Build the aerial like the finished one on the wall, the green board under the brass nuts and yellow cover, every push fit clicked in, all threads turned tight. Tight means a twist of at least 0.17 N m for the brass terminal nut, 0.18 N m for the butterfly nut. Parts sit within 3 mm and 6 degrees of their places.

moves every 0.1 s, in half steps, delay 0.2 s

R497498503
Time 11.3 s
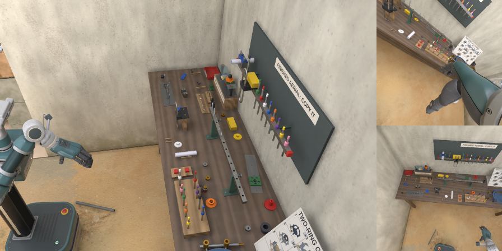C542 R393746465501600500600499506096t515488623i521606624m504606625r487607622l472604602e323749416

hold
R498492501e499496498
R498486501e499488498
R496478502e499480498
R497472503e501474497
R497464503e501468497
R499458503e501462497
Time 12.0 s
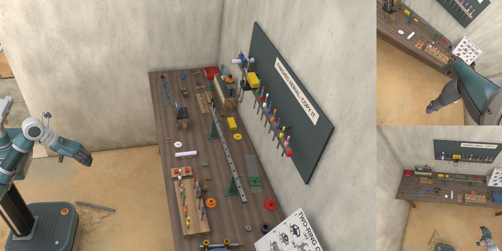C542 R393743465500600500600500506096t515488623i521606624m504606625r487607622l472604602e323746416

R496452502e499458498
R496446502e501454502
R497446503e501454502
R499450503e500456500
R499452503e500456500
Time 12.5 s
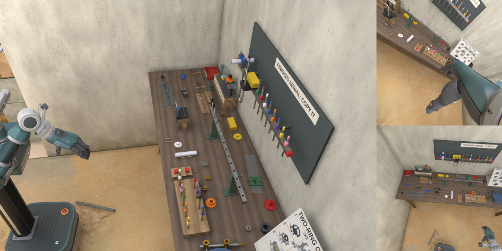C542 R393731465500600500600500506096t515488623i521606624m504606625r487607622l472604602e323736416

R496454502e499458498
R496454502e501458497
R496454502e500458496
R497454503e501456497
R497454503e499456498
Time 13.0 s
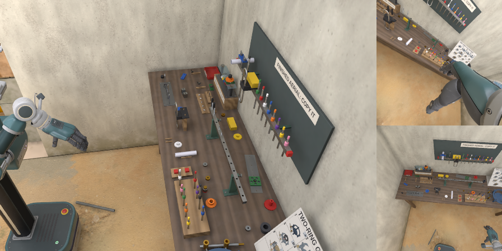C542 R393720465500600500600500506096t515488623i521606624m504606625r487607622l472604602e323724417

R497456503e499458498
R497456503e499460498
R497458503e501460497
R498454501e501458497
R498454501e498458496
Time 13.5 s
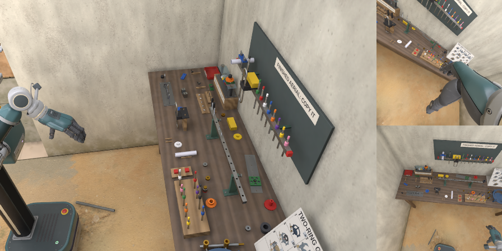C542 R393708465501600500600500506096t515488623i521606624m504606625r487607622l472604602e323713417

R496454502e498458496
R497454503e499458498
R497454503e501458497
R497454503e501458497
R497452503e499456498
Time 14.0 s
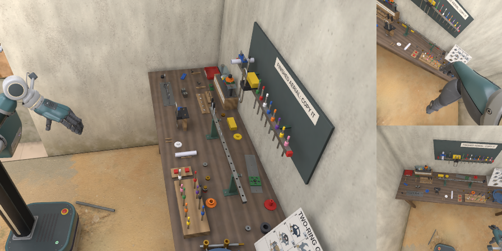C542 R393697465501600500600499506096t515488623i521606624m504606625r487607622l472604602e323702417

R496454502e499458498
R497456503e499460498
R497458503e501462497
R497458503e501460497
R496454502e499458498
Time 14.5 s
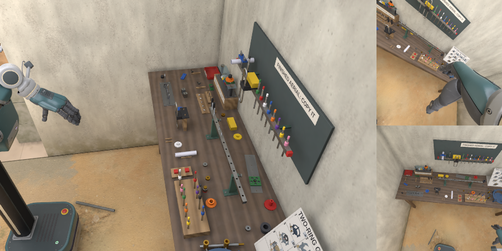C542 R393686465501600500600500506096t515488623i521606624m504606625r487607622l472604602e323690417

R496456502e498458496
R497454503e499458498
R497458503e501460497
R497456503e501460497
R496454502e501458497
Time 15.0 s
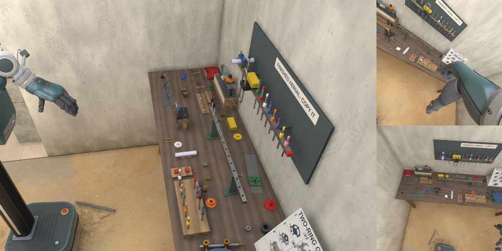C542 R393675465501600500600499506096t515488623i521606624m504606625r487607622l472604602e323679417

R496452502e499458498
R497456503e499460498
R497458503e499460498
R497458503e501460497
R497456503e501460497
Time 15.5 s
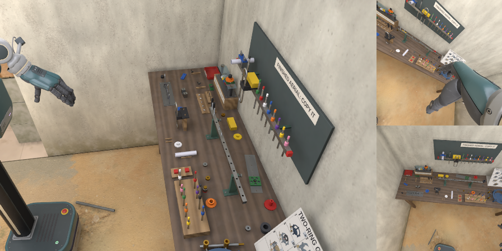C542 R393664465500600500600500506096t515488623i521606624m504606625r487607622l472604602e323668417

R497456503e501460497
R497454503e499458498
R497456503e498460496
R496462502e498462494
R496470502e498466490
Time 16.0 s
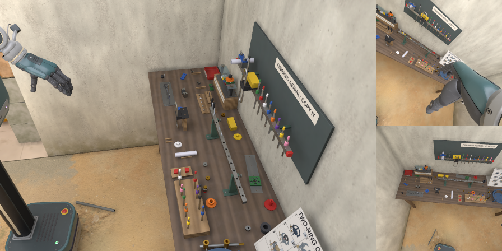C542 R393653465500600500600500506096t515488623i521606624m504606625r487607622l472604602e323657417

R496476502e499474492
R497482503e500484496
R497490503
hold
hold
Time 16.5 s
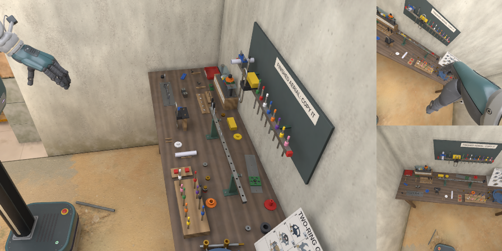C542 R393647465501600500600500506096t515488623i521606624m504606625r487607622l472604602e323649416

hold
R495496504
R497486503e499492498
R497472503e499476498
R497456503e500462500
R495448504e501456502
R495446504e501456502
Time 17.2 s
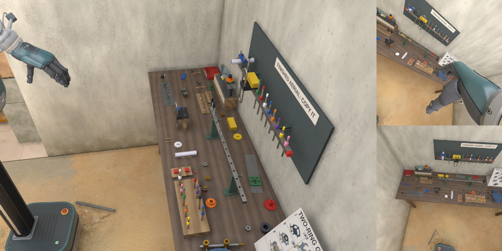C542 R393644465501600500600499506096t515488623i521606624m504606625r487607622l472604602e323647416

R496454502e501460497
R496466502e499466492
Re498482490
hold
hold
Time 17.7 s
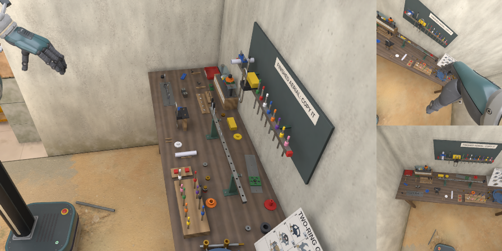C542 R393632465501600500600499506096t515488623i521606624m504606625r487607622l472604602e323636417

hold
hold
hold
R497498503
R499500507502498499500
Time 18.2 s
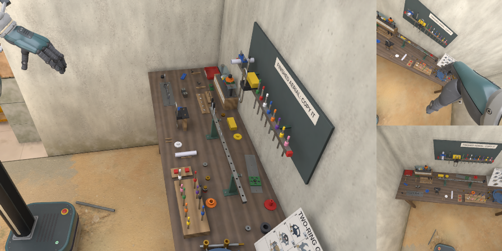C542 R393632465500600500600500506096t515488623i521606624m504606625r487607622l472604602e323635416

R501502513504496498500
R506504519506492499500
R508506525511490500500
R510508533514488498500
R512510538518486497500
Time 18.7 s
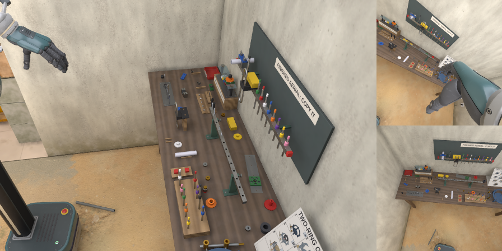C542 R394633467501600503600499510096t515488623i521606624m504606625r487607622l472604602e324635416

R513510546521482498500
R515510550525480498500e512518493
R515508555530480498500e512520493
R514506559533480497500e513524490
R513502562538480497500
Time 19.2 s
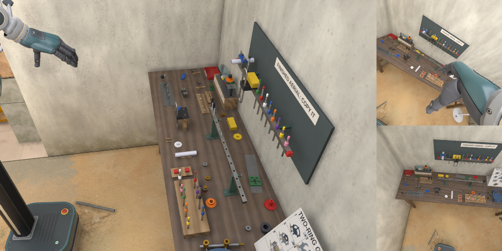C542 R398636478500598521597494524096t515488623i521606624m504606625r487607622l472604602e327639415

R513496562542480497500
R513490562547482497500
R514484559551484498500e516538487
R514478553556486498500e513540486
R514470544561490500500e513542486
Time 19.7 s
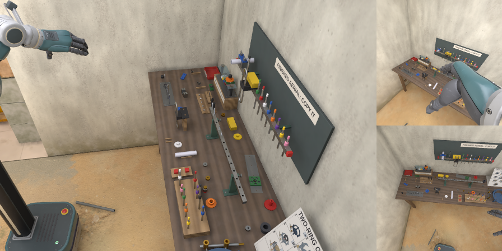C542 R402634494496584553591482536096t515488623i521606624m504606625r487607622l472604602e332646413

R519464533564494501500e513546486
R526458519567498504500e514548487
R535456505570504505500e514550487
R544458490574510510500e514554487
R550470479576512520500
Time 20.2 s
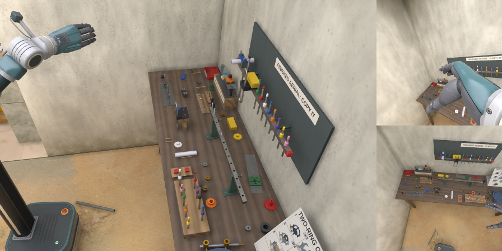C542 R408624504490545589589465528096t515488623i521606624m504606625r487607622l472604602e336655410

R550492481570508531500
R541516493561500541500
R524526516556488550500e528566505
R507520527564474564500e533570512
R497500528580460579500e537568519
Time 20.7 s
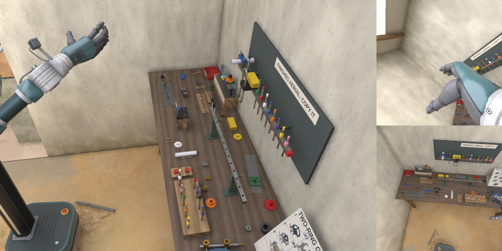C542 R420619500492485599598480505096t515488623i521606624m504606625r487607622l472604602e340669409

R492482517591448591500e533564521
R493474503596440598500
R498480490598436602500
R506494482599432603500
R511510480597428604500
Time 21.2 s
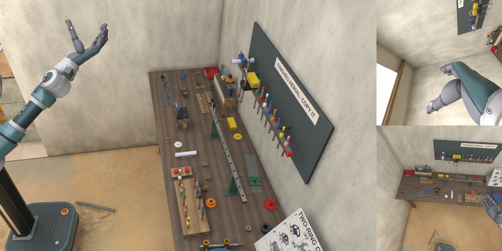C542 R420615502498418557579534551096t515488623i521606624m504606625r487607622l472604602e348684413

R514526481594424603500
R513538484592422602500
R508548488592422602500
R501554491591422600500e493576520
R491560495589420597500
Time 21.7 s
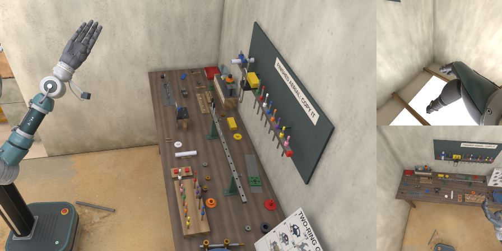C542 R427620494563422504499504600096t515488623i521606624m504606625r487607622l472604602e351702418

R484566494588422593500
R483580492582428595500
R489602485572442597500
R496628476554460595500
R501652467537478591500e437566496
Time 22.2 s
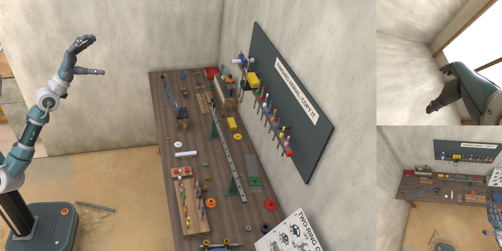C542 R427641492596489527474422557096t515488623i521606624m504606625r487607622l472604602e348721423

R498664460522492586500e433558492
R491666454515500581500e431554492
R480660443507506573500e428542485
R473648431500512565500e426530480
R464636422493516560500e428518474
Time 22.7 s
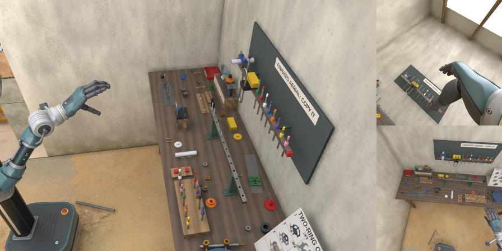C542 R426683482577547544535412532096t515488623i521606624m504606625r487607622l472604602e333738423

R457624416486518554500e429508472
R452612414484520548500e433500470
R447600416482518545500e435494471
R443588422481516543500e441490473
R441576428482516540500e446488475
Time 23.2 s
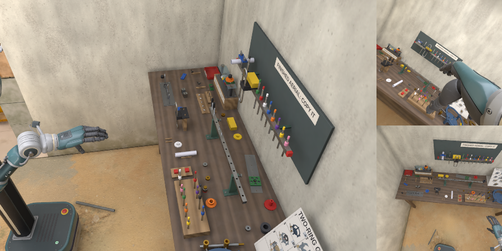C542 R416717460551581529576442529096t515488623i521606624m504606625r487607622l472604602e314743417

R441566434483516536500e451486477
R441556438486514532500e454486478
R441546445487512532500e459484481
R445538452488512529500
R450532459489510524500
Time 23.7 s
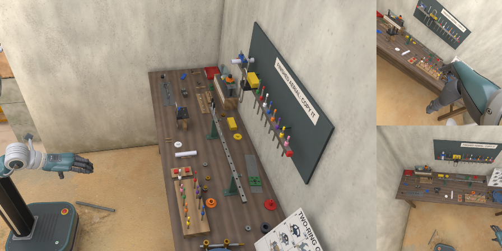C542 R400736441525596513593473523096t515488623i521606624m504606625r487607622l472604602e300741412

R455526465490508522500
R461520471491508519500
R467514475491506515500
R472510481494504511500
R477506488496504511500
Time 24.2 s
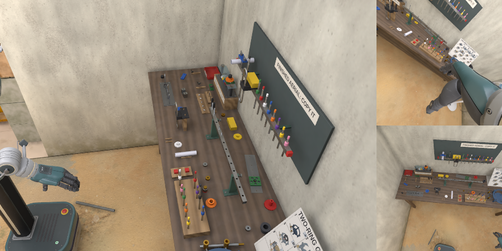C542 R389743431506600503598494517096t515488623i521606624m504606625r487607622l472604602e293737408

R484504494
hold
R496500502498500501500
hold
hold
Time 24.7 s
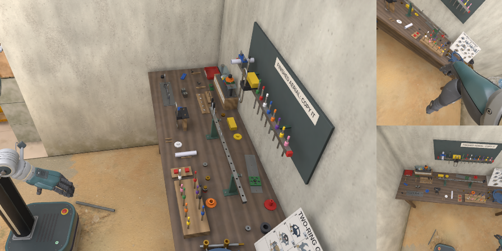C542 R385745428500600501599500515096t515488623i521606624m504606625r487607622l472604602e290736407

hold
hold
R495496504
hold
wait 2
B501500500
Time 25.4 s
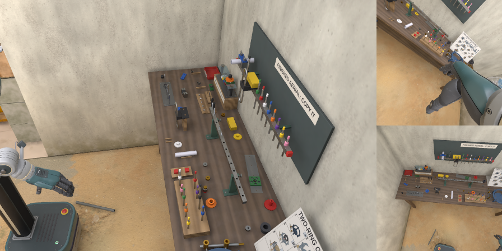C542 R384745428500600500599500515096t515488623i521606624m504606625r487607622l472604602e290735407

B506500501
B513499503
B522498505
B529498506
B536497507
B542497508
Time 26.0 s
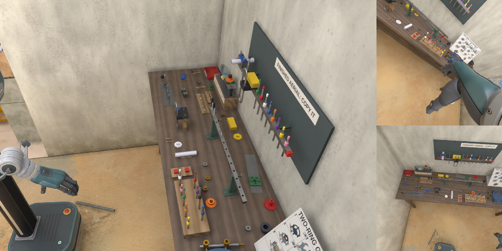C542 R390744429500600500599500515096t515488623i521606624m504606625r487607622l472604602e296735407

B548497510
B552497511
B556496512
B559496512
B561496512
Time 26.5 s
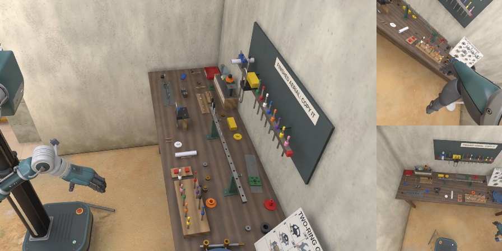C542 R417745433500600500598500519096t515488623i521606624m504606625r487607622l472604602e321735407

B561496512
B561496513
B560497512
B558497512
B555496511
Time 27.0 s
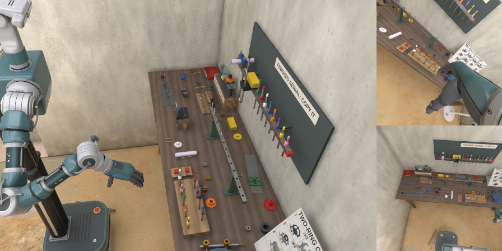C542 R451745439500600500597500523096t515488623i521606624m504606625r487607622l472604602e356735410

B550496511
B545497509
B540497508
B534497507
B527498506
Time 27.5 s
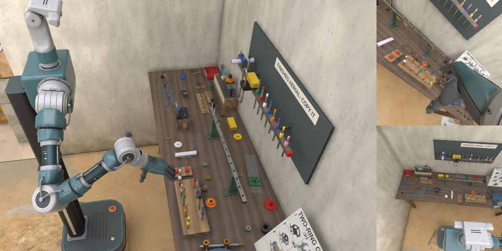C542 R480745446500600500596500527096t515488623i521606624m504606625r487607622l472604602e387735413

B519499504
B512499502
hold
hold
hold
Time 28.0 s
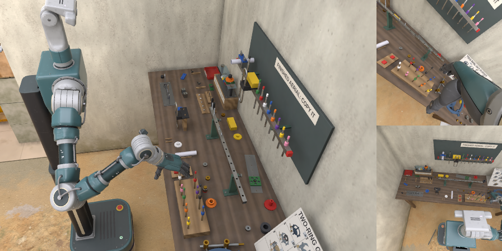C542 R492745449500600500596500528096t515488623i521606624m504606625r487607622l472604602e401735415

hold
hold
hold
B503500500
B510500499
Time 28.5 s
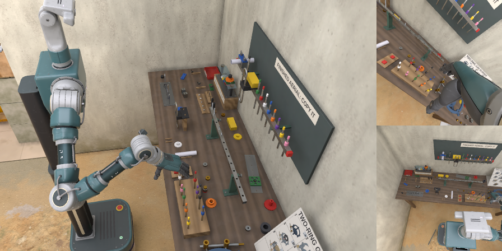C542 R492745449500600500596500528096t515488623i521606624m504606625r487607622l472604602e402735415

B521500499
B531500498
B540499498
B547499498
B553499498
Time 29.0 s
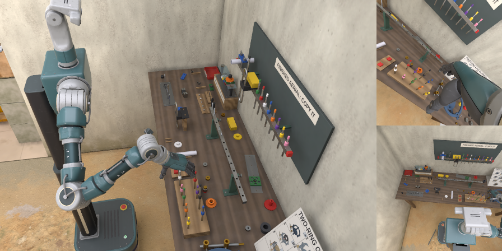C542 R500745450500600500596500528096t515488623i521606624m504606625r487607622l472604602e408735416

R499500503 B556500497
B558500497
B557500497
B555499497
B551499497
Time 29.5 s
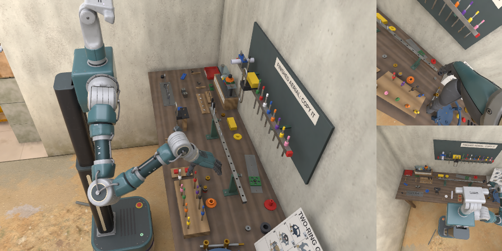C542 R527745454500600500596500527096t515488623i521606624m504606625r487607622l472604602e433735421

B546499497
B539500498
B531500498
B522500499
B511500499
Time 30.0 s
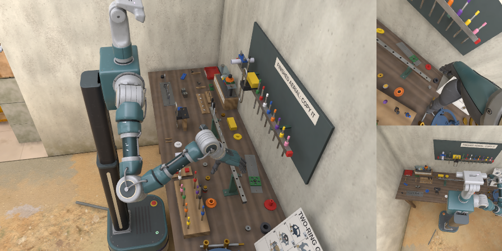C542 R550745457500600500597500526096t515488623i521606624m504606625r487607622l472604602e457735425

B505505500
B507516500
B514530500
B519539500
B519538501
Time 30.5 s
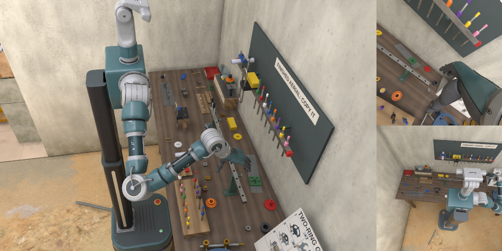C542 R553745460500600500597500526096t515488623i521606624m504606625r487607622l472604602e463735428

B514527501
B506512500
B500507499
B498512499
B499525499
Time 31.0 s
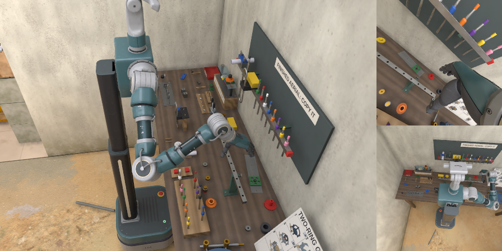C542 R559745477500600499597500526096t515488623i521606624m504606625r487607622l472604602e468735445

B500537500
B501548500
B501556500
B500562500
B500566500
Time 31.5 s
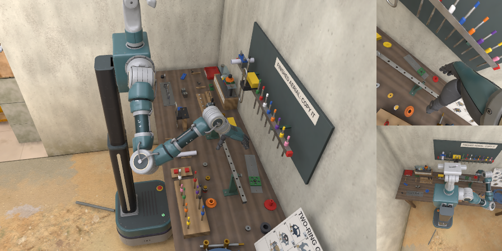C542 R555745492500600500597500526096t515488623i521606624m504606625r487607622l472604602e465735457

B500570500
B500572499
B500574499
B500573499
B500572500
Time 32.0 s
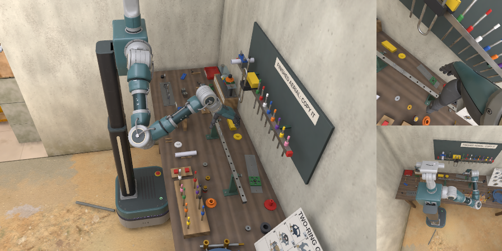C542 R549745526500600500597500525096t515488623i521606624m504606625r487607622l472604602e459735491

B500568500
B500563500
B500557499
B500550499
B500542499
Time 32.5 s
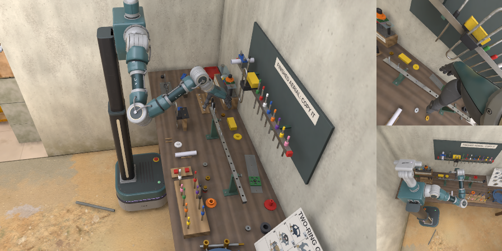C542 R543745560500600500597500525096t515488623i521606624m504606625r487607622l472604602e453735526

B500532500
B500522500
B500512500
hold
hold
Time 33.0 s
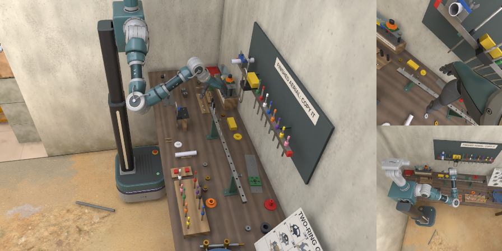C542 R540745577500600500597500525096t515488623i521606624m504606625r487607622l472604602e449735545

hold
hold
hold
hold
hold
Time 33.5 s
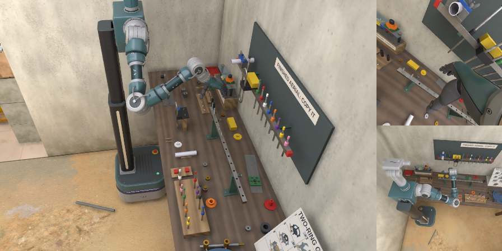C542 R540745577500600500597500525096t515488623i521606624m504606625r487607622l472604602e449735546

hold
hold
Rr500499500
R497498503i501500500m501500500r500480501l501492504
Ri502500500r501448487l503463506
Ri502500500m502500500r502439457l507440486
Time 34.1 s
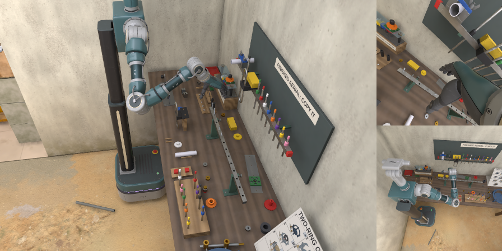C542 R540745577500600500597500525096t515488623i521606624m504606625r487606622l472604602e449735546

Rr502461448l506449460
Rr502488463l507477456
Rr501499489l501496476
Rr500500498l500500492
R496502506500498500500t500502501i500494501m500497500r500500497l500501495
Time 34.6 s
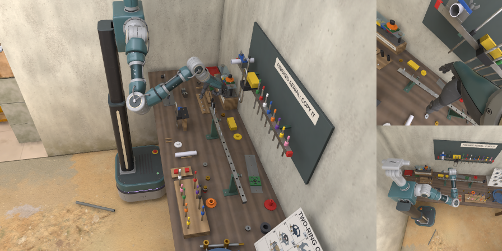C542 R540745577500600500597500525096t515488623i523606624m506606625r490540571l479538571e449735546

R488516529500488500500t500505501m500495500
R480532554500478500500t500504501m500495500
R471546575502470499500t500504501m500499500
R468552588502464499500t500509502i500496501m500497501r500501499l500500499
R468554592502462499500t500502500i501500500m500498500r500501500l500499500
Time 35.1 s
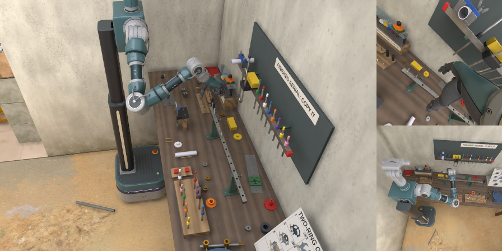C542 R539748582500600500595500532094t515492624i523600625m506602625r490540566l479539560e448737547

R468554592502462499500t500504501i500498501m500497500
R468556592503462501500t500497499i500502499m500500499
R468556592501462502500
R468556592500462500500l500501500
R469554594502462499500e509528527
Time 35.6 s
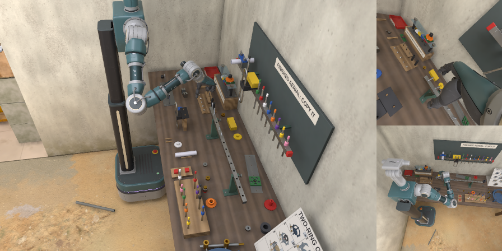C542 R531762605500600501579500561086t515497625i523598626m506599625r490541566l479538560e446741551

R467556595502462499500e512532532
R467556595502462499500e517532534
R466556593500460500500e520530537
R469554594503462501500e523532543
R469554594502462499500e524532546
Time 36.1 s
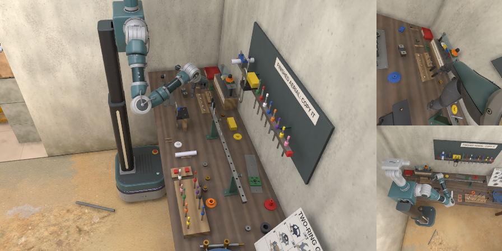C542 R523776628500600500555500584090t515495624i523600625m506600625r490541566l479539560e450748558

R467556595502462499500e523532549
R467554595500462500500e525530553
R467554595500462500500e527530558
R467556595500462500500
R465556596502462499500
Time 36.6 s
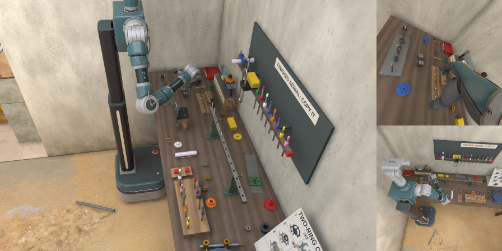C542 R516791652499600500524500597090t515495624i523600625m506600625r490541566l479539560e456757570

R465554596502462499500
R466554593500462500500
R468554592500462500500
R468552588500466500500
R475548567502474499500
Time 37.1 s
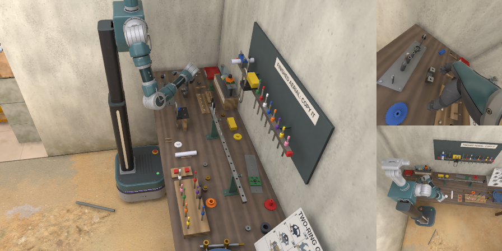C542 R507805676499600500490500600090t515495624i523600625m506600625r490541566l479539560e464763587

R482542540502484499500
R492528517
hold
hold
R498498501499500498500
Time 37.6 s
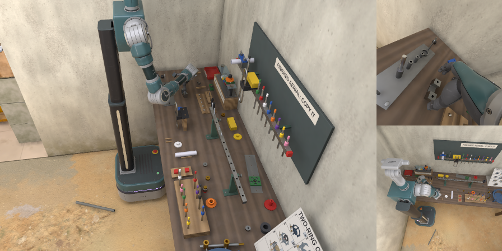C542 R502816690499600500471500596090t515495624i523600625m506600625r490541566l479539560e468765600

hold
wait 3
R498500501
hold
hold
R506516504
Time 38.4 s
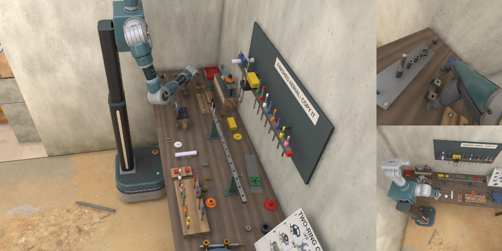C542 R503816690500600500471500596090t515495624i523600625m506600625r490541566l479539560e468765600

R513534505
R513542505
R506542504
R499536503
R496528502
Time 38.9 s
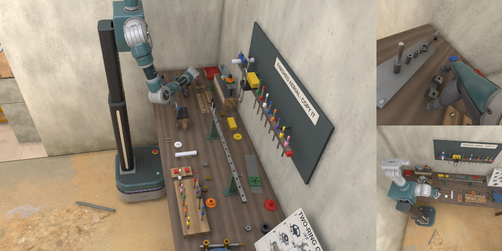C542 R505823690500600500471500596090t515495624i523600625m506600625r490541566l479539560e469765602

R498516501
R498506501
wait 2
Rt500505500i500493500m500494500
hold
Rt500505500i500493500m500494500
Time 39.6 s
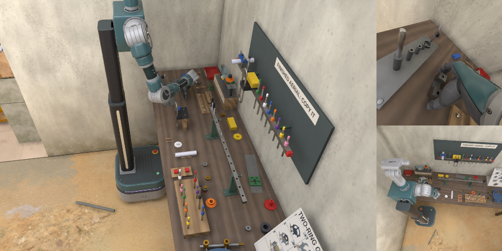C542 R505828691500600500471500596090t515495624i523600625m506600625r490541566l479539560e468766603

Rt500505500i500493501m500494501
Rt499505500i500493501m500494501
Rt500505500i500494500m500495500
Rt500505500m500495500
Rt500499500i500502500m500495500
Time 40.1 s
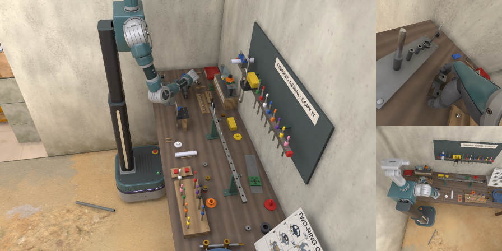C542 R505828691500600500471500596071t515503624i523588626m506590626r490541566l479539560e468766603

Rt500501500i500499500m501500500
Rt500512500i500494500m500496499r500500499l500500499
Rt501525498i499488499m500491498r500500497l500500497
Rt502532496i499485499m499486497l501500497
Ri499485499r500500497
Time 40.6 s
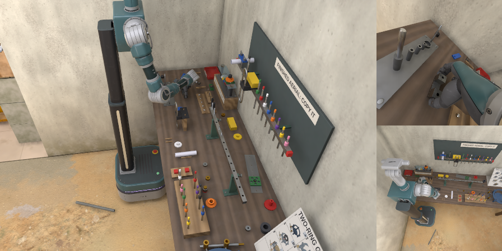C542 R505828691500600500471500596067t515504624i524586625m506586625r490541566l479539560e468766603

Rt502531496i499483499m500484498r500500497l501501498
R498494501l500500498
R498488501r500500497l500500498
R499476503l500500498e497500499
R499462503r500500497l500501498
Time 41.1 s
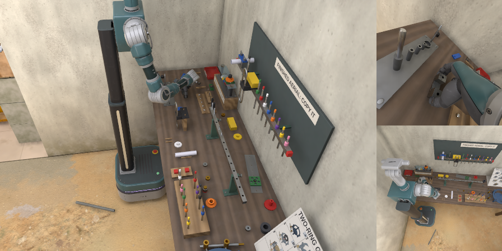C542 R505827691500600500471500596064t515506624i524585625m506585625r490541561l479540555e468766603

R497450503
R498446501500500500500m499485497r499501498l500501498
R498458501
R498478501
Rr500501499l500501499
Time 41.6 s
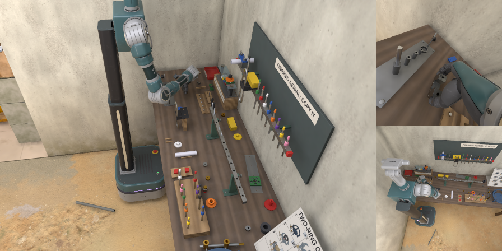C542 R505818691500600500471500596064t515506624i524585626m506585625r490541558l479541552e469765601

hold
hold
R509484476500502500500
R521468447
R533452419500504500500
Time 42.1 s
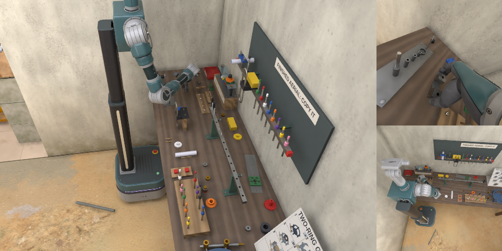C542 R505815690500600500471500596064t515506624i524585626m506585625r490542556l478542551e469765601

R534446407500506500500
R539442403500506500500
R539444403500504500500e505470430
R540442405500504500500e505468435
R539442403498506501500
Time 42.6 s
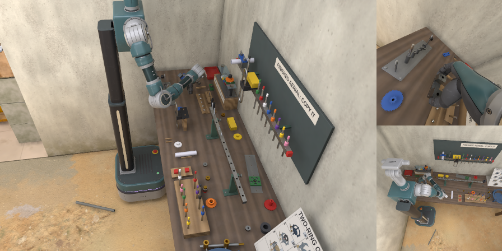C542 R514802668500600501475499597064t515506624i524585626m506585625r490542556l478542551e471760585

R541442402498506501500
R541442404
R541444404500504500500
R544444405500504500500
R545444402499504503500
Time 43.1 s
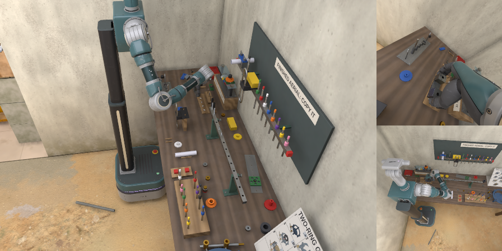C542 R525788643500600501479499598064t515506624i524585626m506585625r490542556l478542551e472751569

R546444404499504503500
R548448403499504503500
R550456404498504501500
R555468411498504501500
R555480424
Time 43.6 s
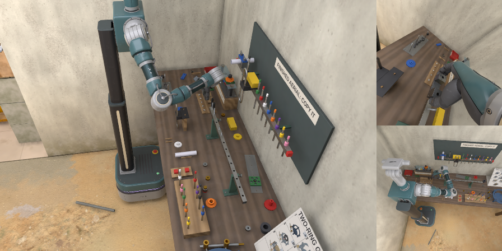C542 R537774618499600501482499598064t515506624i524585626m506585625r490542556l478542551e475739557

R537500454
R517514480496500502500
R502518495
R500512500
hold
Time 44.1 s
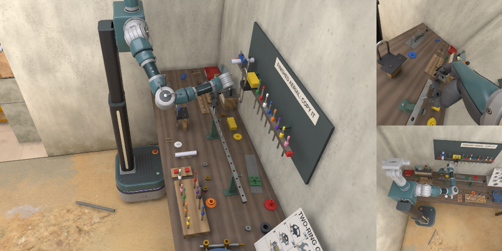C542 R547773605498600500484500599064t515506624i524585626m506585625r490542556l478542551e479734556

hold
hold
R496498502
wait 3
R496504502
R494510501
R494510501
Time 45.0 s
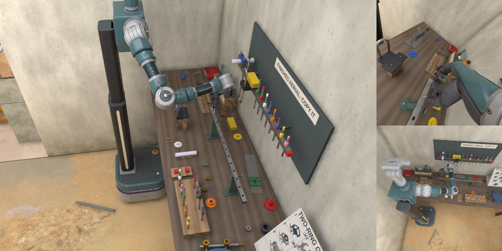C542 R547774604498600499484500599064t515506624i524585626m506585625r490542556l478542551e479734556

hold
hold
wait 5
R497502503
R497506503498502501500
R497510503
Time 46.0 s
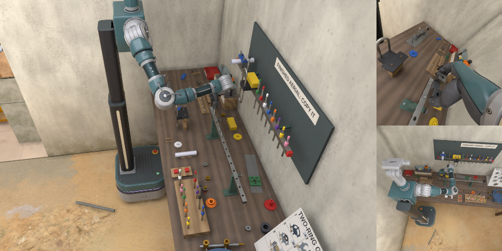C542 R547776604498600499484500599064t515506624i524585626m506585625r490542556l478542551e479735556

R498510501
R498506501
R498502501
hold
hold
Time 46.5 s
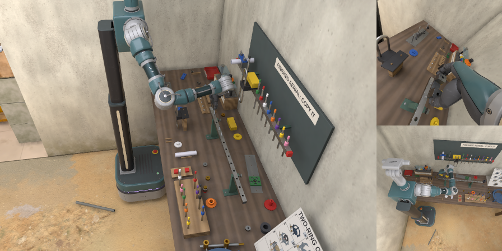C542 R547778604497600498484501599064t515506624i524585626m506585625r490542556l478542551e479736556

hold
R496514502
R496532502
R496542502
R496540502
R496538502
R497534503
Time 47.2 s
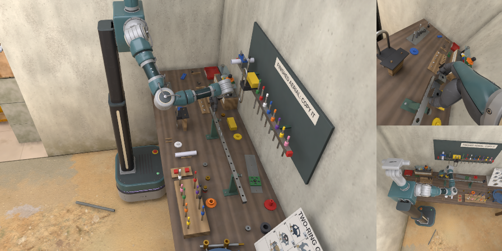C542 R547784604497600499485501599064t515506624i524585626m506585625r490542556l478542551e478737557

R496524502
R496516502
hold
R499502503
hold
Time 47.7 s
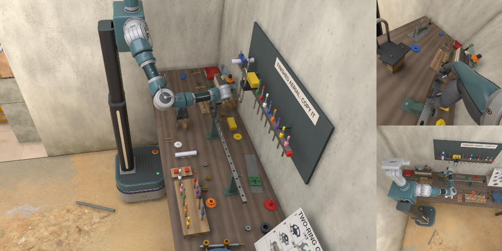C542 R547792604497600498484501599064t515506624i524585626m506585625r490542556l478542551e477740559

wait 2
Rt500516499i500492500m500493499
Rt499500500i500499500m500499500
Rt500499500i500501500m500501500
Rt500499500i500502500m500502500
R496500502500500500500t500499500i500502500m500502500
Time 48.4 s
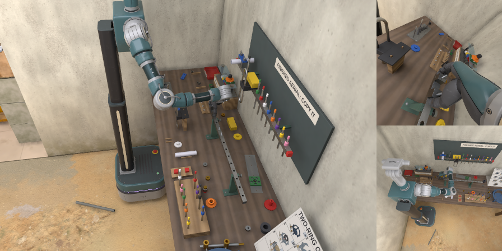C542 R547792604497600499484501599067t515504624i524585626m506586625r490542556l478542551e478740559

Rt500498500i500503500m500503500
Rt500494500i500507500m500507500r500500503l501498502
Rt500496500i500507500m500507500r500499504l500499503
Rr500497504l501498506
Rt500501500r500499505l500499504
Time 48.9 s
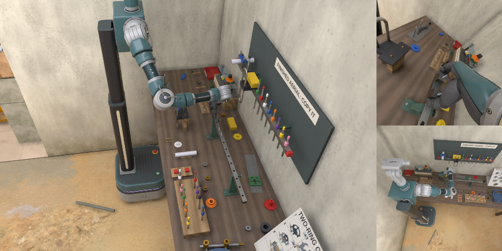C542 R547792604497600499484501599079t515499624i524592626m506592625r490542558l478541552e478740559

R498486501r500500504l500500502
R499462498r500501503l500500502
R500440496r500500502
R499426498r500500502
R498440501l500500501
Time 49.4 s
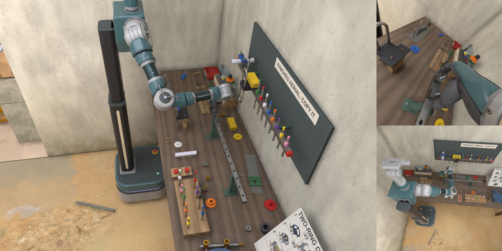C542 R547787604497600499485501599081t515499624i524595626m506595625r490541564l478540558e478739559

R497468503
hold
hold
R473490483503498501500t500504500i500498500m500497500l501499501
R450484460505496502500t500509500i500493500m500492500
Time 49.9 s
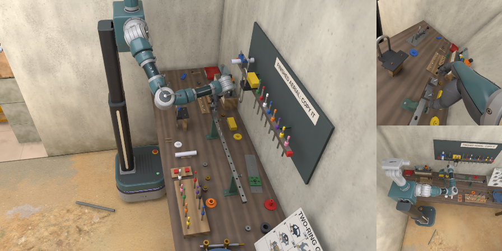C542 R547778604497600499484501599081t515499624i524595626m506595625r490540566l478540559e479735556

R436504432t500513500i500489500m500488500
R438534416503498501500t500512500i500489500m500488500
R444560411502498499500t500510500i500489500m500489500
R450570415t500503500i500499500m500498500
R455578419499500498500t501512499i499495500m500495499r500500498l500501498
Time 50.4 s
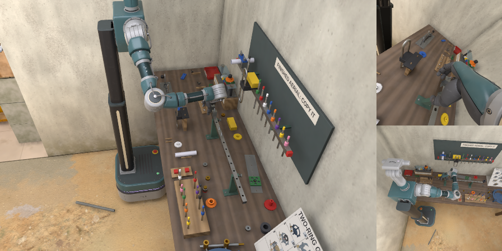C542 R535781589496600501482498598054t515513624i524582626m506581625r490540566l479539560e468731548

R455578419t500502500i500497500m500498500r500500501l500501500
R453580420497500497500t500506499i500494499m500495499r500500499l500500499
R453580420497500497500t500496501i500499500m500500501r500500501l500500501
R456578423m500501500
R460576428499500498500l500500501
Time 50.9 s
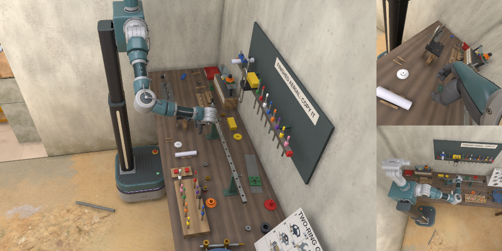C542 R524801568498600501482499598039t515521624i524575625m506575625r490540565l479539559e457730543

R468566446498500496500t500499500
R478552468
R490528487
R497510499
hold
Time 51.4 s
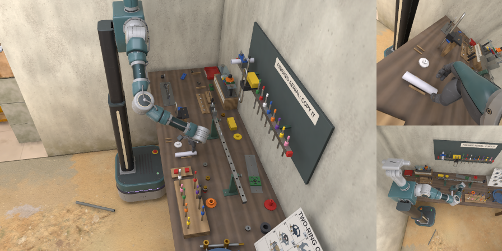C542 R517818553500600501483499598044t515517625i523576626m506576625r490540566l478539560e454734546

hold
hold
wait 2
R499520498
R500542496
R499552498
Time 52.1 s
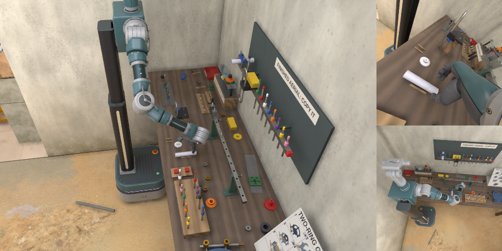C542 R517819553500600500482500598044t515517625i523576626m506576625r490540566l478539560e455735546

R498542501
R496522502
R496506502
R498498501
hold
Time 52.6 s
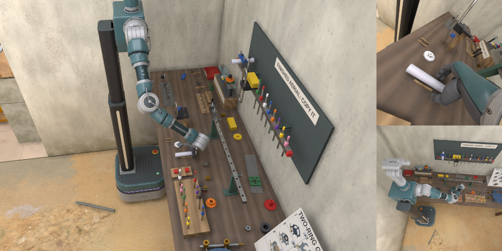C542 R517829553500600500482500598044t515517625i523576626m506576625r490540566l478539560e459740552

hold
Rt500506500i500494500m500496501
hold
Rt500505500i500494500m500495500
Rt500505500i500494500m500494500
Rt500505500i500494500m500494500
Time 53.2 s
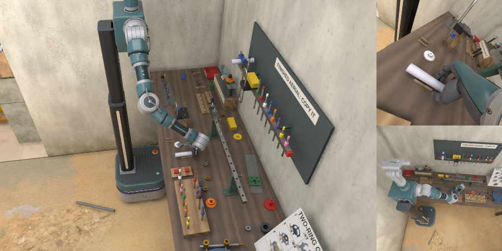C542 R517829552500600500482500598035t515522625i523571626m506573626r490540566l478539560e459740552

Rt500505500i500493500m500494500
Rt500505500i500493500m500494500
Rt500505499i500498499m500494499
Rt500506498i500493498m500497498
Rt501519494i498487496m500491496r500500498l500500498
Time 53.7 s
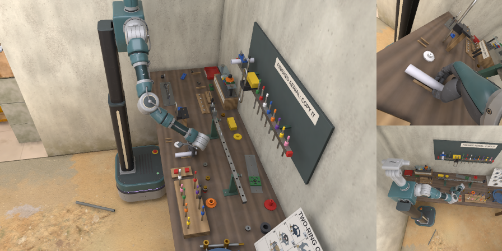C542 R517829553500600500482500598022t516528625i524565627m506565626r490540566l478539560e459740552

Rt503531488i497480493m499485493r500500497l501500497
Rt503533486i497478492m499483492r500500497
Rm499482492r500500497l501501497
Rr500500497
R497496499r500500497l500500498
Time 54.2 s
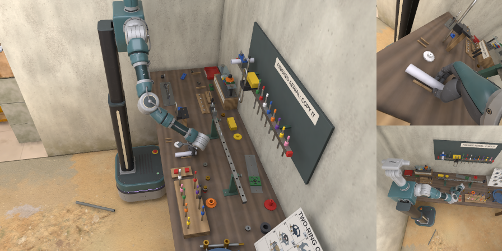C542 R517829553500600501482499598019t515531624i524565626m506565625r490540563l479539557e459740552

R496488500r500500497l500500498
R497474499
R497458499t504531486r500501497l500501498
R497450503
R497444503
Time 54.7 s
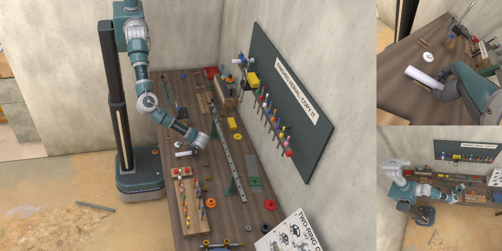C542 R517826552500600500483500598018t515531624i525564626m506564625r490540559l479540553e458739550

R497454503t505533485r499501499l500501499
hold
R497494503
Rm499484492r500501499l500500499
hold
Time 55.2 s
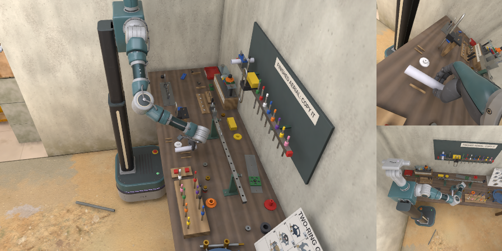C542 R517816552500600500482500598018t515530624i525563626m506564625r490542557l478542552e454734545

hold
hold
Rr500501500l502498502
hold
Rl501498503
Rl501498502
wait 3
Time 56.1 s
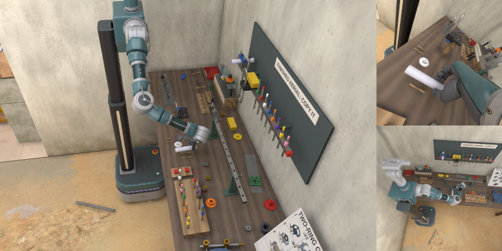C542 R517816553500600500482500598018t515530624i525563626m506563625r490543556l479538554e454734546

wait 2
R503472523
R511444545499500498500
R519418566
R522410577501502497500
R529406583
R534408584
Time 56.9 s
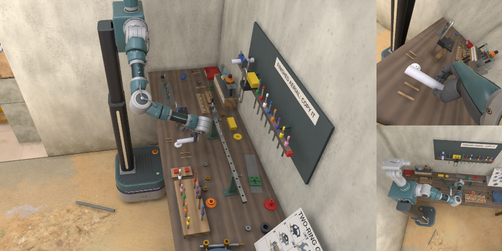C542 R520805562501600500483501598018t515530624i525563626m506563625r490543556l479538554e452730543

R543412584501502502500
R547416584
R553424588501502502500
R560432590500502504500
R571448589500500504500
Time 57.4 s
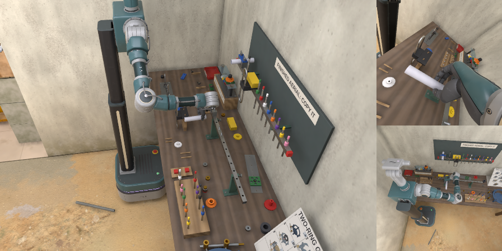C542 R531782583501600500484500599018t515530624i525563626m506563625r490543556l479538554e458727542

R582466585499500507500
R587494571499500507500
R586516553499498507500
R556530528
R524528511
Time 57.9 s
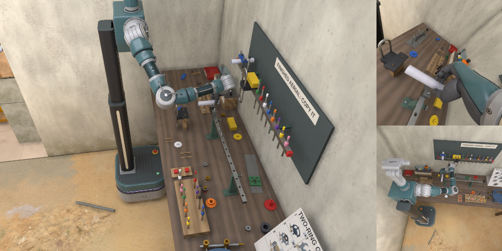C542 R550775603495600499484500599018t515530624i525563626m506563625r490543556l479538554e480734556

R501522502
R498512501
R499506503500500500500
hold
hold
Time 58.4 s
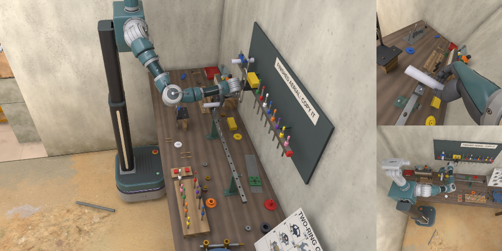C542 R556780605494600499483500599018t515530624i525563626m506563625r490543556l479538554e488736563

hold
hold
hold
hold
hold
R497496503
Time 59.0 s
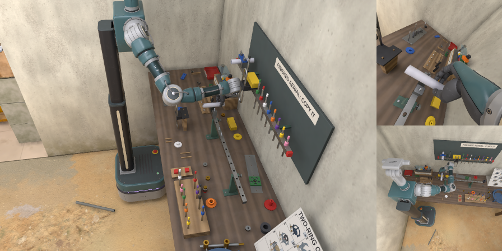C542 R556781606494600499483500599018t515530624i525563626m506563625r490543556l479538554e488736564

hold
hold
R496498502
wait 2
R496506502
R497512503
R497512503
hold
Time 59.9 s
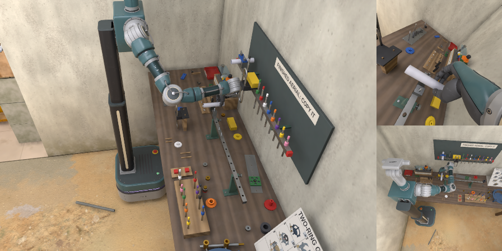C542 R556781606494600499483500599018t515530624i525563626m506563625r490543556l479538554e488736564

R498500501
hold
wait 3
R496500502
R496504502
R496510502
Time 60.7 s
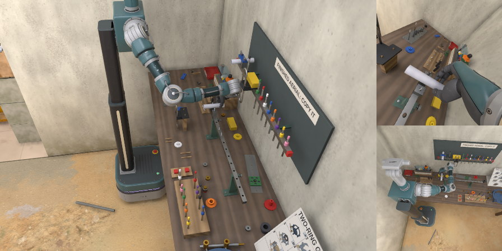C542 R556783606494600499483500599018t515530624i525563626m506563625r490543556l479538554e488737564

R496510502
R496506502
hold
hold
hold
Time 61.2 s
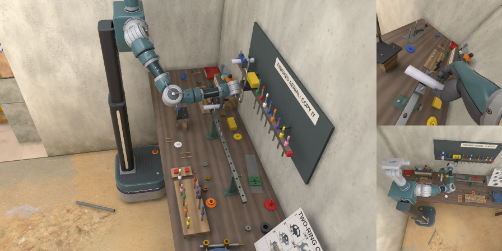C542 R556785606494600499483500599018t515530624i525563626m506563625r490543556l479538554e488737565

R497514503
R496528502
R496530502
R498520501
hold
hold
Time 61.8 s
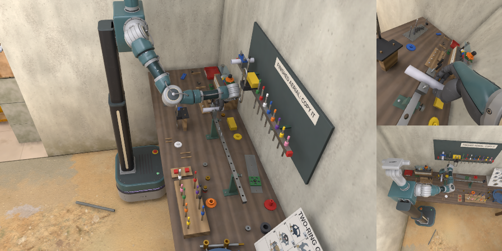C542 R556790606494600499483500599018t515530624i525563626m506563625r490543556l479538554e487738566

hold
hold
hold
hold
R496502502t503521493i498488496m500490496l500500501
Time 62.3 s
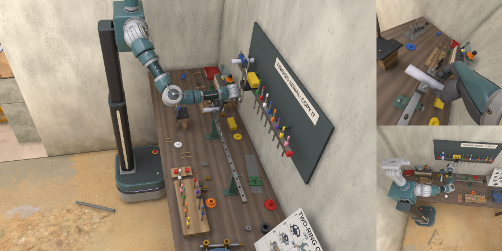C542 R556790606493600499483500599018t515530624i525563626m505563625r490543556l479538554e488739566

Rt500504499i500498499m500498499l500500501
Rt500499500i500501500m500501500l501500500
R496500502t500499500i500502500m500501500l500500499
Rt500499500i500502500m500502500
Rt500499500i500502500m500502500
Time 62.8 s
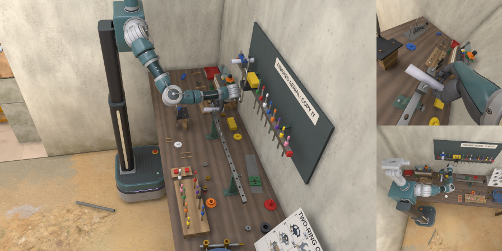C542 R556791606493600499483500599022t515528624i525565626m506565625r490543556l479538554e488739566

Rt500494500i499507500m500508500r500498502l501500502
Rt500493500r500499504
Rt500495500m500504500r500497505l500501504
Rt500499500r500499506
Rl500501503
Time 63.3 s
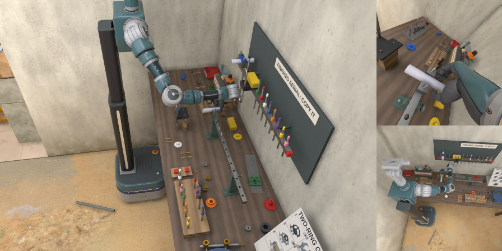C542 R556791606493600499483500599036t515521624i524572626m506573625r490542559l479538555e487739566

Rr500501503
Rr500500502
Rl500500501
Rr500499501
hold
R498476501
R498450501
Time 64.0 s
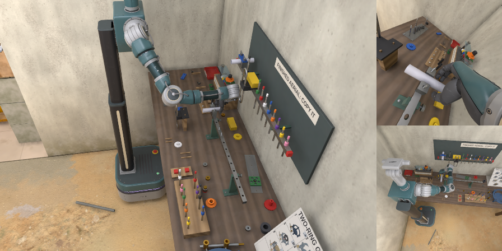C542 R556791606494600499483500599036t515521624i524573626m506573625r490540566l478539560e487739566

R493432505502506499500
R481432512504514498500
R471448523508524499500
R463466535510534498500
R464482553509538501500
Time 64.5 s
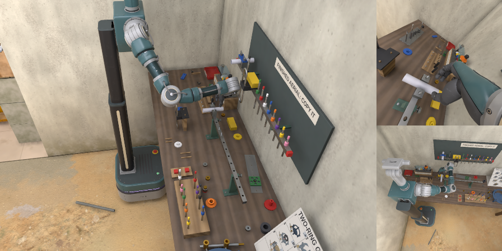C542 R554778607494600501489498599036t515521624i524573626m506573625r490540566l478539560e486737562

R467490566505540502500
R479506579502540506500
R488522588501540508500
R495530589499538509500
R495532580499534509500
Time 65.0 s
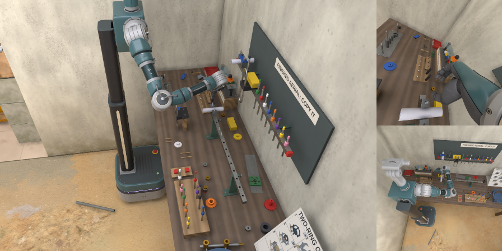C542 R547775622494599509523493597036t515521624i524573626m506573625r490540566l478539560e475741559

R495522554500522504500
R495510524501510502500
hold
hold
hold
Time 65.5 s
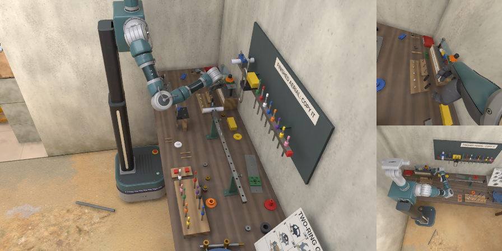C542 R547781636491599510542494590036t515521624i524573626m506573625r490540566l478539560e474747566

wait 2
Rt500498500i499503500m500497499
Rt500489502i497513502m499485490
Rt500477501i495524500m499476474
Rt500472498i494527497m500476460
Rt501478497i494519496m500488464
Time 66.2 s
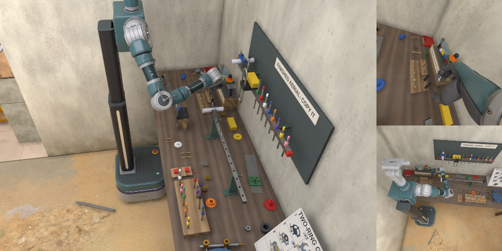C542 R547781636491599511542494590040t515518625i523578627m505566622r490540566l478539560e474747566

Ri498509498m501497479
Rt500496499i498502499m501500491
hold
hold
B498505500
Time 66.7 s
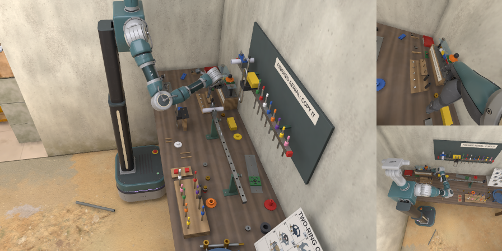C542 R547781636491599511542494590072t515488623i517606624m506544576r490540566l478539560e474747566

B493517500
B486533501
B480546501
B477554501
B476557501
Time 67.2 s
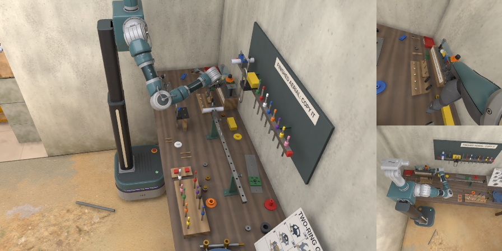C542 R544781640490599511542494590072t515488623i515605623m506544574r490540566l478539560e471747571

B477555501
B480547501
B485535501
B491521501
hold
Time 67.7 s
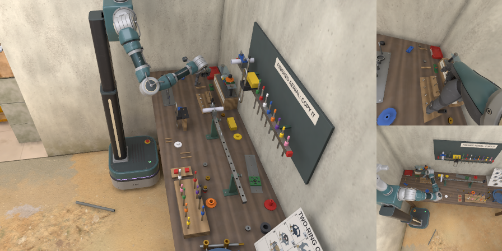C542 R527781667491599510542495591072t515488623i515605623m506544574r490540566l478539560e455747596

hold
hold
hold
hold
hold
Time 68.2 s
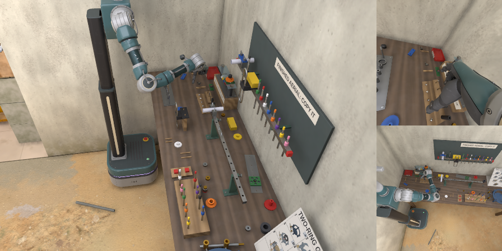C542 R525781671490599511542494591072t515488623i515605623m506544574r490540566l478539560e453747601

hold
hold
hold
R498498501
hold
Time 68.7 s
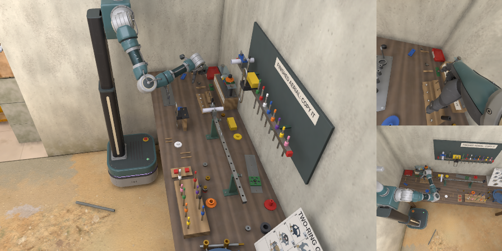C542 R524781672491599510542494591072t515488623i515605623m506544574r490540566l478539560e453747601

hold
hold
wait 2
R491512525501514502500t500501500i500496501
R483526551501528502500t500506501i500487502
R475534569502538504500t500511501i500482496
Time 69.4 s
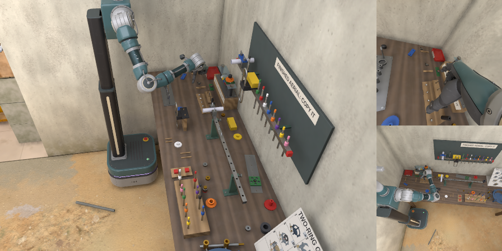C542 R524781672491599511542494590071t515488623i515605624m506544574r490540566l478539560e452747601

R476532571502540504500t500513500i500485492
R478536570502540504500t500512495i500488485
R478536570502538504500t500512489i501489488
R478536570502538504500t500512484i501491492
R477536569503540503500t501510487i501497497e454546574
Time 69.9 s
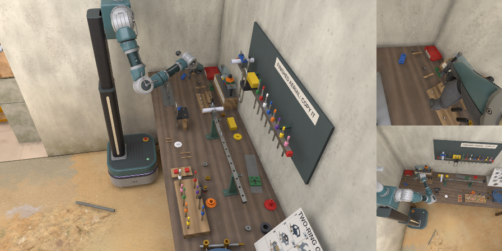C542 R520789688491598515569495572041t515506621i515580612m506544574r490540566l478539560e446756609

R477538569503540503500t500505493i500498499
R475538569503540501500t500503498
R477538569503540501500e451530580
R476538567503540503500t501507499i501495499m500500498r500500499l501500498e465520565
R476538565503540503500t500501500i500499500m500500499r500500501l501500500e479512553
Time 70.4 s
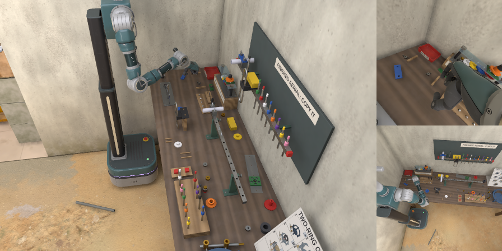C542 R514799705494597521590496544026t516518607i516573607m506544574r490540566l478539560e435767628

R476538565503538501500t501501500i500501500m500500501r500500501e486508548
R475540567503538501500t500499500m500500501l500500501e489506550
R475540567503540501500e492504553
R475540567504540500500e498502555
R476540565504540500500e502500556
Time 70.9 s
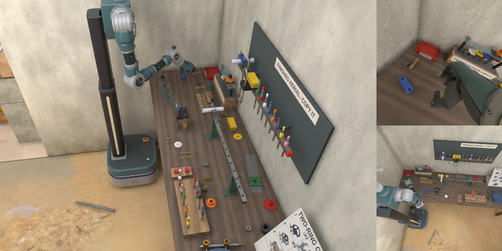C542 R509809722499597526599498511023t517521606i517573607m506544574r490540566l479539560e429770643

R476540565504540500500e507498558
R477538562504540500500e514496559
R480540554504530500500e521494550
R487538540503520501500e524492535
R493526520502510499500e517494519
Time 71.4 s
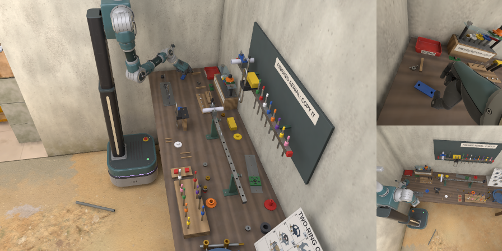C542 R503819739508595529597499477023t516520606i517573607m506544574r490540566l479539560e429770657

Re508498508
R497500499500502500500
hold
hold
R498500501
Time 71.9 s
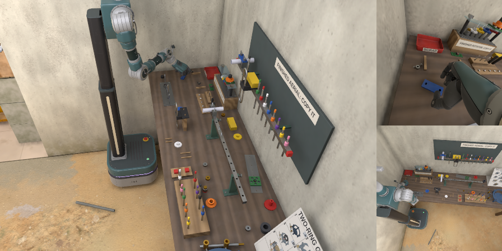C542 R502824742510595529596499471023t516520606i517573607m506544574r490540566l479539560e433769662

hold
hold
hold
R498500501
R500502500
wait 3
R501516506e518498501
R503534512500502500500e533494506
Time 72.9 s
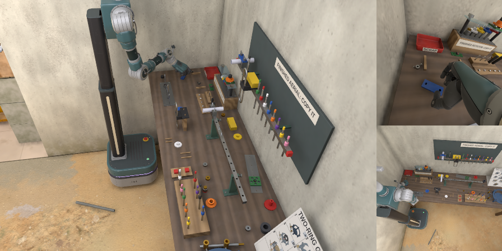C542 R502824742509595529596500471023t516520606i517573607m506544574r490540566l479539560e433769663

R504544514e539492509
R504540514e535490511
R500532511e530490509
R501524506e523492508
R499514503
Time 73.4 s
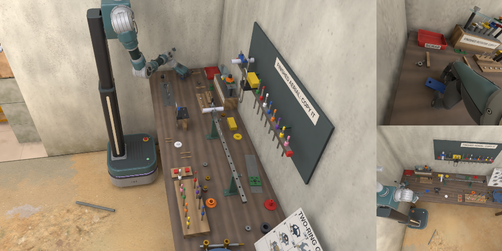C542 R503832745510595529595500470023t516520606i517573607m506544574r490540566l479539560e439768664

hold
Ri500501501
Rt500499501
hold
Rt500504501i500496501
R498502501e507498497
Ri500495501e511498495
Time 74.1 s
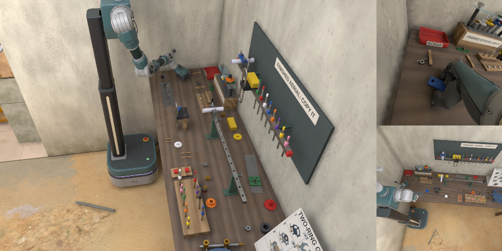C542 R504834746509595530595500470023t517521606i517573607m506544574r490540566l479539560e442767665

R499502498t500503500i500495500
Rt501503500i501495500
Ri501495500
Rt500503500i500495500
Rt500499500i500499500
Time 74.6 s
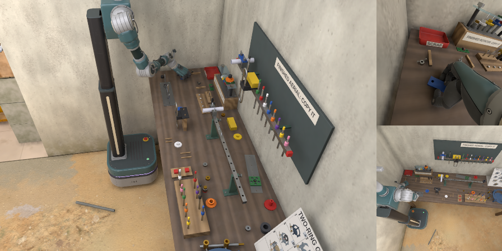C542 R504834746509595530595500470015t517525606i517566608m506543574r490540566l479539560e444766664

Rt499502499i500498498m500500499r500500499l500500499
Rt500504499i501496498m500500497r500500497l500500497
R497498499t500506499i501495498m500500497l501500497
R497490499t500504499m500500497r500500497e508498494
R498476496t500504499i501493498m500500497r500500497l501501497e517496484
R497462493t500502499i501495498m500500497r500500497e526496474
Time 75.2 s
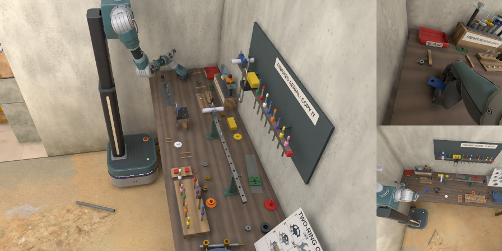C542 R504834746509595529595500470012t518527606i518564608m506543571r490540564l479539557e444766664

R494454487t499501499m500500497r500500497l500500498e523498468
R492450486m500500497r500501498l500501498e513500470
R493460488i500496498l500501499e504500479
R496478495m500501500r499502499
hold
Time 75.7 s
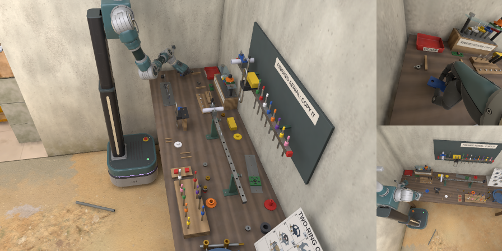C542 R503824743510595530595500470012t517527607i518564608m506544566r491540559l479540553e448766658

hold
R498500501
hold
hold
R506484473499498503500
R516468445500494504500
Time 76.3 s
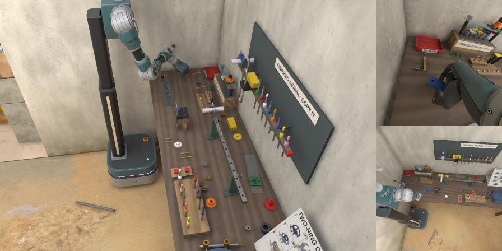C542 R503822743510595529595500470012t517527607i518564608m506544567r490542559l479541553e448766657

R525456417498492505500t500502499r500500501e520492411
R529450405498490505500e525484400
R532448397498490505500e525476396
R532448397500490504500t500502498i501495498m500500499r500500499e522470395
R532452397500490504500t500503498i501494498r500501498l500500499e519464398
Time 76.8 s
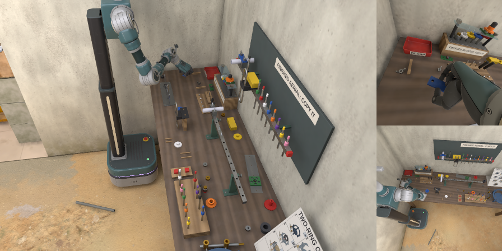C542 R508813726504596529597503476012t518527607i517564608m506544567r490542560l479541553e451764642

R535454398500488504500t500501499i501495499e518456399
R536456395500488504500i501495498r500501500e514450400
R534458396499490503500r500500501l500500501e510444402
R533460394499490503500m500500501e505438406
R533460394499490503500e500430409
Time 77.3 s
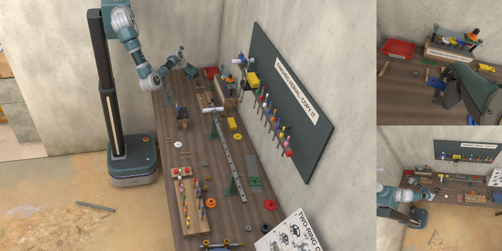C542 R517801699498596529599506485012t518527607i518564608m506544566r490542558l478541553e456755615

R535460394501490502500e497426412
R533462394500488500500e492422416
R532462393500488500500e488418422
R534462392500490500500e485416430
R533466390502490499500
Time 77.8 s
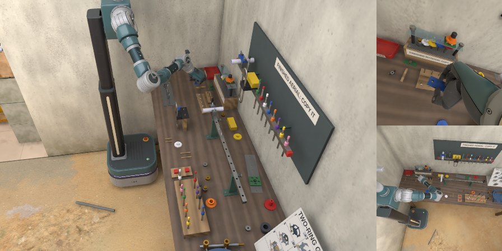C542 R526792672494596528600507495012t518527607i518564608m506544567r490542559l478541554e456738593

R532468393502490499500
R531468391502490499500
R532468393503488497500
R533470390503488497500
R533472390503490497500t499502499
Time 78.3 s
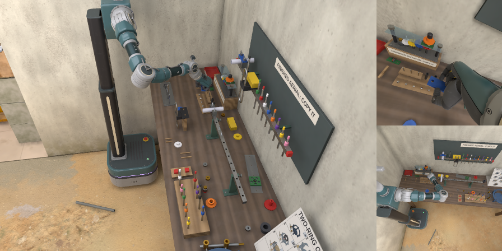C542 R535783644492596529600507504012t518527607i518564608m506544567r490542559l478541554e452718578

R533474390503490497500i501495498m500500499
R531480391502488495500t499503498i501494497r500500499l501500499
R528488399502488495500t500504498m500500498r500500498
R526494413504490494500i501493497m500500497r500501498l500501498
R514508446t500505497i501492496r500501498
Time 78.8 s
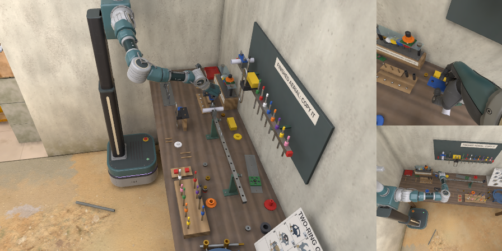C542 R544778615493595530599503514012t517528607i518564608m506544566r490542558l479541553e448706572

R503518477
R498518496
R499510498t499503498i501494497
R498504501500498500500t499501498i501496498m500500501
Rm500500502r500499501l501499501
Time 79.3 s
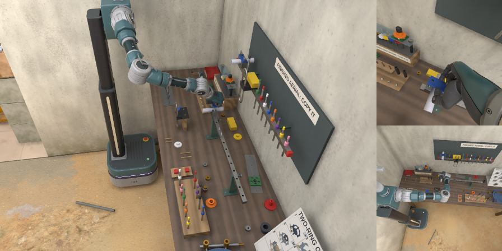C542 R547780605494595531599501517012t518528607i517564608m506544563r490543556l478542551e449708573

R497498503t499501499i501495498r500499502l501499502
Rm500500502
hold
hold
hold
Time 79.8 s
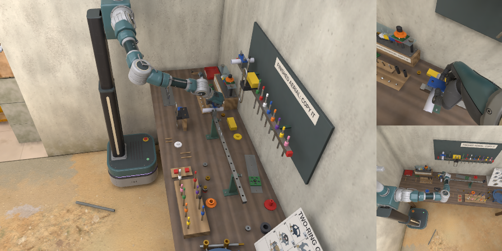C542 R547781605494595531598501518012t517527606i518564608m506544566r490542558l479541553e449709574

hold
R495496504
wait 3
R498506505500502500500
R497512508498504501500
R496512506
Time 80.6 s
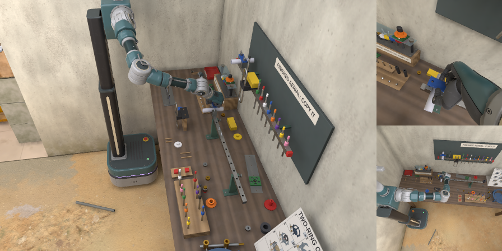C542 R547781605494595531598501518012t517527606i518564608m506544566r490542558l479541553e449709573

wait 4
R497498503
hold
hold
R499502503
R501504502
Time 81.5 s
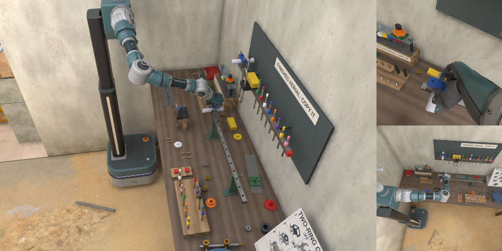C542 R547783605494595531599501516012t517527606i518564608m506544566r490542558l479541553e449709574

R499508503
R498510501
hold
hold
R497498503
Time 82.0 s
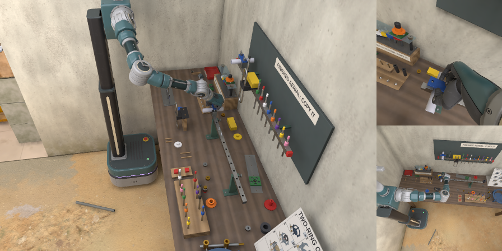C542 R547785605494595531599501516012t517527606i518564608m506544566r490542558l479541553e450711574

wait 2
R497512503
R497524503
R497526503
R496518502t501502499m500500501r500500501l500500501
hold
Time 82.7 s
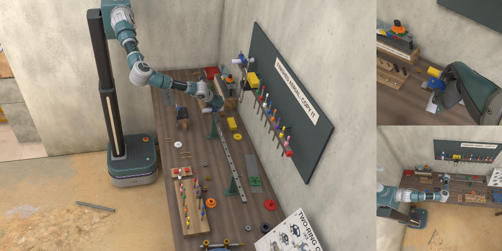C542 R547788605494595531599501516012t517527606i518564608m506544566r490542558l479541553e450713575

Rt501503498r500500501
Ri501494498m500500498r500500499l500500499
Rt500504498l500500498
Rm500500497r500500498l500501498
Rt500502499i500497499m500500499r500500499l500501500
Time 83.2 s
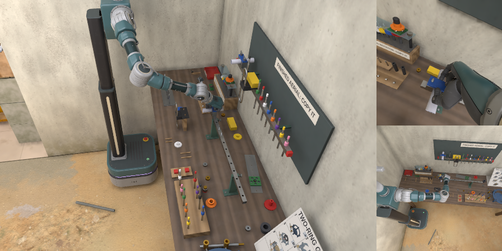C542 R548789605494595531599501516012t518527607i518564608m506544566r490543558l478541553e450714576

R496502506t500499500i500499500m500500502r500500501l500500501
R495500504i500501500
Rt500498500i500502500
Rt500498500i500503500
Rt500497500i500503500
R495490504t499494500i499508500m500499503r500499502l501499502
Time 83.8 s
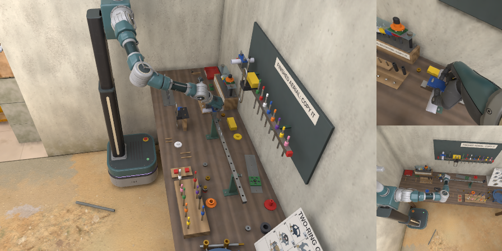C542 R548789605494595531599501516014t518526607i518566608m506544566r490543558l478541553e450714576

R495474504t498496500i498508500m500499505r499500505l501498503
R495456504t499498500i499505500m500500505r500498507l500499502
R496444502i499500500m500500504l500500502
R496454502i500499500m500500503r500499503l500500502
R496476502i500499500
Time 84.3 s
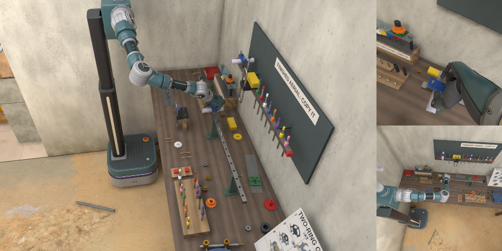C542 R547785605494595531599501516024t517520607i516575608m506544571r490541563l478540556e449711574

R497494503l500500502
hold
hold
Rl501500501
hold
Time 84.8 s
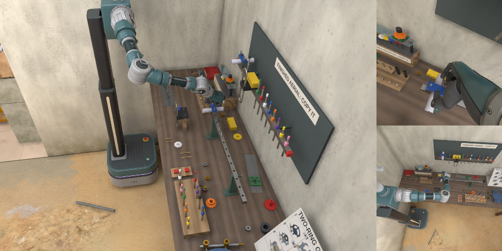C542 R547779605494595531599501516023t517520607i516573608m506544574r490540566l478540559e449708573

hold
Rt500498504i500503506m500500505
Rt501490513i501513514m499505523
Rt500479516i503524515m499525542
Rt500473511i506525509m500549542
Rt500479503i506514502m501550525l500499500
Rt498490499i504507499m501535506
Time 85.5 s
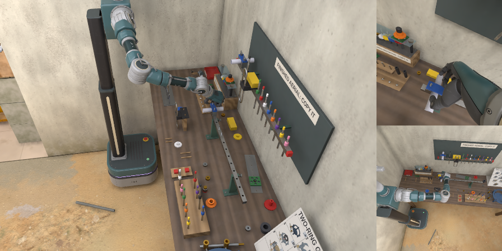C542 R547780605494595531599501516057t517504622i518595624m505558611r490540566l479540559e449708573

Rt498496499m501518500
hold
hold
hold
hold
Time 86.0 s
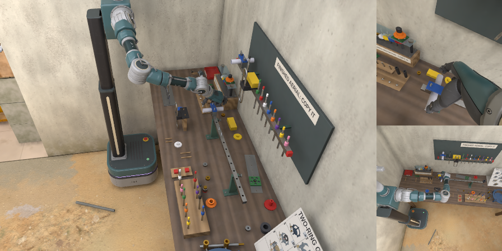C542 R547780605494595531599501516096t515488623i523606624m506606625r490540566l479539559e449708573

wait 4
R491502534498496501500t500508501i500493501m500497500
R485506572497488499500t500513501i500487501m500492500e511504504
R480510606496482500500t500516501i500485501m500488500
R479512618496482500500t500514500i500487500m500488500
R477516625496480500500t500513500i500487500m500488500
R477516623495480498500t500514500i500488500m500488500
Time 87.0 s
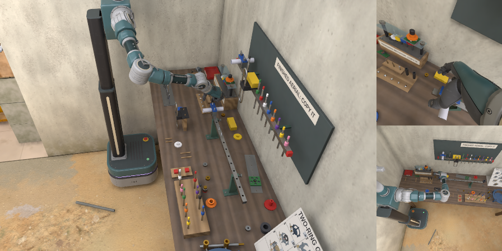C542 R544781620491596528597502525075t515503624i523591625m506596625r490540566l479539559e450708574

R477518623495480498500t500512500i500488500m500488500
R477520625495482498500t500504500i500495500m500488500
R477522625495482498500t500502500i500495500m500490500
R477524625494482496500t500502500m500495500
R477524623494482496500t500503500m500497500
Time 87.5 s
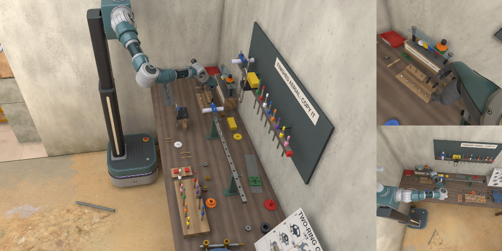C542 R539786651488597522592502540042t515519624i523575625m506576625r490540566l479539559e457718581

R477524623494482496500i500499500
R478526622494482496500t500501500e538546564
R478526622494482496500
R478528622494484496500
R478528622496484495500
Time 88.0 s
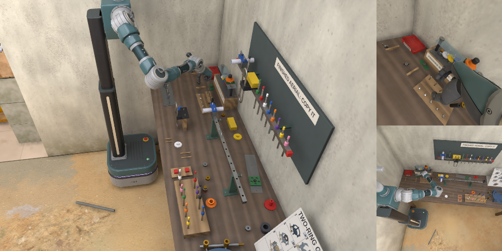C542 R534793681488598515584502554035t515521624i523572625m506572625r490540566l479539559e466732595

R478530622495484493500
R480530620493484494500
R478532621493484494500
R480532622495484493500
R480534620495484493500e520518602
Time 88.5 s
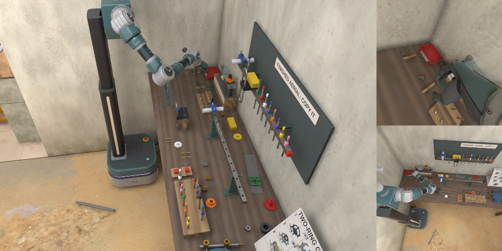C542 R529800712491599508576502565035t515521624i523572625m506572625r490540566l479539559e474743617

R480534620495486493500e518512608
R481534619495486493500
R480538620495486493500
R482536616495486493500
R482538610495486493500
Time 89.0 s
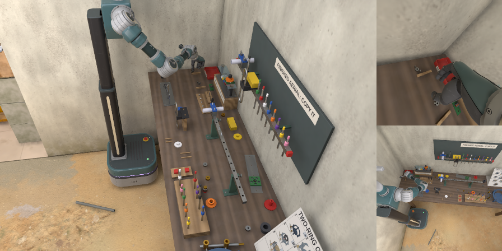C542 R524810742495600502566502575035t515521624i523572625m506572625r490540566l479539559e478748644

R485538582498490494500e498484592
R489536550498494496500e503482564
R497522519e504486531
hold
R499500498
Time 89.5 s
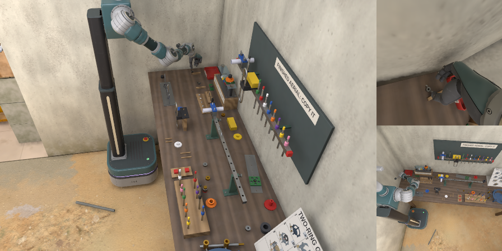C542 R521819763498600498560502580035t515521624i523572625m506572625r490540566l479539559e477746669

hold
hold
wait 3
R499500498
hold
hold
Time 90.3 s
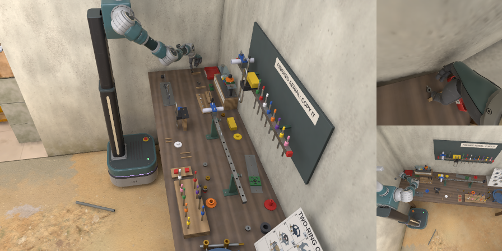C542 R521820763498600499560502580035t515521624i523572625m506572625r490540566l479539559e477745670

hold
R490516498499496498500e502498504
R485532496499494498500e502496506
R488542497e497498512
R495538498
R496532500
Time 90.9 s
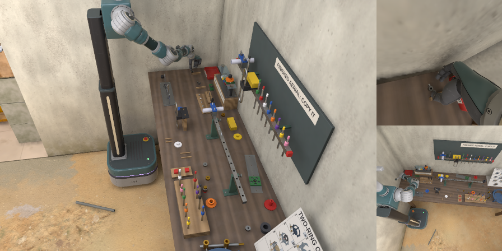C542 R520823762499600498558502582035t515521624i523572625m506572625r490540566l479539559e477745671

R497524499
R497514499
hold
Ri501502501
Ri501503501m500502501
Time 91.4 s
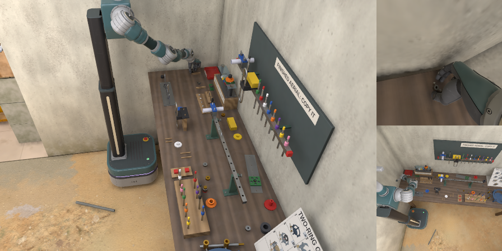C542 R520829762499600499558501582033t516522624i523570625m506570625r490540566l479539559e476746674

hold
R496508495t499505500i501497501m500496501
R496504495m500496500
R496504495t500505500i500496500m500495500
Rt500504500i500493500m500495500
Rt500504500m500495500
Rt500504500i500493499m500495500
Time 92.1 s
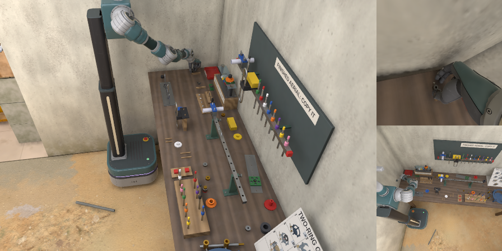C542 R520829762500600499558501582026t515527624i524569626m506567625r490540566l479539559e476746674

Rt500504500i500492499m500495500
Rt500504500m500495500
Rt500504500i499494500m500495500
Rt500504500i499494500m500495500
Rt500499500i500499500m500495500
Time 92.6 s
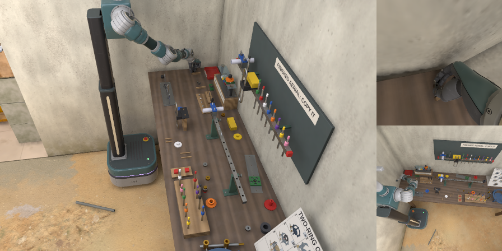C542 R520829762499600499558501582012t515533624i524559626m506558625r490540566l479539559e476746674

Rt500502499i500497499m500499499
Rt501508498i499495498m500499498
R496504495t501513497i498493498m500497498r500500497l501501498
R496496495t501513496i498492497m500495498
R496486495r500500497l501500497
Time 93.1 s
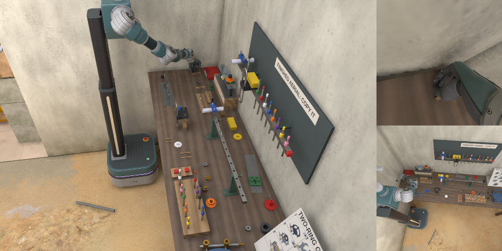C542 R520829762499600499558501582008t515534624i524558626m506555625r490540566l479539559e476746674

R497470499r500500497l500500498
R498454501l500500498e524484479
R498448501r500500497l500500498e527480477
R498450501e523482482
R498468501r500501497l500501498
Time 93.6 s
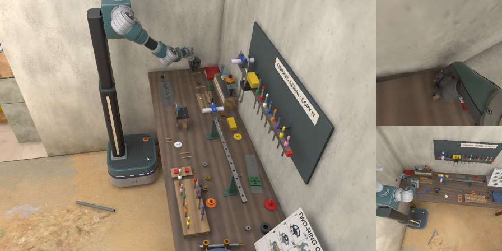C542 R520824762499600498558502582006t515535624i524557626m507554625r490540561l479540555e478745670

hold
hold
Rr500501498l500501498
hold
hold
Ri499494499l501499501
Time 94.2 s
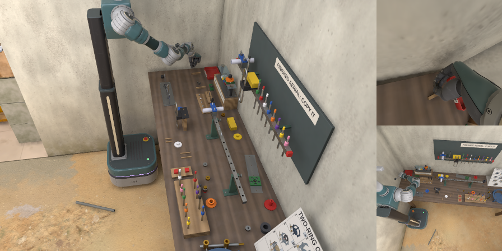C542 R520817762499600498558502582006t515535624i524557626m507554625r490542557l478541552e481743668

hold
Ri499494498
Rl501499501
hold
Rt501510497l501499501
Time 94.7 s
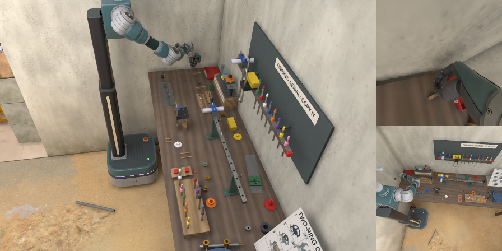C542 R520817762499600498558502582006t515536624i525558626m507555625r490542556l479540552e481743668

hold
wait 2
R504488468500498500500
R509478435501498502500
R518468401
R518464390500498504500
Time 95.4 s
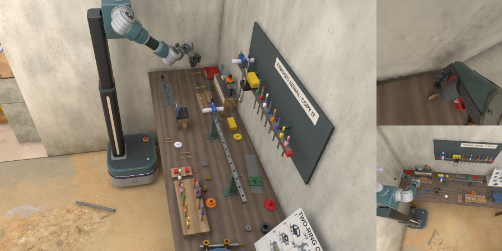C542 R520816761499600498557502582006t515535624i525558626m507555625r490542556l479539553e482743666

R519460381e521470387
R518460384499496503500e515462389
R516462384499496503500e508460392
R517464386e500460398
R516464384499498503500
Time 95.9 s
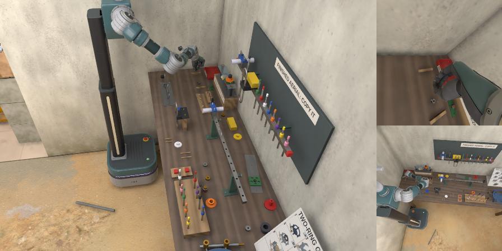C542 R525807733498600498556503583006t515535624i525558626m507555625r490542556l479539553e486738637

R518462384499498503500
R518462384499498503500
R518464384
R518464385500498500500
R518464385
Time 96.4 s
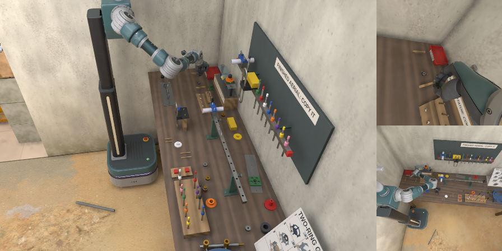C542 R530798703496600498554504584006t515535624i525558626m507555625r490542556l479539553e484727612

R518464384501498502500e470448430
R518466384501498502500
R518466384500498500500
R518466384
R518466384499498498500
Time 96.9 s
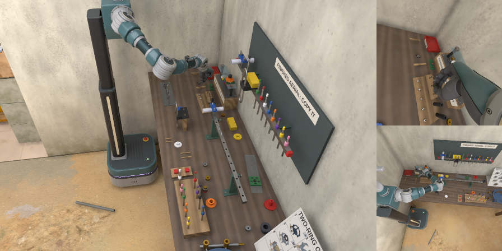C542 R536789673496600498552503585006t515535624i525558626m507555625r490542556l479539553e476715593

R518466385
R516468384
R516468384500498500500
R518466384
R517466386501498497500e480480483
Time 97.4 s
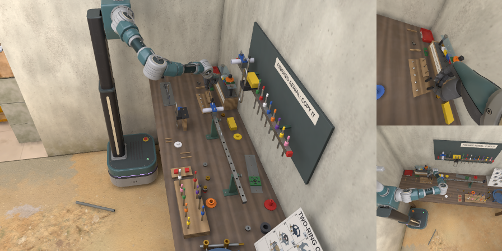C542 R541781643497600498552503586006t515536624i525558626m507555625r490542556l479539553e465707581

R514470392501498497500e486478487
R513474403e492486492
R507492436499498498500
R501510471
R498516494
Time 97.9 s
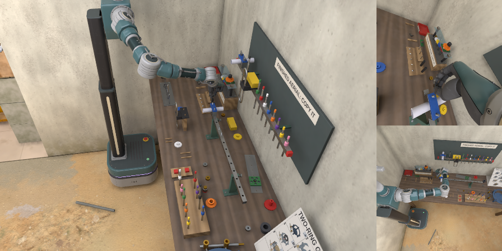C542 R546774615499600499550501586006t515535624i525558626m507555625r490542556l479539553e460702577

R499510498
hold
hold
hold
hold
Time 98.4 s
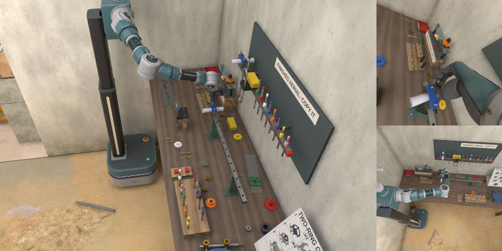C542 R547776610499600499550501587006t515536624i525558626m507555625r490542556l479539553e460703577

hold
hold
hold
R497498503
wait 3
R497504503
R499508503
R499508503
hold
R497500503
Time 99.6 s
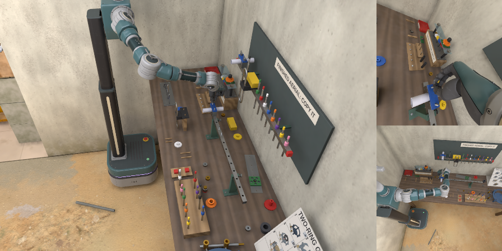C542 R547777610499600499550502587006t515536624i525558626m507555625r490542556l479539553e460704577

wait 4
R496500502
R496504502499502498500
R498508501
R498510501
hold
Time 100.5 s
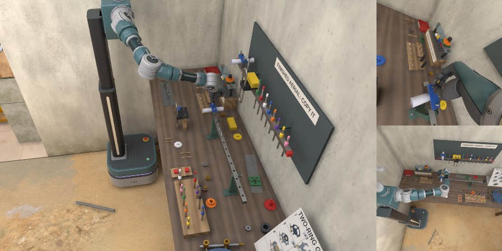C542 R547779610499600499550501586006t515536624i525558626m507555625r490542556l479539553e460704577

R496506502
hold
hold
hold
R496502502
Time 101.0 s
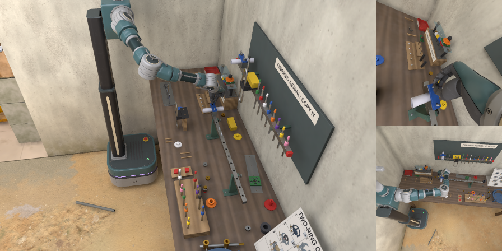C542 R547780610500600499551501586005t515536624i525558626m507554625r490542556l479539553e461704578

R498502501
R497502503
hold
R493502503
hold
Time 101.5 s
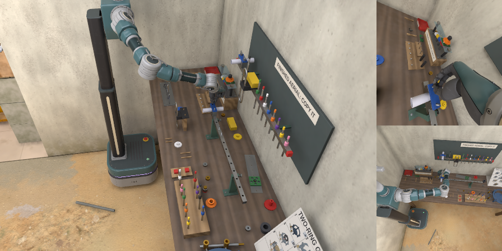C542 R547780610500600499551501586005t515536624i525558626m507554625r490542556l479539553e461705578

R494502501
hold
R495502498
R497502499
hold
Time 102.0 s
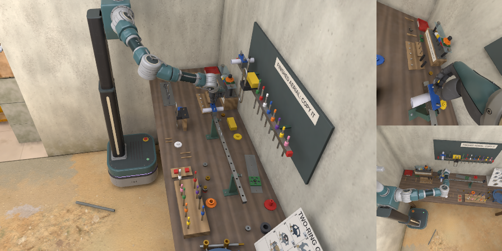C542 R547780610500600499551501586005t515536624i525558626m507554625r490542556l479539553e460704577

R500500504
hold
R495500504
hold
hold
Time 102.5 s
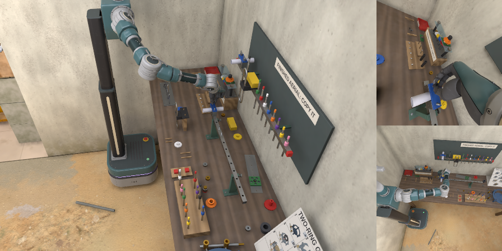C542 R547780610500600499551501586005t515536624i525558626m507554625r490542556l479539553e461705578

R497498503
hold
hold
R497502503
R497506503
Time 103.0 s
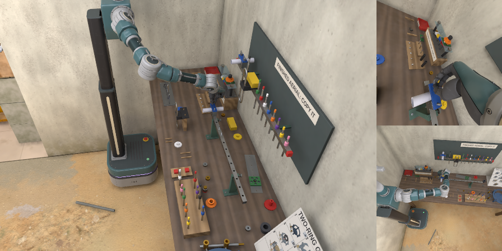C542 R547780610500600498551501586005t515536624i525558626m507554625r490542556l479539553e460705578

R497510503
R497510503
hold
R497502503
hold
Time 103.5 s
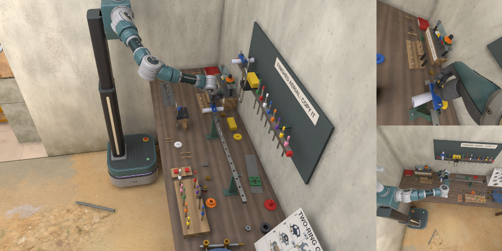C542 R547782610500600499551501586005t514535624i525557626m507553624r490542556l479539553e461705578

hold
Rt501506498i499497499m500499499l500500501
Rt500501500i500500501m500500501l500500501
Rt500499500i500501500m500501500l501500500
Rt500499500i500502500m500502500l501500500
Rt500499500i500503500m500503500
Rt500498500i500503500m500503500
Rt501492499i500508499m500511500r500499504l500500502
Rm500511500l500500503
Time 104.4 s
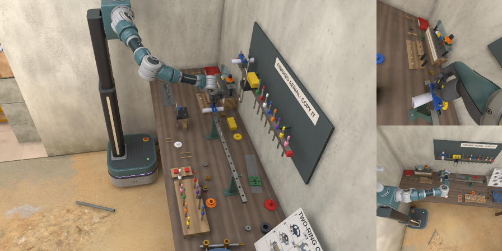C542 R547783610500600499551501586011t514532625i525559626m507555625r490542556l479539553e461706578

Rt501496500i499506500m500508501l500499503
Rt500501500i499502500r500499505l500500502
Rl500500502
Rt500501500r500500504
Rl500500502
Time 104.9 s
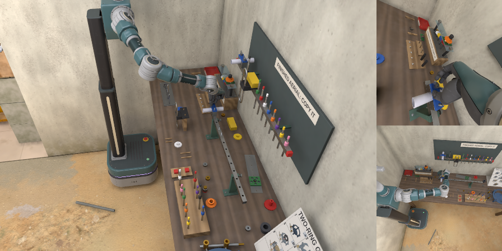C542 R547783610500600499551501586027t515525624i524567625m507567625r491540561l479538557e461706578

hold
hold
R496474502r500500501
R494454507
R487446536
R476458571498498501500
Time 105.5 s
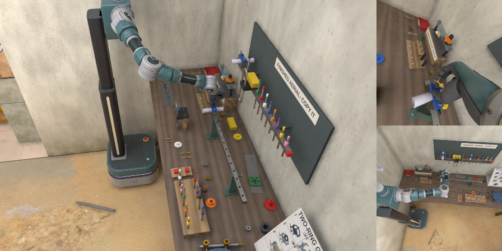C542 R547781610500600499551501586026t515526624i524567625m507567625r491540566l478539559e461705578

R473482599
R473508610
R474526611501498502500e522512515
R476530611
R477532608500498500500
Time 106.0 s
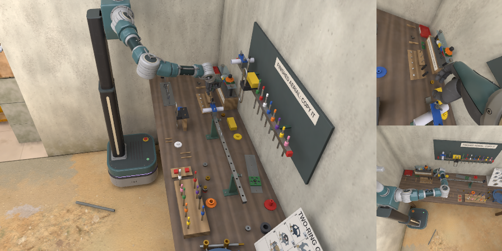C542 R542774627500600498550502587026t515526624i523567625m507567625r491540566l478539559e460703577

R475534609
R475532609
R476532606502498499500
R477528595
R480522576e528520529
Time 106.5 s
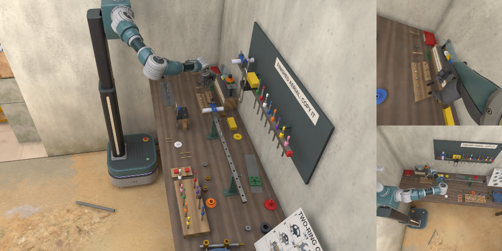C542 R537782654499600498549502587026t515526624i523567625m507567625r491540566l478539559e467708583

R487512545
R494504518
hold
hold
hold
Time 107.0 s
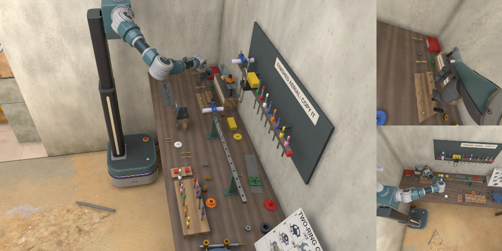C542 R533787670499600498548502588026t515526624i523567625m507567625r491540566l478539559e473713589

R497498503 B501498500
B504491500
B507481500
B511470500
R500502496500500500500 B515462500
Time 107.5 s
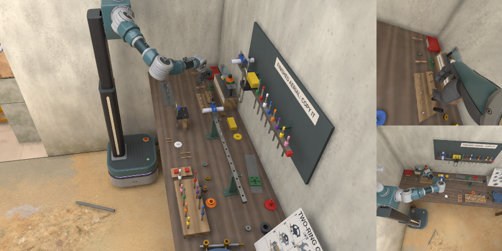C542 R533787670499600499548502588026t515526624i523567625m507567625r491540566l478539559e474713588

R498500496 B518456500
B518453500
B518453500
B517456500
B515461500
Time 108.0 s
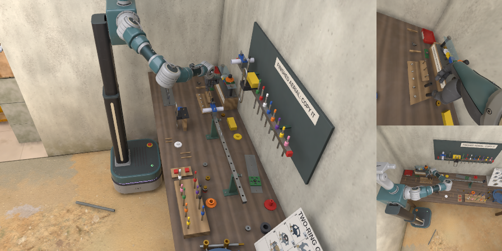C542 R544788651499600499548502588026t515526624i523567625m507567625r491540566l478539559e484713571

B512468500
R496498506 B509477500
B506487500
hold
hold
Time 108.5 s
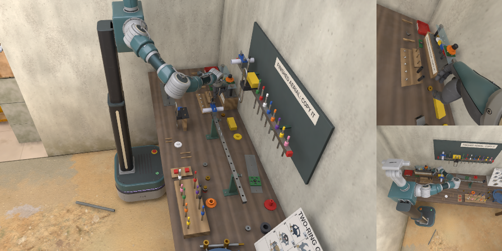C542 R555787634499600499548502588026t515526624i523567625m507567625r491540566l478539559e494713554

hold
hold
hold
hold
hold
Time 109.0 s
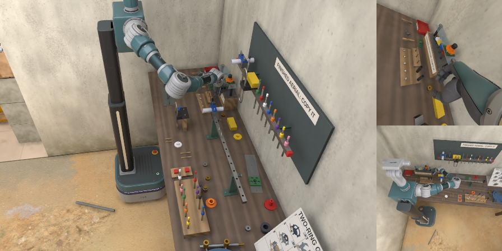C542 R555787634499600498548502588026t515526624i523567625m507567625r491540566l478539559e495713553

hold
hold
R490508533t500498500i500502500m500502500
R484520564500498500500
R476532595500496500500m500502500
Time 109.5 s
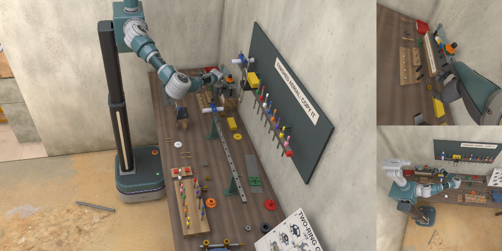C542 R555787634499600498548502588026t515526624i523567625m507567625r491540566l478539559e495713553

R472534608500496500500
R469536616500496500500
R469536616500496500500
R468536614e530544581
R468536614500498500500
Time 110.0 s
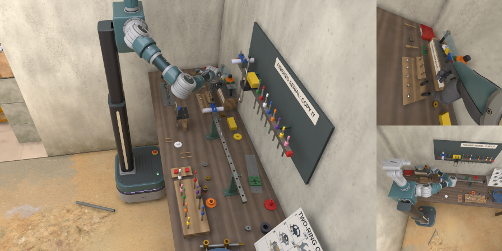C542 R550795656499600499546502589030t515524624i524569625m507569625r491540566l478539559e502722565

R468536614500496500500
R468536614
R468534614499498498500
R466534615499498498500
R466534615
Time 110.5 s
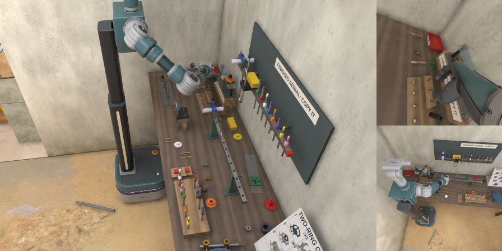C542 R542804684498600499543502590030t515524624i524569625m507569625r491540566l478539559e507734587

R466534615501498497500
R467534612501498497500e487522608
R468534603e486514604
R477536577499498498500
R484534548
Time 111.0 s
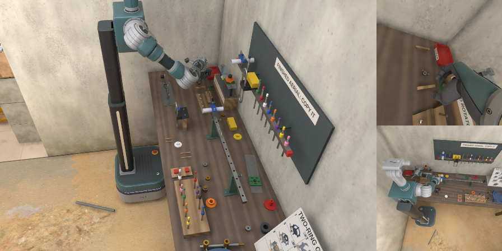C542 R534813713498600498542502591030t515524624i524569625m507569625r491540566l478539559e506743614

R491522519
R495508504
hold
hold
hold
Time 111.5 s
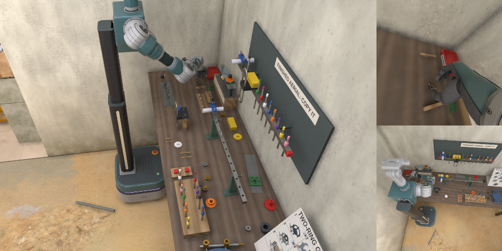C542 R531820724499600498541502591030t515524624i524569625m507569625r491540566l478539559e502745627

hold
R498524501499502498500
R498548501501504497500
R496556502
R498542501500502500500
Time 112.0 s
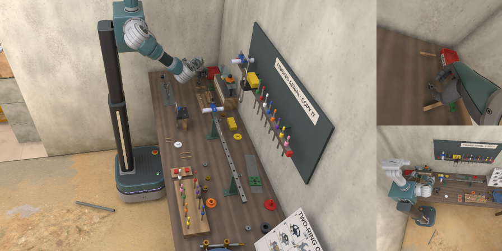C542 R531823724499600498542502591030t515524624i524569625m507569625r491540566l478539559e502745627

R498524501
hold
hold
R497506497t500503501i500500501m500498501
R497504497t500505500i500497500m500496500
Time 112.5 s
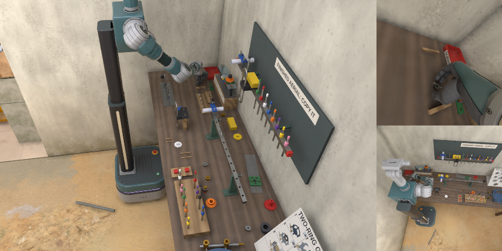C542 R531829725500600499543501590029t515524624i523568625m506568625r491540566l478539559e498748631

Rt500506500i500497500m500495500
R496504495t500506500i500496500m500495500
Rt500505500m500496500
Rt500505500i500496500m500495500
Rt500505500i500495500m500495500
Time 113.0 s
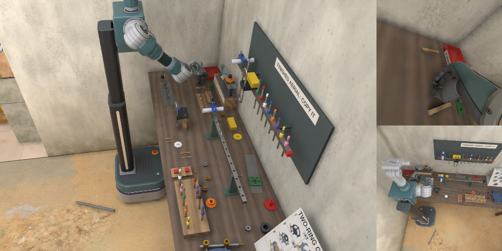C542 R531829725500600499543501590018t515531625i523565625m506562625r491540566l478539559e498748631

Rt500505500i500495500m500495500
Rt500505500i500495500m500495500
Rt500501500i500494500m500499500
Rt500504498i500497499m500499499
R496502495t501509497i499496498m500497498r500500498l501501499
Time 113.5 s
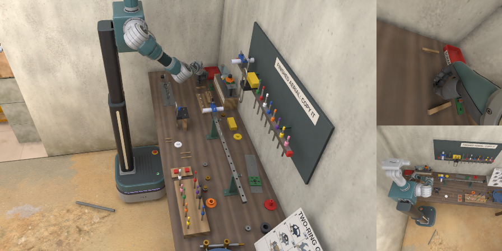C542 R531829725500600499543501590008t515536625i524561626m507556626r491540566l478539559e498748631

R496494495t502513495i499495497m499495497r500500497l501501497
R497478497i499494498
R498460501r500500497l500500498
R499450503t501510497i498493498r499500497l500500498
R499448503l500500498
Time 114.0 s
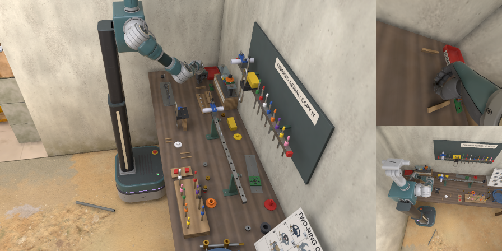C542 R531826724499600498543502590005t515539624i524562626m506555624r491540563l479540556e499748629

R498458501i499492497r500500497l501501498
R498476501
Ri499493498m500496499r500501497l500501498
hold
hold
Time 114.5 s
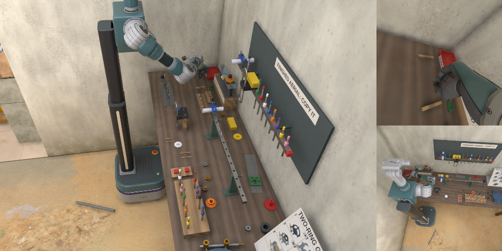C542 R531817724500600498543502590005t515538624i524561625m506555624r490540559l479541553e502745626

Rr500501498l500501498
hold
R496502500
Rr499502499
hold
hold
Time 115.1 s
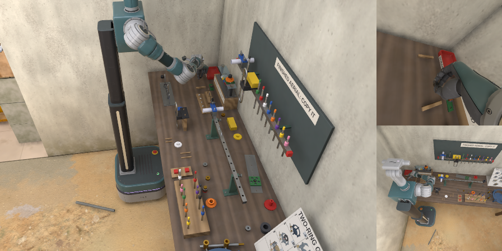C542 R531817724499600498543502590005t515538624i524561625m506555625r490542556l478542551e502745626

Rl501499502
hold
hold
Rl501499501
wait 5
R501480476e514490472
R502460449
R505444421499500503500
R505436411
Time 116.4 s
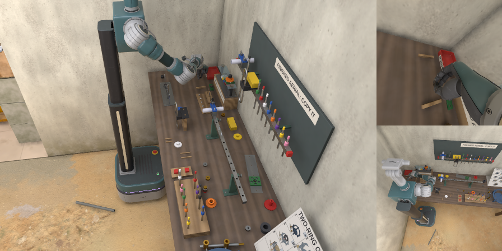C542 R531815722500600498543502590005t515538624i524561625m506555625r490543556l479540552e503745624

R508434403499500503500
R510434402499500503500
R511438399499502503500e511456399
R511442399
R512446397499502503500
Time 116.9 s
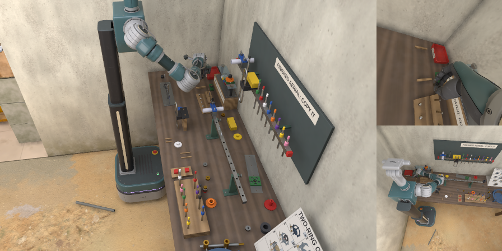C542 R534799698498600498543503590005t515538624i524561625m506555625r490543556l479540552e507739599

R512448397502500504500
R513450394
R512454395501502502500
R511456393
R511458393
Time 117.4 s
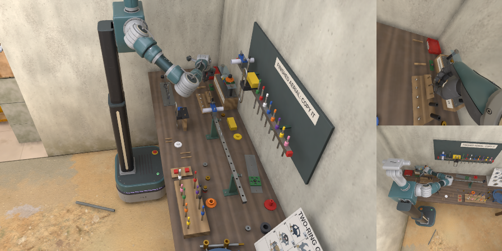C542 R537786671497600499544502590005t515538624i524561625m506555625r490543556l479540552e505727574

R512460390498502501500e459438420
R512464390
R512468390500504500500
R509470389
R511474389500504500500
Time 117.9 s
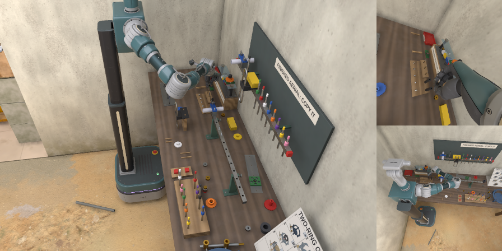C542 R541776643497600499545503589005t515538624i524561625m506555625r490543556l479540552e495713553

R512480386
R515488387497504499500
R515496387499504498500
R514502396499504498500
R513508409498502496500
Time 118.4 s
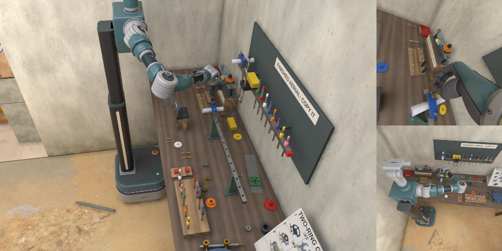C542 R545771614497600498548503587005t515538624i524561625m506555625r490543556l479540552e480702539

R509516444498502496500
R502522475
R498520496500500500500
R498512501
R496506502
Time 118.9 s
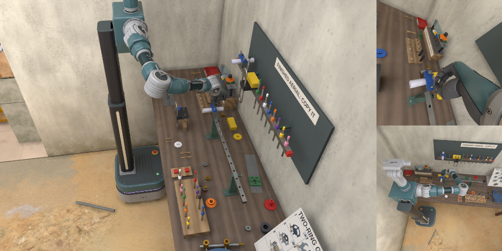C542 R548775598499600499550502586005t515538624i524561625m506555625r490543556l479540552e473698535

hold
hold
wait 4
R497496503
hold
hold
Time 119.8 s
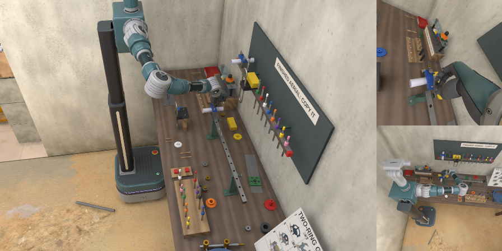C542 R548777597499600499550502587005t515538624i524561625m506555625r490543556l479540552e474699535

R497498503
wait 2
R497504503
R497510503500502500500
R496510502
hold
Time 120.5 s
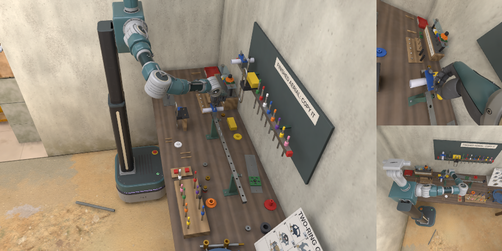C542 R548777598499600499550502587005t515538624i524561625m506555625r490543556l479540552e474699536

hold
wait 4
R499502503
R499506503
R499510503
R499510503
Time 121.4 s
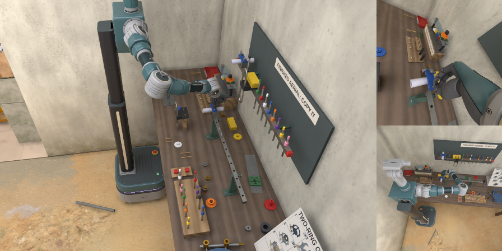C542 R548778598499600499551502586005t515538624i524561625m506555625r490543556l479540552e474699536

hold
hold
hold
hold
R499502503
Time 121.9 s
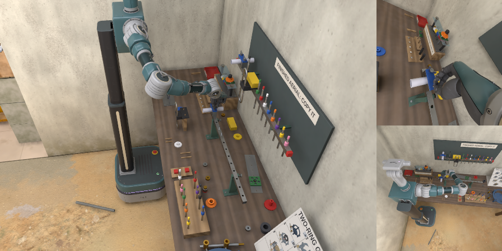C542 R548779598499600499551501586005t515538624i524561625m506555625r490543556l479540552e474700536

hold
R496502506
hold
R493502503
R494502501
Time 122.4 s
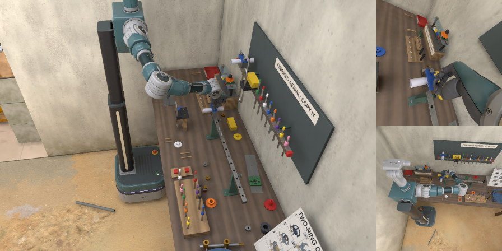C542 R548779598499600499551502586005t515538624i524561625m506554625r490543556l479540552e475700536

hold
R497502499
hold
R498502501
R499504503
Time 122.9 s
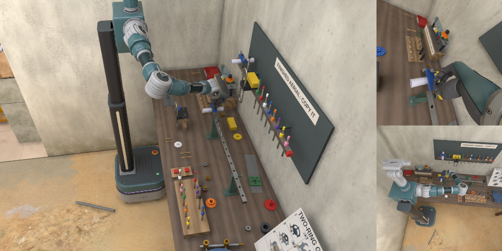C542 R548779598499600499551501586005t515538624i524561625m506555625r490543556l479540552e474700536

hold
R497504503
hold
hold
R496498502
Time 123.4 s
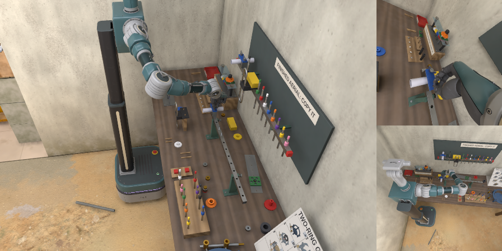C542 R549779598499600499551501586005t515538624i524561625m506554625r490543556l479540552e474700536

R494490502
R497484503
R497480503
hold
hold
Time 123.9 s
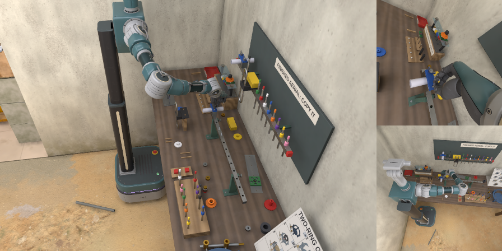C542 R548778598499600499551502586005t515538624i524561625m506555625r490543556l479540552e474699536

hold
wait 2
R497502503500498500500
R496506502500496500500
R496506502
hold
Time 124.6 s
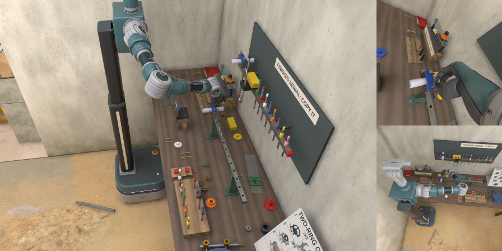C542 R548777598499600499550502587005t515538624i524561625m506555625r490543556l479540552e474699536

R497500503
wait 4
R498502501
R498506501
R496510502
R497510503
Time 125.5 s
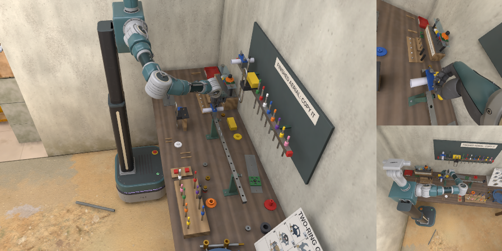C542 R548778598499600499549502587005t515538624i524561625m506555625r490543556l479540552e474700536

R497508503
hold
Re504492500
hold
hold
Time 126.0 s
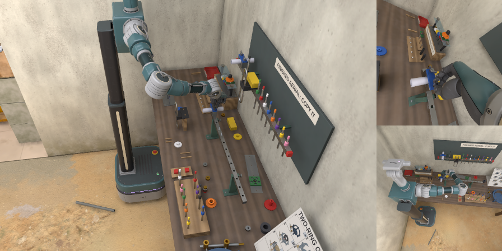C542 R548780598499600499549501587005t515538624i524561625m506554624r490543556l479540552e474700536

hold
hold
R499502503
hold
R497502503
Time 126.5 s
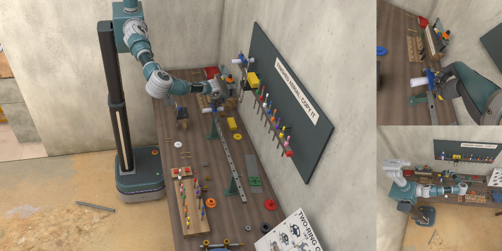C542 R548780598499600499549501587005t515538624i524561625m506554624r490543556l479540552e475699536

R495502504
R494502502
hold
R496502500
hold
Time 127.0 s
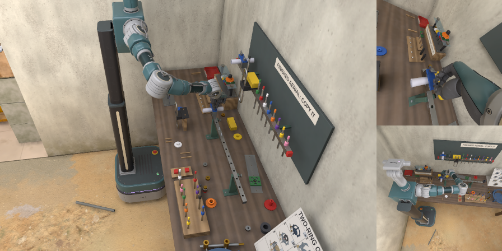C542 R548780598499600499549501587005t515538624i524561625m506554624r490543556l479540552e475699536

R497502499
R498502501
R499502503
hold
R497504503
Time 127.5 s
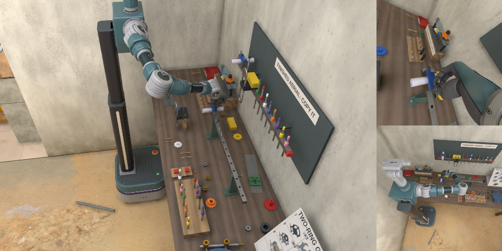C542 R548780598499600499549501587005t515538624i524561625m506554625r490543556l479540552e475699536

hold
hold
R496496502
R496488502
R496482502
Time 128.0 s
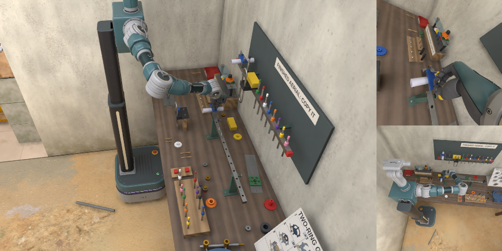C542 R548780598499600499549501587005t515538624i524561625m506554625r490543556l479540552e475699536

R497480503
hold
hold
hold
hold
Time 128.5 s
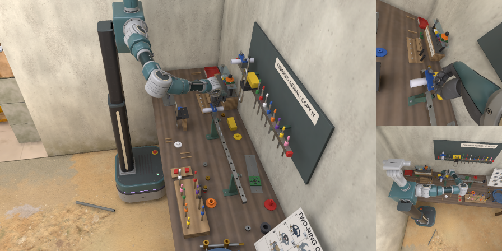C542 R548777598499600499549502587005t515538624i524561625m506554625r490543556l479540552e474698536

hold
R469496513499504503500
R439494526498508505500
R412502544499512507500
R404512556499514507500
R404526565501514506500
R410534569501514506500
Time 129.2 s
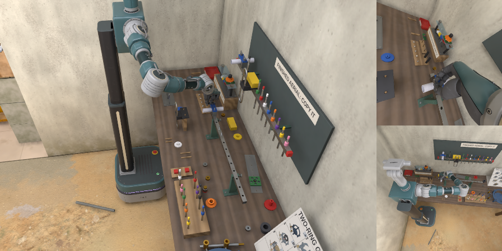C542 R536777603495600498554504584005t515538624i524561625m506554625r490543556l479540552e470696534

R413544570500516504500
R414550569499516503500
R415554565498516501500
R416558562499518498500
R418564557498520496500
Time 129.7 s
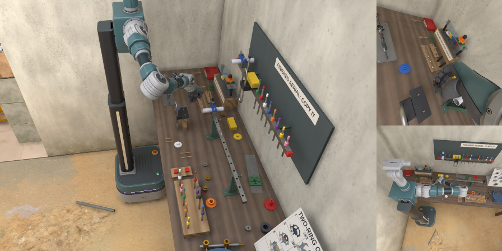C542 R513787620491600499564507576005t515538624i524561625m506554625r490543556l479540552e470700534

R421570554499520494500
R425578548499518492500
R430586541498518490500
R441592530498518490500
R450594521499518492500
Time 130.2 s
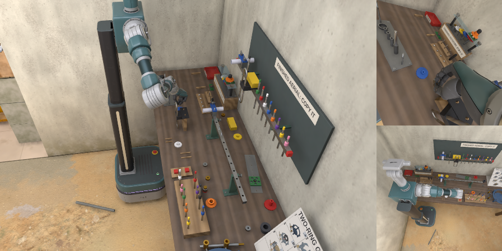C542 R494805633494600500576505565005t515538624i524561625m506554625r490543556l479540552e470720541

R468584512
R485568506499504498500
R498550501499502498500
R499536503
R498520501
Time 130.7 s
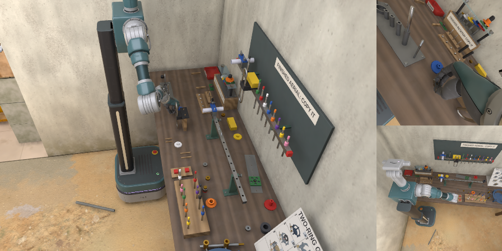C542 R485826637498600499583502556005t515538624i524561625m506554625r490543556l479540552e461738549

hold
Rl500499501
hold
Ri499496499
Rl501499501
R498504501
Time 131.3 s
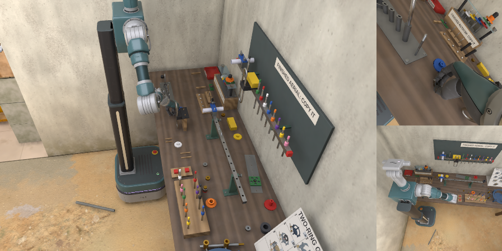C542 R485830637499600499583501556005t515538624i524561625m506554625r489543556l478539553e460740550

R500506500
hold
hold
Rt501505498i500498499m500498499
Rt501500500i500500501m500499500
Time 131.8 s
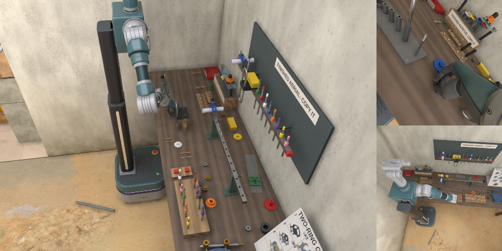C542 R485830637499600500583501556005t514538624i523560625m506554625r489543556l479539554e460740550

Rt500499500i500501500m500501500
Rt500499500i500503500m500502500
Rt500499500i500504500m500503500
Rt500498500i500504501m500503500
Rt501490500i500511501m500510500r500498504l500500502
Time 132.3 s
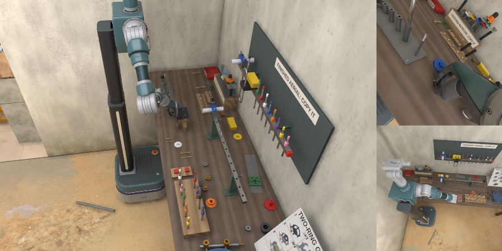C542 R485830637499600500583501556008t514536624i523561625m506556625r489543556l479539554e460740550

Rt501486500i500515501m500512501r500499503l500500503
Rt501486500i500517501r500498506
Rt500493500i501515501m501506501r500499504l501500502
R501506502t500501500i501512500m501505500r500500504l501500502
Rm501505500r500500502
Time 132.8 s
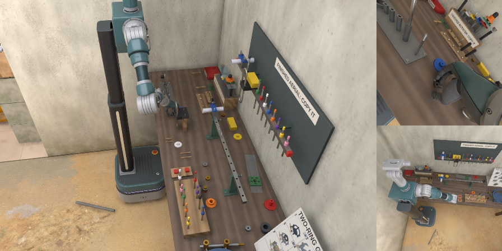C542 R485830637499600500583501556033t515521624i523571625m506567625r490541561l478538556e460740550

R501496502i501507501r500500502l500500501e510494498
R501476502m500503501r500500502l500501501
R503454503i500497501m500499501r500499502
R502440504t500501500i500492500m499500500
R502450504498498501500t502521494i499490498m499490496r500500499l501500499
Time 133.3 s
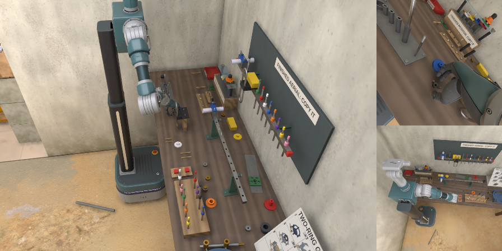C542 R485827637499600499583501556038t515524624i524581625m507572625r490541565l478539559e461739550

R502480504t499500500i500498500m500498500r500500501l501500501
R501502502t499495501i500496500r500500501
Rl500500501
Ri500497500
hold
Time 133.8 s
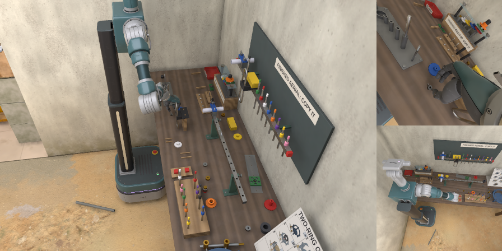C542 R486820637498600498582502557028t515527624i524571625m506568625r490540566l479539560e463736548

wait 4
R498502501
hold
hold
hold
R497504503500516500500
R493512505499530498500
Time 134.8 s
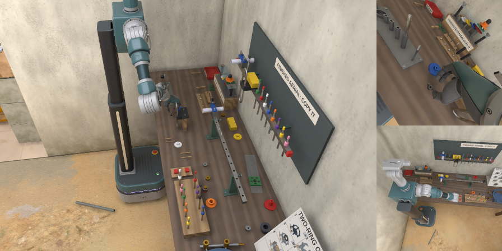C542 R486820637498600498582502557029t515525624i524569625m506569625r490540566l479539560e462736548

R490526507501532497500
R489534505499526498500
R494538502500516500500
R496534502e497514512
R500524500e504504505
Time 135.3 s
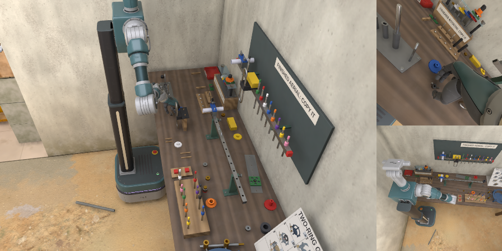C542 R484826638498600499592502538029t515525624i524569625m506569625r490540566l479539560e457742552

hold
Rm500501500
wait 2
Rt500505500i500497500m500495500
hold
Ri500496500m500495500
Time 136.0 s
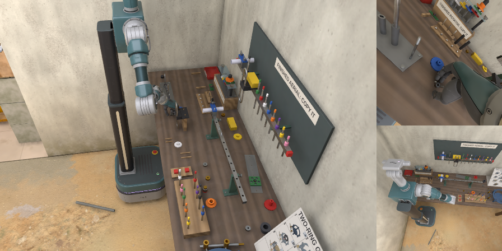C542 R484830637498600499593502537029t515525624i524568625m506569625r490540566l479539560e457744553

Rt500504500i500496500m500495500
Rt500504500i500496500m500495500
Rt500504500i500496500m500495500
Rt500504500i500496500m500495500
Rt500504500i500496500m500495500
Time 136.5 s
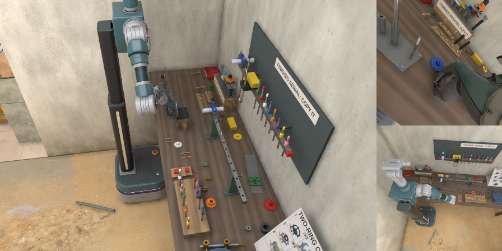C542 R485830637498600499593502537014t515532624i524563625m506560625r490540566l479539560e457744553

Rt500499500i500495500m500500499
Ri500495500m500501500
Rt500502500i500499500m500499500
Rt501508498m500496499r500500499l500500499
Rt501512497i499498499m499494498r500500497l501500497
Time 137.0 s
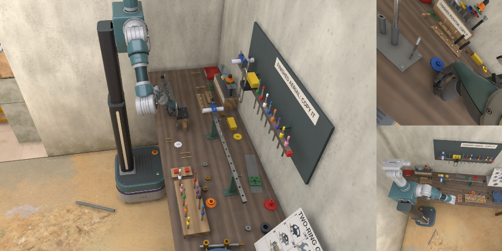C542 R485830637498600499593502537011t515532625i524557626m507558625r490540566l479539560e457744553

Rt501513496i499496498m499494497
Ri499495498r500500497l501501497
Rt501509497m500495498r500500497
Rt501507498m500497499r500500497l500500498
Rr500500497l500500498
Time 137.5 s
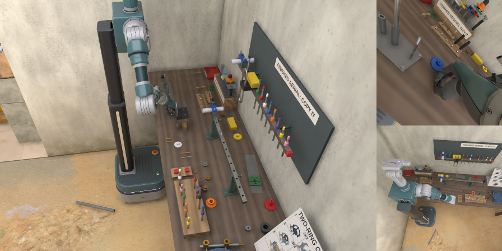C542 R484830637498600499593502537006t515536624i524558625m506556625r490540563l479540556e457744553

Rl500500498
R499500503r500501497l500501498
R499492503
R499482503
R499468503t500508498r500501499l500501499
R499456503
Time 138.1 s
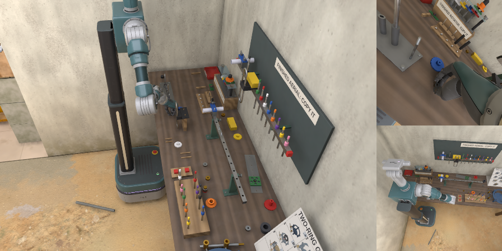C542 R484829637498600499593502537007t515535624i524558625m506556625r490541558l478541553e457744553

R501450502
R501450502i499496499r500501499
R499468503
hold
hold
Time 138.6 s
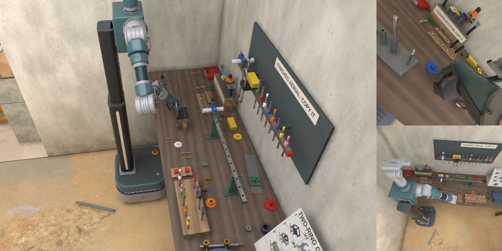C542 R485819638498600499593502537007t515535624i524558625m506556625r490542557l478542552e458741550

hold
Ri499495498m500496498l501499501
hold
hold
Ri499496499l501499501
hold
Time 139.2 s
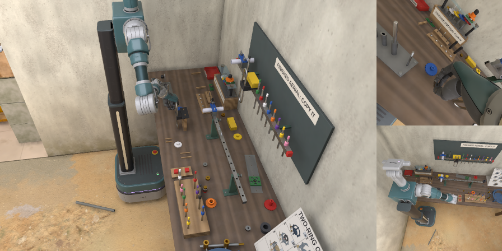C542 R484817638498600499593502537007t515535624i524558625m506556625r490542557l479541552e458740550

hold
hold
hold
hold
R517474495503494501500
R536448487503486503500
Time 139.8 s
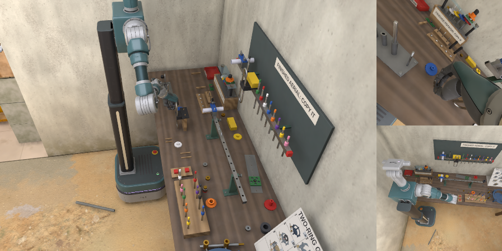C542 R484817638498600499593502537007t515535624i524558625m506556625r490543557l479540553e458740550

R556426474503478503500
R566420465504476505500e546398450
R573422458504474505500
R575428452504474505500
R577432447502476504500
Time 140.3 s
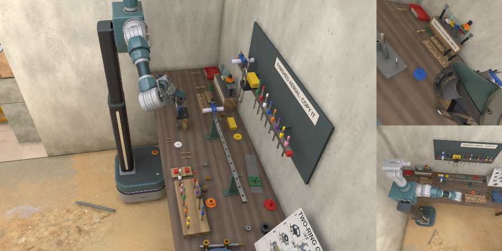C542 R496803632496600502586503551007t515535624i524558625m506556625r490543557l479540553e465727542

R579436446499478503500
R581440446496478502500
R580444444496476502500
R581446441497476499500
R581450441499476498500
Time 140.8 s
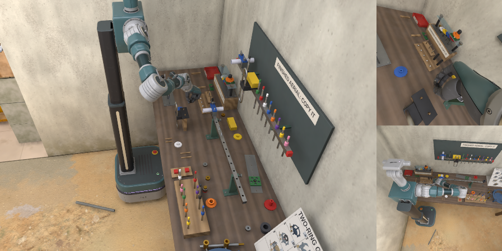C542 R517786618494600500573505568007t515535624i524558625m506556625r490543557l479540553e469703535

R584456442500476496500
R587462445500474496500
R584470453502474495500
R576480463502478495500
R547498478502486495500
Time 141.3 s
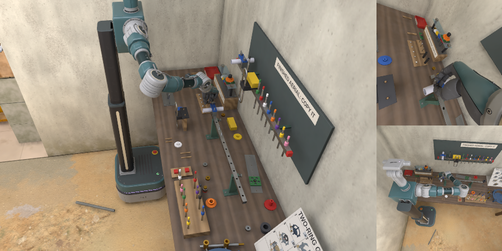C542 R539775603497600498558504582007t515535624i524558625m506556625r490543557l479540553e469696534

R520514491
R502518499500498500500
R498512501
hold
hold
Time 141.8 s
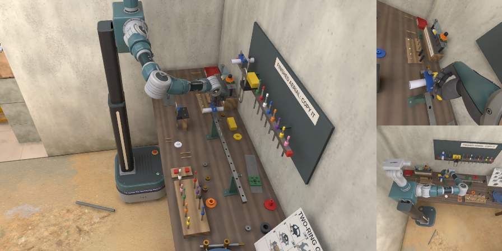C542 R548776598499600499550501586007t515535624i524558625m506556625r490543557l479540553e473699536

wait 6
R497496503
hold
hold
R496500502500498500500
hold
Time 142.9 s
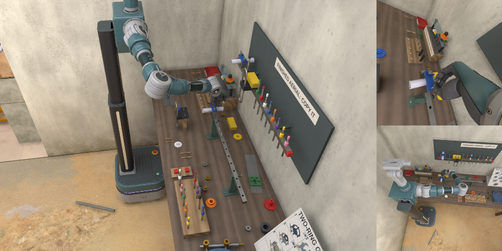C542 R548776598499600499551501586007t515535624i524558625m506556625r490543557l479540553e474700536

R496502502
R499508503
R499512503
hold
R496502502
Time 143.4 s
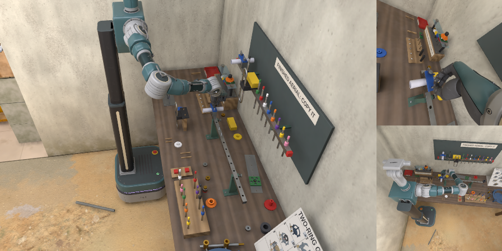C542 R548777598499600499550501587007t515535624i524558625m506556625r490543557l479540553e474700536

hold
hold
hold
hold
hold
R497504503497500499500
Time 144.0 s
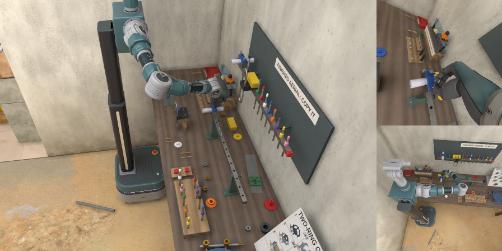C542 R548778598499600499550501587007t515535624i524558625m506556625r490543557l479540553e474700536

R497508503
R497510503
R496510502
R496510502
hold
hold
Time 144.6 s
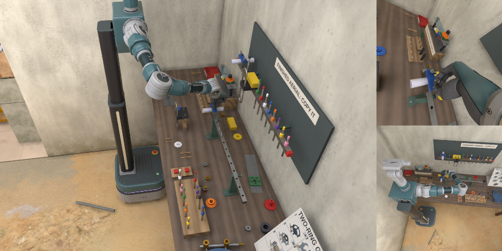C542 R548780598500600498550502587006t515535624i524558625m506555625r490543557l479540553e474701536

hold
R498502501
hold
R498496505
hold
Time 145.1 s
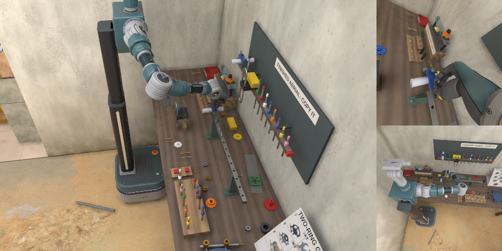C542 R549781598499600498550502587007t515535624i524558625m506555625r490543557l479540553e475701536

R495498504
R493498505
R494498502
R494498501
R496498500
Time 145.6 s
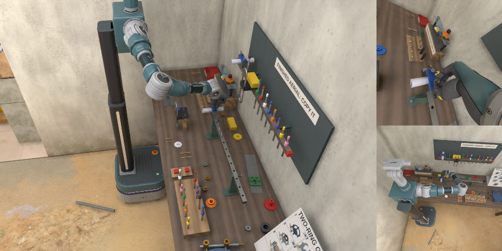C542 R548781598500600498550502587007t514535625i524558625m506555625r490543557l479540553e474701536

R498498501
hold
R499498503
hold
R497500503
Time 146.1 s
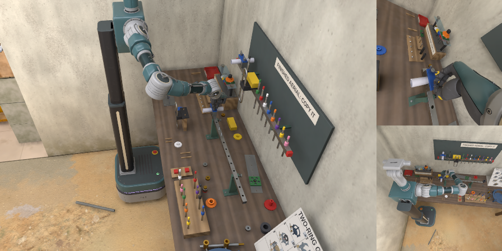C542 R548781598499600498550502587007t514535625i524558625m506555625r490543557l479540553e474701536

hold
hold
hold
R497504503
R497508503
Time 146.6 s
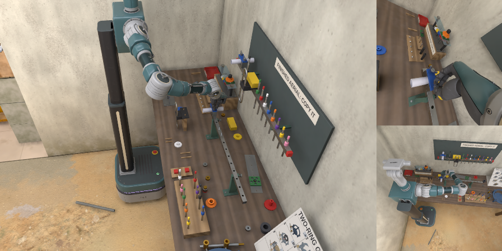C542 R548781598499600498550502587007t514535625i524558625m506555625r490543557l479540553e474701536

R497510503
R497510503
hold
hold
hold
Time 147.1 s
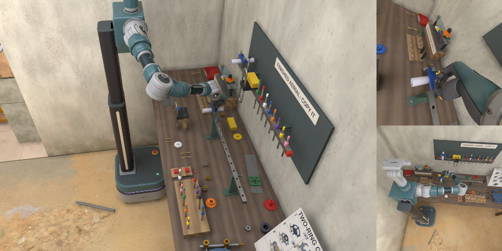C542 R549783598500600498550502587007t514535625i523557625m506555624r490543557l479540553e475702537

Rt501504499i500498500m500499500l500499500
Rt501500500i500499500m500499500l500500501
Rt500499500i500501500m500501500l500501500
Rt500499500i500502500m500502500l500501500
Rt500499500i500503500m500503500
Rt500498500i500504500m500503500
R496500502t501493499i500511500m500509500r500499502l501499502
Rt501494499i500513500m500509500r500497504l501499504
Ri500512501r500498506l500500503
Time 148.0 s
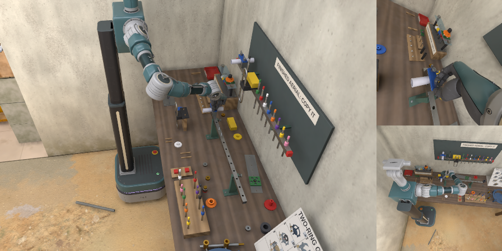C542 R548783598499600498550502587012t514531625i523559625m506558625r490543557l478540553e475702537

Rt501499500i501509501r500500504l500500503
R497488503r500499503
R496466502r500500502l500500502
R498450505506496498500r500500502l500500502
R502450510512492493500i500496500r500500502
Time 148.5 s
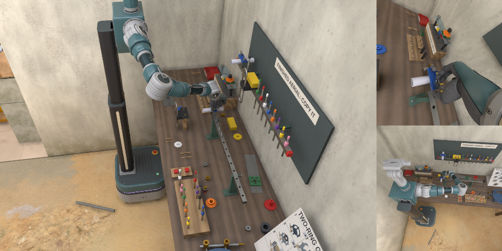C542 R548782598499600498550502587028t515526624i523571625m506567625r490540563l479539558e475702537

R503466512515490494500i500494500r500500502
R503484507509494496500
hold
Ri500499500
hold
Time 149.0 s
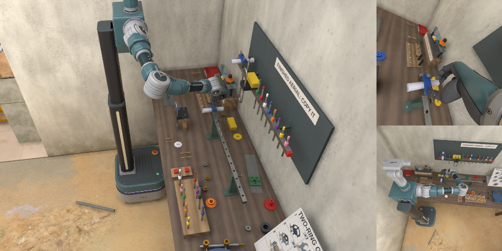C542 R549773599503600506545494589027t515526624i524568625m506567625r490540566l478539560e473699535

hold
R496498502
hold
R496500502
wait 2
R496498502
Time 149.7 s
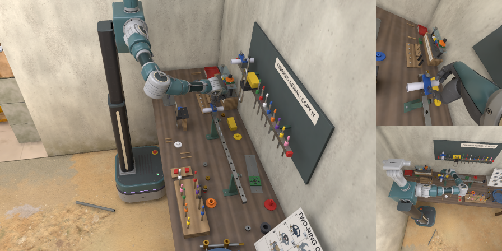C542 R549773599503600506545494589027t515526624i524567625m506567625r490540566l478539560e473699535

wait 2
Rt504502500i500504501m500501501
Rt528515497i502523500m500514504r500499505l501500501
Rt546534485i503550491m500540503r498509535l500500516
Rt544550469i502559479m499567488r494552553l492522540
Rt518557458i500545477m498561480r493596528l482564535
Rt495546463i500525481m498541476r495586497l478579506
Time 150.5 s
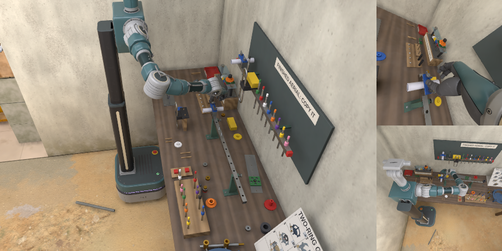C542 R549773599503600506545494589038t555549616i526606622m506597630r489542592l479538571e472699535

Rt485526480m499517486l488557485
Rt490508496i499500500m500505495l498521486
Rt497494506i493478518m499481513r500494505
Rt495479512i490445529m499428518r502456517l502481512
Rt486466511i493421520m501401484r505414497l511439511
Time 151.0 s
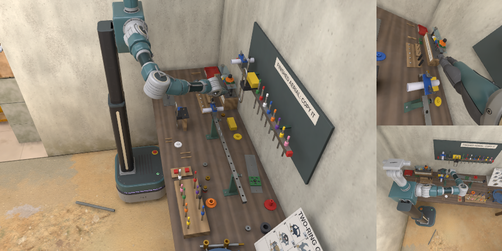C542 R549773599503600506545494589027t558602576i526639602m504650606r483638604l459620588e472699535

Rt473458502i498436506m503424455r506418458l517424481
Rt472463494i501466498m502469456r505455447l514446462
Rt481477494r502490467l509483464
Rt492491497i500497499m500499494l503498484
Rt496496498m500500498r500500497l501500494
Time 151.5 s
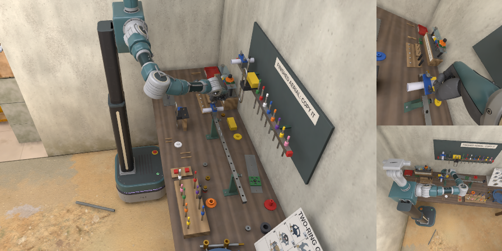C542 R549773599503600506545494589000t528551584i517554626m506544578r490540571l476539570e472699535

R499494507506496498500i500495499r500500499
R504484515518488492500i500498500m500500499
R509482520525484487500i500497499
R508492518525484487500
R506502513518488492500
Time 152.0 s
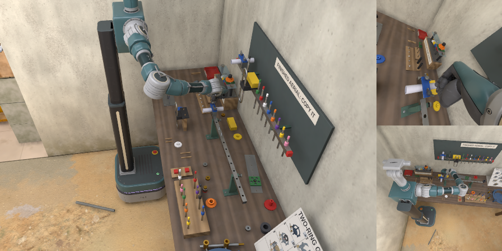C542 R550772601505599514540485590000t521545581i517550625m506544575r490540566l478539560e472700535

R501502506509494496500
hold
hold
hold
R499500503
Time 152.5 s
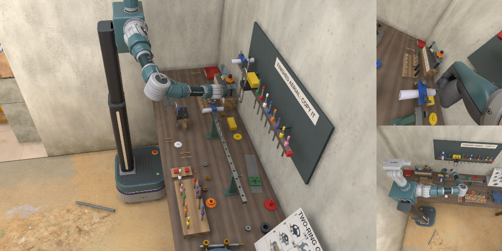C542 R551771603509597524533474591000t521544580i518546624m506544574r490540566l478539560e473702536

hold
hold
hold
R496498502l500499495
hold
hold
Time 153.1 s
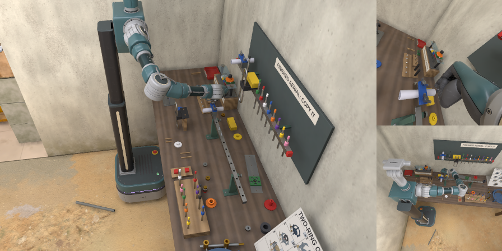C542 R551772604509597524533474591000t521544580i518546624m506544574r490540566l478539560e473702536

hold
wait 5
R492514527e511506506
R489528550e520514511
R490540548
R495540524
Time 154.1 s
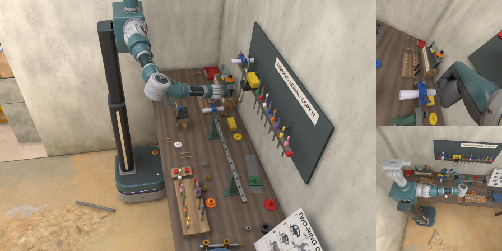C542 R551772605509597524533474591000t521544580i518546624m506544574r490540566l478538555e473703536

R497528493
R496512471
R488500466
R476498475
R468498492
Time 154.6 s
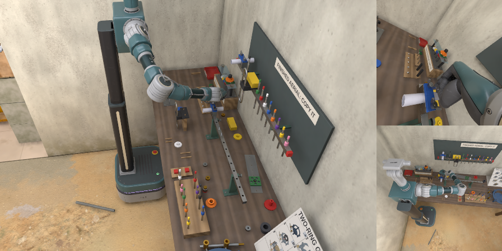C542 R550780608509597524533474591000t521544580i517547624m506544574r490540566l478538555e475706538

R464498507500498500500
R466500523
R476500534
R487500540
R500498541
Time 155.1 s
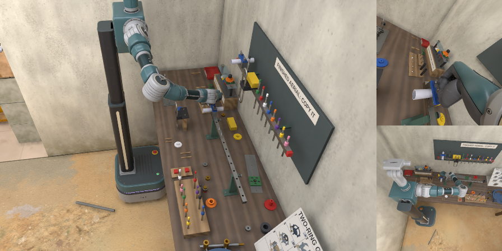C542 R544780606509597524533474591000t521544580i518546624m506544574r490540566l478538555e471703535

R514498533
R525498522
R530500504
R531498491
R525498476
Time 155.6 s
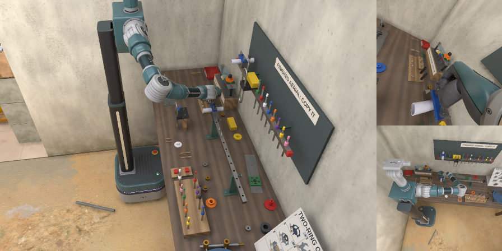C542 R545781614509597524532474591000t521544580i518544623m506544574r490540566l478538555e474706537

R516498467
R503500462
R491498463498498501500
R477498473
R467500488
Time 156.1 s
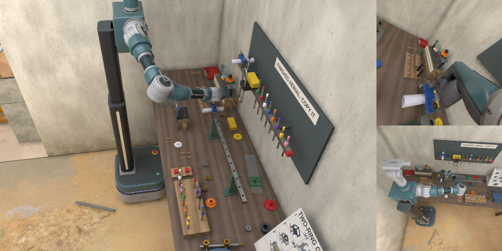C542 R550780609509597525532474591000t521544580i517547624m506544574r490540566l478538555e475707538

R463500505
R466498521
R475498533
R485500541
R499500539
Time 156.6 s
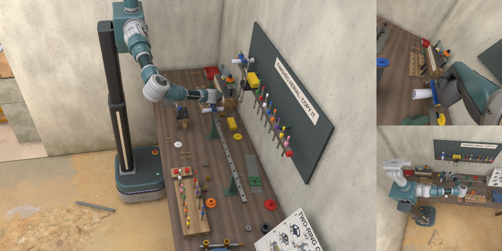C542 R544781606508597524532475591000t521544580i518546624m506544574r490540566l478538555e471704536

R512500534e520512511
R524498520e523510512
R530498509499498498500
R531498491
R525498478
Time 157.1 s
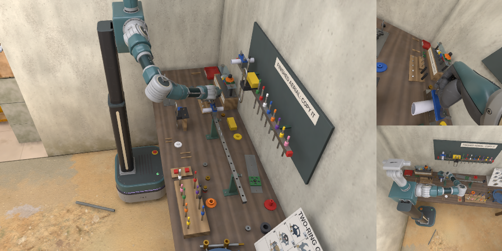C542 R545781614508597524532475591000t521544580i518544623m506544574r490540566l478538555e475706538

R515498465
R505498461
R491500463
R477500471500500500500
R467498488
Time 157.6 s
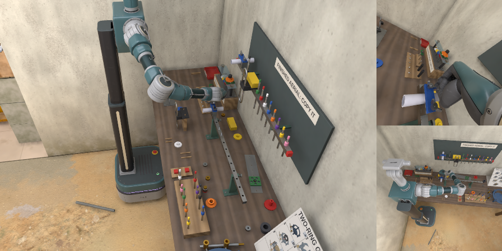C542 R550781609508597524531475592000t521544580i517547624m506544574r490540566l478538555e476707538

R462498503
R467498520500498500500
R475500533
R485500541
R496500541
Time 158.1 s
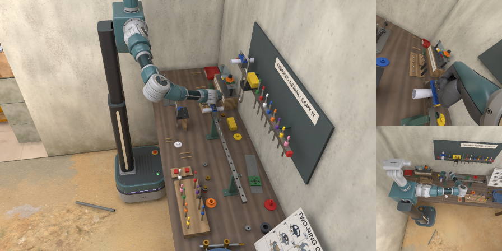C542 R544781606509597524531474592000t521544580i518546624m506544574r490540566l478538555e472704536

R512500532
R523500523
R532498508
R532498493
R525498478
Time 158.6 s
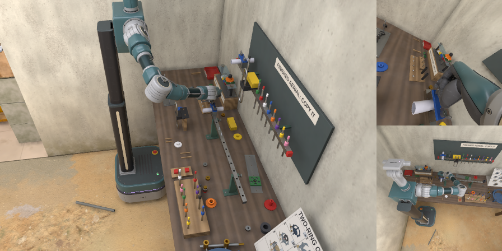C542 R544781614508597524530474592000t521544580i518544623m506544574r490540566l478538555e475707538

R518498466
R505498461
R492498462
R477498473500498500500
R468500486
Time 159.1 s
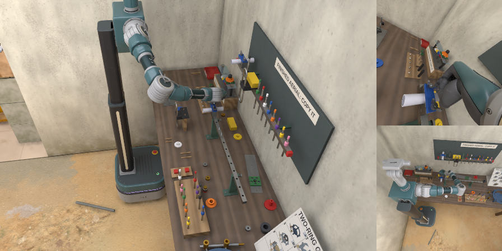C542 R550781609508597524530474592000t521544580i517547624m506544574r490540566l478538555e476708539

R463500505
R467498519e492482492
R475498533e499494498
R484498539e505502502
R496500541
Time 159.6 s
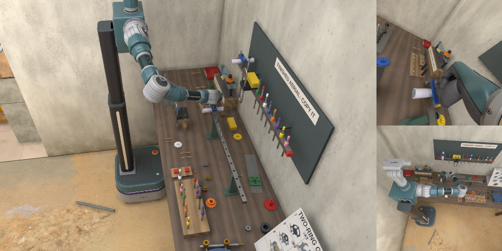C542 R544781606508597525529474592000t521544580i518546624m506544574r490540566l478538555e472704536

R511500535
R523500523
R530500509
R531498491
R525498478499498498500
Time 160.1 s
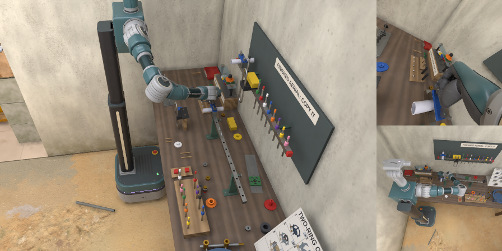C542 R544781614508597525529474592000t521544580i518544623m506544574r490540566l478538555e475707538

R514498472
R503498472
R498498481
R498498490
hold
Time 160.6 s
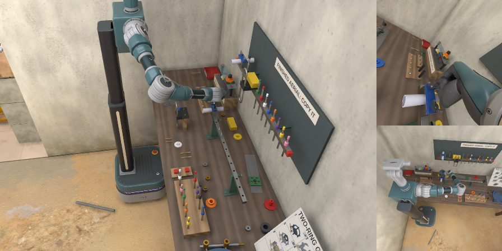C542 R550781610508597525528474592000t521544580i517547624m506544574r490540566l478538555e476708539

hold
hold
R494500496500516500500
R491500495498532501500
R489500494498540501500
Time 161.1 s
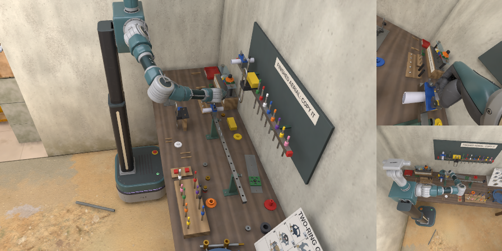C542 R550781609508597525528474592000t521544580i517547624m506544574r490540566l478538555e476708539

R489500494497540499500
R489502496497540499500
R489500496497538499500e494466492
R490500498500532500500e500472496
R491498499500522500500e501480497
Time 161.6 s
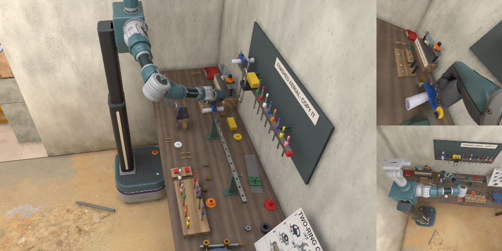C542 R549781607515597520555475580000t521544580i517548624m506544574r490540566l478538555e471702535

R492500501500516500500e497492497
R492500501500514500500e495498498
R488500503500514500500
R488500503498514501500
R488500503498520501500
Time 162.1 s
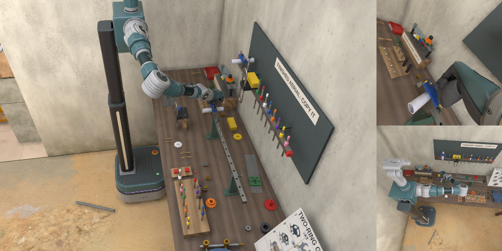C542 R549781607519597518569474568000t521544580i517548624m506544574r490540566l478538555e471698535

R488500503500526500500
R487500501499532498500
R487500501499536498500
R488500503499540498500i500499500
R488498503500542500500
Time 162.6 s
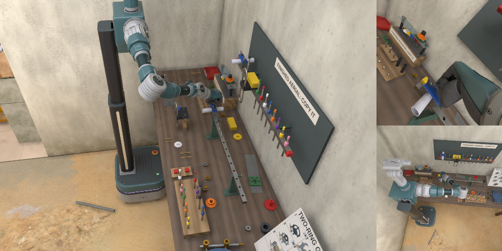C542 R548781606522597514580474554000t521544580i517548625m506544574r490540566l478538555e467703534

R488498503500542500500
R489498505499540498500e491542510
R487500506499540498500
R486500504498540501500
R487498506498542501500
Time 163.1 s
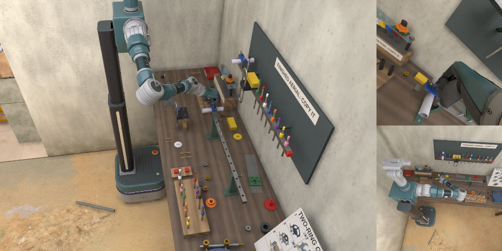C542 R547781606526596506594474523000t521544580i517551626m506544574r490540566l478538555e464711535

R487500506498542501500
R486500508500540500500
R486500508500540500500
R486500508500540500500
R488500507498540501500
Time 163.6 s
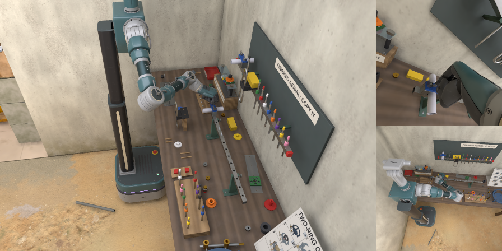C542 R546781606526596497596474489000t521544580i516553626m506544574r490540566l478538555e464725541

R488500507498540501500
R489500509498542501500
R487500510498542501500e517550549
R487500510498540501500e519544550
R488500507498534501500e516534543
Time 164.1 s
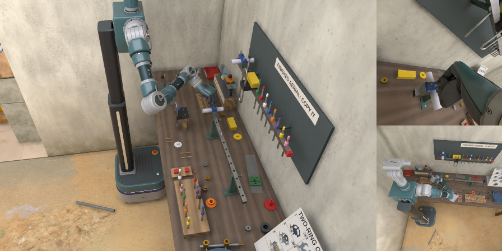C542 R544781607524596488586474456000t521544580i516555626m506544574r490540566l478538555e466740552

R490500507498520501500
hold
hold
R489500505500510500500
R489500505500518500500
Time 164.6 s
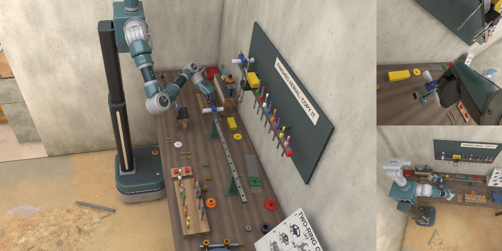C542 R544781607520596483574473438000t521544580i516556627m506544574r490540566l478538555e470747561

R490502507501522502500
R492502506499520503500
R492502506498514501500
hold
hold
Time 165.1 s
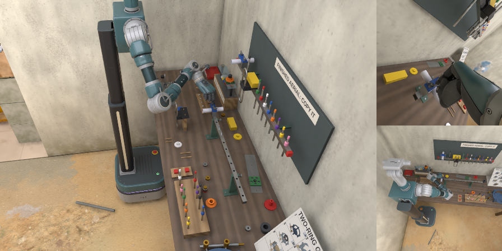C542 R543781608518596481565473429000t521545580i516556627m506544574r490540566l478538555e471750566

R499484498501500502500
R509468492
R527468471
R541486454e509472470
R536512456
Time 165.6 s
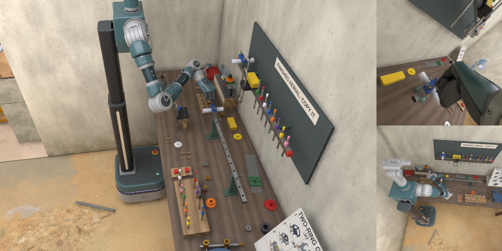C542 R544778607517596480563474427000t521545580i517549625m506544574r490540566l478538555e473750567

R520528472500498500500
R504524479500492500500
R495508474500486500500
R481500476500482500500
R469498483500482500500
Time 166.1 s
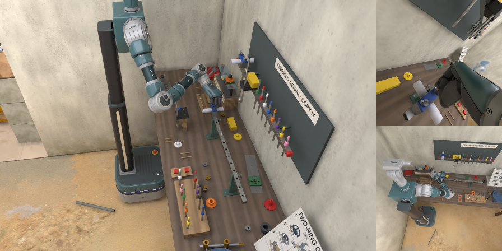C542 R551780598517597480565474428000t521544580i517548624m506544574r490540566l478538555e472746562

R460500493500482500500
R459500505500482500500
R465500519500482500500
R478498529500482500500
R495500535500482500500
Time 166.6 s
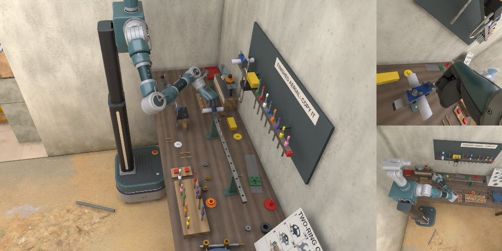C542 R545780594520596483575474439000t521544580i517550625m506544574r490540566l478538555e465739551

R512500532500482500500
R525500524500482500500e516492497
R532500514500482500500
R536498502500482500500
R533498490500482500500
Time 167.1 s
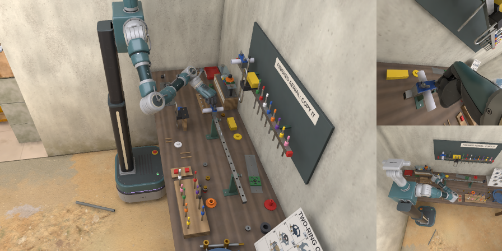C542 R545780601523596486583474452000t521544580i517547624m506544574r490540566l478538555e465739551

R523498477502482499500
R508498468502482499500
R489500465500482500500
R476500469500482500500
R465498478500482500500
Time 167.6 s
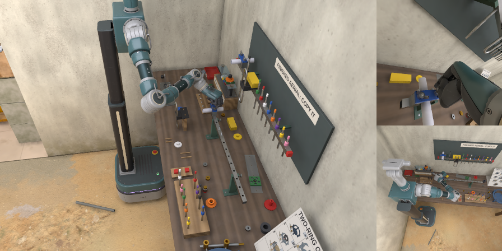C542 R552780598524597491590474465000t521544580i518545624m506544574r490540566l478538555e466732546

R459498490500482500500
R459500505500482500500
R466500517500482500500
R481500528500482500500
R497500534500482500500
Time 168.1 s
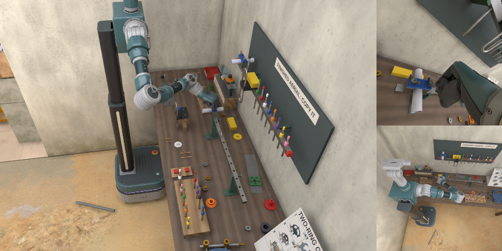C542 R545780594526596494594474480000t521544580i517550625m506544574r490540566l478538555e460718537

R513500536500482500500
R524500531500482500500
R531500522501482502500
R535498505500482500500
R530498489500482500500
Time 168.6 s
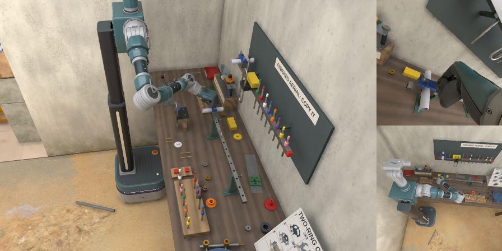C542 R545781601526596498596474495000t521544580i517546624m506544574r490540566l478538555e461719538

R520500476500482500500
R506500467500482500500
R492500462500484500500
R479500466500484500500
R470500471500482500500
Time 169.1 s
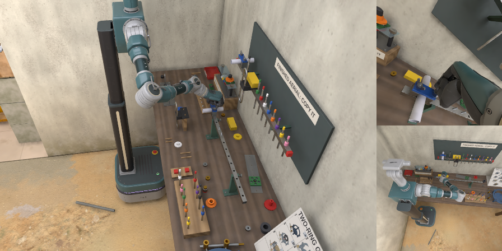C542 R552781598526597502596474511000t521544580i518546624m506544574r490540566l478538555e463714536

R464500487500482500500
R464498502500482500500
R469500520500482500500
R480500530500482500500
R497500538501482502500
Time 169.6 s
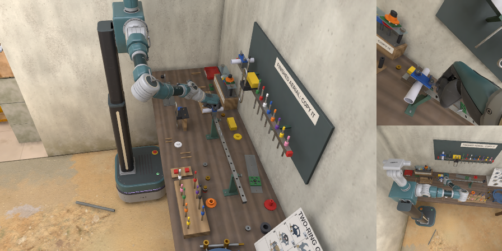C542 R546781593526597506593474525000t521544580i517550625m506544574r490540566l478538555e460700532

R510500539501482502500
R523498534500482500500
R529500522500482500500
R532500504500482500500
R528500490500482500500
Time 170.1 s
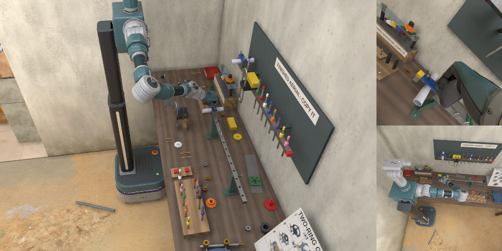C542 R546781601524597510588474539000t521544580i518545624m506544574r490540566l478538555e462704533

R519498474500482500500
R509498466500482500500
R499498468500486500500
R492498475500490500500
R484500483500492500500
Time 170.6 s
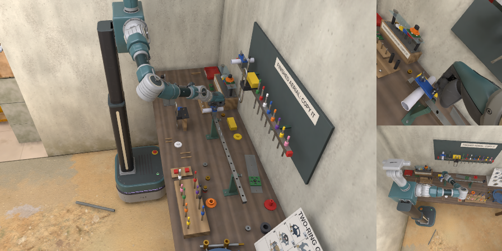C542 R552781599521597514581475553000t521544580i517547624m506544574r490540566l478538555e466701533

R483500486500492500500
R484500487500494500500
R483500492500494500500
R481500502500492500500e501486497
R481500506501490502500
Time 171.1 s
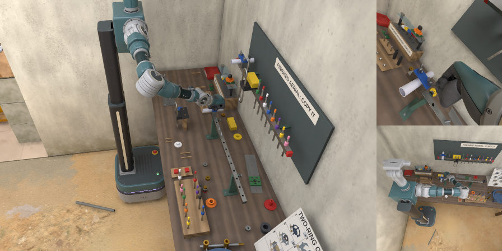C542 R551781593521597515577474559000t521544580i517549625m506544574r490540566l478538555e465695532

R482496510500490500500
R481496512500490500500
R477496523502486499500
R478496535502482499500
R487496545500480500500
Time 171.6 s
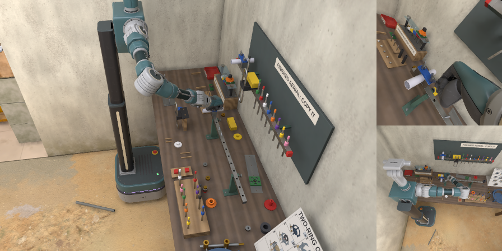C542 R547781591520597516573474564000t521544580i517548625m506544574r490540566l478538555e464693532

R499496548500482500500
R512498543501482502500
R520498533500482500500
R529496518500482500500
R531496502500482500500
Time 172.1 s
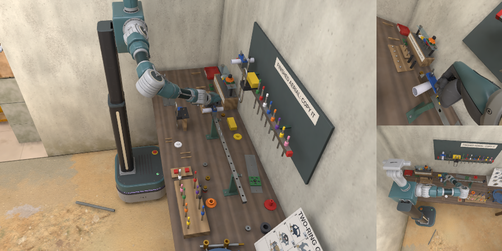C542 R545781600517597520562474574000t521544580i518545624m506544574r490540566l478538555e467696533

R526498485500482500500
R517498473500482500500
R507498471500482500500
R500498474500484500500
R497498484
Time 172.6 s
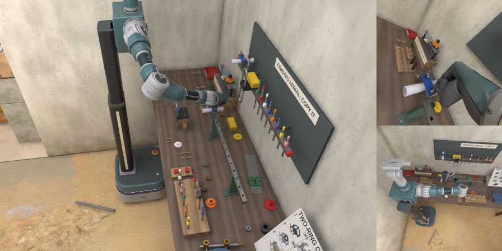C542 R551781599513597522549474583000t521544580i517547624m506544574r490540566l478538555e471701535

hold
hold
R495500498
hold
hold
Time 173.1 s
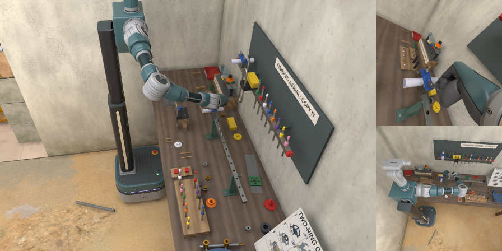C542 R552781596512597523543474586000t521544580i517550625m506544574r490540566l478538555e472702535

Re496508500
Re489518500
R496500500e487524501
Re487522501
Re488526503
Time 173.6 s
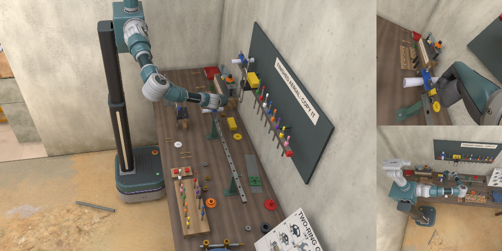C542 R552781596512597523543474586000t521544580i517550625m506544574r490540566l478538555e471704535

Re486530504
Re485534504
R497498503e485536506
Re484538509
Re483542512
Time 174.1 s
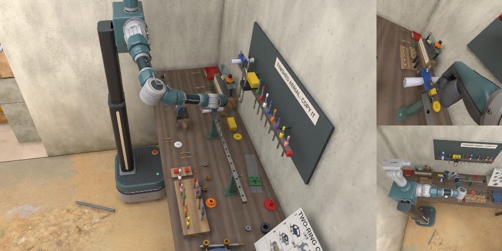C542 R552781596512597523544474586000t521544580i517550625m506544574r490540566l478538555e467710536

Re482548514
R497500503e481552517
R497498503499502498500e477552518
R494498502499516498500e471530508
R493498499500530500500
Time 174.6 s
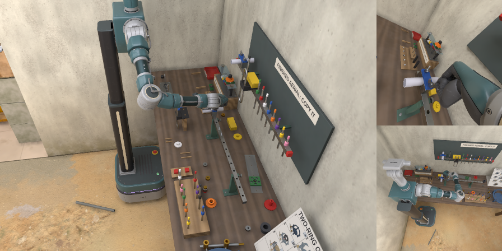C542 R552781596512597523544474586000t521544580i517550625m506544574r490540566l478538555e463721539

R490498498498540501500
R490498498497542499500
R491500499497540499500
R491500499500540500500
R490500502500540500500e483486492
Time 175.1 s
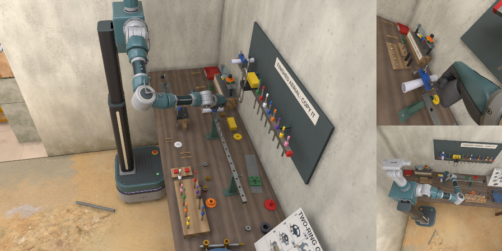C542 R551781595517597519564475573000t521545580i517550625m506544574r490540566l478538555e456719536

R489500505500538500500e460538508
R490500507499538498500
R489498505499540498500
R489498505499542498500
R489500505500542500500
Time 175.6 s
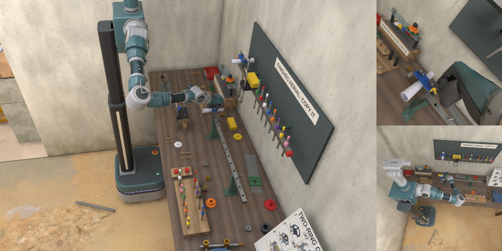C542 R550781594523597512584474548000t521545580i517551625m506544574r490540566l478538555e449722537

R492500506500540500500
R492498506500540500500
R490498507500540500500
R489498509500540500500
R491498508497540499500
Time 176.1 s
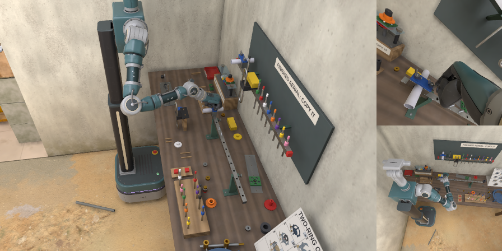C542 R549781593526597504595474515000t521545580i517552626m506544574r490540566l478538555e438745552

R491498510497540499500
R491498510500540500500
R492498512500540500500
R492498512500540500500
R490498513498538501500
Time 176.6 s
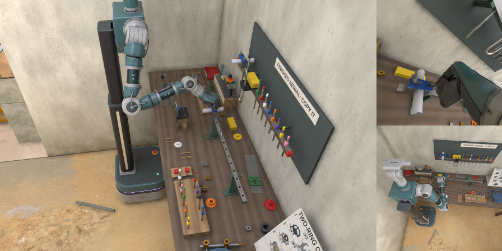C542 R547781593526596495594474481000t521545580i516553626m506544574r490540566l478538555e435759571

R490498513498538501500
R492498512500540500500
R493498514500540500500e527518558
R493496514500538500500e535508531
R493496514498538501500e540504518
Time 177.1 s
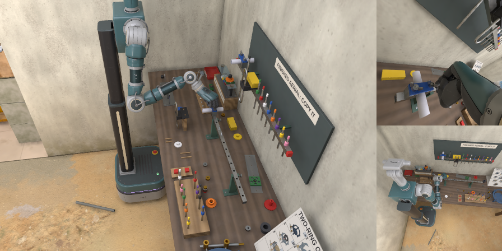C542 R546781594523596486582474449000t521545580i516555627m506544574r490540566l478538555e438768590

R493498514498536501500e545502509
R493498514500524500500e532500504
hold
hold
hold
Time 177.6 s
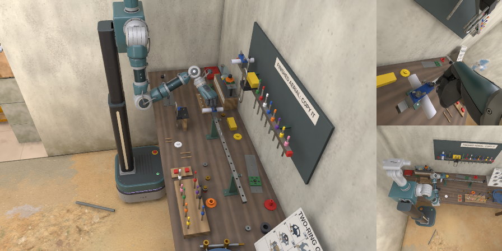C542 R545781595518596480562473427000t521545580i516557627m506544574r490540566l478538555e446769595

hold
R496500511501508502500
R497500512501516502500
R496500515501520502500e527500512
R496500515500518500500e531496496
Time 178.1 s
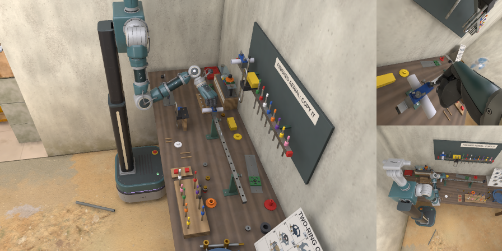C542 R545781595517596479560473425000t521545580i516557627m506544574r490540566l478538555e447769596

R497500512500512500500e522496491
hold
hold
hold
R502490506
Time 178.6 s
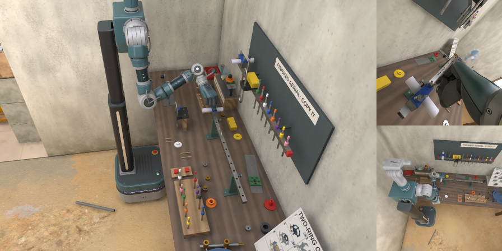C542 R545781595514596477549473417000t521545580i516558627m506544574r490540566l478538555e452769597

R508480503
R514462513
R519454524
R525454533
R525466533
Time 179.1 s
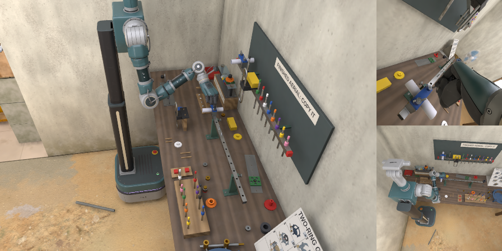C542 R546776596514596478549474417000t521544580i517548625m506544574r490540566l478538555e454769597

R515480524
hold
R497498503
hold
hold
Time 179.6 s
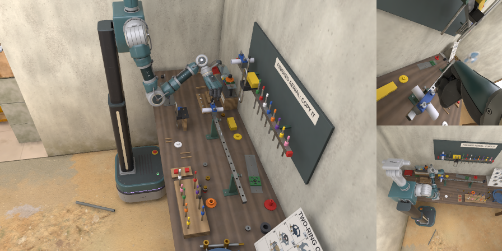C542 R551770602514596478550474417000t521544580i517548624m506544574r490540566l478538555e463768602

hold
hold
hold
hold
R499500503
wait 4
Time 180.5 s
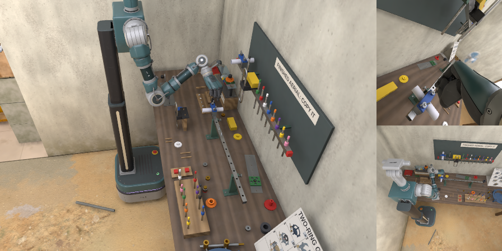C542 R551770602514596478550474417000t521544580i517548624m506544574r490540566l478538555e463768602

Rt499500508i499509502m500500504
Rt498491529i500528505m499505523
Rt495467542i502543503m499525542l501500501
Rt495449532i504546498m500548542l501501503
Rt497455512i503531495m501556524l501501504
Rt499474499i503516496m501535507
Ri504506498m501517500
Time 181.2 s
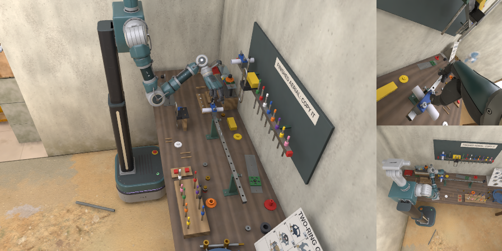C542 R551770602514596478550474417069t516504626i520596627m505579623r490540566l479538557e463768602

hold
hold
R490496502500486504500
R482496503502470510500
R476494504503462512500e476498454
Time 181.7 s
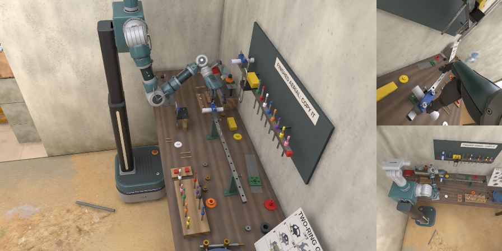C542 R551770602514597478550474418096t515488623i524606624m506606625r490540566l479539559e463768602

R476494504503460512500
R478496505501460513500
R481498506501460513500
R479498507503462512500
R478496505503462512500
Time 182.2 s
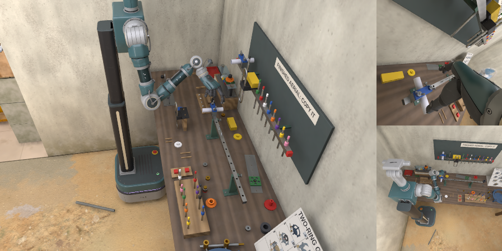C542 R546770602510598483577482439096t515488623i524606624m506606625r490540566l479539559e457767592

R476498506503462512500
R478500505502460510500
R478500505502460510500
R478500505502460510500e481480451
R476502506502462510500e481478451
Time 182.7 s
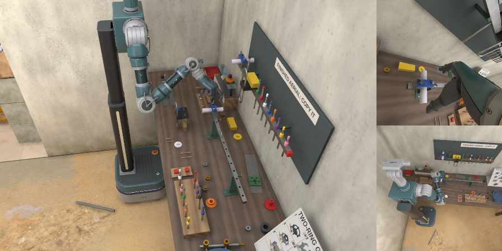C542 R541770604505599487595491469096t515488623i524606624m506606625r490540566l479539559e452765583

R478504505502462510500
R478504505502460510500
R478502505503460507500
R475504507503460507500
R475504507503460507500
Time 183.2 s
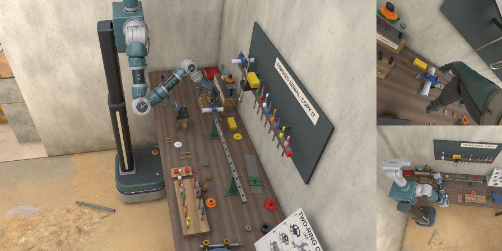C542 R535770605501599489600500503096t515488623i524606624m506606625r490540566l479539559e448760571

R475504507503460507500
R473506507502462506500
R471508508502462506500
R470508506502460506500
R470510506502460504500
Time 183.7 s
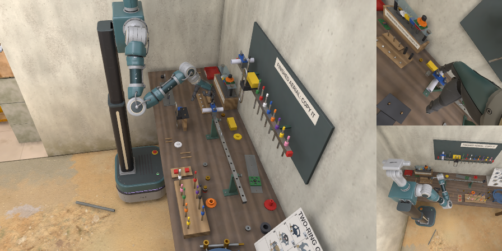C542 R529772606499600491593505537096t515488623i524606624m506606625r490540566l479539559e443753561

R470512506502460504500
R471514508503460503500
R473514507503460503500
R473516507503460503500
R472516506503460503500
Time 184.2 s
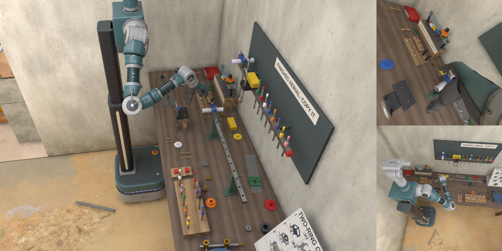C542 R522775607499600492574506567096t515488623i524606624m506606625r490540566l479539559e439746553

R472516506503458503500e493480483
R472518506503458501500e496482486
R472518506503460501500
R472518506505460502500
R474520505505460502500
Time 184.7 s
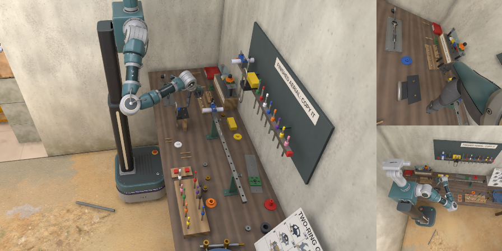C542 R516779608500600493545506589096t515488623i524606624m506606625r490540566l479539559e438740548

R473520503504460500500
R473520503503460501500
R471518504503460501500
R474520505505460502500
R474522505505460502500
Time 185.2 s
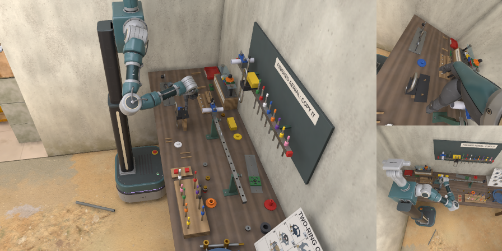C542 R509785609501600497512503599096t515488623i524606624m506606625r490540566l479539559e439736545

R479528502503468501500
R484532503503476501500
R488522503503486501500
R494508502
hold
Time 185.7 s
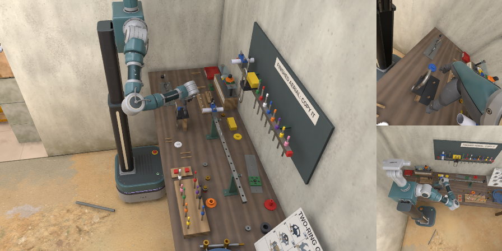C542 R504791609500600500484500599096t515488623i524606624m506606625r490540566l479539559e443736545

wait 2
R497522497499502498500
R494542492
R495550493
R497542499e493518514
R499526503e496514511
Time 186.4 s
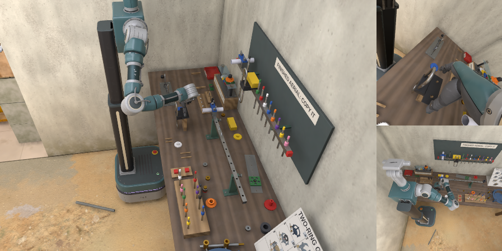C542 R504796609500600500483500599096t515488623i524606624m506606625r490540566l479539559e441737546

Re497506503
hold
R498498501
hold
hold
Rt500502501i500497501m500497500
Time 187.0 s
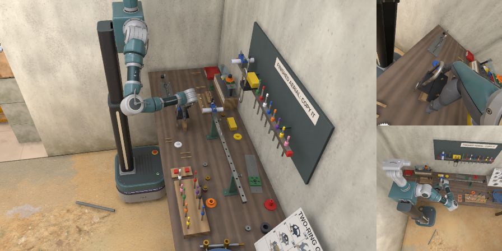C542 R504802608501600500483500599096t515488623i524606624m506606625r490540566l479539559e441740548

Rt500504501i500495501m500495500
Rt500505501i500495501m500495500
Rt500507501i500502499m500495500
Rm500495500
Rt499500500m500495500
Rt500507502i500499500
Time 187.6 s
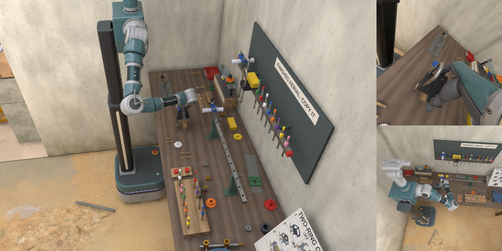C542 R504802608501600500483500599093t515492624i524600626m506600625r490540566l479539559e441740548

Rt500523504i499490502m500488500r500500497l500501498
Rt501539502i499483503m500480499l501500497
Rt501543501i499481503m500479499r500500497l501501497
Rm500479499r500500497l501501498
Rr500500497l500500498
R498500501r500500497l500500498
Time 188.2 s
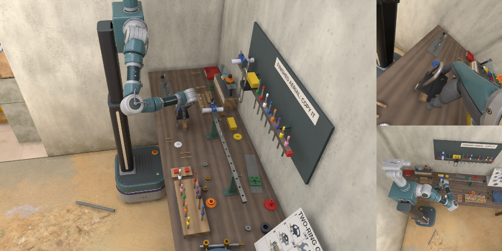C542 R504801608501600500483500599089t515495625i523599626m506598625r490540563l479539556e441740547

R498494501r500500497l500500498
R500484500
R500468500r500501497l500501498
R498454501
R498446501
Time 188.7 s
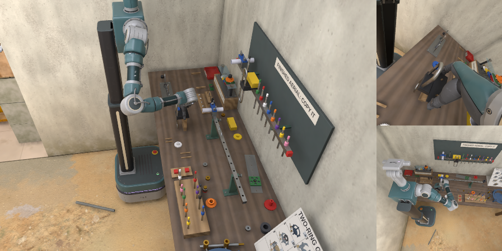C542 R504800608500600500483500599089t515495625i523599626m506598625r490540559l479540553e441739547

R499448503r499501499l500501499
R500466504
hold
Rt502543500i499484502r500502499
hold
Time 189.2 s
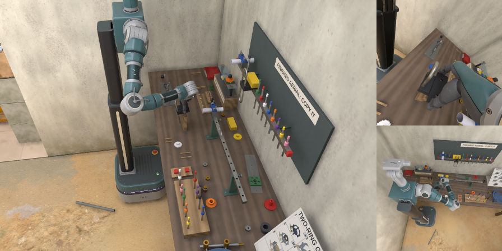C542 R504789608501600500483500599088t515494625i524597627m507597625r490542556l478541551e442735544

hold
Rl502498503
hold
Rl502498503
Rl501498502
hold
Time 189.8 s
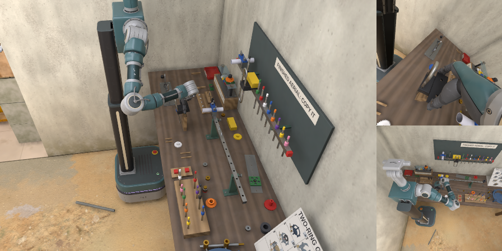C542 R504789608501600500483500599088t515494625i524597627m507597625r490543556l479539553e442735544

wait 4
R500486470497498508500
R508476438496498517500
R532472412495498519500
R559476409497498519500
R583480414499498513500
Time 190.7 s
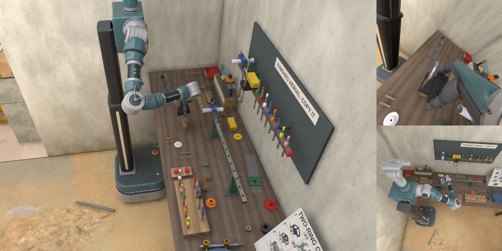C542 R505786600493600498482500598088t515494625i524597627m507597625r490543556l479538555e443731541

R596486424500500511500
R601490431501502506500
R602490432500502504500
R602490432501502502500
R602488432501502502500
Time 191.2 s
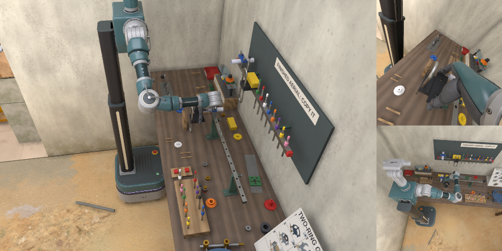C542 R527783579483599499482498598088t515494625i524597627m507597625r490543556l479538555e461729543

R597492437501504502500
R585494444
R553506466
R522516486497500499500
R503520497
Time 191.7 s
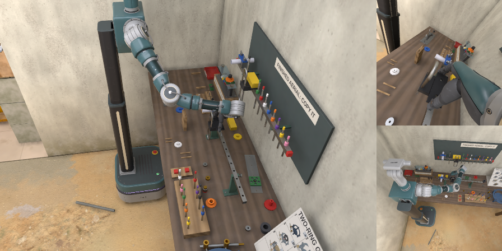C542 R551781564481598502484495599088t515494625i524597627m507597625r490543556l479538555e487728554

R497512499
hold
hold
hold
hold
hold
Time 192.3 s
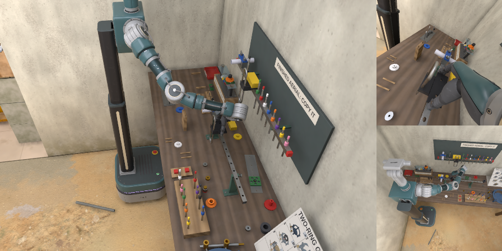C542 R553784562481598501484496599088t515494625i524597627m507597625r490543556l479538555e492727558

R496498502
R496500502
R498508501500500504500
R498514501499500509500
R497510503499500507500
R495504504
R494498502
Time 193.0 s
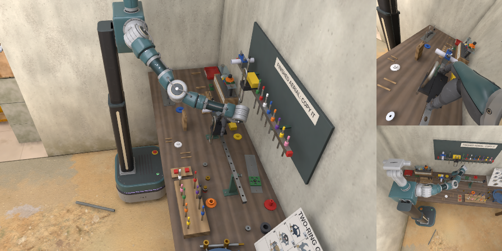C542 R553787562477597500484496599088t515494625i524597627m507597625r490543556l479538555e495727560

hold
hold
hold
hold
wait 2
R493496503
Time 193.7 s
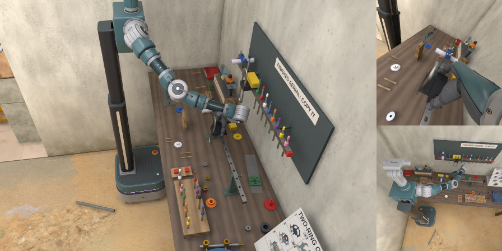C542 R553787562477597500484496599088t515494625i524597627m507597625r490543556l479538555e495727561

hold
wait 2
R495500504
R494504502501498502500
R494508502
R494506502
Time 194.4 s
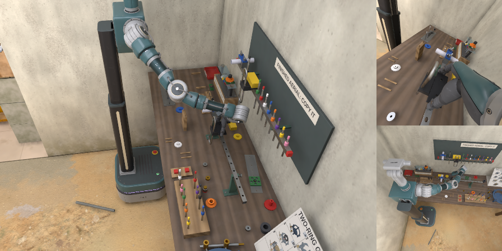C542 R553787562477597500484496599088t515494625i524597627m507597625r490543556l479538555e495727560

R495504504
hold
R494498502
hold
hold
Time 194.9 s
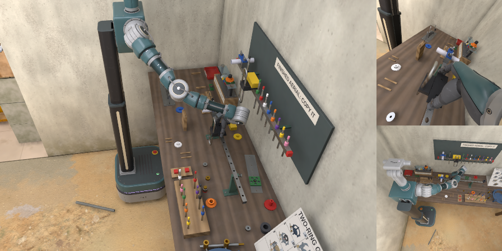C542 R553789562476597500484496599088t515494625i523597627m506597625r490543556l479538555e496727562

R494502502
R494504502
R495504504
hold
hold
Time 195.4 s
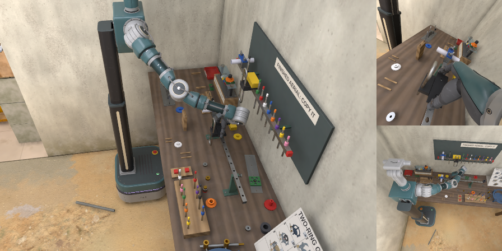C542 R553790562476597500484496599088t515494625i523597627m506597625r490543556l479538555e496727562

R494496502
hold
R494502502
R494510502
R494514502
R494512502
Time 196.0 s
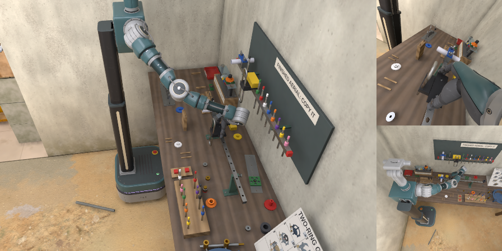C542 R553791562476597500484496599088t515494625i523597627m506597625r490543556l479538555e497727562

R494508502
hold
hold
hold
Rt501522503i499491502m500490500l499500500
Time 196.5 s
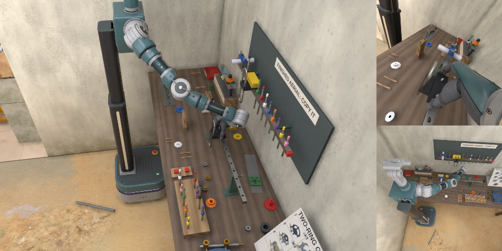C542 R553793562476597500484496599088t515494625i523597627m506597625r490543556l479538555e498727564

Rt501500500i500501500m500499500l500500501
Rt500499500m500501500l501500500
Rt500499500i500501500m500502500l501500500
Rt500499500m500502500
R495498504t500499500i500501500m500503500
hold
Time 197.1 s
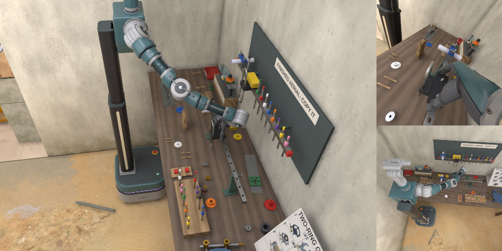C542 R553793562476597500484496599093t515491624i523599627m506599625r490543556l479538555e498727564

Rt500498499i500503499m500505500r500498504l500500501
Ri500505499r500499503l500500502
Rt500498500i500505499m500503500r500498506l500501504
Rt500498500i500503499r500499504
Ri500502499r500500504
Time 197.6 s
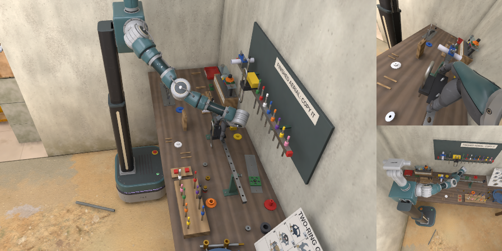C542 R553793562476597500484496599096t515490623i523602626m506605625r490542559l479538556e498727564

Rr500500502
Rr500500502l500501501
Rr500500502
Rr500500502
Rr500499501
Rr500499501
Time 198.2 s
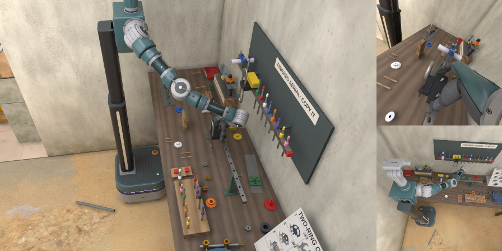C542 R553793562476597500484496599096t515488623i523605624m506606626r490541565l478539560e498727564

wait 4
R494482502
R496458500
R493448494498508496500
R488454488498522494500
R485464480496534495500
R485466476498538496500
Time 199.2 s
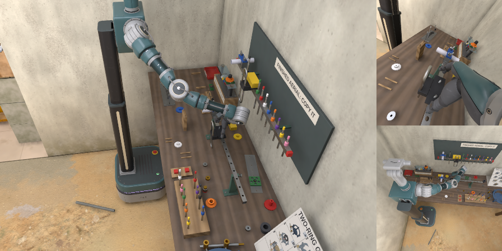C542 R553787561477597500485496599096t515488623i523605624m506606626r490540566l478539560e495727561

R487468475498538496500
R488468472498538496500
R488466472498538496500
R487466471499538498500
R486466473499538498500
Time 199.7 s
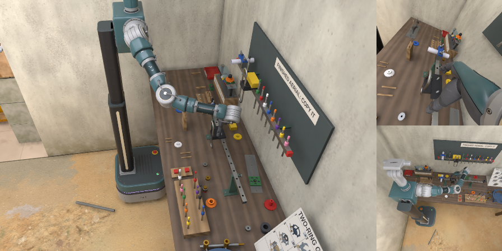C542 R550779555481598505516498599096t515488623i523605624m506606626r490540566l478539560e481727550

R488466472499538498500
R486466473499538498500e452476468
R486464473499538498500e451474471
R486464473498538496500
R488466472498538496500
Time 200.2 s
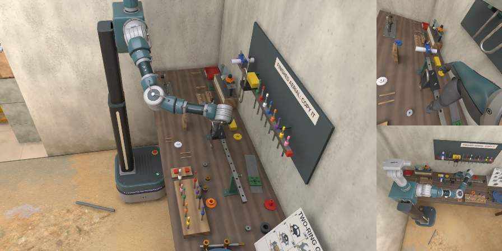C542 R548771547485598510548498588096t515488623i523605624m506606626r490540566l478539560e468723541

R489474479499530498500
R493484490
hold
hold
hold
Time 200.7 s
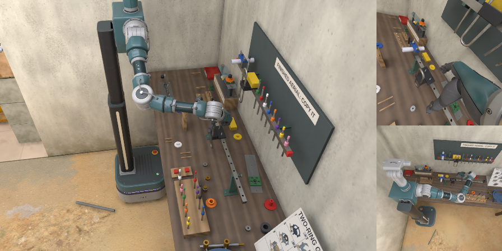C542 R546764541490599513570498572096t515488623i523605624m506606626r490540566l478539560e458719537

hold
hold
B499501500
B496508500
B489521501
B481535501
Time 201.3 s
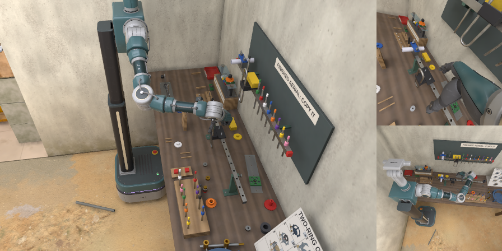C542 R546764541490599513569498572096t515488623i523605624m506606626r490540566l478539560e458719537

B475546502
B472551502
R493498503 B472551502
B476544502
B483532501
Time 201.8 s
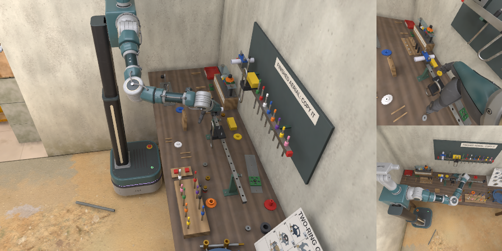C542 R532763560490599513569498572096t515488623i523605624m506606626r490540566l478539560e446718552

B491516501
hold
hold
hold
hold
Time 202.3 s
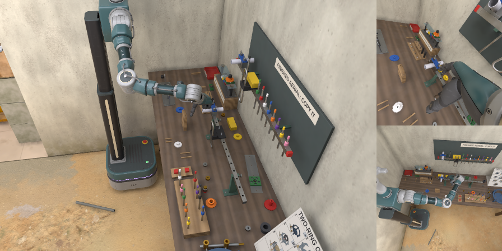C542 R524764570490599513569498573096t515488623i523605624m506606626r490540566l478539560e437719565

hold
hold
hold
hold
hold
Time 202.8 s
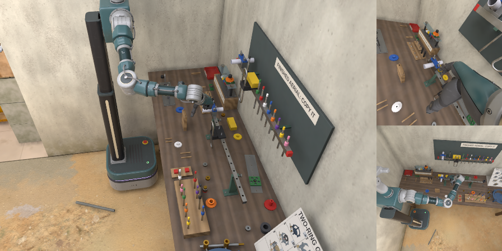C542 R525764570490599513569498573096t515488623i523605624m506606626r490540566l478539560e437719564

hold
hold
hold
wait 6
R491508489498516501500t500505501i500497501m500499500
R485518476496532502500t500511501i500489501m500494499
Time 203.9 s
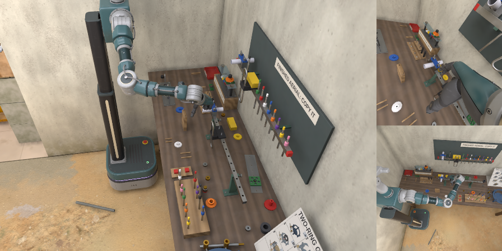C542 R525764570490599513569498573096t515488623i523605624m506606626r490540566l478539560e437719565

R480524467497540503500t500515501i500485501m500489500
R480524467496540502500t500513500i500488500m500488500
R480524469496540502500t500512500i500489500m500487500
R481524471494540502500t500513500i500488500m500488500
R481524471494540502500t500514500i500488500m500488500
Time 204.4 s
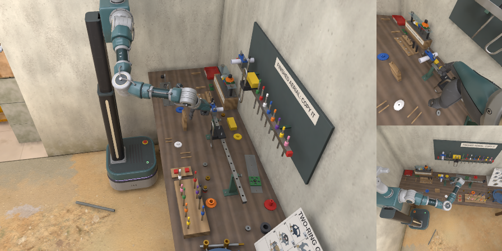C542 R522768564491599514584500554074t515504624i523590625m506595625r490540566l478539560e429721564

R481526471494540502500t500505500i500494500m500488500
R483528470496540502500t500502500i500495500m500490500
R486528471496540502500t500502500i500496500m500495500
R487530471494540502500m500498500
R490530472494540502500t500504500i500498500m500497500
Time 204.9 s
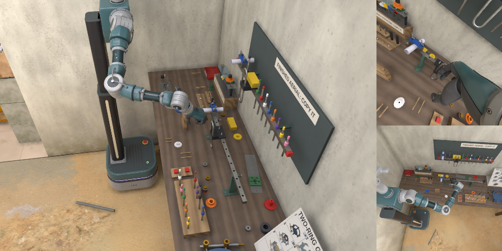C542 R519775555494599513598503521044t515517624i523576625m506576625r490540566l478539560e420725566

R490532472494540502500t501514497i500493499m500492498r500500497l501500498
R491532473496540502500t500501500i501500500m501500500r500501500l501500500
R490532472494540502500i500502500m500503500r500500501
R490532472494540502500m500504501
R492532471494540502500t500497500
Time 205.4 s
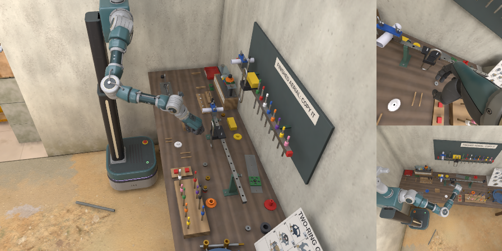C542 R516783547496599512599505486028t516527623i524569625m506569624r490540565l479539559e415728568

R493532473496540502500
R491532473494540501500
R490530472494540501500
R490532472494540502500
R490532472496540502500
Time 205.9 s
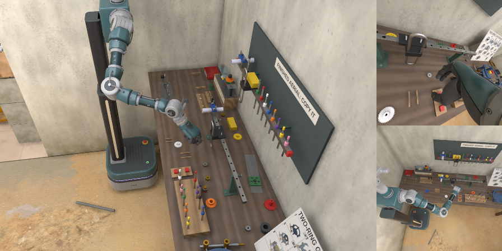C542 R515792540498600509588506452038t515520624i523573625m506573625r490540566l479539560e415732570

R490532472494540501500
R490532472494540501500
R491530473494542501500e527522517
R489532474494542502500
R489530474494540501500
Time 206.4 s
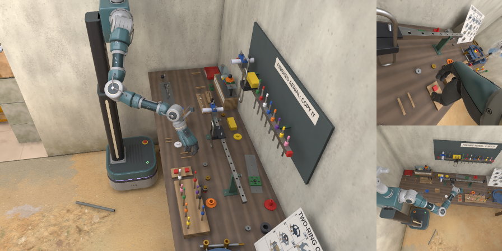C542 R513800532500600506566504425038t515520624i523573625m506573625r490540566l479539560e418739575

R489530474494540501500
R489530474494540501500
R491530473494538502500
R491536480496532502500
R494536485496524500500
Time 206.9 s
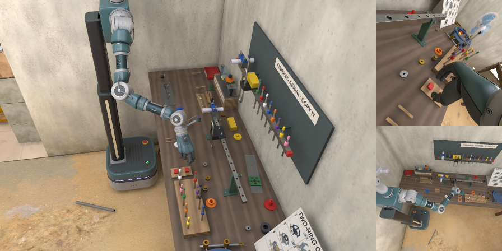C542 R510809524501600502535502406038t515520624i523573625m506573625r490540566l479539560e425745580

R493526494
R496510500498504501500
R496498502
hold
hold
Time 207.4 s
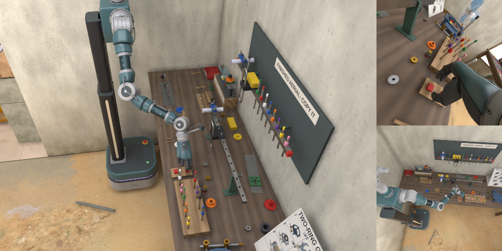C542 R509816521500600500518500402038t515520624i523573625m506573625r490540566l479539560e432747584

hold
hold
hold
R500498500
hold
R500498500
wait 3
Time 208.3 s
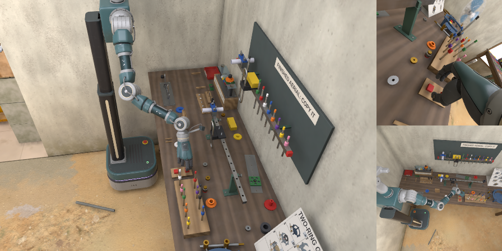C542 R510816520500600500518500402038t515520624i523573625m506573625r490540566l479539560e433747584

R499520503
R502542504
R502550504
R501540502499502498500
R496522502
hold
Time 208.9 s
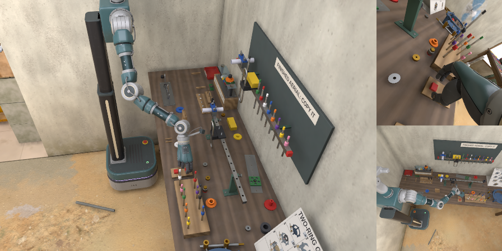C542 R510823521500600500518500402038t515520624i523573625m506573625r490540566l479539560e436748586

hold
R497498503
hold
hold
Rt500502500i500498500m500497500
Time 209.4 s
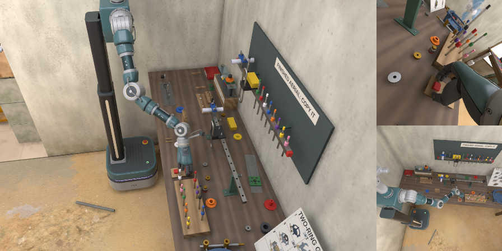C542 R510826521500600500517500401038t515520624i523573625m506573625r490540566l479539560e438749587

Rt500505500i500496500m500495500
Ri500496500m500495500
Rt500504500i500496500m500495500
Rt500503500i500496500m500495500
Rt500503500i500496500m500495500
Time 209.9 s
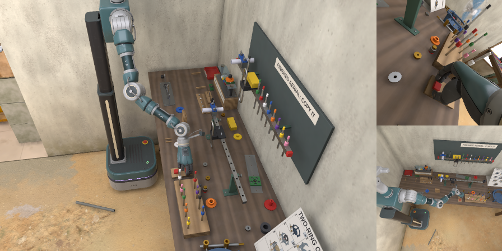C542 R510826521500600500517500401029t515525624i523569625m506568625r490540566l479539560e438749587

Rt500503500i500496500m500495500
Rt500503500i500496500m500495500
Rt500504500i500496500m500499500
Rt500499500i500495500m500500499
Rt500507498i500497499m500495498r500500499
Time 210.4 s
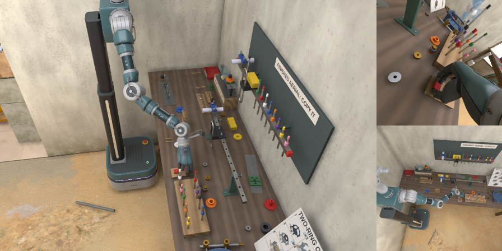C542 R510826521500600500517500401020t515528624i523563625m507562626r490540566l479539560e438749587

Rt502520494i499492497m499489496r500500497l500500498
Rt503531488i498487494m499484493
Rt503532486i498485494m499483492r500500497l500500497
Rt503532486i497484494m499483492r500500497
Rr500500497l501501498
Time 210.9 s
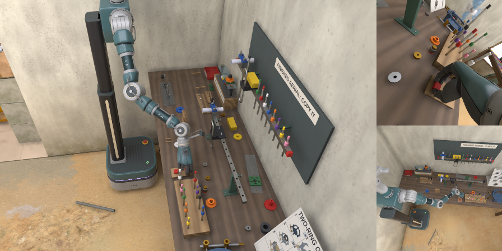C542 R510826521500600500517500401016t516530624i524561625m507561625r490540564l479539558e438749587

R496496502r500500497l501501498
R496490502t503531487r500500497l500501498
R496480502
R499466503r500501497l500500498
R499454503
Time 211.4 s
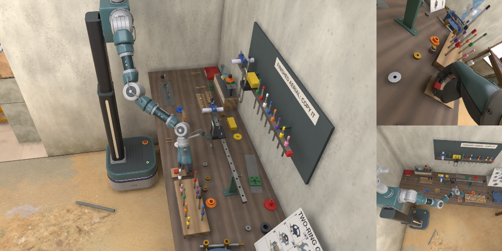C542 R510825521500600500517500401016t516531624i523562625m507561625r490540559l479541554e437749587

R499446503l500501498
R497448503
R497466503r499501499l500501499
hold
hold
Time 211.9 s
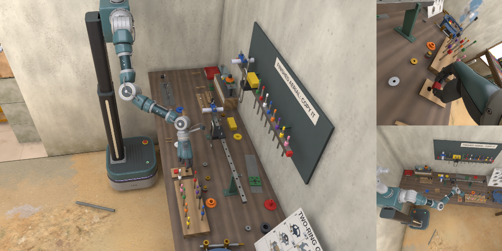C542 R510814521500600499517499401016t516531624i523562625m507561625r490541557l478542552e433747584

R498498501r500502500
hold
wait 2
R496488521498488510500
R497476543494476518500e481492486
R495470554492470523500
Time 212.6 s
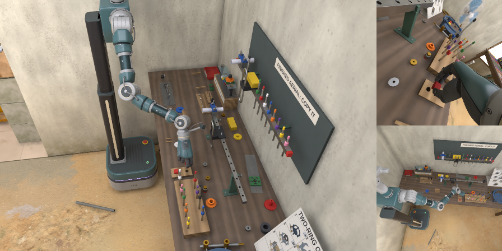C542 R510813521500600500517500402016t516531624i523562625m507561625r490543556l478542551e432747584

R495472554491470524500
R494472553491468525500
R497472554493468525500
R497474554493470525500
R497476554492470523500
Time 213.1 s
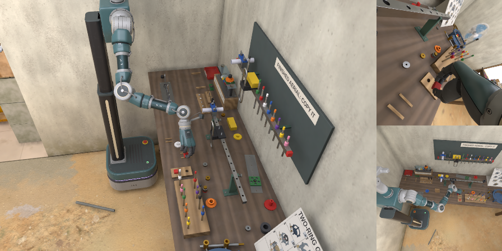C542 R509806533481598489543498410016t516531624i523562625m507561625r490543556l478542551e427745581

R496476552492470523500
R498476551492470523500
R498476551493472525500
R501478552491472525500
R501480552491470525500
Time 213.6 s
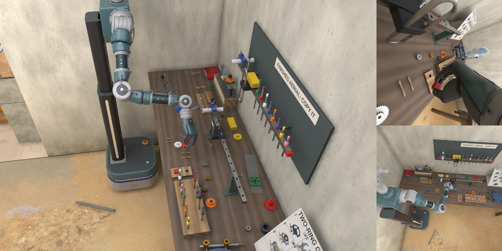C542 R508800545466591475565503424016t516531624i523562625m507561625r490543556l478542551e425742578

R501480552491470525500e516482487
R502478549492472523500
R502480551492472523500
R502482551491470525500
R503484553491470525500
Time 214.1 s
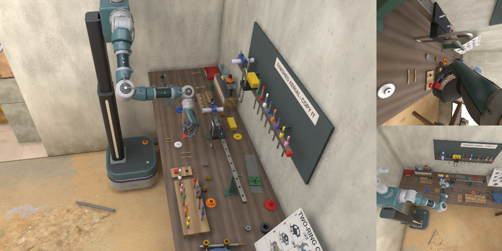C542 R508795557456580458580513442016t516531624i523562625m507561625r490543556l478542551e428739575

R504484550491472525500
R504484550491472525500
R504484550491472525500
R505484552493472525500
R505484552493472525500
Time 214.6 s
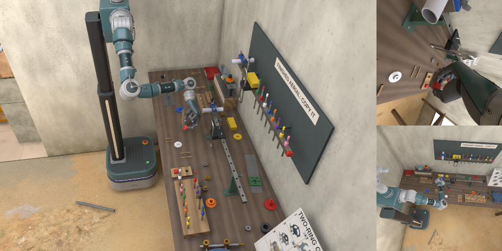C542 R510790569453565440588529462016t516531624i523562625m507561625r490543556l478542551e434738575

R505486552491472525500
R505488552491472525500
R505488552491472525500
R503486553491472525500
R503486553491472525500
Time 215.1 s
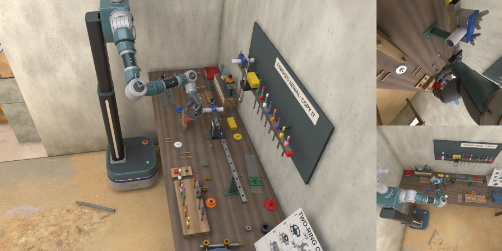C542 R512787582457550425587546482016t516531624i523562625m507561625r490543556l478542551e442739578

R503488553491472525500
R504490555491472525500
R504494555491472525500
R508498553491474525500
R511504552492474527500
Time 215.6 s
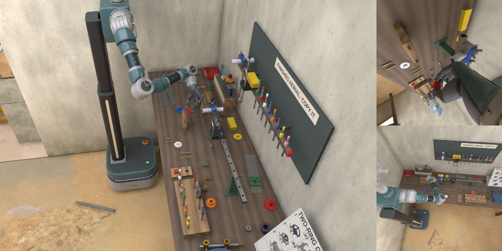C542 R513783594469535412577564498016t516531624i523562625m507561625r490543556l478542551e449741583

R515506550492474527500
R517510549492474527500
R520514548490474528500
R522518547490476528500
R526520545490476528500
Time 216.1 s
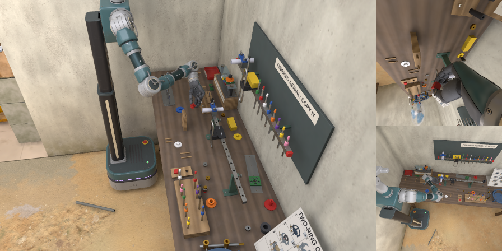C542 R518784607484522404559580508016t516531624i523562625m507561625r490543556l478542551e457744592

R529524546491478530500
R530526546489478531500
R533526547489480531500
R537528545489480531500
R539530544489480531500
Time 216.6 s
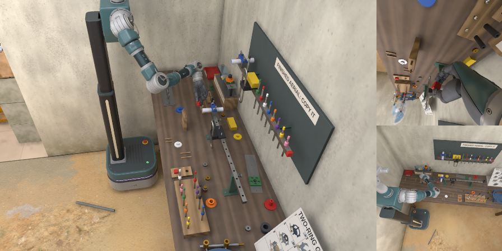C542 R526790618499510400534594509016t516531624i523562625m507561625r490543556l478542551e466747604

R542532541489480531500
R544530536489480531500
R543530529491482530500
R532520508493486520500
R517510488498492510500
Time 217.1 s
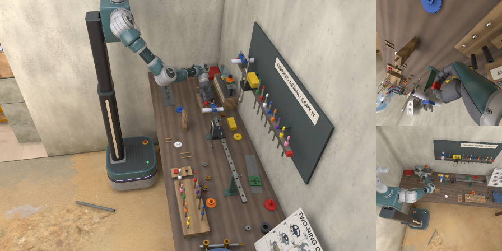C542 R538798628515501401506600502016t516531624i523562625m507561625r490543556l478542551e476747621

R505502481
R501500487
R500498496500500500500
hold
hold
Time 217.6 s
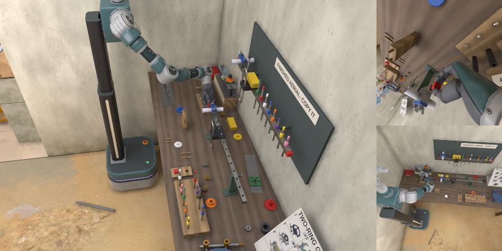C542 R542800626520501402499600500016t516531624i523562625m507561625r490543556l478542551e479746625

hold
hold
hold
R501500493
R504500485
R504500483
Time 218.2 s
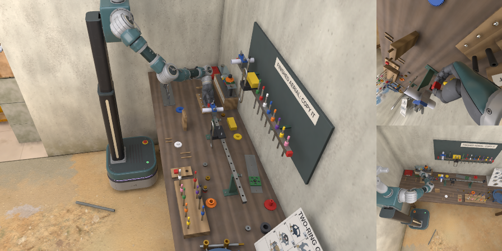C542 R542800626520501402498600500016t516531624i523562625m507561625r490543556l478542551e479746625

R501500487
R501498487
R502498484
R502498484
hold
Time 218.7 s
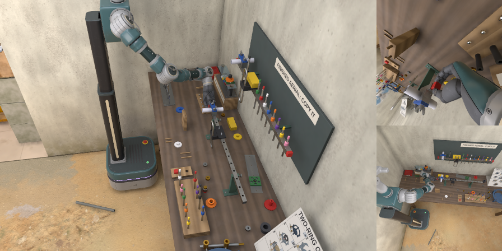C542 R543800623520501402499600500016t516531624i523562625m507561625r490543556l478542551e479746624

hold
R497500499i499485495m498482492
R497498508
R496498511
R496498511
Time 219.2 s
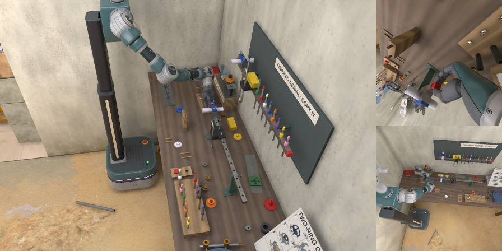C542 R543800623520501402499600500016t516530624i524562625m508561626r490543556l478542551e479745624

R497494508
R497492503
R498492501m497481490
R497496497
R498498496
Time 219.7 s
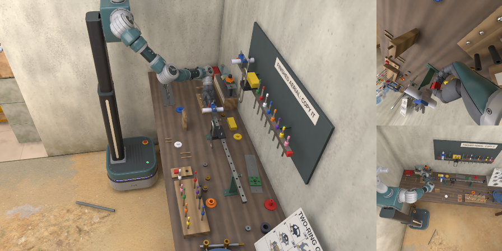C542 R543799624520501402499600500016t516531624i524561625m508561626r490543556l478542551e479746624

R499498494
R499498494
hold
hold
R498498501
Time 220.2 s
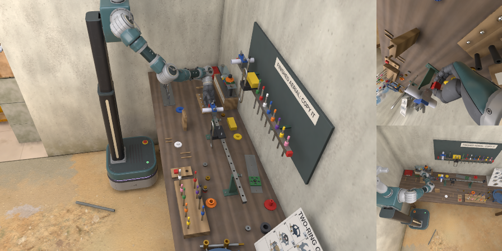C542 R543799624520501402498600500016t516531624i524562625m507561625r490543556l478542551e479745624

R496498506
R497498508
R497498508
R496500506
R495504504
R497504499
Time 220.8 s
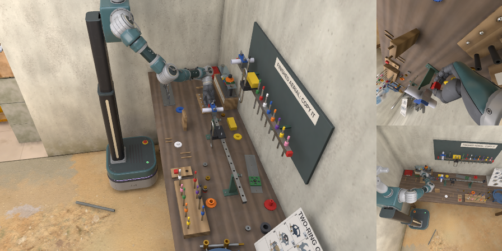C542 R543799624520501402498600500016t516530624i524562625m507561625r490543556l478542551e479746624

R499502492
R501498487
R500498485
Rt504531487m498482491
hold
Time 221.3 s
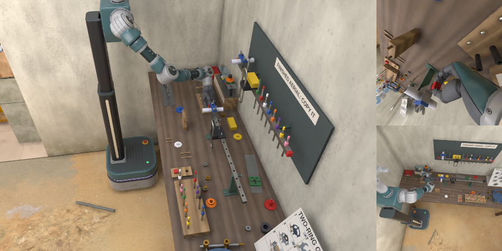C542 R543800623520501402498600500016t516530624i524562625m507561625r490543556l478542551e479746624

hold
R502498480
R504498468
R504498459
R505498456
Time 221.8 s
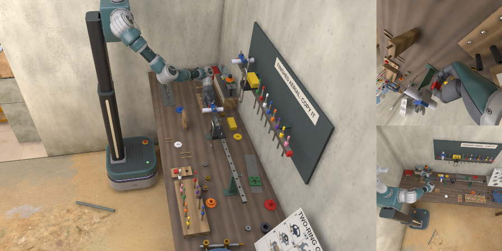C542 R543800623520501402498600501016t516530624i524562625m507561625r490543556l478542551e479746623

R506498458t502532486i497484493m498483492
hold
R505498461
R504498463
R502498475
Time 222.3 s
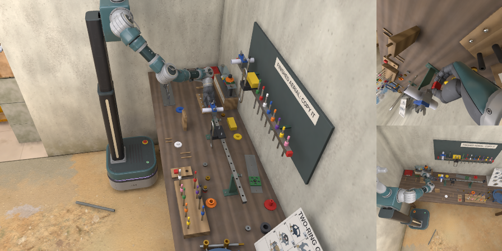C542 R544800621521501402498600501016t517530624i524561625m506560625r490543556l478542551e478745622

R499498494
R497498503
R497498508
R496498506
R496496506
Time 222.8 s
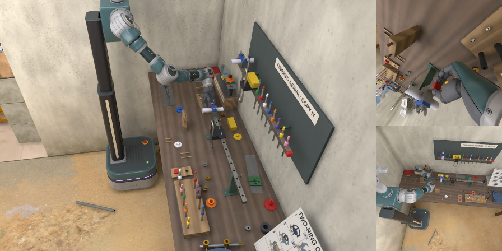C542 R544800620520501402498600500016t517529624i524561624m506560624r490543556l478542551e478745622

hold
hold
R496498502t501517495i499492498m500492497
R497498499t499500500i500499500m500499500
R497498499t500499500i500501500m500501500
Rt500499500i500501500m500501500
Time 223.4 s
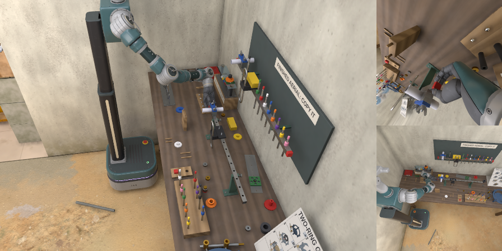C542 R544800621520501402498600500016t517529624i524561625m506560625r490543556l478542551e478746622

Rt500499499i500502499m500502499
Rt500498500i500502500m500502500
Rt499493500i500509500m500511500r500498503l501498502
R496498502t499494500m500509500r500499503l500499502
Rt499497500i500505500r500498506l500498505
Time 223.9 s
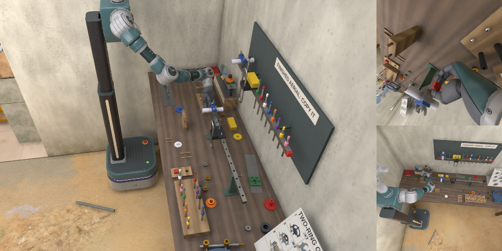C542 R544800621520501402499600500024t516526624i524565625m506564625r490543556l478542551e478745622

Rr500499504
Rr500500504
Rr500500502l501500502
Rr500500502
R496496515r500500502l501500502
R491494539499502498500r500500502e509496522
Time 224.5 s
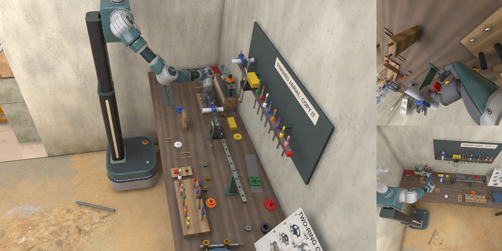C542 R543800621520501402499600500036t515521624i524572625m506572625r490541563l478539557e478745622

R491490554506506493500r500499501
R492488547513514486500r500499501l500500501
R495488535520520481500
R497490523523524477500
R498490520522524475500
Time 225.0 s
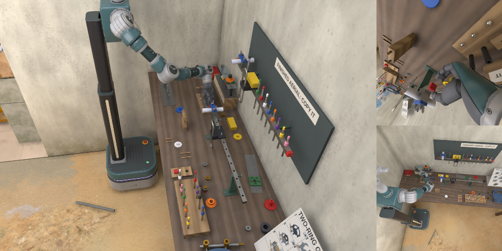C542 R542799629515504401503600504036t515521624i524572625m506572625r490540566l479539559e479745626

R498490520522524475500
R497488523521524478500
R497486523521524478500
R495486524521524478500
R496488521521524478500
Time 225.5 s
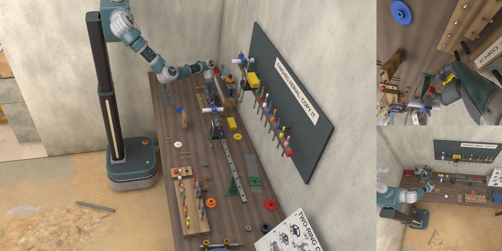C542 R541797634497522403525594521036t515521624i524572625m506572625r490540566l479539560e479746625

R496486521521524478500
R494484522521524478500
R493484525521524478500
R492484523521524478500
R494482522521526478500
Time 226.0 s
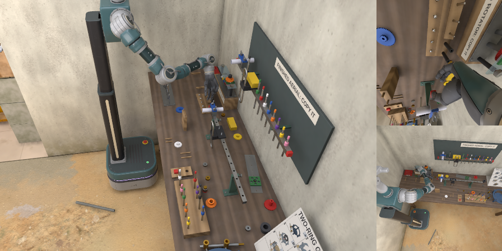C542 R540795640483542411548582530036t515521624i524572625m506572625r490540566l479539560e476748623

R492482523521526478500
R492482523521526478500
R491482524519526479500
R491480524519526479500
R490478526520526481500
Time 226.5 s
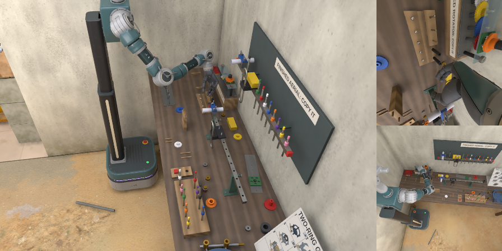C542 R539791646475562426569565532036t515521624i524572625m506572625r490540566l479539560e472751621

R489478524520526481500
R489478524520526481500
R489478524520528481500
R487476525520528481500
R487476525520528481500
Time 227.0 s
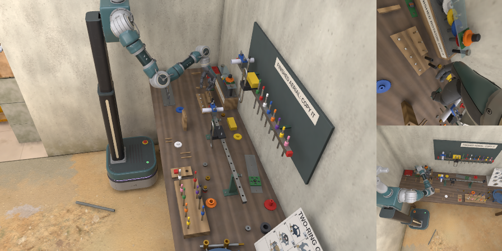C542 R537787652473579445585546524036t515521624i524572625m506572625r490540566l479539560e467754622

R487478525520526481500
R489478524520526481500
R489478524520528481500
R487476525522528480500
R487478525520526481500
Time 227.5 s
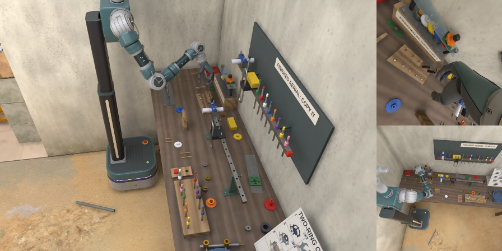C542 R534782659476591467596528509036t515521624i524572625m506572625r490540566l479539560e461759624

R486478523520526481500
R487478525520528481500
R485478526521528482500
R485478526521528482500e475512513
R486478523520528481500e480508498
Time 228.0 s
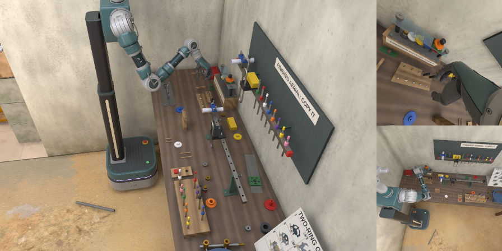C542 R532776665487599490599511488036t515521624i524572625m506572625r490540566l479539560e454763628

R486480523520526481500e481506497
R489484520517520484500e482508503
hold
hold
R498498501500500500500
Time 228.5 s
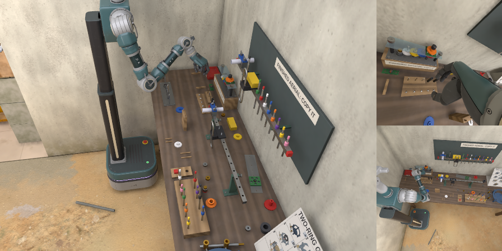C542 R529771672503600509594500467036t515521624i524572625m506572625r490540566l479539560e448766630

R498498501
hold
Rt500496501i499505502m500496498
Rt500486502i497516503m499483487
Rt500476501i495526501m499474469
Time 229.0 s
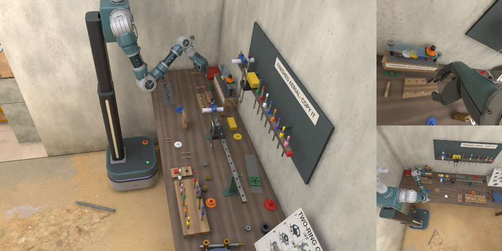C542 R529771672504599510594500466036t515521624i524572625m506572625r490540566l479539560e448766630

Rt500473498i494526497m501478461
Rt500481497i494516496m501490469
hold
Rm500499494
Rm500501496
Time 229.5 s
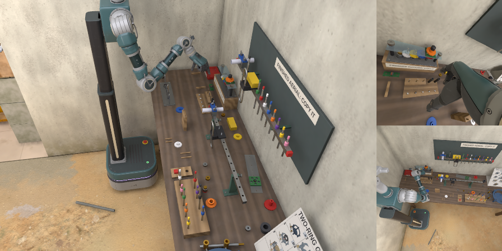C542 R529771672504599510594500466069t515490624i516604624m506543580r490540566l479539560e448766630

B500501500
B501509498
B502522496
B503532494
B502530495
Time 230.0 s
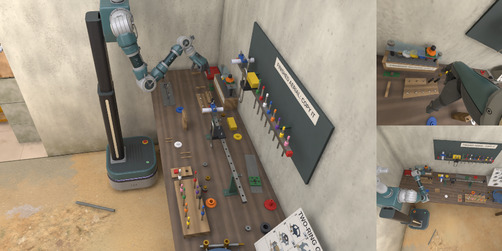C542 R529771673504599510594500466072t515488623i515606624m506544575r490540566l479539560e448766631

B501518498
hold
hold
hold
hold
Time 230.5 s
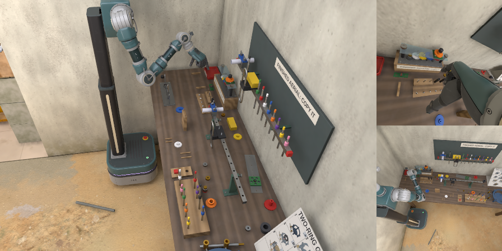C542 R528771683504599509594500465072t515488623i515606624m506544575r490540566l479539560e446766642

hold
hold
hold
hold
hold
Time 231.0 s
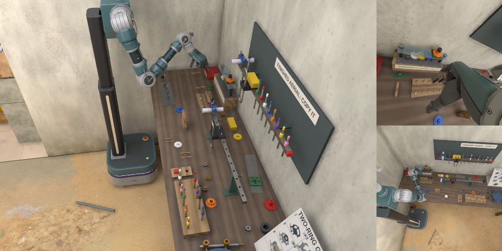C542 R528771682504599510594500465072t515488623i515606624m506544575r490540566l479539560e446766641

hold
R497502503
R497512503e500512500
R497526503e502528499
R498542501e500542500
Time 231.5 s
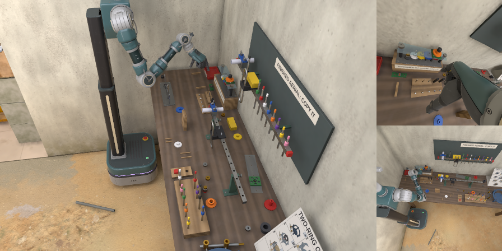C542 R528771682504599510594500465072t515488623i515606624m506544575r490540566l479539560e446766641

R498552501e497546497
R498554501e495546498
R496546502e499544498
R496542502e500544500
R497542503e502544499
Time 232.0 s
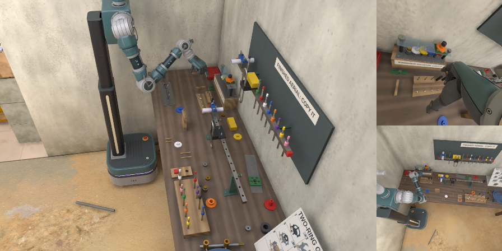C542 R528783682504599510594500465072t515488623i515606624m506544575r490540566l479539560e445775641

R498544501e500544500
R498542501e503544501
R498542501e500544500
R497538503e503542501
R499530503e507540501
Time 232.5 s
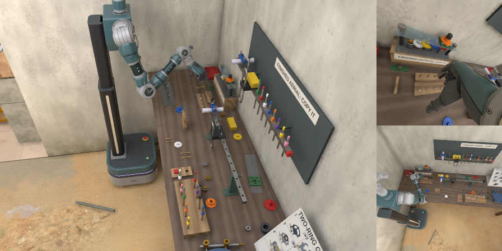C542 R528794682504599510594500465072t515488623i515606624m506544575r490540566l479539560e445787641

Re507526501
R498502501
hold
hold
hold
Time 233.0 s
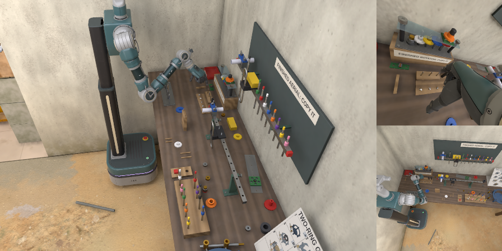C542 R528799682504599510594500465072t515488623i515606624m506544575r490540566l479539560e446794641

hold
R502506521501514497500t500504501i500490502e511500511
R506512539504530494500t500510501i500485502e519498524
R509514551506538493500t500512501i500485501e517500545
R509514553506538493500t500513500i500489500e510500559
R509514551506536493500t500512500i500489500
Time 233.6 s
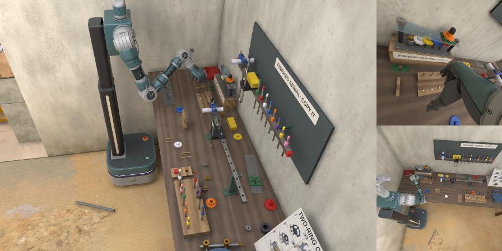C542 R529801685507599511590499456062t515493624i515596626m506544575r490540566l479539560e448794643

R509514551505536491500t500512500i500489500
R508514549505538491500t500512500i500489500
R509516551505538491500t500511500i500488500e515490555
R510518548505536491500t500509500i500494500e524484542
R511518545505536491500t500509500i500495500e531482537
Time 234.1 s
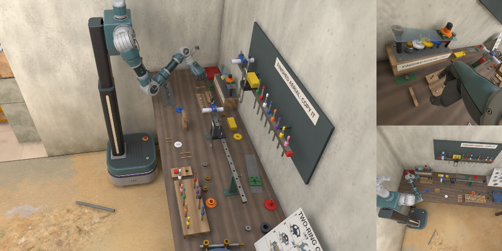C542 R532804698516598512571497429033t515513624i515577626m506544575r490540566l479539560e449794659

R513522545505538491500t500505499i500491498m500500499r500500499l500500499e532480539
R516524541505538491500t500499500i500498500r500500499l501500500e534476540
R522526536503538492500t500501500i500498500r499500500l501500500e537470541
R530528530502538495500t501513497i502489497m500500498r500500499l500500499e544464542
R545526524504536498500t500502500i500501500m500500501r500500501l499500500e558452543
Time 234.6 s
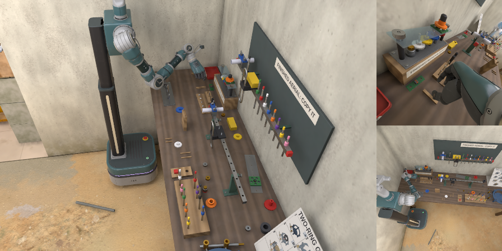C542 R536810709527596510544497410016t515523624i515565625m506544574r490540566l479539559e456789670

R555524516504536500500i499505501m500500501e568440541
R550526505504530500500t499495501r500500501l500500501e560444529
R534530498503520501500e542458517
R517522495502510499500l501500500e523478508
hold
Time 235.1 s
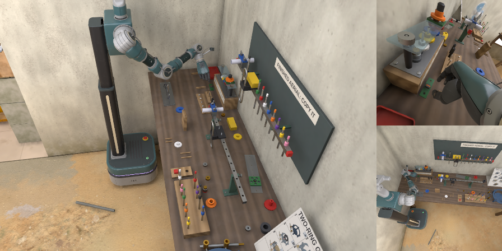C542 R548817715531595503514499401015t515526624i515567625m506544574r490540566l478539560e470777680

hold
hold
hold
hold
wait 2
R497500499
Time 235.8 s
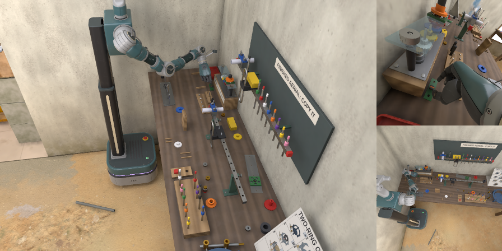C542 R550820714531595503510500401015t515525624i515568626m506544574r490540566l479539560e472775680

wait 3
R502516499e507494497
R506532498500498500500e515490494
R507540497e518486497
R508536499e516482502
R507528501e514482507
R503520501e511486506
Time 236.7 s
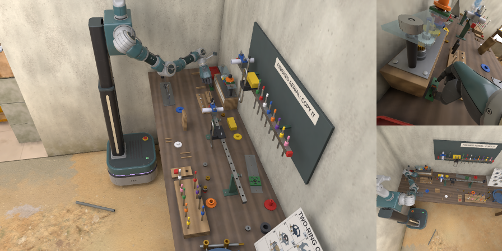C542 R551825713531595503511500401015t515525624i515568626m506544574r490540566l479539560e474774679

R499512503
R497508499501500502500
Rt500500501
hold
hold
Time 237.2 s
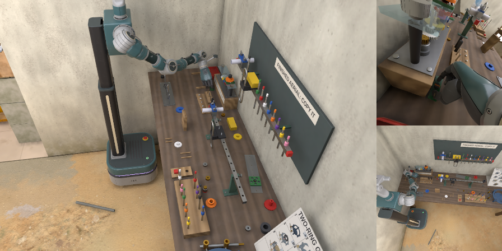C542 R553829714531595503511500401015t515526624i515568625m506544574r490540566l479539560e476771680

R497504499t500504500i500495500
R497500499t500505500
Rt500506500i500494500
Rt500504499i500495499r500500499
Rt501510497i502490497m500500498r500500498l500500498
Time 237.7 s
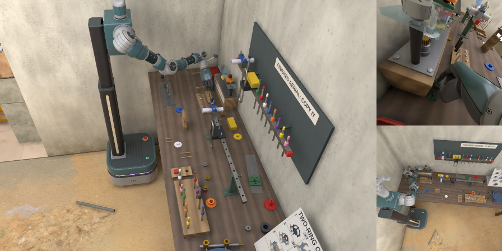C542 R553828714531595504511500401013t515527625i515567626m506544574r490540566l479539560e476771680

Rt501515495i502485495m500500497r500500497
Rt501516495i502484495m500500497r500500497l501500497
Rm500500497r500500497
Rm500500497r500500497l501501498
Rm500500497r500500497l500500498
hold
Rm500500497r500500497l500500498
R496492500e508494494
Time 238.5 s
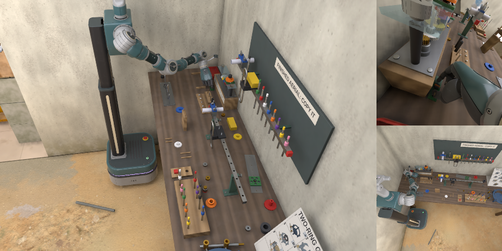C542 R553829714531595503511500401014t515526625i515566626m506544568r490540561l479540555e476771680

R496482500m500500497r500501498l500501498e512494486
R493468499e515494478
R487458499m500501498r500501499l500501499e517494473
R483450501e518492471
R484450498m500501499r499501499l500501499e519490472
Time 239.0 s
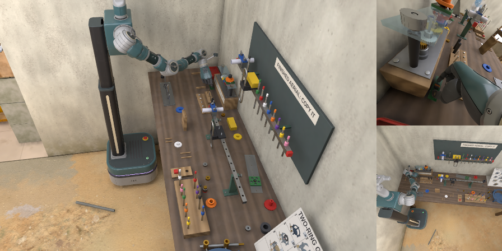C542 R552825713530595503511500401014t515526625i515566626m506544564r490541558l478540552e478771677

R488468498e513490484
hold
Rr500502499
hold
hold
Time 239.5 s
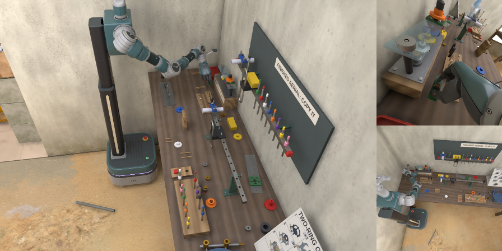C542 R549817713530595504511500401014t515526625i515566626m506545563r490542557l478542551e481769671

hold
R508516503e507490510
R519534503e512480519
R517540504e512480519
R507536501e508484514
R501532502e507488510
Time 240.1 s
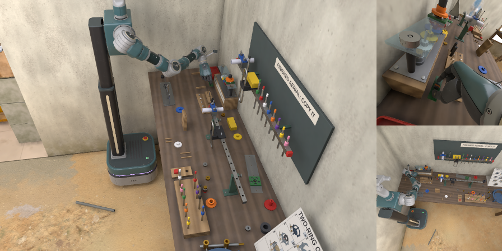C542 R551820713530595503511500401014t515526625i515566626m506545563r490543556l478542551e482768673

R498528501e506488508
R498516501
hold
hold
hold
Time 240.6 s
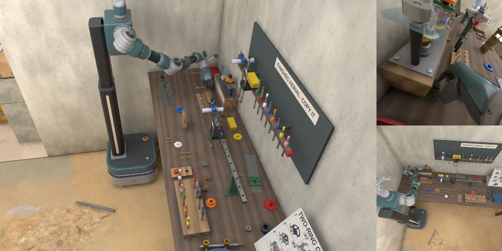C542 R553828714530595503511500401014t515526625i515566626m506545563r490543556l478542551e484765675

R498500501t501515496i502486496
R499502503t500508498i501492498m500500503r500499502l501499503
Rt500501499i500499499m500497507r500499505l501498507
Rt500499500i500502500m500499510r500498506l500498505e504492505
Rt500499500i500502500m500500507
Ri500502500m500501504r500500502l500500502
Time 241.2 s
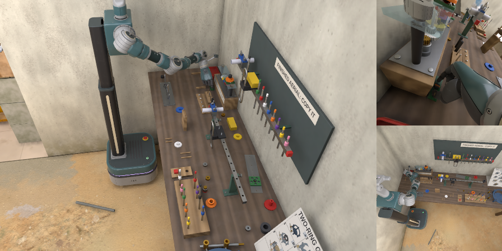C542 R553828714530595504511500401014t515526624i515566626m507544566r490542559l479540554e484765675

Rr500500502
Rr500500502
Ri500499500r500500502l501500501
Rt500505500i500494500r500499502
hold
Rt500505500i500494500l500500501
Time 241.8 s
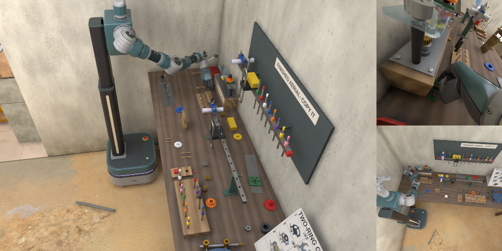C542 R553829714530595504511500401016t515526624i515569626m507544574r490541564l478539559e484764675

Rt501505498i501494498
Rt501511497i502489496m500500497r500500498l500500498
R496500502t501516496i502484495r500500497
Rt501516496m500500497r500500497l501500497
Rm500500497r500500497l501501497
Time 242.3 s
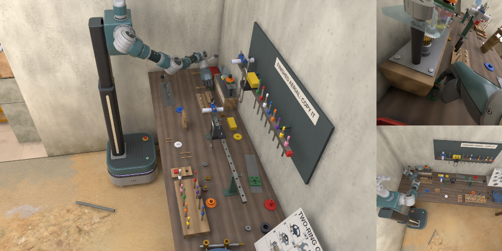C542 R553828714530595504511500401014t515526625i515566626m507544572r490540565l479539558e484764675

Rm500500497r500500497
Rm500500497r500500497l500500498
Rm500500497r500500497l500500498
hold
Rm500500497r500501498l500501498
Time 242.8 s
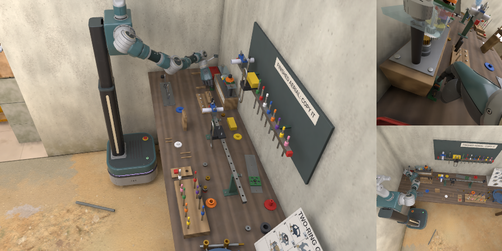C542 R553828714530595504511500401014t515527625i515566626m507544567r490540560l479540554e484764675

R498498501
R498492501
R496482500m500501498r500501499l500501499e509490492
R491466499e517486480
R487456499e517486473
R482452499r499501499l500500499
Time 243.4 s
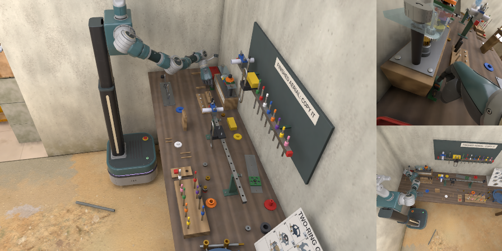C542 R553827714530595504511500401014t515527625i515566626m507544564r490541557l478541552e485763674

R482452499
R489468500
hold
R498498501
hold
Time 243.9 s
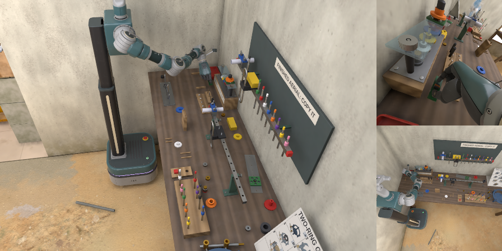C542 R550817714531595504511500401014t515527625i515566626m507545563r490542556l478542551e488762668

hold
hold
R491492489506486498500
R483486475509472496500
R473476464512464497500
R467470464510462498500
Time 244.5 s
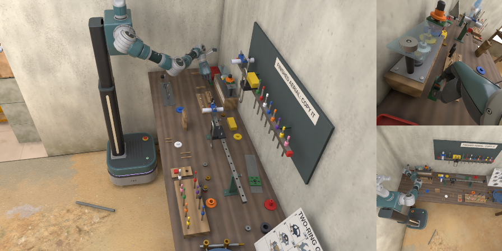C542 R549816714531595506514501401014t515527625i515566626m507545563r490542556l478542551e488762666

R459462465506462498500e497492397
R450462465504462498500
R446464460500462500500
R444474456499460498500
R446486451497460499500
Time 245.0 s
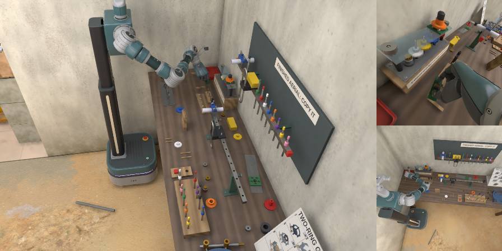C542 R541808705529593522545507411014t515527625i515566626m507545562r490542556l478542551e488763639

R447498449497462499500e472478403
R451510447496462500500e466474406
R450518445496462500500e461472408
R450524445496462500500
R452528444495462498500
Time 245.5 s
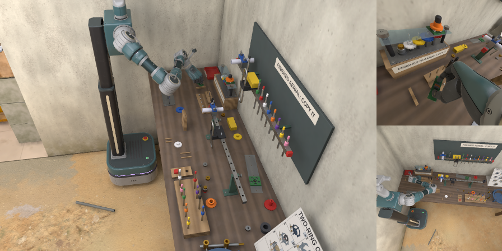C542 R528805692522593529572504431014t515527625i515566626m507545562r490542556l478542551e481758615

R455532445495462498500
R456538447497462497500
R456544449496462495500
R461548454496466495500
R471552469498476496500
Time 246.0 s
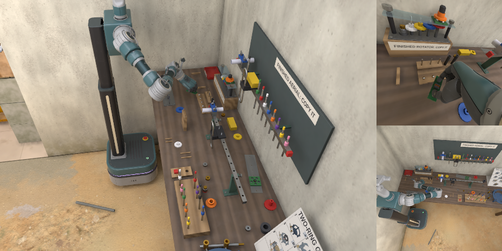C542 R516813678514594530591500459014t515527625i515566626m507545562r490542556l478542551e468751594

R486554487499488498500e485502491
R495548498e498512505
R499536503e501512508
R498520501
hold
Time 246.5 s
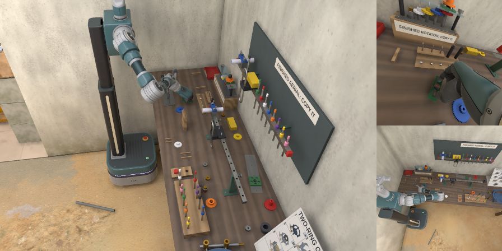C542 R511826671511595530597497476014t515527625i515566626m507545562r490542556l478542551e461750588

hold
Ri503484495r500501500
Rt500511497i502489497m500500502r500500501l500499501
Rt500503499i501497499m499499506r500498506l501498505
Rt499498499i500502499m499499510l501499505
Rt499497500i500503500r500499507l501499507
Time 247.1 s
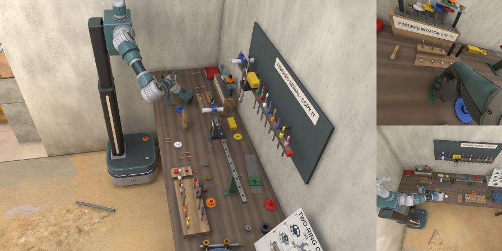C542 R511828671511595530597497476014t516527625i515566626m507545563r490542556l478541551e461751588

Rm500500505
R496500502
R495490498t498497501m500500502r500500501
R495476493t498497500m500500501r500500501
R496464491t499499500
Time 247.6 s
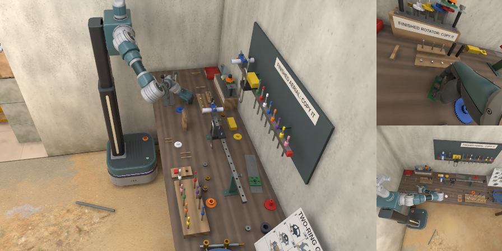C542 R511829671511595530597497476016t516526624i515570626m506544573r490540565l479539559e461751588

R495462489t500501500
R496474495
R497488499
hold
hold
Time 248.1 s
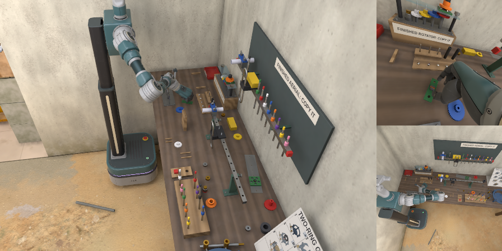C542 R510822668511595530597497476018t515524625i515570626m506544574r490540566l479539560e460746585

hold
hold
R499490509486502504500t501502499i500498499
R502480514473502509500t501506499i501493499m500500499r500500499l500500499
R504474520464502513500t500502500i499497500m500500501r501500500l500499500
R503478518464502513500t500502500i500499500m500500501r501500500e555510546
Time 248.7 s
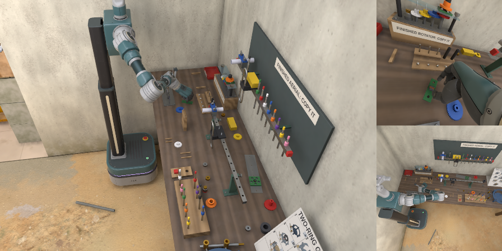C542 R510821669509596525597497475015t515526624i516568625m506544574r490540566l479539560e461747586

R500492515470502511500t500507498i500493498m500500498r500500499l500500499e547510543
R500504511480500509500t500501500i500498500m500500499r499500500l500501500
R498508505489500505500t500504499i500495499m500500499r499500499l500501499
R499504503t500497501i500503501m500500502r500500501l501500501
hold
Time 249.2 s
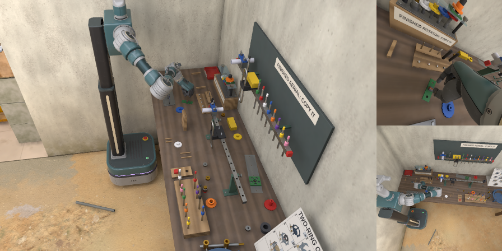C542 R511818671500600501597500474007t515531623i516563625m506543573r490540565l478539559e472750597

Rm500500501
hold
Ri499500500
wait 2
R494516501500498500500
R492532501498494501500
R494542501
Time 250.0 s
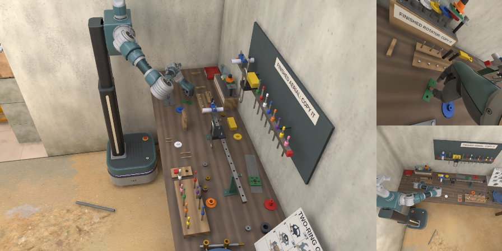C542 R511819671500600500597500474010t515529624i515565625m506543574r490540566l479539560e473751598

R496538502
R496532502
R496524502
R498512501
hold
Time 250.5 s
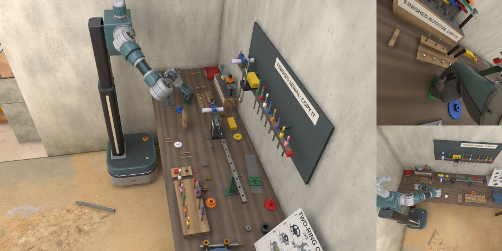C542 R510828671500600500597500477010t515529624i515564625m506543574r490540566l479539560e471754599

Ri500502500
hold
Ri500502501
R496504502i500498501
R496500502
R496498502t500499500i501496500
Ri501494500
hold
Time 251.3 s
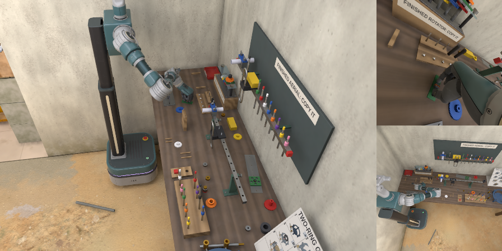C542 R510828671500600500597500477009t515529624i515563626m506543574r490540566l479539560e471755599

Ri500495500
Ri500494500
Ri501494500
Rt500503500i500497499
Rt500509498i501493497m500500498r500500498l500500498
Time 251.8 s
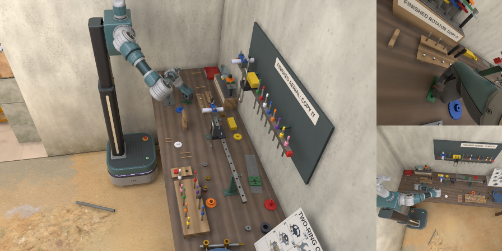C542 R510828671500600500597500477007t515527624i516555626m506543574r490540566l479539560e471754599

R498492501t501515496i502489495m500500497r500500497
R498480501t502517495i502490495m500500497r500500497l501500497
R499460503m500500497r500500497e507478491
R499440503m500500497r500500497l501500497e510470487
R503420497500494500500t502513496i502487494m500500497r500500497
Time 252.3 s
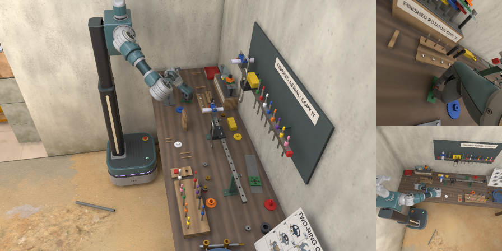C542 R510826671500600500597500477004t515529624i516553626m506543571r490540563l479539557e471754598

R509406485501482502500
R515398474502470504500t502512497m500500497r500500497l500500498
R517396469502464504500
R517396469501462502500m500500497r500501498l500501498
R518394471501462502500e456422449
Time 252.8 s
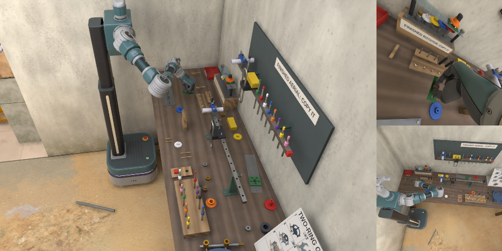C542 R512804667499600500600501491004t515530624i516554625m506544567r491540559l479539553e470742591

R516394471503464501500t502513497m500501498r499501499l500501499e452424455
R511394469503464501500
R503400471502466499500
R496412476501470497500m500501499r500501499l500501499
R492438486500478496500
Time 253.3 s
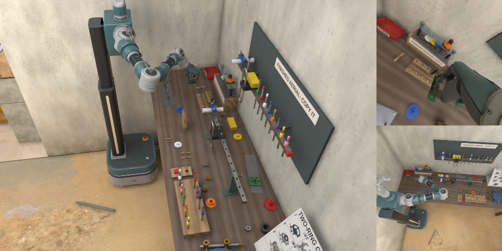C542 R516778659498600500597502523004t515530624i516554625m507545564r490541557l479541552e459724578

R493470494
R498492501r500502499
hold
hold
hold
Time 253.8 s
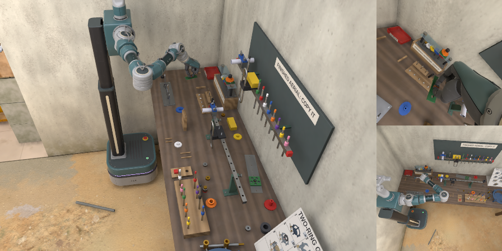C542 R516767656501600500594499535005t515530624i516554625m507545563r490543556l478542551e452719574

hold
hold
hold
R497500503
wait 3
B501498500
B503491500
Rt503514496i502488495 B506481500
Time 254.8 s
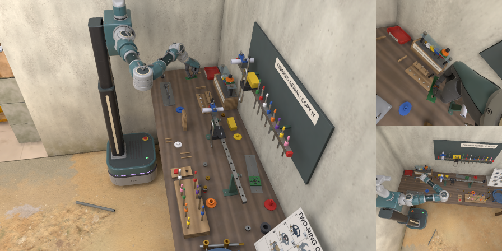C542 R516767656500600500594500535005t515530624i516554625m507545563r490543556l478542551e452719574

B510471500
B513463500
B516457501
B517454501
B517453501
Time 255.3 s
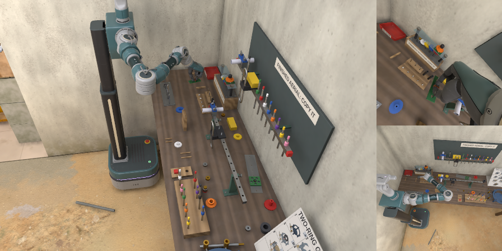C542 R522767644500600500594500535005t515530624i516554625m507545563r490543556l478542551e457719565

B516454500
B515458501
B513464500
B510471500
B507480500
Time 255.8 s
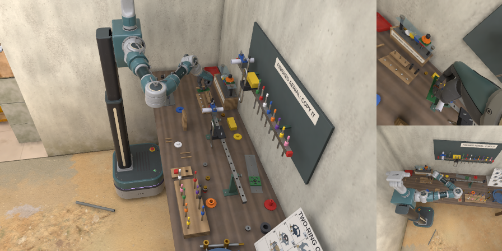C542 R534767623500600500594500535005t515530624i516554625m507546563r490543556l478542551e470719544

B504490501
B501494500
B500487500
B500475499
B500465499
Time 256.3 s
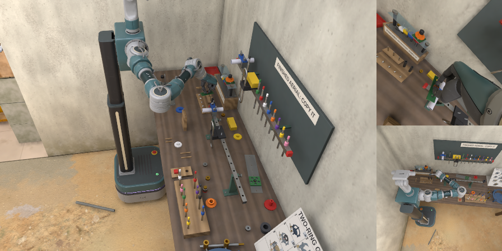C542 R538767617500600500594500535005t515530624i516554625m507546563r490543556l478542551e475719535

R502502488501500502500 B500461498
B500463499
B500471499
B500484500
hold
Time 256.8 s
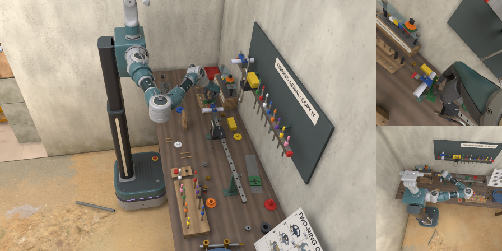C542 R541767598500600500594500535005t515530624i516554625m507545563r490543556l478542551e477719519

hold
hold
hold
hold
hold
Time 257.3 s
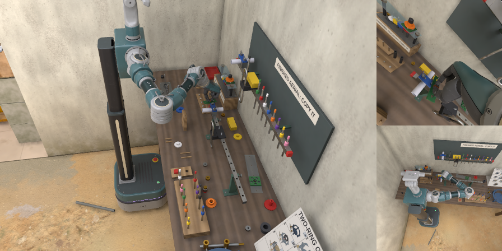C542 R541767598500600500594500535005t515530624i516554625m507546563r490543556l478542551e478719516

hold
hold
hold
R493488488499486503500
R488476472498472505500
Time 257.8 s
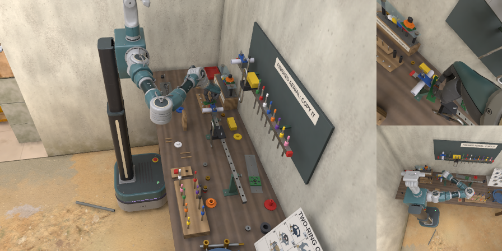C542 R541767597500600500594500535005t515530624i516554625m507546563r490543556l478542551e478719515

R486470462499464507500
R487472464499462507500
R493476468501462506500
R496480469500462504500
R500484470500462504500
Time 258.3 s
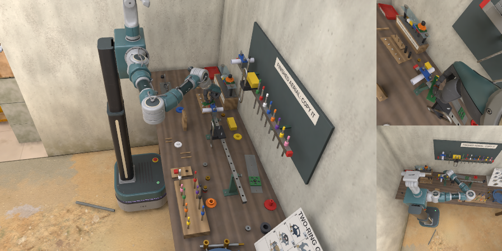C542 R539762589495600498582505557005t515530624i516554625m507545563r490543556l478542551e470716512

R502488469500462504500
R507492471501462502500
R512494471501462502500
R514498472503462501500
R516500471503462501500
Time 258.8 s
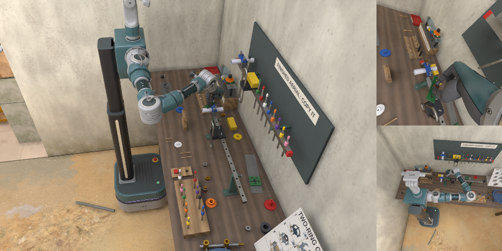C542 R540759581494600496559507581005t516530624i516554625m507546563r490543556l478542551e467715512

R519504472502462499500
R519504472502462499500
R520504472502462499500t500513496
R519504472504462498500
R515508470503462497500
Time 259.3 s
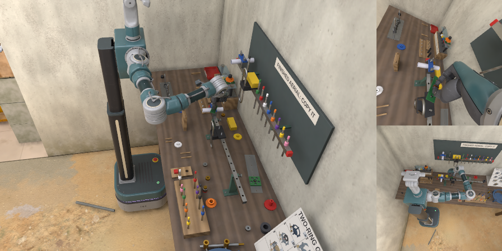C542 R545760573495600496529506595005t516530624i516554625m507546563r490543556l478542551e472716513

R514518468503462497500
R517540469505464496500
R522562475507466497500
R522580484508474503500e537520519
R518582492506482508500e545520524
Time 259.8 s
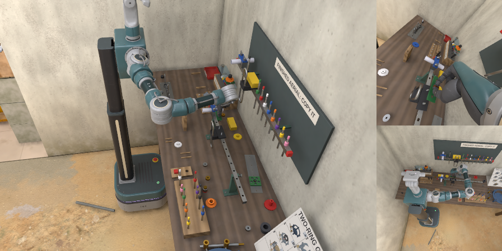C542 R551766565498600498497502600005t515530624i516554625m507546563r490543556l478542551e478719516

R510564498503490507500
R503542501
R496522502
R496510502
R496504502
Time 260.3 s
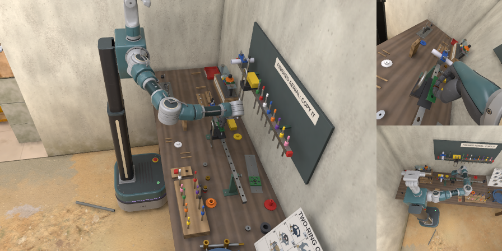C542 R554782564494600502486497599005t515530624i516554625m507546563r490543556l478542551e486723520

R499502503
hold
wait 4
R497496503
hold
hold
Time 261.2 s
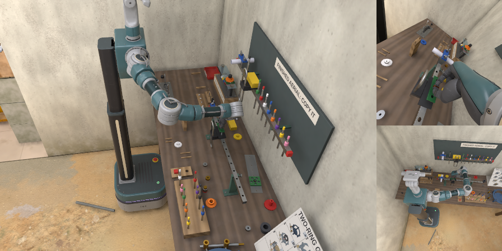C542 R554783564494600502486497599005t515530624i516554625m507545563r490543556l478542551e486724520

hold
R500504500504500500500
R504510498507502501500
R502510499506502499500
hold
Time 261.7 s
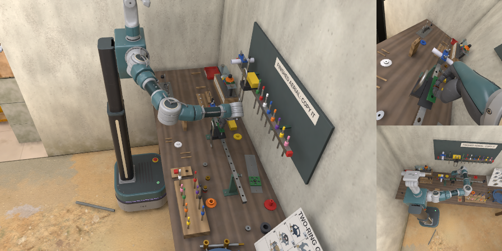C542 R555783564494600504486496599005t515530624i516554625m507546563r490543556l478542551e486724520

hold
hold
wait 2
Rt502514496i502489496
hold
hold
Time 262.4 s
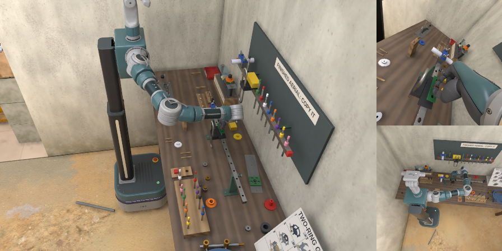C542 R555784564494600506487494599005t515530624i516554625m507546563r490543556l478542551e486725520

R498504501499502503500
R497510499
R497514499499500503500
R497512499
hold
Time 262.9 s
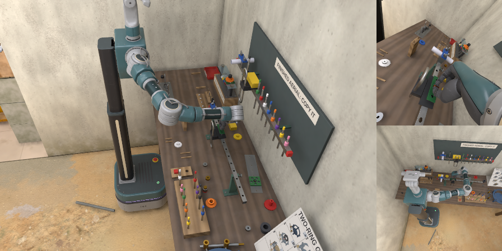C542 R555786563493600505488494599004t515531624i516555625m507545563r490543556l478542551e487725521

hold
R497498503
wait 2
R496506502
R496514502
R496518502
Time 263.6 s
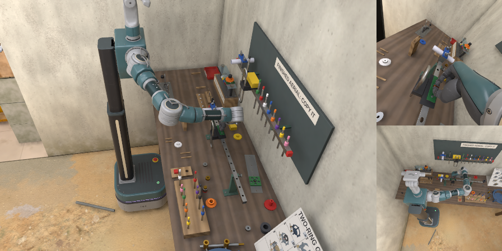C542 R555787563492600505487494599004t515531624i516555625m507545563r490543556l478542551e487726521

R498514501
hold
R496504502
hold
hold
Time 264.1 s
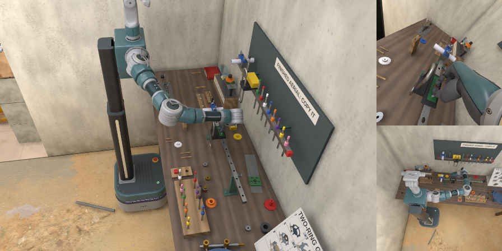C542 R555790563493600505487494599004t516531624i516555625m507545563r490543556l478542551e488727521

R498502501t501510497i502491497
R498500501t500503499i500497499
Rt500499500i500501500
R496500502t500499500
Rt500498500i500501500
Rt500497500i500502500
Rt500494500i499504499
Ri499505500
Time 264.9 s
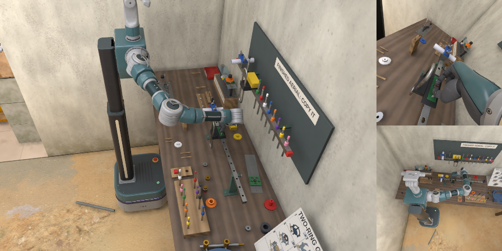C542 R555790563493600505487494599006t516530623i517556626m507545563r490543556l478542551e488727521

Rt500492501i499506500
Ri499506501
Rt500491501i499507501
R501496502t499485502i498516502m500500502r500499502l500499502
R514488498t499477502i498525501m500498507r500498506l500498505
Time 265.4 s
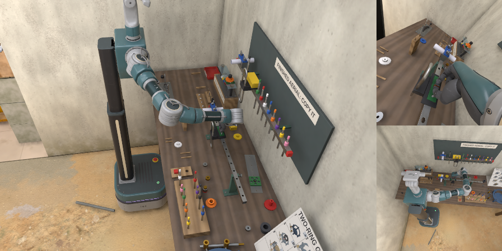C542 R555790563492600505487494599006t516530623i516557624m507545563r490543556l478542551e488727521

R525472498t499474501i498527500m500499504r500499504l500499504
R524442501500502500500t499471501i498528500m500499506r500497504
R511432495498508501500t498485500i500502500m500500505r500498504l500500502
R497448493496522502500t499506500i500492501m500500505
R489478485494534502500t500514500i501490501r500500502
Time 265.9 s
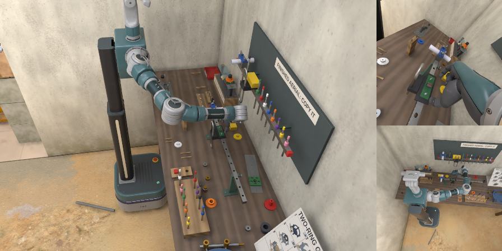C542 R559783563492600505488494599045t515504624i514585624m507544570r490540562l478540555e490726523

R486496482493538503500t500513500r500500502l501500502
R487502480493540503500
R488504481493540503500r500501501
R485504480493540503500l500500501
R485504480494540502500l500499501
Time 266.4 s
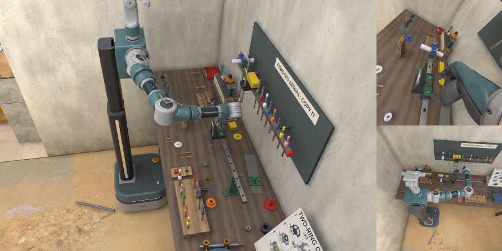C542 R557779558491600502518499598026t515518624i515575625m507544574r490540566l479540558e482722518

R485504480494540502500
R487504480494540502500
R487504480493540503500
R486506478493540503500
R484508478494540502500
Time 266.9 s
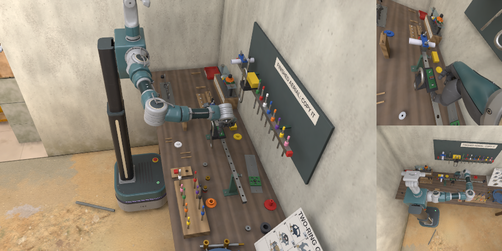C542 R554780552488599501551505586026t515519624i515575625m507544574r490540566l479539559e472719513

R484508478494540502500
R486508478494540501500
R487508480494540501500
R486508478494540502500
R484508478494542502500
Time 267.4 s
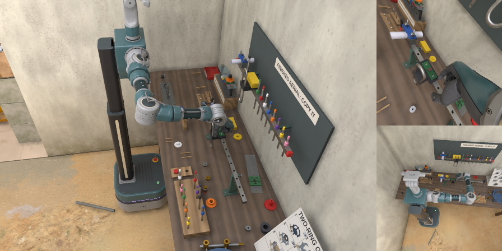C542 R551782546487599501577510563026t515519624i515575625m507544574r490540566l479539559e463715511

R485510476496542500500
R483512477496540500500
R485512476496540500500e478496494
R486512478494540501500
R486510478496542500500
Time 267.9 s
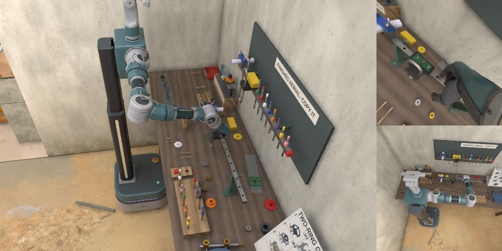C542 R548785540486599503594513531026t515519624i515575625m507544574r490540566l479539559e456712509

R483514477496542502500
R485516476496540500500
R487516475494540501500
R488518477496542500500
R488520477496542500500
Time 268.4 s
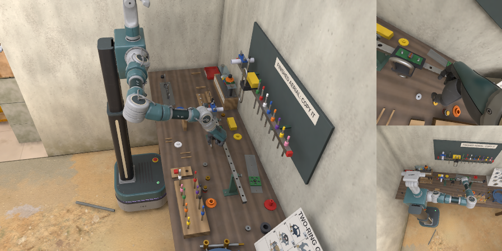C542 R545789533487599504599513496026t515519624i515575625m507544574r490540566l479539559e452711509

R488522477496540500500
R490522476496540500500
R491524478495540498500
R491526478495542498500
R489526479495542498500
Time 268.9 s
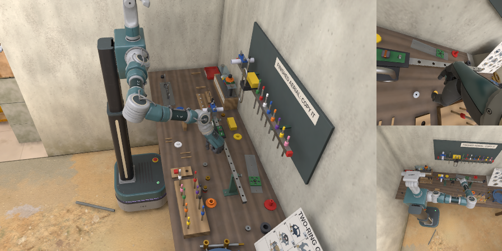C542 R543794527488599506591513461026t515519624i515575625m507544574r490540566l479539559e452711509

R491526478495540498500
R491526478495540498500
R488528477495540498500
R487528480494540496500
R489530479494540496500
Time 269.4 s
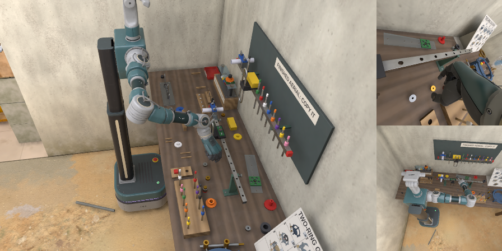C542 R541802521492600505572509431026t515519624i515575625m507544574r490540566l479539559e456713509

R489530479494540496500
R489530479494540496500
R487530480494540496500
R489530479494540496500
R489532479494538496500
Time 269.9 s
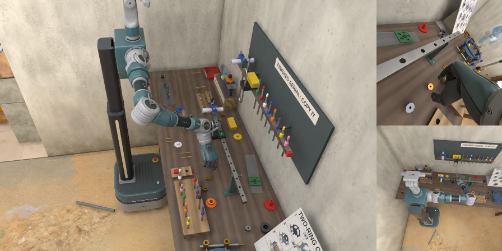C542 R539810515497600503544504410026t515519624i515575625m507544574r490540566l479539559e461717510

R491536484495532498500
R492536491495522498500
R494522496
hold
R496498502500500500500
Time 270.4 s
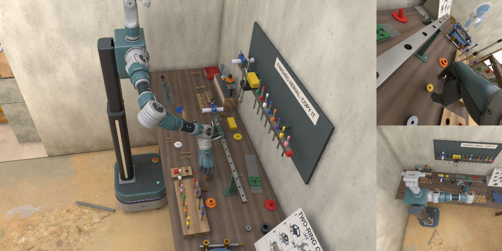C542 R538819510500600500518500402026t515519624i515575625m507544574r490540566l479539559e468722512

hold
hold
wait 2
R502516506
R504534509e525512509
R503544507e526516510
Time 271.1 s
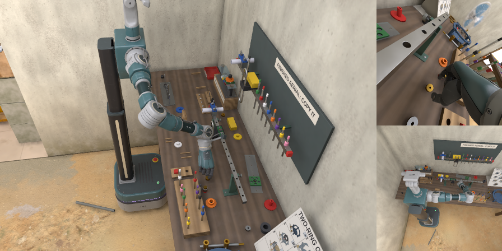C542 R537819510500600500518500402026t515519624i515575625m507544574r490540566l479539559e468722512

R503536503
R496532502
R496522502
R496512502
hold
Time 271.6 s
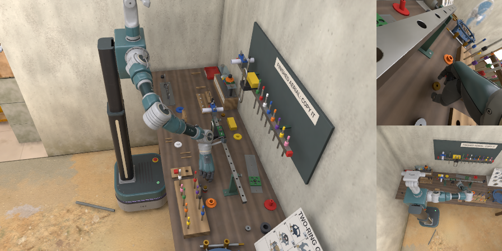C542 R539828511499600500518500402026t515519624i515575625m507544574r490540566l479539559e474726514

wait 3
R498498501t501502500i500498500
R498496501t501504500i500496500
hold
Rt500503500i500496500
Rt500503500i500496500
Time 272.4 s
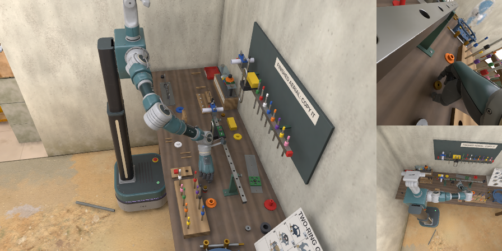C542 R538830511499600500518500402023t515521624i515573625m507544574r490540566l479539559e474727515

Rt500503500
Rt500503500i500496500
Rt500503500
Rt500503500i500496500
Rt500504500i500496500
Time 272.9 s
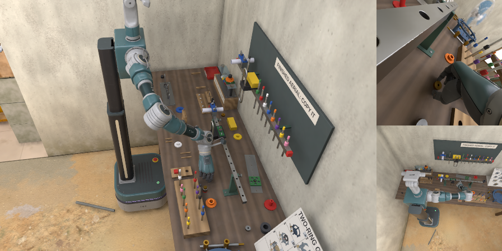C542 R538830511500600500518500402015t515526624i516567625m507544574r490540566l479539559e474727515

Ri500496500
R496496502t500503499i500497499
R496490502t500509497i501491497m500500498r500500498l500501498
R499482503t501516495i502485495m500500497r500500497l501500497
R499466503m500500497r500500497l501501497
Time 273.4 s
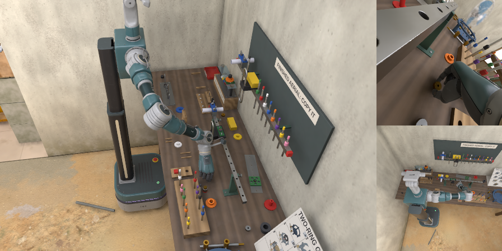C542 R538829511499600500518500402011t515528624i515564625m507544574r490540566l479539559e474727515

R499454503t501516496i502485495m500500497r500500497l501501498
R499448503m500500497r500500497l500500498
R496450502m500500497r500500497l500500498
R498466501m500500497r500500497l500500498
hold
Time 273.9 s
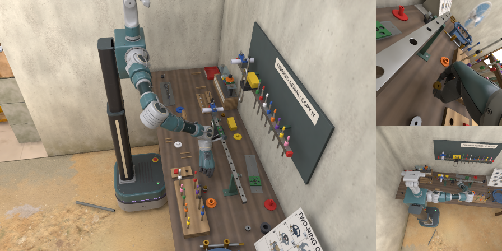C542 R538820511500600500518500402009t515530624i515563625m507544569r490540561l479540555e470723513

R499498503i503484495m500500497r500501498l500501498
hold
Rm500500497r499501498l500501498
hold
hold
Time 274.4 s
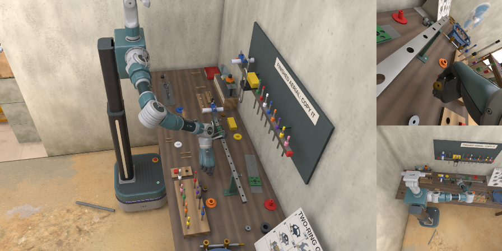C542 R539817511500600500518500402009t515530624i516563625m507544565r491541558l479541552e469722512

Rm500501499r500501499l501499501
hold
hold
Rl501499501
hold
Rl501499501
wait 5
Re494506501
hold
hold
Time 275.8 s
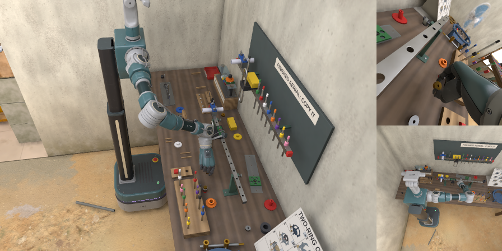C542 R538817511500600500518500402010t515530624i516563625m507545562r490542556l479539553e469722512

Re494506501
Re489514500
hold
R498498501e494514501
R502496504e491514499
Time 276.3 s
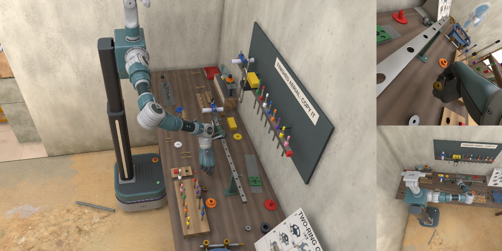C542 R538817511499600500518500402010t515530624i516563625m507545562r490542556l479539553e467724512

Re489520500
hold
R499498503e489518500
Re487524501
Re483528501
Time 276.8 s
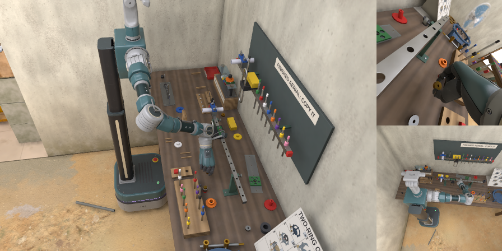C542 R538817511499600500518500402010t515530624i516563625m507545562r490542556l479539553e465727512

Re486526502
R499498503e482534503
R500498504e476544506
R499500503500498500500e472554510
R499500503e471562514
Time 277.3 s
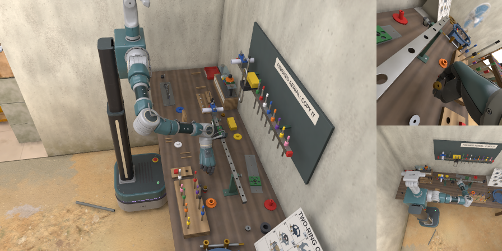C542 R538817511500600500518500402010t515530624i516563625m507545562r490542556l479539553e462733512

Re469568520
Re472574525
R499498503e472576532
Re483556527
hold
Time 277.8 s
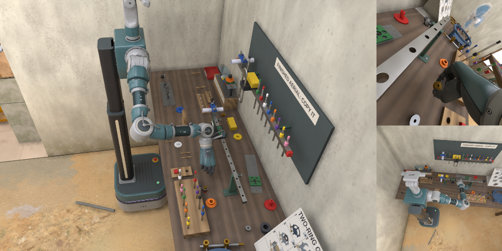C542 R538817511499600500518500402010t515530624i516563625m507545562r490542556l479539553e454749516

hold
hold
R498468520503494501500
R499436539503486503500
R502408556504476505500
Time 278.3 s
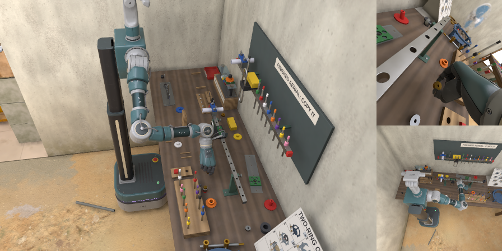C542 R538817511499600500518500402010t515530624i516563625m507545562r490542556l479539553e452756520

R503400564504472505500
R508394570506470504500
R513394575506468504500e526456485
R520398576503466503500e536452487
R522402577503464501500e542454491
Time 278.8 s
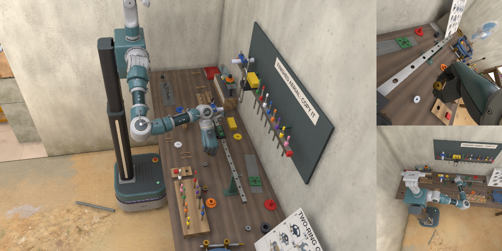C542 R540794526496600503539504408010t515530624i516563625m507545562r490542556l479539553e454748516

R528410580504462498500
R531418578503460497500
R533436577502460495500
R534456579501460493500
R534490584501460493500
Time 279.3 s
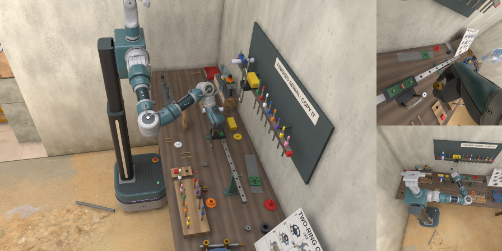C542 R546771545496600503567505426010t515530624i516563625m507545562r490542556l479539553e464738514

R531522582499460494500
R520556576498464496500
R507572562496468495500
R499564538497480497500
R496544517
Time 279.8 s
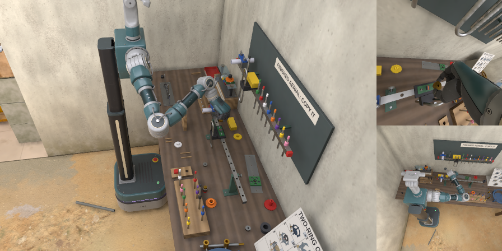C542 R554774565499600501588501452010t515530624i516563625m507545562r490542556l479539553e473746520

R498524505499498498500
R497516503
hold
hold
hold
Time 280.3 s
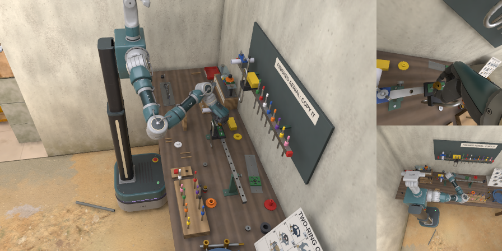C542 R554784568501600499591499458010t515530624i516563625m507545562r490542556l479539553e472751521

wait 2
R499504503498500501500
R498510505496498500500
R498510505
R497504503497500499500
R499500503
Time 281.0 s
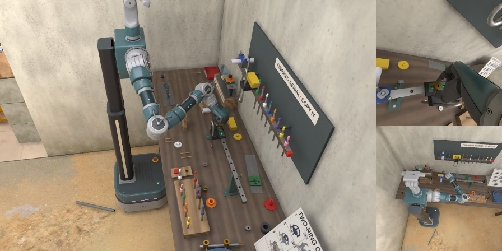C542 R554785568501600497591498459010t515530624i516563625m507545562r490542556l479539553e472751522

hold
hold
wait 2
R496502502
R496506502
R496510502
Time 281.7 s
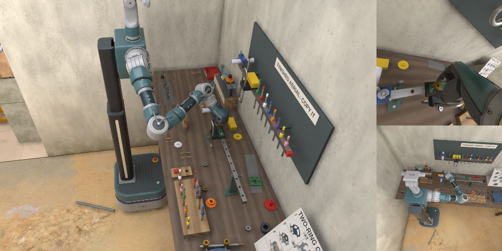C542 R554785568501600497591498459010t515530624i516563625m507545562r490542556l479539553e472752522

R499510503
R499508503
hold
hold
hold
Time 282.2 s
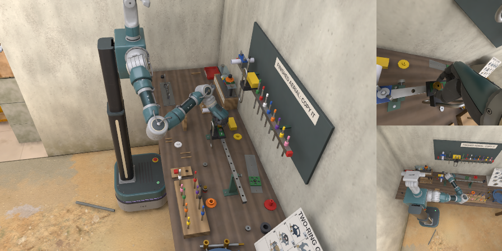C542 R554788568501600497591498459010t515529624i516563625m507545562r490542556l479539553e472753522

R497504503
R497508503
hold
R498502501
hold
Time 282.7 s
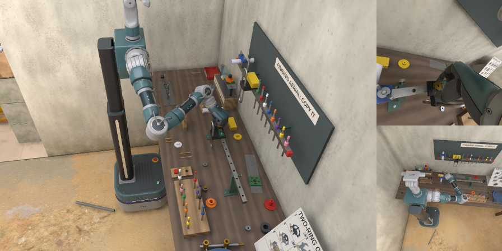C542 R554789569501600497591498459010t514529624i516563625m507545562r490542556l479539553e471753522

hold
Rt501512497i501488497l500499501
R498500501t500504499i500496499
Rt500499500i500501500l500501500
Rt500499500l500501500
Rt500499500i500502500
Rt500498500i500502500l501500500
Rt500495500i500506500m500499502r500499502l501500501
Rt501489500i500511500m500499506r500497503l501499502
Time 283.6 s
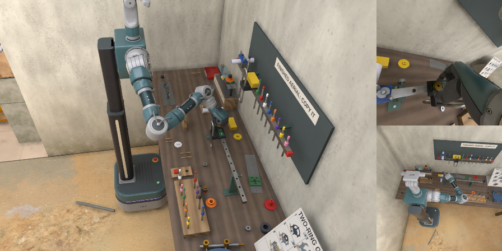C542 R554789568501600497591498459013t514527624i516565625m507545562r490542556l478539553e471753522

R498498501501504502500t501486500i500516500r500499506l500500505
R499498498501508502500t501484500i500518500m499500506r500499504l500500504
R501500497503514501500t500483500i499518500m499500506
R502500495503518501500r500500502l500500502
R501498491503522503500i500505500m500500503r500500502
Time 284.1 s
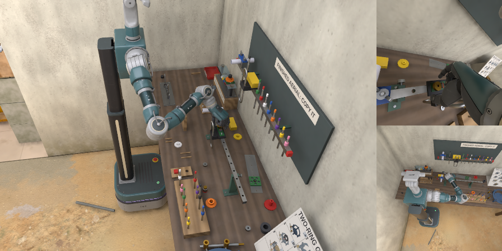C542 R554789568500600497590499456037t515511625i516583625m507544569r490540562l478539557e472753523

R501498491503524503500r500500502
R501500491503524503500r500500502
R502500490503524503500r500500502
R502500490503522503500
R501500491503520501500
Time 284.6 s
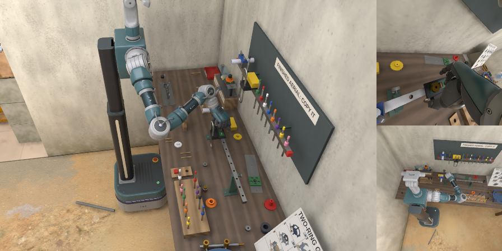C542 R555789566497600501580503440055t515499624i515594625m506544574r490540564l478539559e474757526

R498500496503512501500
hold
hold
hold
hold
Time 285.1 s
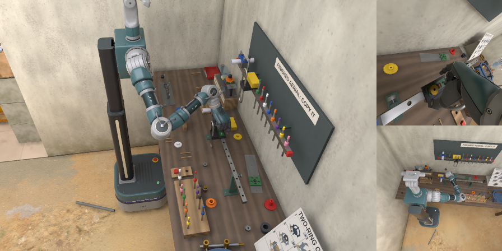C542 R555790564496600504572506430055t515499624i515594625m506544574r490540566l478539559e476759528

R503498501
R510498498499502498500
R519498489e509492501
R525500483
R521500489
R515498500
R509496505t502508501
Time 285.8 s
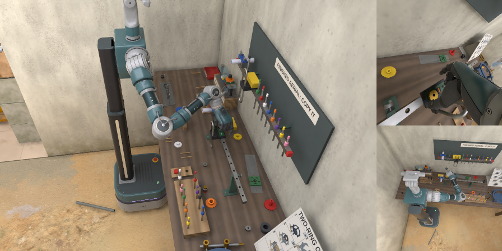C542 R559790562496600504571506430058t514497624i515594625m506544574r490540566l478539559e477758528

R507498506t503509502
Rt503511502
Rt502511502
Rt502512501
Rt501513501
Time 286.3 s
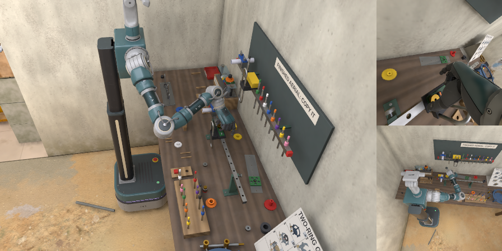C542 R561790563496600504571505430061t515493624i515594625m506544574r490540566l478539559e479759530

Rt500513501
R503498501t498513501
R510498509t497512501
R511498519t496512501
R490498528
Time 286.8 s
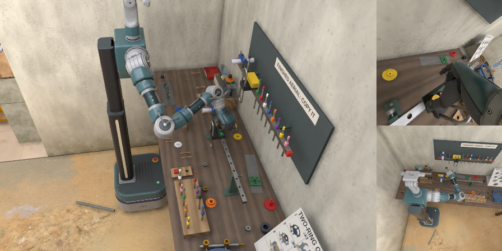C542 R562790563496600504571505430056t518498624i515594625m506544574r490540566l478539559e479759530

R465498524t496503500
R443498494t500494500
R449498461t501491500
R480498443
R515498454
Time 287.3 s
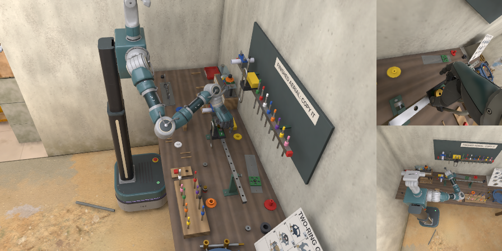C542 R558790566497600504571505430047t514507625i515594625m506544574r490540566l478539559e478760530

R535498491t500498499
R540498528
R541500545
R534498549t510501501
R503496547t519504503
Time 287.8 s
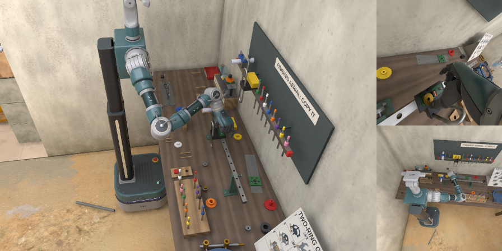C542 R560790559496600504571506430056t507498623i515594625m506544574r490540566l478539559e477758528

R472500527t519508503
R443502490t504503501e458482464
R444496456t498500500e445464447
R476494443t496499500e460462458
R513498455t497499500
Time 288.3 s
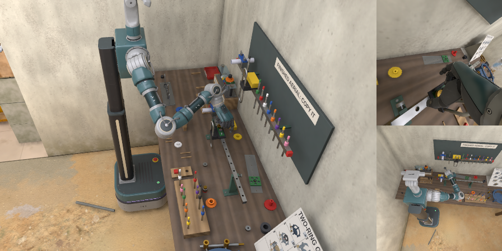C542 R558790567496600504571505430054t520500625i515594625m506544574r490540566l478539559e478760530

R536502493
R540500528
R541498545
R533496547t509503501
R503498542t514509503
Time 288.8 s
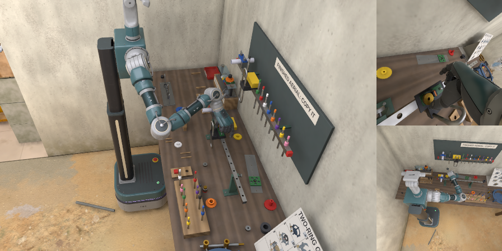C542 R560790559496600504571506430058t507496624i515594625m506544574r490540566l478539559e477757528

R465502526t507508501
R437500490t501502500
R442496457t498500500
R478496444
R516498456
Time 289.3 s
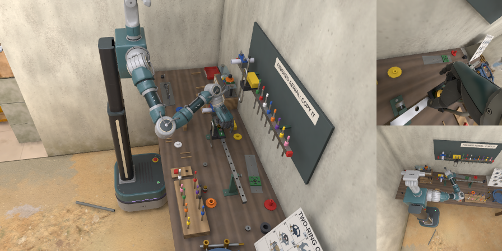C542 R558790566497600504571505430054t518501625i515594625m506544574r490540566l478539559e478760530

R536500493
R540500528
R541498545t501500500
R533498547t509502501
R503498542t515508503
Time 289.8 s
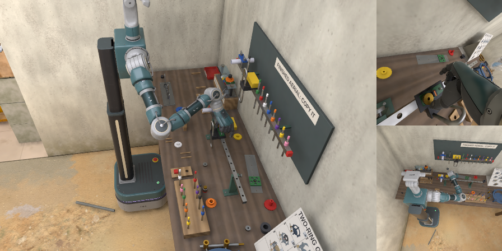C542 R560790559496600504571506430057t507497623i515594625m506544574r490540566l478539559e477758528

R467502525t509508502e488498492
R440498491t501502500
R442496457t498500500
R478496444t497499500
R515498454t498499500
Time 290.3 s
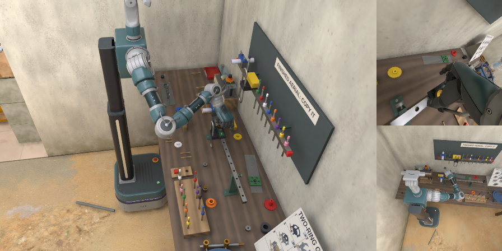C542 R558790567496600504571505430054t518501625i515594625m506544574r490540566l478539559e478760530

R536500493
R540500528
R541500545
R533498547t510501501
R502496545t517507503
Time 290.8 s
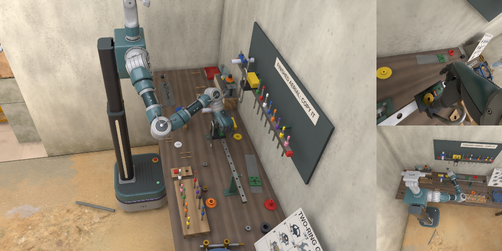C542 R560790559496600504571506430056t506498624i515594625m506544574r490540566l478539559e477758528

R468500527t512510502
R440500491t502503500
R442496457t498500500
R477496442t496499500
R515498454
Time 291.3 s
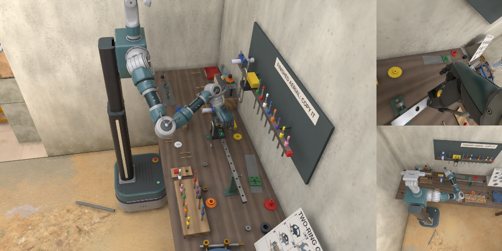C542 R558790567496600504571505430053t519501625i515594625m506544574r490540566l478539559e478760530

R538500492
R540500528
R539500546t501500500e548520536
R531498548t510502501
R503498542t516507503
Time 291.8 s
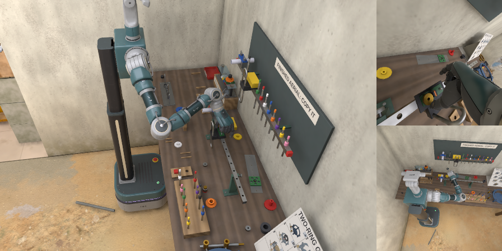C542 R560790559496600504571506430057t506497623i515594625m506544574r490540566l478539559e477758528

R467500525t510508502
R440500491t501502500
R443496459t498500500
R478496444t497499500
R515498454t498499500
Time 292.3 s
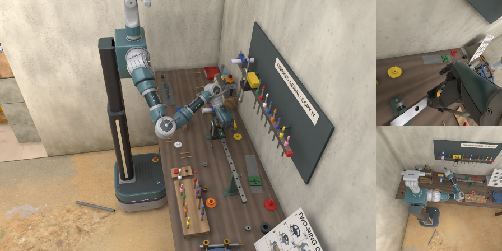C542 R558790567496600504571505430054t518500625i515594625m506544574r490540566l478539559e478760530

R538500492
R540500528
R539498546
R533496547t510503501
R503498542t515508503
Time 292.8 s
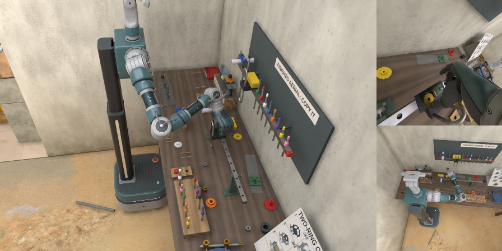C542 R560790559496600504571506430057t506497623i515594625m506544574r490540566l478539559e477758528

R465502526t508508501
R437500490t500502500
R444496456t497499500e446464449
R480496443
R516498456
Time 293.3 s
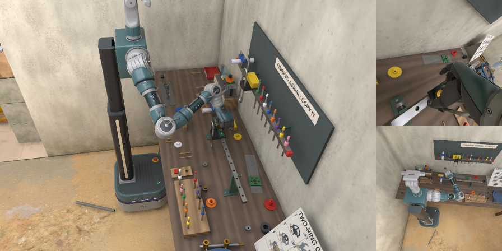C542 R558790567497600504571505430053t518501624i515594625m506544574r490540566l478539559e478761530

R536500493
R540500528
R539498546
R538498543t510503501
R529498527t514509503
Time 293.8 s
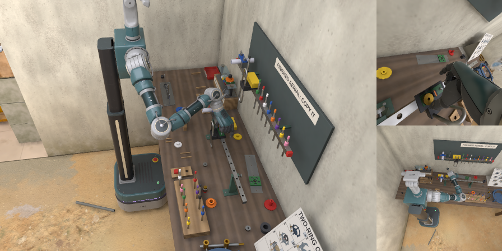C542 R560790559496600504571506430058t507496623i515594625m506544574r490540566l478539559e477758528

Rt508509501
Rt501502500
Rt498499500
Rt497498500
hold
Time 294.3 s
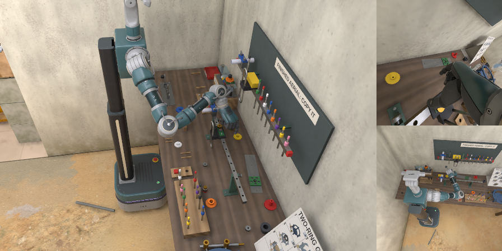C542 R566790565496600504571505430053t518501624i515594625m506544574r490540566l478539559e483761533

R492500506
R472500516
R451498517
R438498492
R448498459
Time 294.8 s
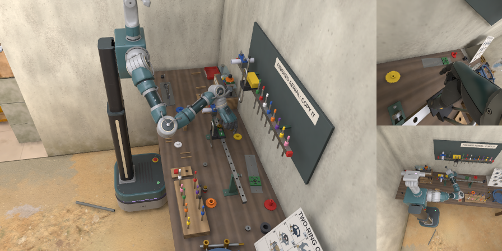C542 R563790566497600504571505430055t515499624i515594625m506544574r490540566l478539559e482761533

R482498442
R515498454e491476480
R536500493e523498508
R540500528
R541498545
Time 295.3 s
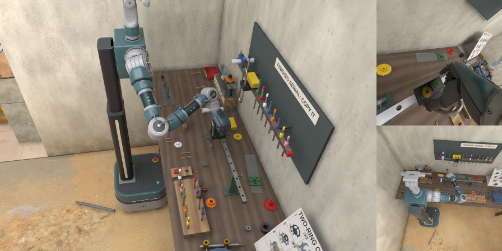C542 R556790558497600504571505430055t515499624i515594625m506544574r490540566l478539559e473756525

R533496547t509503501
R503498542t515508503
R465502526t509508502
R439500489t501502500
R442496457t498500500
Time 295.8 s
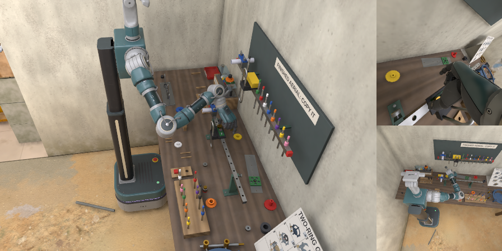C542 R563790566496600504571505430056t515498624i515594625m506544574r490540566l478539559e482761533

R478496444t497499500
R516498456t498499500
R538500492
R540500528
R539498546
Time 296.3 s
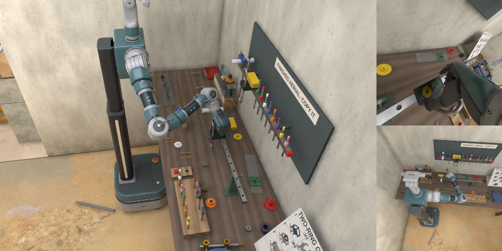C542 R556790558497600504571505430055t515500625i515594625m506544574r490540566l478539559e473756525

R531498548499500498500t510501501
R504498544t516507503
R468500527t511509502
R440500491t502503500
R442496457t498500500e445464447
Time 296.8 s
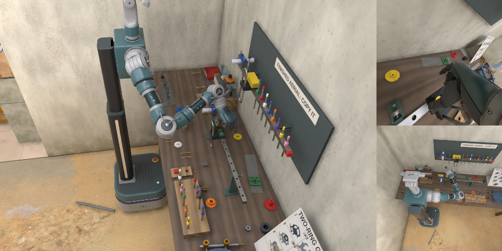C542 R563790566496600504572505430057t515497624i515594625m506544574r490540566l478539559e482761533

R477496442
R515498454t498499500
R536500493
R540500528
R541498545
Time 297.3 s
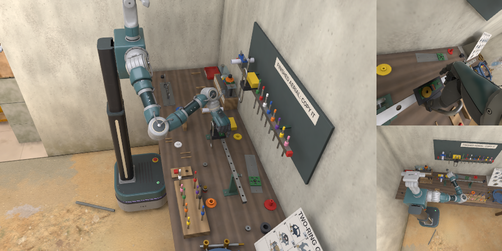C542 R556790558497600504571505430055t516499625i515594625m506544574r490540566l478539559e473756525

R533498547t509503501
R503498542t514508503
R467500525t508508501
R439500489t501502500
R443496459t498499500
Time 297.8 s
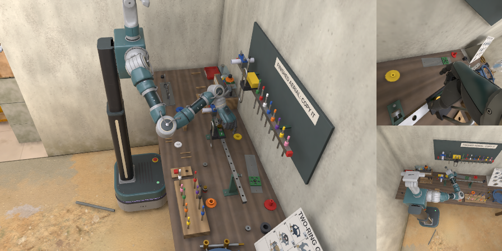C542 R563790566496600504572505430056t515498624i515594625m506544574r490540566l478539559e482761533

R478496444
R516498456
R536500493
R540500528
R540498544
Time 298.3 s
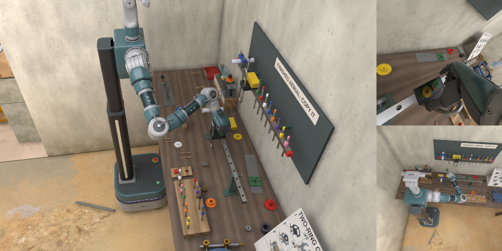C542 R556790558497600504571505430055t516499625i515594625m506544574r490540566l478539559e473757525

R532496545t509504501e541514535
R503498542t514509503
R465502526t507508501
R437500490t500502500
R442496457t498499500
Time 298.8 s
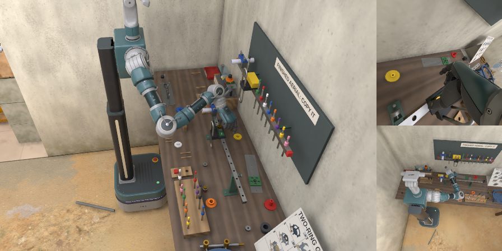C542 R563790566496600504572505430056t516498624i515594625m506544574r490540566l478539559e482761533

R480496443
R516500456t499499500
R536500493t499500500
R540500528
R541498545
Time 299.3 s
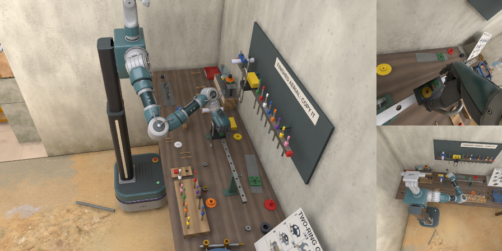C542 R556790558497600504571505430055t516499625i515594625m506544574r490540566l478539559e473756525

R533496547t509503501
R503498542t515508503
R465502526t509508502
R439500489t501502500e457480462
R442494457t498500500e447464447
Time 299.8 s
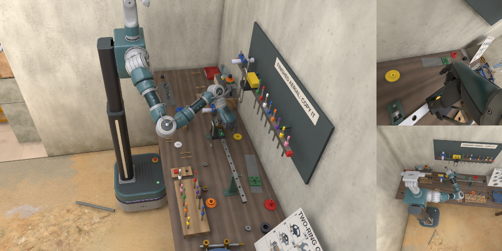C542 R563790566496600504572505430056t515498624i515594625m506544574r490540566l478539559e482761533

R478496444
R516498456
R536500493
R540500528
R541500545t501500500
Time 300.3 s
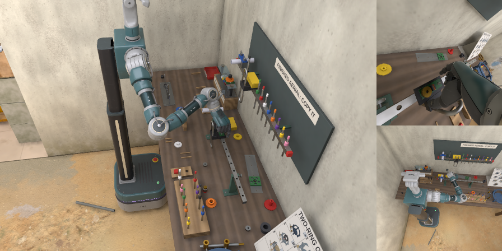C542 R556790558497600504571505430054t516500625i515594625m506544574r490540566l478539559e473756525

R533498547t510501501
R503496542t515508503
R467500525t509508502
R439500489t501502500
R442496457t498500500
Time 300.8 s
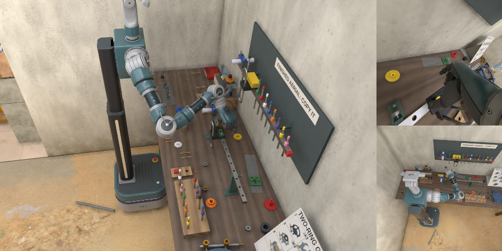C542 R563790566496600504572505430056t515498624i515594625m506544574r490540566l478539559e482761533

R478496444
R514498457t498499500
R536500493
R540500528
R541500545e549518538
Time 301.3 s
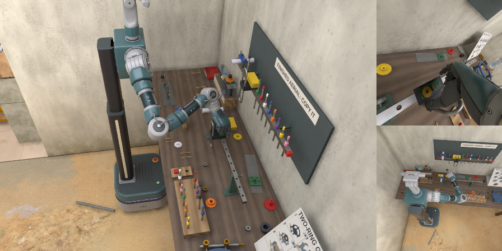C542 R556790558497600504571505430055t516499625i515594625m506544574r490540566l478539559e473757525

R533498547t509503501
R502498540t514509503
R470500532t506507501
R466498517t500502500
Rt498500500
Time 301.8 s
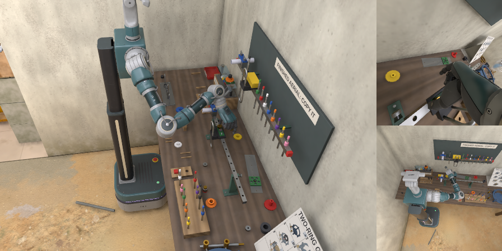C542 R563790566496600504572505430056t516498624i515594625m506544574r490540566l478539559e482761533

Rt498499500
R499500503
hold
hold
R473498479
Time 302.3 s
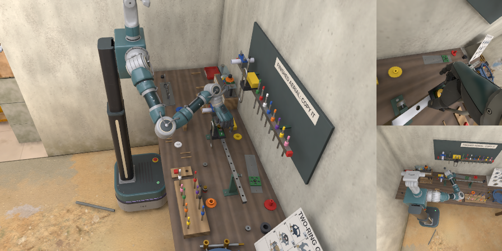C542 R559790568497600504571505430055t515499625i515594625m506544574r490540566l478539559e480761532

R457498455
R473498442
R507498449
R532498484
R541498524
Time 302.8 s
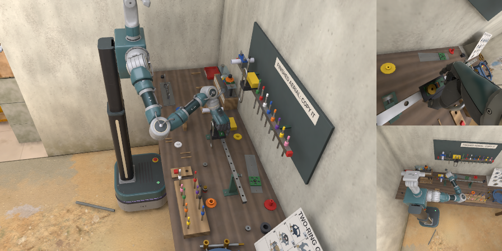C542 R554790561497600504571505430055t515499625i515594625m506544574r490540566l478539559e473757526

R541500545
R538498547
R509498542t514507502
R473500529t510509502
R442500497t502502500
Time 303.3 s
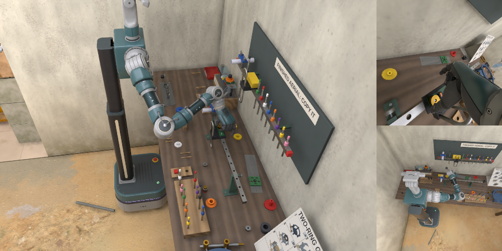C542 R563790564496600504572505431062t509492623i515594625m506544574r490540566l478539559e481760532

R439496463t498500500
R470496445t497499500
R509498450e485472476
R535500485
R540500522
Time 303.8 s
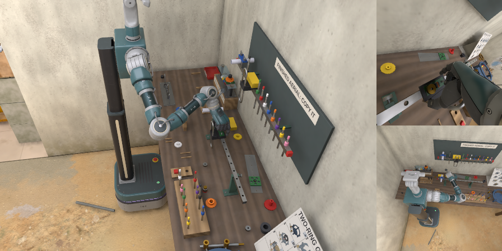C542 R554790561497600504571505430055t516500624i515594625m506544574r490540566l478539559e473758526

R539500544
R538496547t508501501
R510496544t515506502
R474500531t513510502
R443502498t502503501
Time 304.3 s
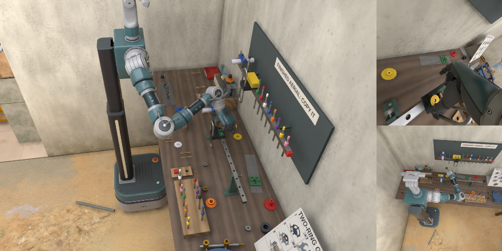C542 R562790564496600504572505431062t507492623i515594625m506544574r490540566l478539559e481760531

R439496463t498500500
R472496445
R509498450t498499500
R535500485
R540498522
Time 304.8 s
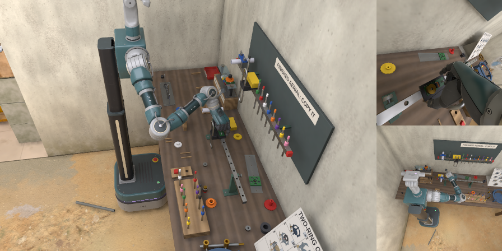C542 R554790561497600504571505430054t516500624i515594625m506544574r490540566l478539559e473757526

R540500544
R538498547
R508498544t514508502e522510521
R471500530t510511502
R442500497t502503500
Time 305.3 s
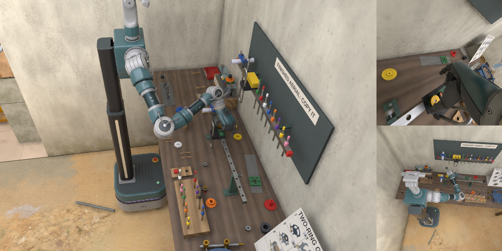C542 R563790564496600504572505431062t510492623i515594625m506544574r490540566l478539559e481761532

R439498463t498499500
R470496445t497498500
R509498450
R535500485t499500500
R540500522
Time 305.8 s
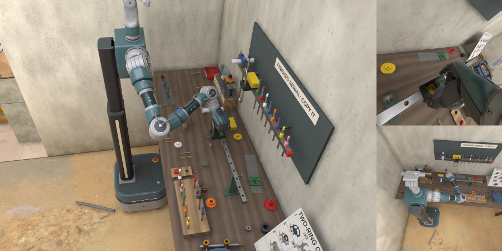C542 R554790561497600504571505430055t516499624i515594625m506544574r490540566l478539559e473757526

R540498544
R538496547t507502501
R510496544t514507502
R474500531t512510502
R442500497t502503501
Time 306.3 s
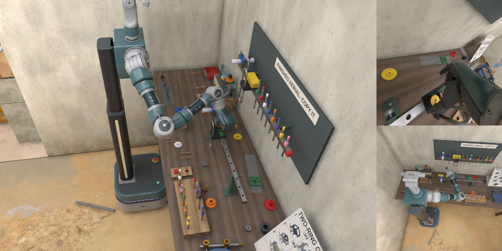C542 R562790564496600504572505431062t508492623i515594625m506544574r490540566l478539559e481760532

R439496463t498499500
R470496445e459462455
R509498450
R535500485
R540500522
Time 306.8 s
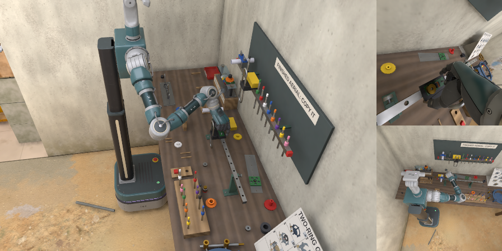C542 R554790561497600504571505430055t516500625i515594625m506544574r490540566l478539559e473757526

R540500544
R537496545
R510496544t514507502
R474500531t511509502
R443500498t502503501
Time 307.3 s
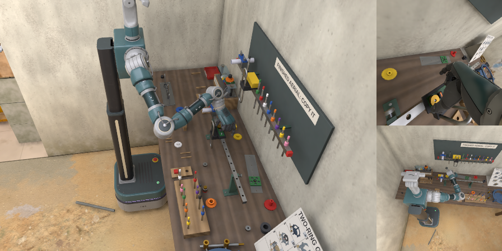C542 R562790564496600504572505431062t509492623i515594625m506544574r490540566l478539559e481760532

R439496463t498500500
R471496443t497499500
R508498449
R535500485
R541500524
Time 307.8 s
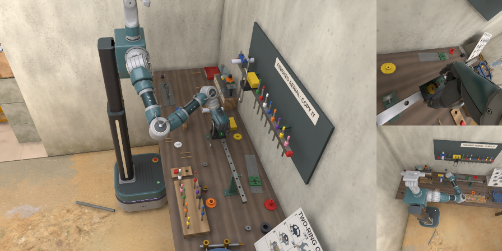C542 R554790561497600504571505430054t516500625i515594625m506544574r490540566l478539559e473758526

R540500544
R538498547t508501501
R508498544t514507502e524510520
R472500532t511510502
R442498497t502503500
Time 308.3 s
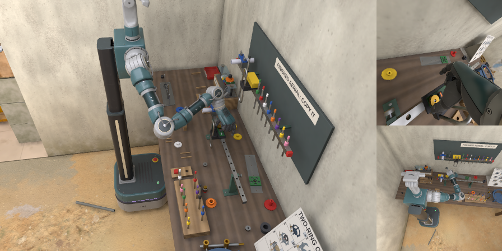C542 R563790564496600504572505431063t509492623i515594625m506544574r490540566l478539559e481761532

R440496462t498500500
R472496445t497499500
R509500450
R534500483
R540500522
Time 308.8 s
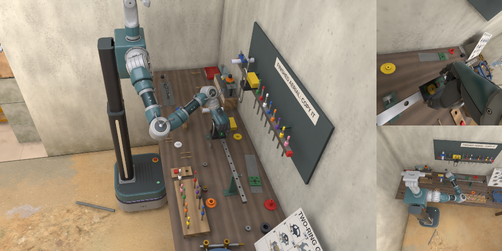C542 R554790561497600504571505430054t516500624i515594625m506544574r490540566l478539559e473757526

R539498544
R536496548t508502501
R510496544t515506503
R476500530t512509502
R445500498t502503500
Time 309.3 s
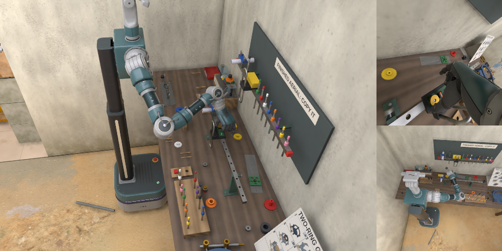C542 R562790564496600504572506431062t508492623i515594625m506544574r490540566l478539559e480760532

R436496467t498500500
R455496467
Rt498499500
hold
hold
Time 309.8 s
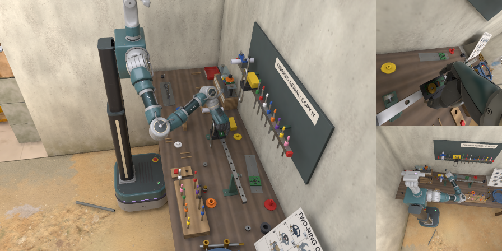C542 R553790562497600504571505430054t516500625i515594625m506544574r490540566l478539559e473758526

hold
R510498478e498484490
R523498462
R535498481
R537500521
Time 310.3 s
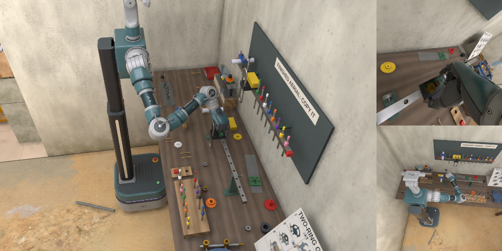C542 R554791561496600504571505430055t515499625i515594625m506544574r490540566l478539559e473757526

R541500545
R538498549t507501501
R508498544t515506502
R477500532t513510502
R456500504t503503500
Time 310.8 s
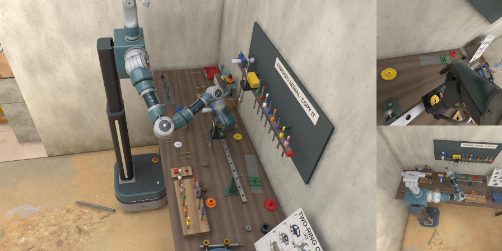C542 R562790564496600504572506431063t507492622i515594625m506544574r490540566l478539559e481760532

R461494475t498500500
R489496463
R516500471t498499500
R524500490
R517498504
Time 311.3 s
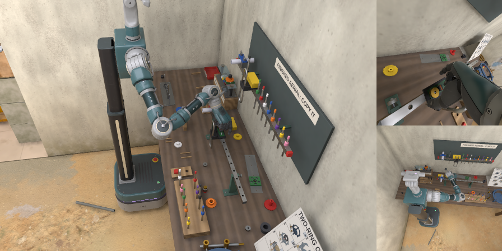C542 R557790563497600504571505430054t516500624i515594625m506544574r490540566l478539559e476759529

R509498507t502507501
R509498505t504508502
Rt506509502
Rt507510502
Rt507513502
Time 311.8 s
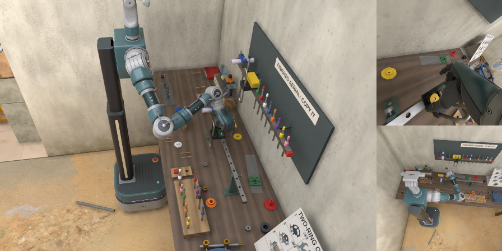C542 R561791562496600504572505430061t510493623i515594625m506544574r490540566l478539559e478760530

Rt503513502
Rt501513501
R503498503
R512498512t496509501
R505498522t495508501
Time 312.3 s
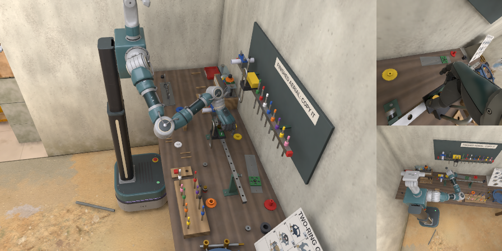C542 R562791563496600504571505430055t520499625i515594625m506544574r490540566l478539559e479760531

R481498532t495504500
R455496517t498495499e480494485
R441498484t499492499e454476459
R458498453
R493498442t500496500
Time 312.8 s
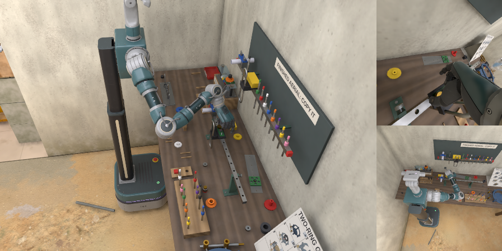C542 R560791567496600504571505430048t515507625i515594625m506544574r490540566l478539559e480761532

R524498464
R538500503
R540500537
R542498547
R525498548t513502501
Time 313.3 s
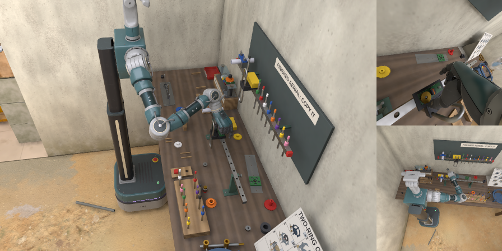C542 R559791558496600504571505430055t513499624i515594625m506544574r490540566l478539559e475757527

R491498545t522506503
R460500519t518509503
R439500480t503502501
R453496451t497500500
R488496442t495499500
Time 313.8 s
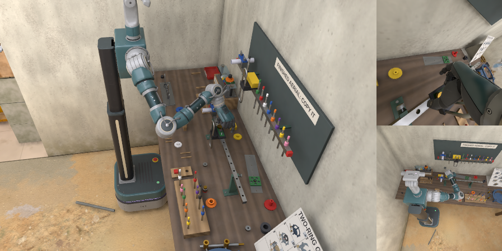C542 R560791568496600504572505430054t519500624i515594625m506544574r490540566l478539559e480762532

R524498464
R539500505
R542500536e545518533
R542498547t503501500e549518538
R524496546t511505501
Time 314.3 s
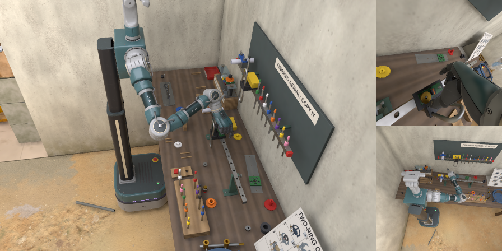C542 R558791558496600504571505430055t512499624i515594625m506544574r490540566l478539559e475758527

R491498541t516510503
R456500514t506506501
R436500477t500501500
R453496451t497499500
R489498444
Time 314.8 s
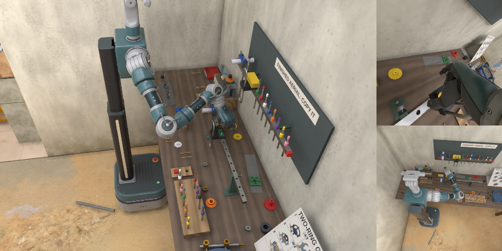C542 R560791568496600504571505430054t518500624i515594625m506544574r490540566l478539559e480761532

R525498467
R539500505
R542500536
R541498545
R524496546t512505502
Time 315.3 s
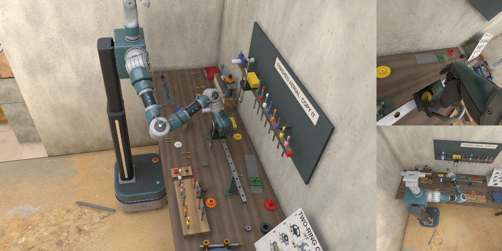C542 R559791558496600504571505430056t512499624i515594625m506544574r490540566l478539559e475758527

R492498543t519508503
R465502519t509507501
R455498487t500501500
R474496465t497499500
R503498466t497499500e489480481
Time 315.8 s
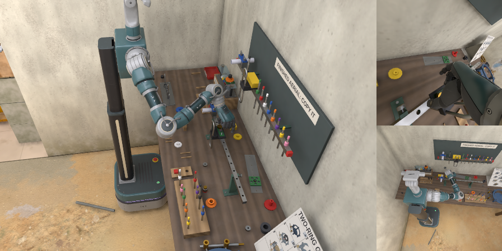C542 R561791568496600504572505430054t519500624i515594625m506544574r490540566l478539559e480762533

R522500480t498499500
R521498498t499500500
R513498505t500506501
R509496507t502509501
R506498504t502510502
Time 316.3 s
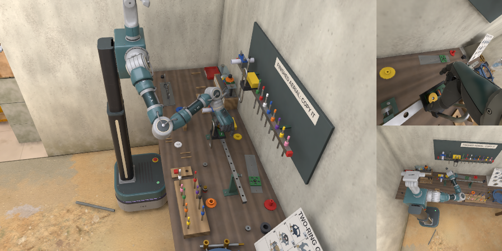C542 R560791562496600504571505430062t513493623i515594625m506544574r490540566l478539559e478759529

Rt503511502
Rt503512502
Rt504513502
Rt504514502
R499498503t503508502i500497500
R488498514t501505501i500492500
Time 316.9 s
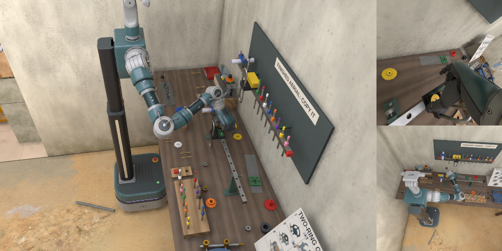C542 R561791563496600504572505430061t514493623i515594625m506544574r490540566l478539559e479760530

R476498525t498502500i500488500
R470498526497500499500t498500500i500488500
R472496521497500497500i500488500
R476496515496500495500i500488500
R479496511496500495500t500509501i500495499
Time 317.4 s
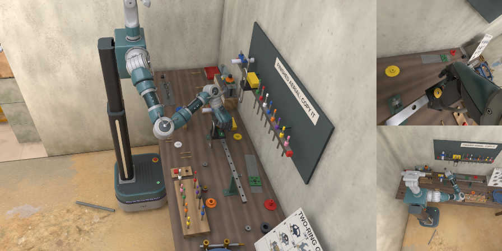C542 R557790566497600503571504430050t515497624i515580626m506544574r490540566l478539559e478761530

R482496508497500497500t501532499i503477494m500500498r500501498l501500498
R485496506497496499500t500503500i500497500m500499500r500500501l501500500
R492498506499480498500t500498499m500500501r500500501
R495500504500464500500t499497499i498507501
R496498502500454500500t500509499l500500501
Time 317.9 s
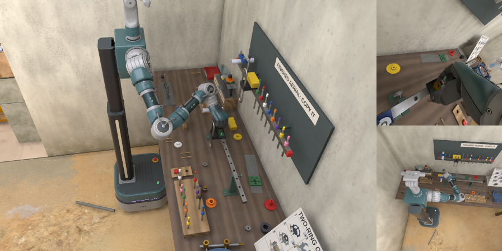C542 R554790568500600500573500431028t515512625i516566625m506543573r490540566l479539559e476761529

R498498501500452500500t500513500
R498498501502452499500t501512499i501491499m500500499
R499498503502452499500t503533491i505467488m500500497r500500497l500500498
R499498503502450499500t500502500i500501501m500499500r499500500l500500499e473436464
R495500504501450502500t500508498i501490497m500499500r500500499
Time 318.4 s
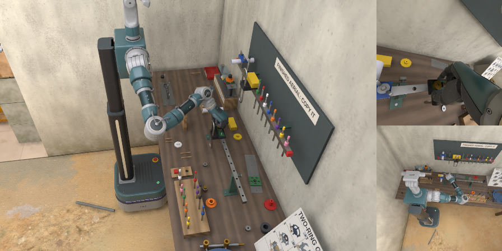C542 R553790568500600500594500465016t516524624i516565624m506544574r490540566l479539560e469752521

R495498504500452500500t498495502i499507501m500500502r500500501l500500501
R497500503502456499500t498494502i499506501r500500501
R498498501502470499500t498493502i499507501
Rt500498500i500502500
Rt500501500i500499500
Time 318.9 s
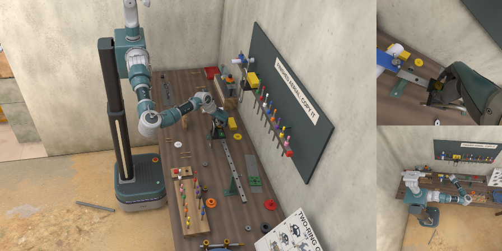C542 R553790569500600500600500505018t515524625i515570626m506544574r490540566l479539559e465738514

hold
Rt500501500
Rt500507500i500494500
hold
Rt500506499i500493499
Rt501508498i501492498m500500499
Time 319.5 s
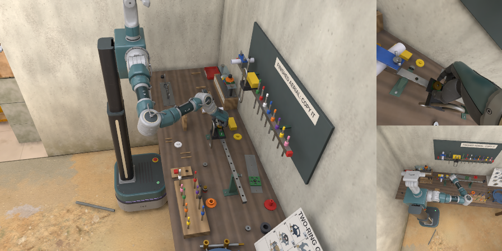C542 R553790568500600500600500508013t515527625i515567626m506544575r490540566l479539559e464736513

Rt502520493i503481493m500500497r500500497l500501498
Rt503531487i505471487l501500497
R497498503500508500500i505471487m500500497r500500497l501501497
R497498503500522500500t504533485i505469485m500500497r500500497l501501498
R497498503500532500500t505534484i505467484m500500497r500500497l501500498
R499498503498538501500t506533485i505468485m500500497r500500497l500500498
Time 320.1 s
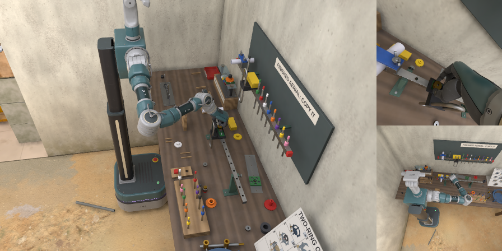C542 R553790568500600500600500504008t514531624i517564625m506544571r490540563l479540556e464736514

R499498503497538499500t507531486i505470486m500500497r500500497l500500498
R498498501497538499500t508529488i504472488m500500497r500501497l500500498
R496498502500538500500t509526490i504476490m500500497l500501498
R496496502500538500500t509524491i503477491m500500497r500501498l500501498
R496498502498538501500t509523492i502478492m500501498r500501499
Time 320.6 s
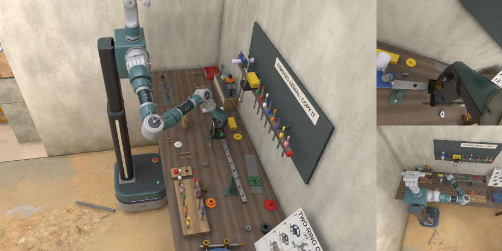C542 R553790568500600500596500472008t511531624i517563625m507544566r490540558l479540553e467747518

R496498502498538501500t508523492i503479492m500501498r500501499l500501499
R496496502498532501500t508522493i503480493r499501499
Rt506520493r499501499
R495498498t503520492i504479492r500502499
Rt503521492
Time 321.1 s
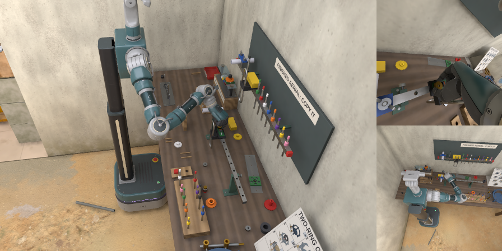C542 R554790569500600500584500445008t516532624i515564625m507545563r490542556l478542551e472756525

Rt503524491i503475490
Rt502520493i502479492
Rt500507498i502492498
Rt500499500i502501500
Rt500499500i501501500
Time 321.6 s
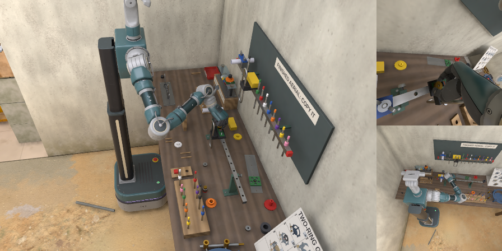C542 R554790569500600500584500445008t517532624i515564625m507545562r490543556l478542551e473757525

Rt499498500i500501500
Rt499498500i500501500
hold
hold
R499498503500496500500
R499498503502476499500
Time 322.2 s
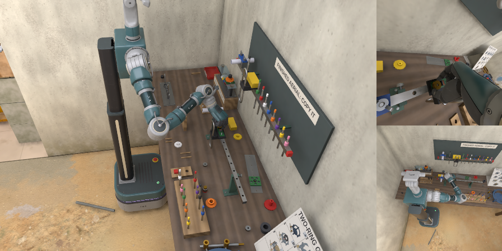C542 R553790568500600500583500445013t516528624i517568626m507545562r490543556l478542551e473757525

R498500501502454499500t500498500m500500501r500499501l500500501
R496500500500440500500t499498500i499500500m500499506r500500503l501498503
R496498500500436500500r500498505
R497498503502436499500t499499500m500500506r500499504l501497503
R499498503502440499500m500500505r500498506l501498503
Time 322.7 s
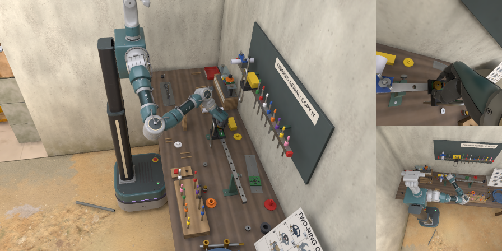C542 R553790568500600500597500474014t516527624i516568626m507544566r490543558l478541553e468749520

R499498503502462499500i499500500m500500502
Rm500500502r500499503l500500502
R499498503500498500500t500499500m500500502r500500502
Rl500500502
Rm500500502
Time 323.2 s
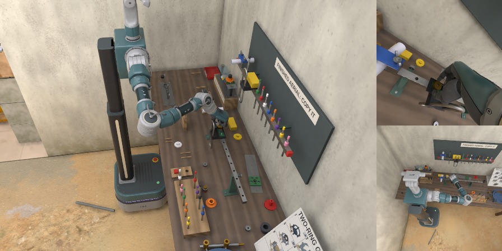C542 R553790568500600500600500508015t515526624i515568626m507544572r490540565l479538557e464737514

R496500502t499504500i500494500l500501502
hold
Rt500504500
Rt501500500
Rt502515496i503481494m500500499r500500499l500500499
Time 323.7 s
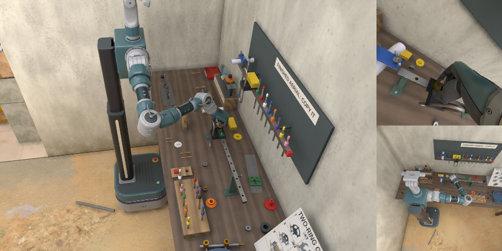C542 R553790568500600500600500508012t515528624i515565626m507544574r490540566l479539560e464737514

Rt503530488i506468485m500500497r500500497l501500497
R497500503500508500500t504535484i508463481
R496498502500522500500t503532486i506466484m500500497r500500497l501501497
R496498502500532500500i506467484m500500497r500500497
R497498499500538500500t503528488i506469485m500500497l500500498
R497498499497538499500t503525490i504472487m500500497r499500497l500500498
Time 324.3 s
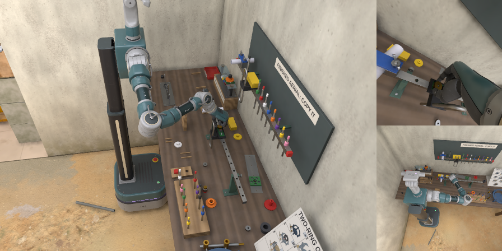C542 R553790569500600500600500498008t516531624i516563625m507544570r491540562l479540556e464739514

R497498499497538499500t504522492i504475490m500500497l500500498e517536519
R497498499498540501500t504519494i502478492m500500497r500501497l500501498
R497498499498540501500t505515496i498483494m500500497l500501498
R497498499498538501500t506512497i496486495m500500497r500501498l500501498
R493498494498538501500i500487495m500501498
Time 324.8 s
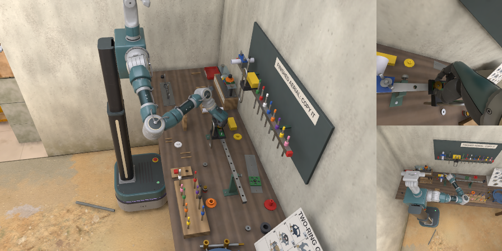C542 R554790569500600501594500466007t512531624i519562626m507544565r490541558l479541553e468749519

R492498492498532501500t501511497r499501499l500501499
R491498493t498508497i501487495
Rt497510496i501485494r500502499
Rt498512495i502483493
R490498491498502501500t498515494i502480492
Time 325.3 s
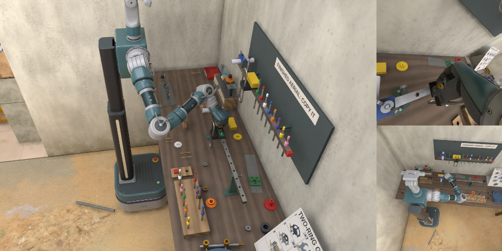C542 R554790570501600501584500446003t519535623i517560625m507545563r490542556l478542551e473756525

Rt499512496i502484494
Rt500503499i501495498
Rt500499500i501501500
Rt499498500i499501500
Rt497498500i499500499
Rt497499500
Rt497497500i500502499m500500502r500499501l500499501
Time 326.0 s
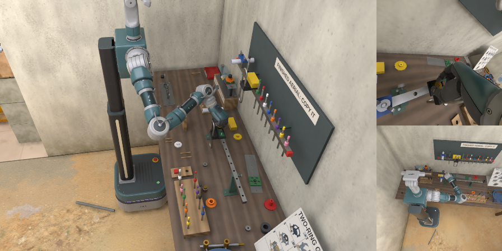C542 R553789568501600501583500445008t522532623i517565626m507545563r490543556l478542551e472756525

Rt496492500i500506500m500499506r500498503
Rt495490501i499507501r500498507l501498505
Rt497494501m499500506r500500505l501499503
Ri499501500m499500505r500500503l501499505
Rm500500504r500500502l500499504
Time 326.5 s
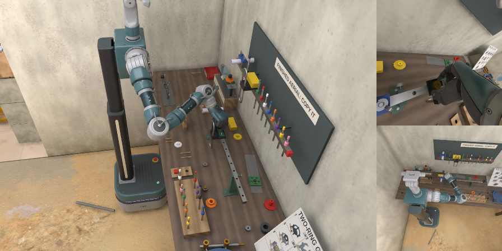C542 R553790568500600500583500445019t516523624i516571625m507544568r490541559l478541553e472756525

Rm500500502l500499504
Rm500500502r500500502l500500502
Rr500500502
hold
R497484503t500498500i500502500r500499501
R499458507
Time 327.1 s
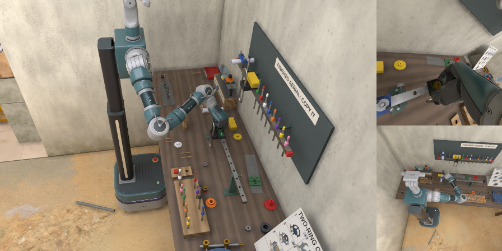C542 R553790568500600500583500445022t515521624i515573625m506543574r490541565l478539559e473756525

R506438528500494500500t500499500i500501500r500499501
R516438567502484499500
R524450601504476498500
R530462616506474498500
R531480617506474498500e567520565
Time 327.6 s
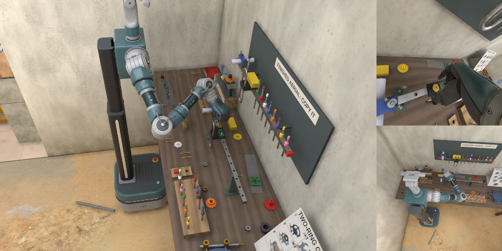C542 R555780574500600501586500449025t515519624i515574625m506544574r490540566l478539559e479757528

R529500618503476497500
R523526614501478497500
R518548612500478500500
R514568603499480503500
R512582593498482501500
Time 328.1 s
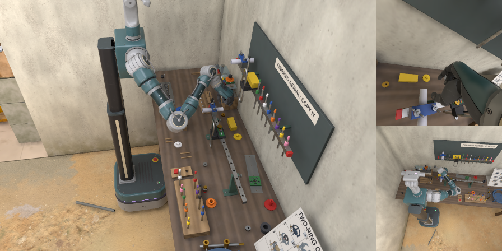C542 R562777603502600504595500468025t515519624i515574625m506544574r490540566l479539559e495764546

R509592583498484501500
R508598575497484499500e499528544
R510600570497486499500
R511600567497486499500
R508592555499488498500
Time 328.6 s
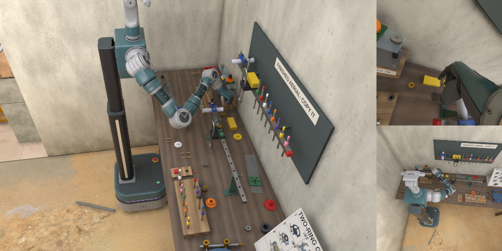C542 R566798626499600502599501484025t515519624i515574625m506544574r490540566l479539559e498772561

R505576537499492498500
R501550517
R501522506
hold
hold
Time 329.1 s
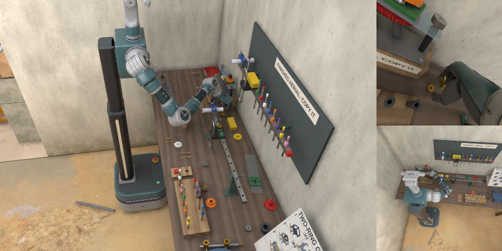C542 R568818638500600500600500492025t515519624i515574625m506544574r490540566l479539559e497778570

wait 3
R497516499
R495534498
R495544498
R496540500e494504501
R498532501
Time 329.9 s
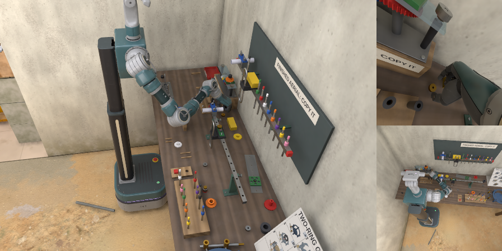C542 R568822638500600500600500492025t515519624i515574625m506544574r490540566l479539559e495779570

R498524501
hold
R496506502
R496506502
hold
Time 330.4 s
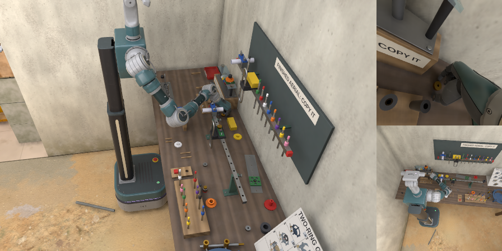C542 R568829638501600500600499492024t515519624i515574625m506544574r490540566l479539559e494780571

hold
R496502502t500505500i500496500
R496498502
R496496502t500505500
Rt500504500i500495500
Rt500504500i500496500
Rt500504500i500496500
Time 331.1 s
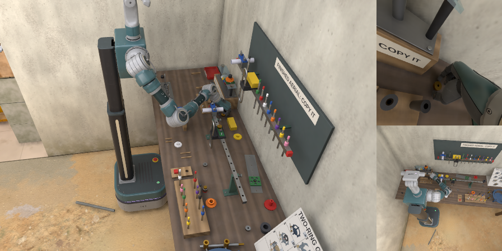C542 R568829638500600500600500492018t515524624i515571625m506544574r490540566l479539559e494780571

Rt500504500i500496500
Rt500504500i500496500
Rt499500500i500499500
R498498501t500505498i501494498m500500499r500500499
R498492501t501511497i502489497m500500497r500500497l501500497
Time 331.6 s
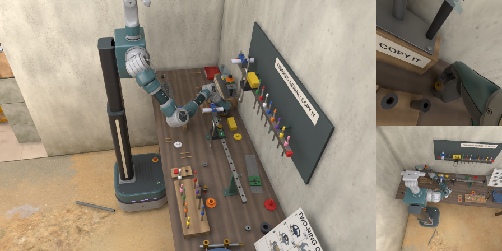C542 R568829638500600500600500492011t515529625i515566626m506544574r490540566l479539559e494780571

R498482501t502515496i502486496
R499466503m500500497r500500497
R499454503t501515496i501486496m500500497r500500497l500500498
R499446503t501512497i501488497m500500497r500500497l500500498
R498450501t501507498i501494498m500500497r500500497l501501498
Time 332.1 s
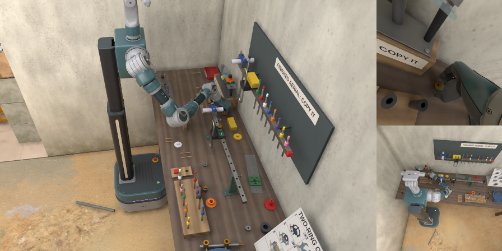C542 R568826638500600500600500492009t515530624i516564625m506544571r490540563l479539557e495779570

R496468502m500500497r500500497l501501498
R496486502m500500497l500501498
Rm500500497r499501498
hold
Rm500501498r500501499l500501499
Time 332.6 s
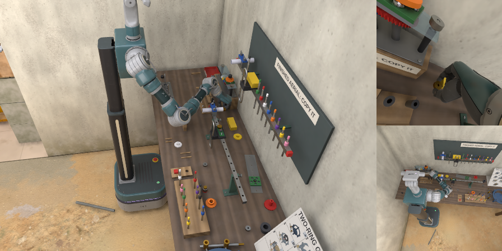C542 R568816638500600500600500492010t515530624i516565625m506544566r491540559l479540553e497777570

hold
hold
Rr499501500l501499501
hold
Rl501499501
Rr500501499l501499501
hold
Rl501499501
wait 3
R489472489500496500500
R479442476501492502500e505480461
R472414464502490504500e507470445
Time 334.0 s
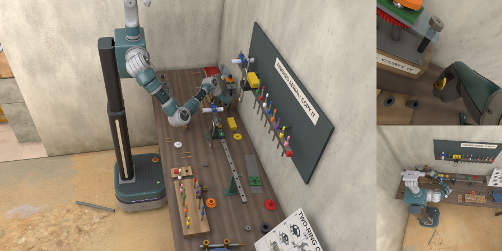C542 R568816638500600500600500492010t515530624i516565625m506545563r490542557l479539554e497777570

R467404458502488504500e506464443
R466396456502486504500
R465396454502484506500
R466396451502484506500
R466398445502484506500
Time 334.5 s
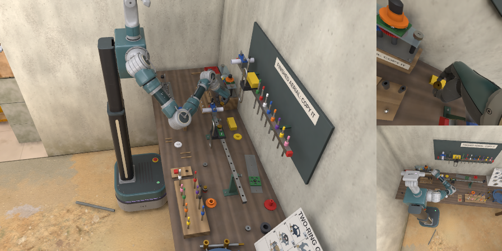C542 R562796629498600501600502501010t515530624i516565625m506545563r490542557l479539554e497770557

R464406437502482506500
R465414428502480506500
R465424417500478504500
R465436408500478504500
R470450400500474504500
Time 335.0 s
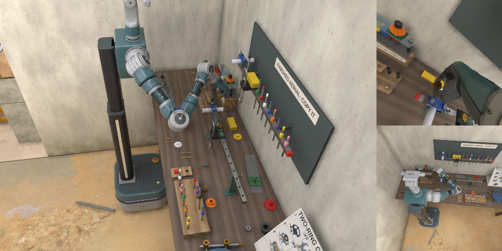C542 R553773614494600503599505516010t515530624i516565625m506545563r490542557l479539554e495759542

R478460392500472504500
R489474387500470500500
R497488390501470497500
R504502409501474497500e420404445
R511508430500480496500
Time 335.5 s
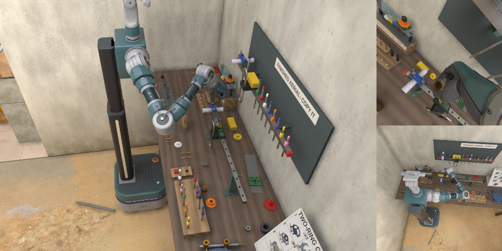C542 R547761587492600500592507538010t515530624i516565625m506545563r490542557l479539554e477741520

R515514444500482496500e458448479
R519524442501480493500e472516497
R525548433501474493500e482566508
R527570432501472493500e490572513
R520582450502472495500
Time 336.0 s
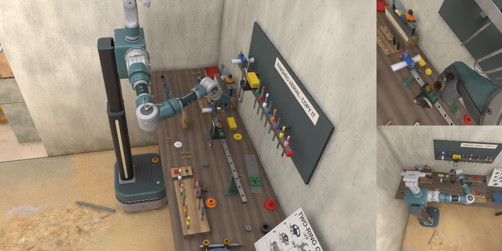C542 R550763568496600500583503556010t515530624i516565625m506545563r490542557l479539554e464727512

R510574474500478496500
R501554493499486498500
R497532499
R496518502
R498508501
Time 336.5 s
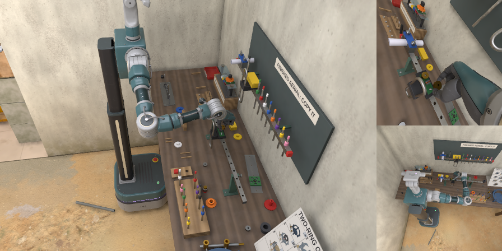C542 R556781556500600501571500571010t515530624i516565625m506545563r490542557l479539554e462740515

hold
hold
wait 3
R496506500499500498500
R496512500498500496500
R496512500
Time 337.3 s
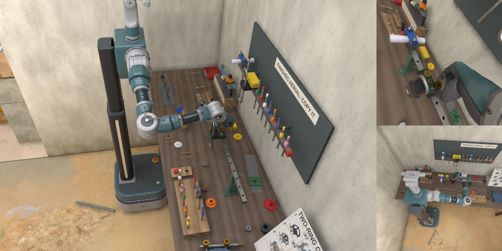C542 R556784556500600500570500571010t515530624i516565625m506545563r490542557l479539554e462742515

R496504502
hold
hold
hold
hold
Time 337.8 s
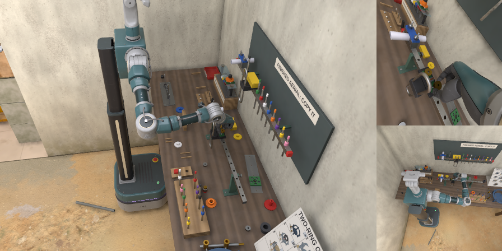C542 R555786556501600500570499571010t515530624i516565625m506545563r490542557l479539554e461743515

hold
R498504501
R498508501
R496510502
R497508503499502498500
R497506503
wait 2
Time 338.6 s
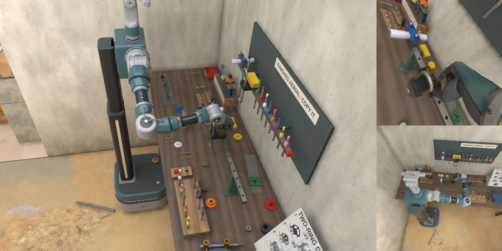C542 R555788556501600500570499571010t515530624i516565625m506545563r490542557l479539554e461743515

hold
R498504501
R498508501
hold
R498504501
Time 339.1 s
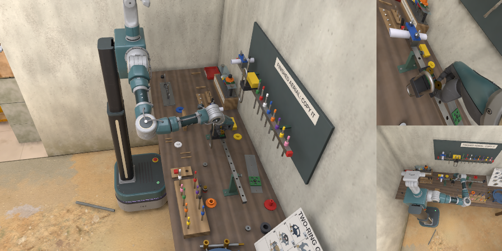C542 R555789556502600500571499571010t516530624i516565625m506545563r490542557l479539554e460744515

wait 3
Rt500504499i500497499l500499500
Rt499500500i500499500l500500501
R498500501t500499500i500501500l500501500
Rt500498500i500502500l500501500
Rt500498500i500502500
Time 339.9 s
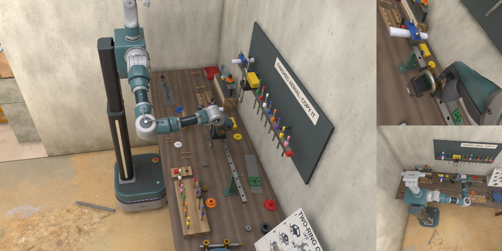C542 R555790556502600500571499571011t516529624i516566625m506545563r490542557l479539554e460744516

Rt500497500i500503500
Rt500490500i500509500m500499504r500500502l501500502
R497498503t500485500i500515501m500499507r500497504l500500503
Rt499482500i499518501m500499507r500498506l500500503
Rt499482500i499518500m500500506r500500504l500500503
Rt500487500r500501503
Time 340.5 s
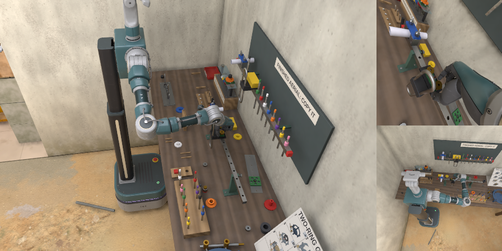C542 R555790556502600500571499571027t516518624i515576625m506544567r490541559l478540555e460744515

Ri500505500m500500503r500500502
Rt500497500r500500502l501500501
Rr500500502
hold
Rl500499501
hold
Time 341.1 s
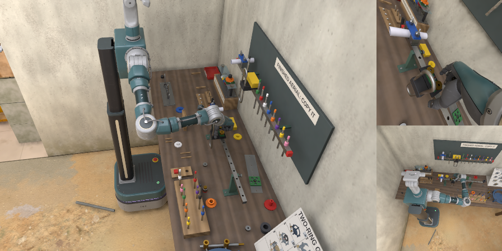C542 R555790556502600500571499571055t515499624i515594626m506543574r490541566l479540559e460744515

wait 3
R499498503500498500500
R500498504498494501500
R502498506499488503500
R502500506499484503500
R505500507499480503500
R506500508497478503500
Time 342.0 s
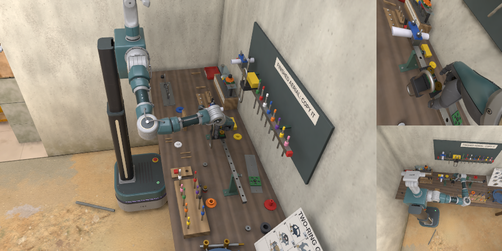C542 R556790556501600499567500574055t515499624i515594626m506543574r490541566l479539560e462745516

R507498512497476503500
R507498510497476503500
R508498508496476502500
R506498508497478503500
R503498507499484503500
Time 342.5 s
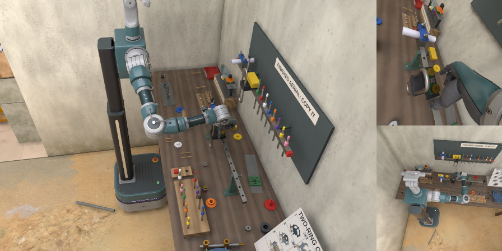C542 R558790558498600497551504586055t515499624i515594626m506543574r490541566l479539560e469748519

hold
hold
hold
hold
hold
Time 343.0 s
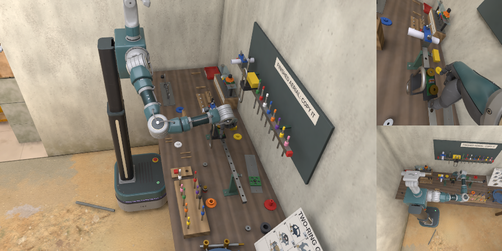C542 R559790559498600496542505590055t515499624i515594626m506543574r490541566l479539560e474749522

R497500508
R496500515499498498500
R500500526
R504498535
R502498530
R493498518500500500500
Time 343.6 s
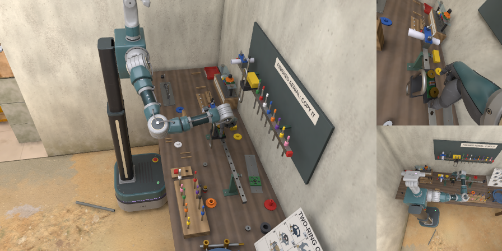C542 R559790561498600495542505591055t515499624i515594626m506543574r490541566l479539560e474750522

R489498511t501507501
R489498511t502509502
Rt502510502
R496498506t502511502
Rt502512502
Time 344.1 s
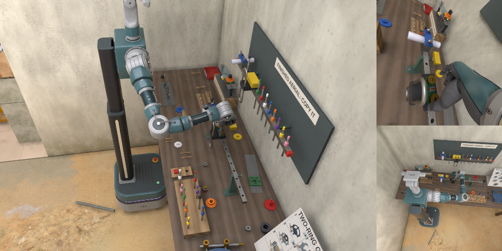C542 R558790564498600495542505591061t514493623i515594626m506543574r490541566l479539560e474751523

Rt501513501
Rt501513501
R495498509t500514501
R484498513
R475496508t498513501
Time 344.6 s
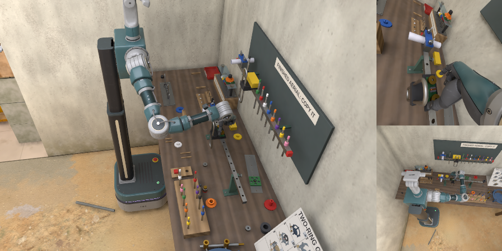C542 R558790565498600495542506591058t517496624i515594626m506543574r490541566l479539560e474751522

R476496484
R492498460t497502500
R526500454t499493500
R554498473t500491500
R557498510
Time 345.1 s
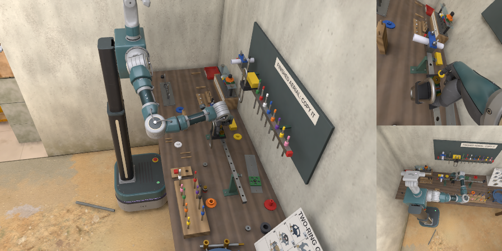C542 R555790562498600495542505591045t515509625i515594626m506543574r490541566l479539560e470748520

R534498538
R489498540
R456498530
R439498526
R442498518t510500501
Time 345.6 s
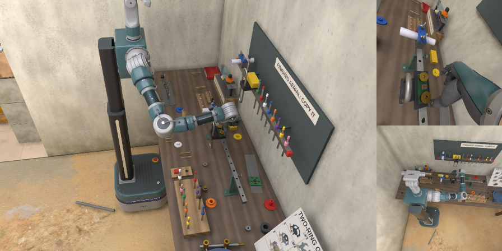C542 R564790564498600495541505591054t513500625i515594626m506543574r490541566l479539560e478752525

R457498492t515507502
R492498460
R533500451t500501500
R558502468
R559500510
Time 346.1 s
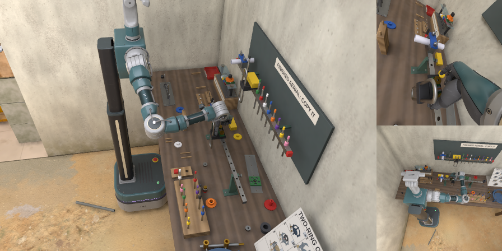C542 R554790563498600495542505591054t517500624i515594626m506543574r490541566l479539560e470748519

R531498537t499500500
R489496540
R456498530
R442498527
R443498520t509503501
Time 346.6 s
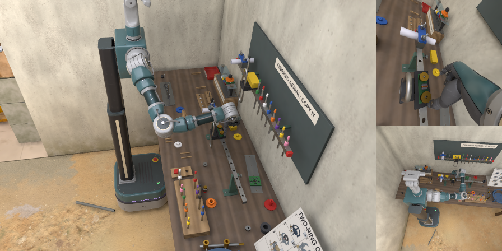C542 R564790564498600495541505591055t513499624i515594626m506543574r490541566l479539560e478752525

R458498494t512507502
R492498460
R533500449t500501501
R558502468t498500500
R559500510
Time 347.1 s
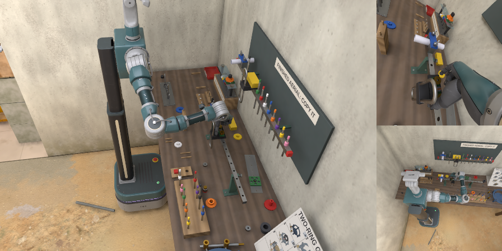C542 R554790563498600495542505591054t517500624i515594626m506543574r490541566l479539560e470748520

R531498537
R489496540
R456498530
R441498525t502500500
R443498520t510500501e460478473
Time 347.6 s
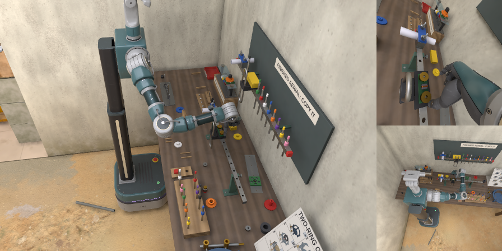C542 R564790564498600495541505591054t513500624i515594626m506543574r490541566l479539560e478752525

R458498494t515505503
R491498463t507505501
R533500449t500502500
R556500469
R559500510
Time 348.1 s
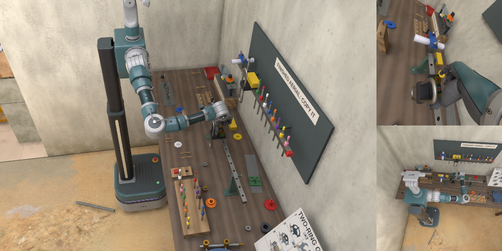C542 R554790563498600495542505591055t518499625i515594626m506543574r490541566l479539560e470747519

R531498537t499499500
R489496540
R456498530
R442498527
R442498518t510502501
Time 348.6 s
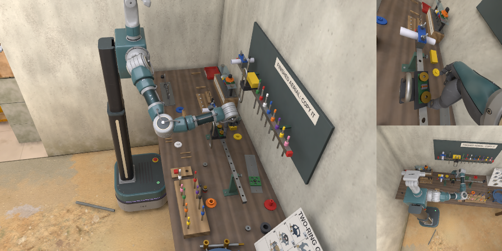C542 R564790564498600495541505591055t513499624i515594626m506543574r490541566l479539560e478751525

R457498492t513507502
R492500462
R533500451t500501500
R556500469t498500500
R558500508
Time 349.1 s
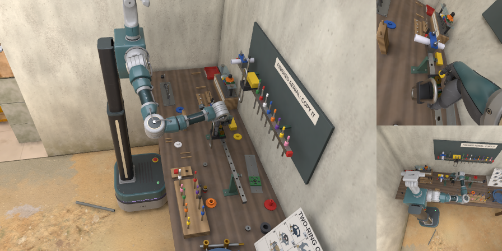C542 R554790563498600495542505591054t517499624i515594626m506543574r490541566l479539560e470747519

R533498536
R489496540
R454496530
R439498526
R443498520t510502502
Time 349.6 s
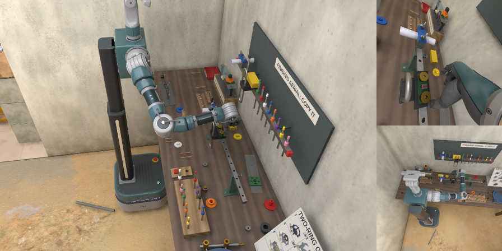C542 R564790564498600495541505591055t514499624i515594626m506543574r490541566l479539560e478751525

R460498493t513506502
R492498462
R533502449t500501500
R556502469
R559500510t498499500
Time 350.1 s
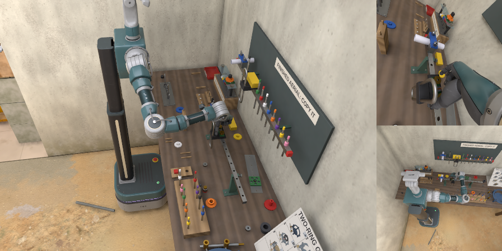C542 R554790563498600495542505591054t517500625i515594626m506543574r490541566l479539560e470747519

R533496536
R489496540
R454498530
R439498526
R442498518t510502501
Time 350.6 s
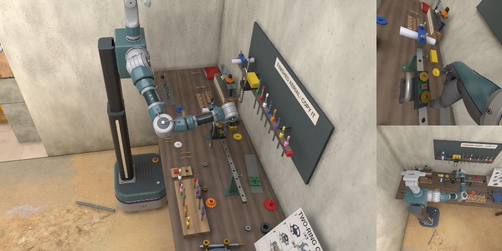C542 R564790564498600495541505591055t514499624i515594626m506543574r490541566l479539560e478751525

R459498491t513508502
R492498462t505505501
R535500450t500501500
R559500470
R558500508t498499500
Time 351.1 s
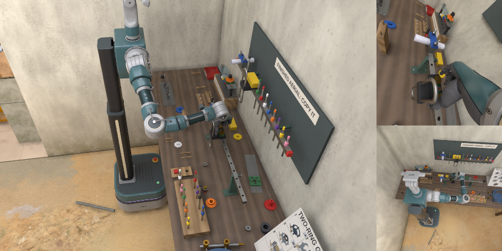C542 R554790563498600495542505591054t517500624i515594626m506543574r490541566l479539560e470747519

R531498537
R489498540
R454498530
R439498526
R445498528t509503501
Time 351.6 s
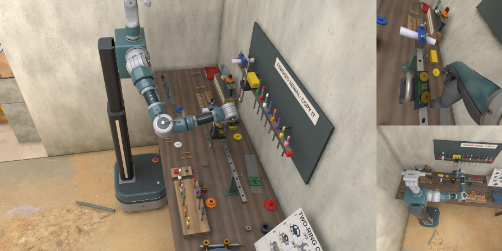C542 R564790564498600495541505591055t513499624i515594626m506543574r490541566l479539560e478751525

R467498525t512507502
R490498513t505505501
Rt500501500
hold
hold
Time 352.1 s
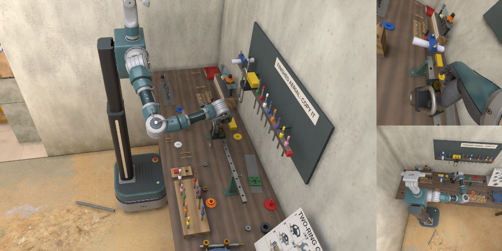C542 R554790568498600495542505591054t517500624i515594626m506543574r490541566l479539560e472749521

hold
R496498502
hold
R497498499
hold
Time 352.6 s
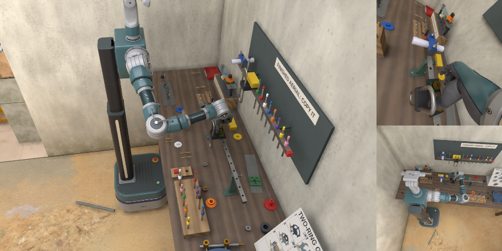C542 R554790568498600495542505591054t516500624i515594626m506543574r490541566l479539560e471749521

hold
hold
R492500477
R493500453
R520498446
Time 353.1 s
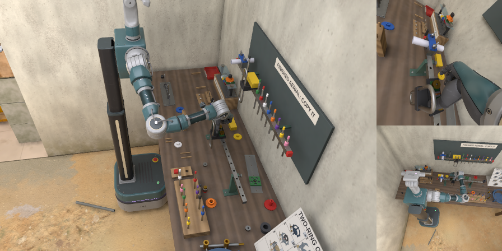C542 R554790567498600495542505591054t516500624i515594626m506543574r490541566l479539560e471749520

R550498463
R561500500
R545500533
R502498540
R464496533
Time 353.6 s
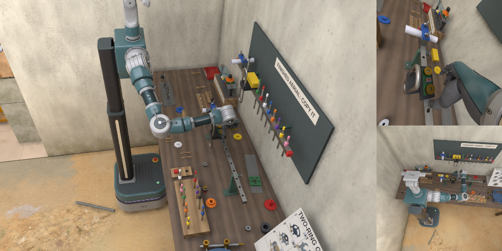C542 R563791560498600496542505591054t516500624i515594626m506543574r490541566l479539560e476750523

R443496524
R440498523t507500501e460478472
R453498503t512504502
R478498470t508505502
R523500451t501502500
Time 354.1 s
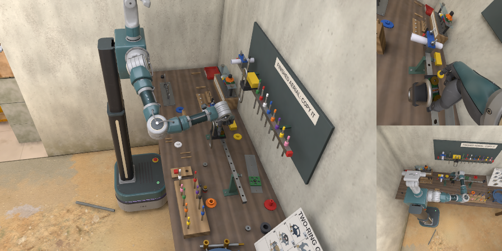C542 R555790566498600495541505591057t513497624i515594626m506543574r490541566l479539560e472749521

R554500457t498500500
R560500498
R544498531
R501498543
R464496533
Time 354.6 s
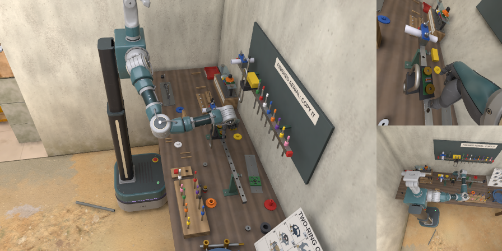C542 R563791560498600496542505591055t515499625i515594626m506543574r490541566l479539560e476749523

R441498525
R440498523t507502501
R455500502t511506502
R481498467500502500500t506506501
R522500449t500501500
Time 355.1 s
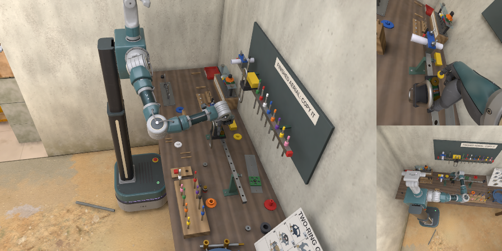C542 R555790566498600495541505591057t514497624i515594626m506543574r490541566l479539560e472748520

R553500460
R560500498
R544498531
R502498540
R464496533
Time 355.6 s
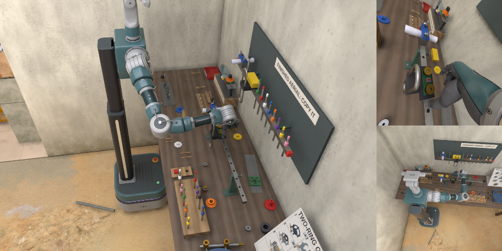C542 R563791560498600496542505591054t515500625i515594626m506543574r490541566l479539560e476749523

R441498525
R440498523
R455498502t511506502
R481498467
R522500449t501501500
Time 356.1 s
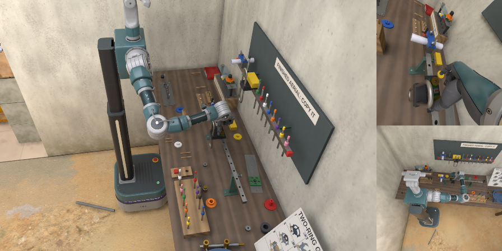C542 R555790566498600495542505591057t514497624i515594626m506543574r490541566l479539560e472748520

R553502460t499500500
R560500498
R544498531t499500500
R502496540
R464496533
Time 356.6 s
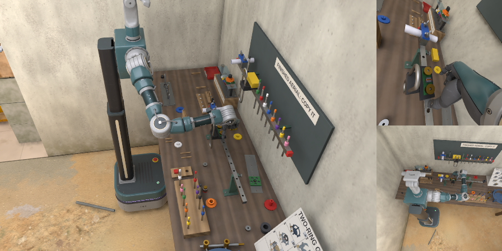C542 R563791560498600496542505591055t516499625i515594626m506543574r490541566l479539560e476749523

R442498527
R440498523
R455498502t510506502
R481498467t506506501
R522500449t501501500
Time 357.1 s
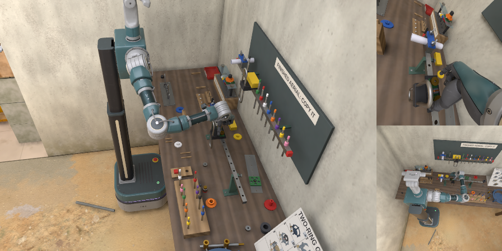C542 R555790566498600495542505591057t514497624i515594626m506543574r490541566l479539560e472748521

R553502460t499500500
R558500499
R542498532
R502496540
R466496532
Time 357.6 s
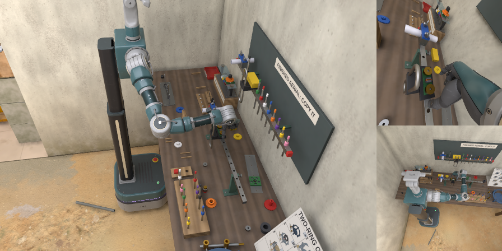C542 R563791560498600496542505591054t515500624i515594626m506543574r490541566l479539560e476749523

R444500526
R440500523
R455498502t510506502
R480496467t506506501
R522500449t501501500
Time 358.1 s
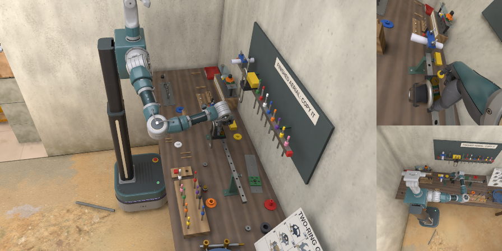C542 R555790566498600495542505591057t514497624i515594626m506543574r490541566l479539560e472749521

R553502460t499500500
R560500498
R544498531
R500496541
R464496533
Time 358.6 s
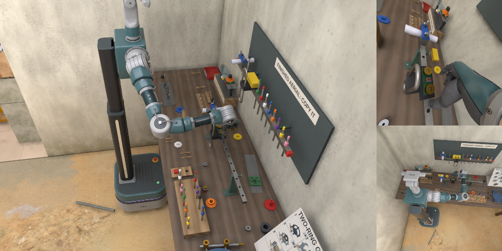C542 R563791560498600496542505591054t515500625i515594626m506543574r490541566l479539560e476749523

R442498527e460480472
R441500525
R455498502t510506502
R481498467t505505501
R522498449t501501500
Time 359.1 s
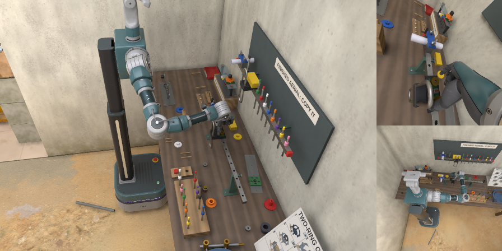C542 R555791566498600495542505591056t514497624i515594626m506543574r490541566l479539560e472748520

R552502458t499500500
R560500498
R544498531
R501496543
R464498533
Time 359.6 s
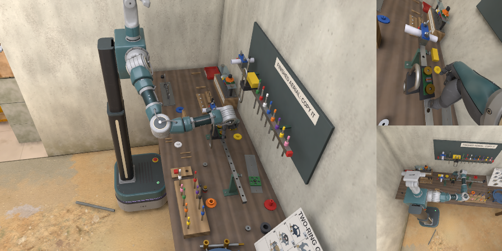C542 R563791560498600496542505591054t515499625i515594626m506543574r490541566l479539560e476749522

R443498524
R440498523
R455498502t511506502
R476500469t506505501
R491500465t501501500
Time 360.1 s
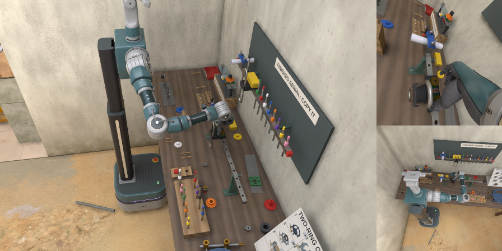C542 R555790566498600495542505591057t514497624i515594626m506543574r490541566l479539560e472748520

Rt498500500
hold
hold
hold
hold
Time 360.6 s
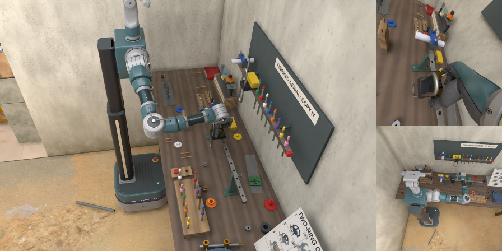C542 R553791561498600495542505591055t515499625i515594626m506543574r490541566l479539560e469744518

R527498486
R555498476
R564500501
R544500531
R502498540
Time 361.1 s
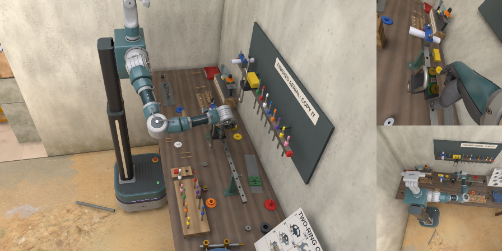C542 R560791558498600495542505591054t515499625i515594626m506543574r490541566l479539560e473747520

R464496533
R444498526
R440500523t506501501
R454498500t511506502
R480498467t506506501
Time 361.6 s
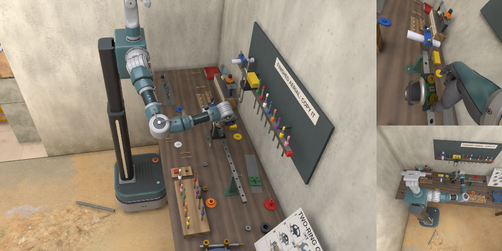C542 R558791565498600495542506591061t508493623i515594626m506543574r490541566l479539560e474749522

R523498451t501502500
R553500460t499500500
R560500498
R544500531
R502498540
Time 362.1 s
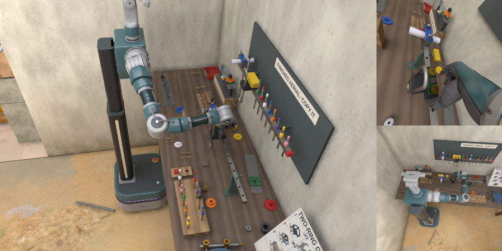C542 R560791558498600496542505591054t516500625i515594626m506543574r490541566l479539560e473747520

R464498533
R443498524
R441498525
R455498502t510506502
R480498467t505505501
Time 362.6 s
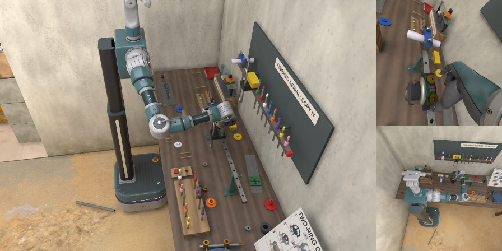C542 R558791565498600495542506591060t509493623i515594626m506543574r490541566l479539560e474749522

R522500449t501501500
R552500458t499500500
R560500498
R544498531
R503498542
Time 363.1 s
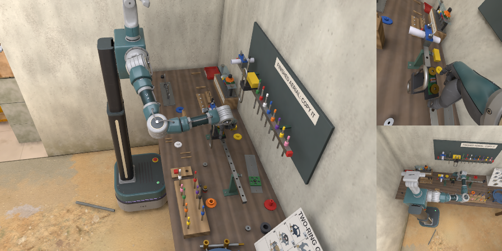C542 R560791558498600496542505591054t516500625i515594626m506543574r490541566l479539560e473748520

R464496533
R441498525
R440498523
R455498502t511506502
R481498467e477472482
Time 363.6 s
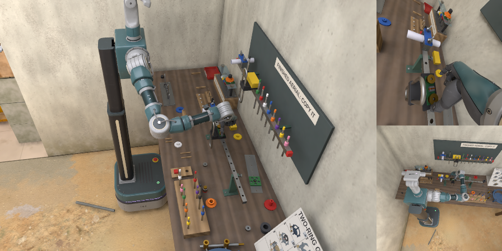C542 R558791565498600495542506591061t509493623i515594626m506543574r490541566l479539560e474749522

R522500449t501501500
R553500460t498500500
R559500501
R544498531t499500500
R502498540
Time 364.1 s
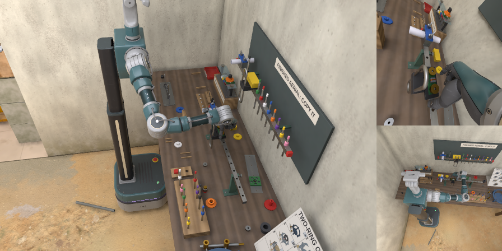C542 R560791558498600496542505591054t515499625i515594626m506543574r490541566l479539560e473747520

R464498533
R441498525
R440498523t507501501
R455498502t511506502
R481498467
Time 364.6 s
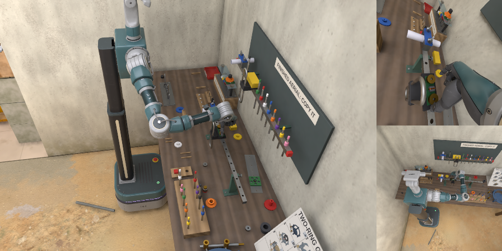C542 R557791565498600495542506591060t508493623i515594626m506543574r490541566l479539560e474748521

R522498449t500502500
R553500460t499500500
R561500500
R544498531
R500498541
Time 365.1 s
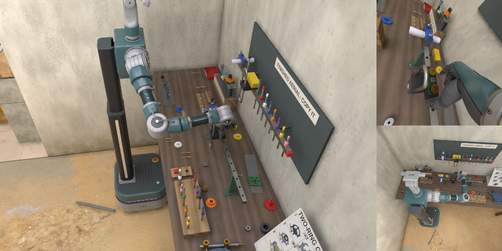C542 R560791558498600496542505591054t516500625i515594626m506543574r490541566l479539560e473747520

R464498533
R443498524
R440498523
R455498502t510506502
R480498467t505505501
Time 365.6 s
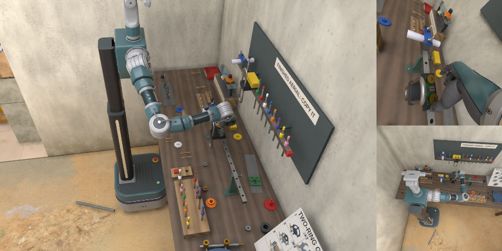C542 R558791565498600495542506591061t509493623i515594626m506543574r490541566l479539560e474748522

R522498449t500501500
R552500458
R561500500
R545498533
R503498542
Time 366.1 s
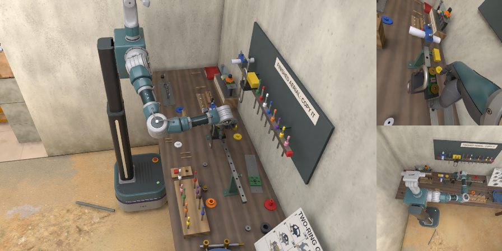C542 R560791558498600496542505591054t515499624i515594626m506543574r490541566l479539560e473747520

R463498531
R441498525
R440498523
R455498502t510506502
R481498467t505505501
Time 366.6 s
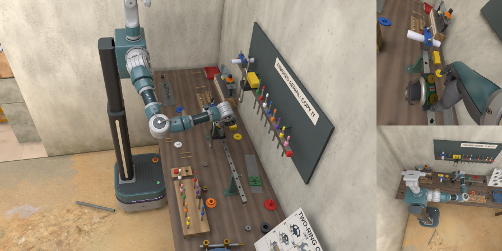C542 R557791565498600495542506591060t509494623i515594626m506543574r490541566l479539560e474748522

R522498449t501501500
R553500460t499500500
R558500499
R544498531
R502498540
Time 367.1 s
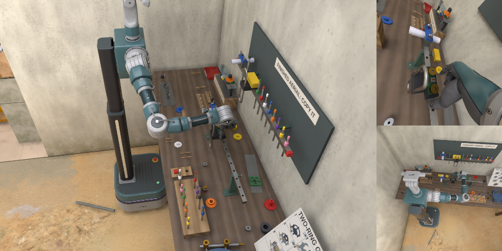C542 R560791558498600496542505591054t516500624i515594626m506543574r490541566l479539560e473747520

R464498533
R442498527
R441498525t506502501
R455498502t510506502
R481498467t505505501e478472479
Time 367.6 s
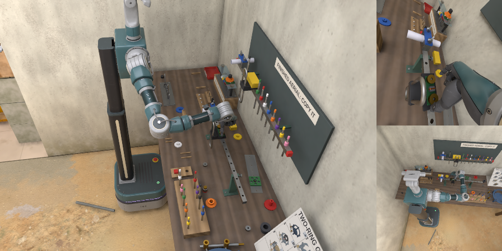C542 R557791565498600495542506591061t508493623i515594626m506543574r490541566l479539560e474749522

R522498449t501501500
R550500455t499500500
R543500477
hold
hold
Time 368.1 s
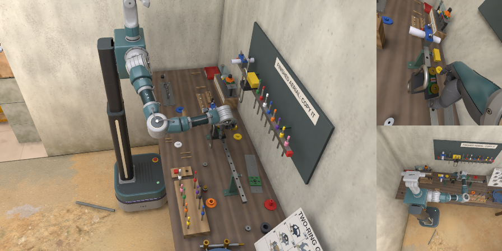C542 R560791557498600495542505591054t516500625i515594626m506543574r490541566l479539560e473746520

hold
hold
R516500522
R528500540
R504498546
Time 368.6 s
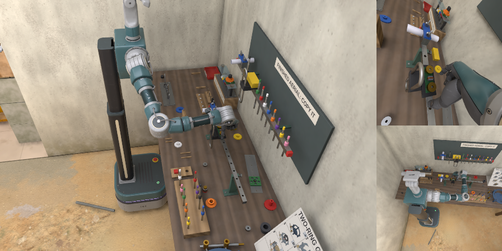C542 R561791557498600495542505591054t515499625i515594626m506543574r490541566l479539560e475747521

R468498533
R443498524
R440498523
R452498501t512505502
R478498470t508507501
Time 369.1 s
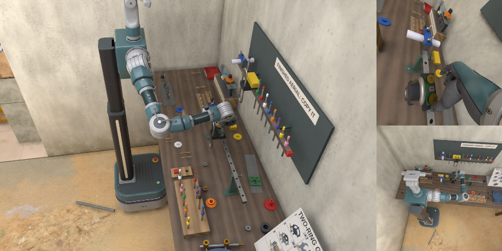C542 R558791565498600495542506591061t506493623i515594626m506543574r490541566l479539560e475748521

R511500460t501502500
R534500477t498500500
R534500509
R520498531
R502498530
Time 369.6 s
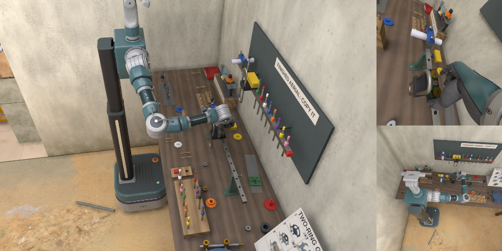C542 R558791560498600495542505591054t516500624i515594626m506543574r490541566l479539560e472746519

R490496517
R488496512t501506501
R491498508t501508501
R494498507t502509501
hold
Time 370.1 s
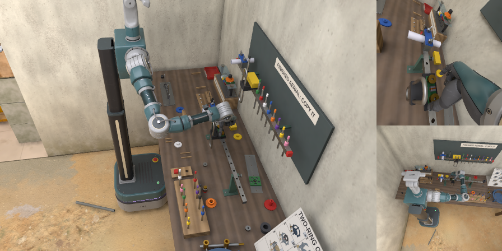C542 R558791564498600495542505591060t514494623i515594626m506543574r490541566l479539560e474748521

Rt502510502
Rt502510502
Rt503511502
R491498508t503512501
R480498515t503513501
R472498506t503513501
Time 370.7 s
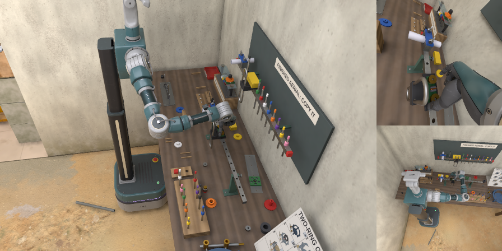C542 R558791564498600495542506591059t514495624i515594626m506543574r490541566l479539560e474748521

R473498479t500509501
R497498458t498498500
R535498455t498493500
R558500482t498493500
R556500519
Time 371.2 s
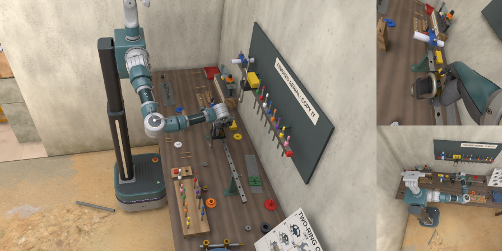C542 R555791560498600495542505591048t516506625i515594626m506543574r490541566l479539560e470744518

R524498540t499498500
R481496537
R450498526
R439498526t503500500
R447500514t510503501
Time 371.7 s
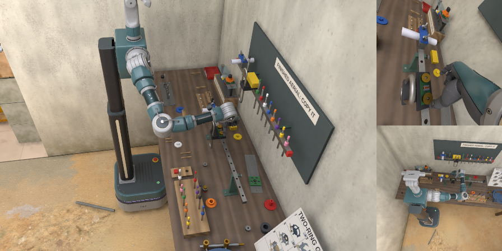C542 R562791564498600495542506591056t509498624i515594626m506543574r490541566l479539560e478750523

R467498484t510507501
R503498455t503503500
R540500450t499500500
R559500479
R554500518
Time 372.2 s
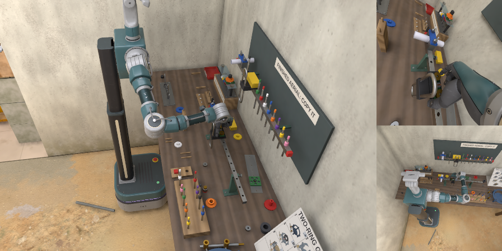C542 R555791560498600495542505591054t517500624i515594626m506543574r490541566l479539560e470745518

R524498540
R481498537
R451496528
R439498526
R447498514t509504501
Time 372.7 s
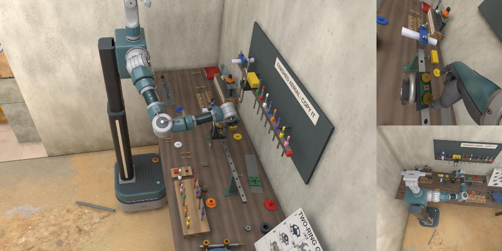C542 R562791564498600495542506591056t510497624i515594626m506543574r490541566l479539560e478750524

R465498485t508508502
R501498456t502503501
R540500450t499500500
R560500478
R555500518
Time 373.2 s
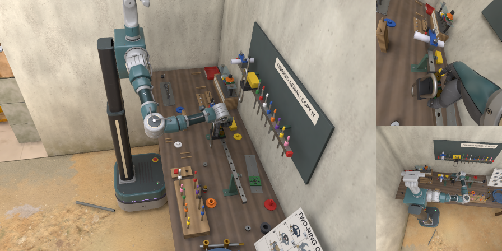C542 R555791560498600495542505591054t516500625i515594626m506543574r490541566l479539560e470745518

R524498540
R481496537
R451498528e466480476
R439498526t503500500e460476472
R445498515t509503502
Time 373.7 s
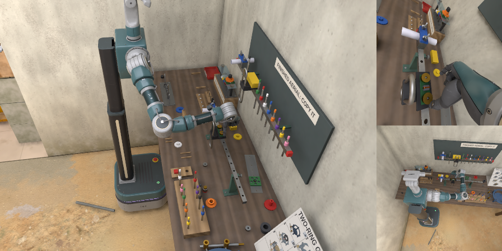C542 R562791564498600495542506591056t509498624i515594626m506543574r490541566l479539560e478750524

R463498485t511507502
R497498462t503503501
R527500467t499500500
R538500492
R529500522
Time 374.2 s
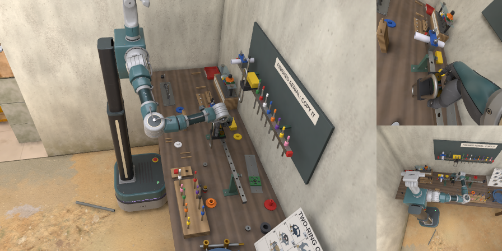C542 R554791561498600495542505591054t517500625i515594626m506543574r490541566l479539560e470744518

R510498533
R493496525
R487496514
R487498510t502507501
R492498508t502509501
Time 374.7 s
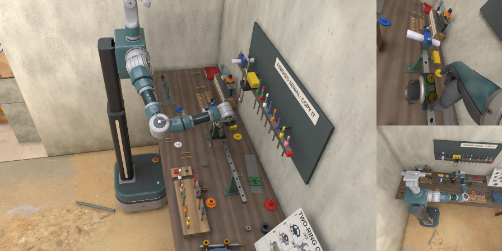C542 R559791564498600495542505591060t513493624i515594626m506543574r490541566l479539560e475748521

Rt502509501
Rt503510501
Rt502511501
Rt502511501
R495498509t502511501
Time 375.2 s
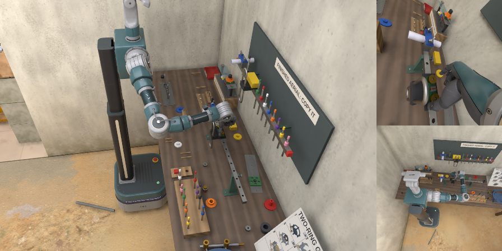C542 R558791564498600495542505591058t515495624i515594626m506543574r490541566l479539560e474748521

R484498513t502512501
R474498515
R473498494t501511501
R483498466t499504501
R516498452t498495500
R547498462t498492500
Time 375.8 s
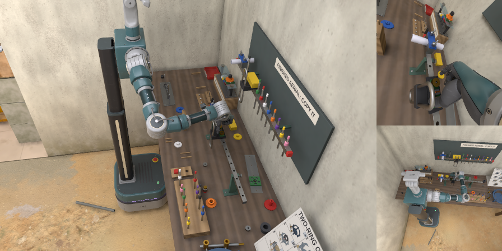C542 R555791566498600495542505591047t517507625i515594626m506543574r490541566l479539560e471746519

R558500499
R545500533
R503498542
R464496533
R441498525
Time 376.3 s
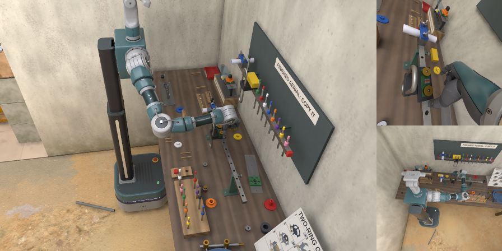C542 R564791561498600496542505591054t515500625i515594626m506543574r490541566l479539560e478749524

R440498523t508500500
R454500500t513505502
R481498467t506505501
R522500449t500501500
R553500460
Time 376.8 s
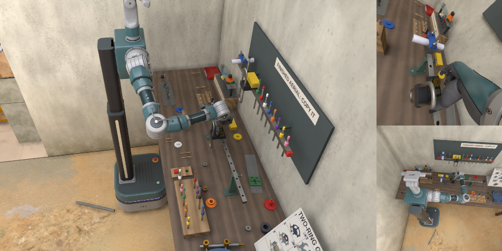C542 R554791566498600495542505591056t515498624i515594626m506543574r490541566l479539560e471746519

R560500498
R542498532t499500500
R501496543
R464496533
R443498524
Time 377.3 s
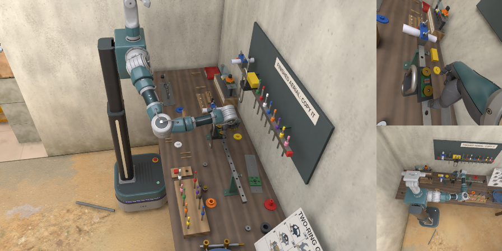C542 R564791561498600496542505591055t515499624i515594626m506543574r490541566l479539560e478749524

R440498523
R455500502t510506502
R481498467t505505501
R522500449t501501500
R553500460t499500500
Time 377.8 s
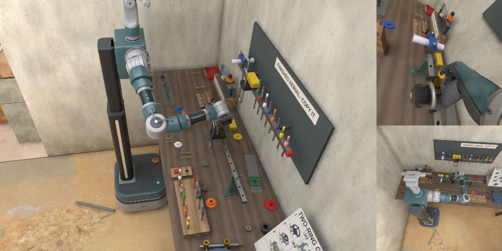C542 R554791566498600495542505591055t515498624i515594626m506543574r490541566l479539560e471746519

R560500498
R545498533
R503498542
R464496533
R441498525e460476472
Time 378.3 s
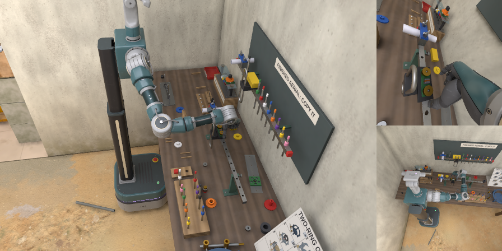C542 R564791561498600496542505591054t515499625i515594626m506543574r490541566l479539560e478750524

R440498523
R454498500t512505502
R478498470t506505501
R513500460t501501500
R534502477t499500500
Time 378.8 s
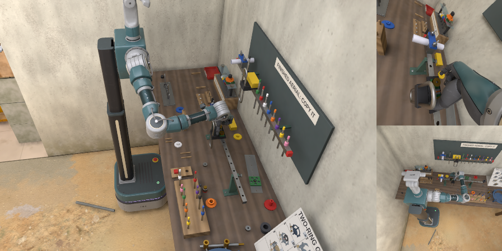C542 R554791566498600495542505591056t515498624i515594626m506543574r490541566l479539560e471745518

R534498509
R520498531
R502496530
R490498517
R487498510t501507501
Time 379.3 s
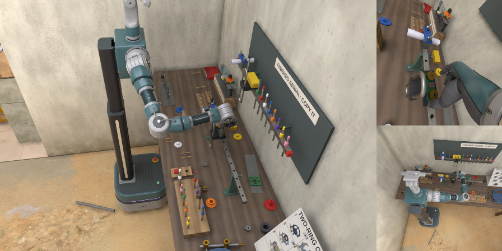C542 R560791563498600495542505591057t515497624i515594626m506543574r490541566l479539560e475747521

R491498508t501508501
R494498507t501508501
Rt501509501
Rt502510502
hold
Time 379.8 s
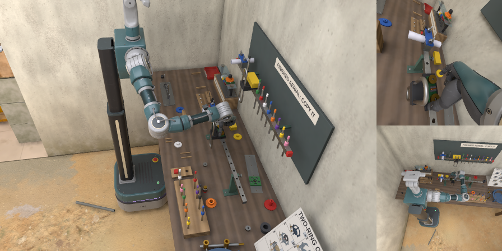C542 R558791564498600495542505591059t514495624i515594626m506543574r490541566l479539560e474747521

Rt502511502
R491498508t502512501
R480498515t502513501
R472498506t502513501
R473496479
R497498458t499499500
R535500455t498493500
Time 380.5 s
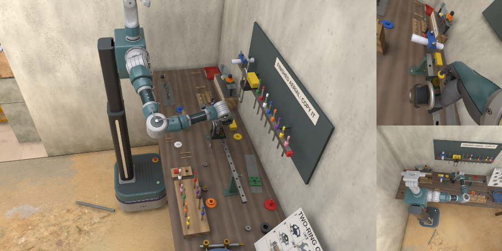C542 R555791565498600495542505591047t517507625i515594626m506543574r490541566l479539560e472746519

R558500482t498492500
R556498519
R524498540
R481496537
R451498528
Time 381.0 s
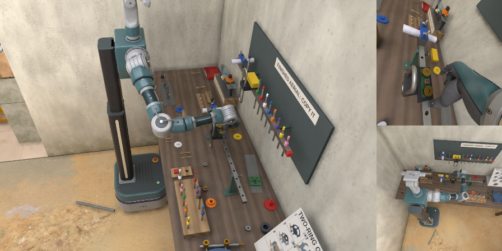C542 R564791561498600496542505591054t514500625i515594626m506543574r490541566l479539560e477748523

R440498528t503500500
R447500514t510503501
R464498483t510508502
R502498454t503503500
R540500450t499501500
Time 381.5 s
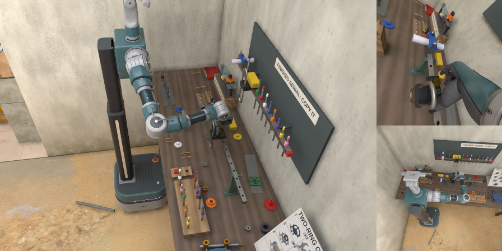C542 R554791566498600495542505591056t515498624i515594626m506543574r490541566l479539560e471746519

R560500478
R556498519
R524498542
R482498538
R450498526
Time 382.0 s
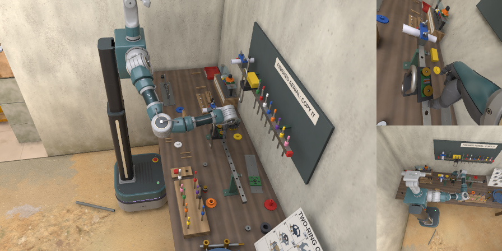C542 R564791561498600496542505591054t515500625i515594626m506543574r490541566l479539560e477749523

R439498526t503500500
R445498513t512500501
R461498486t512506502
R501498456t503503501
R540500452t499501500
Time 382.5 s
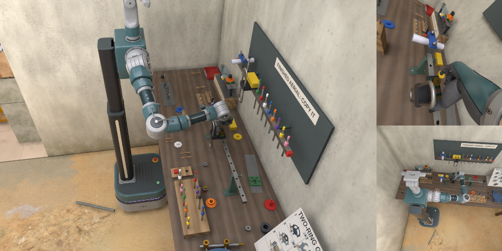C542 R554791565498600495542505591056t515498624i515594626m506543574r490541566l479539560e472746519

R560500478
R555498518
R524498540
R481498537
R451498528
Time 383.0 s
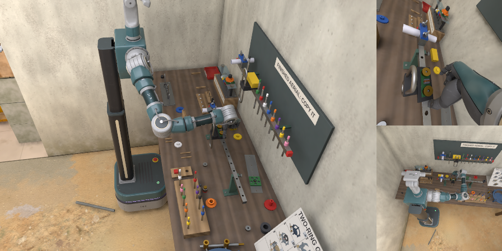C542 R564791561498600496542505591054t515499624i515594626m506543574r490541566l479539560e477749523

R439498526
R445498515t509503502
R463498485t511506502e470468476
R497498462t503503501
R526500465t500501500
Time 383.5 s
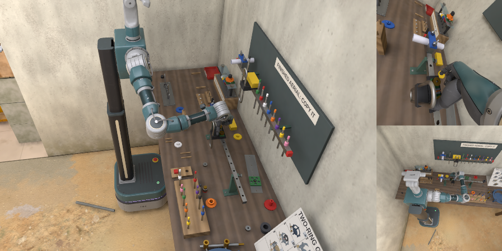C542 R554791565498600495542505591056t515498624i515594626m506543574r490541566l479539560e471746519

R536500493
R527498523
R510498533t499499500
R495498524
R488496514t500504501
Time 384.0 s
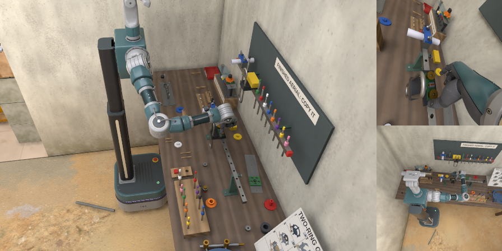C542 R560791563498600495542505591056t515497624i515594626m506543574r490541566l479539560e474747521

R489498509t502507501
R491498508t502509501
Rt502509501
Rt502510501
Rt502510501
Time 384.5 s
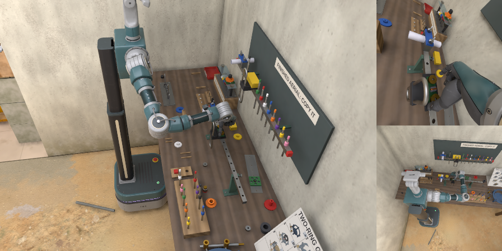C542 R558791564498600495542506591059t514495624i515594626m506543574r490541566l479539560e474747521

Rt501511501
R497498503t501507501i500499500
R489496489t500504501i500493500
R481496476t500503501i500490500
R480496469502500499500i500490500
R488496472504500498500i500490500
R494496476506500498500t500499500i500489500
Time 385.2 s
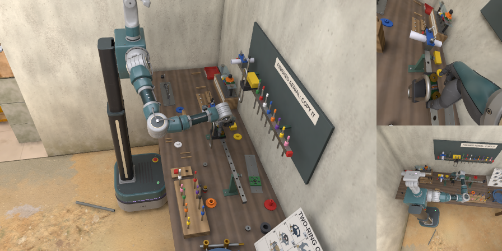C542 R557791562498600495542505591051t515499624i515587626m506543574r490541566l479539560e472745519

R498496479506500498500i500488500
R496498485t500509501i501493499m500500499
R495498489504500498500t501532498i503476493m500500497r500500498l500501498
R496498495501504497500t503553489i507457480m500500497r500500497l501500497
R495498498500506500500t506558476i510450467m500500497r500500497l501501497
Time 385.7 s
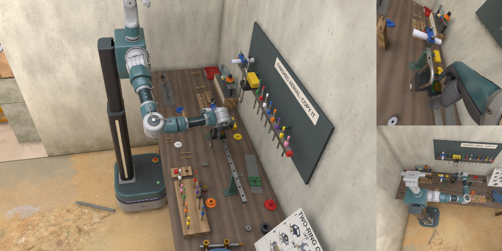C542 R556790556500600499542501591043t515500625i515573626m506543574r490541566l479539560e469743517

R489498500498508501500t506543476i511453468m500500497r500500497l501501497
R489498500498508501500t507537481i509456474m500500497r500500497
R490498502500508500500t507528487i508460480m500500497r500500497l500500498
R493498503500508500500t507518493i507464485m500500497r500500497l500500498
R493500503498510501500t507510497i505470489m500500497l500500498
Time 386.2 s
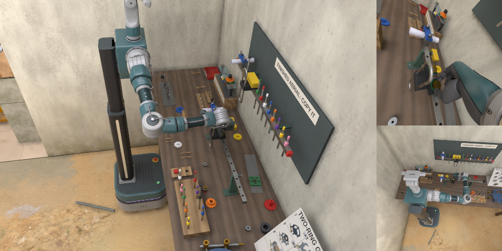C542 R556790555501600500547500588006t512533622i515564624m507543569r490541561l479540555e467741516

R492500501498510501500t507504499i504479493m500500497r500501497l500501498
R490500498499510503500t507498500i502488496m500500497l500501498
R488502498499508503500t505492501i499496499m500500497r500501497l500501498
Rt502492501i499497499m500501499r499501499l500501499
R493502499t498493501m500501502r499501501l500500501
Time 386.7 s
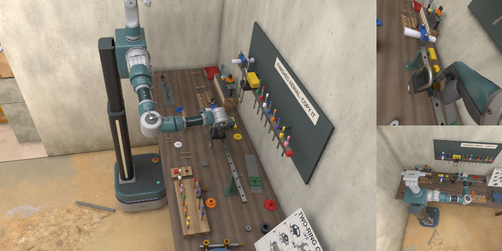C542 R556790556501600501554499584011t515527623i517562625m507543564r490541557l479541552e465739515

Rt498502501i500506500m499500512r500498510l501498509
hold
Rt499504500i500504500
Rt499505500i500500499
Rt500506500i500499500
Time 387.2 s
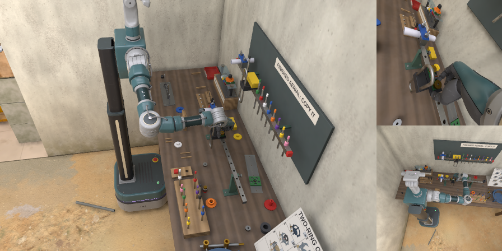C542 R555790555500600500556500583019t515523625i515570625m506543572r490540564l479539558e465739515

Ri500501500
hold
Rt501515496i502486497m500500499r500501499l500500499
Rt504534484i506465486m500500497r500500497l500500497
Rt507548468i509451470m500500497r500500497
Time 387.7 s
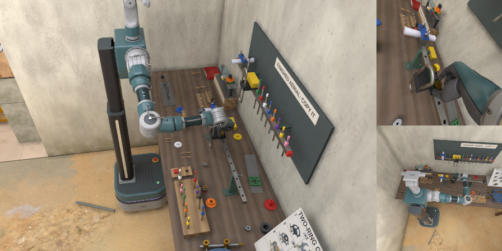C542 R555790555500600500556500583013t515529625i515571625m506544574r490540566l479539560e465739515

Rt508549466i511452468m500500497r500500497l501500497
R497498503500508500500t506543474i509457475m500500497r500500497
R498496505499522498500t506542473i509454473m500500497r500500497l501500498
R500496504499534498500t507545468i510450468m500500497r500500497l500500498
R500496504499538498500t509547466i511449466m500500497l500500498
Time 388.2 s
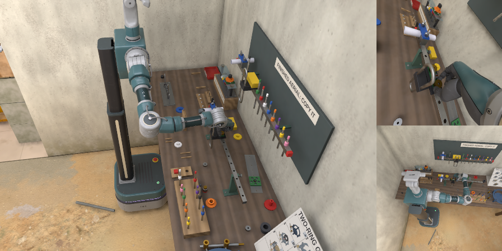C542 R555790555500600500557500582005t516536623i515568624m506544570r490540562l479539556e465739514

R502496504500540500500t510546467i510450467m500500497r500501497l500500498
R502496504497540499500t511545468m500500497l500501498
R503496503497540499500t513546467i510448466m500501498
R503496503499538498500e489488496
R504496500499538498500t516546467m500501499r499501499l500501499e489512500
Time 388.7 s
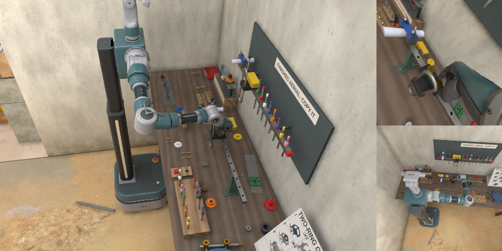C542 R554790555499600500579501561004t510537622i517568623m506544565r491541557l479540553e461730511

R504496500499540498500i509450468
R506496499499534498500
Rt520545468r500502499
Rt522545468i508451470
hold
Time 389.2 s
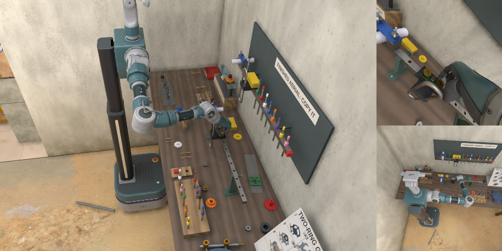C542 R554791556499600501594500534003t504538621i518567623m506545563r490541556l478541551e459730511

Rt523544468i508452471
Rt519537479i504460480
Rt506514495i500485496
Rt499500500i500501500
Rt499500499
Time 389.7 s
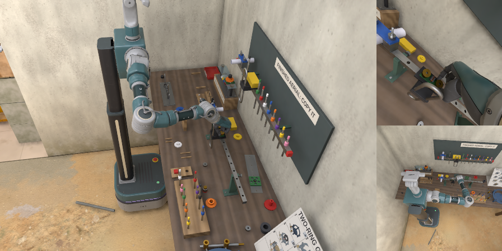C542 R554790556499600501595500532004t506537622i518567623m506545563r490543556l478541551e459730511

R501496497497502499500t499501499i500503500
Rt500500499i500502500
Rt502495501i500505501m500500502r500499501l500499501
Rt506488502i499507501m500499505r500499502l501498503
R499494503t507488502i497506501m500500506r500498506l500498505
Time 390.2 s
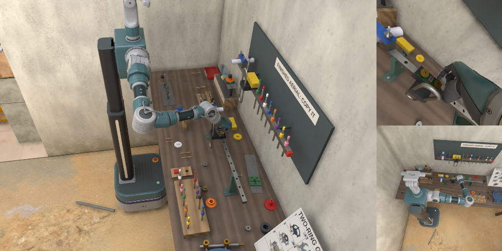C542 R555790555500600500595500531007t505535621i518569623m506545563r490543556l478541551e459729511

R499472503t506492502i497502501m500500506r500499504
R501448506500496500500t504497501m500500505l500500502
R506452513500490500500t503499501i500498501m500499504r500498503l501500502
R512472519502484499500i500497500m500499503r500498503e534406498
R518486516502482499500i500497500r500499503
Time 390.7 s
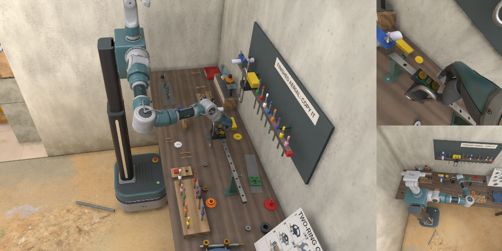C542 R555785555500600500595500532024t513522624i515576625m506544571r490541561l478539556e459728511

R520486517501480497500l500500502
R520494537500474500500r500501501
R519498555500466500500r500501501
R517504569500462500500r500501501
R511506571500464500500
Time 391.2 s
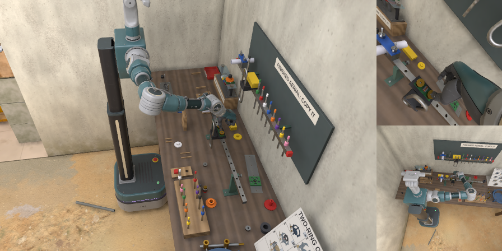C542 R560781560500600500588499548022t515521625i515573625m506543574r490539565l479539559e471702514

R502504551500476500500r500500501
hold
hold
R496498500
R496500502500500500500
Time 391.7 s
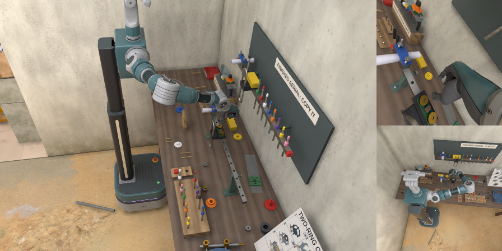C542 R563782574500600499574500567022t515521625i515573625m506543574r490540566l478539559e483696520

hold
hold
hold
R496498502
Rt500497500i500504501m500500503
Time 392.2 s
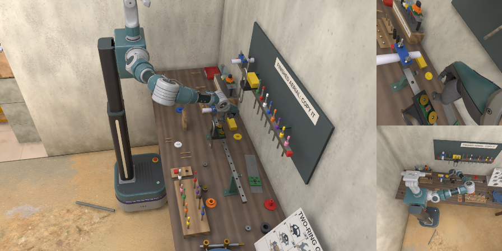C542 R563782573500600500574500567022t515521625i515573625m506543574r490540566l478539559e483697520

Rt500488501i501514502m499504520
Rt500476500i502524500m498525542
Rt500472498i505524498m499549544
Rt501479498i505517498m500556527
Ri506509498m502538507
Rm502517500
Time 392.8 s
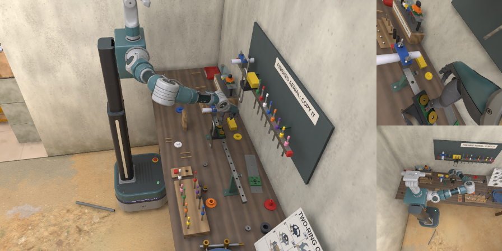C542 R563782573500600500574500567080t515494624i519600625m504579623r490540566l478539559e483697520

Rt500499500
hold
hold
Re503494503
Re505484507
Re509478511
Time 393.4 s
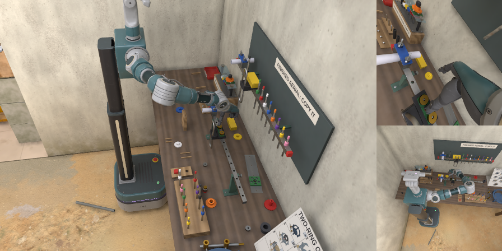C542 R563782573500600500574500567096t515488623i524602625m506606626r490540566l478539559e483697520

R485484515499498498500
R465462530501494497500
R443442544502490495500e457476486
R426430547501486493500e441482480
R428438535501482493500e434504472
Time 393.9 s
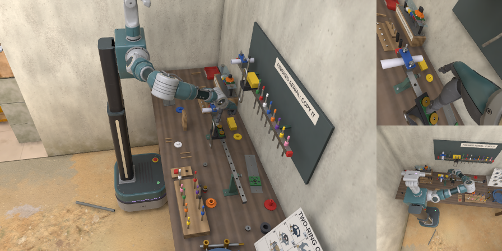C542 R559777577501600500572499569096t515488623i524602625m506606626r490540566l478539559e482691521

R438456518503480492500e431548462
R449472507502478490500e436566462
R460486508502474488500e453562472
R471502513499468487500e473550483
R489516520497468488500e494568487
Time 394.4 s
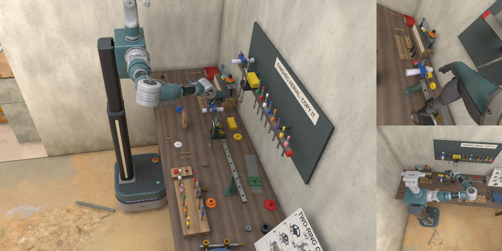C542 R544765582510599503559492580096t515488623i524602625m506606626r490540566l478539559e466694514

R507526521498472490500e505630487
R519532524497476493500e515674500
R531538532495476493500e534688524
R544546551491474493500e562674554
R553558562489472496500e577646574
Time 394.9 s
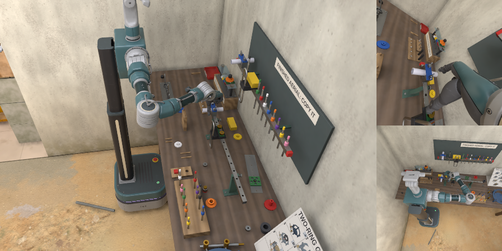C542 R544771587518598504537489592096t515488623i524602625m506606626r490540566l478539559e464720511

R558570569488472498500
R558578569487474501500
R556584565488476503500
R558586558490476507500
R560588553494476511500
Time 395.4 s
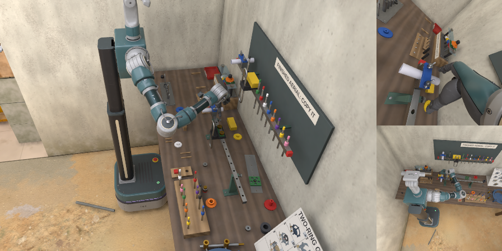C542 R559788602519598499514498599096t515488623i524602625m506606626r490540566l478539559e483754529

R564584547497478514500
R564574538501476517500
R562562528502476519500
R548552516502480514500
R530542509502488510500
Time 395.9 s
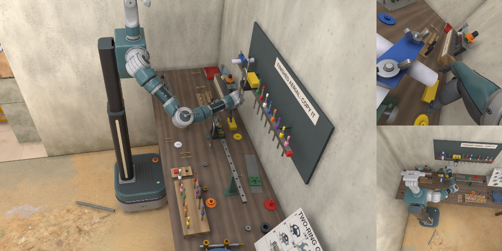C542 R575809614507600499493502600096t515488623i524602625m506606626r490540566l478539559e501763553

R512526502500494504500
hold
hold
hold
hold
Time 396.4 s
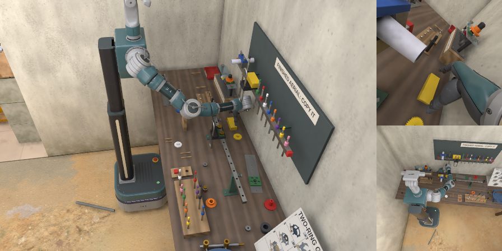C542 R580816616500600500484500599096t515488623i524602625m506606626r490540566l478539559e511761567

hold
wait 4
R495524504502500499500
R493548503
R493558503
R496546502
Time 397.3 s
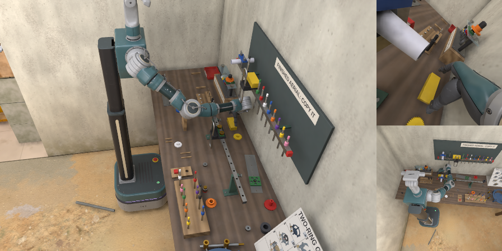C542 R580819616500600500484500599096t515488623i524602625m506606626r490540566l478539559e510761567

R497526503
R496508502
hold
Ri500505499
Ri500505498
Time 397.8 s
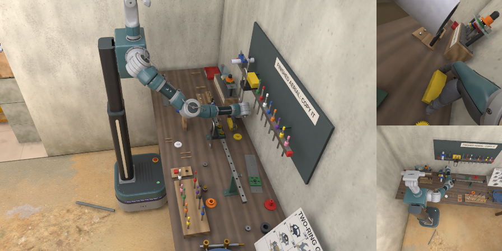C542 R580827616500600500484500599096t515487623i524602625m506606626r490540566l478539559e510764571

Rt500507502i500501500m500495500
Ri500498501
Rt500507501m500496500
Rt500501501m500495500
Rt500506502i500495502m500497501
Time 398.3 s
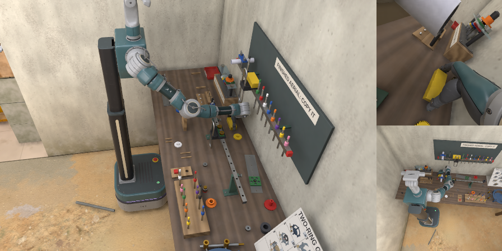C542 R580827616501600500484500599096t515493624i524605624m506602625r490540566l478539559e510764571

Rt500521503i500488503m500491500r500500497l500500498
Rt501535503i499482504m500484500l501500497
Rt501537501i499482503m500481499r500500497
Rt501537500i499481503m499481499r500500497l501501497
Rt501536500r500500497
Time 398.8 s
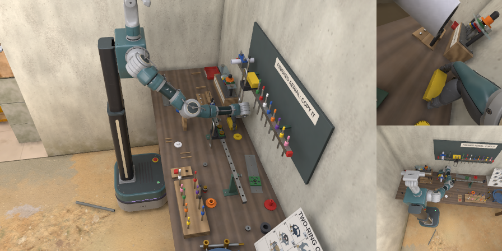C542 R580827616501600500484500599089t515497625i524602625m507600626r490540563l479539557e510764571

R496496502m499480499r500500497l500500498
R496488502m500480499r500500497l500500498
R498474501
R498460501r500501498l500501498
R498450501
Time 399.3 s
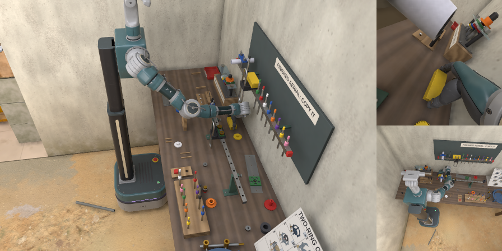C542 R580826616500600500484500599088t515498626i524601626m506600626r491540559l479540553e510764571

R496446502
R496456502r499501499l500501499
R498476501
hold
Rr500501499
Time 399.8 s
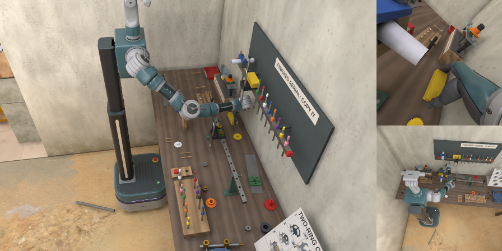C542 R580815616501600500484500599088t515498626i524601626m506600626r490541557l478541551e510762566

hold
hold
R485482496496506486500
R470464487494512472500
R461446475494516466500e435506399
R463434470496516465500
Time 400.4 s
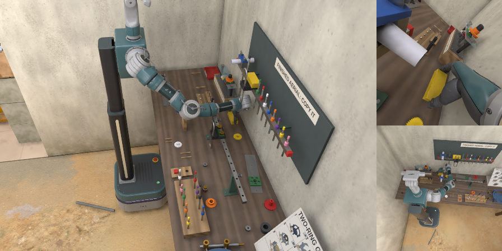C542 R580814616503600500486501599088t515498626i524601626m506600626r490542556l478542551e508762564

R471418467497516467500
R476406460497514468500
R479398450498510475500
R477398442498508486500
R466410432499502498500
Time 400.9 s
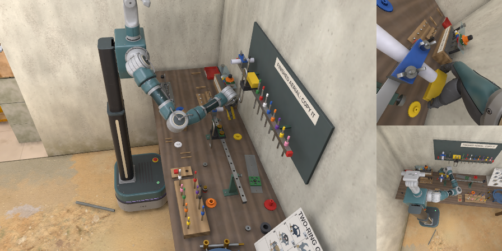C542 R573796607532594493501507600088t515498626i524601626m506600626r490542556l478542551e494760541

R452430423502496510500
R436458412503490523500
R432480407504486529500
R442498405503484533500
R459506404504484535500
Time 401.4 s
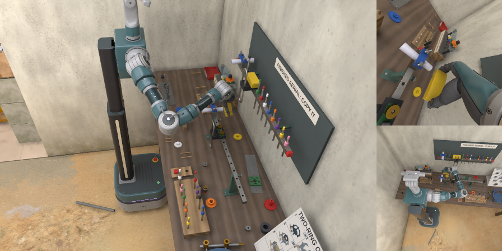C542 R563776588532594494501506600088t515498626i524601626m506600626r490542556l478542551e484747525

R482508408503484538500
R498508420502486536500
R504514448502490525500
R501522476502494514500
R497520493
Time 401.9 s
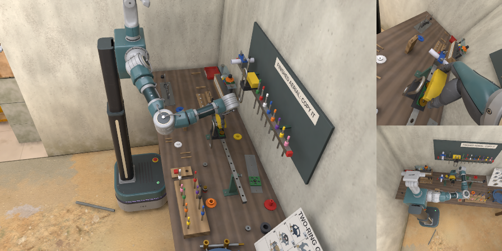C542 R554777565504600499487502599088t515498626i524601626m506600626r490542556l478542551e482742522

R497512499
R498504501498500501500
hold
hold
R496500502
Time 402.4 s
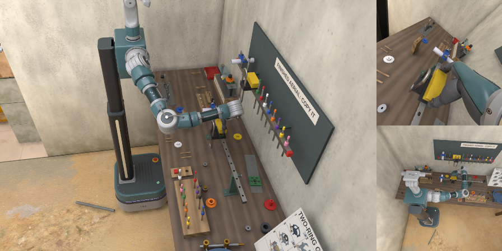C542 R555781561498600500484500599088t515498626i524601626m506600626r490542556l478542551e484744524

hold
hold
hold
R497506503
R497512503t502534500r500501499
R497512503
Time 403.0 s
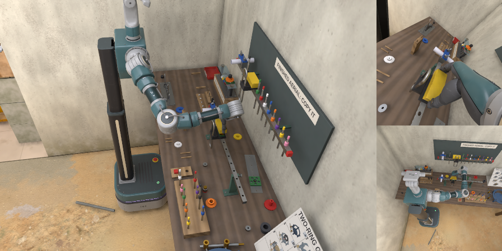C542 R554781561497600499484500599088t515498626i524601626m506600626r490542556l478542551e484744524

hold
hold
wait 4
R499502503502498499500
R499506503
R499510503
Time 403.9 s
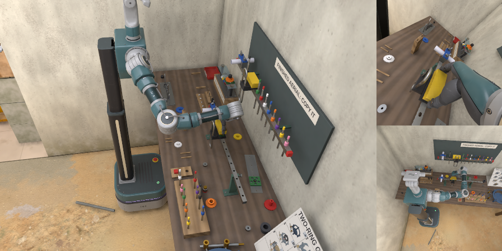C542 R555783562497600499484500599087t516498625i524601626m506599625r490543556l478542551e484744524

R497510503
hold
R496502502499500498500
Ri499484503m500480500
hold
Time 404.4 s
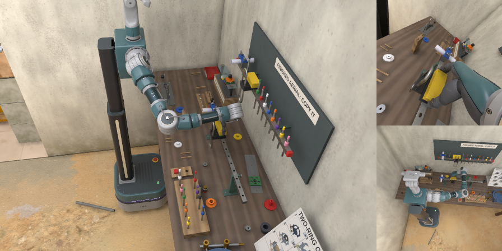C542 R555786562497600500483499599087t516498625i524601626m506599625r490543556l478542551e484745525

hold
R499504503
R499510503
R496514502
R496512502
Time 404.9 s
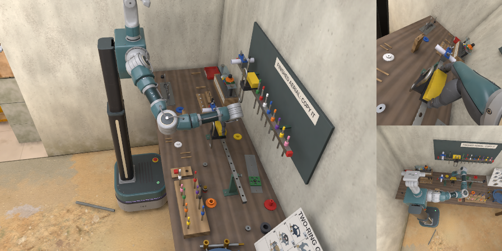C542 R555786562498600500483500599088t516498626i524601626m507600626r490543556l478542551e484745525

hold
hold
hold
hold
hold
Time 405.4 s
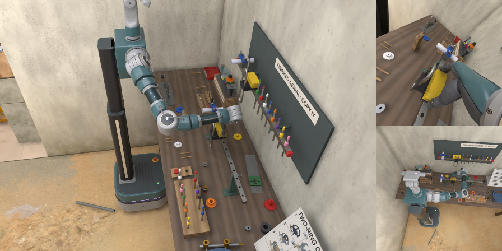C542 R555789562498600500483500599088t516498625i524601626m507599626r490543556l478542551e484746525

R497508503
R497516503
R496520502t500535500
R496526502
hold
Rt500537500i499481503m499482499
R497512503
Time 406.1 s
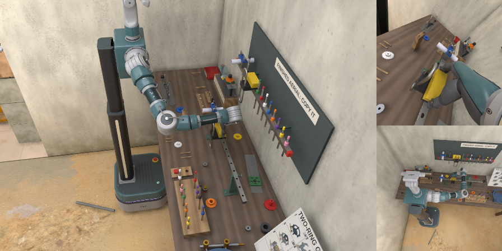C542 R555790562499600501483499599088t516497625i524601626m507599626r490543556l478542551e484747525

R497502503
R497496503
R497490503
hold
hold
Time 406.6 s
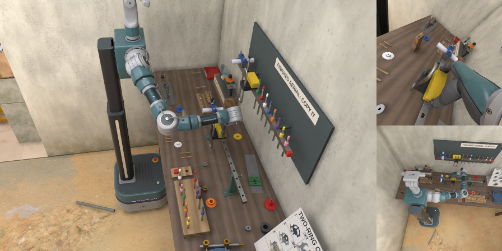C542 R555790562498600501483499599088t516497625i524600626m506599625r490543556l478542551e484747525

hold
Rt500519502i499491502m500491500
Rt501500500i500499500m501500500
Rt500499500i500501500m500501500
Rt500499500i500502500m500502500
Rm500502500
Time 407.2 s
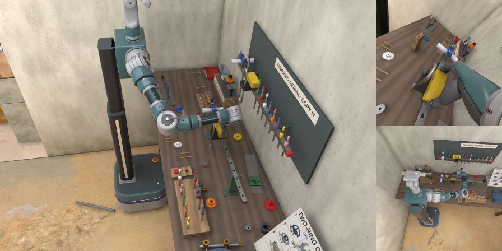C542 R555789562498600500483499599091t516494625i524601626m507599626r490543556l478542551e484746525

Rt500499500i500502499m500503500
Rm500503500
hold
Ri500503499
hold
Ri500504499
hold
Ri500501500
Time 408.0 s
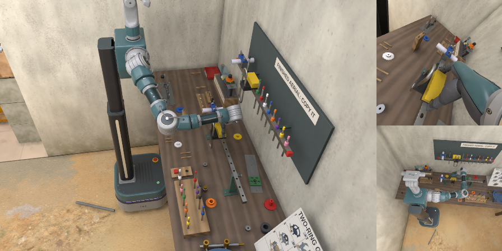C542 R555789562498600500483500599096t516492624i524603625m507604626r490543556l478542551e484746525

Rt500498499m500502500r500499504l500499503
Rt499498499l500499504
Rt499498499r500499503
Rt499498500r500500502l500500503
Rr500500502
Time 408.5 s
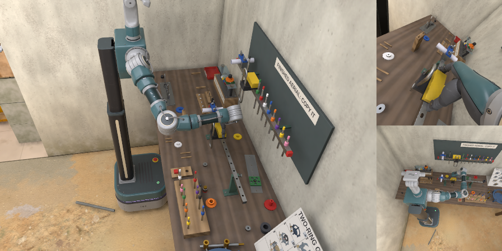C542 R555789562498600500483500599096t516491624i523604625m507605626r490542559l478541554e484746525

hold
Rr500500502l501499501
hold
Rr500499501
Rr500499501
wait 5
R497484503
R495458504
R487430514499506498500r500500501l500500501
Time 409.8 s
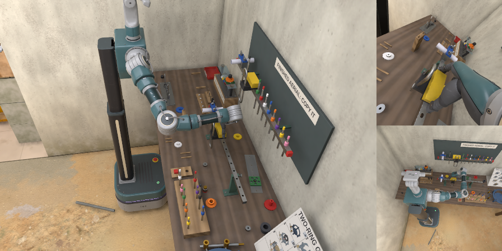C542 R555789562498600500483500599096t515489623i523603625m507605626r490541563l479540557e484746525

R473412533498518496500i500502499r500500502e477458471
R462410558499528498500t500499500l500500502e469456468
R459420576500534500500r500500502e475466476
R458440590502536504500
R457456597504538505500
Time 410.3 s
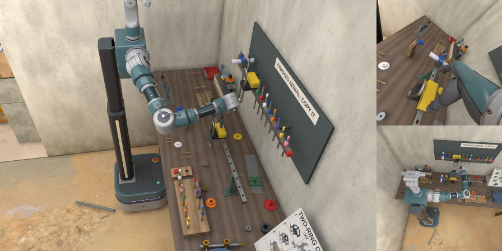C542 R550772568500600499494501600096t515488623i523602626m507605626r490541565l478540558e480739520

R455470593505536507500
R457478582507532506500
R467488560506524504500
R483494531
hold
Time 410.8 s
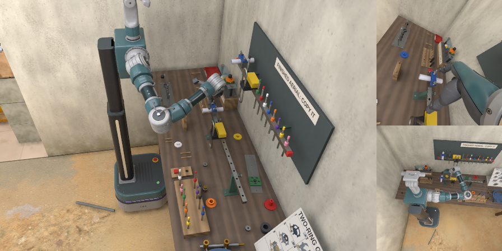C542 R540761590496600503524498597096t515488623i523601626m507605626r490541566l478540559e476735517

hold
hold
hold
R496498502
B500497500
B500492500
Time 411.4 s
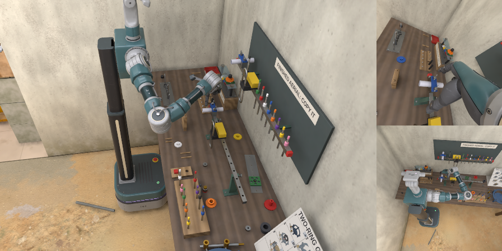C542 R538761594495600505529497596096t515488623i523601626m507605626r490541566l478540559e476735517

B500486500
B500480500
B500473500
B500468500
B501463501
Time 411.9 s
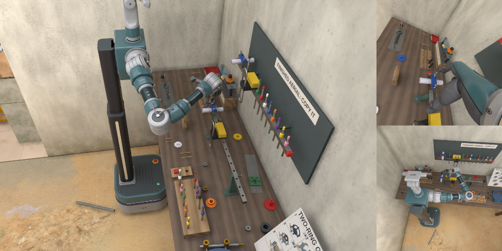C542 R538761589495600505529497596096t515488623i523601626m507605626r490541566l478540559e476735512

B501459501
B501455501
B500453500
B500451500
B500449500
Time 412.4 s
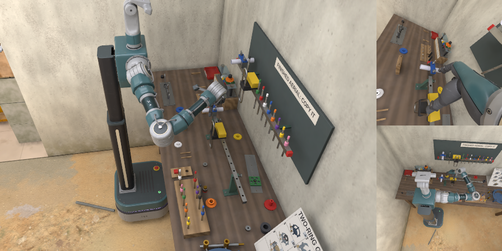C542 R542761570495600505529497596096t515488623i523601626m507605626r490541566l478540559e480735494

B500447500
B500446501
B500447501
B500448501
B500450500
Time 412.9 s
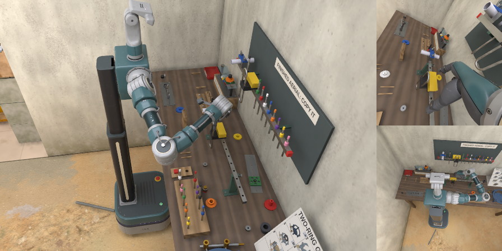C542 R547761545495600505529497596096t515488623i523601626m507605626r490541566l478540559e485735468

B501452500
B501456500
B500460500
B500464501
B500468501
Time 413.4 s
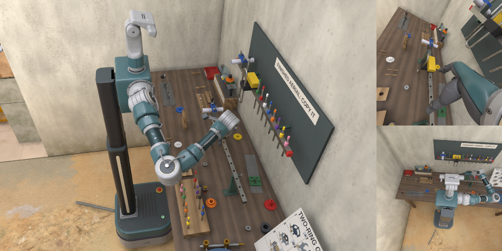C542 R551761520495600505529497596096t515488623i523601626m507605626r490541566l478540559e490735444

B500473500
B500479500
B500486500
B501492500
B500496500
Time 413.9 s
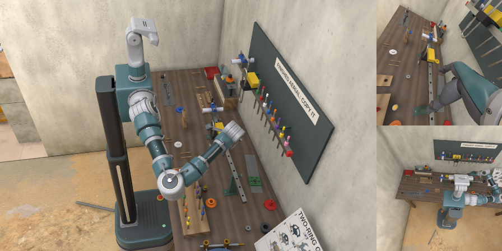C542 R554761505495600505528497596096t515488623i523601626m507605626r490541566l478540559e492735429

B497494500
B492487500
B487477500
B483469500
B479462500
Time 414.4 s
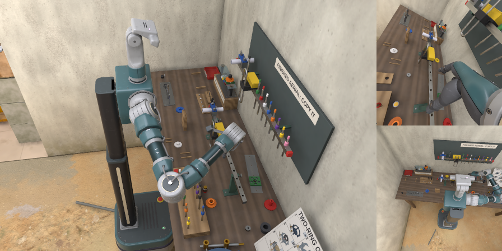C542 R554761502495600504528497596096t515488623i523601626m507605626r490541566l478540559e492735424

B476457500
B474454501
B473452501
B473451500
B473451500
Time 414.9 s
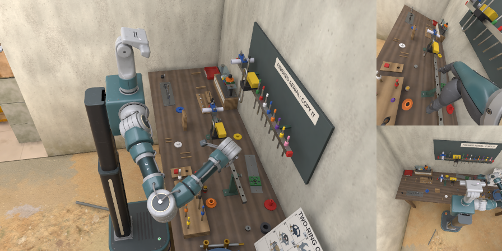C542 R546761480495600505528497596096t515488623i523601626m507605626r490541566l478540559e485734404

B474454500
B476458500
B480463500
B483469500
B487477500
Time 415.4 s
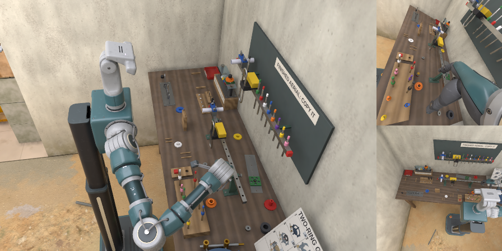C542 R537761454495600505528497596096t515488623i523601626m507605626r490541566l478540559e476735378

B491485500
hold
hold
hold
hold
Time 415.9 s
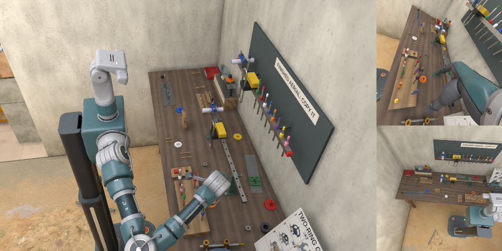C542 R533761443495600505528497596096t515488623i523601626m507605626r490541566l478540559e472735366

hold
hold
hold
hold
hold
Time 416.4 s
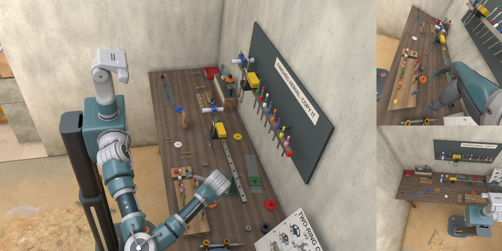C542 R534761443495600505528497596096t515488623i523601626m507605626r490541566l478540559e472735367

R489508531497510503500t500504502i501498500m500496500
R482518560494520507500t500510502i501493500m500490500
R475526589493528509500t500512501i500493499m500489500
R472530601493532509500t500512500i500495498m500489500
R467534606493534509500t500509500i500493499m500489500
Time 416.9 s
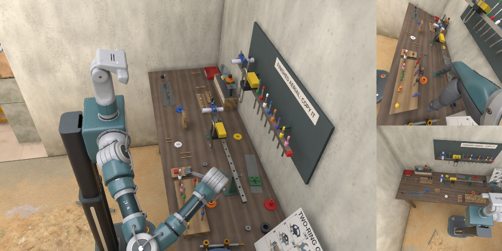C542 R532763448493600503534499594091t515493624i524597627m507601626r490541566l478540559e474737368

R466536604493536509500t500510500i500489500m500488500
R466536604495536509500t500511500i500488500m500488500
R464538605494536507500t500510500i500488500m500488500
R463542601496538506500t500509500i500495500m500494500
R462546599496538506500t500502500i500495500m500496500
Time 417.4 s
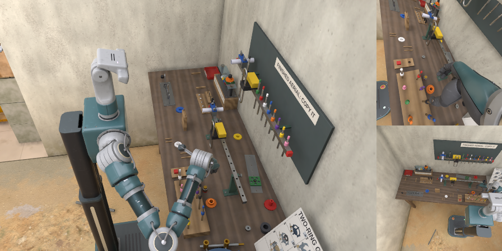C542 R524771474484599501560508580056t515511625i524581625m507581626r490541566l478540559e488751383

R459548596499538503500t500503500
R454552591498538501500t500503499m500497499
R448562581501538497500t501514497i499493499m500493498r500500498l501500498
R444572572502536495500t500501500i500501500m499500500r500499500l500499500
R440582558504536489500i500502500m500502501
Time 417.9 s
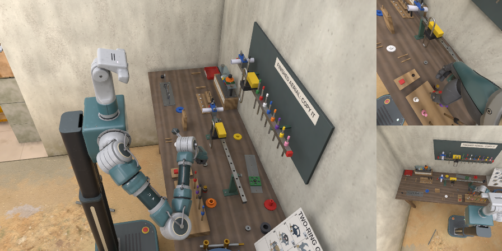C542 R515783498481598505582513556039t515519625i524573625m507573625r490541566l478540559e497767406

R440588548505534487500r500500501l500500501
R441592536507534486500
R445588530507530486500
R459576522504522489500e448534511
R476558515502512495500
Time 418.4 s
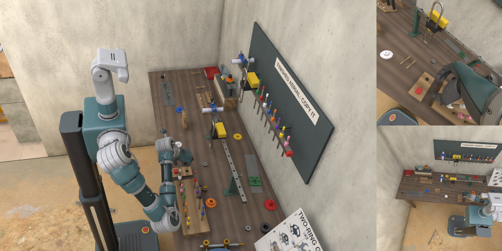C542 R501804513490599514596505529038t515520624i523573625m506573626r490540566l479539559e484784420

R492532508501506497500
R496512502
hold
hold
hold
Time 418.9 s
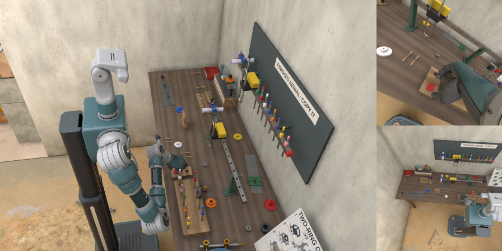C542 R495816516497598517598500518038t515520625i523573625m507573626r490540566l479539559e476789422

hold
R499500503
R501500502
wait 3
R499522509500504500500
R498544516500508500500
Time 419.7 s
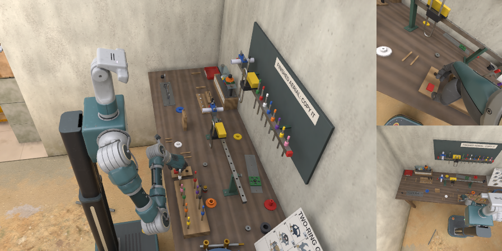C542 R496816516497599517598500518038t515520625i523573625m507573626r490540566l479539559e476789422

R496552517
R496542511
R498524505
R496510502
Rm500502501
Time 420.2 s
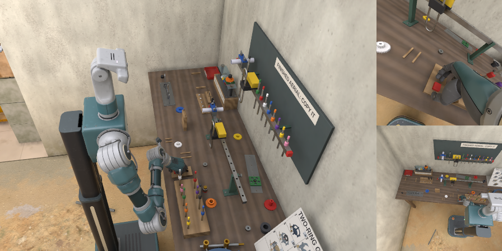C542 R496825519498598517599500514038t515520625i523573625m506572625r490540566l479539559e473791424

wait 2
Rt500506500i500496500m500496501
hold
Rt500505500i500495500
Rt500505500i500496500m500495500
Rt500505500i500496500
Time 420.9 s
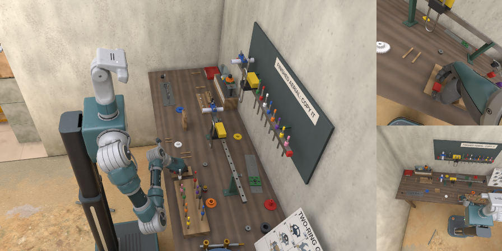C542 R496825519498598517599499514031t515524625i523570625m507571625r490540566l479539559e473791424

Rt500499500i500495500m500496500
Ri500495500m500496500
Ri500495500m500496501
Ri500495500
Ri500495500m499496501
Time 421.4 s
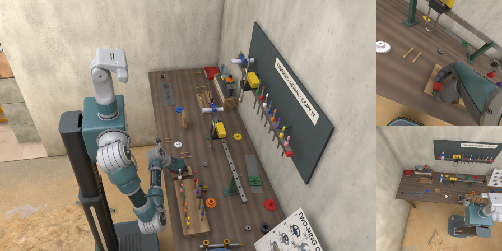C542 R496826519498598517599499514024t515526625i523563625m507567625r490540566l479539559e473791424

Rt500501500i500495500m499495501
Ri500500499m500495500
Ri500501499m500495500
Rm500495500
Rt500504499i500499500m499500500
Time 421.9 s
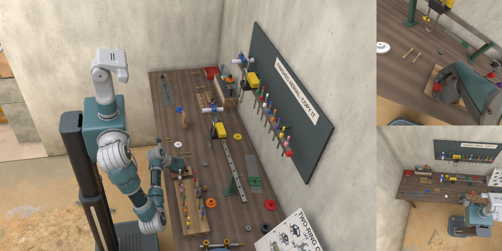C542 R496825519498598517599499514021t515525625i524559626m506561625r490540566l479539559e473791424

Rt501517496i499493498m499496498r500500498l500500499
Rt503529491i498488496m499490495r500500497l500500497
R496506500t504535486i497484493m499485493l501500497
Ri497483493m499484493r500500497
Rr500500497l501501498
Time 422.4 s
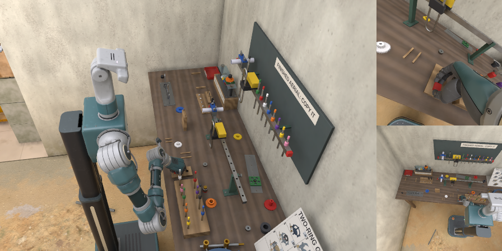C542 R496826519498598517599500515017t515528624i524559625m506561624r490540564l479539558e473791424

R497500499l500500498e506496498
R497494499i496483493r500500497l500500498e508496499
R497480497l500500498e509496501
R498462496t503526491i496486495m501487495r499500497l500501498
R499450494t502523492i497487495m501488495r499501498l500501498
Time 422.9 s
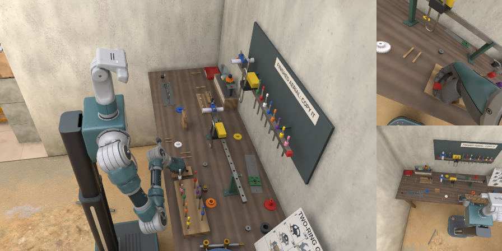C542 R496825519497598517599500515016t515529624i525559625m505560625r491540560l479540554e474790424

R499448494r500501498
R499460494r500501499l500501499
R499478498
Rr500501499l500501499
hold
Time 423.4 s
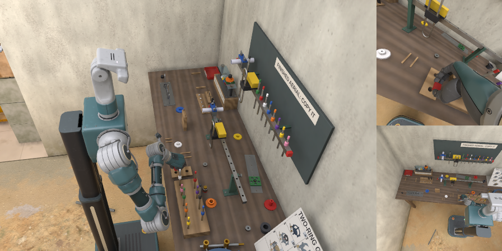C542 R496815517497598517599500514016t515528624i524559625m507560625r490541557l478541552e476790424

hold
Rr499502499
R503498501
R528482503504502509500
R559464501506506519500e537482499
R582444489510510528500t502525491i497486495e547472493
R587436476514512533500t502524492i497487495e544470486
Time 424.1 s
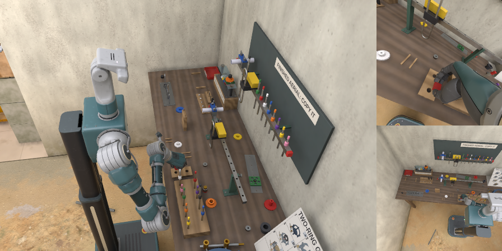C542 R498813517495598518599502514016t515528624i524559625m507560625r490543555l478542551e477789424

R581432461517514534500
R571436452516516532500t502523492
R562442441516518532500
R553452436515520530500
R546464430515522530500
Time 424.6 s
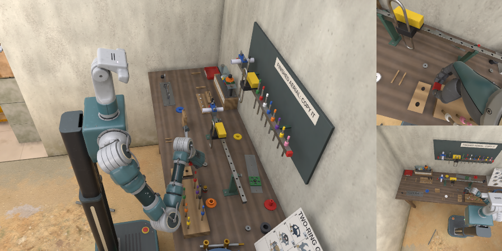C542 R518797510472591531596528506016t515528624i523559625m507560625r490543555l478542551e487783421

R542472430513524529500
R542480430513524529500
R541486432514526529500
R540492435514526529500
R540494435514526527500
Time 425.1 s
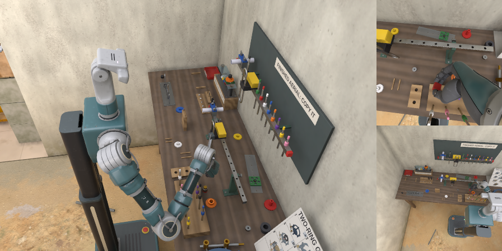C542 R530788493457576549585552493017t515528624i523559625m507560625r490543555l478542551e487779411

R540498437514526527500
R539502438514526527500
R539504440513526525500
R538506440513528525500e498482470
R538508440513528525500e499474463
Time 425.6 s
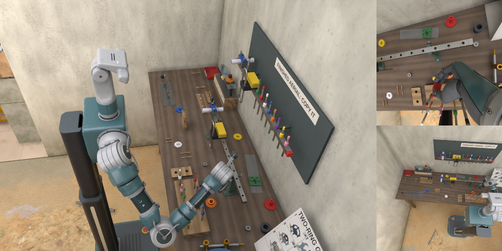C542 R541786477454557568566573484017t515528624i523559625m507560625r490543555l478542551e484777405

R539508440513528525500e500478470
R540510441515528524500
R538512442515528524500
R536514441515528524500
R537516439515528524500
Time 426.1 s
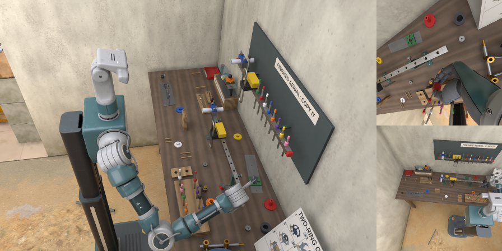C542 R552787462462537584544588481017t515528624i523559625m507560625r490543555l478542551e483773399

R538520440515528524500
R539522444515528524500
R543528449516530522500
R546532456518530521500t502525492i498486495m499487494
R549538468518530521500t502528490i498485494m498486493
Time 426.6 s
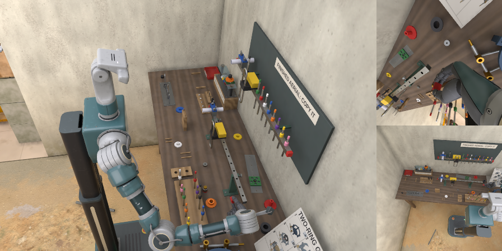C542 R562792447477518596519597486016t515528624i523559625m507560625r490543555l478542551e485772398

R549538481515528520500t503531488i497483493m498484492
R534528503510520513500t503528490i497485494m499486493
R512514519t503531488i496484493m500485492
R499504522501504502500t503530489i497485494
R496500515t502524492i497488495m499489494
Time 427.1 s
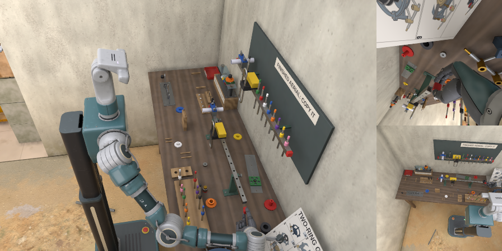C542 R576800440498502600500600498016t514528624i524558625m506560625r490543555l478542551e492770404

R497498508m499489495
hold
hold
hold
hold
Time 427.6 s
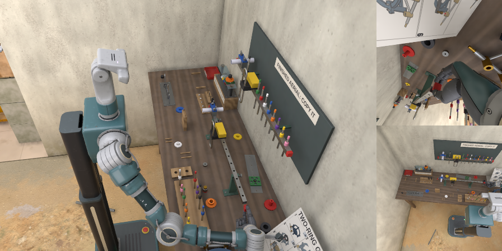C542 R576801443500501600499600499016t514528624i523559625m507560625r490543555l478542551e491771405

hold
hold
R494498502
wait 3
R498496505
R498494510500502500500
R498494512
R496498511
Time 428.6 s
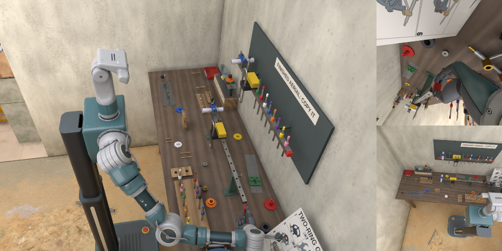C542 R576800443500501600499600499016t514528624i523559625m507560625r490543555l478542551e491771405

R496498511
R496500511
R496498511
R495500513
R494498518
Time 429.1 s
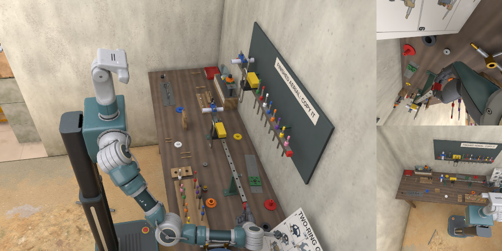C542 R576800446501501600499600499016t514528624i523559625m507560625r490543555l478542551e490772405

R495498519
R494498518t502527491i498486495m499487494
Rt503530489i498484494m498486493
Rt503533487i497483493m498484492
Ri497483493
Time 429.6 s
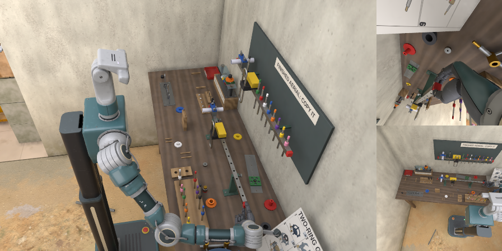C542 R575800448502501600499600499016t514528624i523559625m507560625r490543555l478542551e490773406

hold
Rm500485493
hold
R494498518
R494498527
R492498538
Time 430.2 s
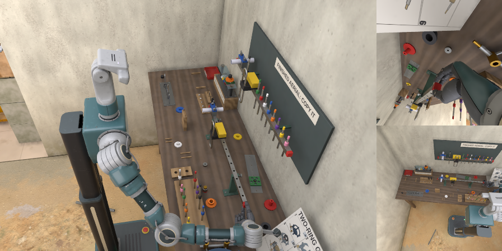C542 R575800448502501600499600499016t515528624i524558625m505559624r490543555l478542551e490773406

R491498545
R492498547t504534486i497484494m500486494
R492496538
hold
hold
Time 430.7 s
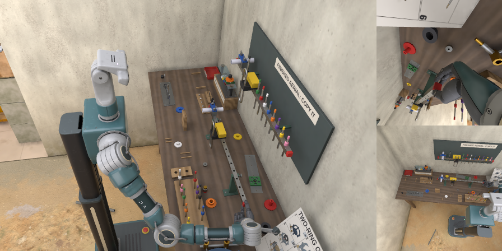C542 R575800450503502600499600498016t515528624i525558625m505559624r490543555l478542551e489774407

R495496528
R494496516
R495496504
R497496497
R497496497
hold
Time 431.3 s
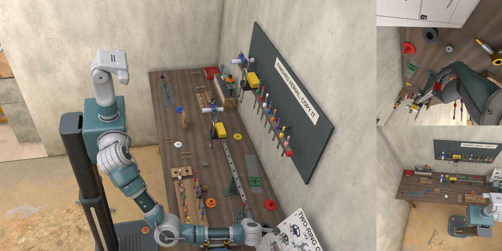C542 R575800450502502600499600498016t515528624i525558625m505559624r490543555l478542551e489774407

hold
hold
R498496501
R498496496
R498496494
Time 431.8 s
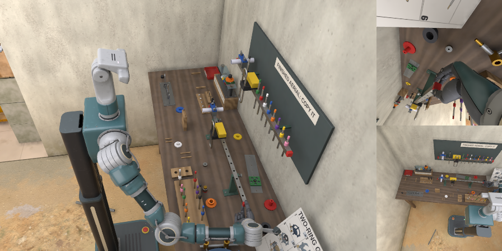C542 R575800449501501600499600499016t515528624i525559626m505560625r490543555l478542551e490774406

R499498492
Ri495483493m500484492
hold
hold
R498498496
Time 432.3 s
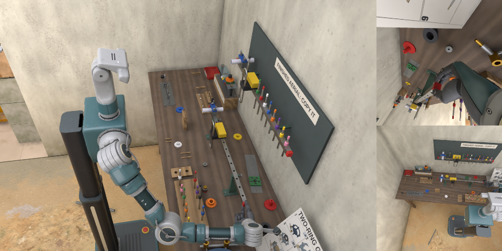C542 R575800449501501600499600499016t515529624i524559626m506560625r490543555l478542551e490773406

R497498503
R496498515
R494498527
R493498535
R492498543
R491498541
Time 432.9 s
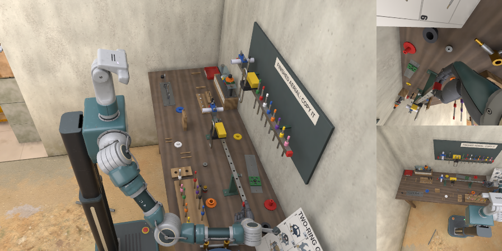C542 R575800450502501600499600499016t515528624i524559626m507559625r490543555l478542551e489774406

hold
hold
R493496535m499486494
R493496525
R495496513
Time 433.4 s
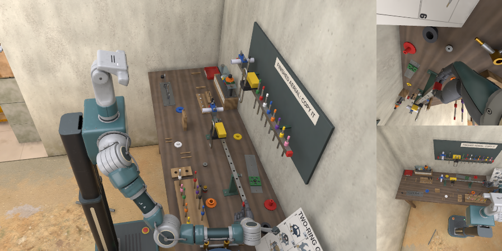C542 R575800450503502600499600498016t515528624i524558625m507559624r490543555l478542551e488775407

R495496504
R496496502
R497496503
hold
hold
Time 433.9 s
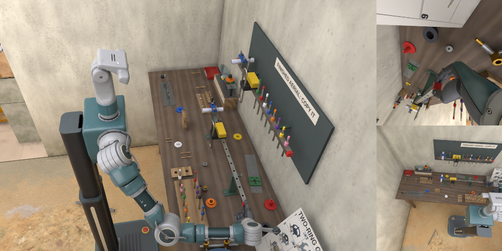C542 R575800450501502600499600498016t515528624i524559626m508560624r490543555l478542551e489774407

Rt501518495i499491497m499492497
Rt500499500i500499500m500499500
Ri500501500m500501500
Rt500499500i499501500m500501500
Rt500499500i499502500m500502500
Rt500498500i500502500m500502500
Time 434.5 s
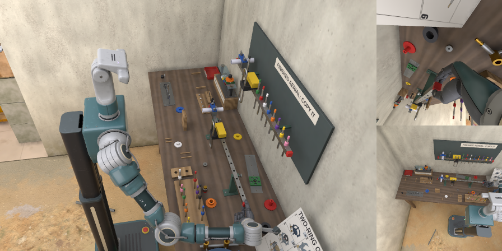C542 R575800450501501600499600499020t515526624i524561626m508562625r490543555l478542551e489774407

Rt500493500i500511499m500509500r500498504l500499503
Rt500494500i500512499m499510500
R497500499t500497500i500508499m499507500r500498507l501498506
Ri500502500m499502500r500500504l500499503
R496496486i500499500r500500504l500500503
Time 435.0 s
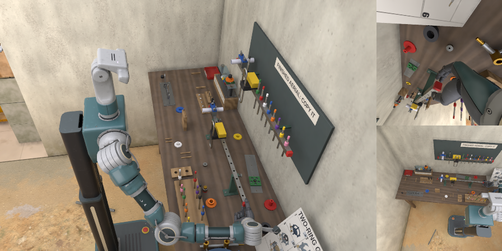C542 R575800450501501600499600499037t515521624i524572625m507572625r490541559l478541554e490774407

R496492465l500500502
R496482450498496494500r500500502
R496470450491486484500r500500502l501500501
R494460457486478478500l501500501
R493458464483474475500t500501500r500499501
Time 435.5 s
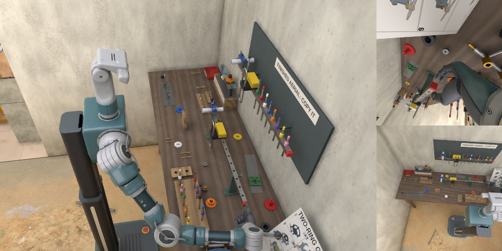C542 R575798443499502600502600498037t515521624i524572625m507572625r490541565l478540558e490772404

R495456467483472475500l500499501
R496456469483472475500
R494456470482472473500
R494456470482474473500l501500500
R494456470485474474500
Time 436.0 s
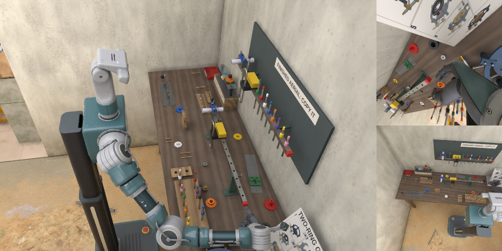C542 R573788433479519596525596486036t515521624i524572625m507572625r490540566l478539560e493765398

R494456470485472474500
R494464476487478480500
hold
R496494500
hold
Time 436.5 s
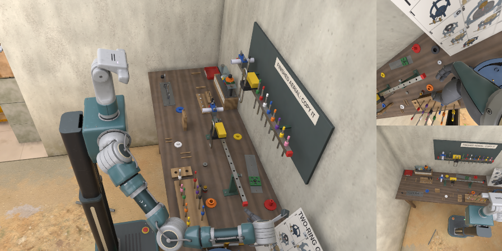C542 R572779425466537586548586482036t515521624i524572625m507572625r490540566l479539559e494758393

R496498502500500500500
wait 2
B498503500
B493512500
R497498503 B484524500
B476537500
B469546500
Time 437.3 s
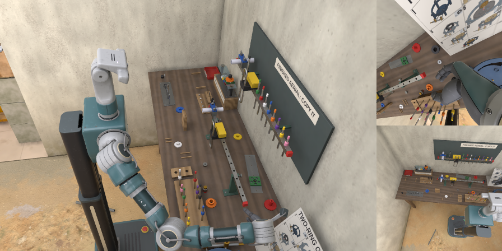C542 R570779427465537586548586482036t515521624i524572625m507572625r490540566l479539559e493758394

B466552500
B465553501
B467551501
B471544500
B477534500
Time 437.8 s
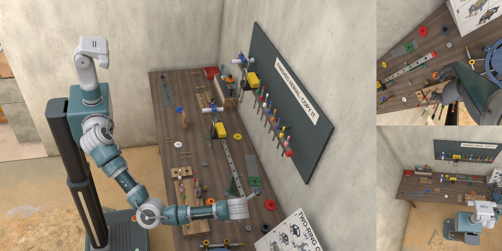C542 R549779449465537586548586482036t515521624i524572625m507572625r490540566l479539559e474758414

B485522500
hold
hold
hold
hold
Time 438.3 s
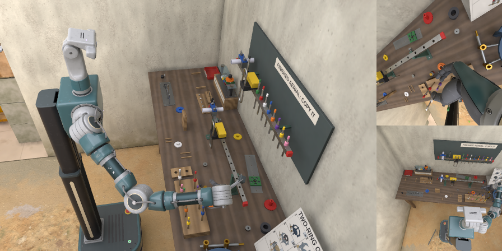C542 R539779460465537586548586482036t515521624i524572625m507572625r490540566l479539559e462757428

hold
hold
hold
hold
hold
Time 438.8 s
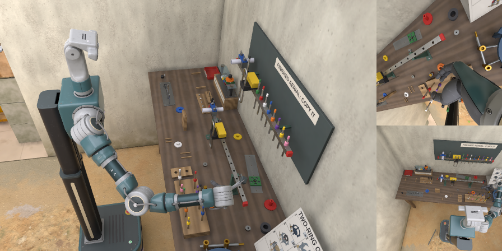C542 R539779460465537586548586482036t515521624i524572625m507572625r490540566l479539559e462758427

hold
hold
R491488504493490490500t500503500m500499500
R486478504487478480500t501512498i500495500m499495499r500500498l500500499
R485472504483472475500t500503500i500499500m500499500r501500500l501500500
R485472506483472475500t499497500i500499500l500500501
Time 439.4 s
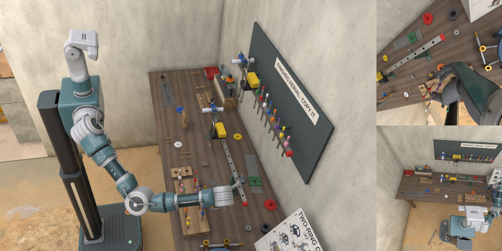C542 R539779460464539585550585482035t515522624i524572625m507572625r490540566l479539559e462757427

R485474506483474475500m500501501r500500501l500500501
R483476505483474475500
R483478505485472474500t500499500
R483478505485472474500
R483480507485472476500
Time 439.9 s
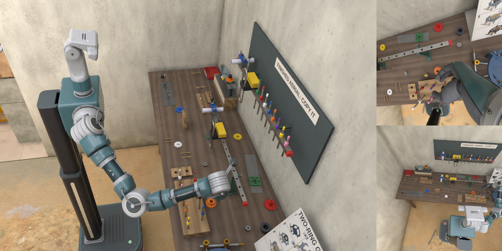C542 R536773460457560568571568484032t515523624i524570625m506571625r490540566l479539560e460755423

R483482507485474476500
R485484504485474474500
R483484505485474474500
R483486505485472474500
R483488507485472474500
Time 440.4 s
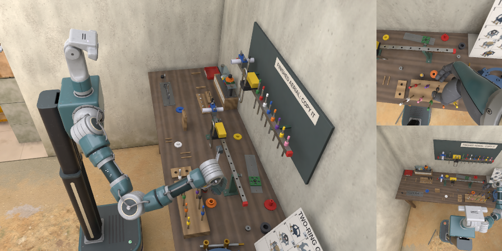C542 R532769460459577548587549495032t515523624i524570625m506570625r490540566l479539560e456754419

R485488506485474474500
R483490507483474475500
R483492507483474475500
R483494507485472474500
R485494504485474474500
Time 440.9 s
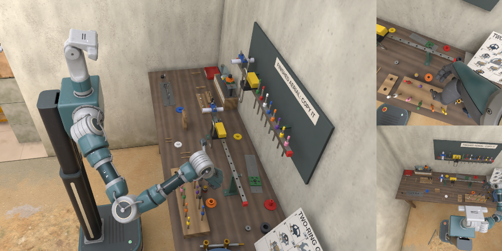C542 R529767460470591527595528511032t515523624i524570625m506570625r490540566l479539560e452753415

R483496505485474474500
R483498505485474474500
R483502507485474476500
R487512506486478478500
R489520505490482482500
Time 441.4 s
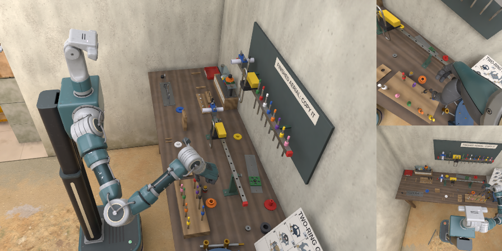C542 R526766460488599509595509531032t515523624i524570625m506570625r490540566l479539560e445752410

R493516503493488490500
R494506502
hold
hold
hold
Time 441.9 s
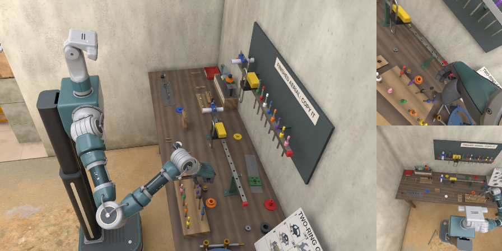C542 R525769460500600500590500543032t515523624i524570625m506570625r490540566l479539560e440752407

R492532501t500504500i500496500m500495500
R487566501
R487592501t500504500i500496500m500494500
R494594501t500504500i500496500m500494500
R496592502i500496500m500494500
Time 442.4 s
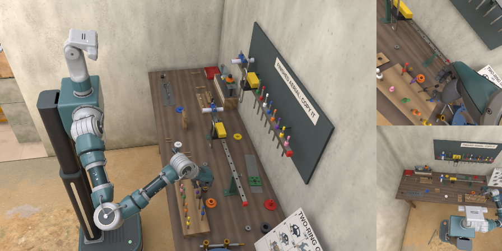C542 R524778460500600500590500543025t515526624i524567625m506566626r490540566l479539560e437754407

R499580503t500503500i500496500m500494499
R497548503t500503500i500495500m500494499
R497518503t500504500i500495500m500497500
Rt500504500i500495500m500501500
Rt500499500i500495500
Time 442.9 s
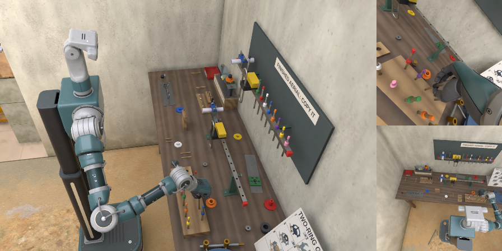C542 R523797460500600500590500543012t515531624i524560625m506557625r490540566l479539560e431761409

Rt500501500i500499500m500498500
R498496501t501506498i499498499m500496499r500500499l500500499
R498478501t501508498r500500497l501500497
R498456501t501508498i499497499
R499438503i499496498m500496498r500500497l501500497
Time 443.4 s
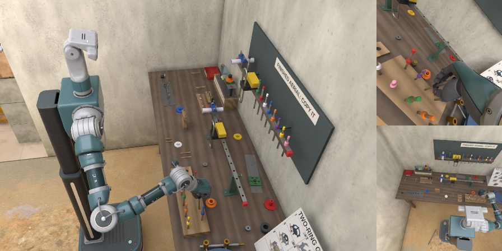C542 R523796460500600500590500543010t515532624i524557626m506557625r490540566l479539559e431761409

R497432503t500508498r500500497
R498434501r500500497l500500498
R498444501r500500497l500500498
R498466501r500500497l500501498
hold
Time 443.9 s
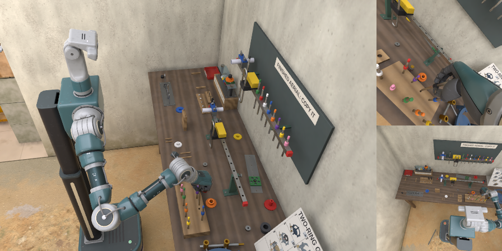C542 R523782460500600500590500543009t515533624i523557625m507556625r490540561l479539555e434756407

Rt501509498m499495498r500501498l500501498
hold
Ri500496499l500501498
Ri500495499m500495498r499501499
Rl501499501
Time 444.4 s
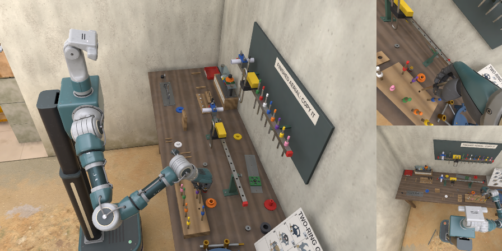C542 R523779460500600500590500543009t515533624i523557625m506556625r491540557l479541552e435754407

Rl501499501
Rl501499501
Rl501499501
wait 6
R485474520499500503500
R471450539498500505500
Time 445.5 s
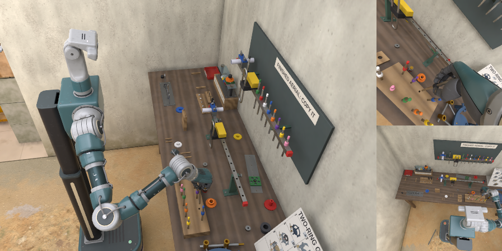C542 R523779460500600500590500543008t515534624i524557625m506556625r490541557l479539553e435754407

R462428558497500508500
R460422569498500510500
R468420583
R480424591500498504500
R492432599502498504500
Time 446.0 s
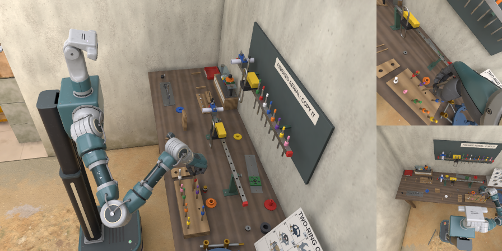C542 R516765472494600498590506543008t515533624i524557625m506556625r490541557l479539553e443752409

R501440604e594490571
R512452608503500501500e586474570
R519460610e580460564
R526468611502500499500e573466573
R527474613e568478586
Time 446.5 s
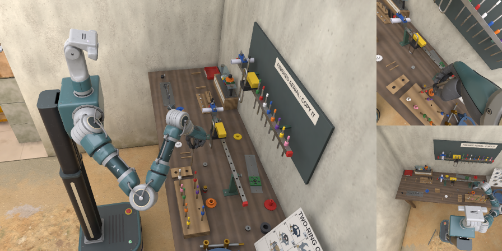C542 R516750498492600499590507544008t515534624i524557625m506556625r490541557l479539553e466750426

R528476616504500498500
R528478616
R529482614503500501500
R529484614
R531488613
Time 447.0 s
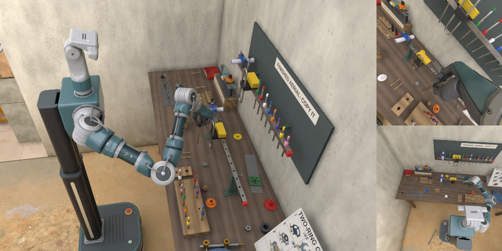C542 R523743526492600501590507544008t515534624i524557625m506556625r490541557l479539553e483743449

R534490614502502499500
R537496612e517468595
R541502611e515452585
R550508607e509450581
R559512601502502495500
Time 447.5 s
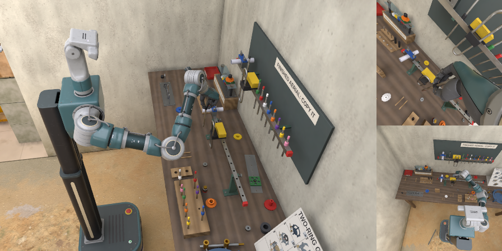C542 R532741555490600501590508543008t515534624i524557625m506556625r490541557l479539553e490736475

R566518593501502493500
R567524585499502494500e488460594
R555528561499500494500e490460567
R538526538499500494500e491468541
R520520517e495484524
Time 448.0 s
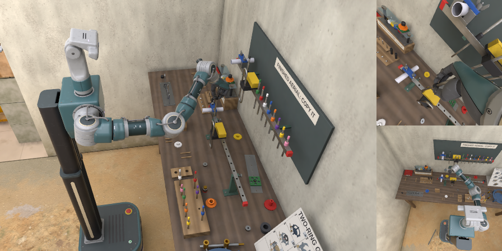C542 R548746579493600500590506542008t515534624i524557625m506556625r490541557l479539553e490725497

R510512509e497486514
Re498496505
hold
hold
R497500499
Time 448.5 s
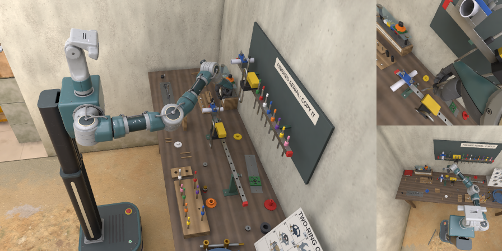C542 R552749583495600500590504543008t515534624i524557625m506556625r490541557l479539553e489720503

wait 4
R497500499
hold
hold
hold
R488522503e502502495
R481544506e504502483
R483554505e504502483
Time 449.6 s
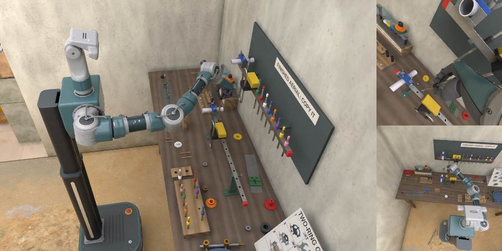C542 R552750583495600500590504543008t515534624i524557625m506556625r490541557l479539553e489720503

R492544501e501504493
R497530499e500500496
R499520498e500500500
R500514500e499498503
R502510499e498494501
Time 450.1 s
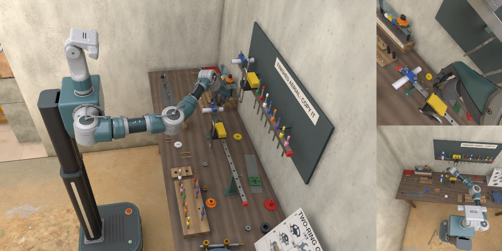C542 R550761584495600500590504543008t515534624i524557625m506556625r490541557l479539553e490720500

R500512500e499494503
R501510497e499498503
R499506498e498496501
Re498498501
hold
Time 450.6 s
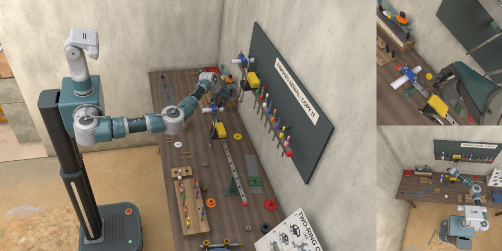C542 R551764583495600500590504543008t515534624i524557625m506556625r490541557l479539553e490719499

hold
R496526502
R496554502
R494580501
R494584501
R494586501
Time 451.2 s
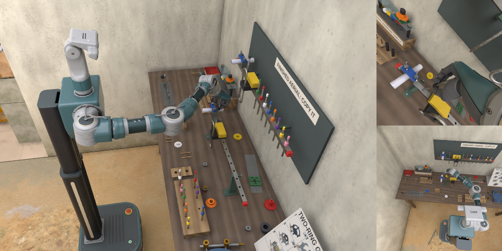C542 R551769583495600500590505543008t515534624i524557625m506556625r490541557l479539553e490722499

R494580502
R494562502
R496544500
R497522499
hold
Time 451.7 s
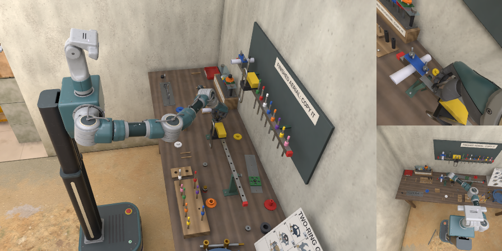C542 R550789584495600500590505543008t515534624i524557625m506556625r490541557l479539553e488733501

hold
Rt500507498i499497499m500497499l500499501
Rt500502500i500499500m500499500l500500501
Rt500499500i500501500m500501500l500501500
R497504499t500499500i500502500m500502500l500501500
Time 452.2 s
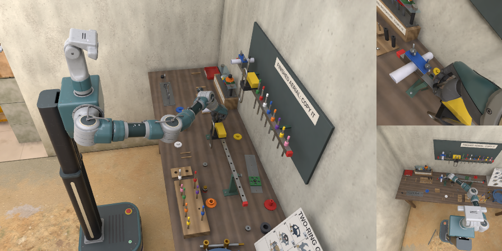C542 R550792584495600501590504543008t515533624i524556625m506555625r490541557l479539553e487734501

Rt500499500i500502500m500503500
Rt500499500i500503500m500503500
Rt500495499i500507500m500507500r500500501l501500501
Rt500491499i500511500m500512500r500500503l501499504
Rt500493500r500499503
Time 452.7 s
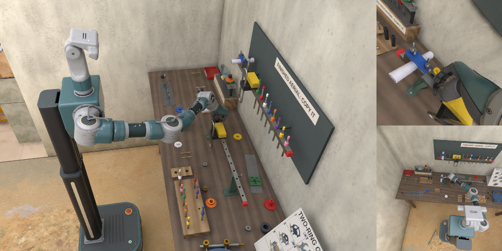C542 R551792583495600500590504543015t515530625i524560625m506559625r490541557l478540553e487734501

Rt500497500r500499506l500500504
hold
Ri499501500r500500504l501500502
R498494501
R496472502
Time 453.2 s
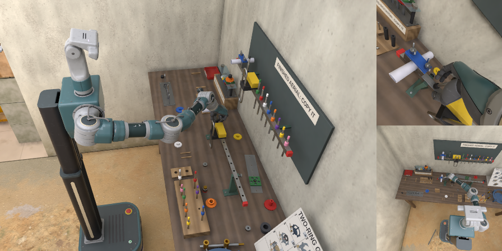C542 R551792583495600500590504543032t515523624i524570625m506570625r490540564l478539558e487734501

R494444502r500500501l500500501e507468497
R494418502
R496404500
R497398499
R496402495
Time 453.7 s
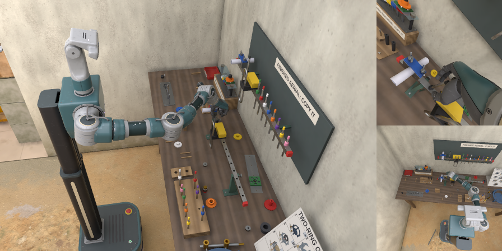C542 R550780584495600501590504543033t515523624i523571625m506570625r490540566l479539560e489729500

R480426469e514466461
R466456441e517480423
R460486428e514496411
R464502437e508506427
R473510464e503508457
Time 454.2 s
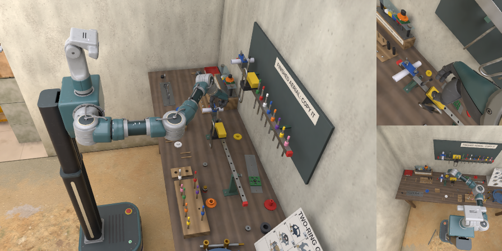C542 R546762576496600500590504543033t515523624i523571625m506570625r490540566l479539560e492719491

hold
hold
hold
hold
R497496499
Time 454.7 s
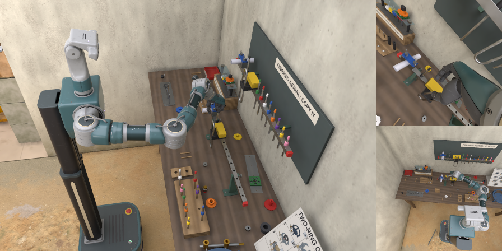C542 R543763570495600501590504543033t515523624i523571625m506570625r490540566l479539560e493720480

R497486499e499488503
R498472501e500474504
R497456503e500456504
R494446502e500450504
R496436502e499442503
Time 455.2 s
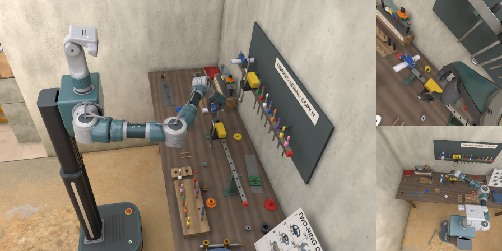C542 R543759569495600501590504543033t515523624i523571625m506570625r490540566l479539560e493717480

R498440501e499448503
R498448501e500452504
R496450502e500454504
R496450502e500452504
R496452502e500452504
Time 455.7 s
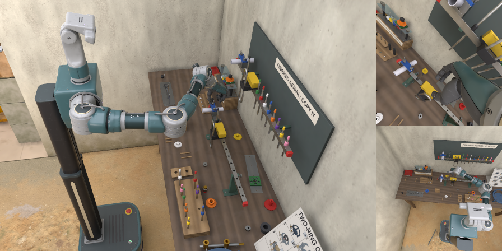C542 R543745569495600501590504543033t515523624i523571625m506570625r490540566l479539560e493704480

R496458502e499454503
R496466502e499460503
R496482502
hold
hold
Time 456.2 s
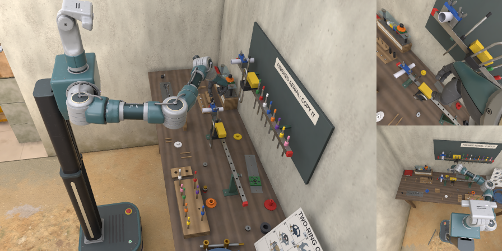C542 R543734569495600501590504543033t515523624i523571625m506570625r490540566l479539560e493692480

R499496503
hold
hold
R487508475
R476522445
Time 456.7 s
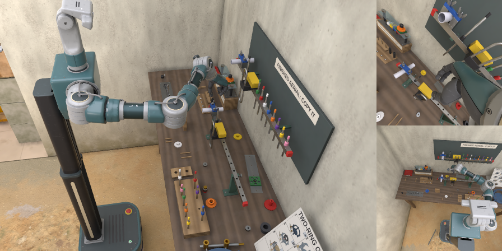C542 R543734569495600501590504543033t515523624i523571625m506570625r490540566l479539560e493691480

R470536415500498500500
R465542404
R463544398e479520396
R459544400499500498500
R460542402
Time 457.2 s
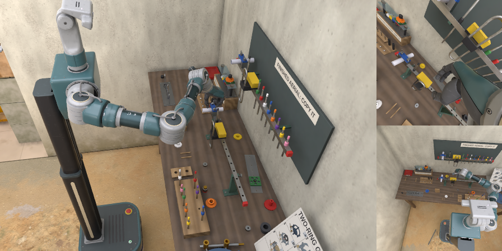C542 R537742552496600501590504544033t515523624i523571625m506570625r490540566l479539560e491695464

R460544402
R462542401500498500500
R461544399
R459544400e442502412
R459544400499500498500
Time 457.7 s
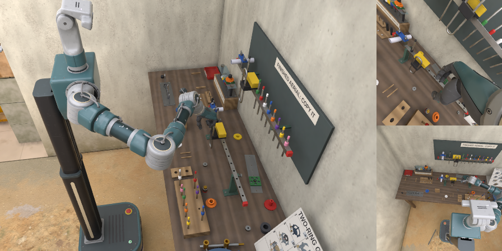C542 R528753526497600501590502544033t515523624i523571625m506570625r490540566l479539560e482700438

R460542402
R460542402
R461542399
R459544400
R459544400499500498500
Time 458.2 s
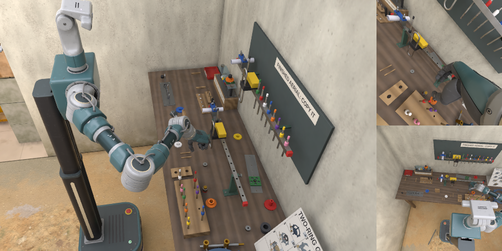C542 R519764500498600501590501544033t515523624i523571625m506570625r490540566l479539560e465701416

R460542402
R460542402499500498500
R460542406
R467544423499502498500
R477542447
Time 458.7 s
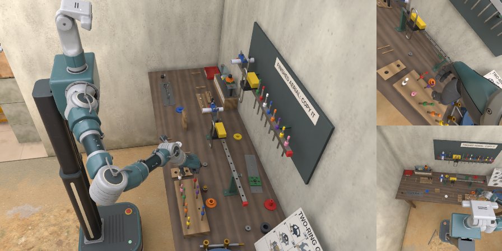C542 R510775474499600500590500544033t515523624i523571625m506570625r490540566l479539560e445698401

R487528475
hold
hold
hold
hold
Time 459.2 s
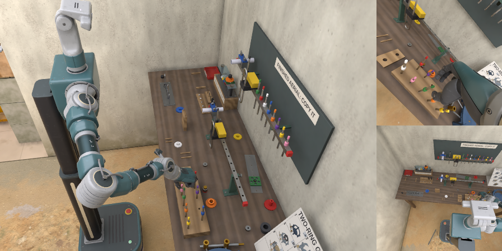C542 R507782465500600500590500544033t515523624i523571625m506570625r490540566l479539560e437695398

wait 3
R499500503
hold
hold
R497498503
hold
hold
R496524502t500504500i500495500m500496500
R496550502
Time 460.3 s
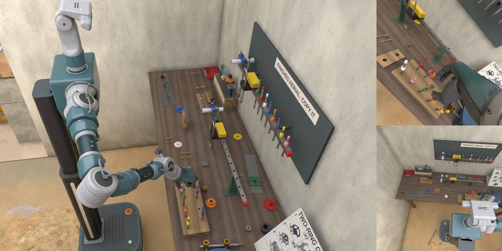C542 R507782465500600500590500543033t515523624i523571625m506570625r490540566l479539560e437696398

R494572502t500504500i500495500m500496500
R496576502497500499500t500504500i500495500m500496500e527530517
R496572502i500495500m500496500
R498560501t500504500i500495500m500496500
R496538502t500504500i500495500m500496500
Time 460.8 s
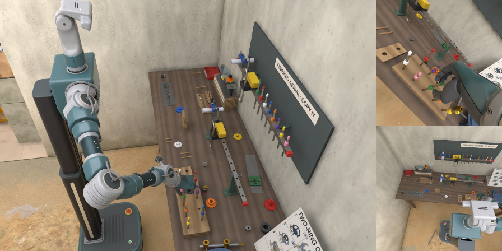C542 R506797465500600499590500544020t515528624i523563626m506564625r490540566l479539560e441701400

R496514502t500504500i500495500m500496500
Rt500504500i500494500m500496500
R498498501500500500500t500502500i500494499m500496500
Ri500498499m501500500
R498496501t500507498i499498499m500499499r500500499l500500499
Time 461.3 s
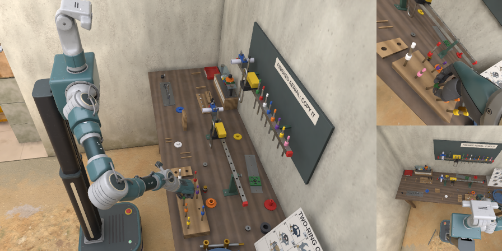C542 R506804465500600499590500544010t515532625i524556626m506559625r490540566l479539560e444705402

R496478502t501511497i499497499m500497498r500500497l501500497
R497458503t501512496i499495498m499495497
R497438503i499494498m500494498r500500497l501501497
R497432503i499494498r500500497l501501497
R499434503t501510497
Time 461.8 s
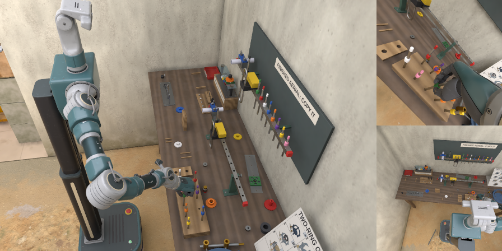C542 R506798465500600499590500544007t515535624i524555625m506559625r490540563l479539557e443703401

R499446503m499493497r500500497l500500498
R498466501
Rr500501497l500500498
hold
hold
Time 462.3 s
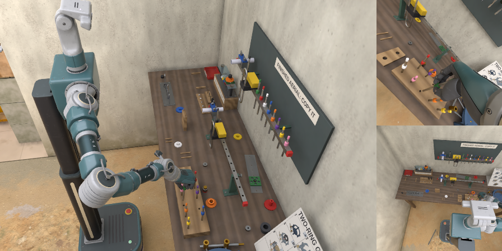C542 R506786465500600499590500544007t516535624i524554625m506559625r490540559l479540554e439697398

R497500503m500495498l501499501
hold
hold
Rl501499501
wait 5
R498470516
R498442536497502499500
R503418558497502497500
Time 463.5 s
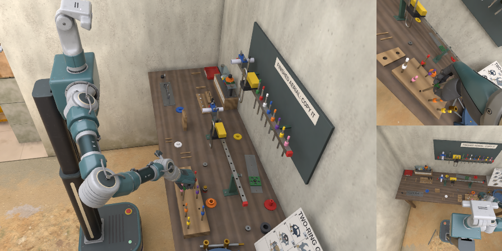C542 R506786465500600499590500544007t516535624i524554625m506559625r490541558l479538554e439696398

R507414573
R517418584
R526428591e567508534
R537440597e583506547
R546450598497502499500
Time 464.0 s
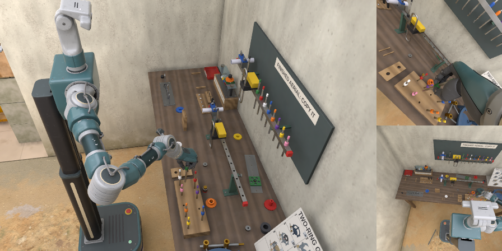C542 R509766481501600498590500543007t516535624i524554625m506559625r490541558l479538554e444696401

R553460599
R560468598
R565476596
R567482595
R571490594e566506587
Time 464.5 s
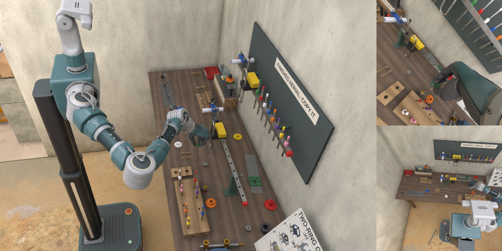C542 R522755505501600497591500542007t516535624i524554625m506559625r490541558l479538554e467699417

R574494592500500496500e561500591
R575498590500498496500
R577502589
R580506585
R578510580
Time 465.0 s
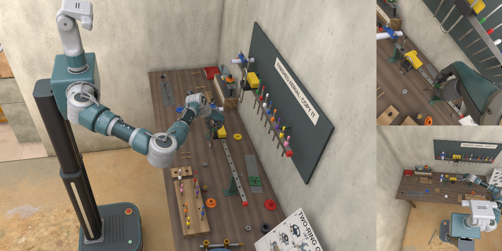C542 R541753529502600497590500543007t516535624i524554625m506559625r490541558l479538554e483700440

R559512562501498497500
R536516539
R519516518
R510510509
R503504507
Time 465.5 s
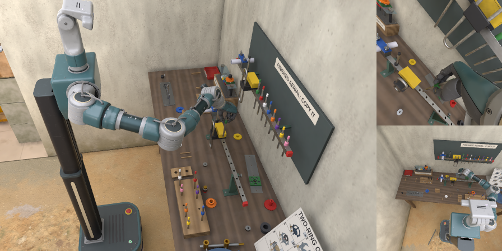C542 R556756545502600497590500544007t516535624i524554625m506559625r490541558l479538554e490703462

hold
hold
hold
hold
R494518502
R493538503e496514506
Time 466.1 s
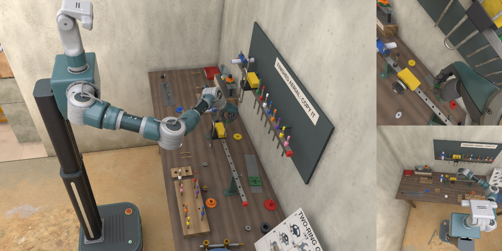C542 R557757546503600497590499544007t516535624i524554625m506559625r490541558l479538554e490703464

R493548505e498514512
R497540503499500498500e498514512
R498532501e497518508
R499522498
R502514499
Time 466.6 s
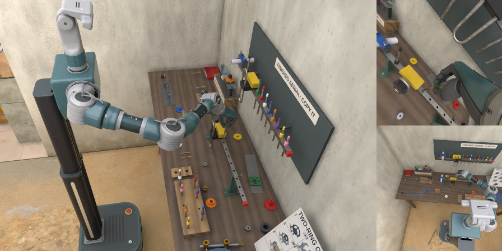C542 R557766546503600497590499544007t516535624i524554625m506559625r490541558l479538554e490706466

R502512499
R502510499
R502510499
hold
hold
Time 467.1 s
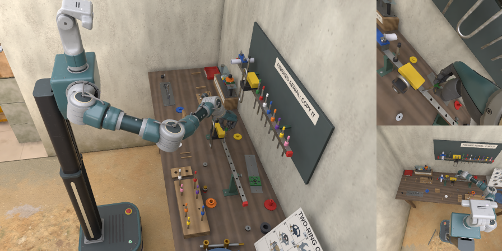C542 R558770545503600497590499543007t516535624i524554625m506559625r490541558l479538554e489709466

hold
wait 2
R496530502
R494562502
R493588503
R493586503
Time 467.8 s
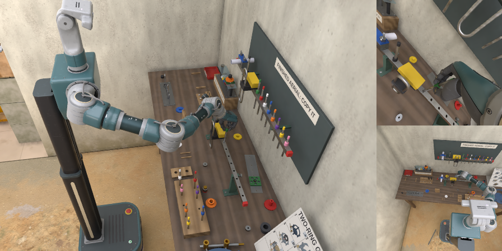C542 R558772545503600497590498543007t516535624i524554625m506559625r490541558l479538554e489710467

R494574501
R494552501e493520520
R496526502
hold
hold
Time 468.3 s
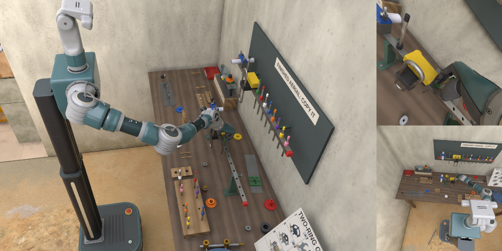C542 R557792545503600497590499543007t516535624i524554625m506559625r490541558l479538554e486719472

hold
Rt500505498i499498499m500498499
Rt500501500i500501500m500500501
Rt500499500m500501500
Rt500499500i500502500m500502500
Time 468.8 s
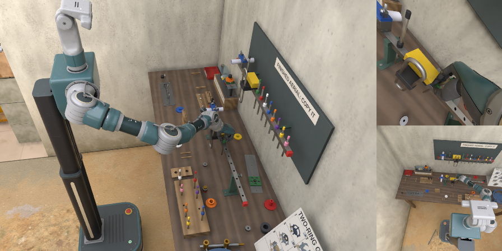C542 R558792545503600497590498543007t516534624i524553625m506558625r490541558l479538554e486719472

Rt500499499i500503500m500503499
Rt500499500i501505501m500503500
Rt500492500i501516501m500508500r500500502l500500502
Rt500490500i502521500m500509500r500498503l500500503
Rt500493500i501521500r500499505
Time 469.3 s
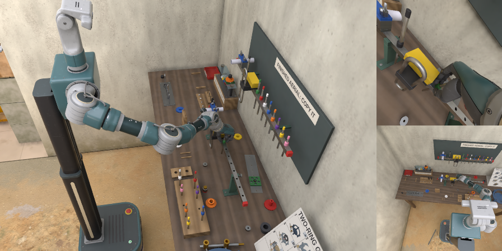C542 R558793545503600497590498543012t515531624i523554624m506562625r490541558l479538554e486719472

Rt500498500i499508500r500500504
Ri499498501r500500502l500500501
Ri499495501r500500502l500500501
R497480499m501500500r500500502l500500501
R497448499i500498500l500501501
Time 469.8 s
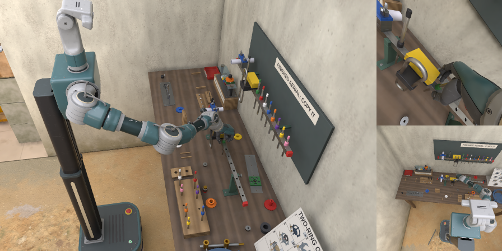C542 R558793546503600497590499543035t515523624i524574625m506570625r490540563l479538557e486719472

R498414501r500500502
R496392500l500501501
R484398483e511450454
R460428447501500502500l500500501
R439468418
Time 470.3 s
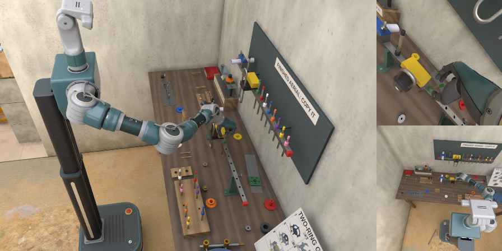C542 R557778545503600497590498543033t515523624i524571625m507570625r491540566l479539559e488713467

R429496400502500504500
R424516400
R425528402
R424532404502500504500e444498404
R426532403
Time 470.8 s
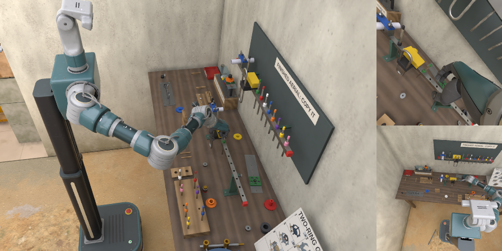C542 R544770525502600498590499543033t515523624i524571625m507570625r490540566l478539559e482709442

R426532403
R426534403
R435536415501500502500
R450540434
R468534461
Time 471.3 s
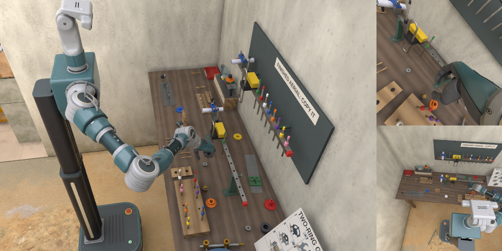C542 R526778500501600499590499543033t515523624i524571625m507570625r490540566l478539559e466708419

R485518485
hold
R498500501
hold
hold
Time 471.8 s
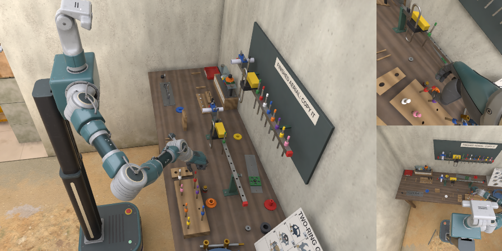C542 R519785491500600500590500544033t515523624i524571625m507570625r490540566l478539559e458708412

hold
R496522502t500502500i500497500m500498500
R497546499t500504500i500495500m500496500
R495566498i500495500m500496500
R497570499t500504500i500495500m500496500e506526515
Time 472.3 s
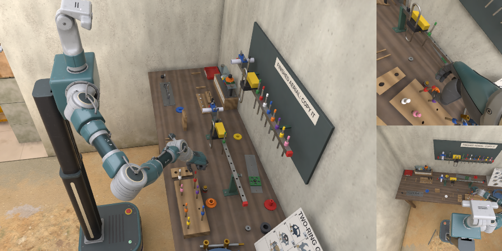C542 R519786490501600500590500543032t515523624i524570625m507570625r490540566l478539559e458708412

R496568502i500495500m500496500
R498556501t499503500i500495500m500496500
R496534502t499503500i500495500m500496500
Rt500504500i500494500m500496500
Rt500504500i500494500m500496500
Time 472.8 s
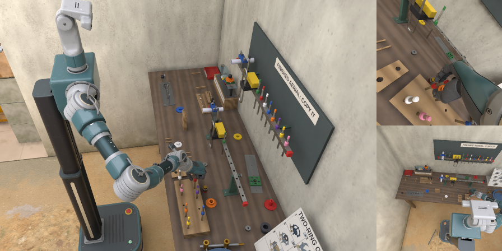C542 R519803490500600500590500543019t515529624i524561626m507563625r490540566l478539559e459716416

Rt500504500i500494499m500496500
Rt500499500i500494499m500495500
R498496501t500503499i499498499m500499499
R498480501t501509498i499498499m499499499r500501498l501500499
R499458503t502514496i499497498m499498498r500500497l501500497
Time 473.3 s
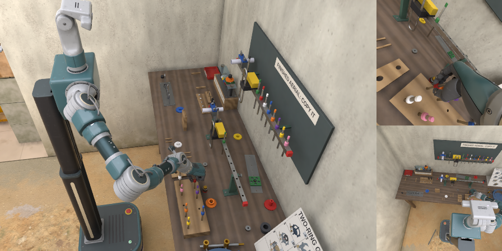C542 R519804490500600500590500543010t515531625i524554626m507558625r490540566l478539559e459717416

R499438503i499495498m500496498
R499430503t501510497i499494498m500494497r500500497l501500497
R497434503m500493497r500500497
R497444503l500500498
R496466502r499500497l500500498
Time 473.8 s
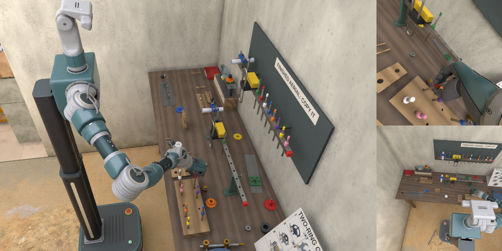C542 R519794490500600500590500543007t515535624i524554625m506559625r491540563l479539556e458712413

R498488501
Rr500501497l500501498
hold
hold
Rm500495498l501499501
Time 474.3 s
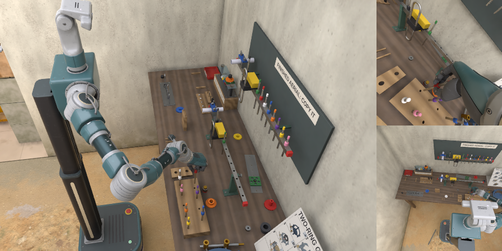C542 R519786490500600500590500543007t515534624i524553625m506559625r490540559l479539553e458709412

hold
hold
Rm499494498l501499501
hold
hold
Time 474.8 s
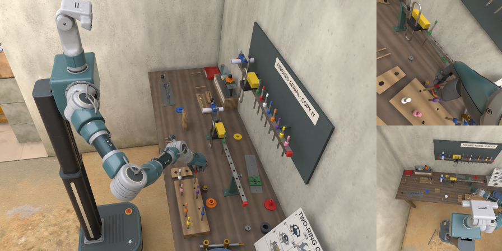C542 R519787490500600500590500543007t515534624i524553625m507559625r491541558l479539553e458709412

hold
hold
hold
R519482524
R542466547e543496534
R566452572e562494554
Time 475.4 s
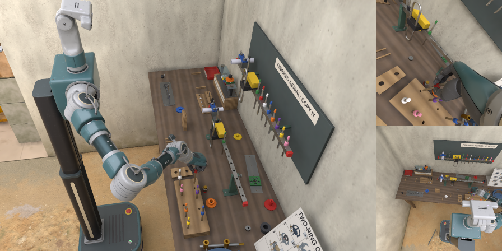C542 R519787490500600500590500543006t515534624i524553625m506559625r491541558l480538554e458709412

R573446580497500499500e567494565
R576440585e568490573
R575440583497500499500
R575440583
R575440583498500496500
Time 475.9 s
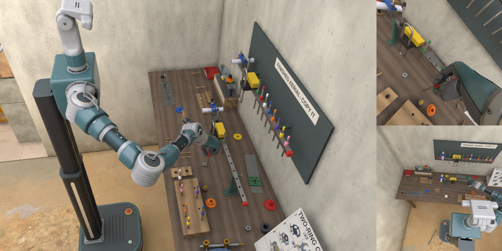C542 R537774508500600499590500544006t515534624i524553625m506559625r491541558l480538554e472707425

R576440585
R572444582
R555460563497500499500e533482577
R535480541e522486556
R518494523
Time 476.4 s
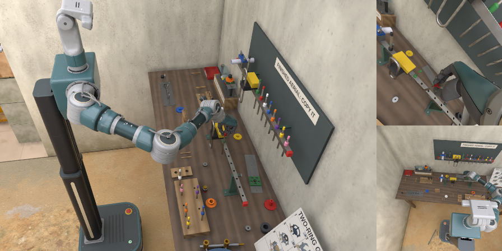C542 R556760529501600498590500544006t515534624i524553625m506559625r491541558l480538554e486704448

R508498514
R503498507
hold
hold
hold
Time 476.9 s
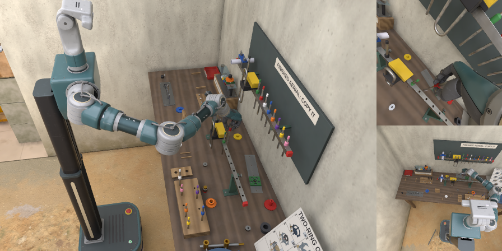C542 R560758533501600497590500544006t515534624i524553625m506559625r491541558l480538554e489702456

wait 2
R493520503
R491540504
R491550504
R494540502
R496530502
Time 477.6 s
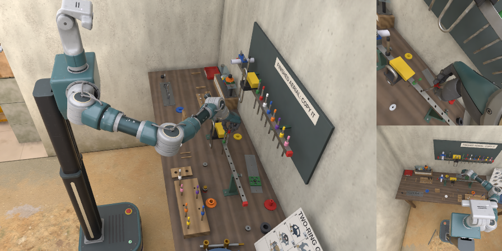C542 R559764534501600497590500544006t515534624i524553625m506558625r491541558l480538554e488704456

R500522500
R502514499
R502512499
R501514497
R501518497
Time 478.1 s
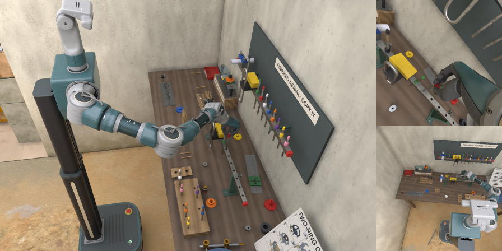C542 R560770534502600497590500544006t515534624i524553625m506558625r491541558l480538554e488707458

hold
Rl500500501
Rt499508497i500501500
Rt498507498
Rm500495498
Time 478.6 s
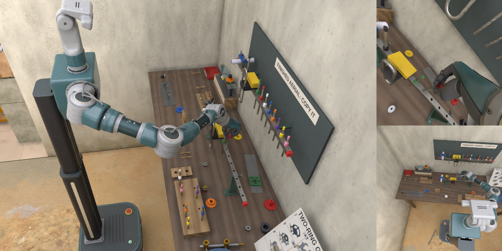C542 R561772533502600497590500544004t517535624i523549624m506559625r491541558l479538554e488709458

R496518500i500498499
R494546502
R493574503e493534518
R493584503e492536523
R494576501e492534523
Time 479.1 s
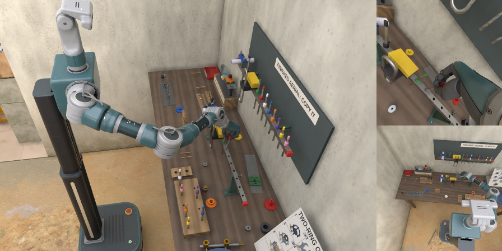C542 R560778533501600497590500544000t515539623i524549623m506556624r491541558l479538554e487711459

R494560501e494526522
R496538500e494520516
R497518499e497510508
hold
hold
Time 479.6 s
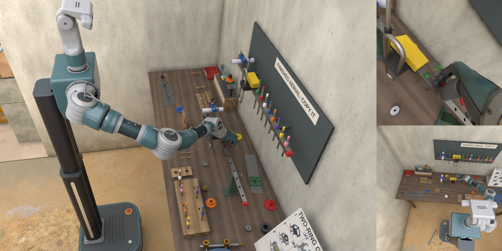C542 R560793534501600497590500544000t516539623i524549623m506556624r491541558l479538554e486718464

hold
Rt499502499
Rt500501500i500499500m500499500
Rt500499500i500501500m500501500
Rt500499500i500502500m500502500
Rt500498500i500503500m500502500
Rt499497500i500503500m500503500
Rt499493501i501509501m500506501r500500501l500500501
Rt499487501i502519502m500512501r500500503l500500503
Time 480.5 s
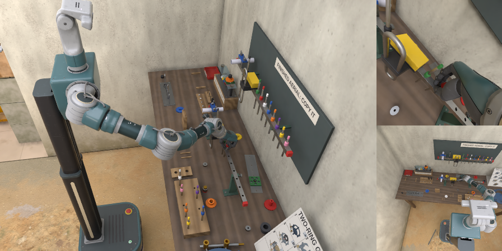C542 R560793534501600497590500544001t516538623i524551623m506557624r491541558l479538554e486718464

Ri501522502r500499503
Ri499521501l500501503
Ri499506500r499500502l500501503
Ri499497500r500500502l500500501
R496494502i500494501r500500502l500500501
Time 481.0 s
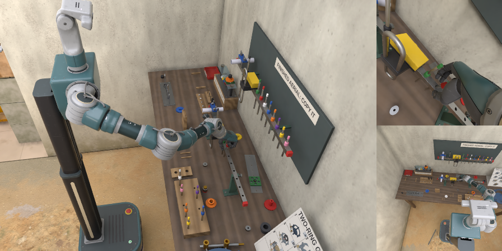C542 R560793533502600496590500544033t515524624i524574625m506569625r491540561l479538557e486718464

R496470500r500500502
R496438500m500501500r500500502
R496408502r500500502
R491398499
R467412484502500499500r500500501e499458448
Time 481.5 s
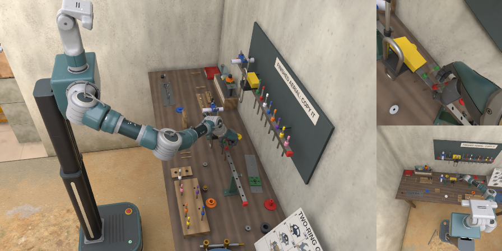C542 R560788533501600497590500543032t515523624i524571626m506570625r490540564l478539559e486716461

R437438464e487466423
R414474447503500501500
R405500441
R400520440
R401526442501500502500
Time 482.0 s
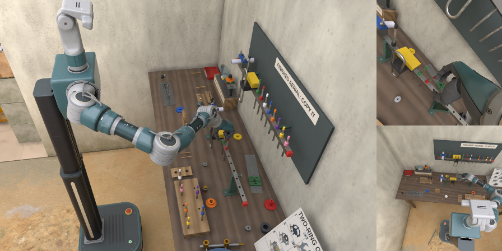C542 R550769527502600498590499543032t515523624i524570626m506571625r490540566l478539559e484707446

R404530443e449504426
R406530443501500502500
R404530443
R403530441502500504500
R403528441
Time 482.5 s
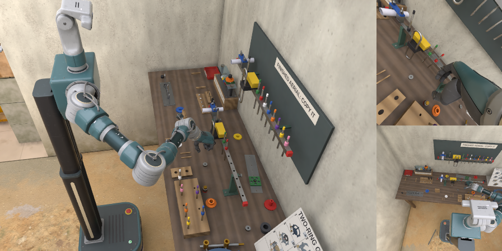C542 R526776511502600499590499543032t515523624i524570626m506571625r490540566l478539559e471709425

R408530444
R425534458
R449536472
R473524488
R489510496
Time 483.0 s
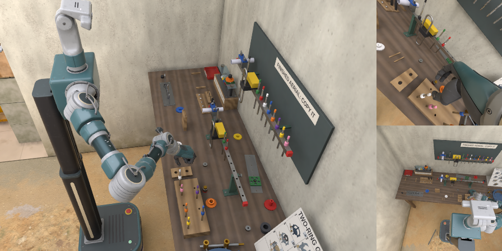C542 R504784497501600500590499543032t515523624i524570626m506571625r490540566l478539559e456709411

hold
hold
hold
R496520502t500502501i500496500m500497501e504504505
R496544502t500503501i500494500m500496501e506512508
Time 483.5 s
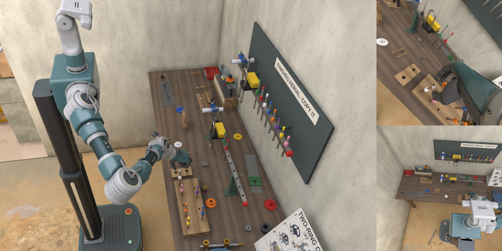C542 R501787495500600500590500543032t515523624i524570626m506571625r490540566l478539559e454710409

R496562502t500504500i500494500m500495500
R497566499t500505500i500494500m500494500
R496564500t500505500i500494500m500494500
R496554500t500504500i500494500m500494500
R496532502500500500500t500505500i500494500m500494500
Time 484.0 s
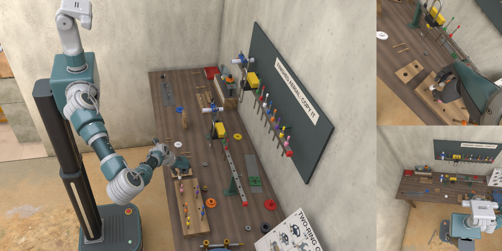C542 R501800494500600500590500543020t515528625i524562626m506564626r490540566l478539559e455714412

Rt500505500i500494500m500494500
R499500503t500505500i500493500m500494500
Rt500503499i499498499m500498499
Rt500508497i499497498m500497497r500501499l501501499
R496498502t501513495i498496497m500495496r500500497l501501497
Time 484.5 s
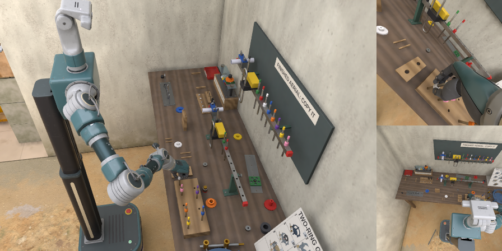C542 R500805495500600500590500543009t515532625i525554627m506557627r490540566l478539559e454718414

R496480502t501513496
R498458501t501511497i499494498r500500497l500500497
R499438503i499494498r500500497
R499430503l500500498
R499434503r500500497l501501498
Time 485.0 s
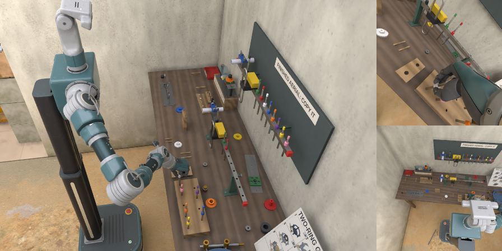C542 R500800494500600500590500543008t515534624i524555626m506557625r491540562l479540556e454717413

R498446501e501466487
R496468502r499501497l500501498e501478491
hold
R497498503
Rr500501499l500501498
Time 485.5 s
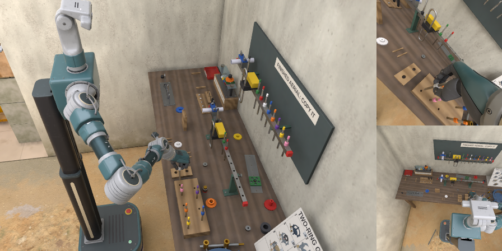C542 R500788494500600500590500543008t515534624i524555626m506557625r490540558l479541553e454709409

hold
Rl501499501
Rr500501500l501499501
Rl501499501
Rl501499501
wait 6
R525486513
R554472525498500501500
R582458539
R592454543499500503500
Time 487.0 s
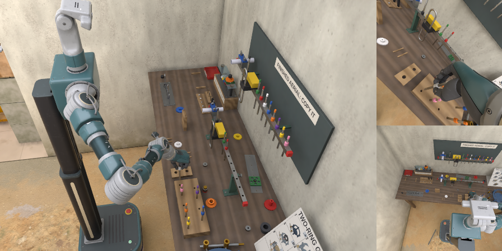C542 R502787495500600500590500543008t515534624i524555626m506557625r490542557l479540553e455709410

R598450545e560482548
R600450544498500501500
R597450543498500501500
R598448545
R597448543498500501500
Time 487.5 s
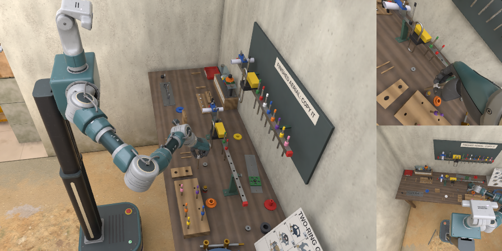C542 R525776505498600499590502543007t515534624i524555626m506557625r490542557l479540553e469707422

R598448545498500501500e552476571
R597448543e549474575
R592452541500500500500
R571468533
R546486522500500500500
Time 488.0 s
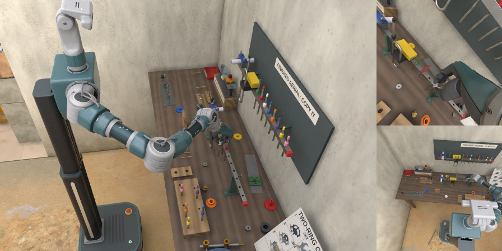C542 R550763516496600498590504543007t515534624i524555626m506557625r490542557l479540553e482702439

R524498511
R512498508
hold
hold
hold
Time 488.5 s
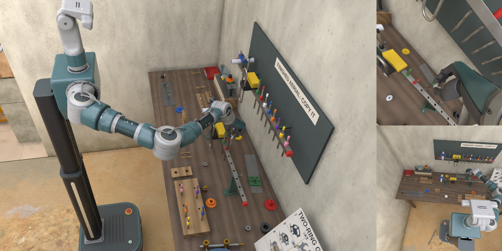C542 R562759521495600498590505543007t515534624i524555626m506557625r490542557l479540553e487701449

R496500502
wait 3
R494520502
R492540501
R492550501
R494540502
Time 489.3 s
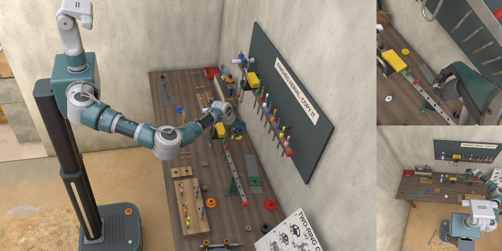C542 R562760522496600498590505543007t515534624i524555626m506557625r490542557l479540553e487701450

R496530502
R500520500
R502514499
R502512499
R500512500
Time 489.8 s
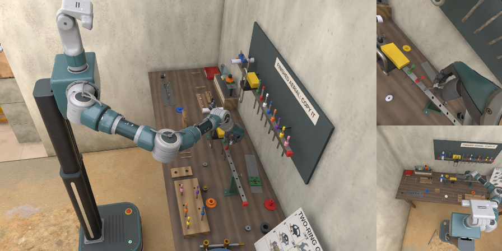C542 R562770521496600498590505543007t515534624i524555626m506557625r490542557l479540553e486706451

R500510500e503498507
Re502498506
hold
hold
hold
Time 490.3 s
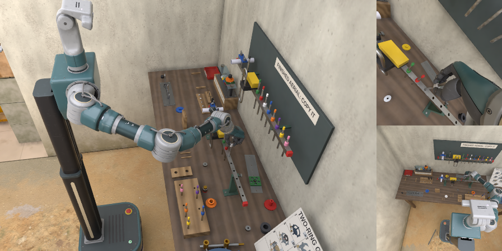C542 R563773521496600498590505543007t515534624i524555626m506557625r490542557l479540553e486706452

hold
R496528502
R494556502
R493578503498500501500
R494576502
R494566502
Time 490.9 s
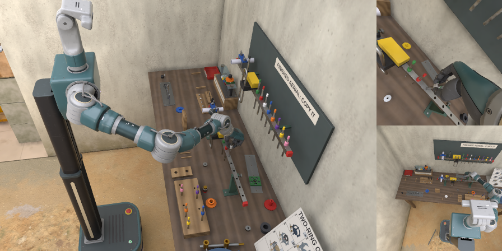C542 R563778521496600498590505544007t515534624i524555626m506557625r490542557l479540553e486709453

R496546500
R496522502
R496508502
hold
hold
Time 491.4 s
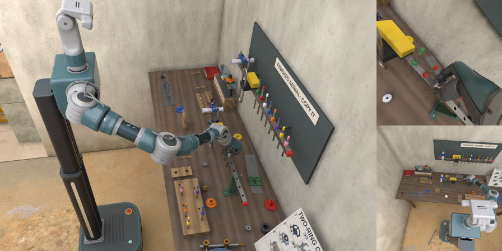C542 R562792521495600497590505543007t515534624i524555625m506557625r490542557l479540553e485716457

Rt500506499i499497499m500497499l500499501
Rt500501500i500501500m500500501l500500501
Rt500499500m500501500l500501500
Rt500499499i500502500m500502500l500501499
Rt500499499i500503500m500503499
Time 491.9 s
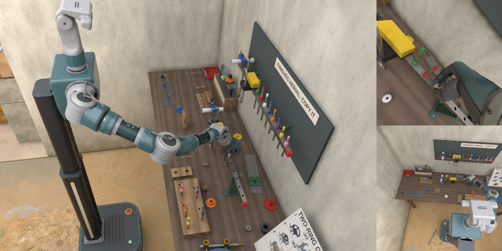C542 R562792521496600498590505543009t515532625i524554625m506557625r490542557l479539553e485717458

Rt500498500i500504501m500503500
Rt500492500i501515500m500509500r500499502l500500502
Rt500491500i501519500m500510500r500497504l500500503
Rt500495500i500519500r500499506l500499503
Rt500499500i499506500l500500502
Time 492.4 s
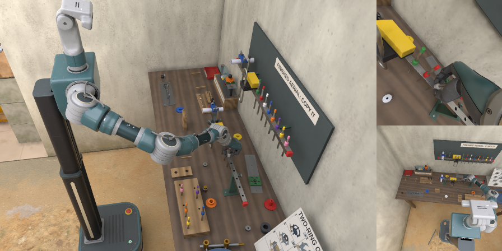C542 R562793521496600498590505543018t515528624i524558625m506563625r490542557l478540553e485717458

Ri499498500r500500502l500500502
R496496502i500495500r500500502
R496478502r500500502l500500502e505484496
R496446502r500500502
R496412500r500500502
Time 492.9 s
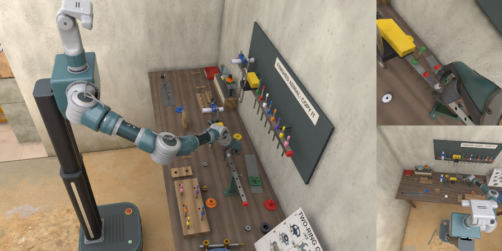C542 R562793521495600497590505543033t515523624i523572625m506570625r490540563l478540557e485717457

R494392496l501500501
R485402470l501499501
R468438431502500499500e475466417
R451480397e458480398
R444506385e444490395
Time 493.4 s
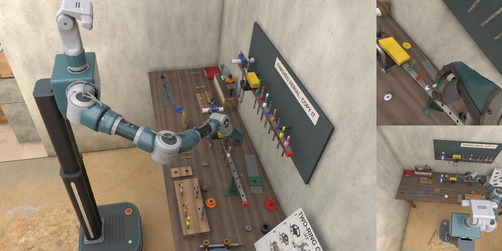C542 R561773519496600497590505543032t515523624i524570625m506570625r490540566l479539559e485707449

R440520386503498501500e439496404
R443524392
R443524392
R443526392500500500500
R442528390
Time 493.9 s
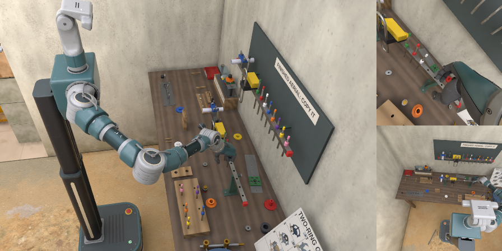C542 R549773491497600499590503544033t515523624i524570625m506570625r490540566l479539559e472704423

R442528390501500497500
R443528392
R443530392501500497500
R448534405501502497500
R460540426
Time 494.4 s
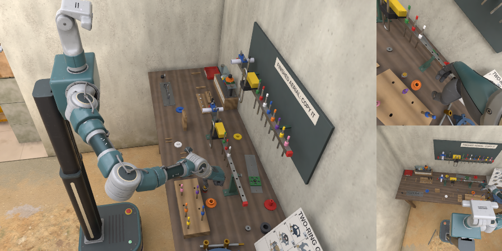C542 R535781463498600500590502544033t515523624i524570625m506570625r490540566l479539559e453701406

R475534456499500498500
R488518483
Ri500500501
hold
hold
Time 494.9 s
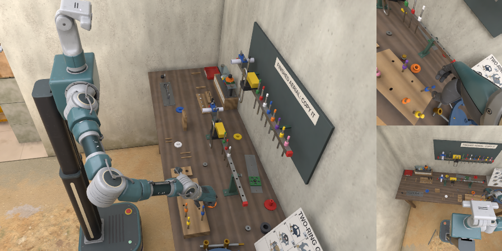C542 R528789446500600500590500544032t515523624i524570625m506570625r490540566l479539559e443699401

hold
hold
R498518501t500503500i500496500m500498501
R498540501t500505500i500494500m500496501e517510510
R496560502t500505500i500493500m500495500
R498564501t500504500i500493500m500494500
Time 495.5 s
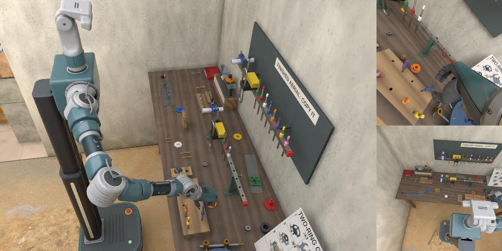C542 R528790446500600500590500544031t515523624i524569626m506570625r490540566l479539559e444699401

R494562501t500504500i500493500m500494500
R496550502t500504500i500493500m500495500
R495530504t500504500i500493499m500494499
Rt500504500i500493499m500494499
Rt499500500i500495500m500495500
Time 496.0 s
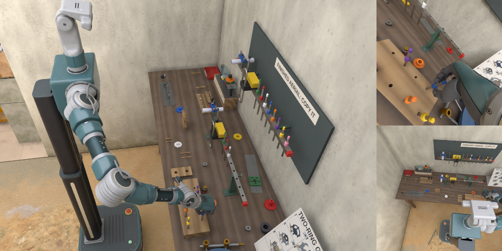C542 R528805446500600500590500544014t515531624i524558626m506561626r490540566l479539559e449705405

R496498502t500505498i499499499m500500499
Rt501510497i499498498m500498498r500500498l500500498
R497494503t501514496i499497498m500497498r500500497l501500497
R497476503t500507498i499497499m500497499
R497456503r500500497l501501497
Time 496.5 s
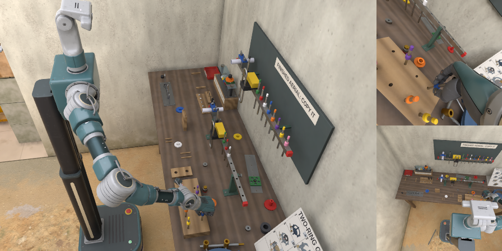C542 R528807446500600500590500544008t515533624i524554625m506558625r490540566l479539559e449706405

R495440504m500496498r500500497
R495432504r500500497l500500498
R498434505r500500497l500500498
R498444505
R495466504
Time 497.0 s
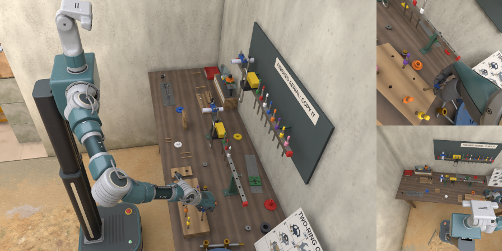C542 R528796445500600500590500544008t515533624i524554625m507558625r491540561l479540554e446701402

Rr499501498l500501499
hold
R499500503500502500500
Rr500501499l500501499
R497498503
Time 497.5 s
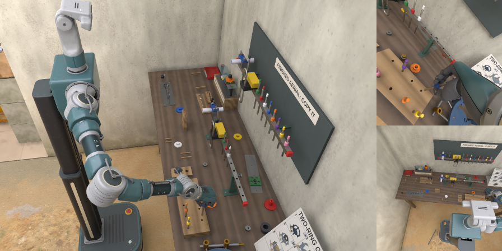C542 R528788446500600500590500544008t515533624i524554625m507558625r490541558l479541552e443698401

hold
hold
Rr500501499l501499501
hold
hold
Rl501499501
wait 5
R514486529
R532472558
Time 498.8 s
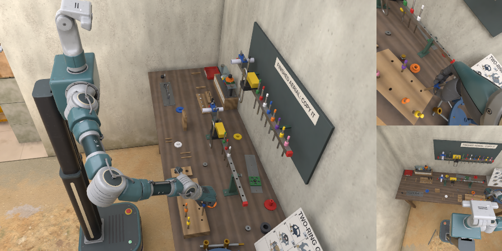C542 R528788446500600500590500543008t515533624i524554625m507558625r490542556l479540552e443698401

R550458587498498501500
R555454598e565510540
R560450605e570506546
R558452604
R558450604497500499500
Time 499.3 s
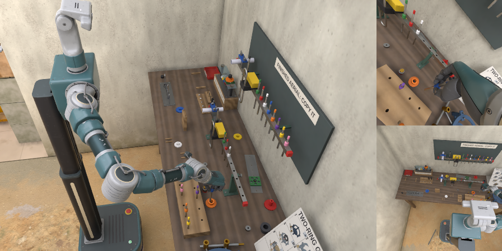C542 R538780463499600499590501544008t515533624i524554625m507558625r490542556l479540552e453701406

R556450605
R556450605497500499500
R556450605497500499500
R556450605e567492585
R551452600e560486585
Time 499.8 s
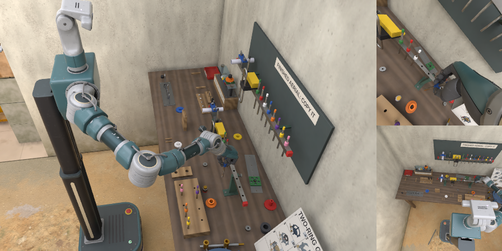C542 R553768489499600498590502544008t515533624i524554625m507558625r490542556l479540552e470702421

R538468579497500499500
R525486553
R513498529
R504500515
R501500508501502497500
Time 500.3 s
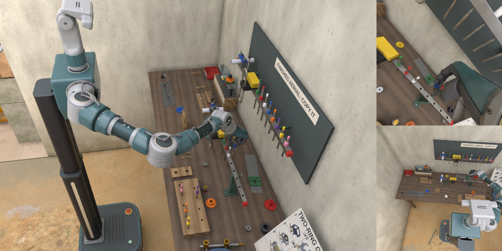C542 R564760509499600496590503544008t515533624i524554625m507558625r490542556l479540552e483700440

hold
R497498503499500498500
hold
hold
hold
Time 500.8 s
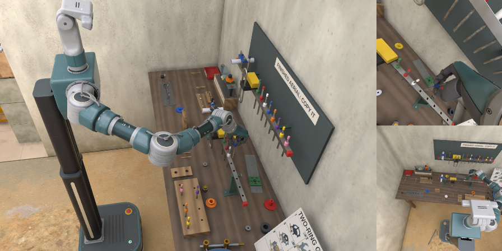C542 R565760510500600496590501543008t515533624i524554625m507558625r490542556l479540552e484701442

R494518502
R493538503
R491548504
R494540502500498500500
R498530501
R500520500
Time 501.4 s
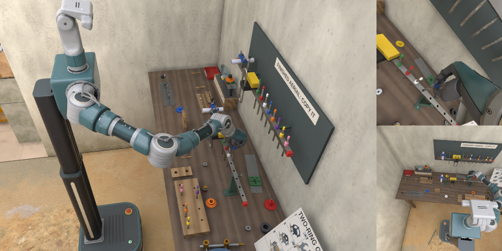C542 R564768510500600496590502543008t515533624i524554625m507558625r490542556l479540552e484703443

R500514500
R502512499
R504510498
R502510499
hold
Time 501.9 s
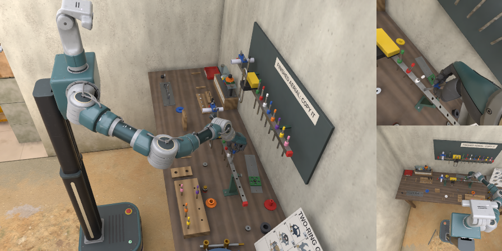C542 R565773510500600496590502544008t515533624i524554625m507558625r490542556l479540552e484706444

hold
hold
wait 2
R496526502
R494554502
R491576504e501532523
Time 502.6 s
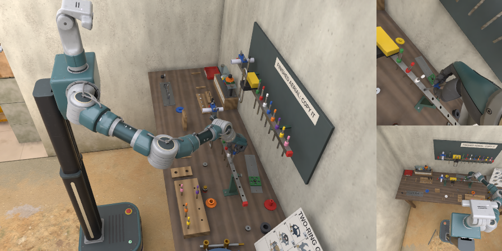C542 R565774509500600496590502544008t515533624i524554625m507558625r490542556l479540552e484707445

R493572505
R494562502
R496544502
R496522502
hold
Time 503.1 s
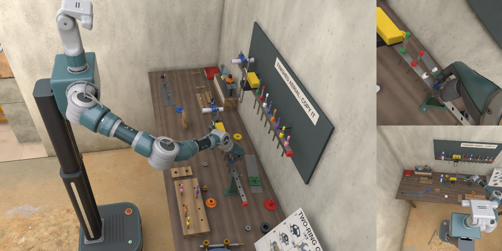C542 R565791510500600496590502544008t515533624i524554625m507558625r490542556l479540552e483714449

hold
Rt500505498m500498499l500499501
Rt500502500i500499500m500499500l500500501
Rt500499500i500501500m500501500l500501500
Ri500502500m500502500l500501500
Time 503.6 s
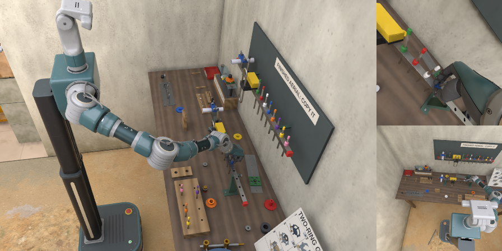C542 R565793510500600496590501544008t515532624i523553625m507558624r490542556l479539553e483716450

Rt500499500i500503500m500503500
Rt500498500i500504500m500503500
Rt500495500i500510501m500506500r500499501
Rt500491500i501520501m500509501r500499504l500500503
Rt500494500i501521501
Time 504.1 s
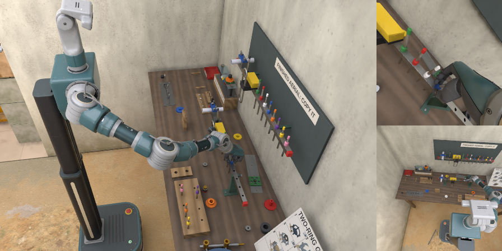C542 R565793510500600496590502544014t515529624i523554624m507561625r490542556l478540553e483716450

Rt500498500r500499507
Ri500501500l500500502
Ri500496500r500499504
R496492502i500495500l500500502
R496464500r500500501
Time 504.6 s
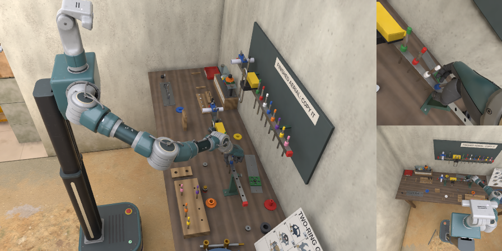C542 R565793510500600496590502544034t515523624i524574625m507570625r490540564l478540557e483716450

R495432498l501499502
R491402495l501499502
R484396487e497448458
R459420461
R433460431501500502500
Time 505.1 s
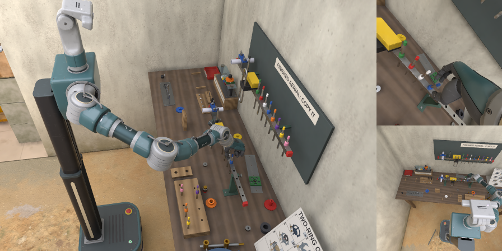C542 R564779509500600496590501544032t515523624i524570625m507570625r490540566l479539559e483711445

R415496413503500503500
R411512410
R412524412
R414526415
R414530415501500502500e424482428
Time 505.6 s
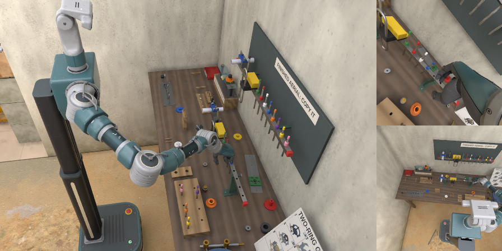C542 R547773490500600498590501544032t515523624i524570625m507570625r490540566l479539560e471704423

R414530415
R413530413503500501500
R413532413
R415532414
R418534420
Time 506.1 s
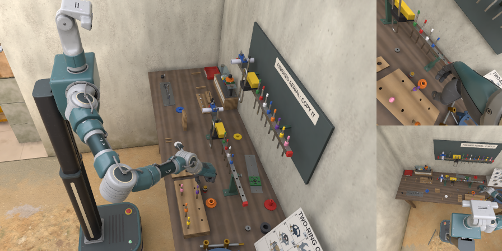C542 R526781467500600499590501544032t515523624i524570625m507570625r490540566l479539560e451700405

R430538434502500499500
R450538454
R475526476
hold
hold
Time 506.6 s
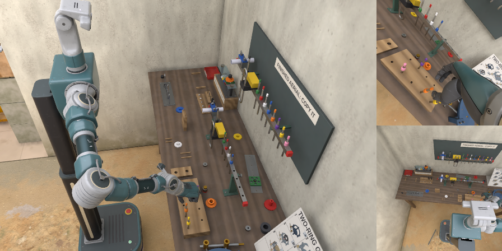C542 R510790450500600500590500544032t515523624i524570625m507570625r490540566l479539560e435695397

hold
hold
hold
R493532503t500502500i500498500m500497500
R493564505t500505500i500496500m500494500
R493586505i500496500
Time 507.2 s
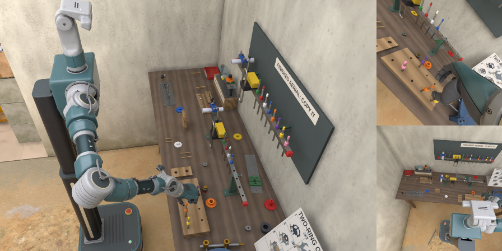C542 R510790450500600500590500544032t515523624i524570625m507570625r490540566l479539560e435695397

R496576502t500504500i500496500m500494500
R494548502t500504500i500496500m500494500
Rt500504500i500496500m500494500
R496500502t500504500i500495500m500494500
Rt500504500i500495500m500494500
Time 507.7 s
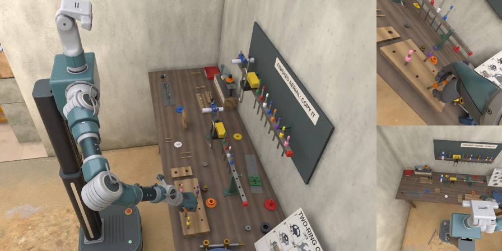C542 R509807450499600500590500544019t515529624i524564625m507561626r490540566l479539560e439703400

Rt500504500i500495500m500494499
R499498503t499500500i500499500m500498499
Rt500505498i499498499m499498498l500500499
R496496502t501510497i499497498m499497498r500500497l500500498
R496478502t501512496i499495498m499495498l501500497
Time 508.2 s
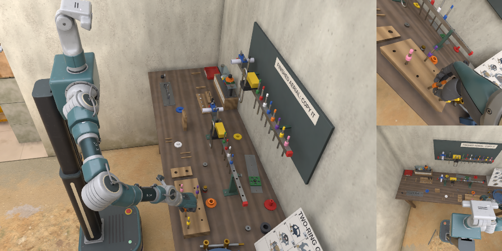C542 R509807450500600500590500544009t515532625i524559626m507554626r490540566l479539560e439704400

R499458503t501509498m500497499r500500497
R499440503t500506499r500500497l501501497
R497432503m500499500r500500497
R495434504r500500497l500500498
R497444503t501506498r500500497l500500498
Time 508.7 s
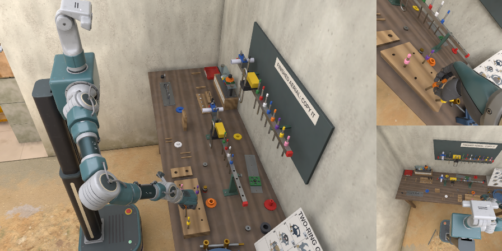C542 R509800450500600500590500544006t515535624i524560625m506552625r490540562l479539556e438700398

R497468503t501508498i499493499m500498500l500500498
hold
Ri498493498m500498499r499501499l500501499
hold
R496498502
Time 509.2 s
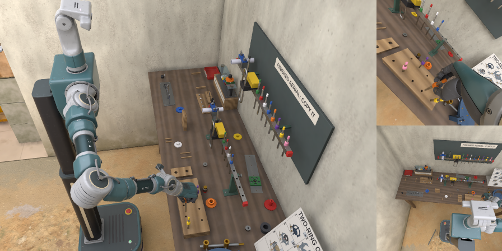C542 R509789450500600500590500544006t515535624i525559626m506552626r491540558l479540553e434694396

Rr500501499l500501499
hold
Ri499495498r500501499l501499501
Rl501499501
hold
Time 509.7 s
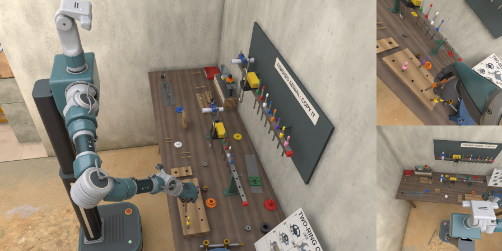C542 R509789450500600500590500544006t515535624i524559626m506552625r490542557l478542551e434694396

Ri499494498l501499501
hold
Rm500499500
hold
hold
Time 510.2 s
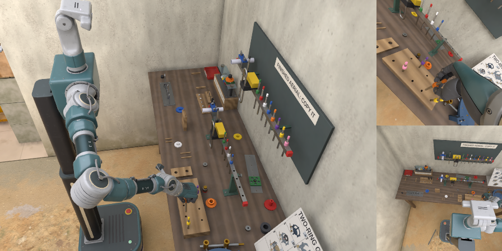C542 R509789450500600500590500544006t515535624i524560626m506552625r490542557l479540553e434694396

hold
hold
R519488518
R542478536
R565466555500500500500e553514521
R575460564
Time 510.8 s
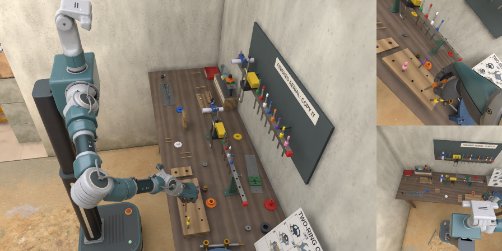C542 R510789451500600500590500544006t515535624i524560626m506552626r490542557l479540553e434695397

R582454565502500499500
R580456566503500501500
R578456565
R579454566
R578454565501500502500
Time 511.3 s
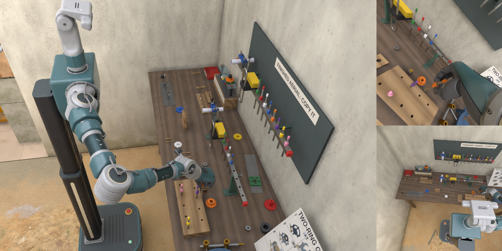C542 R529779466499600501590500544006t515535624i524560626m506552626r490542557l479540553e450699404

R580454566e570498557
R580454566e571496563
R580454566502500499500e568494567
R578454565
R574456560502502499500
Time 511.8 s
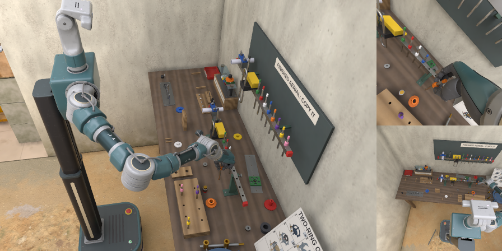C542 R549768482497600502590501544006t515535624i524560626m506552626r490542557l479540553e467699418

R555472548
R533490532500500500500
R516502517
R508500509
hold
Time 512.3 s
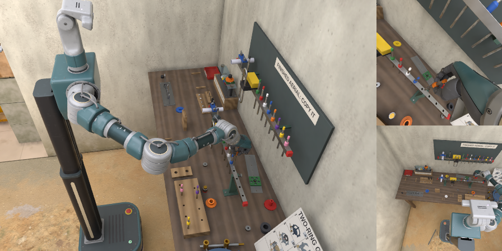C542 R566760495497600503590502544006t515535624i524560626m506552626r490542557l479540553e479699433

hold
hold
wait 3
R493520503500502500500
R489540505
R489550505
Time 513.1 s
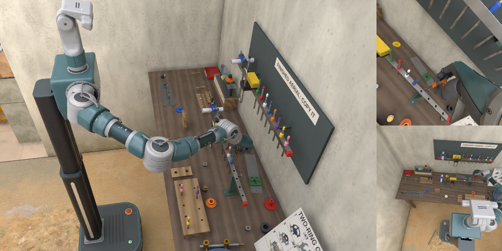C542 R567760496497600503590501544006t515535624i524560626m506552626r490542557l479540553e480699435

R494540502
R498530501
R500520500
R500514500
R501512502
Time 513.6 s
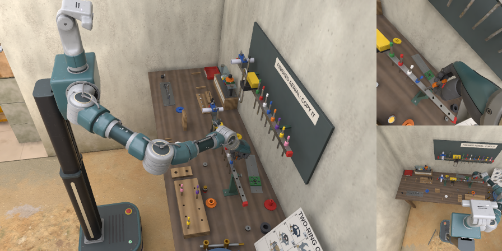C542 R566770497497600504590502543006t515535624i524560626m506552626r490542557l479540553e480704436

R503510501
R500512500
R498512501
hold
hold
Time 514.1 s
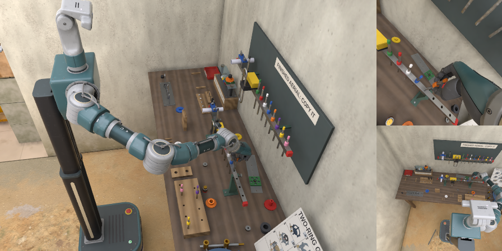C542 R568773496497600504590501543006t515535624i524560626m506552625r490542557l479540553e481706437

hold
R492498501
R490492502e501490497
R492492501
hold
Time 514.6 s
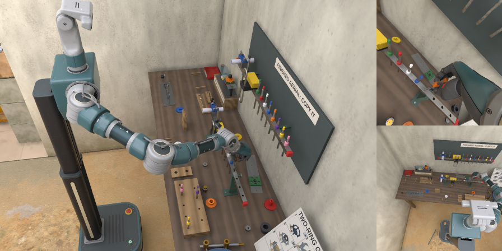C542 R567773496497600504590501543006t515535624i524560626m506552625r490542557l479540553e481706438

hold
hold
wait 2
R494494501501500493500
R492492501502500488500
R491498499
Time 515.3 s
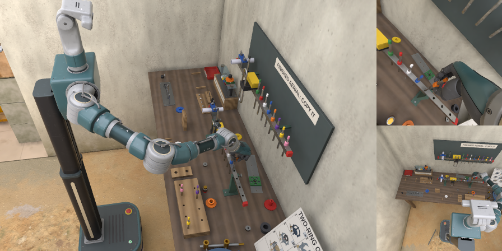C542 R567772496497600504590501543006t515535624i524560626m506552625r490542557l479540553e481704437

R498506501
R501512502
R502510504
R499506503
R498500501
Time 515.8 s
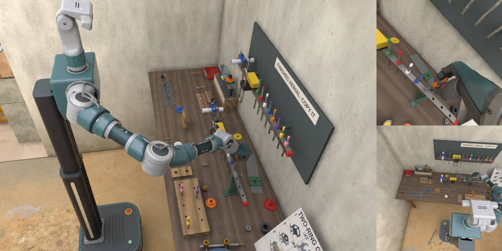C542 R567773496501600504590497543006t515535624i524560626m506552625r490542557l479540553e479705435

hold
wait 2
R496524502
R494550502
R490572502
R493568503
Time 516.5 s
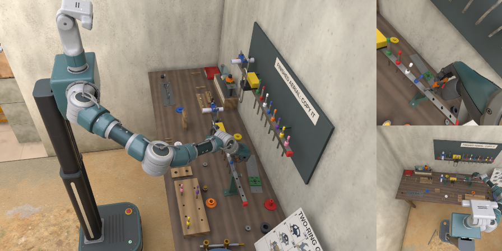C542 R567775496502600505590496543006t515535624i524560626m506552625r490542557l479540553e480706436

R493558503
R494540502499500498500
R496520502
hold
R496498502
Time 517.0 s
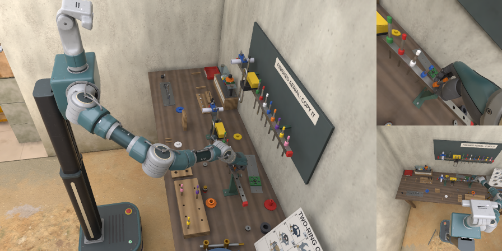C542 R567791496502600504590497543006t515535624i524560626m506552625r490542557l479540553e479714440

hold
hold
hold
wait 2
R494498502
hold
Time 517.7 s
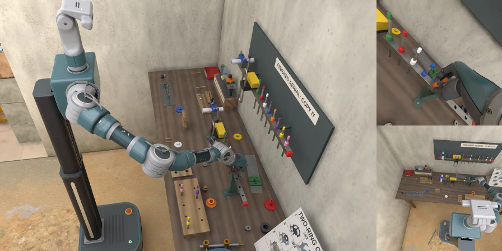C542 R567792496502600504590496543006t515535624i524560626m506552625r490542557l479540553e479715440

hold
hold
Rt501504499i499497499l500499501
Rt500499500i500499500l500500501
Ri500501500m500501500l500501500
Rt500498500i500501500m500502500l500501500
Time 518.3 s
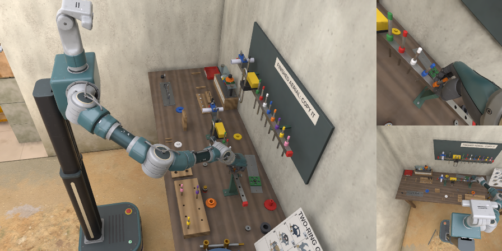C542 R566792496502600504590496543006t515535624i524560626m506552625r490542557l479539553e479714440

Rt500498500i500502500m500503500
Rt500497500i500503500m500504500
Rt500492500i500507500m500515500r500499502l501499502
Rt500490500i499509500m500517500r500498506l501499504
Rt501493500i499505499m500512500
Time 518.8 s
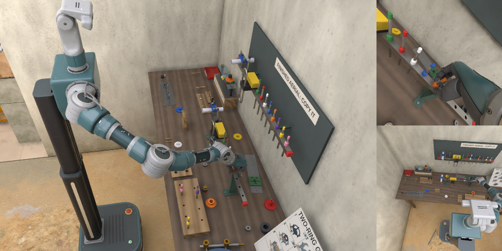C542 R566792496502600504590496543012t514532624i524563626m506555625r490542557l478540553e479714440

Rl500500503
Rr500500502
Rr500500502l500500502
R497482503r500500502e504486498
R496454506r500500502
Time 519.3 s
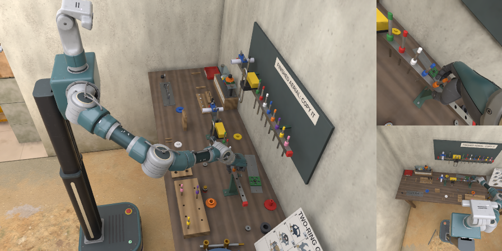C542 R566792496502600504590496543033t515523624i524570625m506571625r490540563l478539558e479715440

R493422505r500500502
R487404501
R467416488
R433456470498500501500
R405498456e447482423
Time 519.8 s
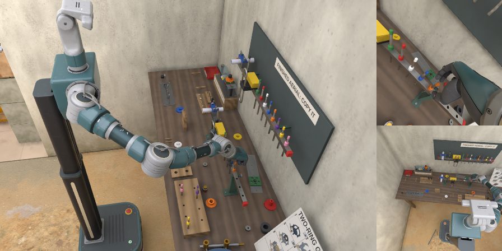C542 R566779497502600504590496543033t515523624i524570625m506571625r490540566l478539559e479708435

R397526453497500503500
R399538456
R400546460497498503500
R403546461496500502500
R402546459496500502500
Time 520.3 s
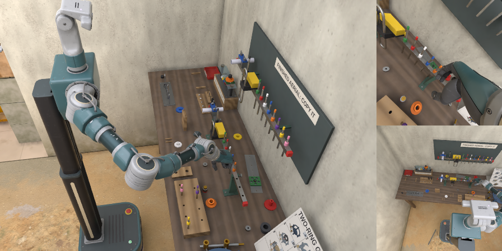C542 R545778486502600503590498543033t515523624i524570625m506571625r490540566l478539559e467704418

R413548465
R434548474499500503500
R461538486
R483520496498500501500
hold
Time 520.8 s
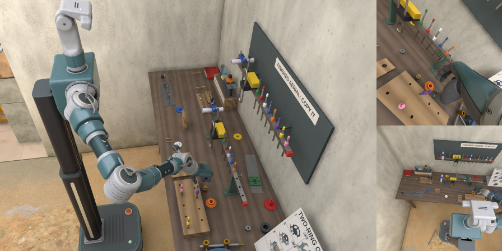C542 R524790476501600501590499543033t515523624i524570625m506571625r490540566l478539559e453706408

hold
hold
hold
R498530501t500503500i500499500m500497500
R496560502t500505500i500496500m500495500
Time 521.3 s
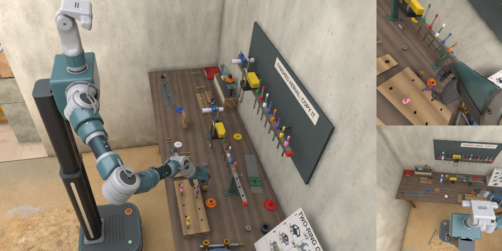C542 R522793476500600500590500543033t515523624i524570625m506571625r490540566l478539559e452707408

R496580502t500505500
R498570501t500505500i500496500m500495500e513530520
R496546502t500504500i500496500m500495500e511518515
Rt500504500m500495500e504504505
Rt500504500i500496500m500495500
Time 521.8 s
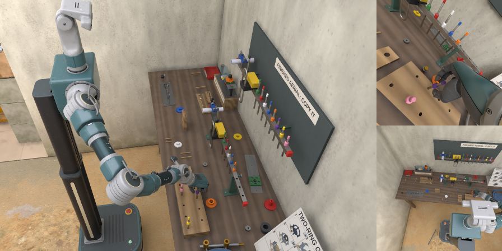C542 R522808475500600500590500543021t515529624i524566625m506564625r490540566l478539559e454713411

Rt499504500i500496500m500495500
Rt499504500i500496500m500495500
Rt499500500i500496501m501500500
Ri500496500
R496496502i500494500m500500499
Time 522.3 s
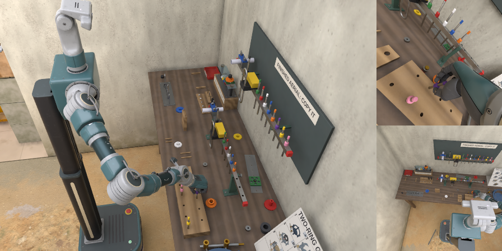C542 R522808476500600500590500543011t515533625i524560625m506558626r490540566l478539559e455714412

R496478502t501504499i500498499m500498499
R499458503t501509498i499498499m499496499r500500499l501500499
R501438502t502514496i499496498m499494498r500500497l501500497
R497432503t501510497i499496498m500495498
R496434502r500500497l501500497
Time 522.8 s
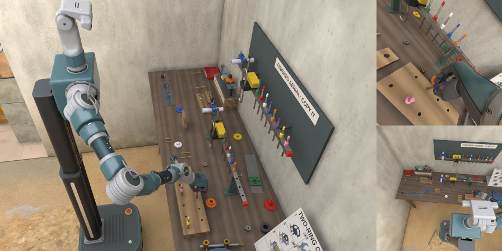C542 R522803476500600500590500543009t515534625i524557626m506558625r490540565l479539559e454712411

R497446503t501508498r500500497
R499468503i499496499r500500497l500500498
hold
R496498502r500500497l500501498
hold
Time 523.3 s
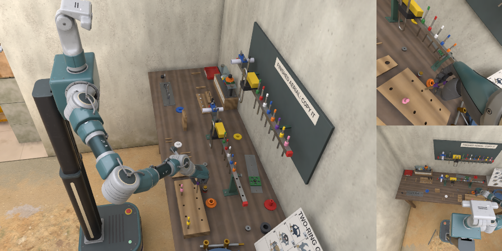C542 R522790476500600500590500543008t515535624i524557625m507558625r490540561l479539555e453705407

hold
Rr500501499l501499501
Rl501499501
hold
Rl501499501
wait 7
R500500500
hold
hold
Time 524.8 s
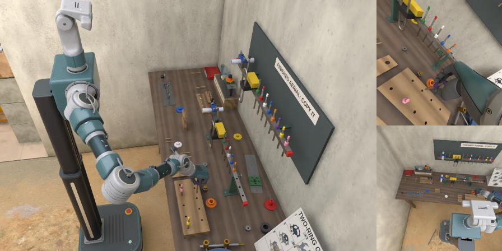C542 R522790476500600500590500543008t515534625i524557625m507558625r491540558l480538554e452705407

R497498503
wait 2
R520484507
R547466513
R573450519
R583446521498500501500
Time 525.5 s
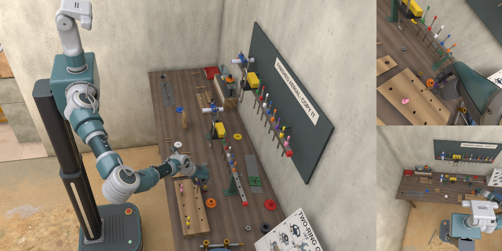C542 R523790476500600500590500543008t515534625i524557625m507558625r491540558l480538554e453705408

R589440520
R589438520e551478539
R589436520
R589436520
R587438519498500501500
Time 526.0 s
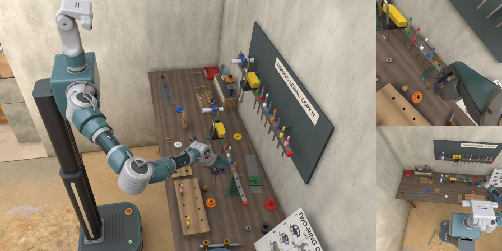C542 R544776480499600499590501543008t515534625i524557625m507558625r491540558l480538554e465702416

R582442519
R564460516
R540484511
R519496505
R510498502
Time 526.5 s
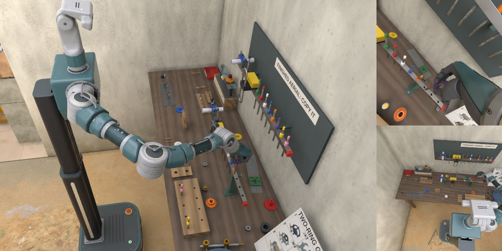C542 R566762485499600499590502543008t515535625i524557625m507558625r491540558l480538554e477699428

hold
hold
hold
hold
hold
R493518503
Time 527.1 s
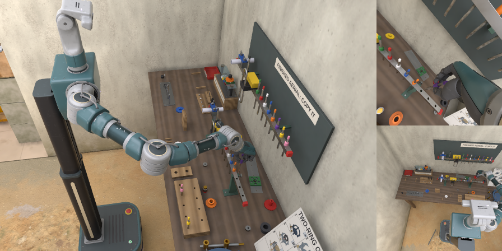C542 R569762485499600499590501543008t515535625i524557625m507558625r491540558l480538554e478699431

R491538504
R491550504
R494542502e505514511
R496530502499498498500
R501518502
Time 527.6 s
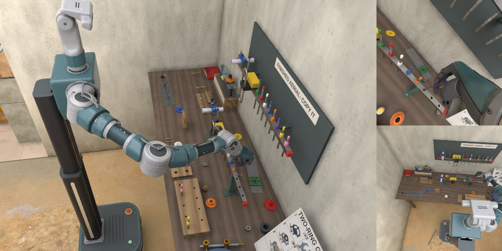C542 R568769486499600499590502543008t515535625i524557625m507558625r491540558l480538554e478702432

R500514500
R503512501
R502510499
R500510500
R498506501
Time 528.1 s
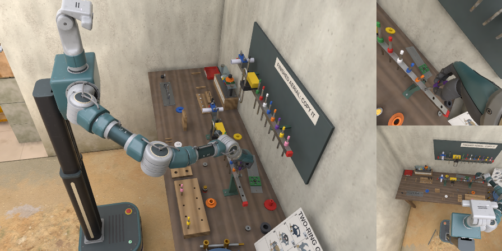C542 R569774485500600498590501544008t515535625i524557625m507558625r491540558l480538554e479704434

hold
hold
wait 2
R496522502
R494546502
R493566503
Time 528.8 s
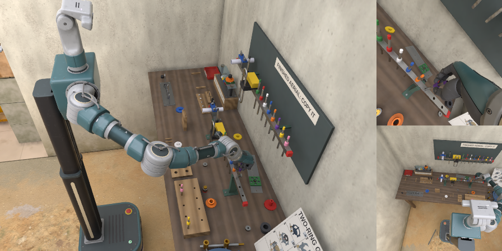C542 R570776485500600498590501544008t515535624i524557625m507558625r491540558l480538554e479705434

R493564503
R493556503
R494538502
R496518502
R497506503500500500500
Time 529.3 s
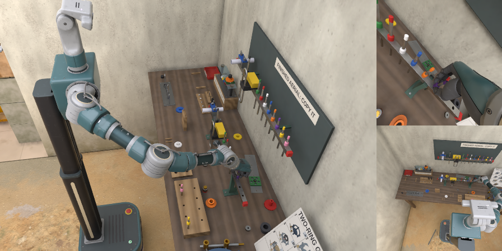C542 R569791485499600498590501544008t515534625i524557625m507558625r491540558l480538554e479712438

hold
hold
hold
Rt500505499i500499500m500498500l500499500
Rt500501500i500501500m500500501l500500501
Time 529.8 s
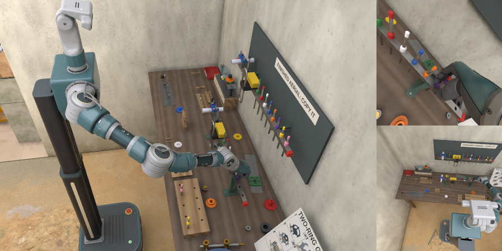C542 R569793486499600498590501544008t516534625i524556625m507557625r491540558l480538554e479714440

Rt500499500m500501500l500501500
Rt500499500i500502500m500502499l500501500
Rt500499499i500503500m500503499
Rt500498499i500504500m500503499
Rt500492499i500512500m500508500r500500502l500500502
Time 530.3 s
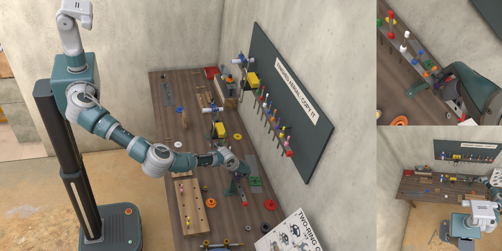C542 R569793486499600498590501544012t515531625i524557625m507559625r491541558l479539554e479714440

Rt500491500i500516501m500510501r500500504
Rt500494500
Rt500498500i500503500l500500502
R496496502i500498500r499500502
Rl501500502
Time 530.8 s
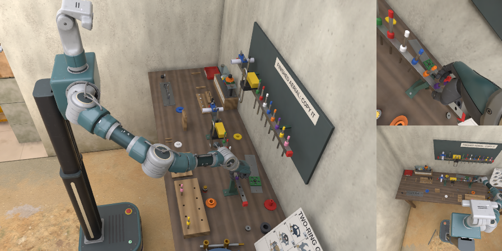C542 R569793485499600498590502544034t515523624i524573626m507570625r491541562l479539556e479714440

R496480502r500500502
R496452502r500500502l500500502
R493422499r500500502e499458472
R484406494r500500502e494448461
R465418474
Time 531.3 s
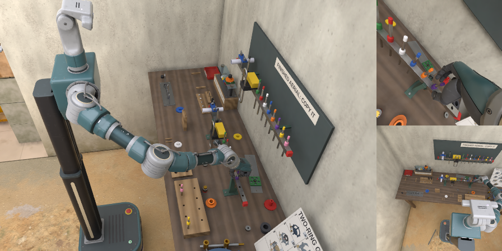C542 R569787485499600498590501544033t515523624i524571625m507570625r490540565l479538559e479712438

R439452448503500501500
R417488429
R410510423
R410522428501498502500
R412530431
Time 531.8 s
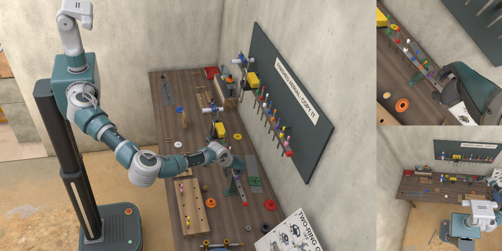C542 R556774474500600499590501543033t515523624i524571625m507570625r490540566l478539560e470702421

R412532431
R411532429
R411532429
R411534429502500499500
R414534430
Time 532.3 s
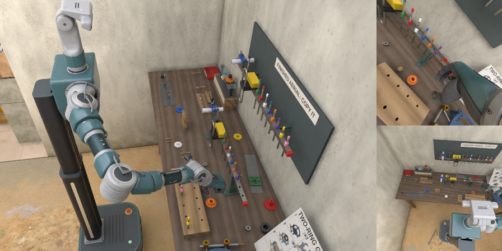C542 R535782455499600500590501544033t515523624i524571625m507570625r490540566l478539560e451700405

R414534430500502500500
R423536442
R441542458
R464534476
R483518490
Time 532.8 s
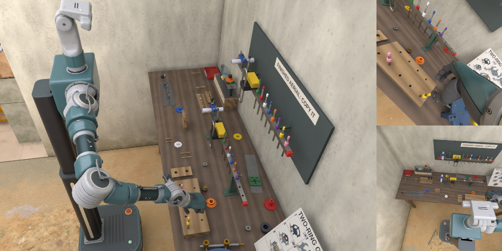C542 R515791437500600500590500544033t515523624i524571625m507570625r490540566l478539560e435694397

hold
R496498506499500498500
hold
hold
hold
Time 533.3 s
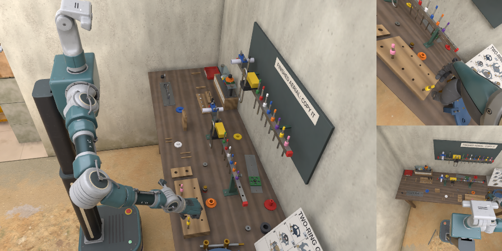C542 R512795435500600500590500544033t515523624i524571625m507570625r490540566l478539560e433694396

hold
hold
R498500505
R496500506
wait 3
R495526504t500505500i500495500m500495500
R493554505
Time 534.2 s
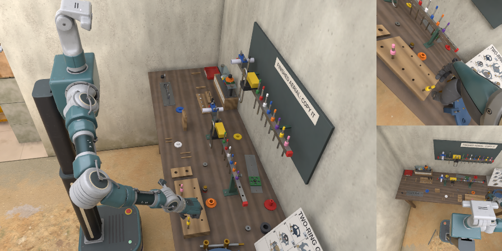C542 R512795435500600500590500544033t515523624i524571625m507570625r490540566l478539560e433694396

R493574505t500504500i500495500m500495500e536532517
R495568504t500504500i500495500m500495500e531532517
R495542504t500504500i500495500m500495500
Rt500504500i500494500m500494500
Rt500504500i500494500m500494500
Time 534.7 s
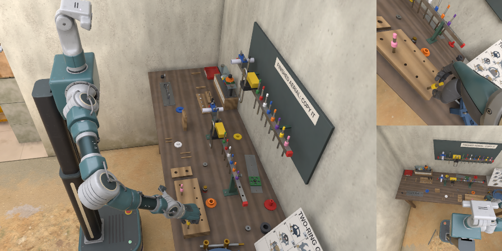C542 R512807435500600500590500544021t515528624i524564626m507564626r490540566l478539560e439700399

Rt500504500i500494500m500494500
Rt499499500i500494500m500494500
Rt500503499i500498499m500498499
Rt501509497i499498498m499498497r500500498l501501498
R495496504t501514496i499497498m499497497r500500497
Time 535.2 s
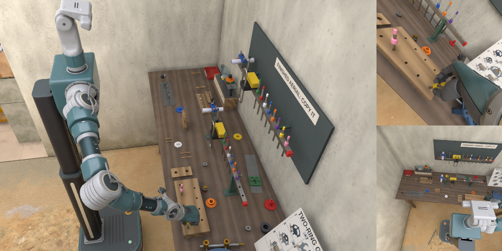C542 R512809435500600500590500544010t515531625i524556626m507556626r490540566l478539560e439701399

R495478504i499495498r500500497l501501497
R496458506t501510497m500495498r500500497
R498440505r500500497l500500498
R496432506r500500497l500500498
R495434504r500500497l500500498
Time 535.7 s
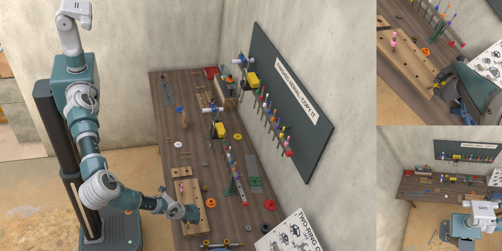C542 R512805435500600500590500544008t515534624i524557625m506557625r490541563l479540557e438699398

R494446507
R496468506i498494498r500501497l500501498
hold
hold
Rr499501499l500501498
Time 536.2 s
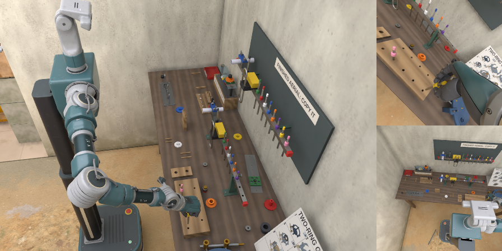C542 R512792436500600500590500544008t516534624i524557625m506557625r490541558l479540553e432692396

hold
Rl501499501
Rl501499501
Rl501499501
Rl501499501
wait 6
R523486518
R551472537
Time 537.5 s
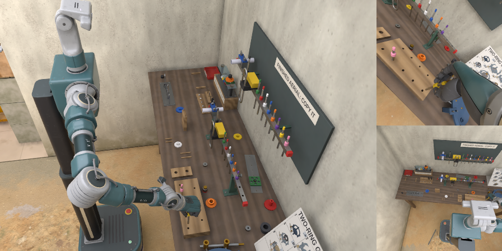C542 R512792435500600500590500544008t516534624i524557625m506557625r490542557l479540553e432692396

R579458553501500502500
R589454560
R595448564
R594448562e572510536
R594448562
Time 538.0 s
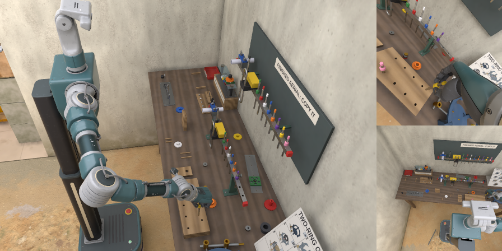C542 R526785444499600500590501543008t515534624i524557625m506557625r490542557l479540553e441696399

R594448562
R592448563500500500500
R592448563
R590448564
R588450562
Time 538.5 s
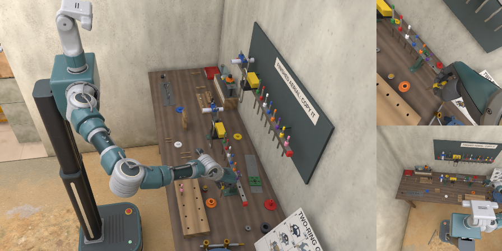C542 R550772459499600500590501544008t515534624i524557625m506557625r490542557l479540553e460698410

R567466550e561496565
R542486532
R522496517
R510498509
R502498506
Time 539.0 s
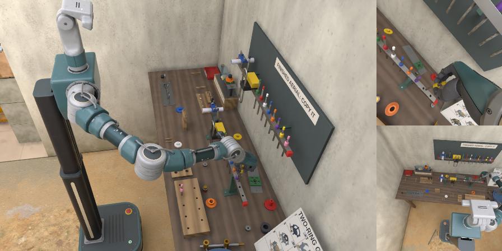C542 R569762473498600500590502544008t515534624i524557625m506557625r490542557l479540553e475698426

hold
R497500503
hold
hold
hold
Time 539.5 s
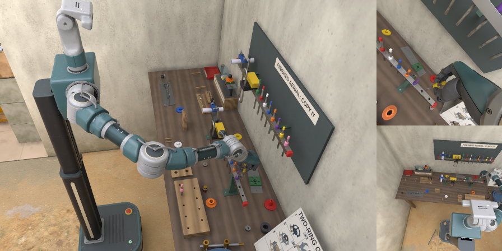C542 R571762474499600500590501543008t515534624i524557625m506557625r490542557l479540553e476698428

hold
hold
R496496500
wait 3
R493518503
R490538502
R490548502498502501500
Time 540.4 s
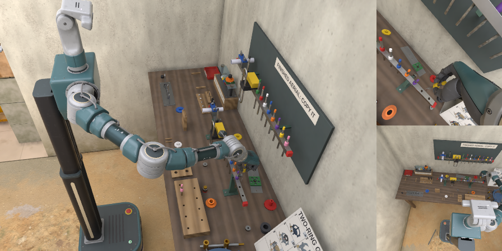C542 R571762473499600500590501543008t515534624i524557625m506557625r490542557l479540553e476698428

R494540501
R496530502
R500520500
R503512501
R502510499
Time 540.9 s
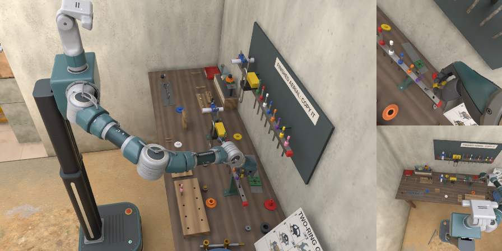C542 R570772473498600500590502543008t515534624i524557625m506557625r490542557l479540553e476703429

R500510500
R500510500
hold
hold
R496510500
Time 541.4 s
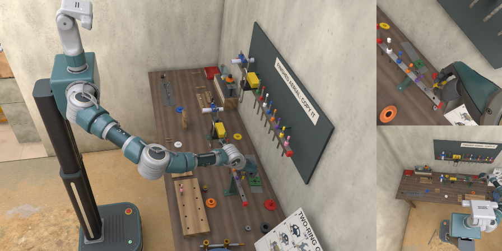C542 R572775473499600500590501543008t516534624i524557625m506556625r490542557l479540553e477704431

hold
hold
R489500500
R486492502
R488490503
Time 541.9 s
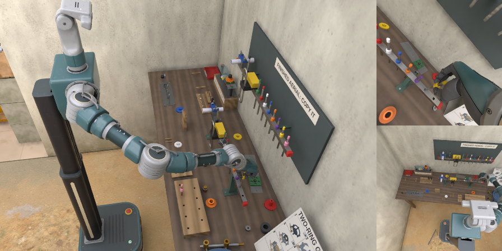C542 R572775473499600500590501543008t516534624i523557625m506556625r490542557l479540553e477705431

R493492503
hold
hold
hold
R495496504502500495500
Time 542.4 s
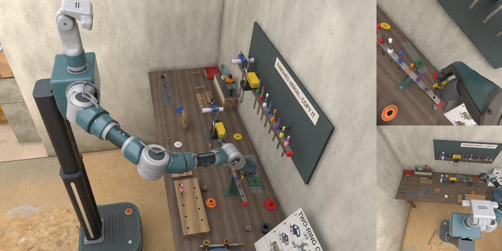C542 R571774473498600500590502543008t516534624i523557625m506556625r490542557l479540553e476704430

R496496506503500492500
R497502503501500493500
R500508500
R500512500
R501510502
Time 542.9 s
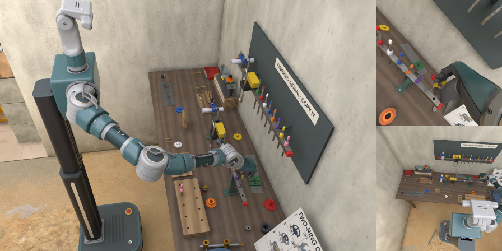C542 R571774473502600501590497543008t516534624i523557625m506556625r490542557l479540553e475704429

R501506502
hold
hold
hold
R494520502
R493544503e504518515
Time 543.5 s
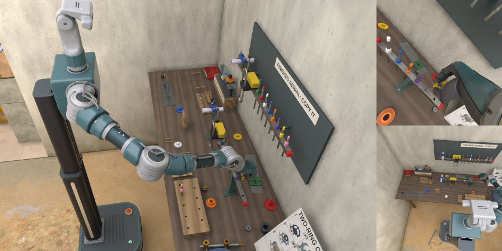C542 R572776473502600501590497543008t516534624i523557625m506556625r490542557l479540553e476706430

R491562504
R493560503
R493550503
R494536502
R496518502
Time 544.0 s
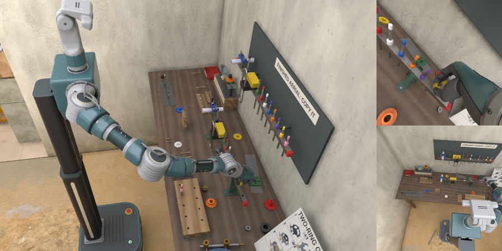C542 R571789474502600501590498543008t516534624i523557625m506556625r490542557l479540553e476710433

hold
hold
Rt501507498i499496499m500496499l500499501
Rt500502499i500499499m500499499l500500501
Rt500499500i500501500m500501500l500501500
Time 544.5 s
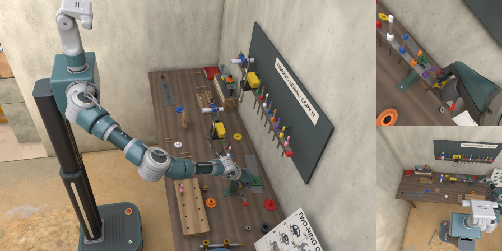C542 R571792473502600501590497543008t516534624i523557625m506556625r490542557l479540553e477713435

Rt500499500m500502500l500501500
Rt500499500i500502500m500502500
Rt500498500i500503500m500503500
Rt500494500i500507500m500507500r500499501
Rt500491500i500511500m500511500r500499504l500500503
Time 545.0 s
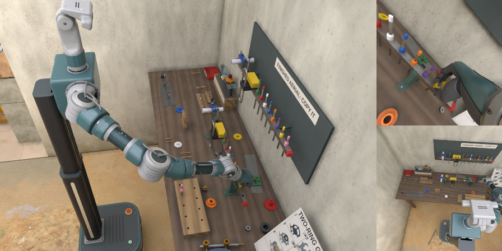C542 R571792473502600501590497543013t516531624i524559625m506558625r490542557l478540553e477713435

Rt500494500l501500503
Rl501500503
Rr500500502l500500503
Rr500500502l500500502
R496492502r500500502l500500502
R494466502r500500502l501500501
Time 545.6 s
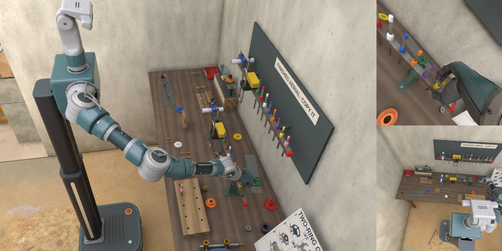C542 R571792473502600501590497543032t515523624i524570625m506570625r490541561l478540557e476713435

R493434503r500500502l501500501
R478412505r500500502
R459414507e481450450
R423448509r500499501l500499501e465456439
R396486512499498503500e452476438
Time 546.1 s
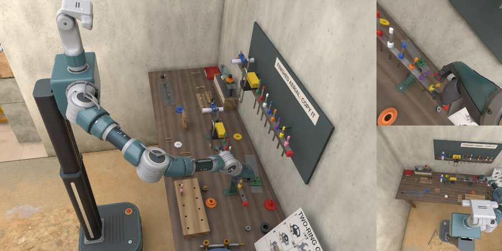C542 R570782474503600501590497543032t515523624i524570625m506570625r490541565l479540559e475707429

R379518513500498504500e448496444
R380528514e449504452
R382538514499500503500
R384538515499500503500
R384540515
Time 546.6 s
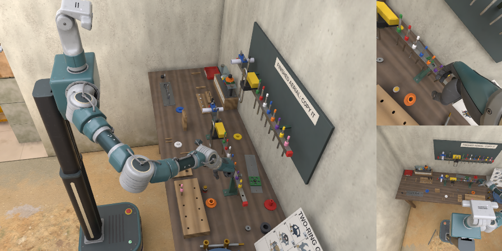C542 R546778475502600501590498543032t515523624i524570625m506570625r490540566l478539560e463702414

R384540515
R384540513
R388542513
R409544511
R437542510
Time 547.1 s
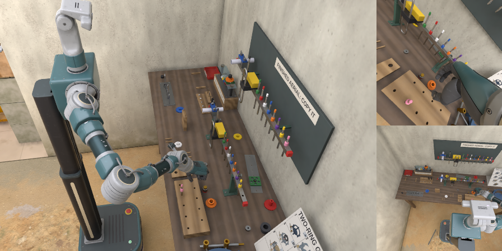C542 R517788478501600500590499543032t515523624i524570625m506570625r490540566l478539560e451705406

R467528505
hold
hold
hold
hold
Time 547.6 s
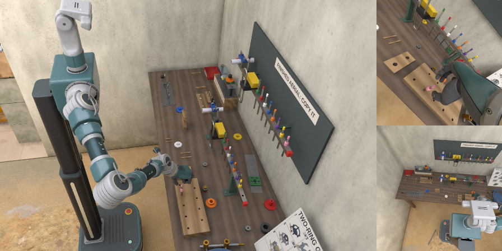C542 R503797480500600500590500543032t515523624i524570625m506570625r490540566l478539560e446708404

R496526502t500504500i500495500m500496500e508508508
R496554502
R496568502i500495500m500496500
R496562502t499503500i500495500m500496500
R496538502i500495500m500496500
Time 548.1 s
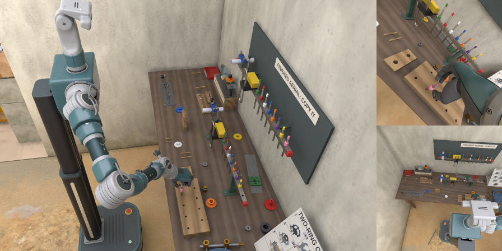C542 R503803480500600500590500543025t516526624i524566625m506566625r490540566l478539560e448710406

R496516502t500503500i500495500m500496500
Rt500503500i500495500m500496500
Rt500503500i500495500m500496500
Rt500503500i500494500m500496500
Rt500503500i500494500m500495500
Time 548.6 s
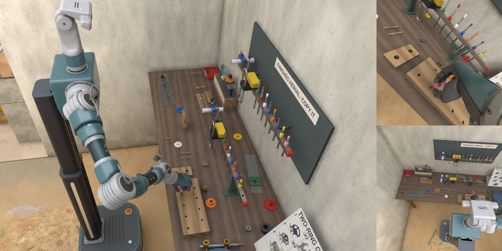C542 R503810480500600500590500543014t515530624i524558626m506560625r490540566l478539560e448715408

Rt500501500i500498499m500501500
R498494501t500504499i499498499m500499499l501500499
R498478501t501508498i499497498m500497498r500500498l501501498
R498458501t501509497i499496498m500495498r500500497l501500497
R497440503t501506498m500496498r500500497l501500497
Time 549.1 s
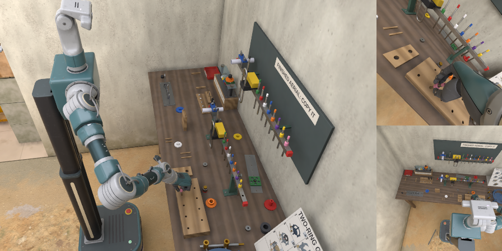C542 R503810480500600500590500543010t515532624i524555626m506559625r490540565l479539559e448715408

R499432503498502501500t501507498i499496499m499495498r500500497
R499434503r500500497l501500497
R499444503500500500500r500500497
R496466502
Rt501508498r500501497l500501498
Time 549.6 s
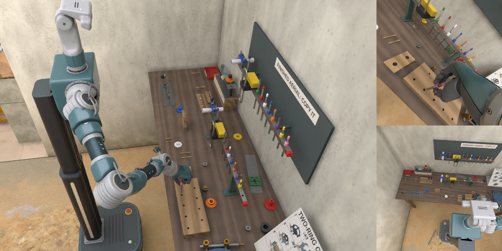C542 R503795480500600500591500543008t515533624i524554625m506557625r490540561l479539555e447708405

Ri499496499
Rl500501498
R499500503t500508498r500501499
Rl500501499
Rt500509498r500501499
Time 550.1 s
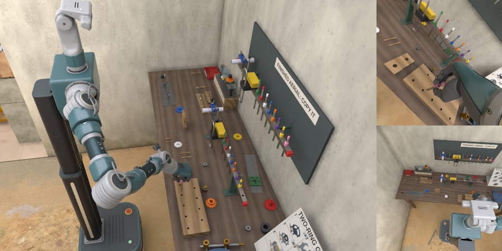C542 R503792480500600500590500543008t515533624i524554626m506557625r490541557l479540552e446706404

R501500502i499495498r500501499l500501499
Rm500495498
Rr499501499
Rt501510497
hold
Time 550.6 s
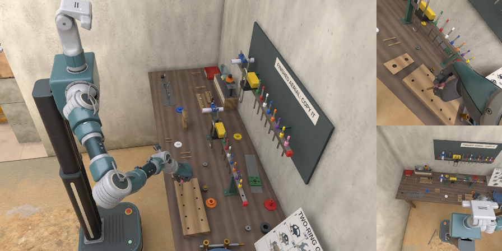C542 R504793480500600500590500543007t515533624i524553625m506558625r490542556l478542551e446706404

Rm500494498r500501500
Rl501499502
hold
Rm500494497
Rm500495497l501499501
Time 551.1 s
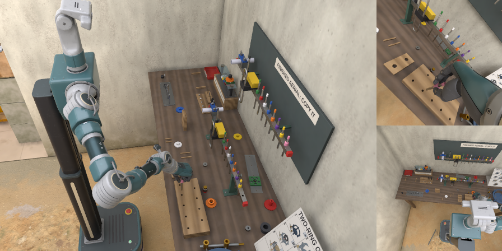C542 R504792480500600500590500543007t515534624i524553625m506558625r490543556l479541552e446706404

hold
hold
hold
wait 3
R528486494500504500500
R562472487500508500500e520484507
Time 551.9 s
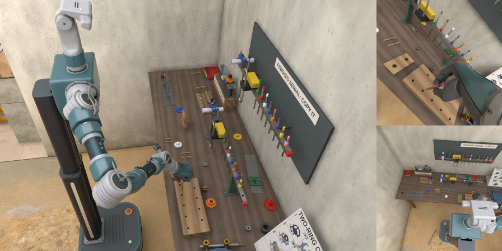C542 R504793480500600500590500543007t515534624i524553625m506558625r490543556l479540553e446706404

R591460478498510501500e531478511
R603454476498510501500
R609450475499512503500
R611448474501512502500
R608450473500512500500
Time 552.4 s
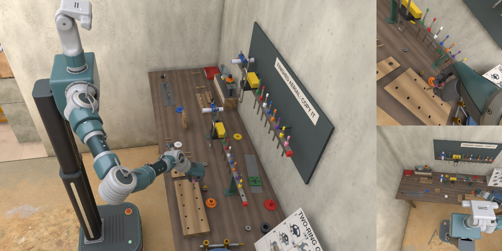C542 R520786476499600500593501537007t515534624i524553625m506558625r490543556l479540553e451703406

R610450472500512500500
R608450473498512501500
R610448472500512500500e553486543
R607448471501512502500
R603450471501512502500
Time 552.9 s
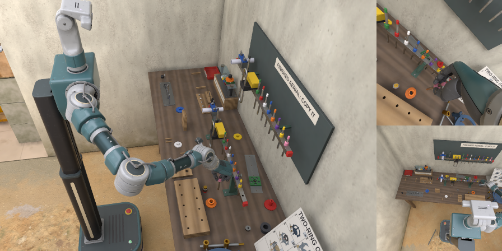C542 R548773469497600500596503527007t515534624i524553625m506558625r490543556l479540553e462701413

R578466479500510500500
R551484487
R527498493499504498500
R514498496
R504500500
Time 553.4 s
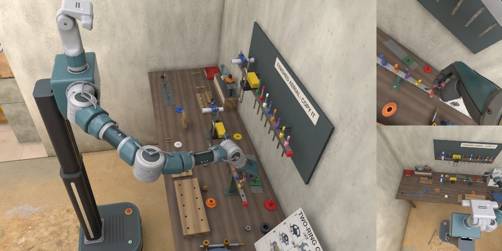C542 R571764463496600501598504519007t515534624i524553625m506558625r490543556l479540553e474699425

hold
hold
hold
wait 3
R494498501
hold
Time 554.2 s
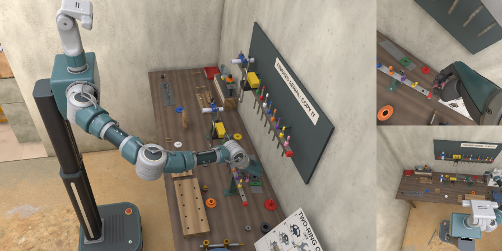C542 R574764462496600501598503518007t515534624i524553625m506558625r490543556l479540553e475700427

hold
hold
R493518505
R491536504
R491546504
R496540502
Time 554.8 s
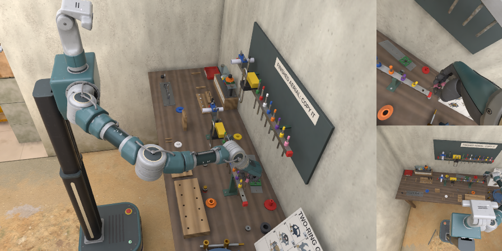C542 R573765462496600501598503518007t515534624i524553625m506558625r490543556l479540553e475700426

R498532501
R498520501
R500512500
R500510500
R499510498
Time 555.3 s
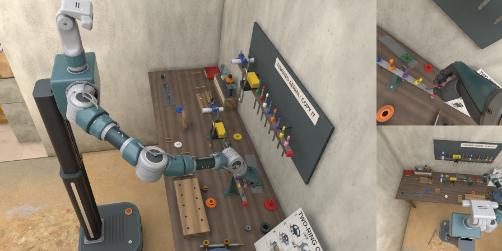C542 R573775462496600501598504518007t515534624i524553625m506558625r490543556l479540553e475705428

R498514496
hold
R496512500499500503500
hold
hold
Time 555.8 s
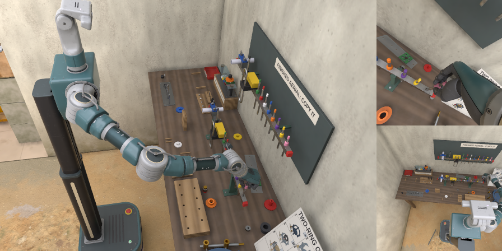C542 R574776461497600501598503518006t515534624i524553625m506558624r490543556l479540553e476706430

hold
R491500504
R487492506
R489492505
hold
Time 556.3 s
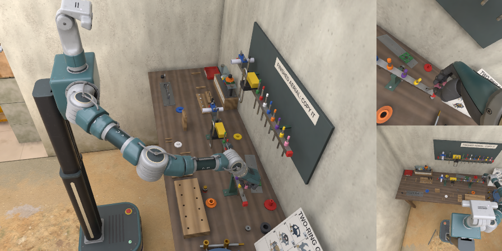C542 R574776462496600501598504518007t515534624i524553625m506558624r490543556l479540553e476706430

hold
hold
R497496503
hold
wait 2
R497496503498500494500
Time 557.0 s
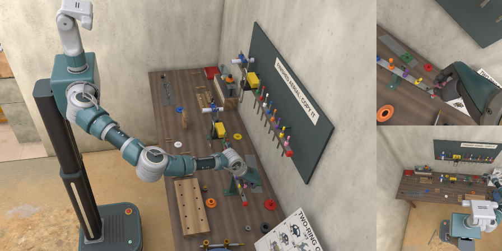C542 R573776462496600501598504518007t515534624i524553625m506558625r490543556l479540553e475705429

R498494505497500493500e499496498
R498500505498500494500e501496502
R499506503
R500512500
R501512497
hold
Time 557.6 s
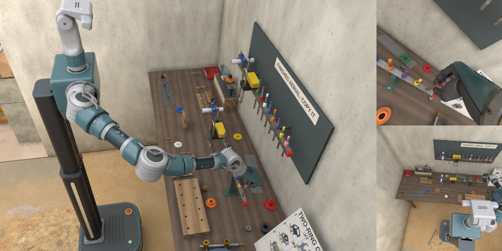C542 R574776462499600499598501518007t515534624i524553625m506558625r490543556l479540553e475704428

R496508500500500500500
hold
hold
R491498504
R489492505
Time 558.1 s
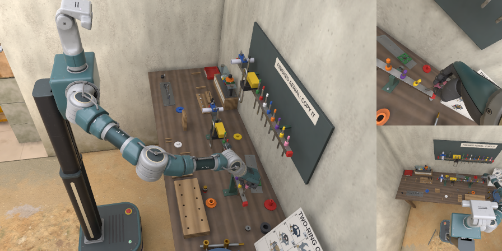C542 R574776462500600500598500518006t515534624i524553625m506558625r490543556l479540553e476705429

R491492504
R493492503
hold
hold
R497498503
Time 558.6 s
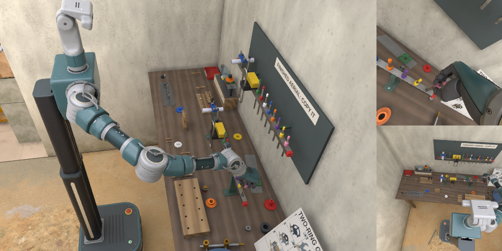C542 R574776462499600500598501518007t515534624i524553625m506558625r490543556l479540553e475704428

hold
hold
hold
R494496502498500494500
R493496503497500488500
R494502502
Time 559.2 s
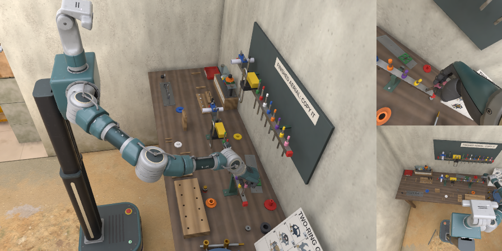C542 R573775462499600500598501518007t515534624i524553625m506558625r490543556l479540553e475704428

R498508501
R502512499
R500512500
R498506501
hold
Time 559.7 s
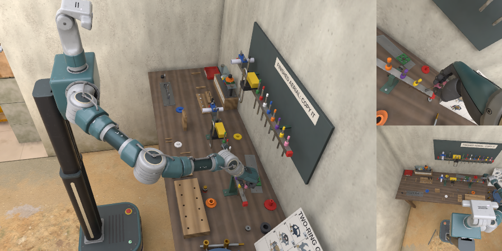C542 R574777462504600499598496518007t515534624i524553625m506558625r490543556l479540553e474705427

hold
hold
R494520502
R493542503
R493558505
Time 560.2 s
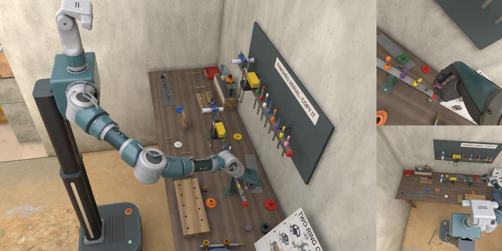C542 R574778462504600499598496518007t515534624i524553625m506558625r490543556l479540553e474706427

R495556504499500498500
R495548504e507520521
R494534502
R496514502
hold
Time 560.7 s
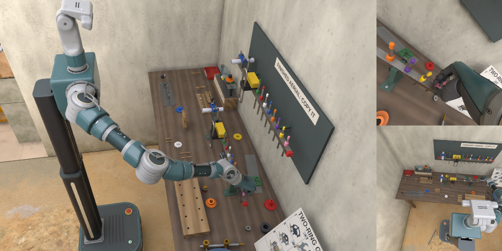C542 R573791462505600499598496518007t515534624i524553625m506558625r490543556l479540553e475711431

hold
Rt500507498i499497499m500496498l500499501
Rt500502500i500499500m500499500l500500501
Rt500499500i500501500m500501500l500501500
Rt500499500i500502500m500502500l500501500
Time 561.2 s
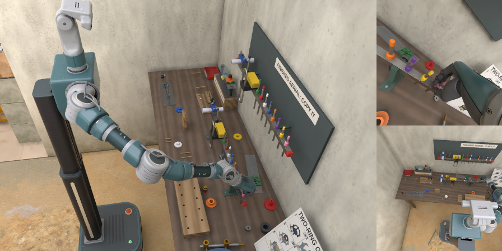C542 R573793462505600499598496518007t515533624i524553625m506558625r490543556l479539553e475712432

Rt500499500i500503500m500502500
Rt500498500i500503500m500503500
Rt500495500i500508500m500506500r500499501
Rt500489500i500516500m500509500r500500503l500500502
Rt500493500i500513500r500499504
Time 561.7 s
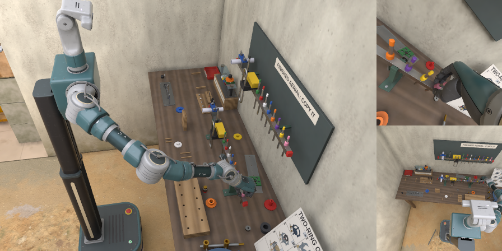C542 R573793462505600498598496518014t515530624i524556625m506561625r490543556l478540553e475712432

Rt500498500r500499503l501498503
Rt500501500m500502500r500498506l501498503
Rl501499503
R496492502r500498503
R494468502r500500502
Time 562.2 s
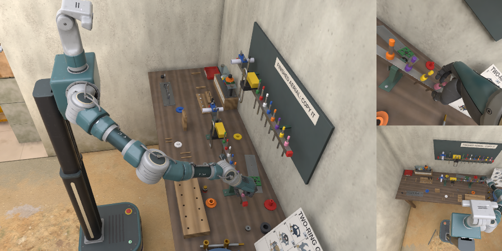C542 R573793462505600498598496518032t515523624i524570625m506570625r490541563l478538557e475712432

R494440502l500501501
R494422502r500500501
R494426502
R497452503
R497480503
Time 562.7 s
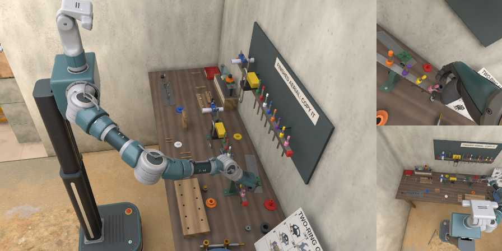C542 R573781462505600498598495518032t515523624i524570625m506570625r490540566l478539559e474708428

hold
hold
Rt504502500i500504501m500501501
Rt527514498i501520501m500514504r500499505l500500501
Rt547534486i502544492m500539502r498509535l500499514
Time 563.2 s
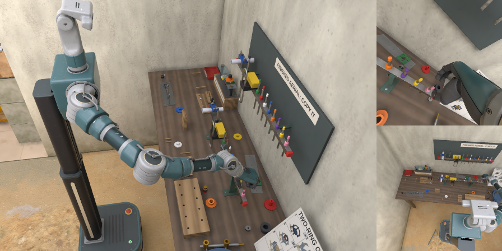C542 R573777462505600498598496518032t515523624i524571625m506571625r490540566l478539559e473705426

Rt545552469i502561475m499566486r494551553l493521540
Rt519559458i501544477m498561476r493595529l482565536
Rt494548463m498538477r494586498l482577511
Ri500509491r499546482l489554488
Rt491508495i499502499m499503497l498518489
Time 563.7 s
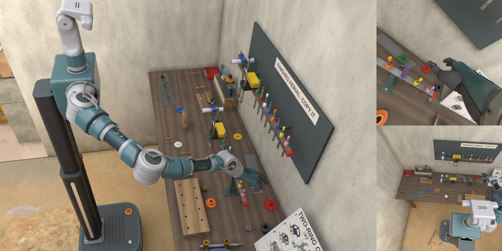C542 R573777462505600498598496518039t571586587i526636604m505644611r483613619l466583605e473705426

Rt497493506i493479517m499479515r501494504
Rt494478513i490445529m499432520r502457516l501484509
Rt484465511i493421521m501403487r505415497l510443508
Rt471458501i498437506m503423457r506418459l516427479
Rt473466494i500466498m502466457r505454451l513447461
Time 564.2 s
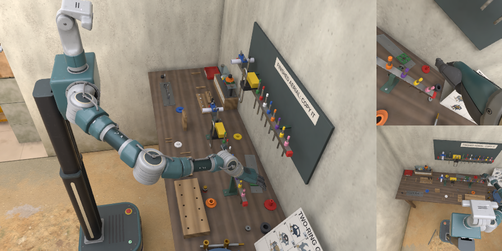C542 R573777462505600498598496518000t554587586i517602625m504600626r484606619l462604599e473705426

Rt482478494m501493480l509482464
Rt492491497i500496499m500498493
Rt496496498m500500495r500500494l501500494
R496490506502492499500t497497498i501495499m500500496
R496476515503478497500t498498499
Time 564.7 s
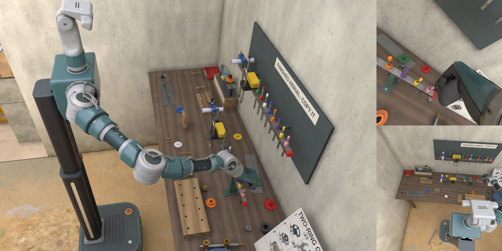C542 R573777462505600498598495518000t523547582i517552626m506543577r490540570l478538561e473705426

R493462520506466493500
R491458524506462493500
R493466518507470495500
R494482511
hold
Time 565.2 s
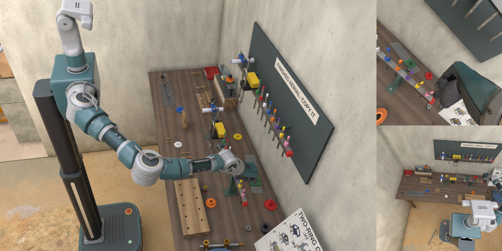C542 R572770466509600503591491540000t521544580i518548625m506544574r490540566l478538559e472704424

hold
R496498502499500498500
hold
hold
hold
R493496534e511494511
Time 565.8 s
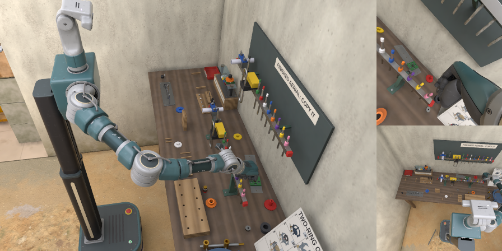C542 R572769466510599504590489543000t521544580i518548625m506544574r490540566l478538559e471704423

R487494566501498502500e516492517
R483492598e522492525
R480492611
R479490618
R479490618499500503500
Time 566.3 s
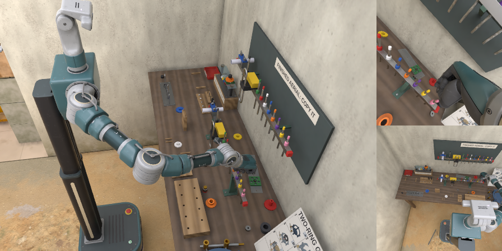C542 R571769477509599505589490544000t521544580i518548625m506544574r490540566l478538559e474703426

R478492616
R479492618500498500500
R476492617e532504558
R476492617e532502565
R476490617e530504570
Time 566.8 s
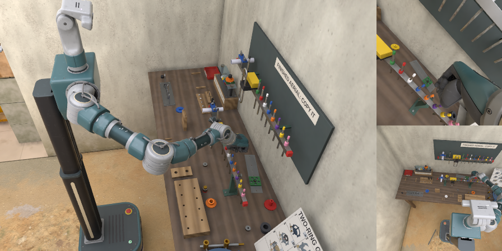C542 R566767506507600505589491544000t521544580i518548625m506544574r490540566l478538559e481704437

R476492617e528508575
R476492617e525508579
R476492617e523506584
R476492617499502498500
R474492616
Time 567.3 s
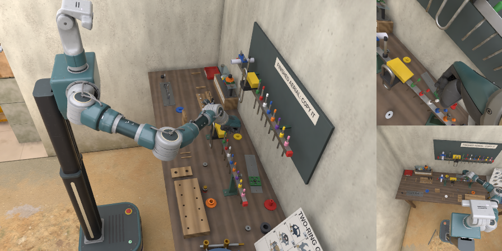C542 R560765535507600505589491544000t521544580i518548625m506544574r490540566l478538559e488705454

R474492616
R474492616499500498500e504500601
R475492615e498496603
R475494609e493498601
R479504583501502497500
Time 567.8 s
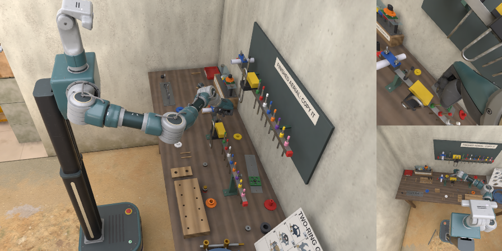C542 R554764564508600505590491544000t521544580i518548625m506544574r490540566l478538559e490706477

R486512554
R492512523
hold
hold
hold
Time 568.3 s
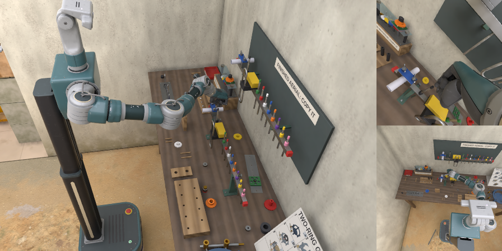C542 R550765583509600505590490543000t521544580i518548625m506544574r490540566l478538559e488707494

R496498502
hold
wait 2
R493510503
R489520505
R491526504
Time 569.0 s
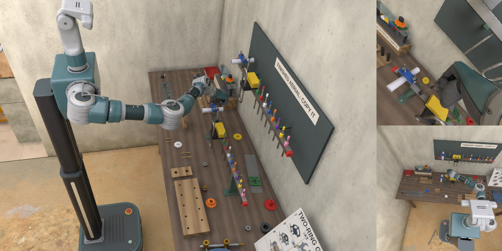C542 R550765583509599505590490543000t521544580i518548625m506544574r490540566l478538559e488707494

R496524502499500498500
R500528500
R501536497498500501500
R500540496i499505502
R500540496i498508503
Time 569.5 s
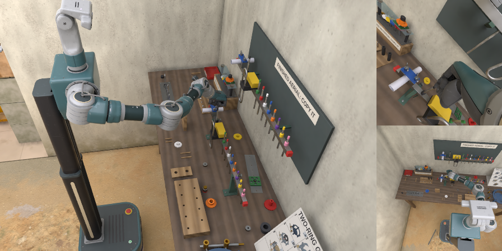C542 R549768584510599505589488543000t521544580i518543623m506544574r490540566l478538559e487709496

Ri498508503
R494540496i498508503
hold
Ri498509503
Ri498510503
R494532496i498511503
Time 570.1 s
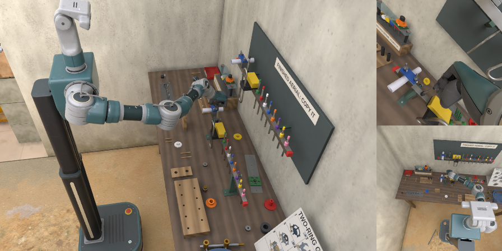C542 R550768584511599506589488543000t521544580i518542622m506544574r490540566l478538559e487710497

R494516496i498509503
R496492491i498510503e507488486
R502464480i498510503e512476473
R509456455i498508502e515474450
R509472424i500499500e514486426
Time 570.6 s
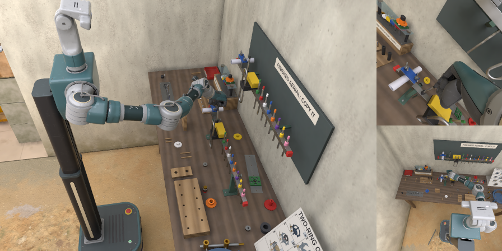C542 R549768583509599505589489543000t521544580i517548624m506544574r490540566l478538559e488709495

R509502400i501495499e508502412
R513514394i501495499e503504410
R514518396e498504414
R515518398e493504418
R512528410e491508432
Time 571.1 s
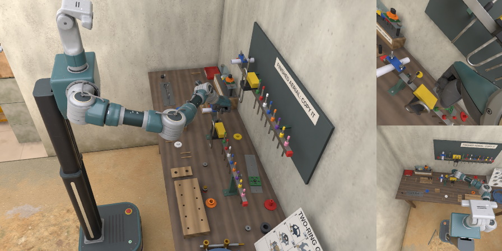C542 R553764565510599505590489543000t521544580i517549625m506544574r490540566l478538559e490706477

R506546432e487522454
R501554461e489526481
R500542485
R499528498
R497534499
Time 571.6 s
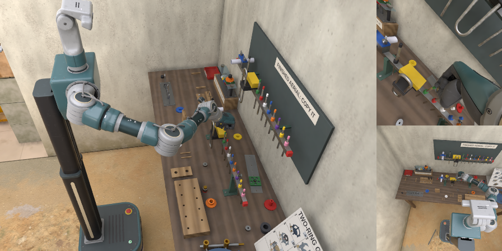C542 R557773544509599504590490543000t521544580i517548624m506544574r490540566l478538559e488710461

R498538496
R498540496i498507503
R495542498i499507502
Ri498508503
Ri498509503
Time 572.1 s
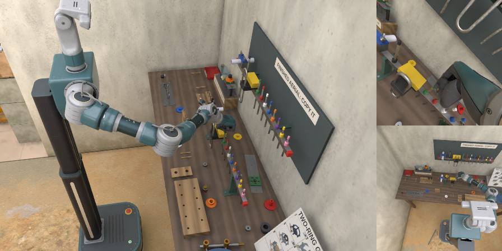C542 R558774545511599506589487543000t521544580i518542622m506544574r490540566l478538559e488711462

Ri498509503
Ri499507502
R494538496i498508503
R492524497i498511504
R491508493i498512504
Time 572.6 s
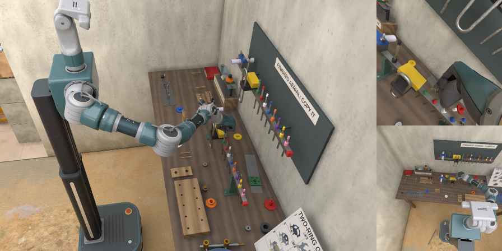C542 R558774545511599506589487543000t521544580i518543623m506544574r490540566l478538559e488711462

R497490477
R506478458i498510503
R508488442i499505501
R502510443500500500500i500497499e491496463
R497528462i501494498e494504481
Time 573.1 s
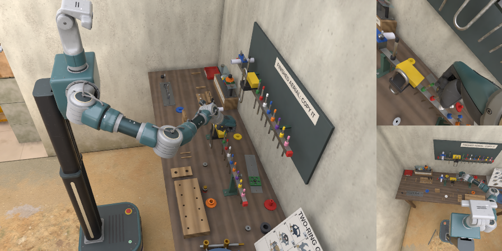C542 R558773540509599504590490543000t521544580i516552626m506544574r490540566l478538559e487710458

R499526487i501496499
R499526503
R498534501i500499500
R497536499i500501500
R495536498i499502501
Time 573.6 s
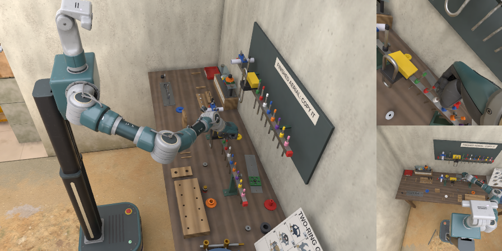C542 R560776532510599505589489543000t521544580i518545623m506544574r490540566l478538559e486710453

R492536497
Ri499505502
Ri499506502
Ri499507503
Ri499508503
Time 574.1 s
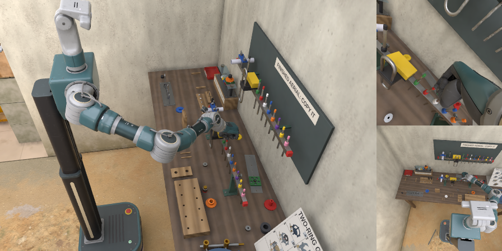C542 R561776533511599506589488543000t521544580i518542622m506544574r490540566l478538559e486710454

R490538498i498508503
Ri498508503
R490540498i498509503
hold
Ri498512503
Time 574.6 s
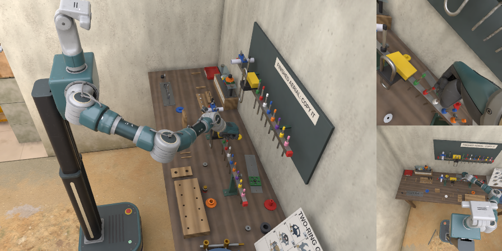C542 R561776533511599506589488543000t521544580i518543623m506544574r490540566l478538559e486710454

Ri498511503
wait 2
R490520498i498511503
R489502494i498512503
R496486480i498512503
R503474462i498512503
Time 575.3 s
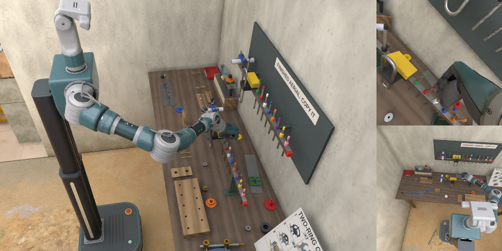C542 R560776532510599506589488543000t521544580i518545624m506544574r490540566l478538559e486710454

R504486444
R501510441i500497499
R499528461i501492498e491506484
R501528487i501493498e499506503
R502526504i500498499
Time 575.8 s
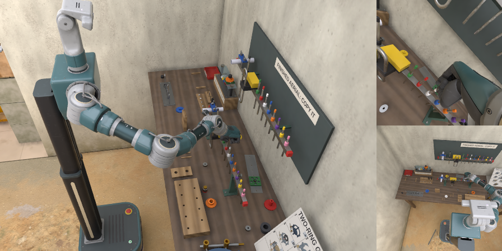C542 R561775522509599504590490543000t521544580i516555627m506544574r490540566l478538559e484709446

R499532503
R496534500
R494536496i499506503
Ri499505502
R490536498
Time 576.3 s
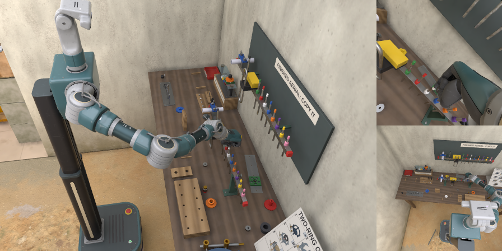C542 R563777521511599506589488543000t521544580i518544623m506544574r490540566l478538559e484709446

hold
Ri499506502
hold
R488526497i499507503
R488510497i499509503
R491494489i499507502
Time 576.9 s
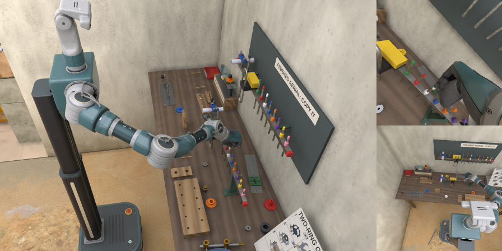C542 R563777521511599506589487543000t521544580i518544622m506544574r490540566l478538559e484710447

R499478472
R506478452i499505501
R504498439i499503501
R500522450i500502501
R499528477i500499500
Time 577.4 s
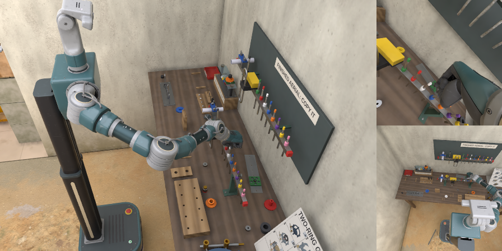C542 R563774515510599504590489543000t521544580i517548624m506544574r490540566l478538559e482707442

R499526498e501508508
R499530503e503508512
R498534501
R497534499
R493536499
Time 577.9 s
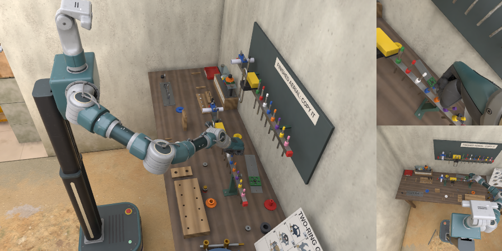C542 R564778509511599505589488543000t521544580i518545624m506544574r490540566l478538559e481708440

hold
R490534498
hold
Ri499506502
R490532498
R488518498i499507502
R489502496i499507502
R496484480i499508502
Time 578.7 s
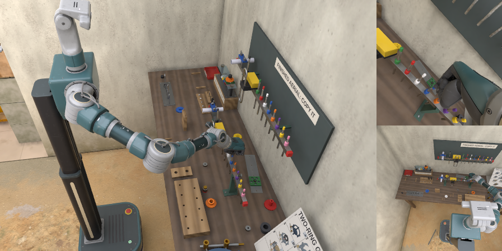C542 R565778509511599506589488543000t521544580i518543623m506544574r490540566l478538559e481708441

R501472461i499508503
R504486444i499508502
R502512443i500501500
R501528462i500496499
R499526487
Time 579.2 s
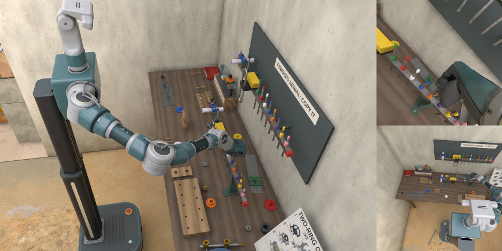C542 R566775502510599504590489543000t521544580i517552626m506544574r490540566l478538559e479706435

R499524503i500498500
R496532502i500499500e506508513
R496534500i500503501
R495534498
hold
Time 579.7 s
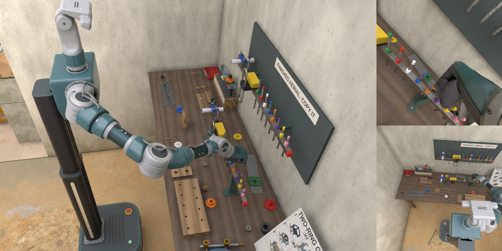C542 R567779497511599505589488543000t521544580i518545624m506544574r490540566l478538559e479707435

R490534498i499504501
hold
Ri499505502
Ri499506503
R486524497
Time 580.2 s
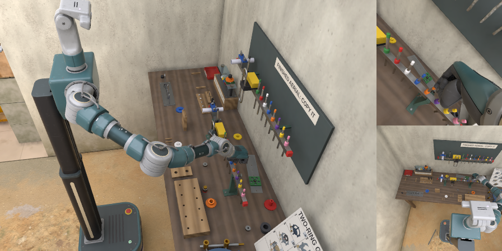C542 R568779497511599506589487543000t521544580i518543622m506544574r490540566l478538559e479707436

R486510497i499507503
R491494489497500503500i498509503
R498476470i498508502
R503478451
R503498442i500499500
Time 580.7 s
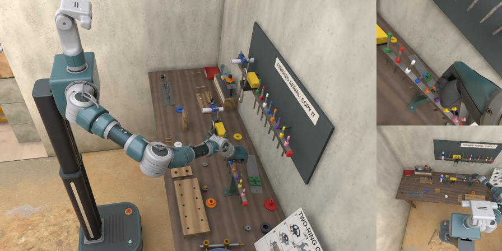C542 R567779496510599505590489543000t521544580i517548624m506544574r490540566l478538559e479706435

R499522452i500499500
R501528476i500499500
R501526497i500498499
R499528503
R496534500
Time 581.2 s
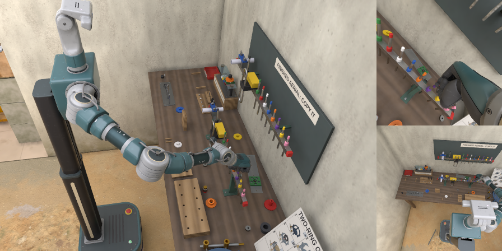C542 R569779484510599505590489543000t521544580i517548625m506544574r490540566l478538559e476706430

R493534499i499505502
R492534497i499507503
R492534497i498509504
R490534498i498510504
Ri498512504
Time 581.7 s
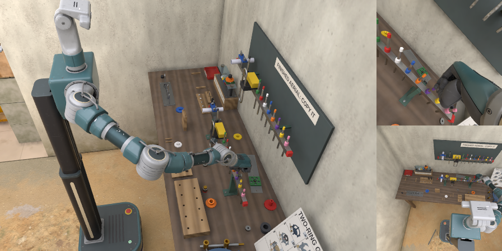C542 R570780485511599506589488543000t521544580i519540621m506544574r490540566l478538559e477707432

hold
Ri498510503
R491536499i498511503
R494538501i498511503
Ri498512503
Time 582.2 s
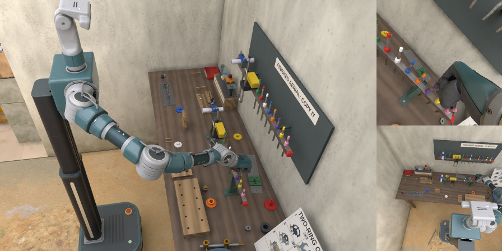C542 R570780485511599506590488543000t521543580i518544623m506544574r490540566l478538559e477707432

Ri498513504
hold
Ri498514504
hold
Ri497515504
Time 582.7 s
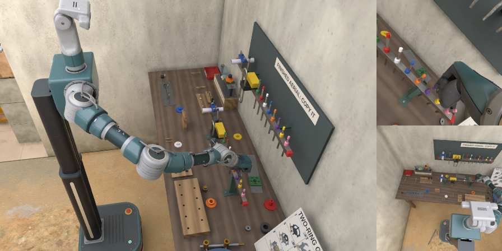C542 R570780485511599506590488543000t521544580i518543623m506544574r490540566l478538559e477708432

hold
R490528498
R488510497
R491492489i498515504e496486486
R498476470i498515504e494478481
R504478453
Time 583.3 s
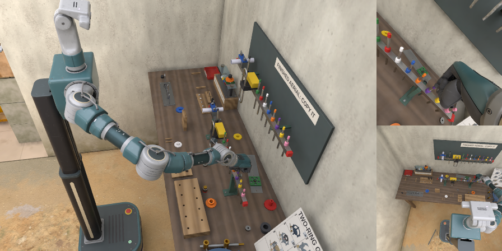C542 R569780485510599505590489543000t521544580i517547624m506544574r490540566l478538559e476707431

R502498443i500497499
R499520452
R499526477i501493498
R501524497i501496499
R500526504i501496499
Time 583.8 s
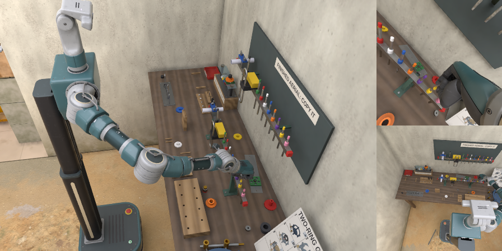C542 R570779473509599504590490543000t521544580i516555626m506544574r490540566l478538559e474705427

R497522503
R496514500500500500500i500496499
R496506500i500496499
hold
Ri501494498
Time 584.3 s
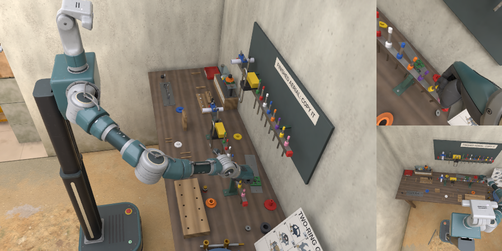C542 R571785473509599504590490543000t521544580i517551625m506544574r490540566l478538559e475709429

R494500502i501494498
hold
R494496502i501494498
R493480503
R492464501i501494498
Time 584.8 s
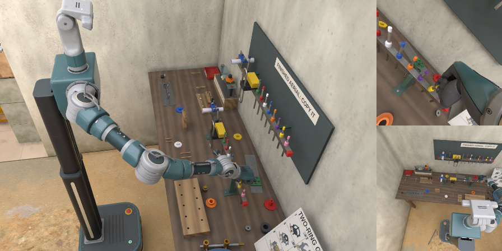C542 R572786473509599505590490543000t521544580i517550625m506544574r490540566l478538559e475709430

R492452501i501493498
R490454502
R493468503
R495486504i500502501
R499496503
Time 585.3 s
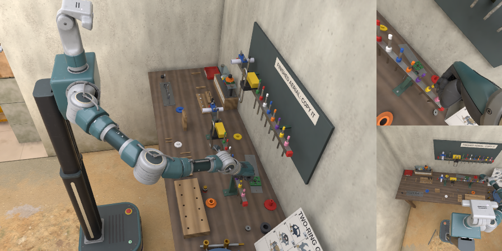C542 R571778473509599504590490543000t521544580i518544623m506544574r490540566l478538559e473705426

Ri499503501
Ri499502501
hold
hold
hold
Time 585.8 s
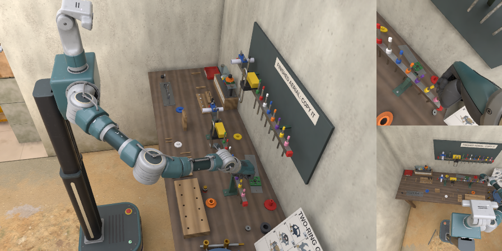C542 R571776473509599504590490543000t521544580i517547624m506544574r490540566l478538559e473705426

R494510502
R494524501
R494530501e505512511
R496526502
R496526502i500499500
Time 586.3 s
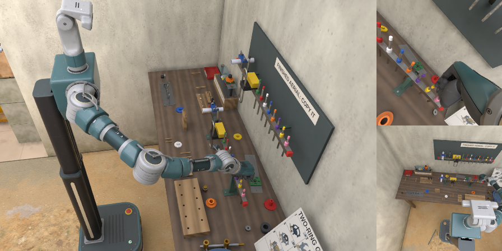C542 R570779473509599504590490543000t521544580i517548624m506544574r490540566l478538559e473706427

R496534500i500502501
R495538498
R493538499
R490538498i499506502
hold
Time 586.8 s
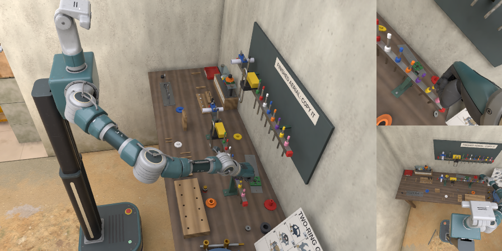C542 R572781473511599506590488543000t521544580i518542623m506544574r490540566l478538559e475707429

Ri498508503
hold
Ri498510504
R488530497i498511504
R488514498i498512504
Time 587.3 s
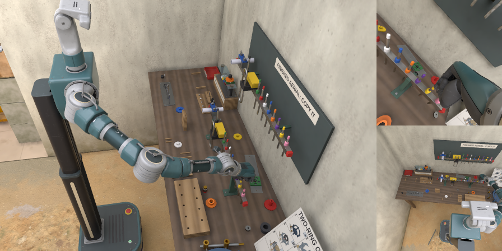C542 R572781473511599506590487543000t521544580i518541622m506544574r490540566l478538559e475708429

R491498489i498513504
R499480472i498513504
R508480453i498511503
R507498445i500498499
R499520452i501493498
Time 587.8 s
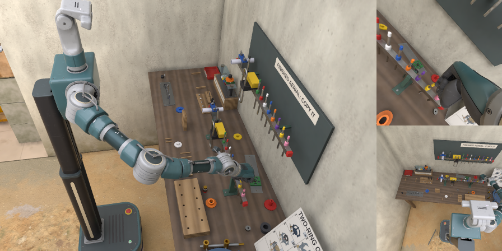C542 R571780470509600504590490543000t521544580i517553626m506544574r490540566l478538559e473706427

R496526476
R498524496i501496499
R497528503
R496532502
R496530500
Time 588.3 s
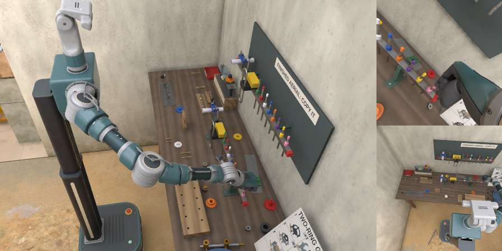C542 R573782461510599505590489543000t521544580i517547624m506544574r490540566l478538559e472709427

R497510499
Ri500498499
hold
hold
hold
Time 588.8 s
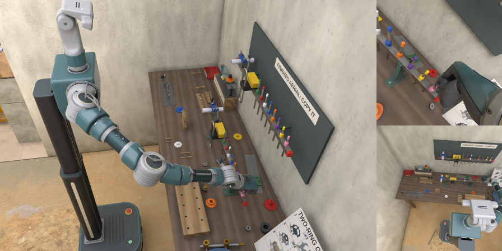C542 R574787461509599504590490543000t521544580i517550625m506544574r490540566l478538559e473712429

R494480502i500496499e500488496
R493462503e499476487
R492448501e499470483
R493454503i501495498
R494470502
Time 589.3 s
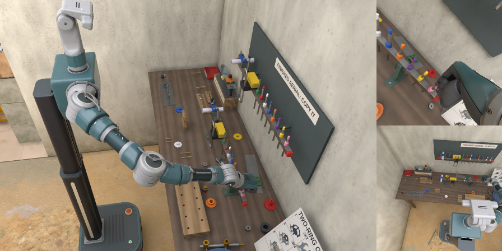C542 R574784461509599504590490543000t521544580i517550625m506544574r490540566l478538559e473709427

R496488506i500501500
hold
Ri499502501
hold
hold
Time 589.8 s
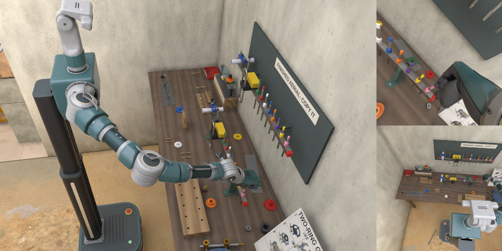C542 R573778461509599504590490543000t521544580i518547624m506544574r490540566l478538559e472706425

hold
hold
hold
R494510502
R494522501
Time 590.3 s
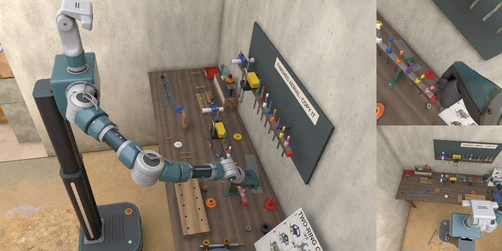C542 R573777461509599504590490543000t521544580i517548624m506544574r490540566l478538559e472706425

R494528501
R496526502
R497526503500500500500i500501500
R496534500
R495538498
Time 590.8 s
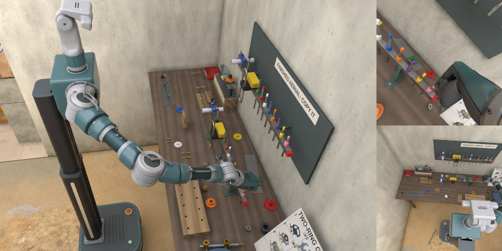C542 R573781461510599505590489543000t521544580i518545624m506544574r490540566l478538559e472708426

R494538496i498509504
hold
Ri498510504
Ri498512504
R488538498i498513504
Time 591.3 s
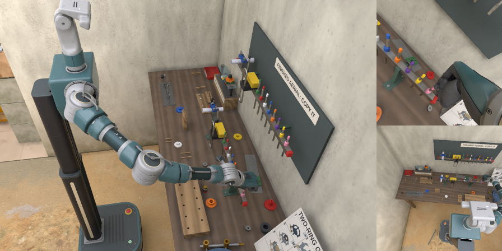C542 R574782461511599506590487542000t521544580i519541621m506544574r490540566l478538559e473710428

Ri498513505
R487528499i497514505
R484514498i497515505
R486492504
R494466511
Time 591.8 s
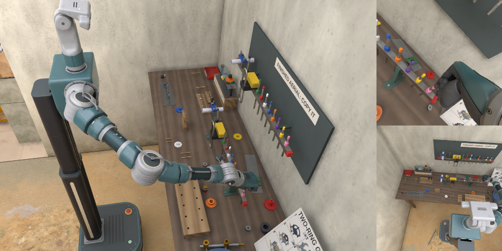C542 R574782461511599506590488542000t521544580i518544623m506544574r490540566l478538559e473710428

R497442523i499506502
R492426532i500499500e501458487
R487440530i501496499e503468492
R492468517e502484499
hold
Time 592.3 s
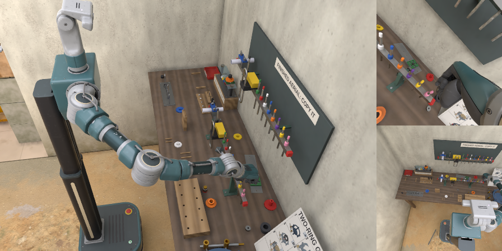C542 R573771465510599505590489543000t521544580i517552626m506544574r490540566l478538559e472703424

hold
hold
hold
hold
hold
hold
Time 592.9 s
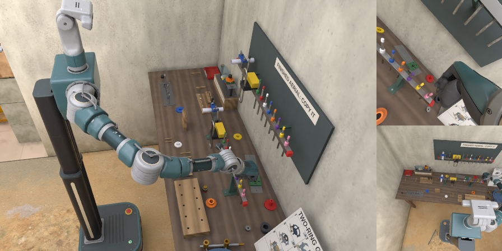C542 R572769466509599505590490543000t521544580i517548625m506544574r490540566l478538559e472701423

R468482496
R440462491
R412444483
R402440485
R406444488
R423454494
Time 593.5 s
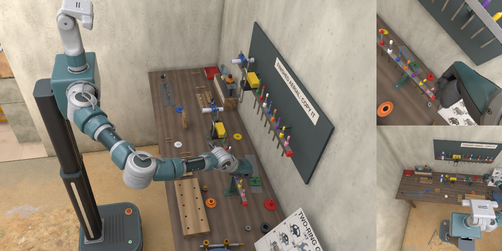C542 R563763464510599504590489543000t521544580i517548625m506544574r490540566l478538559e465697414

R455472497
hold
R497500503
hold
hold
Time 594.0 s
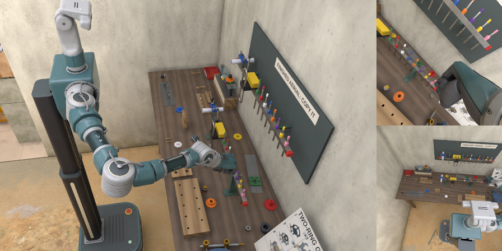C542 R547754461510599504590489543000t521544580i517548625m506544574r490540566l478538559e453692405

Rt500500502i499503501m500500501
Rt499498518i499517504m500501512r500499505l500500501
Rt497481538i500537504m499513534r500501525l501497514
Rt495458539i502543500m498544546r498527550l499511539
Rt496449522i505539496m499557535r498555548l495544546
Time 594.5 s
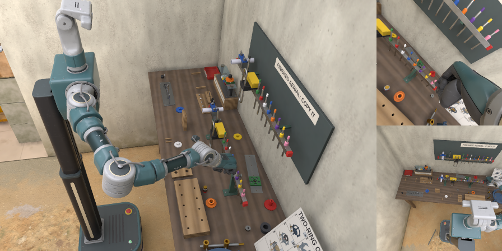C542 R547754462509599505590489543000t521544586i517554626m506543578r490540567l478538560e453692405

Ri502522495m499544514r498562525l494566524
R496498502t499482498i502510497m500523501r500535504l497548503
Rr500517498l499524493
Ri501501500l499508496
hold
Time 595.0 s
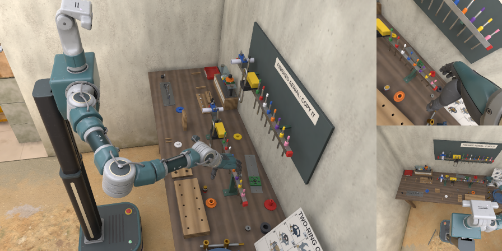C542 R548754462509599505590490543096t515490624i520605624m504603626r487600623l472596606e453692405

hold
Rl500502499
hold
hold
hold
hold
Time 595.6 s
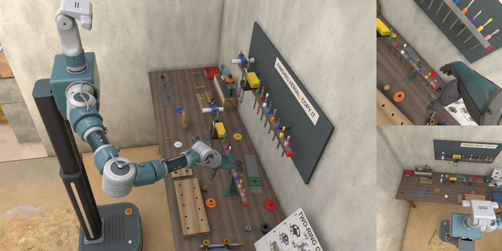C542 R548754461509599504590490543096t515488623i521606624m504606625r487607622l472604603e453692405

hold
hold
hold
hold
hold
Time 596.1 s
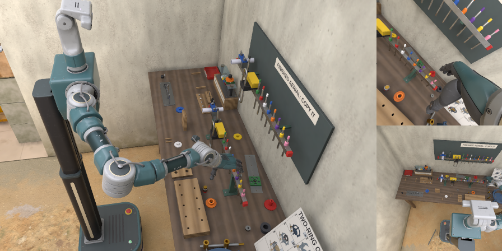C542 R548754461509599504590490543096t515488623i521606624m504606625r487607622l472604602e453692405

hold
hold
hold
hold
hold
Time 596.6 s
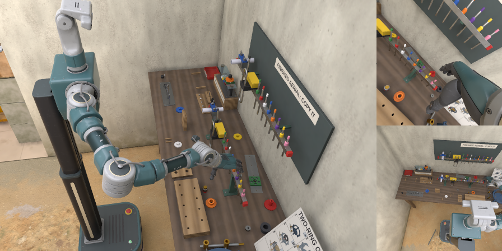C542 R548754461509599504590490543096t515488623i521606624m504606625r487607622l472604602e453692405

done
